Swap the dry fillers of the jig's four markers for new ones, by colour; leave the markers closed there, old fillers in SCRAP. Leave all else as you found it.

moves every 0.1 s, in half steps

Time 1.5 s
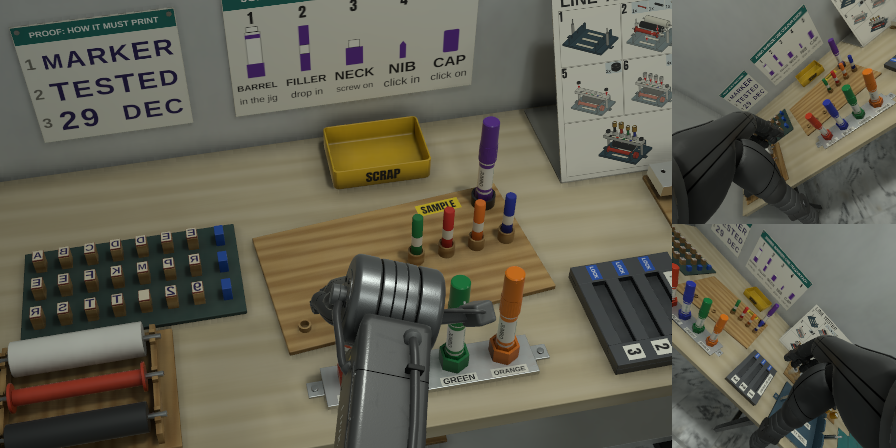C546 R605681416500600500471500596081t513490603i518589604m503590605r489590602l476588586e687620392 L503686389500600500529500404080t513510603i518411604m503410605r489410602l476412586e506656293

R504498499 L504498499
B503499503
B510497512
R503500501 B521494524
B531492535
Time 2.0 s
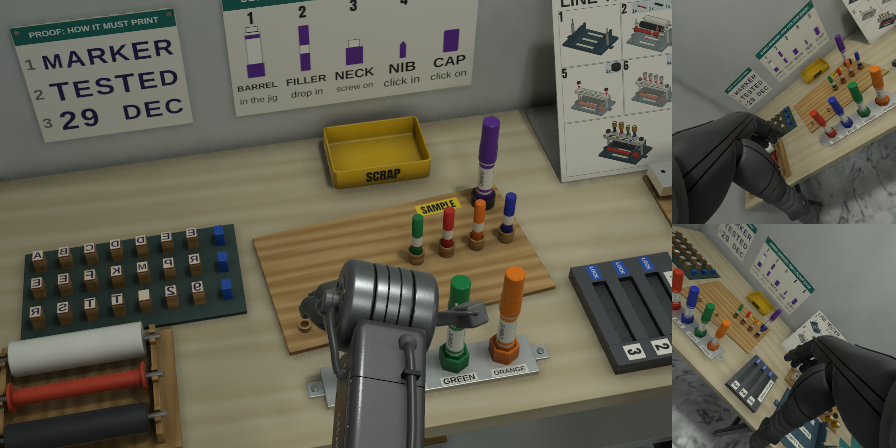C546 R602681419500600500468500595081t513490603i518589604m503590605r489590602l476588586e684620399 L501686388500600500532500405080t513510603i518411604m503410605r489410602l476412586e507656293

B540490545
B548488553
B553487559
B556487563
B557487565
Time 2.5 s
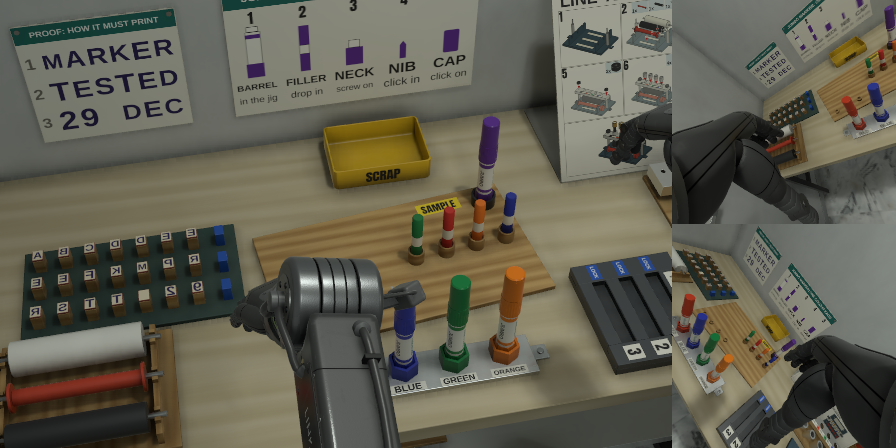C546 R576681441500600500447500585081t513490603i518589604m503590605r489590602l476588586e663620435 L484686388500600500553500415080t513510603i518411604m503410605r489410602l476412586e512656296

B557487564
B555487561
L503498497 B550488556
B543489549
B535491540
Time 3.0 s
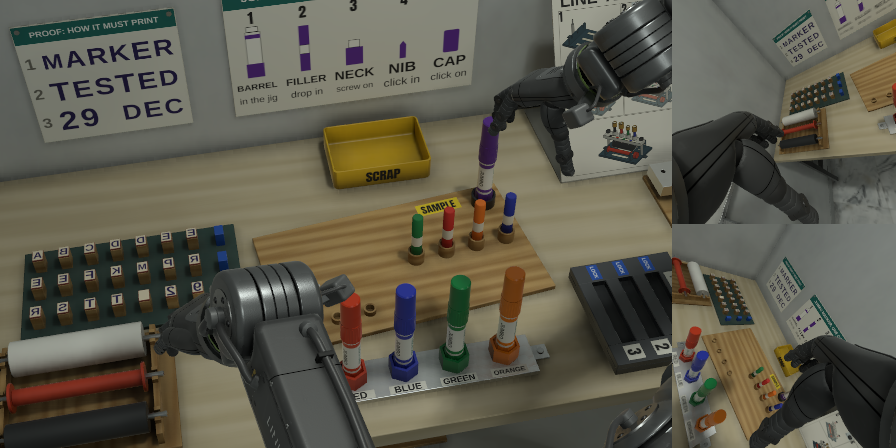C546 R547682455500600500430501572081t513490603i518589604m503590605r489590602l476588586e633620468 L469686384501600500570499428080t513510603i518411604m503410605r489410602l476412586e516656299

B526493530
B516496518
B506498507
hold
hold
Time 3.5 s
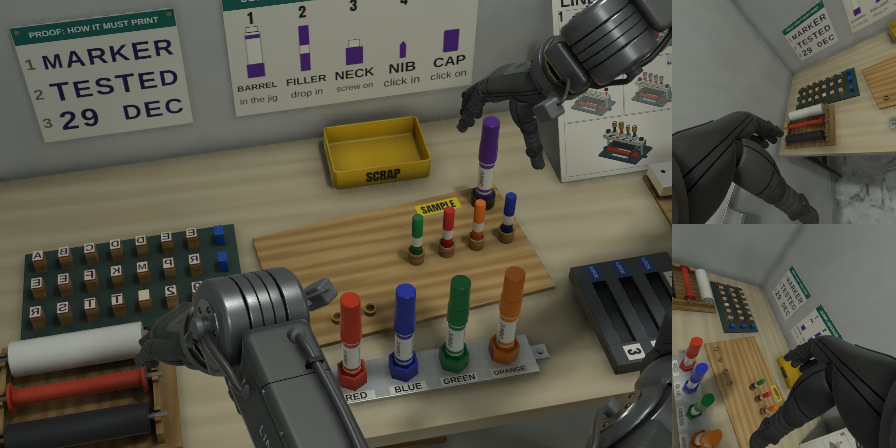C546 R541681456500600500427500569081t513490603i518589604m503590605r489590602l476588586e624620476 L466686381500600500573500431080t513510603i518411604m503410605r489410602l476412586e518656300

hold
hold
hold
hold
hold
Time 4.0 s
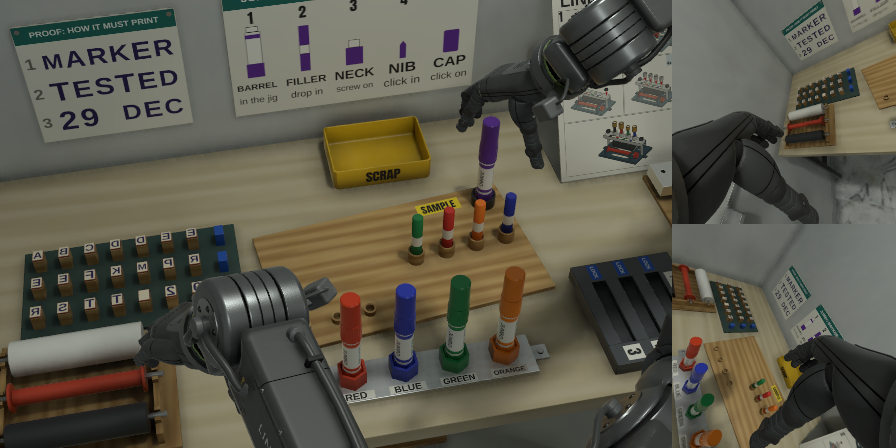C546 R541682457500600500427500569081t513490603i518589604m503590605r489590602l476588586e624620476 L466686382501600500573499431080t513510603i518411604m503410605r489410602l476412586e517656300

hold
hold
Ri501500500r500491501l500498501
Rm501500500r500464495l502480506
Ri502500500m502500500r502446473l505455497
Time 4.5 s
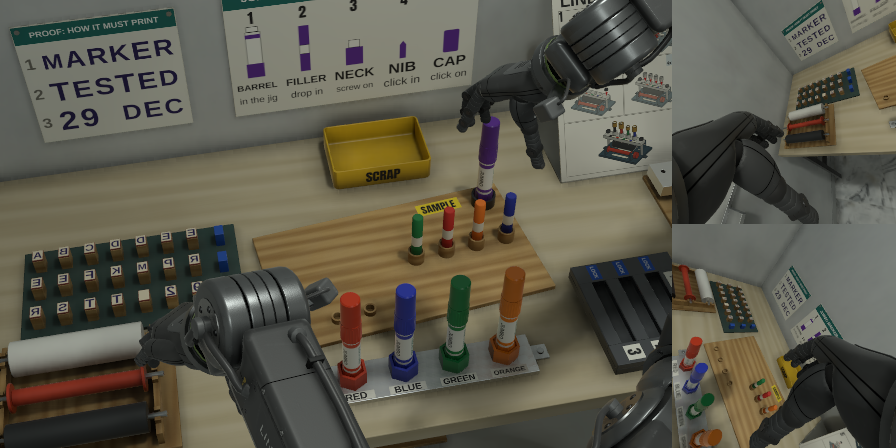C546 R541681456500600500427500569081t513490603i519589604m504590605r489567602l477577590e624620476 L466686382501600500573500431080t513510603i518411604m503410605r489410602l476412586e517656300

Rr502455456l506448474
Rl504465460
Rr501496480
Rl500499486
Rr500500498l501500498
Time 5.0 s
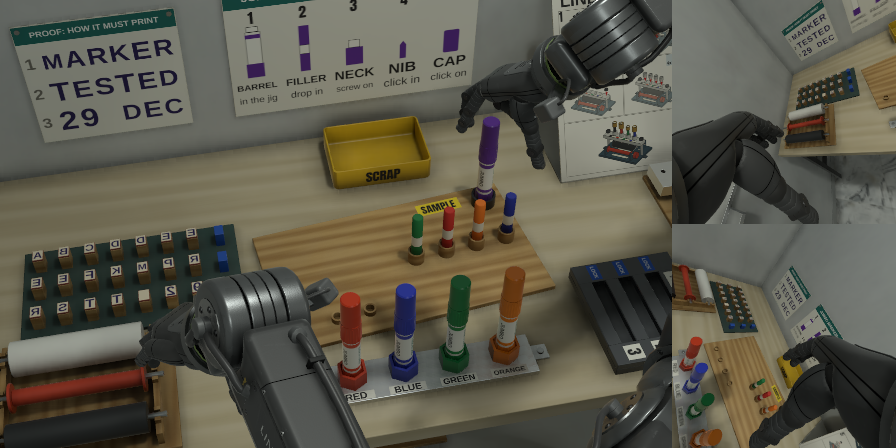C546 R541681456500600500427500569081t513489603i520589604m505590605r492533559l482532552e624620476 L466686382501600500573500431080t513510603i518411604m503410605r489410602l476412586e517656300

Rr500501496l500501498
Rr500501497 Li501500500r500509501l500502501
Lm501500500r500536496l502520506
Rr500500499 Li502500500m502500500r502554473l505545497
Lr502546457l506552474
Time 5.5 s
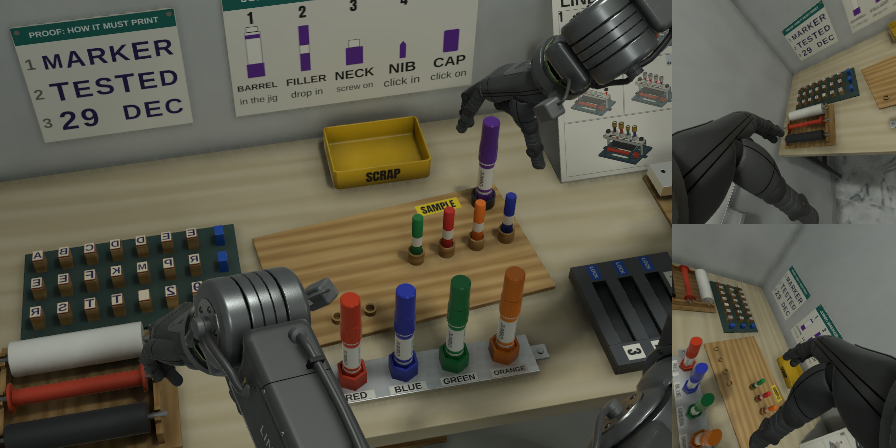C546 R541681456500600500427500569081t513489603i520589604m505590605r492534556l482533551e624620476 L466686382501600500573500431080t513510603i519411604m504410605r489445598l478433591e517656300

Lr502522461l504535460
Lr501504479
Ll500501486
Lr500500498l501500498
R503500497498500501500 Lr500499497l500499498
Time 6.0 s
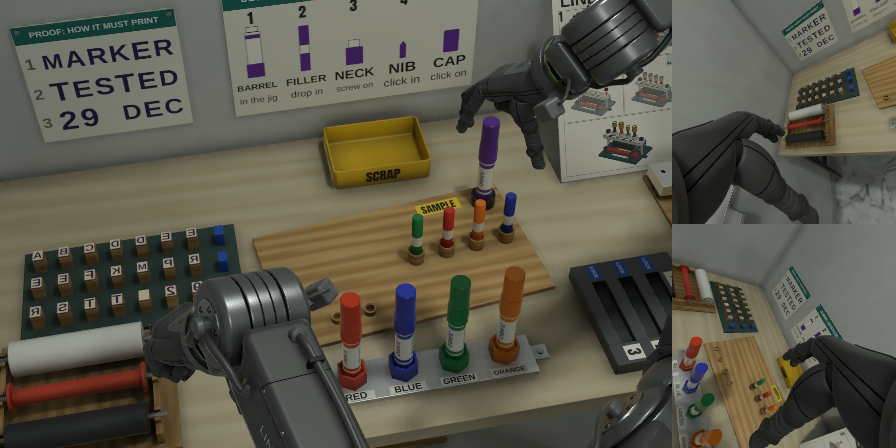C546 R541681456500600500427500569081t513489603i520589604m505590605r492534556l482533550e624620476 L466686382501600500573500431080t513511603i520411604m505410605r492467558l482468553e517656300

R503506486488504503500 Lr500500498l501500499
R501514465470510506500e496504506 Lr500500498l500500499
R499522438445520507500e495508509 Ll500500499
R498524408419532509500e494510511
R495516379392548509500e492516518
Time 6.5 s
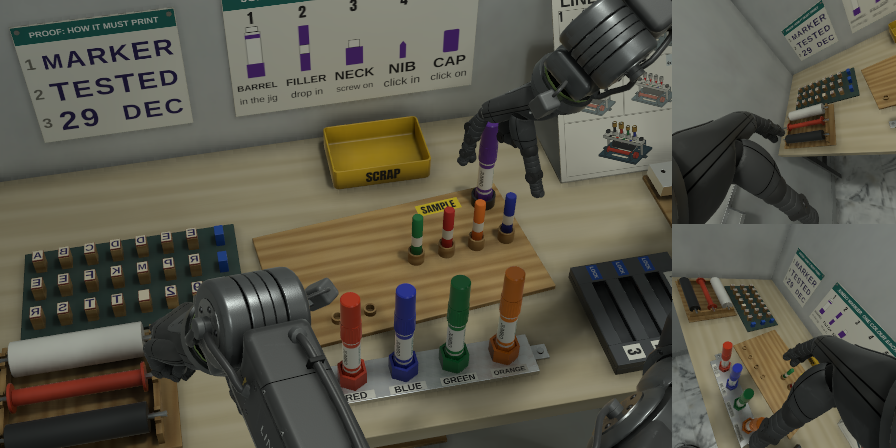C546 R540685445494595469435520574081t513489603i520589604m505590605r492534556l482533550e623621477 L466686382501600500573500431080t513511603i520411604m505410605r492467556l482467550e517656300

R491500359368566503500e490520523
R486476351345584495500e490524528
R477446356325604482500e489528532
R464418379309620464500e488532535
R450402417295634444500e487538538
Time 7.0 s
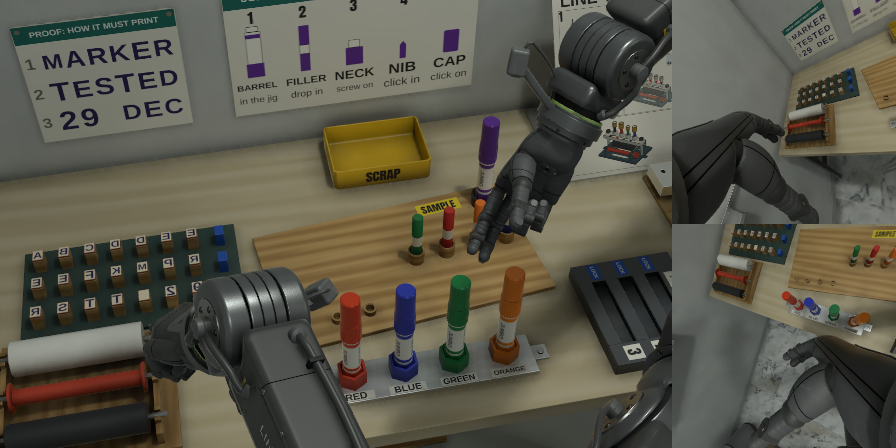C546 R534675414454522414483593533081t513489603i520589604m505590605r492534556l482533550e621625482 L466686381501600500573500431080t513511603i520411604m505410605r492467556l482467550e517656300

R437398467285642426500
R428414520279646410500
R429448569274648399500
R439492606275648394500
R460538626278648393500e489546537
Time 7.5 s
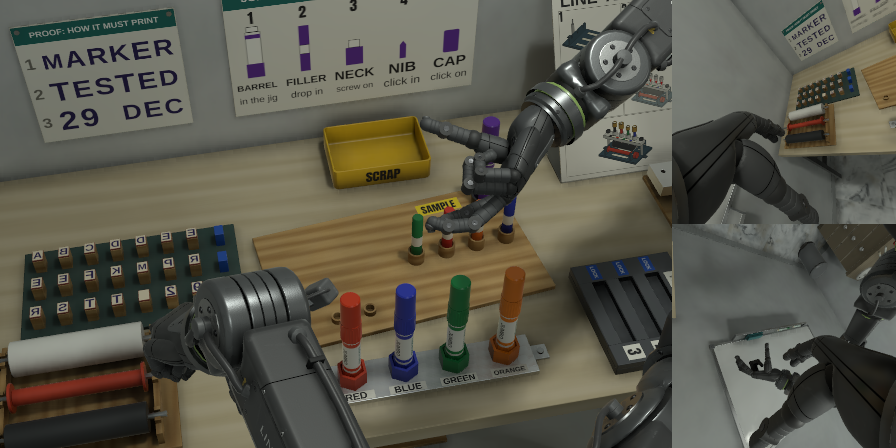C546 R518662424400500503497535406081t513489603i520589604m505590605r492534556l482533550e619632489 L466686382500600500573500431080t513511603i520411604m505410605r492467556l482467550e517656300

R488580632289648397500e492544533
R517610624307648405500e492540529
R548626608330648413500e493538525
R570628588354644420500e494534522
R588622568379634428500e494530517
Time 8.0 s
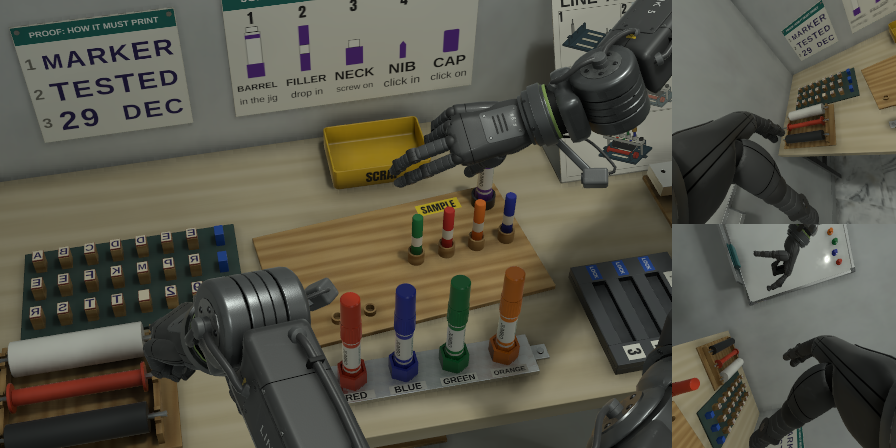C546 R525686448455584529413464466081t513489603i520589604m505590605r492534556l482533550e618641495 L466686382501600500573500431080t513511603i520411604m505410605r492467556l482467550e517656300

R594608551406620436500e495526515
R591588535428604445500
R582568523450584455500
R564546515467562466500
R544528508480540478500
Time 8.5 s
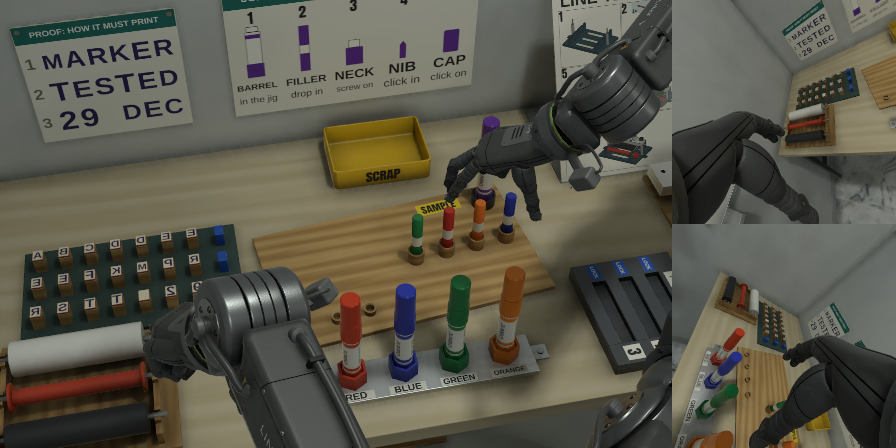C546 R540702453494600504406493533081t513489603i520589604m505590605r492534556l482533550e617645497 L466686382501600500573500431080t513511603i520411604m505410605r492467556l482467550e517656300

hold
hold
hold
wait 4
R506498500
hold
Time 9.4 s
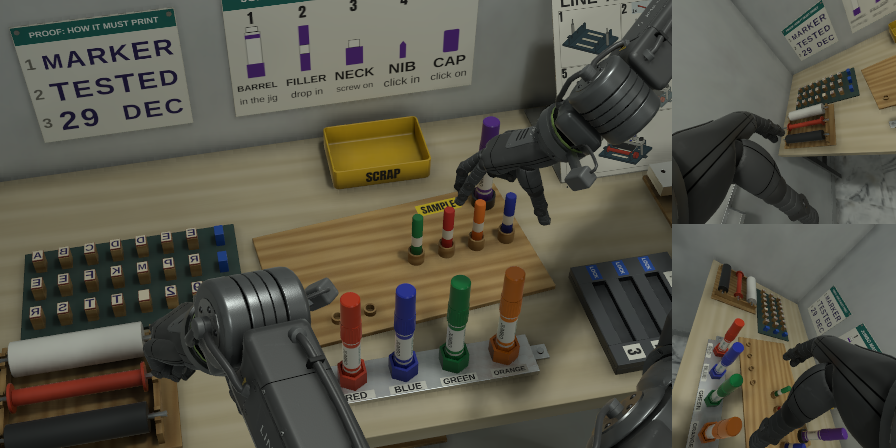C546 R543703453500600500409500541081t513489603i520589604m505590605r492534556l482533550e617645497 L466686382501600500573500431080t513511603i520411604m505410605r492467556l482467550e517656300

hold
hold
hold
hold
L499504498501502497500
L495514498506506493500e488530496
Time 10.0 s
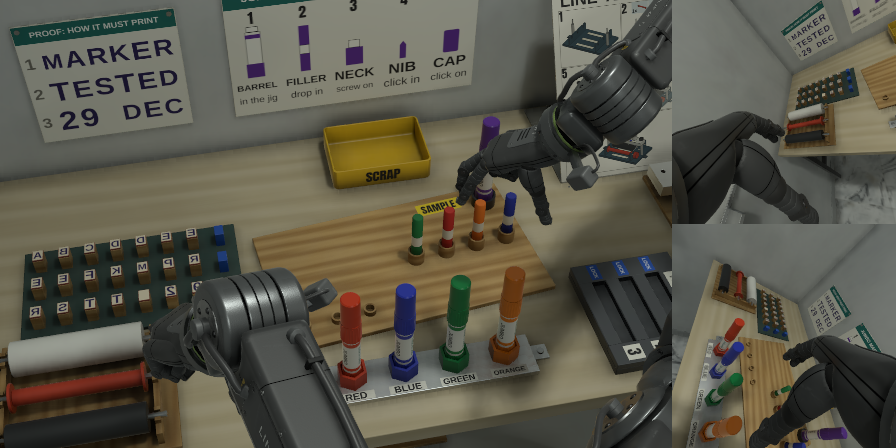C546 R544703453500600500409500541081t513489603i520589604m505590605r492534556l482533550e617645497 L466686381501600500573499431080t513511603i520411604m505410605r492467556l482467550e517656300

L488530498511512489500e477558496
L486548508517522483500e464588501
L488566529520534479500e449614514
L494578561523550478500e432626540
Re500500500 L507582605524566480500e418632574
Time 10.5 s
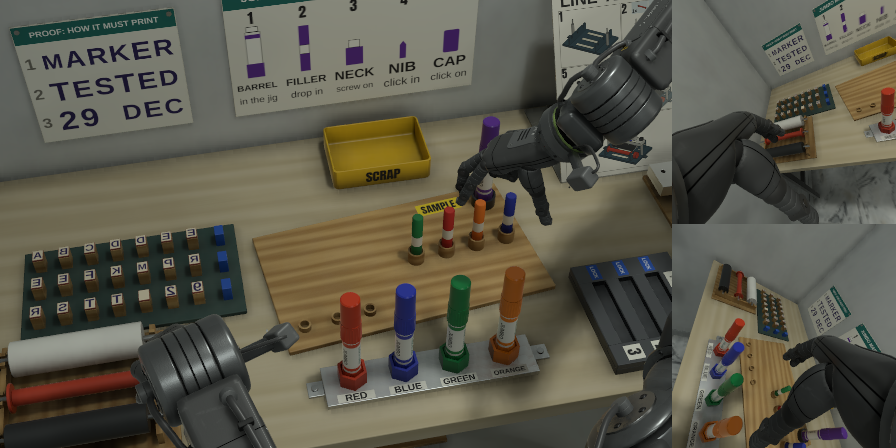C546 R544703453500600500409500541081t513489603i520589604m505590605r492534556l482533550e617645497 L463698387516598511556501417080t513511603i520411604m505410605r492467556l482467550e510673301

L527576649523582487500e406620611
L551560686520596496500e402594649
L575536709516604507500e407556677
L594512714512608519500e419512692
L607492703507606527500e438474695
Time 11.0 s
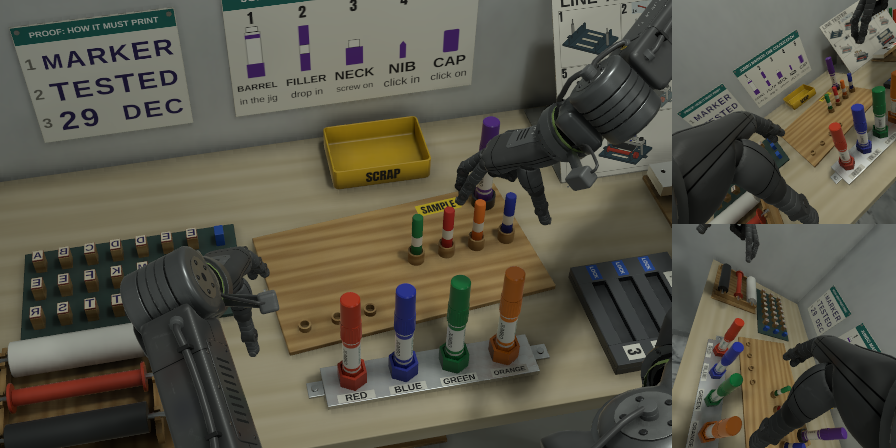C546 R543703453500600500409500541081t513489603i520589604m505590605r492534556l482533550e618645497 L475708424524597509492511401080t513511603i520411604m505410605r492467556l482467550e491691329

L607480677503598535500e459448682
L598474644500584537500e478436660
Re497508503 L582474609499568535500e494434631
L563478576499550529500e501442601
L540486546499532520500e505460561
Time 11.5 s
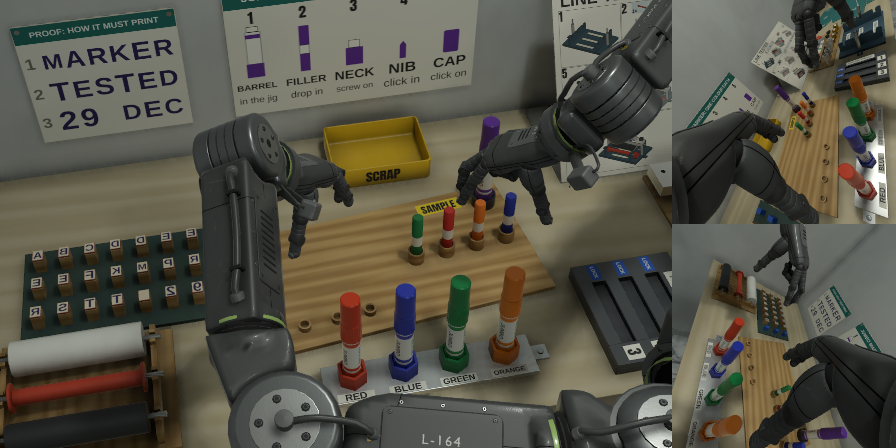C546 R544703453500600500409500541081t513489603i520589604m505590605r492534556l482533550e617645497 L491704449504600500443502418080t513511603i520411604m505410605r492467556l482467550e486680360

L520490524500516511500
hold
L504496500501502502500
hold
hold
L502500499
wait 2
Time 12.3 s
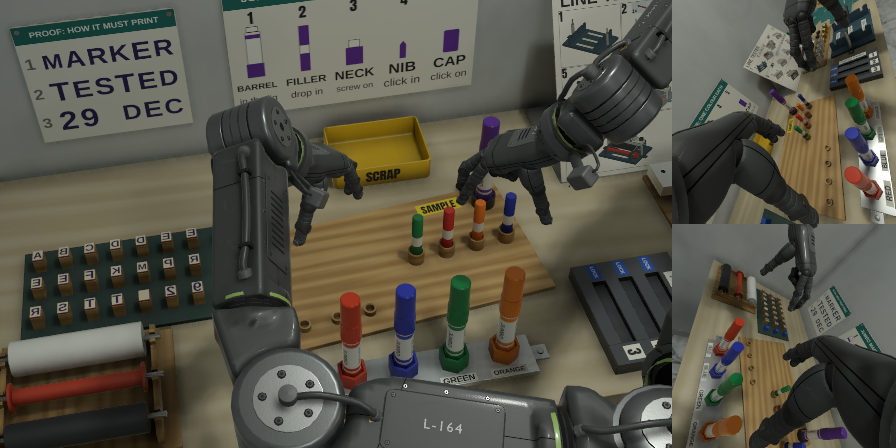C546 R544703453500600500409500541081t513489603i520589604m505590605r492534556l482533550e617645497 L492703451500600500439500421080t513511603i520411604m505410605r492467556l482467550e487677363

L504498499
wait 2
R502500499500502500500i500499500 L504500499500502500500i500501500
R502510499500508500500t500506501i500491501m500494500 L507506495500508500500t500494501i500509501m500506500
R502522499500516500500t500511501i500486501m500488500e483490490 L509516490500516500500t500489501i500514501m500512500e501502502
R501540497500526500500t500511501i500486501m500488500e468480478 L513528484500526500500t500489501i500514501m500512500e500500500
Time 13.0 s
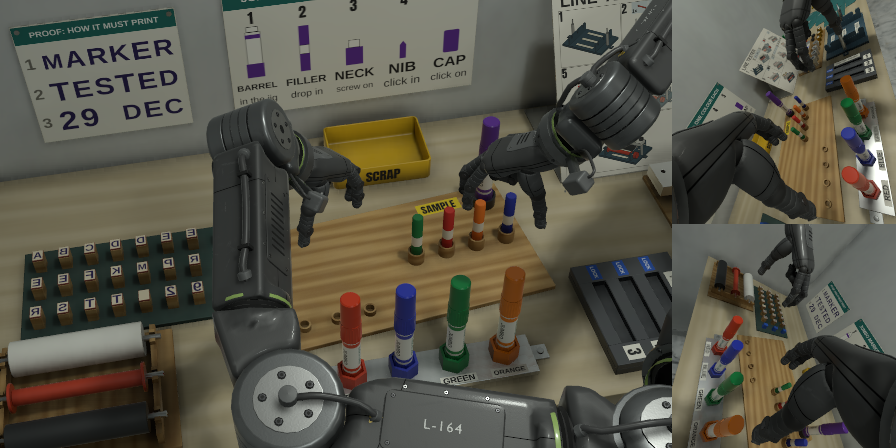C546 R544705453500600500410500544075t513495604i520581605m505584605r492534556l482533550e616645497 L493704451500600500436500423075t513505604i520419605m505416605r492467556l482467550e487677363

R501552497500534500500t500512500i500488500m500488500e457472468 L515538479500536500500t500488500i500512500m500512500e500498500
R501562497500538500500t500512500i500489500m500488500e446472461 L518544475500542500500t500488500i500511500m500512500e501498504
R502564499500540500500t500513500i500489500m500488500e442474457 L520548475500546500500t500487500i500504500m500512500e500500506
R504558499500538500500t500512500i500495500m500489500e443474454 L521548477500546500500t500494500i500505500m500505500e502500510
R504548499501532502500t500504500i500496500m500495500e449476454 L519550477500546500500t500496500m500504500e501498514
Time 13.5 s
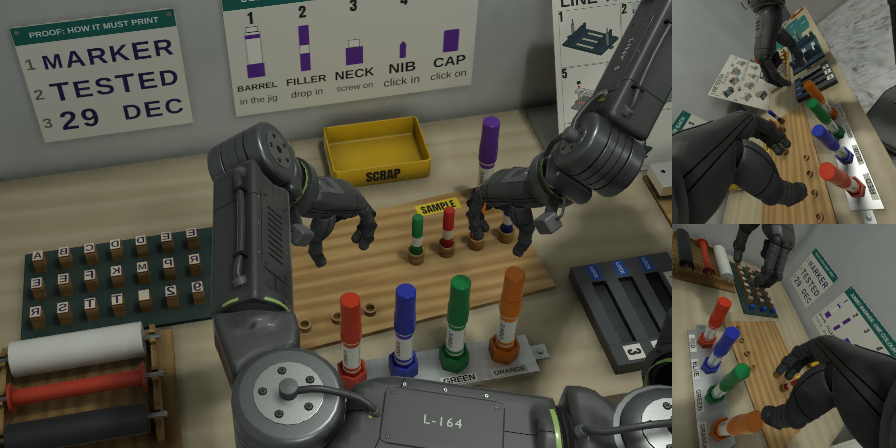C546 R543717453500600499426501567037t513514605i520564606m505564605r492534556l482533550e606639490 L496714446500600500415500447042t513488605i520433606m505433605r492467556l482467550e487677363

R502536499503524501500t500503500i500498500m500496500e458480461 L518550480500546500500t500497500i500504500r500500499e503498518
R502526499502518499500t500502500i500497500e470484469 L516548481500544500500t501484497i499509498m500509498r500500498l500500498e502496521
R503514501t501515497i499491498m500492498r500500498l500500498e484490481 L512542487498538501500t500498500i500501500m500501500r500500499l501500500e503494523
Rt500502500i500498500m500499500r500500499l501500500e492494490 L509538490498532501500t500502500i500498500e503492525
Ri500502500r500500501 L507532495r500500501l500500501e504490520
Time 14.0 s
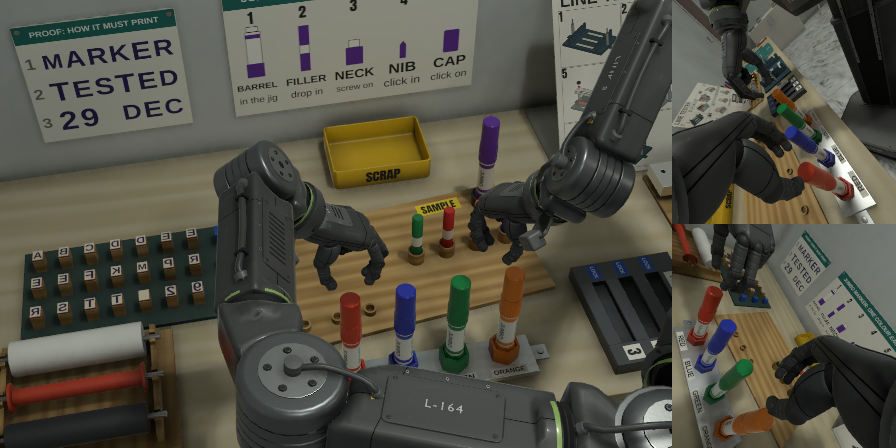C546 R543722453500600500433500574024t513522604i519558605m505559605r492534554l482533550e601636483 L498723443500600500404500471034t513484604i519437605m505436605r492467555l483467550e487676366

Rr500500501l500500501 L506528498e503494512
L504520499501504502500
hold
hold
hold
hold
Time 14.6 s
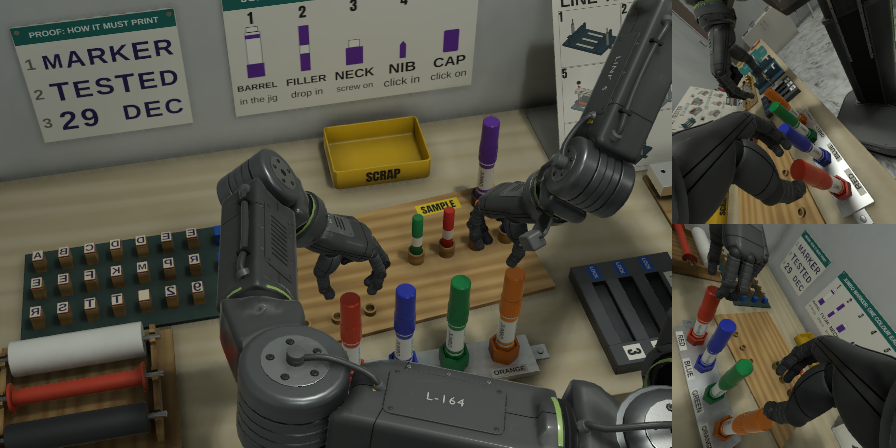C546 R543722453500600500433500574032t513517605i520562605m505561605r492534556l482533550e601636483 L498727443500600500403500474038t513486604i520436605m505435605r492467556l482467550e487675367

L503522501
L503542501t500497500i500503500m500503500
L503552501499500498500t500495500i500505500m500505500
L503546501t500495500m500505500
L502532499t500496500i500505500m500505500
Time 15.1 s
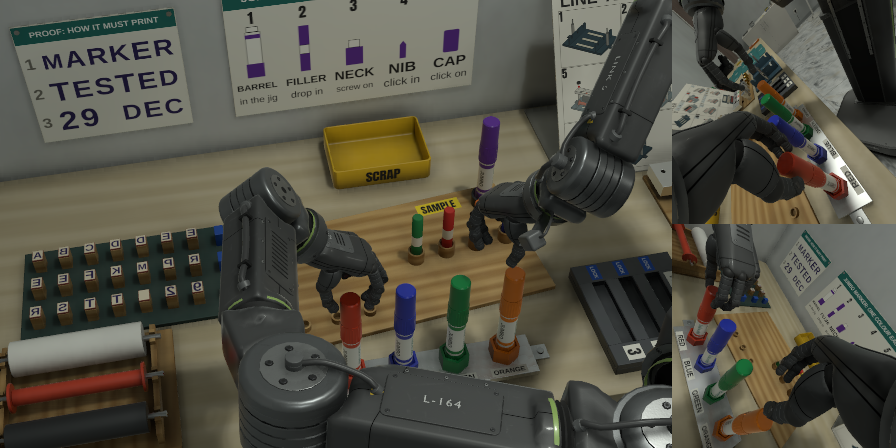C546 R543722453501600500433500574032t513517605i520562605m505561605r492534556l482533550e601636483 L498734443500600500403500474029t513481604i520440605m505440605r492467556l482467550e487679368

Lt500496500i500505500m500505500
Li500505500m500505500
Lt500496500i500505500m500505500
Lt500501500i500505500m500505500
Lt500496499i500502499m500502499
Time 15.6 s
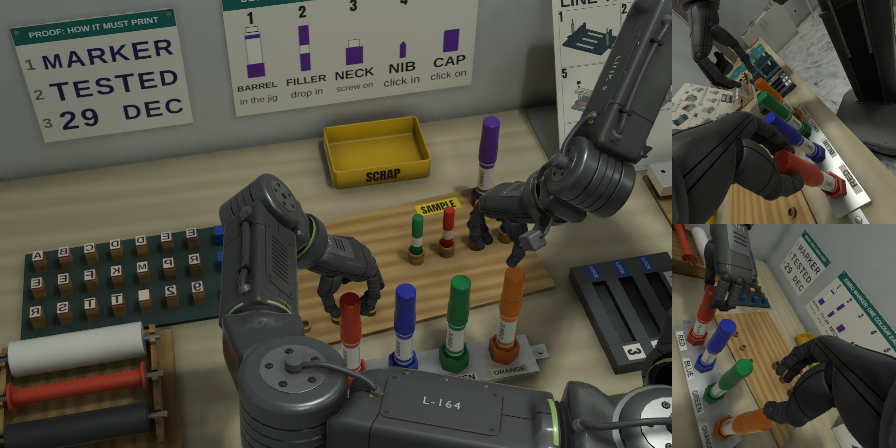C546 R544722453500600500433500574032t513517605i520562605m505561605r492534556l482533550e601636483 L498736443500600500403500474021t513480605i520446606m505446606r492467556l482467550e487680369

Lt501484496i499506498m500506497r500499498l500499498
Lt503472490i499510496m500510495r500500497l501500498
Lt503470488i498513495m499512494l501500498
Li498514495m499514494r500500498l501500498
Lt503473489i498515495r500500498
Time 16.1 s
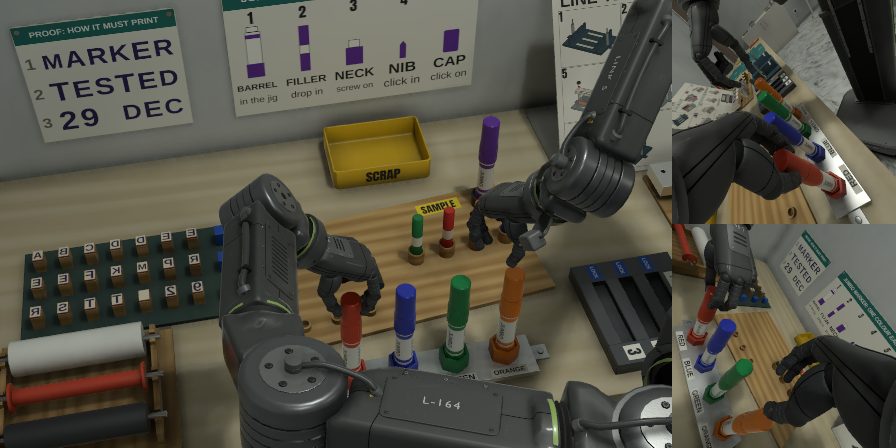C546 R543722453500600500433500574032t513517605i520562605m505561605r492534556l482533550e601636483 L498736443500600500403500474017t513476604i520446605m505446605r492467553l483467548e487680369

Li498515495r500500498l500500498
L504498499501488502500r500500498l500500498
L504498499501462502500e496488469
L504498499501428502500r500500498l500499498
L502498499501394502500
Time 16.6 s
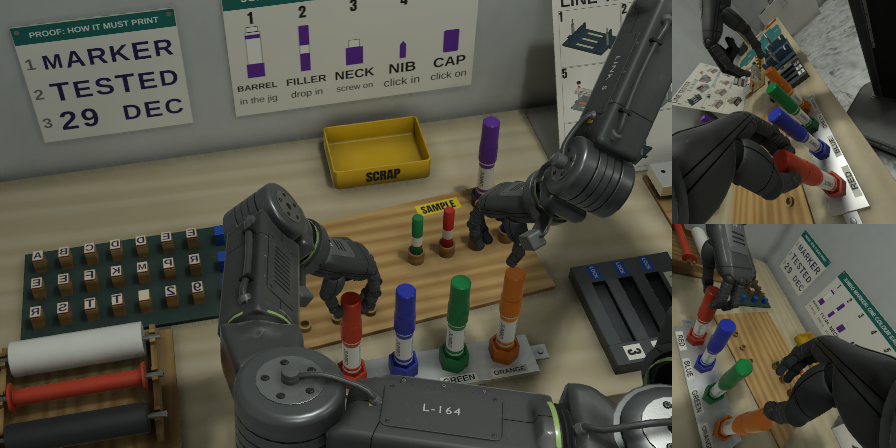C546 R543722453500600500433500574032t513517605i520562605m505561605r492534556l482533550e601636483 L498736443499600499412499452017t512476604i521447605m505446605r492467550l482466545e487678364

L502498499503374501500e500460418
L502498499503366501500r500499498l500499499
L502496499504368499500t509473489i497513495m500515493l500499499
L506496498506376498500e512438470
L506496500506384498500e507464484
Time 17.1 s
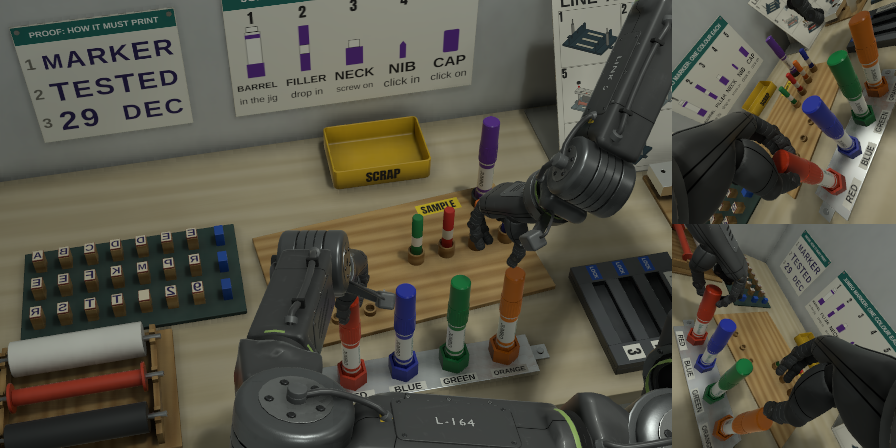C546 R544722453500600500433500574032t513517605i520562605m505561605r492534556l482533550e601636483 L498736443499600498482498402017t511477604i521447605m506446605r492466548l482465543e488668352

R502500499 L508496499506382498500t507472488r499499499l500500499
L505496502504372500500
L501496504505368502500
L500496506505376502500e498508565
L500496506505400502500t503484495i498508498m499508497
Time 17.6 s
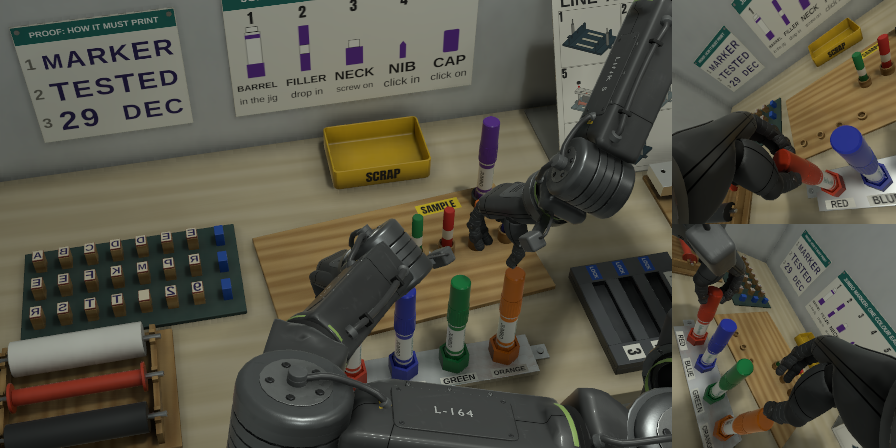C546 R543722453501600500433500574032t513517605i520562605m505561605r492534556l482533550e600636483 L499736442501600499555499416017t513477604i521447605m506446605r491465547l482465543e488667355

L501496504503436503500t500498500i500501500m500501500
L503496501501478502500t499501500i500499500m500499500
L502496499501526502500t500502500i500499500m500498500
L501498497500568500500i500498500m500498500e500500457
L502500495498606501500t500502500i500498500m500497500
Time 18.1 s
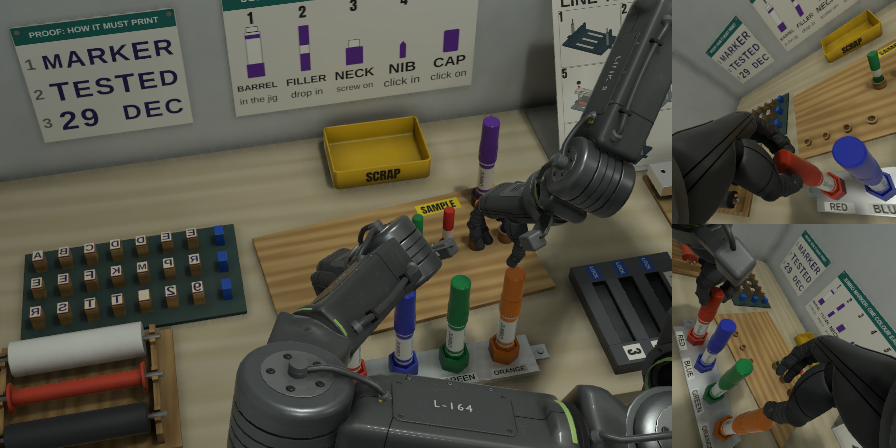C546 R544722453500600500433500574032t513517605i520562605m505561605r492534556l482533550e600636483 L499736443500600499558499419023t512480604i521444606m506444605r491465547l482465543e488668358

L503500497498626501500t500503500i500497500m500497500
L501498497500628500500
L497496503502622499500t500501500r500501503l500500502
L495494504504620500500
L498494505506622498500r500501503l500500502
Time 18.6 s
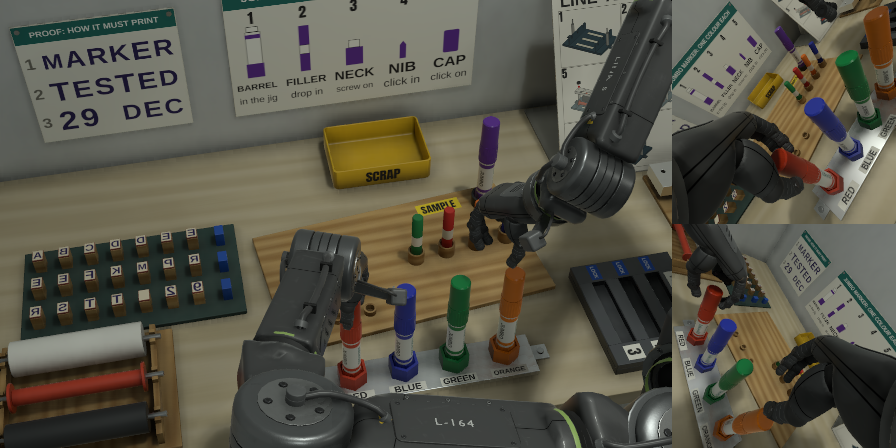C546 R543722453500600500433500574032t513517605i520562605m505561605r492534556l482533550e600636483 L498736442499600497477497403028t512482604i521442606m506441605r491466549l481465544e488668351

L501496504506630498500t500499500r500500503l501502504
L505496502503640497500i499499500r500500504
L507496501503638497500l500500502
L507494501502622495500m499500500r500500503l500500501e504532591
L507496501503594497500t500495500i500506500m499506500r500500503l500500502
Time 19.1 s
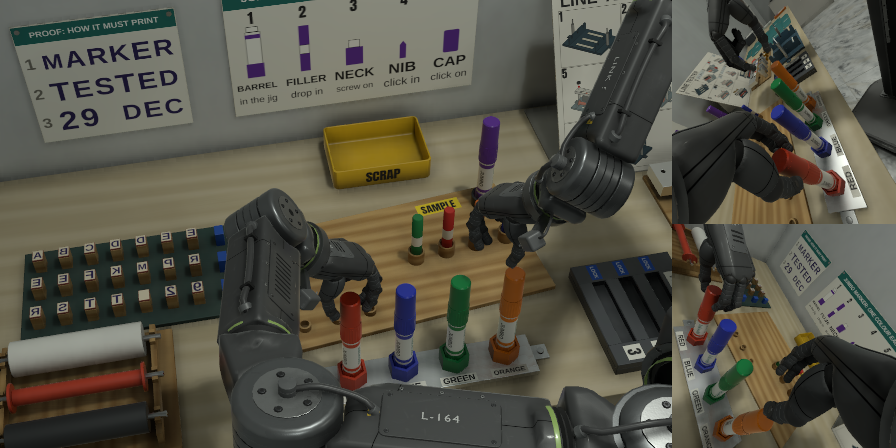C546 R543722453500600500433500574032t513517605i520562605m505561605r492534556l482533550e600636483 L498736443499600500410499456027t512481604i520441606m505441605r491466554l482466548e487679362

L504496500501558497500
L504498500500514500500t500495500i500506500
L502498499500468500500t500499500i500502500m500501500
L502498499501426502500t501488497i499506498m500505498r500500499e495486444
L501498497501390502500t503477492i498511496m500510495r500500497l501500498
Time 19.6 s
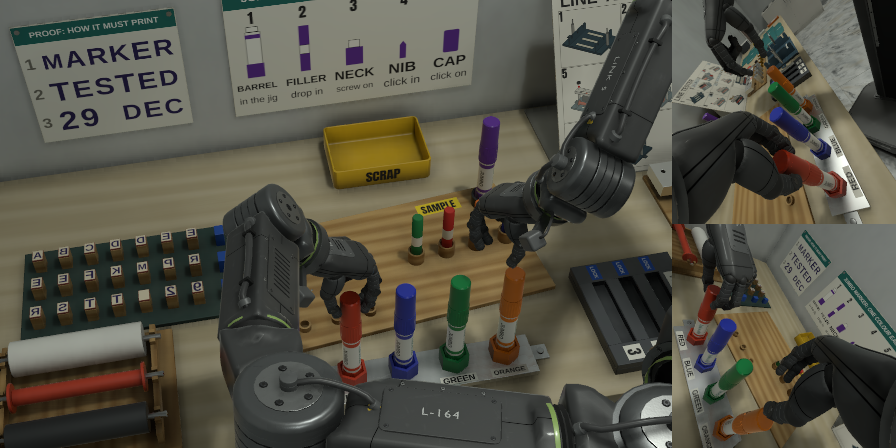C546 R543722453501600500433500574032t513517605i520562605m505561605r492534556l482533550e600636483 L498736443499600500414499450019t512478605i520446606m505446606r491466555l482467550e487679364

L501498497501372502500t504470487i498515494m499514493e500460414
L504496499502366499500t504471488
L504496500504368499500i497516494m500514493r500500498l501500498e510432455
L506496500506374498500m501514494r500500498e510444470
L509496501506382498500r500500498l500500498e504478483
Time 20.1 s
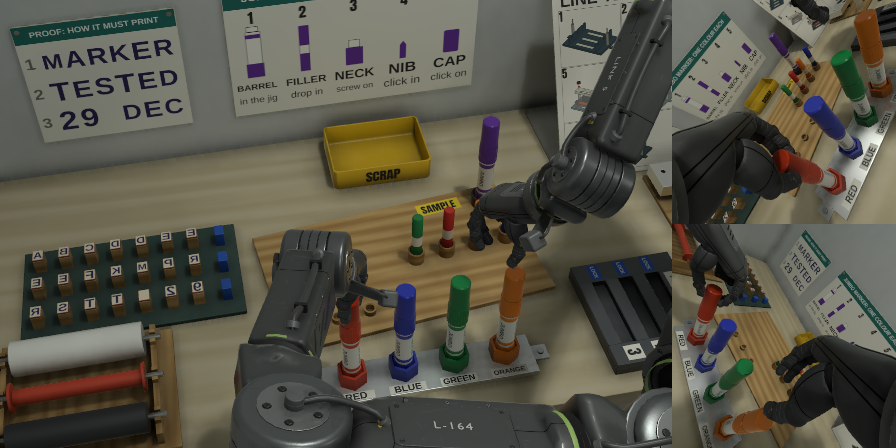C546 R544722453500600500433500574032t513517605i520562605m505561605r492534556l482533550e601636483 L498736443499600498486497401017t512477604i520446605m506446605r492466552l483467546e487669351

L509496501506378498500e499508503
L505494502506368500500r500500498l500500498e497516529
L501494504507368501500
L500494504506380504500t504472489i498515495e499498567
L500494504505410502500t502486496i499507498m499507497
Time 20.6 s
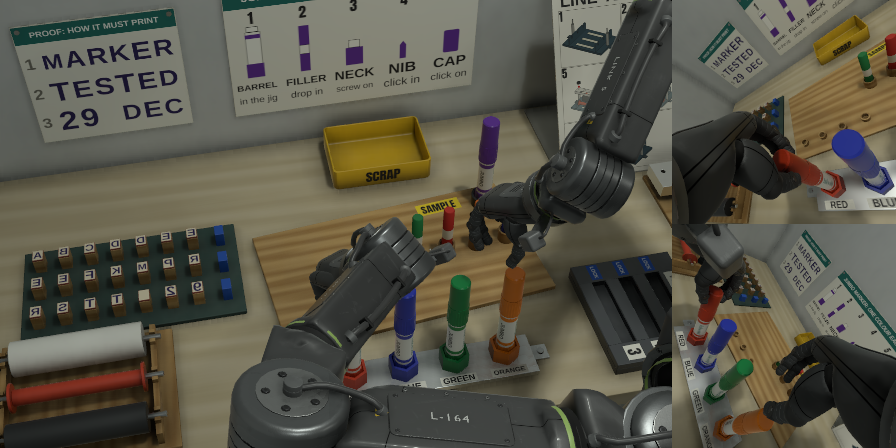C546 R543722453501600500433500574032t513517605i520562605m505561605r492534556l482533550e600636483 L499736443501600499558499419018t512477604i520446605m506446605r492467550l482467544e487670355

L501496502503444503500t500501500i499500500m500500499r500500501l500500501
L502496499501490502500i499499500m500499500e503492512
L504498499499534503500t500502500i500498500m500498500
L504498499498578501500t500501500i500498500m500498500
L503500497497612499500t500503500i500497500m500497500
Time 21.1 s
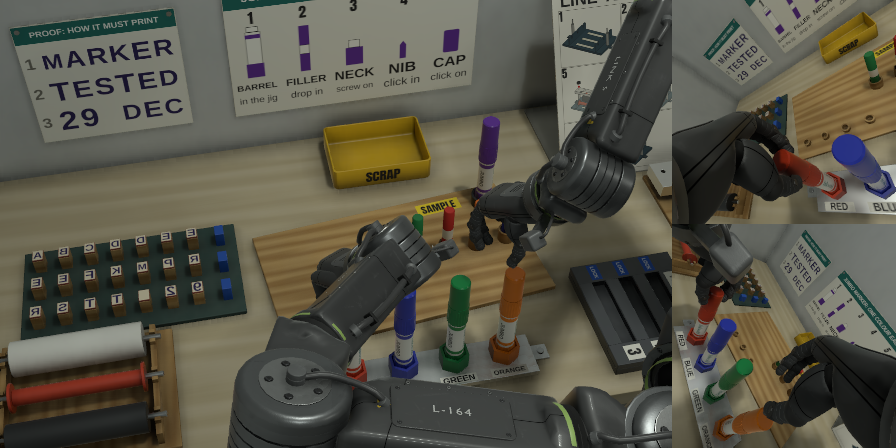C546 R544722453500600500433500574032t513517605i520562605m505561605r492534556l482533550e600636483 L499736443500600499556499417023t512480605i520443606m506444605r492467551l482467545e487669357

L501500497497628499500m500497500e503490449
L499498498502630499500
L497494503504626500500r500500502l500500501e498518484
L496492506506626500500t501500500r500500503l500500503
L498494505506630498500t501499500
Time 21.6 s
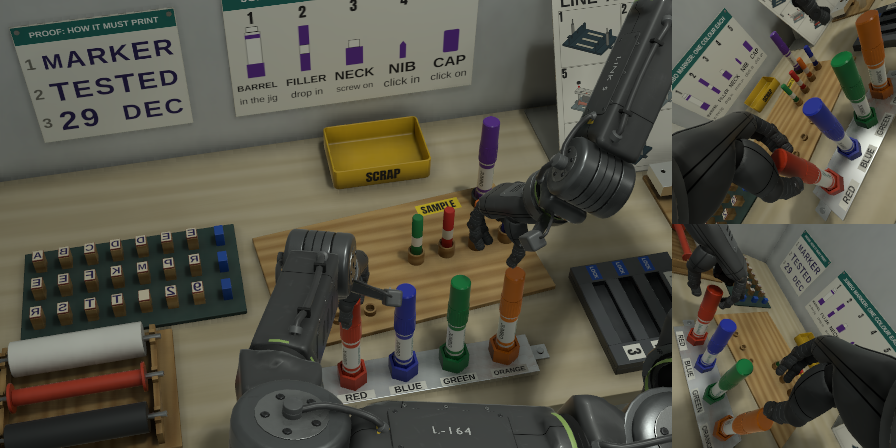C546 R543722453500600500433500574032t513517605i520562605m505561605r492534556l482533550e601636483 L498736442499600497480497402028t512482605i520441606m506441605r492467552l482467546e487671350

L501496504503638497500r500500503l501500503
L505496502503644497500l500500501
L507494501505632496500l500500501e501532590
L507494501503614497500t500497500i500504500m499502500l500500501
L507496501501578497500t500495500i500506500m499505500
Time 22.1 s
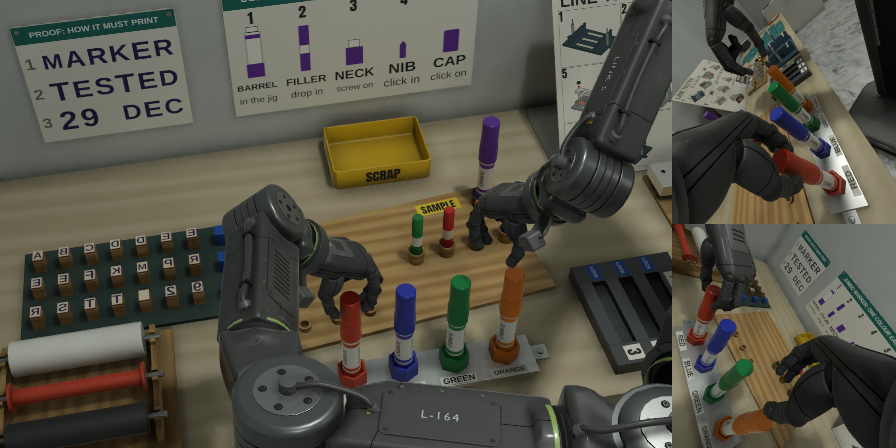C546 R543722453500600500433500574032t513517605i520562605m505561605r492534556l482533550e600636483 L498735443499600500408499461025t513480605i520443606m505442605r492467555l482467549e487680363

L506498500499546498500t500495500i500506500
L504498499500522500500t500499500i500505500m500505500
Lt500496499i500504499m500502499
Lt501484495i499509497m500506497r500499499l500500499
Lt503472490i498513495m500510495r500500497l500500498
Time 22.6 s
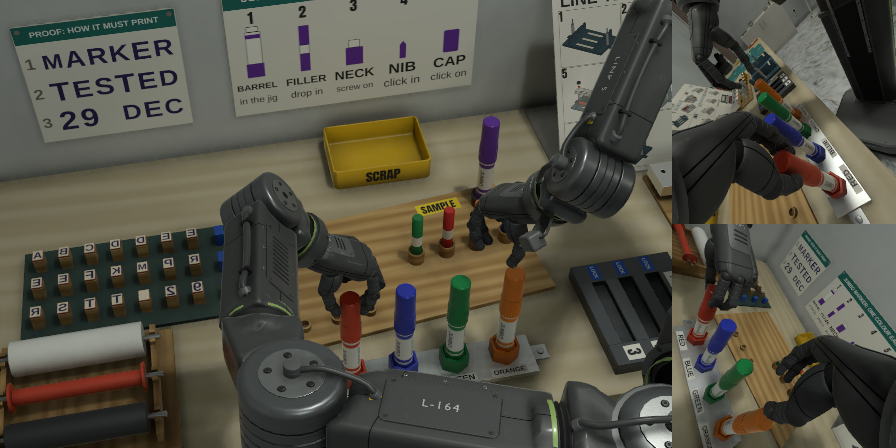C546 R543722453500600500433500574032t513517605i520562605m505561605r492534556l482533550e600636483 L498735443500600500403500475019t513478604i520447606m505446605r492466555l482467549e487680368

Lt503469487i498515494m500513494l501500498
Lt503471488r500500498l501500498
Lt503471488i497516494r500500498l501499498
Li497516494r500500498
Lr500500498l500500498
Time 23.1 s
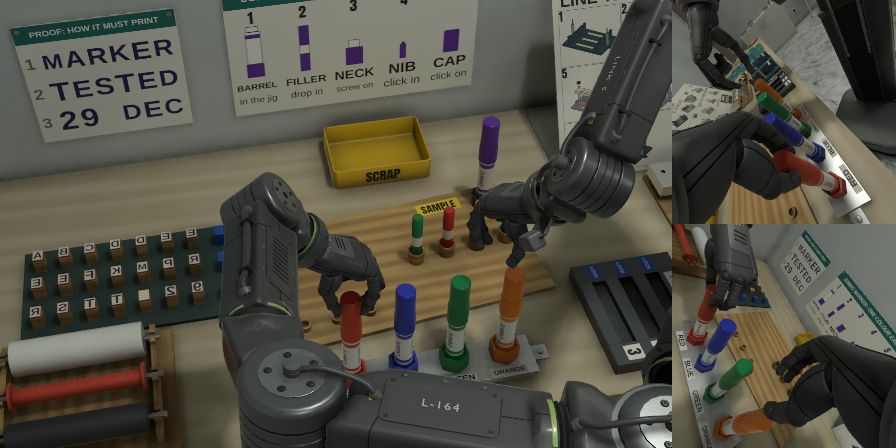C546 R543722453500600500433500574032t513517605i520562605m505561605r492534556l482533550e600636483 L498735443500600500403500475017t512477604i521447605m506446605r492466551l483466546e487680368

L504496500
Lt504471488r500500498l500500498
hold
hold
L502496499500472500500t505472489i496515495r500499499l500499499e498490479
L502496499500440500500t505474490i496514495m498512495r500499499
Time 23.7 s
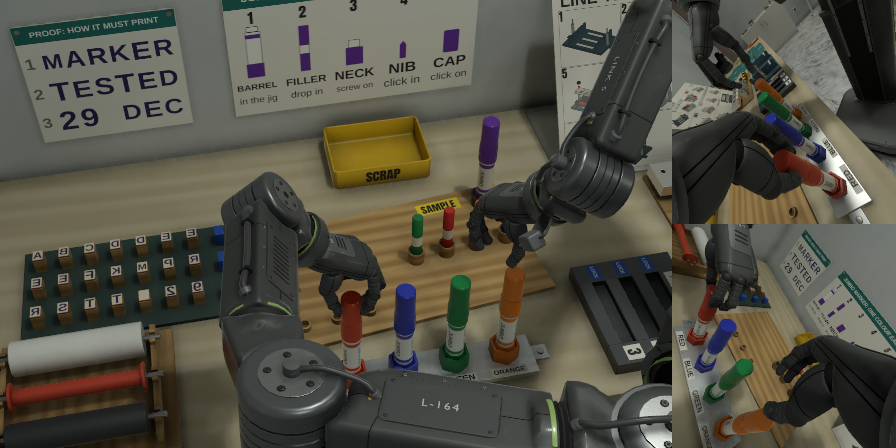C546 R543722453501600500433500574032t513517605i520562605m505561605r492534556l482533550e600636483 L499735443500600500404500472017t512477604i521447606m506446605r492466549l482466544e487680367

L502498499500402500500t505475491m499511496l500499499
L501498497502378499500t504476491i498513495r500499499e497474411
L501498497502366499500t503477491m500509496
L502496499504362499500t503478492e508438439
L504496500504366499500i498512496r499499499
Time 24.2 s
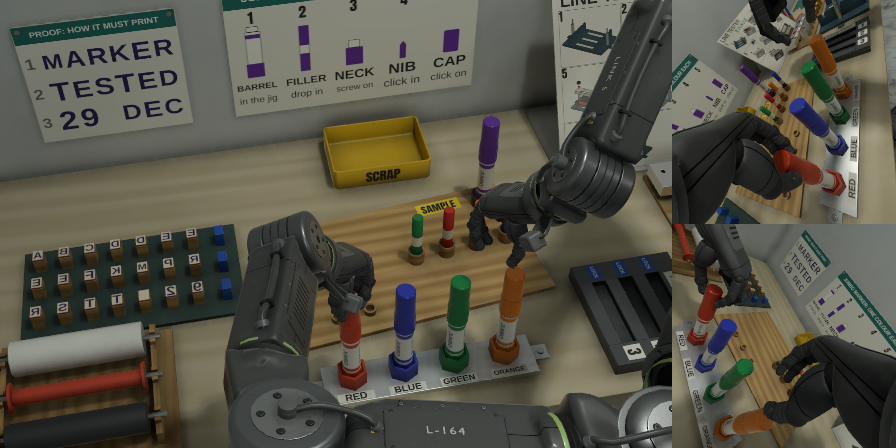C546 R543722453501600500433500574032t513517605i520562605m505561605r492534556l482533550e600636483 L498735443499600498453497412018t513477604i521447605m505446605r492465548l482465543e487673353

L508496499504374499500e508456477
L509496501504376499500e501494491
L505494502506368500500
L500494504507364501500
L500494504508374503500e499500561
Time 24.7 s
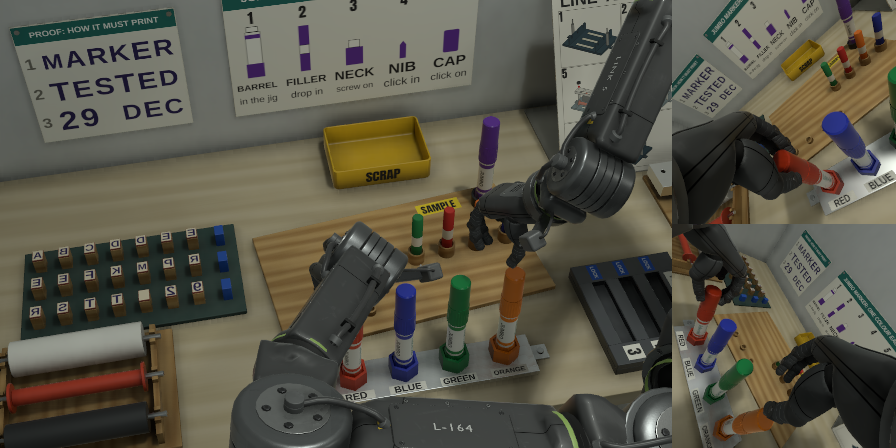C546 R543722453501600500433500574032t513517605i520562605m505561605r492534556l482533550e601636483 L499735442501600498539497408018t513477604i521447606m505446605r491464547l482465543e487670352

L500494506506398504500t502487496i498507498m500505498
L501494504503432503500t500498500i500501500m500501500
L503496501501472502500t500501500i500499500m500499500
L502496499499520503500t500501500i500499500m500499500e500496489
L501498497498564501500t501501500i500498500m500498500
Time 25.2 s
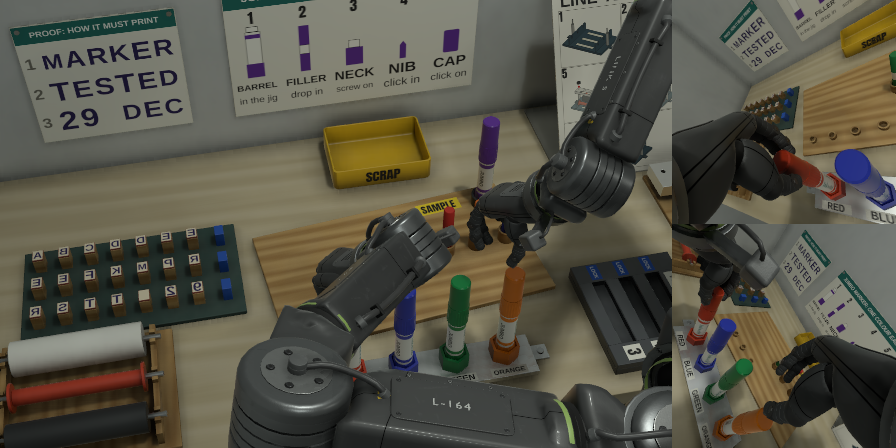C546 R544722453500600500433500574032t513517605i520562605m505561605r492534556l482533550e601636483 L499735443500600500572500431022t512479605i521445606m505444605r491464547l482465543e487669359

L501498497498602501500t501502500i500498500m500498500
L501500497499624498500t500503500i500496500m500497500e502492441
L501498497502630499500i500497500
L498496501504626500500i500497500m500499500r500500501l500500501
L498494505504626500500m500501500e494542500
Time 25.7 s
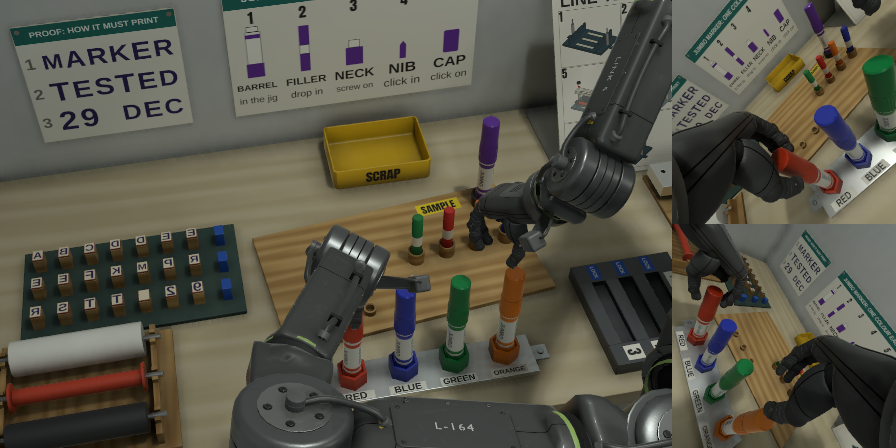C546 R543722453500600500433500574032t513517605i520562605m505561605r492534556l482533550e601636483 L499736442500600497503497400028t512482605i521441606m505441605r491464547l482465543e488668350

L498494505504628500500t500499500m500501500r500500503
L501496504505636496500i499500499r500501503l501502503
L503496501505644496500m500499500l500501503e495556573
L507496501504638494500r500502503l501502503e501534588
L507494501505620496500t500499500m501500500r500501505l500501504
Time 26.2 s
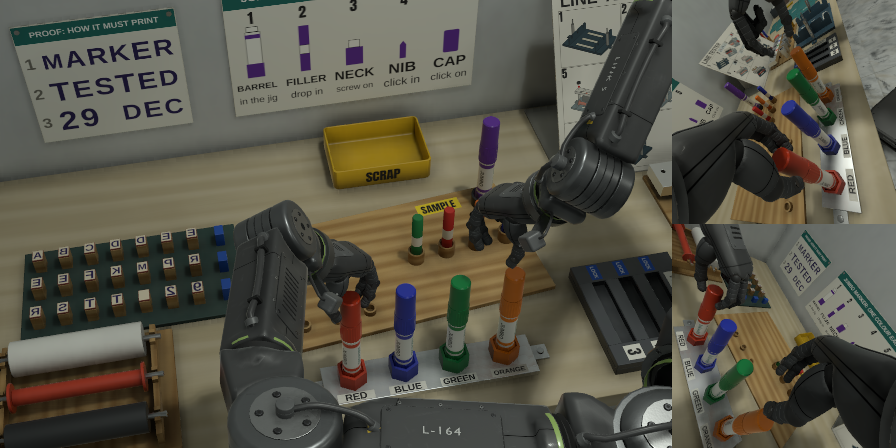C546 R543722453501600500433500574032t513517605i520562605m505561605r492534556l482533550e601636483 L498735443499600499422498437027t513481605i520441605m505441605r491466551l482466547e486679359

L507496501503588497500t500495500i500504500m500505500
L504496500502554499500
L504498499500510500500t500495500m500505500
L504498499500466500500t500500499i500504500m500499500e497492477
L502498499498422501500i500504500m500499500
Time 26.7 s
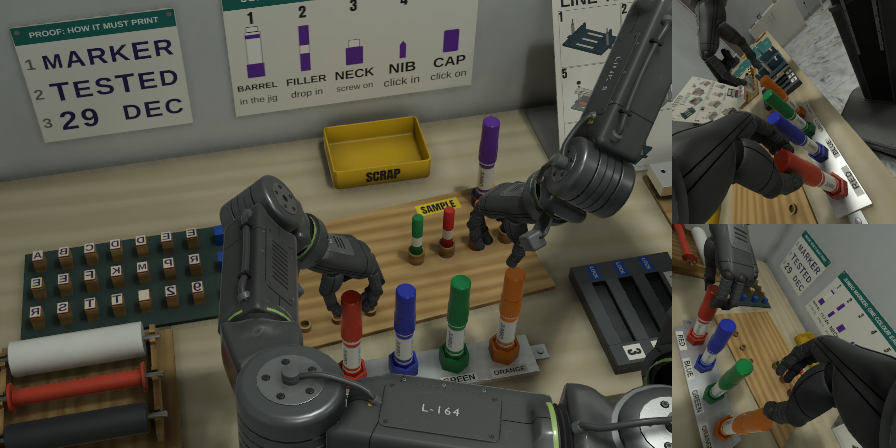C546 R543722453500600500433500574032t513517605i520562605m505561605r492534556l482533550e601636483 L498735443500600500406500465021t513478605i520444605m505445606r491466555l482467550e487680365

L502498499500388500500t500494499i500501500m500503499
L502498499501370502500t501485497i499503499m500507498r500500498l501500498e501458416
L504496499503366501500t503478493i499507497m499511496
L504496500504368500500t503478493i498509497r500500497
L506496500506374498500i498510497m499511496l501500498
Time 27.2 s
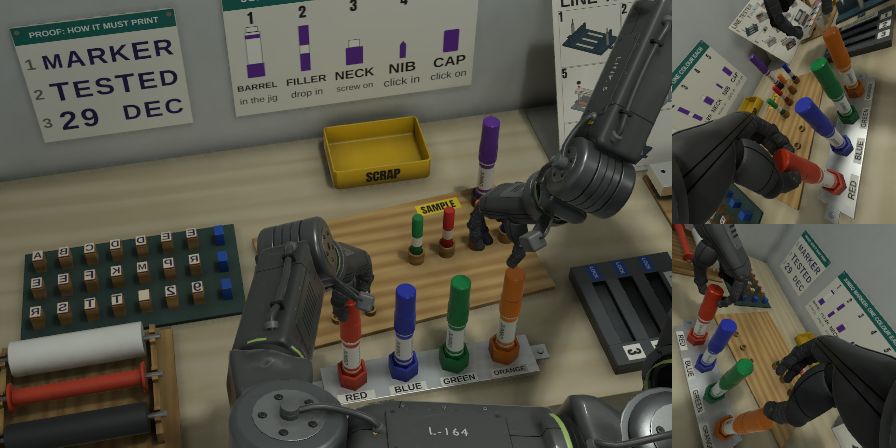C546 R544722453501600500433500574032t513517605i520562605m505561605r492534556l482533550e601636483 L498735443498600498464497407018t513475604i520444605m505445605r491466553l482467548e487672351

L509496501506378498500t502481493r500500498
L509496501506374498500r500500498l501500498
L505494502504364500500r500500498l500500498
L501494504507370501500
L500494506505386502500t502483495i499509498m500509497r500500498
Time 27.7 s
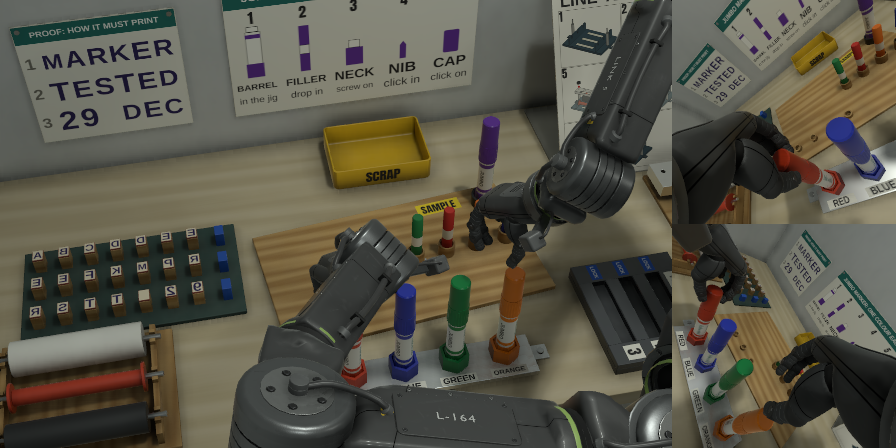C546 R543722453501600500433500574032t513517605i520562605m505561605r492534556l482533550e601636483 L499735442501600498548498412018t513475604i519444605m504445605r492467550l482467545e488667354

L500494504505418502500t501493498i500504499m500504499r500499500
Lt500501500i500499500m500499500r500500501l500500501
L503496501501498502500t500501500
L502498499501542502500t500501500i500498500m500498500e500496472
L501498497498584501500t500502500i500498500m500498500
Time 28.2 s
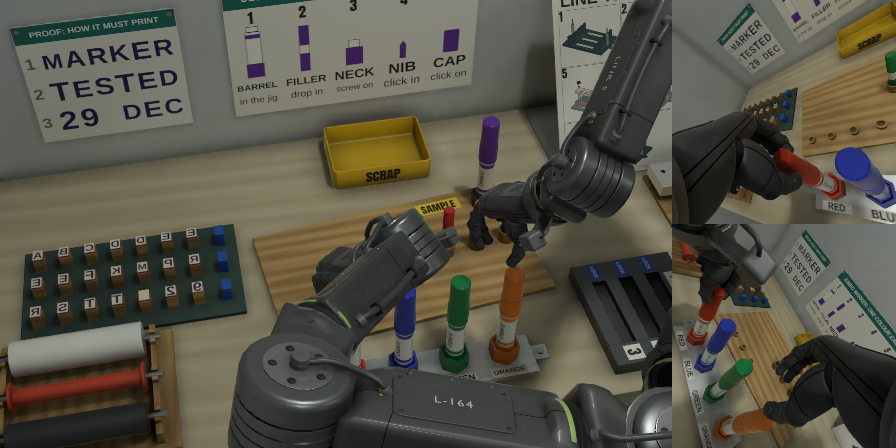C546 R544722453500600500433500574032t513517605i520562605m505561605r492534556l482533550e601636483 L499735443500600500569500428022t513478604i520443605m504444606r492467551l482467546e488667359

L503500497498616501500
L501500497500630500500
L500496500502628499500t500501500m500499500r500500502l501500501
L497494503504624500500t500501500m501499500
L498494505506624500500l500500501
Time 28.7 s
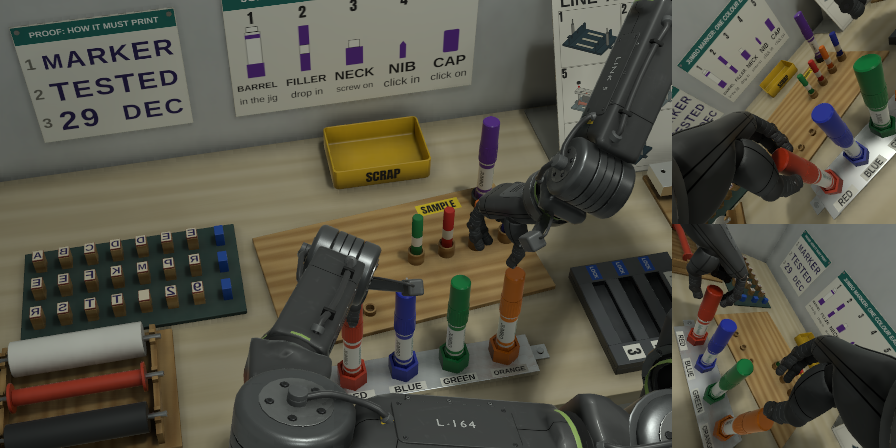C546 R543722453500600500433500574032t513517605i520562605m505561605r492534556l482533550e601636483 L499735442500600497503497400025t512479604i520441605m504442606r492467552l482467547e488667350

L500494504506628498500r500500502l500500501
L501496504503636497500l500500501
L505496502503640497500l500500501
L507496501504630494500r500500501l500500501e501536590
L507496501502610495500t500498500i500503500m500504499r500500501l500500502
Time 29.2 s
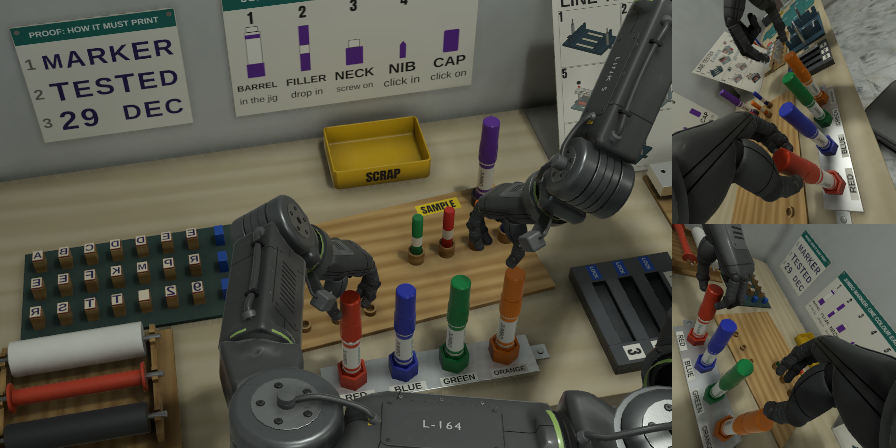C546 R543722453501600500433500574032t513517605i520562605m505561605r492534556l482533550e601636483 L498735443499600499418499443026t512480604i520441605m505441606r492467554l482467548e486678360

L506496500503574497500t500496500i500505500m500506499
L504496500502544499500t500496500m500506500
Lt500501500i500505500m501500500
Lt500496499i500502499m500501499
Lt501487497i499505499m500505498r500499499l500500499
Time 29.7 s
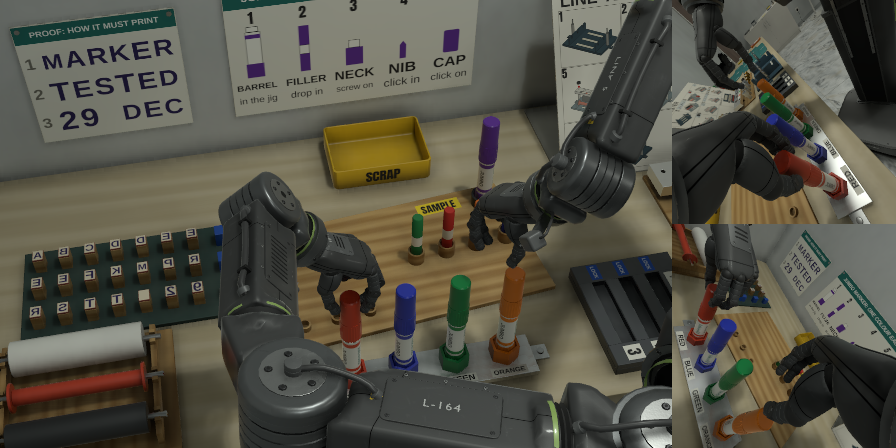C546 R543722453500600500433500574032t513517605i520562605m505561605r492534556l482533550e601636483 L498735443501600500404501473022t513480605i520446606m505445605r492467555l482467550e487680368

Lt502479493i499508497m499509496r500500497l501500498
Lt502478493i499509497m500510496
Li499511496m500510496r500500498l501499498
Lt501480494i498511497m500511496r500500498l501500498
Lt500486496i498507498m499508497r500500498
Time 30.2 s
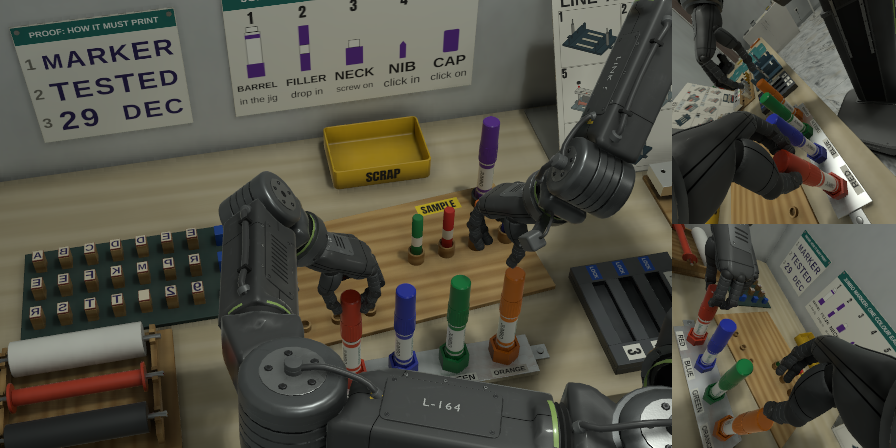C546 R543722453500600500433500574032t513517605i520562605m505561605r492534556l482533550e601636483 L498735443500600500404501473018t513477604i521446605m506445605r492466552l483467547e487680368

Lr500500498l500500498
L504498499500488500500r500500498l500500498
L504498499499460503500r500500498
L504498499499428503500
L502498499499394503500r500499498l500499499e496476424
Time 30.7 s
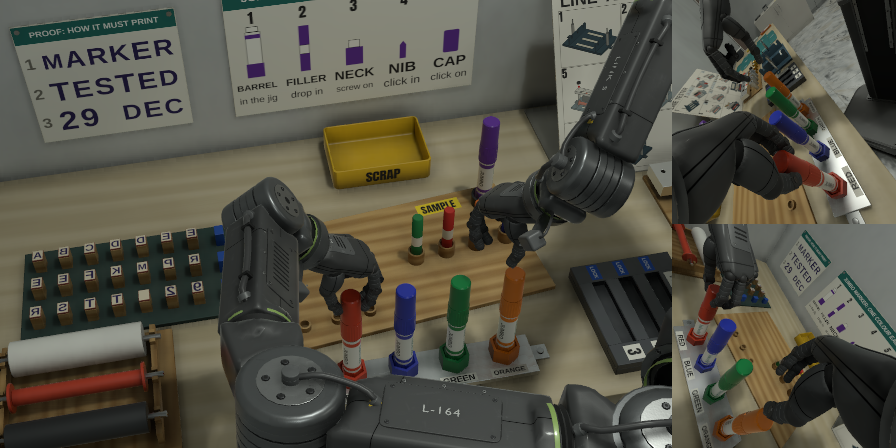C546 R543722453500600500433500574032t513517605i520562605m505561605r492534556l482533550e601636483 L498735443499600499410499457019t512477604i520446605m505445605r492467549l483467545e487679364

L502498499501372502500t501484495l500499499
L502498499503364501500t502482495i499508498m500509497
L504496499504364500500t502480493i499509497m500510496r499499499l500499499e510434449
L506496500506370500500t502479493
L508496499506376500500
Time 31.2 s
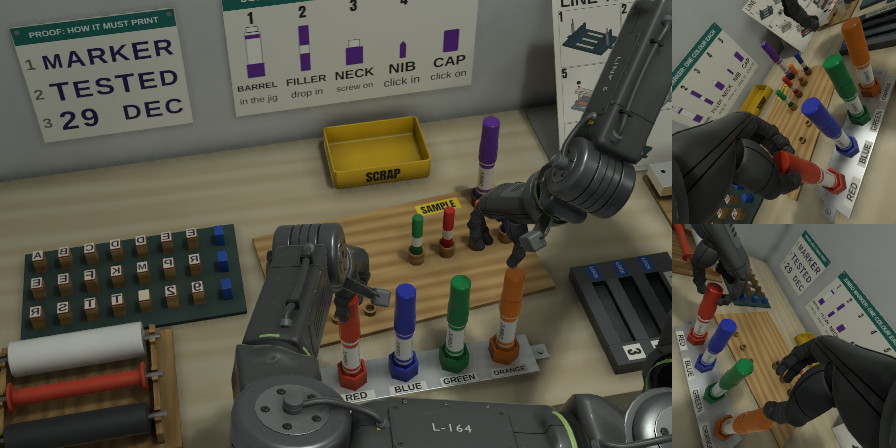C546 R544722453501600500433500574032t513517605i520562605m505561605r492534556l482533550e600636483 L498735443498600497478497403018t512477604i520446605m505446605r491465548l482466543e488669351

L509496501506374498500r500499499
L505496502506366500500
L500494506507368501500
L500494504508382503500t504481494i499508498m500509497r500499500
L500494504506412504500t502491498i499504499m500504499
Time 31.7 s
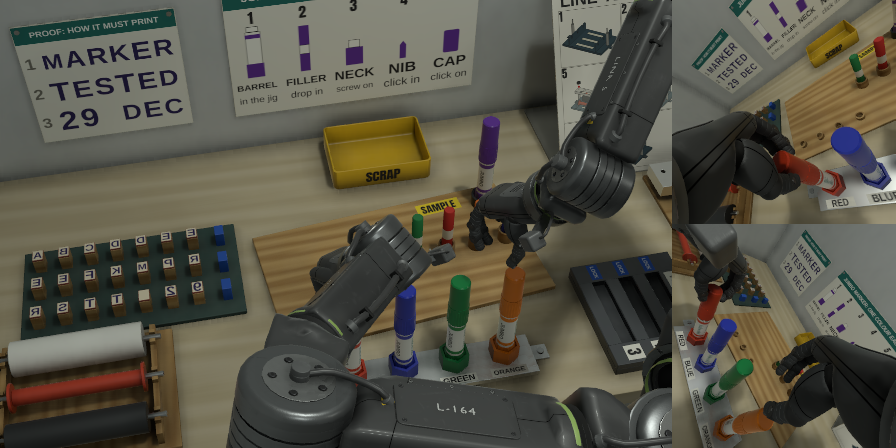C546 R543722453501600500433500574032t513517605i520562605m505561605r492534556l482533550e600636483 L499735443501600498559498420018t511477604i520447605m505446605r492464547l482465543e488666357

L501496502503446503500t500501500i500499500m500500499r500501500
L503496501501492502500m500499500r500501500
L502498499500538500500t500502500i500498500m500499500e499502477
L502498499498582501500t500502500i500498500m500498500
L501500497497614499500i500498500m500498500
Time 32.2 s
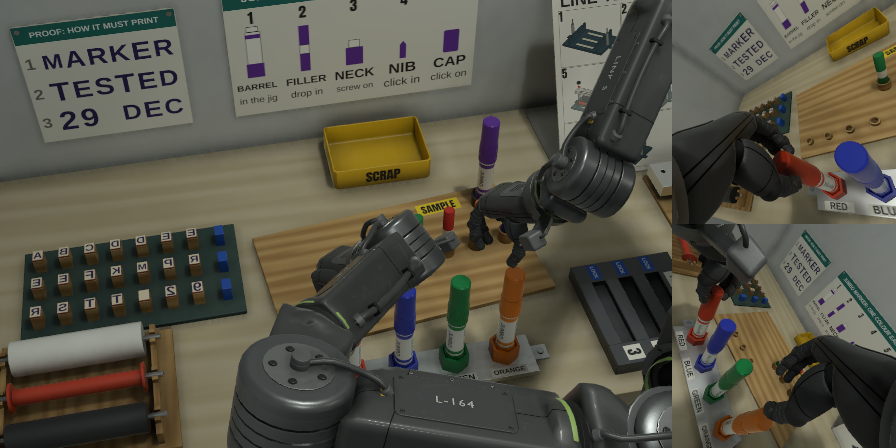C546 R544722453500600500433500574032t513517605i520562605m505561605r492534556l482533550e600636483 L499735443500600499561499421023t511480604i520444605m505443605r492465547l482465543e488666357

L501500497500628500500e503490449
L499496498502628499500t501501500i500498500r500500502l500500502e503498469
L498494501504624500500t501500500r500501503l500501503
L497494503504624499500m501499500r500501506l501502503
L500494504504628499500t501500500i500499500l500501504
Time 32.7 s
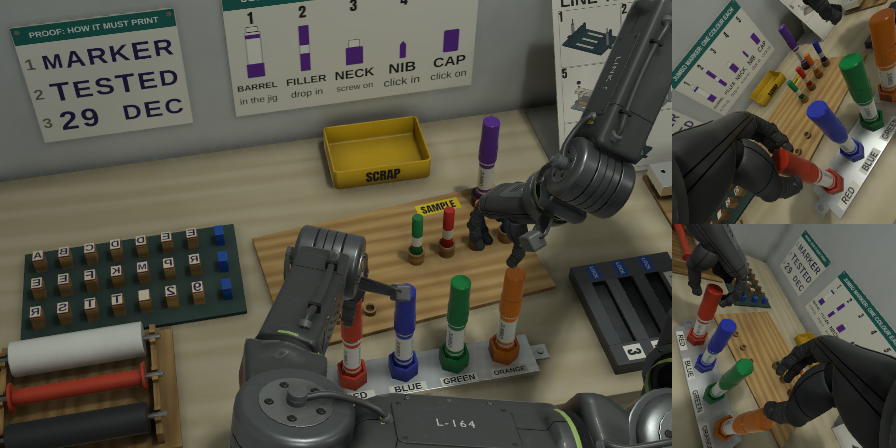C546 R544722453500600500433500574032t513517605i520562605m505561605r492534556l482533550e600636483 L498735442499600497480497402026t511481604i520442605m505442605r492466550l482466546e488668351

L501496504503636497500
L505496502504640494500r500500502
L507496501504630494500r500500502l500500501e500542586
L507496501502610495500t501497500i500502500m500502500r500500502l501501502
L505496502501576497500t501495500i500504500m500505500
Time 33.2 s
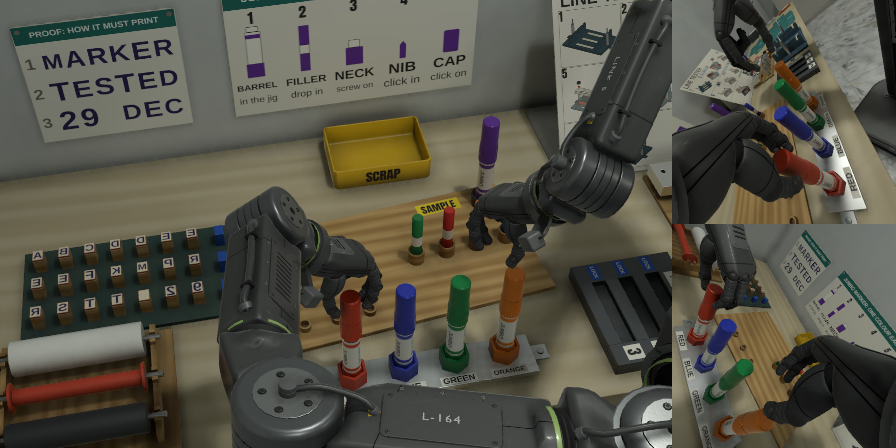C546 R543722453501600500433500574032t513517605i520562605m505561605r492534556l482533550e601636483 L498735443499600499411499454026t512480604i520441605m506441605r492466555l482467549e487678363

Li500504500
L504498500500496500500t500495500i500504500m500505500
L502498499501454502500t500501500i500505500m500500499
L501498497501412502500t500493498i499503499m500504498l500499499e495482433
L501498497503382501500t501484495i499505498m499507497r500500498l500500498
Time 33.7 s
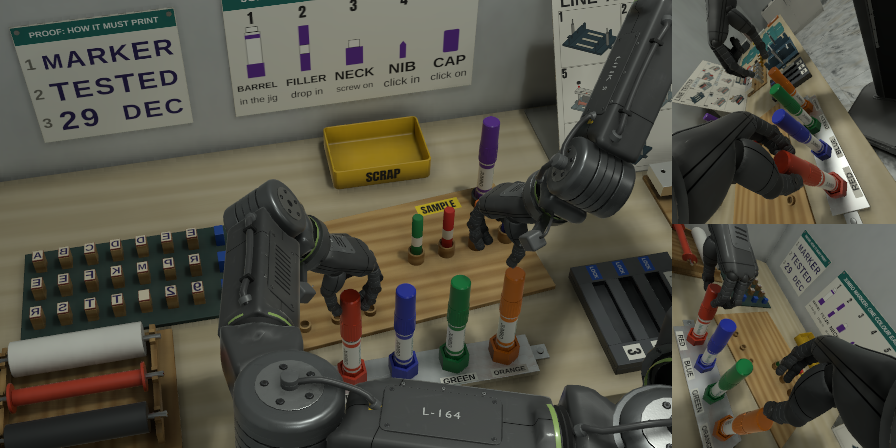C546 R543722453500600500433500574032t513517605i520562605m505561605r492534556l482533550e601636483 L498734443499600499413499450021t512479605i520446605m506445605r492466555l482468550e487678362

L504498499503368501500t502479493i498506498m499509497e503450421
L504496499504366500500t503479493i498508498m499510497r500500497l501500498
L506496500504370500500i498509497l501500498
L508496499506376498500m500510496r500500498e507464475
L509496501506378498500r500500498l500500498e501496493
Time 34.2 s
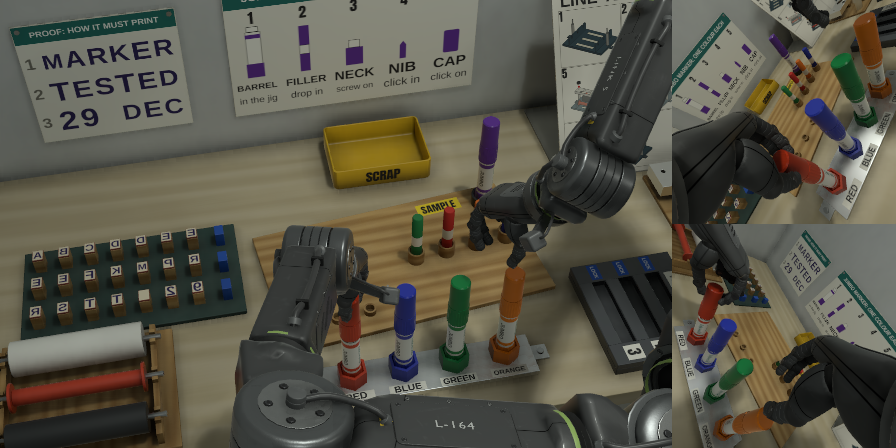C546 R544722453500600500433500574032t513517605i520562605m505561605r492534556l482533550e601636483 L498735442498600497485497401018t513476604i519445605m505446605r492466552l483467547e488667351

L505496502506370500500
L501494504507364501500r500500498l500500498
L500494504508374503500e499500561
L500494506506394504500t501486496i499506499m500506498
L500494504503428503500t500496499i500502499m500502499l500500501
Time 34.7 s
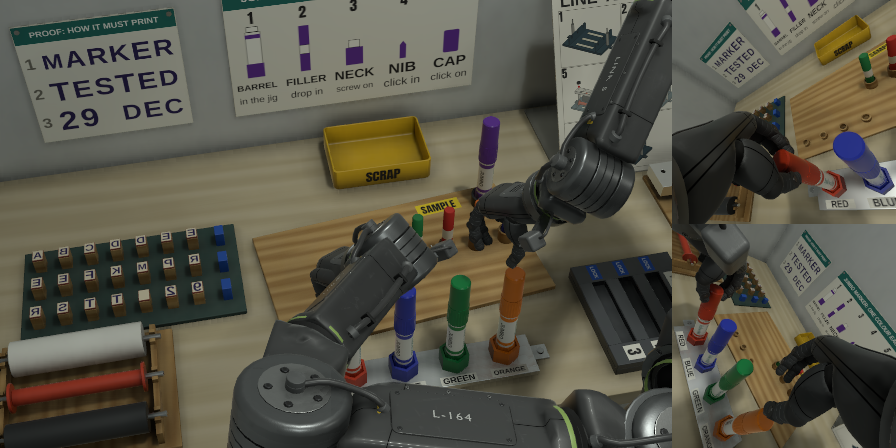C546 R543722453501600500433500574032t513517605i520562605m505561605r492534556l482533550e601636483 L499735442500600499559499419018t513476604i519446605m505446605r492466550l482467545e487669357

L501496502501466502500t500501500i500499500m500499500r500500501e502494532
L502496499501512502500t500502500i500499500m500499500
L502498499500554500500t500502500i500498500m500498500
L501500497498596501500i500498500e500498442
L501500497497622499500t500501500m500498500
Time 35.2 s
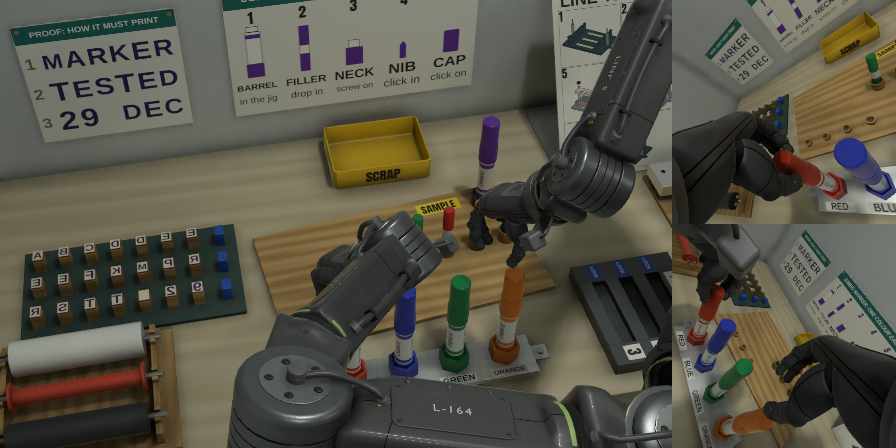C546 R544722453500600500433500574032t513517605i520562605m505561605r492534556l482533550e600636483 L499734443500600499557499418023t512479604i520443605m505443605r492466551l482467546e487668356

L501498497500630500500t500501500r500500501l500500501
L500494500502626499500r500500502
L497494503504624499500i500499500r500499503l500500501e494538491
L498494505504628499500l500500501
L500496504505634496500r500500502l500500501
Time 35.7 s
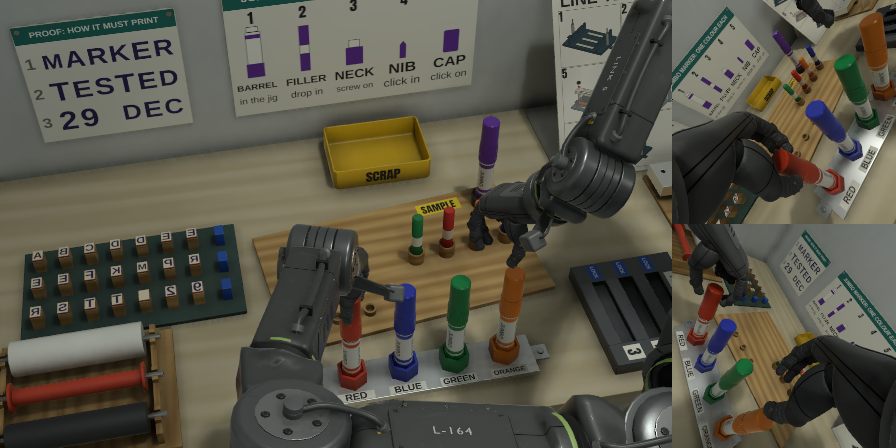C546 R544722453500600500433500574032t513517605i520562605m505561605r492534556l482533550e600636483 L498735442499600497473496404025t512480604i520441605m505442605r492466553l482467547e487671351

L503496503505642496500m501499500l500500501
L507494501504638494500r500500501l500500501e499536584
L507494501502624495500l500500502
L507494501503596497500t500495500i500504500m500505500
L505496502502560499500
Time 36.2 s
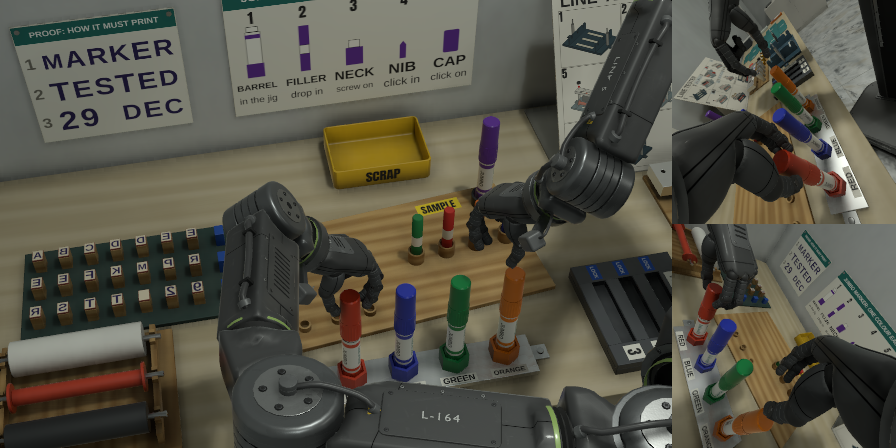C546 R543722453500600500433500574032t513517605i520562605m505561605r492534556l482533550e601636483 L498734443500600499409499459025t512479604i520442605m506441605r492466555l482467549e487679364

L504498500500532500500i500504500m500505500
Lt500498500i500501500m500501500
Lt501490497i499504499m500504498r499500499l501500499
Lt502482494i499507498m499508496r499500497l501500498
Lt502479493i499509497m499510496
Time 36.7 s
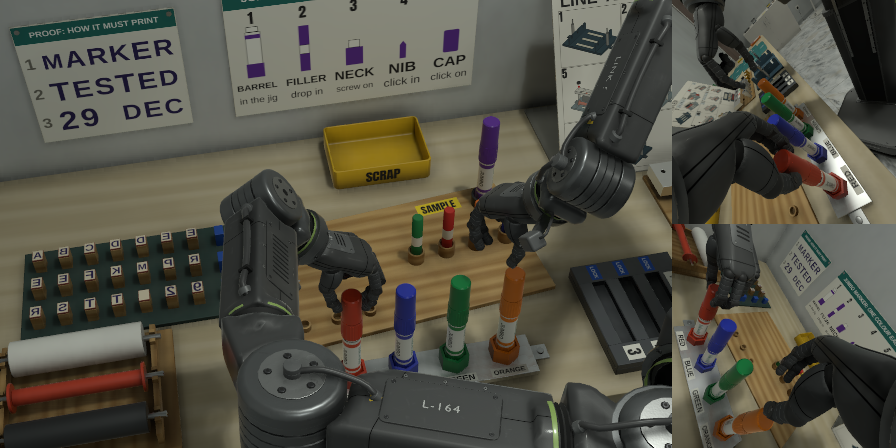C546 R543722453500600500433500574032t513517605i520562605m505561605r492534556l482533550e601636483 L498734443500600500404500472020t513477604i520444605m506444605r492466554l482467549e487680368

Lt502480493i499511497m499510496l501500498
Lm500510496r500500498l501500498
L504498499500488500500r500500498
L501498497500462500500r500500498l500500498e496494469
L501498497503428501500
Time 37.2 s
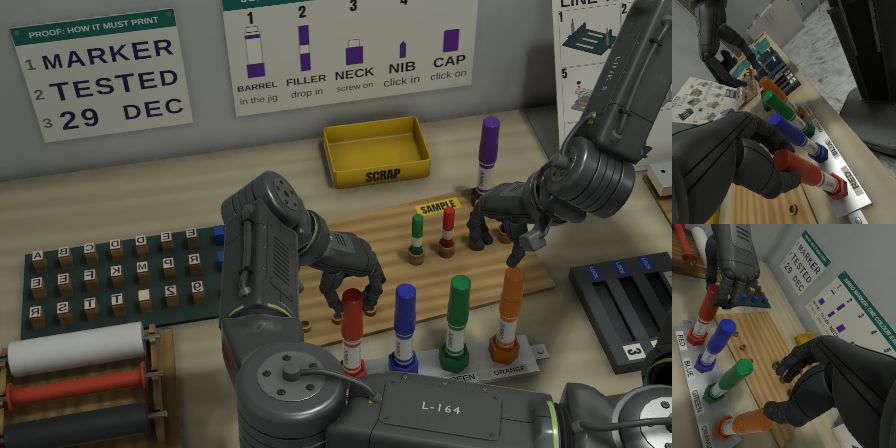C546 R543722453500600500433500574032t513517605i520562605m505561605r492534556l482533550e601636483 L499734443500600499405500469018t513475604i520445605m505445605r491466551l483467546e487680366

L501498497503394501500t501481493r500500498l500500498e496472420
L501498497503374501500
L501498497503364501500
L504498499504364499500r500499498l500499499
L506496500506370498500
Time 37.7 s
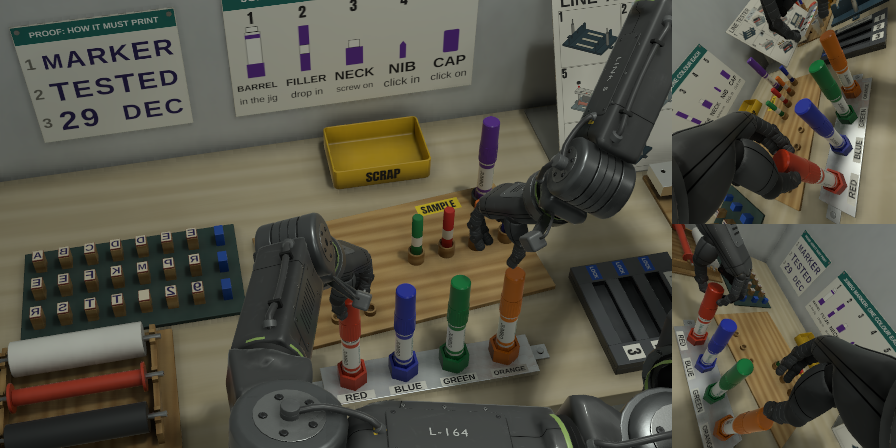C546 R544722453500600500433500574032t513517605i520562605m505561605r492534556l482533550e601636483 L498734443498600498452497412018t512476604i520445605m505445605r492466549l482467544e487672351

L509496501506378498500
L509498501506374498500
L505496502506366500500
L501494504507368501500
L500494506506382504500e500496569
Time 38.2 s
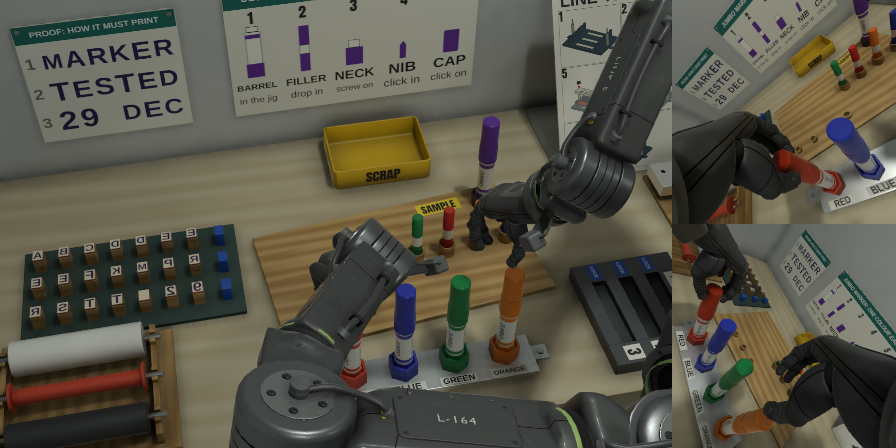C546 R543722453501600500433500574032t513517605i520562605m505561605r492534556l482533550e601636483 L499734442501600498546498411018t512476604i520445605m505445605r492465548l482466543e488667353

L500492504505414502500
L501486502
L503480501501478502500
L502474499
L502476499
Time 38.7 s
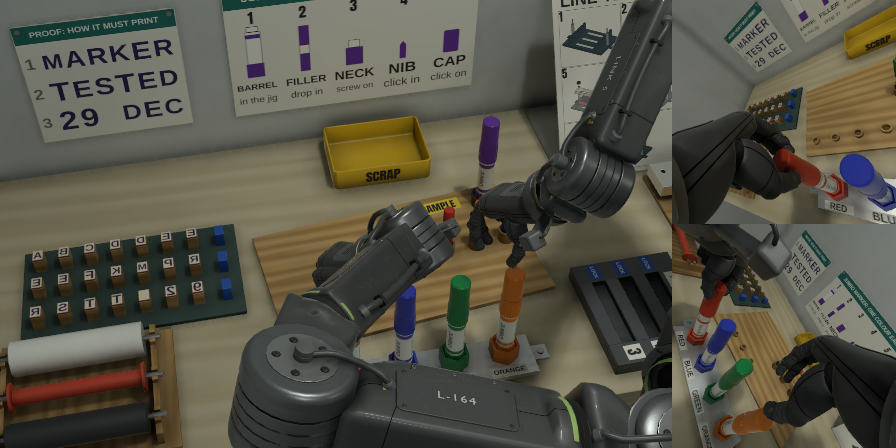C546 R544722453500600500433500574032t513517605i520562605m505561605r492534556l482533550e601636483 L499732443500600501575500434018t512476604i520445605m505445605r492465548l482466543e488665360

hold
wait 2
L502498499
hold
hold
L499484498
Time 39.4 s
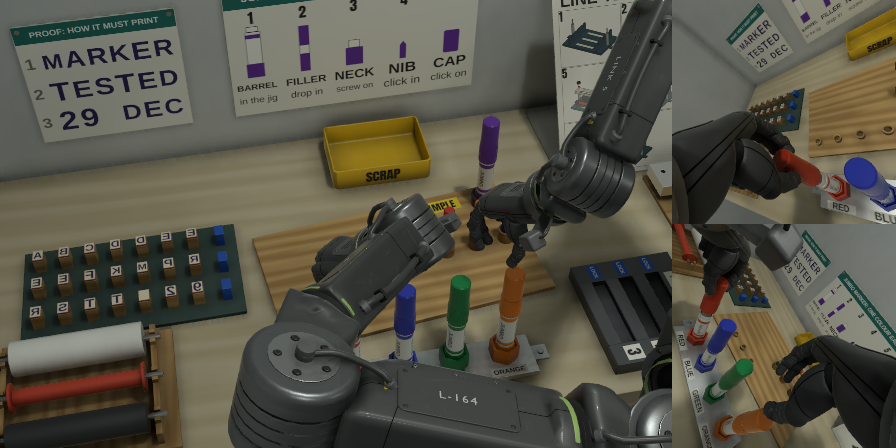C546 R543722453500600500433500574032t513517605i520562605m505561605r492534556l482533550e601636483 L498730443500600500575500434018t512476604i520445605m505445605r492465548l482466543e488664360

L493464499
R483498496 L465452493
R457498489 L429454485
R419498481 L396468477e501502448
R388500474 L371482474e500508446
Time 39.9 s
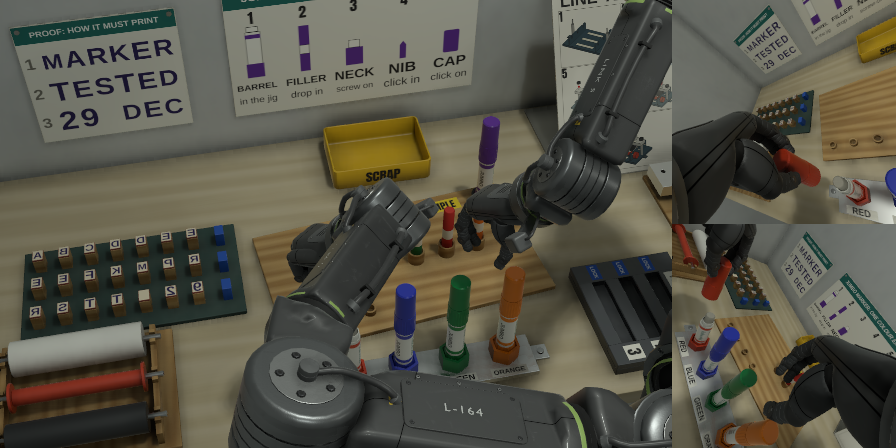C546 R538722452501600500433500574032t513517605i520562605m505561605r492534556l482533550e597637481 L489723441500600500575500434018t512476604i520445605m505445605r492465548l482466543e489663353

R367502469499500503500 L359494470e499514455
R357510467 L354504470e499520464
R357522467e406574454 L363508471e497520477
R363540469e407608466 L377510474
R386560474e419628481 L404508480
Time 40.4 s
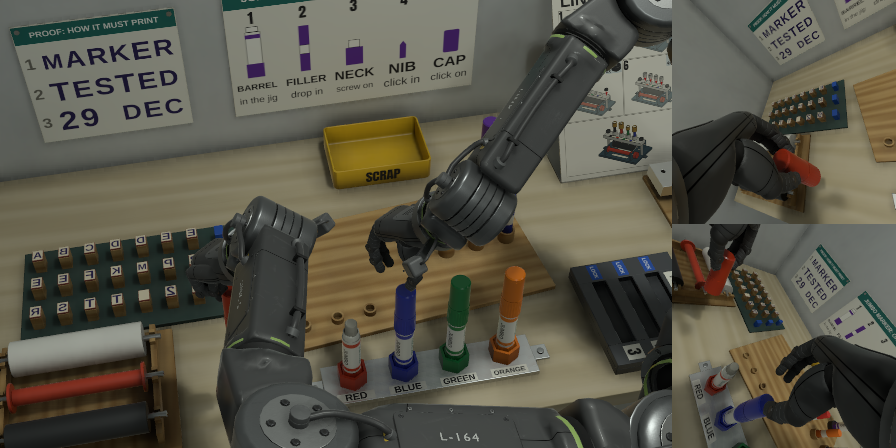C546 R513724446501600500433501574032t513517605i520562605m505561605r492534556l482533550e579648472 L464723436501600500575500434018t512476604i520445605m505445605r492465548l482466543e489666346

R417576481e435634489 L430506487
R452576489e459618499 L458502493
R478566494e477600507
R495544498e491568510 L495496498t503481493i498511496m500509497r500499499l500499499
hold
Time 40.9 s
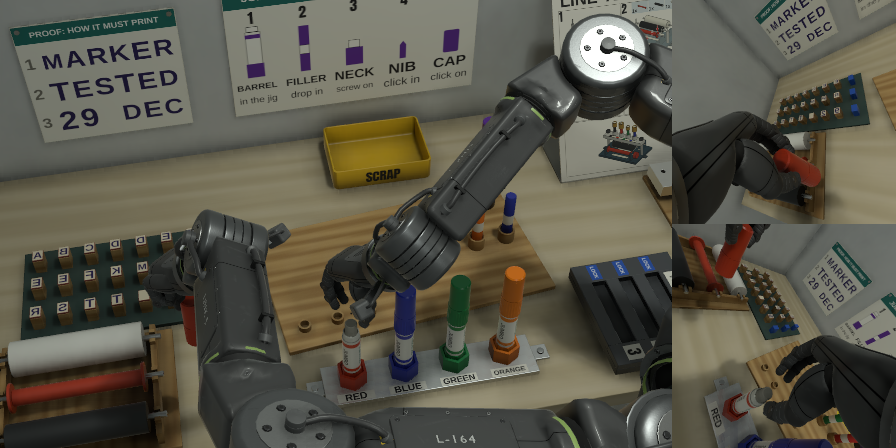C546 R499738443500600500433501574032t513517605i520562605m505561605r492534556l482533550e570669472 L452724434500600500575500434018t512476604i520445605m505445605r492465547l482466543e488667346

hold
hold
hold
R501512502
R501522504t500504500i500497500m500497500e496530501
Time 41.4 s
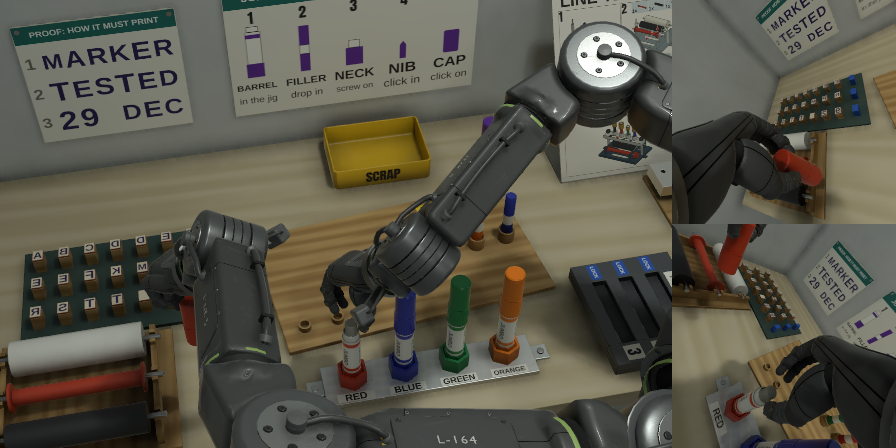C546 R498740443500600500433500574032t513517605i520562605m505561605r492534556l482533550e570672472 L452724434500600500575500434018t513476604i520445605m505445605r492465547l482465542e488667346

R501526504t500506500i500495500m500495500e497536503
R503524501m500495500e500536506
Rt500505500i500495500m500495500e499526503
Rt500504500i500495500m500495500
Rt500504500i500495500m500495500
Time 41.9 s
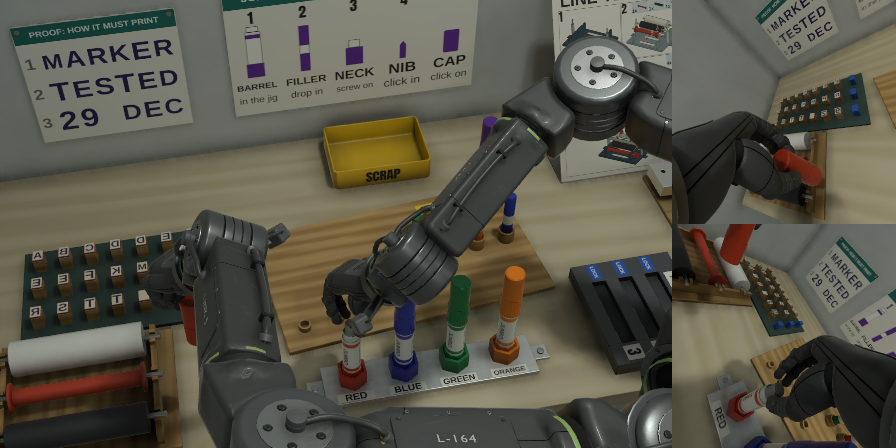C546 R498744443500600500433500574018t513524605i520555605m505555605r492534556l482533550e570677473 L452724434500600500575500434018t513476604i520445605m505445605r492465547l482465542e488667346

Rt500504500i500495500m500495500
R503500501t500505500i500495500m500495500
Rt500505500i500495500m500495500
Rt500501500i500498500m500499500
Rt500506498i500498499m500498498l501500499
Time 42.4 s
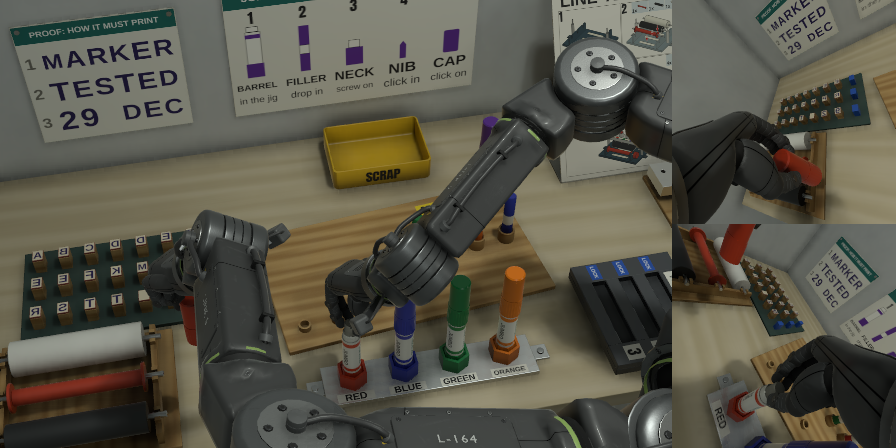C546 R498744443500600500433500574011t513526605i520550606m505550606r492534556l482533550e570677473 L452724434500600500575500434018t513476604i520445605m505445605r492465547l482465542e488667346

Rt501511496i499496498m500496497r500500498l501500498
Rt501514495i499495498m500494497
Rr500500497l500500498
R504494499i499494498l500500498
R504472499r500500498e504496505 Lt501481494r500499500
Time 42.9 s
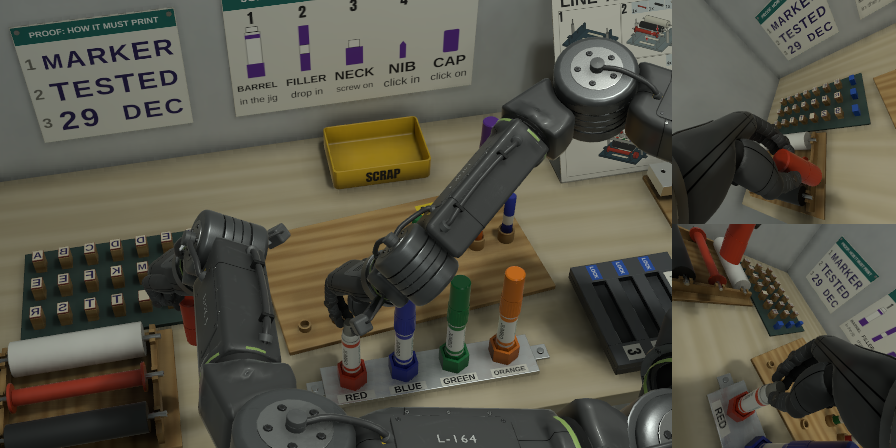C546 R498744443500600500433500574009t513529604i520550605m506550605r492534552l482533547e570677473 L452724434500600500575500434018t513476604i520445605m505445605r492465547l482465542e488667346

R504444500r500500498l501500498
R504414500e508454503
R504396500r500500498l500500498e510430498
R503398503e511426496
R504412511501502502500i499493498r500500498l500500498e515438500
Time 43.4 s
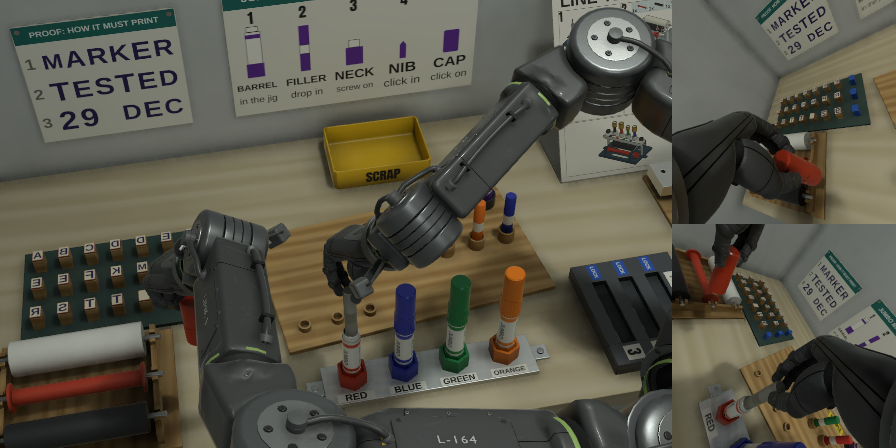C546 R498727443500600500433500574009t513529604i520550605m506550605r492534550l482533545e572668474 L452724434500600500575500434018t512476604i520445605m505445605r492464547l482465542e488667346

R507438545498504505500e526446517
R510464580497506508500e541456538
R514488615496508512500r500501499l500501499e556476559
R517504635495510515500e563498572
R517516646493510516500t501510497i498495498e566516575
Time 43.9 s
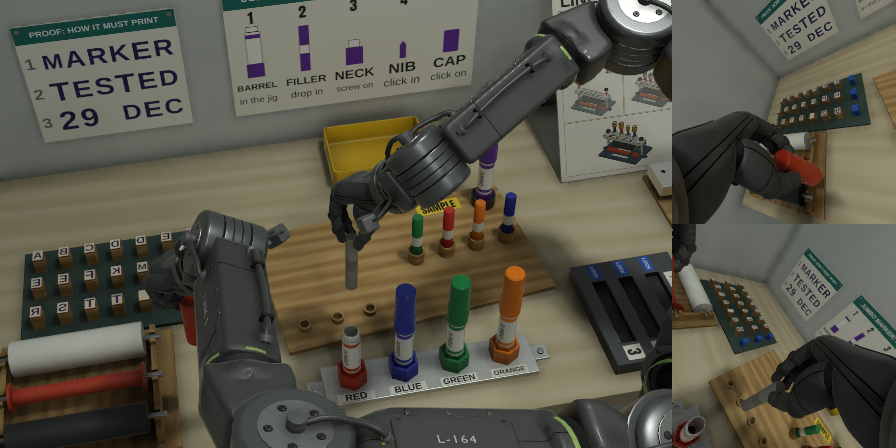C546 R499722459494600498436497577009t513529604i520550606m506550605r492534548l482534543e580660482 L452724434500600500575500434018t512476604i520445605m505445605r492464547l482465542e488667346

R519522650493510516500t501508498i499495498m499495498r499501499l500501499
R519528650495510515500
R519528650496510517500
R519532650496512517500i499496499m500496499r500501500e559538552
R519532650496510517500e552540544
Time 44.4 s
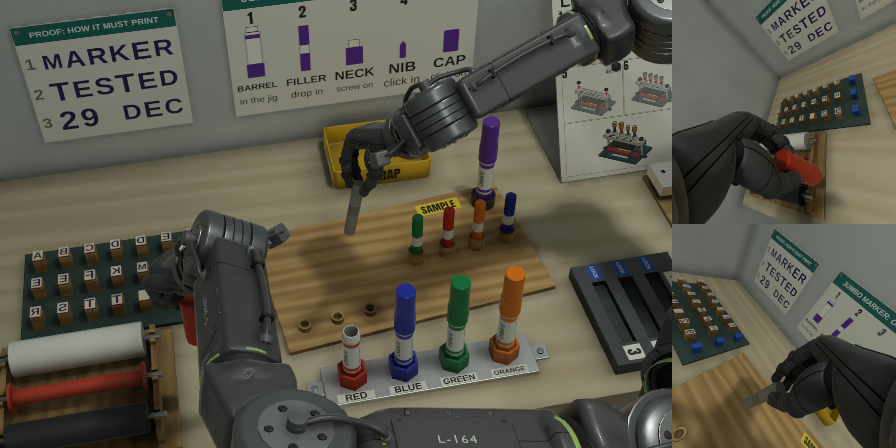C546 R502728492482598494443494582009t513528605i520550605m505549605r491535547l482535543e594667495 L452724434500600500575500434018t512476604i520445605m505445605r492464547l482465542e488667346

R519534650496510517500t501510497e549536536
R519534650496510517500t501511497i499494498m500495498
R518536648498510516500t501512496r500501499
R518536648499510518500i498493497m500494497
R518536648499510518500
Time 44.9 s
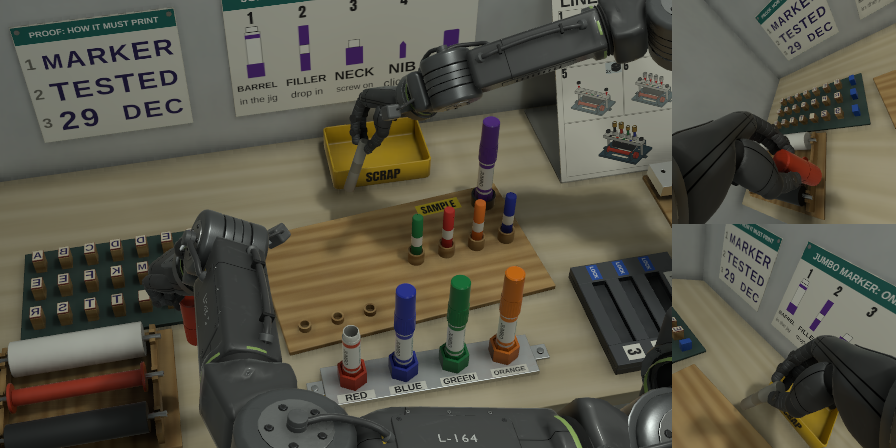C546 R504734519472596493448491585008t513529604i520550605m505550606r492536547l482535543e603675502 L452724434500600500575500434018t512476604i520445605m505445605r492464547l482465542e488667346

R517534646499510518500
R517532633498510516500i499494498e494546500
R514528617499508513500e486540493
R512522590500506511500
R508514564501506508500
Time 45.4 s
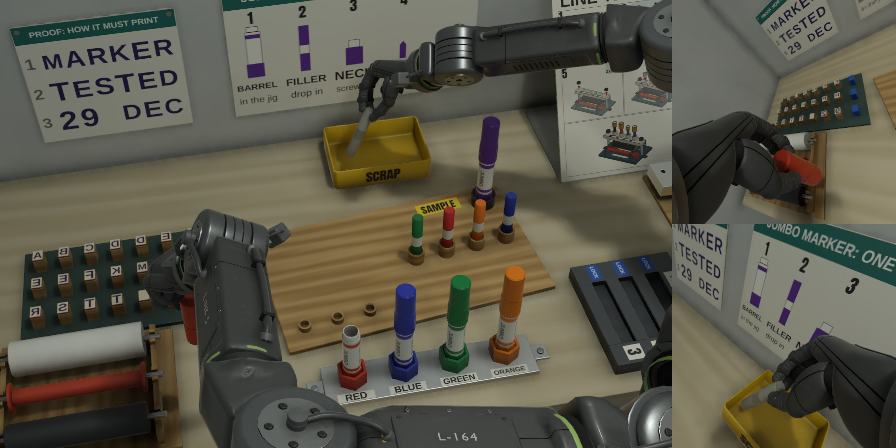C546 R507741546462592493454488588009t513528604i520550605m505549605r492537547l482535542e603683502 L452724434500600500575500434018t512476604i520445605m505445605r492464547l482465542e488667346

R505508535500504506500
hold
R502498506
hold
hold
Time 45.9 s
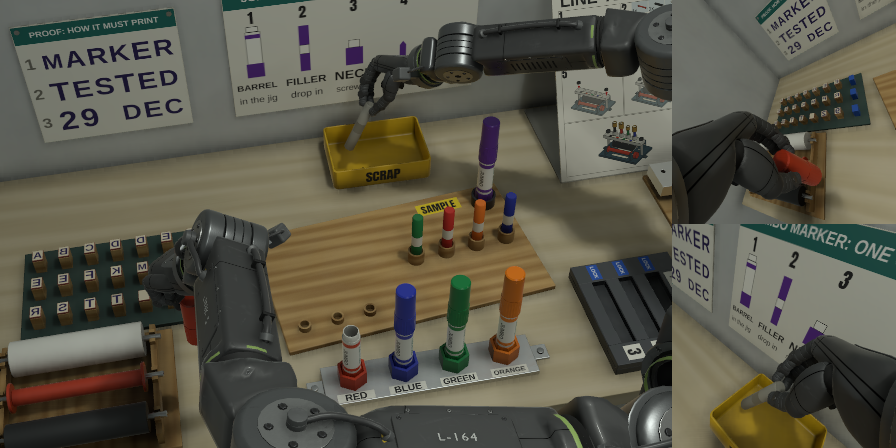C546 R507742549460591493456487589009t513528604i520550605m505549605r492537547l482535542e602686502 L452724434500600500575500434018t512476604i520445605m505445605r492464547l482465542e488667346

hold
R505520496
R507540497
R509552496
R508548499t500509497i499495498m500496498
R506532498t500503499i500498499m500499499
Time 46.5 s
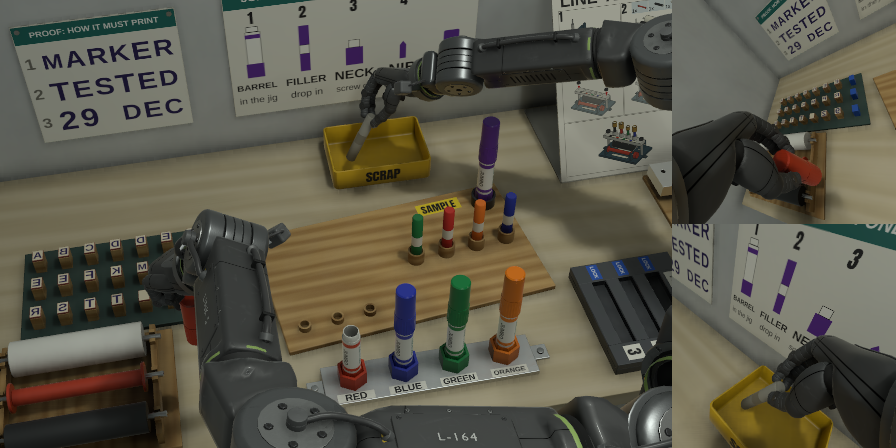C546 R507748549460591493456487589009t513528604i520550605m505549605r492537547l482535542e602690501 L452724434500600500575500434018t512476604i520445605m505445605r492464547l482465542e488667346

Rt500499500i500501500m500501500
Rt500499500i500502500m500501500
Rt500498500i500502500m500502500
Rt500498500i500502500m500503500
Rt500495500i500505500m500507500r500499501l500500501
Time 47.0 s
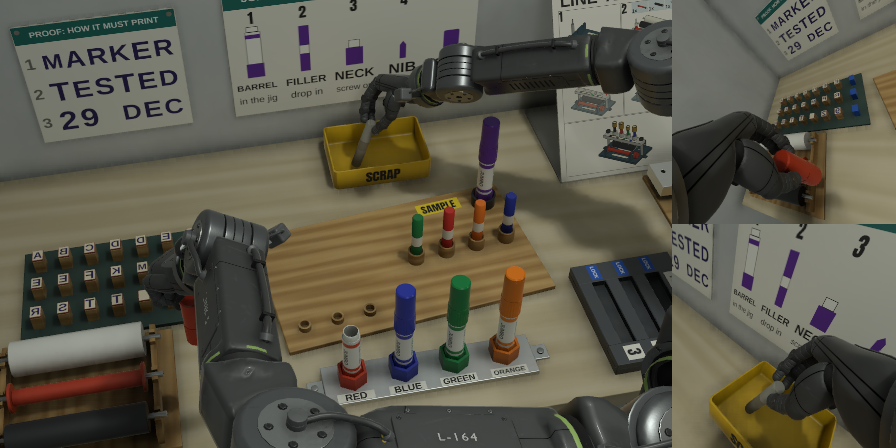C546 R507751549460591494456487589014t513526605i520552605m505552605r492537547l482535542e601691501 L452724434500600500575500434018t512476604i520445605m505445605r492464547l482465542e488667346

Rt500494500i500506500m500507500r500500503
Rr500499504l500499503
Rr500497504l501498505
Rr500498505
Rr500500503l500500503
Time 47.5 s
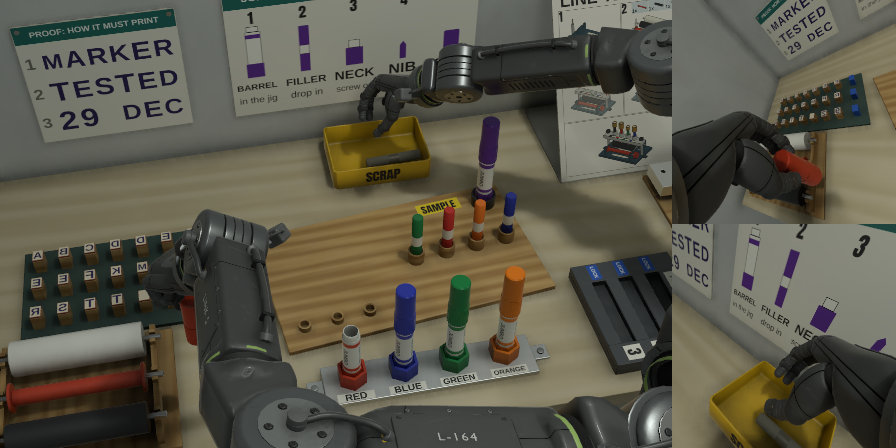C546 R507751549460591494456487589026t513520605i520558605m505559605r492534551l482533546e601691501 L452724434500600500575500434018t512476604i520445605m505445605r492464547l482465542e488667346

Rr500501503l500500502
Rr500500502
hold
Rl500500501
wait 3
R505498496
R504498494
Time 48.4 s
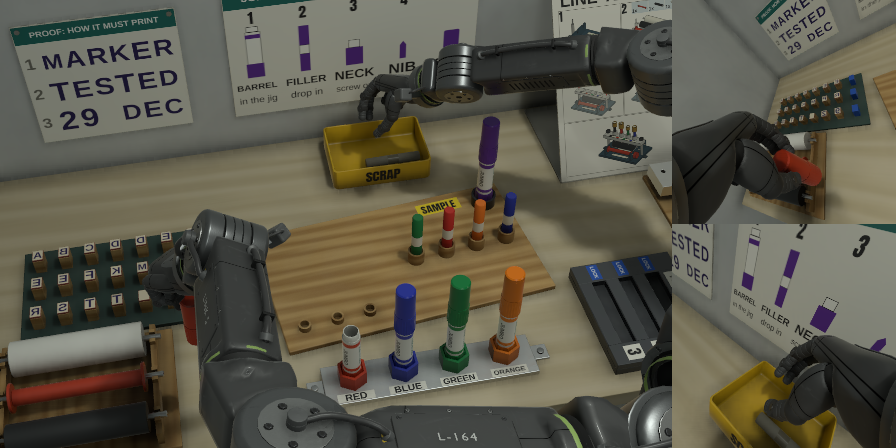C546 R507751549460591494456487589026t513520605i520558605m505559605r492534555l482533550e601691501 L452724434500600500575500434018t512476604i520445605m505445605r492464547l482465542e488667346

hold
hold
hold
R505478496t500497500i500503500m500503500
R507458491501498497500
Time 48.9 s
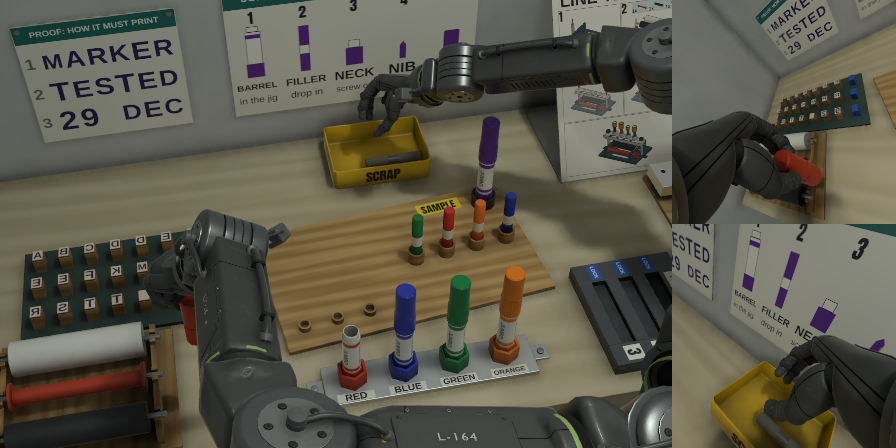C546 R508749549460591494456487589029t513519605i520560605m505560605r492534555l482533550e602690501 L452724434500600500575500434018t512476604i520445605m505445605r492464547l482465542e488667346

R517444472501494491500e523452514
R530440447503492486500
R545448418504488479500
R556458398506486476500
R562470385505484474500
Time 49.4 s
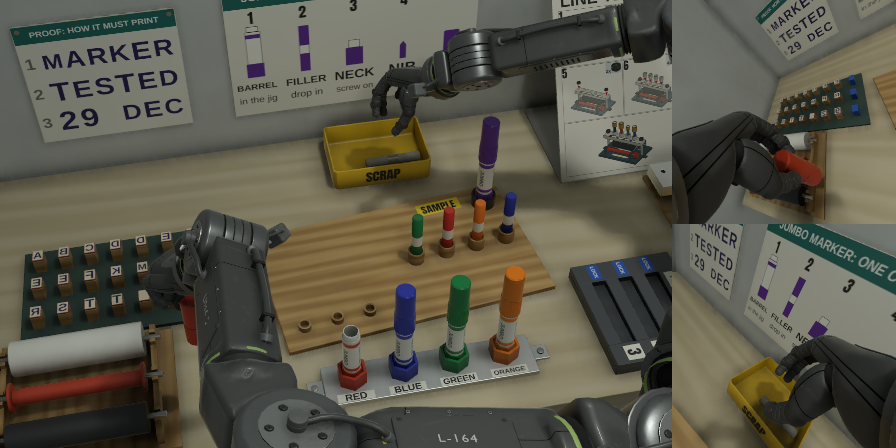C546 R514740536471595494449490585032t513517605i520561605m505562605r492534555l482533550e610679505 L452724434500600500575500434018t512476604i520445605m505445605r492464547l482465542e488667346

R564480380505484474500e545452510 Lt502480493m500508497
R565486377506484472500e535458506
R565494377506484472500e524460501
R566502379507484474500e517468500
R562512385507484474500
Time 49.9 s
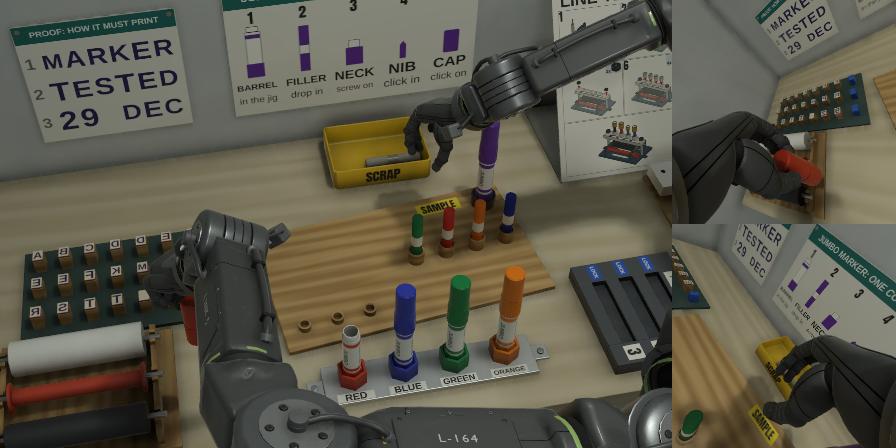C546 R526738515487599496440495580032t513517605i520561605m505562605r492534555l482533550e618671507 L452724434500600500575500434018t512476604i520445605m506445605r492464547l482465542e488667346

R553524401507484475500
R542534421507486480500
R529540448505490485500
R517538472
R508524488
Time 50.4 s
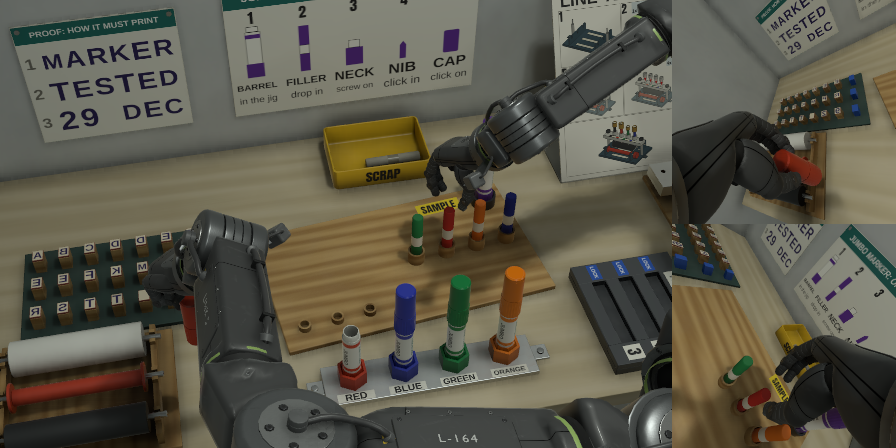C546 R534744500499600500433499574032t513517605i520561605m505562605r492534555l482533550e617671506 L452724434500600500575500434018t512476604i520445605m506445605r492464547l482465542e488667346

hold
R503504497
hold
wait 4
R501498502
hold
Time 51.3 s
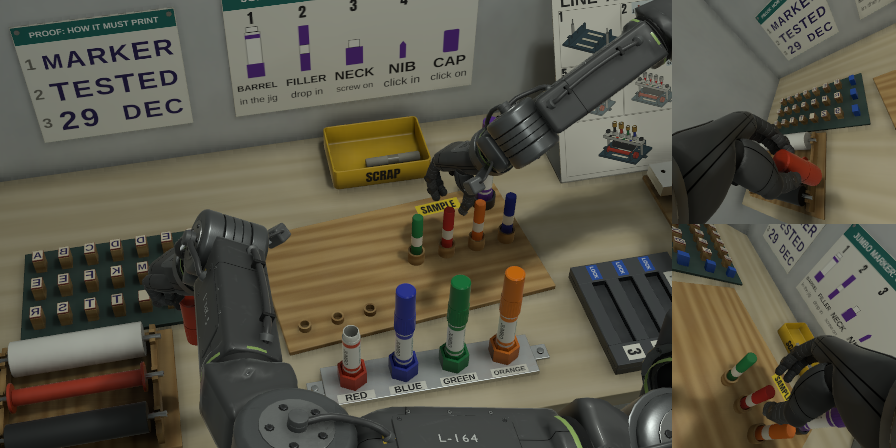C546 R534746500500600500433500574032t513517605i520561605m505562605r492534555l482533550e616672506 L452724434500600500575500434018t512476604i520445605m506445605r492464547l482465542e488667346

hold
hold
hold
R502514499
R502528499t500504500i500498500m500497500e488510498
R502536499t500506500i500496500m500495500
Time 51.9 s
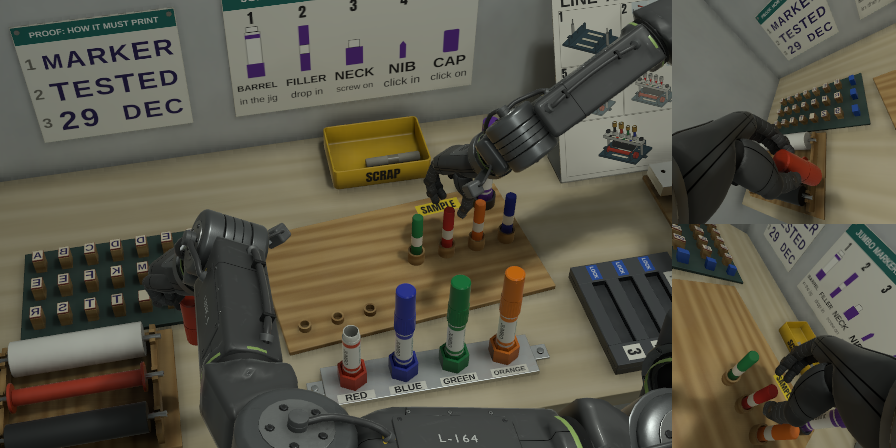C546 R534748500500600500433500574029t513518605i520560605m505560605r492534555l482533550e616673506 L452724434500600500575500434018t512476604i520445605m506445605r492464547l482465542e488667346

R502532499i500496500m500495500
R502522499t500505500i500496500m500495500
Rt500505500i500496500m500495500
R502502499i500496500m500495500
Rt500504500i500496500m500495500
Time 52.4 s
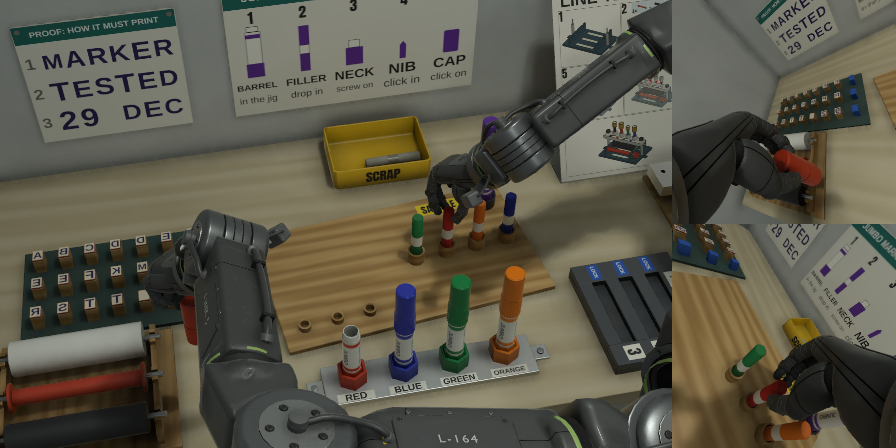C546 R534752500500600500433500574016t513525605i520555605m505553605r492534555l482533550e615675506 L452724434500600500575500434018t512476604i520445605m506445605r492464547l482465542e488667346

Rt500504500i500496500m500495500
Rt500505500i500496500m500495500
Rt499500500i500496500m500499500
Rt499502499i500499500m500499499
Rt500507498i499499499m500497498
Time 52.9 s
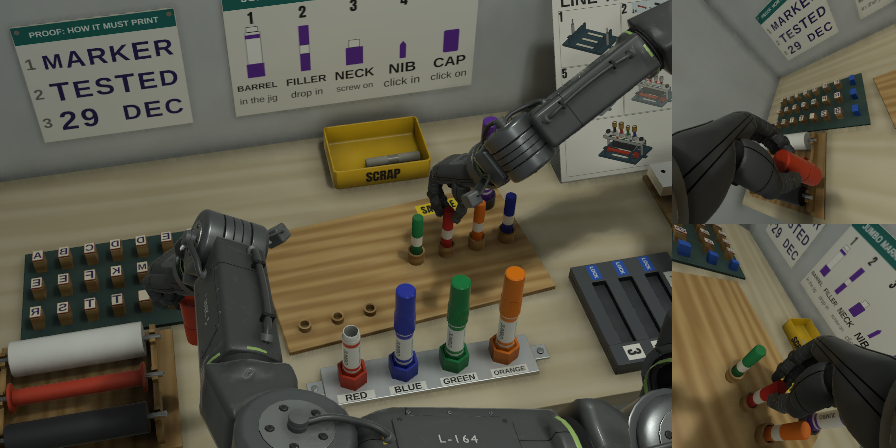C546 R534752500500600500433500574011t512527605i520551605m505550606r492534555l482533550e615675506 L452724434500600500575500434018t512476604i520445605m506445605r492464547l482465542e488667346

Rt501512497i499497499m500495498r500500498l501500498
R502494499t502514495i499495498m500493497
R502472499t501513496i499494498r500500497
R501442497l500500498
R497408493m499493497r500500498
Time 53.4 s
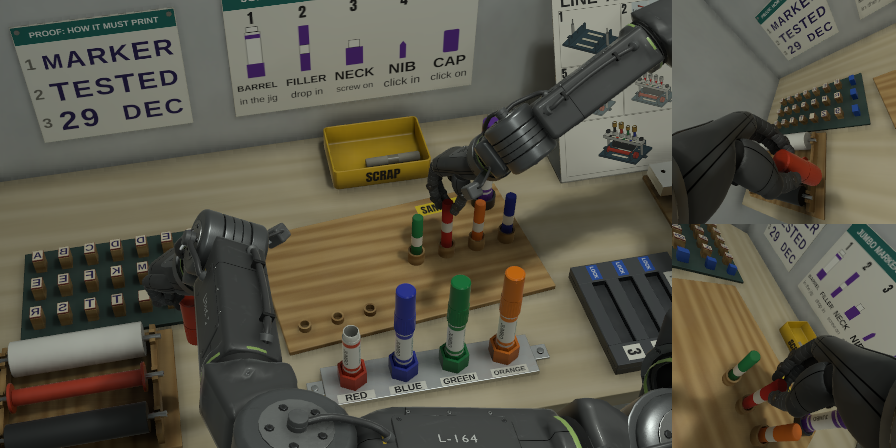C546 R534747500500600500433500574009t513529604i520551605m506550605r492534552l482533547e615673506 L452724434500600500575500434018t512476604i520445605m506445605r492464547l482465542e488667346

R493382481r500500498l500500498e507436491
R477372460e489430483
R464378437t501512496r500500498l500501498e465432473
R448398413e440442464
R439418395497498499500r500500498l500501498e419438448
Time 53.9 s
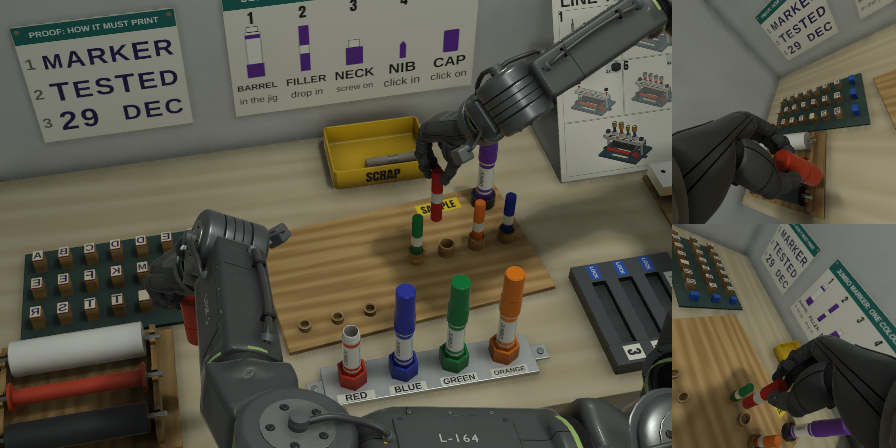C546 R528726492500600500433499574008t513529604i520551605m505549605r492534550l482534545e612660503 L452724434500600500575500434018t512476604i520445605m506445605r492464547l482465542e488667346

R431440381e404436433
R426456374e395432415
R425472371500500500500r500501499l500501499e392450407
R425484371e394472407
R425496371e396496408
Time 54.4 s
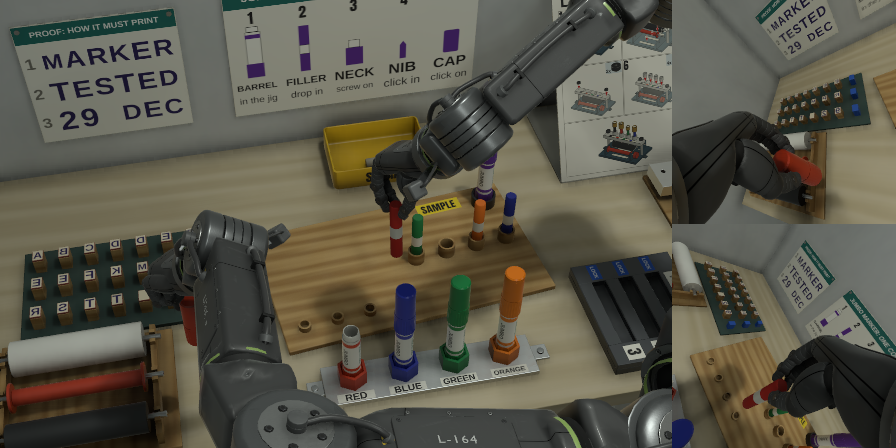C546 R512717464501600500432501574008t513529604i520551605m505549605r492535548l482535543e592649487 L452724434500600500575500434018t512476604i520445605m506445605r492464547l482465542e488667346

R425506373e402516410
R432520385i499494498r499501499e410544426
R443530400e425566446
R462536431e442574467
R479536459e465568488
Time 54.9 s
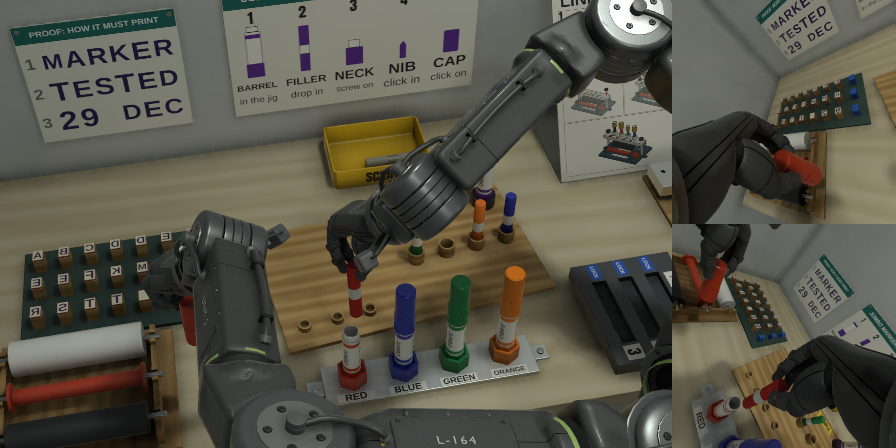C546 R499722444501600500432501574008t513529604i520551605m505549605r491535547l482535543e575656473 L451724434500600500575500434018t512476604i520445605m506445605r492464547l482465542e488667346

R493526481e482548499
L504498500
hold
hold
hold
R502502499
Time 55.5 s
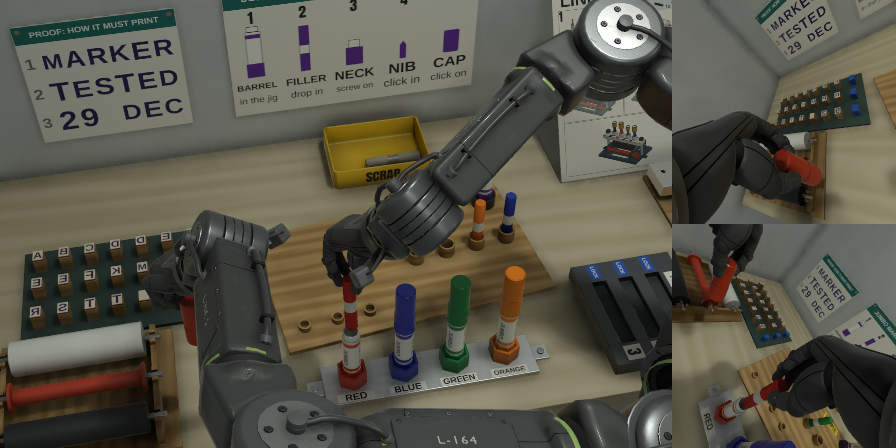C546 R498724443500600500432500574008t513529604i520551605m505549605r491535547l482535543e573662472 L452724434500600500575500434018t512476604i520445605m506445605r492464547l482465542e488667346

R503506501
R503510501e497516503
R503512501501500502500e496524506
R502514499e496528506
R502514499e495528504
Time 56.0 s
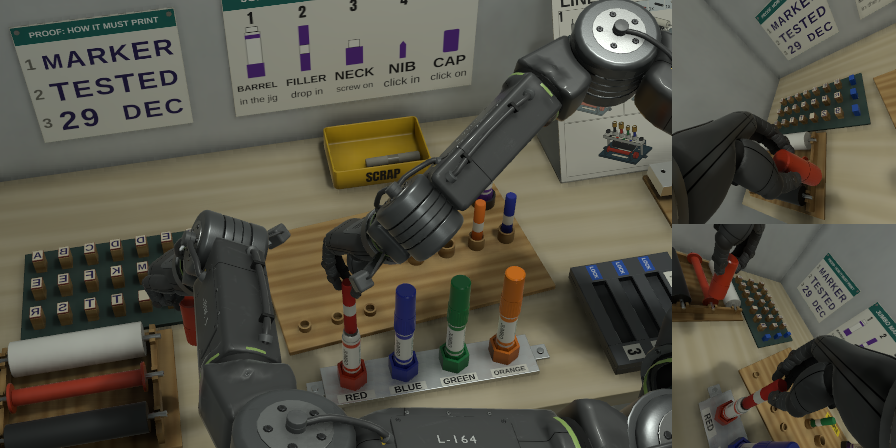C546 R498726443500600500432500574008t513529604i520551605m505549605r491535547l482535543e572665473 L452724434500600500575500434018t512476604i520445605m506445605r492464547l482465542e488667346

R504514500
R504514500
R504512500
hold
hold
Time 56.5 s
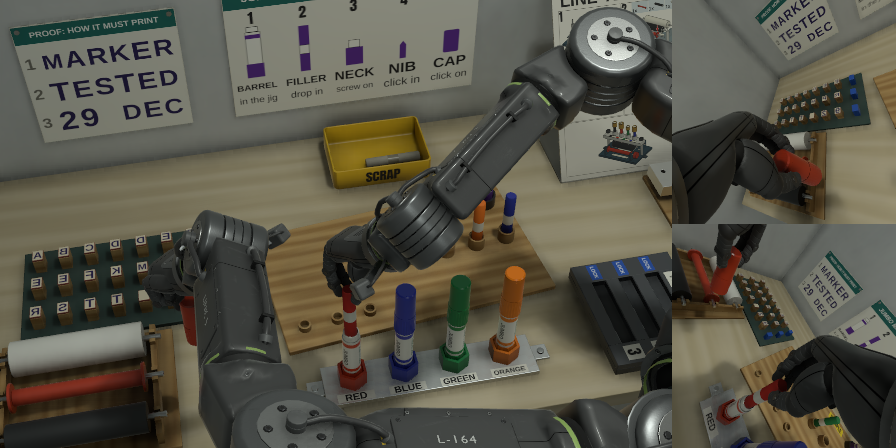C546 R498729443500600500432500574008t513529604i520551605m505549605r491535547l482535543e572668474 L452724434500600500575500434018t512476604i520445605m506445605r492464547l482465542e488667346

hold
hold
R504522500
R504546500e494540502
R504568500e493560503
R504576500e493574503
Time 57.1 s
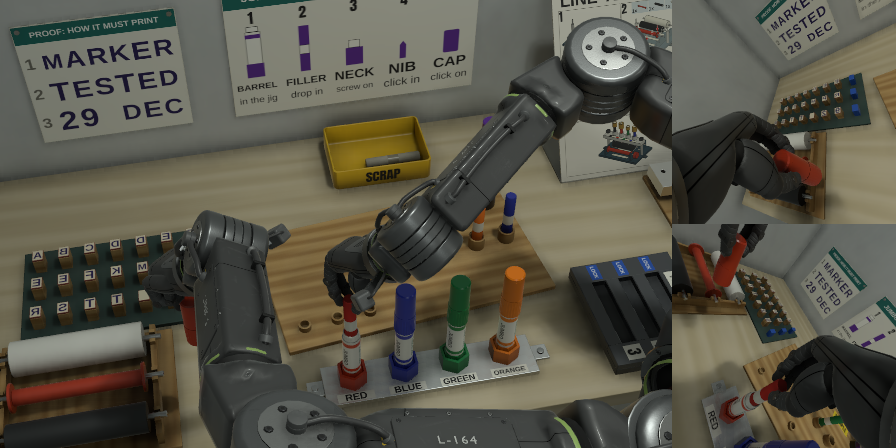C546 R498735443500600500432500574008t513529604i520551605m505549605r491535547l482535543e571673474 L452724434500600500575500434018t512476604i520445605m506445605r492464547l482465542e488667346

R504568500500500500500e494568500
R504554500t500509497i499495498m500495498
R504534499t500503499i500498499m500498499
R504516499500500500500t500499500i500501500m500501500 Lt503479493
Rt500499500i500502500m500502500
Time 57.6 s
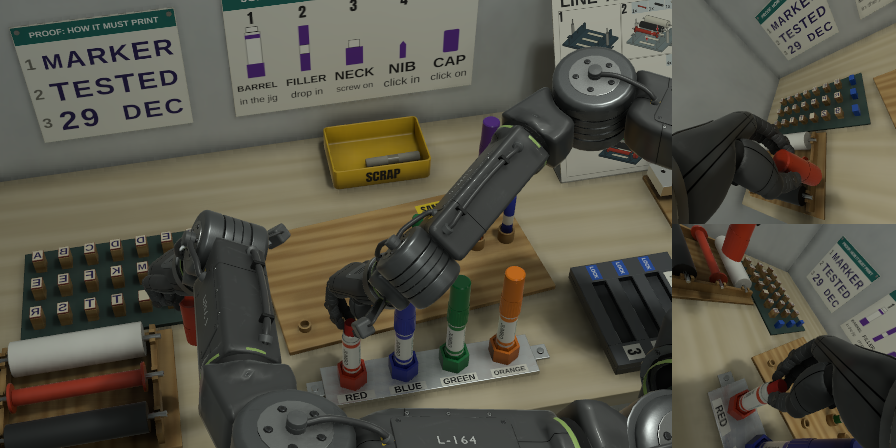C546 R499745443500600500432500574010t513528605i520551605m505549605r491535547l482535543e571682474 L452724434500600500575500434018t512476604i520445605m506445605r492464547l482465542e488667346

Rt500499500i500502500m500503500
Rt500498500i500503500m500503500
Rt500494499i500506500m500507500r500500501l500499501
Rt500494500m500509501r500498503l500500502
Rt500496500i500503500m500509501r500499505l500499503
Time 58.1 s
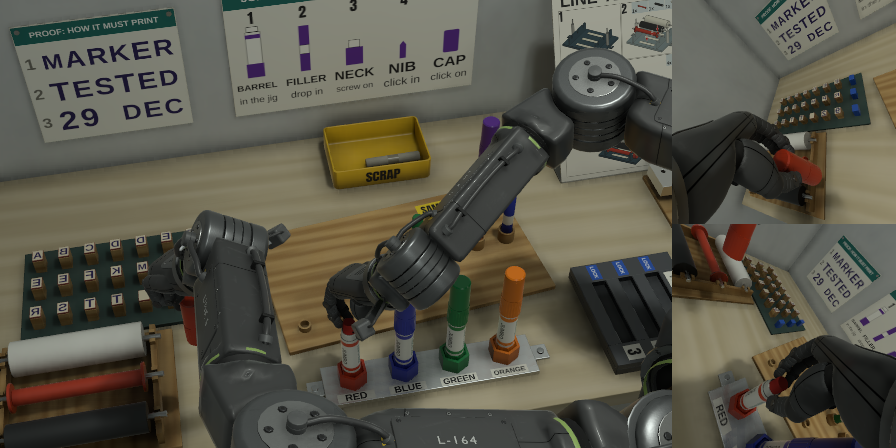C546 R499745443500600500432500574021t513523604i520557605m505555604r491535548l481535544e571682474 L452724434500600500575500434018t513476604i520445605m506445605r492464547l482465542e488667346

Rr500499503l501498505
Rm501500500r500500502
Rm500498500r500500502l500500502
Rm500497500l500500501
Rr500500502l500500501
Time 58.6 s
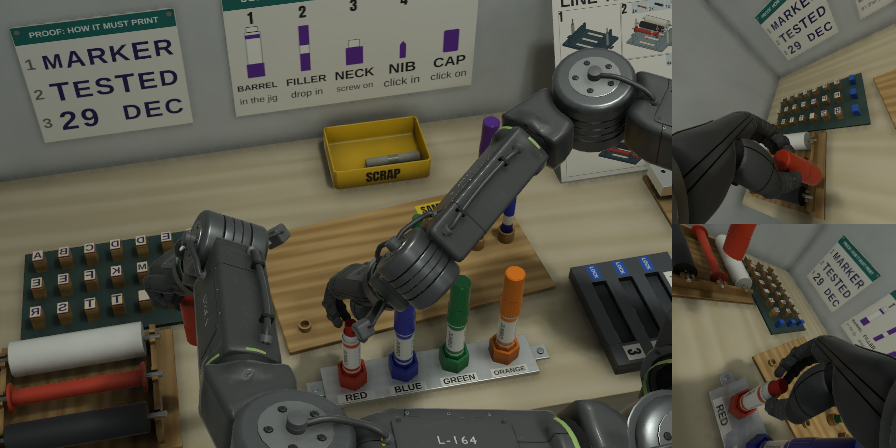C546 R499745443500600500432500574024t513521605i520558605m505558605r491534554l482533549e571682474 L452724434500600500575500434018t513476604i520445605m506445605r492464547l482465542e488667346

hold
Rr500500502
Rl501500501
R503494501t500497500i500503501m500503500
R503472501t500496500m500504500
R506444504i500503500e507456506
R519414520500498500500e517424517
R532394541e538392530
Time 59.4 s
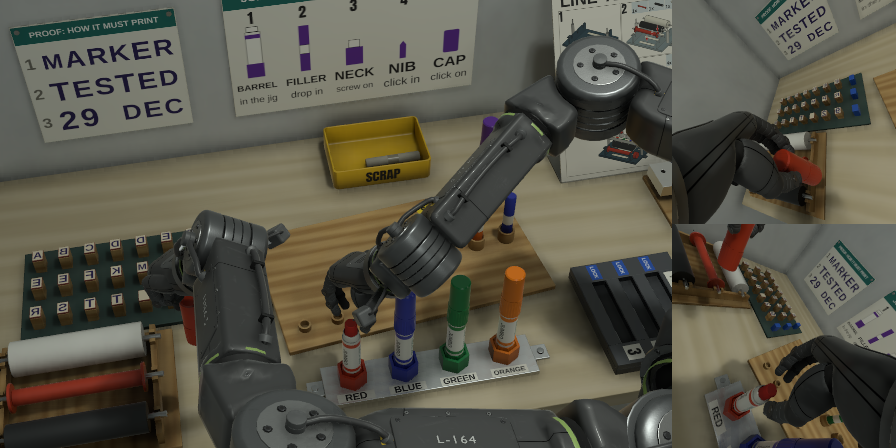C546 R499741443500600500432500574031t513517605i520561605m505561605r491534555l482533550e572676475 L452724434500600500575500434018t513476604i520445605m506445605r492464547l482465542e488667346

R551396568500498500500e560378543
R566408590500498500500e581370545 L507496501
R576426605500496500500e597378548 L527494504
R584440613e608406554 L554492511t501480493m500508498
R588450618e613438561 L588488516
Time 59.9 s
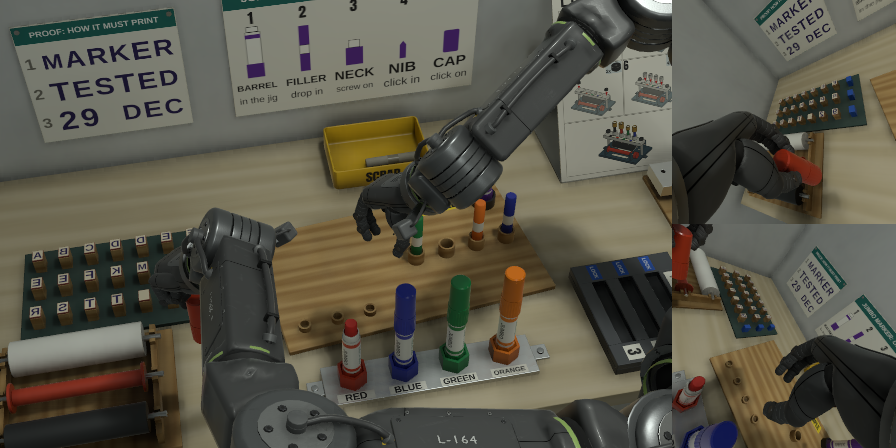C546 R511722461499600500430499572032t513517605i520561605m505562605r491534555l482533550e587652485 L455724434500600501575500434018t513476604i520445605m506445605r492464547l482465542e488667346

R588458618499498498500e617466565 L614486521
R582468609e610484559 L631484525
R574476598499498498500e600496551 L638486527
R556482575500498500500 L640492526499500498500
R540488553e557512529 L639498524
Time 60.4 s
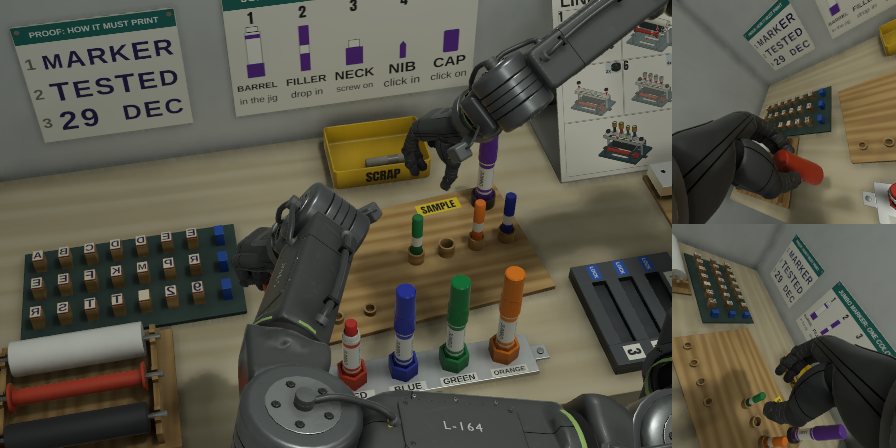C546 R526715482500600500429500571032t513517605i520561605m505562605r491534555l482533550e609648496 L479721439499600500575501434018t512476604i520445605m506445606r492464547l482465542e489663349

R523492530e532514520 L623510522
R512496514 L604522519
L572530512
L543532504
L520522501
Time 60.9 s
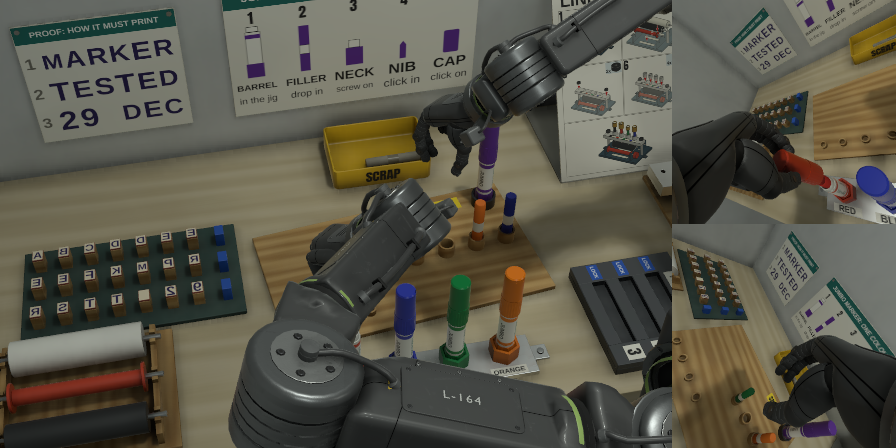C546 R529714486500600500429500571032t513517605i520561605m505562605r491534555l482533550e613650499 L498725443500600500576500434018t512476604i520445605m506445606r492464547l482465542e489662359

hold
L504504499
Lt503480493m499509496
hold
hold
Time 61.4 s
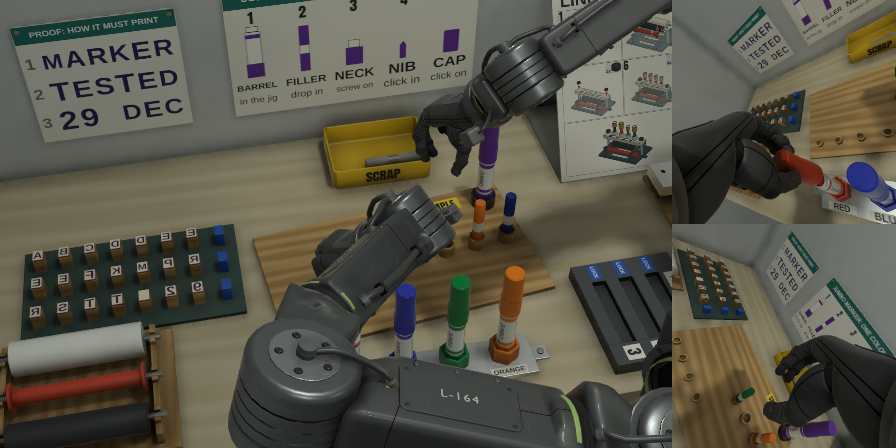C546 R529714486500600500429500571032t513517605i520561605m505562605r491534555l482533550e613650499 L499727443500600500575500434018t513476604i520445605m506445605r492464547l482465542e489663359

hold
hold
L500500500
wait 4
L502502495
L501506491
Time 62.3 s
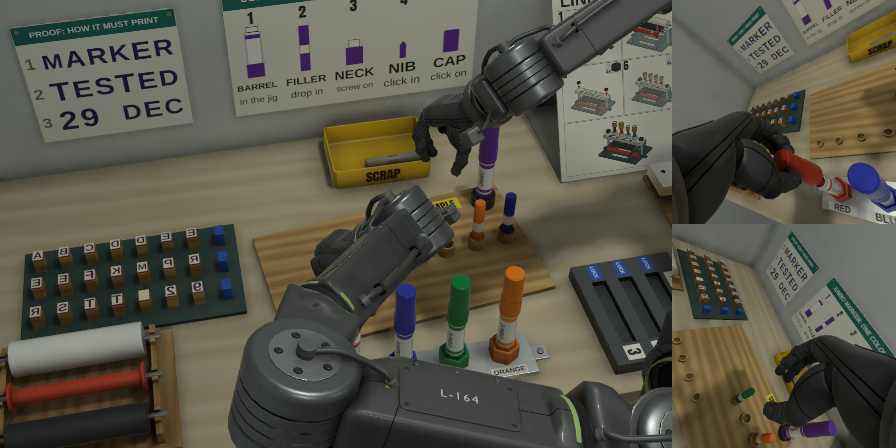C546 R529714486500600500429500571032t513517605i520561605m505562605r491534555l482533550e613650499 L498727443500600500575500434018t513476604i520445605m506445605r492464547l482465542e489663359

L501510491
L500512494
L500512496
L501512497
L502514499
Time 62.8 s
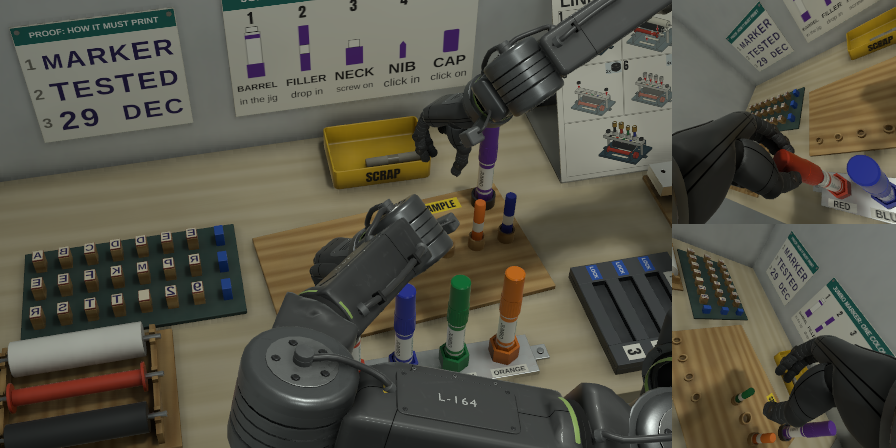C546 R529714486500600500429500571032t513517605i520561605m505562605r491534555l482533550e613650499 L498730442500600500575500434018t513476604i520445605m506445605r492464547l482465542e488665359

L502514499
L502514499
L502514499e501502508
L502514499
L502512499
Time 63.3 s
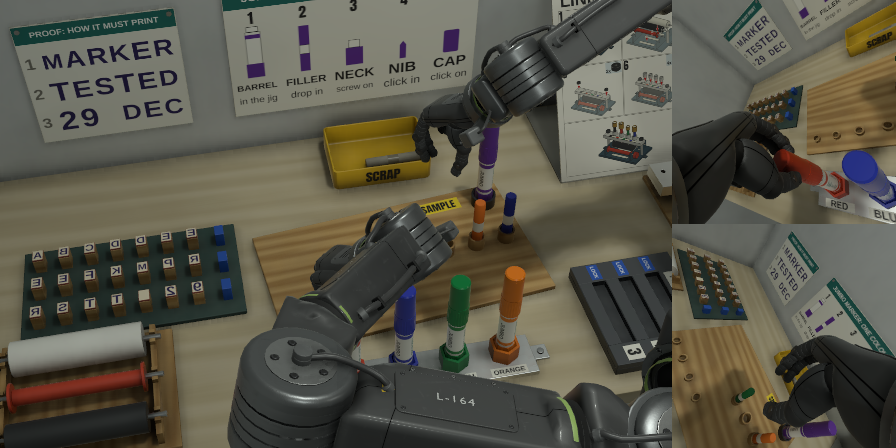C546 R529714486500600500429500571032t513517605i520561605m505562605r491534555l482533550e613650499 L498733442500600500575500434018t513476604i520445605m506445605r492464547l482465542e488666359

hold
hold
hold
Lt501480493i498510497
hold
hold
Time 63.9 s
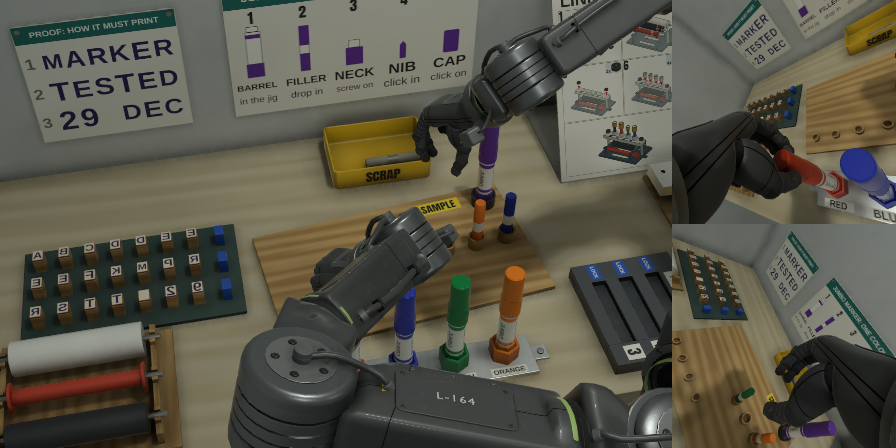C546 R529714486500600500429500571032t513517605i520561605m505562605r491534555l482533550e613650499 L498734442500600500575500434018t513476604i520445605m506445605r492464547l482465542e488666360

L504498499500526500500
L504500500500556500500
L504500500500592500500e499502444
L504502499498618501500
L502500499500630500500
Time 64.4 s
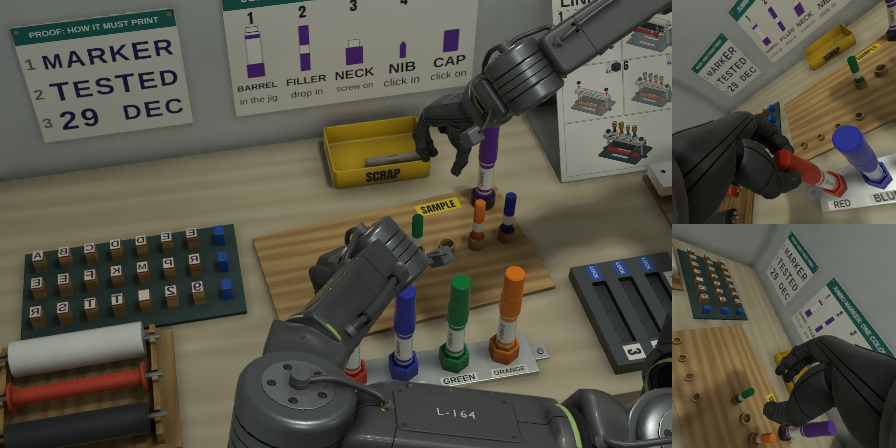C546 R529714486500600500429500571032t513517605i520561605m505562605r491534555l482533550e613650499 L498734442500600499551499414018t513476604i520445605m505445605r492464547l482465542e488666353

L501500502502628499500
L500500504504624499500
L498500505504624499500
L500500504504630499500
L503500501503638497500
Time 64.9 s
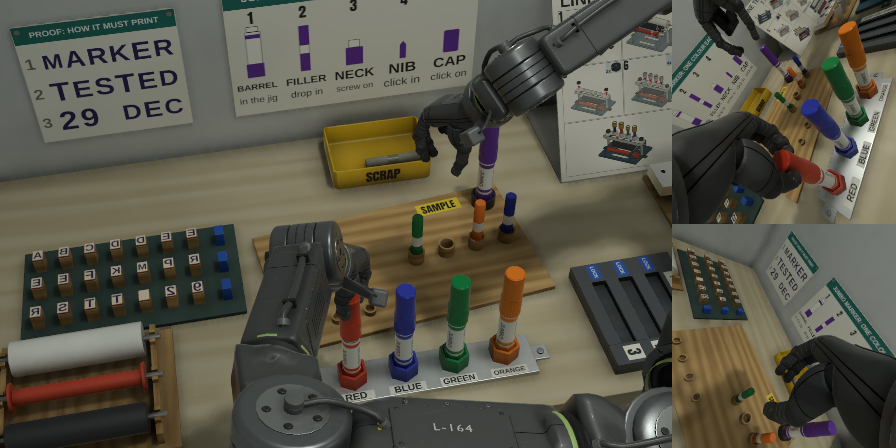C546 R529714486500600500429500571032t513517605i520561605m505562605r491534555l482533550e613650499 L498734443498600498458497409018t513476604i520445605m505445605r492464547l482465542e487671352

L506500500502640495500
L506500500502626495500e501536590
L506500500502604495500t500487496i499507498m500506498
L506500500500568496500t500497500i500502500m500501500
L506500500499530498500t500501500i500499500m500499500
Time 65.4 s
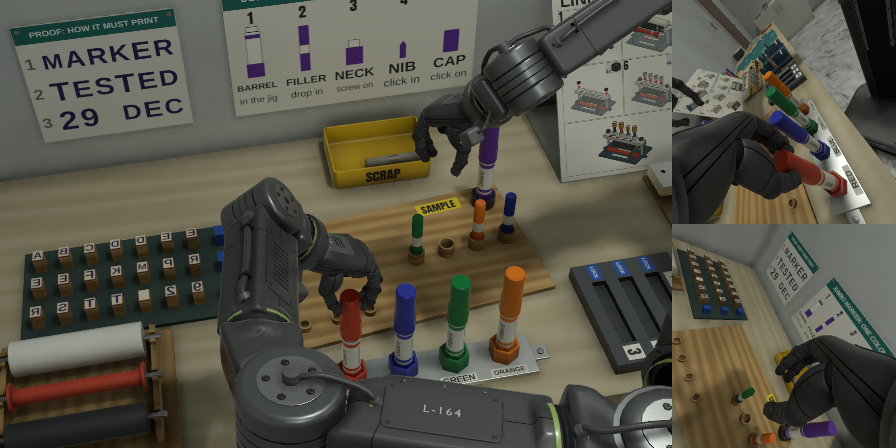C546 R529714486500600500429500571032t513517605i520561605m505562605r491534555l482533550e613650499 L498734443500600501406500466019t513477604i520445605m505445605r492464547l482465542e487679365

L504500499500482500500t500501500i500498500m500498500
L504500499500440500500t500501500i500498500m500498500
L503500497500402500500t500501500i500498500m500497500e495482429
L503498497500376500500i500498500m500498500
L503498497502366499500e504448425
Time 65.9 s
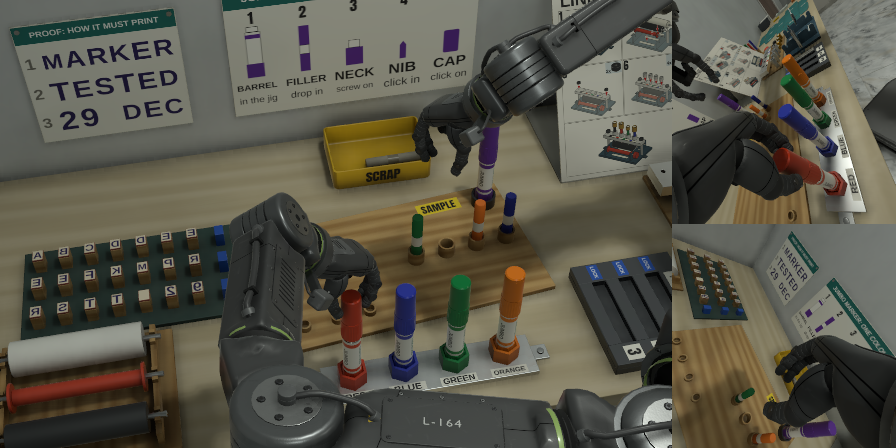C546 R529714486500600500429500571032t513517605i520561605m505562605r491534555l482533550e613650499 L498735443499600499421499439024t513479605i520442605m505442605r492464547l482465542e486677357

L504496499504366499500t500501500i499500500r500500501l500500502
L506496500504372499500i500501500r500502505l500501502e510442466
L509494501506378498500t500501500i501500500r500501504l501502505e505476481
L509494501506376498500t500501500i501500500r500503504l500501503e501502502
L503494503506368500500i500499500r500502503
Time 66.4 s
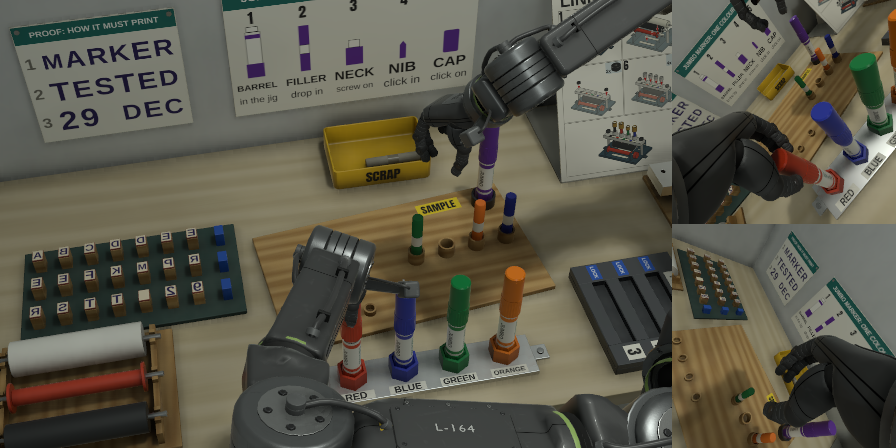C546 R529714486500600500429500571032t513517605i520561605m505562605r491534555l482533550e613650499 L499735442500600497507497400026t513480605i520441605m505441605r492465551l482467546e488669349

L500492506507366501500l500500501
L499492507508378503500r500500503l501500503e499498567
L500494504506404504500t500495500i500504500m500505500e503488568
L501496502503438503500r500499502
L500498500501480502500t500495500i500504500m500505500l500500501
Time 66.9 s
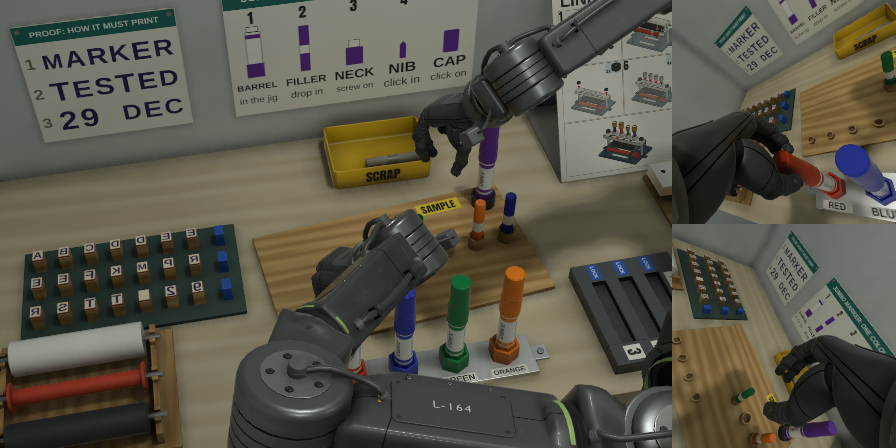C546 R529715486500600500429500571032t513517605i520561605m505562605r491534555l482533550e613650499 L499735443500600500573500432022t513478605i520444605m505443606r492467555l482467549e488668359

L502498499501526502500t500501500i500504500m500500499
L501500497498568501500i500504500m500500499
L501500497498606501500i500505500e500500442
L500500496498626501500t501490498i500502499m500504499
L499498498502630499500t501481495i499504498m499508498r500500498l500500498
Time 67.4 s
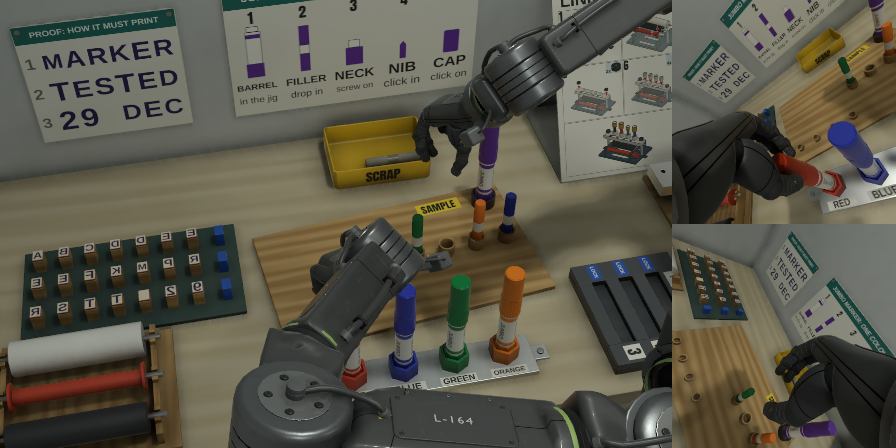C546 R529714486500600500429500571032t513517605i520561605m505562605r491534555l482533550e613650499 L499735442500600497536497407020t513479605i520448605m506444605r492466556l482467550e488668352

L498496501504626499500t502476492i499506497m499511496
L497496503504626499500t501479493i498508498r500500497l501500498e494542500
L498496505504630499500i499508497m500512495l501500498
L501496504505636496500r500500498
L503496501505644496500t500481493r500500498l500500498e495554573
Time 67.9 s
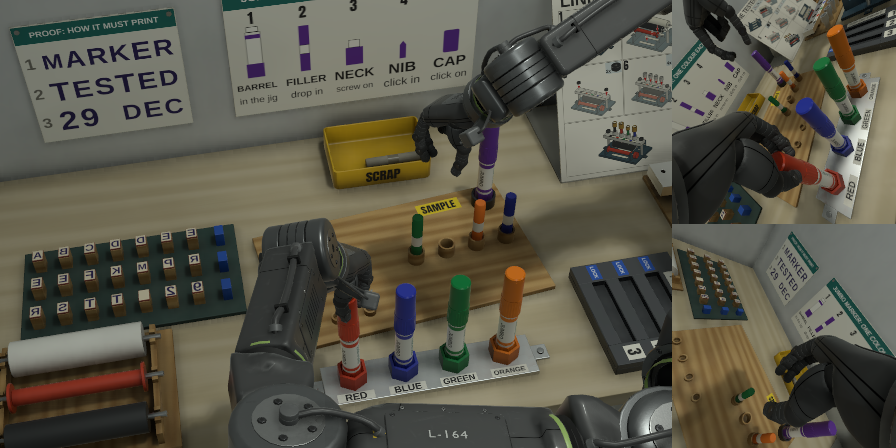C546 R529714486500600500429500571032t513517605i520561605m505562605r491534555l482533550e613650499 L498735442499600497459496409016t514475604i520448605m505444605r492466553l483467547e487675352

L505496502505636496500e501532588
L507496501503618497500t500483494i498506498m500511496r500500498
L507496501501586497500t500492498i499503499m500505498r500500499
L504496500499550498500t500501500i501500500m499500500r500500501l500500501
L504496499500504500500t500501500i501499500m500499500
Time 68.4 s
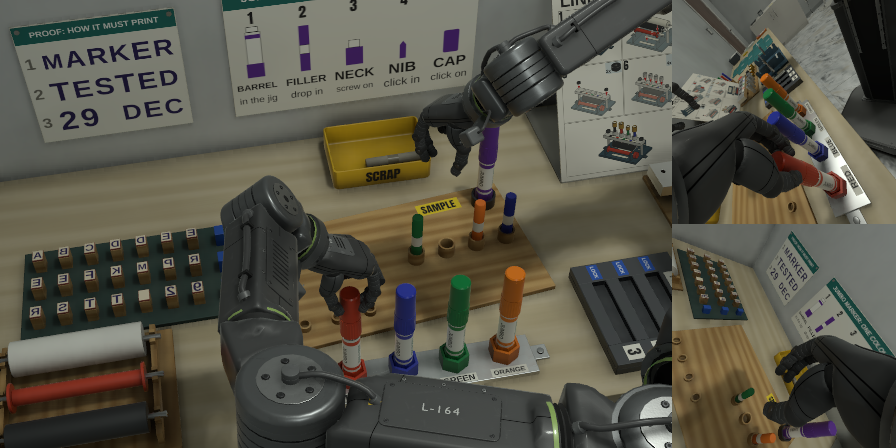C546 R529714486500600500429500571032t513517605i520561605m505562605r491534555l482533550e613650499 L498735443500600500405500469018t514476604i520447605m505443605r492467551l482467546e487680366

L504498499500460500500t500501500i500498500m500498500
L501498497501418502500t500502500i500498500m500498500e495482439
L501498497501386502500t500502500i500498500m500498500
L501498497503370501500i500498500
L504498499504366499500t499502500i500497500r500500502l500500501e506444435
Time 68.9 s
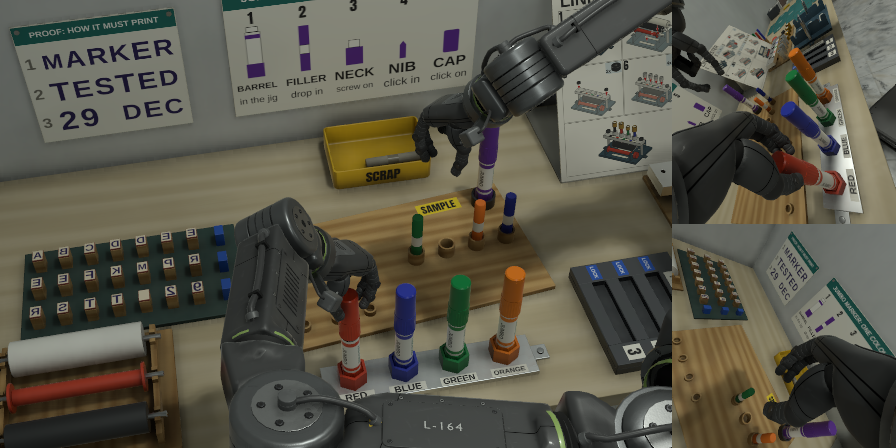C546 R529714486500600500429500571032t513517605i520561605m505562605r491534555l482533550e613650499 L498735443498600498434497425023t514479604i521445605m505440605r492466552l482467547e487676356

L506496498506370498500m500501500
L506494500506374498500i499498501l500500501e509444475
L509494501506378498500r500500502l500500501
L507496501506372498500i499499501l500500501
L503494503507364501500l500500501
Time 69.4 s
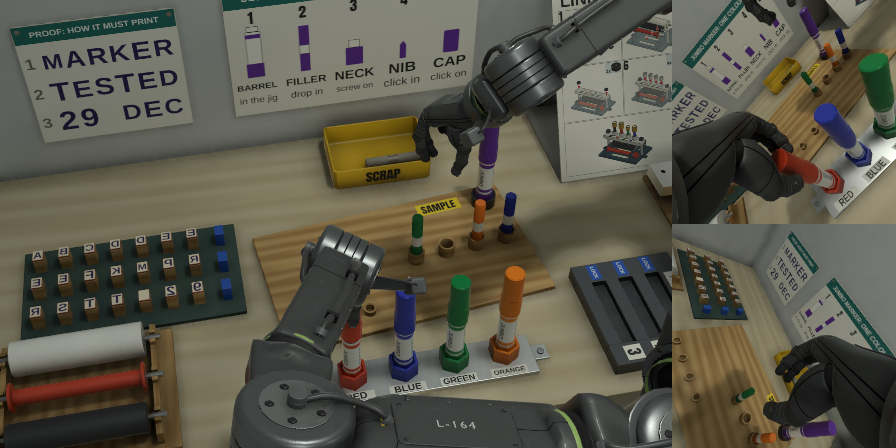C546 R529714486500600500429500571032t513517605i520561605m505562605r491534555l482533550e613650499 L499735442500600497515497401026t513480604i520442606m505441605r492467555l482467548e488667350

L500492506508372503500l500500502e499498561
L499492507506388504500t500498500i500504500m501502500e500498571
L500494504505422502500t500495500i500507500m501505500e503492557
L501498502503454501500
L502498499501478502500t499498500i500507500m500505500
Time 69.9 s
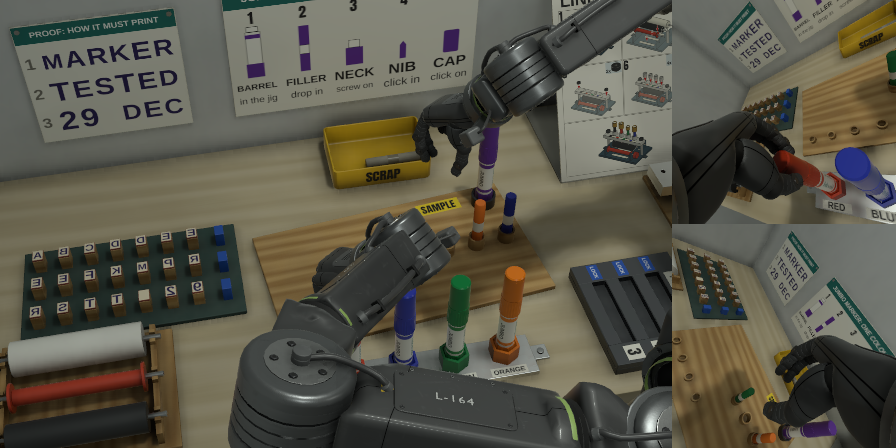C546 R529715486500600500429500571032t513517605i520561605m505562605r491534555l482533550e613650499 L499735443500600500574500433021t513478605i520446606m506444606r492467555l482467550e488667360

L501498497t500493498i500504498m499503498
Lt502485495i499507497m499506497r500500498l500500498
Lt503476492i498509496m499508496l501500498
Lt503478493r500500497
Li498511496m500510496l501500498
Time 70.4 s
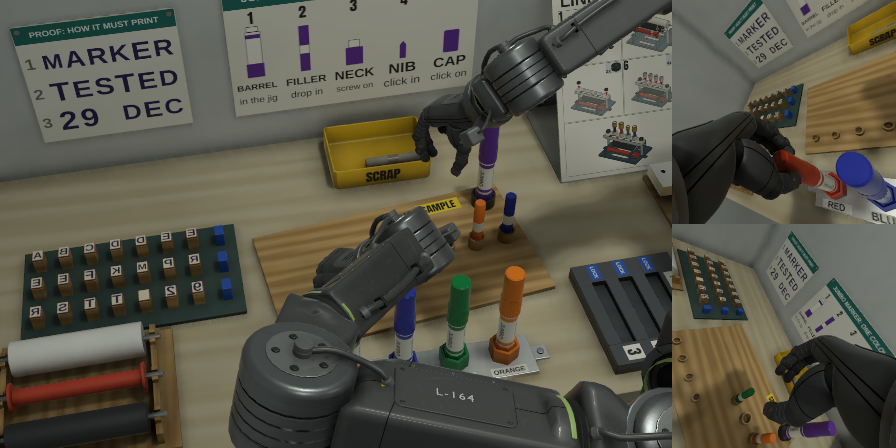C546 R529714486500600500429500571032t513517605i520561605m505562605r491534555l482533550e613650499 L499735443500600500577500436018t513476604i520447605m505445605r492467553l482467548e488666361

Lt503480493r500500498
L502498499500502500500r500500498l500500498
L502498499500524500500
L502498499500554500500r499500498l500500498
L501500497500590500500
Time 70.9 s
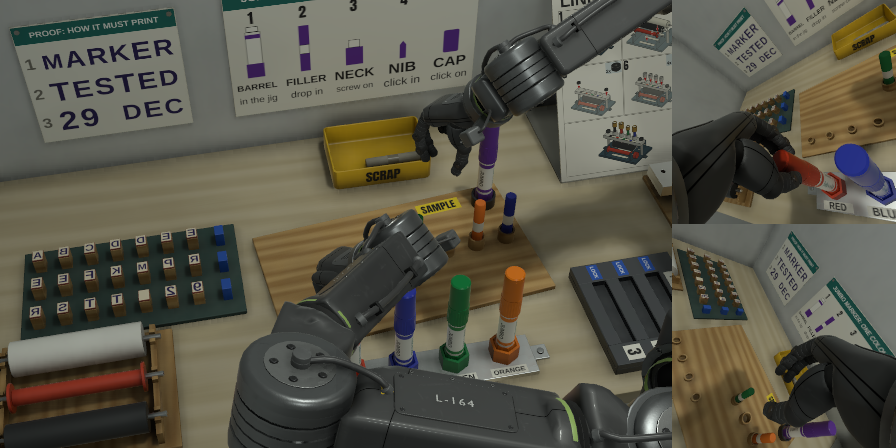C546 R529714486500600500429500571032t513517605i520561605m505562605r491534555l482533550e613650499 L499735443500600499565499424018t513476604i520446605m505445605r492467550l482467546e488667359

L500500496499618498500t502480493r500500498l500500498
L500500496499630498500e503492454
L499498498502628499500
L497498503504624500500e496526489
L497500503504624500500t501480493m500509497r499499499l500499499
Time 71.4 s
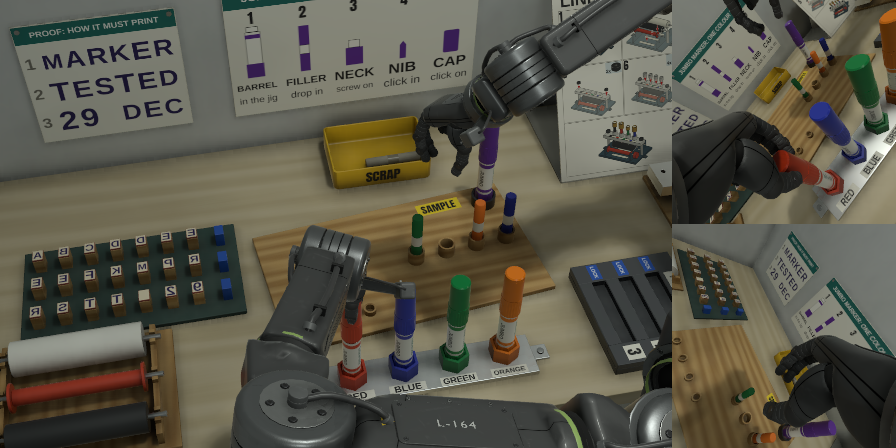C546 R529714486500600500429500571032t513517605i520561605m505562605r491534555l482533550e613650499 L499735442500600497494497400017t514476604i520447605m505445605r492467548l482467544e488667350

L499498503504628499500
L503498501503636497500
L504498500502640495500e496552581
L507500501501630493500r500499500l500499499
L507498501502610495500t500486496i499508498m500506498
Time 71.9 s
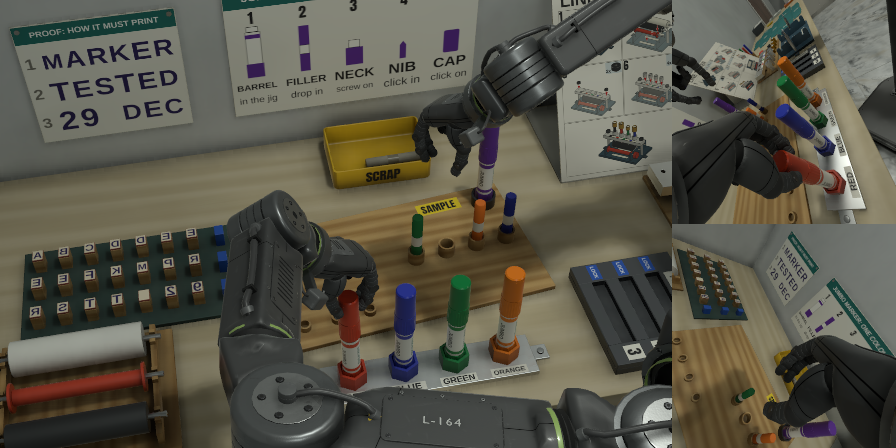C546 R529714486500600500429500571032t513517605i520561605m505562605r491534555l482533550e613650499 L498735443499600499414499449018t514476604i520446605m505445605r491466548l482465543e486678360

L506498500500574496500t500496499i500502499m500502499l501500500
L506498498501536497500t500501500i500499500m500499500r500501500l500501501
L504498499499488498500t500501500i500499500m500499500r500501500e500494496
L504500499500444500500t500502500i500498500m500498500
L501500497500404500500t500502500i500498500m500497500
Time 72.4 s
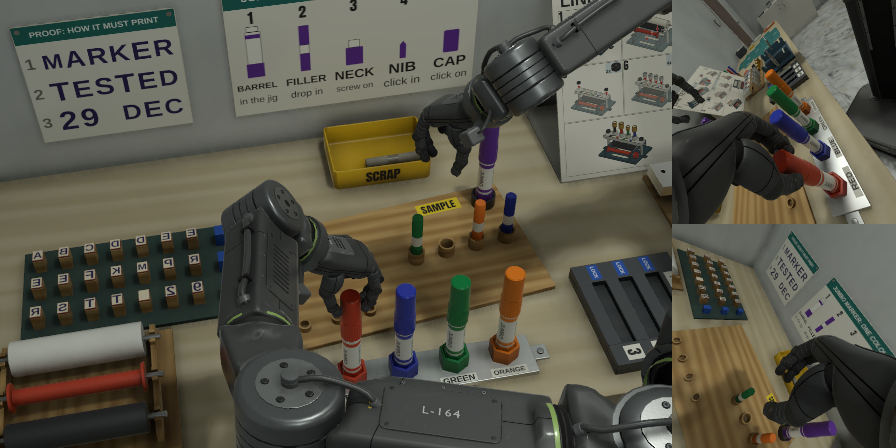C546 R529714486500600500429500571032t513517605i520561605m505562605r491534555l482533550e613650499 L498735443500600500411500454023t514479604i520444605m505443605r492466548l481466544e487679364

L501498497500378500500t500502500i500497500m500497500e498470415
L501496497503366501500m500498500
L504496499503366501500r500500503l501500501e509432447
L506496500504372499500t499500500i500499500l501500503e510438466
L509496501506378498500t499500500r500500506l500501502e505472481
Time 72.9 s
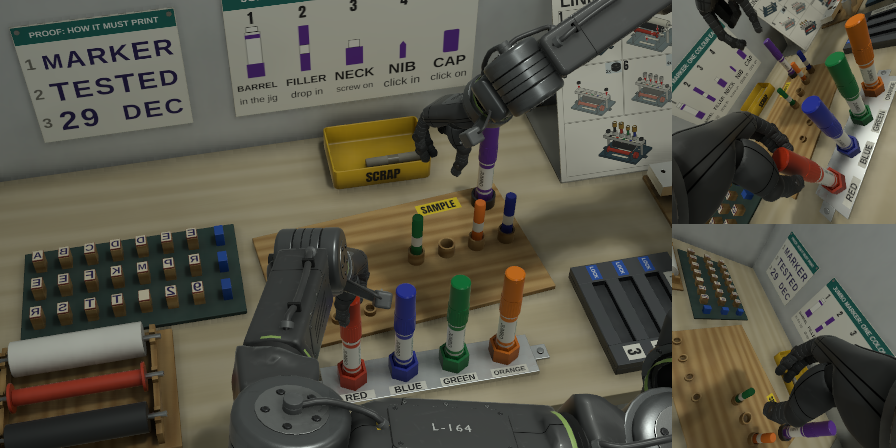C546 R529714486500600500429500571032t513517605i520561605m505562605r491534555l482533550e613650499 L498736442499600497480497402027t513480604i520441605m505441605r492466550l482466545e487670351

L509496501506376498500l501502503e500502496
L505494502506368500500l501502503
L500492504507364501500r500500502l501501502
L499490507508376503500l500500501e499500567
L500492506506400504500t500495500i500505500m500504500r500500501l500499502e501490568
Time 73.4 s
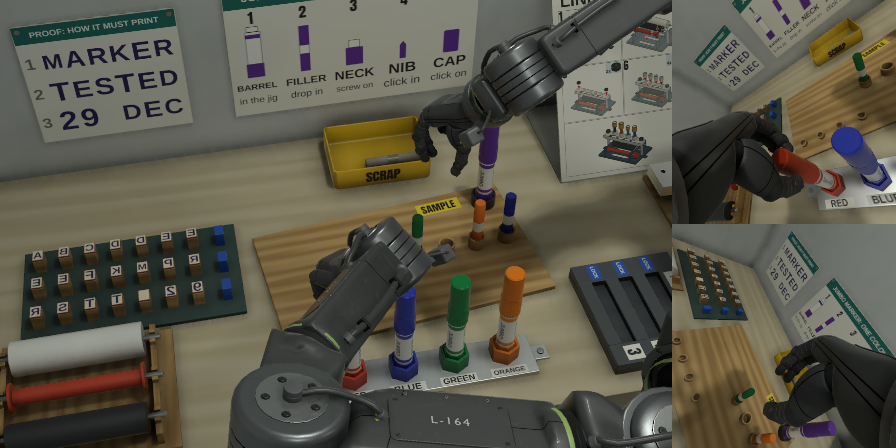C546 R529714486500600500429500571032t513517605i520561605m505562605r491534555l482533550e613650499 L499735443501600499561498421027t513480604i520441605m505441605r492466555l482468548e487670354

L501494504503434503500m500505500e504486552
L500498500501474502500t500495500i500506500
L499498498501522502500t500501500i500506500m501500500
L501500497500566500500t500493498i499503499m500503499
L501500497498604501500t501484495i499506497m500506497r500500498l500500498e500500440
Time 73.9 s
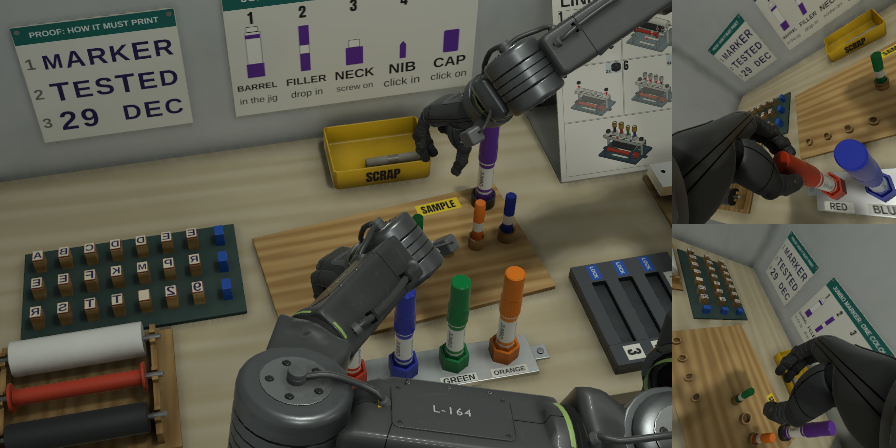C546 R529714486500600500429500571032t513517605i520561605m505562605r491534555l482533550e613650499 L499735443500600499560499420020t513478605i520446606m505444605r492466555l482467550e487669357

L500502496500624500500t502476492i498508496m499510496
L501500497502630499500t502479493i499510497r500500497l501500498
L498498501504626499500l501500498
L497498503504626500500r500500498e494538502
L497498503504628499500i498509497r500500498l500500498
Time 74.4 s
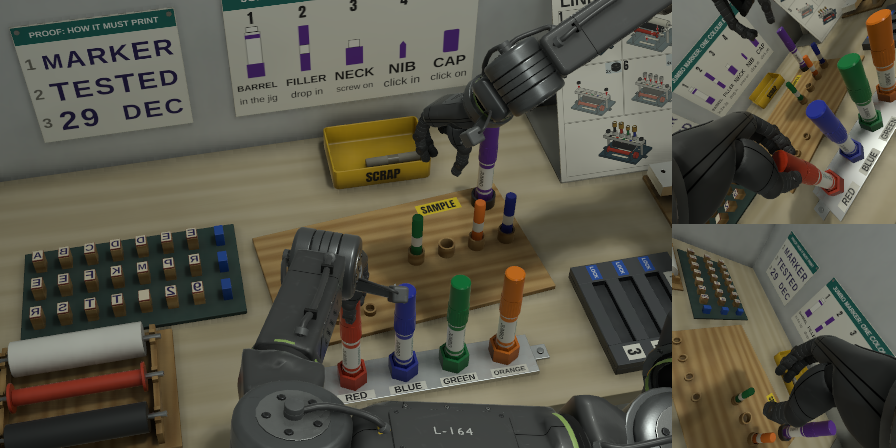C546 R529714486500600500429500571032t513517605i520561605m505562605r491534555l482533550e613650499 L498735443499600497478497403017t513476604i521447605m505444605r492467552l483467547e487670350

L499498503504636499500
L503498501502644495500r500500498l500500498
L504498500504638494500e500540591
L507498501504620494500t500482494r500500498
L507498501502590495500t500491498i499504499m500504499r500500499e507510577
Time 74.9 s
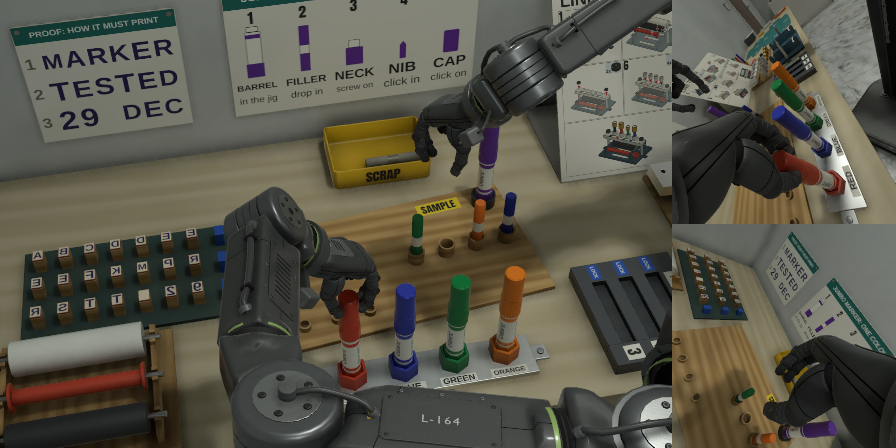C546 R528714486500600500429500571032t513517605i520561605m505562605r491534555l482533550e613650499 L498735443499600499413499450017t513476604i520447605m505445605r492467550l482467545e486680362

L506498500501556497500t501500500i500499500m500499500r500500501l500500501
L504498499499510498500t500501500e502494516
L502498499500466500500t500501500i500499500m500498500
L502498499500422500500t499502500i500498500m500498500e496478446
L501498497501388502500m500498500
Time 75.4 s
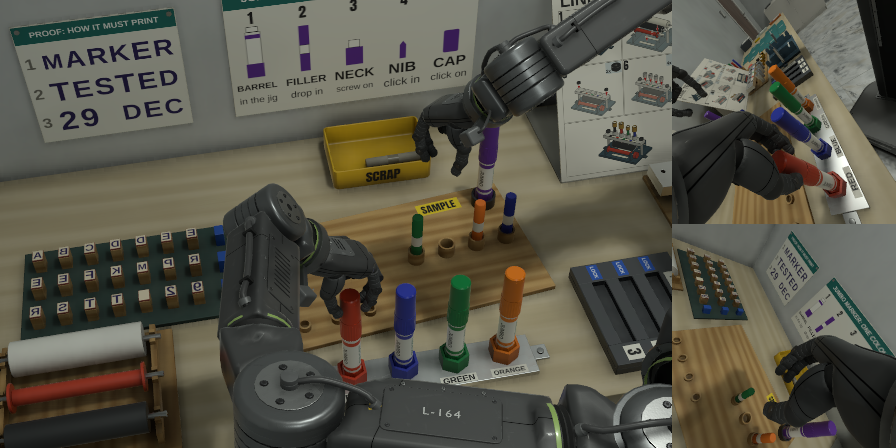C546 R529714486500600500429500571032t513517605i520561605m505562605r491534555l482533550e613650499 L498735443499600499415499448023t513478604i520444605m505442605r492467551l482467546e487679363

L501498497502370499500
L504496499502366499500t500501500i500498500r500500501l500500501e506444435
L504496500504370499500t500501500r500500503
L508496499504376499500l500500501e509446475
L509496501506382498500m501500500r500499503l500500501e503488486
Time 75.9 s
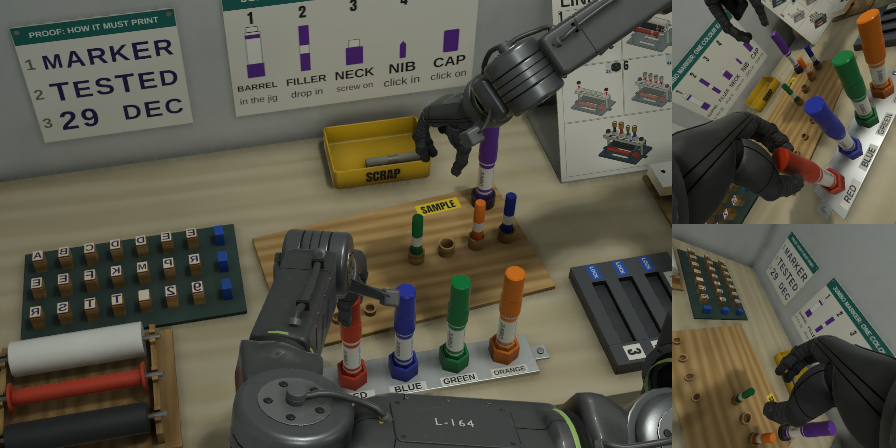C546 R529714486500600500429500571032t513517605i520561605m505562605r491534555l482533550e613650499 L498736442499600497488497401026t513480604i520442605m505441605r492467553l482467547e488668351

L507494501506376500500t499501500r500500502l500500501e497518503
L501494504507366501500l500500501
L498492505508368503500r500500501l500500501
L499492507508382503500t500499500i500501500m500501500l500500503e500498569
L500492504505414502500t500495500i500505500m500505500e503490561
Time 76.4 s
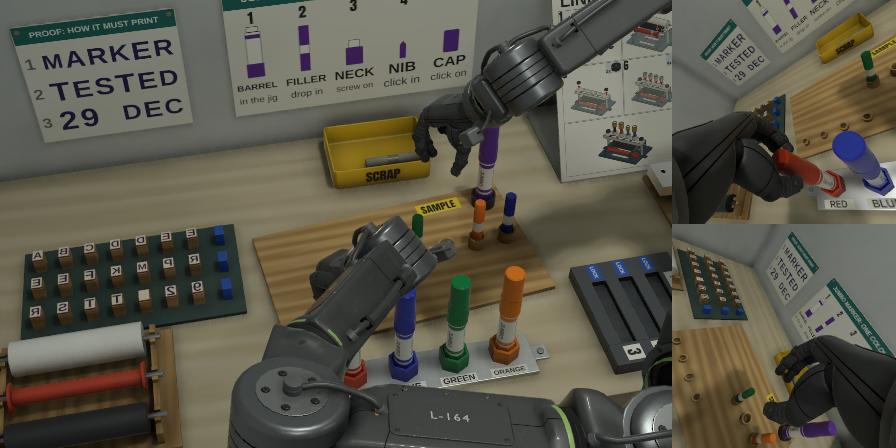C546 R529714486500600500429500571032t513517605i520561605m505562605r491534555l482533550e613649499 L499736443501600499560498420026t513480604i520442605m506441605r492467555l482467548e487670356

L501494502503448503500e504486543
L502498499501474502500t500495500i500505500m500505500
Lt500498500i499501500m500501500
Lt501490497i499504498m500504498r500500499l501500499
Lt502482494i498508497m499507496r500500497l501500498
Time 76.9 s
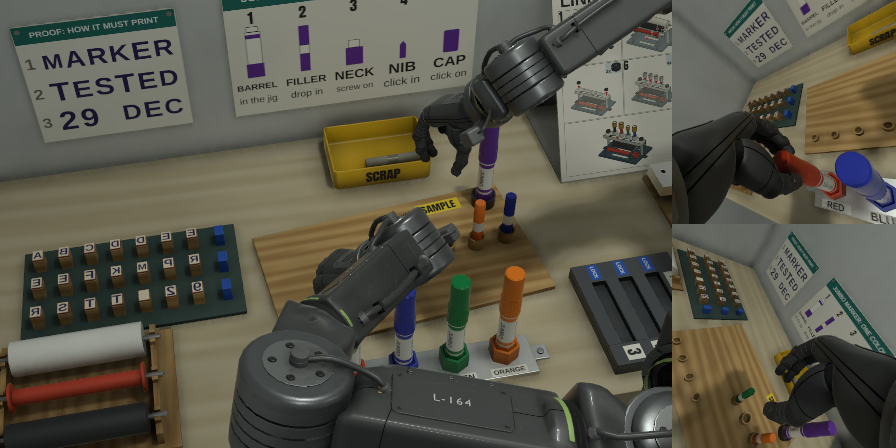C546 R529714486500600500429500571032t513517605i520561605m505562605r491534555l482533550e613650499 L499735443500600500577500436020t512478605i520445606m506444605r492466555l482467550e488668361

Lt502478493i499510497m499510496
L502498499t502480493l501500498
Li499511497r500500498l501500498
L502498499500520500500m500510496r500500498
L502498499500548500500r500500498l500500498
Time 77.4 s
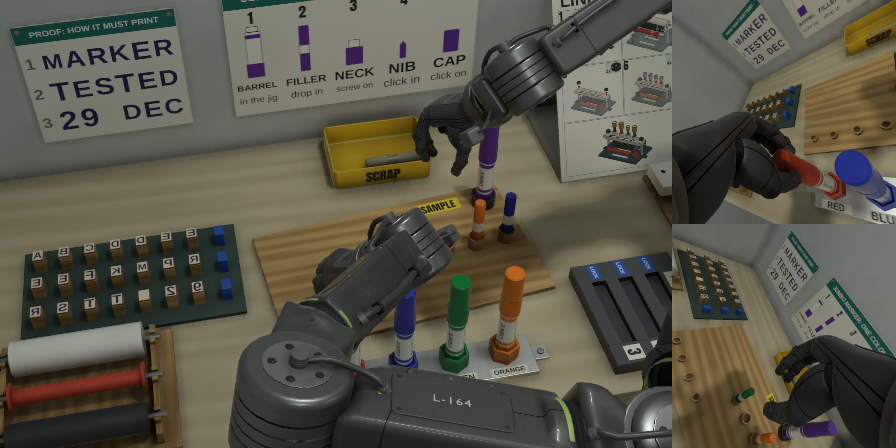C546 R529714486500600500429500571032t513517605i520561605m505562605r491534555l482533550e613650499 L499735443500600500574500432017t513476604i521446605m505445605r492467551l483467547e488669361

L501500497500584500500
L500500496498616501500r500500498l500500498e501498439
L500500496500628500500
L499500498502628499500
L498500501504624499500r499499498l500499498
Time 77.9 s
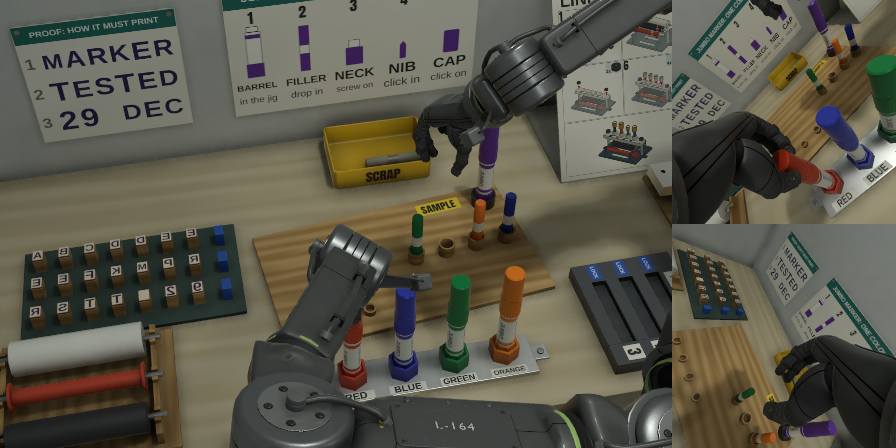C546 R529714486500600500429500571032t513517605i520561605m505562605r491534555l482533550e613650499 L499736442500600497514497401017t513476604i521446605m505445604r492467549l483467545e488668350

L497498503504624500500
L499498503504628499500
L501498502503636497500
L504500500502642495500
L507500501502632495500m500509497r500499500l500499499
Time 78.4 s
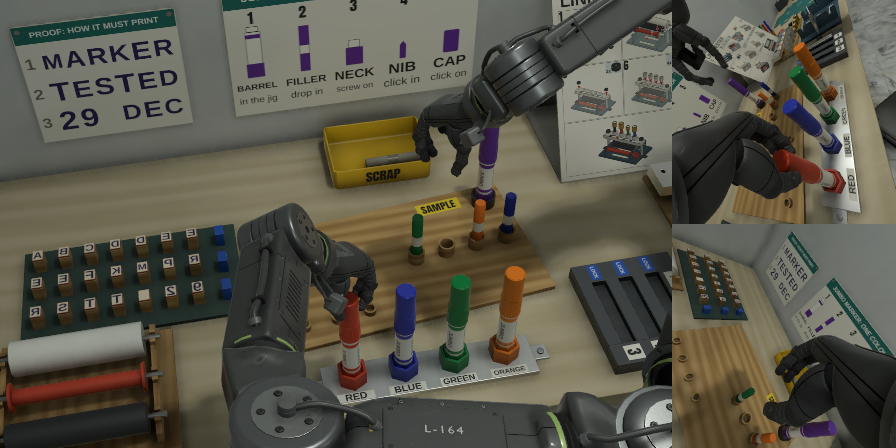C546 R529714486500600500429500571032t513517605i520561605m505562605r491534555l482533550e613650499 L498735443498600499425498434017t513476604i521446605m505445604r491466548l482466543e486677356

L507498501502614495500t501484495i498508497m500507497l500499500e505528588
L506498500500580496500t500494498i499503499m500503499
Lt500501500i500499500m500499500r500501500l500501500e506496543
L504500499500498500500t500501500m500499500r500501500l500501500
L502498499500454500500t500501500i500498500m500498500
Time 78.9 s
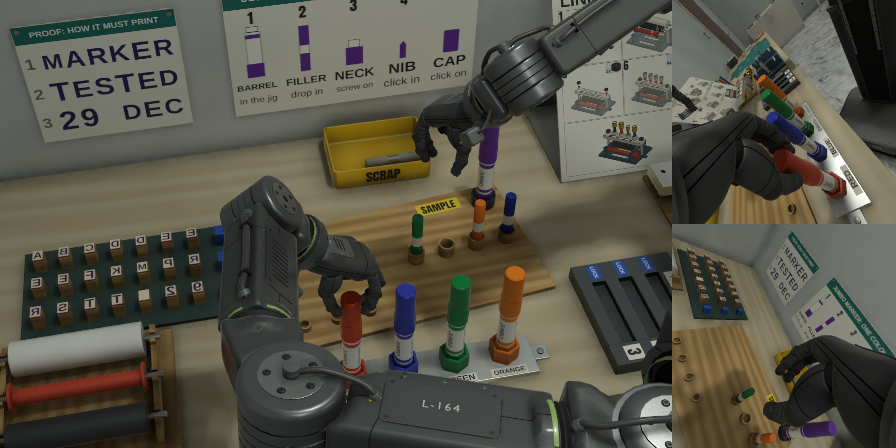C546 R529714486500600500429500571032t513517605i520561605m505562605r491534555l482533550e613649499 L498735443500600500406500466021t513478604i521445605m505444605r492466548l482466543e487680367

L502498499501410502500t500501500i500498500m500498500e496478435
L501500497500380500500t500502500i500497500m500497500
L501498497503368501500m500498500
L504496499504366499500i500498500m500499500r500500501l501500501e508438439
L506494500504372499500l500500502
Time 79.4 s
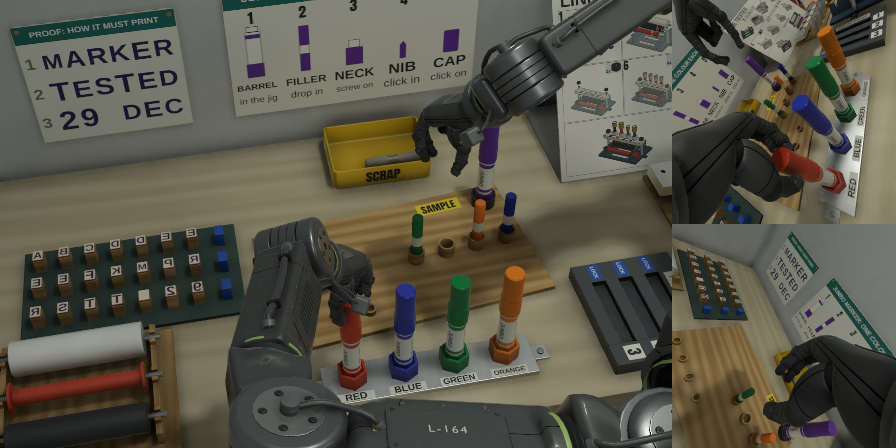C546 R529714486500600500429500571032t513517605i520561605m505562605r491534555l482533550e613650499 L497736443498600498460497408026t513480604i521441605m505441605r492466548l482466544e487673353

L509494501506378498500i499499500r500499504l500501503e508456482
L511496500506382498500r500500504e501502491
L505496502506374500500l501501504e495528509
L500494504507366501500
L498492505508372503500r500500502l501500503e497508557
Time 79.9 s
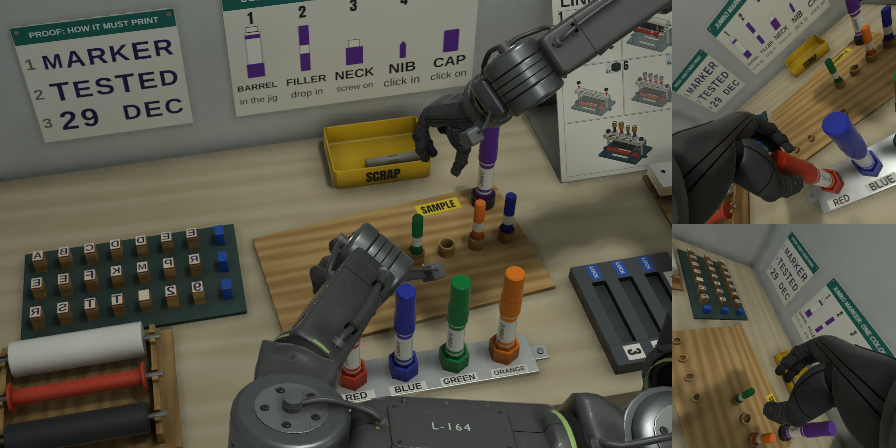C546 R529714486500600500429500571032t513517605i520561605m505562605r491534555l482533550e613650499 L499736442501600497543497410027t513480604i520441605m505441605r492466552l482467548e487670352

L498492505508390503500t500498500i500503500m500502500r500500503l500500502e501494568
L500494504505424502500t500496500i500505500m500504500e503488555
L501496502503460503500t500496500
L502498499501508502500t500496500i500505500m500504500
L501498497498552501500t500501500i500505500m500499500
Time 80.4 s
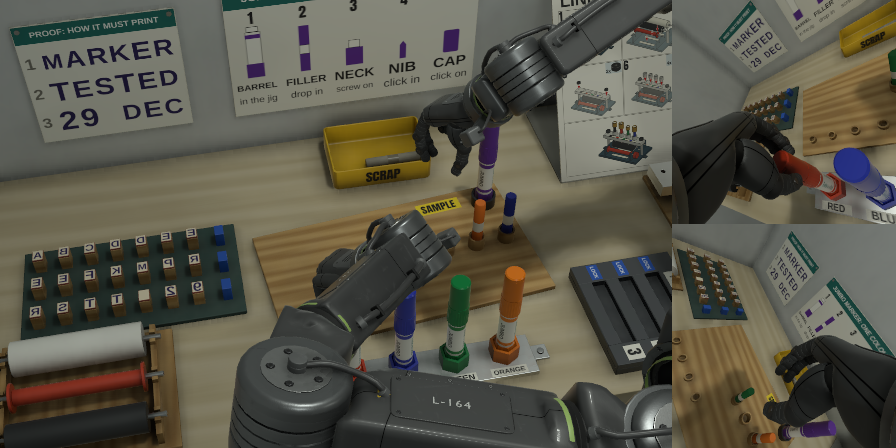C546 R529714486500600500429500571032t513517605i520561605m505562605r491534555l482533550e613649499 L499735443500600500571500430021t513478605i520446606m505444605r492466555l482468550e487669360

L500500496498594501500t500499500i500501500m500501500
L500500496497620499500t501491498i499503499m500504499r500500499l500500499e502496441
L501500497500630500500t501482495i499506498m500508498r500500498l501500498
L498498501502628499500t502478493i498509497m500510496
L497496503504626500500t501480493r500500498l501499498e496532495
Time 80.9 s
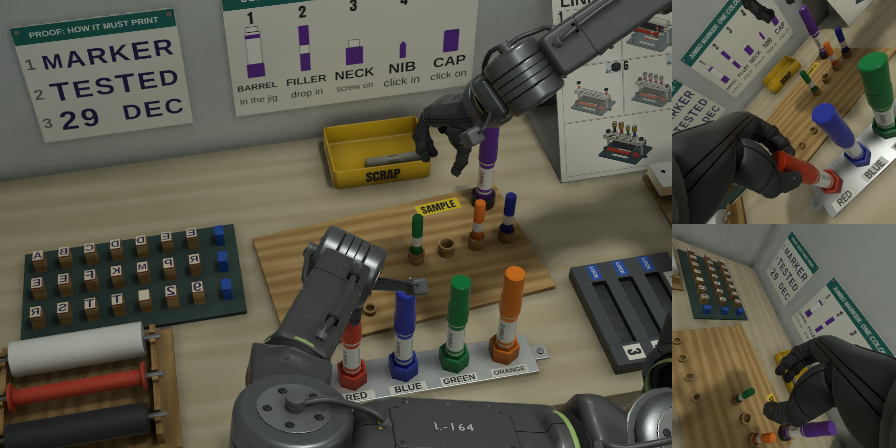C546 R529714486500600500429500571032t513517605i520561605m505562605r491534555l482533550e613650499 L499736442500600497507497400017t514476604i520447605m505444605r492466554l482467548e488669350

L495496504504628499500i498510496m499512495r500500498l501500498
L499496503505634496500i499510497r500500498
L503496501504640494500m499511496r500500498l500500498
Re498502501 L505496502504640494500t500480493i499509497r500500498l500500498e500540586
L505496502505626496500
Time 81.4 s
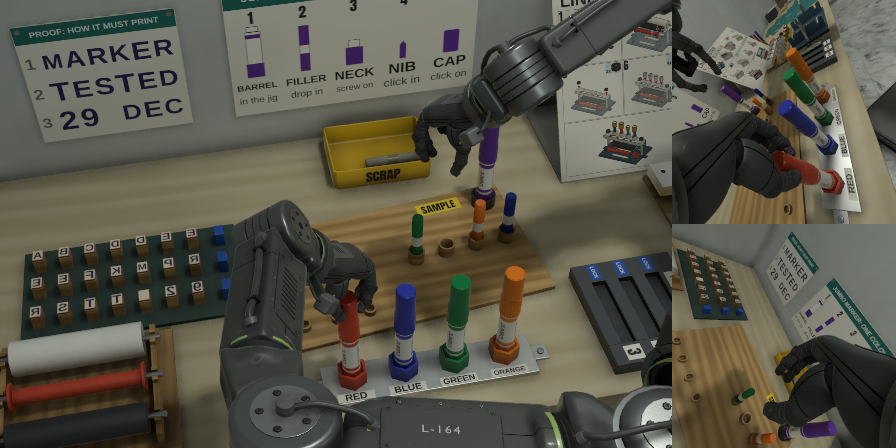C546 R528714486500600500429500571032t513517605i520561605m505562605r491534555l482533550e613650499 L498736442499600498426498433016t514475604i520448605m504444605r492466551l482467546e486679357

L505496502503600497500t500488497i499505499m500507498
R504498499 L504496500501564497500t500498500i500501500m500501500r500500501l500500501
L504498499500524500500t500501500i500499500m500499500
L504498499500478500500t500501500i500499500e499490487
L503500497501436502500t500501499i500498499m500498499
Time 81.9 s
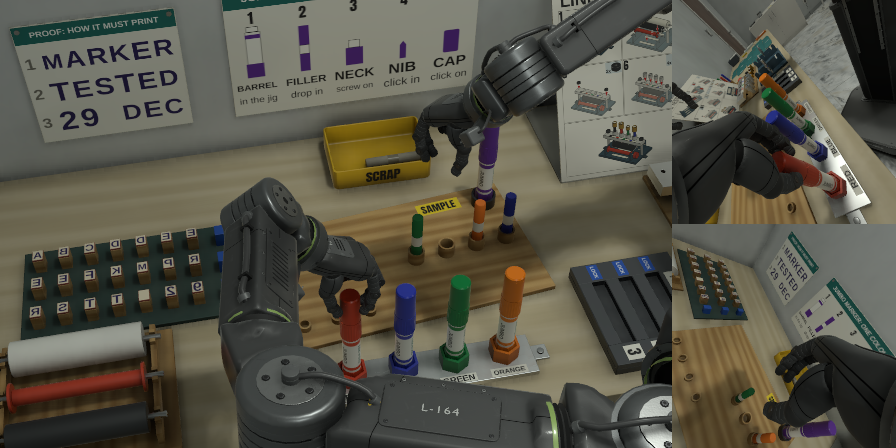C546 R529714486500600500429500571032t513517605i520561605m505562605r491534555l482533550e613650499 L498736443500600500407500463021t514478605i520446605m504443606r492466551l482467546e487681366

L501498497501396502500t500502500i500497500m500498500
L501498497501374502500t500503500m500497500e499464416
L502496499502366499500t500502500i500497500m500498500
L504496500504368499500i500497500m501500500r500500502l500500501
L506496500506372498500l500500502
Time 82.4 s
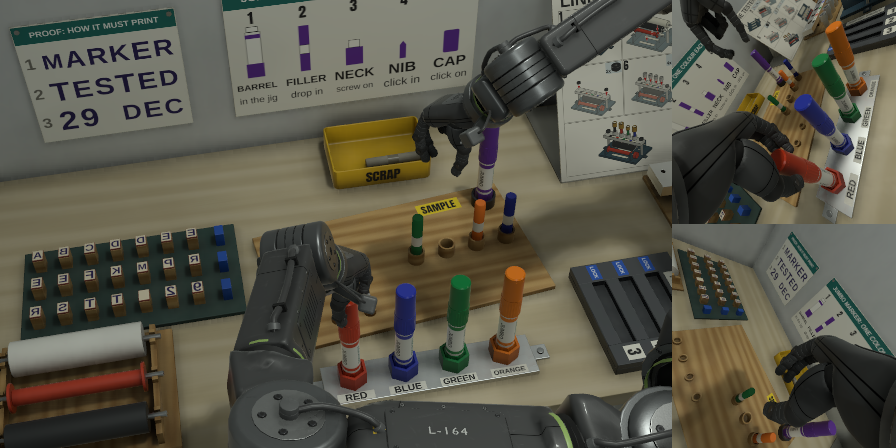C546 R529714486500600500429500571032t513517605i520561605m505562605r491534555l482533550e613650499 L498736443498600497458497409026t513480604i520442605m505440605r492466551l482467546e487673352

L509494501506378498500t499500500l500500502
L509494501506376498500r500500502l500500502
L505494502506366500500
L501494504507366501500r500500502l500500502
L499492507508380503500
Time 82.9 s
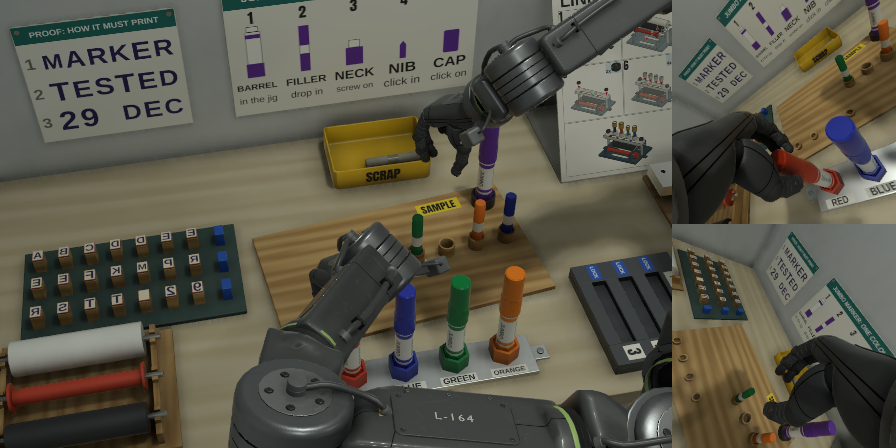C546 R529714486500600500429500571032t513517605i520561605m505562605r491534555l482533550e613650499 L499736442501600498551498414026t513480604i520441605m505441605r492466555l482467550e488668353

L500492504506408504500t500495500i500505500m500505500
L501496502503442503500
L502498499501468502500i500505500m500505500
Lt500501500m500500499
Lt501492498i499503499m500504498l501500499
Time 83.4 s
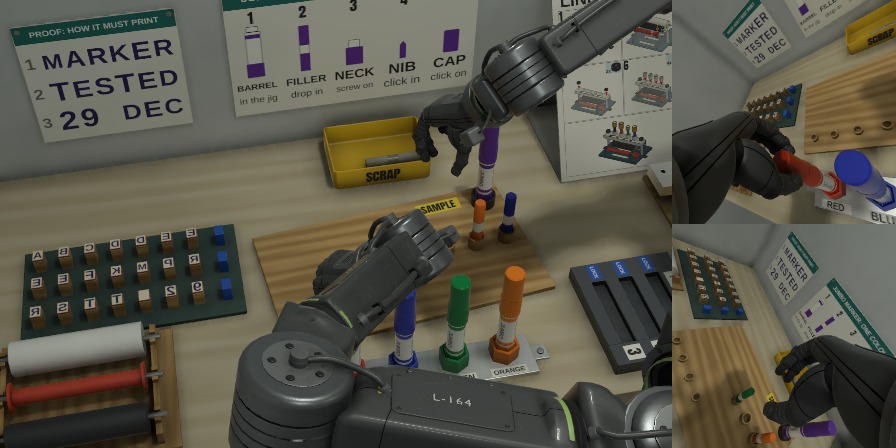C546 R529714486500600500429500571032t513517605i520561605m505562605r491534555l482533550e613650499 L498736443500600500577500436021t512479605i520445606m505444605r492466555l482467550e488669361

Lt502484495i499506498m499507497r500500498l501500498
Lt502481494i498507497m499509497
Lt502486496i499506498m500507498r500500497l501500498
Li499507498m500507498l500500498
Lr500500498
L502498499500512500500t502483495i499508498m500509497r500500498l500500498e500496496
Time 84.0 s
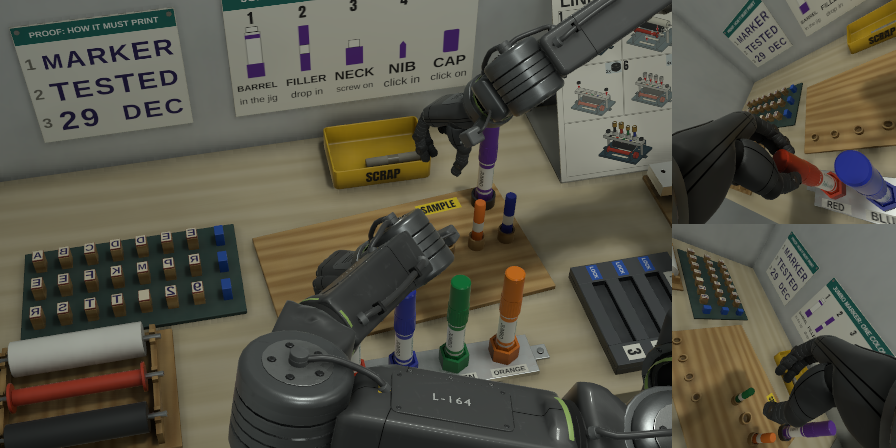C546 R529714486500600500429500571032t513517605i520561605m505562605r491534555l482533550e613650499 L498736443500600500577500436018t513476604i520446605m505445605r492467552l482467547e488669361

L502498499501534502500t502482494i498509497r500500498
L502498499501552502500t502481493m500510496r500500498l500499498
L502498499500564500500t501480493i498510497r500500498
L501498497500570500500l500499498e502496456
L501500497500572500500r499499498
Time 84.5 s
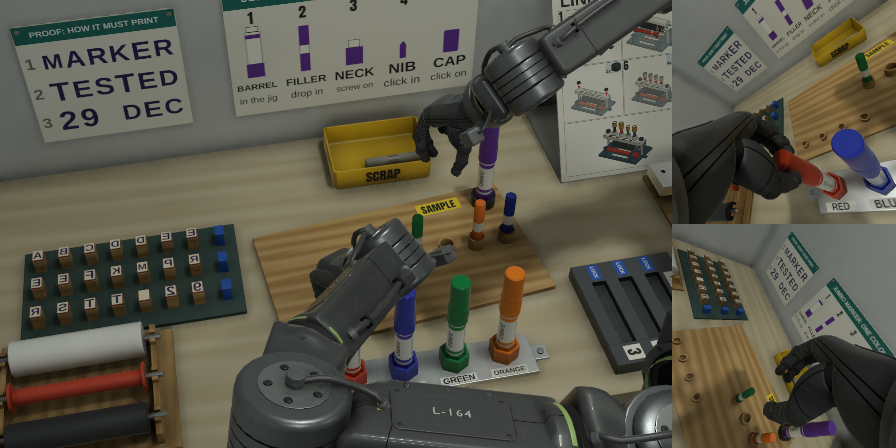C546 R529714486500600500429500571032t513517605i520561605m505562605r491534555l482533550e613649499 L498736443500600500556500417018t513476604i520446605m505445605r492467549l482466545e487668355

L502500499500572500500t502478493i499511497m499511496
L502500499500572500500t502476491i498512496m499512495l500499499
L502500499500570500500r500499499
L500500500500570500500
L500500500500570500500r500499499
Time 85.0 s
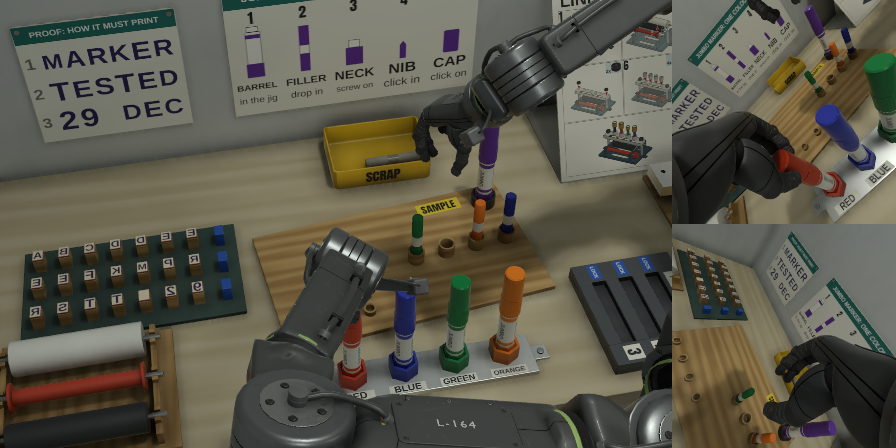C546 R529714486500600500429500571032t513517605i520561605m505562605r491534555l482533550e613650499 L499736443500600499510499400017t513476604i520446605m504445605r492465547l482465543e488667350

L500500500500572500500
L500500500502572499500
L502500499502572499500
L503500501502574499500e494536522
L504500500502574499500
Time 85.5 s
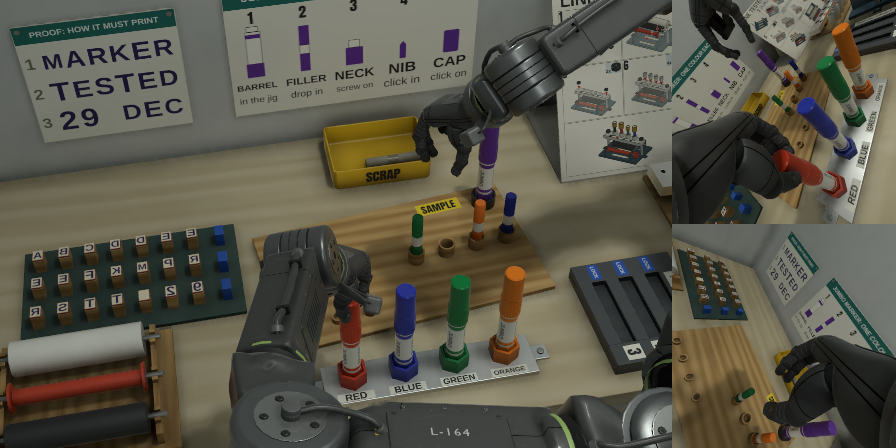C546 R529714486500600500429500571032t513517605i520561605m505562605r491534555l482533550e613650499 L498736443500600500458500409017t513476604i519446605m504446605r492465547l482465543e487673351

L504500500500574500500
L504500499500574500500
L502500499500572500500t500476491r500499500
L502500499500572500500e501516558
L504500499500572500500
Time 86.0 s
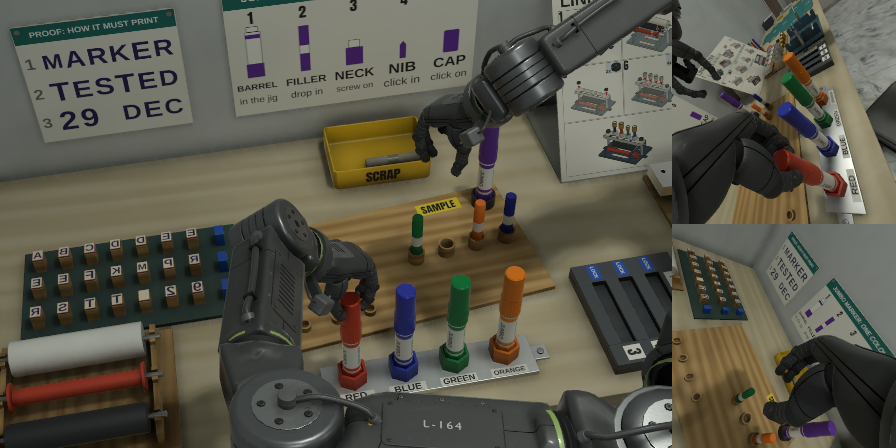C546 R529714486500600500429500571032t513517605i520561605m505562605r491534555l482533550e613650499 L498736443500600500419500441017t515476604i519446605m504446605r492464547l482465543e486678359

L504500500498574501500t497476491m501510496
L504500500498562501500
L504500499498540501500
L504500499
L502498499500496500500t494476490i499513496
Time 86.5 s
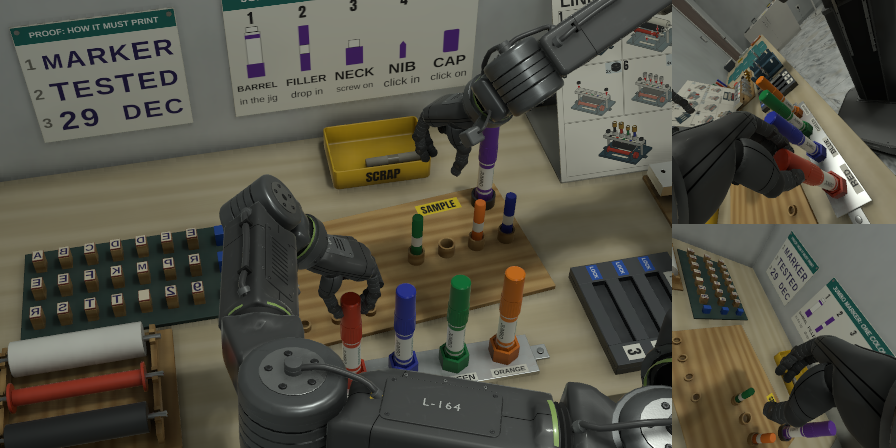C546 R529714486500600500429500571032t513517605i520561605m505562605r491534555l482533550e613650499 L498736443500600500404500473017t517476604i519445605m505447605r492464547l482465543e487680368

hold
Lt492476490
hold
hold
Lt495483494i499509497m500507497
Lt498495498i500503499m500502499
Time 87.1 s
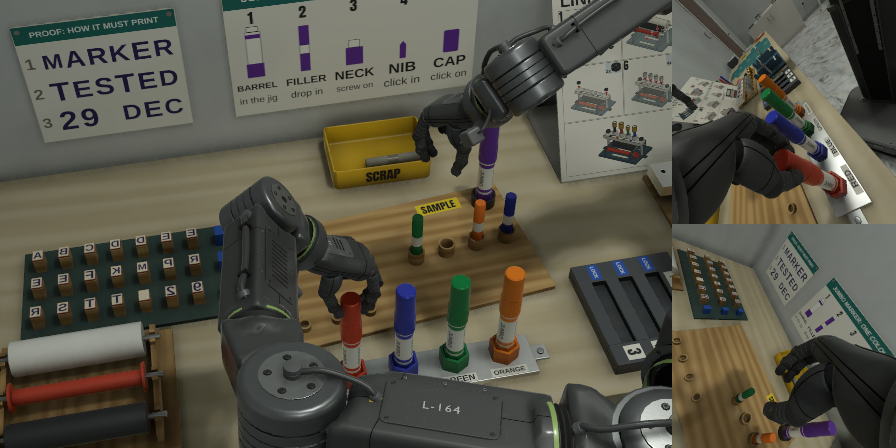C546 R529714486500600500429500571032t513517605i520561605m505562605r491534555l482533550e613650499 L498736443500600500405500469017t516476604i520445605m505446605r492464547l482465543e487680367

Lt500501500i500499500m500499500
Lt500501500i500499500m500498500
Lt499501500i500498500m500498500
Lt499502500i500497500m500497500
Lt499503500i500496500m500496500
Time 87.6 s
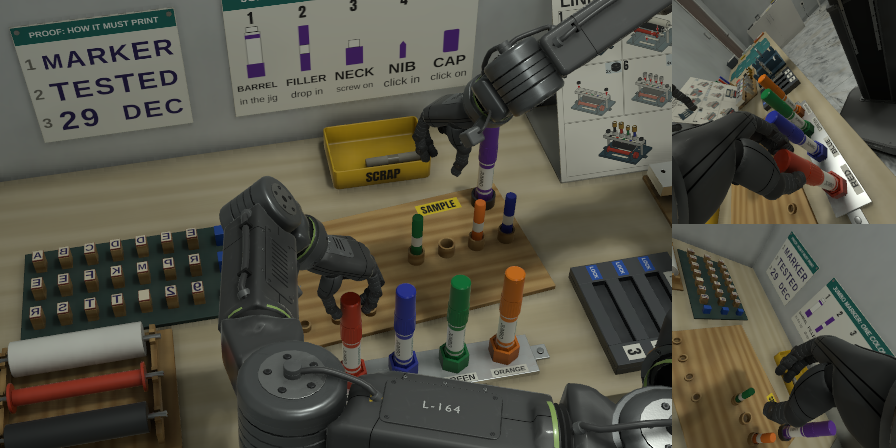C546 R529714486500600500429500571032t513517605i520561605m505562605r491534555l482533550e613650499 L498736443500600500405500469024t517479604i520442605m505443605r492464547l482465543e487680367

Lt499503500i500498500m500497500
L504494499t499503500i500498500m500497500r500500501l500500501
L504470499t498506500i500495500m500494500r500500503
L508446499500502500500t497505500r500501503l500502504
L527432502500512500500r500502506l500501503e504464511
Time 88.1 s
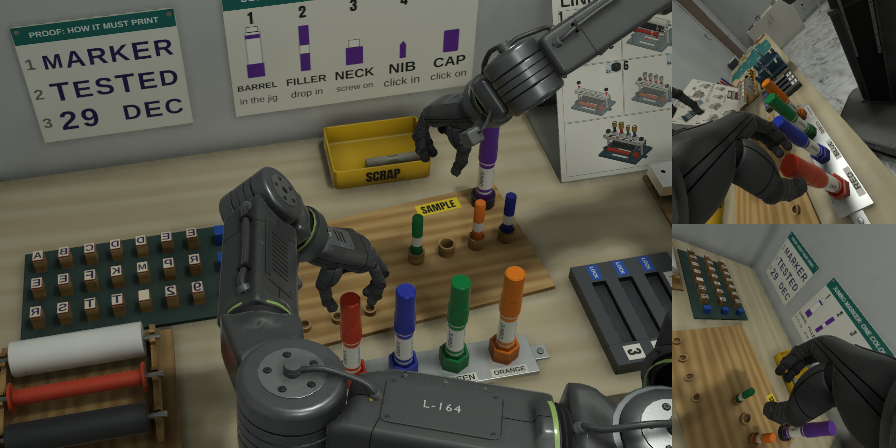C546 R529714486500600500429500571032t513517605i520561605m505562605r491534555l482533550e613650499 L499731443500600500405500470036t514485604i520436605m505436605r492465550l482466545e487679367

L552436507500522500500l501502503e509450522
L583462514500532500500r500500503l501501503e512458540
L599494516498536501500t499500500m501500500r500500502
L583530514498532501500r500500502
L555554508500524500500t499496500i500504500m500503500l500500502
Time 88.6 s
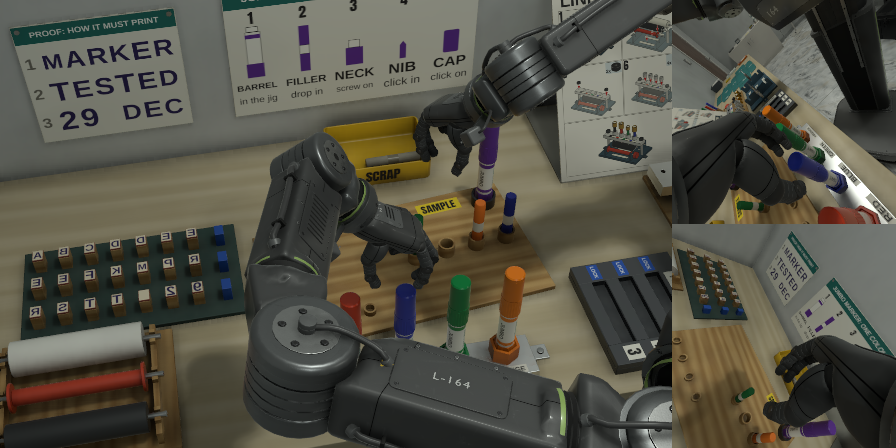C546 R529714486500600500429500571032t513517605i520561605m505562605r491534555l482533550e613650498 L514728446500600500400500490038t513486604i520435605m506436605r492466555l482468549e489672373

L527558502t500495500i500505500m500505500
L513550499t500495500i500505500
L506532498t500496500i500505500m500505500
Lt500496500i500505500m500505500
Lt500496500i500505500m500505500
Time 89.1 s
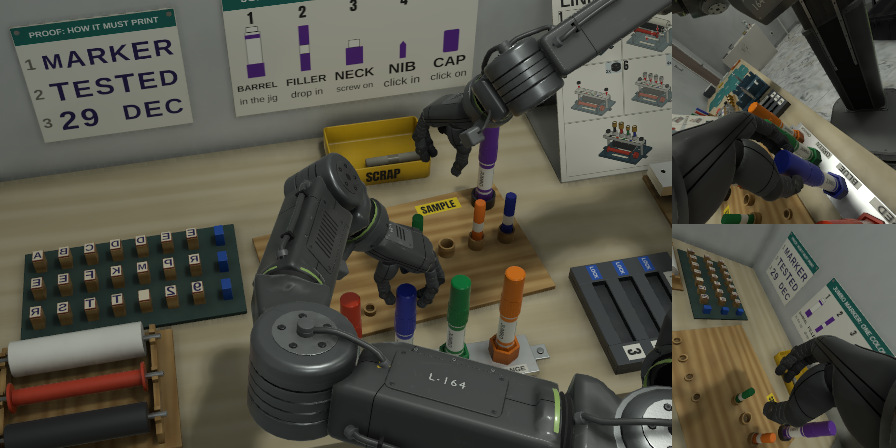C546 R529714486500600500429500571032t513517605i520561605m505562605r491534555l482533550e613650499 L516736446500600500400500494024t513480604i520443605m505443605r492466556l482468550e489677376

Lt500496500i500506500m500505500
Lt500501500i500504500m500505500
Lt500501500i500500499m500505500
Lt501491498i499504499m500502499l500500499
Lt502478494i498508497m500505497r500500498l500500498
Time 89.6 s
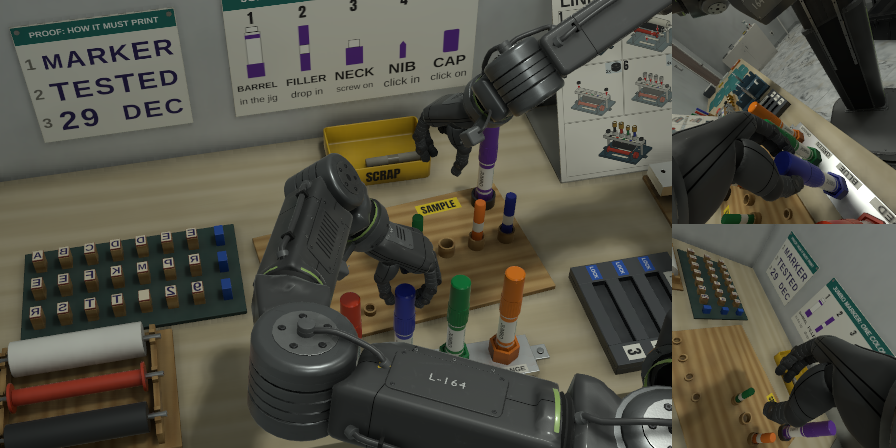C546 R529714486500600500429500571032t513517605i520561605m505562605r491534555l482533550e613650499 L516736446500600500400500494020t513479605i520446605m505447605r492466556l482467550e489677376

L501500497500494500500t502475492i498511497m499507496l501500498
L501500497500470500500t502479493i498512496m499509496r500500497l501500498e496490478
L499500496500440500500t502479493i498513496m500510496l501500498
L499498498501404502500r500500498
L499498498501378502500t504478493i498513496r500500498l500500498e492460421
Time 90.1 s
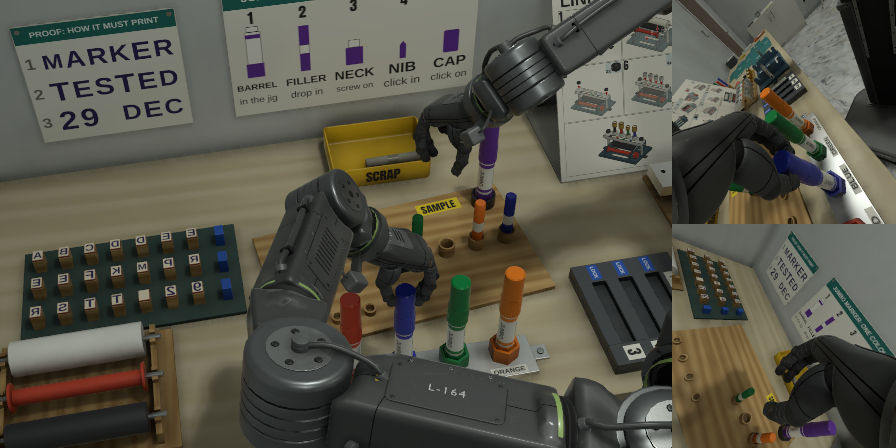C546 R529714486500600500429500571032t513517605i520561605m505562605r491534555l482533550e613650499 L515736446499600500405499468018t510477604i520447605m506446605r492466552l483467547e488675370

L501498497502364499500t506475491i498514496m499512495r500500498l500500498
L502498499504364499500t509471488i498515494m498515493r500500498e514406455
L504498499504376499500t510471488r500500498l500500498
L503498497504394499500r500500498l500499498e536386509
L507498495503408497500m500513494r500499498e522436506
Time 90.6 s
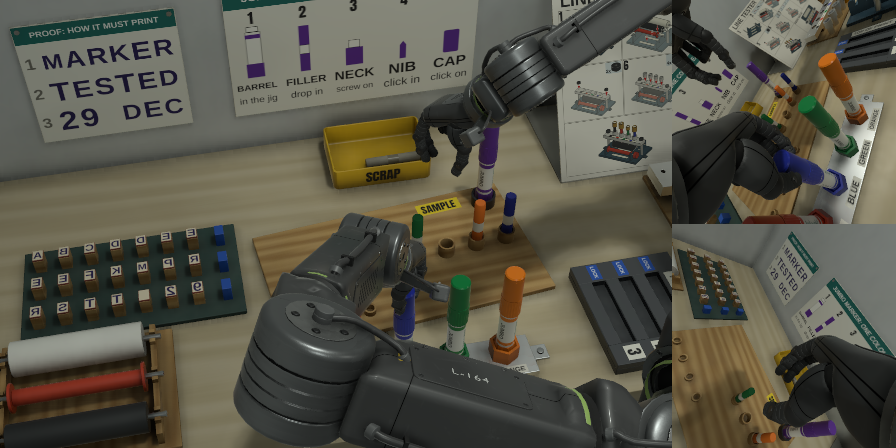C546 R529714486500600500429500571032t513517605i520561605m505562605r491534555l482533550e613650499 L515736446498600499465498407017t513477604i521447605m504447605r492466549l482467544e491657362

L507498495503406497500e495514493
L506498498504386499500e481556501
L499496503504374500500
L495496504507378501500i497516494r499499499l500499499
L498496505507402501500t502483495i498509497m500507497r500499499l500499500
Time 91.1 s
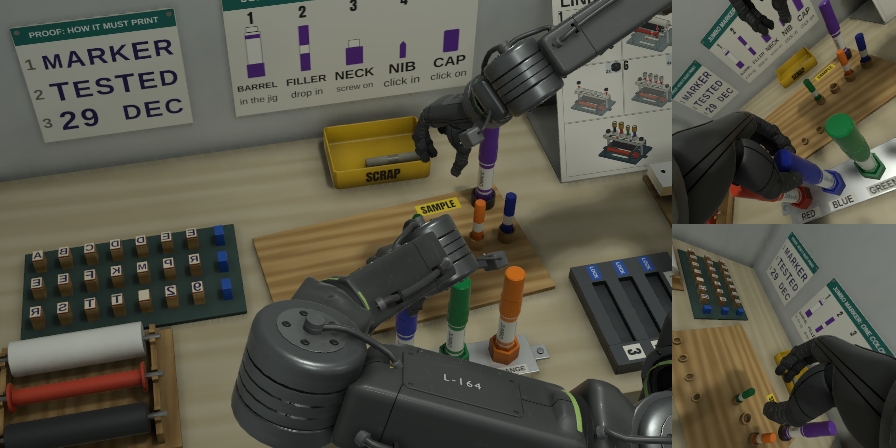C546 R529714486500600500429500571032t513517605i520561605m505562605r491534555l482533550e613650499 L516736445501600498537498407017t513477604i521447605m505447605r492465548l482466543e490662364

L501496504505436502500t500498500i500501500m500501500r500501500l500500501
L503498501501478502500t500501500i500499500m500499500r500501501l500501501e500500517
L502498499501526502500t500501500i500499500m500498500l500501500
L501500497498568501500t500501500i500498500m500498500
L500500496498606501500t500502500i500498500m500497500e499482444
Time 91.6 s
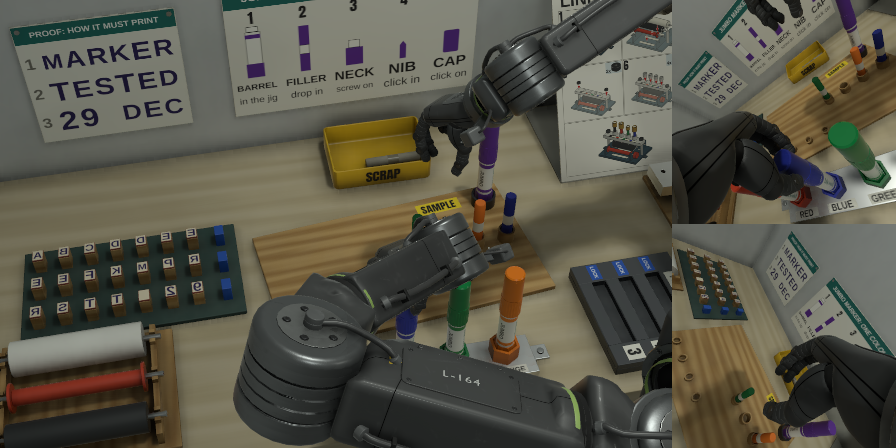C546 R529714486500600500429500571032t513517605i520561605m505562605r491534555l482533550e613650499 L516736446500600499540499408022t513480605i521444606m505445605r492466549l482467544e489663366

L500500496498622501500t500504500i500496500m500497500
L499496498502622499500t500503500e507472474
L499494503504610499500t500501500i499498500r500500502l500500501
L496494506506606498500t500499500m500499500r500500505l500501504
L498494505504612499500l500500503
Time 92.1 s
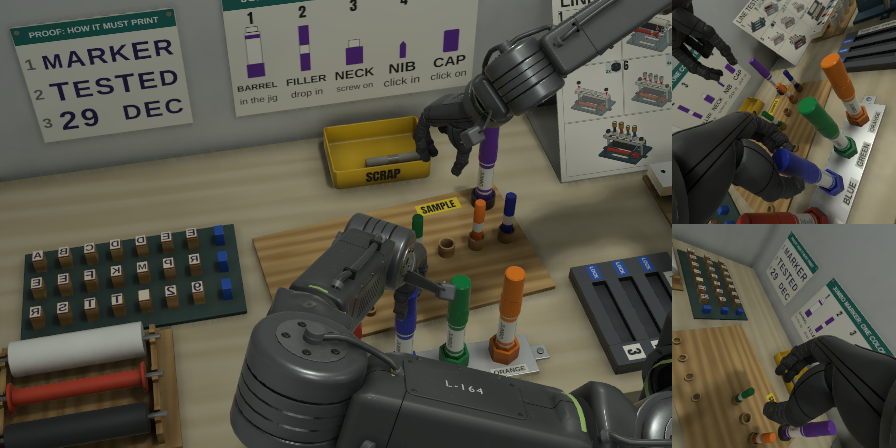C546 R529714486500600500429500571032t513517605i520561605m505562605r491534555l482533550e613650499 L515736446499600498463497407028t513482605i521441606m505442605r492466552l482467546e490661360

L501496502503624497500l501500503
L504496499503636497500r500500502e490586549
L506496500502640495500r500500502
L506496500502628495500l500500501
L506496500500608496500t500496500i500504500m500503501l500500503e514526583
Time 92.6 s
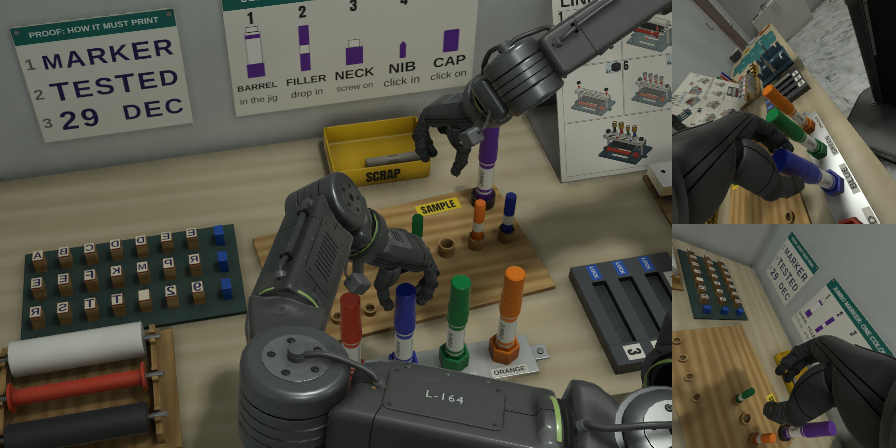C546 R529714486500600500429500571032t513517605i520561605m505562605r491534555l482533550e613650499 L515736446499600499404499470027t513481605i520441606m505442605r492466555l482467548e488676368

L506498500501572497500t500494500i500506500m500504501
L504498499500534500500i500506500m500505500
L502498499500486500500t499499500i499506500m500506500
L501498497500444500500t500492498i499504499m500504498l500500499
L501500497501402502500t501480493i498508497m500508496r500500498l500500498e488478427
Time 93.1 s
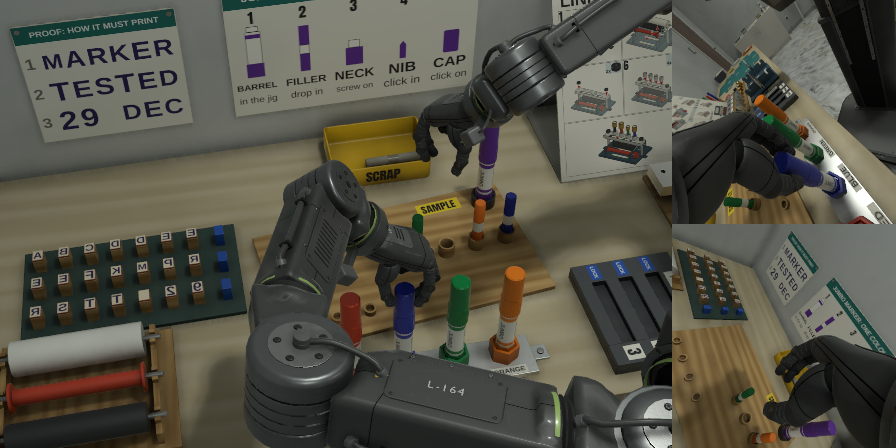C546 R529714486500600500429500571032t513517605i520561605m505562605r491534555l482533550e613650498 L516735446500600500402500481020t513480605i520447606m505446606r492466555l482467550e488677373

L501498497503376501500t504469487i498512495m500512494
L501498497503366501500t504469487i498513495m499513494r500500498l501500498e499442427
L502496499504366499500i498514495m499515494r500500498l501500498
L504496499504376499500m499516493r500500498
L506496498506388498500r500500498l500500498e517428489
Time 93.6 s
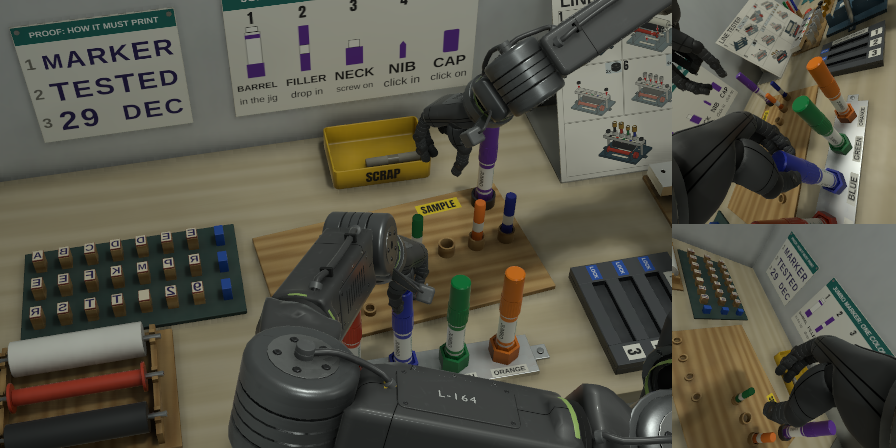C546 R529714486500600500429500571032t513517605i520561605m505562605r491534555l482533550e613650499 L515736446498600498452497412017t513476604i520447605m504445605r492466552l483467547e488665360

L507496497505396496500r500500498l500500498e505480491
L508496499503388497500e493528499
L503496501504374500500r500500498l500500498
L500494504507372501500
L498494505508384503500t503476491i498512496m500513495r500500498e504512563
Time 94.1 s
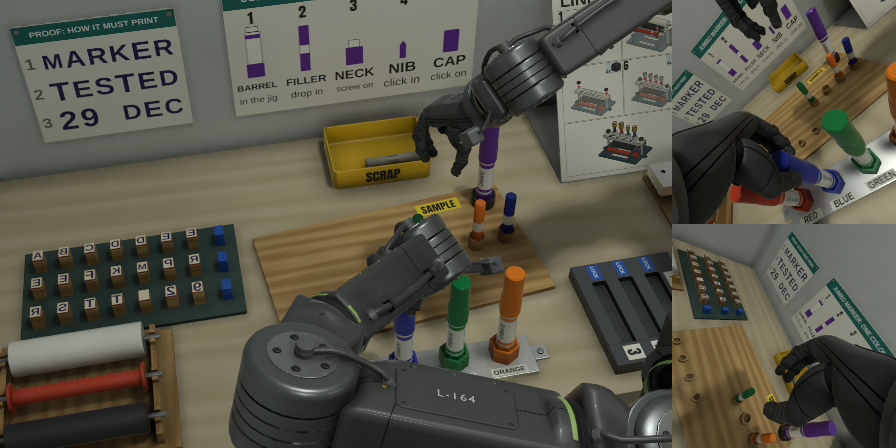C546 R529714486500600500429500571032t513517605i520561605m505562605r491534555l482533550e613650498 L516736445500600498536498407017t513476604i520447605m504445605r492466549l482467544e488666361

L500494504507416501500t501489497i499505498m500506498r500499500
Lt500501500i500499500m500499500r500500501l500500501
L502496499501500502500t500501500e502492506
L502498499500544500500t500501500i500498500m500498500e498492473
L501500497498586501500t500501500i500498500m500498500
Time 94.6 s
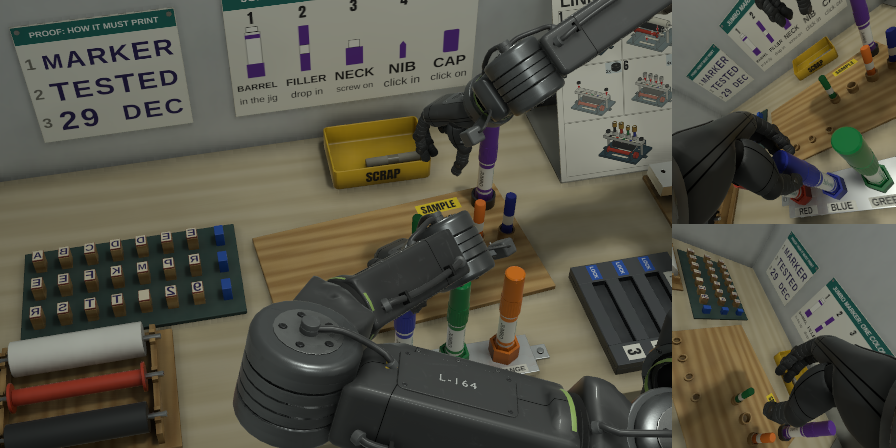C546 R529714486500600500429500571032t513517605i520561605m505562605r491534555l482533550e613650498 L516735446500600499548499412022t513478605i521444605m504443606r492466550l482467545e489665366

L500502496497616499500t500503500i500497500m500496500
L500498496500626500500
L498496501502622499500m500499500e501490476
L498494505504614500500e491534484
L499494507504618499500
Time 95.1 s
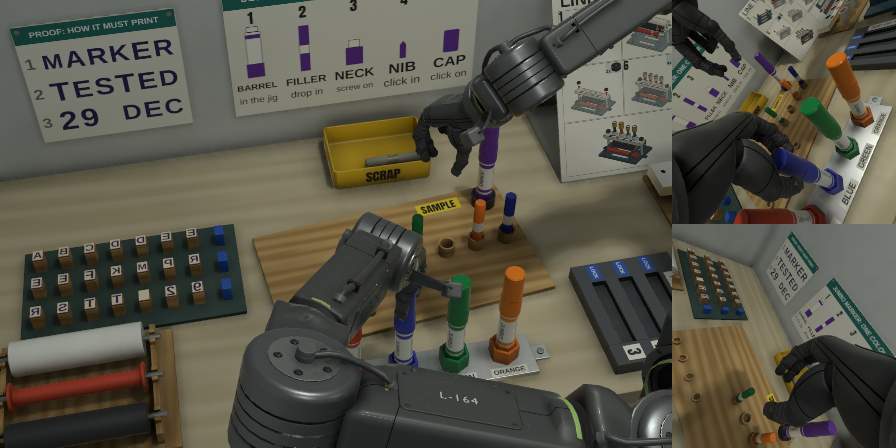C546 R529714486500600500429500571032t513517605i520561605m505562605r491534555l482533550e613650499 L515736446498600497469497405027t512481605i521442605m504440606r492466550l482467545e488664358

L500496504503628497500i500499500r500500502l500500501
L503496501502642495500i499499500l501501502
L506496500504646494500m501500500e502560575
L506494500504634494500t500499500r500500502l500500501
L506494500502614495500t500497500i500503500m501503500r500500504l500499503e514514585
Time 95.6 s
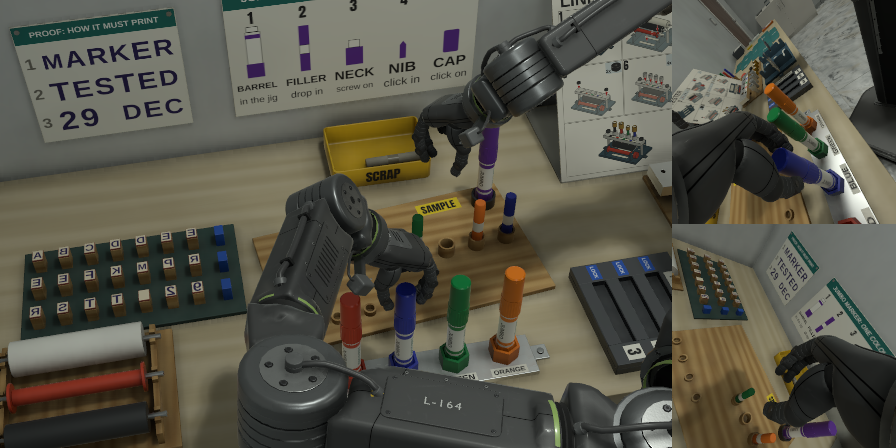C546 R529714486500600500429500571032t513517605i520561605m505562605r491534555l482533550e613650498 L515735446499600499405499468027t512481605i520441605m505441606r492466553l482468547e487678367

L506496500501578497500t500495500i500505500m500506500
L504498499500546500500t500495500i500505500
L504500499500522500500t500495500i500506500m500506500l500500501
Lt500496499i500502499m500503499
Lt501485496i499507498m500507497r499500498l500500499
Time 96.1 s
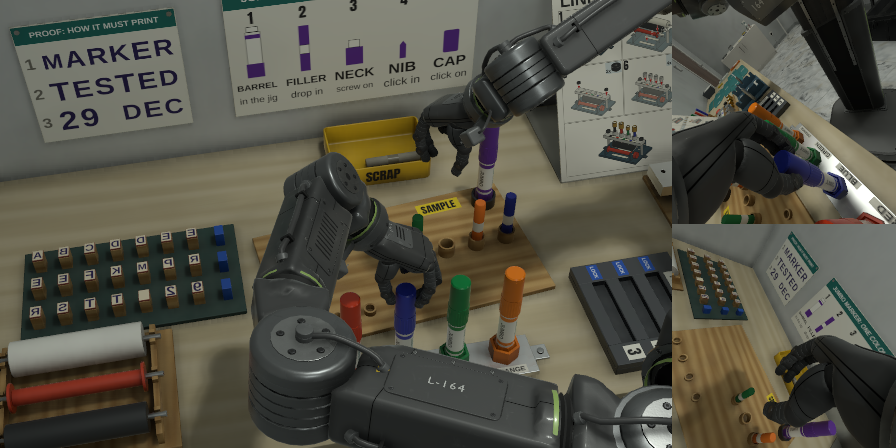C546 R529714486500600500429500571032t513517605i520561605m505562605r491534555l482533550e613650499 L516735446500600500400500495020t513479605i520446606m505446606r492466556l482467550e489679375

Lt503474490i498511496m499511494l500500498
Lt503470487i498514495m499514493r500500497
L501498497t503471488l501500498
Li498515494m500515493r500500498l501500498
Lr500500498
Lr500500498l500500498
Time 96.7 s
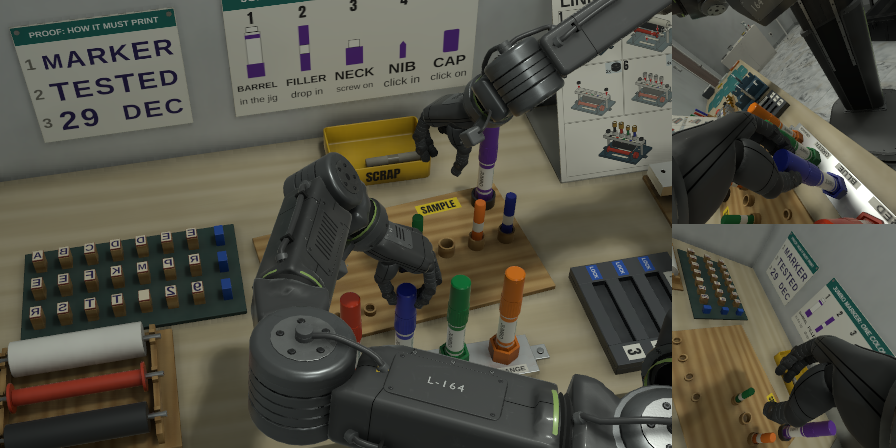C546 R529714486500600500429500571032t513517605i520561605m505562605r491534555l482533550e613650499 L516735446500600500400500495017t513476604i521446605m505446605r492466552l483467547e489679375

hold
Li497514495r500500498l500500498
L502498499500482500500t502473489m499513494r500500498
L502498499500454500500t502475490i497513496m500513495r500500498l500499498e493490466
L502498499501418502500t502476491i498512496m500512495r500499498
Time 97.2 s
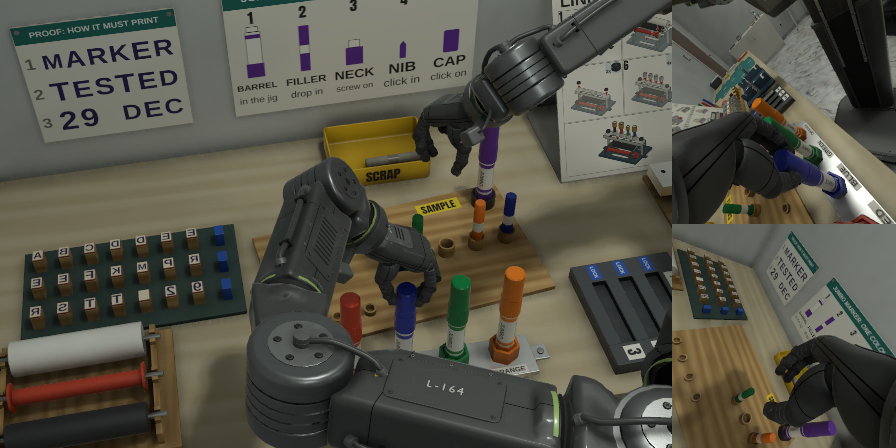C546 R529714486500600500429500571032t513517605i520561605m505562605r491534555l482533550e613650499 L516735446500600500402500481017t512476604i520446605m505446605r492467549l482466544e488678374

L501498497501388502500t502477491e489468418
L501498497502370499500t502478492m499512495l500499499
L501498497502362499500i498511496r499499499e504430434
L502498499504368499500
L506496498504380499500e520406486
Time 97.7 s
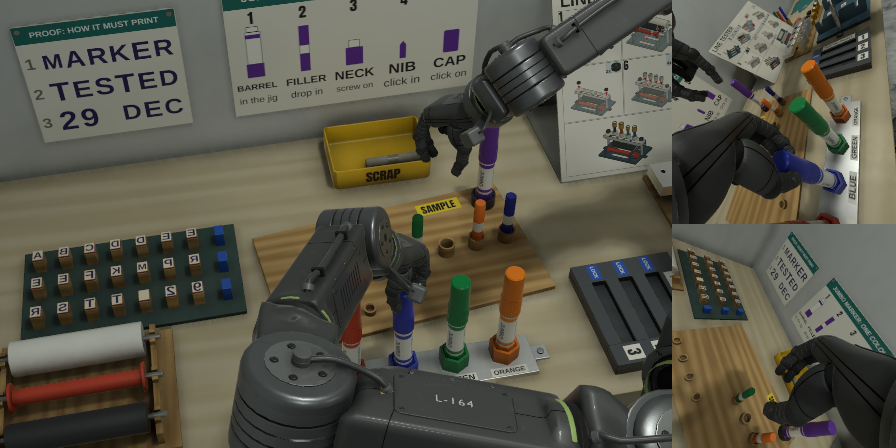C546 R529714486500600500429500571032t513517605i520561605m505562605r491534555l482533550e613650499 L515735446498600498452497412017t512476604i520446605m505446605r491465547l482465543e488667360

L507498497506392498500e512448491
L507498497503392497500t503479493i498511497m500511496r500499499e501496497
L504498500504378499500
L501496502506372500500
L500494504507376501500
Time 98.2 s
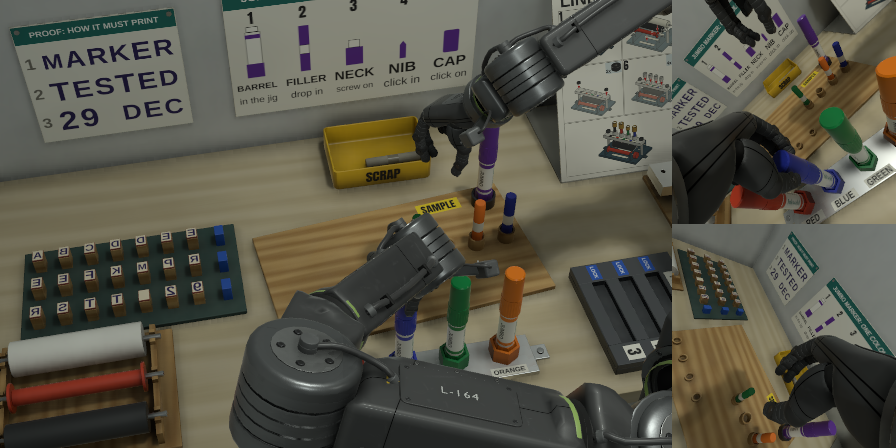C546 R529714486500600500429500571032t513517605i520561605m505562605r491534555l482533550e613650498 L516735445501600498529498404017t512477604i520447605m505446605r491464547l482465543e489664361

L500494504507400501500t502488497i499506499m500506498
L501496504503434503500t500499500i500501500m500501500e505502550
L501496502501478502500t500501500i500499500m500499500
L502498499501526502500t500501500i500498500m500498500
L501500497500570500500t500501499i500497499m500498499e493498451
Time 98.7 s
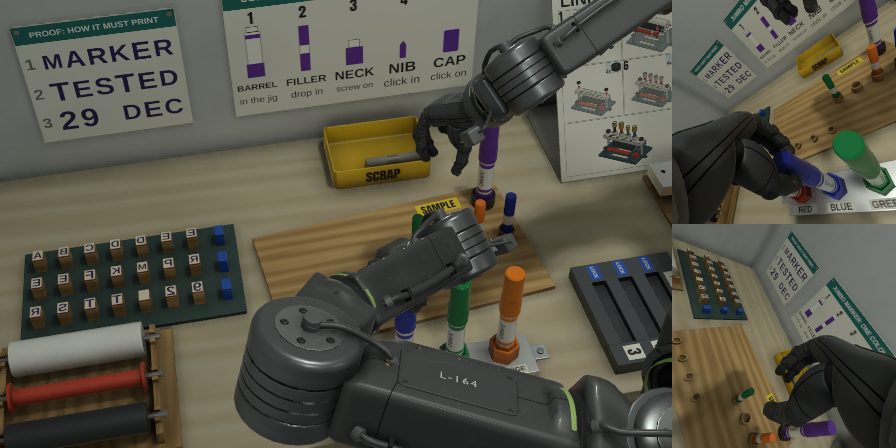C546 R529714486500600500429500571032t513517605i520561605m505562605r491534555l482533550e613650498 L516735446500600500552500415022t511479605i520445606m505444606r491464547l482465543e489665367

L500500496498606501500t500502500i500497500m500497500
L500500496498624501500t500503500i500497500m500496500
L499498498500624500500m500497500r500500501
L499494503504616499500t501501500r500500503l500501501e499506486
L498494505506614498500r500501503l500502504
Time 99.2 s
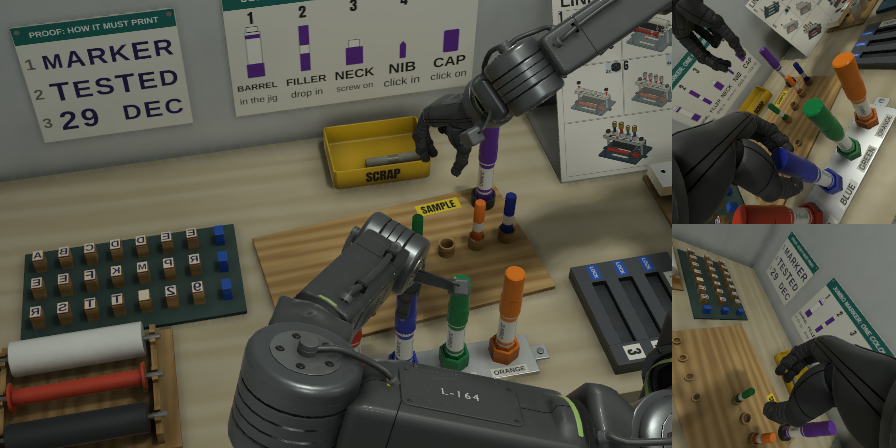C546 R529714486500600500429500571032t513517605i520561605m505562605r491534555l482533550e613650499 L516736445499600497482497402028t511482605i520442606m505440605r491464548l482465543e489663359

L498494505506618498500t501499500r500503503l500501503
L501496502503628497500r500501504
L504496500503638497500m501500500l501500504e496568560
L506496500502638495500r500500503
L507496501502624495500r500500503
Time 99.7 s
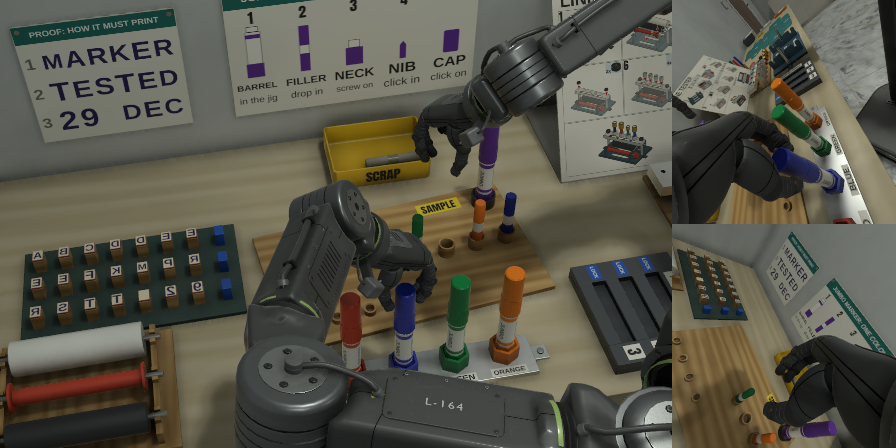C546 R528714486500600500429500571032t513517605i520561605m505562605r491534555l482533550e613650498 L515735446498600499414498450027t512481605i520441606m505440605r492466553l482467548e487676365

L506496500500600496500t500495500i499505500m500505500l500500502
L504496500501564497500t500494500i499506500r500500502
L504498499500524500500i500506500m500505500e506498526
L502498499500478500500t501500500i500501500m500506500
L501498497501436502500t501492498i500505499m500503499
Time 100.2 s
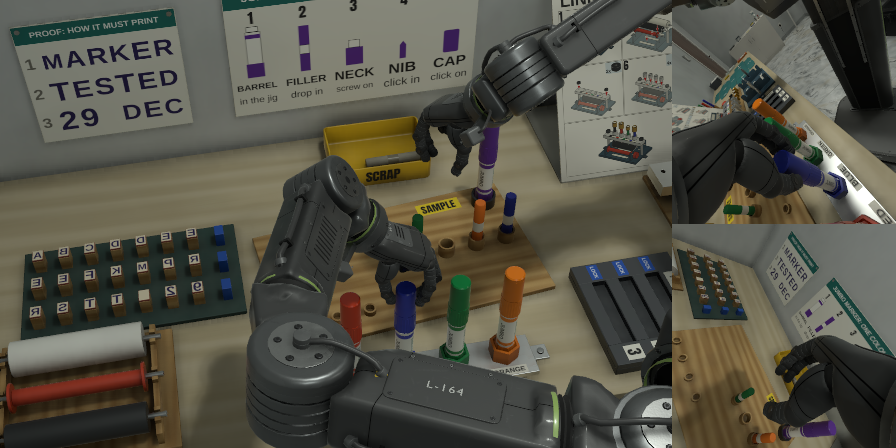C546 R529714486500600500429500571032t513517605i520561605m505562605r491534555l482533550e613650498 L516735446500600500401500487021t512479605i520445606m505445606r492466556l482467550e488679374

L501498497501396502500t502484495i499508497m499506497r500500498l500500498e489474423
L501498497503374501500t502476491i498511496m499508495l501500498
L501498497502366499500t502478492r500500497e499442427
L504496499504366499500i498511496m500510496l501500498
L506496498504374499500i498512496r500500498e513420469
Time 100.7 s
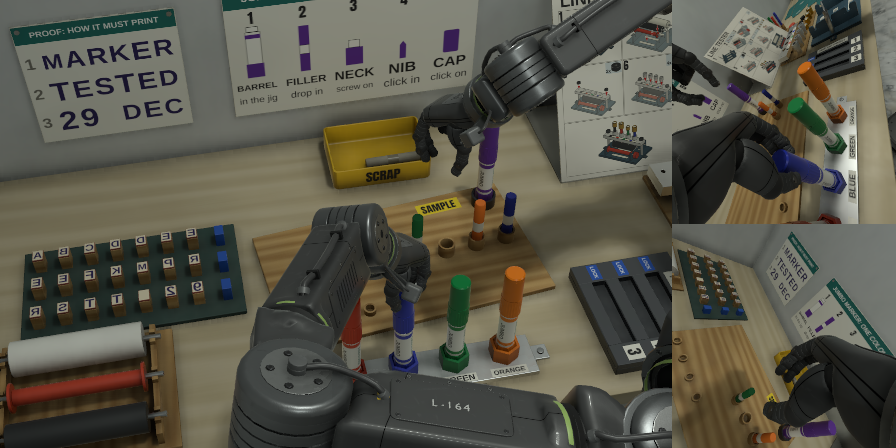C546 R529714486500600500429500571032t513517605i520561605m505562605r491534555l482533550e613650499 L515735446498600498448497414018t512476604i520446605m505445605r492466553l483467548e487670360

L507496497506384498500r500500498l500500498e509456486
L508496499505384496500
L504496500506374498500t503479493r500500498l500500498
L501494504506368500500
L500494506507376501500r500500498l500500498e503512561
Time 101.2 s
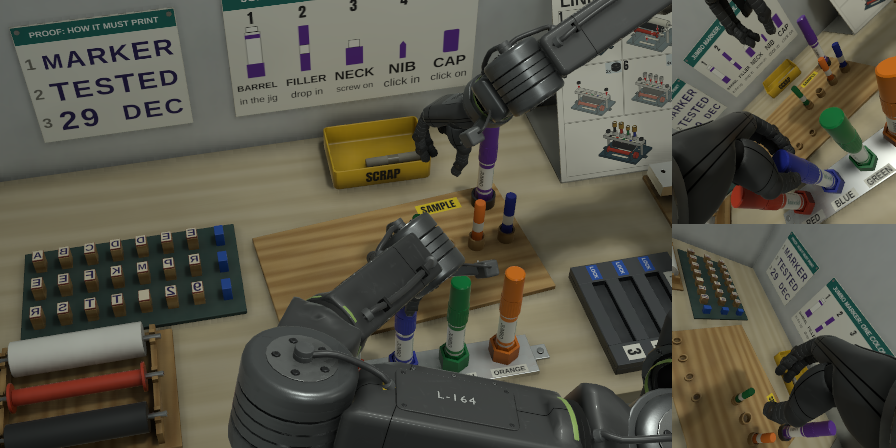C546 R529714486500600500429500571032t513517605i520561605m505562605r491534555l482533550e613650499 L516735445501600497529497404018t512476604i520446605m505445605r492467550l482467545e488666360

L500494504508400503500t502487496i499507498m500506498l500500499
L501496504505434502500t500498500i500501500m500501500r500500501l500500501
L501496502503476501500t500501500i500499500m500499500
L502496499501522502500t500501500i500498500m500498500
L501498497498564501500t500501500i500498500m500498500e496496457
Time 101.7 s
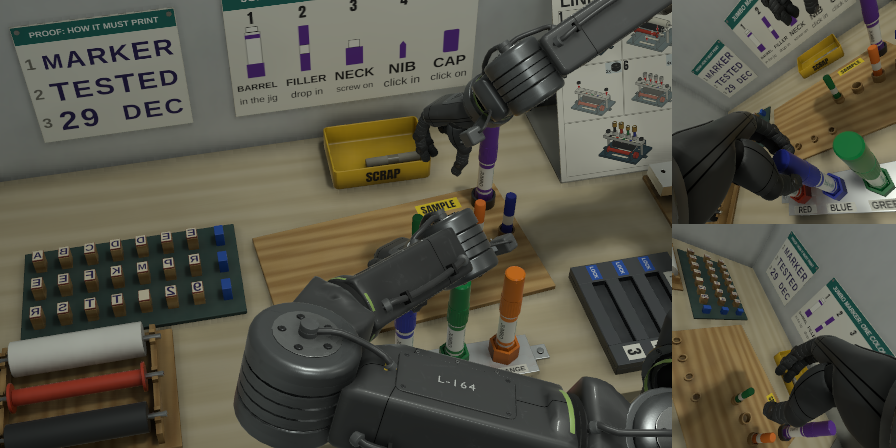C546 R529714486500600500429500571032t513517605i520561605m505562605r491534555l482533550e613650498 L516735446500600500553500415022t512479604i521444606m505443605r492467551l482467546e489667367

L500500496498602501500t500502500i500498500m500498500
L500500496497624499500i500498500m500498500
L501498497500626500500r500500501l500500501
L499494503504620499500r500500502
L498494505506620498500r500499503l501501502e490550496
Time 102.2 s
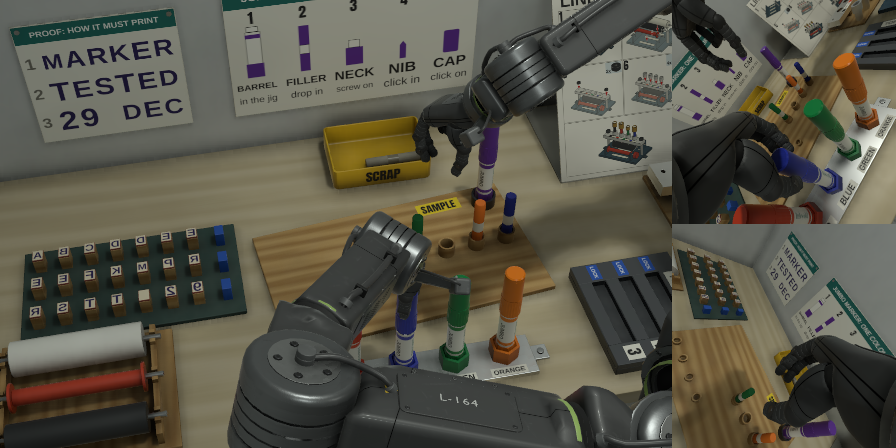C546 R529714486500600500429500571032t513517605i520561605m505562605r491534555l482533550e613650498 L516735445499600497476497403026t512480604i521442606m505441605r492467552l482467547e489664358

L498496505506626498500t501500500i499499500l501501502
L501496502503636497500r500500502
L503496501502646495500r500500502l500500501
L506496500502640495500l500500501
L507496501502624495500e513530585
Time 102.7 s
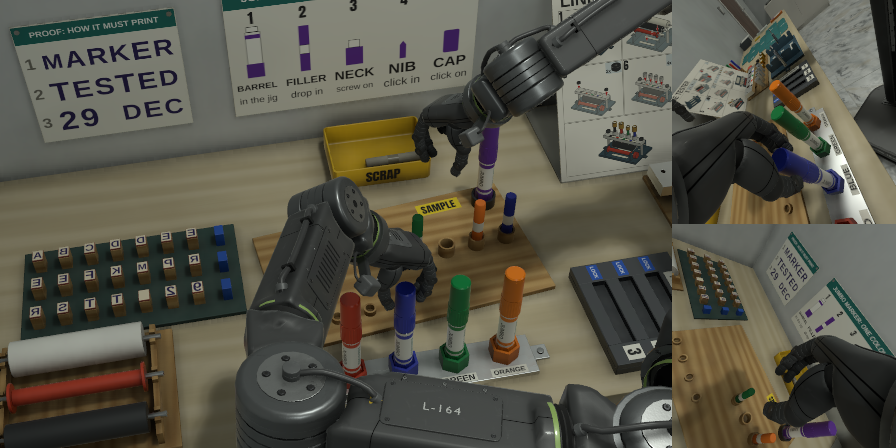C546 R529714486500600500429500571032t513517605i520561605m505562605r491534555l482533550e613650498 L515735446499600499408498461027t513480605i520441606m505441605r492466555l482468549e487678366

L506496500502592495500t500495500i500506500m500505500l500500501e514506572
L504496500501558497500
L504498499500530500500t500495500i500506500m500505500e508486531
L501498497t500499500i500502500m500501500
Lt501491497i500505498m500504498r500500499
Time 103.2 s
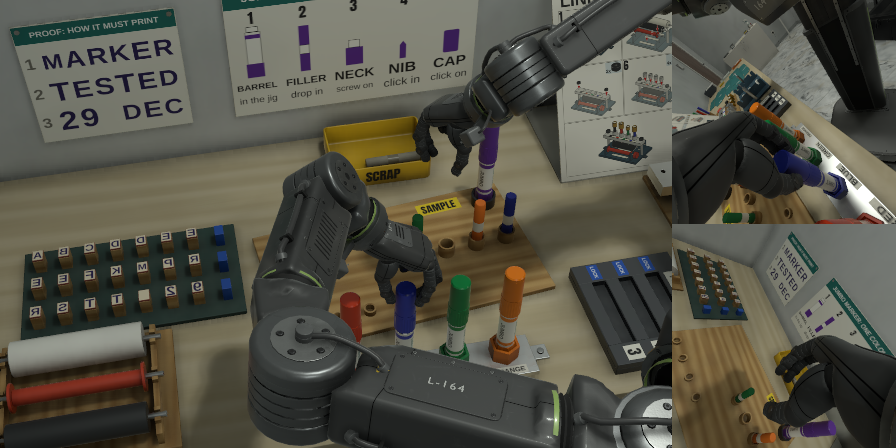C546 R529714486500600500429500571032t513517605i520561605m505562605r491534555l482533550e613650498 L516735446500600500400500494021t513479605i520445606m505444606r492466555l482468550e489678375

Lt501482494i499508497m500507496r500500497l501499498
Lt502477492i499510496m500510495
L502498499t501479493
Li498511496r500500498l500500498
Li498511497r500500498l500500498
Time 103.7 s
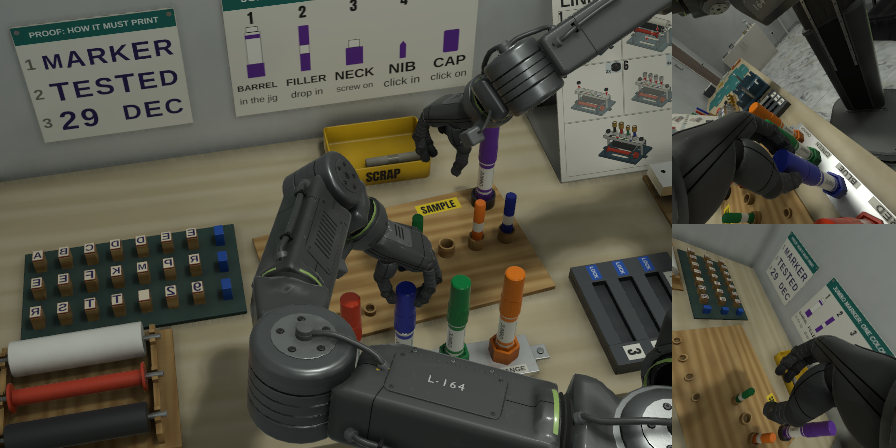C546 R529714486500600500429500571032t513517605i520561605m505562605r491534555l482533550e613650498 L515735446500600500400500494018t513476604i520446605m505445605r492466552l482467547e489678375

Lt502480493i498510497r500500498
L502498499500496500500
L504498499500474500500r500500498l500500498
L504498499500446500500
L504498499503410501500e489482434
L501498497503382501500r500499498l500499499
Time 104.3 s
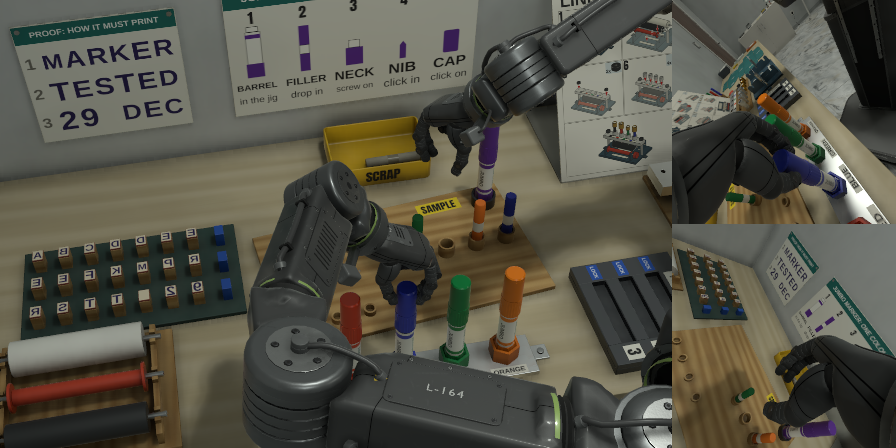C546 R529714486500600500429500571032t513517605i520561605m505562605r491534555l482533550e613650499 L516735446499600499405499470018t513476604i520446605m505445605r492466549l482467544e488677370

L501498497503368501500e497446422
L503496497504362499500
L504496499504372499500e519402471
L506496498505384496500t503480493m499510497r499499499l500499499e519418488
L507496497505394496500e509468494
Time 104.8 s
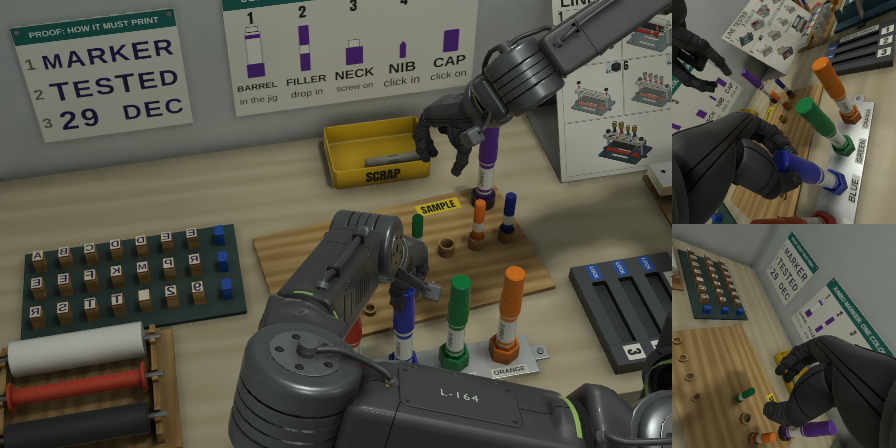C546 R529714486500600500429500571032t513517605i520561605m505562605r491534555l482533550e613650498 L515735446498600498464498407018t512476604i520446605m505445605r492465548l482466544e489662359

L508498499503388497500e496510501
L504496500504374500500e495526526
L500494504507372501500
L500494504508382503500t503482494m500509497
L500496504507412501500t501492498i499504499m500504499
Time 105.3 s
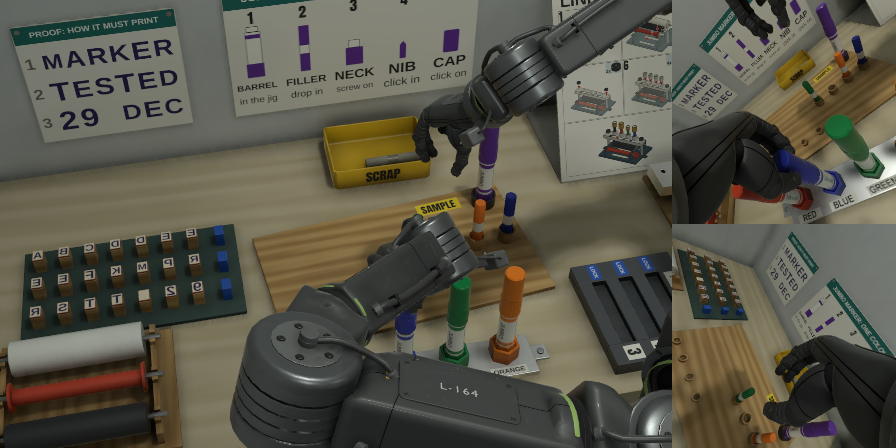C546 R529714486500600500429500571032t513517605i520561605m505562605r491534555l482533550e613650498 L516735445500600498534498406018t512476604i520446605m504445605r491464547l482465543e489664364

L501496502503446501500t500501500i500499500m500499500
L500496500501494502500
L502498499500538500500t500501500i500498500m500498500e499494475
L501500497498580501500t500501500i500498500m500498500
L500500496498614501500t500502500i500497500m500497500
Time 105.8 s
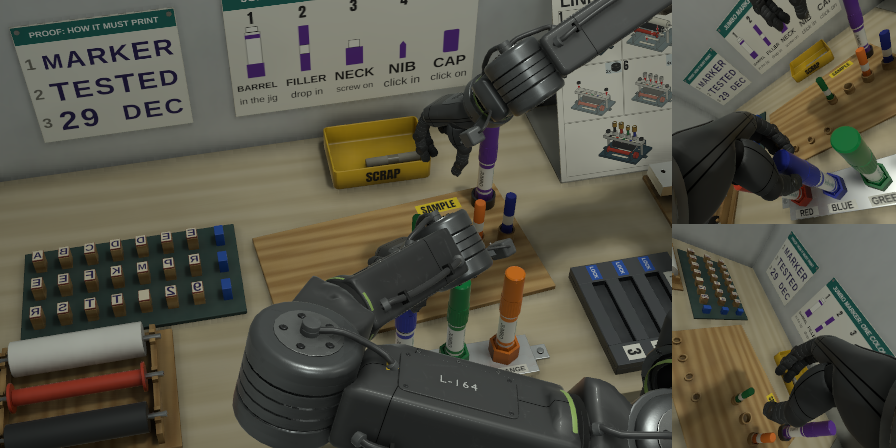C546 R529714486500600500429500571032t513517605i520561605m505562605r491534555l482533550e613650498 L516735446500600499544499410023t512479604i520444605m504443605r491464547l482465543e489665364

L501498497500626500500i500498500
L500496500502622499500m500499500r500500501l500500501
L497494503504614499500i500499500r500500503l500502502
L496494506504614499500m501500500r500501503l501503503
L500496504504620499500t501500500r500502505l500501503
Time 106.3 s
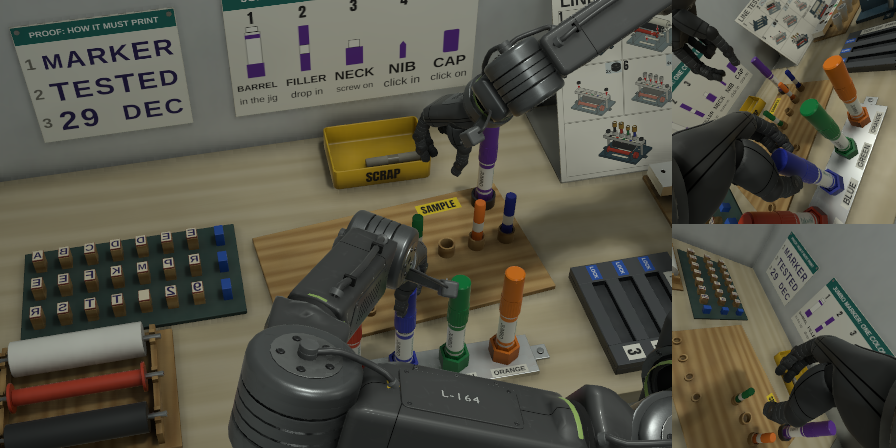C546 R529714486500600500429500571032t513517605i520561605m505562605r491534555l482533550e613650498 L515735446499600497464497407026t512480604i520441605m505441605r491465549l482467545e489664358

L503496501503630497500r500500503l500500502
L504496500502640495500r500500503l500500502e496572566
L506496500502636495500r500500503
L507496501502620495500i500501500m500501500r500501503l501500503
L506496500503588497500t500495500i500505500m500506500
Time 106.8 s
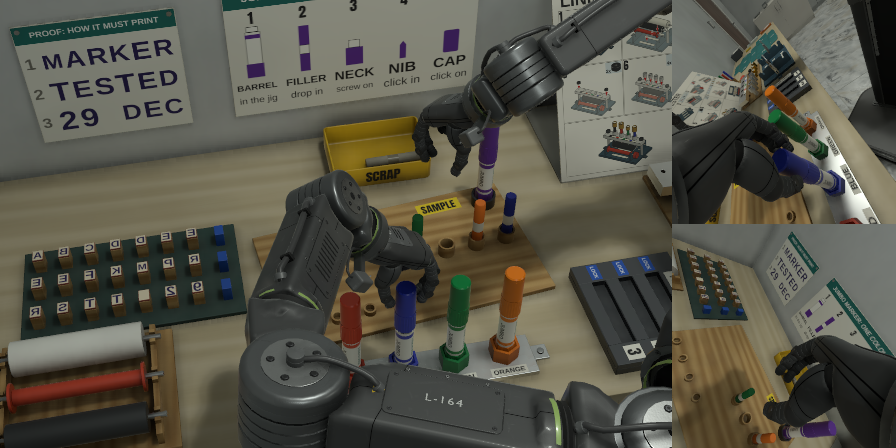C546 R529714486500600500429500571032t513517605i520561605m505562605r491534555l482533550e613650498 L515735446499600499405499469026t513480604i520441605m505441605r491466554l482467548e488678370

L504496499501554497500
L504498499500508500500i500505500m500506500l500500501e503498512
L501498497500466500500t500499500i499502500m500501500e496490478
L501500497501422502500t501491498i499504499m500505498r500500499
L501498497501388502500t501483495i498507498m500508496r500500497l500500498e490470420
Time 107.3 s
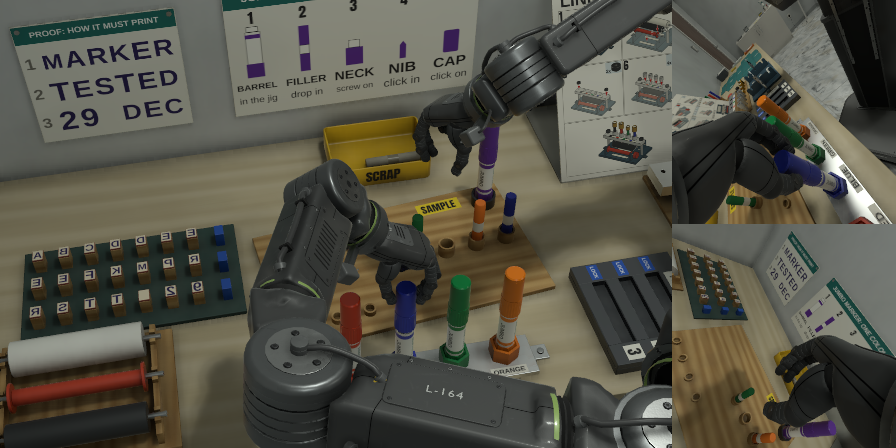C546 R529714486500600500429500571032t513517605i520561605m505562605r491534555l482533550e613650498 L516734446500600500402500479021t513479605i520445606m505445606r491466555l482467550e488678370

L501498497502370499500t502478492i498510496m499510495l501500498
L502498499502366499500e503430432
L504496499504370499500t502479493i499511497m499511496r500500498l501499498
L506496498504378499500r500500498e512430476
L507496497506386498500r500500498l500500498e507464486
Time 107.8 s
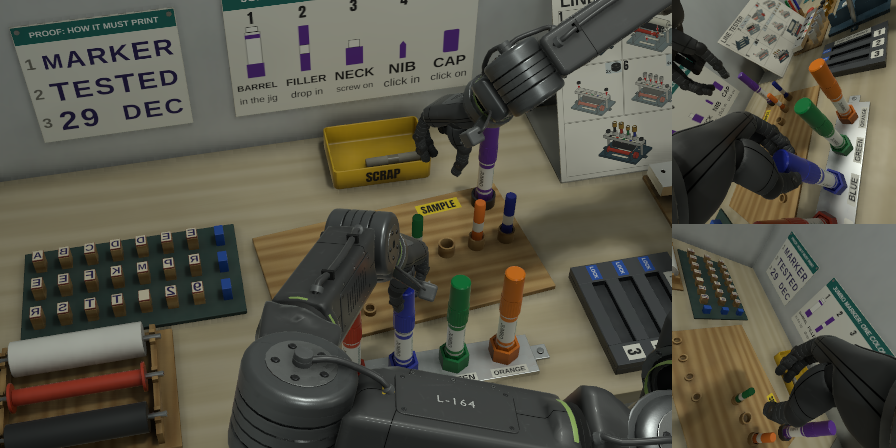C546 R529714486500600500429500571032t513517605i520561605m505562605r491534555l482533550e613650498 L515735446498600498460497408017t512476604i520446605m505446605r492466552l482466547e488665359

L508496499506380498500e501496502
L504496500506370498500r500500498l500500498
L501494504506370500500
L500494506507382501500t503480493i498509497m500510496
L500494506505412502500t501490498i499505499m500505499
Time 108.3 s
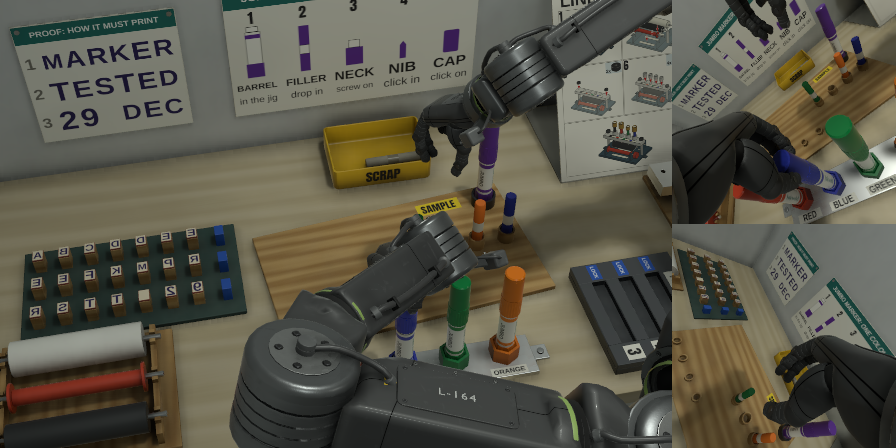C546 R529714486500600500429500571032t513517605i520561605m505562605r491534555l482533550e613650498 L516735446501600498541498409017t512477604i521446605m505446605r492466549l482466545e489666363

L501496504503446503500t500501500i501500500m499500500r500500501l500500501
L500496500503490501500i500499500m500499500e502496510
L501498497501534502500t500501500i500498500m500498500
L501500497498576501500t500501500i499498500m500498500
L500502496498610501500t500503500i500497500m500497500
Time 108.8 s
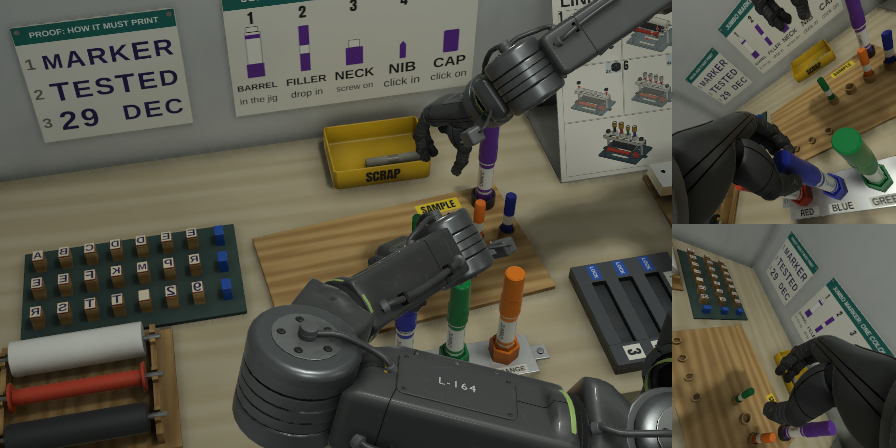C546 R529714486500600500429500571032t513517605i520561605m505562605r491534555l482533550e613650498 L516734446500600499545500411022t512479605i521444606m504444606r492466550l482466546e489666364

L500500496497626499500
L499496498502624499500t500501500i500497500r500500502l500500501
L499494503504618499500t501500500l501501502e496518484
L496494506506620498500m501499500l501501502e489560500
L500494504504630499500r500500502l501501502
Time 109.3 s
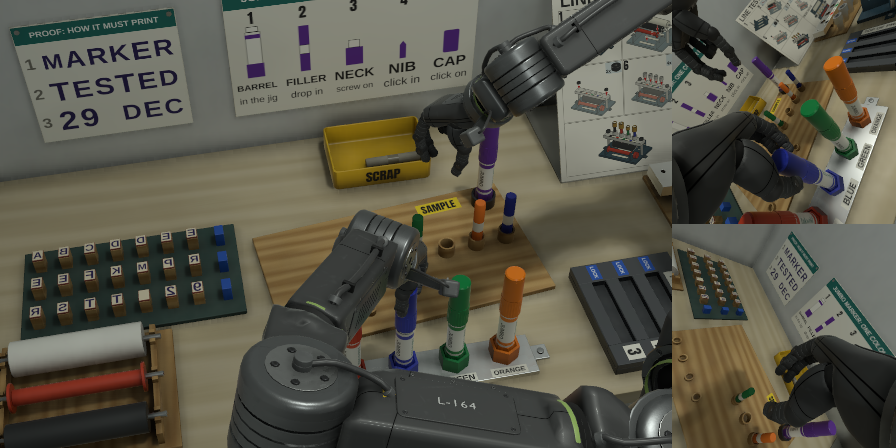C546 R529714486500600500429500571032t513517605i520561605m505562605r491534555l482533550e613650498 L516735445499600497472497404027t512481605i521441606m504441606r492467552l482467547e488667358

L501496502503640497500
L504496500502646495500r500500502l500500502
L507496501502634495500e507546583
L509496501502614495500t500498500i499503499m500503499r500500502e513524585
L506496500501582497500t500495500i499507499m500506499l500500501e513498566
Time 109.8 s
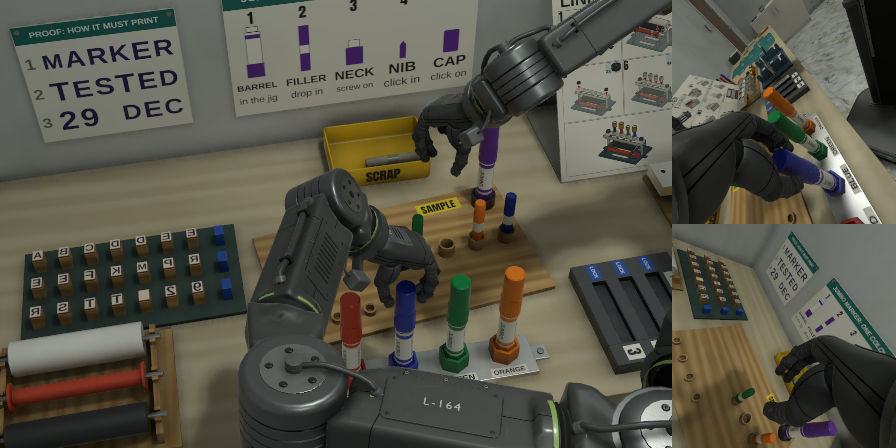C546 R529714486500600500429500571032t513517605i520561605m505562605r491534555l482533550e613650498 L515735446499600499407498465027t513481605i520441606m505441606r492467554l482467549e488679370

L504496499501548497500t500495500i500506500
L502498499500524500500t500495500m500505500
Lt500494498i500501499m500502499
Lt501486496i499504498m500505498r500500498l500500498
Lt502479493i498508497m499508496l501500498
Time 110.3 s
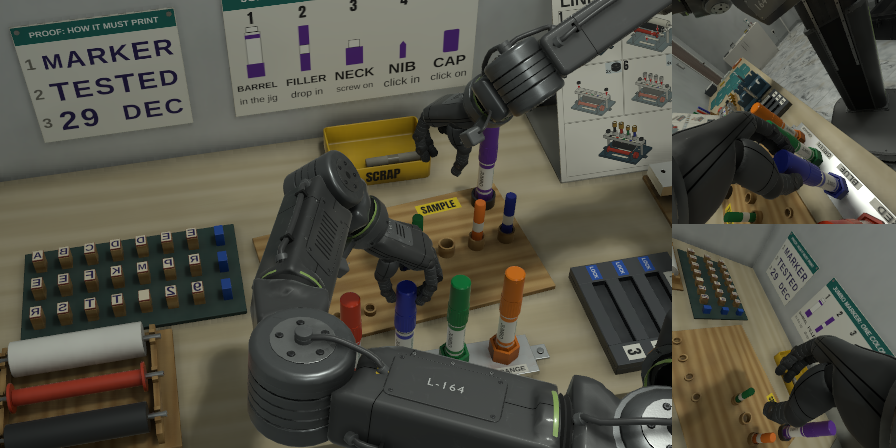C546 R529714486500600500429500571032t513517605i520561605m505562605r491534555l482533550e613650498 L516734446500600500400500493020t513478604i520445605m505445605r492467555l482467550e489678375

Li498509497m499509496r500500497
Lt502480493i499511497m500510496l501499498
Li499511497m500510496r500500498
Lt501481493r500500498l500500498
Lr500500498l500500498
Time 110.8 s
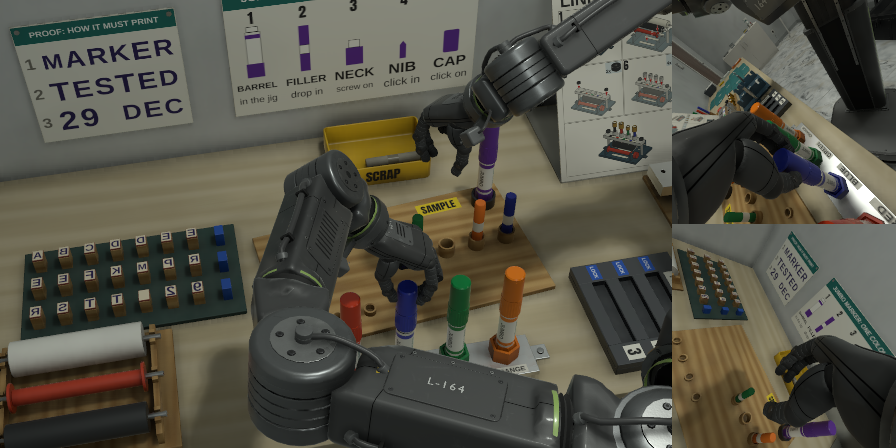C546 R529714486500600500429500571032t513517605i520561605m505562605r491534555l482533550e613650498 L516734446500600500400500493018t513476604i520445605m505445605r492467552l483467547e489678375

hold
L503498497500492500500t501481494r500500498l500500498
L503498497500466500500e495490476
L500498496500436500500
L500498496502400499500r500499498l500499499e489472425
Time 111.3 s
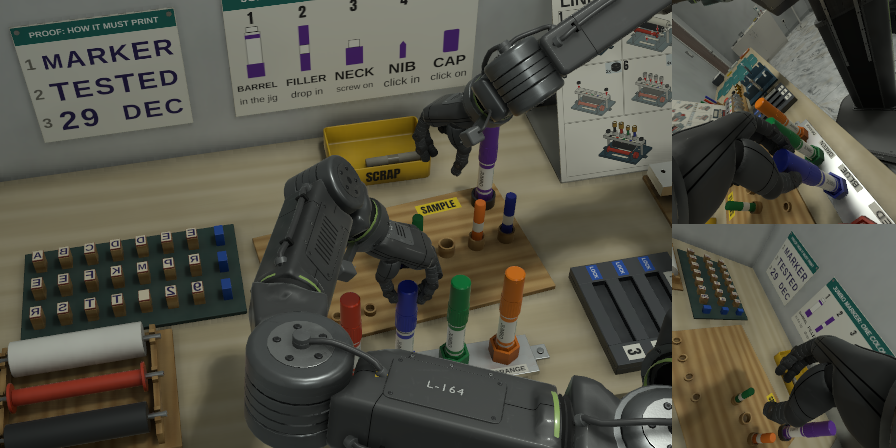C546 R529714486500600500429500571032t513517605i520561605m505562605r491534555l482533550e613650498 L516734446499600500402499478018t513476604i520445605m505446605r492467549l482467544e488677372

L501498497502376499500
L501498497502364499500
L504498499504364499500e511418452
L504496499504374499500t502480493r499499499l500499499
L507496497506386498500e517428489
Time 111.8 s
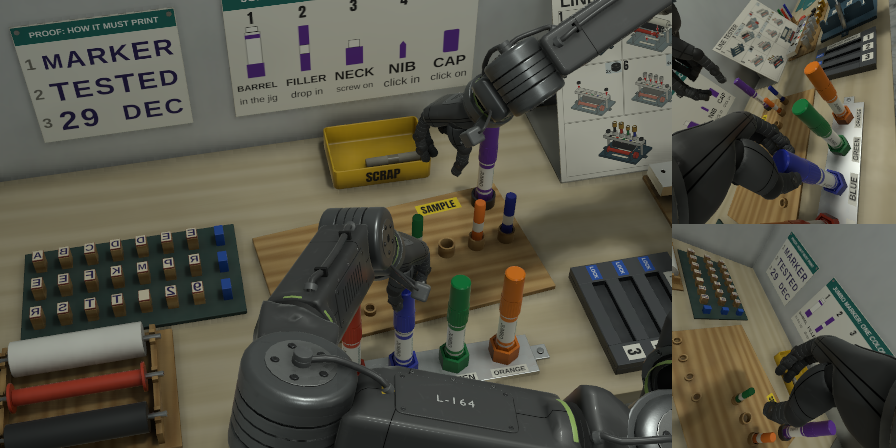C546 R529714486500600500429500571032t513517605i520561605m505562605r491534555l482533550e613650498 L515734446498600498455498411018t512477604i520445605m505446605r492466548l482466543e489664359

L507498497503392497500e504484494
L506496500504380499500e495520509
L501496502506370500500r500499500
L500494504507374501500
L500492504507394501500e506502564
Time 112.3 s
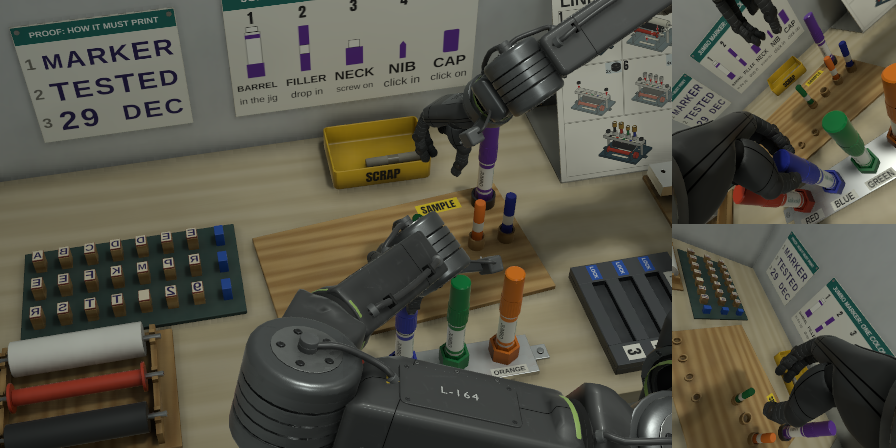C546 R529714486500600500429500571032t513517605i520561605m505562605r491534555l482533550e613650498 L516734445501600498533498406018t512476604i520445605m505446605r491465547l482465543e489664362

L501488504505430502500e510486552
L501484502
L502478499501484502500
L501474497
L501480497
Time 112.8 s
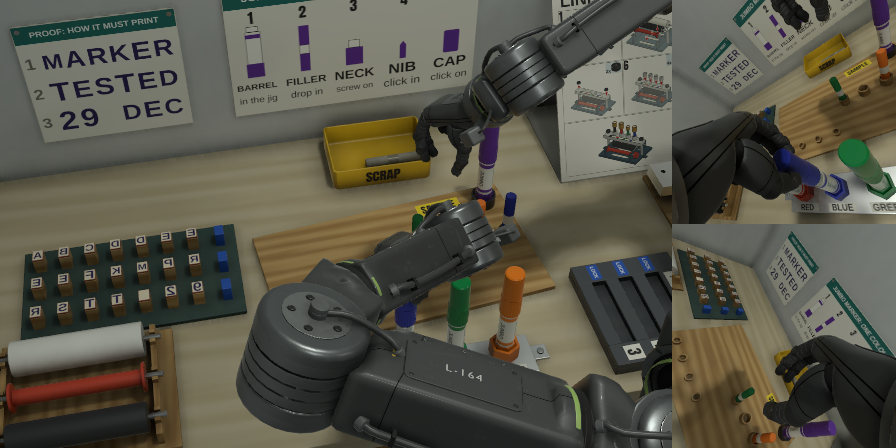C546 R529714486500600500429500571032t513517605i520561605m505562605r491534555l482533550e613650498 L516732446500600500560500420018t512476604i520445605m505446605r491464547l482465543e490661368

hold
hold
hold
L502494499
L502472499
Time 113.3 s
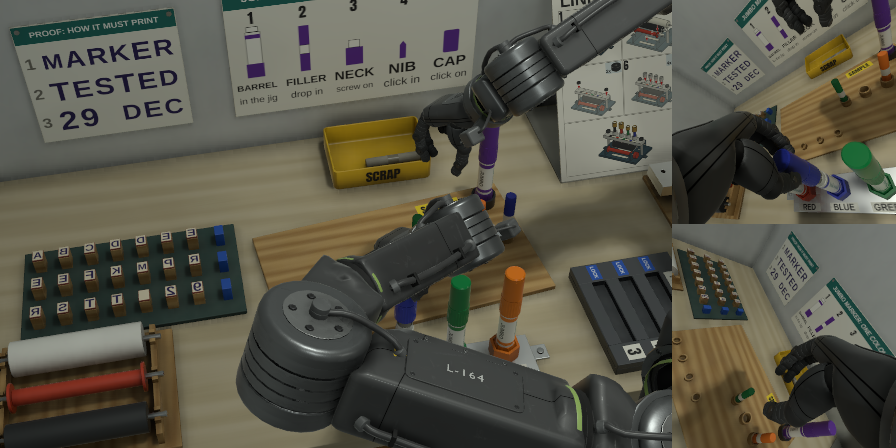C546 R529714486500600500429500571032t513517605i520561605m505562605r491534555l482533550e613650498 L516730446500600500561500420018t512476604i520445605m505446605r491464547l482465543e490661367

L497444499
L483414496e510458466
L465396493e512454448
L432408486
L404436480
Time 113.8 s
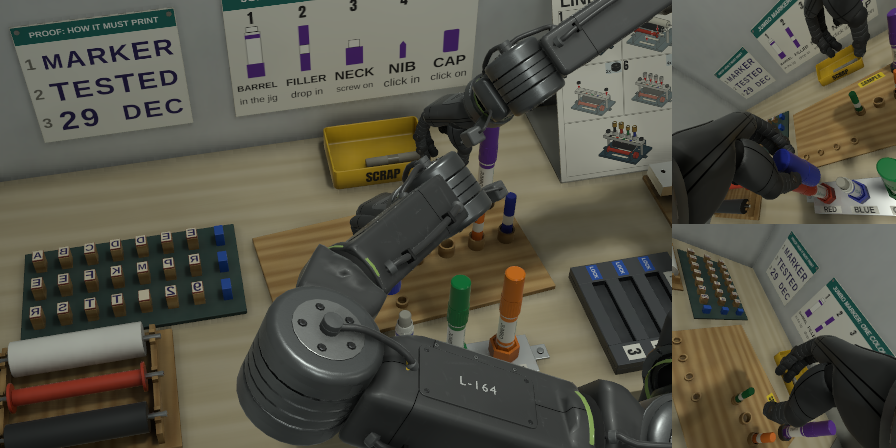C546 R529714486500600500429500571032t513517605i520561605m505562605r491534555l482533550e613650498 L509714445500600500561500420018t512476604i520445605m505446605r491464547l482465543e492654360

L381476477
R499500496 L369508473
R493508477 L364534472e490540448
R488516453 L369548473
R477528421 L380554475
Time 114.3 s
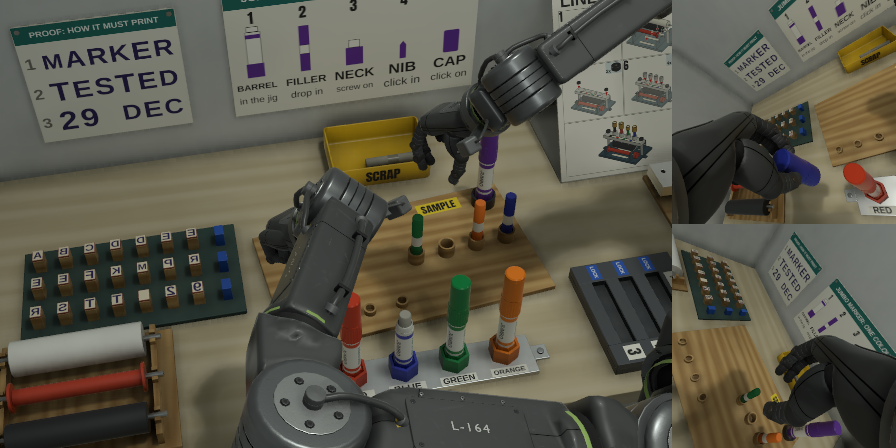C546 R528715483500600500429500571032t513517605i520561605m505562605r491534555l482533550e611650498 L485716441501600500560500420018t512476604i520445605m505446605r491464547l482465543e490660347

R469538396 L397552479
R463546381e401508451 L422542482
R461554376e393496431 L445530487
R462558377e393500422 L469518493
R467564384e398516422 Lt503480493i498511496m500509497
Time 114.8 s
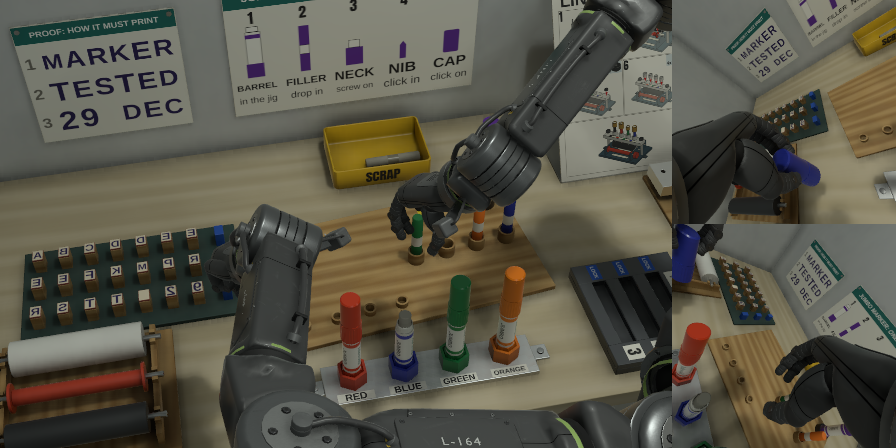C546 R519726458500600500429500571032t513517605i520561605m505562605r491534555l482533550e592650487 L469724437500600500561500420018t512476604i520445605m505446605r491464547l482465543e489666344

R473568401e412532436
R480570424
R488562453
R495548476
R501530491
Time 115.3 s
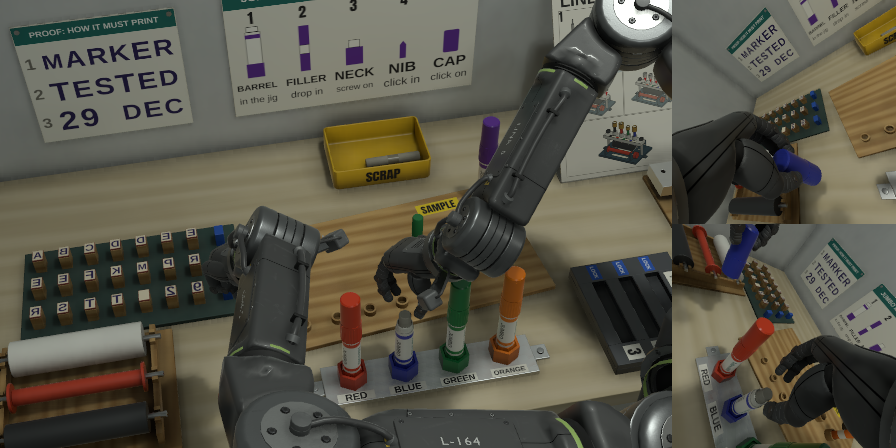C546 R515738446500600500429500571032t513517605i520561605m505562605r491534555l482533550e579657478 L469724437500600500561500420018t514476604i520445605m505446605r491464547l482465543e489666344

R503514497
hold
Lt501480494
hold
hold
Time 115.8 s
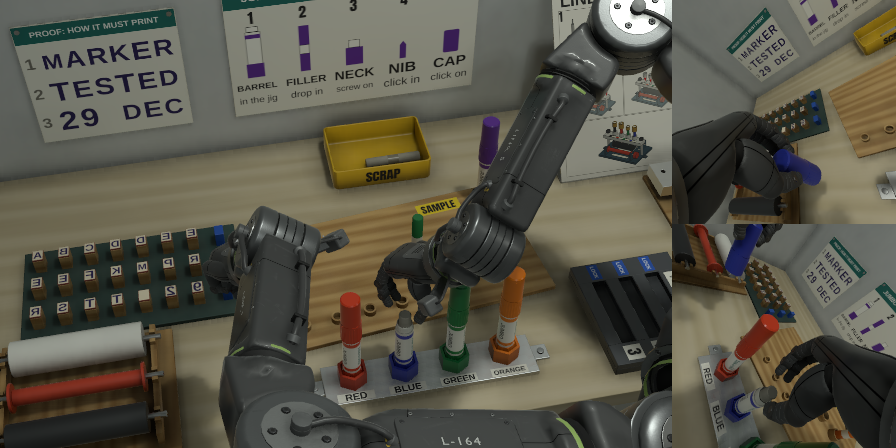C546 R515740446500600500429500571032t513517605i520561605m505562605r491534555l482533550e578658478 L469724437500600500561500420018t514477605i520445605m505446605r491464547l482465543e489666344

hold
hold
L504498500
Lt500480493
hold
L504498500
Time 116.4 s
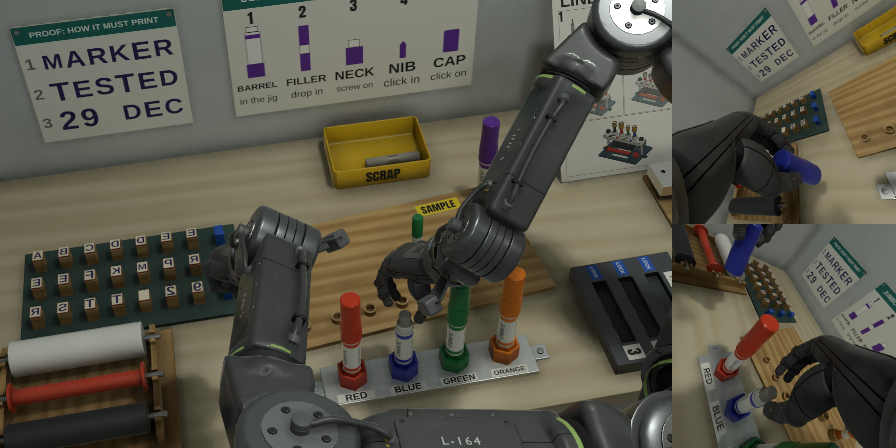C546 R515740446500600500429500571032t513517605i520561605m505562605r491534555l482533550e578658478 L469724437500600500561500420018t513477605i520445605m505446605r491464547l482465543e489666344

hold
hold
R503510501
R503520503t500504500i500498500m500497500
R503524503t500506500i500495500m500495500
R503522501t500506500m500495500
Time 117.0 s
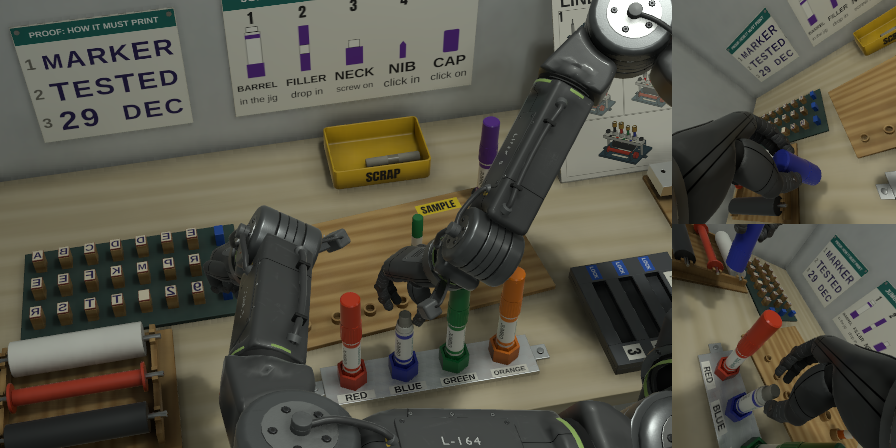C546 R515742446500600500429500571029t513519605i520561605m505560605r491534555l482533550e577660478 L469724437500600500561500420018t512476605i520445605m505446605r491464547l482465543e489666344

Rt500505500i500496500m500495500
Rt500504500i500496500m500495500
Rt500504500i500496500m500495500
Rt500504500i500495500m500495500
Rt500505500i500495500m500495500
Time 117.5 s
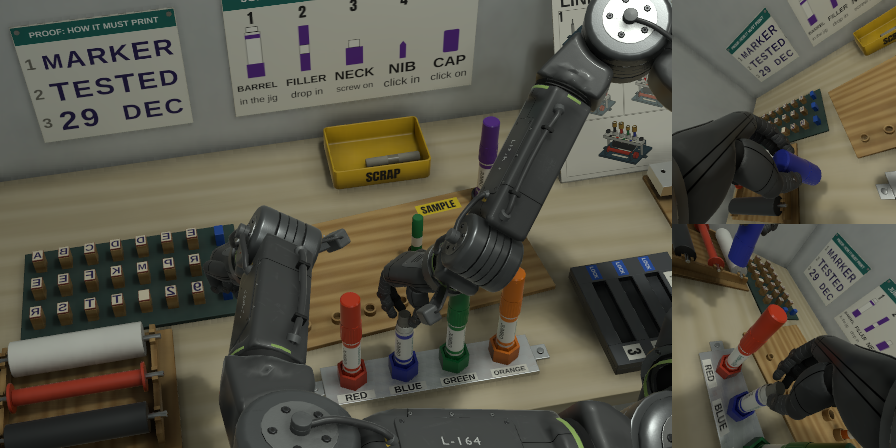C546 R515744446500600500429500571013t513526605i520553605m505552606r491534555l482533550e577661478 L469724437500600500561500420018t512476605i520445605m505446605r491464547l482465543e489666344

Rt500505500i500495500m500494500
Rt500500499i499495500m500500499
R503500501t500504499i499499500m500498499
Rt500509497i499498499m500496498r500500499l500500499
Rt501514496i499497498m500494498r500500497l500500498
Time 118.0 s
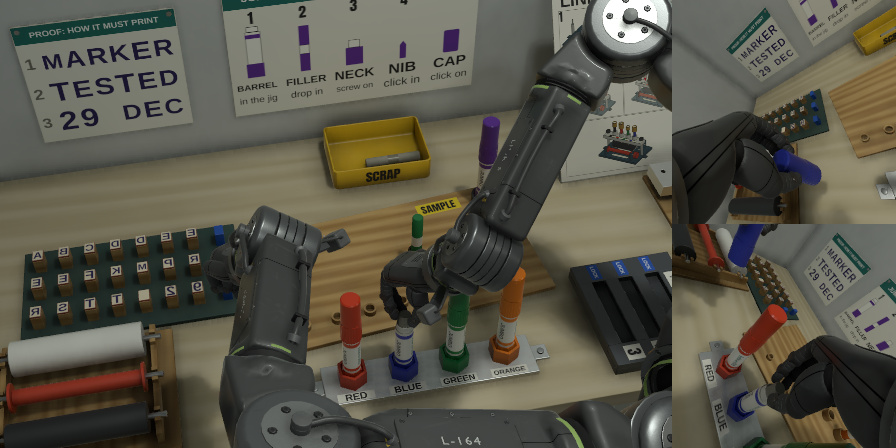C546 R515744446500600500429500571010t513527605i520550606m505550606r491534555l482533550e577661478 L469724437500600500561500420018t512476605i520445605m505446605r491464547l482465543e489666344

Rt501511497
Rl501500498
R504484499t500509498r500500498l501500498
R502460499r500500498e510472498
R502430499e519456499
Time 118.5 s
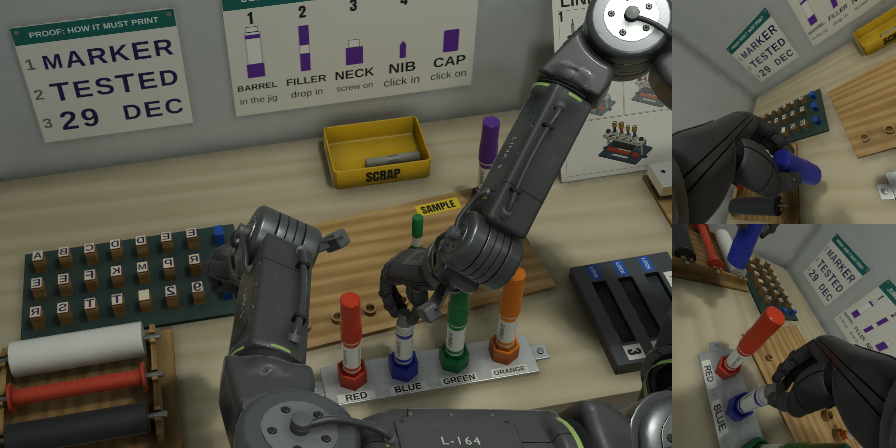C546 R515742446500600500429500571009t513528605i520550605m506550606r491534552l483533547e577660478 L469724437500600500561500420018t512476605i520445605m505446605r491464547l482465543e489666344

R503406501r500500498l500500498e528444500
R503396501e531444503
R504402505e531450503
R501424523499502503500t501510497r500501498l500501498
R499450556498506505500
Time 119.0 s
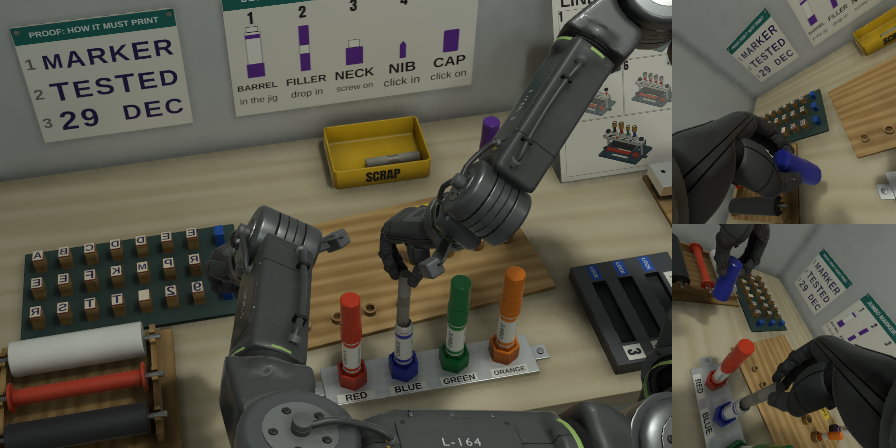C546 R515724447499600500429500571009t513528605i520550605m506550606r492534549l482533545e583649478 L469724437500600500561500420018t512476605i520445605m505446605r491464547l482465543e489666344

R497476594495508509500
R495496623494510511500
R496512640493512514500t500510497r500501499l500501499e558526565
R496520646493512516500e557532561
R496526646494512517500e555536556
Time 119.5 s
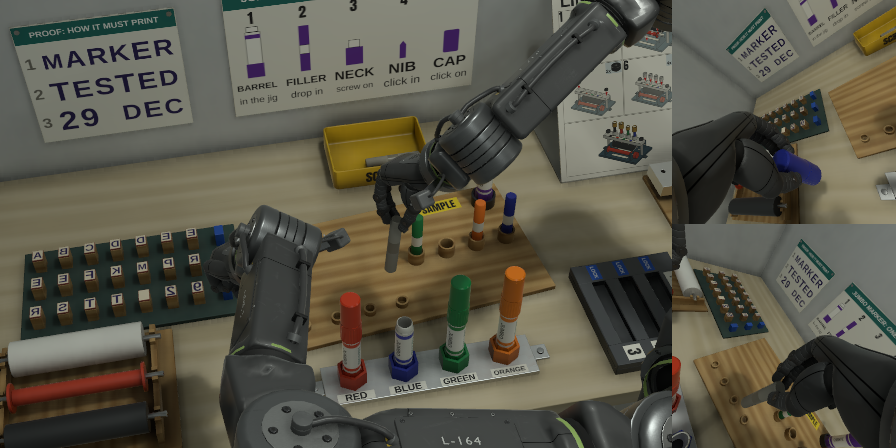C546 R513723470492600496435498576009t513528605i520550605m506550606r492535548l482535543e594652490 L469724438500600500561500420018t512476605i520445605m505446605r491464547l482465543e489666344

R496528646496512517500t500512496i499495499m499493497r500501499 L504498499
R496532646496514517500t500513496
R497534648496514517500
R496536646496512517500i499494498
R496536646496512517500t501512496e526552528
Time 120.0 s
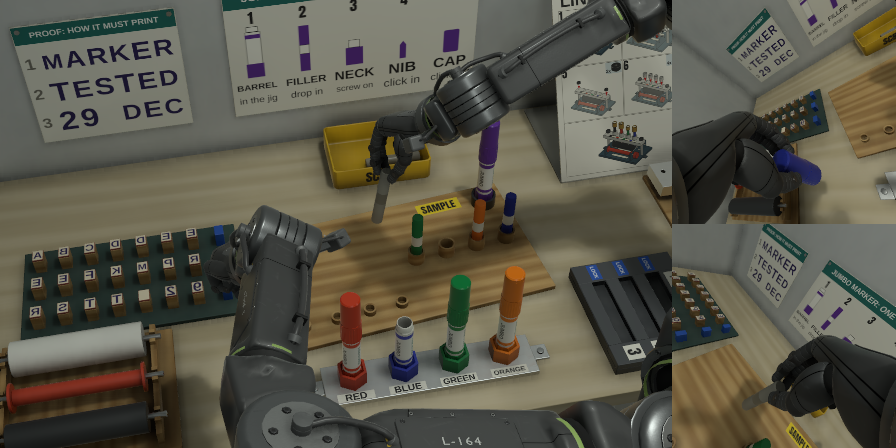C546 R511729499481598493442494581009t513529605i520550606m505550606r492536547l482535543e604661499 L469724437500600500561500420018t512476605i520445605m505446605r491464547l482465543e489666344

R496536646496512517500e517550521
R494536647497512519500e509552516
R493536645497512519500e500556511
R495536644497512519500e490560506 L502498499
R494534636498512516500
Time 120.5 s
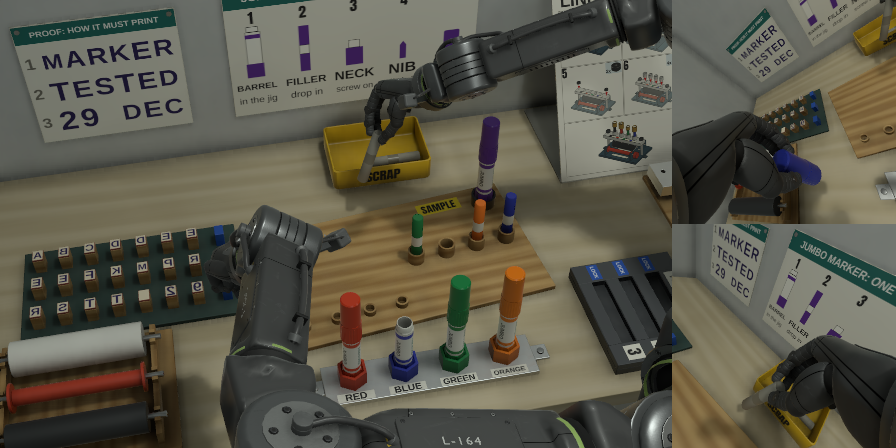C546 R509737528469595491449491586008t513529605i520550605m505550606r492536547l482535543e606671503 L469724437500600500561500420018t512477605i520445605m505446605r491464547l482465543e489666344

R495532623500512515500
R495526601501510513500
R497518574500508511500
R497510546
R501506523
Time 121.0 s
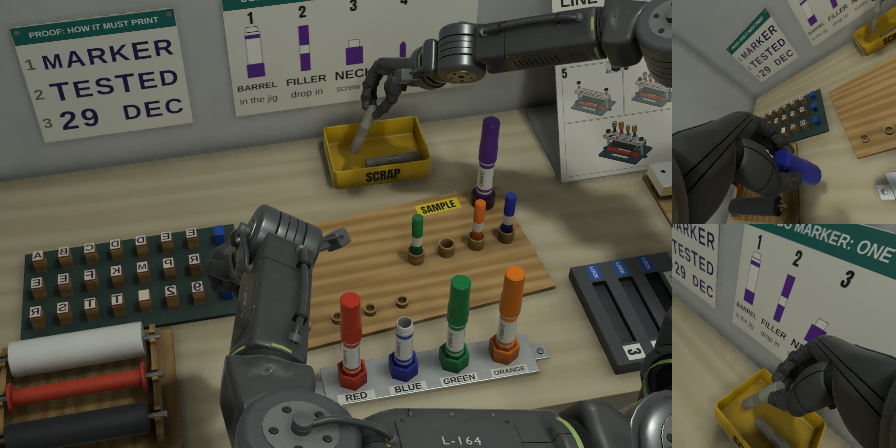C546 R508742548462592492455489589008t513529605i520550605m505550606r492536547l482535543e602682502 L469724438500600500561500420018t512476605i520445605m505446605r491464547l482465543e489666344

Rt500508498i499496499m500494498
hold
R501498497501500502500t500508497
Rt500509497m500495498
hold
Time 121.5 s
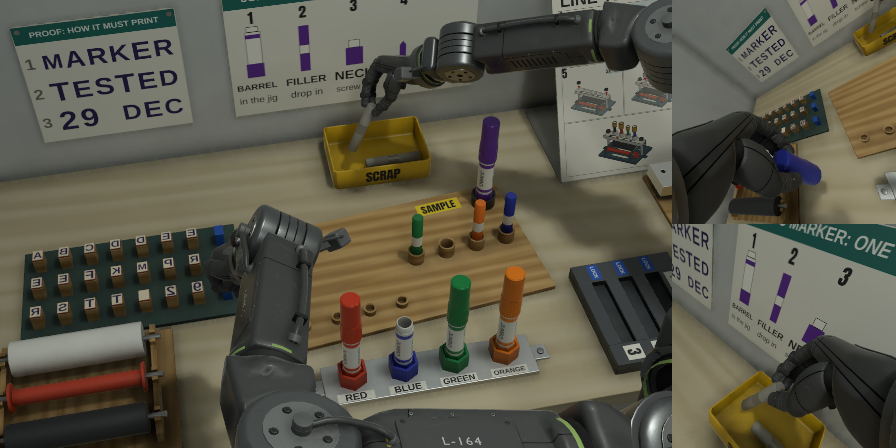C546 R508742550461592493455488589009t513528605i520550606m505550606r492536547l482535543e601683501 L469724438500600500561500420018t512476605i520445605m505446605r491464547l482465543e489666344

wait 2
Rt500510497
R503498497m500494497
Rt500511497
Ri499496498
R503498497
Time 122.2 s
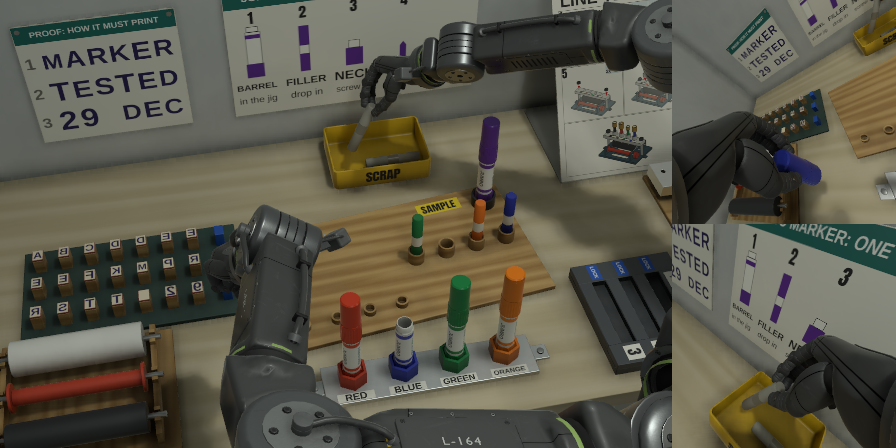C546 R507742549460592493455488589009t513528605i520550605m505550606r492536547l482535543e601683501 L469724438500600500561500420018t512476605i520445605m505446605r491464547l482465543e489666344

Ri499495498
Rt501512496
hold
R503500497
R503518497
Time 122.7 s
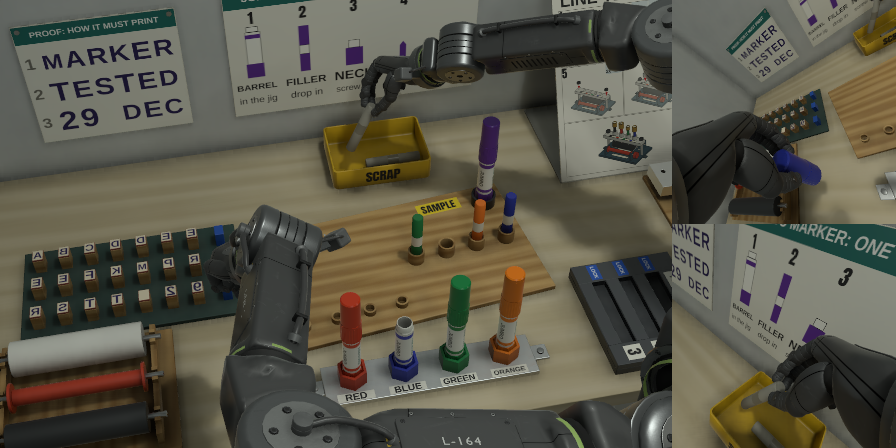C546 R507742549460592493455488589009t513529605i520550605m505550606r492536547l482535543e601683501 L469724438500600500561500420018t512476605i520445605m505446605r491464547l482465543e489666344

R502538495m499493497
R502546495
R502544495t500509497i500496499m500495498
R503528497t500503499i500499499m501498499
Rt500499500i500501500m501501500
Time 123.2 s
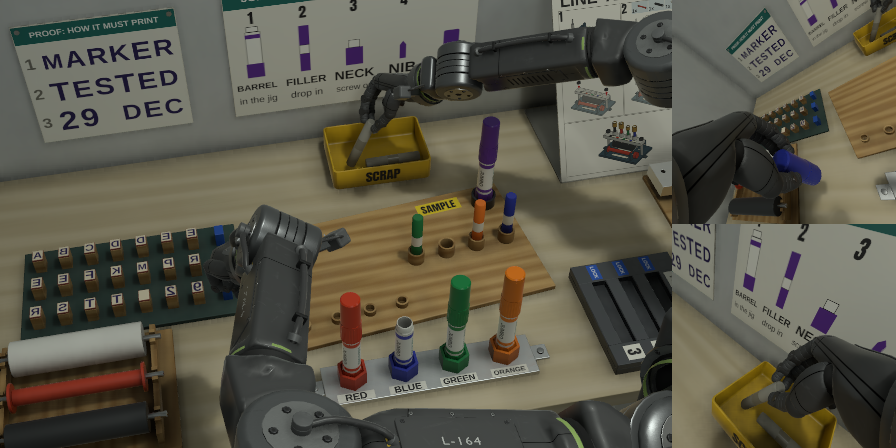C546 R507750549460592493455488589010t513528605i520550605m505550606r492536547l482535543e600687501 L469724438500600500561500420018t512476605i520445605m505446605r491464547l482465543e489666344

Rt500499500m500502500
Rt500498500i500502500m500502500
Rt500498500i500503500m500502500
Rt500494500i500506500m500506500r500499501l500500501
Rt500494499i500506500m500507499
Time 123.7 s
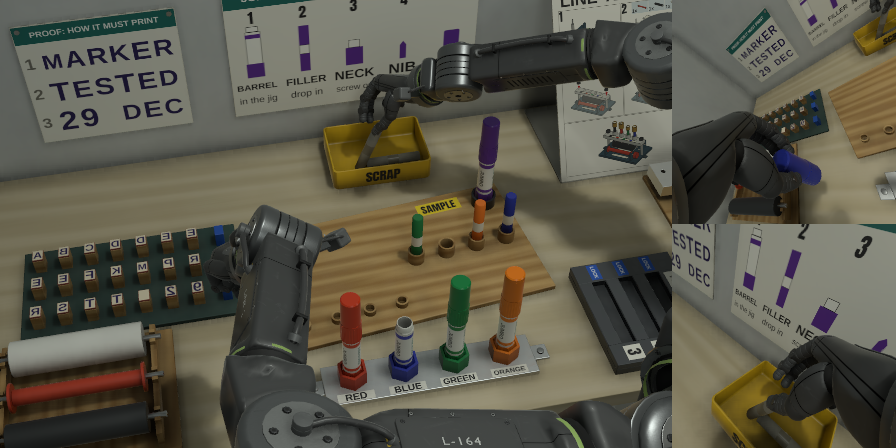C546 R507751549460592493455488589019t513523605i520555605m505555606r492535547l482535543e600688500 L469724438500600500561500420018t512476605i520445605m505446605r491464547l482465543e489666344

Rr500498505l500498504
Rt500498500m500502500r500499504l500499503
Rl501498505
Rr500500502
Rl501499503
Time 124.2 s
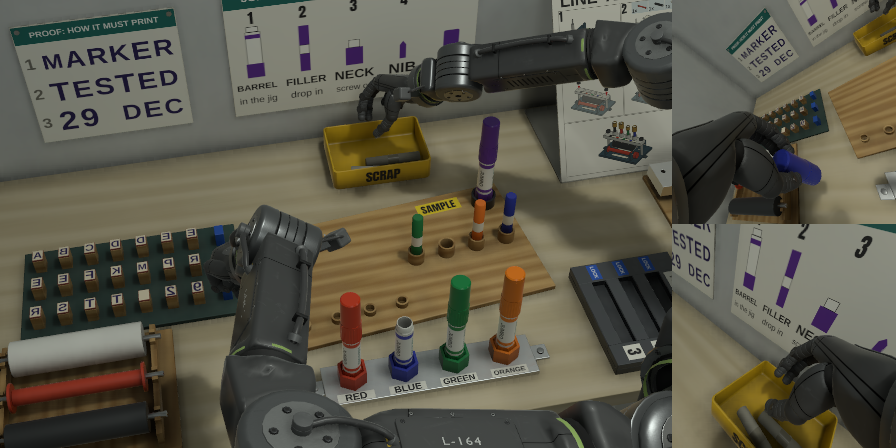C546 R507751549460592493455488589026t512520605i520558605m505559606r492534552l482533549e600688500 L469724438500600500561500420018t512476605i520445605m505446605r491464547l482465543e489666344

Rr500500502
Rl500500501
Rr500500502
hold
R503496497t500498500i500503500m500502500r500500502
R505478496t500497500m500503500e496484501
R506458489501498497500
R514442464501496493500
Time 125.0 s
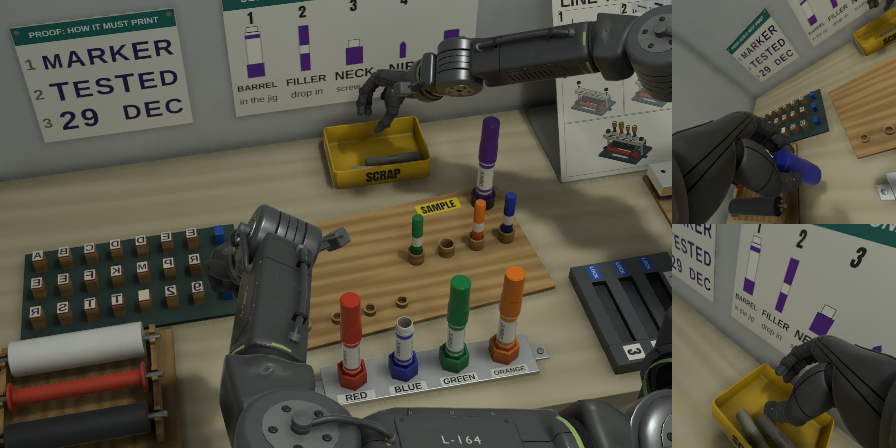C546 R507747548461592493455488588031t512518605i520561605m505561606r492534556l482533550e600685501 L469724438500600500561500420018t512476605i520445605m505446605r491464547l482465543e489666344

R525438432502492488500
R542442406504488483500
R557448389505486481500
R572456385504486479500
R584462387504484479500
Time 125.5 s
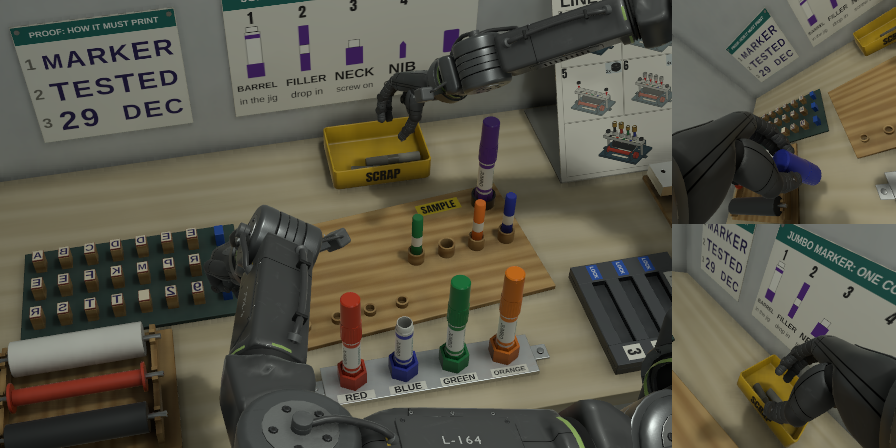C546 R515737532471595493448490585031t512517605i520561605m505562606r492534556l482533550e611672505 L469724437500600500561500420018t512476605i520445605m505446605r491464547l482465543e489666344

R595470393504484479500
R604478400506484476500
R615486411506482476500
R622496423506482478500
R627510436506482478500e594512508
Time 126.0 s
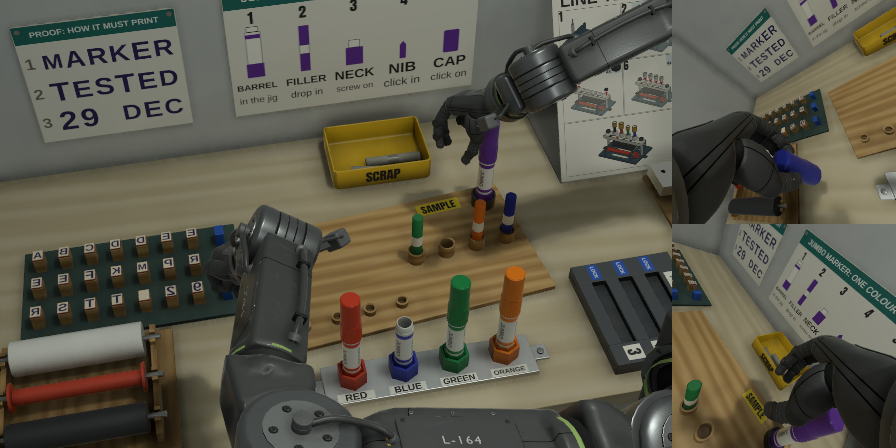C546 R539733512487599496437495578031t512517605i520561605m505562606r492534556l482533550e628665507 L469724437500600500561500420018t512476605i520445605m505446605r491464547l482465543e489666344

R624526450506484478500
R607546466507484480500
R580560479506486483500e547546505
R549560487504490488500e528546506
R526550494e506536504
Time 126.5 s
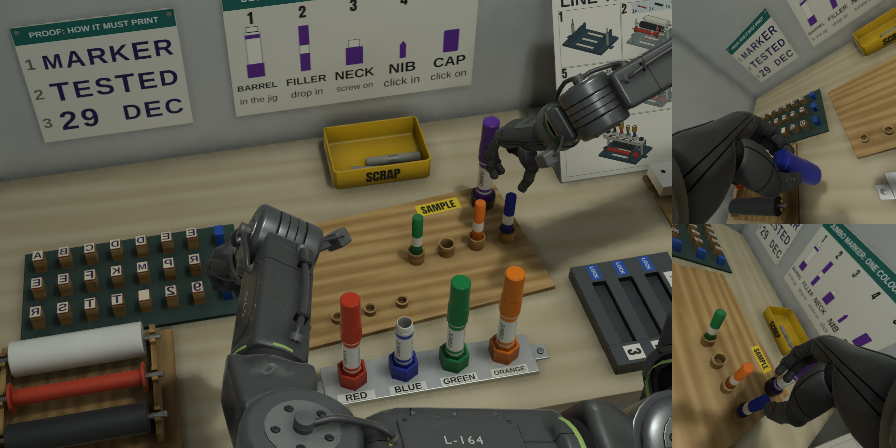C546 R556742507498600499430499572031t512517605i520561605m505562606r492534556l482533550e642671508 L469724438500600500561500420018t512476605i520445605m505446605r491464547l482465543e489666344

R512532497500498496500
hold
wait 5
R500498500
hold
R500500500
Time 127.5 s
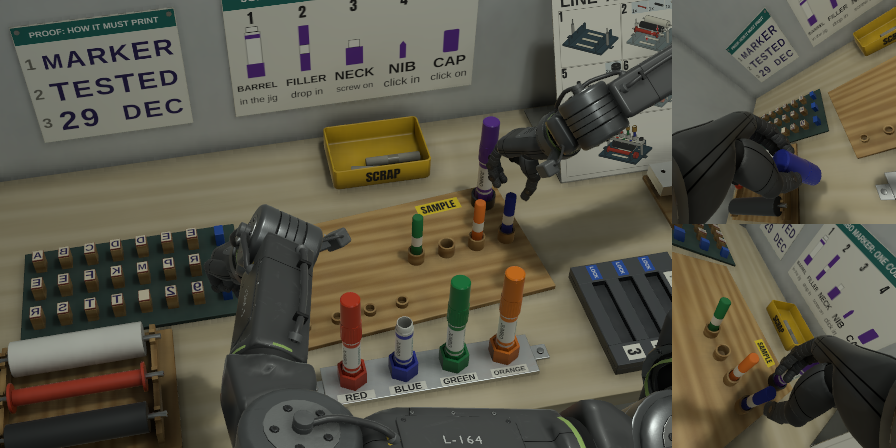C546 R557746507500600500430500571031t512517605i520561605m505562606r492534556l482533550e642674509 L469724438500600500561500420018t512476605i520445605m505446605r491464547l482465543e489666344

R500500500
hold
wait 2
R502512499
R504526499502500499500t500504500i500498500m500496500
R504532499t500506500i500496500m500494500
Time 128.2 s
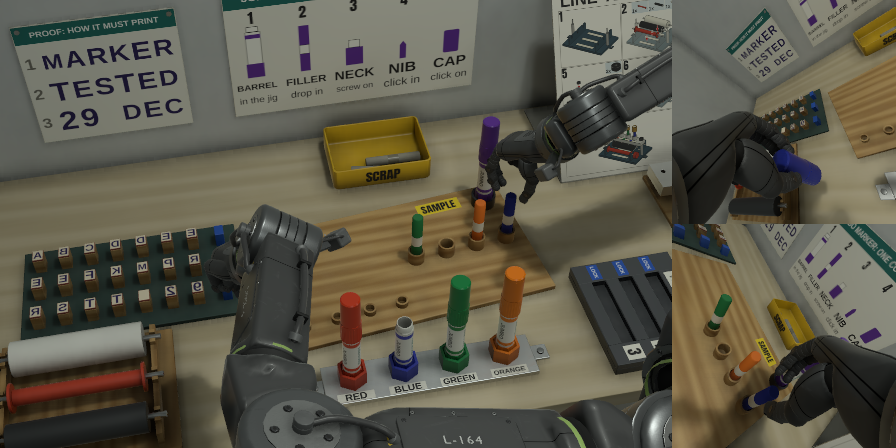C546 R557748507500600500429500571031t512518605i520561605m505561606r492534556l482533550e641675509 L469724438500600500561500420018t512476605i520445605m505446605r491464547l482465543e489666344

R504530499t500506500i500496500
Rt500505500i500496501m500494500
Rt500505500i500496500m500494500
R502502499t500504500i500495500m500494500
Rt500505500i500493500m500494500
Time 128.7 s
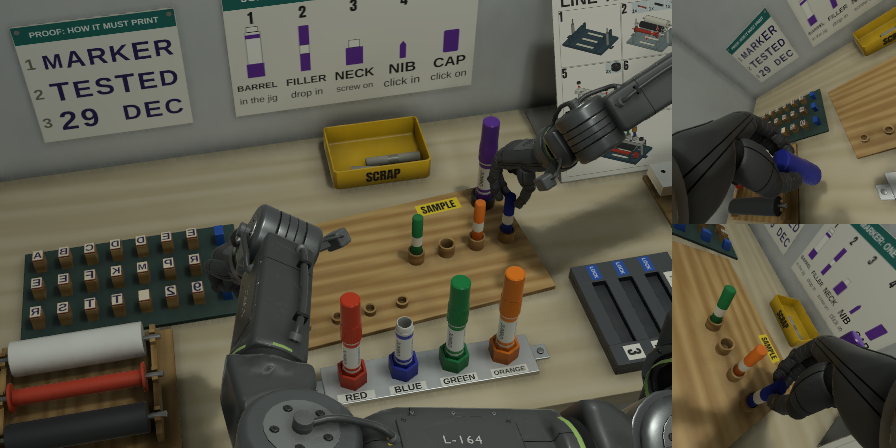C546 R557752507500600500429500571013t513526605i520554605m505551606r492534556l482533550e641677509 L469724438500600500561500420018t512476605i520445605m505446605r491464547l482465543e489666344

Rt500505500m500494500
Rt500500499i500494500m500499499
Ri500495500
Rt500507498i499497499m500496498r500500499
Rt501514497i499496498m499493498r500500498l500501498
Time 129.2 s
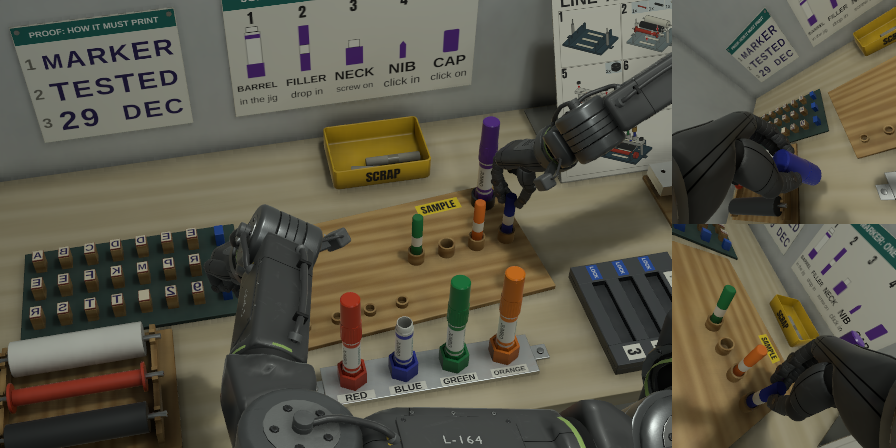C546 R557752507500600500429500571010t512526605i521549606m506549605r492534555l482533550e641677509 L469724438500600500561500420018t512476605i520445605m505446605r491464547l482465543e489666344

Rt501511498i499498499m499495499l501500498
R501496497t502511497i499496498m499494498r500500497
R501474497l501500498
R501448497t501510497r500500498
R497412493r500500498l500500498
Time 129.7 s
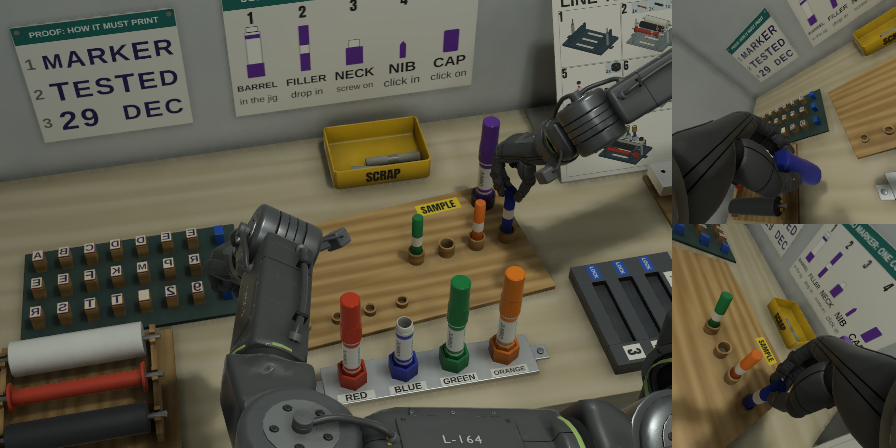C546 R557749507500600500430500571008t513528605i520550606m505548606r492534552l483533547e641675509 L469724438500600500561500420018t512476605i520445605m505446605r491464547l482465543e489666344

R491388484e512448493
R480380465t500510497r500500498l500500498e490438491
R466384442t500511497i499494498m500494497r500500498e466436490
R451400421t500512496m500493497r500500498e437436488
R438416404t500514496i498493498r499501498l500501499e412442485
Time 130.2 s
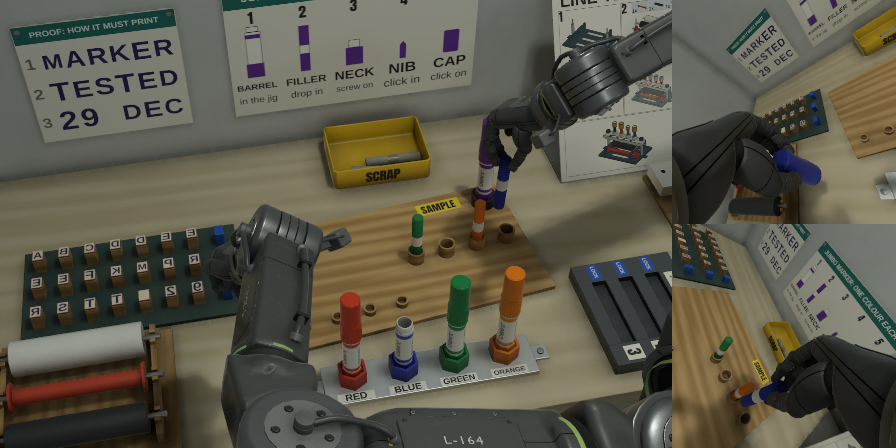C546 R551725497500600500430500571008t513528605i521549605m505548606r492534549l482533544e639664507 L469724438500600500561500420018t512476605i520445605m505446605r491464547l482465543e489666344

R429436393e393432476
R426454385m500493496l500501499e382426463
R425468382t500513496m500492496r500501499l500501499e372418444
R424478380e372428433
R422486380e373434419
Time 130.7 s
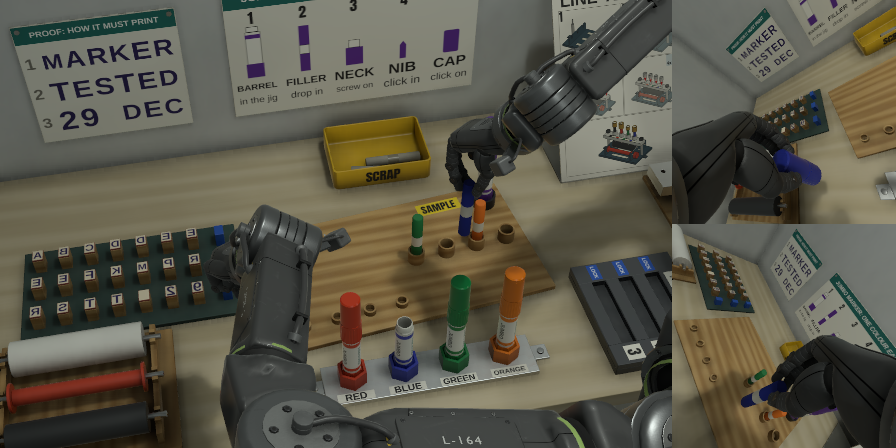C546 R535717475500600501430500571008t513528605i520550606m505548606r492535548l482535543e615650499 L469724437500600500561500420018t512476605i520445605m505446605r491464547l482465543e489666344

R422494380e376454416
R422504380499498503500e380476416
R425512383e386496420 Lt502479493i498511497m501509496
R434522395
R445530412
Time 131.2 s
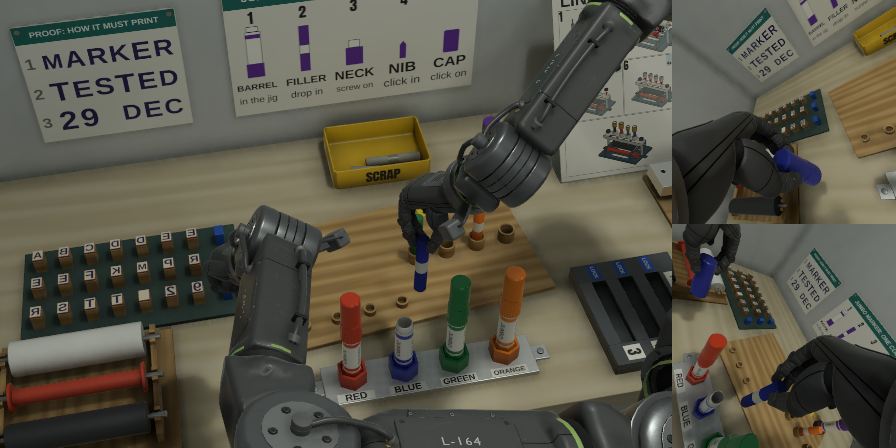C546 R520719452500600501429500571008t513528605i520549606m505548606r492535547l482535543e591644482 L469724437500600500561500420018t513476605i520445605m506445605r491464547l482465543e489666344

R463534439
R480532465 Lt501486496i499508498m499506498
R494524485
R500512494t500509497i499495498m500494497r500501499
hold
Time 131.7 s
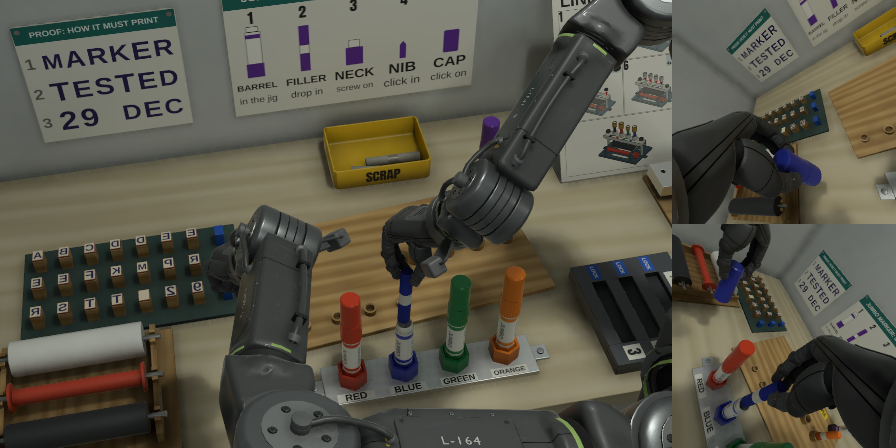C546 R516724446500600500429500570009t513527605i520549606m506548606r492536547l482535543e583648477 L469724437500600500561500420019t512477605i520445605m506445605r491464547l482465543e489666345

Rr500501500
Rt500511497i500496499
hold
hold
hold
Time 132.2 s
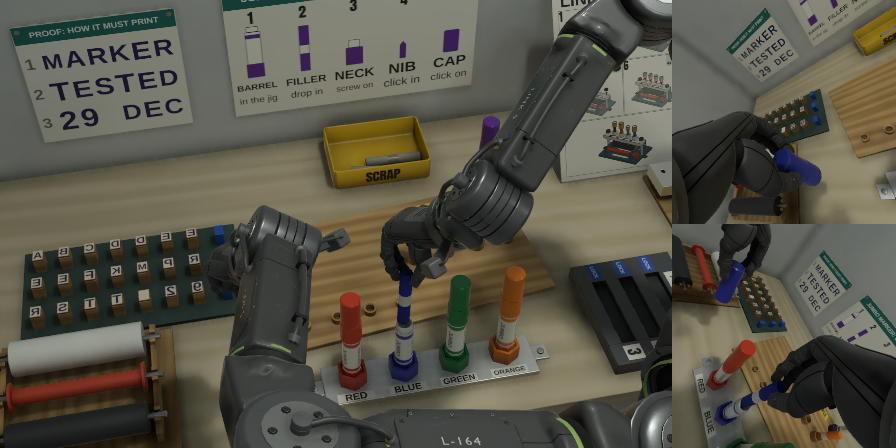C546 R516724446500600500429500570009t512527605i521549606m506548606r492536547l482535543e583648477 L469724437500600500561500420019t512477605i520445605m506445605r491464547l482465543e489666344

R505498502
hold
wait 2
R503500501
R503504503
R505508507 Lt502486495
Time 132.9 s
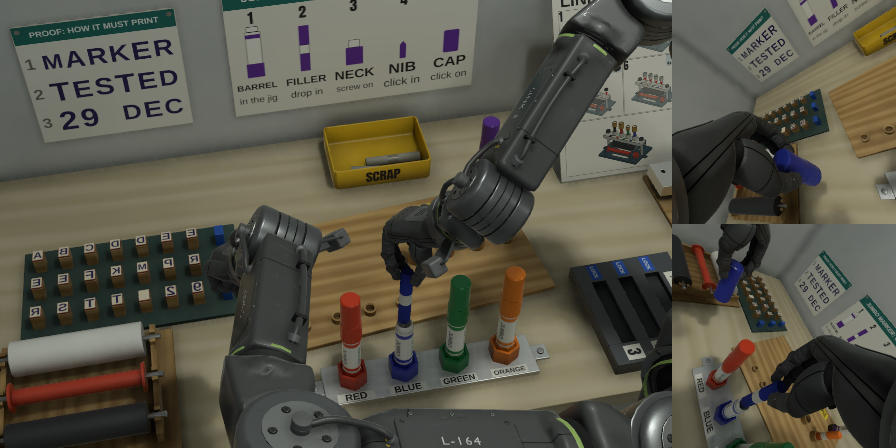C546 R516724446500600500429500570009t512527605i521549606m506548606r492536547l482535543e583648477 L469724437500600500561500420019t512477605i520445605m506445605r491464547l482465543e489666344

R505510507
R506512504
R504512500
R504514500
R502514499
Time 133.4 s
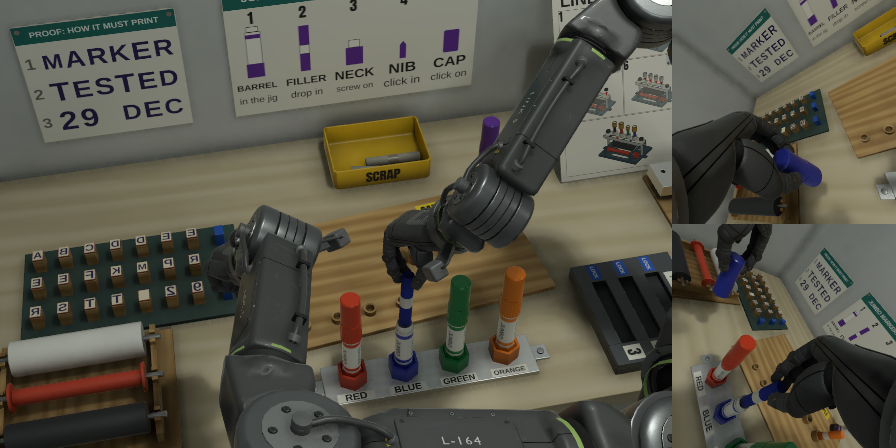C546 R516727447500600500429500570009t512527605i521549606m506548606r492536547l482535543e583650478 L469724437500600500561500420019t513477604i520445605m506445605r491464547l482465543e489666344

R503514501
hold
hold
hold
hold
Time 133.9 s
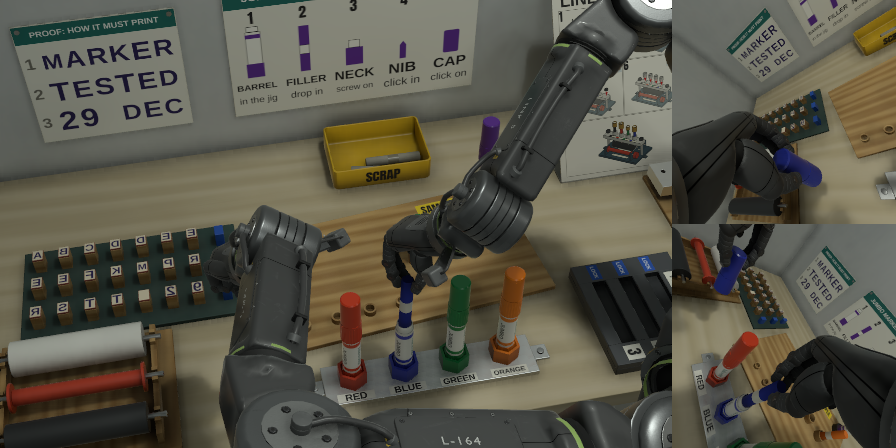C546 R516729447500600500429500570009t512527605i521549606m506548606r492536547l482535543e582651478 L469724437500600500561500420019t513477604i520445605m506445605r491464547l482465543e489666344

R504522499e491508495
R501544497t501510497m499493496
R501566497501500497500
R501576497
R501570497
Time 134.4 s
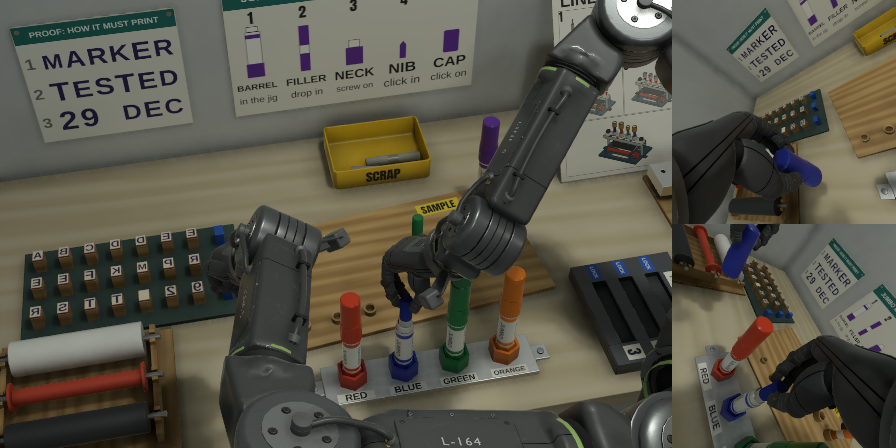C546 R516739447501600500429500570009t513527605i521549606m505548605r492536547l482535543e579655477 L469724437500600500561500420019t513477604i520445605m506445605r491464547l482465543e489666344

R501554497t500508498i499497499m500495498
R501532497t500503499i500499499m500498499e491532504
R504516499t500499500i500501500m500501500
Rt500499500i500501500m500501500
Rt500498500i500502500m500502500
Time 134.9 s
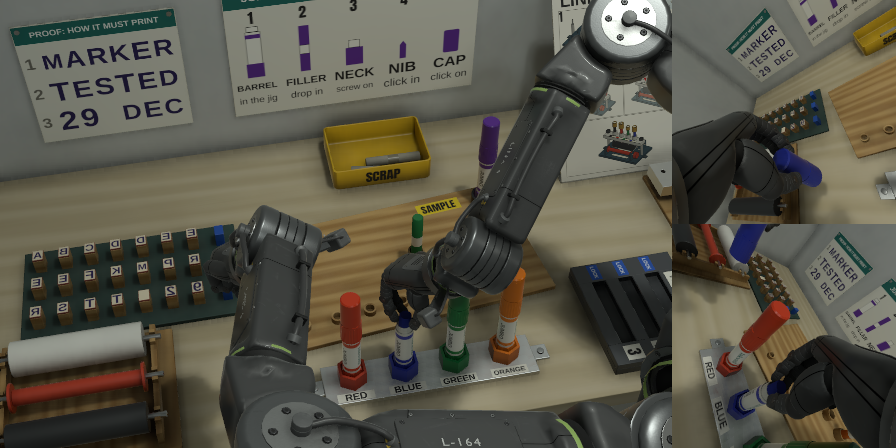C546 R516745446501600501429500570011t513526605i521550606m506549605r492536547l482535543e577661477 L469724437500600500561500420019t513477604i520445605m506445605r491464547l482465543e489666344

Rt500498500i500503500m500503500
Rt500495500i500506500m500507500r500499501l500500501
Ri499507500m500507500l501498502
Ri499505500r500498503l500498504
Ri499502500r500498504l500499503
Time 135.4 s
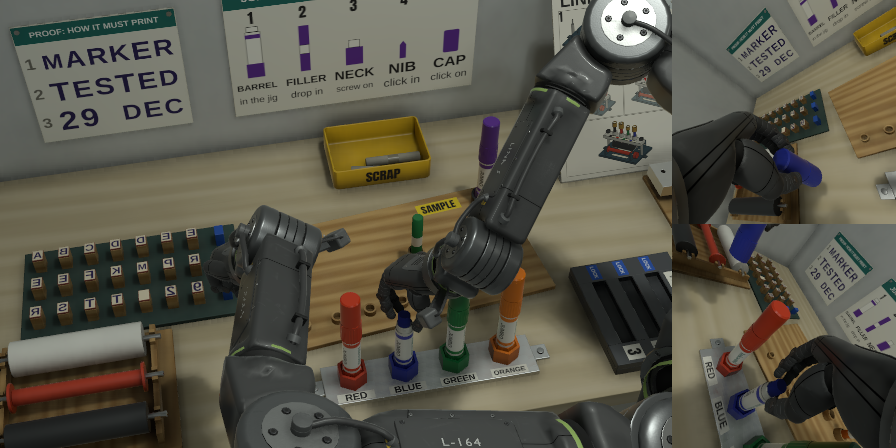C546 R516745446501600501429500570024t513521605i520558606m506557605r492535550l482533546e577661477 L469724437500600500561500420019t513477604i520445605m506445605r491464547l482465543e489666344

Rr500499505l500500502
Rl500500501
Rr500500503l500500501
Rt500501500l500500501 Lt501486497m499507497
Rr500500502l500500501
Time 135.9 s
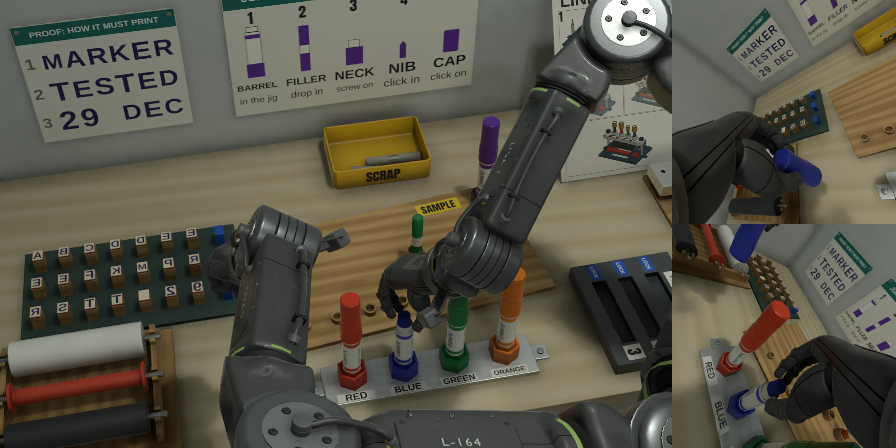C546 R516745446501600501429500570024t513520605i520558606m506557605r492534554l482533547e577661477 L469724437500600500561500420019t513477604i520445605m506445605r491464547l482465543e489666344

Rl500500501
Rl500500501
Rl501500502
hold
R503494501t500498500i500501500m500502500
R503476501t500496500i500504500m500504500
R505452502
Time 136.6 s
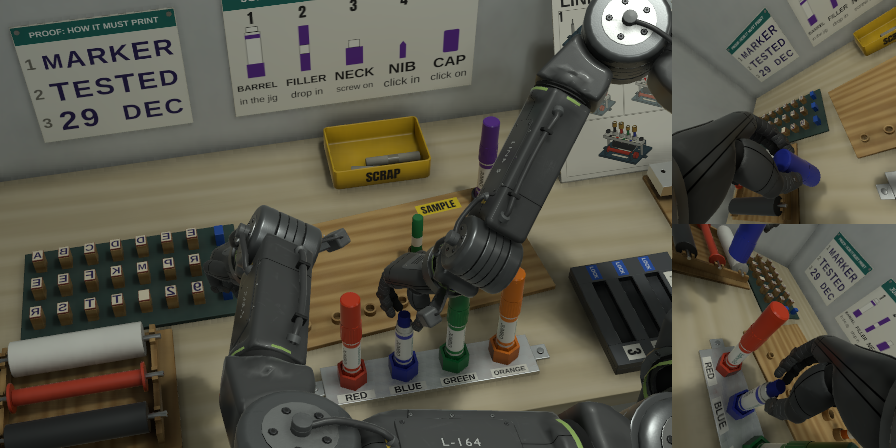C546 R516744446501600501429500570026t513520605i520559606m506559605r492534556l482533550e577661477 L469724437500600500561500420019t513477605i520445605m505446605r491464547l482465543e489666344

R513424516
R522406534e553442530
R540404557498498501500e576438545
R556414575e593444555 L507496501
R571428586500496500500e607456563 L526486505
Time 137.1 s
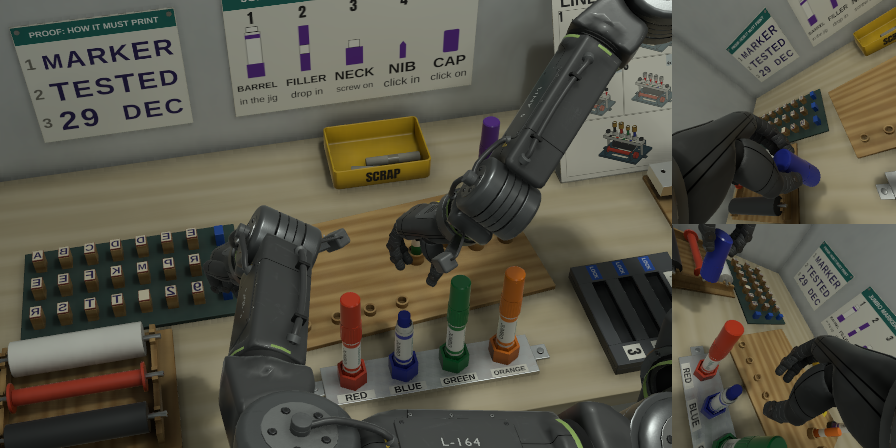C546 R521728454500600500428500570031t513517605i520562606m506561605r492534556l482533550e588650484 L469724437500600500561500420019t513477605i520445605m505446605r491464547l482465543e489666344

R581442590500496500500e618466563 L549472509498500501500
R592452590e626476562 L579456516
R599460585500498500500e633486557 L604444519
R605466581500498500500e638494548 L623440522t501485495i498509497
R607472574e639502541 L632442523t501483495i498510497m500508497
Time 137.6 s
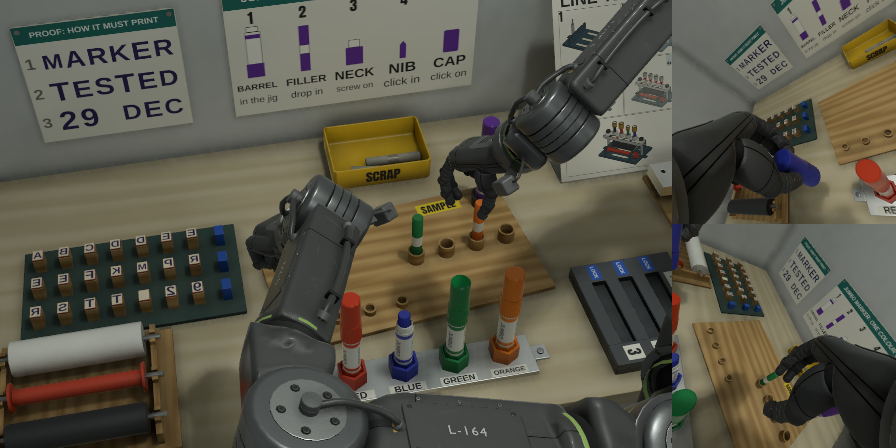C546 R538718472500600500427500568031t513517605i520562606m506561605r492534556l482533550e614645496 L484716440500600500561500421019t513477605i520445605m505446605r491464547l482465543e490661347

R600478561500498500500e631508532 L637456525t502481493i498511496
R590482548 L639474524t502480493i499511496m500509496
R571488532 L627510522e510472574
R551492520 L608542517t501480493e506488575
R530496510499498498500 L576570513e499512567
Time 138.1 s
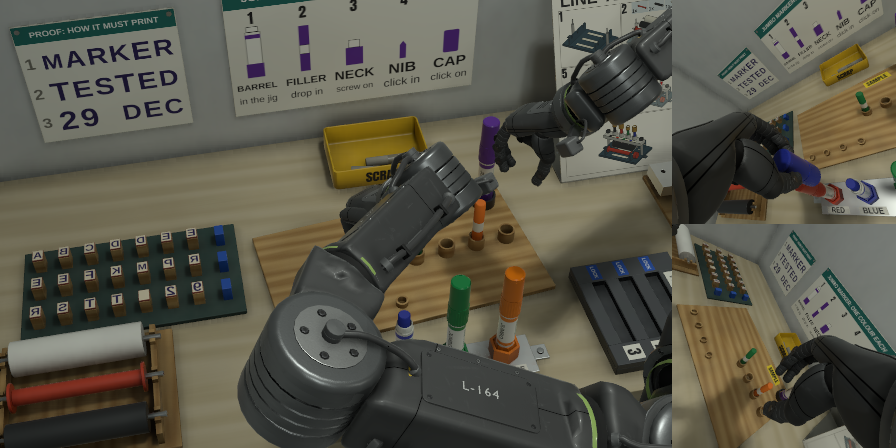C546 R554715481499600500426500567031t513517605i520562606m506561605r492534556l482533550e636647501 L508712445499600500561500421018t513477604i519445605m505446605r491464547l482465543e492653359

L547582505e496526553
L524574501e493532537
L513558499t501486496i499508498m500506498e491528521
L506536498e494518513
hold
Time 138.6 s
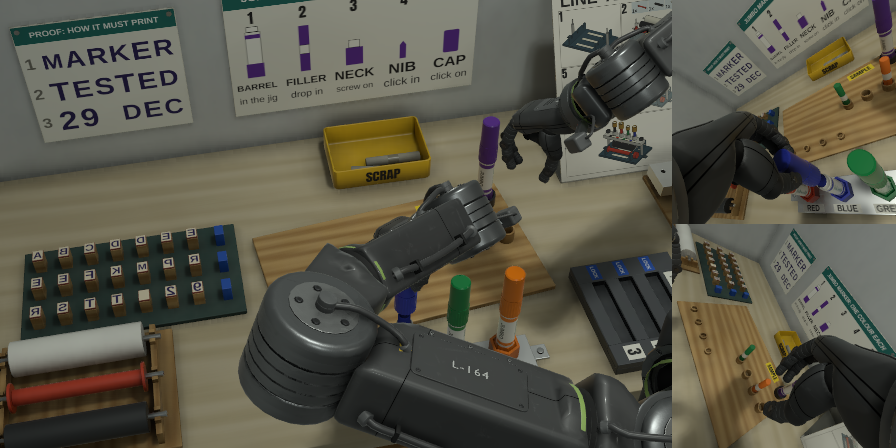C546 R556714482500600499426500567031t513517605i520562606m506561605r492534556l482533550e638648501 L516726447500600499561500420019t513477604i519445605m505446605r491464547l482465543e491658367

hold
hold
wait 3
R499498498
L499498496
hold
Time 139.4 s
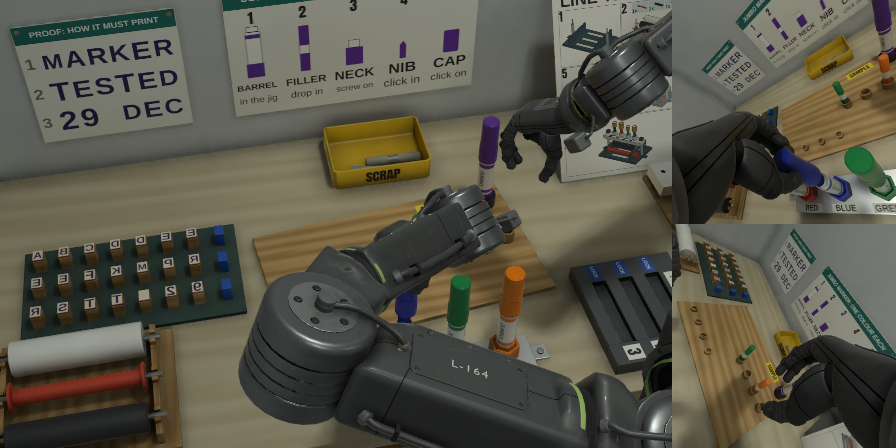C546 R556714482500600499426500567031t513517605i520562606m506561605r492534556l482533550e638648501 L516728446500600499561500420019t513477604i519445605m506446605r491464547l482465543e491658367

hold
R501498497
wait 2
L502502499
L503506497502500499500
L503510497
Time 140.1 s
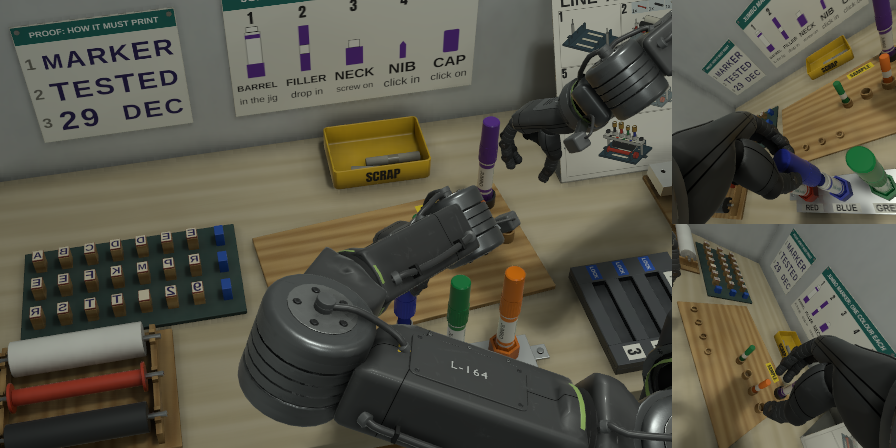C546 R556714482500600499426500567031t513517605i520562606m506561605r492534556l482533550e638648501 L515728446500600500561500420019t513477604i519445605m506446605r491464547l482465543e491659367

L503514497
L501514497
L502514499
L502514499
L502514499
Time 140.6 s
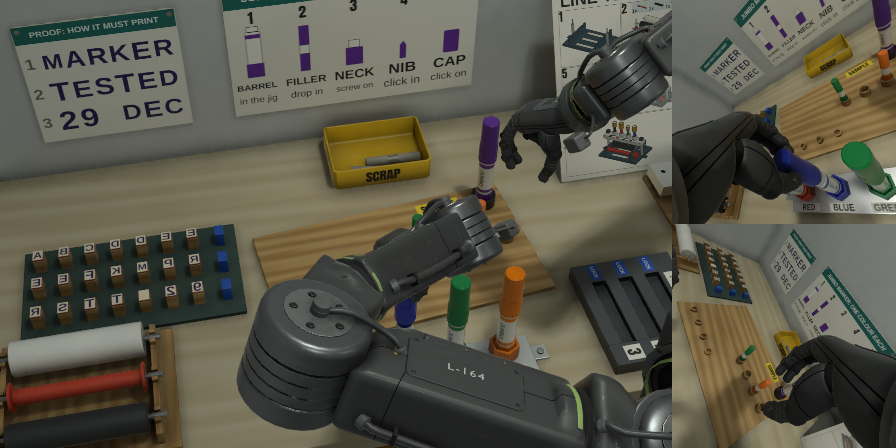C546 R556714482500600499426500567031t513517605i520562606m506561605r492534556l482533550e638648501 L516731446500600500561500420019t513477604i519445605m506446605r491464547l482465543e490661368

L502514499
L501514497
L501516497
L501512497
L502508499
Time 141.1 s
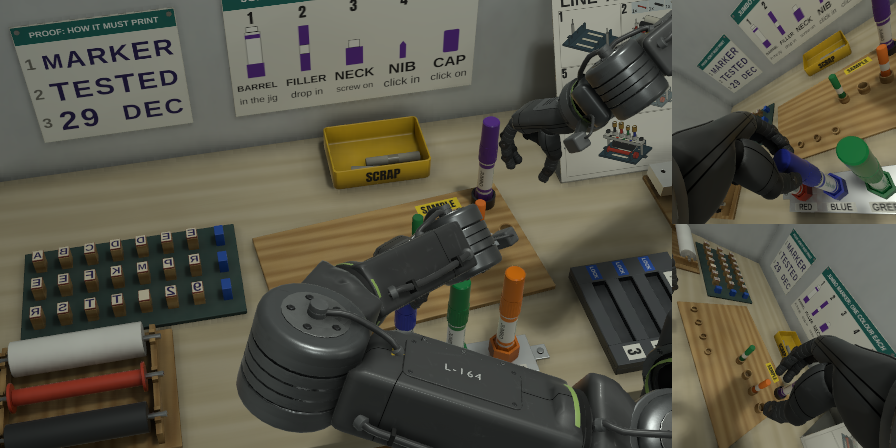C546 R556714482500600499426500567031t513517605i520562606m506561605r492534556l482533550e638648501 L516734446500600500561500420019t513477604i519445605m506446605r491464547l482465543e490663368

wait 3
L501500497
hold
hold
L501502497
hold
hold
L501498497t500484495i499509497
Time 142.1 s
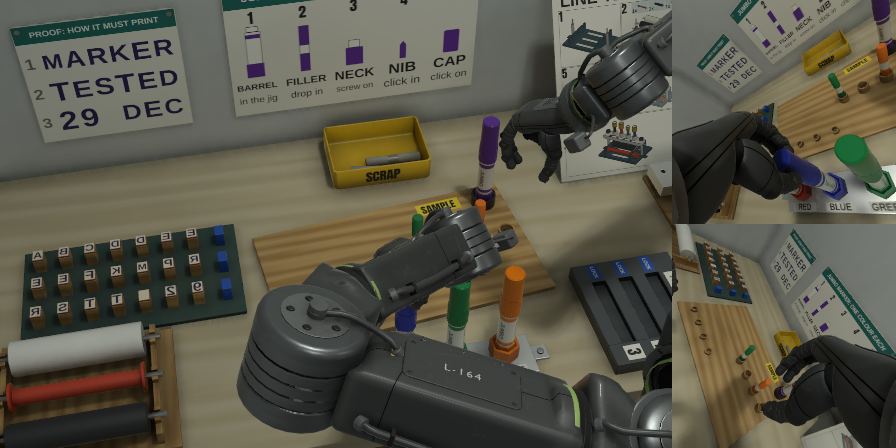C546 R556714482500600499426500567031t513517605i520562606m506561605r492534556l482533550e638648501 L516735446500600500561500420019t513477604i519445605m506446605r491464547l482465543e490663369

hold
hold
Lm499507497
hold
hold
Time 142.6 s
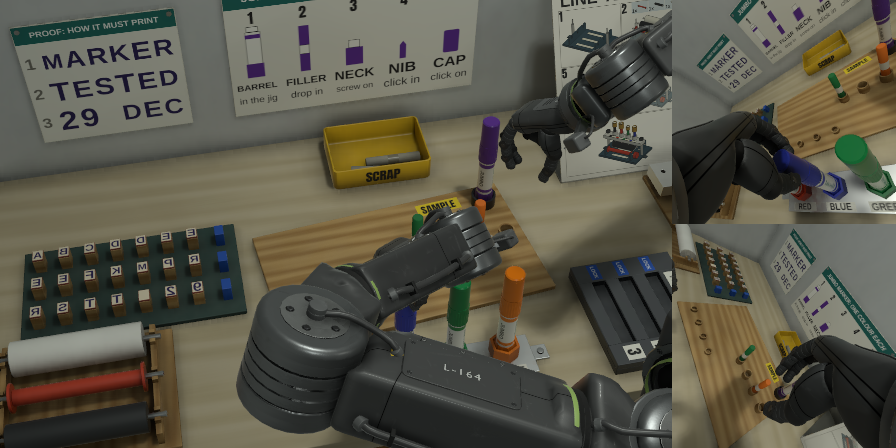C546 R556714482500600499426500567031t513517605i520562606m506561605r492534556l482533550e638648501 L516734446500600500561500421019t512477604i519445605m505446605r491464547l482465543e490663368

L502500499500528500500t502486497i499508498m500506498
L500500500500558500500
L499502498498594501500e495494444
L500502496497618499500t501484495i499509497m500507497
L501500497500624500500t501482494i499510497m500508497
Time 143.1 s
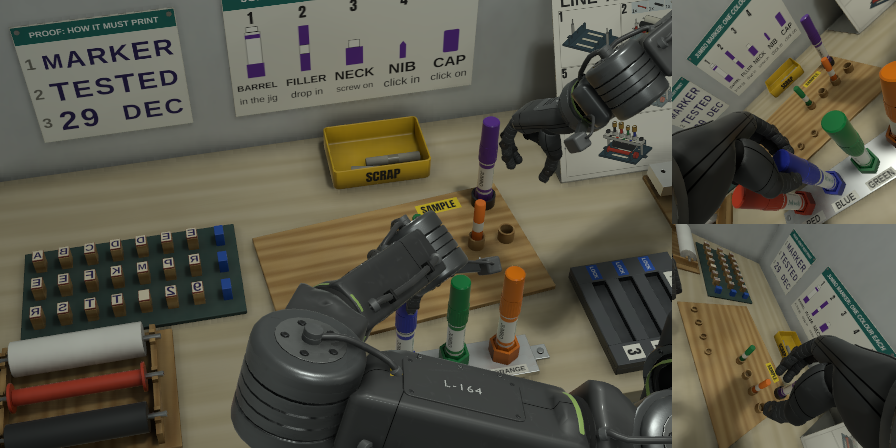C546 R556714482500600499426500567031t513517605i520562606m506561605r492534556l482533550e638648501 L516735446500600498523498403019t512477605i519445605m505446605r491464547l482465543e489662361

L498500501504618499500t502480493i499511496m500508497e501496480
L495500504506610498500
L495500504504612499500
L501500502503620497500t501480493
L504500499503632497500
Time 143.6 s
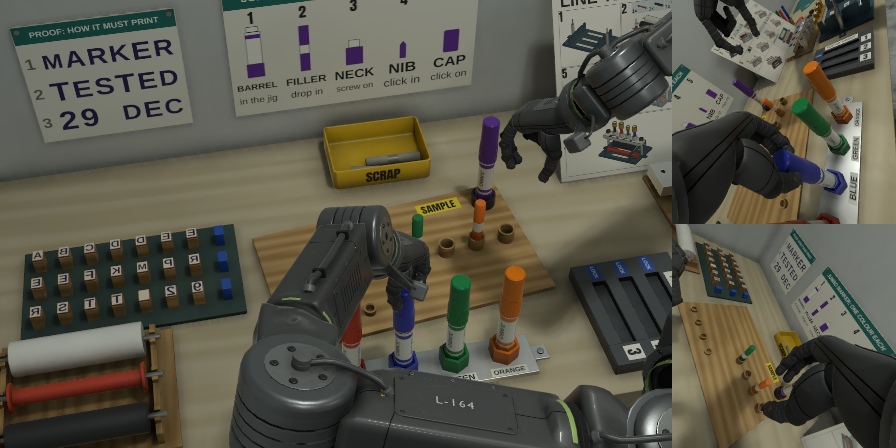C546 R556714482500600499426500567031t513517605i520562606m506561605r492534556l482533550e638648501 L515735446498600498439497421018t513476604i520446605m505446605r491464547l482465543e488668359

L506500498502642495500e498570570
L506500498502634495500
L506500500500616494500t500483495i498509498m500507498
L506500500500582496500t500493498i499504499m500503499
L504500499499548498500t500501500i500500499m500499500
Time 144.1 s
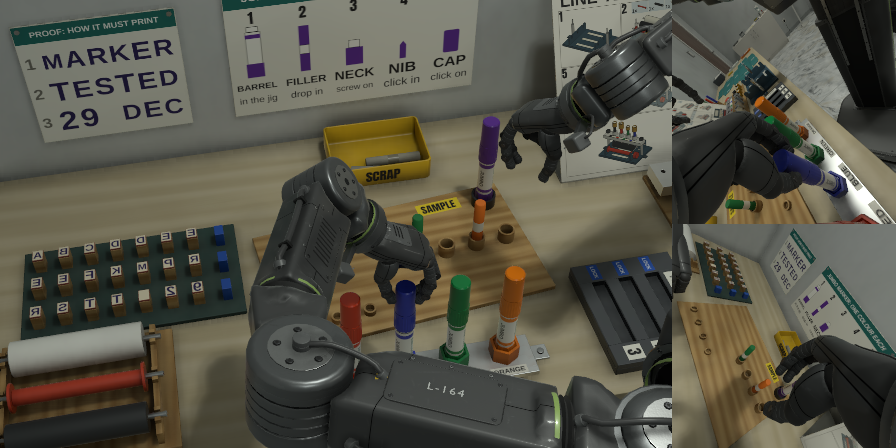C546 R556714482500600499426500567031t513517605i520562606m506561605r492534556l482533550e638648501 L515735446500600500401500487019t513477604i520445605m505446605r491464547l482465543e488678373

L503500497500502500500t500501500i500499500e501496504
L503500497498458501500t500501500i500498500m500498500e494488470
L501500497500414500500t500502500i500498500m500498500
L501498497500384500500m500498500e490466422
L501498497502368499500
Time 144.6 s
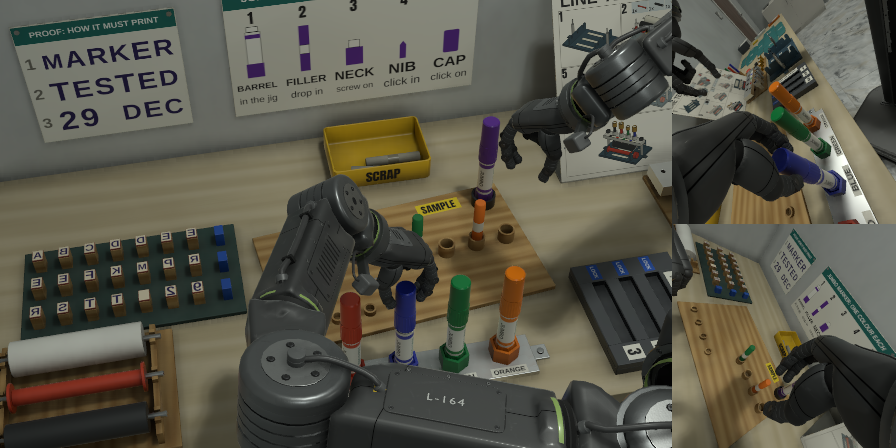C546 R556714482500600499426500567031t513517605i520562606m506561605r492534556l482533550e638648501 L515735446499600499415498447025t513480604i520442605m505443605r491464547l482465543e487676367

L503496497502362499500m500499500r500500501l500500501
L506496498504370499500m500499500r500501504e516404464
L507494497506382498500i500499501r500501503l501502504e518416486
L510494498505392496500m500499500r500501505l500501503e508464493
L508496499503386497500r500501504l501502503e498508501
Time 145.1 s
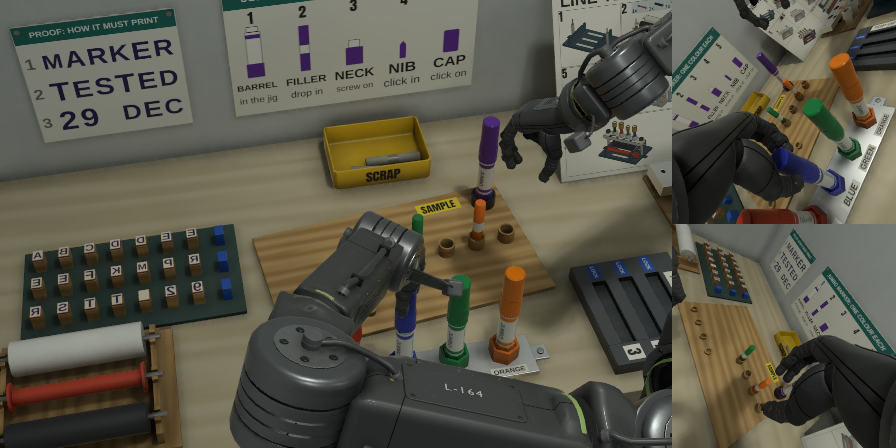C546 R556714482500600499426500567031t513517605i520562606m506561605r492534556l482533550e638647501 L516735446499600498484497401026t513480604i520441605m505441605r492466552l482466546e489661359

L503496501504372499500r500501504l501502503e494528524
L498494505507372501500r500500502l501501502
L499492507508384503500t500499500i500502500r500500502l500500503
L500492504508414503500t500495500i500506500m500504500
L501494502505448502500
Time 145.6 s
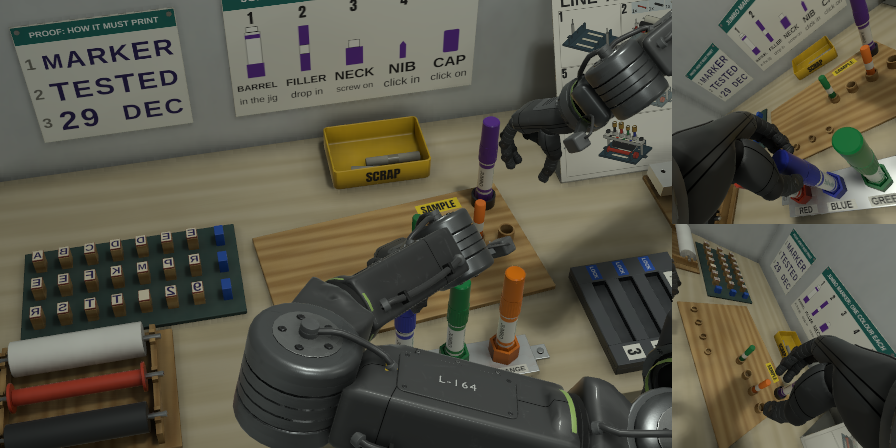C546 R556714482500600499426500567031t513517605i520562606m506561605r492534556l482533550e638647501 L516735446500600499552499415024t513479605i520443606m505442605r492466555l482467550e489666366

L500498500503494501500t499495500i500506500m500504500e503496507
L499498498500538500500t500499499i500502499m501500500
L499500498498582501500t501491498i499505499m500503499r500500499l500500499
L500502496497614499500t502483494i498508497m500507497r500500497l501500498
L500500496500628500500t502478493i498511497m499509497
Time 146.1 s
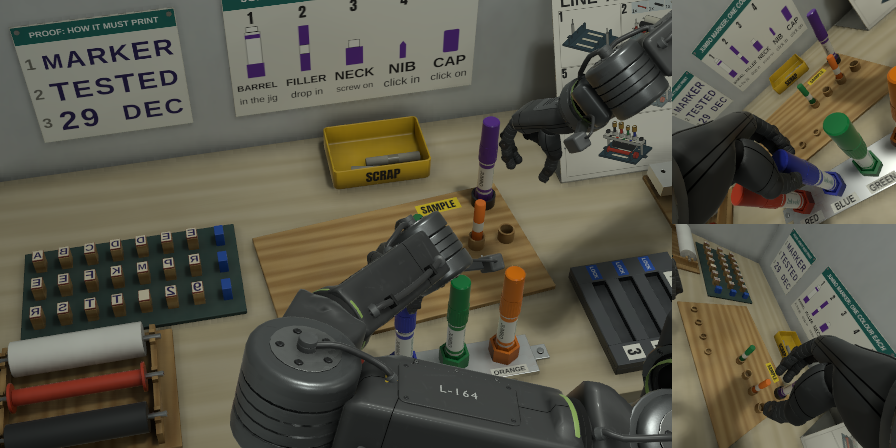C546 R556714482500600499426500567031t513517605i520562606m506561605r492534556l482533550e638648501 L516735446500600498528498404019t513477604i520446606m505445605r492466555l482467549e489665362

L499498498502624499500i498511496m500509497l501500498
L497498503504618499500i499512496m500509497r500500498l501500498e491536482
L495498504504620499500r500500498
L499498503503630497500r500500498l500500498
L502498499502642495500
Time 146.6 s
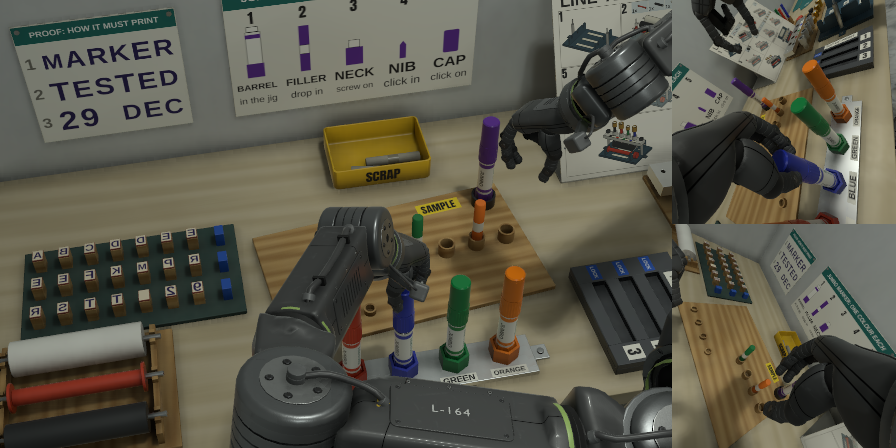C546 R556714482500600499426500567031t513517605i520562606m506561605r492534556l482533550e638648501 L515735446497600498438497421017t513476604i521447605m505445605r492466551l483467546e487671359

L504498500501646493500i497511497r500500498l500500498e502564581
L506498500501634493500e510538589
L506498500501614493500t501483495i498509498m500507498e514516585
L506498500500578496500t500494499i500504499m500503499
Lt500501500i501500500m500499500r500500501l500500501
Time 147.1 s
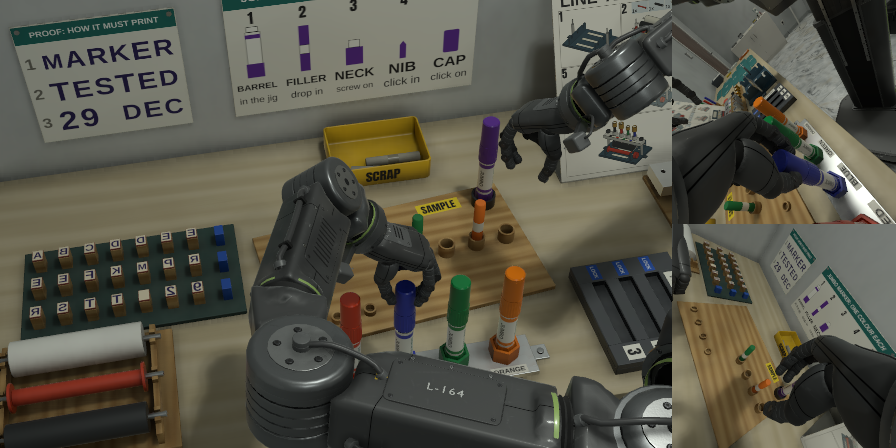C546 R556714482500600499426500567031t513517605i520562606m506561605r492534556l482533550e638648501 L515735446500600500401500485018t513477604i521446606m505445605r492467550l482467545e488679373

L504498499500496500500t500501500i501499500m500499500
L501500497500452500500t500501500i500498500m500498500e493490466
L501500497501410502500t500502500i500498500m500498500
L500498496500382500500i500497499m500497499e490462416
L501498497502366499500m500498500
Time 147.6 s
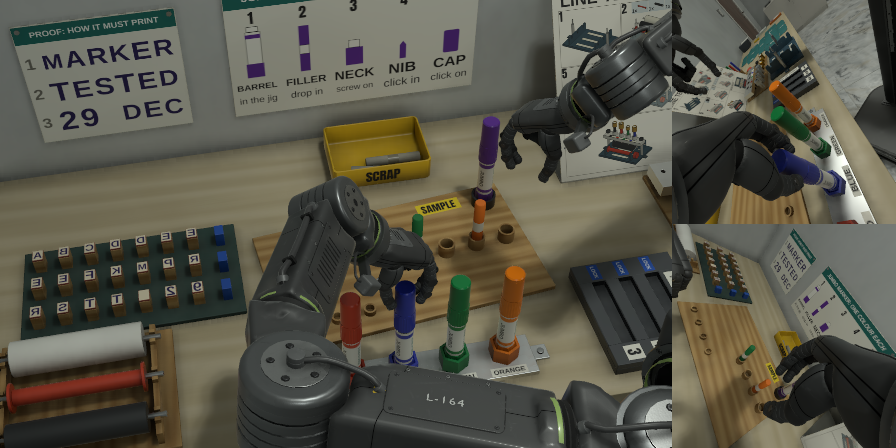C546 R556714482500600499426500567031t513517605i520562606m506561605r492534556l482533550e638648501 L515735446499600499416498446025t513480605i521443605m505441605r492467551l482467546e487676367

L501496497504362499500i500497500m500499500r500500502l500500501
L504496499504370499500i499498500l500500502e516408470
L507494497506384498500l500500502e517424489
L510494498503392497500r500500502l500500502e506470493
L508496499503384497500e497512503
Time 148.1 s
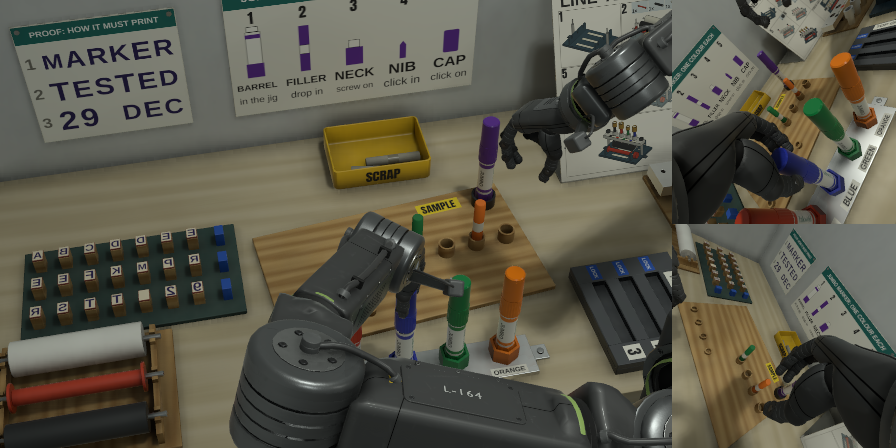C546 R556714482500600499426500567031t513517605i520562606m506561605r492534556l482533550e638647501 L516736446500600497485497401026t513480605i520441605m505441605r492467553l482467548e489662359

L503496501504370500500r500500502l500500501e493530526
L498492505507372501500l500500502
L499490507510386503500t499498500i500501500m500501500r500499502e506506562
L500492504507418501500t499495500i500505500m500504500e510492556
L501496502503450503500t500495500
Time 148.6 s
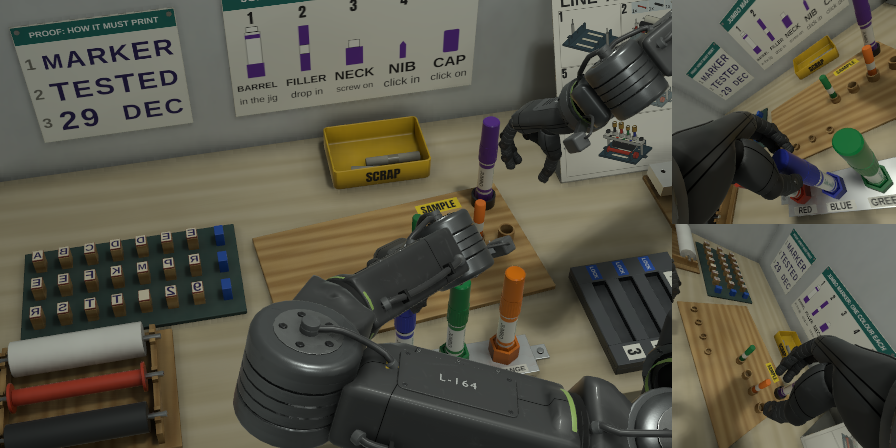C546 R556714482500600499426500567031t513517605i520562606m506561605r492534556l482533550e638647501 L516735446501600500556499417022t512478605i520443605m505443605r492466556l482467550e489665366

Lt500495500i500505500m500504500
Lt500500499m500499500
Lt501492498i499503499m500503499r500500499l501500499
Lt502484495i498506498m500506497r500500497l501500498
Lt502482495i498507498m500508498
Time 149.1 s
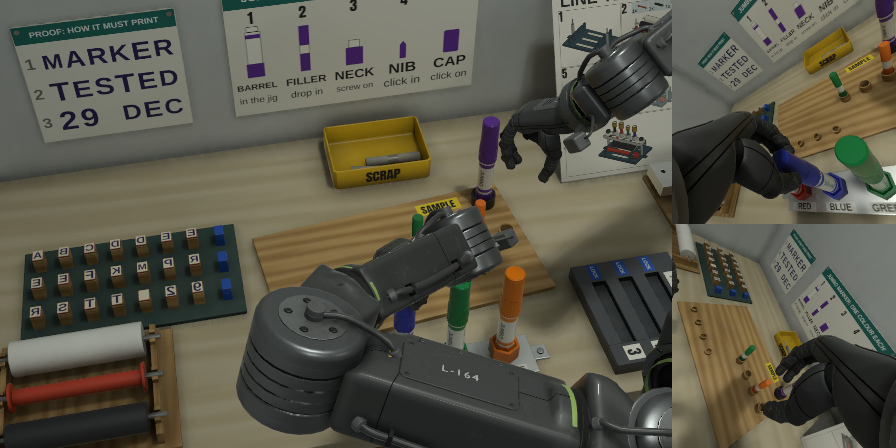C546 R556714482500600499426500567031t513517605i520562606m506561605r492534556l482533550e638647501 L515735446500600500562500421019t513476604i520445605m505444605r492466554l482467549e490664369

Lt501485496i499507498m500507498l501500498
Lr500500498l500500498
Lr500500498
Lr500500498l500500498
hold
L502498499t502485495i499508498m499508497r499500498l500499498
Lt502484495r499500498
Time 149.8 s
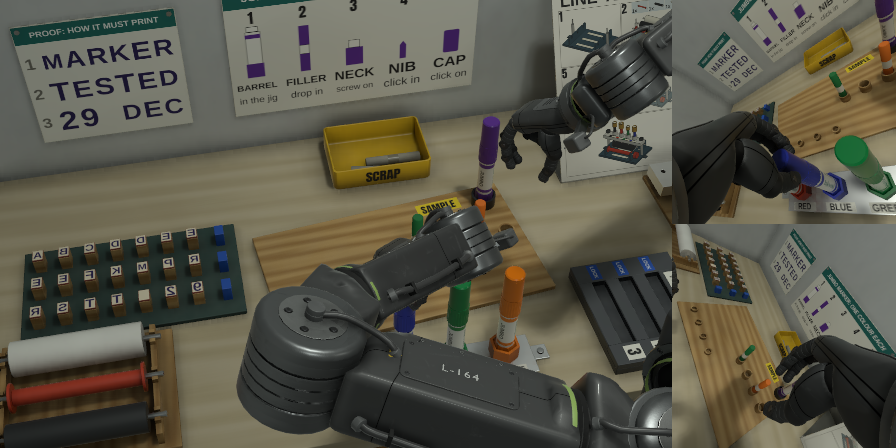C546 R556714482500600499426500567031t513517605i520562606m506561605r492534556l482533550e638647501 L516735446500600500562500421018t512476604i520445605m505444605r492466550l482467545e490664369

Lr500500498l500499498
Li498508497m500508497r500499498
Lt502483495i498509497
Ll500499499
L501498497502510499500t502482494r500499499
L501498497502536499500m500509497
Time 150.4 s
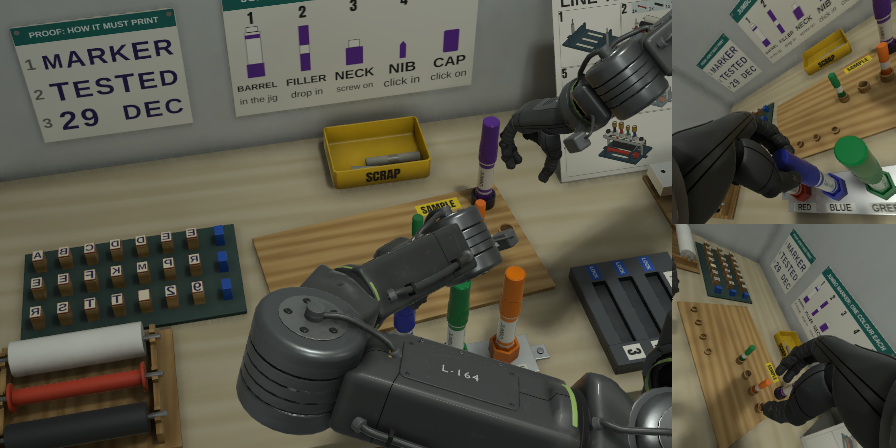C546 R556714482500600499426500567031t513517605i520562606m506561605r492534556l482533550e638647501 L516735446500600500560500420018t512475604i520445605m505444605r492465548l482465543e490664369

L500500496500568500500
L502500495498604501500t502481493i499510497r500499499e495492439
L501500493500622500500t502480493m500509496
L500500496502624499500
L498498501504616499500e500500483
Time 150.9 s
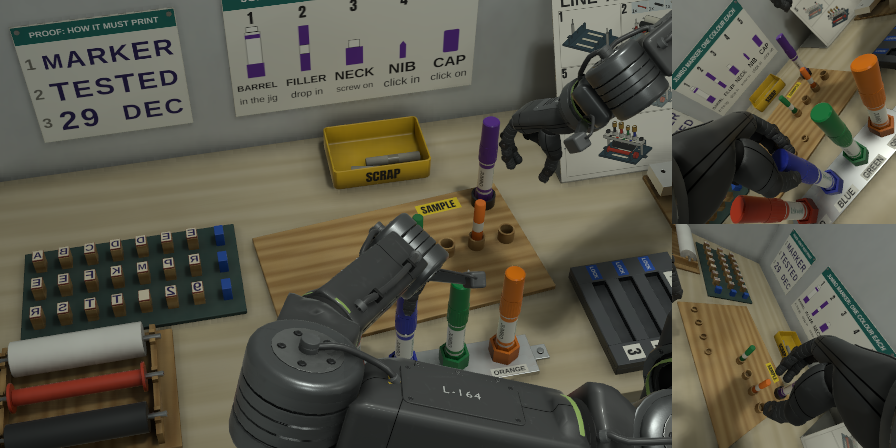C546 R556714482500600499426500567031t513517605i520562606m506561605r492534556l482533550e638647501 L516735445500600497500497400017t513475604i521445605m505444604r492464547l482465543e489662359

L495498504504614499500
L497500503504618499500
L501498502503626497500
L504498500502636495500e494574554
L506498500502640495500
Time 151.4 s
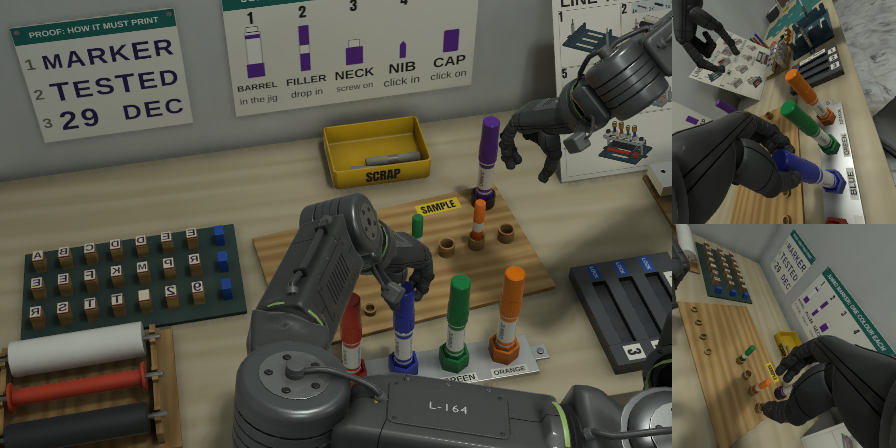C546 R556714482500600499426500567031t513517605i520562606m506561605r492534556l482533550e638647501 L515735446498600499427498432017t513475604i521445605m505444604r492464547l482465543e487673362

L506498500502628495500
L506498500500606496500t500487496i498507498m500506498e513528581
L506498498499570496500t500497500i500502500m500501500
L506498498499532498500t500501500i500499500m500499500
L503500497500484500500t500501500i500498500m500499500
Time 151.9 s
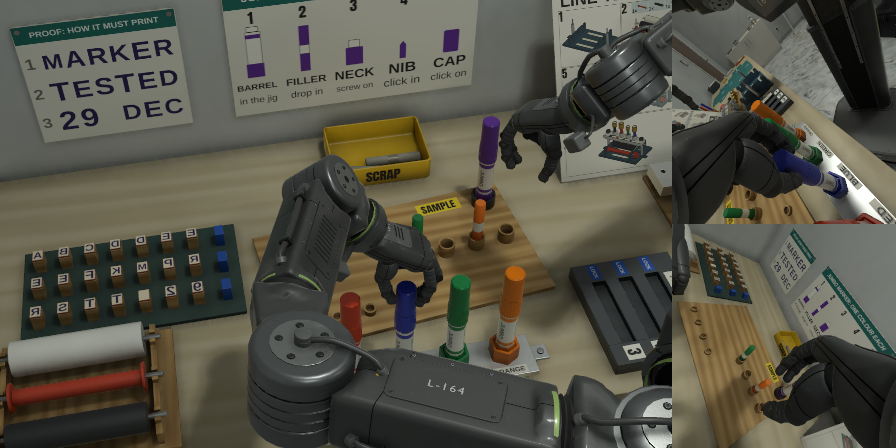C546 R556714482500600499426500567031t513517605i520562606m506561605r492534556l482533550e638648501 L516735446500600500401500490021t513477605i521444605m505443605r492464547l482465543e489679374

L503500497500440500500t500501500i500498500m500498500e491492456
L501500497500400500500t500502500i500497500m500498500
L501498497500376500500m500498500e492460421
L501498497502366499500t500502500r500501501l500500501
L503496497504366499500m501500500l501502502e510418449
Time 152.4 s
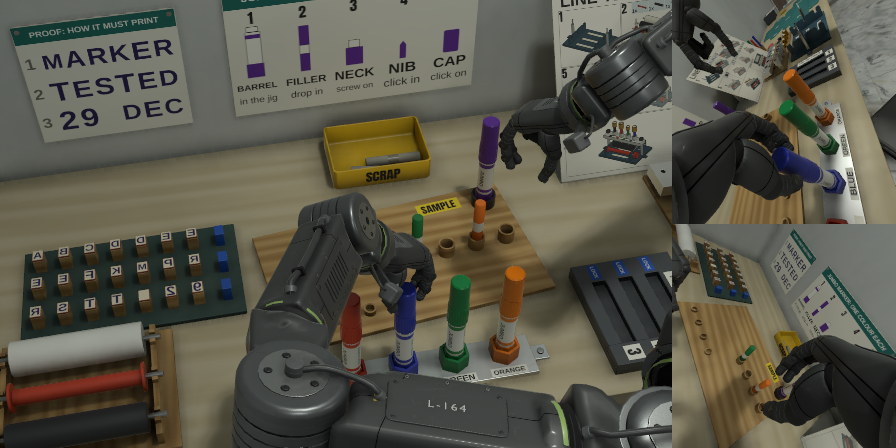C546 R556714482500600499426500567031t513517605i520562606m506561605r492534556l482533550e638647501 L515736446498600499432498426026t512479605i521441605m505441605r492464547l482465543e487673362

L506496498504376499500i499500500r500502505l500502505e514416471
L507494497505386496500r500501503l500501503e511446485
L508494499505388496500r500501506l500500502e505480496
L506496500503378497500l500500501
L501494504506368500500
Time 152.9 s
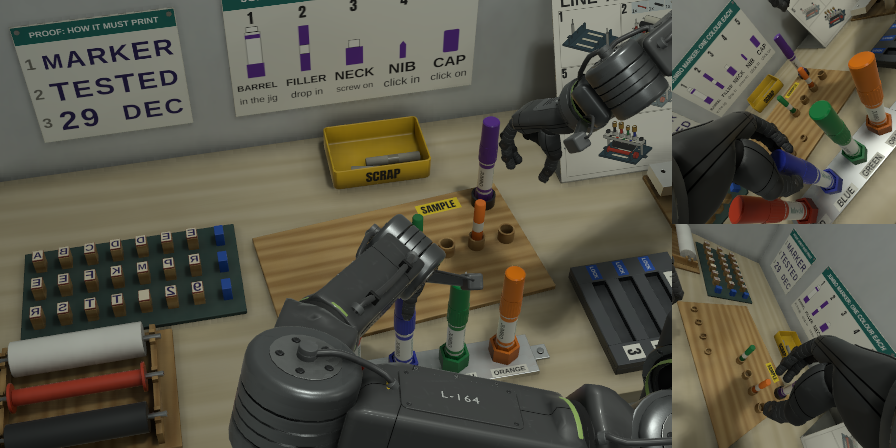C546 R556714482500600499426500567031t513517605i520562606m506561605r492534556l482533550e638648501 L516736445500600497507497400026t512480605i520441605m506441605r492466554l482467547e489664358

L500492506507376501500r500500502l500500501
L499492507508394503500t500496500i500503500m500503500l501500503e503508561
L500494504505428502500t500494500i500505500m500504500
L500496500503466501500m500504500
L499498498501514502500t500499500i500505500m500499500
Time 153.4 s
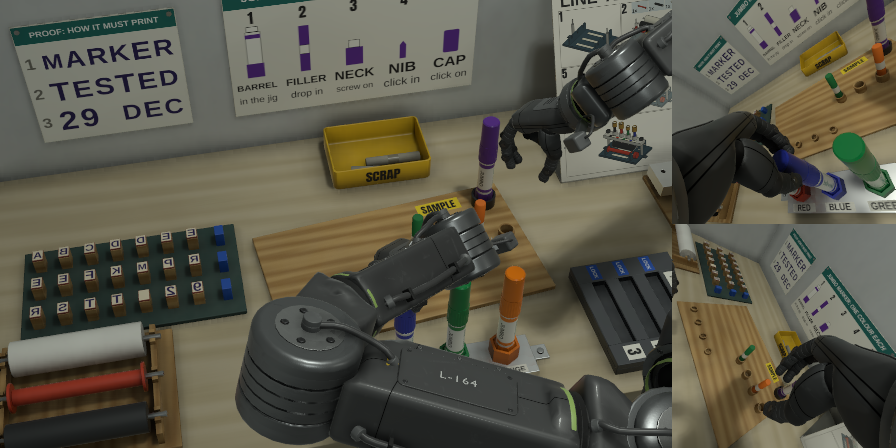C546 R556714482500600499426500567031t513517605i520562606m506561605r492534556l482533550e638648501 L516735446500600500559500419021t512478605i520444606m506443605r492466555l482467550e489666367

L499500498500556500500t501493498i500502499m500502499
L500500496500596500500t502484495i499505498m499506498r500500498l500500498e496492441
L500502496500620500500t503477492i498509497m499510497
L500500496500626500500r500500497
L498498501502618499500t501480493i499510497m500510496l501500498e499498481
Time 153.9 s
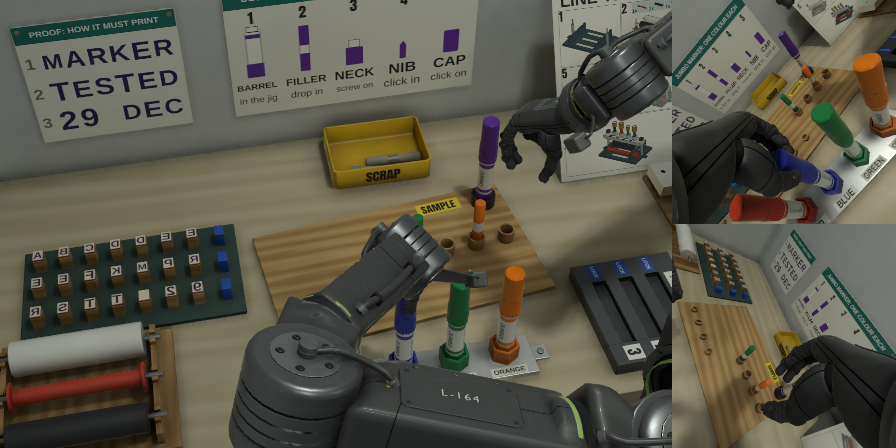C546 R556714482500600499426500567031t513517605i520562606m506561605r492534556l482533550e638647501 L516736445500600497495497400018t513474604i519445605m505443605r492466553l482467548e489664359

L495498504504614499500r500500498
L497498503504616499500r500500498l500500498
L501498502505624496500
L503498501503636497500r500500498l500500498e494574556
L504498500502640495500
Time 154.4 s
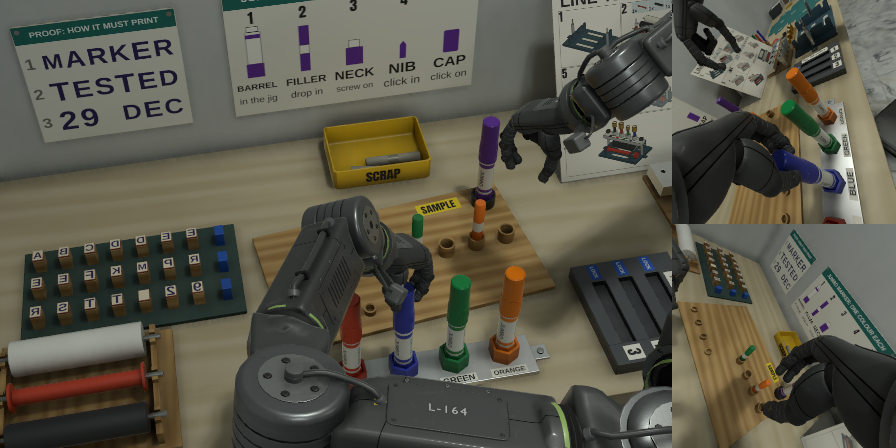C546 R556714482500600499426500567031t513517605i520562606m506561605r492534556l482533550e638647501 L515736446498600499429497430017t513475604i520445605m505444605r492466551l482467546e487673361

L506498500502630495500r500500498l500499498
L506498500500610494500t500485495i499507498m500507498l500500499e513530581
L504498500500576496500t500495499i499502500m500503500r499500500
L504498499499540498500t500501500i500499500m500499500r500500501l500500501
L504498499500492500500t500501500i500499500l500500501
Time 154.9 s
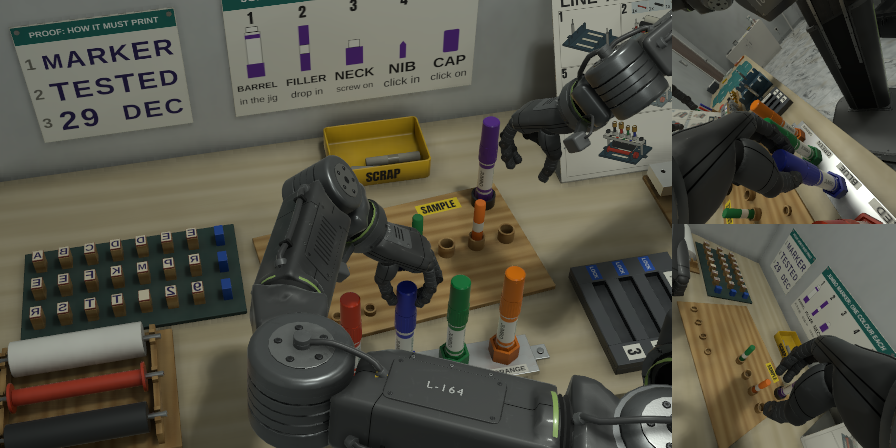C546 R556714482500600499426500567031t513517605i520562606m506561605r492534556l482533550e638647501 L515735446500600500400500490020t513476605i520444605m505443605r492466549l482467545e488679374

L503498497500448500500t500501500i500498500m500498500e493488460
L501498497500406500500t500502500i500498500m500498500
L501498497500378500500i500498500m500498500
L501498497502366499500i500499500e497448422
L504496499504366499500t500502500r500500502l500500501
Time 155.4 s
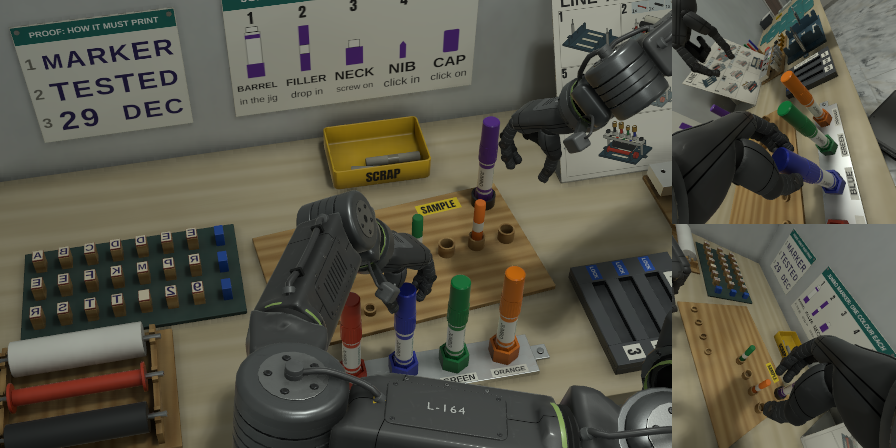C546 R556714482500600499426500567031t513517605i520562606m506561605r492534556l482533550e638648501 L515736446498600499423498436025t513479605i520442605m505440605r492466550l482467545e487675363

L504496499504374499500m500501500r500500503l500501502
L507496497505384496500e509446479
L507496497505390496500i500499500r499500503l501501502e504478490
L506496500503380497500
L501494504504370500500l500500501
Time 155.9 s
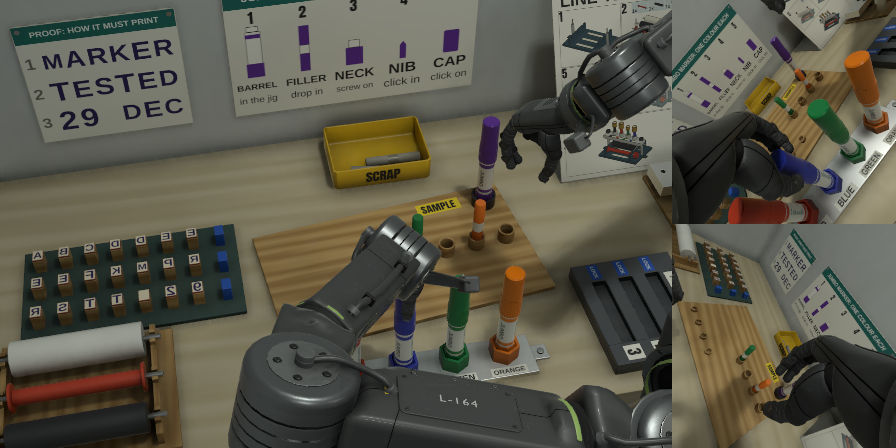C546 R556714482500600499426500567031t513517605i520562606m506561605r492534556l482533550e638648501 L516736445500600497495497400026t513480605i520441605m505441605r492467554l482468548e488665358

L500492506507372501500r500500501l500500501
L499492507508388503500t499497500i499502500m500502500r500500501l500499502
L500494504507422501500t499495500i499505500m500504500
L501496502503454501500t500495500m500504500
Lt500495500i500505500m500505500
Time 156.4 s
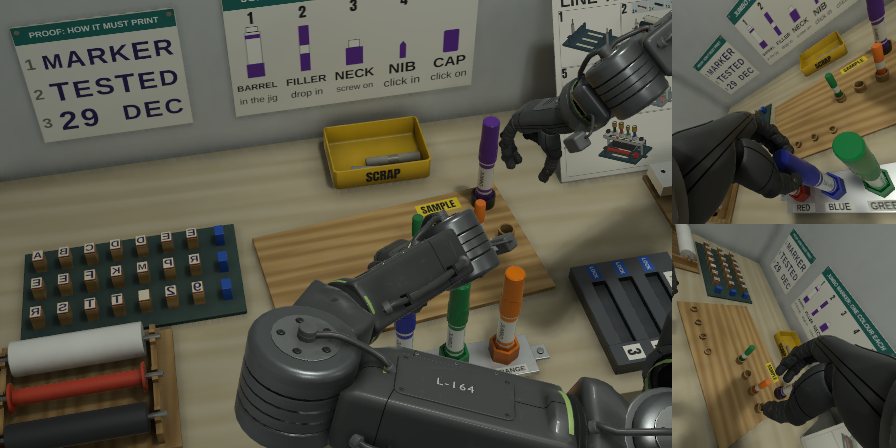C546 R556714482500600499426500567031t513517605i520562606m506561605r492534556l482533550e638648501 L516735446501600500560500420021t512478605i520444606m505443605r491467555l482467550e488668367

L501498497501490502500t501496499i500501500m500501500
Lt501488496i500504498m500504498r500499499l500500499e503492507
Lt502480493i499508497m500508496r500500497l500500498
L500498500500500500500t502479493i499510497m500510496l501500498
Lm500511496r500500498l501500498
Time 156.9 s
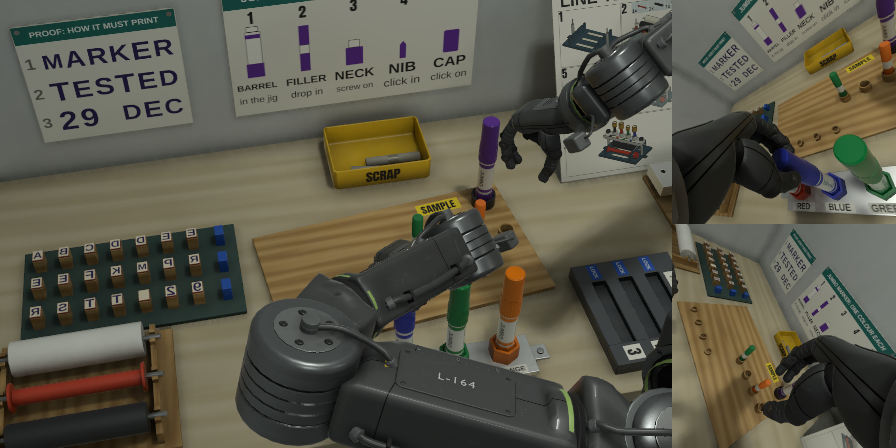C546 R556714482500600499426500567031t513517605i520562606m506561605r492534556l482533550e638648501 L516735446500600500562500422018t512475604i520445605m505444605r492466553l482467548e489667368

L501498497i498510497r500500498l501500498
L501498497500504500500r500500498
L501498497500526500500m499510496r500500498l500500498
L501500497498554501500
L501500497498590501500r500500498l500500498
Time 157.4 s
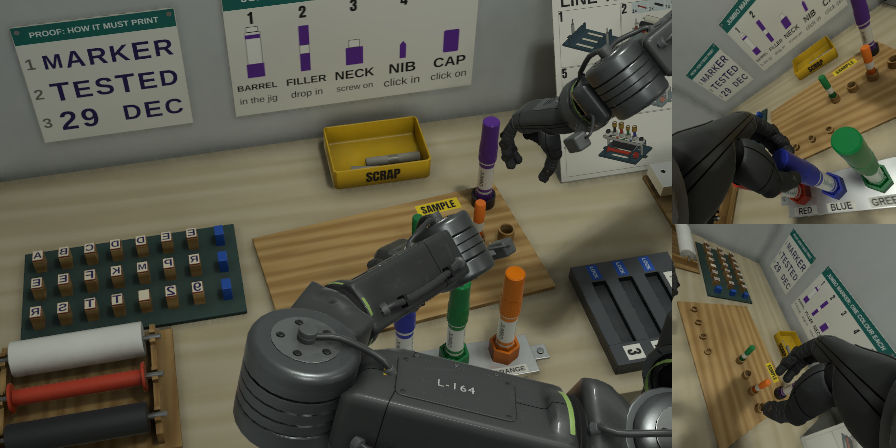C546 R556714482500600499426500567031t513517605i520562606m506561605r492534556l482533550e638648501 L516736446500600499548499412018t512475604i520445605m505444605r492466550l482467546e488667366

L500502496498618501500e499482442
L500500496500628500500
L497498499504622499500t502480493r500499498l500499499e501488476
L497498503504616499500
L497500503504618499500
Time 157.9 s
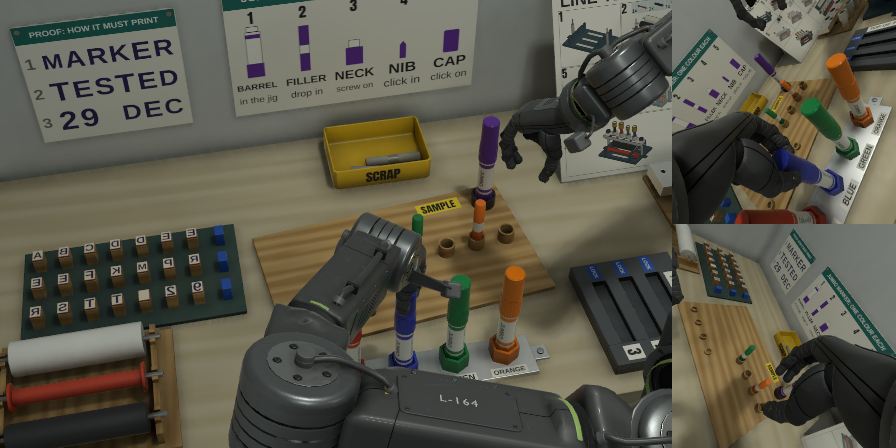C546 R556714482500600499426500567031t513517605i520562606m506561605r492534556l482533550e638647501 L515736446499600498467497405018t513475604i520445605m505445605r492466548l482466544e488665358

L499498503503624497500
L503498501502634495500r500499499l500499499
L504498500501642493500
L506498500501634493500e508548585
L506498500500616494500t500484495i499508498m500507498r500499500e514522585
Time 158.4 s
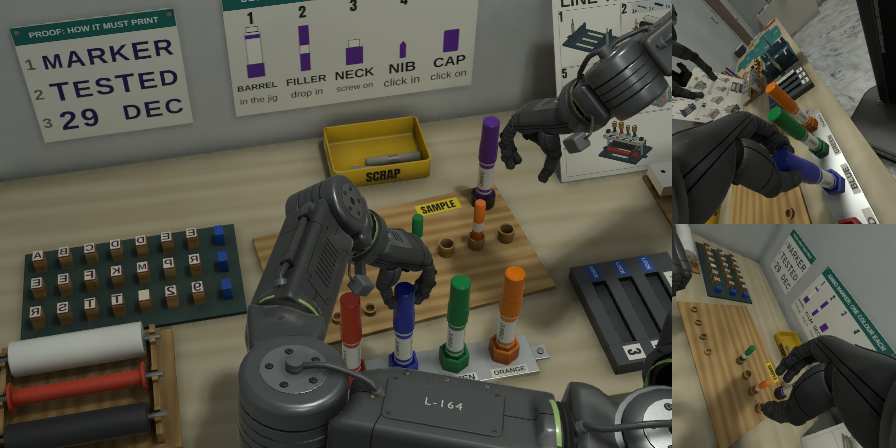C546 R556714482500600499426500567031t513517605i520562606m506561605r492534556l482533550e638647501 L515736446499600500406499466018t513475604i520445605m505445605r492465547l482465543e487678367

L506498498500580496500t500494498i500503499m500503499
Lt500501500i500499500m500499500r500501500
L505498496500496500500t500501500i500499500m500499500r500501500
L503500497500454500500t500501500i500498500m500498500e494486468
L501500497500410500500t500502500i500498500m500498500
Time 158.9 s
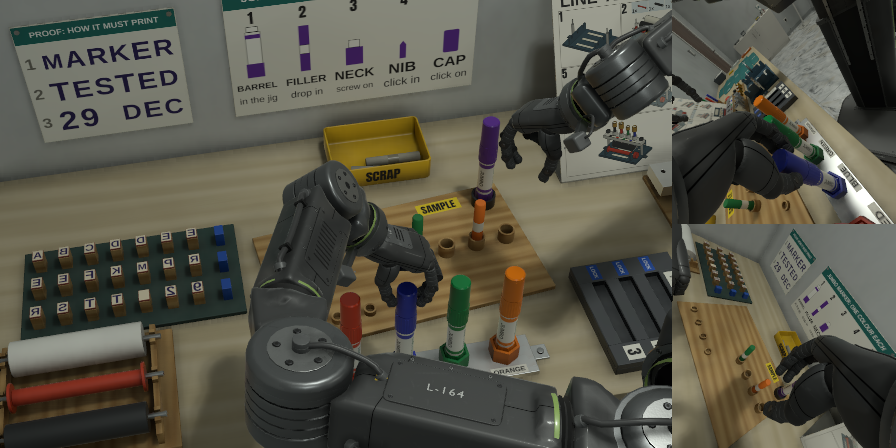C546 R556714482500600499426500567031t513517605i520562606m506561605r492534556l482533550e638648501 L515736446500600500403500477022t513478605i520443605m505443605r492465547l482465543e488679372

L501500497500382500500i500498500m500498500
L501498497500368500500e496446420
L504496499502366499500t500502500r500500502l500501502
L504494499504372499500r500501503l500502503
L507496497504382499500r499499504l500502505e512436482
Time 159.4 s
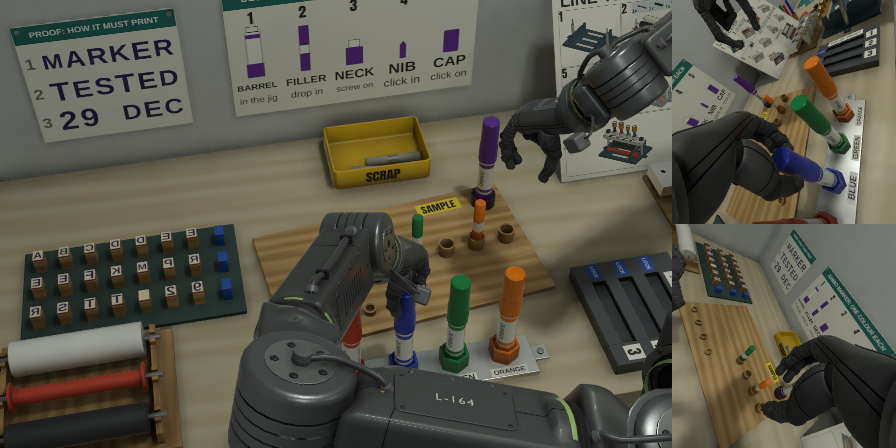C546 R556714482500600499426500567031t513517605i520562606m506561605r492534556l482533550e638647501 L515736446498600498457497410026t513480605i520441605m505441605r492466549l482466545e488667360

L509496496505390496500r500501505e503488486
L508496499504382499500t499500500e492534497
L501494504506370500500m501500500r500501504l501500501e492544523
L498492505507370501500r500500502l501500501
L499490507510386503500t500498500i500501500m500501500r500500502l501500502e503508561
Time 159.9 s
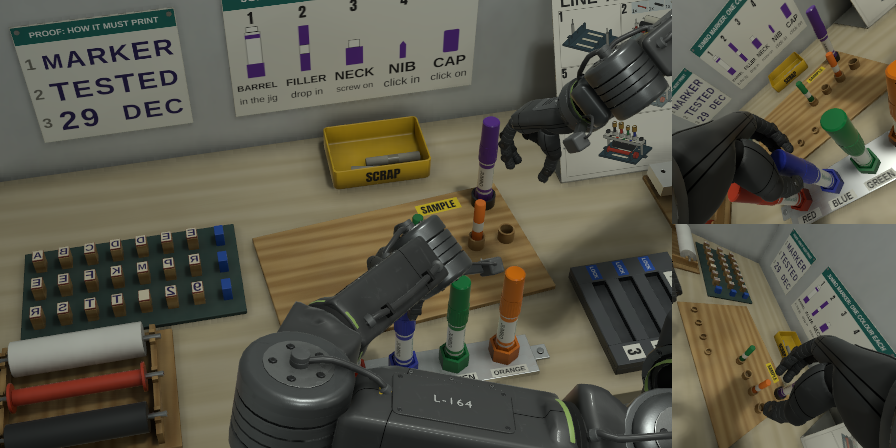C546 R556714482500600499426500567031t513517605i520562606m506561605r492534556l482533550e638647501 L516736445501600498536498407026t512480605i520441605m505441605r492466555l482467549e488668361

L500492504507418501500t500495500i500504500m500504500e507496555
L499496503503452503500t500495500l500500501
L500498500501498502500t500495500i500504500m500505500
L499500498500542500500t500501500i500505500m500499500
L499500496500586500500t500496499i499501500m500502499e497492443
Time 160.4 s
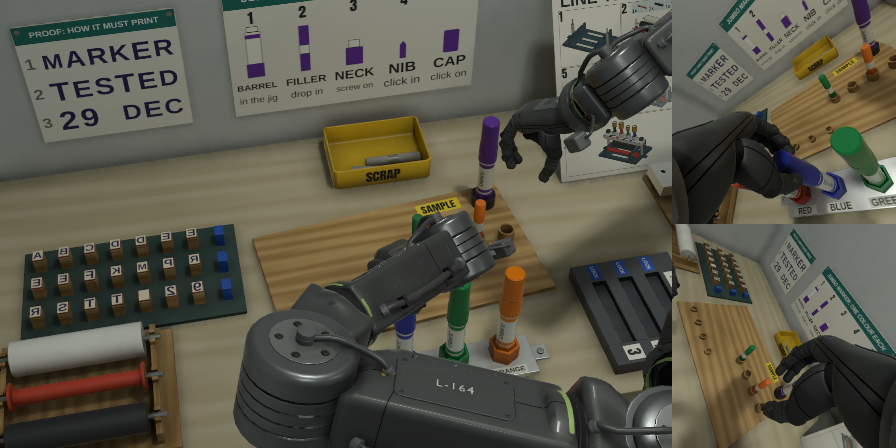C546 R556714482500600499426500567031t513517605i520562606m506561605r492534556l482533550e638647501 L516736446500600500553499415021t512478605i520445605m505444606r492467556l482467550e488668366

L500502496498618501500t501487497i499504499m500505498r500499498l500500499
L500500496500628500500t502479493i498507497m500509496r500500497l501500498
L500498500502624499500t502479493i499510497m499510497
L497496503504616499500t501480493i499510497m499511496r500500498l501500498e494524491
L495496504506618498500r500500498l500500498
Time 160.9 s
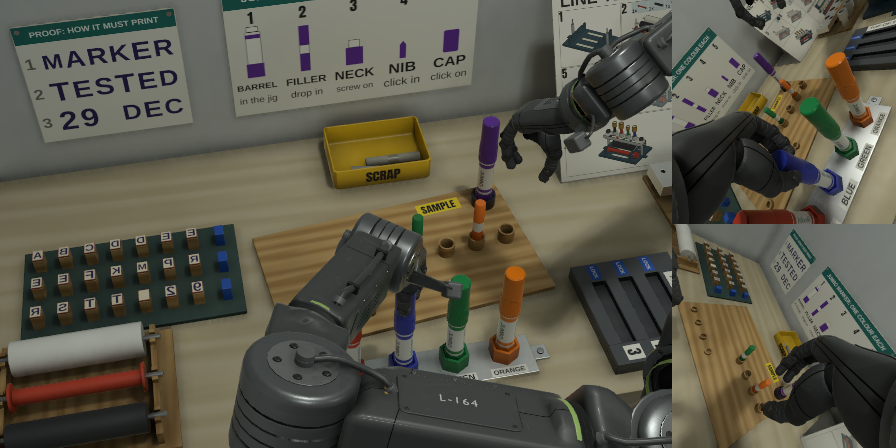C546 R556714482500600499426500567031t513517605i520562606m506561605r492534556l482533550e638648501 L516736446499600497468497405017t513475604i520446605m504444605r492466553l483467548e488665358

L499498503505624496500r500500498l500500498
L500498500503634497500r500500498l500500498e494574550
L504498500502642495500
L506498500502632495500r500500498l500499498e509542587
L506498500502614495500t500483495i498508498m500509497l500500499e514520589
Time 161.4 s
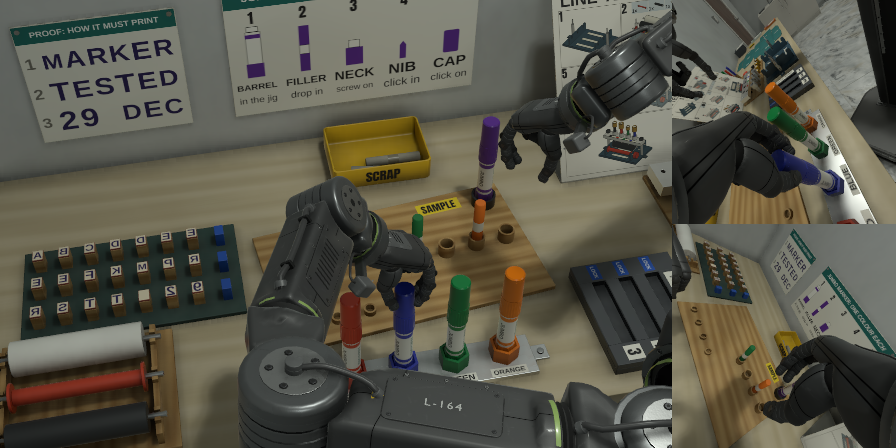C546 R556714482500600499426500567031t513517605i520562606m506561605r492534556l482533550e638647501 L515736446499600499406499466017t513475604i520446605m504444605r492467550l482467545e487678367

L504498500501582497500t500493498i499503499m500504499r500500499
Lt500501500i500499500m500499500r500500501l500500501
L504498499500500500500t500501500l500500501
L501498497500458500500t500501500i500499500m500498500e494490468
L500498496501414502500t500502500i500498500m500498500
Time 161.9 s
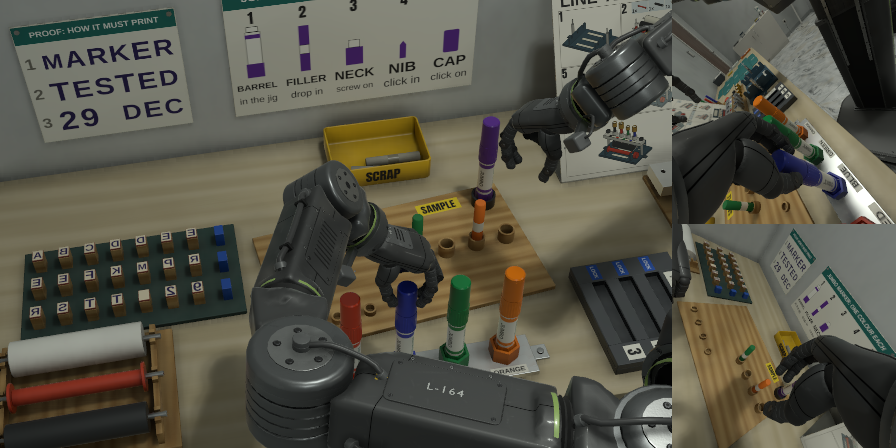C546 R556714482500600499426500567031t513517605i520562606m506561605r492534556l482533550e638647501 L516736446500600500402500478021t513477605i520444605m504442605r492467550l482467546e488679373

L499498496501384502500t500502500i500497500m500497500e490462422
L501498497500368500500
L502496499502366499500t500502500m501500500r500500502l500500501
L504496499504372499500r500500503l500500503
L506496498506382498500e513432480
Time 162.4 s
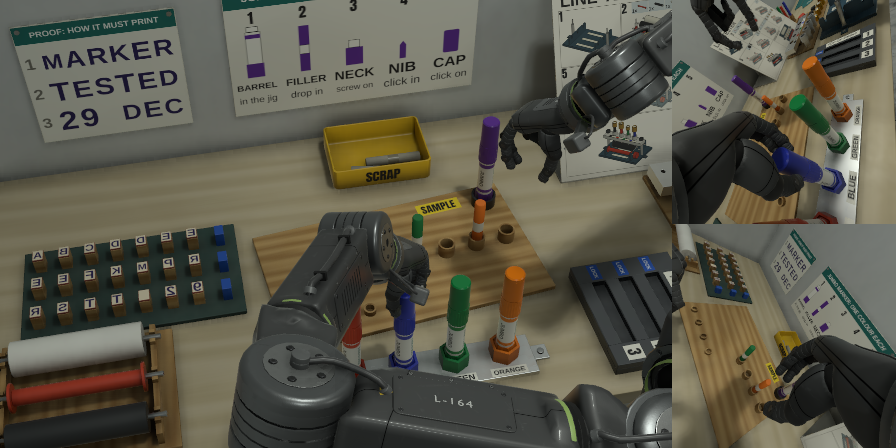C546 R556714482500600499426500567031t513517605i520562606m506561605r492534556l482533550e638647501 L515736446498600498455497411026t513480605i520442605m505441605r492467553l482467547e488668360

L509496496505388496500t499501500r500500503l500500503e503482486
L508496499503384497500e494528496
L503494501504370500500
L498492505507370501500
L499490507510382503500t500499500i500501500m500501500e503510561
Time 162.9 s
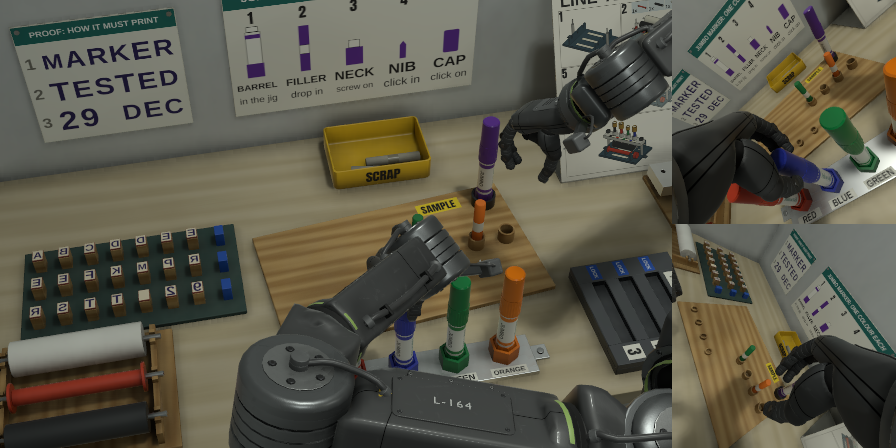C546 R556714482500600499426500567031t513517605i520562606m506561605r492534556l482533550e638647501 L516736445501600497535497406027t512480605i520442605m505441605r492467555l482467550e488669360

L500492504508414503500t500495500i500505500m500505500e505498556
L501496502503448503500e506492543
L500498500501474502500t500495500i500505500m500505500
Lt500498500i499501500m500501500
Lt501490497i499504498m500504498
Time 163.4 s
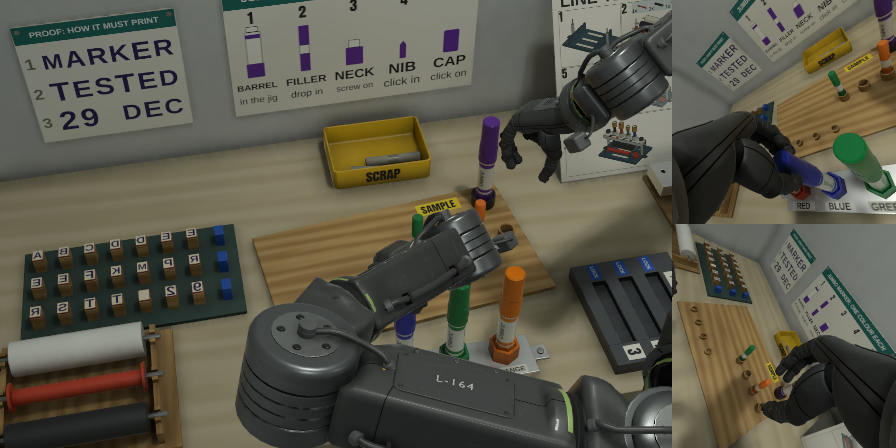C546 R556714482500600499426500567031t513517605i520562606m506561605r492534556l482533550e638647501 L516736446500600500562500421021t512478605i520445606m505444606r492467555l482467550e488668368

Lt502482494i498508497m500508496r500500498l500500498
Lt503478492i498511496m500510495l501500498
Lt502480493r500500497
Lt502479493m499511496l501499498
L502498499500516500500t503477491i498513496m499512495r500500498
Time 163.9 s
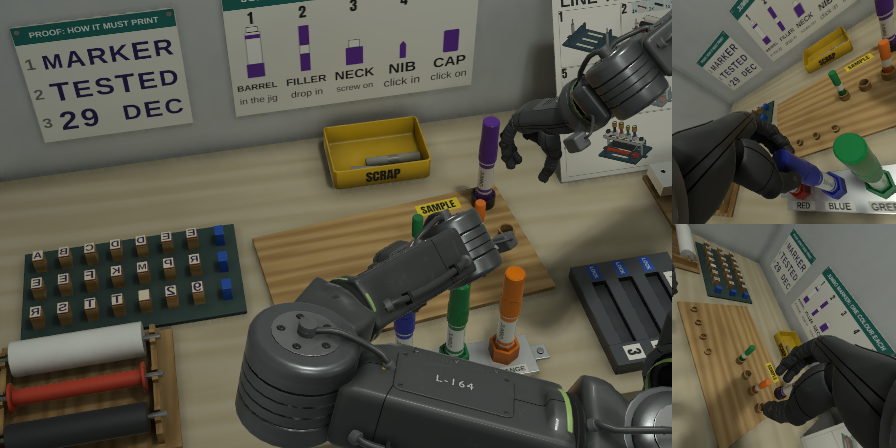C546 R556714482500600499426500567031t513517605i520562606m506561605r492534556l482533550e638647501 L516736446500600500562500421018t512476604i520446605m505445605r492467552l483467547e489668368

L502498499502536499500t503476491r499500498l500500498
L502498499502554499500r499500498l500500498
L501498497502564499500r500500498
L501498497501568502500e499490460
L501500497501568502500t502476491r500499498l500500498
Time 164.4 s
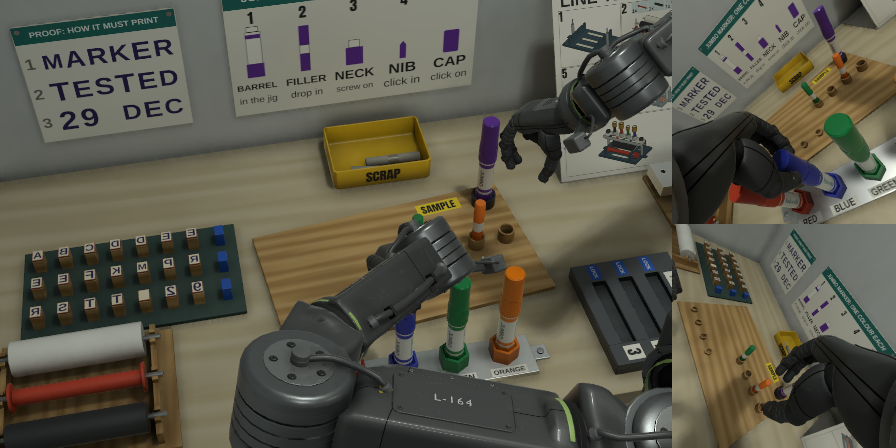C546 R556714482500600499426500567031t513517605i520562606m506561605r492534556l482533550e638647501 L516736446500600500528500404017t513476604i520446605m505445605r492467549l482466545e488669361

L502500499500568500500
L499500498500568500500
L499500498500570500500
L499500498502570499500
L500500500502568499500r500499499l500499500
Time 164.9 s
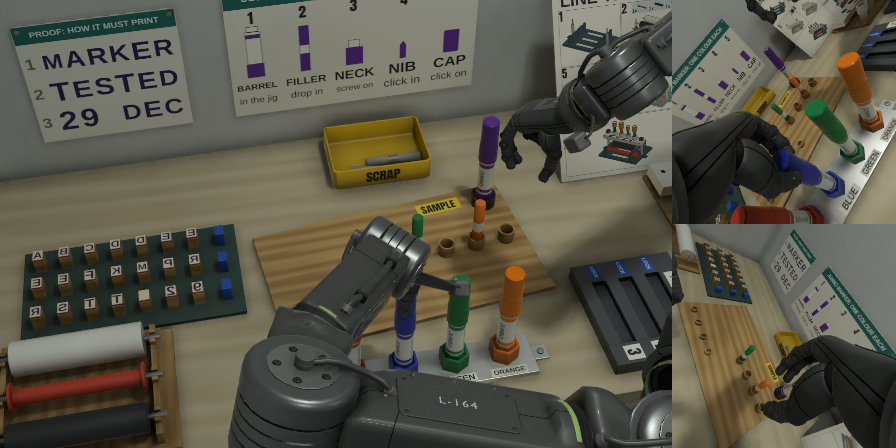C546 R556714482500600499426500567031t513517605i520562606m506561605r492534556l482533550e638648501 L516736446500600499480499402017t513476604i520446605m505445605r492466548l482466543e488666357

L500500500502568499500
L501500502503570501500
L502500499502570499500
L504500499502572499500e494546522
L504500499500570500500t499476491m500510496r500499499
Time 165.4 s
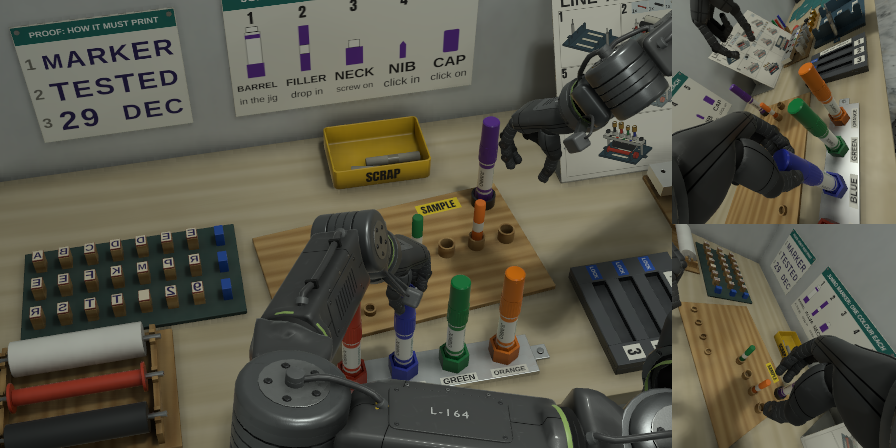C546 R556714482500600499426500567031t513517605i520562606m506561605r492534556l482533550e638648501 L515736446500600500438500422017t515476604i520446605m505446605r492465547l482465543e487672359

L504500499500570500500
L504500499500570500500
L504500499500572500500t497476490
L502500499500572500500e506520552
L502500499500572500500t494476490
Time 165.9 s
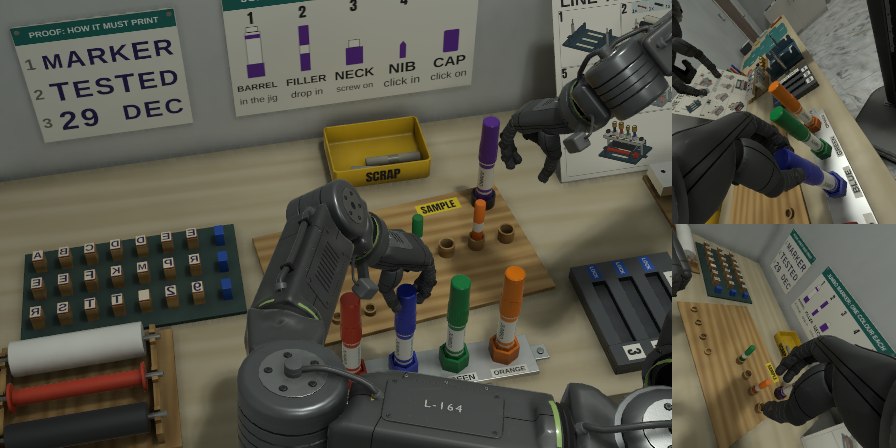C546 R556714482500600499426500567031t513517605i520562606m506561605r492534556l482533550e638647501 L515736446500600500409500459016t519475604i519445605m504447604r492464547l482465543e487678366

L504500499500570500500
L503500497500560500500t490477491i499514495e510508552
L501498497500482500500t488477491
hold
Lt487477490i499512496
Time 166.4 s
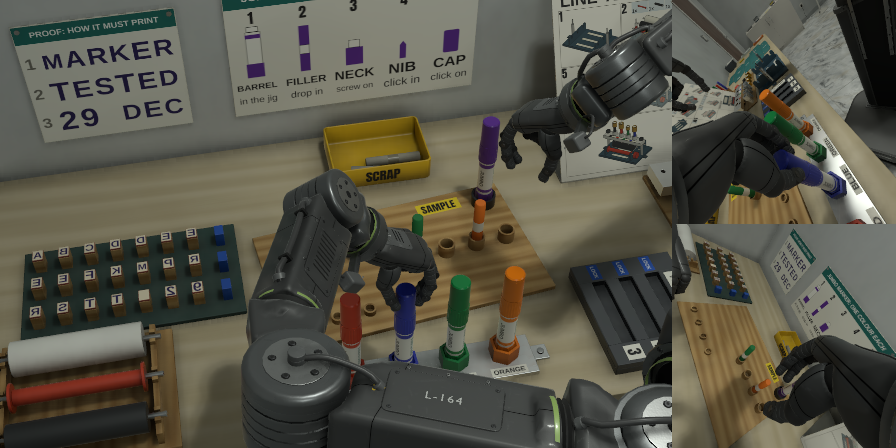C546 R556714482500600499426500567031t513517605i520562606m506561605r492534556l482533550e638647501 L516736446500600500405500468016t517475604i520447605m504446605r492464547l482465543e488679370

hold
Lt489477490
Lt494487496i499506498m501506498
Lt500499500i499500500m500501500
Lt501501500i500499500m500499500
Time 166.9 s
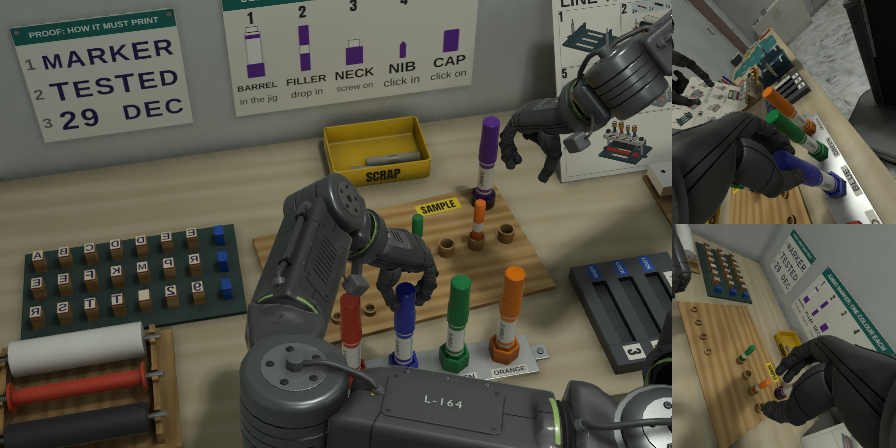C546 R556714482500600499426500567031t513517605i520562606m506561605r492534556l482533550e638647501 L515736446501600500406501465017t517476604i520446605m504445605r492464547l482465543e487679368

L502500499t500501500i500498500
Lt499502500i500498500m500498500
Lt499502500i500497500m500497500
Lt498503500i500497500m500496500
Lm500498500
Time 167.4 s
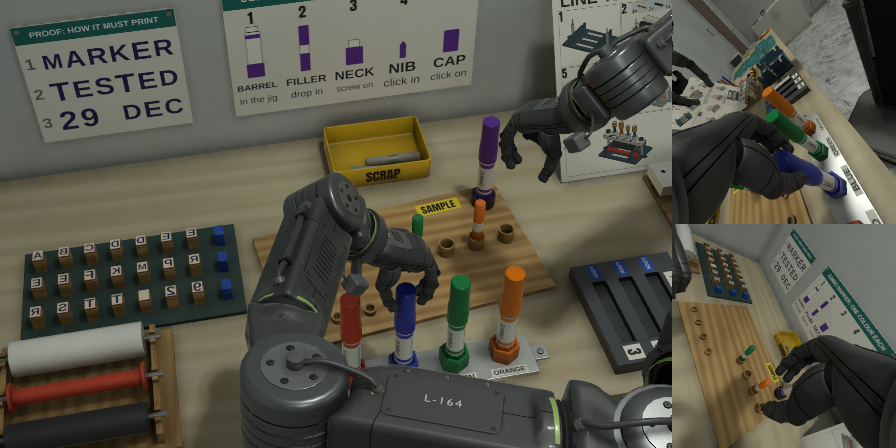C546 R556714482500600499426500567031t513517605i520562606m506561605r492534556l482533550e638647501 L515736446500600500406500465025t517479604i520442605m504441605r492464547l482465543e487679368

Lt499502500
Lt498501500r500502502l500501503
L502488499t497505500i500495500m501496500r500502505
L502468499t497506500i500494500m501494500r500501504l501502503
L504448499500504500500t498505500m501495500r500500503l501501504
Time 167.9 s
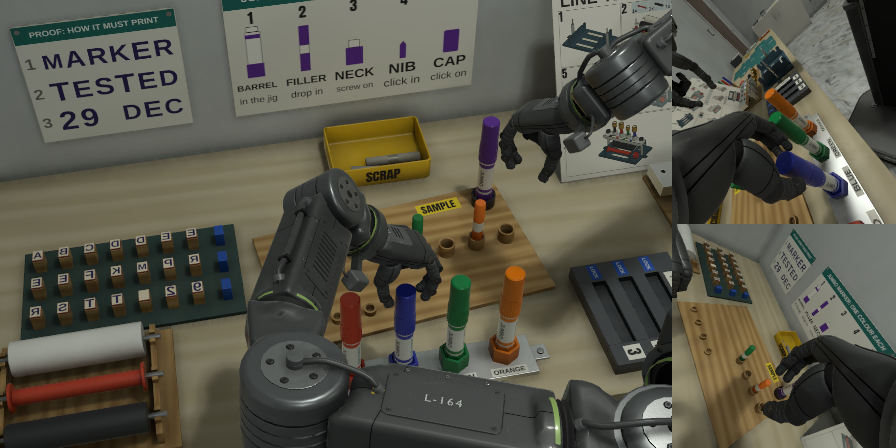C546 R556714482500600499426500567031t513517605i520562606m506561605r492534556l482533550e638647501 L516733446500600500406500465035t514484604i520437605m505437605r492466551l482467546e487678368

L508442499500512500500r500499504
L520446503500524500500
L540456508500536500500e512478545
L558468511500544500500r500500501l500500501
L572484514499550503500
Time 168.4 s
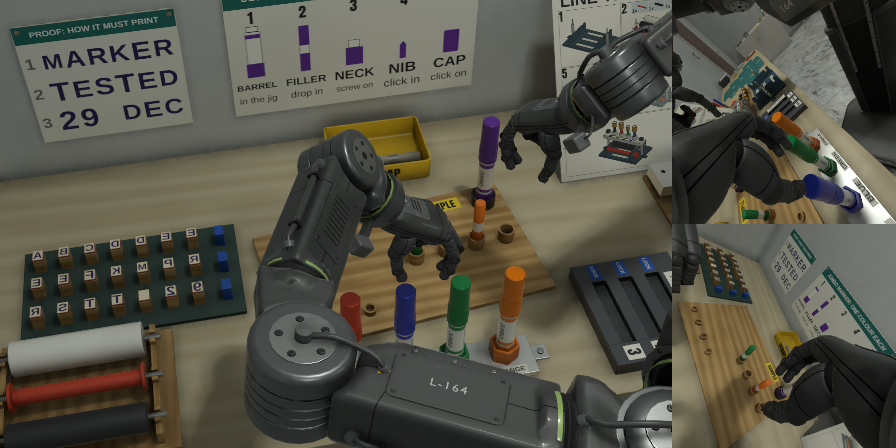C546 R556714482500600499426500567031t513517605i520562606m506561605r492534556l482533550e638647501 L522724448500600500401500485038t513486604i520436605m505436605r492465554l482467549e489674373

L574502513498550501500r500501501e523490573
L565518511500548500500e524492570
L548532507500540500500e520502556
L531544503500528500500e514516542
L515550500500518500500t499495500i500505500m500505500e509524527
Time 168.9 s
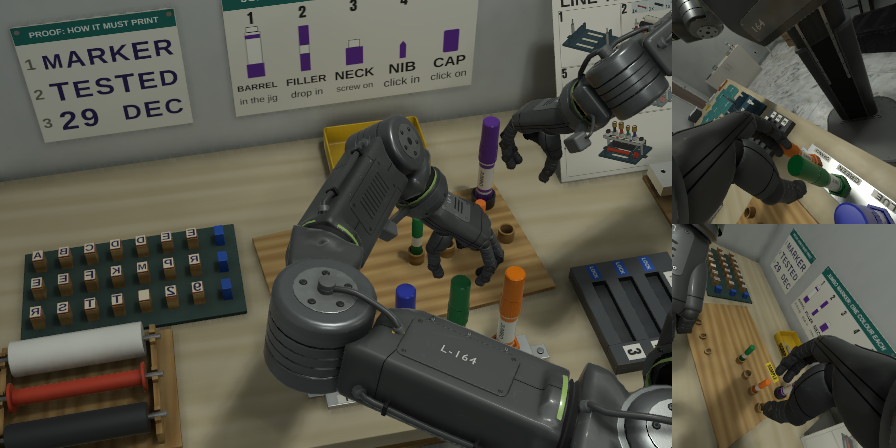C546 R556714482500600499426500567031t513517605i520562606m506561605r492534556l482533550e638647501 L532729450500600500401500513038t513486604i520436605m505436605r492466555l482467550e493674385

L506548500e505526517
L503540497t500495500m500505500e503522512
L501524497t500496500i500505500m500505500
Lt500496500m500505500
L501504497t500496500i500504500m500505500
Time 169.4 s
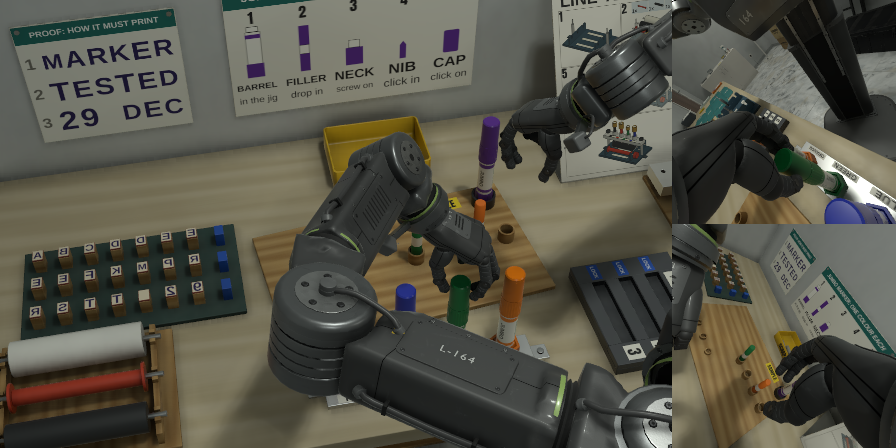C546 R556714482500600499426500567031t513517605i520562606m506561605r492534556l482533550e638647501 L533736450500600500401500516023t513479605i520443605m505444605r492466555l482467550e493677387

Lt500496500i500505500m500505500
Lt500501500i499500500m500505500
Lt500501500m500505500
Lt501489497i499505499m500504498
Lt502477493i499510497m500507496r500500498l500500498
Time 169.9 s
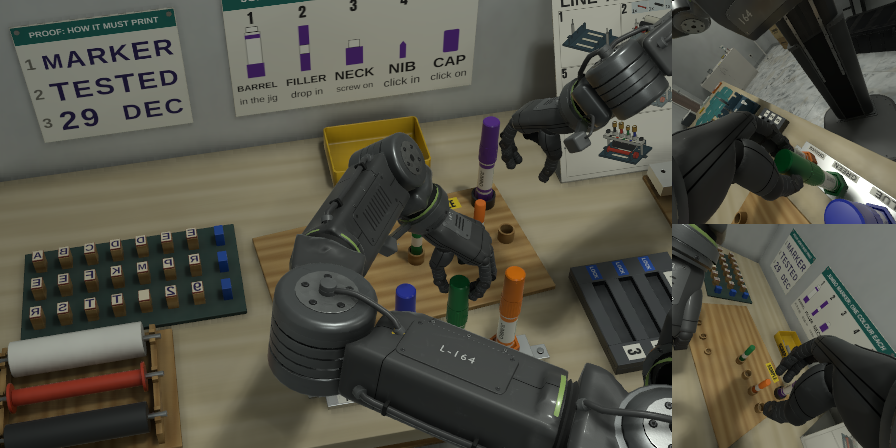C546 R556714482500600499426500567031t513517605i520562606m506561605r492534556l482533550e638647501 L533736450500600500401500516021t513480605i520444605m505448606r492466555l482467550e493677387

Lt502479494i499509498m500505497l501500498
Lt502480494i499510497m499507497r500500497
Lt502480493i498511496m499508496l501500498
L501498497502480499500r500500498
L500498496502452499500r500500498l500500498
L500498494502416499500r499500498l500500498e478480434
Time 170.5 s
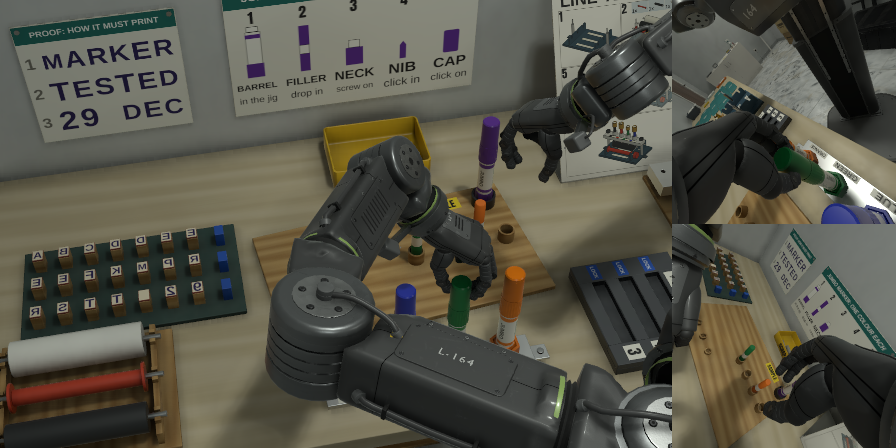C546 R556714482500600499426500567031t513517605i520562606m506561605r492534556l482533550e638647501 L533736450500600500401500511017t512476604i520444605m505448605r492466552l483467547e492677385

L500498494502386499500
L500498494502366499500t507479493i498512497m500510496r500500498l500500498e484442418
L501498497502358499500t509476491i498513496m500512495r500499498l500499498
L503496497503376497500t511473489i498514495m500514494e520386468
L506496498505408496500r500499498
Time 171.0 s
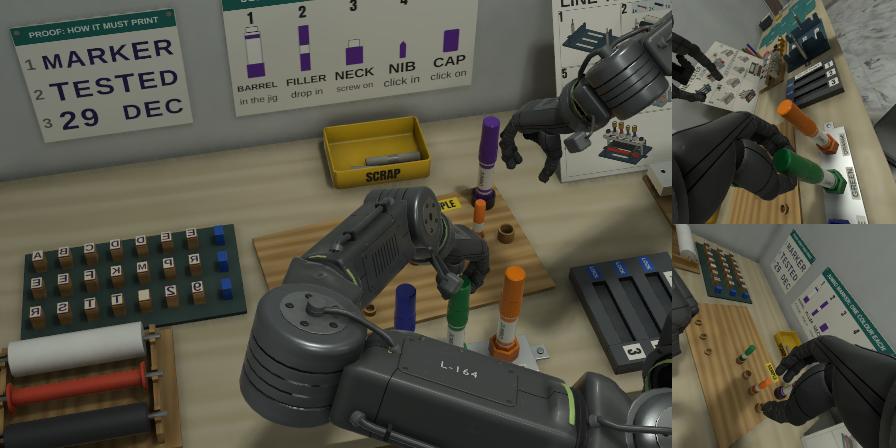C546 R556714482500600499426500567031t513517605i520562606m506561605r492534556l482533550e638647501 L532736450498600499429498429016t508475604i520446605m505448605r492466549l482467544e490664372

L505496496503434497500t510473489m499513494l500499499e548384522
L501496497502450499500i497515495m499512494r500499499
L502496495499456498500
L504498494499458498500i497518493m501507496l500499500e526460516
L504498494499458498500t503483494i498515495m501502499r499499499
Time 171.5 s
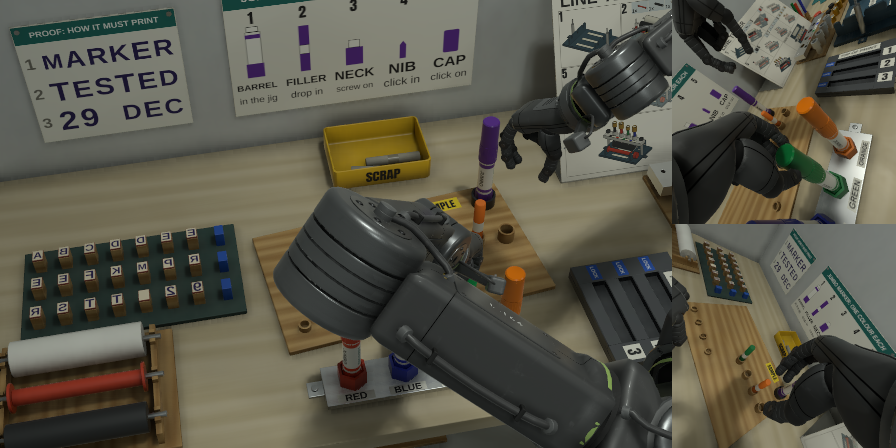C546 R556714482500600499426500567031t513517605i520562606m506561605r492534556l482533550e638647501 L533736450500600500461500408013t515474604i520443606m504452603r492465547l482465543e500643377

L502500495500436500500
L497500499500404500500t501481493i497516495e456586487
L496498501504384500500t502479492i497517494m500503499
L498496505506384500500t502477491i497518494m500505498e492548540
L500496504507410501500t501489497i499509498m500502499
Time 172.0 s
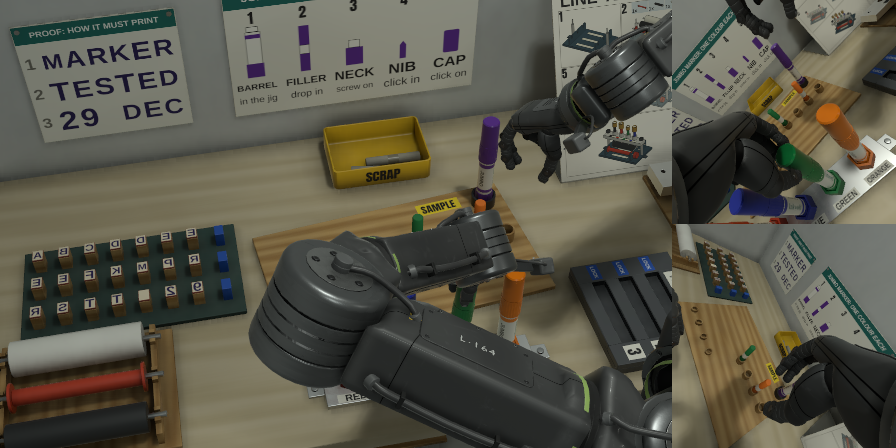C546 R556714482500600499426500567031t513517605i520562606m506561605r492534556l482533550e638647501 L533736449500600499520499402014t515474604i520443605m505452603r491464547l482465543e494656375

L501496502503444501500t500501500i501500500m500500499
L502498499501490502500i500499500m500499500
L501498497500534500500t500502500i500499500m500498500
L500500496498578501500t500502500i500498500m500498500e490488454
L500502494498612501500t500503500i500497500m500496500e504460457
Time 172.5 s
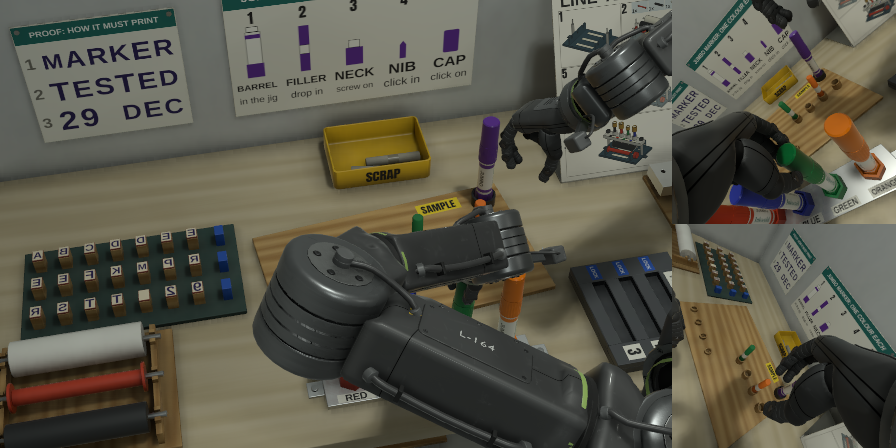C546 R556714482500600499426500567031t513517605i520562606m506561605r492534556l482533550e638647501 L533736449500600499524499403019t514477604i521441606m505450603r491464547l482465543e493657376

L500500496500616500500i500497500
L502496499504596499500
L499492503504572499500e544428523
L498492505504554500500e512480508
L498494505504550500500
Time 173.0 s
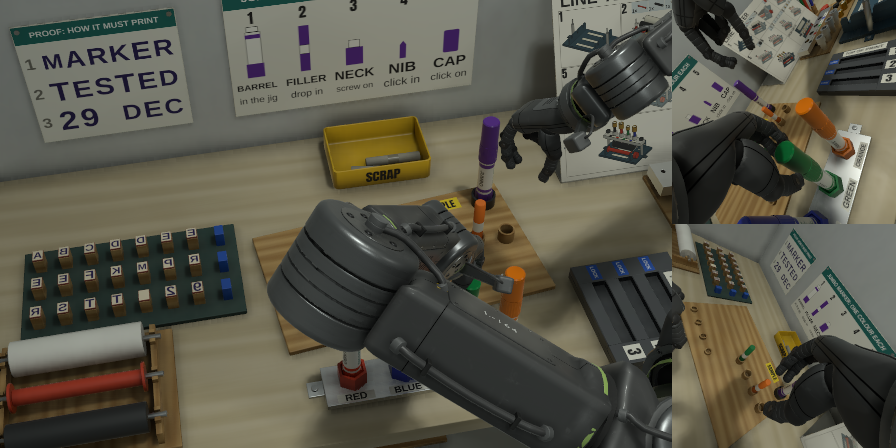C546 R556714482500600499426500567031t513517605i520562606m506561605r492534556l482533550e638647501 L533736449500600499461499408024t514479604i521438606m505447603r491464547l482465543e499645376

L499498503504550499500t500501500i500501499m500498500r500501501l500500501
L499500498500570500500t499501500i500503499m500496501r500500503l500500502e439638466
L498500494500600500500r500501503l500501503
L500498494500626500500i499502500m501497501r500501506l501502505
L502498495501642497500e497598557
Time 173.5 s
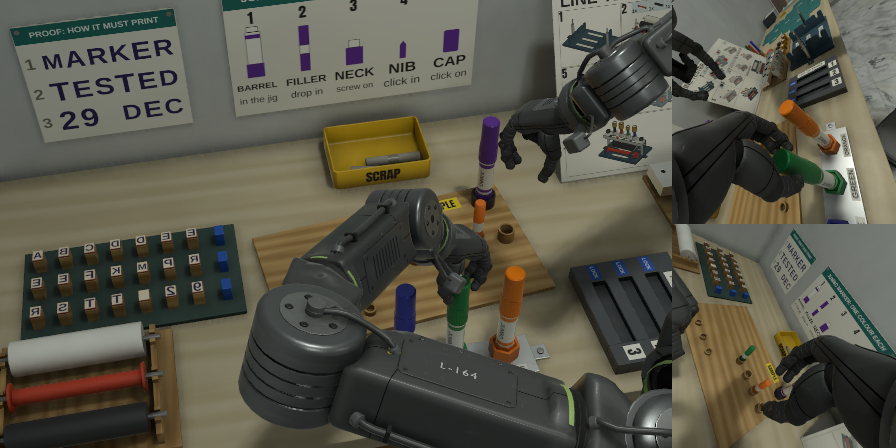C546 R556714482500600499426500567031t513517605i520562606m506561605r492534556l482533550e638648501 L532736450498600499420498440026t514480604i520440605m505443604r491465550l481466546e489669372

L503496497500638496500m500498501e515560580
L506496498500622496500t499500500r500501503l500501502
L506496498500590496500t499496500i500504500m500504500e523516568
L504498499499554498500m500505500
L501500497500508500500i500504500
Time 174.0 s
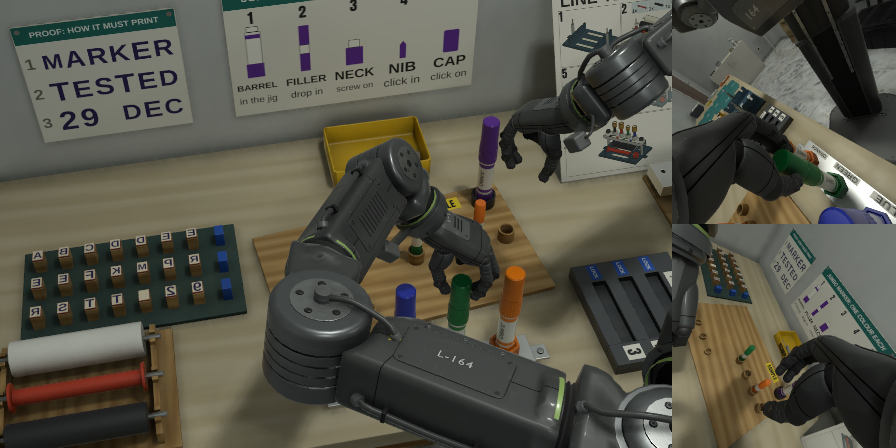C546 R556714482500600499426500567031t513517605i520562606m506561605r492534556l482533550e638647501 L533735449501600500401501512022t513478604i520443605m505444605r491467555l482468550e492677385

L501500497501464502500t500501500i500504500m500499500
L499500498501422502500i500505500m500499500e481480443
L499500496501388502500t501493498i500502499m500504498
L499498498500368500500t502480495i499506498m500510497r500500498l501499498e486440422
L501498497502358499500t504470489i498511496m500514495
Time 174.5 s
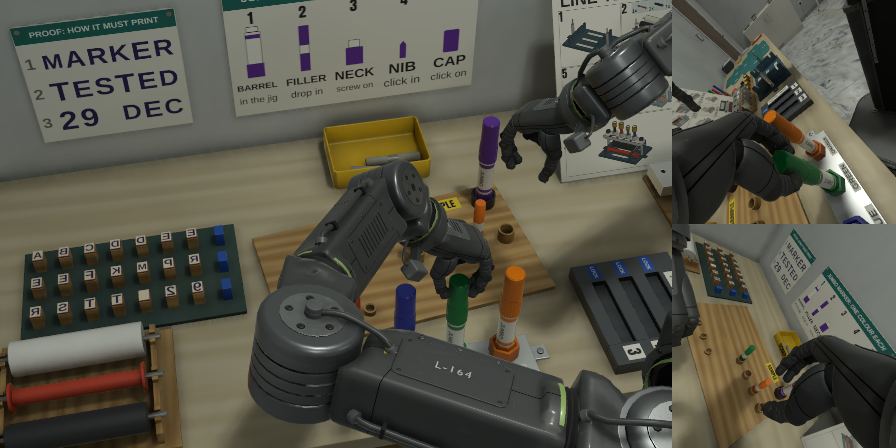C546 R556714482500600499426500567031t513517605i520562606m506561605r492534556l482533550e638647501 L532736449498600499408498462019t513477604i520446605m505445605r491467555l482467549e490672376

L504496499503376497500i498513496m499513495r500500497e519388467
L506496498505408496500t503473489i498514495m499515494l501500498
L506496498505438496500r500500498
L504496499503454497500r500500498l500500498e548406528
L501496497502462499500r500500498l500500498e565400543
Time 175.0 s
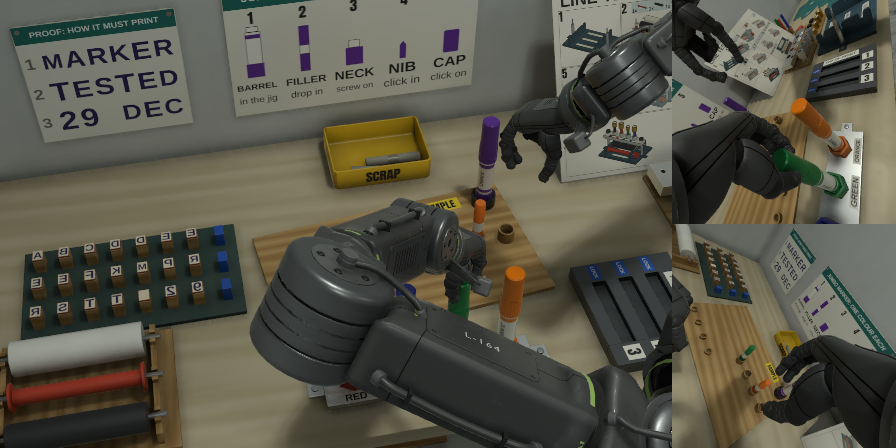C546 R556714482500600499426500567031t513517605i520562606m506561605r492534556l482533550e638647501 L533736450500600500449500414017t513476604i520446605m505446605r491467552l482467546e495651373

L500496496500464500500
L504498494497466499500r500500498l500499498e526466516
L505498496499466498500
L503500497499460498500
L499500498500428500500m500515493r500499498l500499499
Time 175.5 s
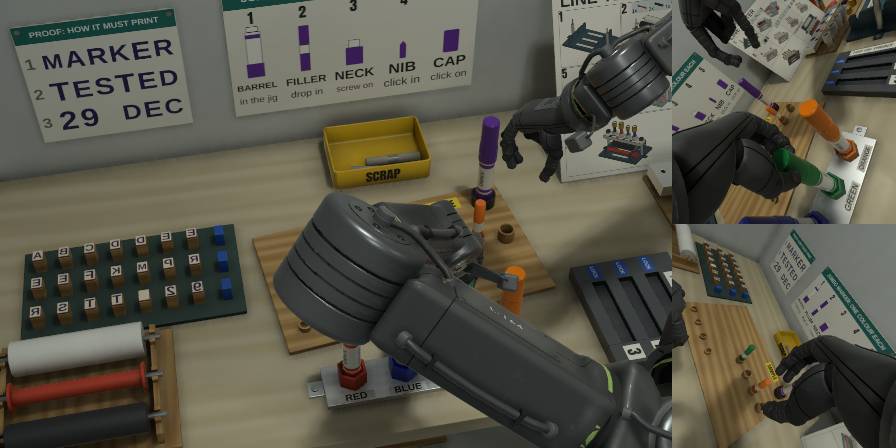C546 R556714482500600499426500567031t513517605i520562606m506561605r492534556l482533550e638647501 L533736449500600499471499404017t513476604i520446605m505446605r492467549l482466544e498646375

L497498499503398501500e460582497
L498494501504386500500
L499494503507394501500t502479492i498510497m500511495e498536544
L501496502504426500500t501493498i499503499m500504499
L502496499503462501500t500501500i500499500m500499500r500500501
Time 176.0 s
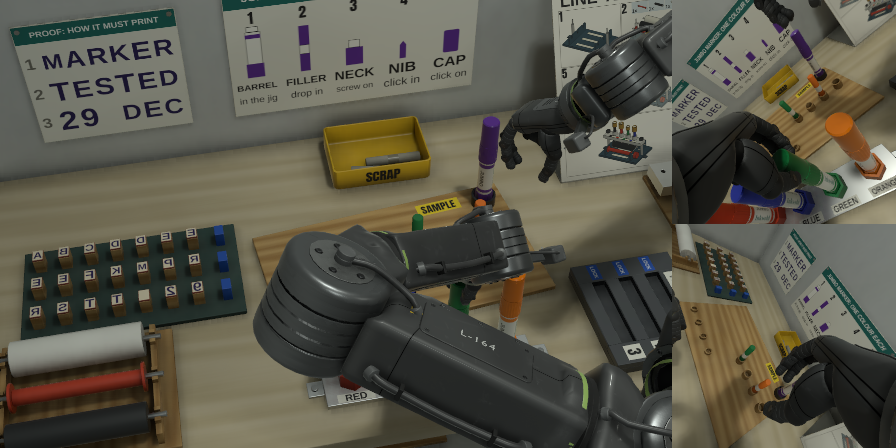C546 R556714482500600499426500567031t513517605i520562606m506561605r492534556l482533550e638647501 L533735449500600500535500406018t513476604i520446605m505446605r492466548l482465543e494657378

L502498499500510500500t500501500i500499500m499499500
L501498497500552500500t500501500i500498500m500498500
L500500496498590501500t500501500i500498500m500498500
L500500494498616501500t500503500i500497500m500497500e500472457
L500498496500614500500
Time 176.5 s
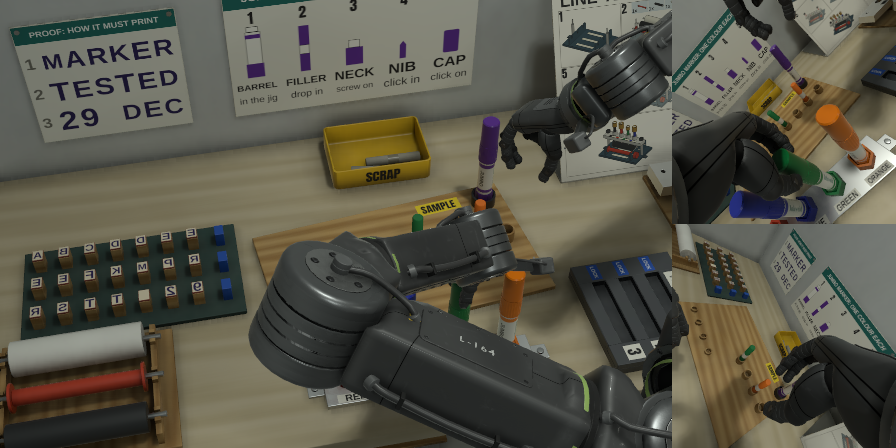C546 R556714482500600499426500567031t513517605i520562606m506561605r492534556l482533550e638647501 L533736449500600498502498400024t512479604i521442605m505442606r492466549l482465543e493656374

L498494501504600499500i500499500r500500501l500500501e518456497
L499492507506582500500r500500502l500501502e495506493
L499494509506576498500r500500503l500501503e469570482
L500498504504592499500r500500503l500500503e454628482
L499500498501616497500r500500503l501501504
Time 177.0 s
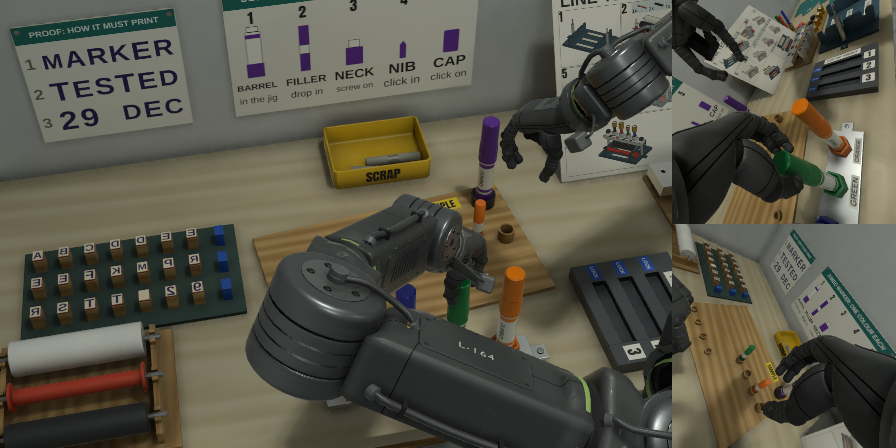C546 R556714482500600499426500567031t513517605i520562606m506561605r492534556l482533550e638647501 L533736450498600499443498418027t512481604i521441605m505441606r492466551l481466546e491659371

L500498494501636497500r500500503
L502496495500646496500i499500500e503594568
L506496498500636496500t500499500r500500502l500500501
L506496498500618496500i500501500m500502499l500500501e525530585
L506498498501582497500t500495500i500504500m500506499
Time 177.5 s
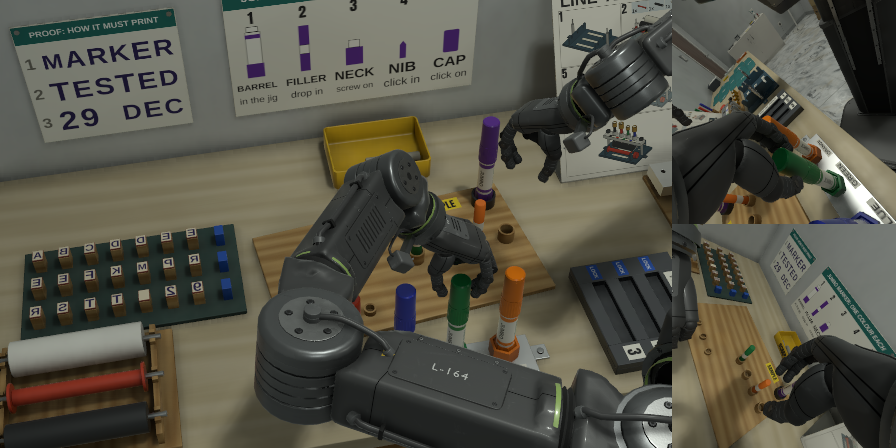C546 R556714482500600499426500567031t513517605i520562606m506561605r492534556l482533550e638647501 L532735449500600500400500495026t512481604i520441605m505441605r492466555l482467549e491678381

L503498497502550499500i500504500
Lt500496500i500505500
Lt500499500i500501500m501500500
Lt501490498i499504499m500503499
Lt502479493i498509497m500508496r500500498l500500498
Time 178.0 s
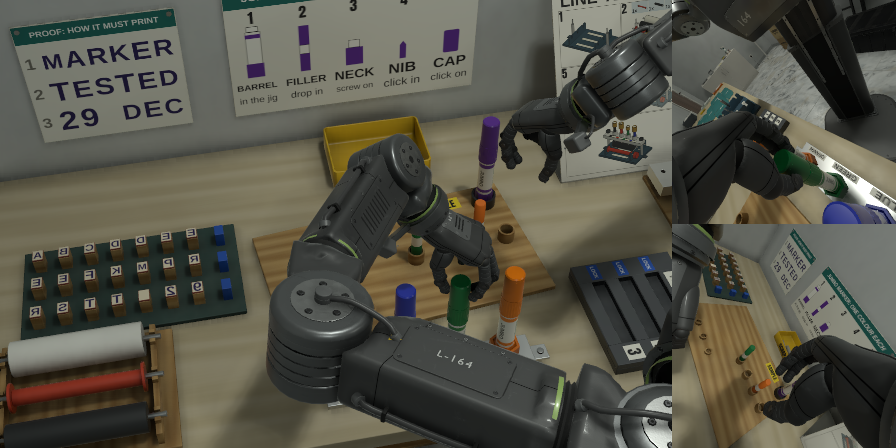C546 R556714482500600499426500567031t513517605i520562606m506561605r492534556l482533550e638647501 L533735449500600501401500516021t513478605i520445605m505445605r492466555l482467550e492678386

Lt503470488i498514495m499513494
Lt503472488r500500497l501500498
Li498516495m500514495l501499498
L502498499500498500500t503475490i498515495m500513495r500500498
L500498500498478501500t503477491m500512495r500500498l500500498e497488488
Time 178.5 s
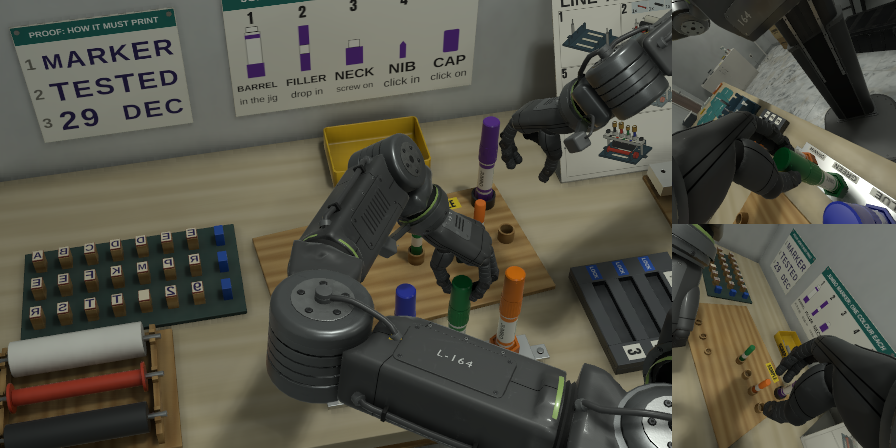C546 R556714482500600499426500567031t513517605i520562606m506561605r492534556l482533550e638647501 L533735449500600500401500515017t513475604i520445605m505446605r492466552l483466546e492678386

L500500500498448501500t502478491i498514495m500511495r500500498l500500498
L499498498499412503500t502478492i498513496r500500498
L500498496501384502500t502479492i498512496m500510496r500500498l500500498e478460418
L500498496503364501500r500499498
L501498497504356499500t504479493i498511497l500499498e504398440
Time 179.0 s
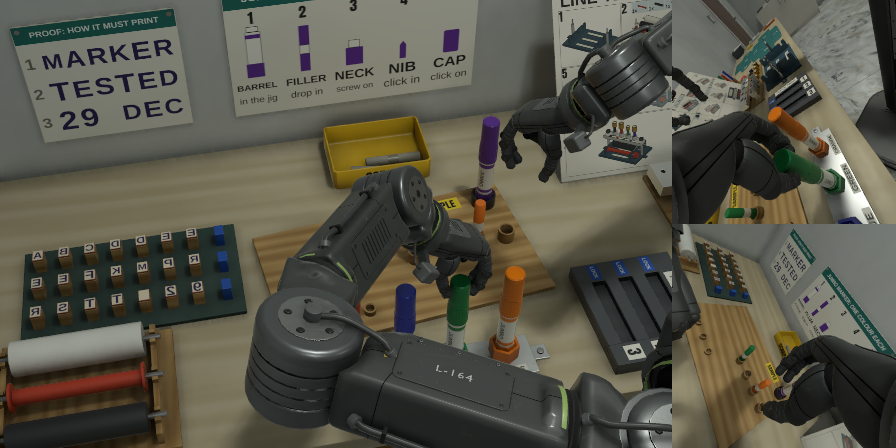C546 R556714482500600499426500567031t513517605i520562606m506561605r492534556l482533550e638648501 L532735450498600499409497459018t511476604i521446605m506446605r492466549l482466544e490672375

L504498499505372496500r500499499
L506498498505396496500
L505498496503418497500e552382522
L504498494501430497500t504480493m499509497r499499499e531434513
L506500493499422498500e491514493
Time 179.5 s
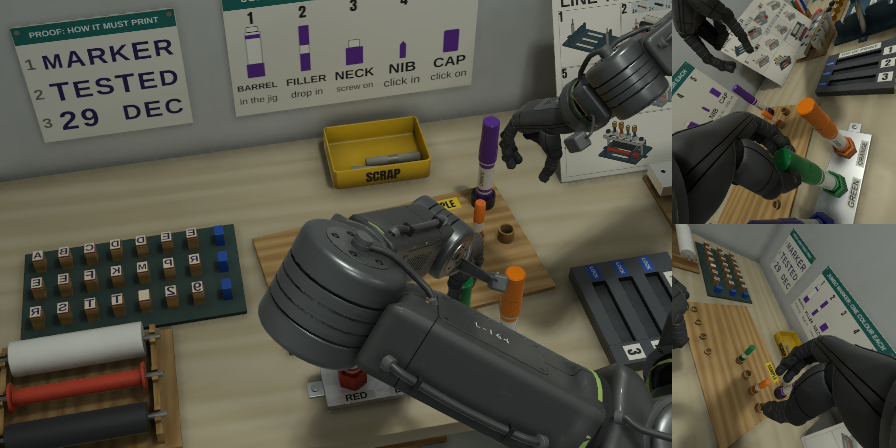C546 R556714482500600499426500567031t513517605i520562606m506561605r492534556l482533550e638647501 L533735450499600499460499408018t512476604i521445605m505446605r492465548l482465543e496649374

L503498497502398499500e472562494
L498496501504380500500
L495496504507380501500
L498496505507400501500t502489497i499506498m500505498e502530549
L500496504505434502500t500499500i500501500m500501500
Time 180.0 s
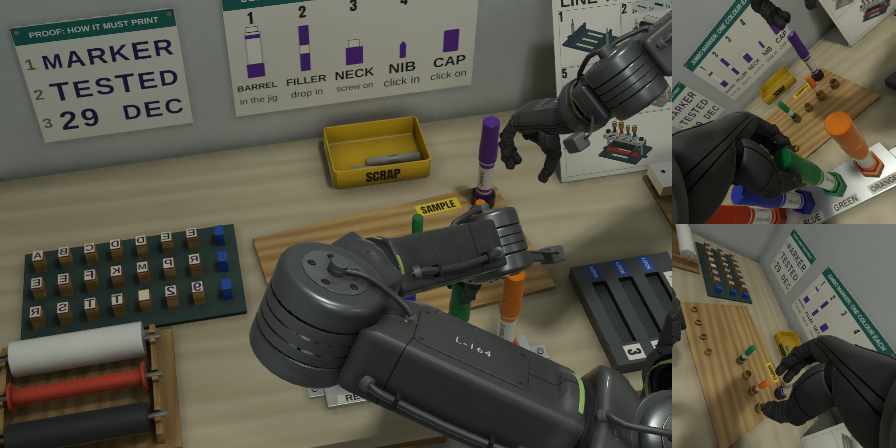C546 R556714482500600499426500567031t513517605i520562606m506561605r492534556l482533550e638647501 L533735449500600499534499406018t512477604i521445605m505446605r491464547l482465543e493659377

L501498502503478501500t500501500i500499500m500499500
L501498497501526502500t500501500i500498500m500498500
L500500496500568500500t500501500i500498500m500497500e492488458
L500500494497606499500t500502500i500497500m500497500
L500500496497620499500t500503500m500497500
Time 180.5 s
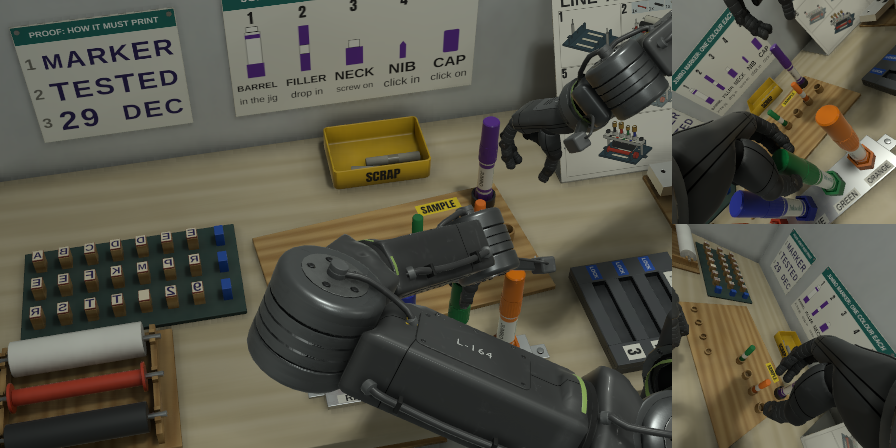C546 R556714482500600499426500567031t513517605i520562606m506561605r492534556l482533550e638647501 L533736449500600497503497400024t512480604i521442606m505443605r491464547l482465543e493658374

L499496498501610497500t500502500r500500501l500500501e522440489
L498492505506592498500i499499500l500501503e509476496
L497492508506580500500r500501505e481540486
L499496507504586500500r500501503l501502505e458610480
L498498501502608499500l500500503
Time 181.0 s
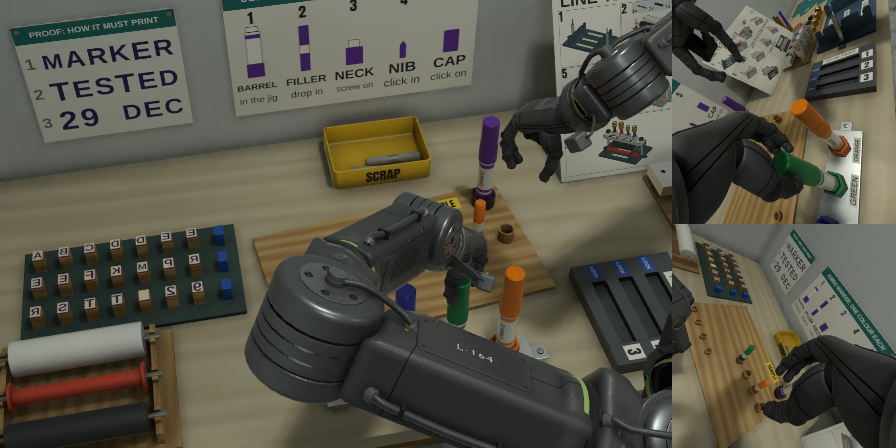C546 R556714482500600499426500567031t513517605i520562606m506561605r492534556l482533550e638647501 L533735450498600498441497419027t512481604i520441606m505441605r491465551l482467547e492657371

L499498496500628496500t501499500r500502503
L500496496500644494500l500500501e497602557
L505496496500642494500l500500501
L507496497502626495500r500500502
L506496498500596496500t500495500i500506500m501505500r500499502l501501502e525514574
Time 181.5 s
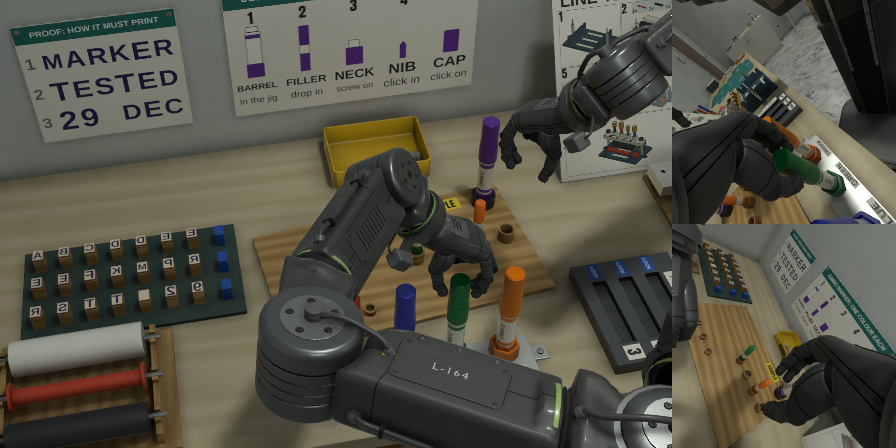C546 R556714482500600499426500567031t513517605i520562606m506561605r492534556l482533550e638647501 L533735449500600500400499496026t513480604i520441606m505441605r491467554l481467549e490677380

L504498499501562497500
L502498499500520500500t500495500i500506500m500505500e510480520
L501498497501474502500t500499500m500501500
L501498497501430502500t500492498i499504499m500503499r500500499l500500499
L499500496501394502500t501483495i499508497m500507497r500500498l500500498e479464426
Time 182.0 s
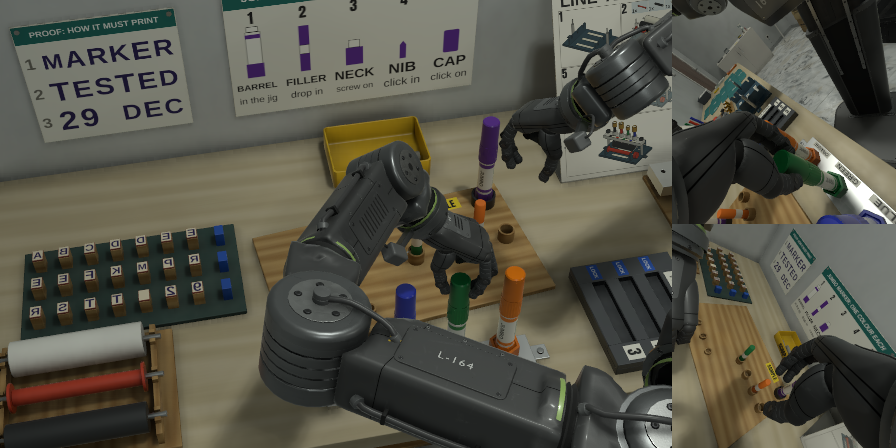C546 R556714482500600499426500567031t513517605i520562606m506561605r492534556l482533550e638647501 L533735450499600500400499498020t513478605i520446606m505445606r491467555l482468550e491675383

L500498496502370499500t502477492i498510496m499510495l501500498
L501498497503356501500t503479493r500500497l501500498e502404435
L504496499504368499500t504479493i498511497m499511496l501500498
L504496499505400496500r500500498
L504496499505432496500m500510497r500500498l500500498e539402510
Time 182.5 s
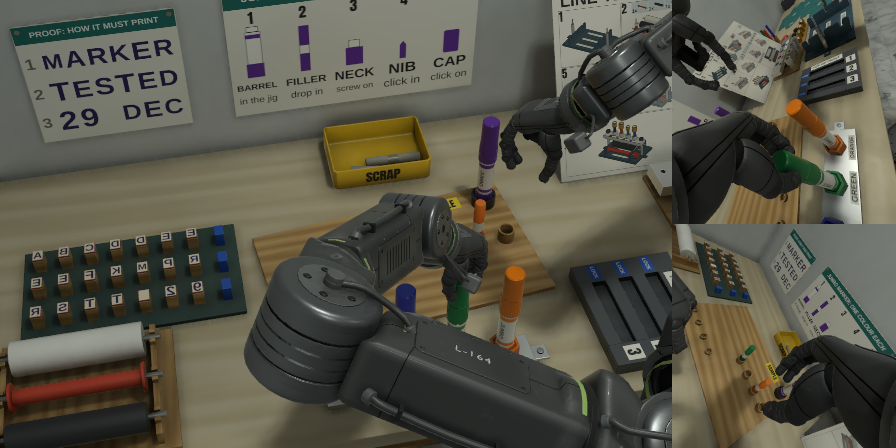C546 R556714482500600499426500567031t513517605i520562606m506561605r492534556l482533550e638647501 L532735450498600499441499420017t512477604i520446606m504446605r492467552l483467547e492658372

L503496497503452497500e549404526
L501498497502460499500r500500498l500500498e561402540
L501498497500464500500e571406547
L507498495499466498500i498511496r500499498l500499498
L507498495499466498500
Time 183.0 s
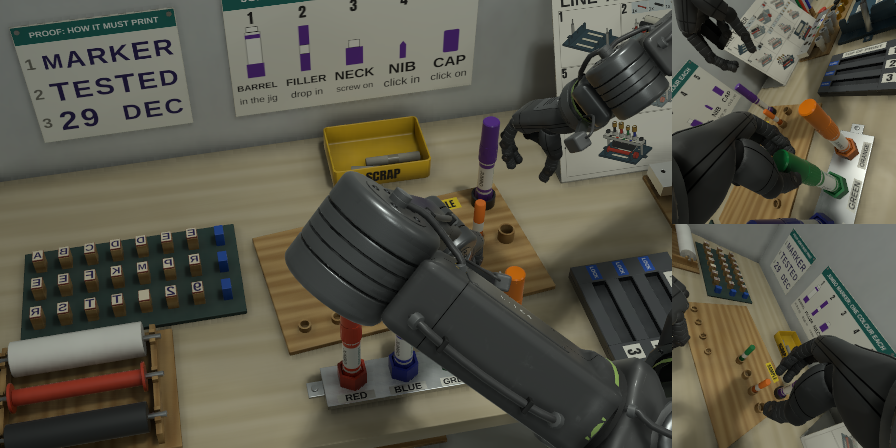C546 R556714482500600499426500567031t513517605i520562606m506561605r492534556l482533550e638647501 L533735450499600499464499407017t512476604i520446606m504446605r492466549l482467544e502641378

L502498495499460498500e449570464
L497500497500428500500
L496498500503398501500m500510496r500499499l500499499
L498496501505386502500
L499494503505396502500t502483495i499508498m500507497e498538544
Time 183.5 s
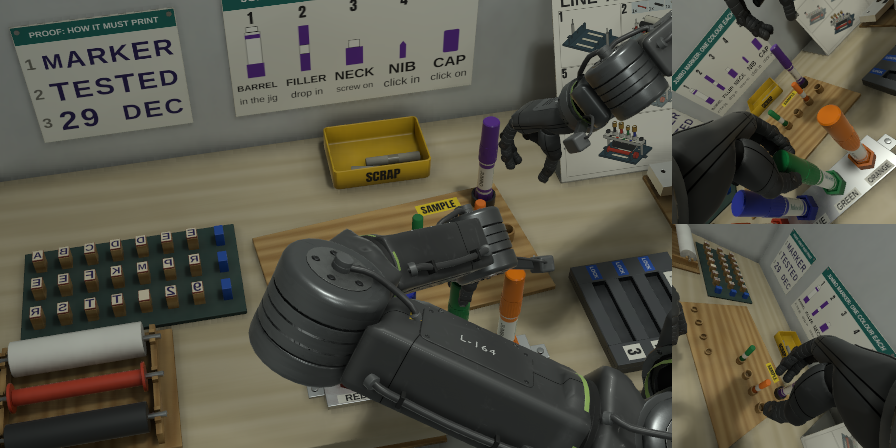C546 R556714482500600499426500567031t513517605i520562606m506561605r492534556l482533550e638647501 L533735449500600498519498402017t512477604i520447605m504446605r492465548l482466543e494656375

L501496502504426500500t501494499i500503499m500503499
L500496500503462501500t500501500i500499500m500499500r500501501l500501501
L502498499502508499500t500501500m500499500
L501498497500552500500t500501500i499498500m500498500e494492468
L500500496498594501500t500502500i500498500m500498500
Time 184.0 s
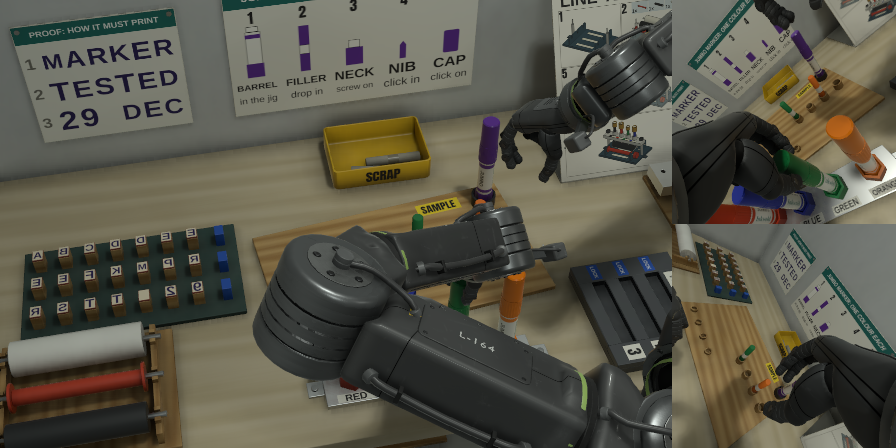C546 R556714482500600499426500567031t513517605i520562606m506561605r492534556l482533550e638647501 L533735450500600499525499403022t512479605i520444606m504444606r492466549l482466544e494658377

L501502493497618499500t500503500i500496500m500497500e509452464
L500498496499614498500i500497500
L498494501504594499500r500500501l501500501e533436508
L497492508506576500500t501500500r500500502e504490499
L497492508506566500500r500499504l501501504e468562480
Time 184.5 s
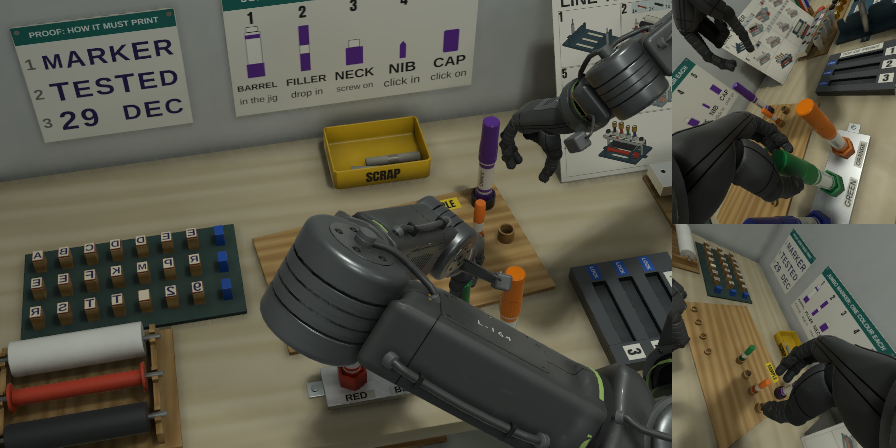C546 R556714482500600499426500567031t513517605i520562606m506561605r492534556l482533550e638647501 L533735449499600498458498409028t512481605i520441606m505441606r492466550l482467545e497648374

L500496504504576499500m501500500r500500503e446624472
L499500498501602497500t500499500r500500503
L498500494499626498500r500501502
L500498496500642496500r500500502l500500501e494608556
L505496496500640496500l500500501
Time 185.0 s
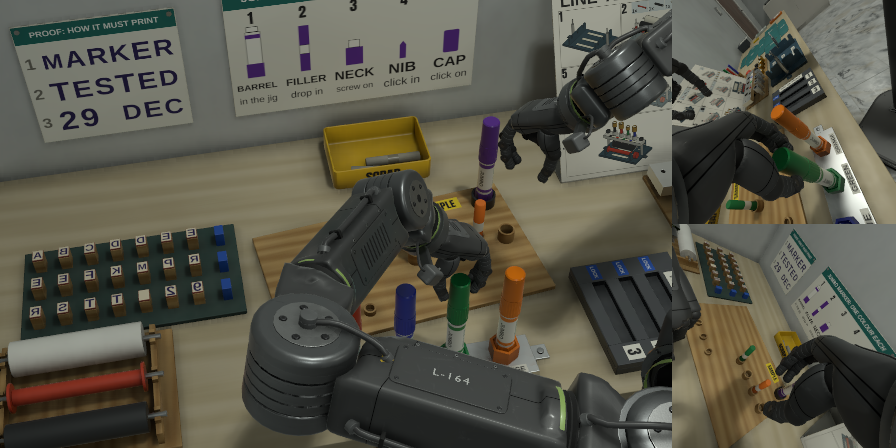C546 R556714482500600499426500567031t513517605i520562606m506561605r492534556l482533550e638647501 L532735450498600498412497453027t513481605i520441606m505441606r492467554l482468548e489672374

L506496498500626496500r500500501l500500501e522544582
L506496498500596496500t500494500i500506500m500506500r500500501l500500502e524516572
L504498499499562498500
L501498497500532500500t500494500i500506500m500506500
Lt500496499i500503499m500502499
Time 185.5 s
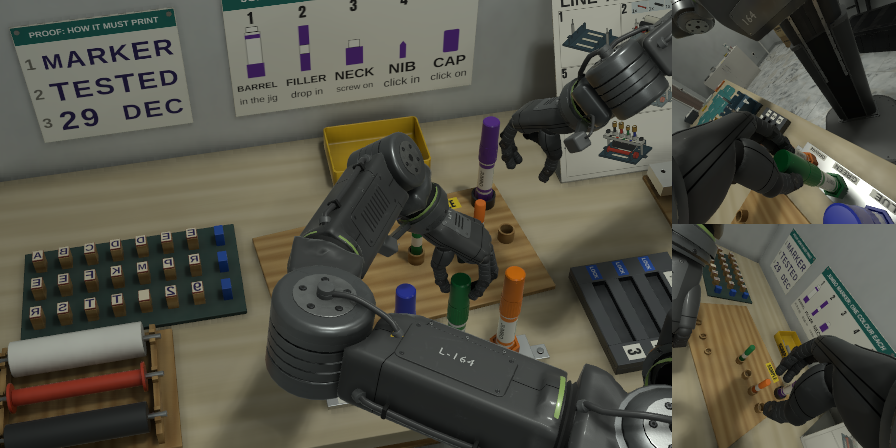C546 R556714482500600499426500567031t513517605i520562606m506561605r492534556l482533550e638647501 L533735450500600500401500514020t513478605i520445606m506445606r492466555l482468550e493677386

Lt501488496i499506498m500505497r500500499l500499498
Lt502480493i499509497m499508496r500500497l501500498
Lt502477492i498511497m499510496
Lm499510496l501500498
Li498511496r500500498
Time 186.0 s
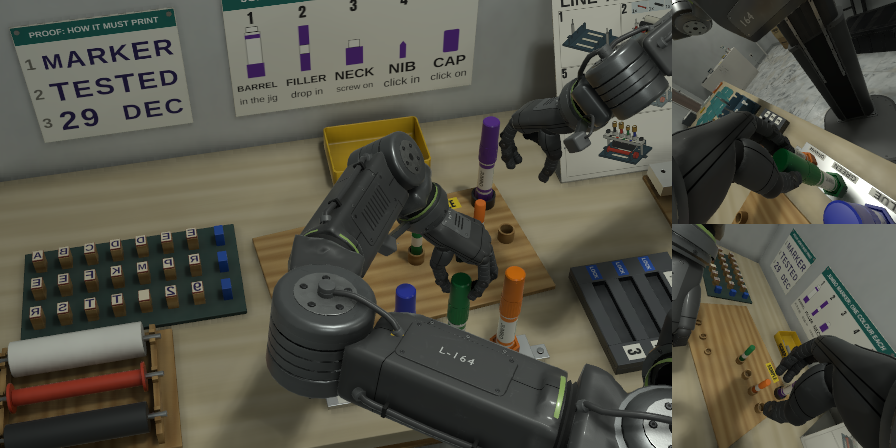C546 R556714482500600499426500567031t513517605i520562606m506561605r492534556l482533550e638647501 L533735450500600500401500516018t513476604i520445606m505446605r492466553l483467548e493677386

Lr500500498l500500498
L502498499500488500500r500500498l500500498
L504498499502462499500
L503498497503430501500r500500498l500500498e482486449
L502498495503396501500e478466423
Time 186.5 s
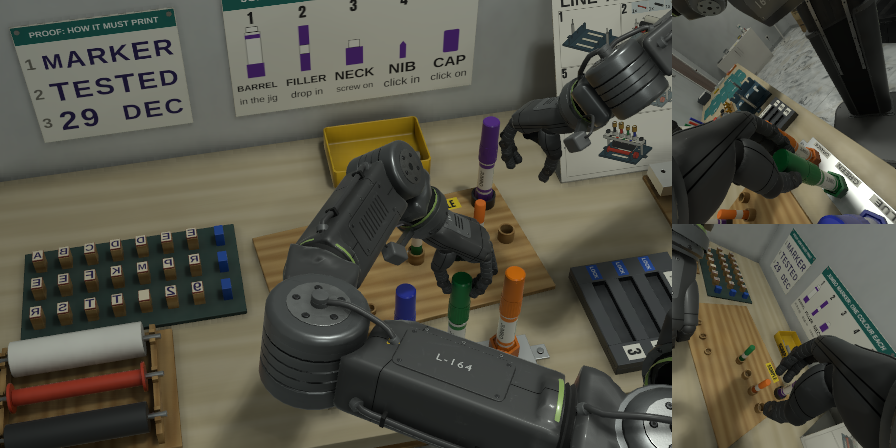C546 R556714482500600499426500567031t513517605i520562606m506561605r492534556l482533550e638647501 L533735450499600500400499499018t513476604i520445605m505446605r492466550l483467545e491676383

L500498496502372499500
L501498497502358499500r499499498l500499499e498412430
L502496499503366497500
L504496499505394496500e532380489
L506496498505424496500e550376517
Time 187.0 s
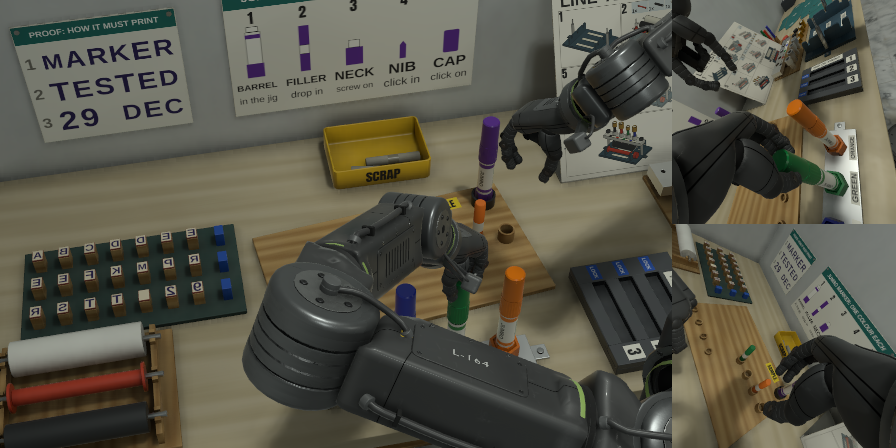C546 R556714482500600499426500567031t513517605i520562606m506561605r492534556l482533550e638647501 L532735450498600499437498423018t513476604i520446605m505446605r491466548l482466544e492659371

L504496499503440497500e571370543
L504498494499448498500r500499499l500499499e568396542
L504498494499452498500
L504498494499442498500e476534484
L501498497502410499500
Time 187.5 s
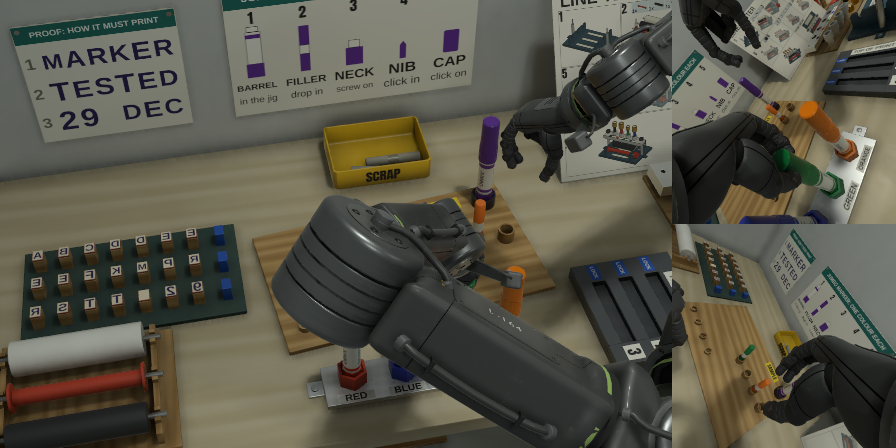C546 R556714482500600499426500567031t513517605i520562606m506561605r492534556l482533550e638647501 L534735449500600498475498403017t512476604i520446605m505446605r492465547l482465543e499645375

L496496501504386500500e463576504
L495494504507382501500
L498494505507400501500t501487496i499506498m500506498r500499500
L501496504504434500500t500498500i500501500m500501500r500499500
L502496499503474501500t500501500i500499500m500499500r500501500
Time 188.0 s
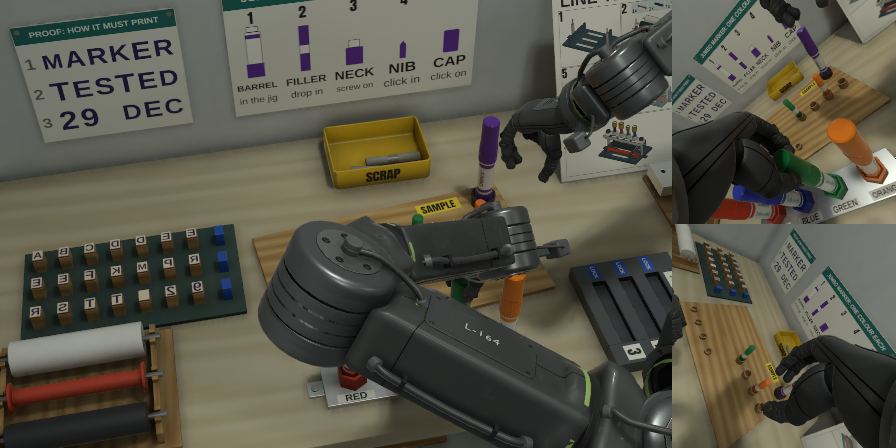C546 R556714482500600499426500567031t513517605i520562606m506561605r492534556l482533550e638647501 L533735450500600500539500408020t512478605i520445605m505445606r492464547l482465543e495655379

L501498497500522500500t500501500i500499500m500499500r500501500e497498486
L500498496500564500500t500501500i500498500m500498500
L500500496498600501500t500502500i500497500m500498500
L500500496500616500500t500502500m500497500e502468462
L499498498501608497500r500500501l500500501e520450490
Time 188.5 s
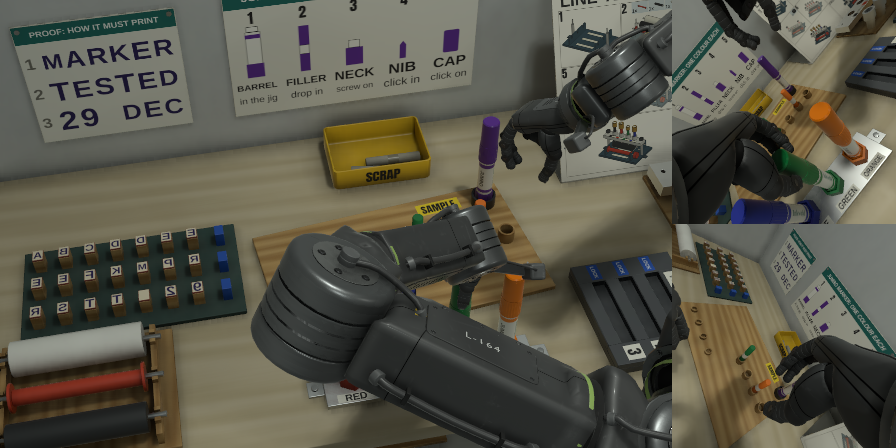C546 R556714482500600499426500567031t513517605i520562606m506561605r492534556l482533550e638647501 L533735449499600498488497401026t512480605i520441605m505442606r492465547l482465543e494653374

L499494503504590499500t501501500r500502502l500501503e517464500
L497492508506574500500r500501505
L499494507504570500500m501500500l501501504e464578480
L499498503502588499500r500500503l500500503e448634478
L499500496499614498500r500500502
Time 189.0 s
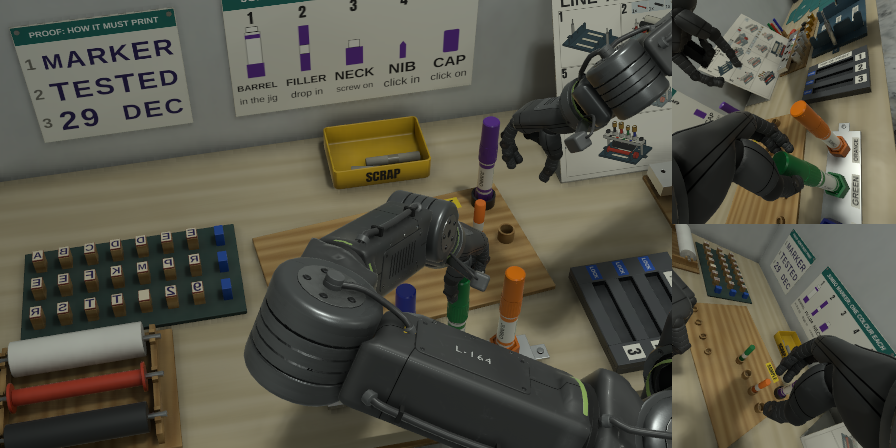C546 R556714482500600499426500567031t513517605i520562606m506561605r492534556l482533550e638647501 L533735450498600499436498423027t513481605i520441605m505441606r492467552l482466548e492658371

L500498494499636496500r500500502
L502496495500646496500l500500501e501596566
L506496498502634495500r500500502l501501502
L506496498502616495500t500497500i500502500m500503500r500500502e524530583
L506498498501582497500t500494500i500505500m500506500
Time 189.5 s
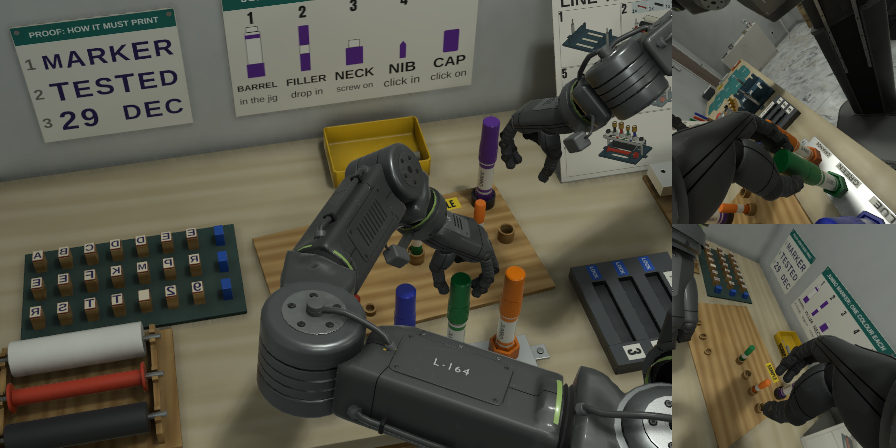C546 R556714482500600499426500567031t513517605i520562606m506561605r492534556l482533550e638647501 L533735450500600500400500501024t513479605i520442605m505442606r492467555l482467550e491677381

hold
L501498497500500500500t500499500i500505500e501494504
L501500497500456500500t500495499i499501500m500503499e490484470
L500500496501414502500t501487496i499505498m499506497r500499498l500500499
L501500497501384502500t502478493i498507498m499509496r500500497l500500498
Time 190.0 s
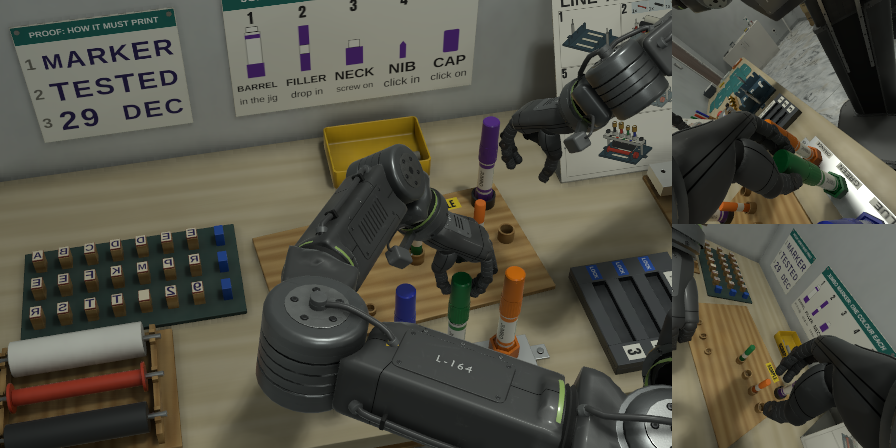C546 R556714482500600499426500567031t513517605i520562606m506561605r492534556l482533550e638647501 L533735450499600500400499493020t512478605i520445605m505445606r492466555l482467550e491675381

L501498497502366499500t503477492i499509497m499510495e488438421
L501496497504360499500i498510497m500511496r500500498l501500498
L503496497503378497500r500500498l501500498
L506496498505408496500m500511496r500500498e539378501
L504496499503432497500t502479493r500500498l500500498
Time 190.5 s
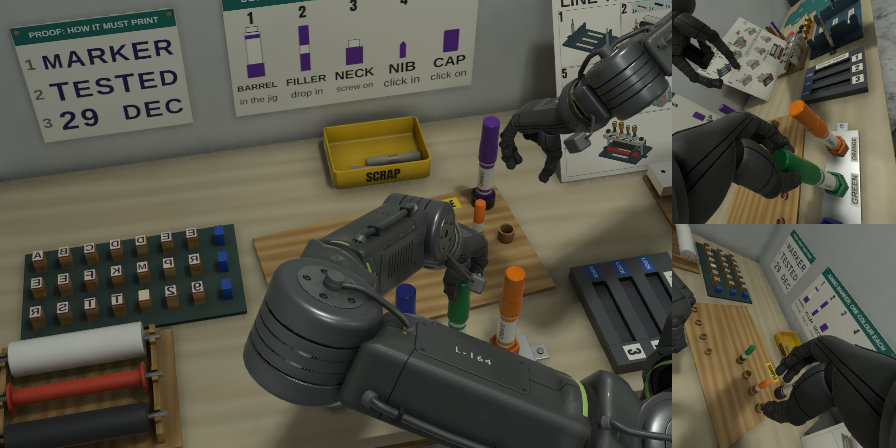C546 R556714482500600499426500567031t513517605i520562606m506561605r492534556l482533550e638647501 L533735450499600500444499417018t512476604i520445605m505446606r492467551l483467547e492658371

L502496499501444497500e572376545
L502498495499450498500r500500498l500500498e548424528
L504498494499452498500
L504498494499432498500e467550481
L499498498502400499500r500499498l500499499
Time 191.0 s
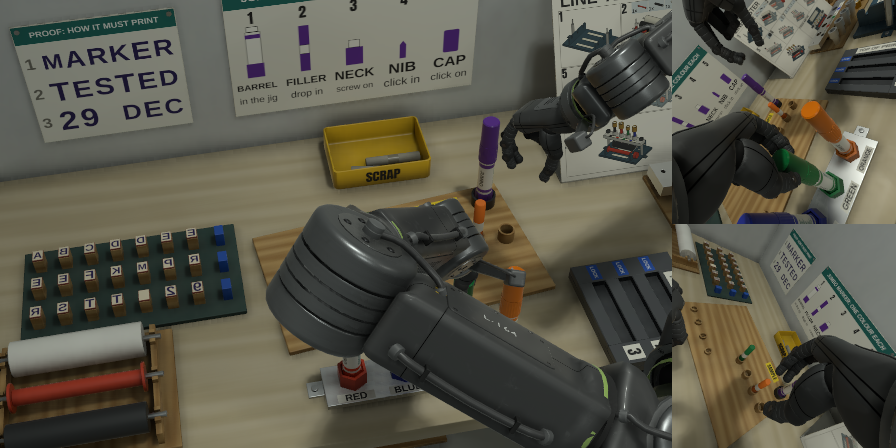C546 R556714482500600499426500567031t513517605i520562606m506561605r492534556l482533550e638647501 L533735449500600498480498402018t512476604i520446605m505445606r492467549l482467544e498646374

L496494501504384500500e474566517
L498494505507386501500t503480493
L500494504507414501500t502490497i500505499m500505498r500500501
L501496504504446500500t500501500i500499500m500499500r500501501l500501501
L502496499503490501500
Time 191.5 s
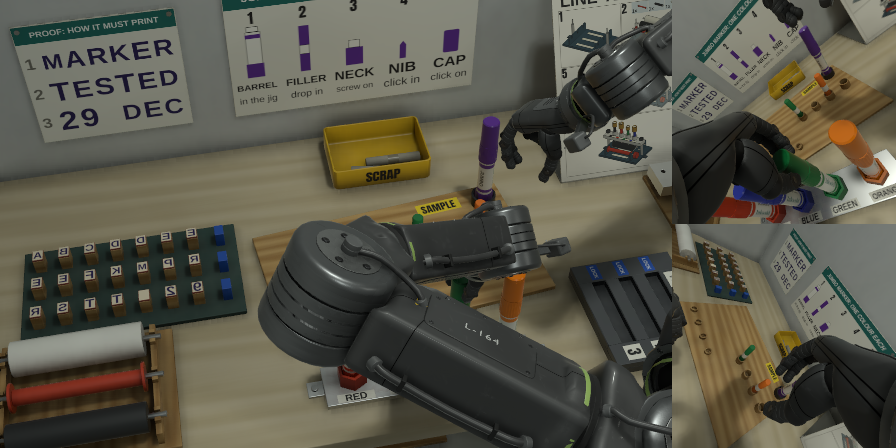C546 R556714482500600499426500567031t513517605i520562606m506561605r492534556l482533550e638647501 L533734450500600500538500408019t512477604i520445605m505445606r492466548l482466544e495656379

L501498497501534502500t500501500i499498500m500498500e494496479
L500500496498576501500t500501500i500498500m500498500
L500502494498608501500t500503500i500497500m500497500e493482449
L500500496499616498500e506464467
L499496498502604499500i500499500r500500501e520454492
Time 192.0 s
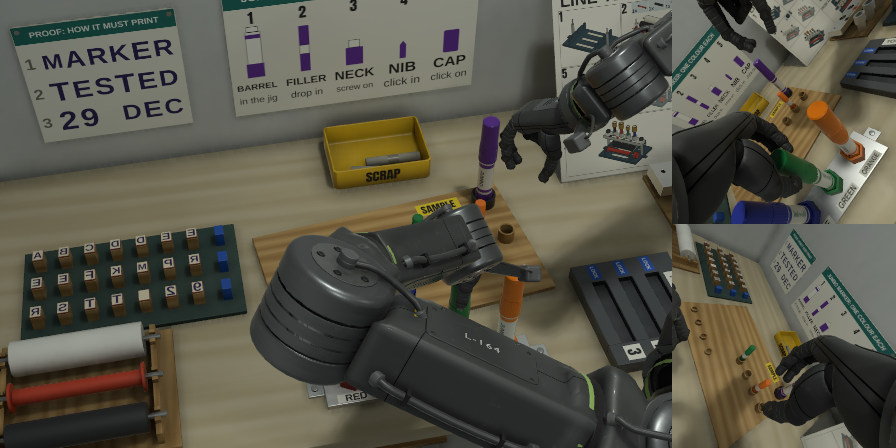C546 R556714482500600499426500567031t513517605i520562606m506561605r492534556l482533550e638647501 L533735448500600497484497401027t511481605i520441605m505441606r492467549l482467545e494653373

L498492505504588499500t501501500r500500503l500500501e507484497
L499492507506576500500t501500500l501501502e479544485
L500494506504580499500m500500499r499499504l500500504e454610477
L500498500502602499500
L500500496499626498500r500499503
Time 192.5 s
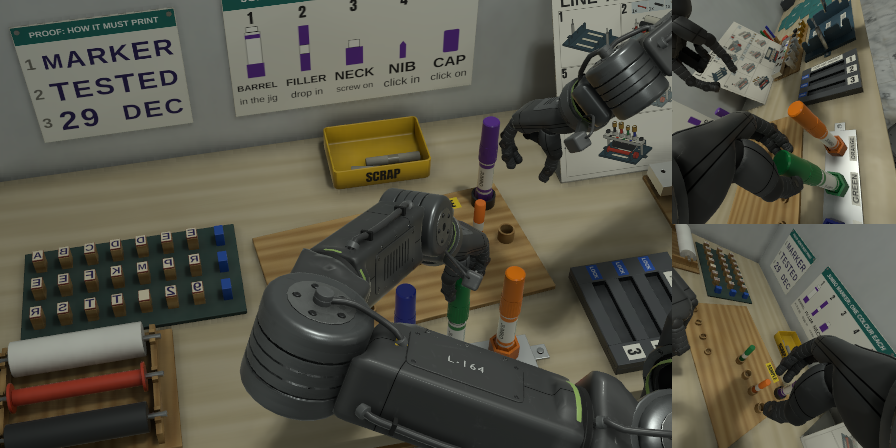C546 R556714482500600499426500567031t513517605i520562606m506561605r492534556l482533550e638647501 L533735450498600499430497428027t512481605i520441605m505441605r491466553l482467548e491662371

L502498495500642496500r500500502l500500501
L505496496500642496500l501500501e510574574
L506496498500626496500
L504496499500600496500t501495500i500504500m500504500e524512572
L504498499501566497500i500505500l500500501
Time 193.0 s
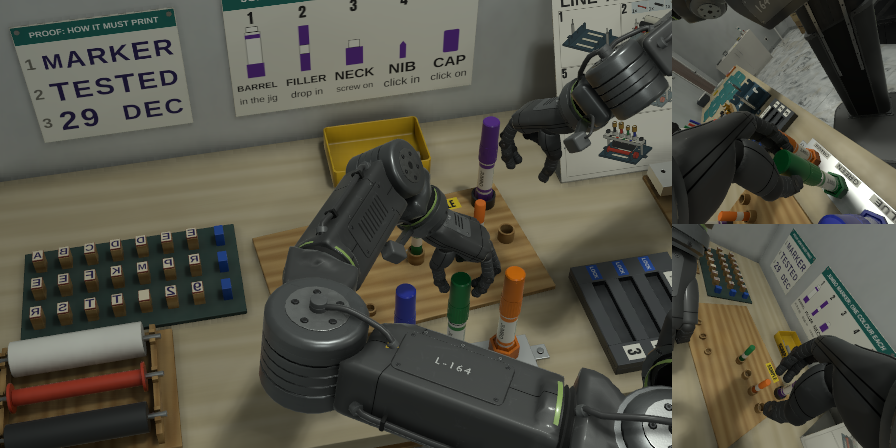C546 R556714482500600499426500567031t513517605i520562606m506561605r492534556l482533550e638647501 L533734450500600500400500500026t512480605i520442605m505441605r492466555l482467549e491677382

L501498497500536500500t500495500i500505500m500504500
Lt500501500i500501500m500504500
Lm500504501
Lt500497499i500503499m501500500
Lt501487497i499506498m500502498r500500499l500500499
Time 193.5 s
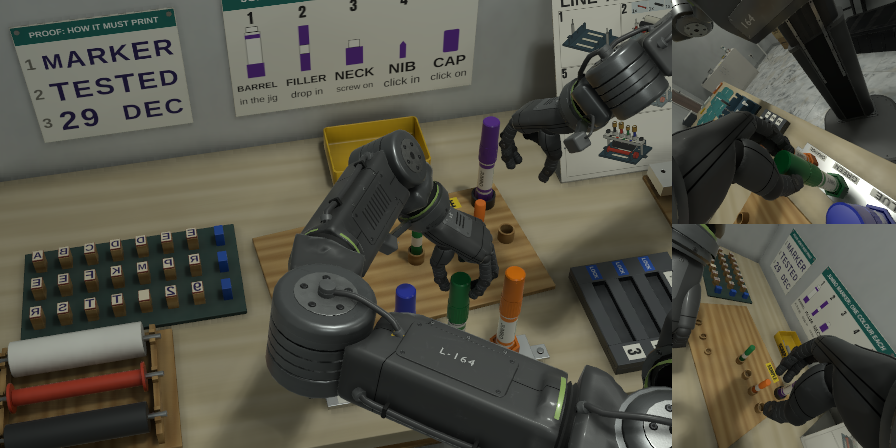C546 R556714482500600499426500567031t513517605i520562606m506561605r492534556l482533550e638648501 L533734449500600500401500516021t513479605i520445605m505446606r492466555l482467550e493676386

Lt501485496i499507498m500503497r500500497l501500498
Lt501484496i499507498m500505498
Li499509498m500506498l501500498
L501498497500490500500t501485496m500507498r500500498l500500498
L501500497500464500500r500500498
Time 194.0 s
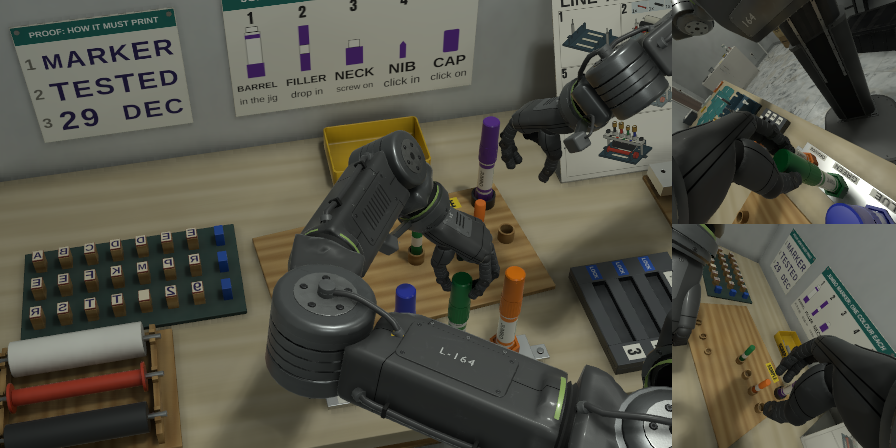C546 R556714482500600499426500567031t513517605i520562606m506561605r492534556l482533550e638648501 L533734450500600500401500513018t513476604i521445606m505446605r492466552l482467547e493676386

L501500497502432499500t502484495r500500498l500500498
L499500498502398499500i498509497r500500498e478476429
L500498496502372499500t502482494i498510497m500508497r500500498l501499498
L501498497502358499500t503480493i498511496r500500498e494418427
L503498497504362499500m499509496r500499498l500499498
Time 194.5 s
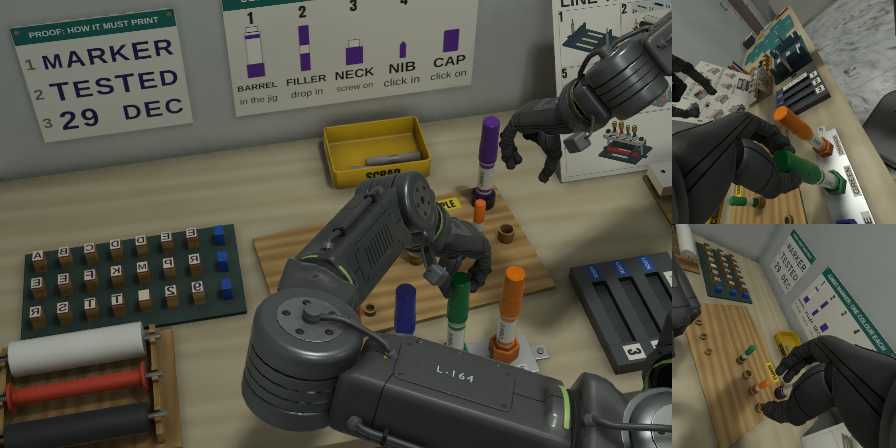C546 R556714482500600499426500567031t513517605i520562606m506561605r492534556l482533550e638647501 L532734450498600499419497441018t512476604i520446605m506446605r492466549l483466545e489670373

L504498499505384496500e534372488
L503496497505408496500
L504498494502424495500e548398522
L506498493500428496500e515470505
L507500495499410498500t503480493r500499499l500499499e480542493
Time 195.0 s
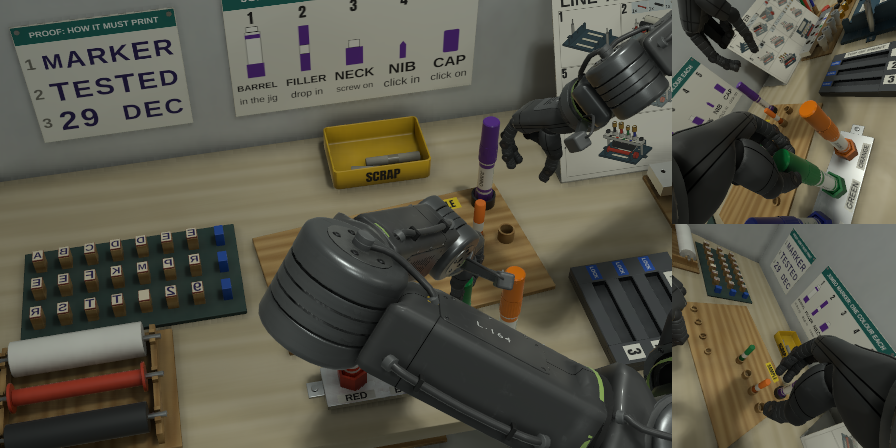C546 R556714482500600499426500567031t513517605i520562606m506561605r492534556l482533550e638647501 L533734449500600498469498405017t513476604i520446605m504446604r492466548l482466544e496648373

L500498500502386499500e472568505
L495496504504378500500
L496494506507388501500
L500490504507422501500
L501484502
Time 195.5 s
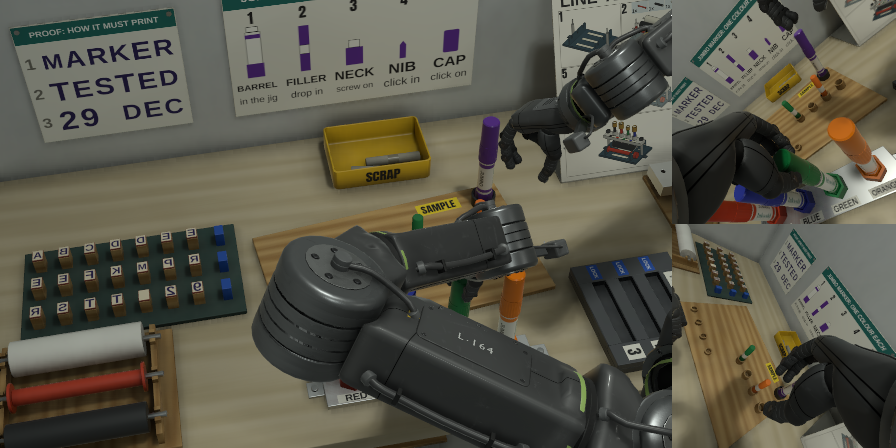C546 R556714482500600499426500567031t513517605i520562606m506561605r492534556l482533550e638647501 L533734449500600500537500407017t513476604i520446605m504446604r492465547l482465543e493658377

L502478499503480501500
L501474497
L499478498
hold
hold
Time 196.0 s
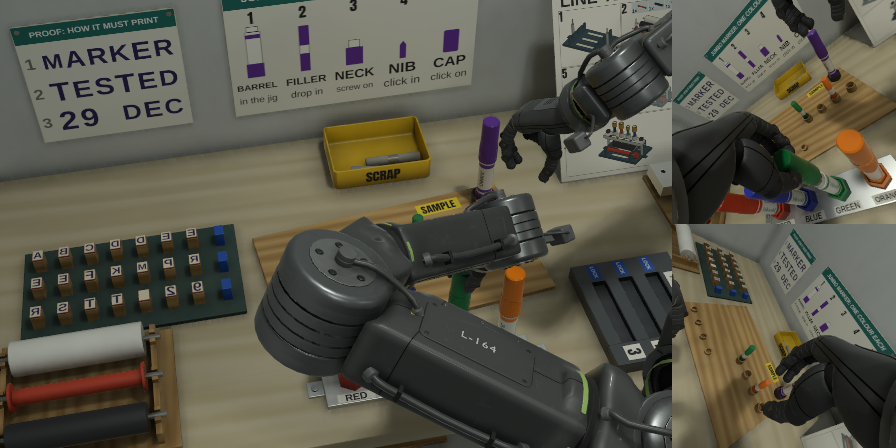C546 R556714482500600499426500567031t513517605i520562606m506561605r492534556l482533550e638647501 L533730450500600500542500409017t513476604i520446605m504446604r492465547l482465543e494656378

L501498497
hold
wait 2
L498474501e509478494
L493448503
L470422512
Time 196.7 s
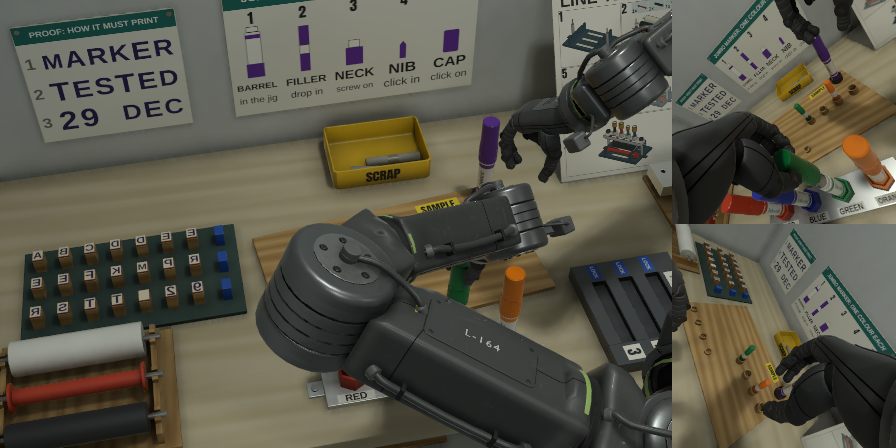C546 R556714482500600499426500567031t513517605i520562606m506561605r492534556l482533550e638647501 L532727450500600500542500409017t513476604i520446605m504446604r492465547l482465543e495654376

L444414520
L411424525500500500500
R496500495 L385444524t502480493i498512496m501508497r499499500
R480508487 L368468514e486512448
R459516473 L361484502e484520448
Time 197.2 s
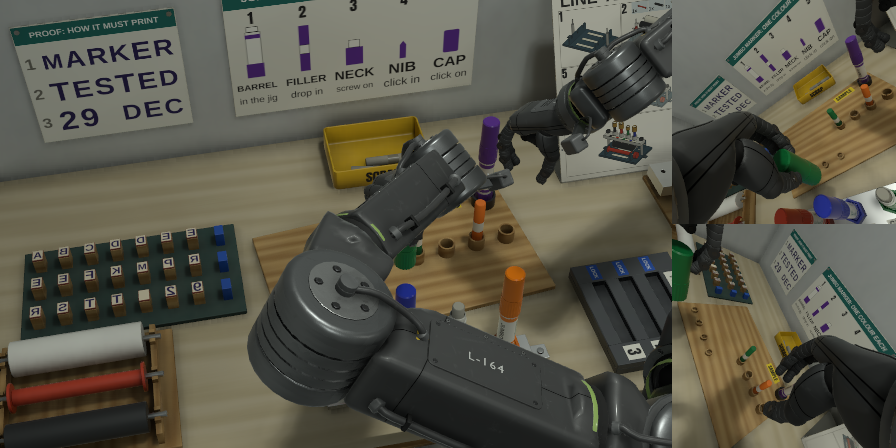C546 R554715481500600499426500567031t513517605i520562606m506561605r492534556l482533550e637647501 L512714454500600500542500409018t513476604i521446605m506446604r491464547l482465543e494651366

R437528450 L370496487e486520449
R422538428 L386502479e486526454
R418548408 L415504476
R422556397 L440504479499500503500
R435562390501500502500 L468502485
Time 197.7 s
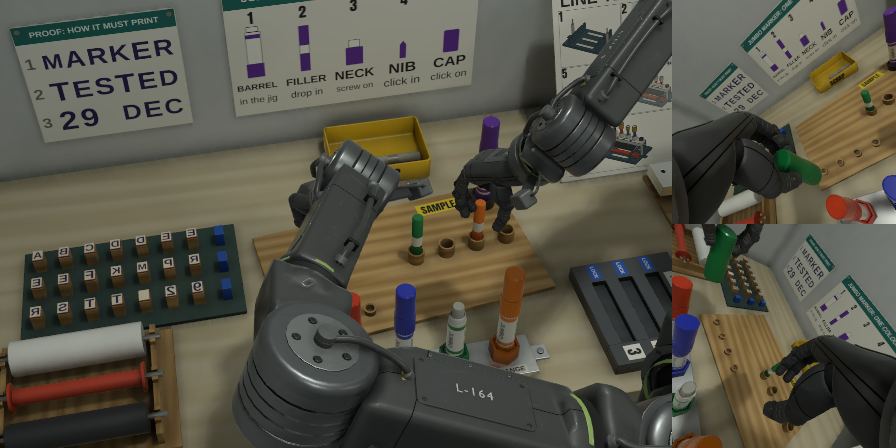C546 R539724466501600500426501567031t513517605i520562606m506561605r492534556l482533550e612647496 L493714451500600500541500409018t513476604i521446605m506446604r491464547l482465543e491655357

R448566392e361524437 L486500491
R464570405e383524439
R478568423e406528449
R491560450
R499548475
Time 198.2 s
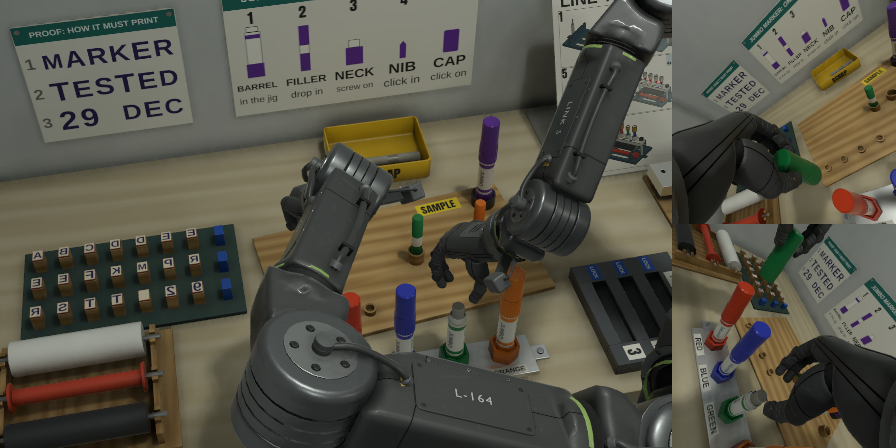C546 R533736450500600500426500567031t513517605i520562606m506561605r492534556l482533550e589652486 L491714450500600500541500409018t513476604i521446605m506446604r491464547l482465543e491655356

R503530490 L505500502
hold
hold
hold
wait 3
R503500501 L505498502
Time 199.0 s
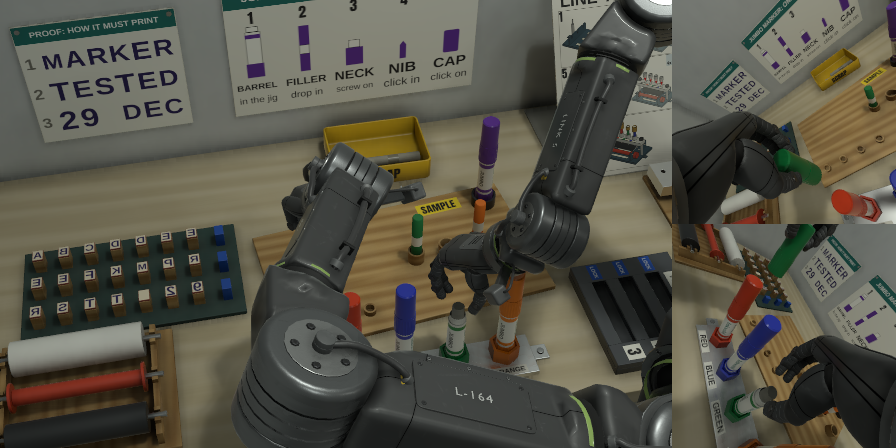C546 R533740449500600500426500567031t513517605i520562606m506561605r492534556l482533550e587654485 L491714450500600500542500409018t513476604i521446605m506446604r491464547l482465543e491655356

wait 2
R504498500
hold
L502498499
hold
R503502501
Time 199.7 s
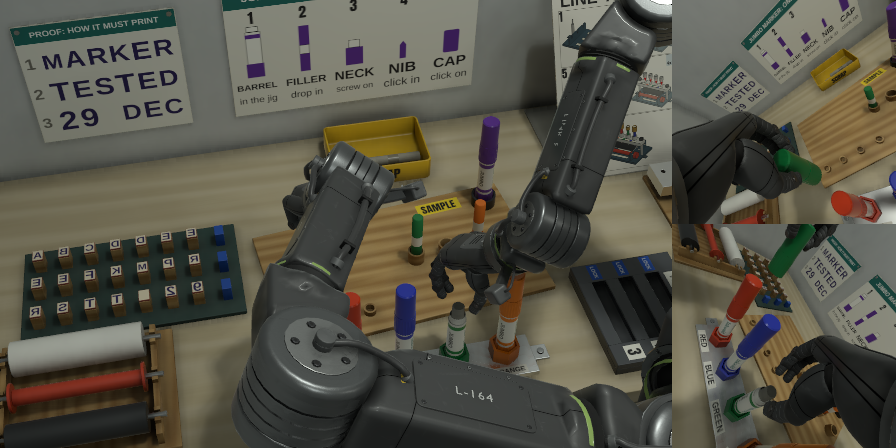C546 R533740449500600500426500567031t513517605i520562606m506561605r492534556l482533550e587654486 L492714451500600500541500409018t513476604i521446605m506446604r491464547l482465543e491655356

R503510501
R502520499t500506500i500496500m500497500
R502524499t500508500i500494500m500495500
R502522499m500495500
R503512501502500499500t500506500i500494500m500495500
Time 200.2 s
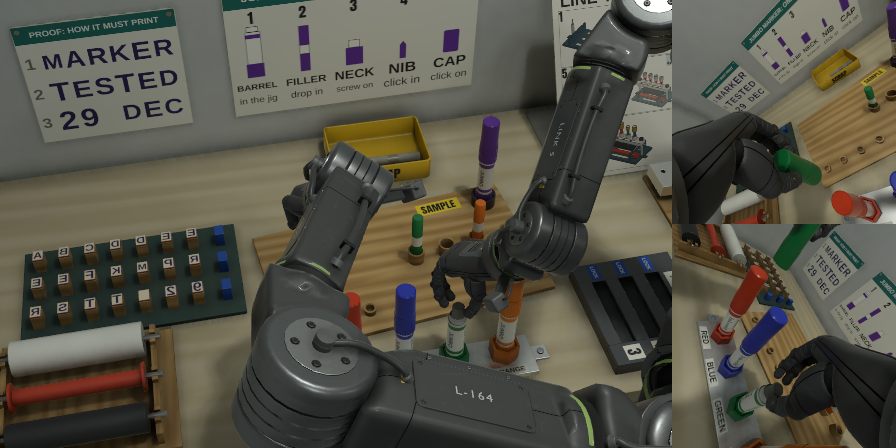C546 R533744449500600500426500567019t513524605i520556606m506557605r492534556l482533550e586657486 L492714451500600500542500409018t513476604i521446605m506446604r491464547l482465543e491655356

R503506501t500506500i500494500m500495500
Rt500506500i500494500m500495500
R502500499500500500500t500506500i500494500m500494500
Rt500501499i500499499m500494499
Rt500506498i499497499m499498499
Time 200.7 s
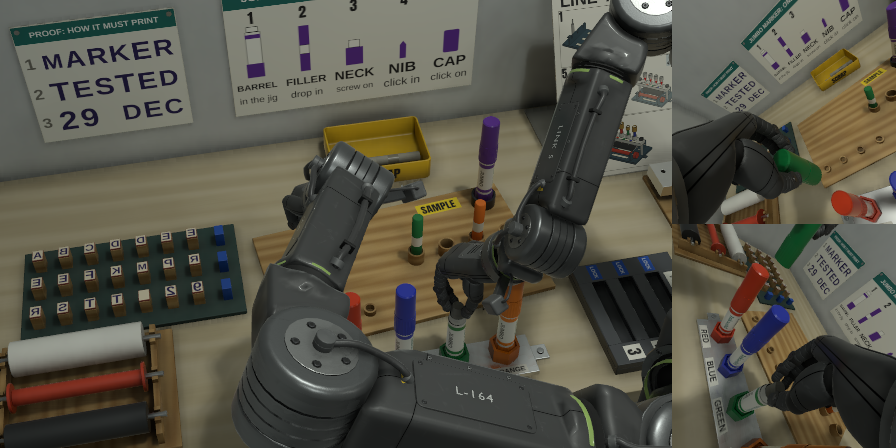C546 R533744449500600500426500567011t512528606i520551606m506551606r492534556l482533550e585658485 L492714451500600500542500409018t513476604i521446605m506446604r491464547l482465543e491655356

Rt501512496i499496498m499498498r500500498l500500499 Lt503480493m499508497
Rt501513496i499495499l500500498
Rm500497498r500500497
Rt501510497m500496498l501500498
R503494501i499494498m500495498r500500498l501500498
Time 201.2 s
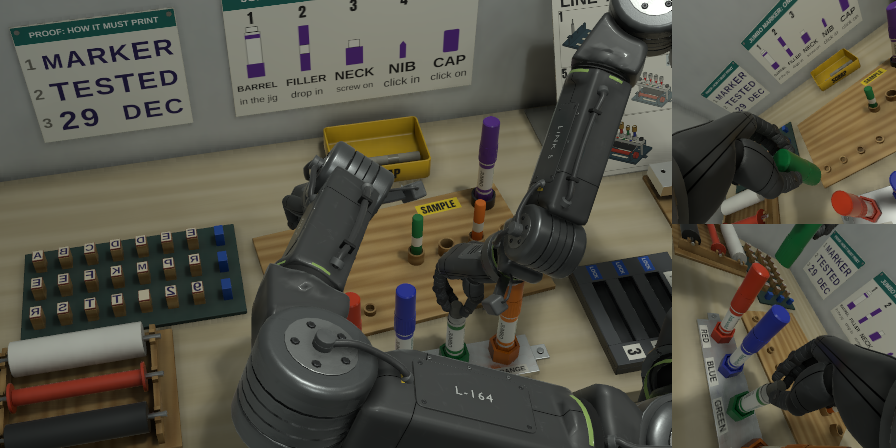C546 R533744449500600500426500567009t512530605i520551606m505552605r492534553l482533548e585658485 L492714451500600500542500409017t513476604i521446605m505446604r491464547l482465543e491655356

R503474501
R503450501i499493498r500500498l500500498e519464499
R502420499t501511497r500500498l500500498e532446498
R504402499r500500498e540436497
R504400500r500500498l500500498e542440498
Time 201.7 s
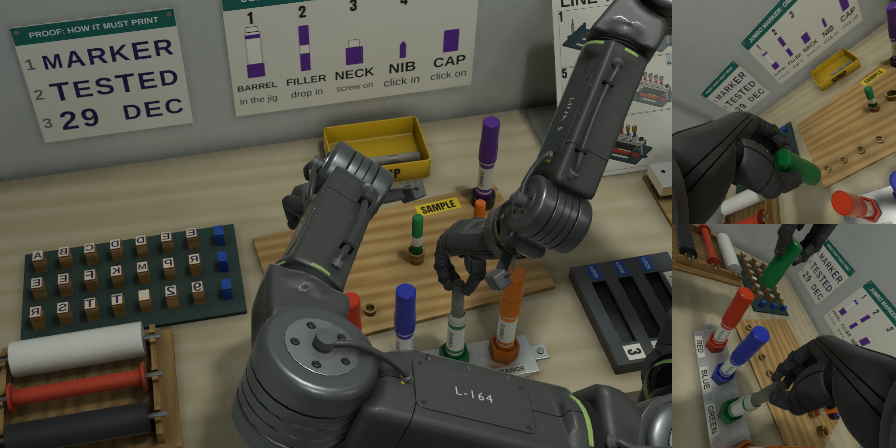C546 R533732450500600500426500567009t512530605i520551606m505552605r492534550l483533545e590650485 L492714451500600500541500409017t513476604i521446605m505446604r491464547l482465543e491655356

R503410507501502502500t502512496m500495498r500500498e543446500
R494430533500504504500t502513496l500501499e545456506
R485448564499508509500i498493497m500494498r500501499e550474517
R478468597500510511500e554496532
R475482620499512513500r499501499l500501499e554516543
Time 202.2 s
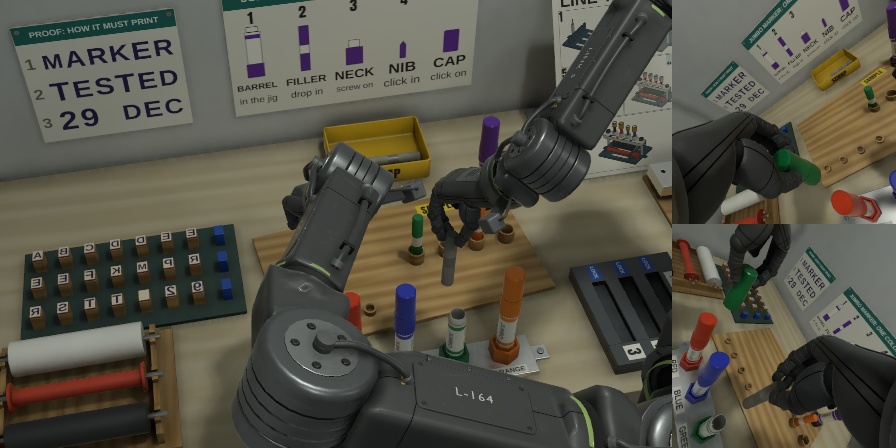C546 R530720458497600500428497569009t512530605i520551605m505551605r492534548l482534544e599643487 L492714451500600500541500409017t513476604i521446605m505446604r491464547l482465543e491655356

R471496632500514515500e550526545
R469502637500514517500e543532543
R469508637502514516500e535536538
R470510639504514516500t502513495r500501499e529540536
R470516639504514516500e522544532
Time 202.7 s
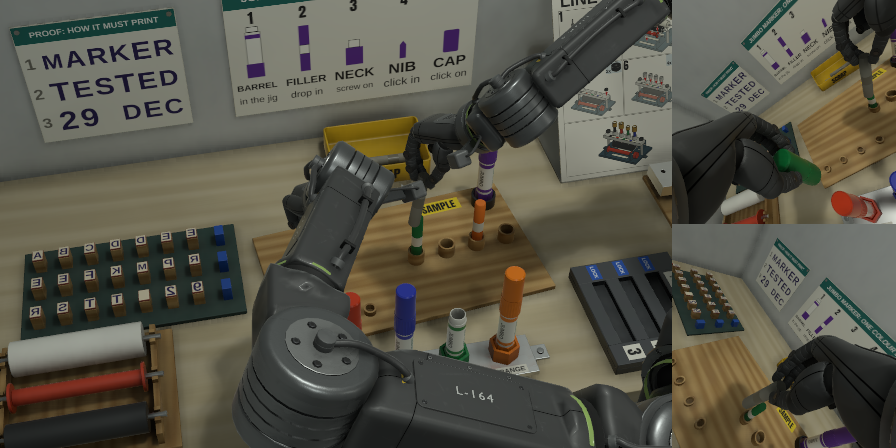C546 R523720485487599501435491576009t512530605i520551605m505551605r491535547l482535543e608648496 L492714451500600500542500409017t513476604i521446605m505446604r491464547l482465543e491655356

R470516639504514516500
R470520639502514516500
R469522637505512517500
R468524636505512517500
R468528636505512517500e493572520
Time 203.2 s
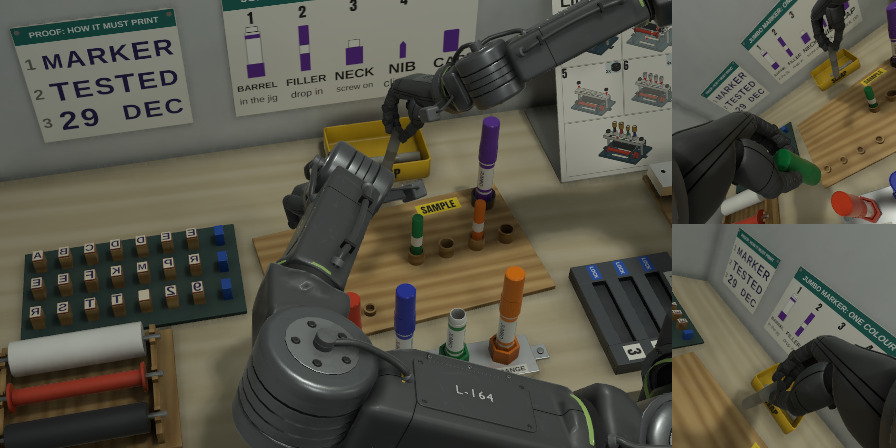C546 R515725515475597504444482581008t512530605i520551605m505551605r491535547l482535543e610658501 L492714451500600500542500409017t513476604i521446605m505446604r491464547l482465543e491655356

R468532636505512517500e485578517
R469536633505514517500
R470544630507514517500
R470550624506512515500
R474556607506510515500
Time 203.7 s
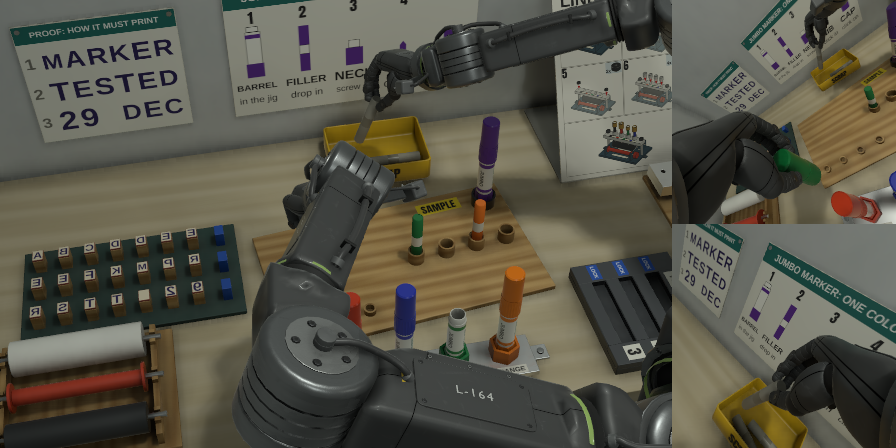C546 R509732539467594508453476585008t512530605i520551605m505551605r491535547l482535543e606672503 L492714451499600500542500409017t513476604i521446605m505446604r491464547l482465543e491655356

R480558585505510513500
R488554556
R493544531505506507500
R496528510
hold
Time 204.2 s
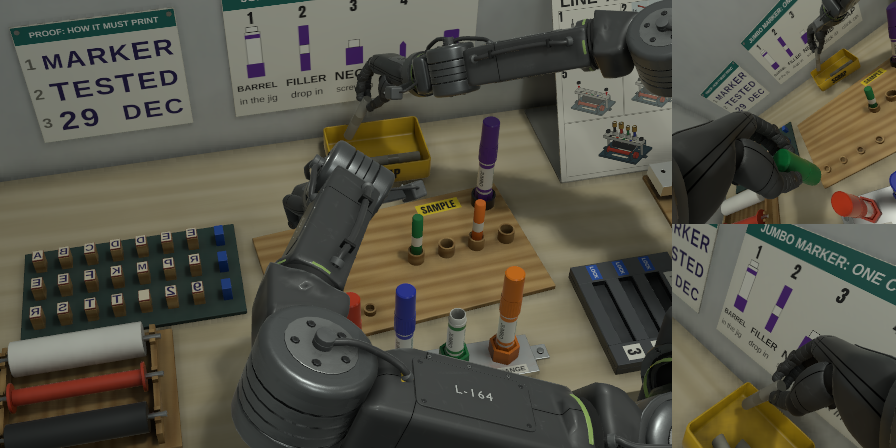C546 R506741552462592513458471586008t512530605i520551605m505551605r491535547l482535543e600683501 L492714451500600499542500409017t513476604i521446605m505446604r491464547l482465543e491655356

hold
R501502497501500502500
hold
hold
R504498499
R504500499
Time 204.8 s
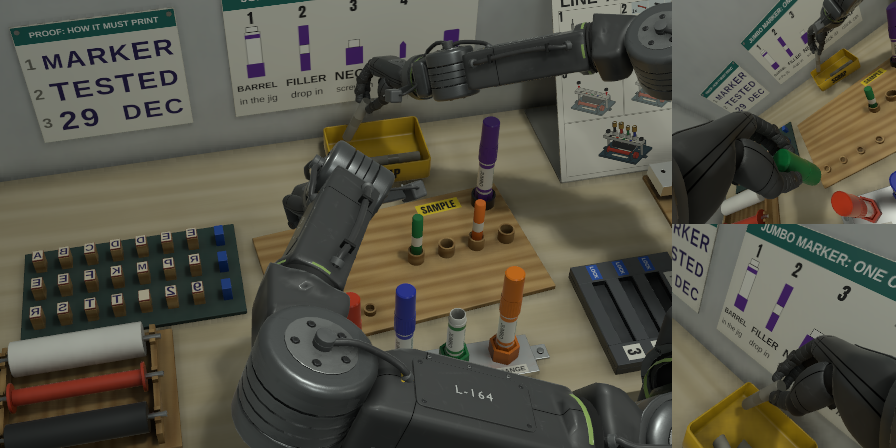C546 R505743552461591513459470586008t512530605i520551605m505551605r491535547l482535543e599684500 L492714451500600499542500409017t513476604i521446605m505446604r491464547l482465543e491655356

R504518494e490510496
R505536491e487522494 Lt501480493
R505544491e486526493
R505542491t501509497i499494498m500496498r500501500
R504528494t500503499i500498499m500498499r500501500
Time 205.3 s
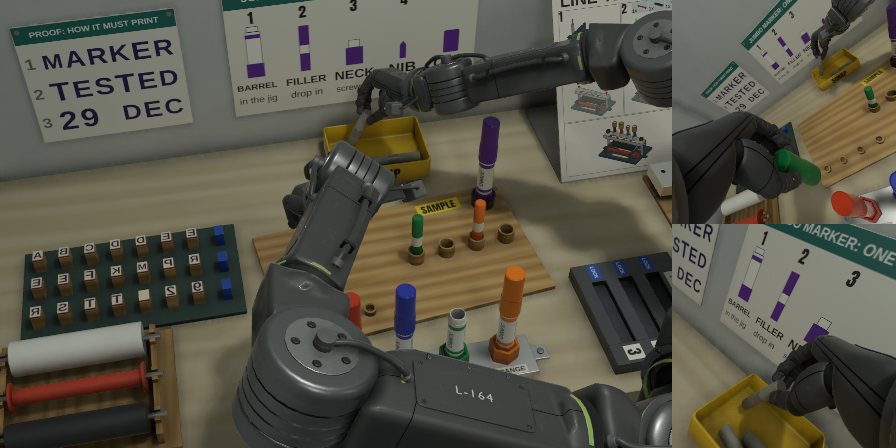C546 R506749551461591513459470586009t512530605i520551605m505551605r491536547l482535543e598687500 L492714451500600499542500409017t512476604i521446605m505446604r491464547l482465543e491655356

Rt500499500i500501500m500501500r500499500
R503504497t500499500i500502500m500502500r500499500
Rt500499500i500502500m500502500
Rt500498500i500503500m500503500
Rt500493500i500505500m500506500r500500501l500499501
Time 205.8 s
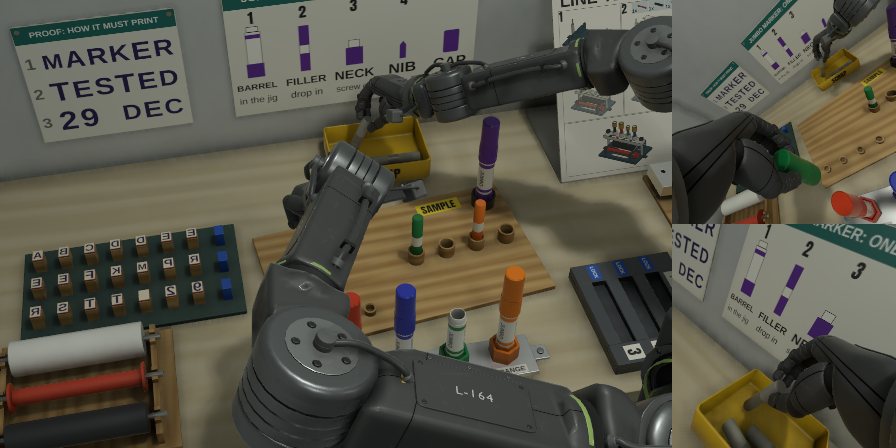C546 R506751550461591513459470586014t512527605i520553605m505554605r492535547l482535543e598689500 L492714451500600500542500409017t512476604i521446605m505446605r491464547l482465543e491655356

Rt501492500i500506500m500506500r500498502l501498502
Rt501494500i500504500m500503500r500499505l500499504
Rr500499503l500499503
Rr500500503
Rr500501503l500500503
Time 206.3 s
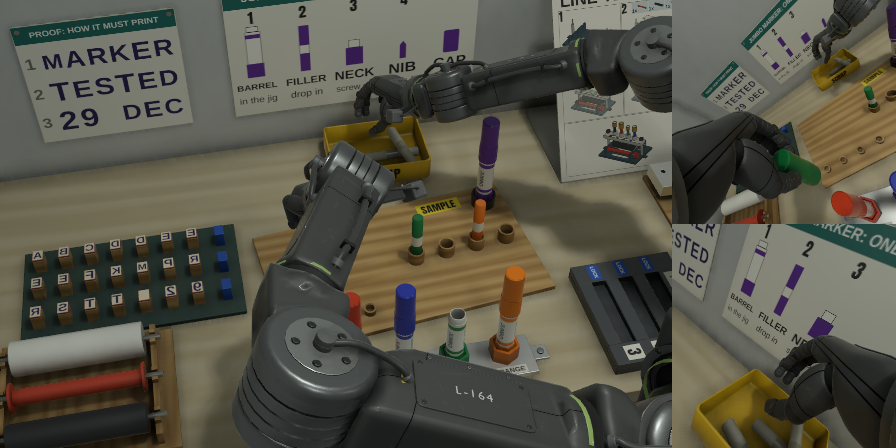C546 R506751550461591513459470586026t513520605i520559605m505559605r492534551l482533546e598689500 L492714451500600499542500409017t512476604i521446605m505446605r491464547l482465543e491655356

Rr500500504
Rr500501503
Rr500500502l500500501 Lt503480493
Rl501500501
hold
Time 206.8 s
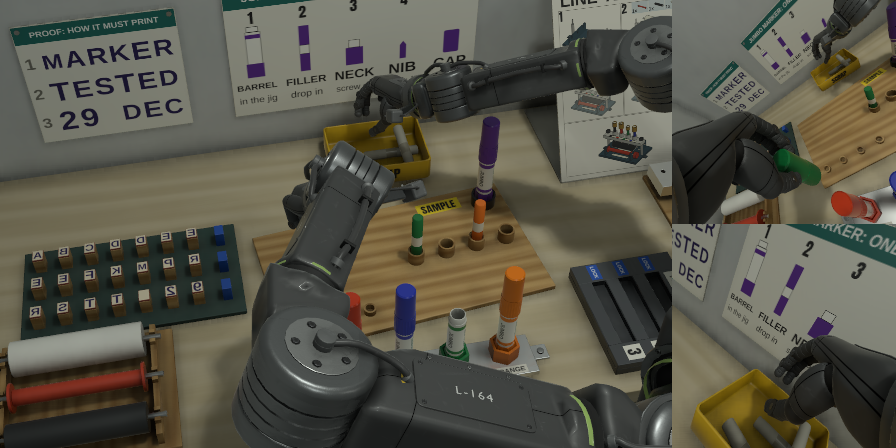C546 R506751550461591513459470586026t513520605i520559605m505559605r492534555l482533549e598689500 L492714451500600499542500409017t513476604i521446605m505446605r491464547l482465543e491655356

hold
hold
R503498497
hold
hold
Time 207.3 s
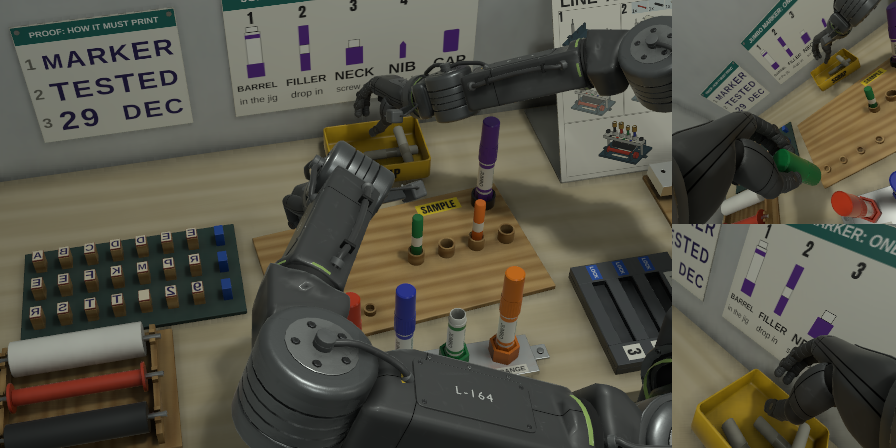C546 R506751550461591513459470586026t513520605i520559605m505559605r492534556l482533550e598689500 L492714451500600499542500409017t513476604i521446605m505446604r491464547l482465543e491655356

R503498497
hold
hold
hold
hold
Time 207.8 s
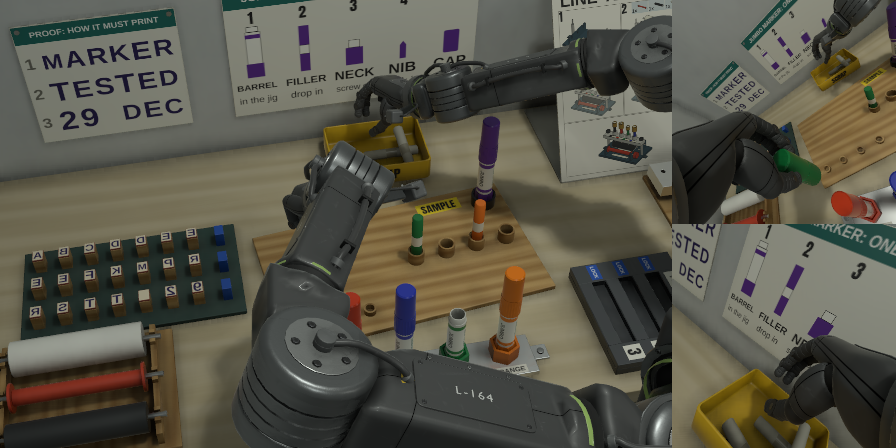C546 R506751550461591513459470586026t513520605i520559605m505559605r492534556l482533550e598689500 L492714451500600499542500409017t513476604i521446605m505446604r491464547l482465543e491655356

hold
hold
hold
R503494497
R503478497499500498500t500497500i500503500m500503500
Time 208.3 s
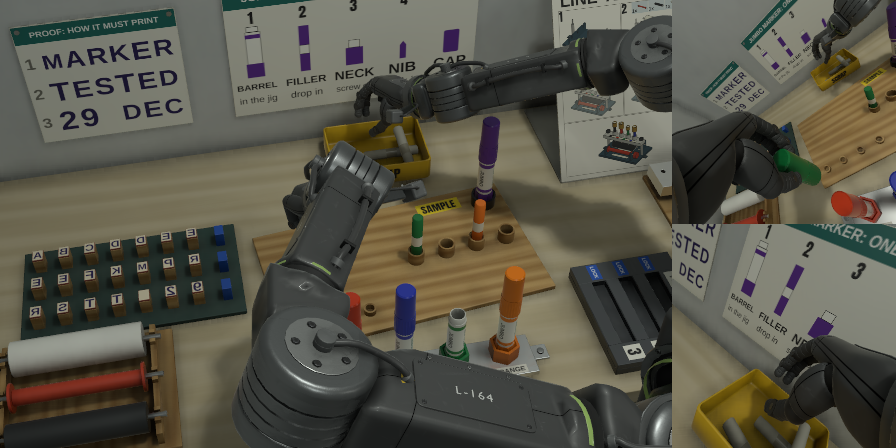C546 R506750550461591513459470586026t513520605i520559605m505559605r492534556l482533550e598688500 L492714451500600499542500409017t513476604i521446605m505446604r491464547l482465543e491655356

R505460491499498496500
R512446470497494493500
R519442441495488487500
R526448410494484481500e534432514
R533458390493480477500e532430511
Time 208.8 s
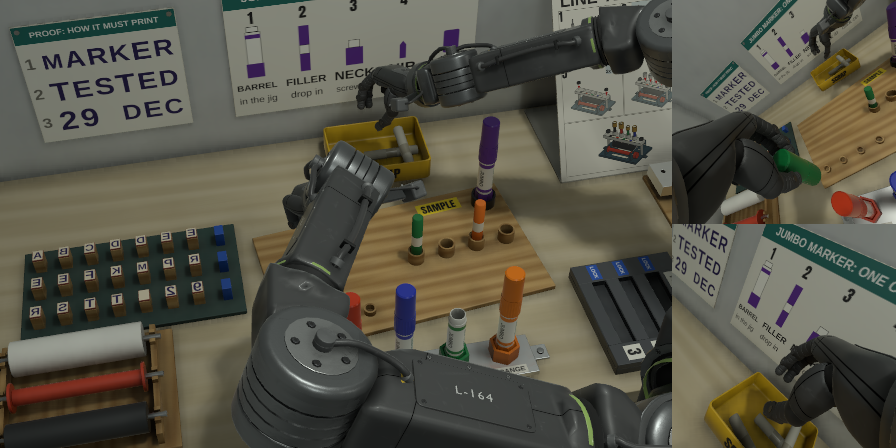C546 R508742543466594509453475585032t513517605i520562605m505562605r492534556l482533550e603679502 L492714451500600499541500409017t513476604i521446605m505446604r491464547l482465543e491655356

R539470377494480474500e528434506
R541480370493478473500e524440501
R542488367493478473500e514448497
R539494366495476472500
R540502368495476472500
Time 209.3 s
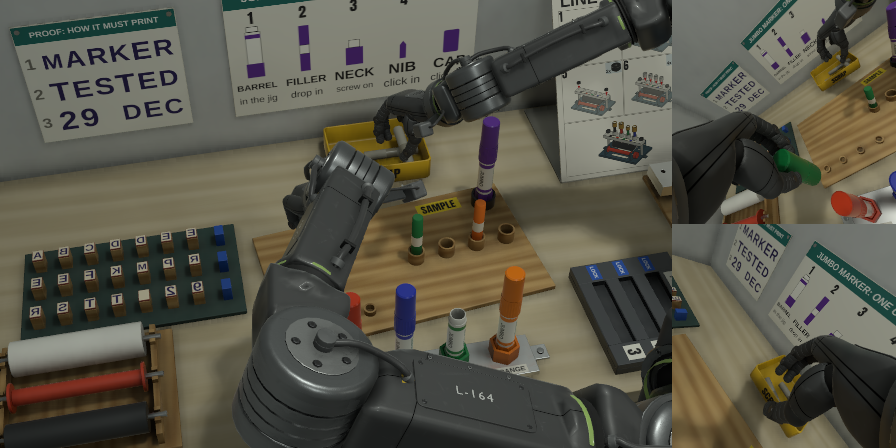C546 R516738518482598502438487578032t513517605i520562605m505562605r492534556l482533550e608668503 L492714451500600499541500409017t513476604i521446605m505446604r491464547l482465543e491655356

R538512373497476471500
R533524390499478475500
R527536412497482477500 Lt504480493i497513496
R518540443498486484500e475506491
R510538470
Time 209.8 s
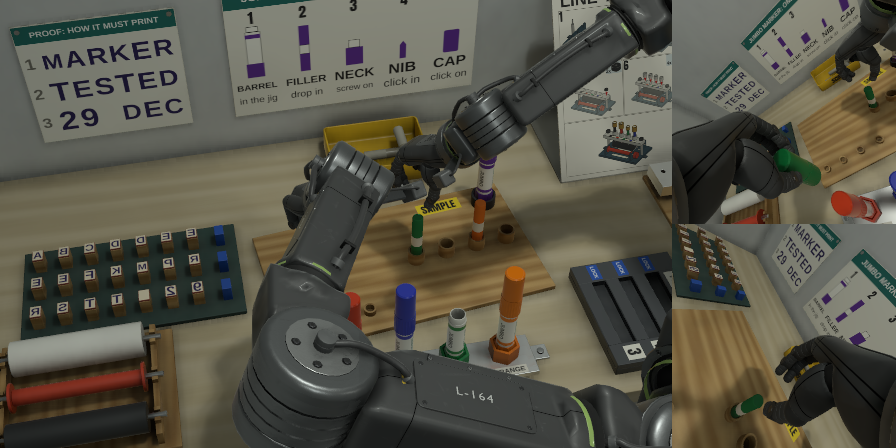C546 R522743498498600500427499568032t513517605i520562605m505562605r492534556l482533550e606665501 L492714451500600500541500409018t514476604i520445605m505446604r491464547l482465543e491655356

R506524487
Lt501480493
hold
hold
R502500499
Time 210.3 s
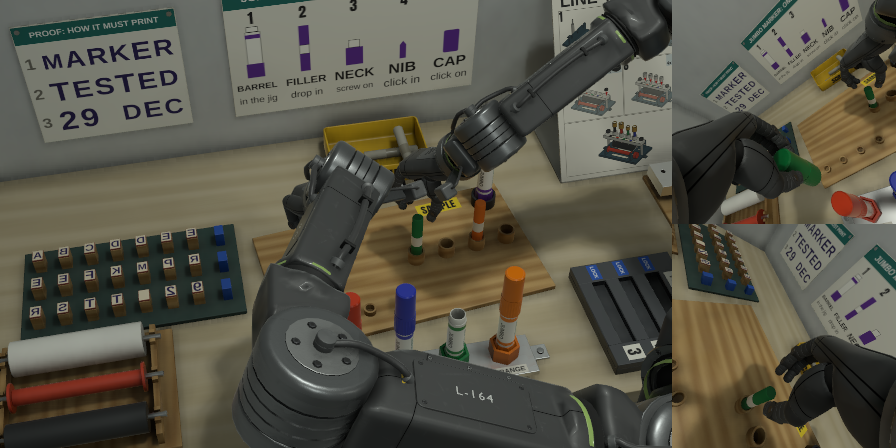C546 R522746496500600499426500567032t513517605i520562605m505562605r492534556l482533550e604666501 L492714451500600500542500409018t515476604i519445605m505446604r491464547l482465543e491655356

R502500499 Lt500480493
hold
hold
hold
hold
hold
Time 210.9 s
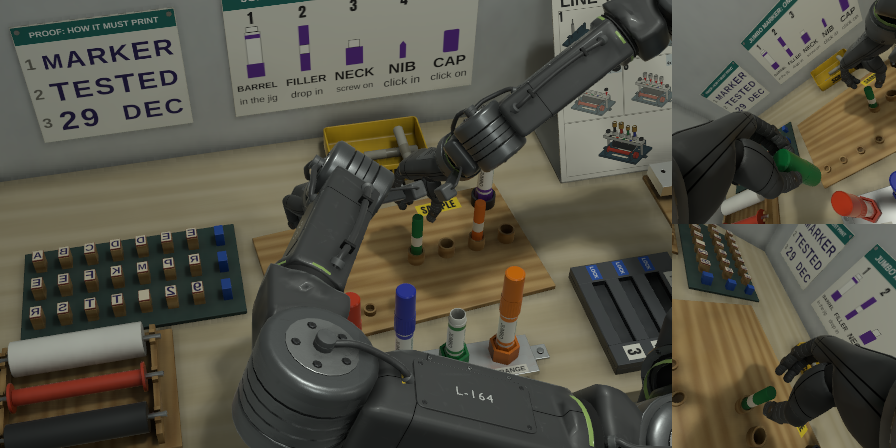C546 R522746496500600499426500567032t513517605i520562605m505562605r492534556l482533550e604666501 L492714451500600500542500409017t513476604i519445605m505446605r491464547l482465543e491655356

R501514502
R501528504502500499500t500504500i500497500m500497500
R501536502t500507500i500495500m500495500e491536504
R503532501i500495500e495532504
R502520499t500506500i500495500m500495500e497524503 Lt500480493
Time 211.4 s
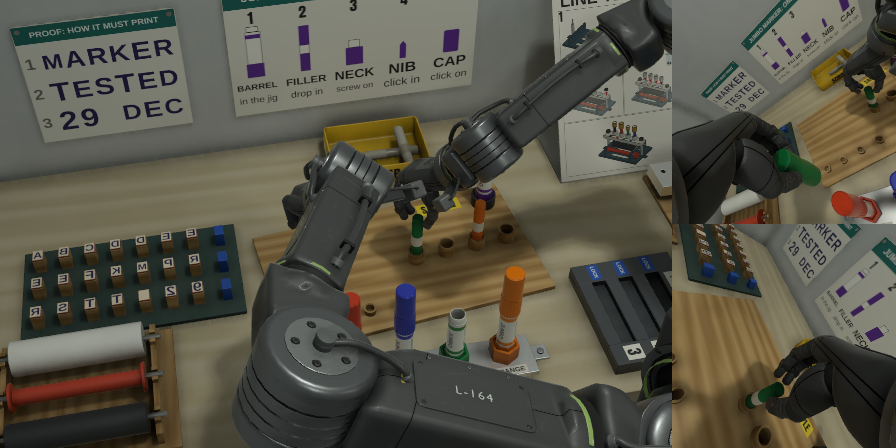C546 R522751497501600500426500567021t513523605i520557605m505557605r492534556l482533550e603670501 L492714451500600500542500409017t513476604i519445605m505446605r491464547l482465543e491655356

R502510499501500502500t500505500i500495500m500495500e498510501
Rt500505500i500495500m500495500
Rt500505500i500495500m500495500
Rt500505500i500495500m500495500
Rt500501500m500495500
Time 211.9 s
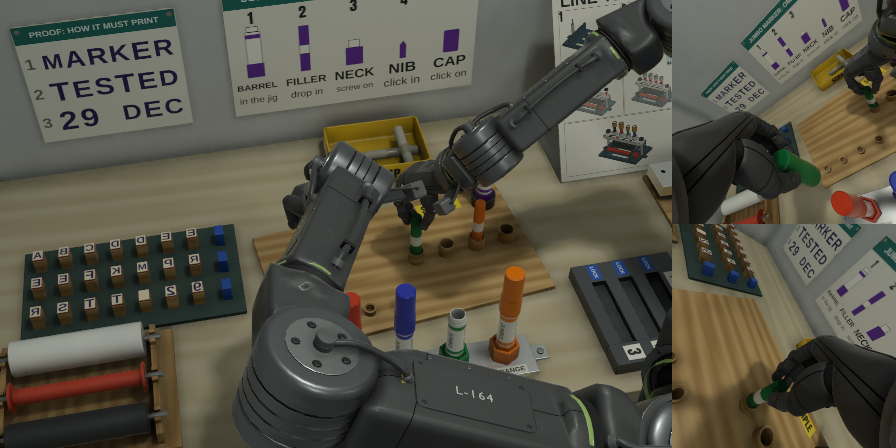C546 R522752497500600500426500567011t513528605i520551606m505551606r492534556l482533550e603671501 L492714451500600500542500409017t512476604i519446605m505446605r491464547l482465543e491655356

Rt500505498i499498499m500499499
Rt501510496i499497498m500498498r500500498l500500499
Rt501515495i499496498m500496497l500500498
Ri499494498r500500497
R502494499t501512496l500500498
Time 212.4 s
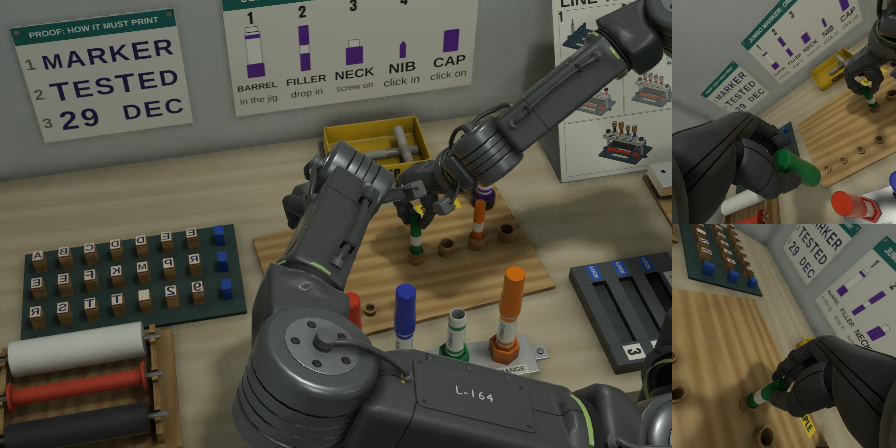C546 R522752497500600500426500567009t513530604i520551605m506551605r492534553l482533548e603671501 L492714451500600499542500409017t512476604i519446605m505446605r491464547l482465543e491655356

R502472499m499494498r500500498l500500498
R503446497r500500498
R506420478r500500498l501501498
R513408456e512442491
R519406423r500500498l500501498
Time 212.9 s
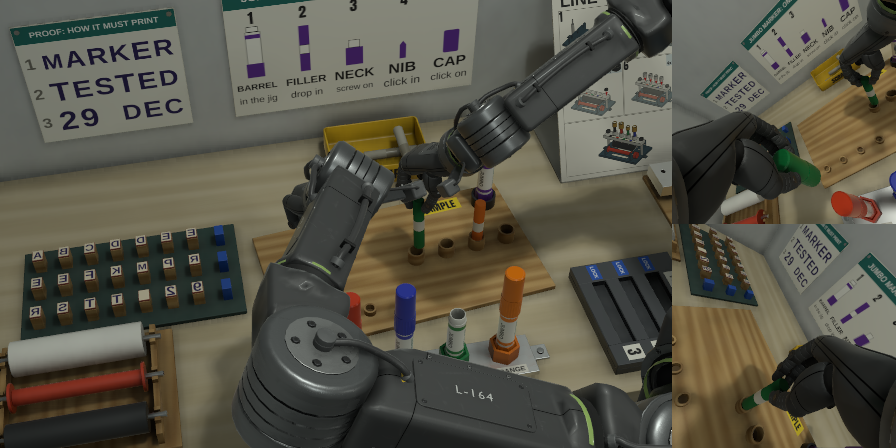C546 R523740493500600500426499567008t513530604i520551605m505551605r492534551l483534545e606665501 L492714451500600499542500409017t512476604i519446605m505446605r491464547l482465543e491655356

R524410398
R528420377
R531428367r500501498l500501498e476444467
R533438362e466442458
R532446360e458424437
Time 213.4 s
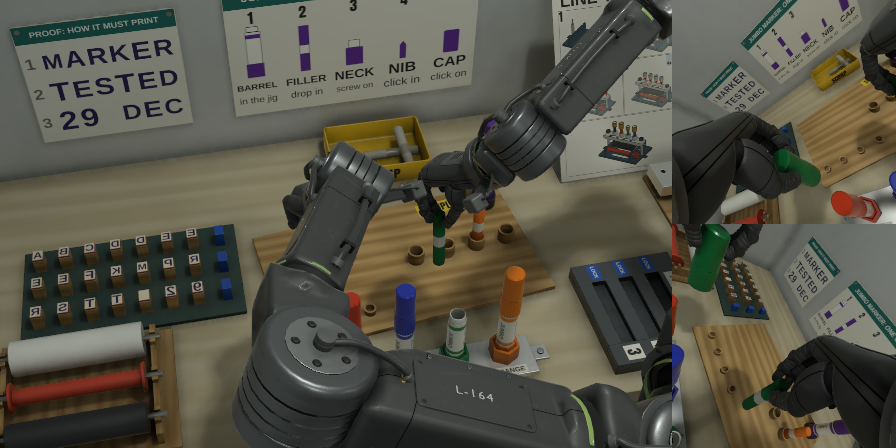C546 R528725468499600501426499567008t513530604i520551605m505551605r492535548l482535543e603653496 L492714451500600499541500409017t512476604i519446605m505446605r491464547l482465543e491655356

R532464369e452416422
R529484385t501511497i498493498r499501499e452430422
R521506418e458462444
R515520451
R508520477
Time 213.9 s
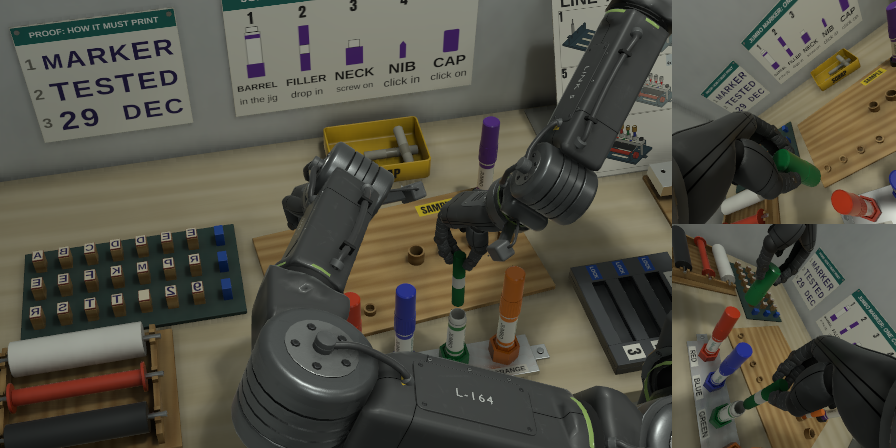C546 R532723450500600501426499567009t512529605i520551605m505550605r491536547l482535542e595642484 L492714450500600500541500409017t512476604i519446605m505446605r491464547l482465543e491655356

hold
hold
hold
Lt502481494
hold
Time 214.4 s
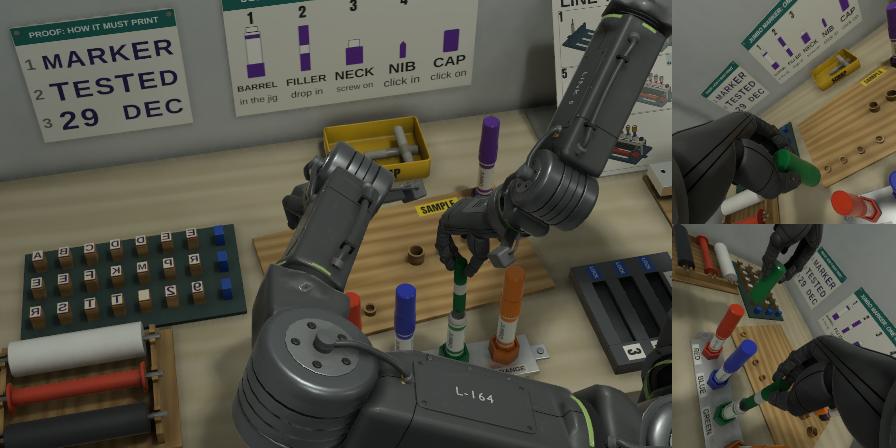C546 R533725449500600500426500567009t512529605i520551605m505550605r491536547l482535542e593642483 L492714451500600500542500409018t512476604i519446605m505446605r491464547l482465543e491655356

hold
hold
R502504499
R502508499498500501500
R502512499
R502514499
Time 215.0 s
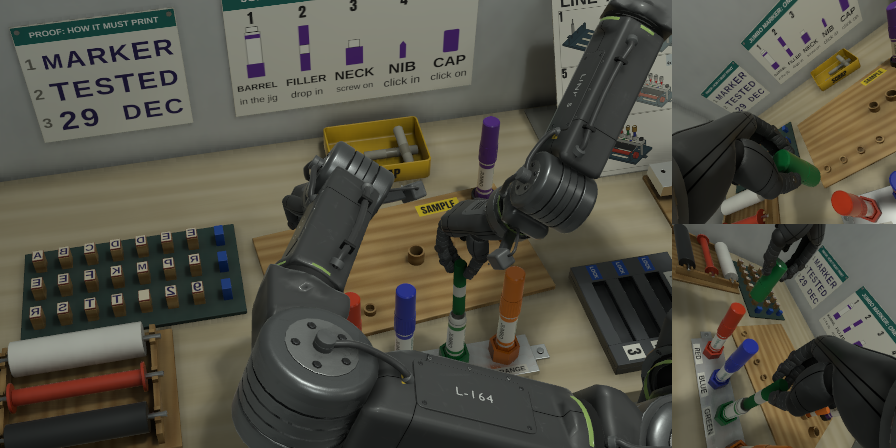C546 R532725449500600500426500567009t512529605i520551605m505550605r491536547l482535542e593643483 L492714451500600500542500409018t512477604i519446605m505446605r491464547l482465543e491655356

R502514499
R502514499
R502514499
R503512501
R503508501
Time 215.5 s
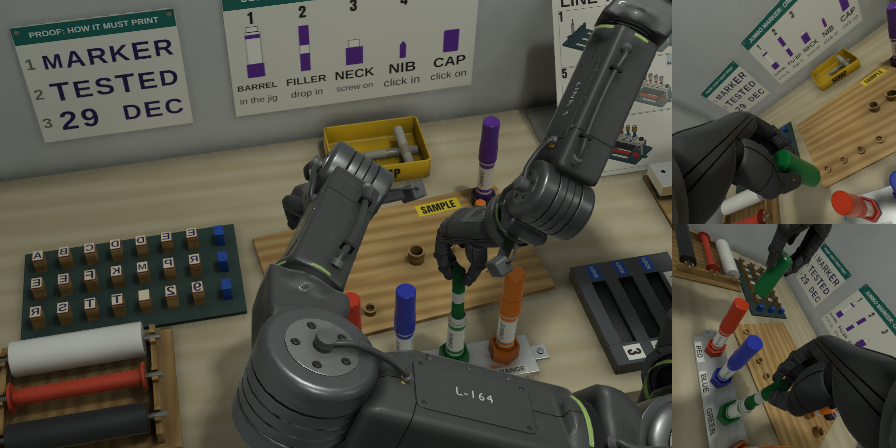C546 R532729449500600499426500567009t512529605i520551605m505550605r491536547l482535542e592645483 L492714451500600500542500409018t512477604i519446605m505446605r491464547l482465543e491655356

hold
hold
hold
R504522499
R506546498e478526498 Lt503480493
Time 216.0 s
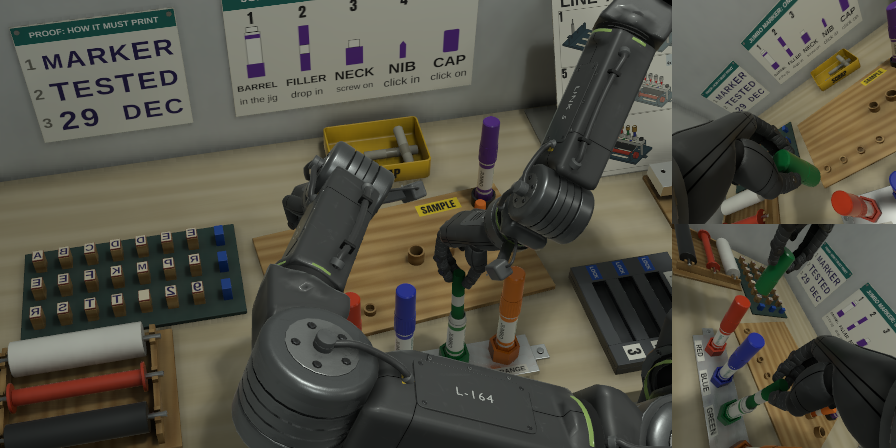C546 R532731449500600500426500567009t512529605i520551605m505550605r491536547l482535542e591646484 L492714451500600500542500409018t512477604i519446605m505446605r491464547l482465543e491655356

R506568500e469540497
R506576500502500499500
R506570500
R506554500t500509497i500495498m500496498
R506534498t500503499i500498499m500499499
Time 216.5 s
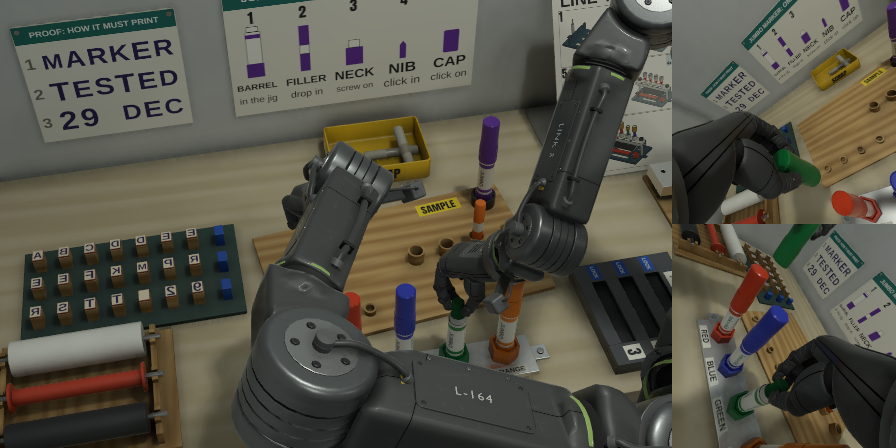C546 R533744449500600500426500567009t512529605i520551605m505550605r491536547l482535542e585654483 L492714451500600500542500409018t512476604i519446605m505446605r491464547l482465543e491655356

Rt500499500i500501500m500501500
Rt500499500i499502500m500501500
Rt500498500i499502500m500502501
Rt500498500i500503500m500503501
Rt500494500i500506500m500507501r500499501l500499501
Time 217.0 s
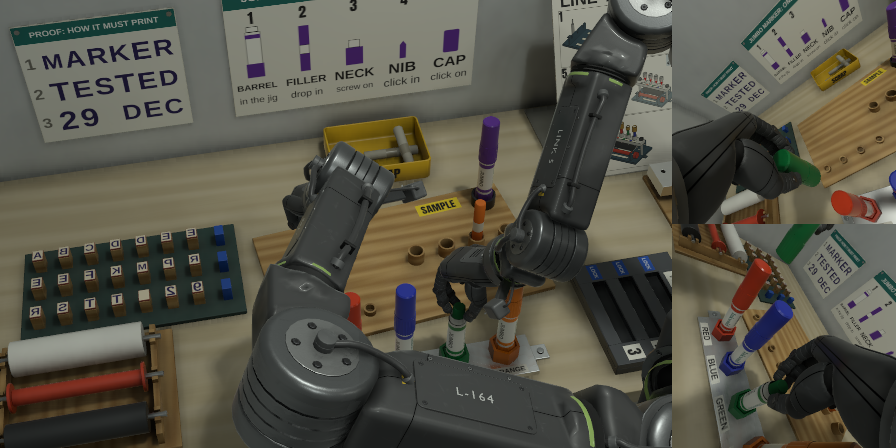C546 R533745449500600501426500567013t512526605i519553605m505551604r491536547l482535542e584656483 L492714451500600500542500409018t512476604i519446605m505446605r491464547l482465543e491655356

Ri500504500m500510501r500498503l501498502
Ri500503500m501510501r500499505l500499503
Rm501509501l501498504
Rm501505501r500500503l500499505
Rm500498500
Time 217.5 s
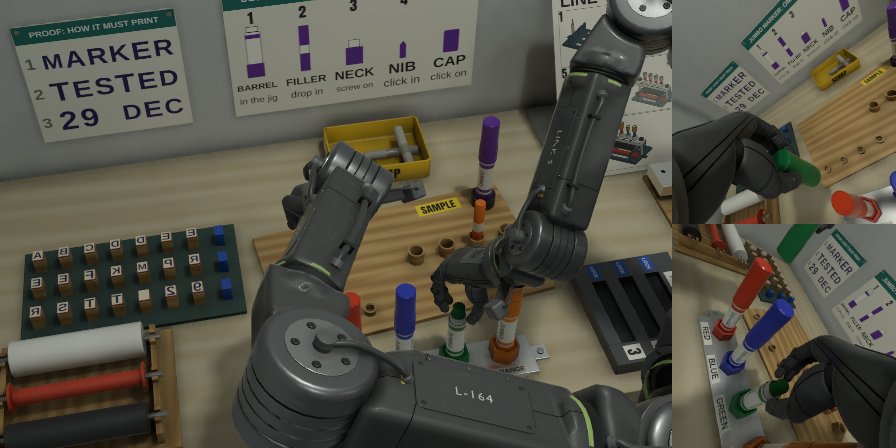C546 R533746449500600500426500567026t512521605i519558605m506562605r491534552l482533547e584656483 L492714451500600500542500409018t512476604i519446605m505446605r491464547l482465543e491655356

Rm500496500r500500502
Rm500496500
Rr500500502l500500501
hold
hold
R503474501t501496500i500504500m500504500r500500501
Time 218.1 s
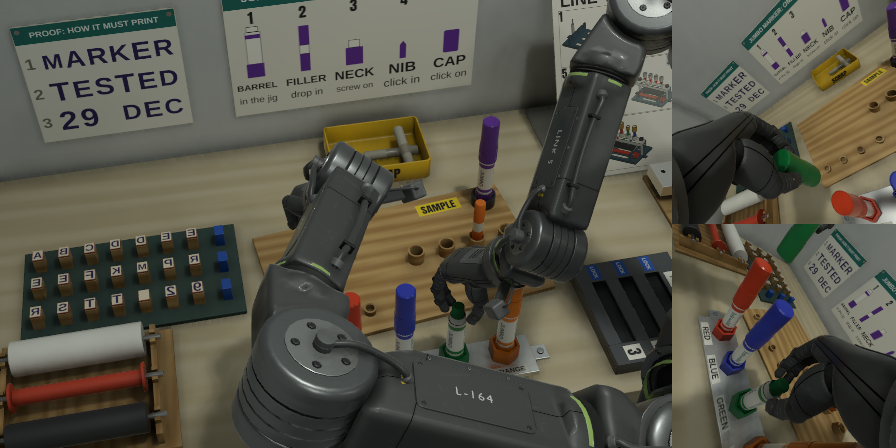C546 R533746449500600500426500567024t512521605i519558605m506558605r491534555l482533550e584656483 L492714451500600500542500409018t512476604i519446605m505446605r491464547l482465543e491655356

R505446502e524462501
R514416514e549440509
R529398529500502500500e575428520
R550396549e602432535
R568406568500504500500e624442545 L507498501
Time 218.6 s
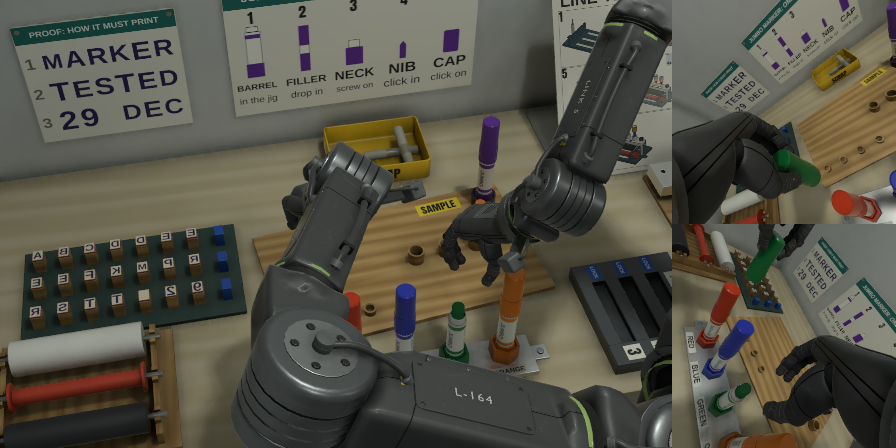C546 R538729454500600500426500568032t513517605i519562605m506562605r491534555l482533550e595645486 L492714451500600500541500409018t512476604i519446605m505446605r491464547l482465543e491655356

R581424584e641460551 L525496509
R589438594500504500500e652476551 L552494518
R593450598e661492548 L586490522500500500500
R593460598500504500500e663508541 L615490523
R588468590e652520530 L632494512
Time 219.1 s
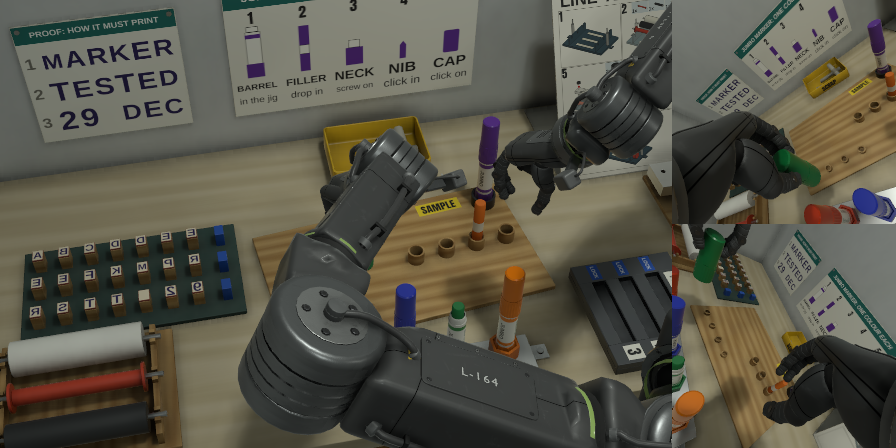C546 R555717473499600500428500569032t513517605i519562605m506562605r491534555l482533550e625640496 L505713454500600499542500409018t512476604i519446605m505446605r491464547l482465543e493652361

R576476577e633538526 L638502501502500499500
R558484559499502498500e604544523 L634520485
R540490542e571542517 L623536474
R524494523e540528510 L598556471
L569566473
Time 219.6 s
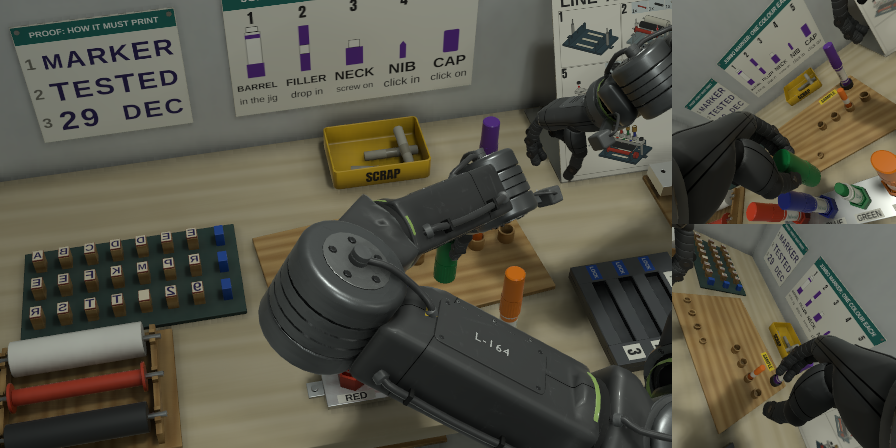C546 R564715484500600499429500570032t513517605i519562605m506562605r491534555l482533550e646647500 L529719452499600500542500409018t512476604i519446605m505446605r491464547l482465543e496649372

L539562480
L521550487
L508530493
L505516496
hold
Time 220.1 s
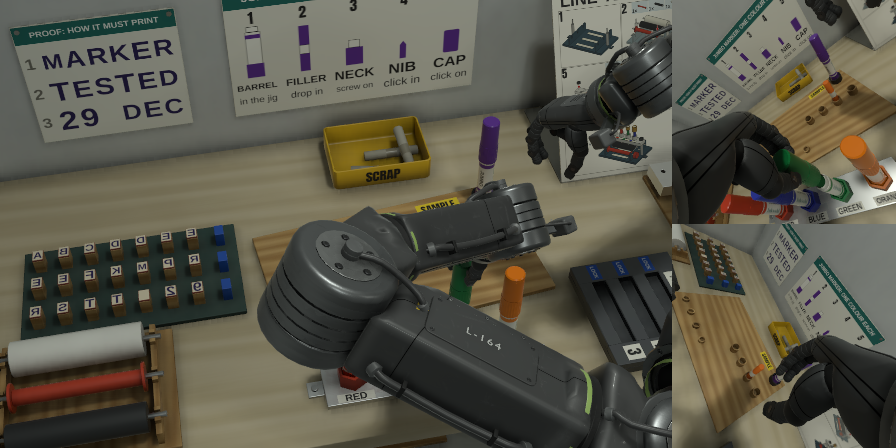C546 R565714484500600499429500570032t513517605i519562605m506562605r491534555l482533550e647648500 L533727450500600500542500409018t512476604i519446605m505446605r491464547l482465543e495653377

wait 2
L499498498
Lt502481494
hold
R499498498 L499498496
hold
L499498496
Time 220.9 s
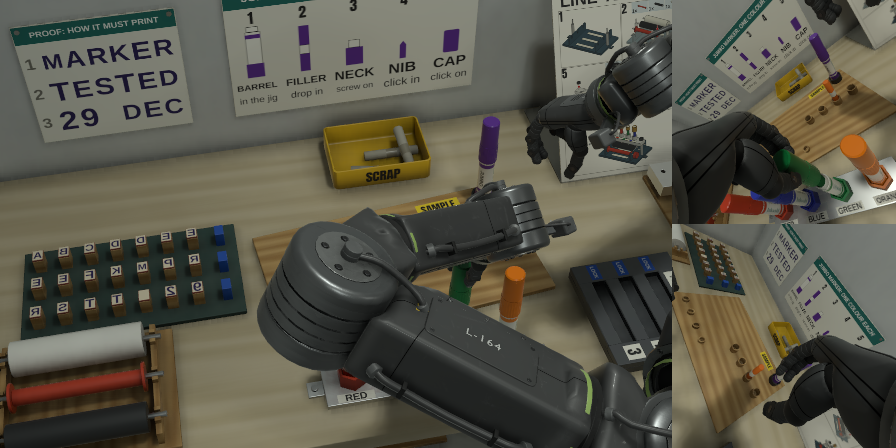C546 R564714484500600499429500570032t513517605i519562605m506562605r491534555l482533550e646648500 L533727450500600500542500409018t512477604i519446605m505446605r491464547l482465543e495654377

hold
hold
L499500498
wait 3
L501500497
L503504497
L502510495e500502504
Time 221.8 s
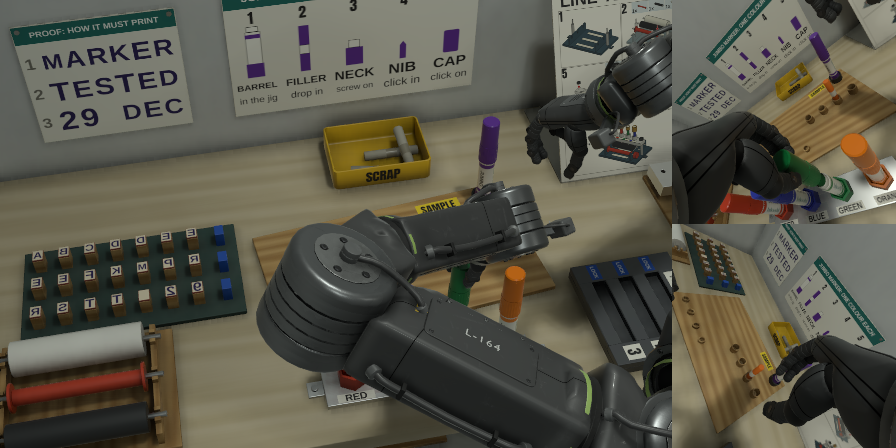C546 R564714484500600499429500570032t513517605i519562605m506562605r491534555l482533550e646648500 L533728450500600500542500409018t512477604i519446605m505446605r491464547l482465543e495654377

L502514495e500504504
L503514497
L503514497
L501514497
L501514497
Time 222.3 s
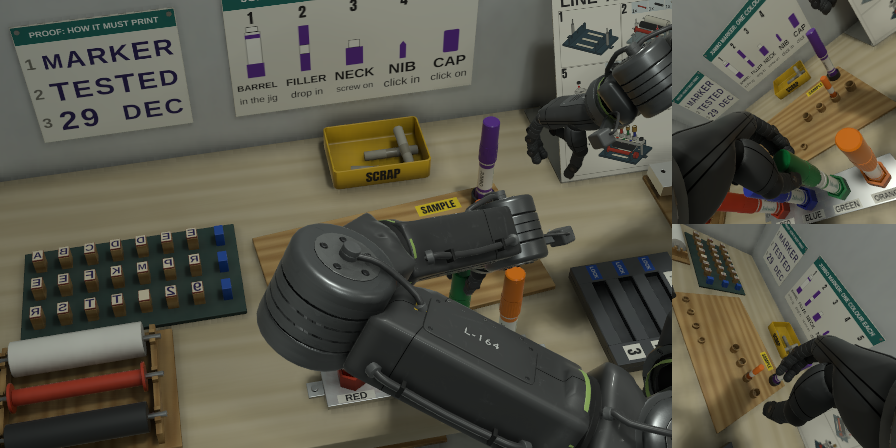C546 R564714484500600499429500570032t513517605i519562605m506562605r491534555l482533550e646648500 L533731449500600500542500409018t512477604i519446605m505446605r491464547l482465543e495655378

L501514497
L501514497
L501514497
L502514499
L501512497
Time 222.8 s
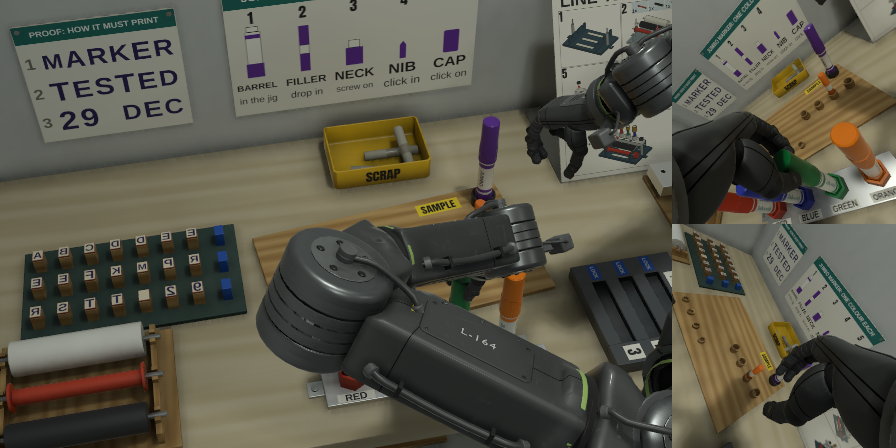C546 R564714484500600499429500570032t513517605i519562605m506562605r491534555l482533550e646648500 L533734449500600500542500409018t512477604i519446605m505446605r491464547l482465543e494657379

hold
hold
hold
hold
L500500500501526497500
L498502501499556498500e489496461
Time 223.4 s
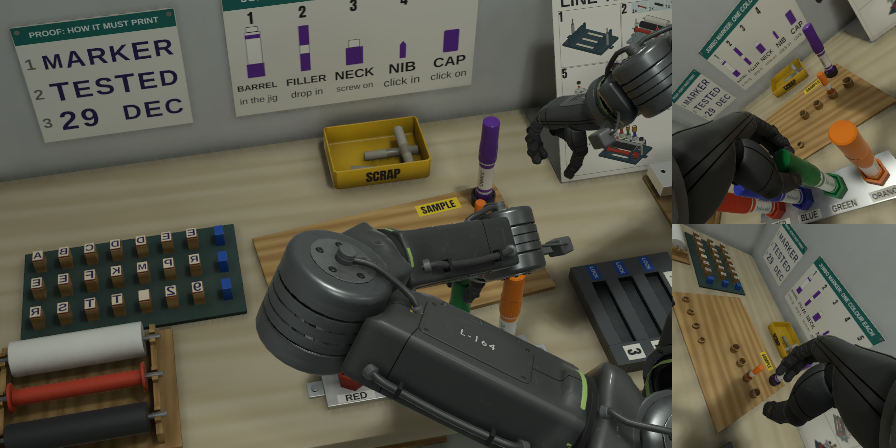C546 R564714484500600499429500570032t513517605i519562605m506562605r491534555l482533550e646648500 L533734449500600500539500408018t513477604i519446605m505446604r491464547l482465543e494658379

L497502499499594498500e493480451
L500504496499618498500
L500502496502614499500t501480494i499513495m500506498
L497500499504594499500e532438509
L496500506506574500500e505492502
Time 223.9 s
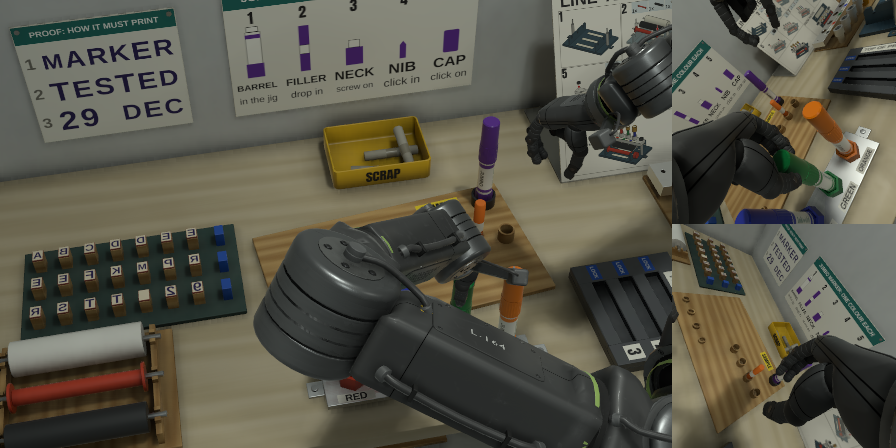C546 R564714484500600500429500570032t513517605i519562605m506562605r491534555l482533550e646648500 L533735448501600498472498404017t512477605i520447605m505446604r491464547l482465543e496649373

L495500509506566500500
L497502503504574500500e448622473
L497502499502598499500
L498502494501624497500
L500502496500642496500
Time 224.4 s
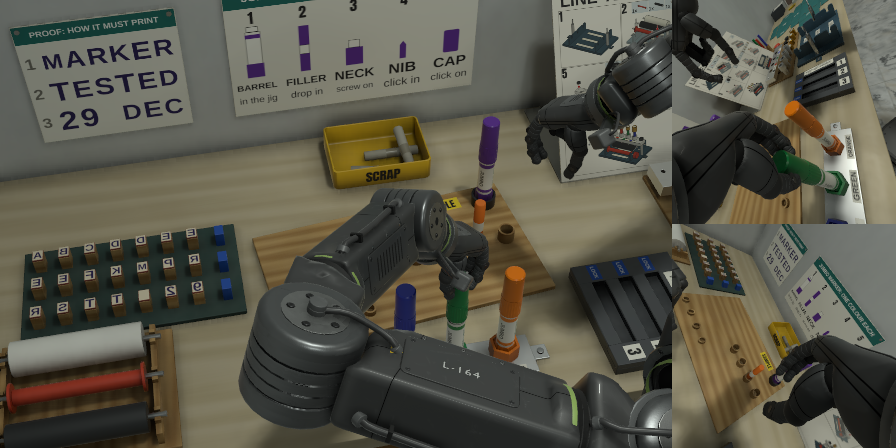C546 R564714484500600500429500570032t513517605i519562605m506562605r491534555l482533550e646648500 L532735450498600499424498435017t511477604i521447605m505446604r491464547l482465543e489667371

L503502497500642494500e510576574
L506500498500628494500t504480493i498511496m500507498
L504500499500600496500t502487497i498507498m500504499e524516572
L504500499501566497500t500498500i500501500m500501500
L501500497501526497500t499501500i500499500m500499500
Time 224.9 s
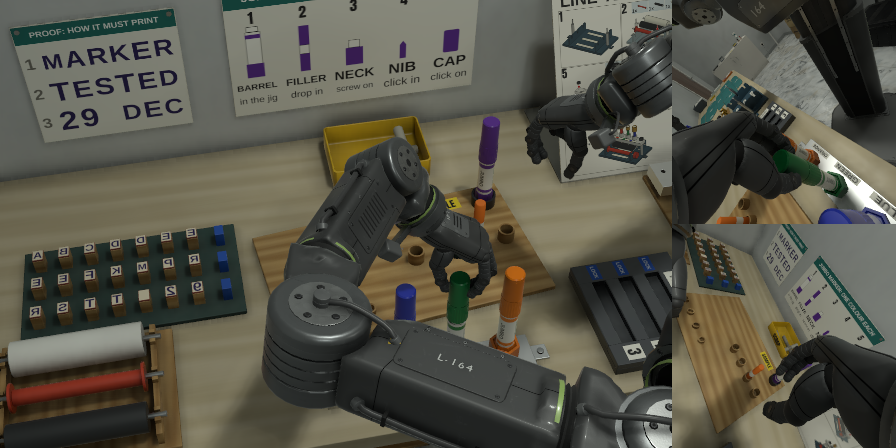C546 R564714484500600499429500570032t513517605i519562605m506562605r491534555l482533550e646648500 L532735450500600500400500508018t512478605i520446605m505446605r491464547l482465543e492677384

L501502497500480500500t499501500i500499500m500498500
L501502497500436500500t500502500i500498500m500498500e484486455
L501500497500398500500t500502500i500498500m500497500
L500498496500374500500t500503500i500498500e482448417
L501498497502362499500t500502500
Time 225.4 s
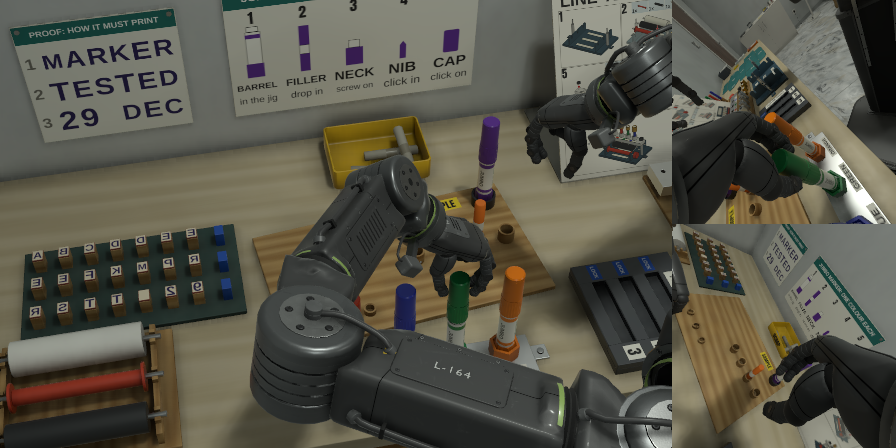C546 R564714484500600499429501570032t513517605i519562605m506562605r491534555l482533550e646648500 L532735450499600499406499467025t511481605i521444605m505443605r491464547l482465543e490673376

L503496497504366499500t501501500i500499500r500501502l500501502e512394454
L506494498505396496500t501500500i500499500r500502503l500501503e525392481
L507492497504428494500t501499500m500499500r501503503l500501502e538392509
L506496498502450495500i499499500r500501504l501502503
L500498500502456499500i499499500e563396544
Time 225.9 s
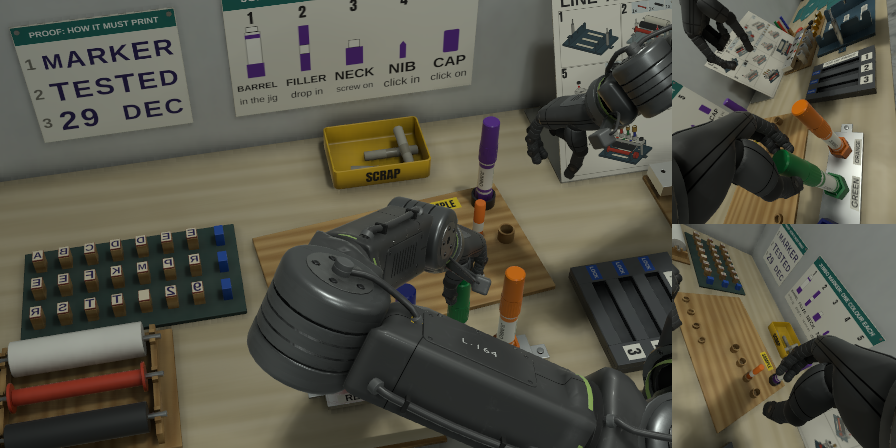C546 R564714484500600499429500570032t513517605i519562605m506562605r491534555l482533550e646648500 L533735450500600500448500414026t512481605i521442605m505441605r492467551l482466545e494653372

L501498497499460498500l501501503e575396552
L506498493499464498500i500499500r500500502
L506498493497464499500e475534480
L502500495499450498500r500500502l500500501e441590459
L495500498500416500500l500500501
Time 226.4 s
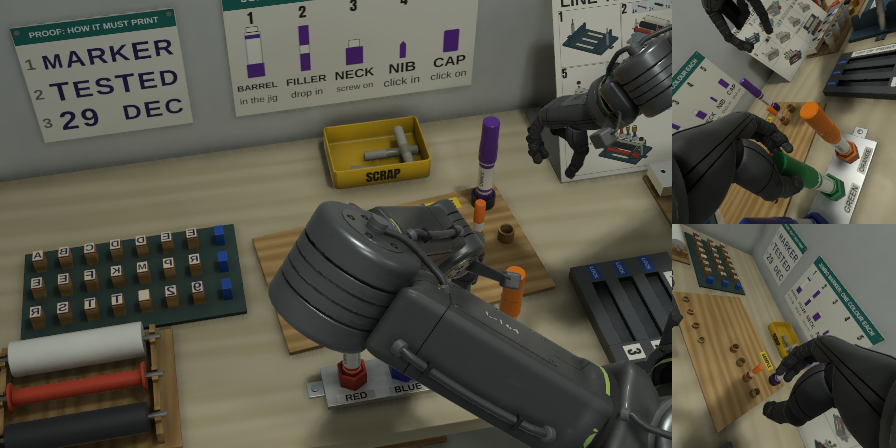C546 R565714484500600499429500570032t513517605i519562605m506562605r491534555l482533550e646648500 L534735449501600499473499404027t512481605i520441605m505441605r491466554l482467548e497648374

L494496500503390501500l500500501
L497492503505386502500r500500501l500500501
L500492504505404502500t501494499i500504500m501503500e503526546
L501494502504436500500m501504500
L502498499502476499500t501494500i500504500
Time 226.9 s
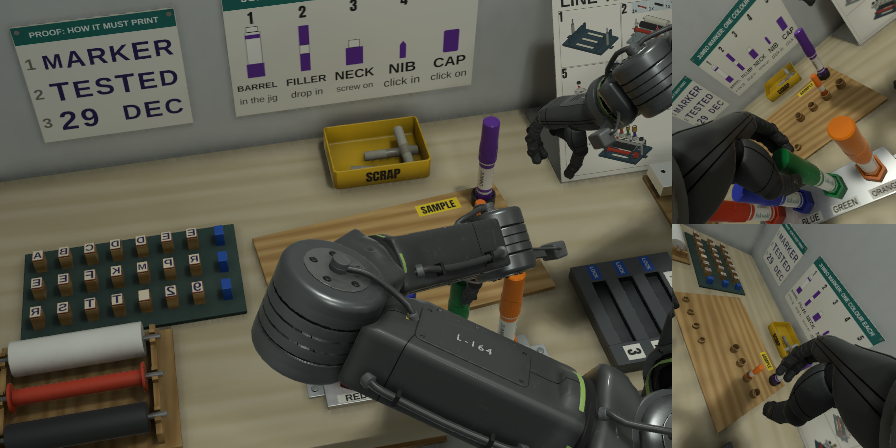C546 R564714484500600500429500570032t513517605i519562605m506562605r491534555l482533550e646648500 L533735449501600499534499406023t512478604i520443605m505442605r491466555l482468550e493659378

L501498497500522500500t500501500i500499500m500504500
L500500496500566500500t501494498i499503499m499502499e493492462
L500502496498604501500t502486496i499506498m499505498r500500498l501499498
L500502496500620500500t502480494i499509498m499506497e514444471
L499498498502610499500t501480493i499510497m500508497r500500497e528430495
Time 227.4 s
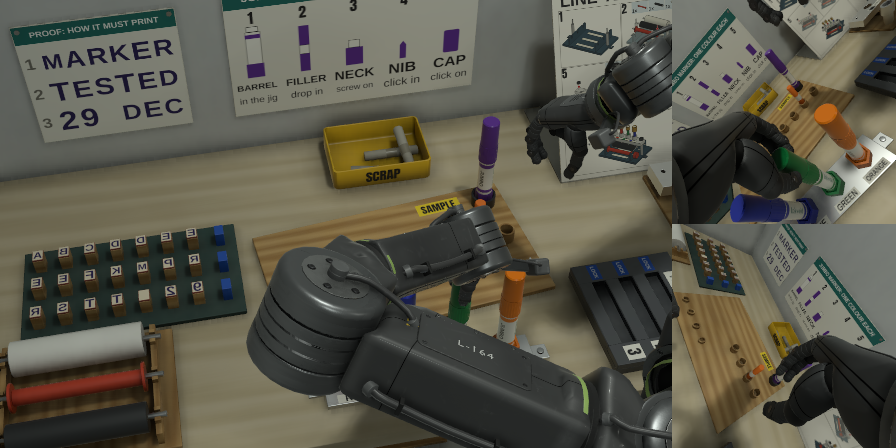C546 R564714484500600500429500570032t513517605i519562605m506562605r491534555l482533550e646648500 L533735449500600497496497400018t513476604i520444605m505445604r491466554l482467548e493655373

L496496501506592498500t501482494l500500498e518458501
L496496506506576500500r500500498e487526490
L498498505506574500500r500500498l500500498e461594477
L499500503502594499500
L499500496501620497500r500500498l500499498
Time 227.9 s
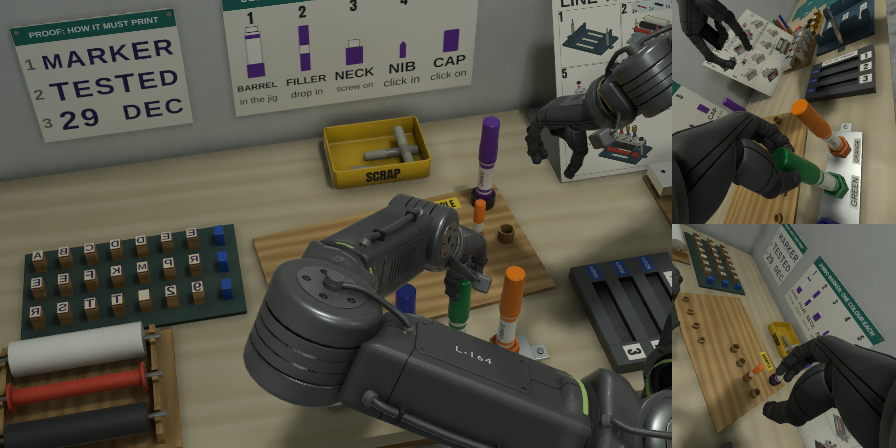C546 R564714484500600499429500570032t513517605i519562605m506562605r491534555l482533550e646648500 L532735450499600499440499420018t513475604i520444605m505445604r492466551l482467546e491661371

L500498496501638497500
L503498497502646495500r500500498l500499498e507586571
L506498498502632495500
L506498498500610496500t501486496i499507498m500506498e525524578
L504498499501574497500t500495499i500502500m500502500
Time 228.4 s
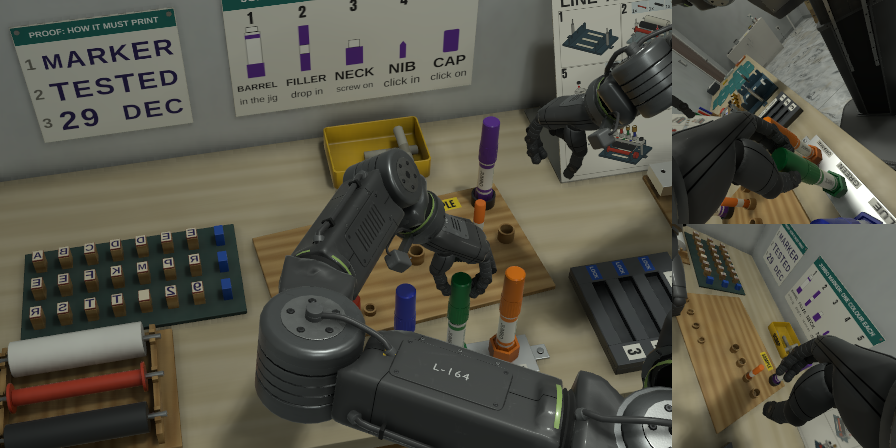C546 R564714484500600500429500570032t513517605i519562605m506562605r491534555l482533550e647648500 L532735450501600500400501496018t513475604i520444605m505445604r492466549l482466544e491678381

L501498497500540500500t500501500i500499500m500499500r500500501l500500501
L501498497500492500500t500501500i500499500m500499500
L501498497498448501500t500502500i500498500m500498500e487484462
L499500498498406501500
L499500498501378502500e480458422
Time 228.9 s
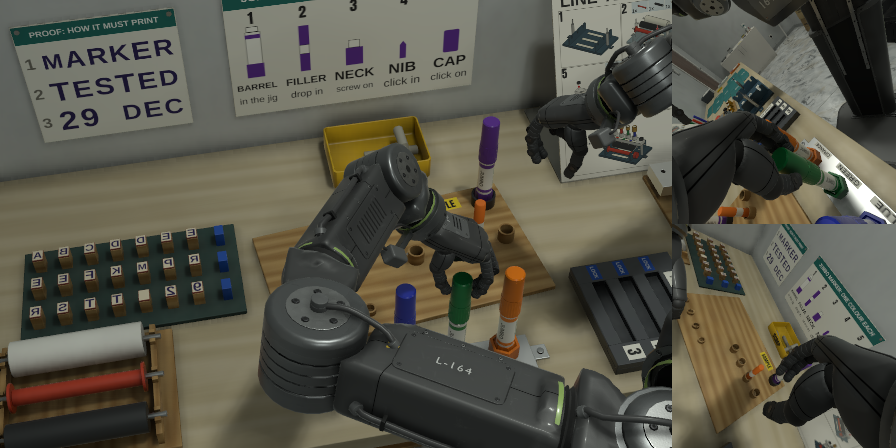C546 R564714484500600499429500570032t513517605i519562605m506562605r491534555l482533550e647648500 L533735450500600500401500489023t513478604i521442605m505442605r492466550l482466545e491676381

L501498497502364499500e489434423
L503496497502362499500
L503496497503380497500e525378477
L506494498505404496500t500501500r500500501l500500501
L505494496503424497500t500502500r500500502l501502502e555380525
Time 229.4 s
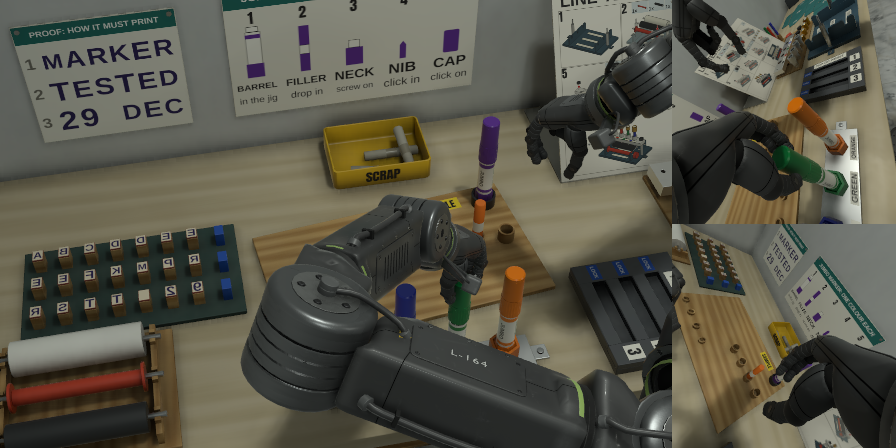C546 R564714484500600500429500570032t513517605i519562605m506562605r491534555l482533550e646648500 L532736450499600500444499417024t513478604i521442605m505442605r492466550l482466545e492657372

L504496494500434496500e534434514
L506498493499428496500m500499500r500500502l501501502e493512492
L503500497499404498500i499500500r500500502
L498496501504384500500l500500501
L496492506507382501500r500500502l500500501
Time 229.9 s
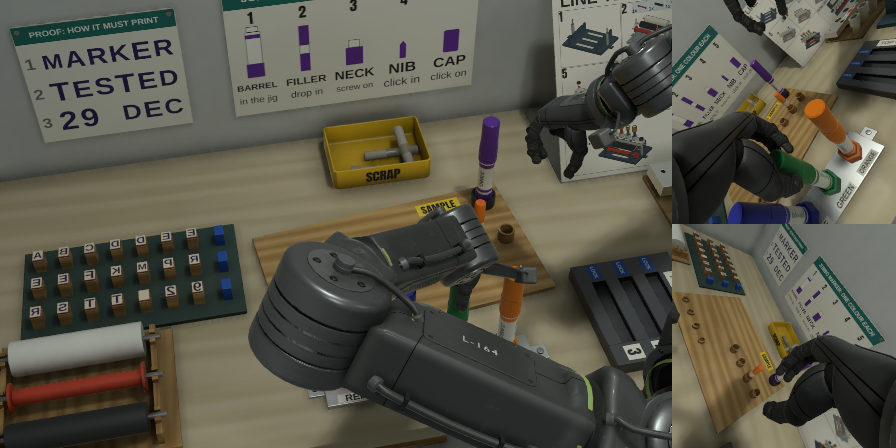C546 R564714484500600499429500570032t513517605i519562605m506562605r491534555l482533550e646648500 L533736449501600497497497400026t512480604i520442605m505441605r492467553l482467547e493656373

L499490507507398501500t500497500i500504500m500504500r500500503l500500503e501530545
L501492504504432500500t500496500m500505500e507512538
L501496502503462501500t500496500i500505500e509502527
Lt500501500i500501500
Lt501493498i500503499r500500499l500500499
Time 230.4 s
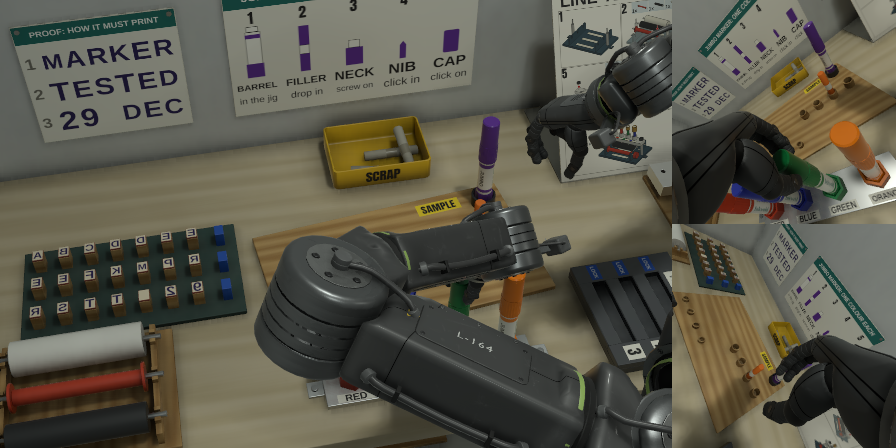C546 R564714484500600499429500570032t513517605i519562605m506562605r491534555l482533550e646648500 L533735450501600500543500410022t512479605i520445606m505444606r492467556l482467550e494660379

Lt502485496i499506498m500506497r500500498l500500498
Lt503478493i499509497m500509496r500500497
Li498509497l501500498
Li498510497m500510496r500500497l501500498
Lt502481494
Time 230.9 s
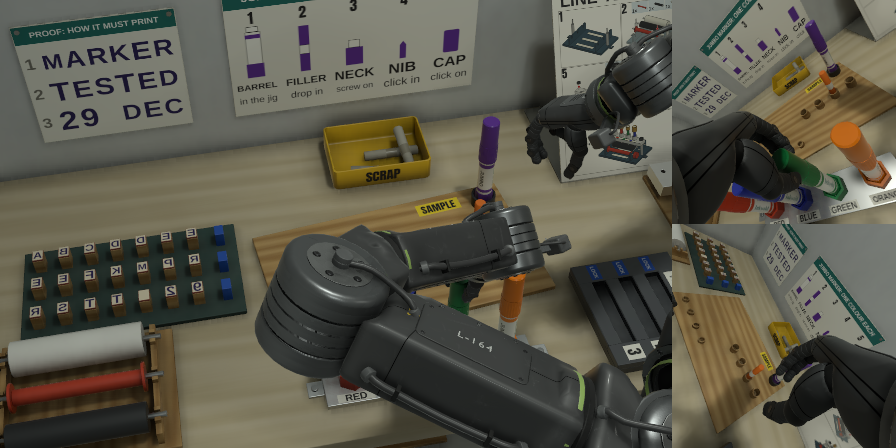C546 R564714484500600499429500570032t513517605i519562605m506562605r491534555l482533550e646648500 L533735450501600500543500410018t513476604i520445605m505445605r492467553l483467548e494660379

Lr500500498l500500498
L503500497m499510496r500500498l500500498
hold
Li499510497r500500498l500499498
hold
hold
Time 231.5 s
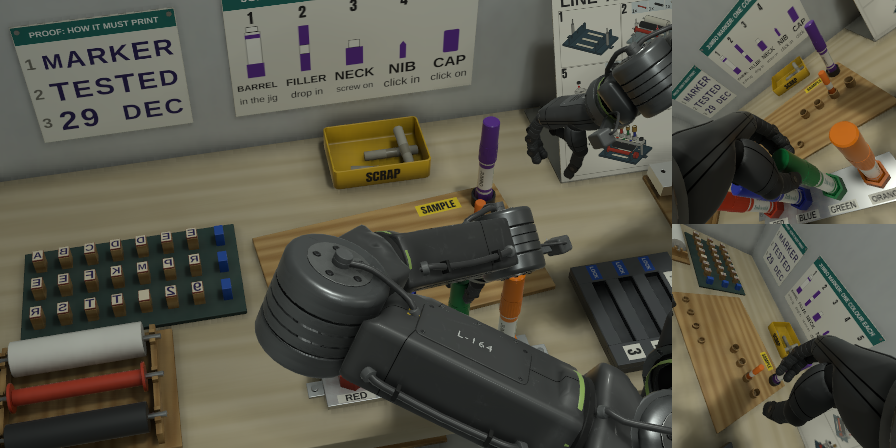C546 R564714484500600499429500570032t513517605i519562605m506562605r491534555l482533550e646648500 L533735450501600500543500410018t513476604i520446605m505445605r492467550l482467545e494660379

Lr500499499l500499499
L501500497500508500500
L499500496501532502500
L499500496501564502500
L500502494498600501500r500499499l500499499e492478447
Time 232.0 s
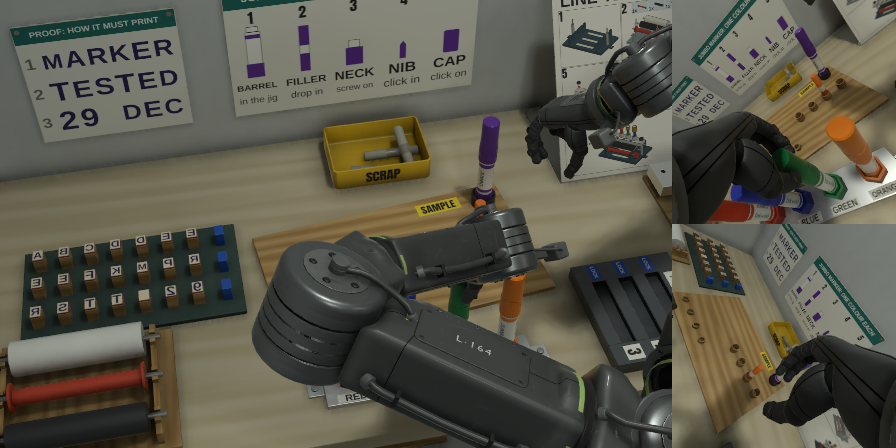C546 R564714484500600499429500570032t513517605i519562605m506562605r491534555l482533550e646648500 L533735450500600500535500406018t513476604i520446605m505445605r492466548l482465544e493660376

L500502494498620501500
L500500496500614500500
L498498501504596499500e520452503
L496498506504580499500r499499499e493514494
L497500508504580499500e465588482
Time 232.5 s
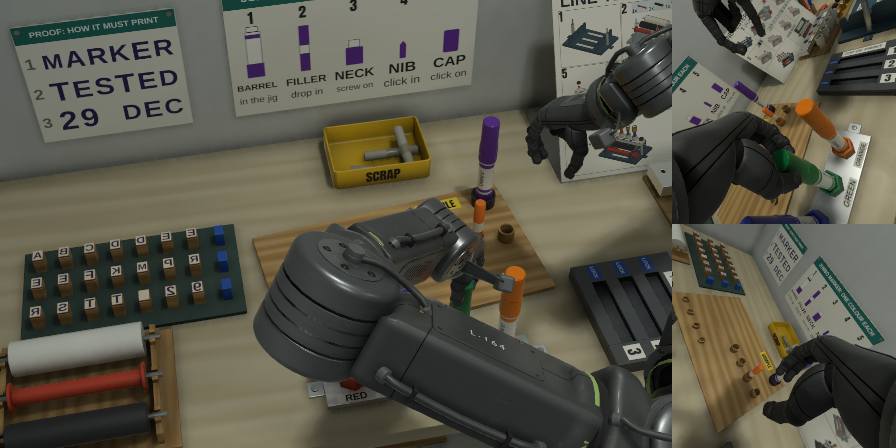C546 R565714484500600499429500570032t513517605i519562605m506562605r491534555l482533550e646648500 L533735449499600498459498409018t513477604i520446605m505446604r492465547l482464543e494652372

L497500503502602499500
L499500496501626497500
L502500495500642496500
L505500496500644494500e507584572
L506500498498630494500
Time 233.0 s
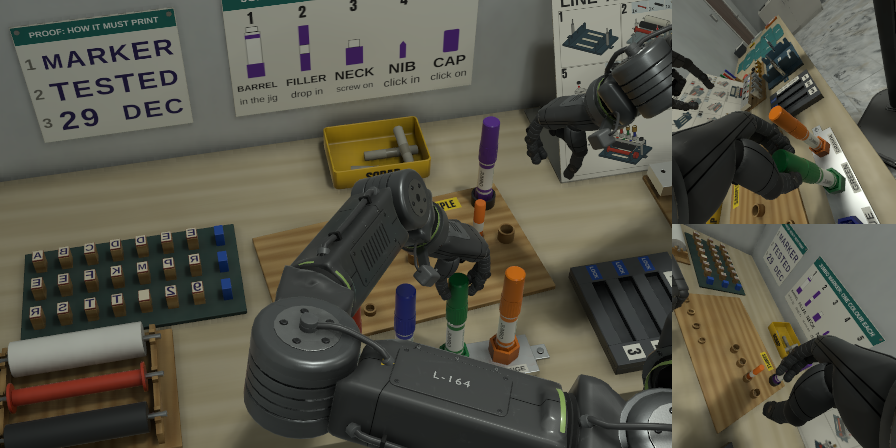C546 R564714484500600500429500570032t513517605i519562605m506562605r491534555l482533550e646648500 L532735449498600500406498466018t513477604i520446605m505446604r491464547l482464543e489675376

L506500498499606496500t500487496i499506498m500506498e525522578
L505500496499570496500t500497500i500502500m500501500
L503500497499532498500t500501500i500499500m500499500
L500500496500484500500t500501500i500498500m500499500
L500500496500440500500t500501500i500498500m500498500e486486458
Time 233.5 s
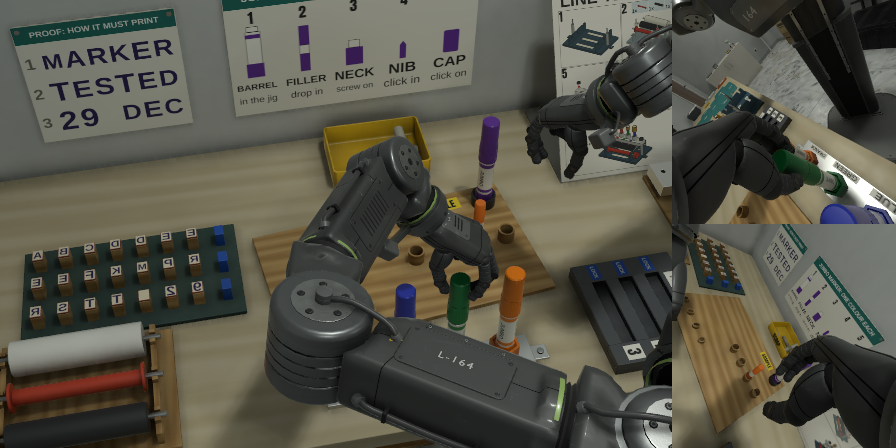C546 R564714484500600499429500570032t513517605i519562605m506562605r491534555l482533550e646648500 L533735450500600501401500511021t513479605i520445605m505445605r491464547l482464543e492677384

L500500496500400500500t500502500i500498500m500498500
L500498496500376500500e482452423
L501496497502362499500r500500501l500500501
L504496499504362499500i500499500e515386457
L506494498505382496500m500499500l500501503
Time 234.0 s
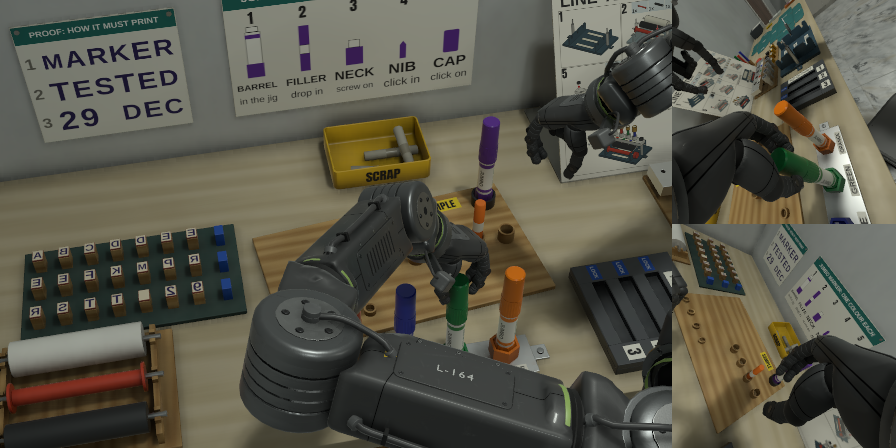C546 R564714484500600499429500570032t513517605i519562605m506562605r491534555l482533550e646647500 L532736449497600499419497442025t513480604i520443605m505442605r491464547l481464543e490666372

L505494496505404496500i500499500r500502505l501502504e548370513
L506494493502420495500l501502504e536416514
L507496495500426496500r500501503l500501502e506484500
L505498496501408497500m501499500r500500502l500500501
L500498500504384499500r500500502l500500501
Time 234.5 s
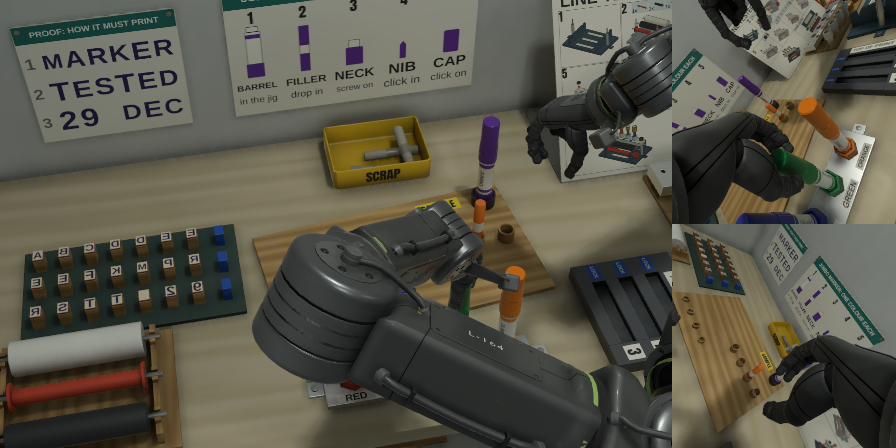C546 R565714484500600499429500570032t513517605i519562605m506562605r491534555l482533550e646648500 L533736449499600498470498405026t513481604i520442605m505442605r491466552l482466547e494653372

L498494505507378501500e487556533
L499490507509390501500t500498500i499502500m500502500r500500503l501501502
L500492506507422501500t500495500i499504500m500504500
L501496502i500504500m500504500
L501498497501504502500t500495500i500504500m500504500e499500498
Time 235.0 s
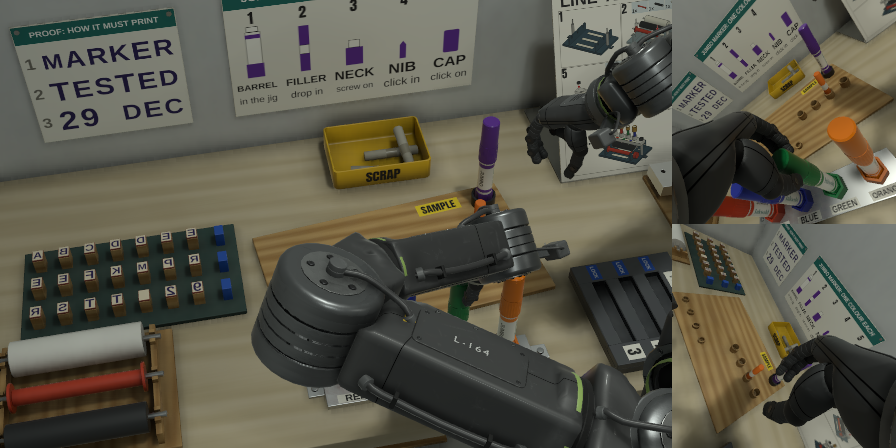C546 R564714484500600499429500570032t513517605i519562605m506562605r491534555l482533550e646648500 L533736449500600500540500408022t513478605i520444605m506444605r491466555l482467550e493661378

L501500497500548500500t500499500i500501500m499500500e494490468
L500502496498590501500t501491498i499504499m500503499r500500499
L500502494497618499500t501483495i499507498m500506498r500500497l500500498
L500500496499618498500t502478492i499510496m500509496e520434481
L498498501504604499500t501480493i499510497l501500498e522444500
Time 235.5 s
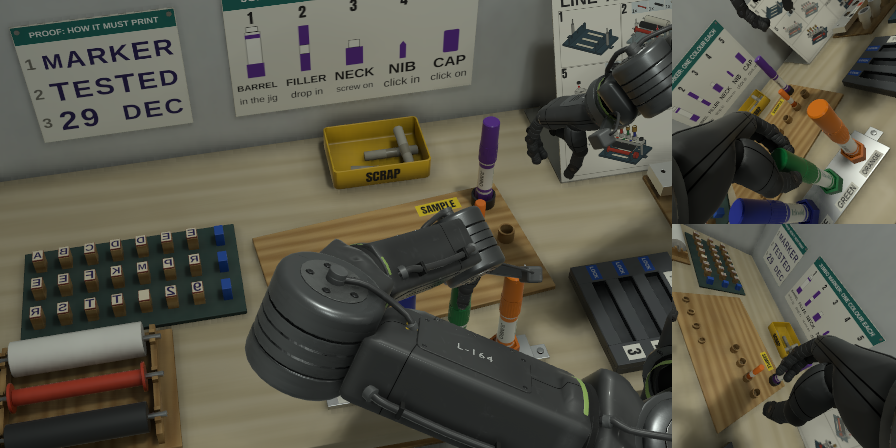C546 R564714484500600500429500570032t513517605i519562605m506562605r491534555l482533550e646648500 L533736448500600497486497401018t513476604i520445605m505444605r492466553l482467548e493655372

L496496506506586500500t501480493i498511497m499510496r500500498l501499498e499500496
L497496508506582500500r500500498e469574482
L497498503502598499500r500500498l500500498
L499498498501622497500r500500498l500500498
L500498496500640496500
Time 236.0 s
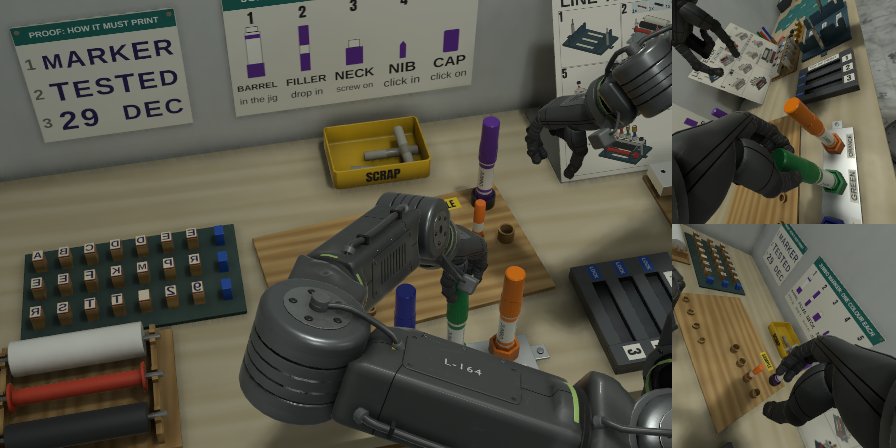C546 R564714484500600500429500570032t513517605i519562605m506562605r491534555l482533550e646648500 L532736450498600498428497430018t513475604i520445605m504445604r492466551l482467546e489666371

L503498497500646496500m501509497r500500498l500500498
L506498498500634496500e519556579
L506498498500610496500t500485496i499509498m500507498l500500499e525522578
L504498499499576498500t500495499i500503499m499503499l500500501
L503496497500540500500t500501500i500499500m499500500r500500501
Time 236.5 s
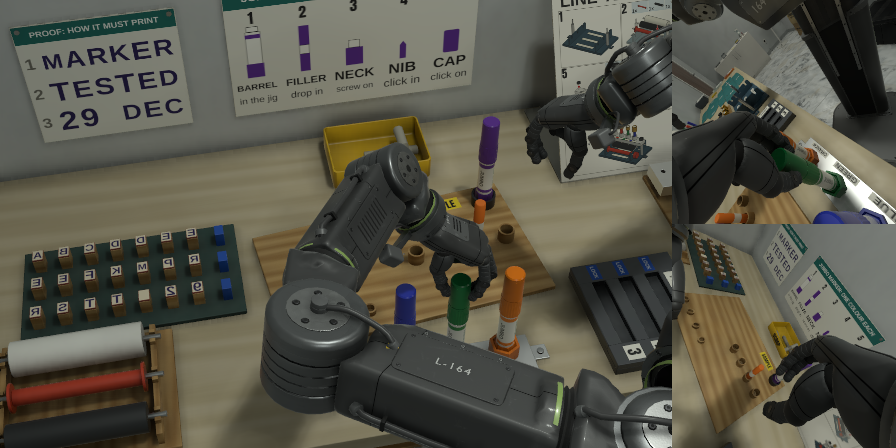C546 R564714484500600500429500570032t513517605i519562605m506562605r491534555l482533550e647648500 L532736449500600500400500502018t513476604i520445606m505445605r492467549l482467544e492678384

L501498497500492500500t500501500m500499500
L501498497500448500500t500501500i500498500m500498500e486486460
L500500496500406500500t500502500i500498500m500497500
L500498496500378500500i500498500e480454418
L501498497503364501500
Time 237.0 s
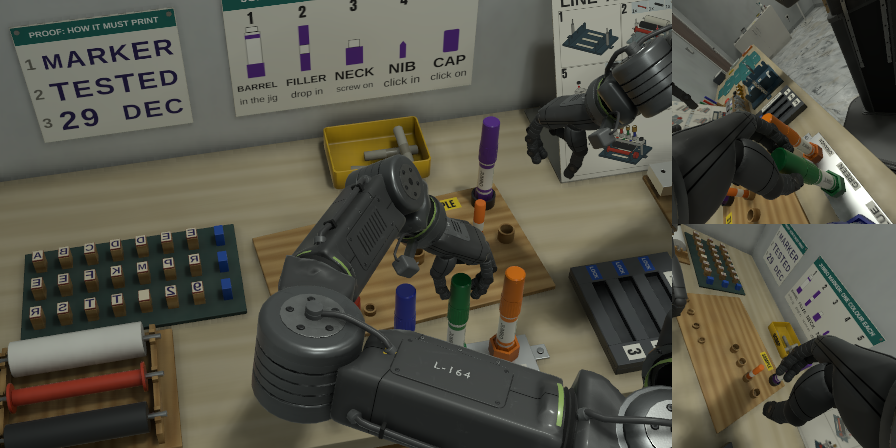C546 R564714484500600499429501570032t513517605i519562605m506562605r491534555l482533550e647648500 L532736449499600499404499472024t513479605i520442606m504442605r492467550l482467545e490674377

L502496499504360499500t500501500m501500500r500500502l500500501e507398448
L504496499506380498500r500500503l500500503e531370486
L506494498505404496500t499501500r500500503
L504494494503426497500r500499503l501500503e556380527
L504496494500436496500m500499500r500500503l501501502e529444512
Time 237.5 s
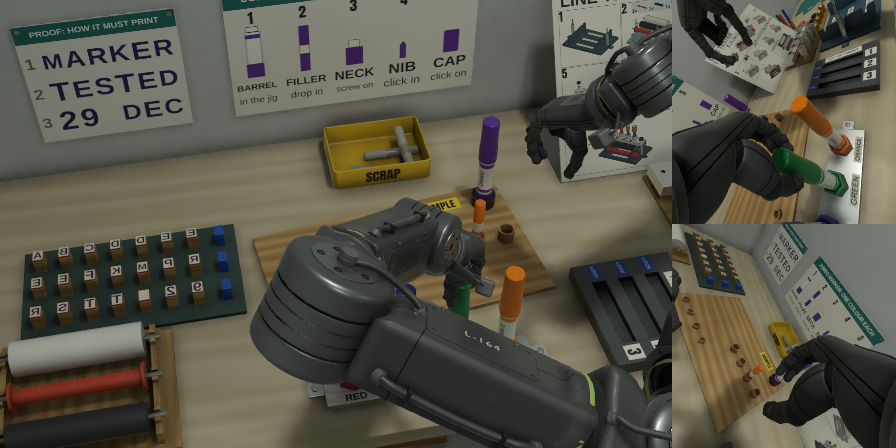C546 R564714484500600499429500570032t513517605i519562605m506562605r491534555l482533550e646648500 L532736450498600500453499412026t513480605i520441606m505442605r492466553l482467548e495651374

L506498493500432496500r500500502l500500501e488522487
L503498497501408497500l500500501e467574487
L498496501504384500500l500500501
L495492504507382501500
L498492505507396501500t500496500i500504500m500503500e501534547
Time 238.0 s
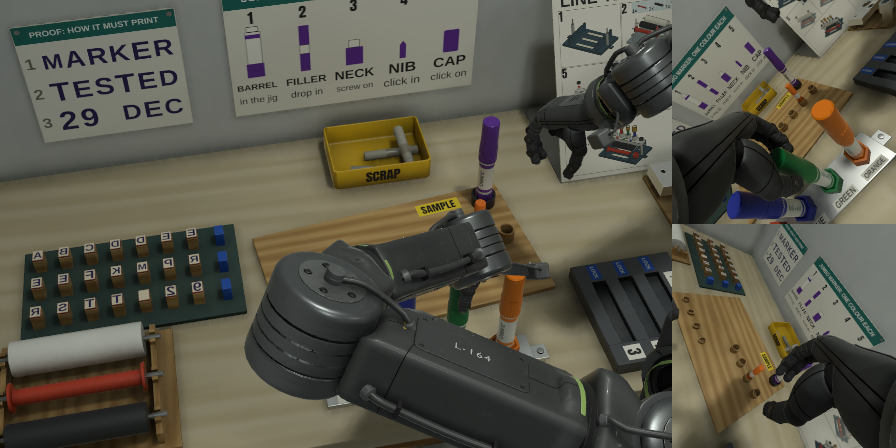C546 R564714484500600500429500570032t513517605i519562605m506562605r491534555l482533550e646648500 L533736449500600498513498401027t513480605i520441606m505441605r492466555l482467550e492659374

L501494504504430500500t500494500i500506500m500505500
L501496502503460501500i500506500
Lt500499500i500501500m500505500
Lt501494498i499504499m500502499
Lt502486496i499507498m500505498r500500498l500500498
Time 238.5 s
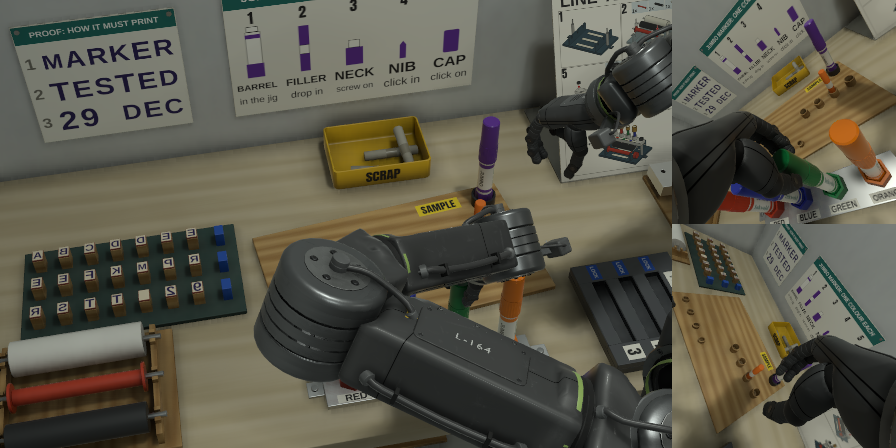C546 R564714484500600499429500570032t513517605i519562605m506562605r491534555l482533550e646648500 L532736449500600500543500410021t512478605i520445606m505445606r492466555l482467550e493661379

L501500497500498500500t503479493i498510497m500507497l501500498
Lt502484495i499509497m500506497r500500497
Lt502484495m500507497l501499498
Li499510497r500500498
L501498497500506500500t502484495i498510497r500500498l500500498
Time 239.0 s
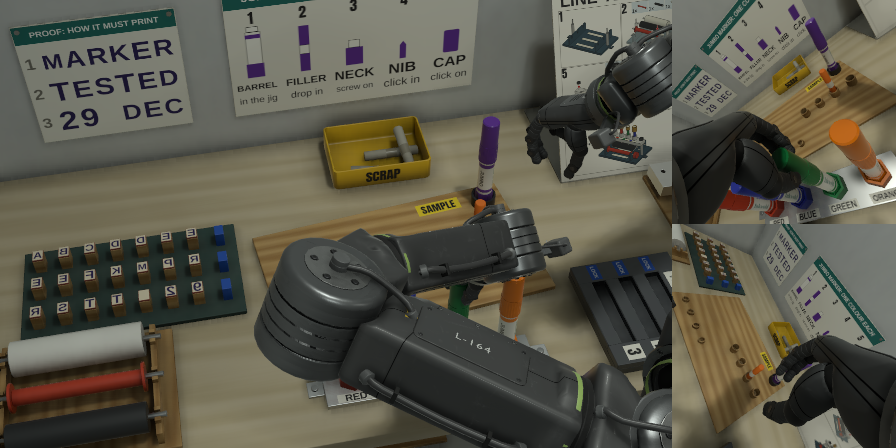C546 R564714484500600499429500570032t513517605i519562605m506562605r491534555l482533550e646648500 L533736449500600500544500410018t512476604i521445606m505445605r492466552l483467547e493661379

L501498497500532500500t502483495r500500498l500500498
L501498497500562500500r500500498e490492459
L501500497498598501500t502482494m500508497r500500498l500500498
L502502495498620501500t503481494i498511497r500499498e507452463
L500500496500616500500t503479493m499509497l500499498
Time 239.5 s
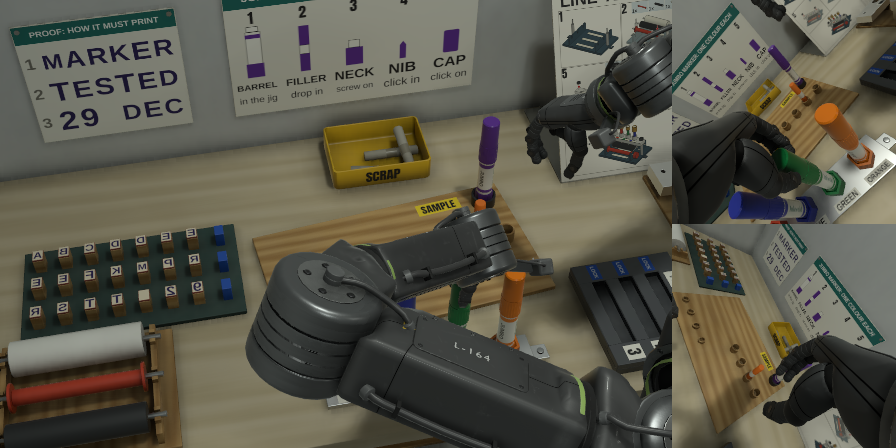C546 R564714484500600500429500570032t513517605i519562605m506562605r491534555l482533550e646648500 L533736449499600498500498400018t512476604i520446605m506445605r492466549l482467544e492658373

L498498501504600499500i498512497e519452499
L498498505506586498500r499499499e493516492
L496500506504586499500i498512496l500499499e465592482
L498500501502606499500
L499500496499628498500
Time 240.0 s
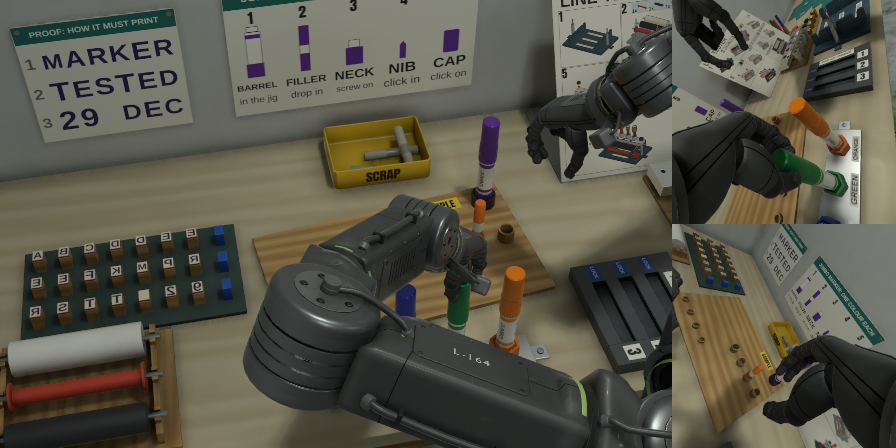C546 R564714484500600499429500570032t513517605i519562605m506562605r491534555l482533550e646648500 L532736450497600499438498421017t513476604i520446606m504446605r491465548l482465543e491662371

L502500495499644496500r500499499
L505500496500644494500e510580574
L506500498500630494500
L506498498498604494500t501487496i499507498m500505498e525522578
Re497498503 L503498497499568496500t500498500i500501500m500501500
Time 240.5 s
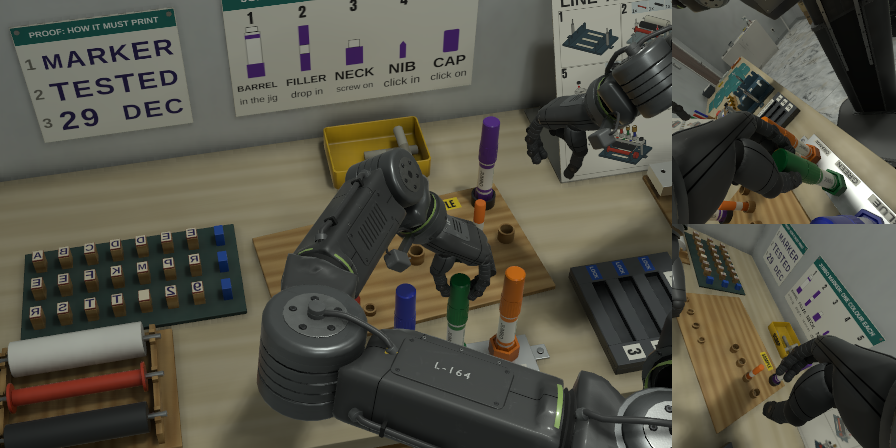C546 R564714484500600500429500570032t513517605i519562605m506562605r491534555l482533550e647648500 L532736450499600501400499493017t513476604i520446606m504446605r491464547l482465542e491678382

L503500497499526498500t500501500i500499500m500499500e509496522
L503500497500478500500t500501500i500499500m500498500
L500500496500436500500t500501500i500498500m500498500
L500500496500398500500t500502500i500497500m500497500e479474431
L500500496500374500500t500503500i500496500m500497500
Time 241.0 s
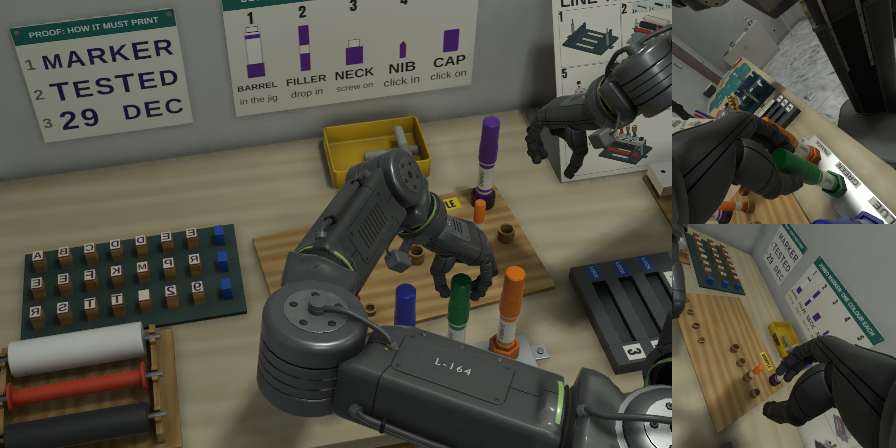C546 R564714484500600499429500570032t513517605i519562605m506562605r491534555l482533550e646648500 L533736450499600500400499492022t512479605i521444606m504443605r491464547l482465542e490676380

L501496497502360499500m500498500r500501501e494420431
L504496499504366499500r500501504l500500502e516382459
L506494498505388496500i499500500m501500500r500501503l500501502e539362495
L506494498505414496500t500499500r500501506l501502505e554366522
L503494497503432497500l500501503e554392528
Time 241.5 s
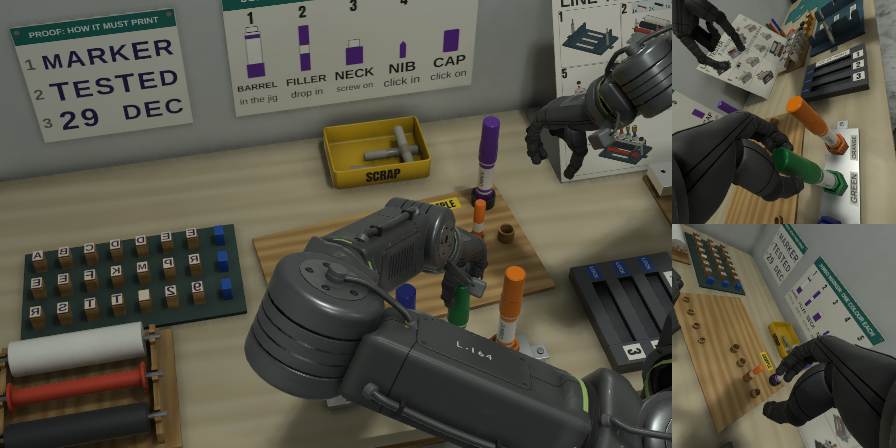C546 R564714484500600500429500570032t513517605i519562605m506562605r491534555l482533550e646648500 L532737450498600500446499416028t512481605i520440606m505441605r492466550l482466545e494654373

L504496494500440496500
L506498493499436496500r500500502l500500501e484526487
L503498497501410497500r500500502l500500501e460580481
L498496501504386500500
L495492504507382501500l500500501e486562529
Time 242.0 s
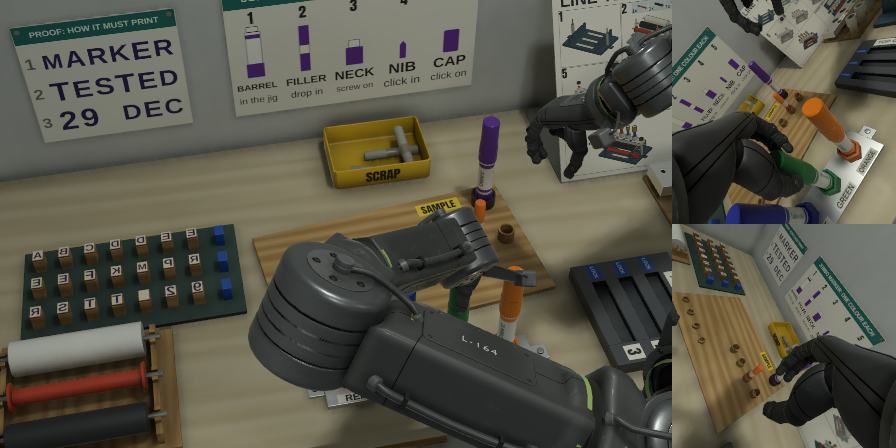C546 R564714484500600499429500570032t513517605i519562605m506562605r491534555l482533550e646648500 L533737448500600497487497401027t512480605i520441606m505441605r492466555l482467548e493657373

L498492505507396501500t500496500i500505500m500503501l501501502e501534547
L501494504505430502500t500494500i500507500m500505501
L501496502503466501500t500494500m500505500
L499498498501512502500t500499499i500502499m500506499l500500501
L499500496500556500500t501492498i499505498m500503498
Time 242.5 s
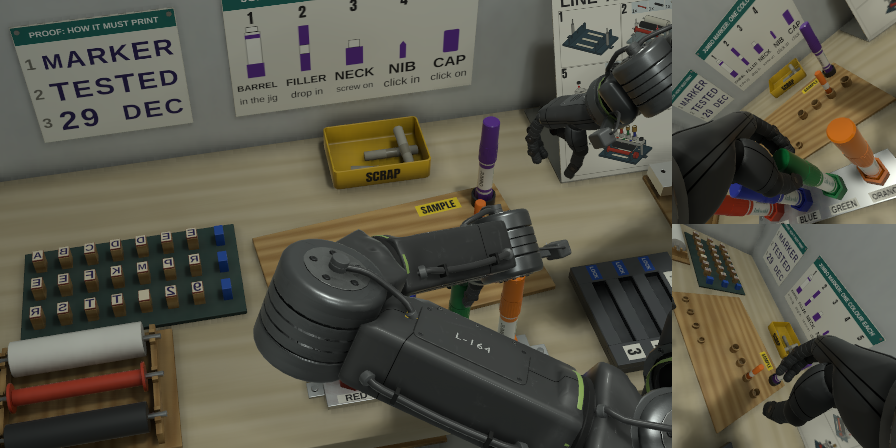C546 R564714484500600499429500570032t513517605i519562605m506562605r491534555l482533550e646648500 L533736450500600500538500408021t512478605i520445606m505445606r492466556l482468550e493661378

L500502496498596501500t502484495i499508497m500506497r500500498l500499499e493476451
L502502495497620499500t503476492i499511497m499508496l501500498
L500500496501614497500m499509497r500500497
L498496501504598499500i498512497l501500498e525444503
L496496506506582500500t502479493r500500498l500500498e498504494
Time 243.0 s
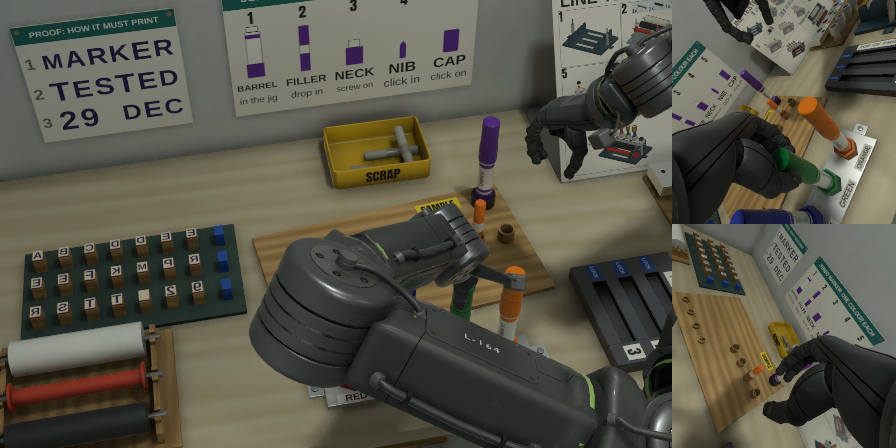C546 R564714484500600500429500570032t513517605i519562605m506562605r491534555l482533550e646648500 L533737448500600497470497405017t513476604i521446606m504446605r492466553l483467548e494652373

L497498508504578500500r500500498l500500498e469574482
L499498503502596499500
L499498496501620497500t501479493i498512496r500500498l500500498
L500498496500640496500
L503498497500644494500e505588567
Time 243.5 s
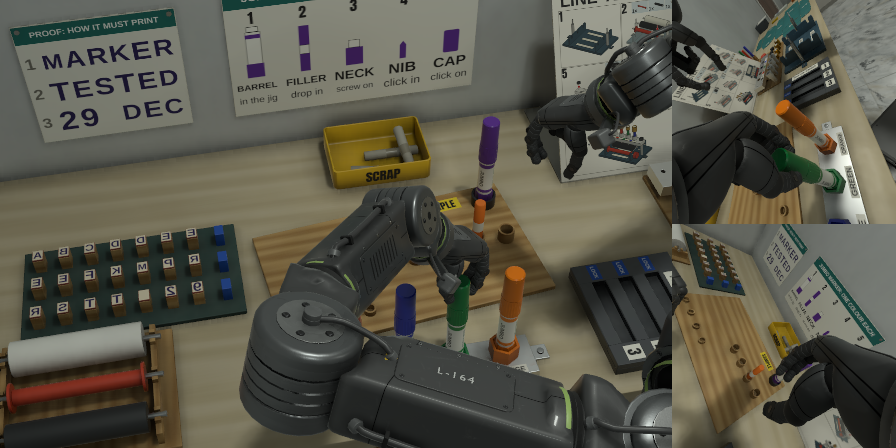C546 R564714484500600500429500570032t513517605i519562605m506562605r491534555l482533550e646648500 L532736449498600499416497446018t513476604i520445606m504446605r492466550l482467545e489671373

L506498498500632496500r500499498l500499498
L506498498500610496500t500484495i499509497m500506497l500499499e524524577
L504498499499576498500t500494499i500503499m500502499r500500499l501500500
L501498497500540500500t500501500i500499500m500499500r500501501l500501501
L501498497500492500500t500501500i500499500m500499500
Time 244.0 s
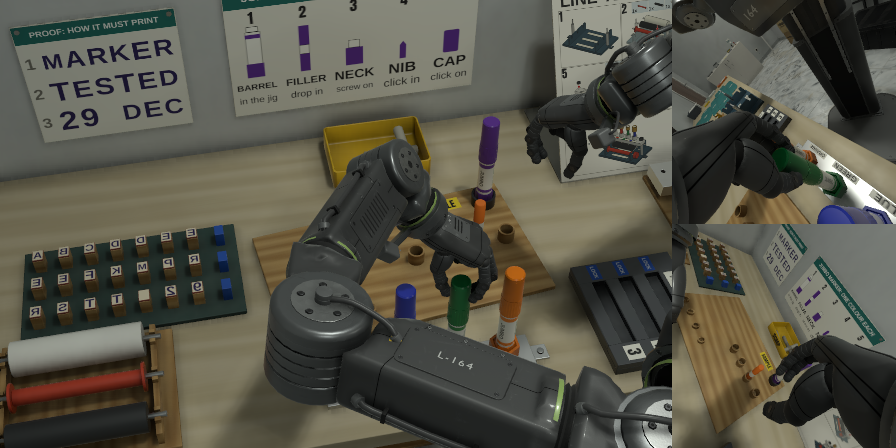C546 R564714484500600500429500570032t513517605i519562605m506562605r491534555l482533550e647648500 L533736450500600500401500512020t513477605i521444606m504446605r492466549l482467544e492678385

L501498497500448500500t500501500i499498500m500498500e486486460
L500500496500406500500t500502500i500498500m500498500
L499500496500378500500t500503500i499496500m500496500e480458422
L501498497502364499500i500497500m500497500
L502496499504360500500r500500502l501500501e508394449
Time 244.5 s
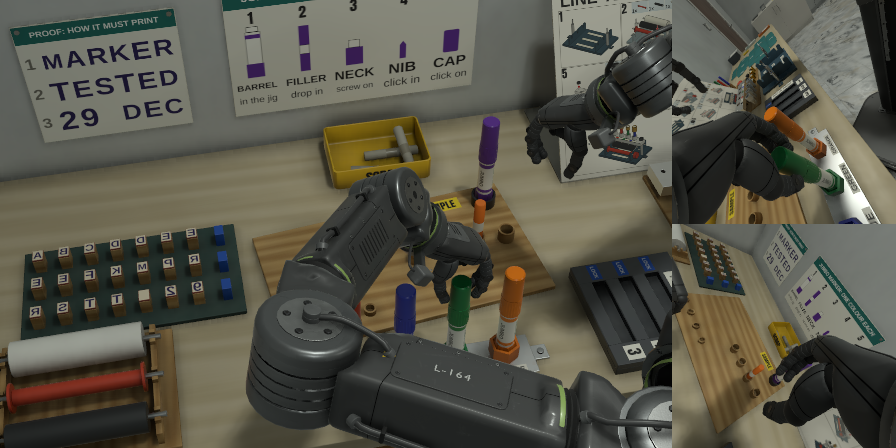C546 R564714484500600499429500570032t513517605i519562605m506562605r491534555l482533550e646648500 L532737449498600499411498454027t513481605i520440606m504441605r492467550l482467545e489672374

L504494499506376498500i500500499m501499500
L506494498505400496500t499500500m501500500r500499504l500499503
L506494493502418495500i500501500l500500503e541402516
L506496493500426496500r500499503e511472500
L504498494501412497500t500499500r500500502l500501502
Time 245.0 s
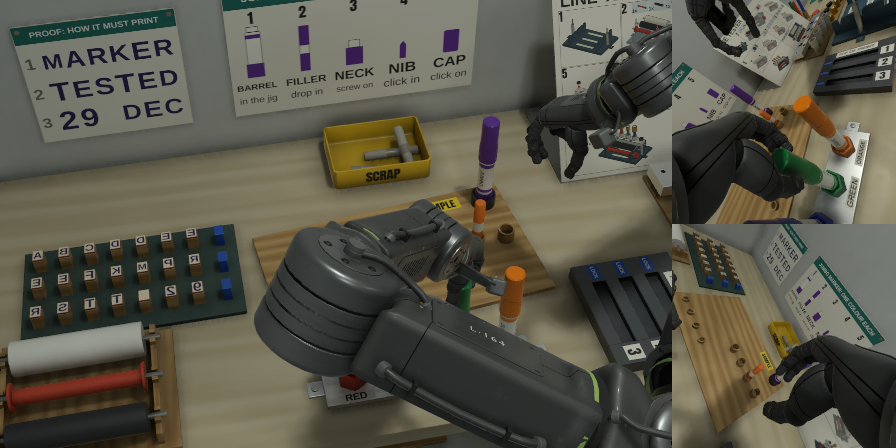C546 R565714484500600499429500570032t513517605i519562605m506562605r491534555l482533550e646648500 L533737449499600499463498407028t513481605i520440605m505441605r492466554l482467548e495651373

L502498499504388499500
L498494505507378501500l500500501
L497490508509386501500t500498500i500502500m500501500l500499501e501538547
L500492506507416501500t500494500i500506500m500505500
L501494502504448500500
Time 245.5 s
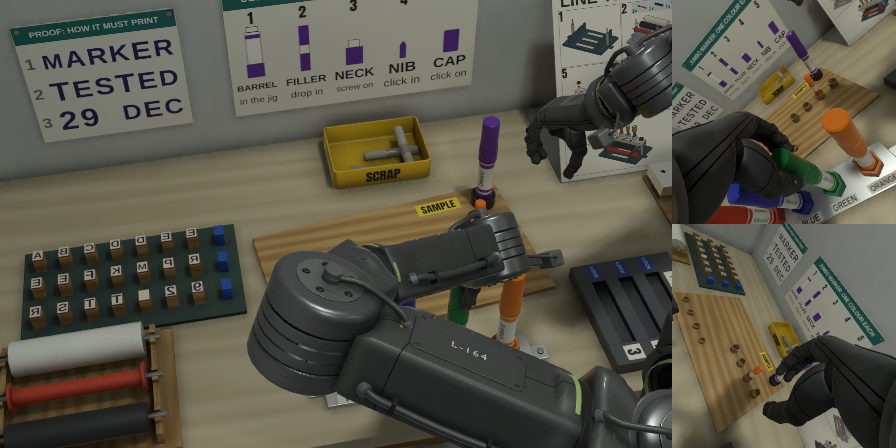C546 R564714484500600500429500570032t513517605i519562605m506562605r491534555l482533550e646648500 L533736449500600499533499406024t513479605i520443606m505442605r492466555l482467550e492661377

Lt500494500i500506500m500505500
Lt500496499i500503499m500501499
Lt501488497i499506498m500504498r500500499l500500499
Lt502480493i498509496m500508496r500500497l501500498
Lt503477492i498511496m500510496
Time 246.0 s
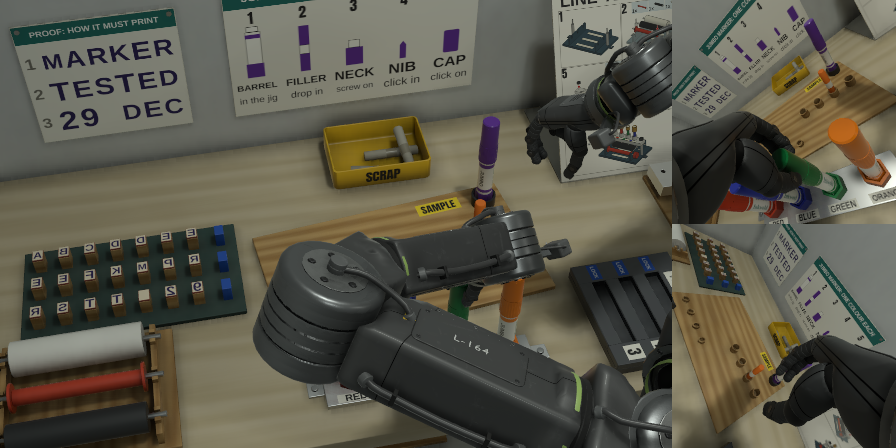C546 R564714484500600500429500570032t513517605i519562605m506562605r491534555l482533550e646648500 L533736449500600500543500410019t512477605i520445606m505444605r492466555l482467549e493662379

Lt503479492l501500498
Lt503479492i498512496m499511496r500500498l500500498
Lt503478492i498513496r500500498
L501500497500514500500t503476490i498514495m499512495r500500498l500500498
L499500498498536501500t503475490m500512495r500500498
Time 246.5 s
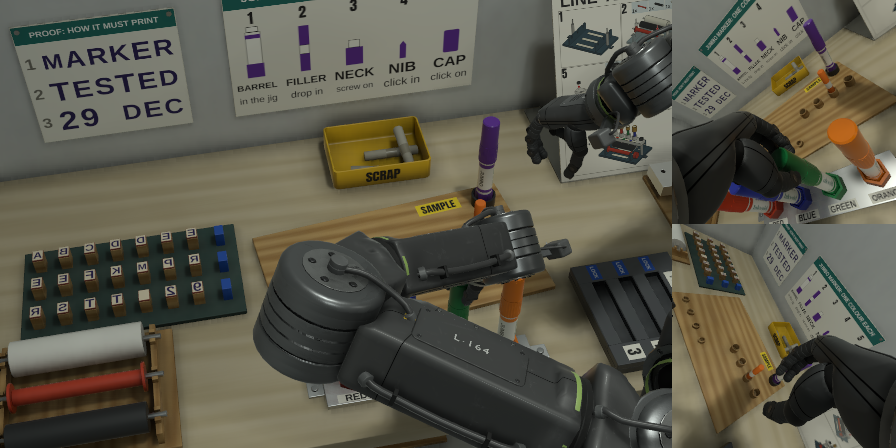C546 R564714484500600499429500570032t513517605i519562605m506562605r491534555l482533550e646648500 L533736449500600500543500410017t512475604i520445605m504445605r492466551l482467546e493662379

L499500498499556503500r499500498l500499498
L499498498500566500500r499500498
L501498497500570500500e497480465
L501498497500570500500r500499499l500499498
L501500497500572500500e504472483
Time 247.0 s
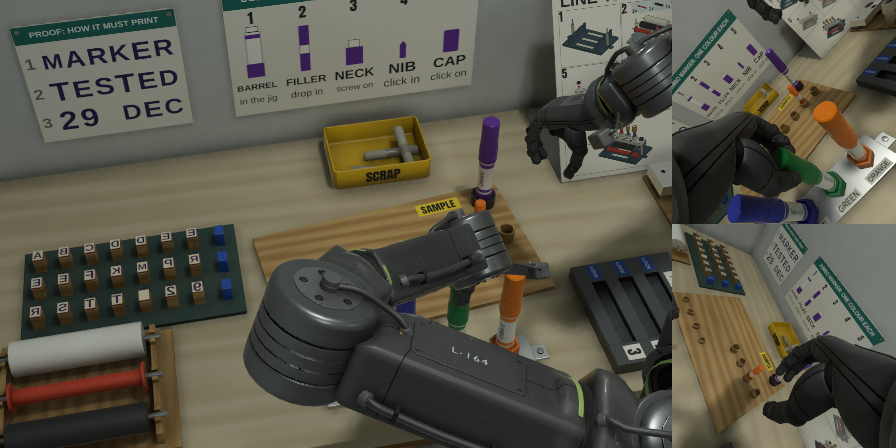C546 R564714484500600499429500570032t513517605i519562605m506562605r491534555l482533550e646648500 L533736449500600499500499400017t512475604i521446605m505445605r491466548l482466544e492659372

L499500498500572500500e502486488
L499500498500570500500e499498492
L498500501502570499500i497514496r500499499e493518494
L498498501502570499500
L500498500502572499500
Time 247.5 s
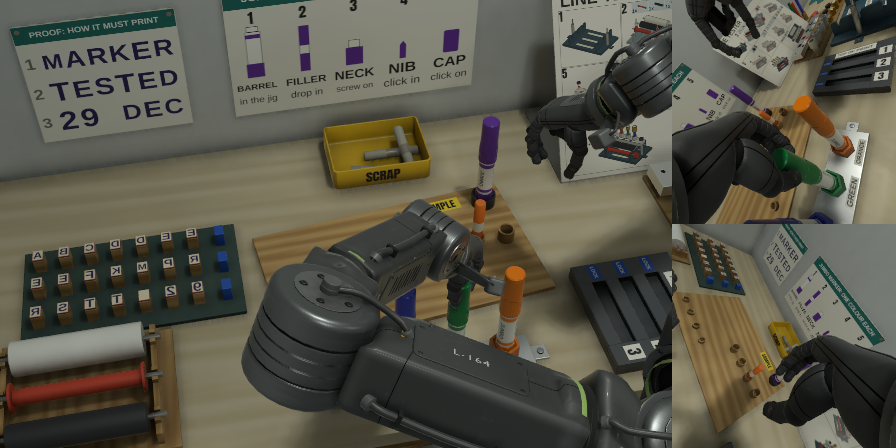C546 R564714484500600500429500570032t513517605i519562605m506562605r491534555l482533550e646648500 L532737449499600499453499411017t513475605i520445606m505446605r492465547l482465543e491659370

L502498499502574499500
L504500499501574497500
L504500499501574497500
L503500497499574498500e498550527
L503500497500574500500t497474490i498515495m501509496r500499500
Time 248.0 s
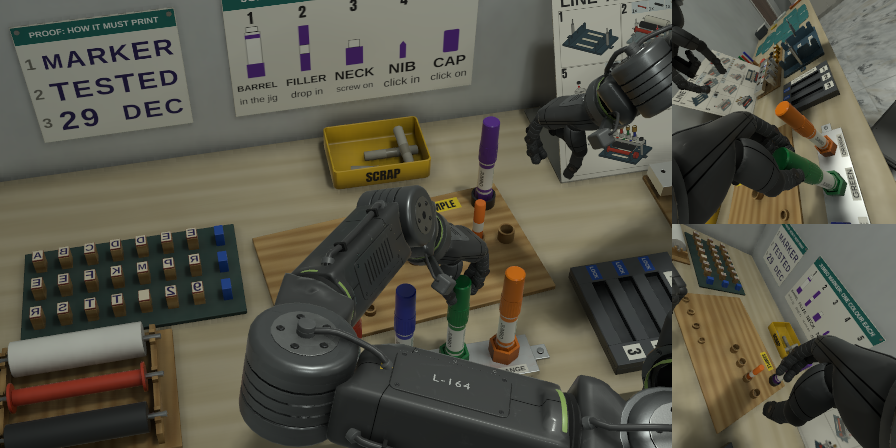C546 R564714484500600500429500570032t513517605i519562605m506562605r491534555l482533550e646648500 L532736450500600500417500444017t517475605i520445606m504447605r492465547l482465543e489673372

L504500499500572500500
L504500499500562500500
L501498497500498500500t493475490
hold
Lt490475490m500508497
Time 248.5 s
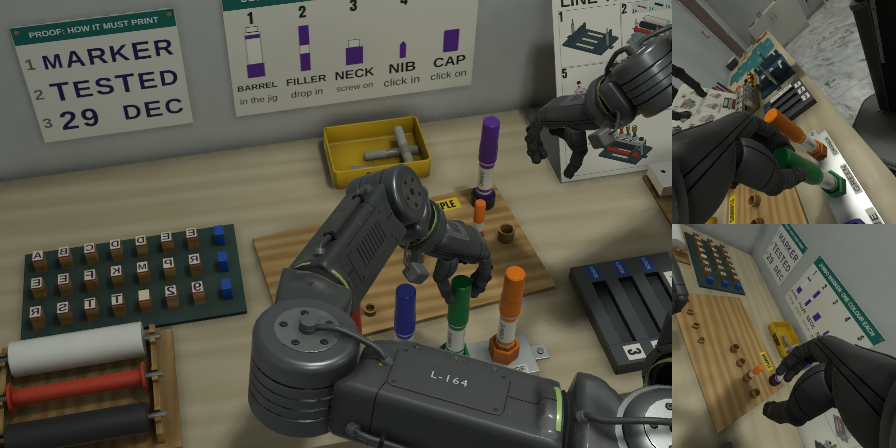C546 R564714484500600499429500570032t513517605i519562605m506562605r491534555l482533550e646648500 L532736450500600499406500465017t519475605i520445606m505447605r492464547l482465543e489676375

hold
hold
Lt496478491i498514495
Lt496489497i499506498m500504498
Lt501500500i500499500m500499500
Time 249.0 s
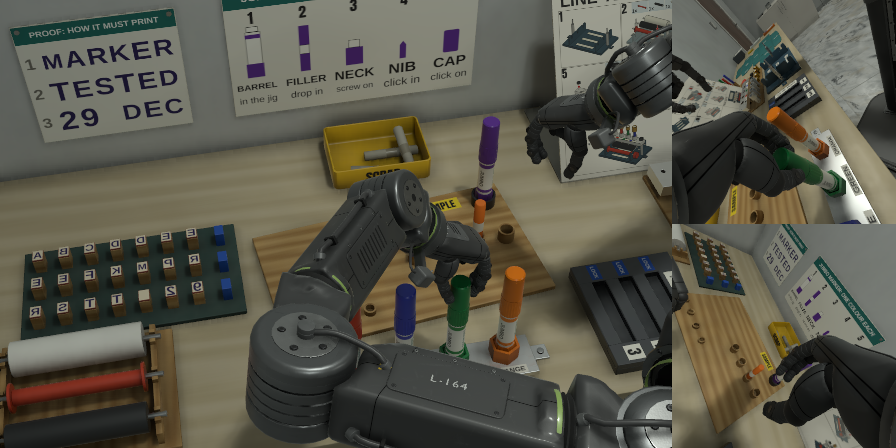C546 R564714484500600499429500570032t513517605i519562605m506562605r491534555l482533550e646648500 L532736450500600500408500461018t517476605i520444606m505446605r492464547l482465543e489676374

Lt500501500
L501500497t500501500i500498500m500498500
Lt499502500i500498500m500498500e501494504
Lt499503500i500496500m500496500
Lt496505500m500495500r500502502l500501503
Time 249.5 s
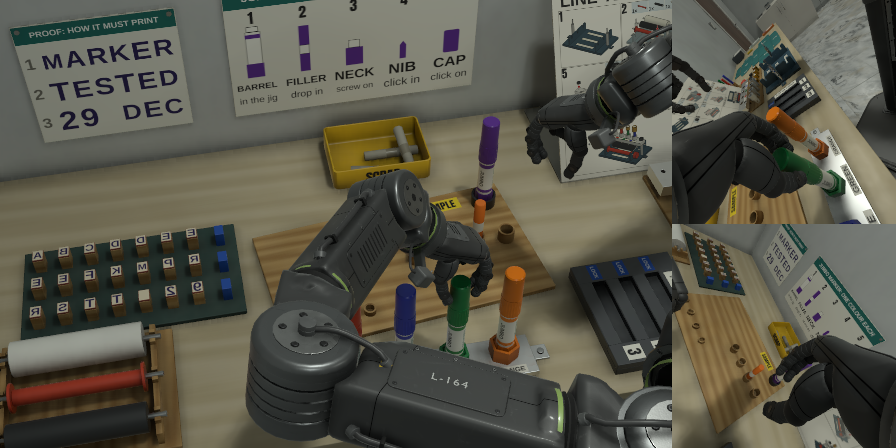C546 R564714484500600500429500570032t513517605i519562605m506562605r491534555l482533550e646648500 L532737450500600500408500461025t518479605i520440606m505442605r492464547l482465543e489676375

Lt496503499i500499499m500497500r500501502
Lm500499500r500502505l500502505
Lt498500500r500500504l500500503
L501482497t498504500i500495500m500496500r500501503l500500503
L501462497r500500502
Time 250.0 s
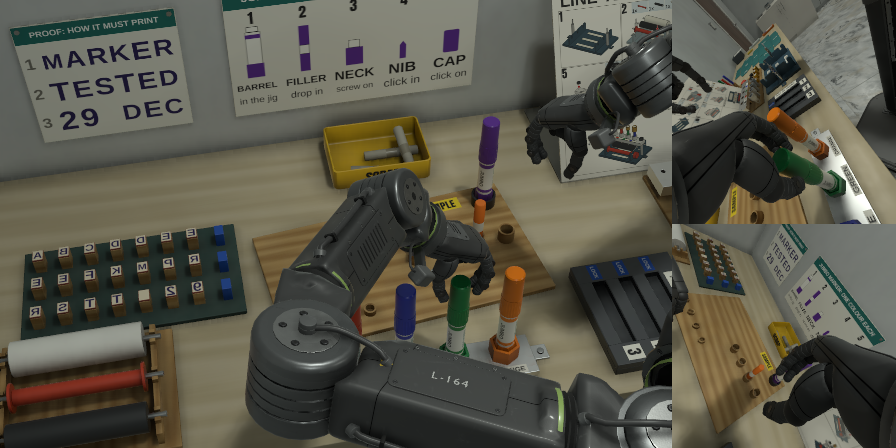C546 R564714484500600499429500570032t513517605i519562605m506562605r491534555l482533550e646648500 L532736450500600500408500461030t513482604i520439605m505439605r492466552l481466548e489675375

L502448499500504500500t499504500r500500502
L504448499500512500500r500500503l501501502
L513454501500522500500
L525460503500534500500
L536468505500544500500e515490543
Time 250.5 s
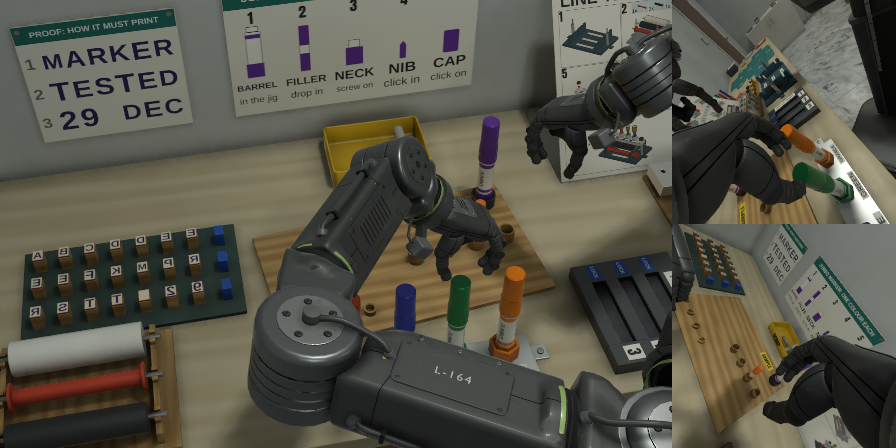C546 R564714484500600500429500570032t513517605i519562605m506562605r491534555l482533550e646648500 L535726450500600500404500473038t513486604i520435605m505436605r492466556l482467550e490672376

L543476506500548500500
L551486508500550500500
L552494507500550500500
L554504506500550500500
L552510507500550500500
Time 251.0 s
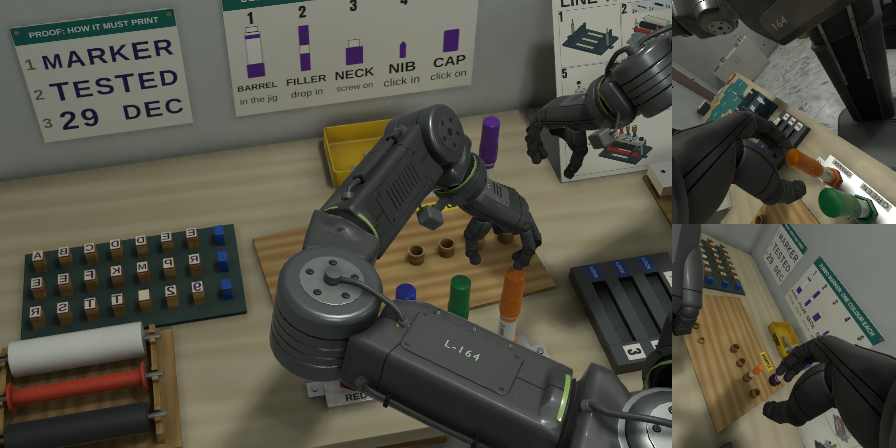C546 R564714484500600500429500570032t513517605i519562605m506562605r491534555l482533550e647648500 L544724452500600500400500508038t513486604i520435605m505436605r492466556l482467550e494672387

L545520506500546500500e531506561
L534526504500542500500e530498553
L522534500500534500500e522502539
L510542498500524500500t500498500i500501500m500501500e516512528
L503546497t500494500i500504500m500505500e509516518
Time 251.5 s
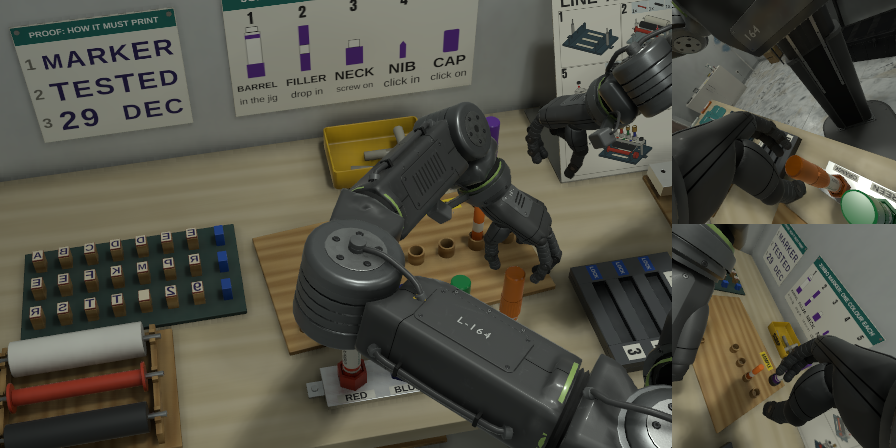C546 R564714484500600499429500570032t513517605i519562605m506562605r491534555l482533550e646648500 L550731453500600500405500532037t513485604i520436605m505436605r492466556l482467550e499674397

L501544497
L501532497t500495500i500504500m500505500
L501518497t500496500i500504500m500505500
Lt500496500i500504500m500505500
Lt500496500i500504500m500505500
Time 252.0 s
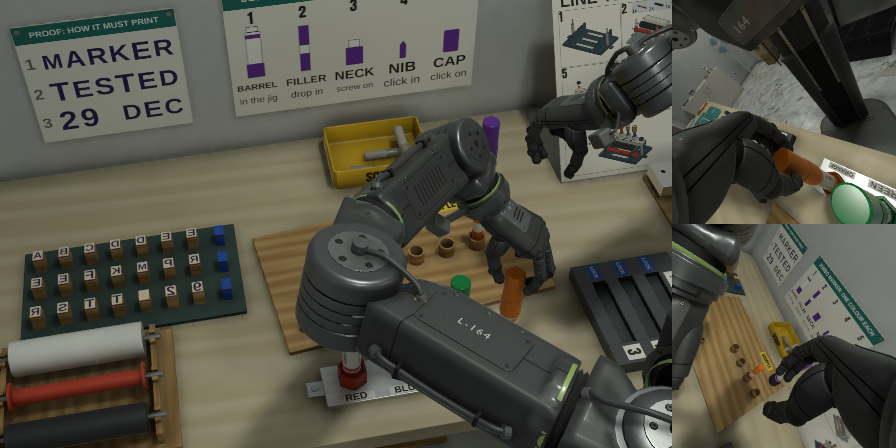C546 R564714484500600499429500570032t513517605i519562605m506562605r491534555l482533550e647648500 L550736453500600500406500534022t513478605i520443605m505444605r492466556l482467550e499676398

Lt500496500i500504500m500505500
Lt500501500i500504500m500499500
Lt500498499i500501500m500501499
Lt501486496i499504499m500506498r500500499l500500499
Lt502477492i499508497m499510496r500500497l500500498
Lt501485496i499506498m500507498l501500498e497516497
Lt501484495i499508498m500508497l501500498e497526499
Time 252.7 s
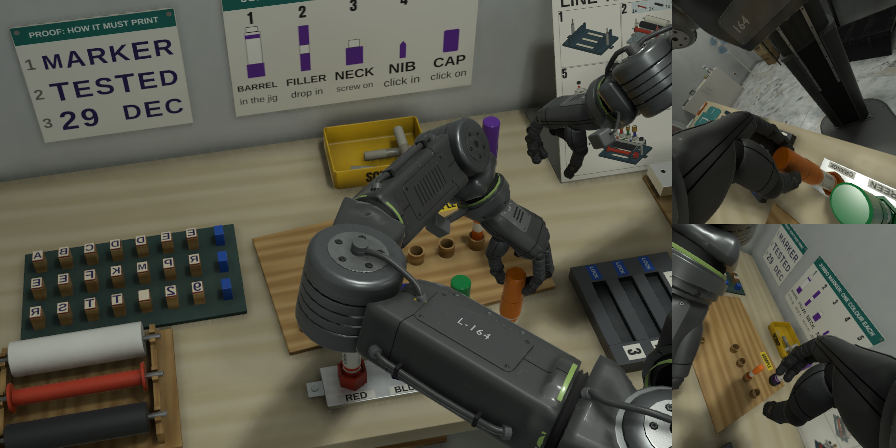C546 R564714484500600499429500570032t513517605i519562605m506562605r491534555l482533550e647648500 L550736453500600500406500534018t513476604i520444605m505446605r492466553l482467549e499677398

L501498497502498499500t502481494i498511497m500510496r500500498l501500498e493536494
L499498498502474499500t502480493r500500498e484520476
L499498496502444499500t502479493m499511496r500500498l500500498
L499500496502408499500i499511497r500500498l500500498
L499498496502382499500t503477491i499512496m500512495r500500498
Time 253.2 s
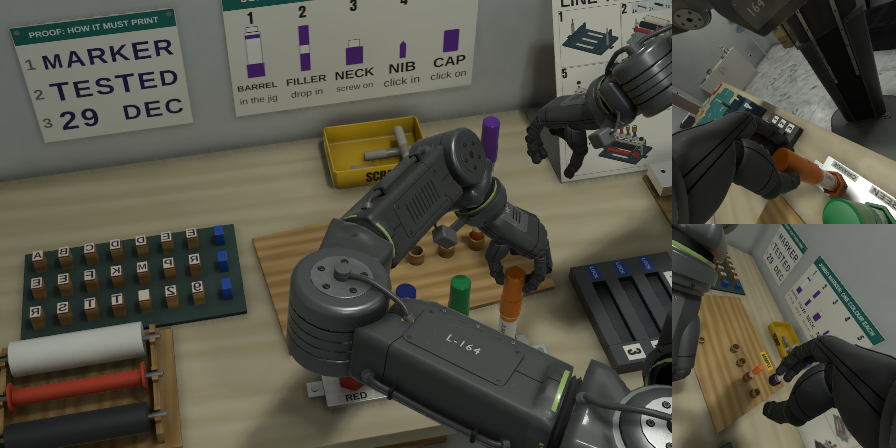C546 R564714484500600499429500570032t513517605i519562605m506562605r491534555l482533550e647648500 L550736453499600500401499517018t511476604i520445605m505446605r492466551l483467546e496680393

L499498496501366497500t506474490i498513496m500513494r500500498l500500498e468448420
L501498497501360497500t509472488i497513495m499515493r500500498
L501496497503368497500t511472489l500499499
L502496495503382497500r499499499l500499499e519392484
L504496494502392495500i498514495m501513494
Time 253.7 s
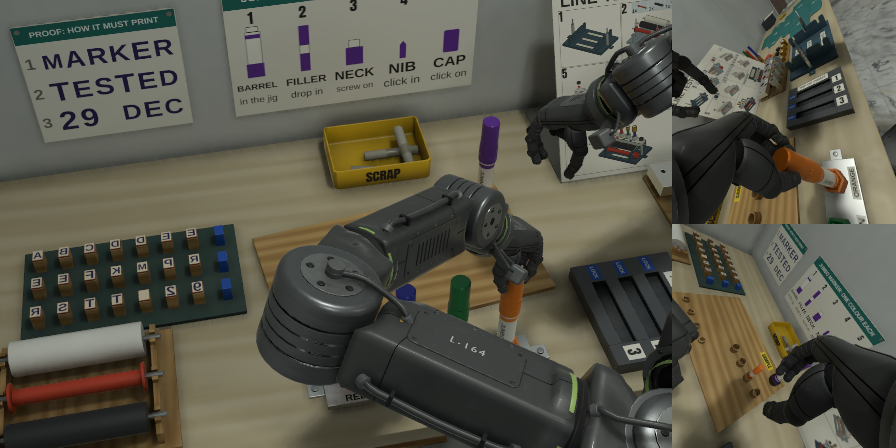C546 R564714484500600499429500570032t513517605i519562605m506562605r491534555l482533550e646648500 L549736453498600500426498433016t512475604i520445605m504448605r492466548l482467544e493663382

L506498493500388496500
L506498498503374497500t502473488i498516495m501511495r500499499l500499499
L503496501506372498500e502544538
L501496504508382499500t501476491i497513496m499509496
L501496504506414500500t500490497i499506498m500504498
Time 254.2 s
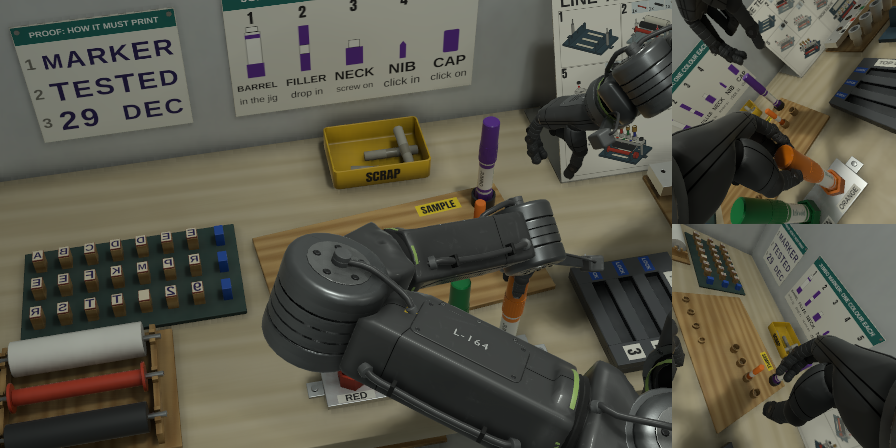C546 R564714484500600500429500570032t513517605i519562605m506562605r491534555l482533550e646648500 L550736452500600499504499400016t515475604i521444605m505448605r492465547l482465543e494665386

Lt500501500i500501500m501500500r500501501l500501501
L500498500502498499500t501502500i501500500m501499500
L499498498500542500500t501502500i500499500m500498500e488492470
L499500496500586500500t501502500i500498500
L500500494498616501500t500503500i500497500m500496500e494452453
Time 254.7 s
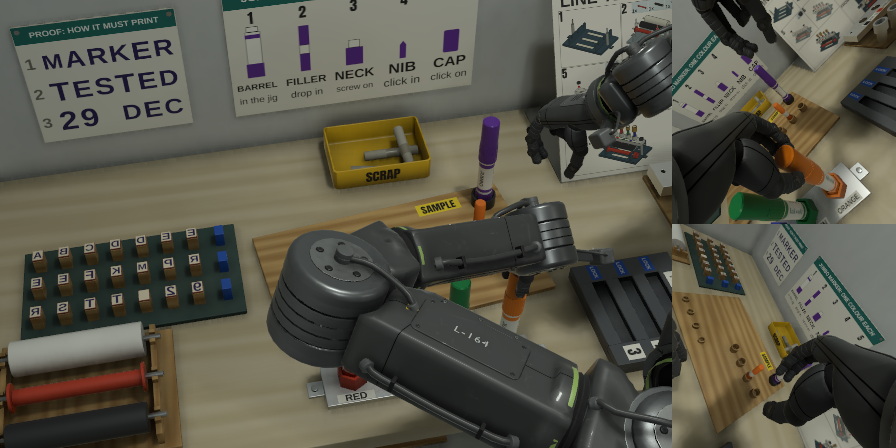C546 R564714484500600499429500570032t513517605i519562605m506562605r491534555l482533550e646648500 L550736453500600499504499400021t516478604i521442605m505446605r492466548l482466544e494666386

L500500496500624500500
L498496501504614499500t499503500i500499500m500497500r500500501l501500501e510450487
L497492508506602498500t498501500i499501500m500498500r500500503e492514490
L497494508506604498500m500498500r500501503l501501504e474590493
L499496503503620497500t498500500r500501503l500501504
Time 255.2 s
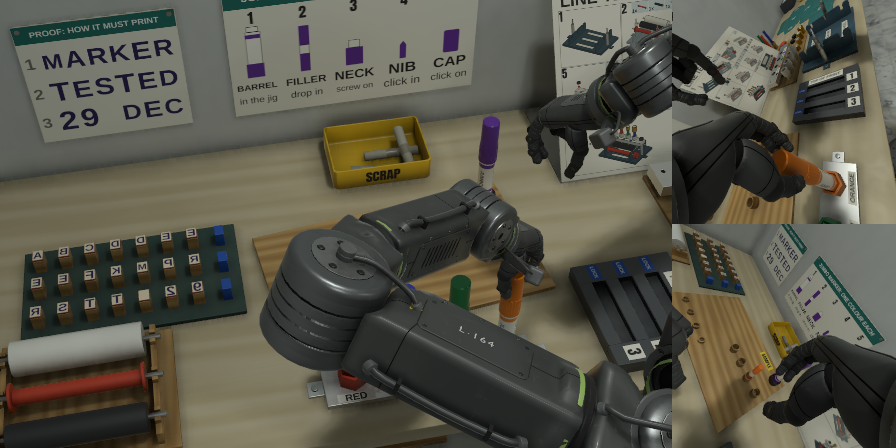C546 R565714484500600499429500570032t513517605i519562605m506562605r491534555l482533550e646648500 L550736453498600499432498426027t514481604i520440605m505442605r492466550l482467545e493663382

L501498497501638497500r500500504l500501503
L502496495500648496500e516592562
L507496495502640495500r500499503l500500502e534552579
Re498502501 L507496497500622496500e541514581
L506496498500588496500
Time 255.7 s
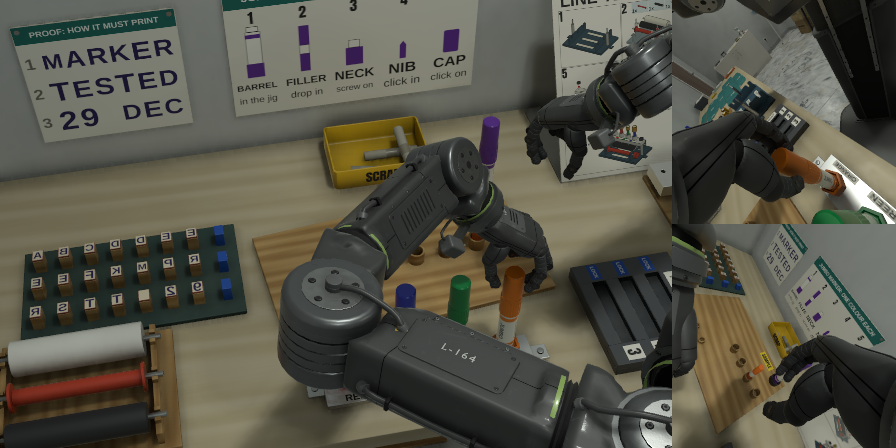C546 R564714484500600500429500570032t513517605i519562605m506562605r491534555l482533550e647648500 L549736453499600500400499501027t513481604i520441605m505441605r492466555l482468549e495680392

L501496497499552498500e522510539
L501498497500524500500t499498500i500502500m500501500e509526518
L499498496501510502500t499495500i500506500m500504500
hold
L501500497500480500500t500495500i500506500m500504500
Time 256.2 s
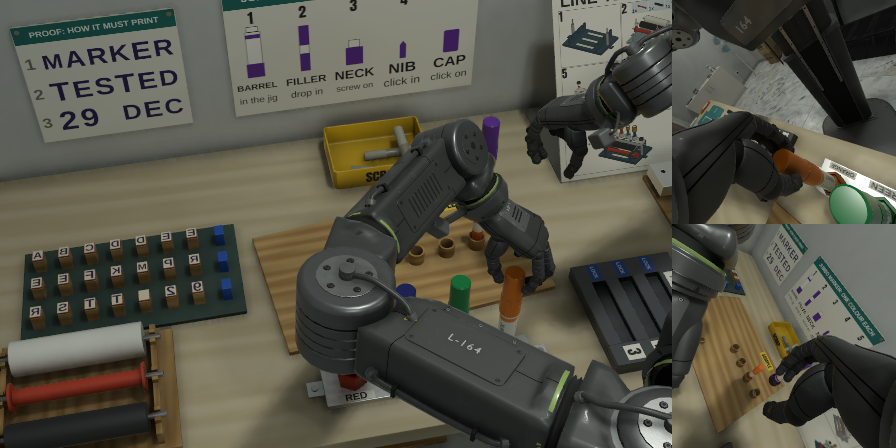C546 R564714484500600499429500570032t513517605i519562605m506562605r491534555l482533550e647648500 L550736453501600500405500532022t512479604i520444606m505443605r492466555l482467550e498683397

L501500497500450500500t501500500i499501500m500504500
L499500498500412500500t501496499i499504499m500501500
L499500496500382500500t502484495i498508497m500506497r500500498l500500499
L499498496502366499500t503473490i498513495m500510495l501500498e465452417
L501498497504358499500t504470487i498515494m499512494r500500497
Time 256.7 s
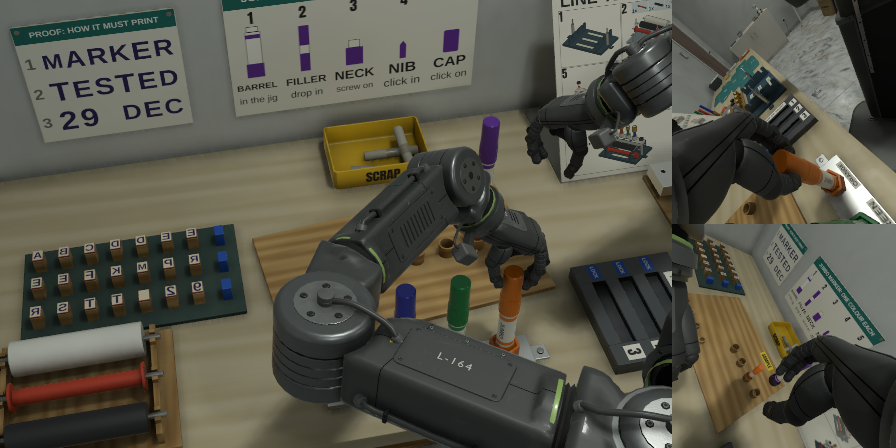C546 R564714484500600499429500570032t513517605i519562605m506562605r491534555l482533550e647648500 L549736453498600499403498475018t511477604i520446605m505446604r492466554l482467549e492680386

L503496497503366497500t505471488m499512495l501499498e497396456
L505496496504378494500r500500498l501500498
L504496494502390495500m500513495r500500498e515422494
L506496493502386495500i497515495r500500498l500500498
L506496498503374497500
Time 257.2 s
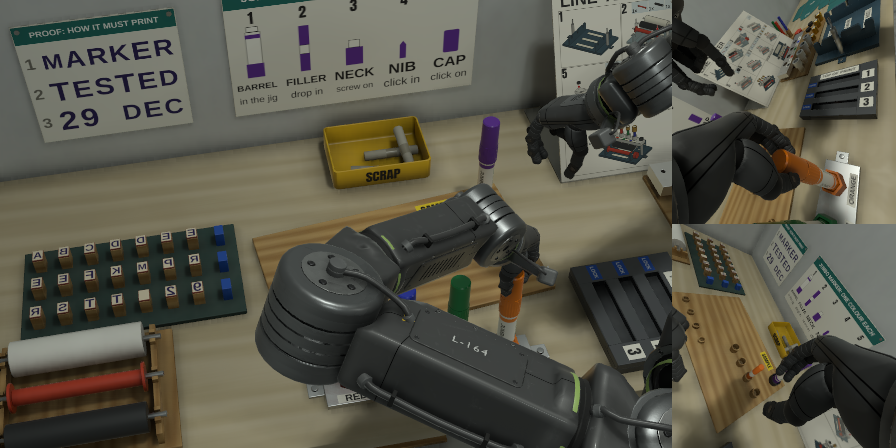C546 R564714484500600499429500570032t513517605i519562605m506562605r491534555l482533550e646648500 L550736452499600498456498410017t511476604i521447605m505446605r492466551l483467546e493664381

L503494503506374498500r500500498l500500498e508530542
L500494504506386500500t505476491i498513495m500511495l500500499
L500494504506416500500t502490497i499506498m500505498r500500499
Lt500501500i500500499m500500499r500500501l500500501
L502496499503498501500t500501500i500499500m500499500
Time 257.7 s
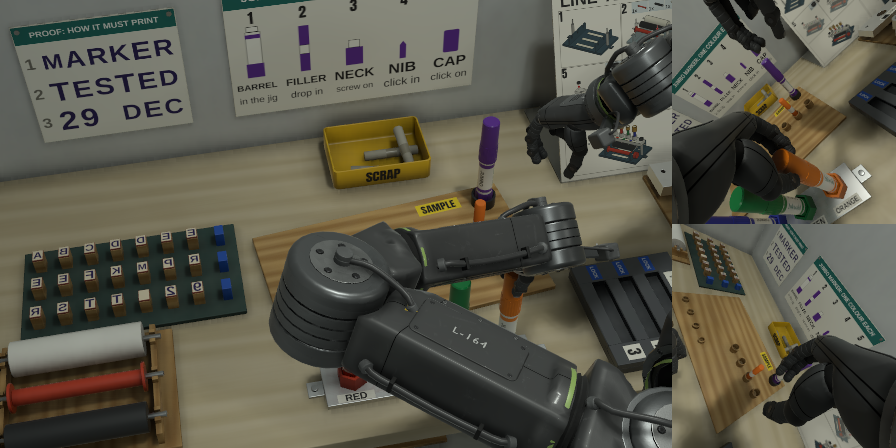C546 R564714484500600499429500570032t513517605i519562605m506562605r491534555l482533550e646648500 L550736453501600500522500403019t510477604i521446605m505445605r492466549l482467545e495668389

L501498497501544502500t500501500i500498500m500498500
L500500496498586501500t500501500i500497500m500498500e482476449
L500502494498618501500t500503500i500497500m500497500
L499498496500622500500e507428469
L497494499503612497500t501502500i499498500r500500501l500500501
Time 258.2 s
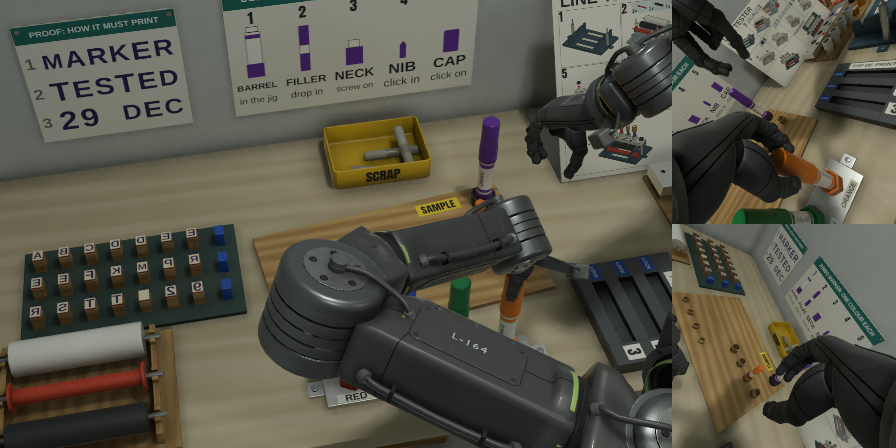C546 R564714484500600500429500570032t513517605i519562605m506562605r491534555l482533550e646648500 L550736452499600497469497405026t510481604i521442605m505441605r492466550l482467546e494663382

L496492506506598498500t502500500r500500502l500500502
L497494508506600498500l500500503
L498496505504614499500r500500502l500500503
L500496500501630497500e489614532
L503496497500644496500r500500502
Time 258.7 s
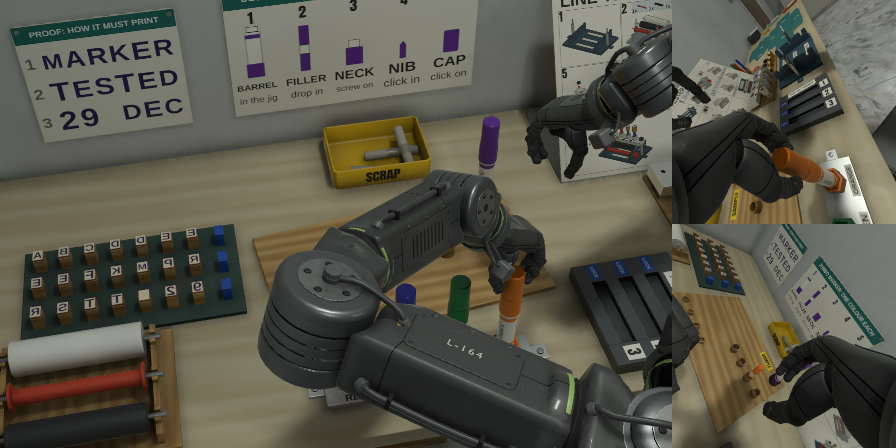C546 R564714484500600500429500570032t513517605i519562605m506562605r491534555l482533550e646648500 L549736453498600499412497452027t512481604i520441605m505441605r492466553l482467549e492670383

L507496497500640494500l500500501e529568577
L507496497500626496500r500500502e538532579
L506496498500596496500t501496500i500504500m500504500e537500567
L503496497501562497500
L501498497500532500500t500496500i500504500m500504500
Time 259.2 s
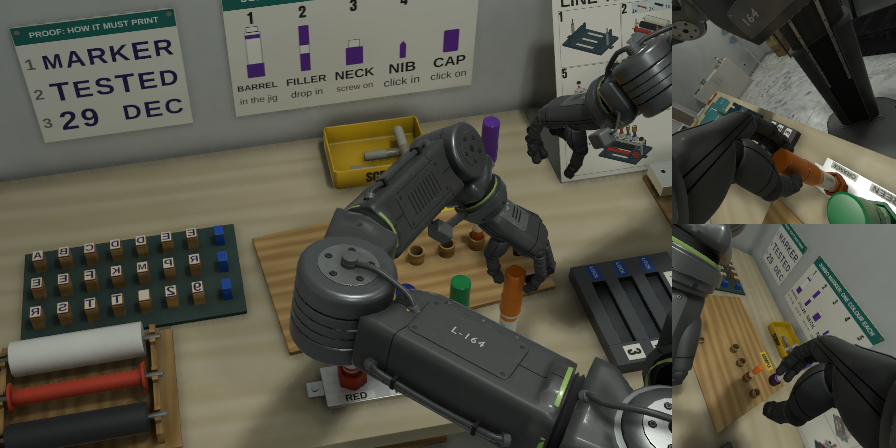C546 R564714484500600499429500570032t513517605i519562605m506562605r491534555l482533550e647648500 L550735453501600500404501528022t513478604i520443605m505444605r492466555l482467550e498678396

Lt500501500i500501500m500504500
L499500496i500499500m500504500
Lt500495499i500503499m500501499
Lt501483496i499508498m500505498r499500498l500500498
Lt502480494i499509497m500506497l501500498
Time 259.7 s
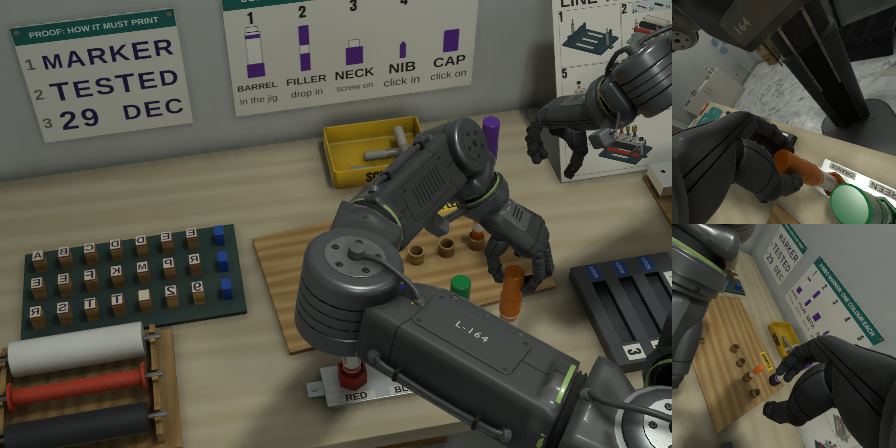C546 R564714484500600499429500570032t513517605i519562605m506562605r491534555l482533550e647648500 L550735453500600500406500533019t513477604i520445605m505446605r492466555l482467550e499677398

Lt501486496i499507498m500506498r500500497
Lt501484495i498508498m500507497l501499498
Lt502483494i498510497m500509496r500500498
Lt502483495m500508497r500500498l500500498e501510502
Lt501484495i499509497r500500498l500500498e498526501
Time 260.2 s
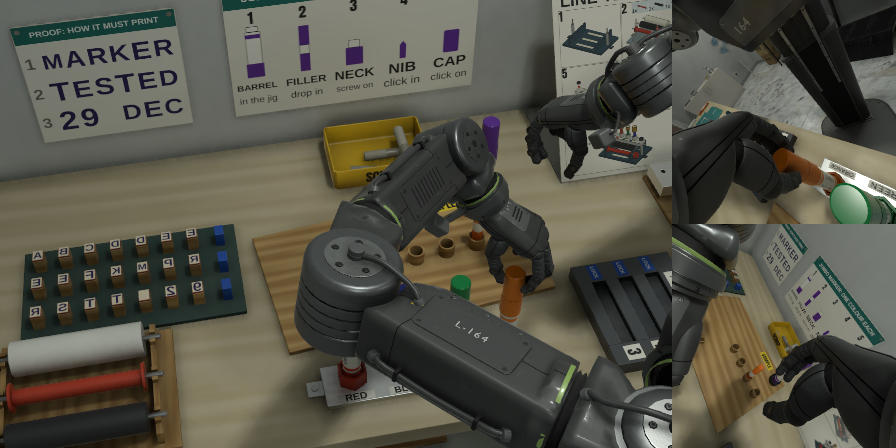C546 R564714484500600499429500570032t513517605i519562605m506562605r491534555l482533550e647648500 L550735453500600500406500533018t513476604i520445605m505446605r492466552l482466547e499677398

L501498497500498500500m500507497r500500498e494538496
Re496494501 L501498497500476500500i499508498r500500498l500500498e486520482
L501500497500446500500r500500498
L501500497503410501500r500499498l500499498
L499498496503380501500
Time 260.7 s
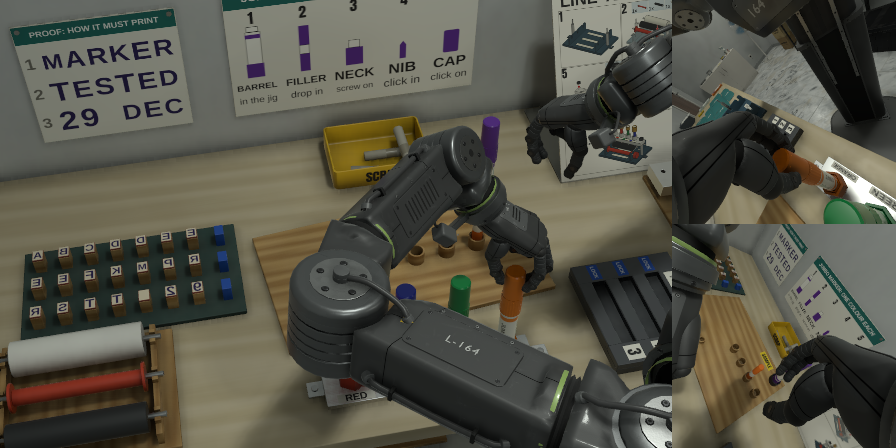C546 R564714484500600499429501570032t513517605i519562605m506562605r491534555l482533550e646648500 L550736453499600500401499510018t512476604i520445605m505446605r492466549l482466544e496680393

L499498496502364499500t502483494i498509497m500508497
L501498497503360497500t502481494i498510497m500509497r499499499l500499499e482418434
L501498497503370497500
L503496497505384496500
L504498494502396495500r500499499e523414497
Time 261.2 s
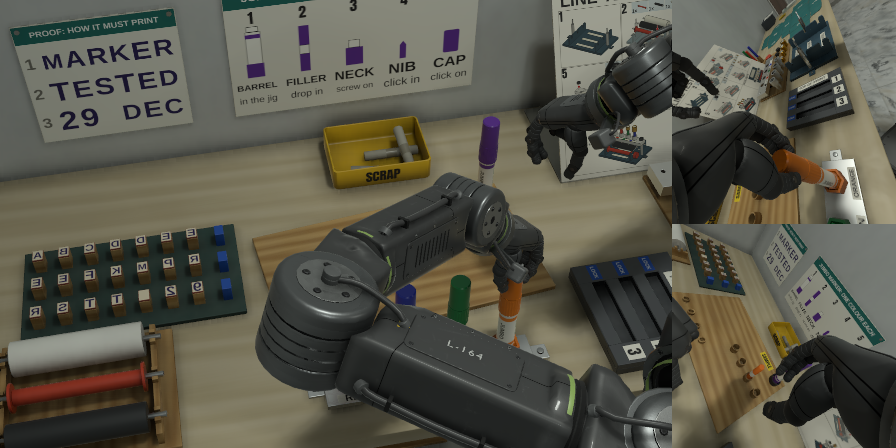C546 R564714484500600499429500570032t513517605i519562605m506562605r491534555l482533550e646648500 L549736453498600499426498433018t512476604i520445605m505446605r491465547l482465543e493665381

L506498493502392495500
L505498496503378497500
L503496501506374498500e505536539
L500496504506382500500t503483495i499508498m500508497
L500496504506412500500t501492498i499504499m500504499
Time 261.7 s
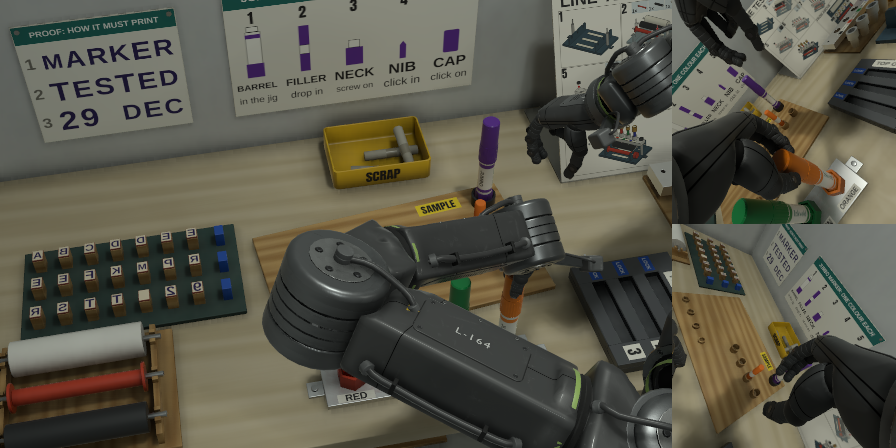C546 R564714484500600500429500570032t513517605i519562605m506562605r491534555l482533550e646648500 L550735452500600499502499400018t512476604i520445605m505446605r491464547l482465542e495664386

L501496502504446500500t500501500i500499500m500499500
L502498499503492501500
L501498497501538502500t500501500i500498500m500498500
L500500496498582501500t500502500i500498500m500498500e486480454
L498500494498614501500
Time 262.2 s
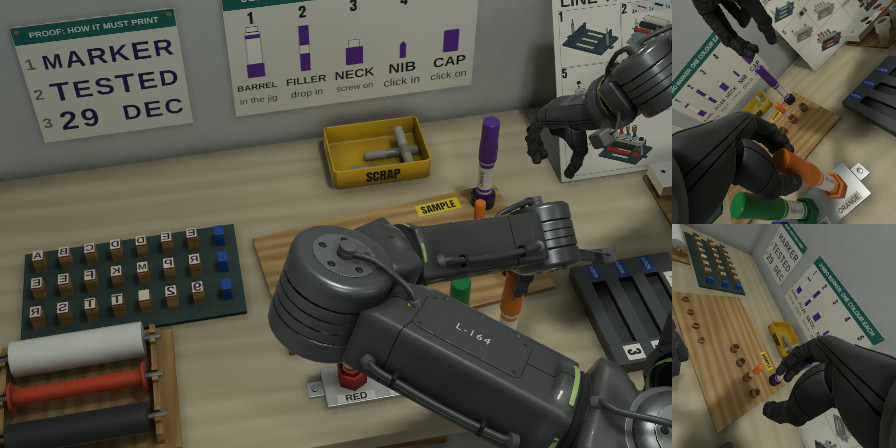C546 R564714484500600499429500570032t513517605i519562605m506562605r491534555l482533550e646648500 L550735453499600499505499400023t512479604i520443605m505443605r491464547l482465542e495665386

L499500496499622498500
L498494501504614499500m500499500r500501503l500501503e511448485
L499492507506602498500t501501500i500499500m500499500e494508491
L499492509506604498500m500499500r500502506l501502505e473586491
L499496503501620497500m500499500r500500504l500501502
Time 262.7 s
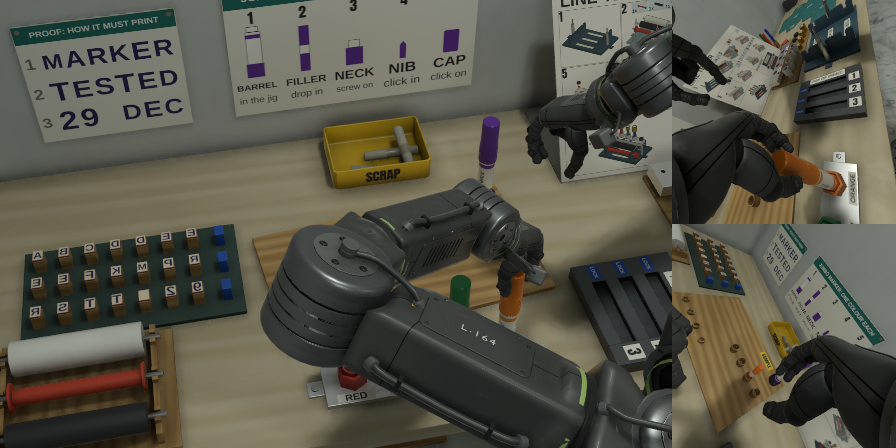C546 R565714484500600499429500570032t513517605i519562605m506562605r491534555l482533550e646648500 L550736453498600499434498425026t512480604i520441605m505442605r492465550l482466545e494662382

L499498498500636496500r500500502l501502503
L502496495500648496500r500500502e513596559
L505496496500642494500l501501502e530558576
L507496497500624496500e542514582
L506496498501592497500r500500502
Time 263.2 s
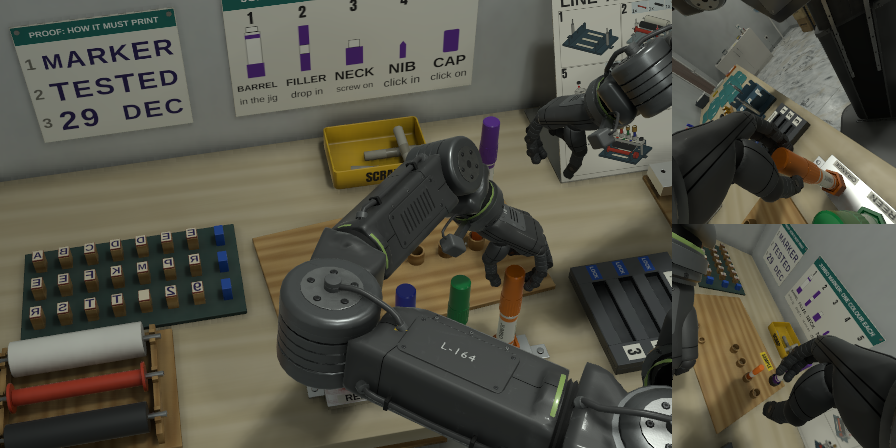C546 R564714484500600500429500570032t513517605i519562605m506562605r491534555l482533550e646648500 L549735453499600500400499500027t513480604i520441605m505441605r492466554l482468549e495679392

L503496497500554500500l500500501e522510539
L501498497500526500500t500499500i500501500m500501500l500499501e509528516
Lt500496500i500504500m500505500
L499500498500506500500
L499500498500484500500t500496500i500505500m500505500
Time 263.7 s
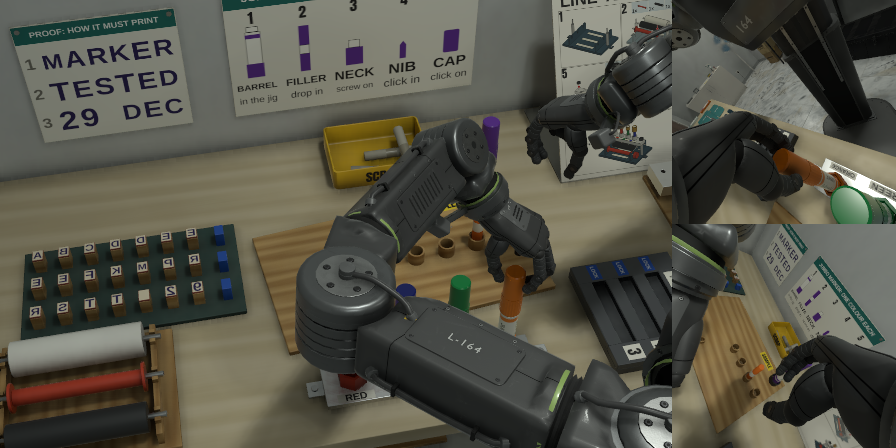C546 R564714484500600499429500570032t513517605i519562605m506562605r491534555l482533550e646648500 L550735453500600500405500532022t513478604i520444605m505444605r492466555l482467550e498682397

L501500497501454502500t500501500i499500500
L500500496501416502500t501494499i499502500m500502499
L499498496502384499500t502485496i499506498m500505497r500500498l500500498e463472422
L499498496502366499500t502478493i499510497m500508496
L499498498504358499500m499509496r500500497l501500498
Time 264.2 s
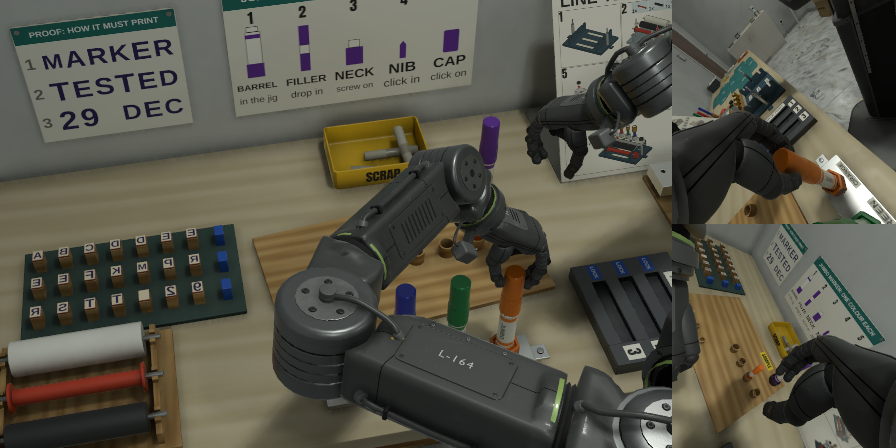C546 R564714484500600499429500570032t513517605i519562605m506562605r491534555l482533550e647648500 L549735453498600500403498477018t512476604i520445605m505446604r492466554l482467548e493679386

L501496497503364497500i498511497m499509497l501500498
L503496497504378494500t503481494r500500498e513392478
L504496494504390494500r500500498l500500498
L506496493502388495500r500500498l500500498
L505496496503374497500
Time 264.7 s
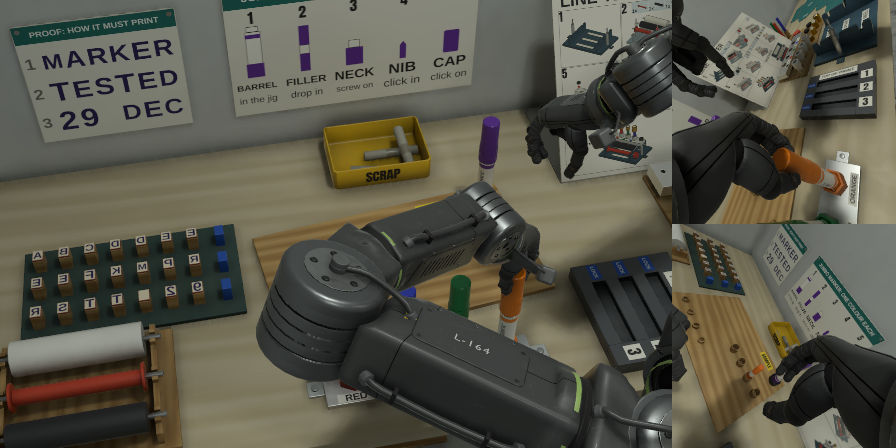C546 R564714484500600499429500570032t513517605i519562605m506562605r491534555l482533550e646648500 L549735452499600498454498411018t512476604i520445605m504446605r492466551l482467546e493663381

L503494501506372498500r500500498l500499498e508530542
L501494504508384499500t503483494i499510497m500508497l500500499
L501494504506414500500t502492498i499505499m500504499
L501496502504448500500t500501500i500499500m500499500r500500501l500501501
L502498499503494501500t500501500l500500501
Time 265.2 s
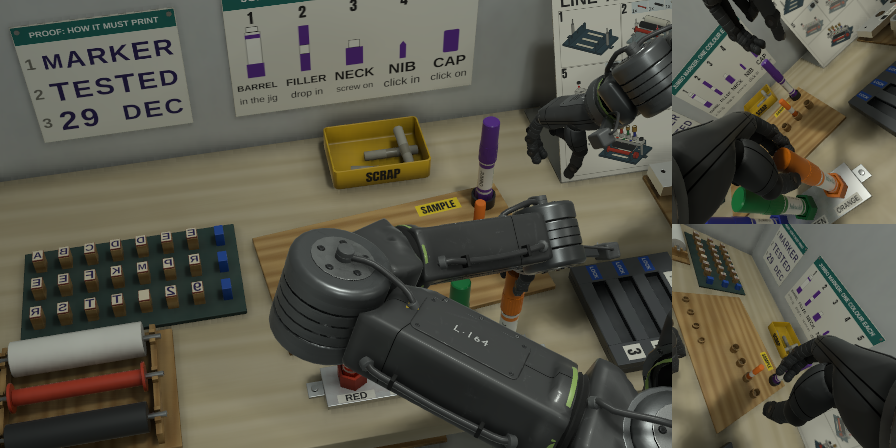C546 R564714484500600499429500570032t513517605i519562605m506562605r491534555l482533550e646648500 L550735453500600500522500402019t512477604i520444606m504446605r492466549l482467544e495667389

L501498497501538502500t500501500i500498500m500498500e490492474
L500500496498582501500t500502500i500498500m500498500
L499500496498614501500i500498500m500498500e491458450
L499498496499624498500e506432465
L497496499503614497500m500498500r500500502l500500501
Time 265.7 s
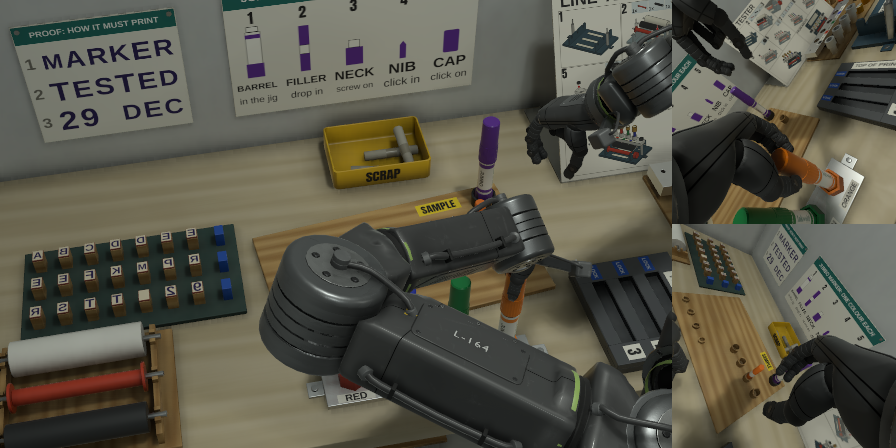C546 R564714484500600500429500570032t513517605i519562605m506562605r491534555l482533550e647648500 L550736452499600497470497405025t511480604i520441606m504443605r492466550l482467545e494662382

L498492505506600498500t501501500r500500503l500500502e508472499
L497492510506598498500m501498500l500500503e487542501
L499494507504612499500m501499500r500500503e479596513
L500496500501628497500
L503496497500642496500l500500501
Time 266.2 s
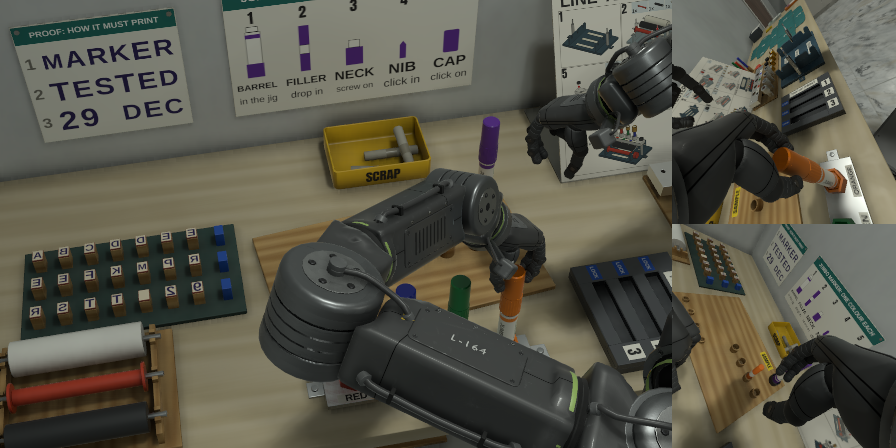C546 R564714484500600499429500570032t513517605i519562605m506562605r491534555l482533550e646648500 L549735453497600499418497442026t512480604i520441606m505441605r492466554l482467548e493668384

L505496496500642494500r500500501l500500501e522582571
L507496495500626496500e536540580
L505498496500600496500t500496500i500506500m500504500l501500501e539504571
L503498497499566498500m500505500
L501498497500536500500i500506500m500505500
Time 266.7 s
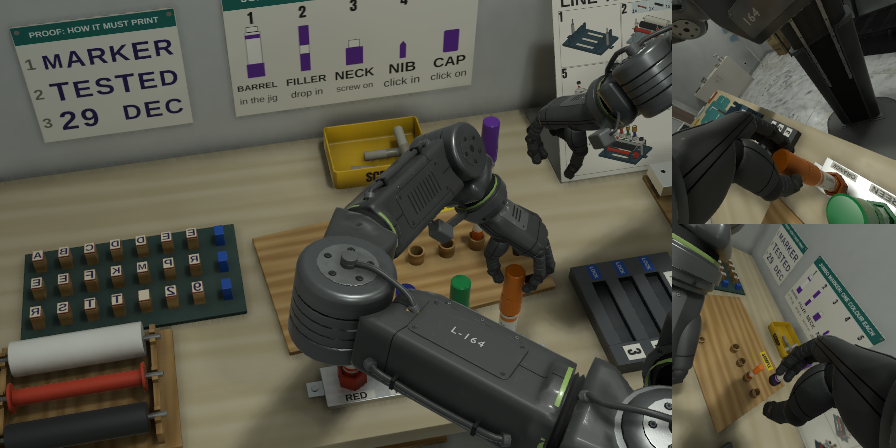C546 R564714484500600499429500570032t513517605i519562605m506562605r491534555l482533550e647648500 L550735453500600500404500527022t512479604i520445606m505444605r492466555l482467550e498677396

Lt500501500i500502499m500505500
Lt501494499i499504499m500502499
Lt501486497i499507498m500505498r500500498l500500498
Lt501482495i498508498m500505497
Lt501485496r500500497
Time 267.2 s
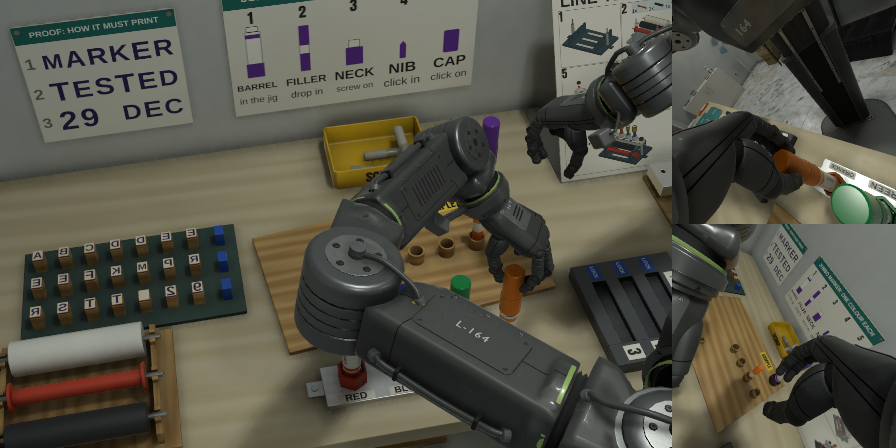C546 R564714484500600499429500570032t513517605i519562605m506562605r491534555l482533550e647648500 L550735453500600500406500533019t513477604i520446606m505446605r492466554l482467548e499677398

Lt501484495i498510497m499507497l500500498
Lr500500498
Lr500500498l501500498
Lt501484495m500508497r500500498l500499498e498520501
Lt501483495i499511497r500500498e494538496
L501498497500484500500r500500498l500500498
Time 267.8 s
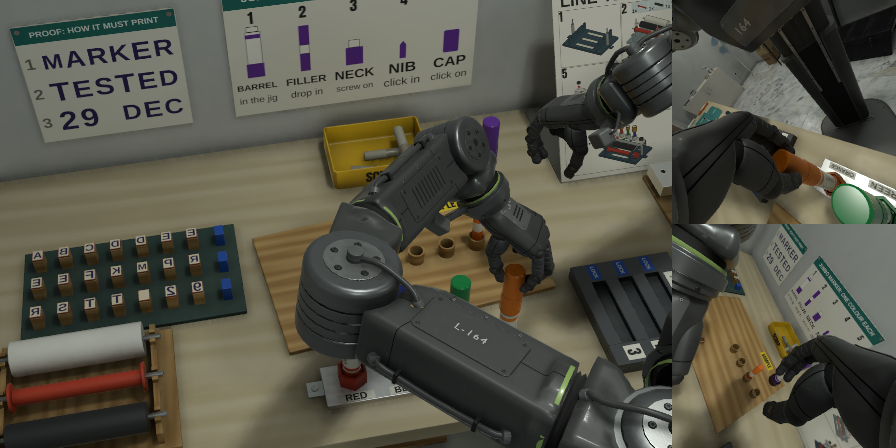C546 R564714484500600499429500570032t513517605i519562605m506562605r491534555l482533550e646648500 L550735453500600500406500533018t513477604i520446606m505446605r492466550l482466545e499679398

L499498498502458499500r500500498l500500498e482508471
L501498497502424499500t501482494
L499498496502390499500t502481494m500508497r499499499l500499499
L500498496502370499500t503480493i498511496
L501498497502360499500t504479493m500510496
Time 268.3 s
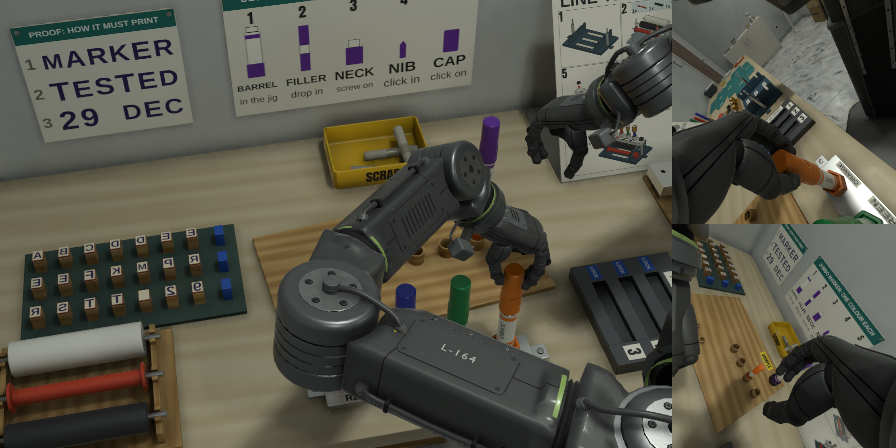C546 R564714484500600499429500570032t513517605i519562605m506562605r491534555l482533550e647648500 L549735453498600500402498481017t511477604i521447606m505446605r492466548l482466543e493677387

L501496497503364497500i497511496r500499499
L503496497503376497500
L504496494502388495500e514420488
L506498493502388495500
L505498496503376497500
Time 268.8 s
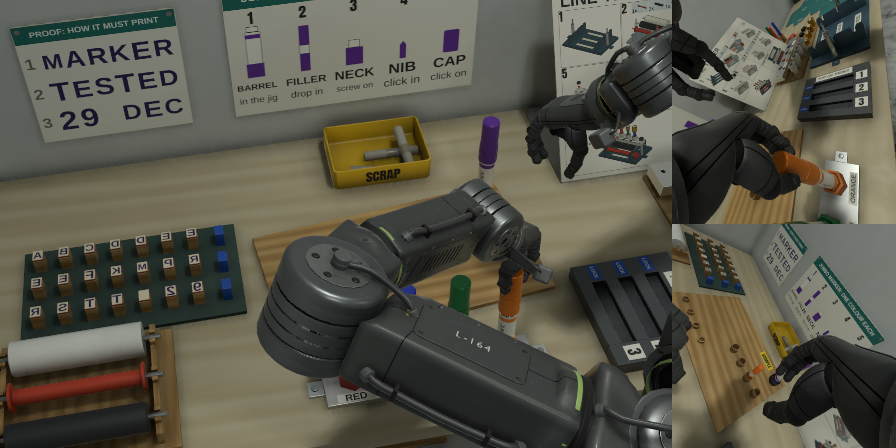C546 R564714484500600499429500570032t513517605i519562605m506562605r491534555l482533550e646648500 L549735453498600499444498417017t511477604i520447605m505446605r492465547l482465543e494662381

L503496501506370498500
L500494506508378499500e515532554
L500494504508404499500t503489497i499506498m500505498
L501496502504438500500t499500500i500501500m500501500
L500496500503482501500t500501500i500499500m500499500
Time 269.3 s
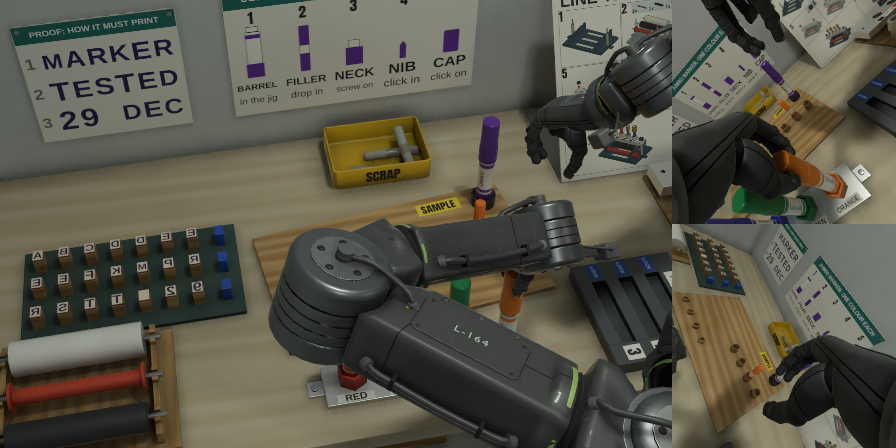C546 R564714484500600499429500570032t513517605i519562605m506562605r491534555l482533550e646648500 L550735453500600500521500402019t511478604i520447605m506446605r492465547l482465543e495667388

L499498498501528502500t500501500i500498500m500498500
L501500497500572500500t501501500i500498500m500498500e481486454
L500502496498610501500t500502500i500497500m500497500
L500500496498624501500t500503500i500497500m500497500
L499496498502620499500m500498500
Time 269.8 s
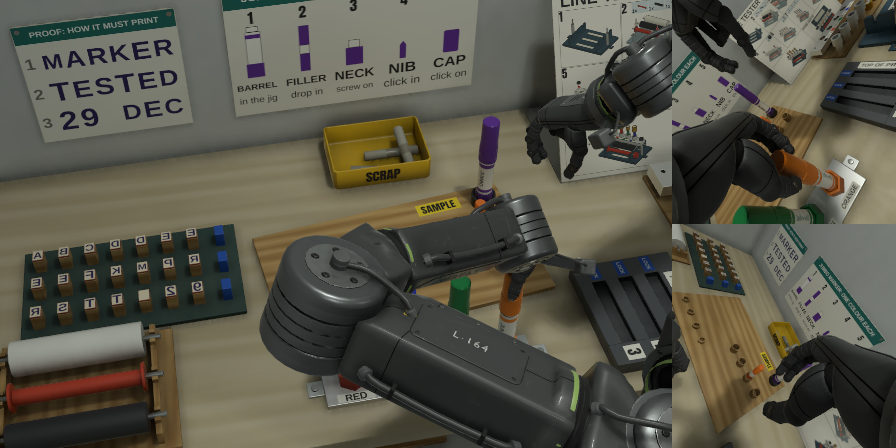C546 R564714484500600499429500570032t513517605i519562605m506562605r491534555l482533550e646648500 L550736452499600497475497403025t510481605i520443606m506442605r492465547l482465543e494663383

L498492505506608498500t501500500i500497500r500500501l500501501e497496488
L497492508506610498500r500501505l500502504e481570495
L498494505503622497500t502499500
L499496498500638496500
L503496497500648494500
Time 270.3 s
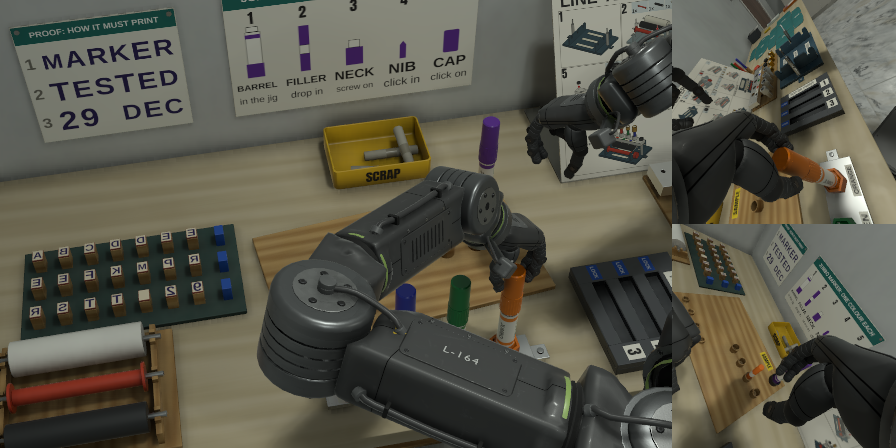C546 R564714484500600500429500570032t513517605i519562605m506562605r491534555l482533550e646648500 L549735453497600499418497443027t512481605i520440606m506441605r492466552l482467546e492673383

L507496495500642494500r500500502l501500501e532562580
L507496497500624496500l501500501e542514582
L506496498501590497500l500500501e537492567
L503498497502554499500r500500502l500500501e522504539
L501498497t500499500i500502500m500501500l500500502e509524518
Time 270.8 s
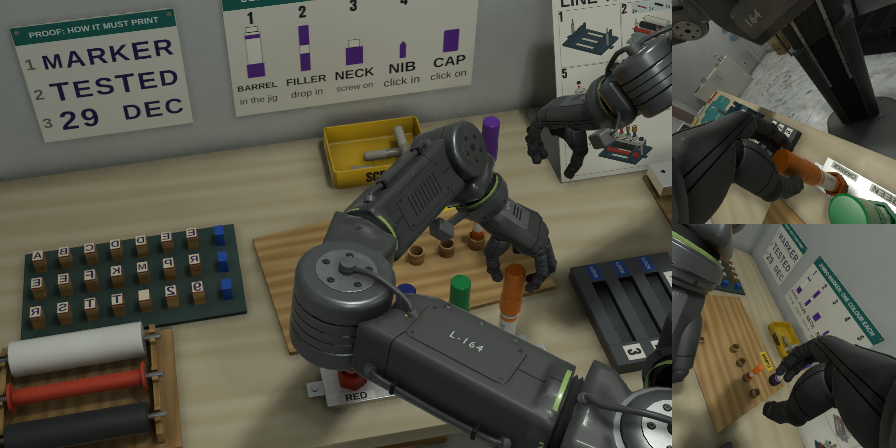C546 R564714484500600500429500570032t513517605i519562605m506562605r491534555l482533550e647648500 L550735453500600500403500523027t512481605i520440606m506441605r492466554l482467548e498679396

L499500496500510500500t500495500i500506500m500505500e501530508
L499500496500506500500e501522504
L499500498500484500500t500495500i500506500m500505500
L501498497500454500500t501500500i499502500
L501498497500416500500t501493498i499505499m500503499
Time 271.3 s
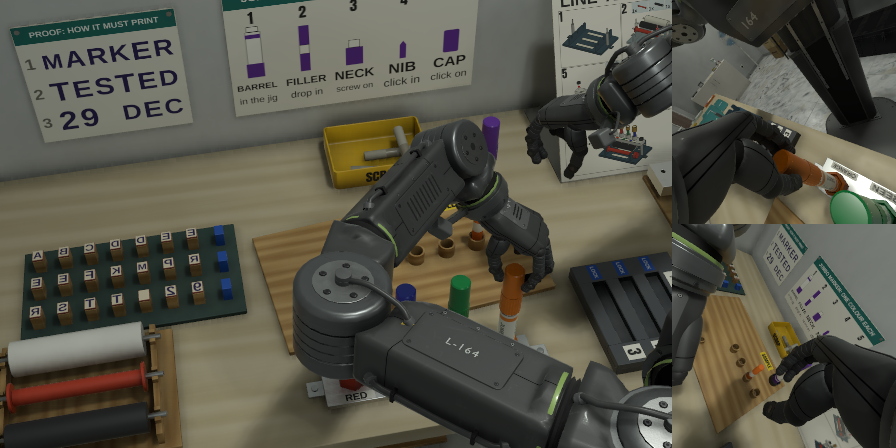C546 R564714484500600499429500570032t513517605i519562605m506562605r491534555l482533550e647648500 L550735453500600500403500523021t512479605i521445606m506445606r492466555l482467550e497683395

L500498496500386500500t502484495i498508497m499506497r500500498l500499498e464470426
L499498496502368499500t503477492i498511496m499509496l501500498
L499498496502360499500r500500497
L501496497503364497500i498512496m500509496l501500498e497402454
L505496496505376496500r500500498
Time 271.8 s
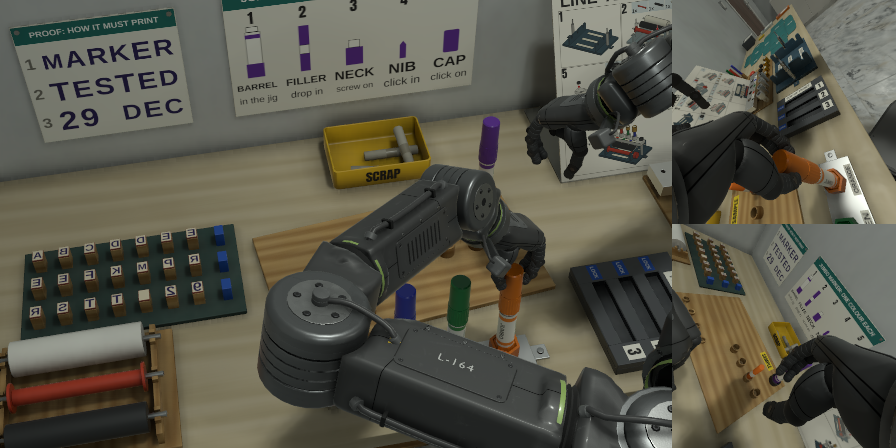C546 R564714484500600499429500570032t513517605i519562605m506562605r491534555l482533550e646648500 L549735453497600499420497441018t512476604i520446605m505446605r492466553l483467547e491672381

L505496496505386496500r500500498l500500498e514420492
L506498493503382497500
L506496498503370497500t502479493r500500498l500500498e507512529
L503494501506372498500
L500494504507388497500t502482494i499510497m500508497r500500498e517524553
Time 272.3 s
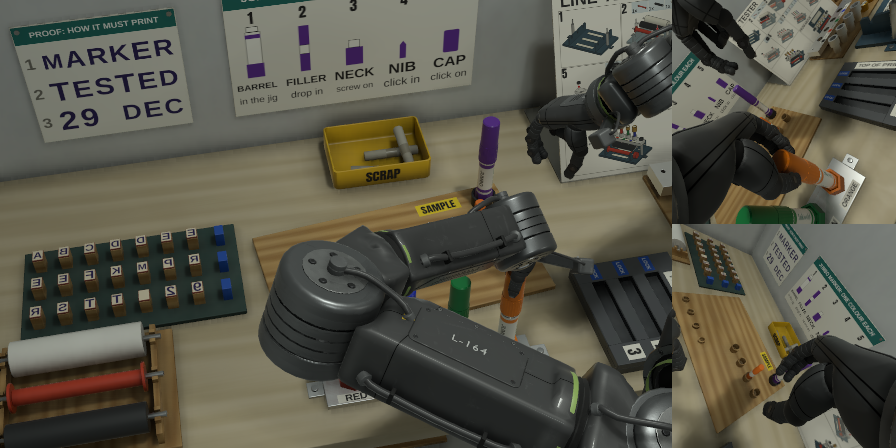C546 R564714484500600499429500570032t513517605i519562605m506562605r491534555l482533550e646648500 L550735452499600498490497400018t512477604i520446605m505446605r492466550l482467545e493665383

L500496504508420499500t501492498i500504499m500503499r500499500
L501496502504454500500t501500500i500499500m500499500r500500501l500500501
L502498499503498501500t500501500
L501498497500542500500t501502500i499498500m500499500
L500500496498584501500t501502500i499498500m500498500e482482449
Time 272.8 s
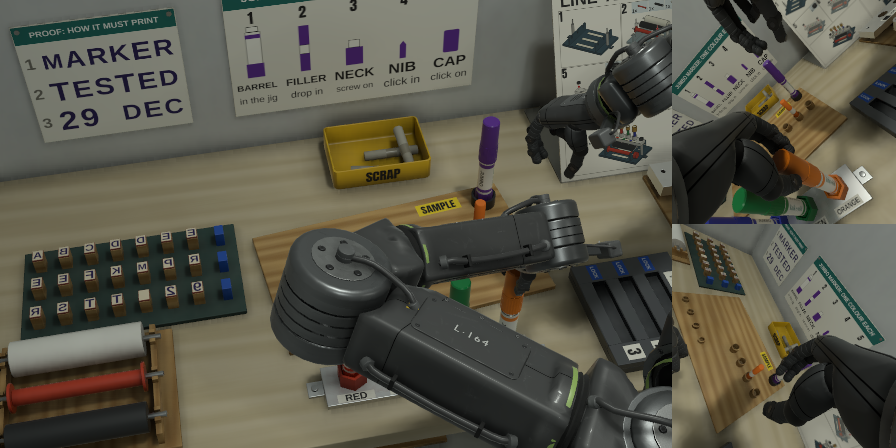C546 R564714484500600499429500570032t513517605i519562605m506562605r491534555l482533550e646648500 L550735453500600500520500402021t512479604i520444606m505444605r492466550l482467545e495667388

L498500494498616501500t500502500i500497500m500497500
L498498494500624500500t500502500i500498500
L498494501502618499500t500501500i500498500r500500502l500500501
L499492507506610498500l500501502e489524489
L499494509504616499500e478590500
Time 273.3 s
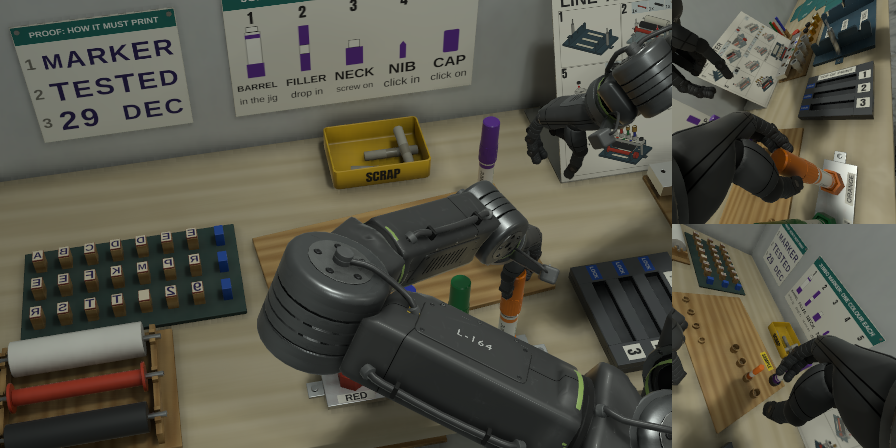C546 R564714484500600500429500570032t513517605i519562605m506562605r491534555l482533550e646648500 L550735452498600498442497419027t512481604i520441606m505441605r492466552l482467546e494661381

L499496503503630497500r500500502l501501502e486622523
L501498497500644496500
L505496496500648494500r500500502e525580574
L507496495500634494500l500500501e535542581
Re498502501 L506496498500614496500t500498500i500504499m500502500r500500502l500499502e539500577
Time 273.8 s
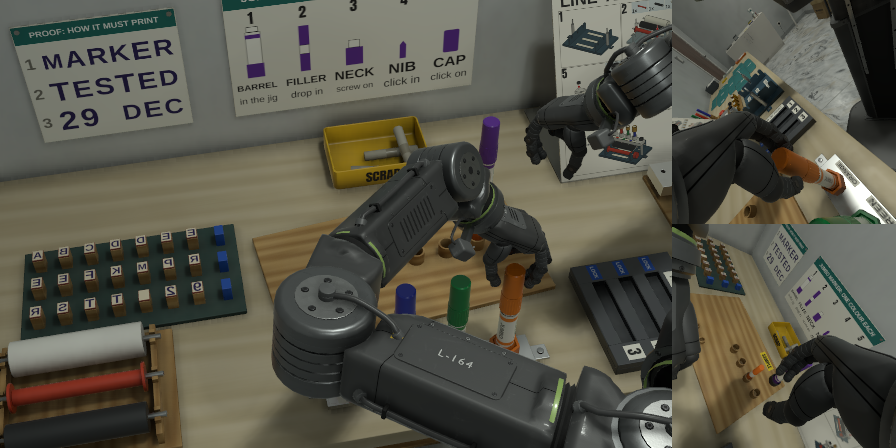C546 R564714484500600500429500570032t513517605i519562605m506562605r491534555l482533550e646648500 L549735453499600500400499497027t512481604i520441606m505441605r492466554l483468548e494680390

L504496499501578497500t500495500i500506499m500505500e534478558
L501498497500546500500i500506500l500499501
Lt500496500m500505500
Li500500499m500501499
Lt501488497i499504498m500504498r500500498l500500499
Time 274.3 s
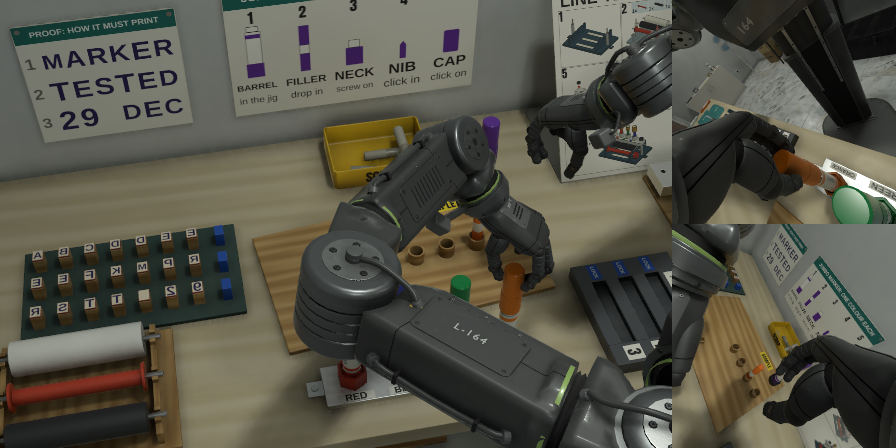C546 R564714484500600499429500570032t513517605i519562605m506562605r491534555l482533550e647648500 L550734453500600500405500532021t512479605i520445606m505445606r492466556l482467550e499677397

Lt502481494i499507497m500507496l500500498
Lt502479493i499510497m500509496r500500497
Li499511497m499510496l501500498
Lr500500498l501500498
Lt501487496i498508498m500507498r500500498
Lr500500498l500500498e497524499
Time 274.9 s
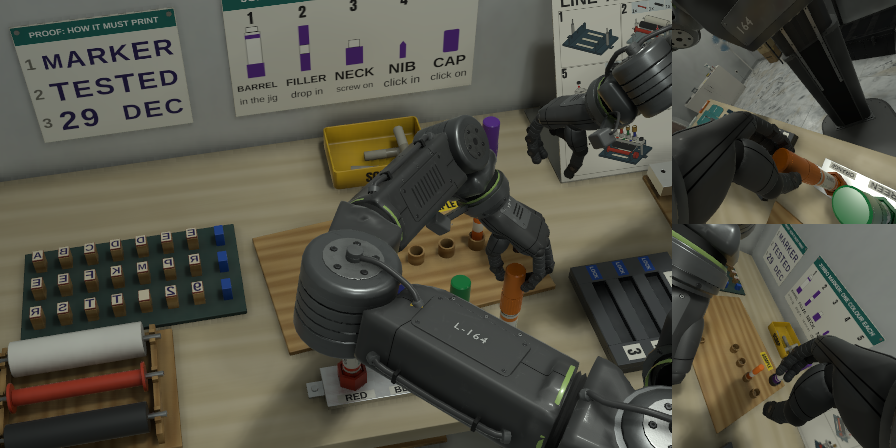C546 R564714484500600499429500570032t513517605i519562605m506562605r491534555l482533550e647648500 L550734453500600500405500532018t512476604i520445605m505446605r492467552l483467547e499677397

L501500497500494500500r500500498l500500498
L501500497500470500500r499500498
L501500497501440497500
L500498496502404499500i499507498r500499498l500499498
L500498496502378499500
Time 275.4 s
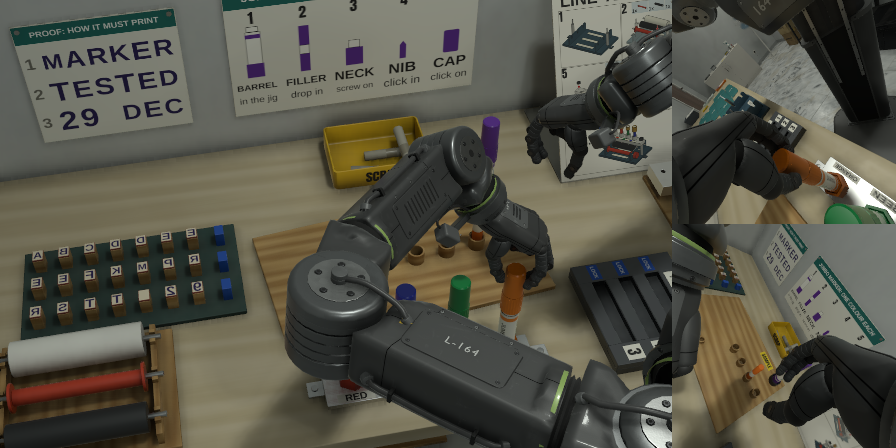C546 R564714484500600499429500570032t513517605i519562605m506562605r491534555l482533550e646648500 L550735453500600500401500513019t512477604i520445605m505445605r492467550l482467545e495680392

L500498496502364499500t502484495i499508498m499508497
L501496497501360497500t503481494i499509498m499509497r500499499l500499499e490410442
L503496497503370497500t503480493i499510497m499510496
L505496496502380495500r499499499e517400484
L506496493502386495500
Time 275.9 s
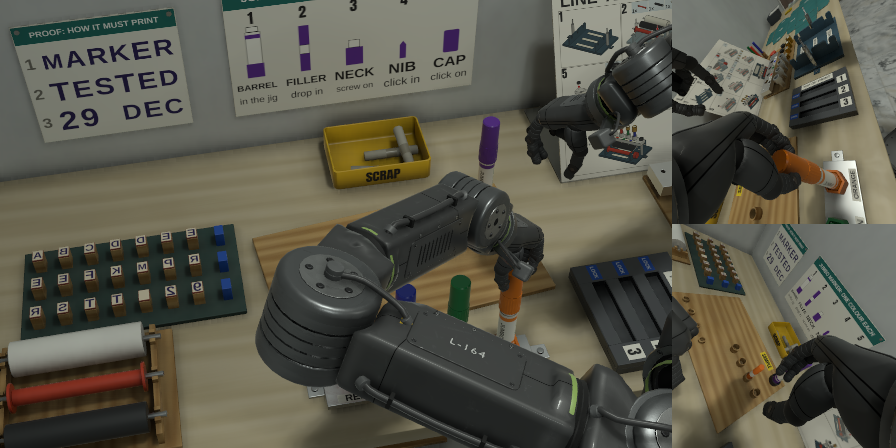C546 R564714484500600499429500570032t513517605i519562605m506562605r491534555l482533550e646648500 L549735453498600499435498424018t512476604i520446605m504446605r492465548l482465543e493663381

L505498496502378495500
L502496499506370498500
L501494504508376499500
L500492504508396499500e520522555
L501488504506434500500e516506539
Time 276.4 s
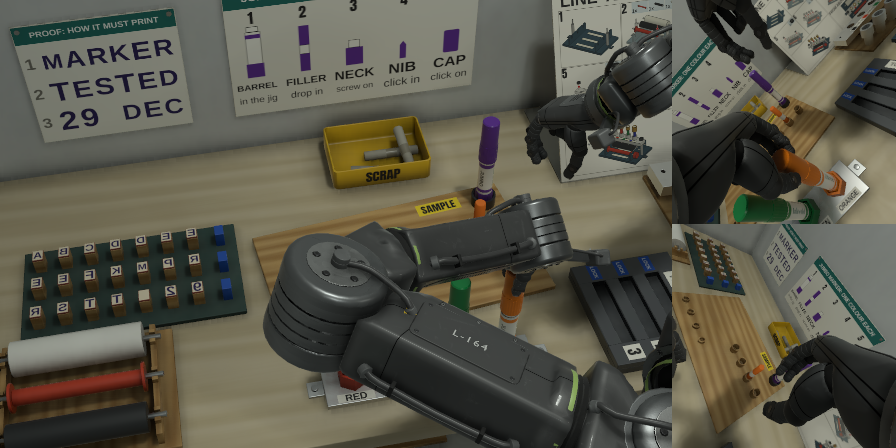C546 R564714484500600499429500570032t513517605i519562605m506562605r491534555l482533550e646648500 L550735452500600499510499400018t512476604i520446605m504446605r491465547l482465543e495666386

L501482502503464501500
L499476498
L501474497
hold
L501490497
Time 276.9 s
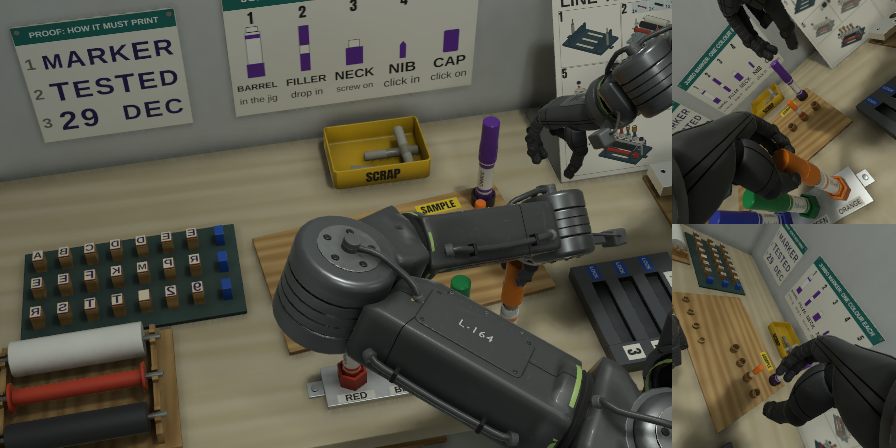C546 R564714484500600499429500570032t513517605i519562605m506562605r491534555l482533550e646648500 L550731453500600500525500403018t512476604i520446605m504446605r491465547l482465543e496664389

hold
hold
L500478494500504500500
R500500494 L496460484500508500500
R492506480 L485452457500516500500
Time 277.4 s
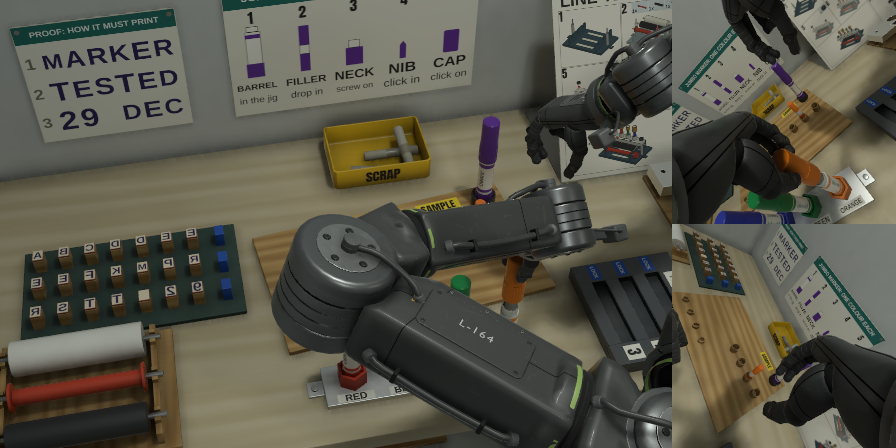C546 R564714484500600499429500570032t513517605i519562605m506562605r491534555l482533550e646648500 L550729452500600500524500403018t512476604i520446605m504446605r491465547l482465543e496662387

R484516459500498500500 L469458428500522500500
R470530435 L443474406500528500500e463494353
R459542413500496500500 L424490401500530500500
R454550400 L414502414500530500500
R454558396500496500500e346498475 L415508433499528498500
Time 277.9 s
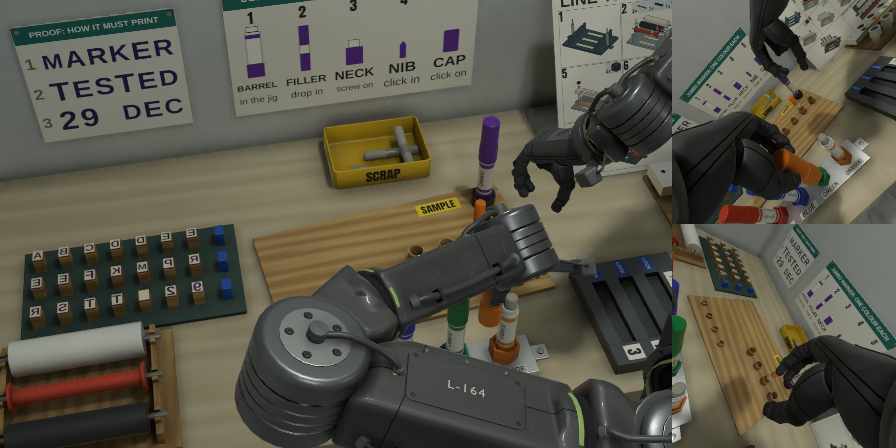C546 R560719474500600500428500569032t513517605i519562605m506562605r491534555l482533550e629645499 L541723438500600500508500400018t512476604i520446605m504446605r491465547l482465543e489661360

R455564397501496502500e341496458 L429508457500522500500
R460568406501496502500e347500445 L447506476500516500500
R468570425e371514452 L470502488
R478568446498496501500e402528466 L485500495
R489558468e435536483 Li498511497m501509497r500499499
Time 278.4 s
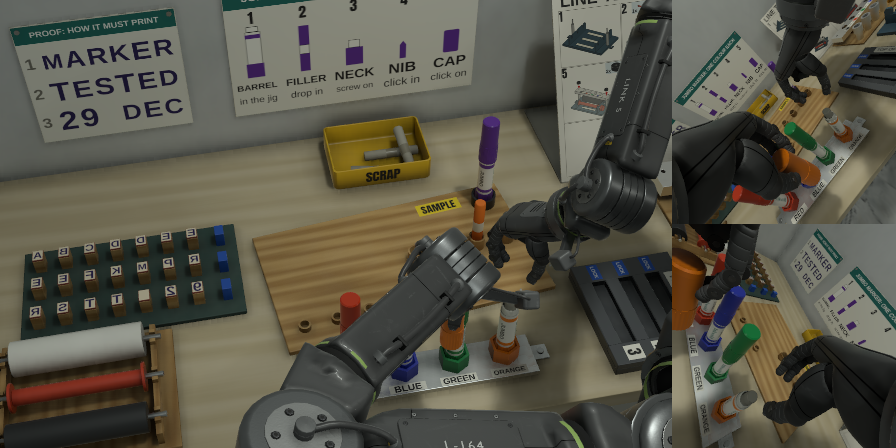C546 R551733455500600501426500568032t513517605i519562605m506562605r491534555l482533550e601646491 L528724431501600500495500400018t512476604i520446605m504446605r491465547l482465543e489665344

R498544484
R502526495
hold
hold
hold
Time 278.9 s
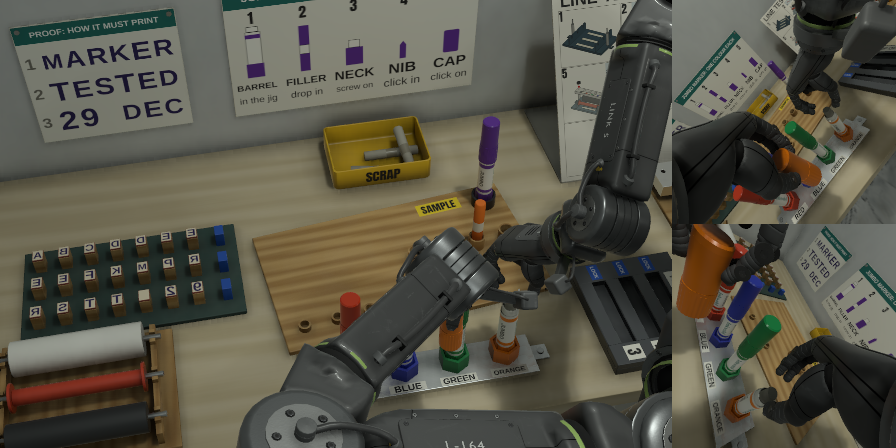C546 R550740453500600500426500567032t513517605i519562605m506562605r491534555l482533550e596650490 L528724431500600500495500400018t512476604i520446605m506445605r491464547l482465543e489665344

hold
hold
Lt504481494m499510496
R503500501 L504500500
hold
hold
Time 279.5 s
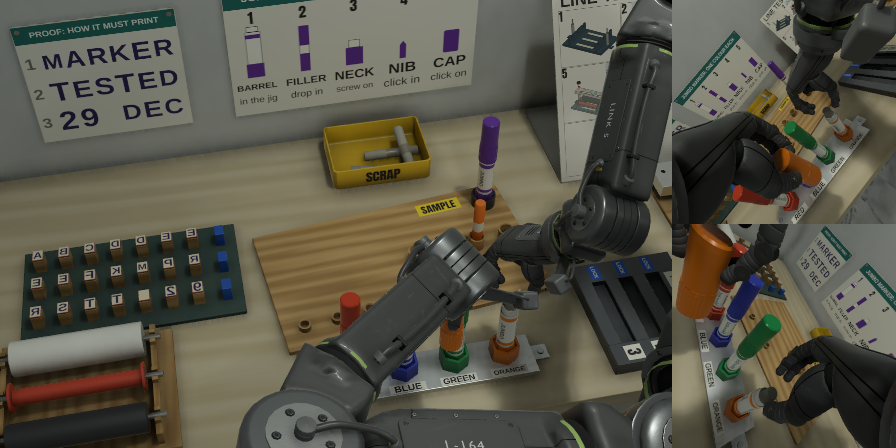C546 R550740453500600500426500567032t513517605i519562605m506562605r491534555l482533550e596651490 L528724431500600500495500400018t513477604i520446605m505446605r491464547l482465543e489665344

hold
R504510500 L503498501
R504520500503500501500t500505500i500497500m500497500
R504524500t500507500i500495500m500495500
R504520500t500507500m500495500
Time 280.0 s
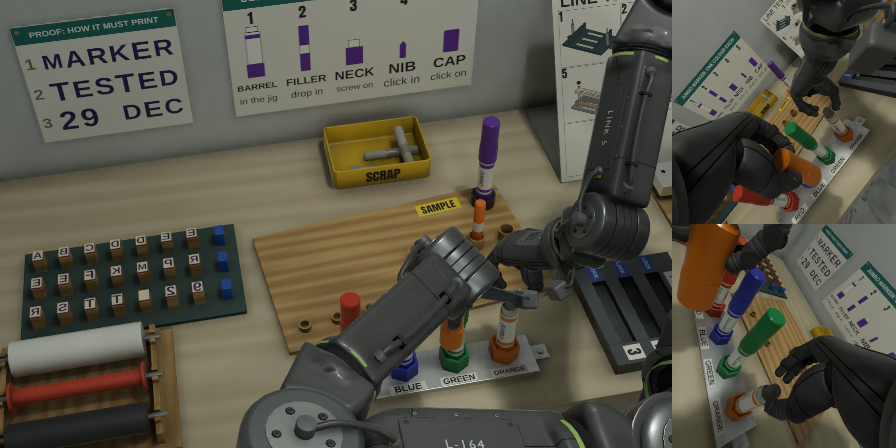C546 R550743453500600501426500567024t513522605i519559605m506559605r491534555l482533550e595653490 L528724431500600500495500400018t513477604i520446605m505446605r491464547l482465543e489665344

R504514500t500506500i500495500m500495500
Rt500505500i500495500m500495500
R502502499t500505500i500495500m500495500
Rt500506500i500495500m500495500
Rt500506500i500495500m500495500
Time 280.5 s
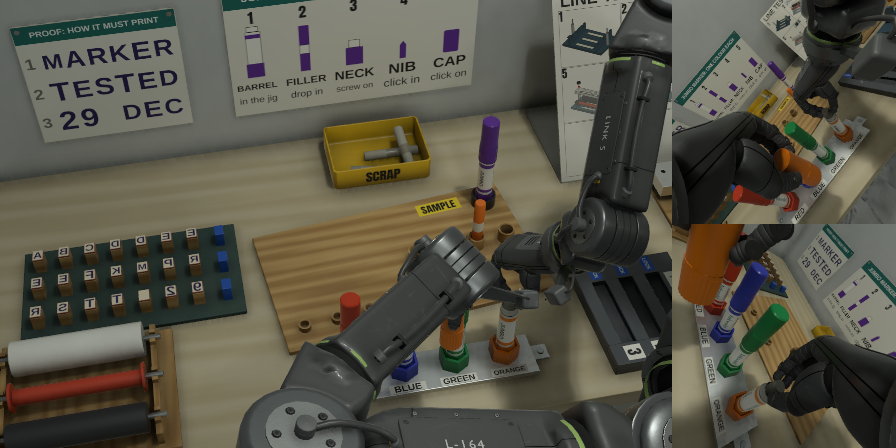C546 R550744453500600501426499567011t513528605i520553606m506552605r491534555l482533550e594654490 L528724431500600500495500400018t513477604i520446605m505446605r491464547l482465543e489665344

Rt500501499i501500500m500495500
Rt500504498i500498499m500499499
Rt501510497i499496499m499498499r500500499
Rt501514496i499494498m499496498r500500497l501500498
Rt501511497
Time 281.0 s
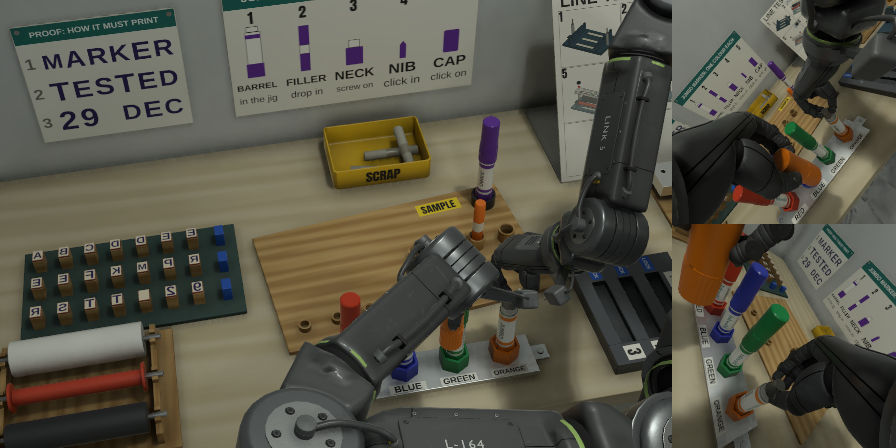C546 R550744453500600501426499567009t513530605i520552606m505551606r491534554l482533550e594654490 L528724431500600500495500400018t513477604i520446605m505446605r491464547l482465543e489665344

Rm500495498
R503494501t501510497r500500498l501500498
R503474501i499493498r500500498
R502448499t501511497r500500498l501500498
R502420499r500500498l500500498e543438494
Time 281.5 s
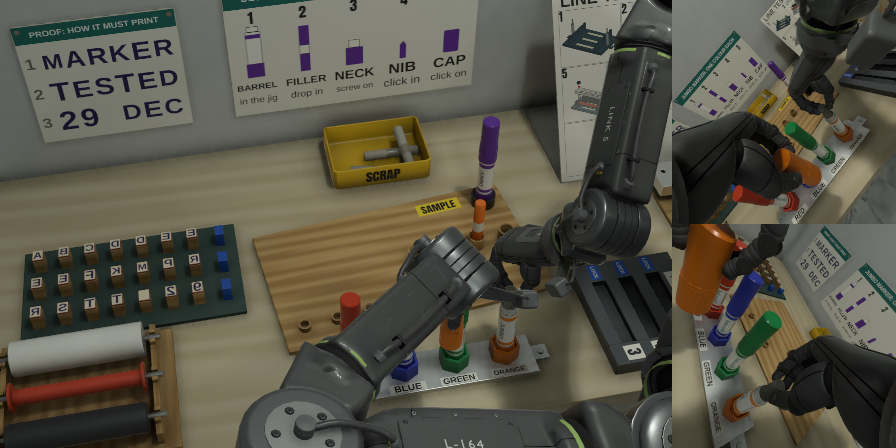C546 R550740453500600501426499567009t512530605i521552605m505550605r492534551l483533546e596652491 L528724431501600500495500400018t513477604i520446605m505446605r491464547l482465543e489665344

R504402499r500500498e556428490 Lt501480494i497512496m500508497
R503400501t502512496r500500498l500500498e561430491
R500410506i498493498m500495497r500501498l500501498e559446496
R488436530500504504500t502514495m500494497e555470508
R476460559499508507500e553494520
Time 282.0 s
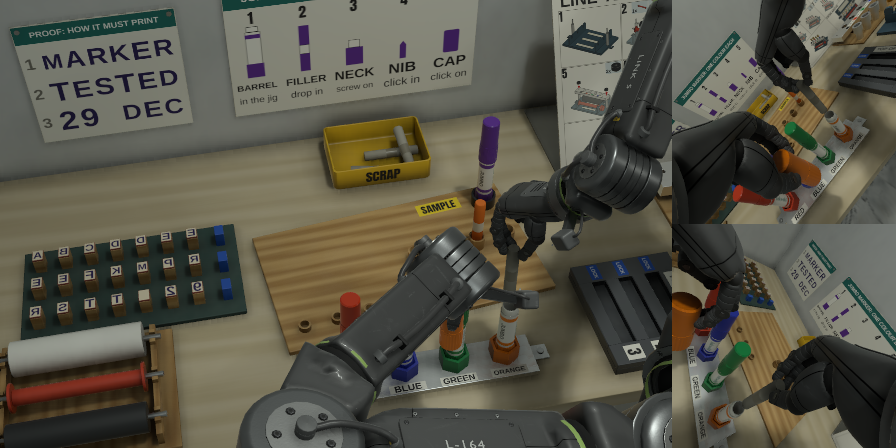C546 R549723456499600501426498568008t512530605i520552606m506550605r492534548l482534544e607640489 L528724431500600500495500400018t512477604i519446605m505446605r491464547l482465543e489665344

R464484592500510511500r500501499l500501499e549516532
R455500615501512513500t502513496i499492498e545530538
R449512626501514514500e535540540
R449520630502514516500
R447524631502514516500e525568546
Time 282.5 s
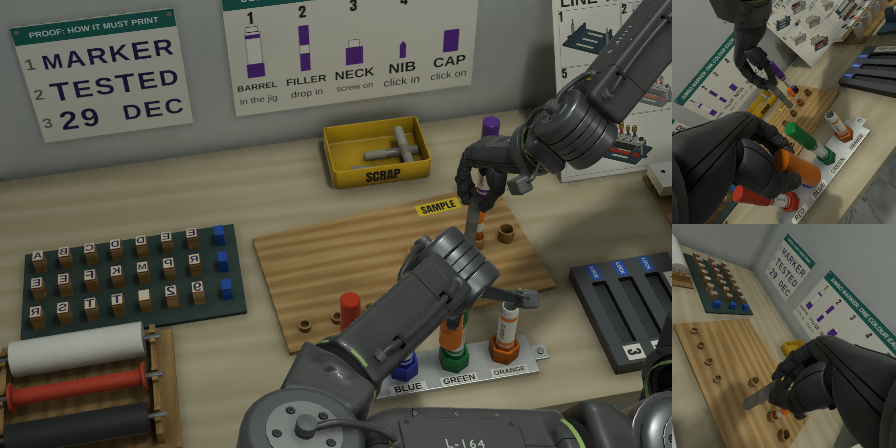C546 R540723476491600501432494573008t513530605i520552606m506550605r492535547l482534543e615645496 L528724431500600500495500400018t512477605i519446605m505446605r491464547l482465543e489665344

R448528633503514518500
R448530633503514518500e514580540
R448532633505514517500e506580532
R449534632504514516500
R449534630504514516500
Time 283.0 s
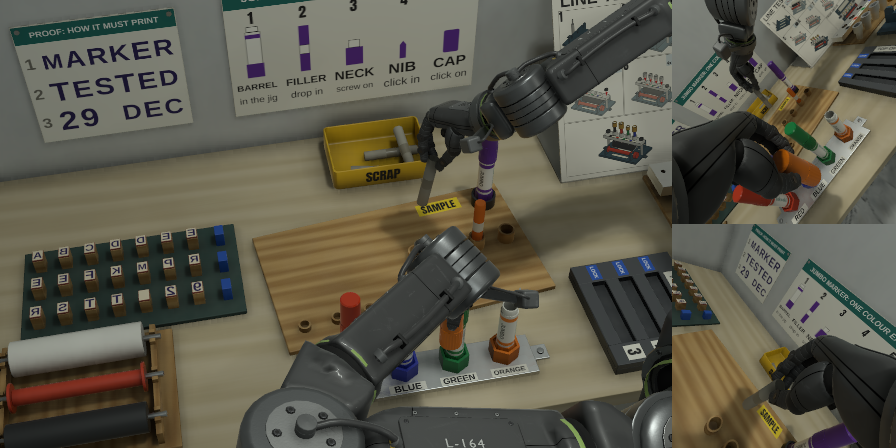C546 R528728502481598503440486579008t513530605i521552606m506550605r492535547l482534543e618659504 L528724431500600500495500400018t512477605i519446605m505446605r491464547l482465543e489665344

R448534628505514517500t503513496i498492497r500501499l500501500
R446534629507514517500e467554504
R446534629507512517500e456548498
R446534629507512517500
R447534627507512517500
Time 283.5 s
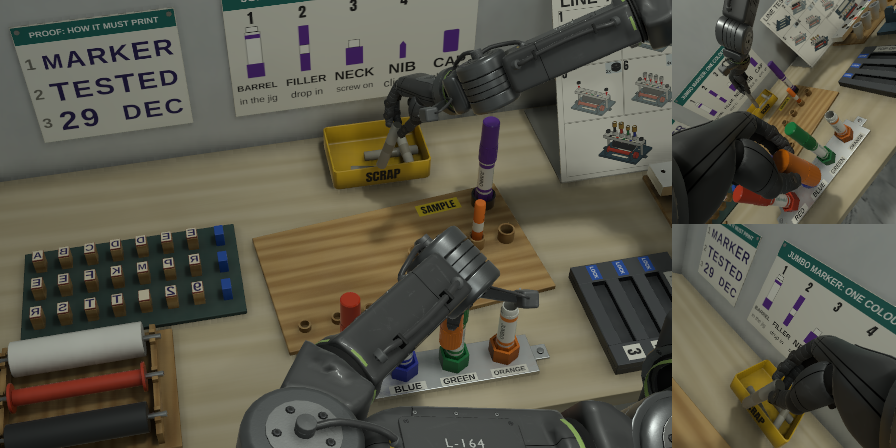C546 R516736531470595508450477584008t513530605i520552606m506550605r492536547l482535543e612670505 L528724431500600500495500400018t512477605i519446605m505446605r491464547l482465543e489665344

R448534624506512515500 Lt504480493i499511496m500509496
R452532612506512515500
R459528596505510513500e433560473
R469522573506508510500e439550473
R478516552
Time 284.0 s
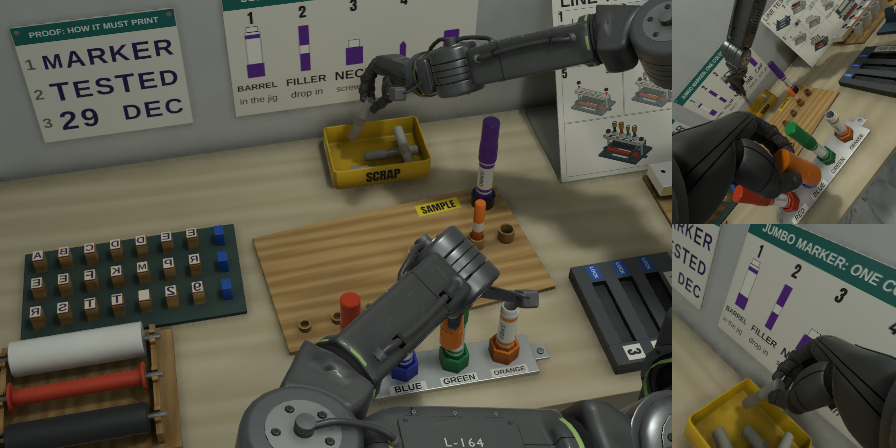C546 R507742552463592513458471586008t513530605i520552606m506550605r492536547l482535543e600681501 L528724431500600500495500400018t513477604i520446605m506446605r491464547l482465543e489665344

R486508529
R492504512501502504500
hold
Rt501514495m499496498
hold
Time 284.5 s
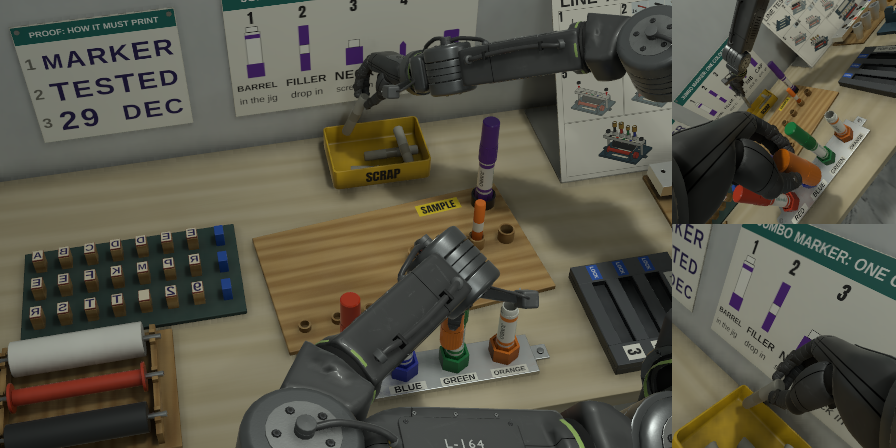C546 R505743555462591514459470586008t513530605i520552606m505550605r492536547l482535543e597684499 L528724431500600500495500400018t513477604i520446605m506446605r491464547l482465543e489665344

hold
hold
hold
R505498496
hold
R505498496
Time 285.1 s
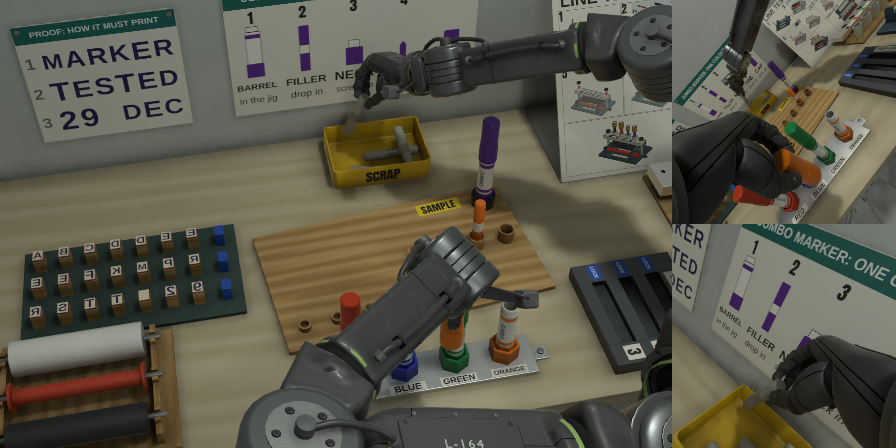C546 R505743554462591514459470586008t512530605i520552606m505550605r492536547l482535543e597684499 L528724431500600500495500400018t513477604i520446605m506446605r491464547l482465543e489665344

hold
hold
Lt501480493
hold
R503502497
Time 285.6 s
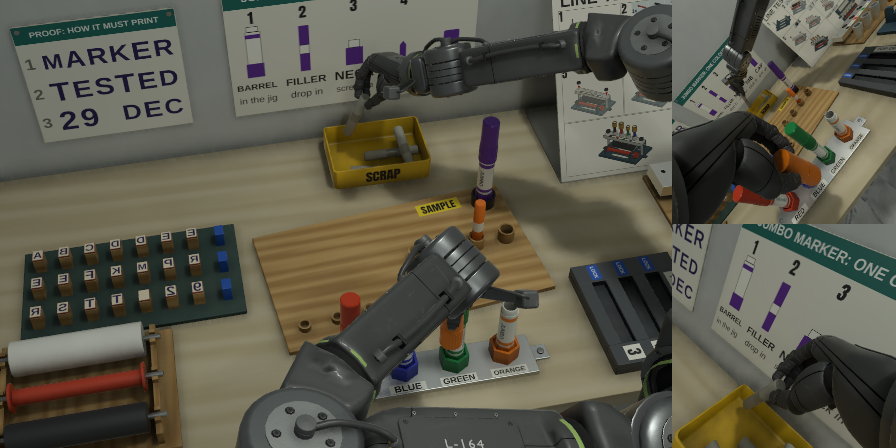C546 R505743554462591514459470586008t512530605i520552606m505550605r492536547l482535543e597684499 L528724431500600500495500400018t512477604i520446605m506446605r491464547l482465543e489665344

R503518497
R501536497t503513496i498491497
R501546497
R502542499t502510497i499493498m500496499
R504528499t500503499i500498499m500499500 Lt504480493
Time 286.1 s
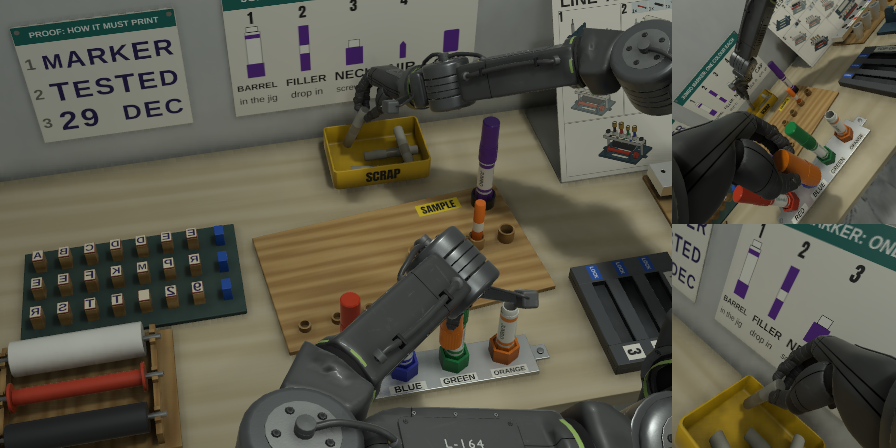C546 R505749554462591514459470586008t513530605i519552606m505550605r492536547l482535543e595689498 L528724431500600500495500400018t511477604i520446605m506446605r491464547l482465543e489665344

Rt499500500i500501500m500501500
Rt500499500i500501500m500502500
Rt500499500i500502500m500502500
Rt500498500i500502500m500503500
Rt500493500i500506500m500506500r500499501l500499501
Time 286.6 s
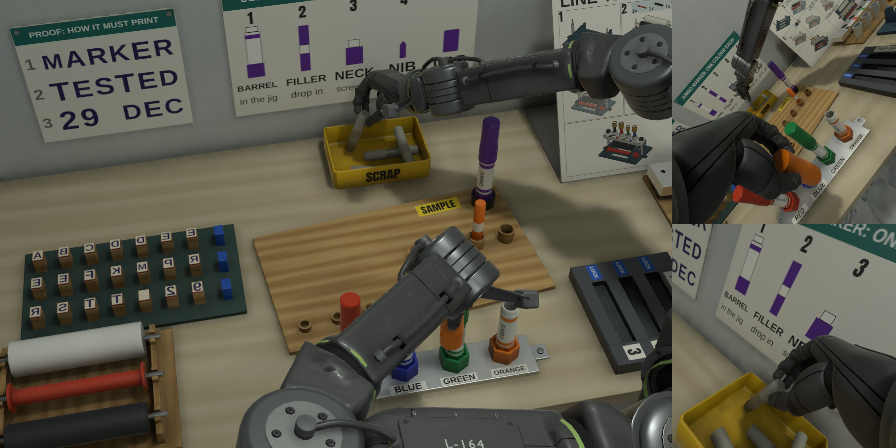C546 R505751554462591514459470586013t512528605i520554606m505553605r492536547l482535543e595690498 L528724431500600500495500400018t512477604i520446605m506446605r491464547l482465543e489665344

Rt500491500i500506500m500507500
Rt500493499i500503500m500504500r500500504l500499503
Rr500499503l501498504
Rr500499506l501499505
hold
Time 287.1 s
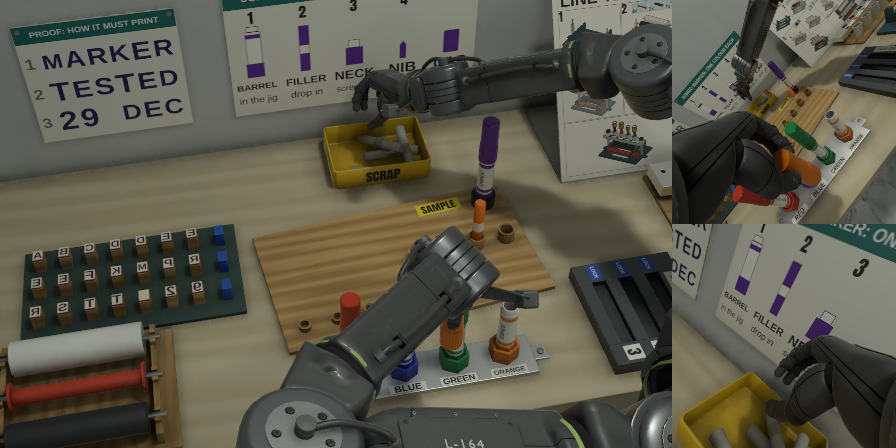C546 R505751554462591514459470586026t512520604i520559606m505559605r492534552l482533548e595690498 L528724431500600500495500400018t512477604i520446605m506446605r491464547l482465543e489665344

Rr500499504l500500503
hold
Rm501500500
hold
hold
R504478494502498499500t500497500i500503500m500503500
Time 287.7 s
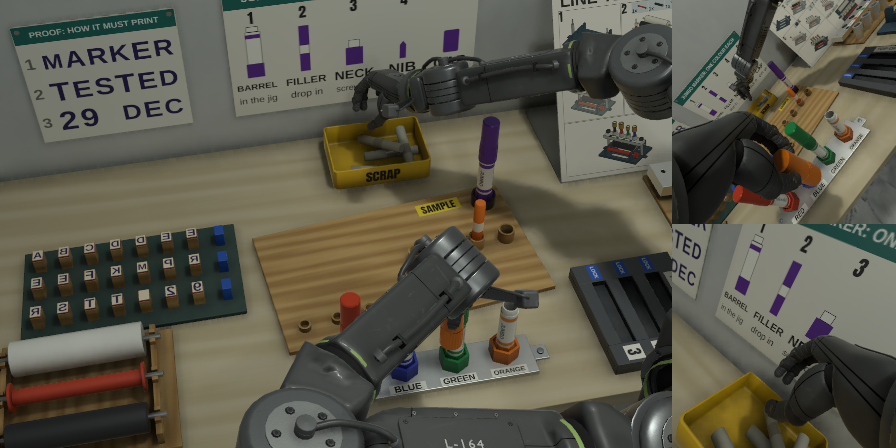C546 R505751554462591514459470586026t512520604i520559606m506558605r492533555l482533550e595690498 L528724431500600500495500400018t512477604i520446605m506446605r491464547l482465543e489665344

R507458486500496496500
R519444460496494491500
R535442430494490485500
R551450400493486481500
R565460382493484477500
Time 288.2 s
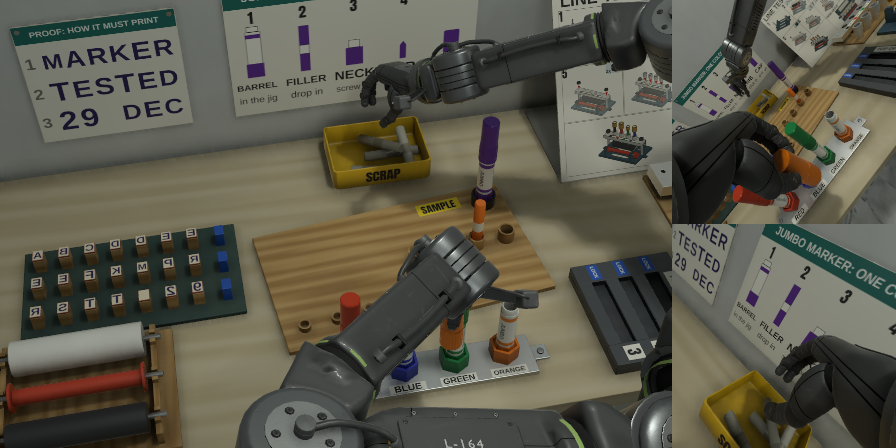C546 R510741543468594510452475584032t512517604i520562606m505561605r492533555l482533550e603680502 L528724431501600500495500400018t512477604i520446605m506446605r491464547l482465543e489665344

R577472374492482475500
R586482375492482475500
R593490377491480473500e568454514
R599496381493480473500e564456509
R604502387493480473500e561462506
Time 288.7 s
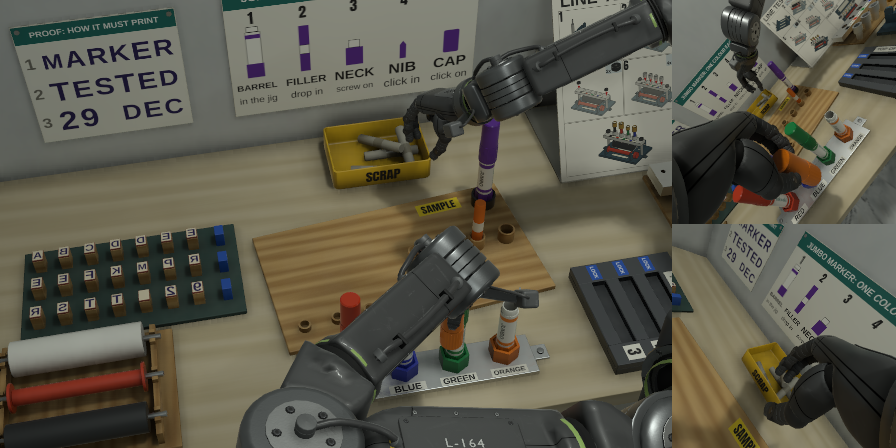C546 R526738521482598504440486579032t512517604i520562606m505561605r492533555l482533550e618669506 L528724431501600500495500400018t512477604i520446605m506446605r491464547l482465543e489665344

R606512393495480472500e561484508
R599522409496482474500e556508510
R585534427497484477500e542520509
R559540455498488484500e526518507
R533540476498492490500 L502500499
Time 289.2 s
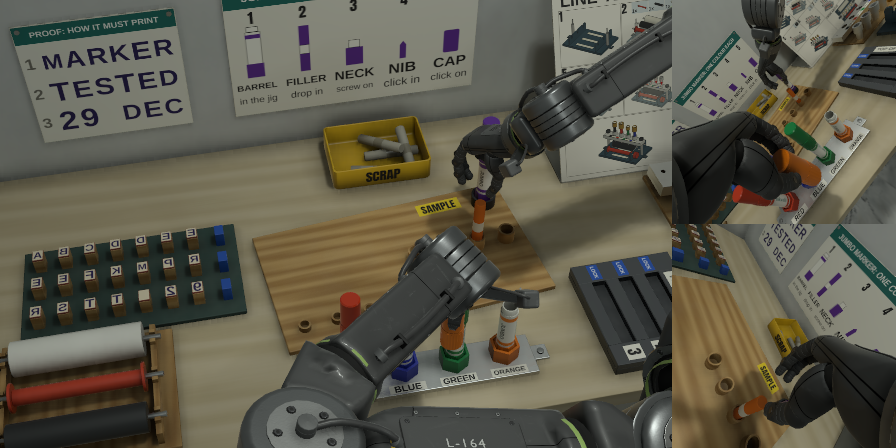C546 R545743504498600501430498571032t512517604i520562606m505561605r492533555l482533550e629669508 L528724431500600500495500400018t512477604i520446605m506446605r491464547l482465543e489665344

R514528488
hold
hold
hold
hold
R502514499
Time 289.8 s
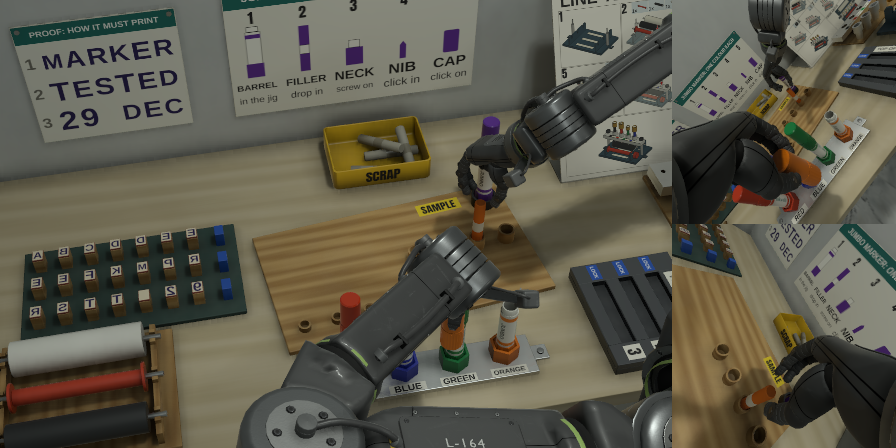C546 R546746503500600501429499570032t512517604i520562606m505561605r492533555l482533550e629671508 L528724431500600500495500400018t512477604i520446605m506446605r491464547l482465543e489665344

R502528499497500499500t501503501i500496500m500497500
R502534499t501505501i500493500m500495500
R502530499t500505500m500495500
Rt500506500i500493500m500495500
R501508497t500506500i500493500m500495500
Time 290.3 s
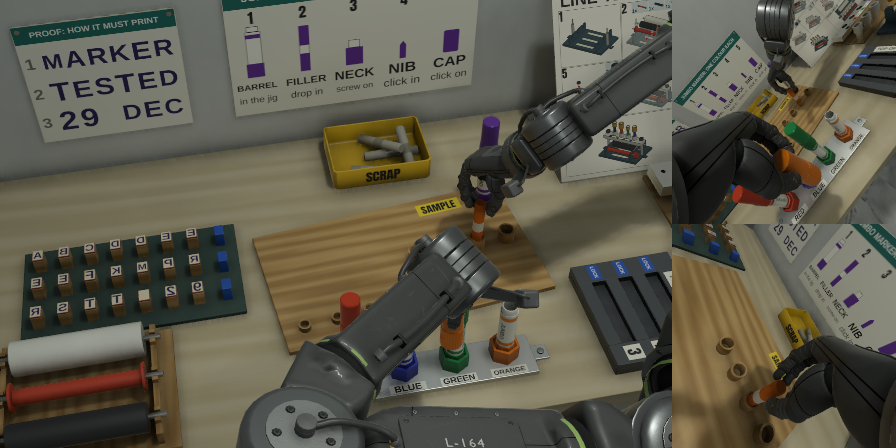C546 R546752503500600500429501570019t512523605i520554606m505555605r492533555l482533550e627674508 L528724431500600500495500400018t512477604i520446605m506446605r491464547l482465543e489665344

Rt500505500i500493500m500495500
Rt500505500i500493500m500495500
Ri500494500m500495500
R502500499t500501500i500498499m500495500
Rm500494500
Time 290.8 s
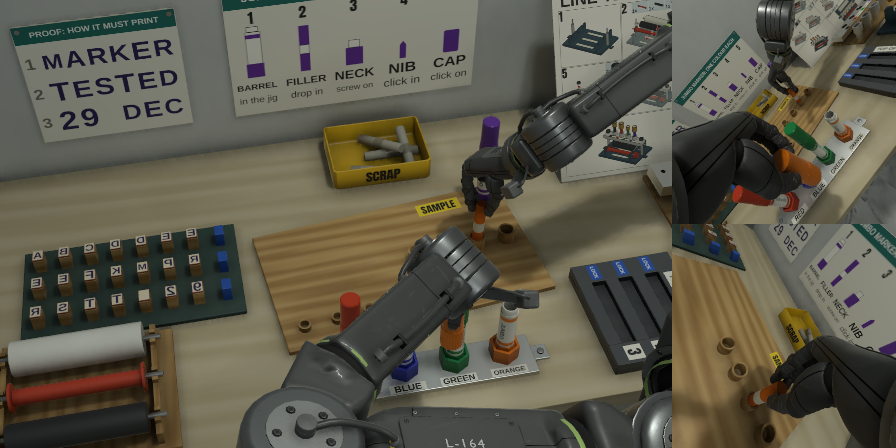C546 R546752503500600500429500570011t512525605i521548606m505549606r492533555l482533550e627674508 L528724431500600500495500400018t512477604i520446605m506446605r491464547l482465543e489665344

Rt500505499i499497499m500499500
Rt501511497i499493498m500499498
Rt501514496i498491498m500498498r500500498l500500498
R502496499m499496498l501500498 Lt504480494
R502476499m499495498r500500497
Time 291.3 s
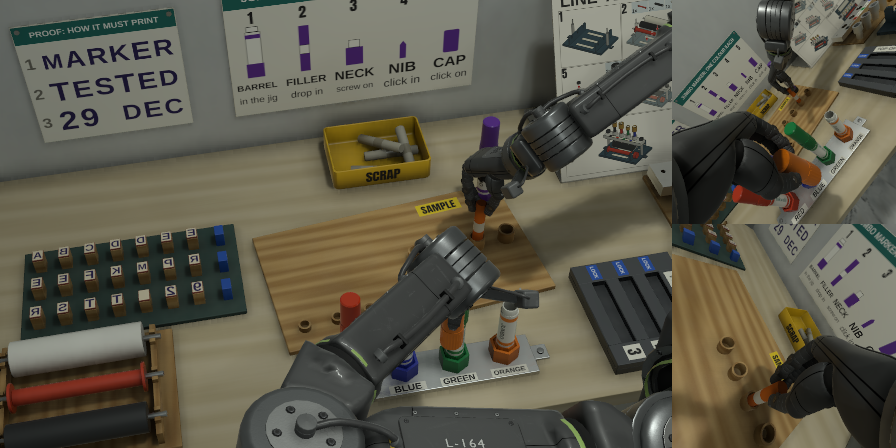C546 R546752503500600500429501570009t511527605i521548607m505549605r492533553l482533548e627674508 L528724431500600500495500400018t513477604i520446605m506446605r491464547l482465543e489665344

R501454497i498491497l501501498
R503430486t503512497r500500498l500500498e509460494
R503418469r500500498
R506414439r500500498l500500498
R508418413t503513496i498491497m500495498r500500498
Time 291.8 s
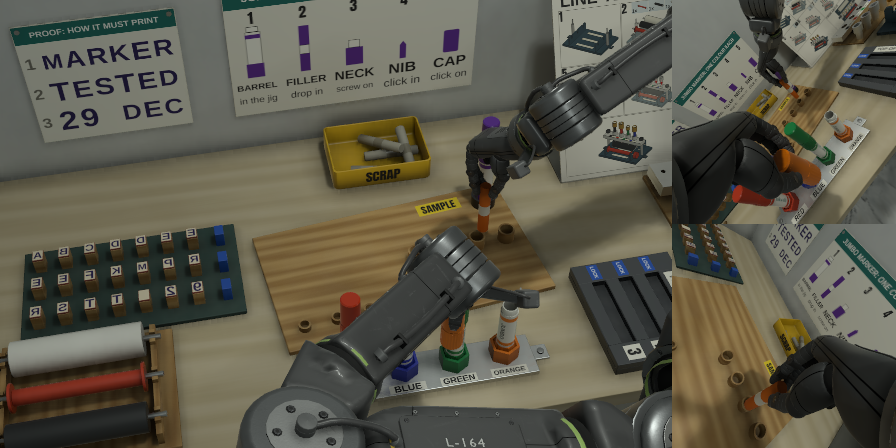C546 R546738498500600500429500570008t512527605i521547607m505548605r492533550l482533546e629667508 L528724431500600500495500400018t513477605i520446605m506446605r491464547l482465543e489665344

R511424392t503515495i497490496r500500498l500501498
R511432382m500494497e460446480
R512438374r499501498l500501498e443422465
R513444370e431402450
R513454370e424392434
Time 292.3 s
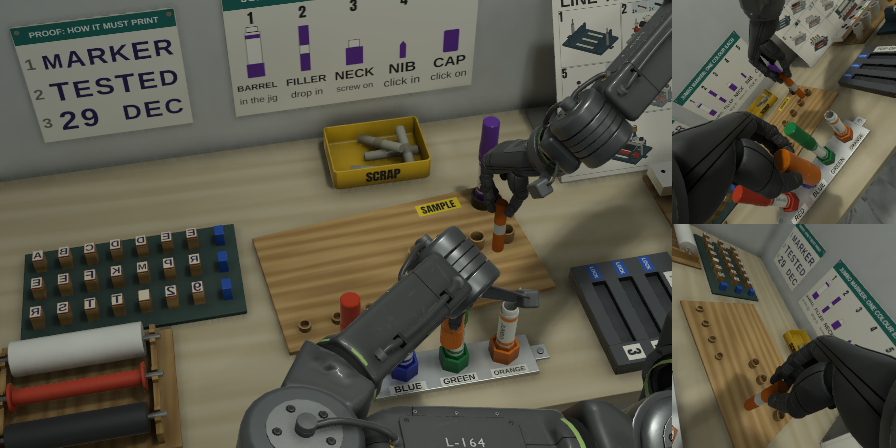C546 R548725474500600500429500570008t512527605i520547606m505548605r491534548l482535543e622655503 L528724431500600500495500400018t513477605i520446605m506446605r491464547l482465543e489665344

R513462372e422388417
R512480385r500501500e423404415
R513496402e427436426 Lt502480493i499510496m499508497
R509512432e442466448
R506520461e456486466
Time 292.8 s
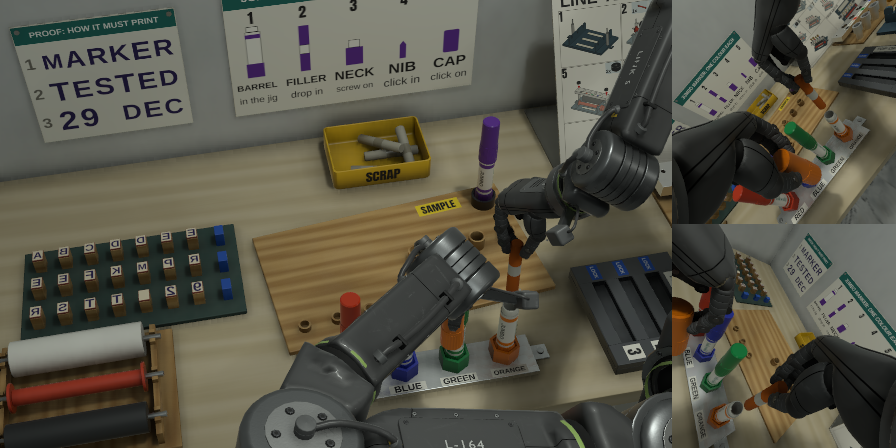C546 R549723454500600500429500570008t512527605i520547606m505548605r492535548l482535543e607638488 L528724431500600500495500400018t513477604i520446605m505446605r491464547l482465543e489665344

R504518483e475496482
hold
hold
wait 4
R503500501
Lt501481494
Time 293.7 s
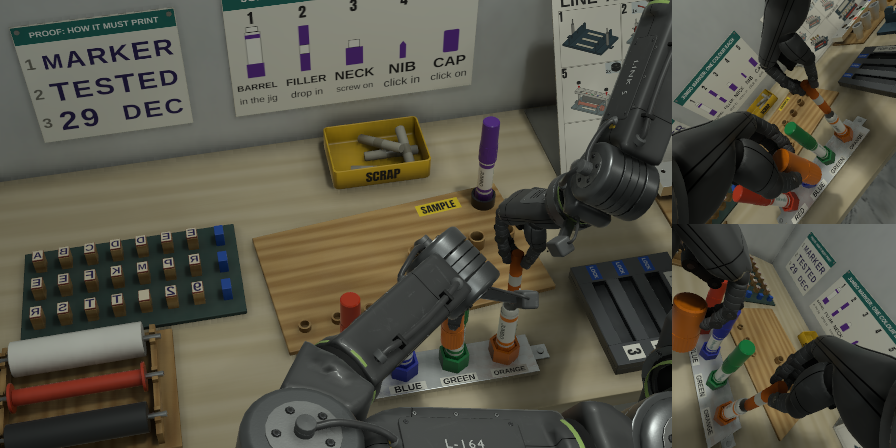C546 R550725453500600500429500570008t512527605i520547606m505548605r492535548l482535543e604637486 L528724431500600500495500400018t513476604i520446605m505446605r491464547l482465543e489665344

hold
hold
hold
hold
hold
R499502498
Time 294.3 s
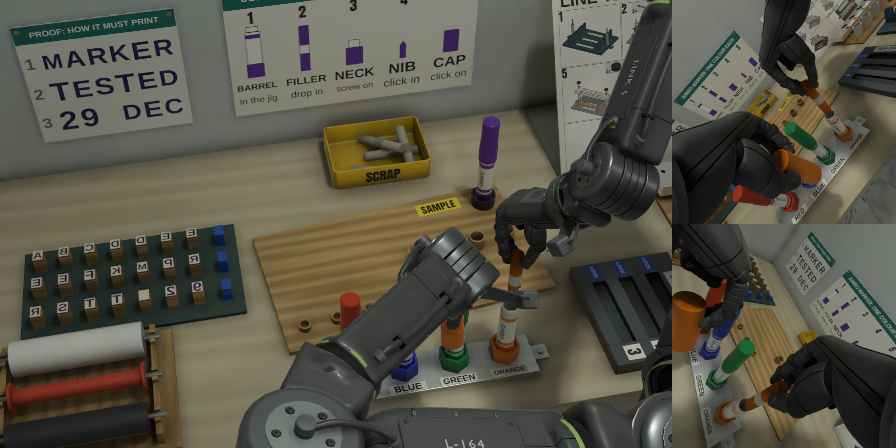C546 R550725453500600500429501570008t512527605i520547606m505548605r492535548l482535543e604637486 L528724431500600500495500400018t512477604i520446604m505446605r491464547l482465543e489665344

R499506496503500501500
R498510494
R500512496
R501514497
R502514499
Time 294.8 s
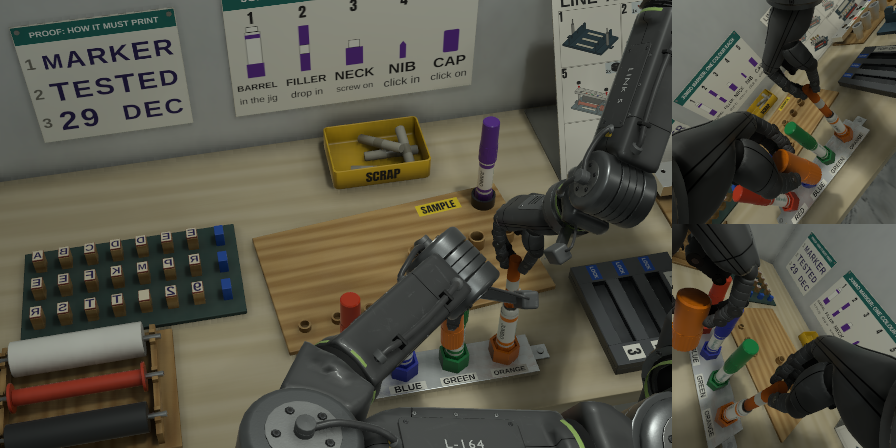C546 R549726452500600501429500570008t512527605i520547606m505548605r492535548l482535543e601638485 L528724431500600500495500400018t512477604i520446604m505446605r491464547l482465543e489665344

R502514499
R503512501
hold
hold
R504502499
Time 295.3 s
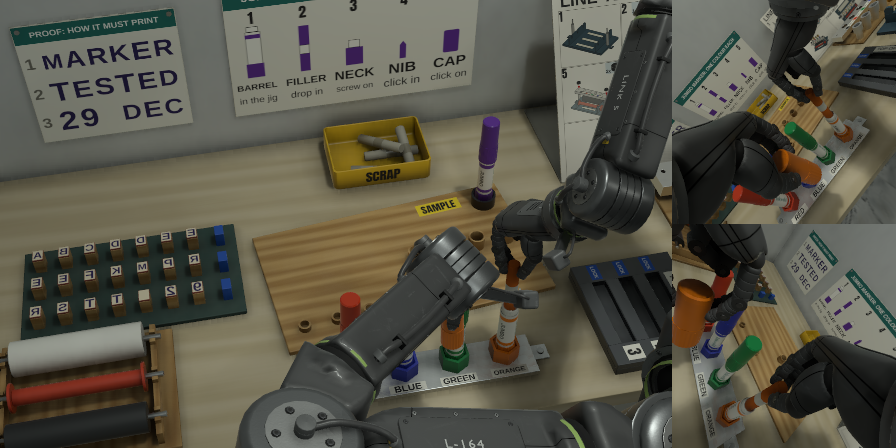C546 R549729452500600501429499570008t512527605i520547606m505548605r492535548l482535543e600640486 L528724431500600500495500400018t512477604i520446604m505446605r491464547l482465543e489665344

hold
hold
Lt503480493
R503506501
R504528500
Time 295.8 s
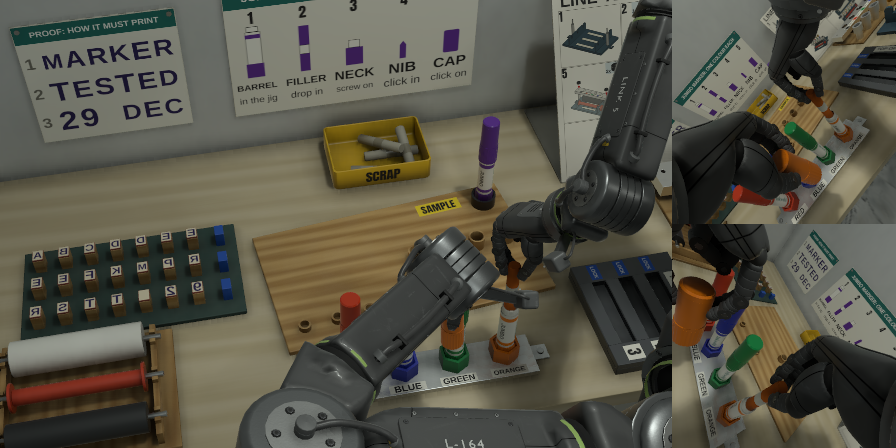C546 R549730452500600501429499570008t512527605i520547606m505548605r492535548l482535543e600640486 L528724431500600500495500400018t512476604i520446604m505446605r491464547l482465543e489665344

R504550500498500501500
R504570500e462548507
R505574502e459552506
R505566502
R504548500t501509498i499494498m500497499
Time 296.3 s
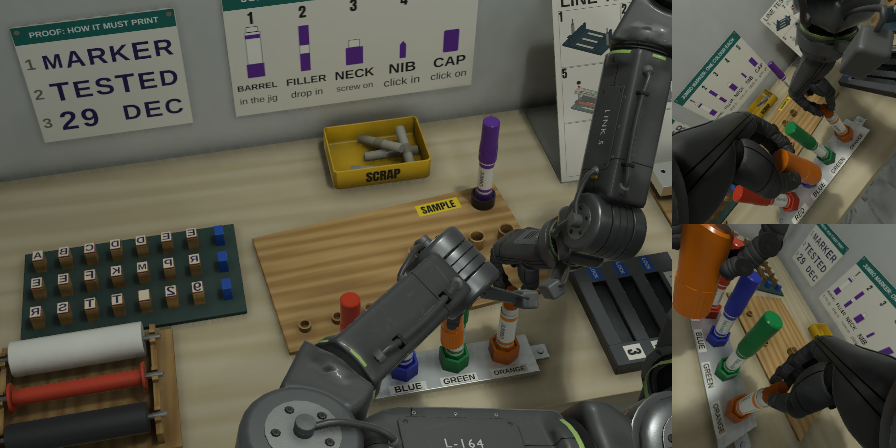C546 R549742453500600500429500570008t512527605i520547606m505548605r492535548l482535543e593649487 L528724431500600500495500400018t512476604i520446604m505446605r491464547l482465543e489665344

Rt500502500i500499500m500499500
R504512499t500499500i500501500m500501500
Rt500499500i499502500m500502500
Rt500498500i499502500m500503500
Rt500498500i499503500m500503500
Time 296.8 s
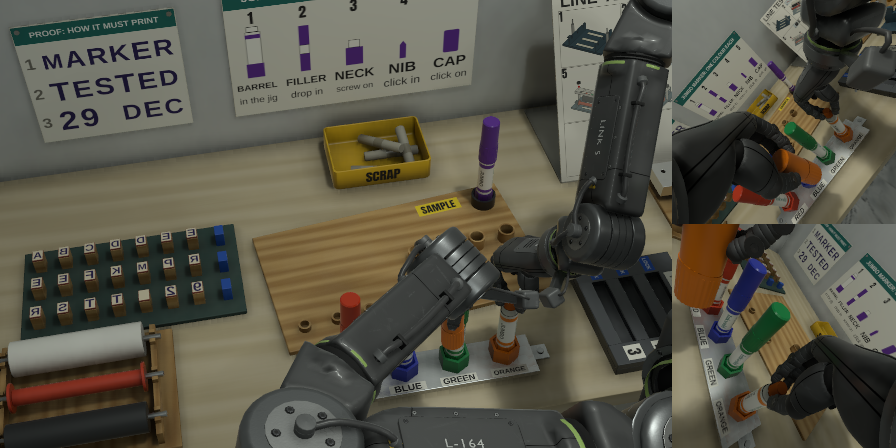C546 R550745453500600500429500570012t512525605i520550607m505550605r492535548l482535543e591652487 L528724431500600500495500400018t512476604i520446604m505446605r491464547l482465543e489665344

Rt501494499i499510499m500508500r500500502l500500501
Rt501495499i500509499m500510500r500498503l500499503
Rt501498499i500506499m500510500r500499505l501498504
Rm500504500r500499503l500499504
Rt500501500m500499500r500500502 Lt504481494i498511497
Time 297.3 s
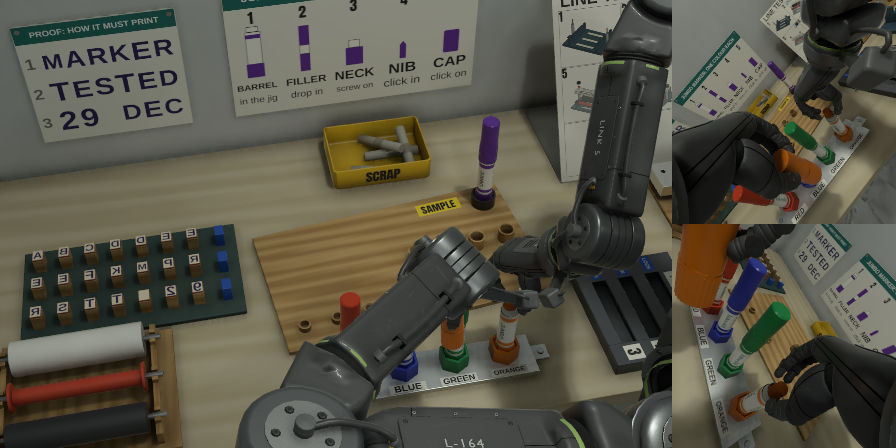C546 R550745453500600500429500570026t513520604i520558606m505560605r492534552l482533547e591652487 L528724431500600500495500400018t512476604i520446604m505446605r491464547l482465543e489665344

Rr500500502l500500502
hold
Rr500500502l500500501
Rr500500502l500500501
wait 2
R503476501t500496500i500504500m500504500l501500501
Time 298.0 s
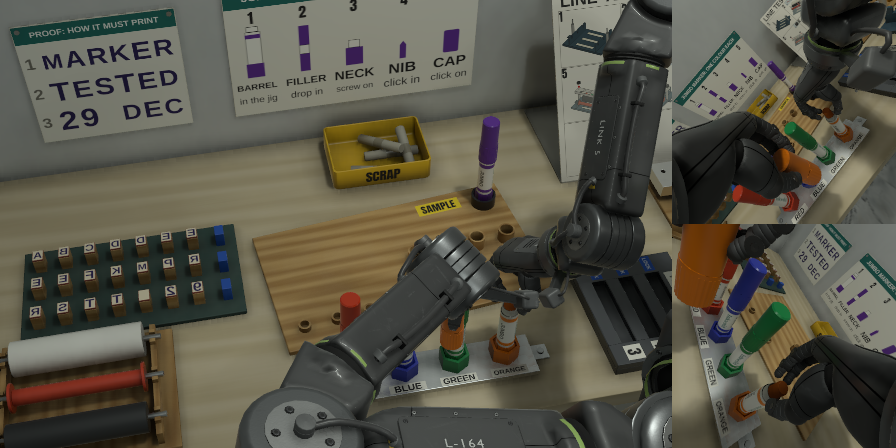C546 R550745453500600500429500570025t513521604i520558605m505558605r492533555l482533549e591652487 L528724431500600500495500400018t513476604i520446605m505446605r491464547l482465543e489665344

R506452504
R513426523i500503500e566442508
R524412544e600432518 L506498500
R536408569e631436527 L524494506500494500500
R546412587e655454537 L547492516500488500500
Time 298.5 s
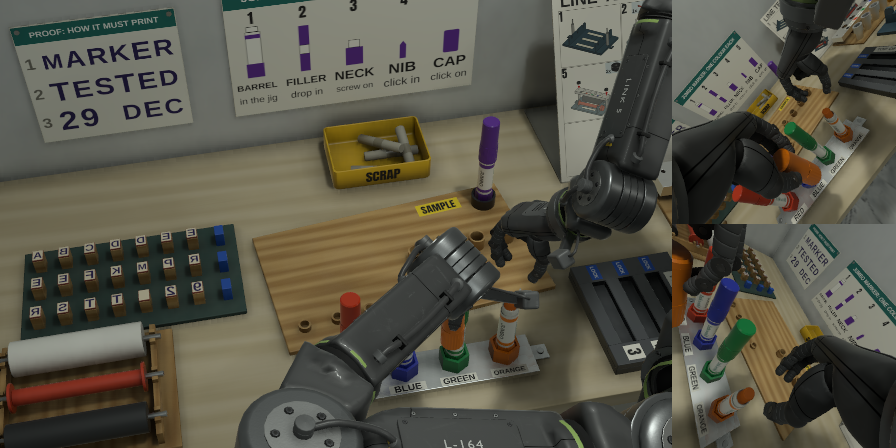C546 R552732459500600500429500570032t512517604i520562606m505562605r492534555l482533550e605641490 L529724431501600500496500400018t513476604i520446605m505446605r491464547l482465543e489665345

R552420598e670490548 L574488535498480501500
R552426602500502500500e673524551 L591486554500474500500t502480493
R549438597e658544545 L594488574501470502500
R544448584 L587494588501470502500
R536462563 L567508587502472499500
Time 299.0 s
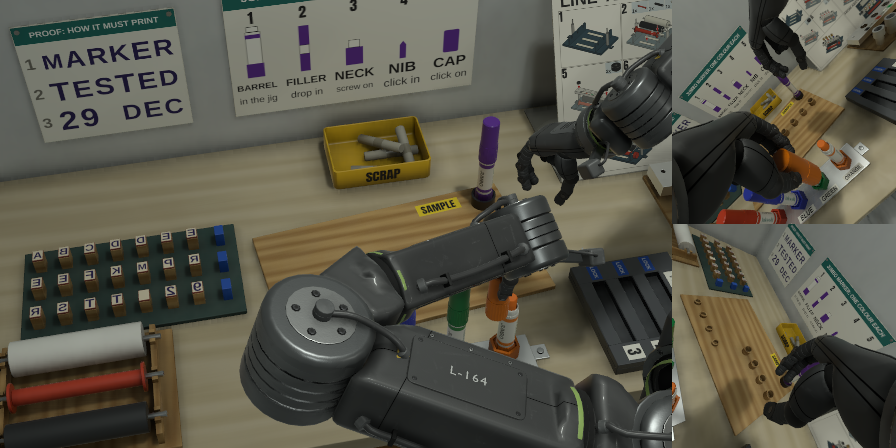C546 R561719476500600499429500571032t512517604i520562606m505562605r492534555l482533550e638644499 L543722440500600499510499401018t513476604i520446605m505446605r491464547l482465543e492659371

R523472542 L545522575502476499500e539504618
R513484523 L524530551502482499500
L510530526
L504522509502494499500
hold
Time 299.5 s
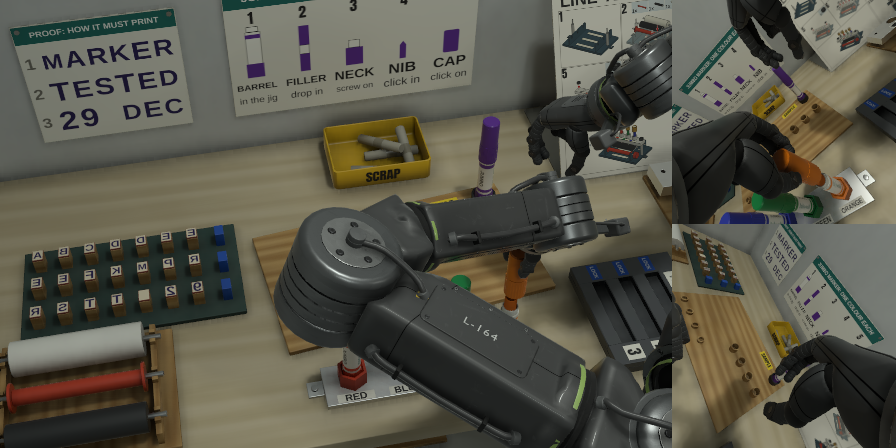C546 R565715484500600500429500571032t512517604i520562606m505562605r492534555l482533550e646646499 L550727453500600499524499403018t513476604i520446605m505446605r491464547l482465543e497661388

hold
hold
hold
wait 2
R499498496 L499498496t501481494i498512496
hold
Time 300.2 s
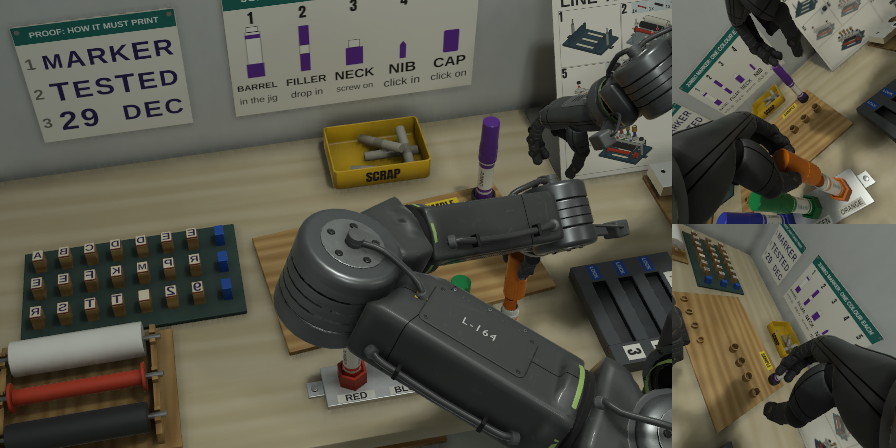C546 R565715484500600500429500571032t512517604i520562606m505562605r492534555l482533550e646646499 L550728453500600500525500403018t513476604i520446605m505446605r491464547l482465543e497661388

L499498496
hold
hold
hold
L499502496t504480493
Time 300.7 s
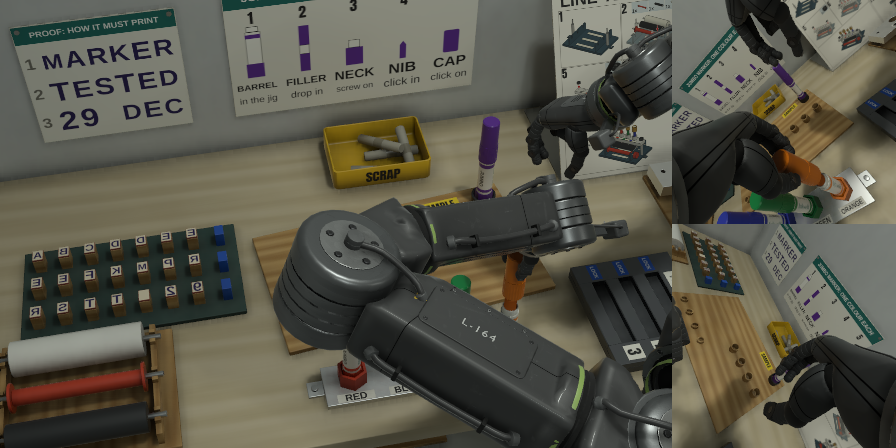C546 R565714484500600500429500571032t512517604i520562606m505562605r492534555l482533550e646646499 L550728453500600500525500403018t511477604i520446605m505446605r491464547l482465543e497661388

L499506496
L500510494
L500512496
L500514496
L501514497
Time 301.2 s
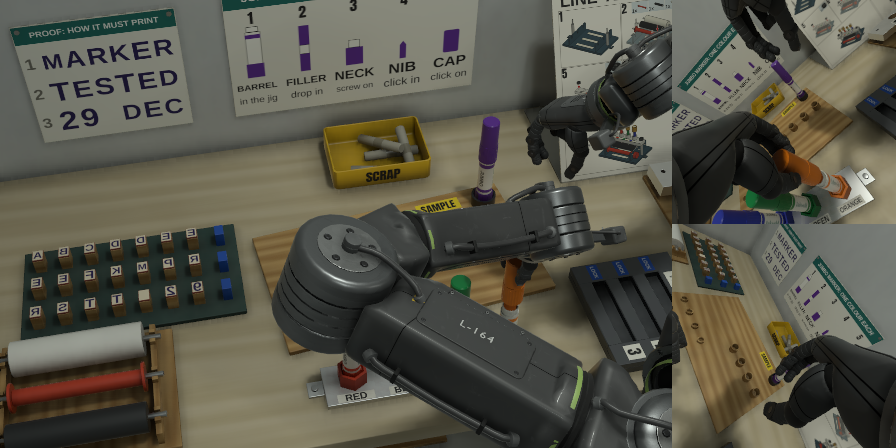C546 R565714484500600500429500571032t512517604i520562606m505562605r492534555l482533550e646646499 L550730452500600500525500403018t512477604i520446605m505446605r491464547l482465543e496663388

L501514497501500502500
L501514497
L501516497
L501516497
L501514497
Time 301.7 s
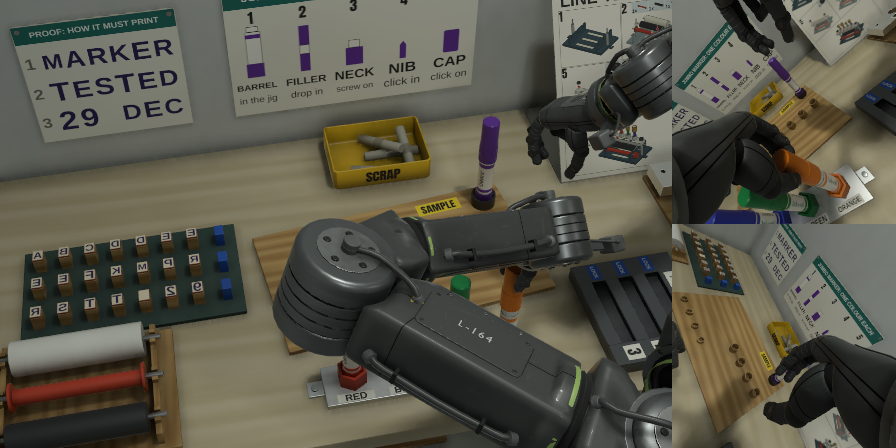C546 R565714484500600500429500571032t512517604i520562606m505562605r492534555l482533550e646646499 L550733452499600500525500403018t512477604i520446605m505446605r491464547l482465543e496665389

L501512497
hold
hold
hold
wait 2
L499500498500526500500
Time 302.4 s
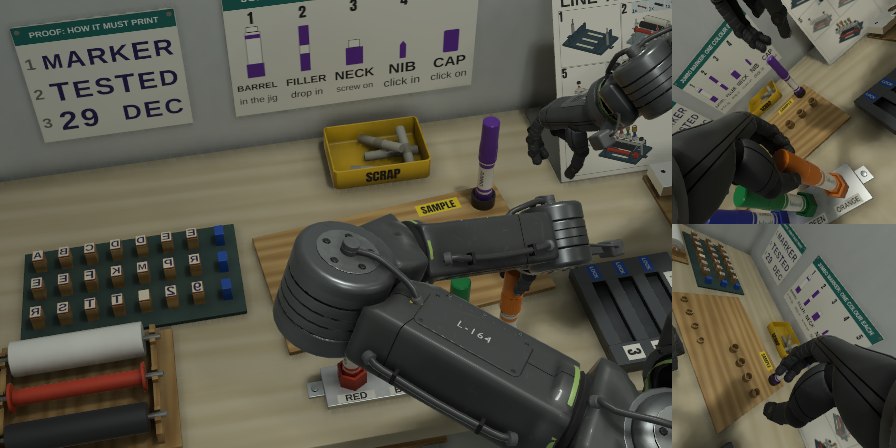C546 R565714484500600500429500571032t512517604i520562606m505562605r492534555l482533550e646646499 L550735452499600500525500403018t512477604i520446605m505446605r491464547l482465543e496666389

L500500500499556498500e484488461
L499502498497594499500
L500502496497618499500e496452457
L500502496499622498500e513434478
L498500501503610497500e509462490
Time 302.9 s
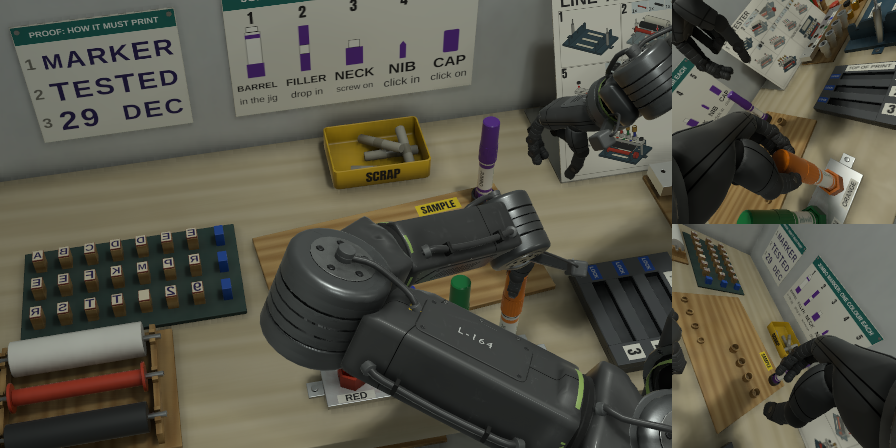C546 R564714484500600500429500571032t512517604i520562606m505562605r492534555l482533550e646646499 L550735452499600497466497406018t512477604i520447605m505446605r491464547l482465543e495660382

L497500508506600498500e486536493
L497500508506608498500e471608499
L499502503501624497500
L500502496500640496500
L502500495500648494500e519596568
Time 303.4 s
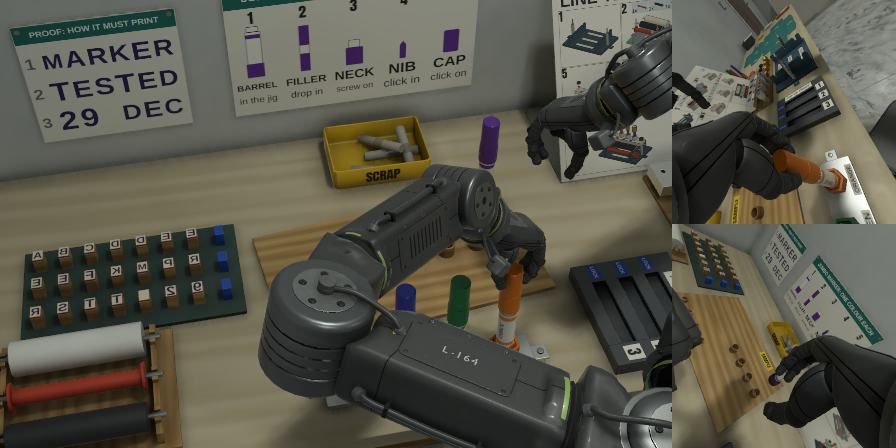C546 R564714484500600500429500571032t512517604i520562606m505562605r492534555l482533550e646646499 L549735453497600499410497457018t512477604i520446605m505446605r491464547l482465543e492674384

L505500496500638494500e534554579
L505500496498618494500e541512581
Re500502500 L505500496499582496500
L503500497e521510537
Lt502485495i498509497m500505498e506528515
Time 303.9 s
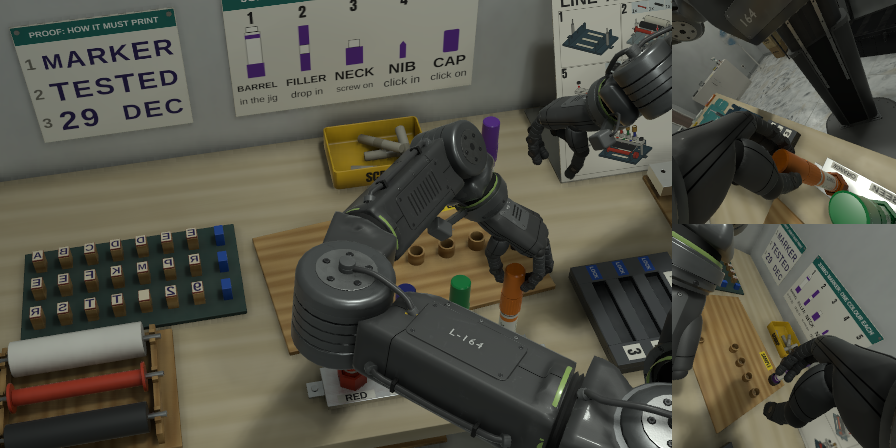C546 R565715484500600500429500571032t512517604i520562606m505562605r492534555l482533550e646646499 L550735453500600500403500526018t512477604i520446605m505446605r491464547l482465543e498680396

L499500496500510500500t501495499i499503499m500502499
L499502496498502501500t500501500i500499500m500499500
L501500497498476501500t500501500m500499500
L501500497501442502500t500502500i500498500m500498500
L501500497501406502500t500502500i500498500m500498500
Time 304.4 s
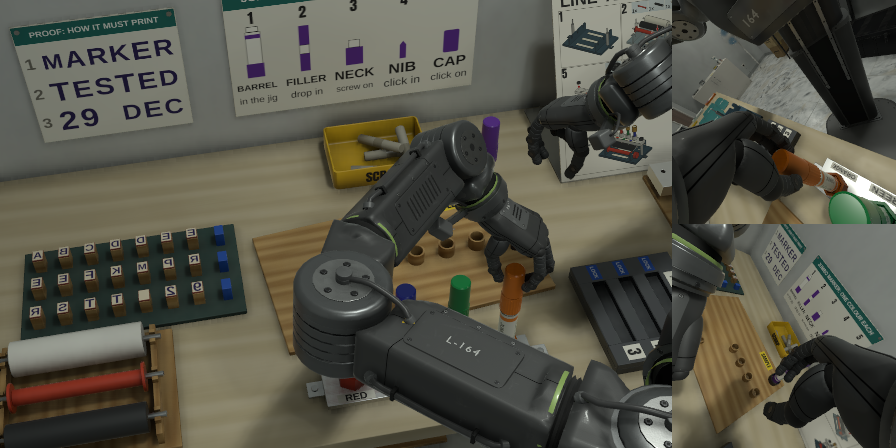C546 R565715484500600500429500571032t512517604i520562606m505562605r492534555l482533550e646646499 L550735453500600499402500520022t512479604i520445605m505445605r491464547l482465543e497682395

L499500496502378499500i500498500m500498500e460468417
L500498496502364499500m500498500r500501501l500500501
L500496496504360499500i500499500l501502502
L503496497503368497500i500499500r500502503e501396461
L505494496505382496500m500499500r500501504l500501504e517392484
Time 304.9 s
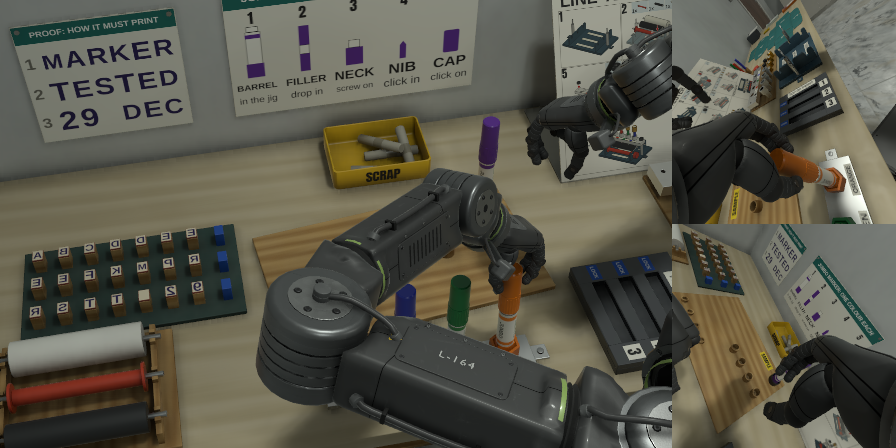C546 R564714484500600500429500571032t512517604i520562606m505562605r492534555l482533550e646646499 L549736453497600499423497437026t512481604i520442605m505442605r492465548l482467544e492671381

L507494495502390495500i500499500
L507496495502384495500m501499500l500500503
L504496499503372497500r500500502l501501502e505518528
L501494504506374498500l501501502
L502492506508392499500t500497500i500502500m500502500r500500504l500500502
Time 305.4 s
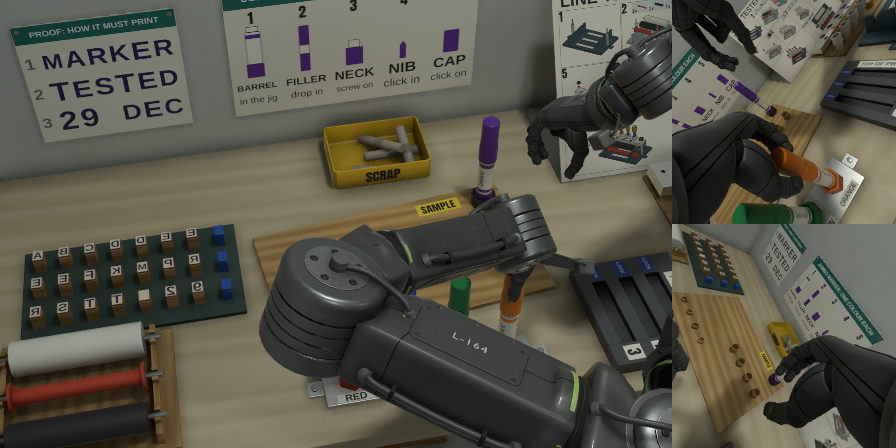C546 R564714484500600500429500571032t512517604i520562606m505562605r492534555l482533550e646646499 L550736452500600497493497400027t512481604i520441605m505441605r492466553l482468548e494665384

L501494504506424500500t500495500i500504500m500504500
L501496502504460500500r500500502
L499498498503508501500t500495500i500504500m500504500e497494493
L499500498501552502500t501497499i500501500m500501500
L500500496498594501500t501489497i499504499m500504498r500500498l501500499
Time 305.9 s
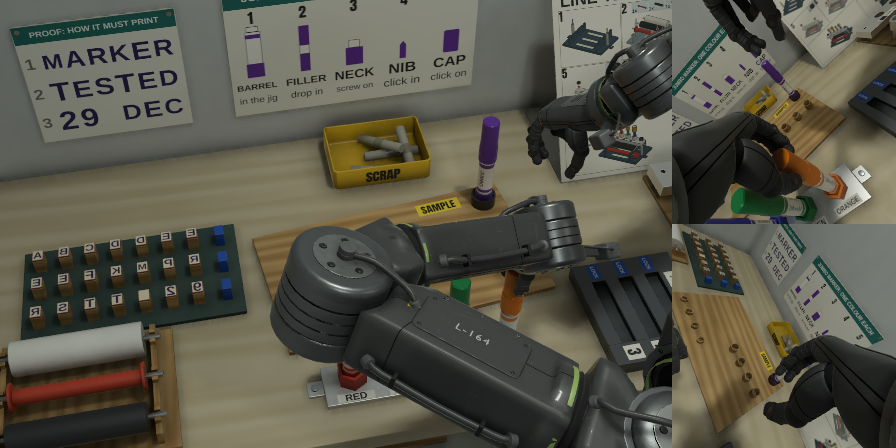C546 R565714484500600500429500571032t512517604i520562606m505562605r492534555l482533550e646646499 L550735453500600500514500401021t512478605i520444605m505444605r492466555l482467550e495666387

L500502494498620501500t502481494i498508498m499507497l501500498e496456457
L499500496499620498500t502480493i498510497m499509497r500500497
L498498501503610497500t501480493i499511497l501500498e517442493
L496496506506596498500r500500498l501500498
L497498508506602498500r500500498
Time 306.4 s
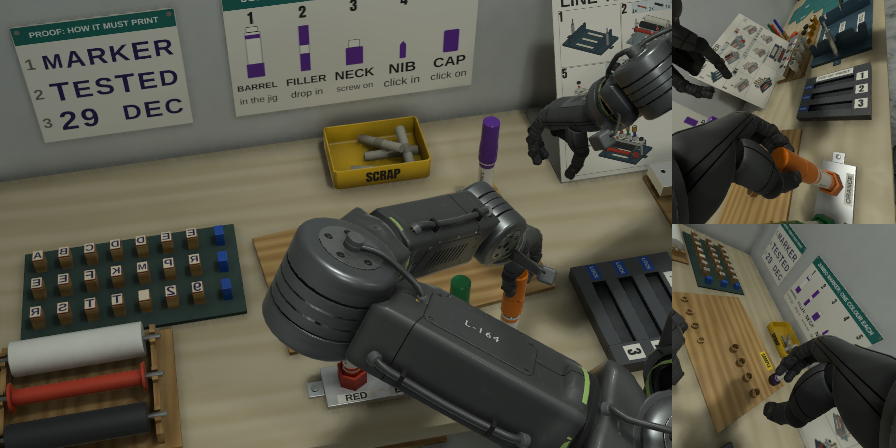C546 R565715484500600500429500571032t512517604i520562606m505562605r492534555l482533550e646646499 L550736452499600498441498419018t513475604i520444605m504445605r492466552l483467547e495658382

L500498504503616497500r500500498l500500498
L501498497500634496500e488620535
L503498497500646496500r500500498l500500498
L505498496500638494500e528568575
L506498498499622496500e541526581
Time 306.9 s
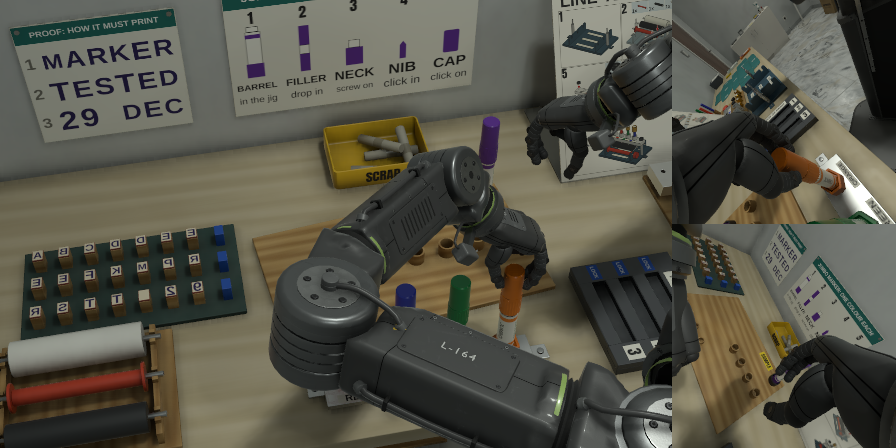C546 R564714484500600500429500571032t512517604i520562606m505562605r492534555l482533550e646646499 L549736453499600500400499492018t513475604i521444605m504445605r492466550l482467545e494677389

L503498497499588496500t500481494r500499498l500499499
L501498497499552498500e521514537
L501498497500524500500t500484495i498509497m500507497e509528518
L501498497501510502500t500493498i499504499m500503499r500500501
Lt501500500i500499500m500500499l500501501
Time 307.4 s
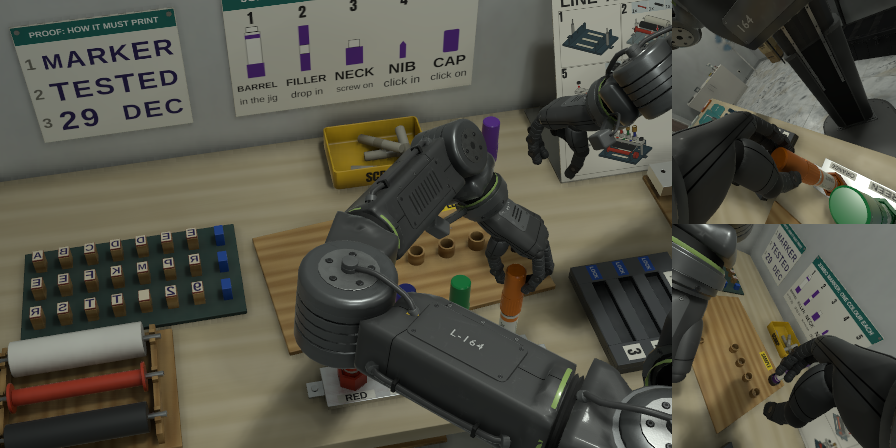C546 R565714484500600500429500571032t512517604i520562606m505562605r492534555l482533550e646646499 L550735453501600500405501531018t513476604i520445605m504445605r492465548l482466544e498681397

L501498497500480500500t501501500m500499500r500501501
L501498497500450500500t500501500i500498500m500498500
L499500496500412500500t500502500i500498500m500498500
L499500496500382500500i500498500m500498500
L499498496502366499500e469446422
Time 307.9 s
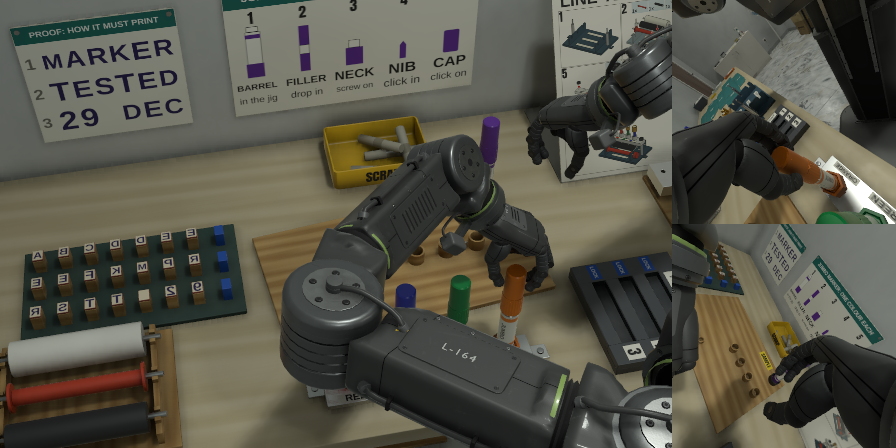C546 R565715484500600500429500571032t512517604i520562606m505562605r492534555l482533550e646646499 L550736453499600499400499493024t513479604i521441605m504442605r492466549l482467544e494680389

L501496497502360499500t500501500r500500502l500500501
L503494497504368499500m501499500r500501502
L505494496505382496500t499501500r500499504l500499503
L506494493504396494500i499500500r500499503l500500503e523412497
L506496493502392495500r500500503e511468506
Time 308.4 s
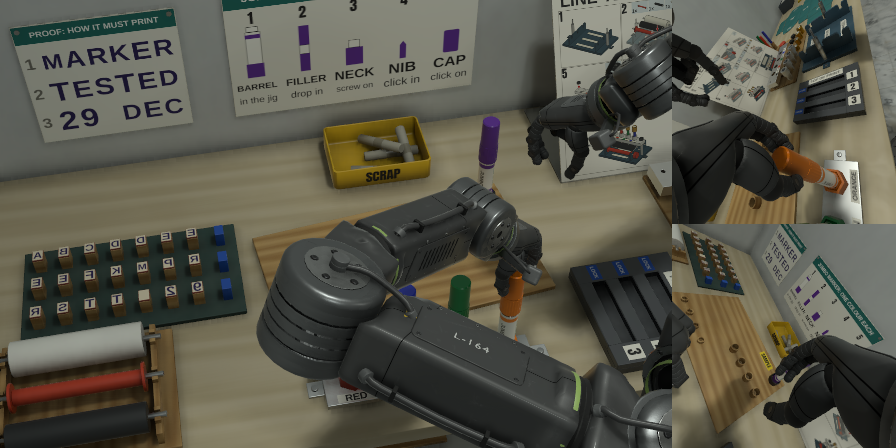C546 R565714484500600500429500571032t512517604i520562606m505562605r492534555l482533550e646646499 L549736453498600499442498418026t513480604i520441605m505441605r492466553l482467547e494661381

L505498496501378497500r499500503l500500503e505514524
L501496502506374498500
L500492506508384499500i500501500
L500492506508412499500t500495500i500505500m500505500e517520547
L501494502504444500500i500505500
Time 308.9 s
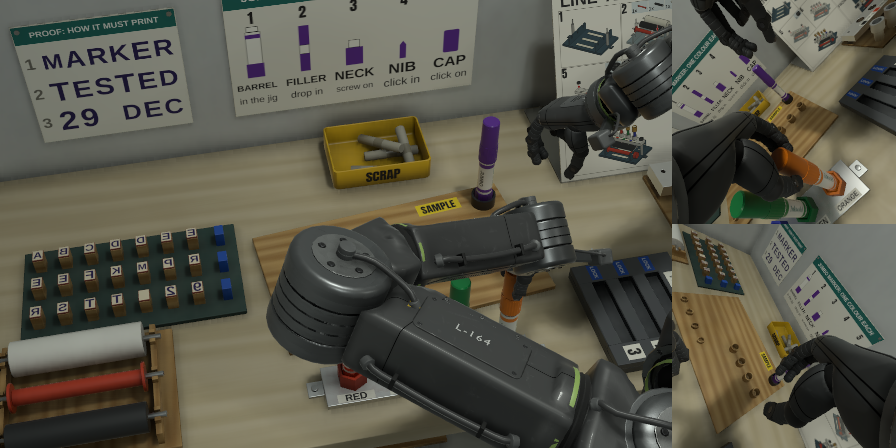C546 R564715484500600500429500571032t512517604i520562606m505562605r492534555l482533550e646646499 L550736452501600499515499401025t512479604i520442605m505442605r491466556l482467550e495665388

Lt500495500i500505500
Lt500499500i500501500m500501500
Lt501491498i500504499m500504499r500500499l501500499
L499500498500498500500t502483494i499508497m500507497r500500497l501500498
Lt503478492i499510496m499510496
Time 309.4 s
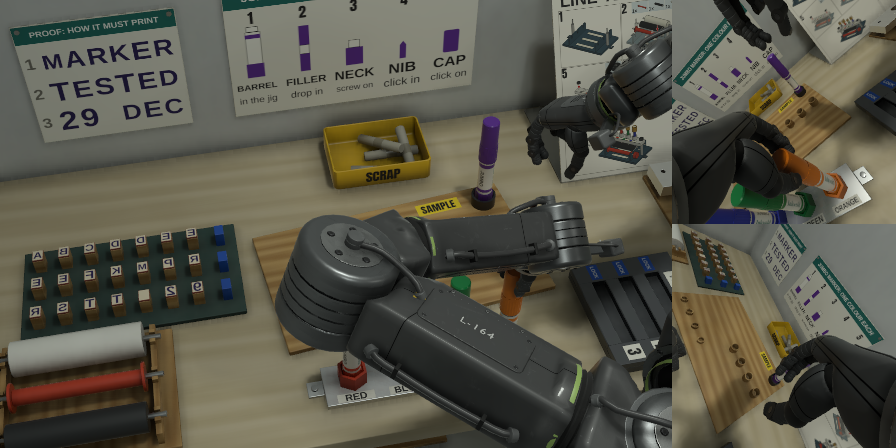C546 R564714484500600500429500571032t512517604i520562606m505562605r492534555l482533550e646646499 L550735453500600500527500404019t512476604i520445605m505444605r491466555l482467549e497665390

Lt503480493l501500498
Lt503480493i498511497m499511496r500500498l501500498
Lr500500498
L501498497501518502500r500500498l500500498
L502498499501544502500
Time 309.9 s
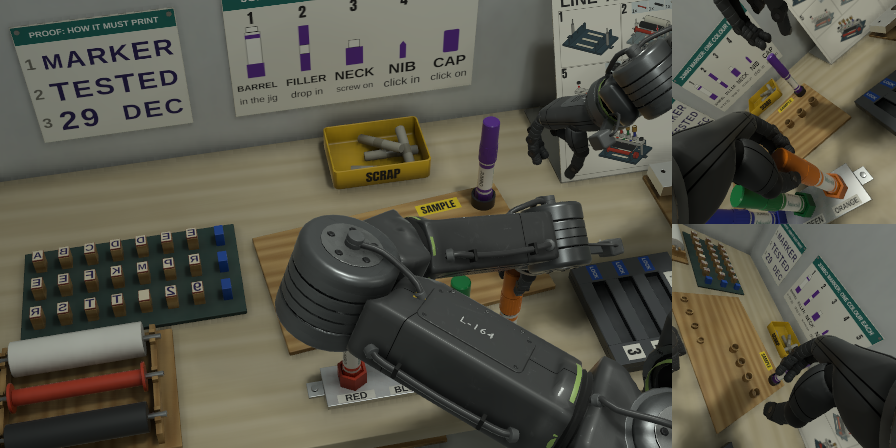C546 R565714484500600500429500571032t512517604i520562606m505562605r492534555l482533550e646646499 L550735453500600500525500403017t512476604i520445605m504445605r491466551l483467546e497665390

L501500497500580500500m500510496r500500498l500500498e483484453
L500502496498612501500
L500500496500620500500
L501500497501608497500t501479493r500499498l500499499e522428491
L499498503503592497500
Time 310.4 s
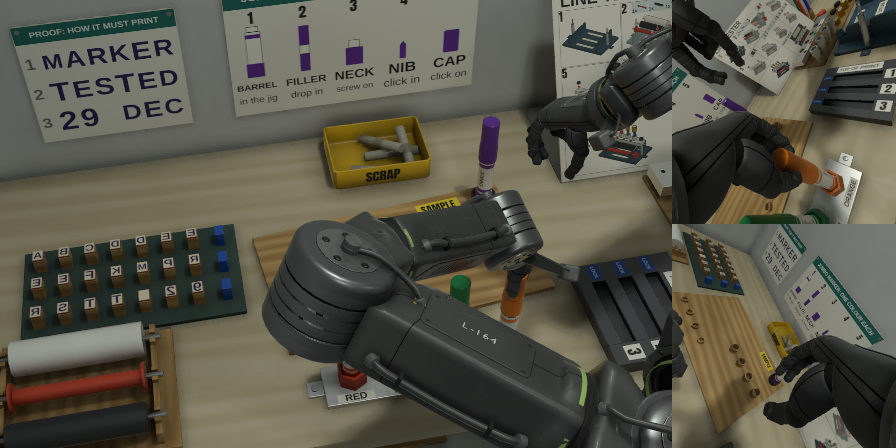C546 R564714483500600500429500571032t512517604i520562606m505562605r492534555l482533550e646646499 L550736452499600498459498409017t513476604i520445605m504446605r492466549l482467544e496657383

L498498505504582499500
L498500505504594499500
L500500500501614497500e467626509
L500500496499634496500m501509497r500499499l500499499
L502500495499644496500e509604559
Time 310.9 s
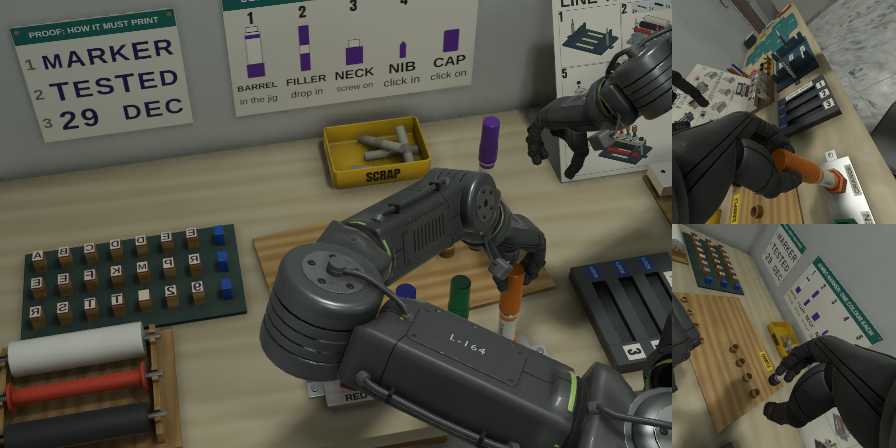C546 R564714484500600500429500571032t512517604i520562606m505562605r492534555l482533550e646646499 L549736453497600500410497456017t513476604i520445605m505446605r492465548l482466544e493669385

L505500496498636494500
L506500498499620496500e537540576
L503500497499586496500
L503498497499550498500e520522535
Re498502501 Lt500483495i499509498m499508497r500499500e509536516
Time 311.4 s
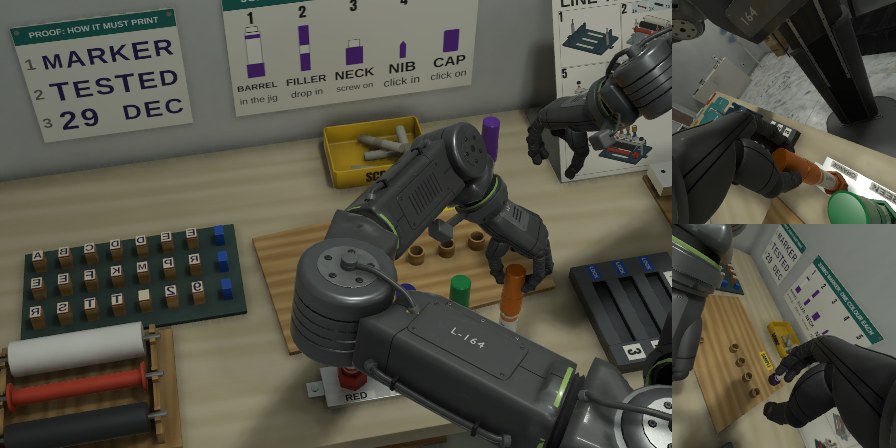C546 R565715484500600500429500571032t512517604i520562606m505562605r492534555l482533550e646646499 L550736453500600501404500527018t513476604i520445605m506445605r492465547l482465543e498679396

L500500496498510501500t500494498i499503499m500503499
Lt500501500i500499500m500499500r500501500
L501500497501478502500t500501500r500501500
L499500498501446502500t500501500i500498500m500498500
L499500498501408502500t500502500i500498500m500498500
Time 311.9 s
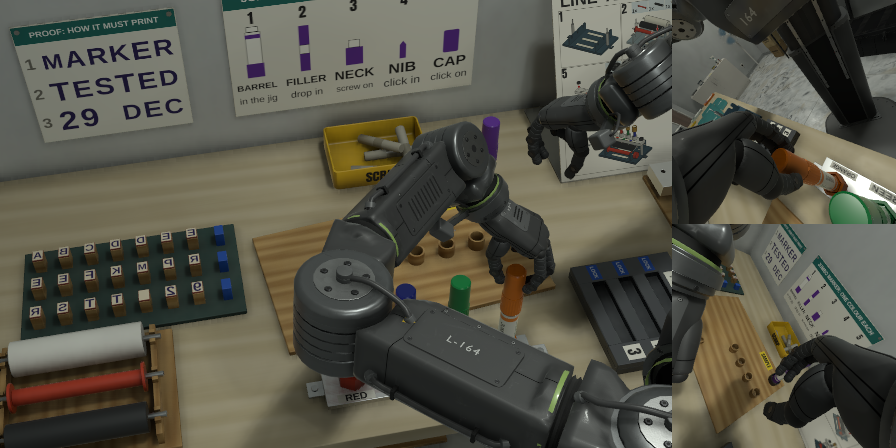C546 R565715484500600500429500571032t512517604i520562606m505562605r492534555l482533550e646646499 L550736453499600500402499521022t513478605i520444606m505444605r492465547l482465543e497682395

L499500496502380499500t500503500i500496500m500496500e462468421
L500498496502366499500i500497500m500497500
L501496497504360499500i500499500r500500502l500500501
L503494497505368496500r500502503l501503503e501394461
L505494496505380496500m500501500r500501505l500501503e517388484
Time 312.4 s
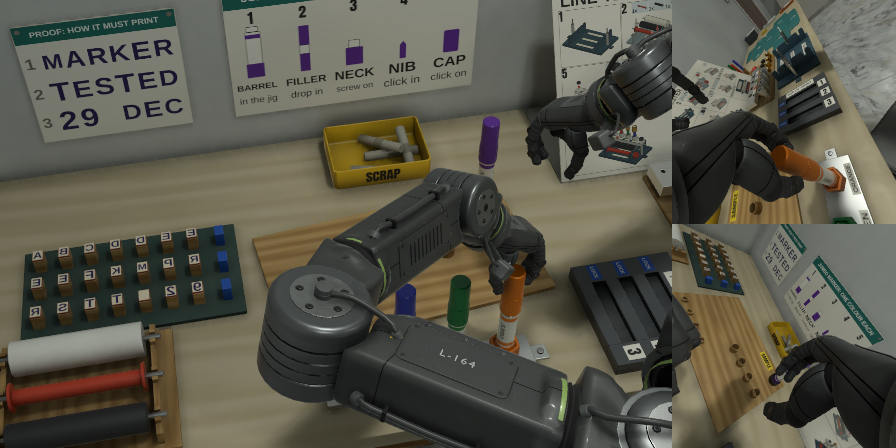C546 R564714484500600500429500571032t512517604i520562606m505562605r492534555l482533550e646646499 L549736453497600499422497438028t513481605i520441606m505440606r492466549l482465544e492671382

L506494493504390494500r500501503l501502503
L506496493502384495500r500500502l500500504
L506496498505372496500t500499500r500500502e504524526
L501494504507374497500l500500503
L500492506508390499500t500497500i500503500m500503500r500500503
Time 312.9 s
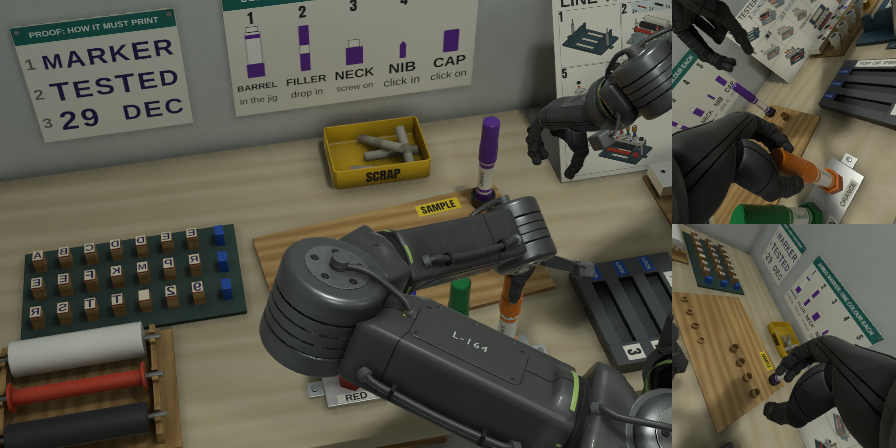C546 R564715484500600500429500571032t512517604i520562606m505562605r492534555l482533550e646646499 L550736452499600498492497400027t513481605i520441606m505441605r492466553l482467549e494665384

L501494504506422500500t500495500i500506500m500506500
L501496502t500495500
L500498500503504501500t500497500i500506500
L499500498501546502500t500496499i499502499m500503499e488490470
L499502496498590501500t501487496i499505498m500506497r500499499l500500499
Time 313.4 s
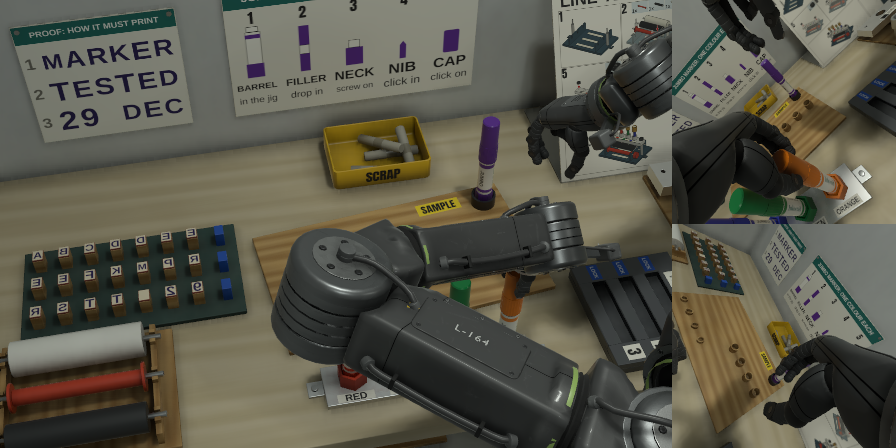C546 R565715484500600500429500571032t512517604i520562606m505562605r492534555l482533550e646646499 L550736453500600500515500401021t512479605i520446606m506445606r492467555l482467550e495667388

L500502494498618501500t502479493i498508497m499509496r500500497l501500498
L500500496499622498500t502477492i499510497m499510496e509432473
L498498501501612497500r500500498l501500498e514446492
L496496506504600499500t502479493m500510496r500500498l500500498e495504493
L497498508504602499500i498510497r500500498
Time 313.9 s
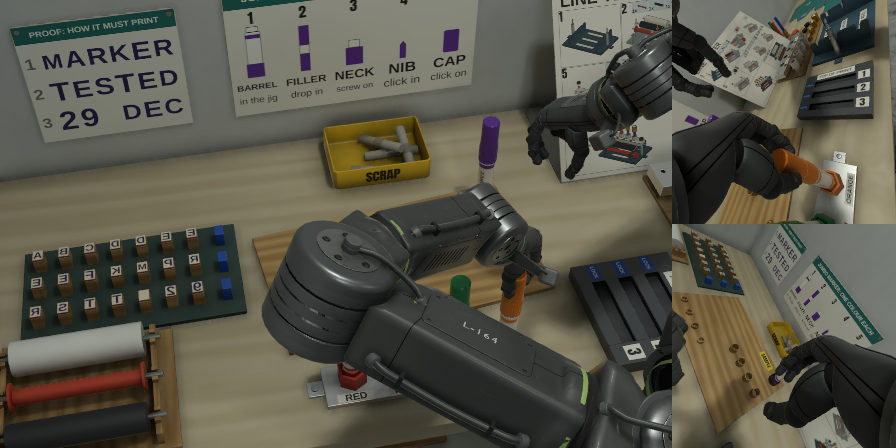C546 R565715484500600500429500571032t512517604i520562606m505562605r492534555l482533550e646646499 L550736452498600498442497418018t513477604i521446605m505446605r492466552l483467547e495659382

L499498503503616497500r500500498l500500498
L501498497500630496500
L503498497500642494500r500500498l500499498e514594561
L505498496498638494500
L506498498499622496500e538532579
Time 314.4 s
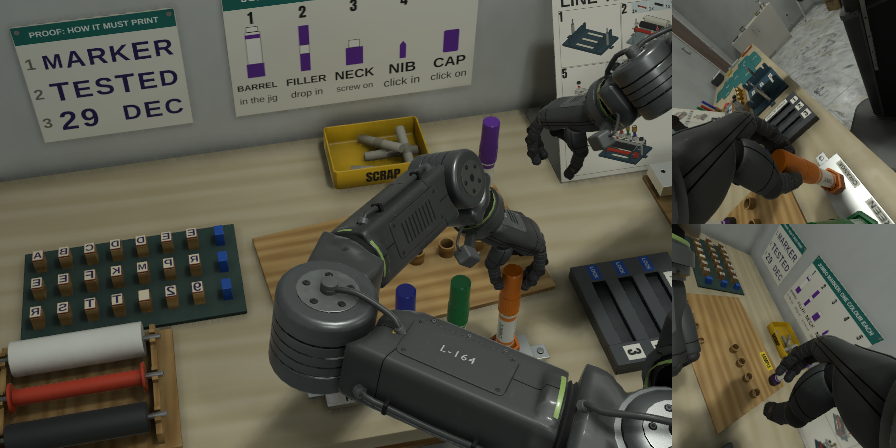C546 R564714484500600500429500571032t512517604i520562606m505562605r492534555l482533550e646646499 L549736453498600500400498490018t513477604i520446605m505446605r492466549l482466545e494678389

L506498498499592496500t501479493r500499498l500499499
L503498497499556498500
Lt501481494i499509497m500509497e509526518
Lt500491498i499504499m500504499r500500501
L500498496500506500500t500501500i500499500m500500499r500501501l500501501
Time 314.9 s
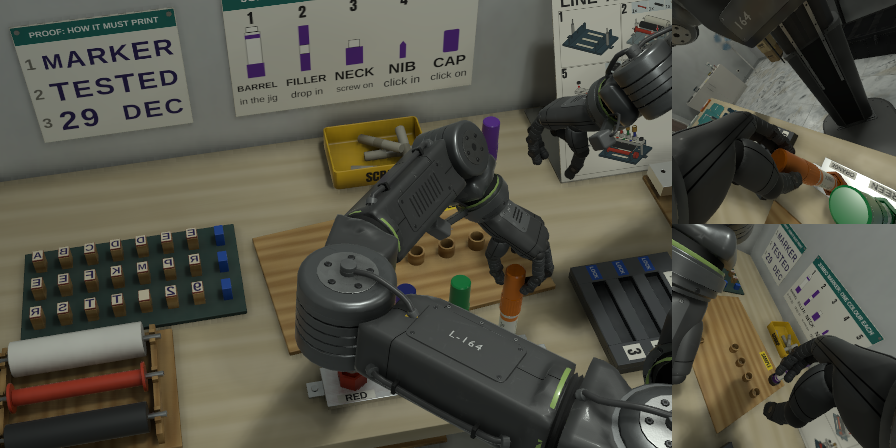C546 R565715484500600500429500571032t512517604i520562606m505562605r492534555l482533550e646646499 L550736453500600500405500531018t513477604i520446605m506445605r492466548l482465544e498682397

L499498498501484502500m500499500
L501498497501454502500t500501500i500498500m500498500
L501500497500416500500t500502500i500498500m500498500
L499498496502384499500t500502500i500497500m500497500e460478421
Re498500501 L499498496502366499500e465452419
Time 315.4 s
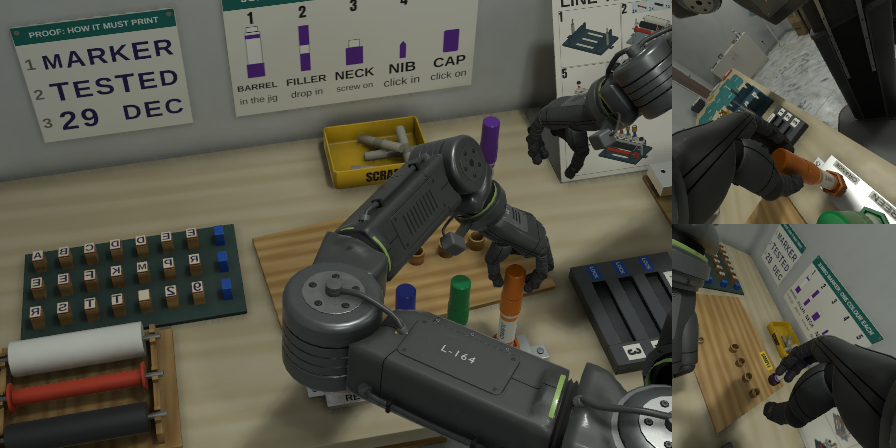C546 R565714484500600500429500571032t512517604i520562606m505562605r492534555l482533550e646646499 L550736453498600500400498495025t513480605i520443605m506442605r492467549l482466544e494682390

L501496497504358499500r500500502l500500501
L503496497503364497500r500500503l500501503
L505494496505376496500e513392480
L507494495504388494500r500500503l501500503
L507496495502384495500r499499503
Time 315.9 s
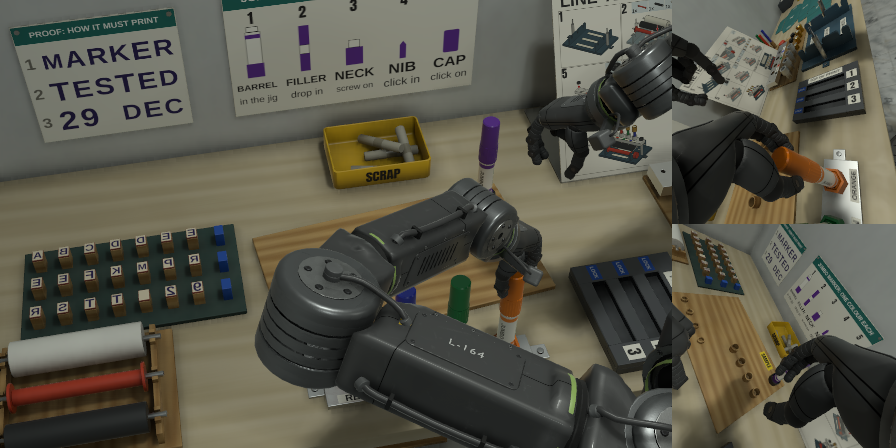C546 R565714484500600500429500571032t512517604i520562606m505562605r492534555l482533550e646646499 L549736453497600499443498418027t513481605i520441605m506441606r492467552l482467547e493664381

L506496498505372496500l500500501e506518526
L501494502507372497500r500500502l500500502
L500492506508386499500t500498500i500502500m500502500r500500502
R501498497 L500492504508418499500t500495500i500505500m500506500
L501496502504450500500t500495500i500505500
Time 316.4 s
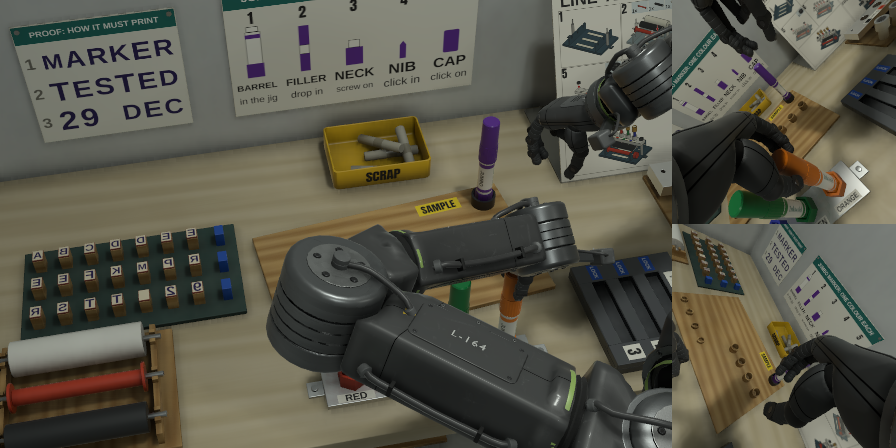C546 R564714484500600500429500571032t512517604i520562606m505562605r492534555l482533550e646646499 L550736453500600499516499401024t513479605i520443605m506443606r492466555l482467550e495668388

Lt500495500i500506500m500506500
Lt500496499i499502499m500502499
L501500497500496500500t501488496i499505498m499505497r500500498l500500499
Lt502480493i498507497m499508496l500500498
Lt503478493i498509497m499510496r500500497l501500498
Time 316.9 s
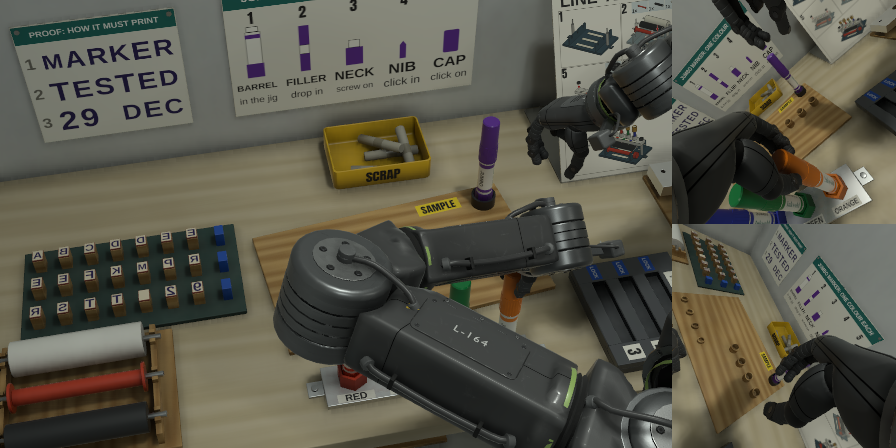C546 R564714484500600500429500571032t512517604i520562606m505562605r492534555l482533550e646646499 L550736453500600500527500404019t512477604i520446605m505445605r492466554l482467549e496669390

Li498510497m500510496l501500498
Lr500500498l501500498
Lr500500498
L501498497500504500500r500500498l500500498
L499498498500528500500e492490480
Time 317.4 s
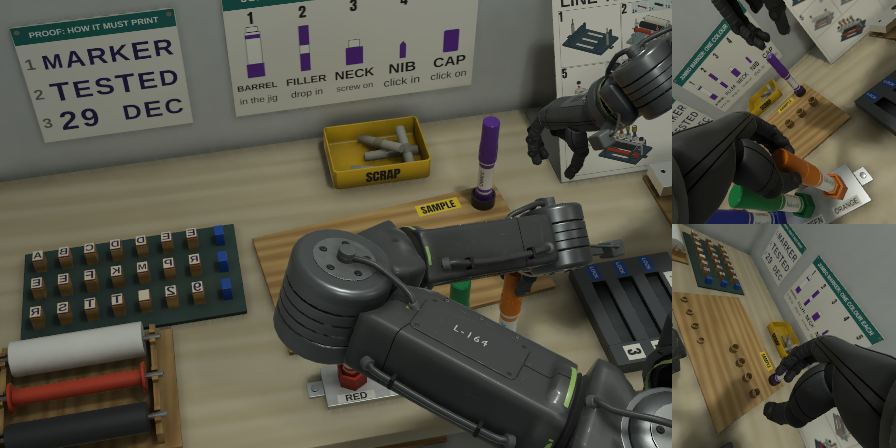C546 R564714484500600500429500571032t512517604i520562606m505562605r492534555l482533550e646646499 L550736453500600500526500403018t513476604i520446605m505445605r492466551l482467546e496669390

L499498498500558500500r500500498l500500498
L500500496498594501500
L500502494498620501500
L500500494500622500500t501480493r500499498l500499499e509434473
L497498499501612497500e511450489
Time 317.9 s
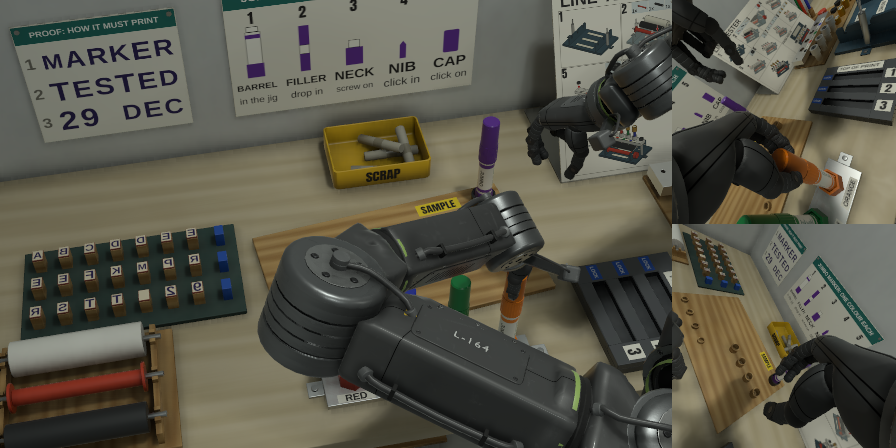C546 R564714483500600500429500571032t512517604i520562606m505562605r492534555l482533550e646646499 L550736452499600497459497409018t514476604i520446605m505446605r492466549l482466544e494663382

L498498505504602499500e493520494
L496500506503610497500
L499500503501628497500t500480493r500499499l500499499
L501500497500642496500
L505500496500648494500
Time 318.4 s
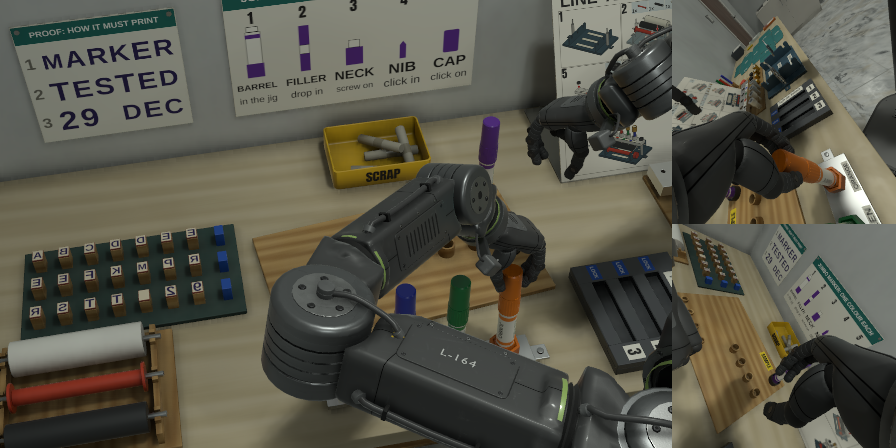C546 R564714483500600500429500571032t512517604i520562606m505562605r492534555l482533550e646646499 L549736453497600500405497468018t514477604i520446605m505446605r492465547l482465543e492674384

L505500496498636494500e533554577
L505500496498616494500e543508582
L505498496499580496500e533502560
Re500502500 Le520514533
L503498497498520501500t499486496i499507498m500506498e508528514
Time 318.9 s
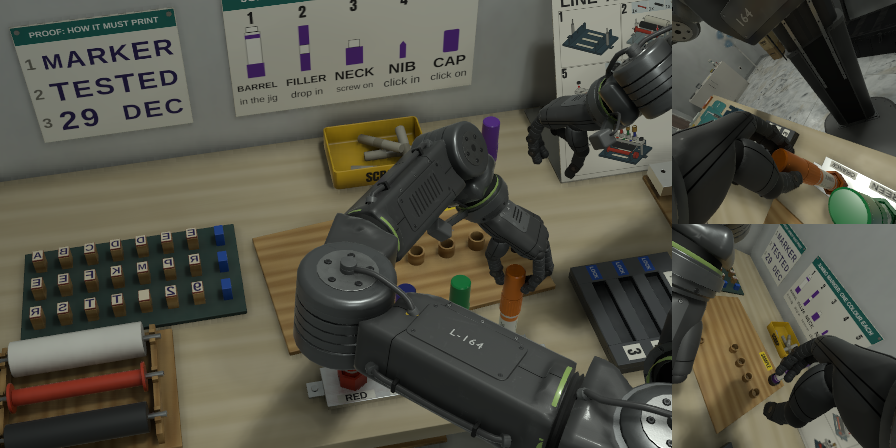C546 R565714484500600500429500571032t512517604i520562606m505562605r492534555l482533550e646646499 L550736453500600500404500529018t514476604i520446605m505446605r492465547l482465543e498680396

L500500496498510501500t500496499i500502499m500502499
L500498496500500500500t500501500i500499500m500499500
L501500497500472500500t500501500i500499500m500499500
L501500497500438500500t500502500i500498500m500498500
L499500496500402500500t500502500i500498500m500498500
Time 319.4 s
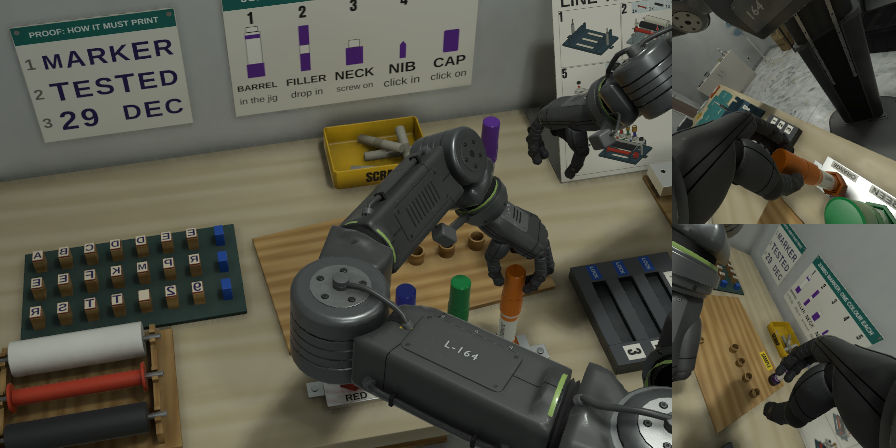C546 R565714484500600500429500571032t512517604i520562606m505562605r492534555l482533550e646646499 L550736453500600500402500519022t514479605i520444605m505444605r492465547l482465543e497683394

L499498496502376499500i500497500m500498500e461462419
L499498496502364499500i500498500
L501496497504360499500i500499500m500499500r500500501l500500501
L503496497504370499500m500499500r500502502l500500502e504392466
L507494495505380496500t499500500r500501505l501502504
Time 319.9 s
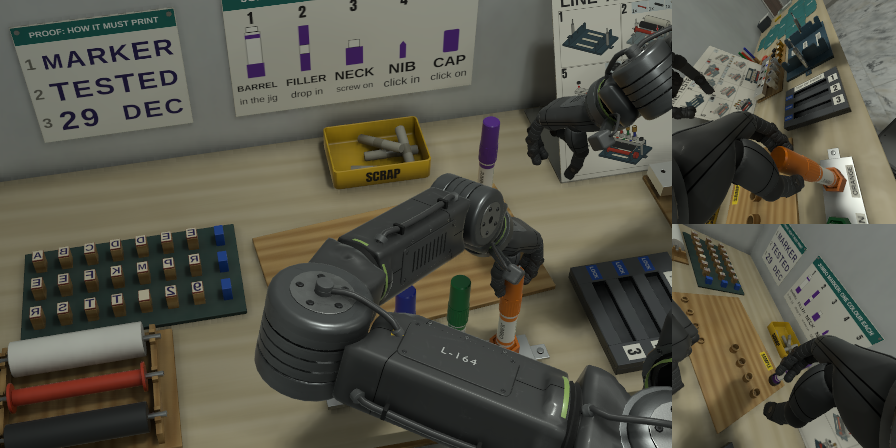C546 R564714483500600500429500571032t512517604i520562606m505562605r492534555l482533550e646646499 L549737453497600499429497429026t514480604i520441605m505442605r492466549l482465544e492671382

L509494494502386495500
L507496495502378495500r500501503l500501502
L503496501506370498500r500501502l500500502e507526534
L500494504508376499500r500500502
L500492506509398501500t500496500i500504500m500504500r500500503l500501503
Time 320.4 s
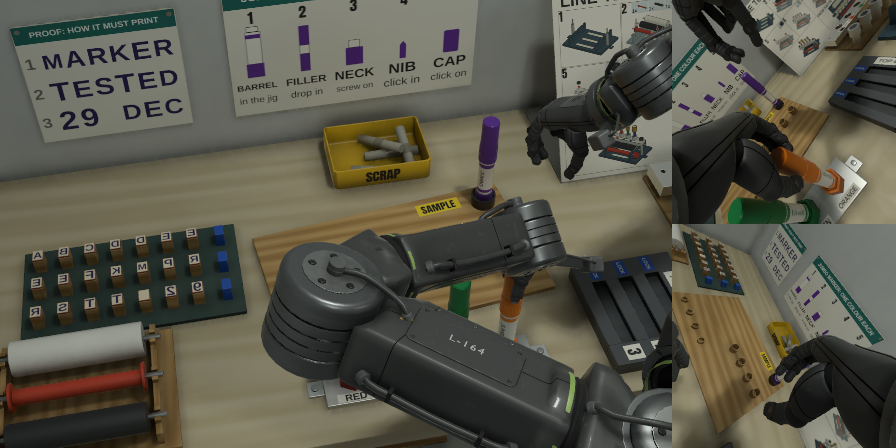C546 R564714484500600500429500571032t512517604i520562606m505562605r492534555l482533550e646646499 L550737452499600497496497400026t513480604i520441605m505441605r492467553l482466548e494668385

L501494504506432500500t500495500i500505500m500505500
L502496499504470500500t500495500m500505500
L501498497502516499500t500501500e495496487
L499500496500560500500t501493498i499503499m500503499
L499502496498600501500t501485495i499506498m500506497r500500498l501499498
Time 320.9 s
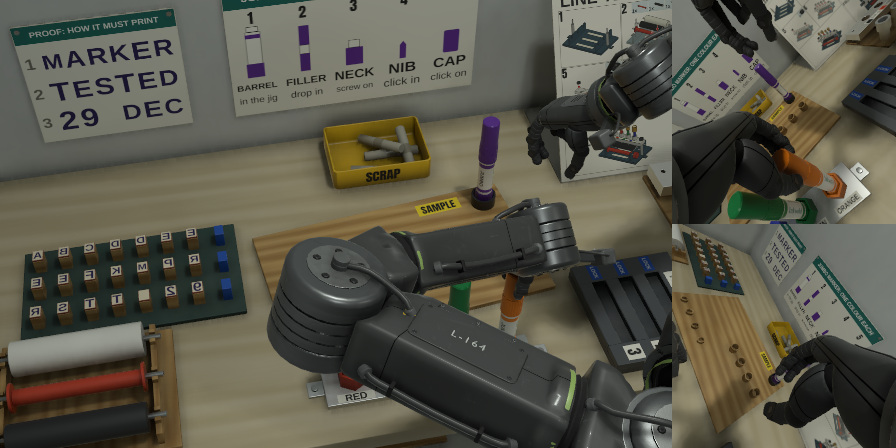C546 R565714484500600500429500571032t512517604i520562606m505562605r492534555l482533550e646646499 L550736453500600499505499400020t513478605i520445605m505446605r492467555l482467550e494669387

L500502496498622501500t502477492i499509497m500508496e494452457
L500498496500622500500i499509497m500508496r500500497e511430478
L498496501504610499500t501480493m500509496l500500498e508464493
L499496507504604499500t502481494m499510497r500500498l500500498e487542494
L497498508503614497500r500500498
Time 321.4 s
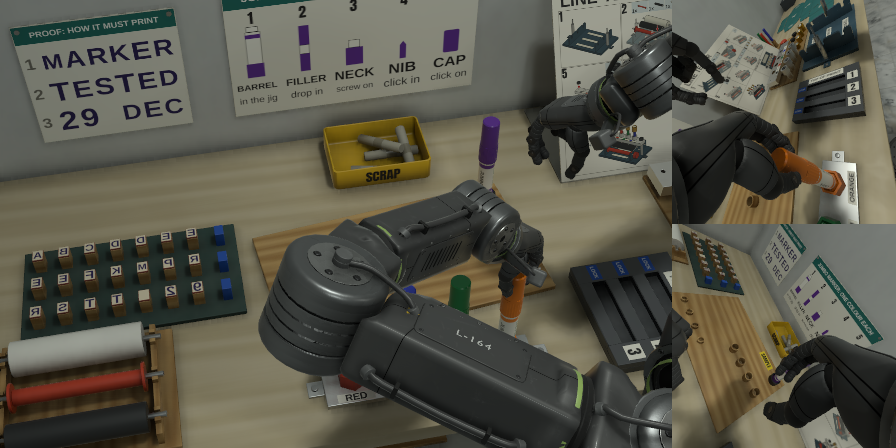C546 R565714484500600500429500571032t512517604i520562606m505562605r492534555l482533550e646646499 L550737453498600499433497426018t513476604i520445605m505445605r492467552l482467547e494662382

L498498501500630496500
L500498496500644496500i498510497r500500498l500500498
L505498496500646494500
L506498498500632494500t501480493r500500498e539536581
L506498498499608496500r499499498l500499498e540502574
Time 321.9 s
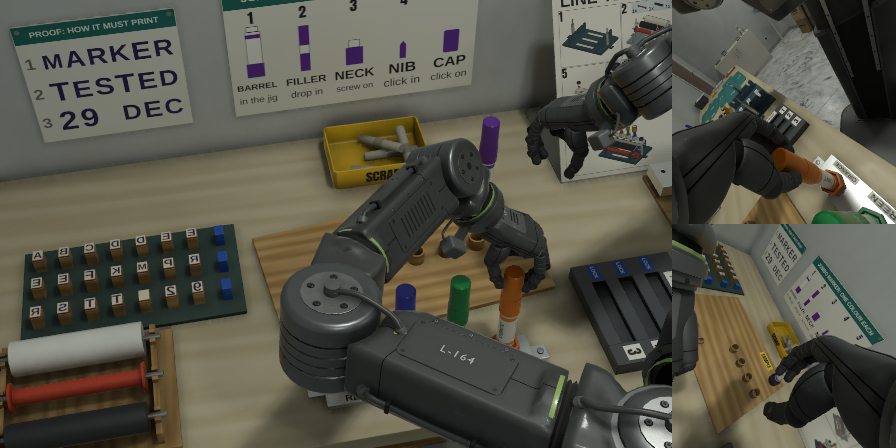C546 R564714484500600500429500571032t512517604i520562606m505562605r492534555l482533550e646646499 L550737453500600500400500508018t513476604i520445605m504446605r492467549l482467545e495681391

L503498497499570498500
Le516514528
L501498497500516500500t500488497i499506499m500505498e506526509
L501498497501508502500t500498500i500501500m500501500r500500501l500501501
L499498498501494502500t500501500i500499500m500499500
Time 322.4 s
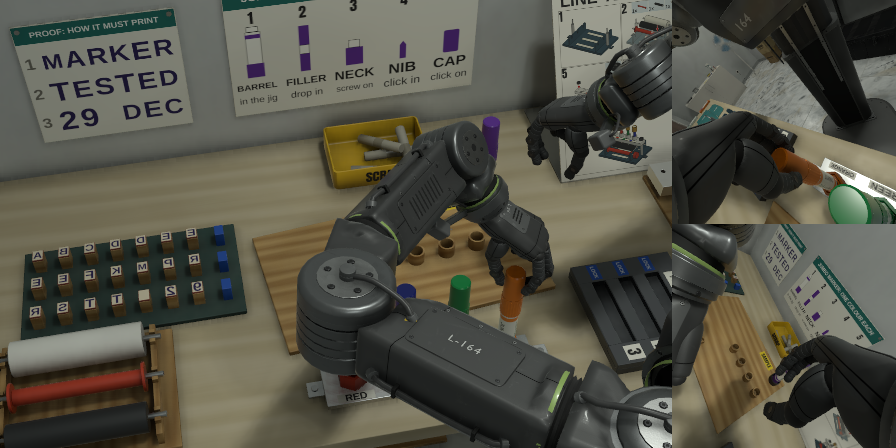C546 R564714484500600500429500571032t512517604i520562606m505562605r492534555l482533550e646646499 L550736453500600500405500532020t513477605i520445605m504445605r491466549l482466544e498683397

L499498498501466502500t500501500i500499500m500498500
L501500497500432500500t500501500i500498500m500498500
L500500496502396499500t500502500i500498500m500498500
L499498496502372499500e460466417
Re496500501 L499498496502360499500m500498500e470434424
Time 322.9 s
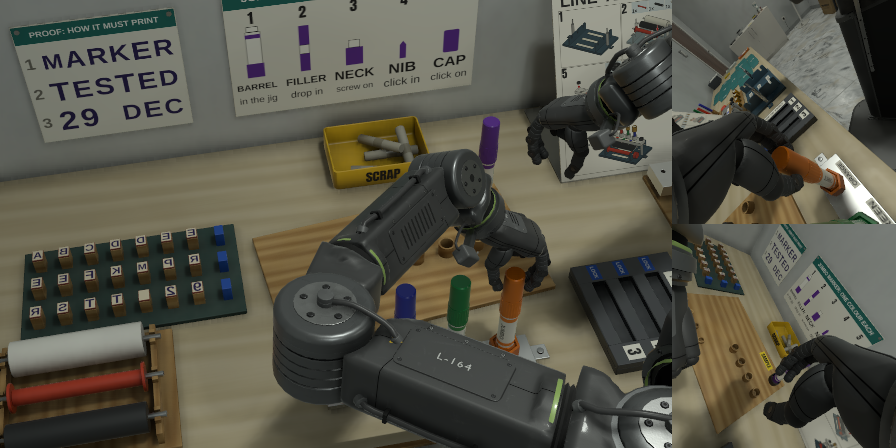C546 R564714484500600500429500571032t512517604i520562606m505562605r492534555l482533550e646646499 L549737453498600499403498474025t513480605i520442605m504443605r491466549l482467544e493681388

L501496497504360499500r500500502l500500502
L503496497505370496500m501499500l500500503e504394468
L507494495505382496500
L508494493502382495500r500500502l500500502
L507496495503372497500i500499500e506510521
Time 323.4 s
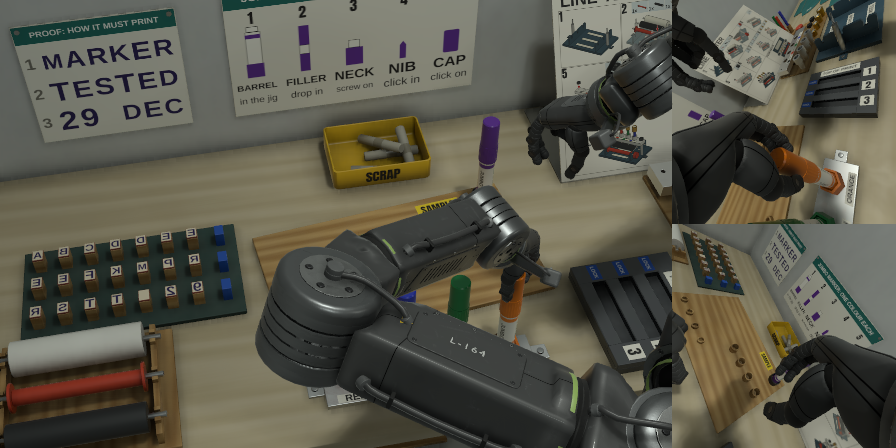C546 R565714484500600500429500571032t512517604i520562606m505562605r492534555l482533550e646646499 L550737452498600497458496409026t513480604i520442605m505441605r492466552l481467547e493665381

L503494501507370497500r500500502l501500501e509528538
L500492506510380498500t499500500r500500502l501500501
L500492506508408499500t499495500i500505500m500505500r500500503l501501502
L501494504504440500500
Lt500495500i500505500m500505500
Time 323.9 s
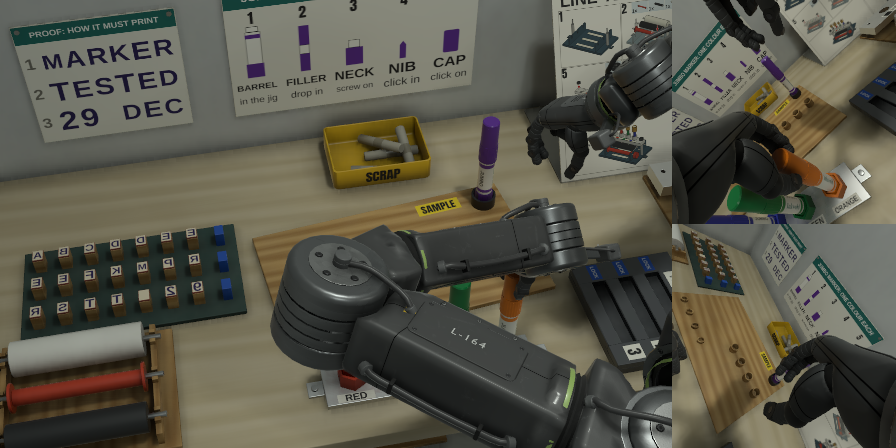C546 R565714484500600500429500571032t512517604i520562606m505562605r492534555l482533550e646646499 L550736453500600500523500403021t512478605i520444606m505444606r492466555l482468550e495670389

Lt501498499i500501499m500501499
Lt502490498i499504499m500505498r500500499
Lt502482494i499507497m500508496r500500497l500500498
Lt503478492i498510497m500511495l501500498
hold
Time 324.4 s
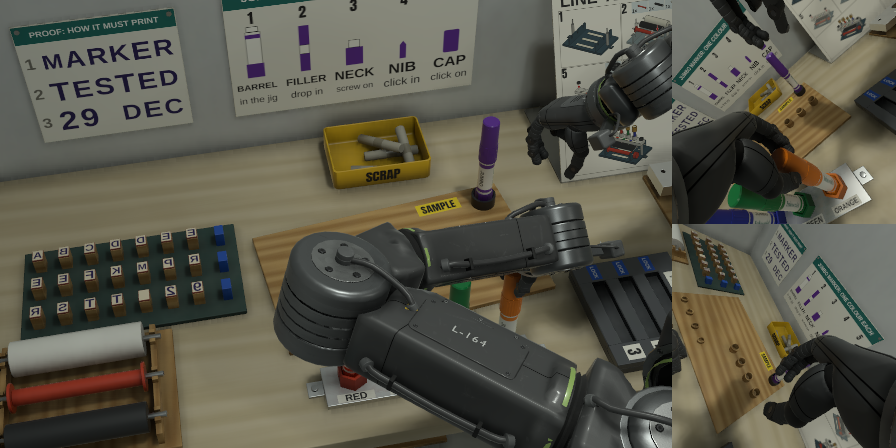C546 R564714484500600500429500571032t512517604i520562606m505562605r492534555l482533550e646646499 L550736453500600500527500404018t513476604i520445605m506445605r492466553l482468548e495670390

Lt502480493m499511496r500500498l501499498
Li499510497r500500498
L499500498502510499500t501484495i499508498m499509497r500500498l500500498
L499500496502532499500t501483495r500500498l500500498
L500500496502550499500r500500498e484490461
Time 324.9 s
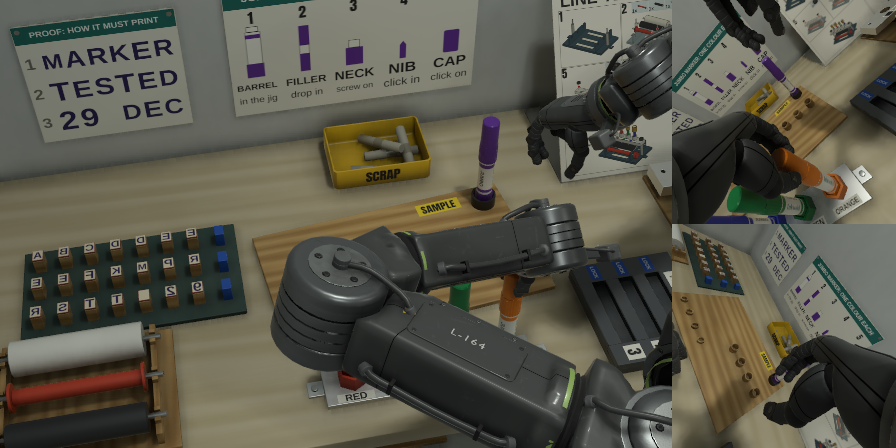C546 R565714484500600500429500571032t512517604i520562606m505562605r492534555l482533550e646646499 L550737453500600500518500402019t513476604i520445605m505445605r492466550l482467545e495670389

L500498496500562500500i499509498m500510496r500500498l500500498
L501498497500566500500
L499500498500568500500t502480493i499510497r500499498l500499499
L499500498500570500500t502479493m500510496l500499499
L499500498500570500500t502478492i498510497m500511496
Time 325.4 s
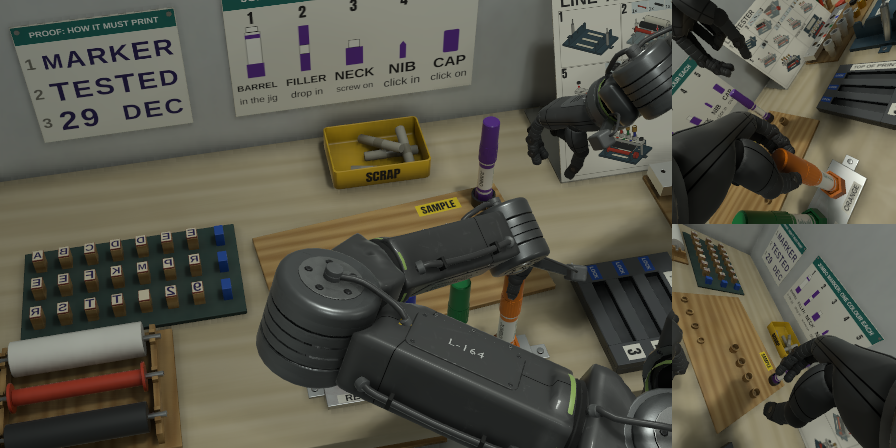C546 R564714484500600500429500571032t512517604i520562606m505562605r492534555l482533550e646646499 L550737453500600499472499404018t513477604i520446605m505445605r492466548l482466543e493667382

L499498498500570500500t502475491i498511497m500512495r500499499l500499499
L499498498502568499500
L500498500502568499500i499511496
L500500500502568499500r499499500
L500500500502570499500
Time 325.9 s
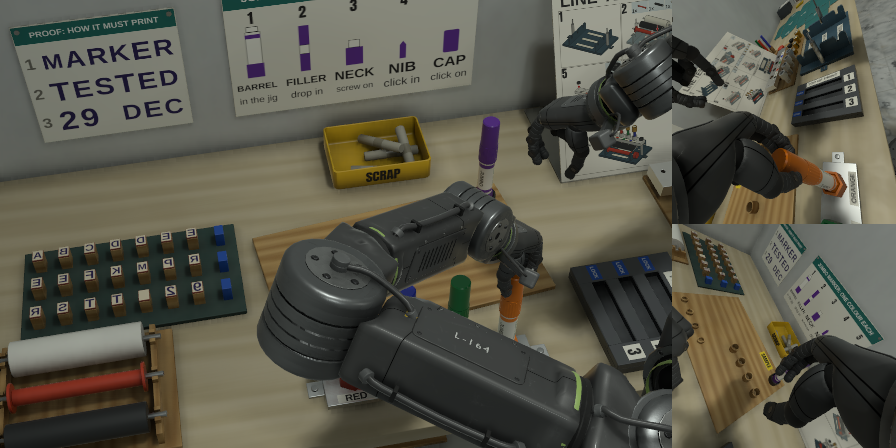C546 R565714484500600500429500571032t512517604i520562606m505562605r492534555l482533550e646646499 L550737453500600500431499427018t513476604i521446605m506446605r492465547l482465543e493663381

L502500499502570499500
L503498497502572499500
L503500497500572500500e501556525
L503500497500572500500
L503500497500570500500
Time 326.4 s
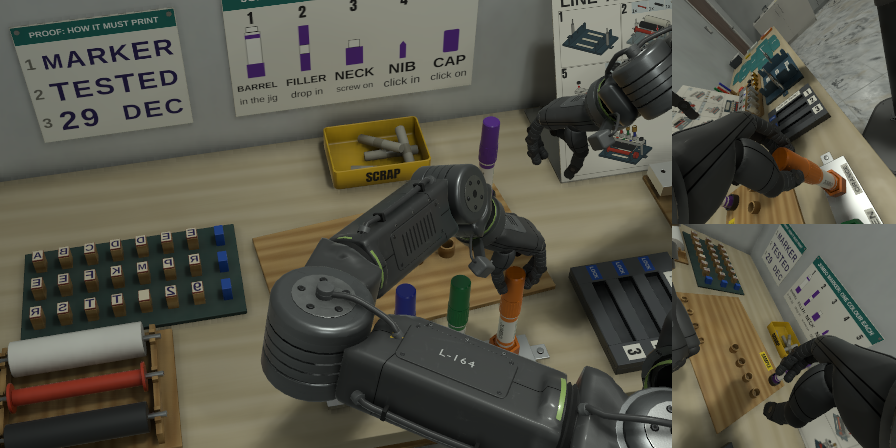C546 R564714484500600500429500571032t512517604i520562606m505562605r492534555l482533550e646646499 L550737453500600500405500468017t516476605i521445605m505447605r491464547l482465543e492675384

L503500497500570500500t497476490i498512496
L503500497500570500500
L501500497500570500500e522524549
Re496498501 L501500497500570500500t493476490m500509496e527510552
L501498497500482500500
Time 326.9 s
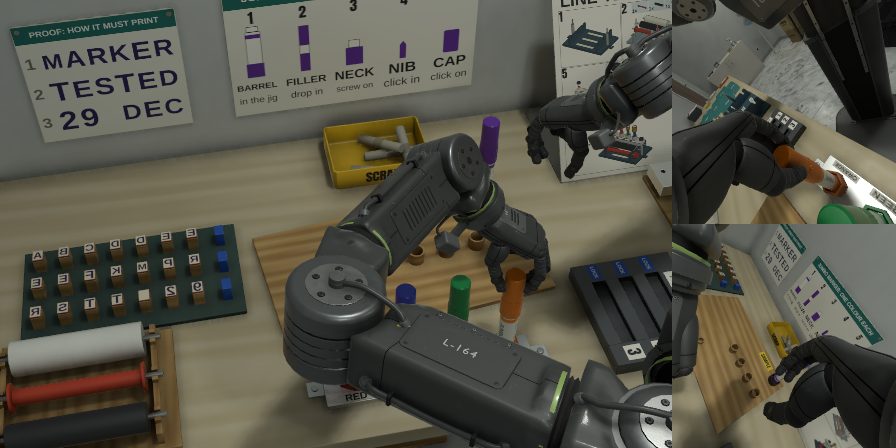C546 R564714484500600500429500571032t512517604i520562606m505562605r492534555l482533550e646646499 L550737453500600500401500513016t521475604i521444605m505448604r491464547l482465543e496681393

Lt488477491i498514496
hold
hold
hold
Lt491477490
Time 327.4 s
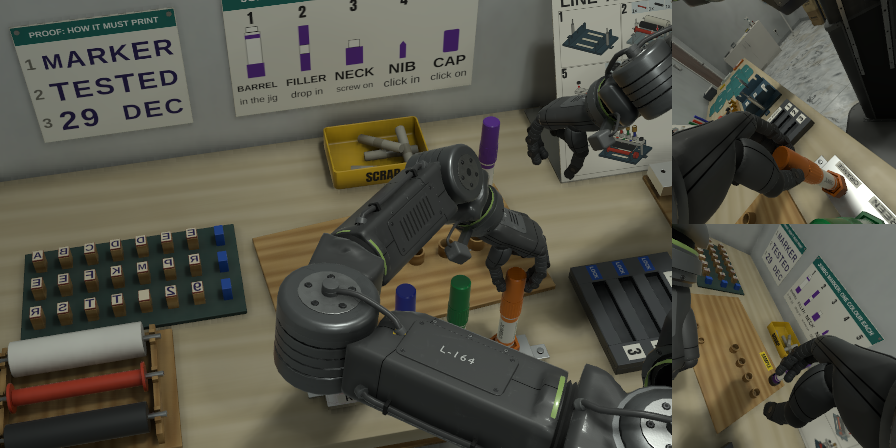C546 R564714484500600500429500571032t512517604i520562606m505562605r492534555l482533550e646646499 L550737453500600500400500492017t517475604i521444605m505447605r491464547l482465543e494679389

Lt494487496i499507498m500505498
Lt500499500i500501500m500501500
Lt501501500i500499500m500499500
Lt500501500i500498500m500498500
Lt499501500i500497500m500497500
Lt499502500i500497500m500497500
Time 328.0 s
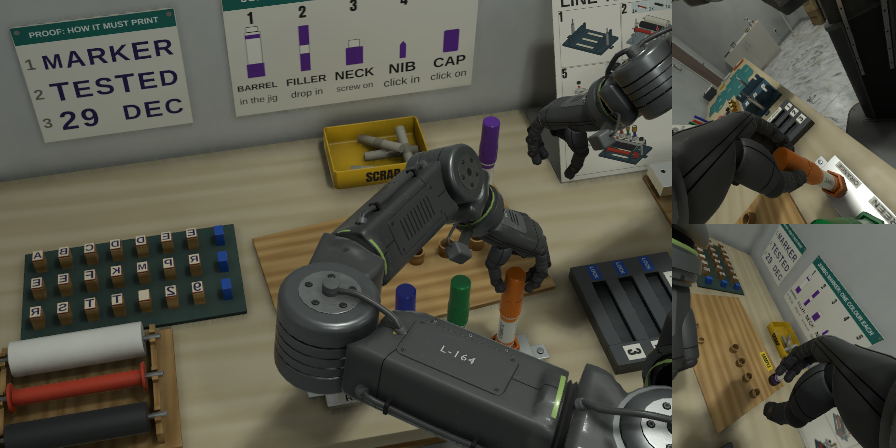C546 R564714484500600500429500571032t512517604i520562606m505562605r492534555l482533550e646646499 L550736453500600500400500492022t518478605i521442605m505445605r491464547l482465543e494679389

Lt499503500m500496500
hold
Lt498502500r500500501l500500501
Lt497501500r500501504l501502502
L499490498t497504500i499496500m500495500r500501503l500502504
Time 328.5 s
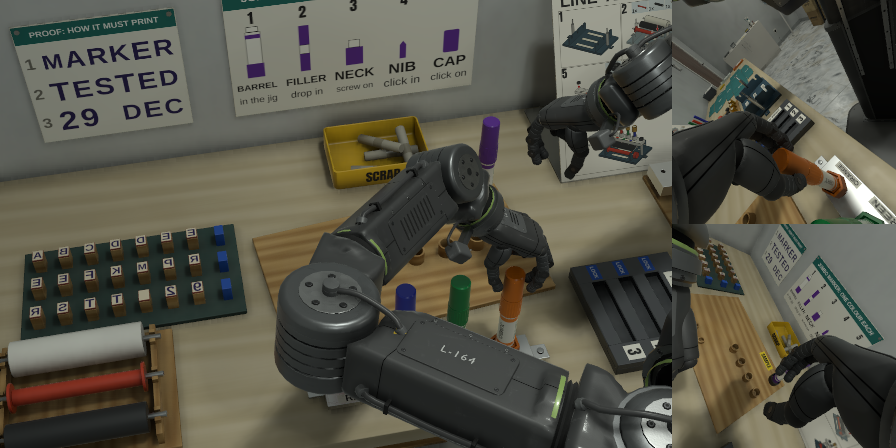C546 R564714484500600500429500571032t512517604i520562606m505562605r492534555l482533550e646646499 L550736453500600500400500493027t516481605i521440605m505441605r491464548l482465543e494679389

L499470498t497510500i499491500m501490500r500501505l500501503
L496446495t498515500i499486500m501485500r500500503l500500502
L488426492t499513500i500488500m500488500r500500503l500499503
L470414484m500492500
L445414475r500500502
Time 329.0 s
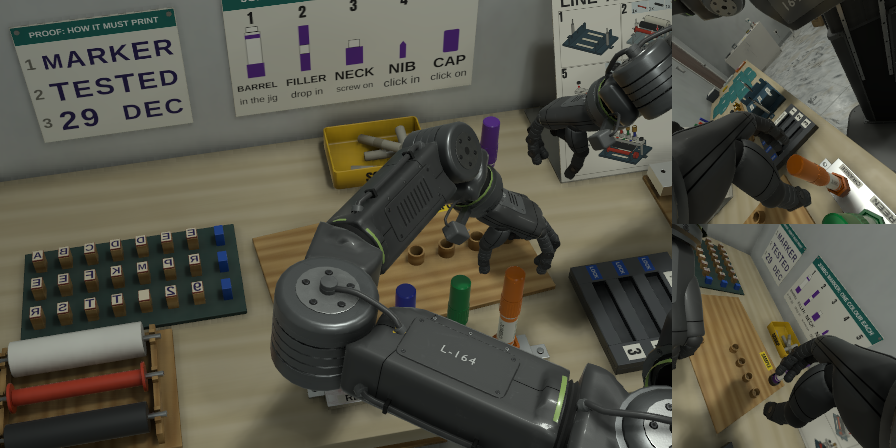C546 R564714484500600500429500571032t512517604i520562606m505562605r492534555l482533550e646646499 L549728453500600500400500493056t513495605i520426606m505426605r491465553l481467548e493675387

L422418467e484466444
L408426459e484468438
L408436457r500501501e489458440
L415448461e492464447
L431460467e497464460
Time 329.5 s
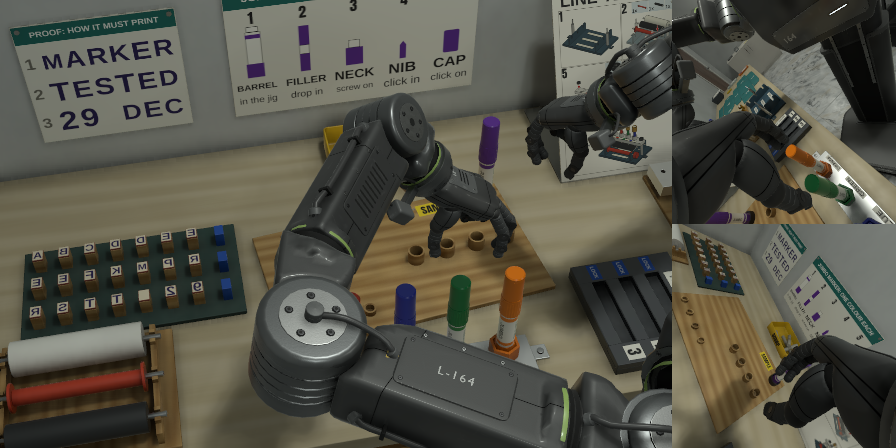C546 R564714484500600500429500571032t512517604i520562606m505562605r492534555l482533550e646646499 L531712445500600501400500493060t513497605i520425606m505424605r491466555l481466549e490668375

L447470476e500472472
L465480484e502476484
hold
hold
hold
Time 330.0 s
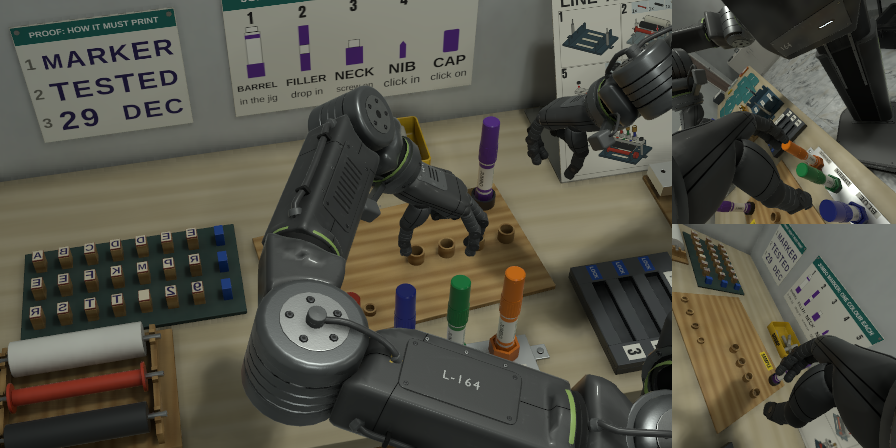C546 R564714484500600500429500571032t512517604i520562606m505562605r492534555l482533550e646646499 L524708442500600501400500493060t513497605i520425606m505424605r491466555l481466549e490664370

hold
hold
hold
hold
hold
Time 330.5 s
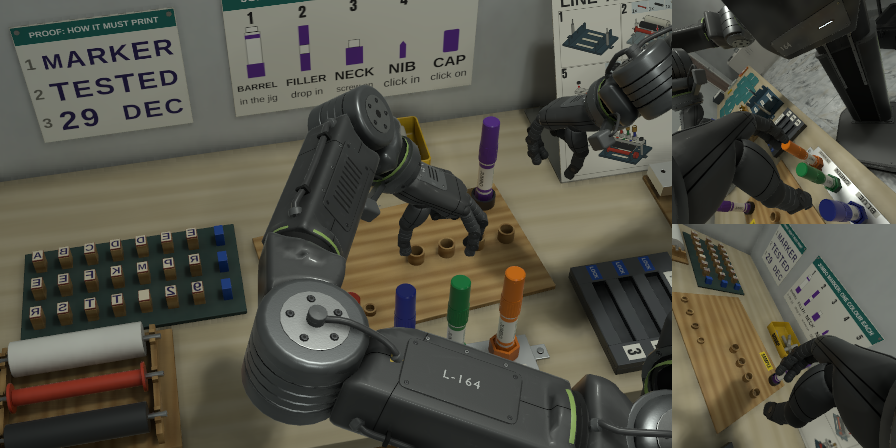C546 R564714484500600500429500571032t512517604i520562606m505562605r492534555l482533550e646646499 L524708442500600500400500493060t513497605i520425606m505424605r491466555l481466549e490664370

hold
hold
hold
hold
hold
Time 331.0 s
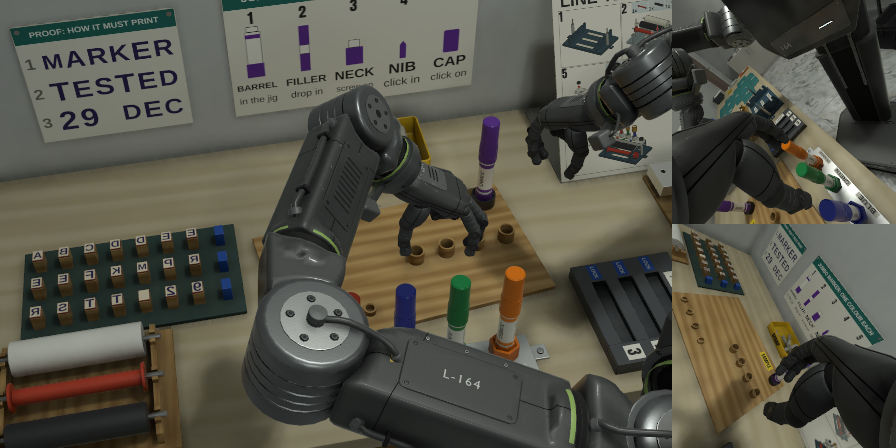C546 R564714484500600500429500571032t512517604i520562606m505562605r492534555l482533550e646646499 L524708442500600500400500493060t513497605i520425606m505424605r491466555l481466549e490664370

done
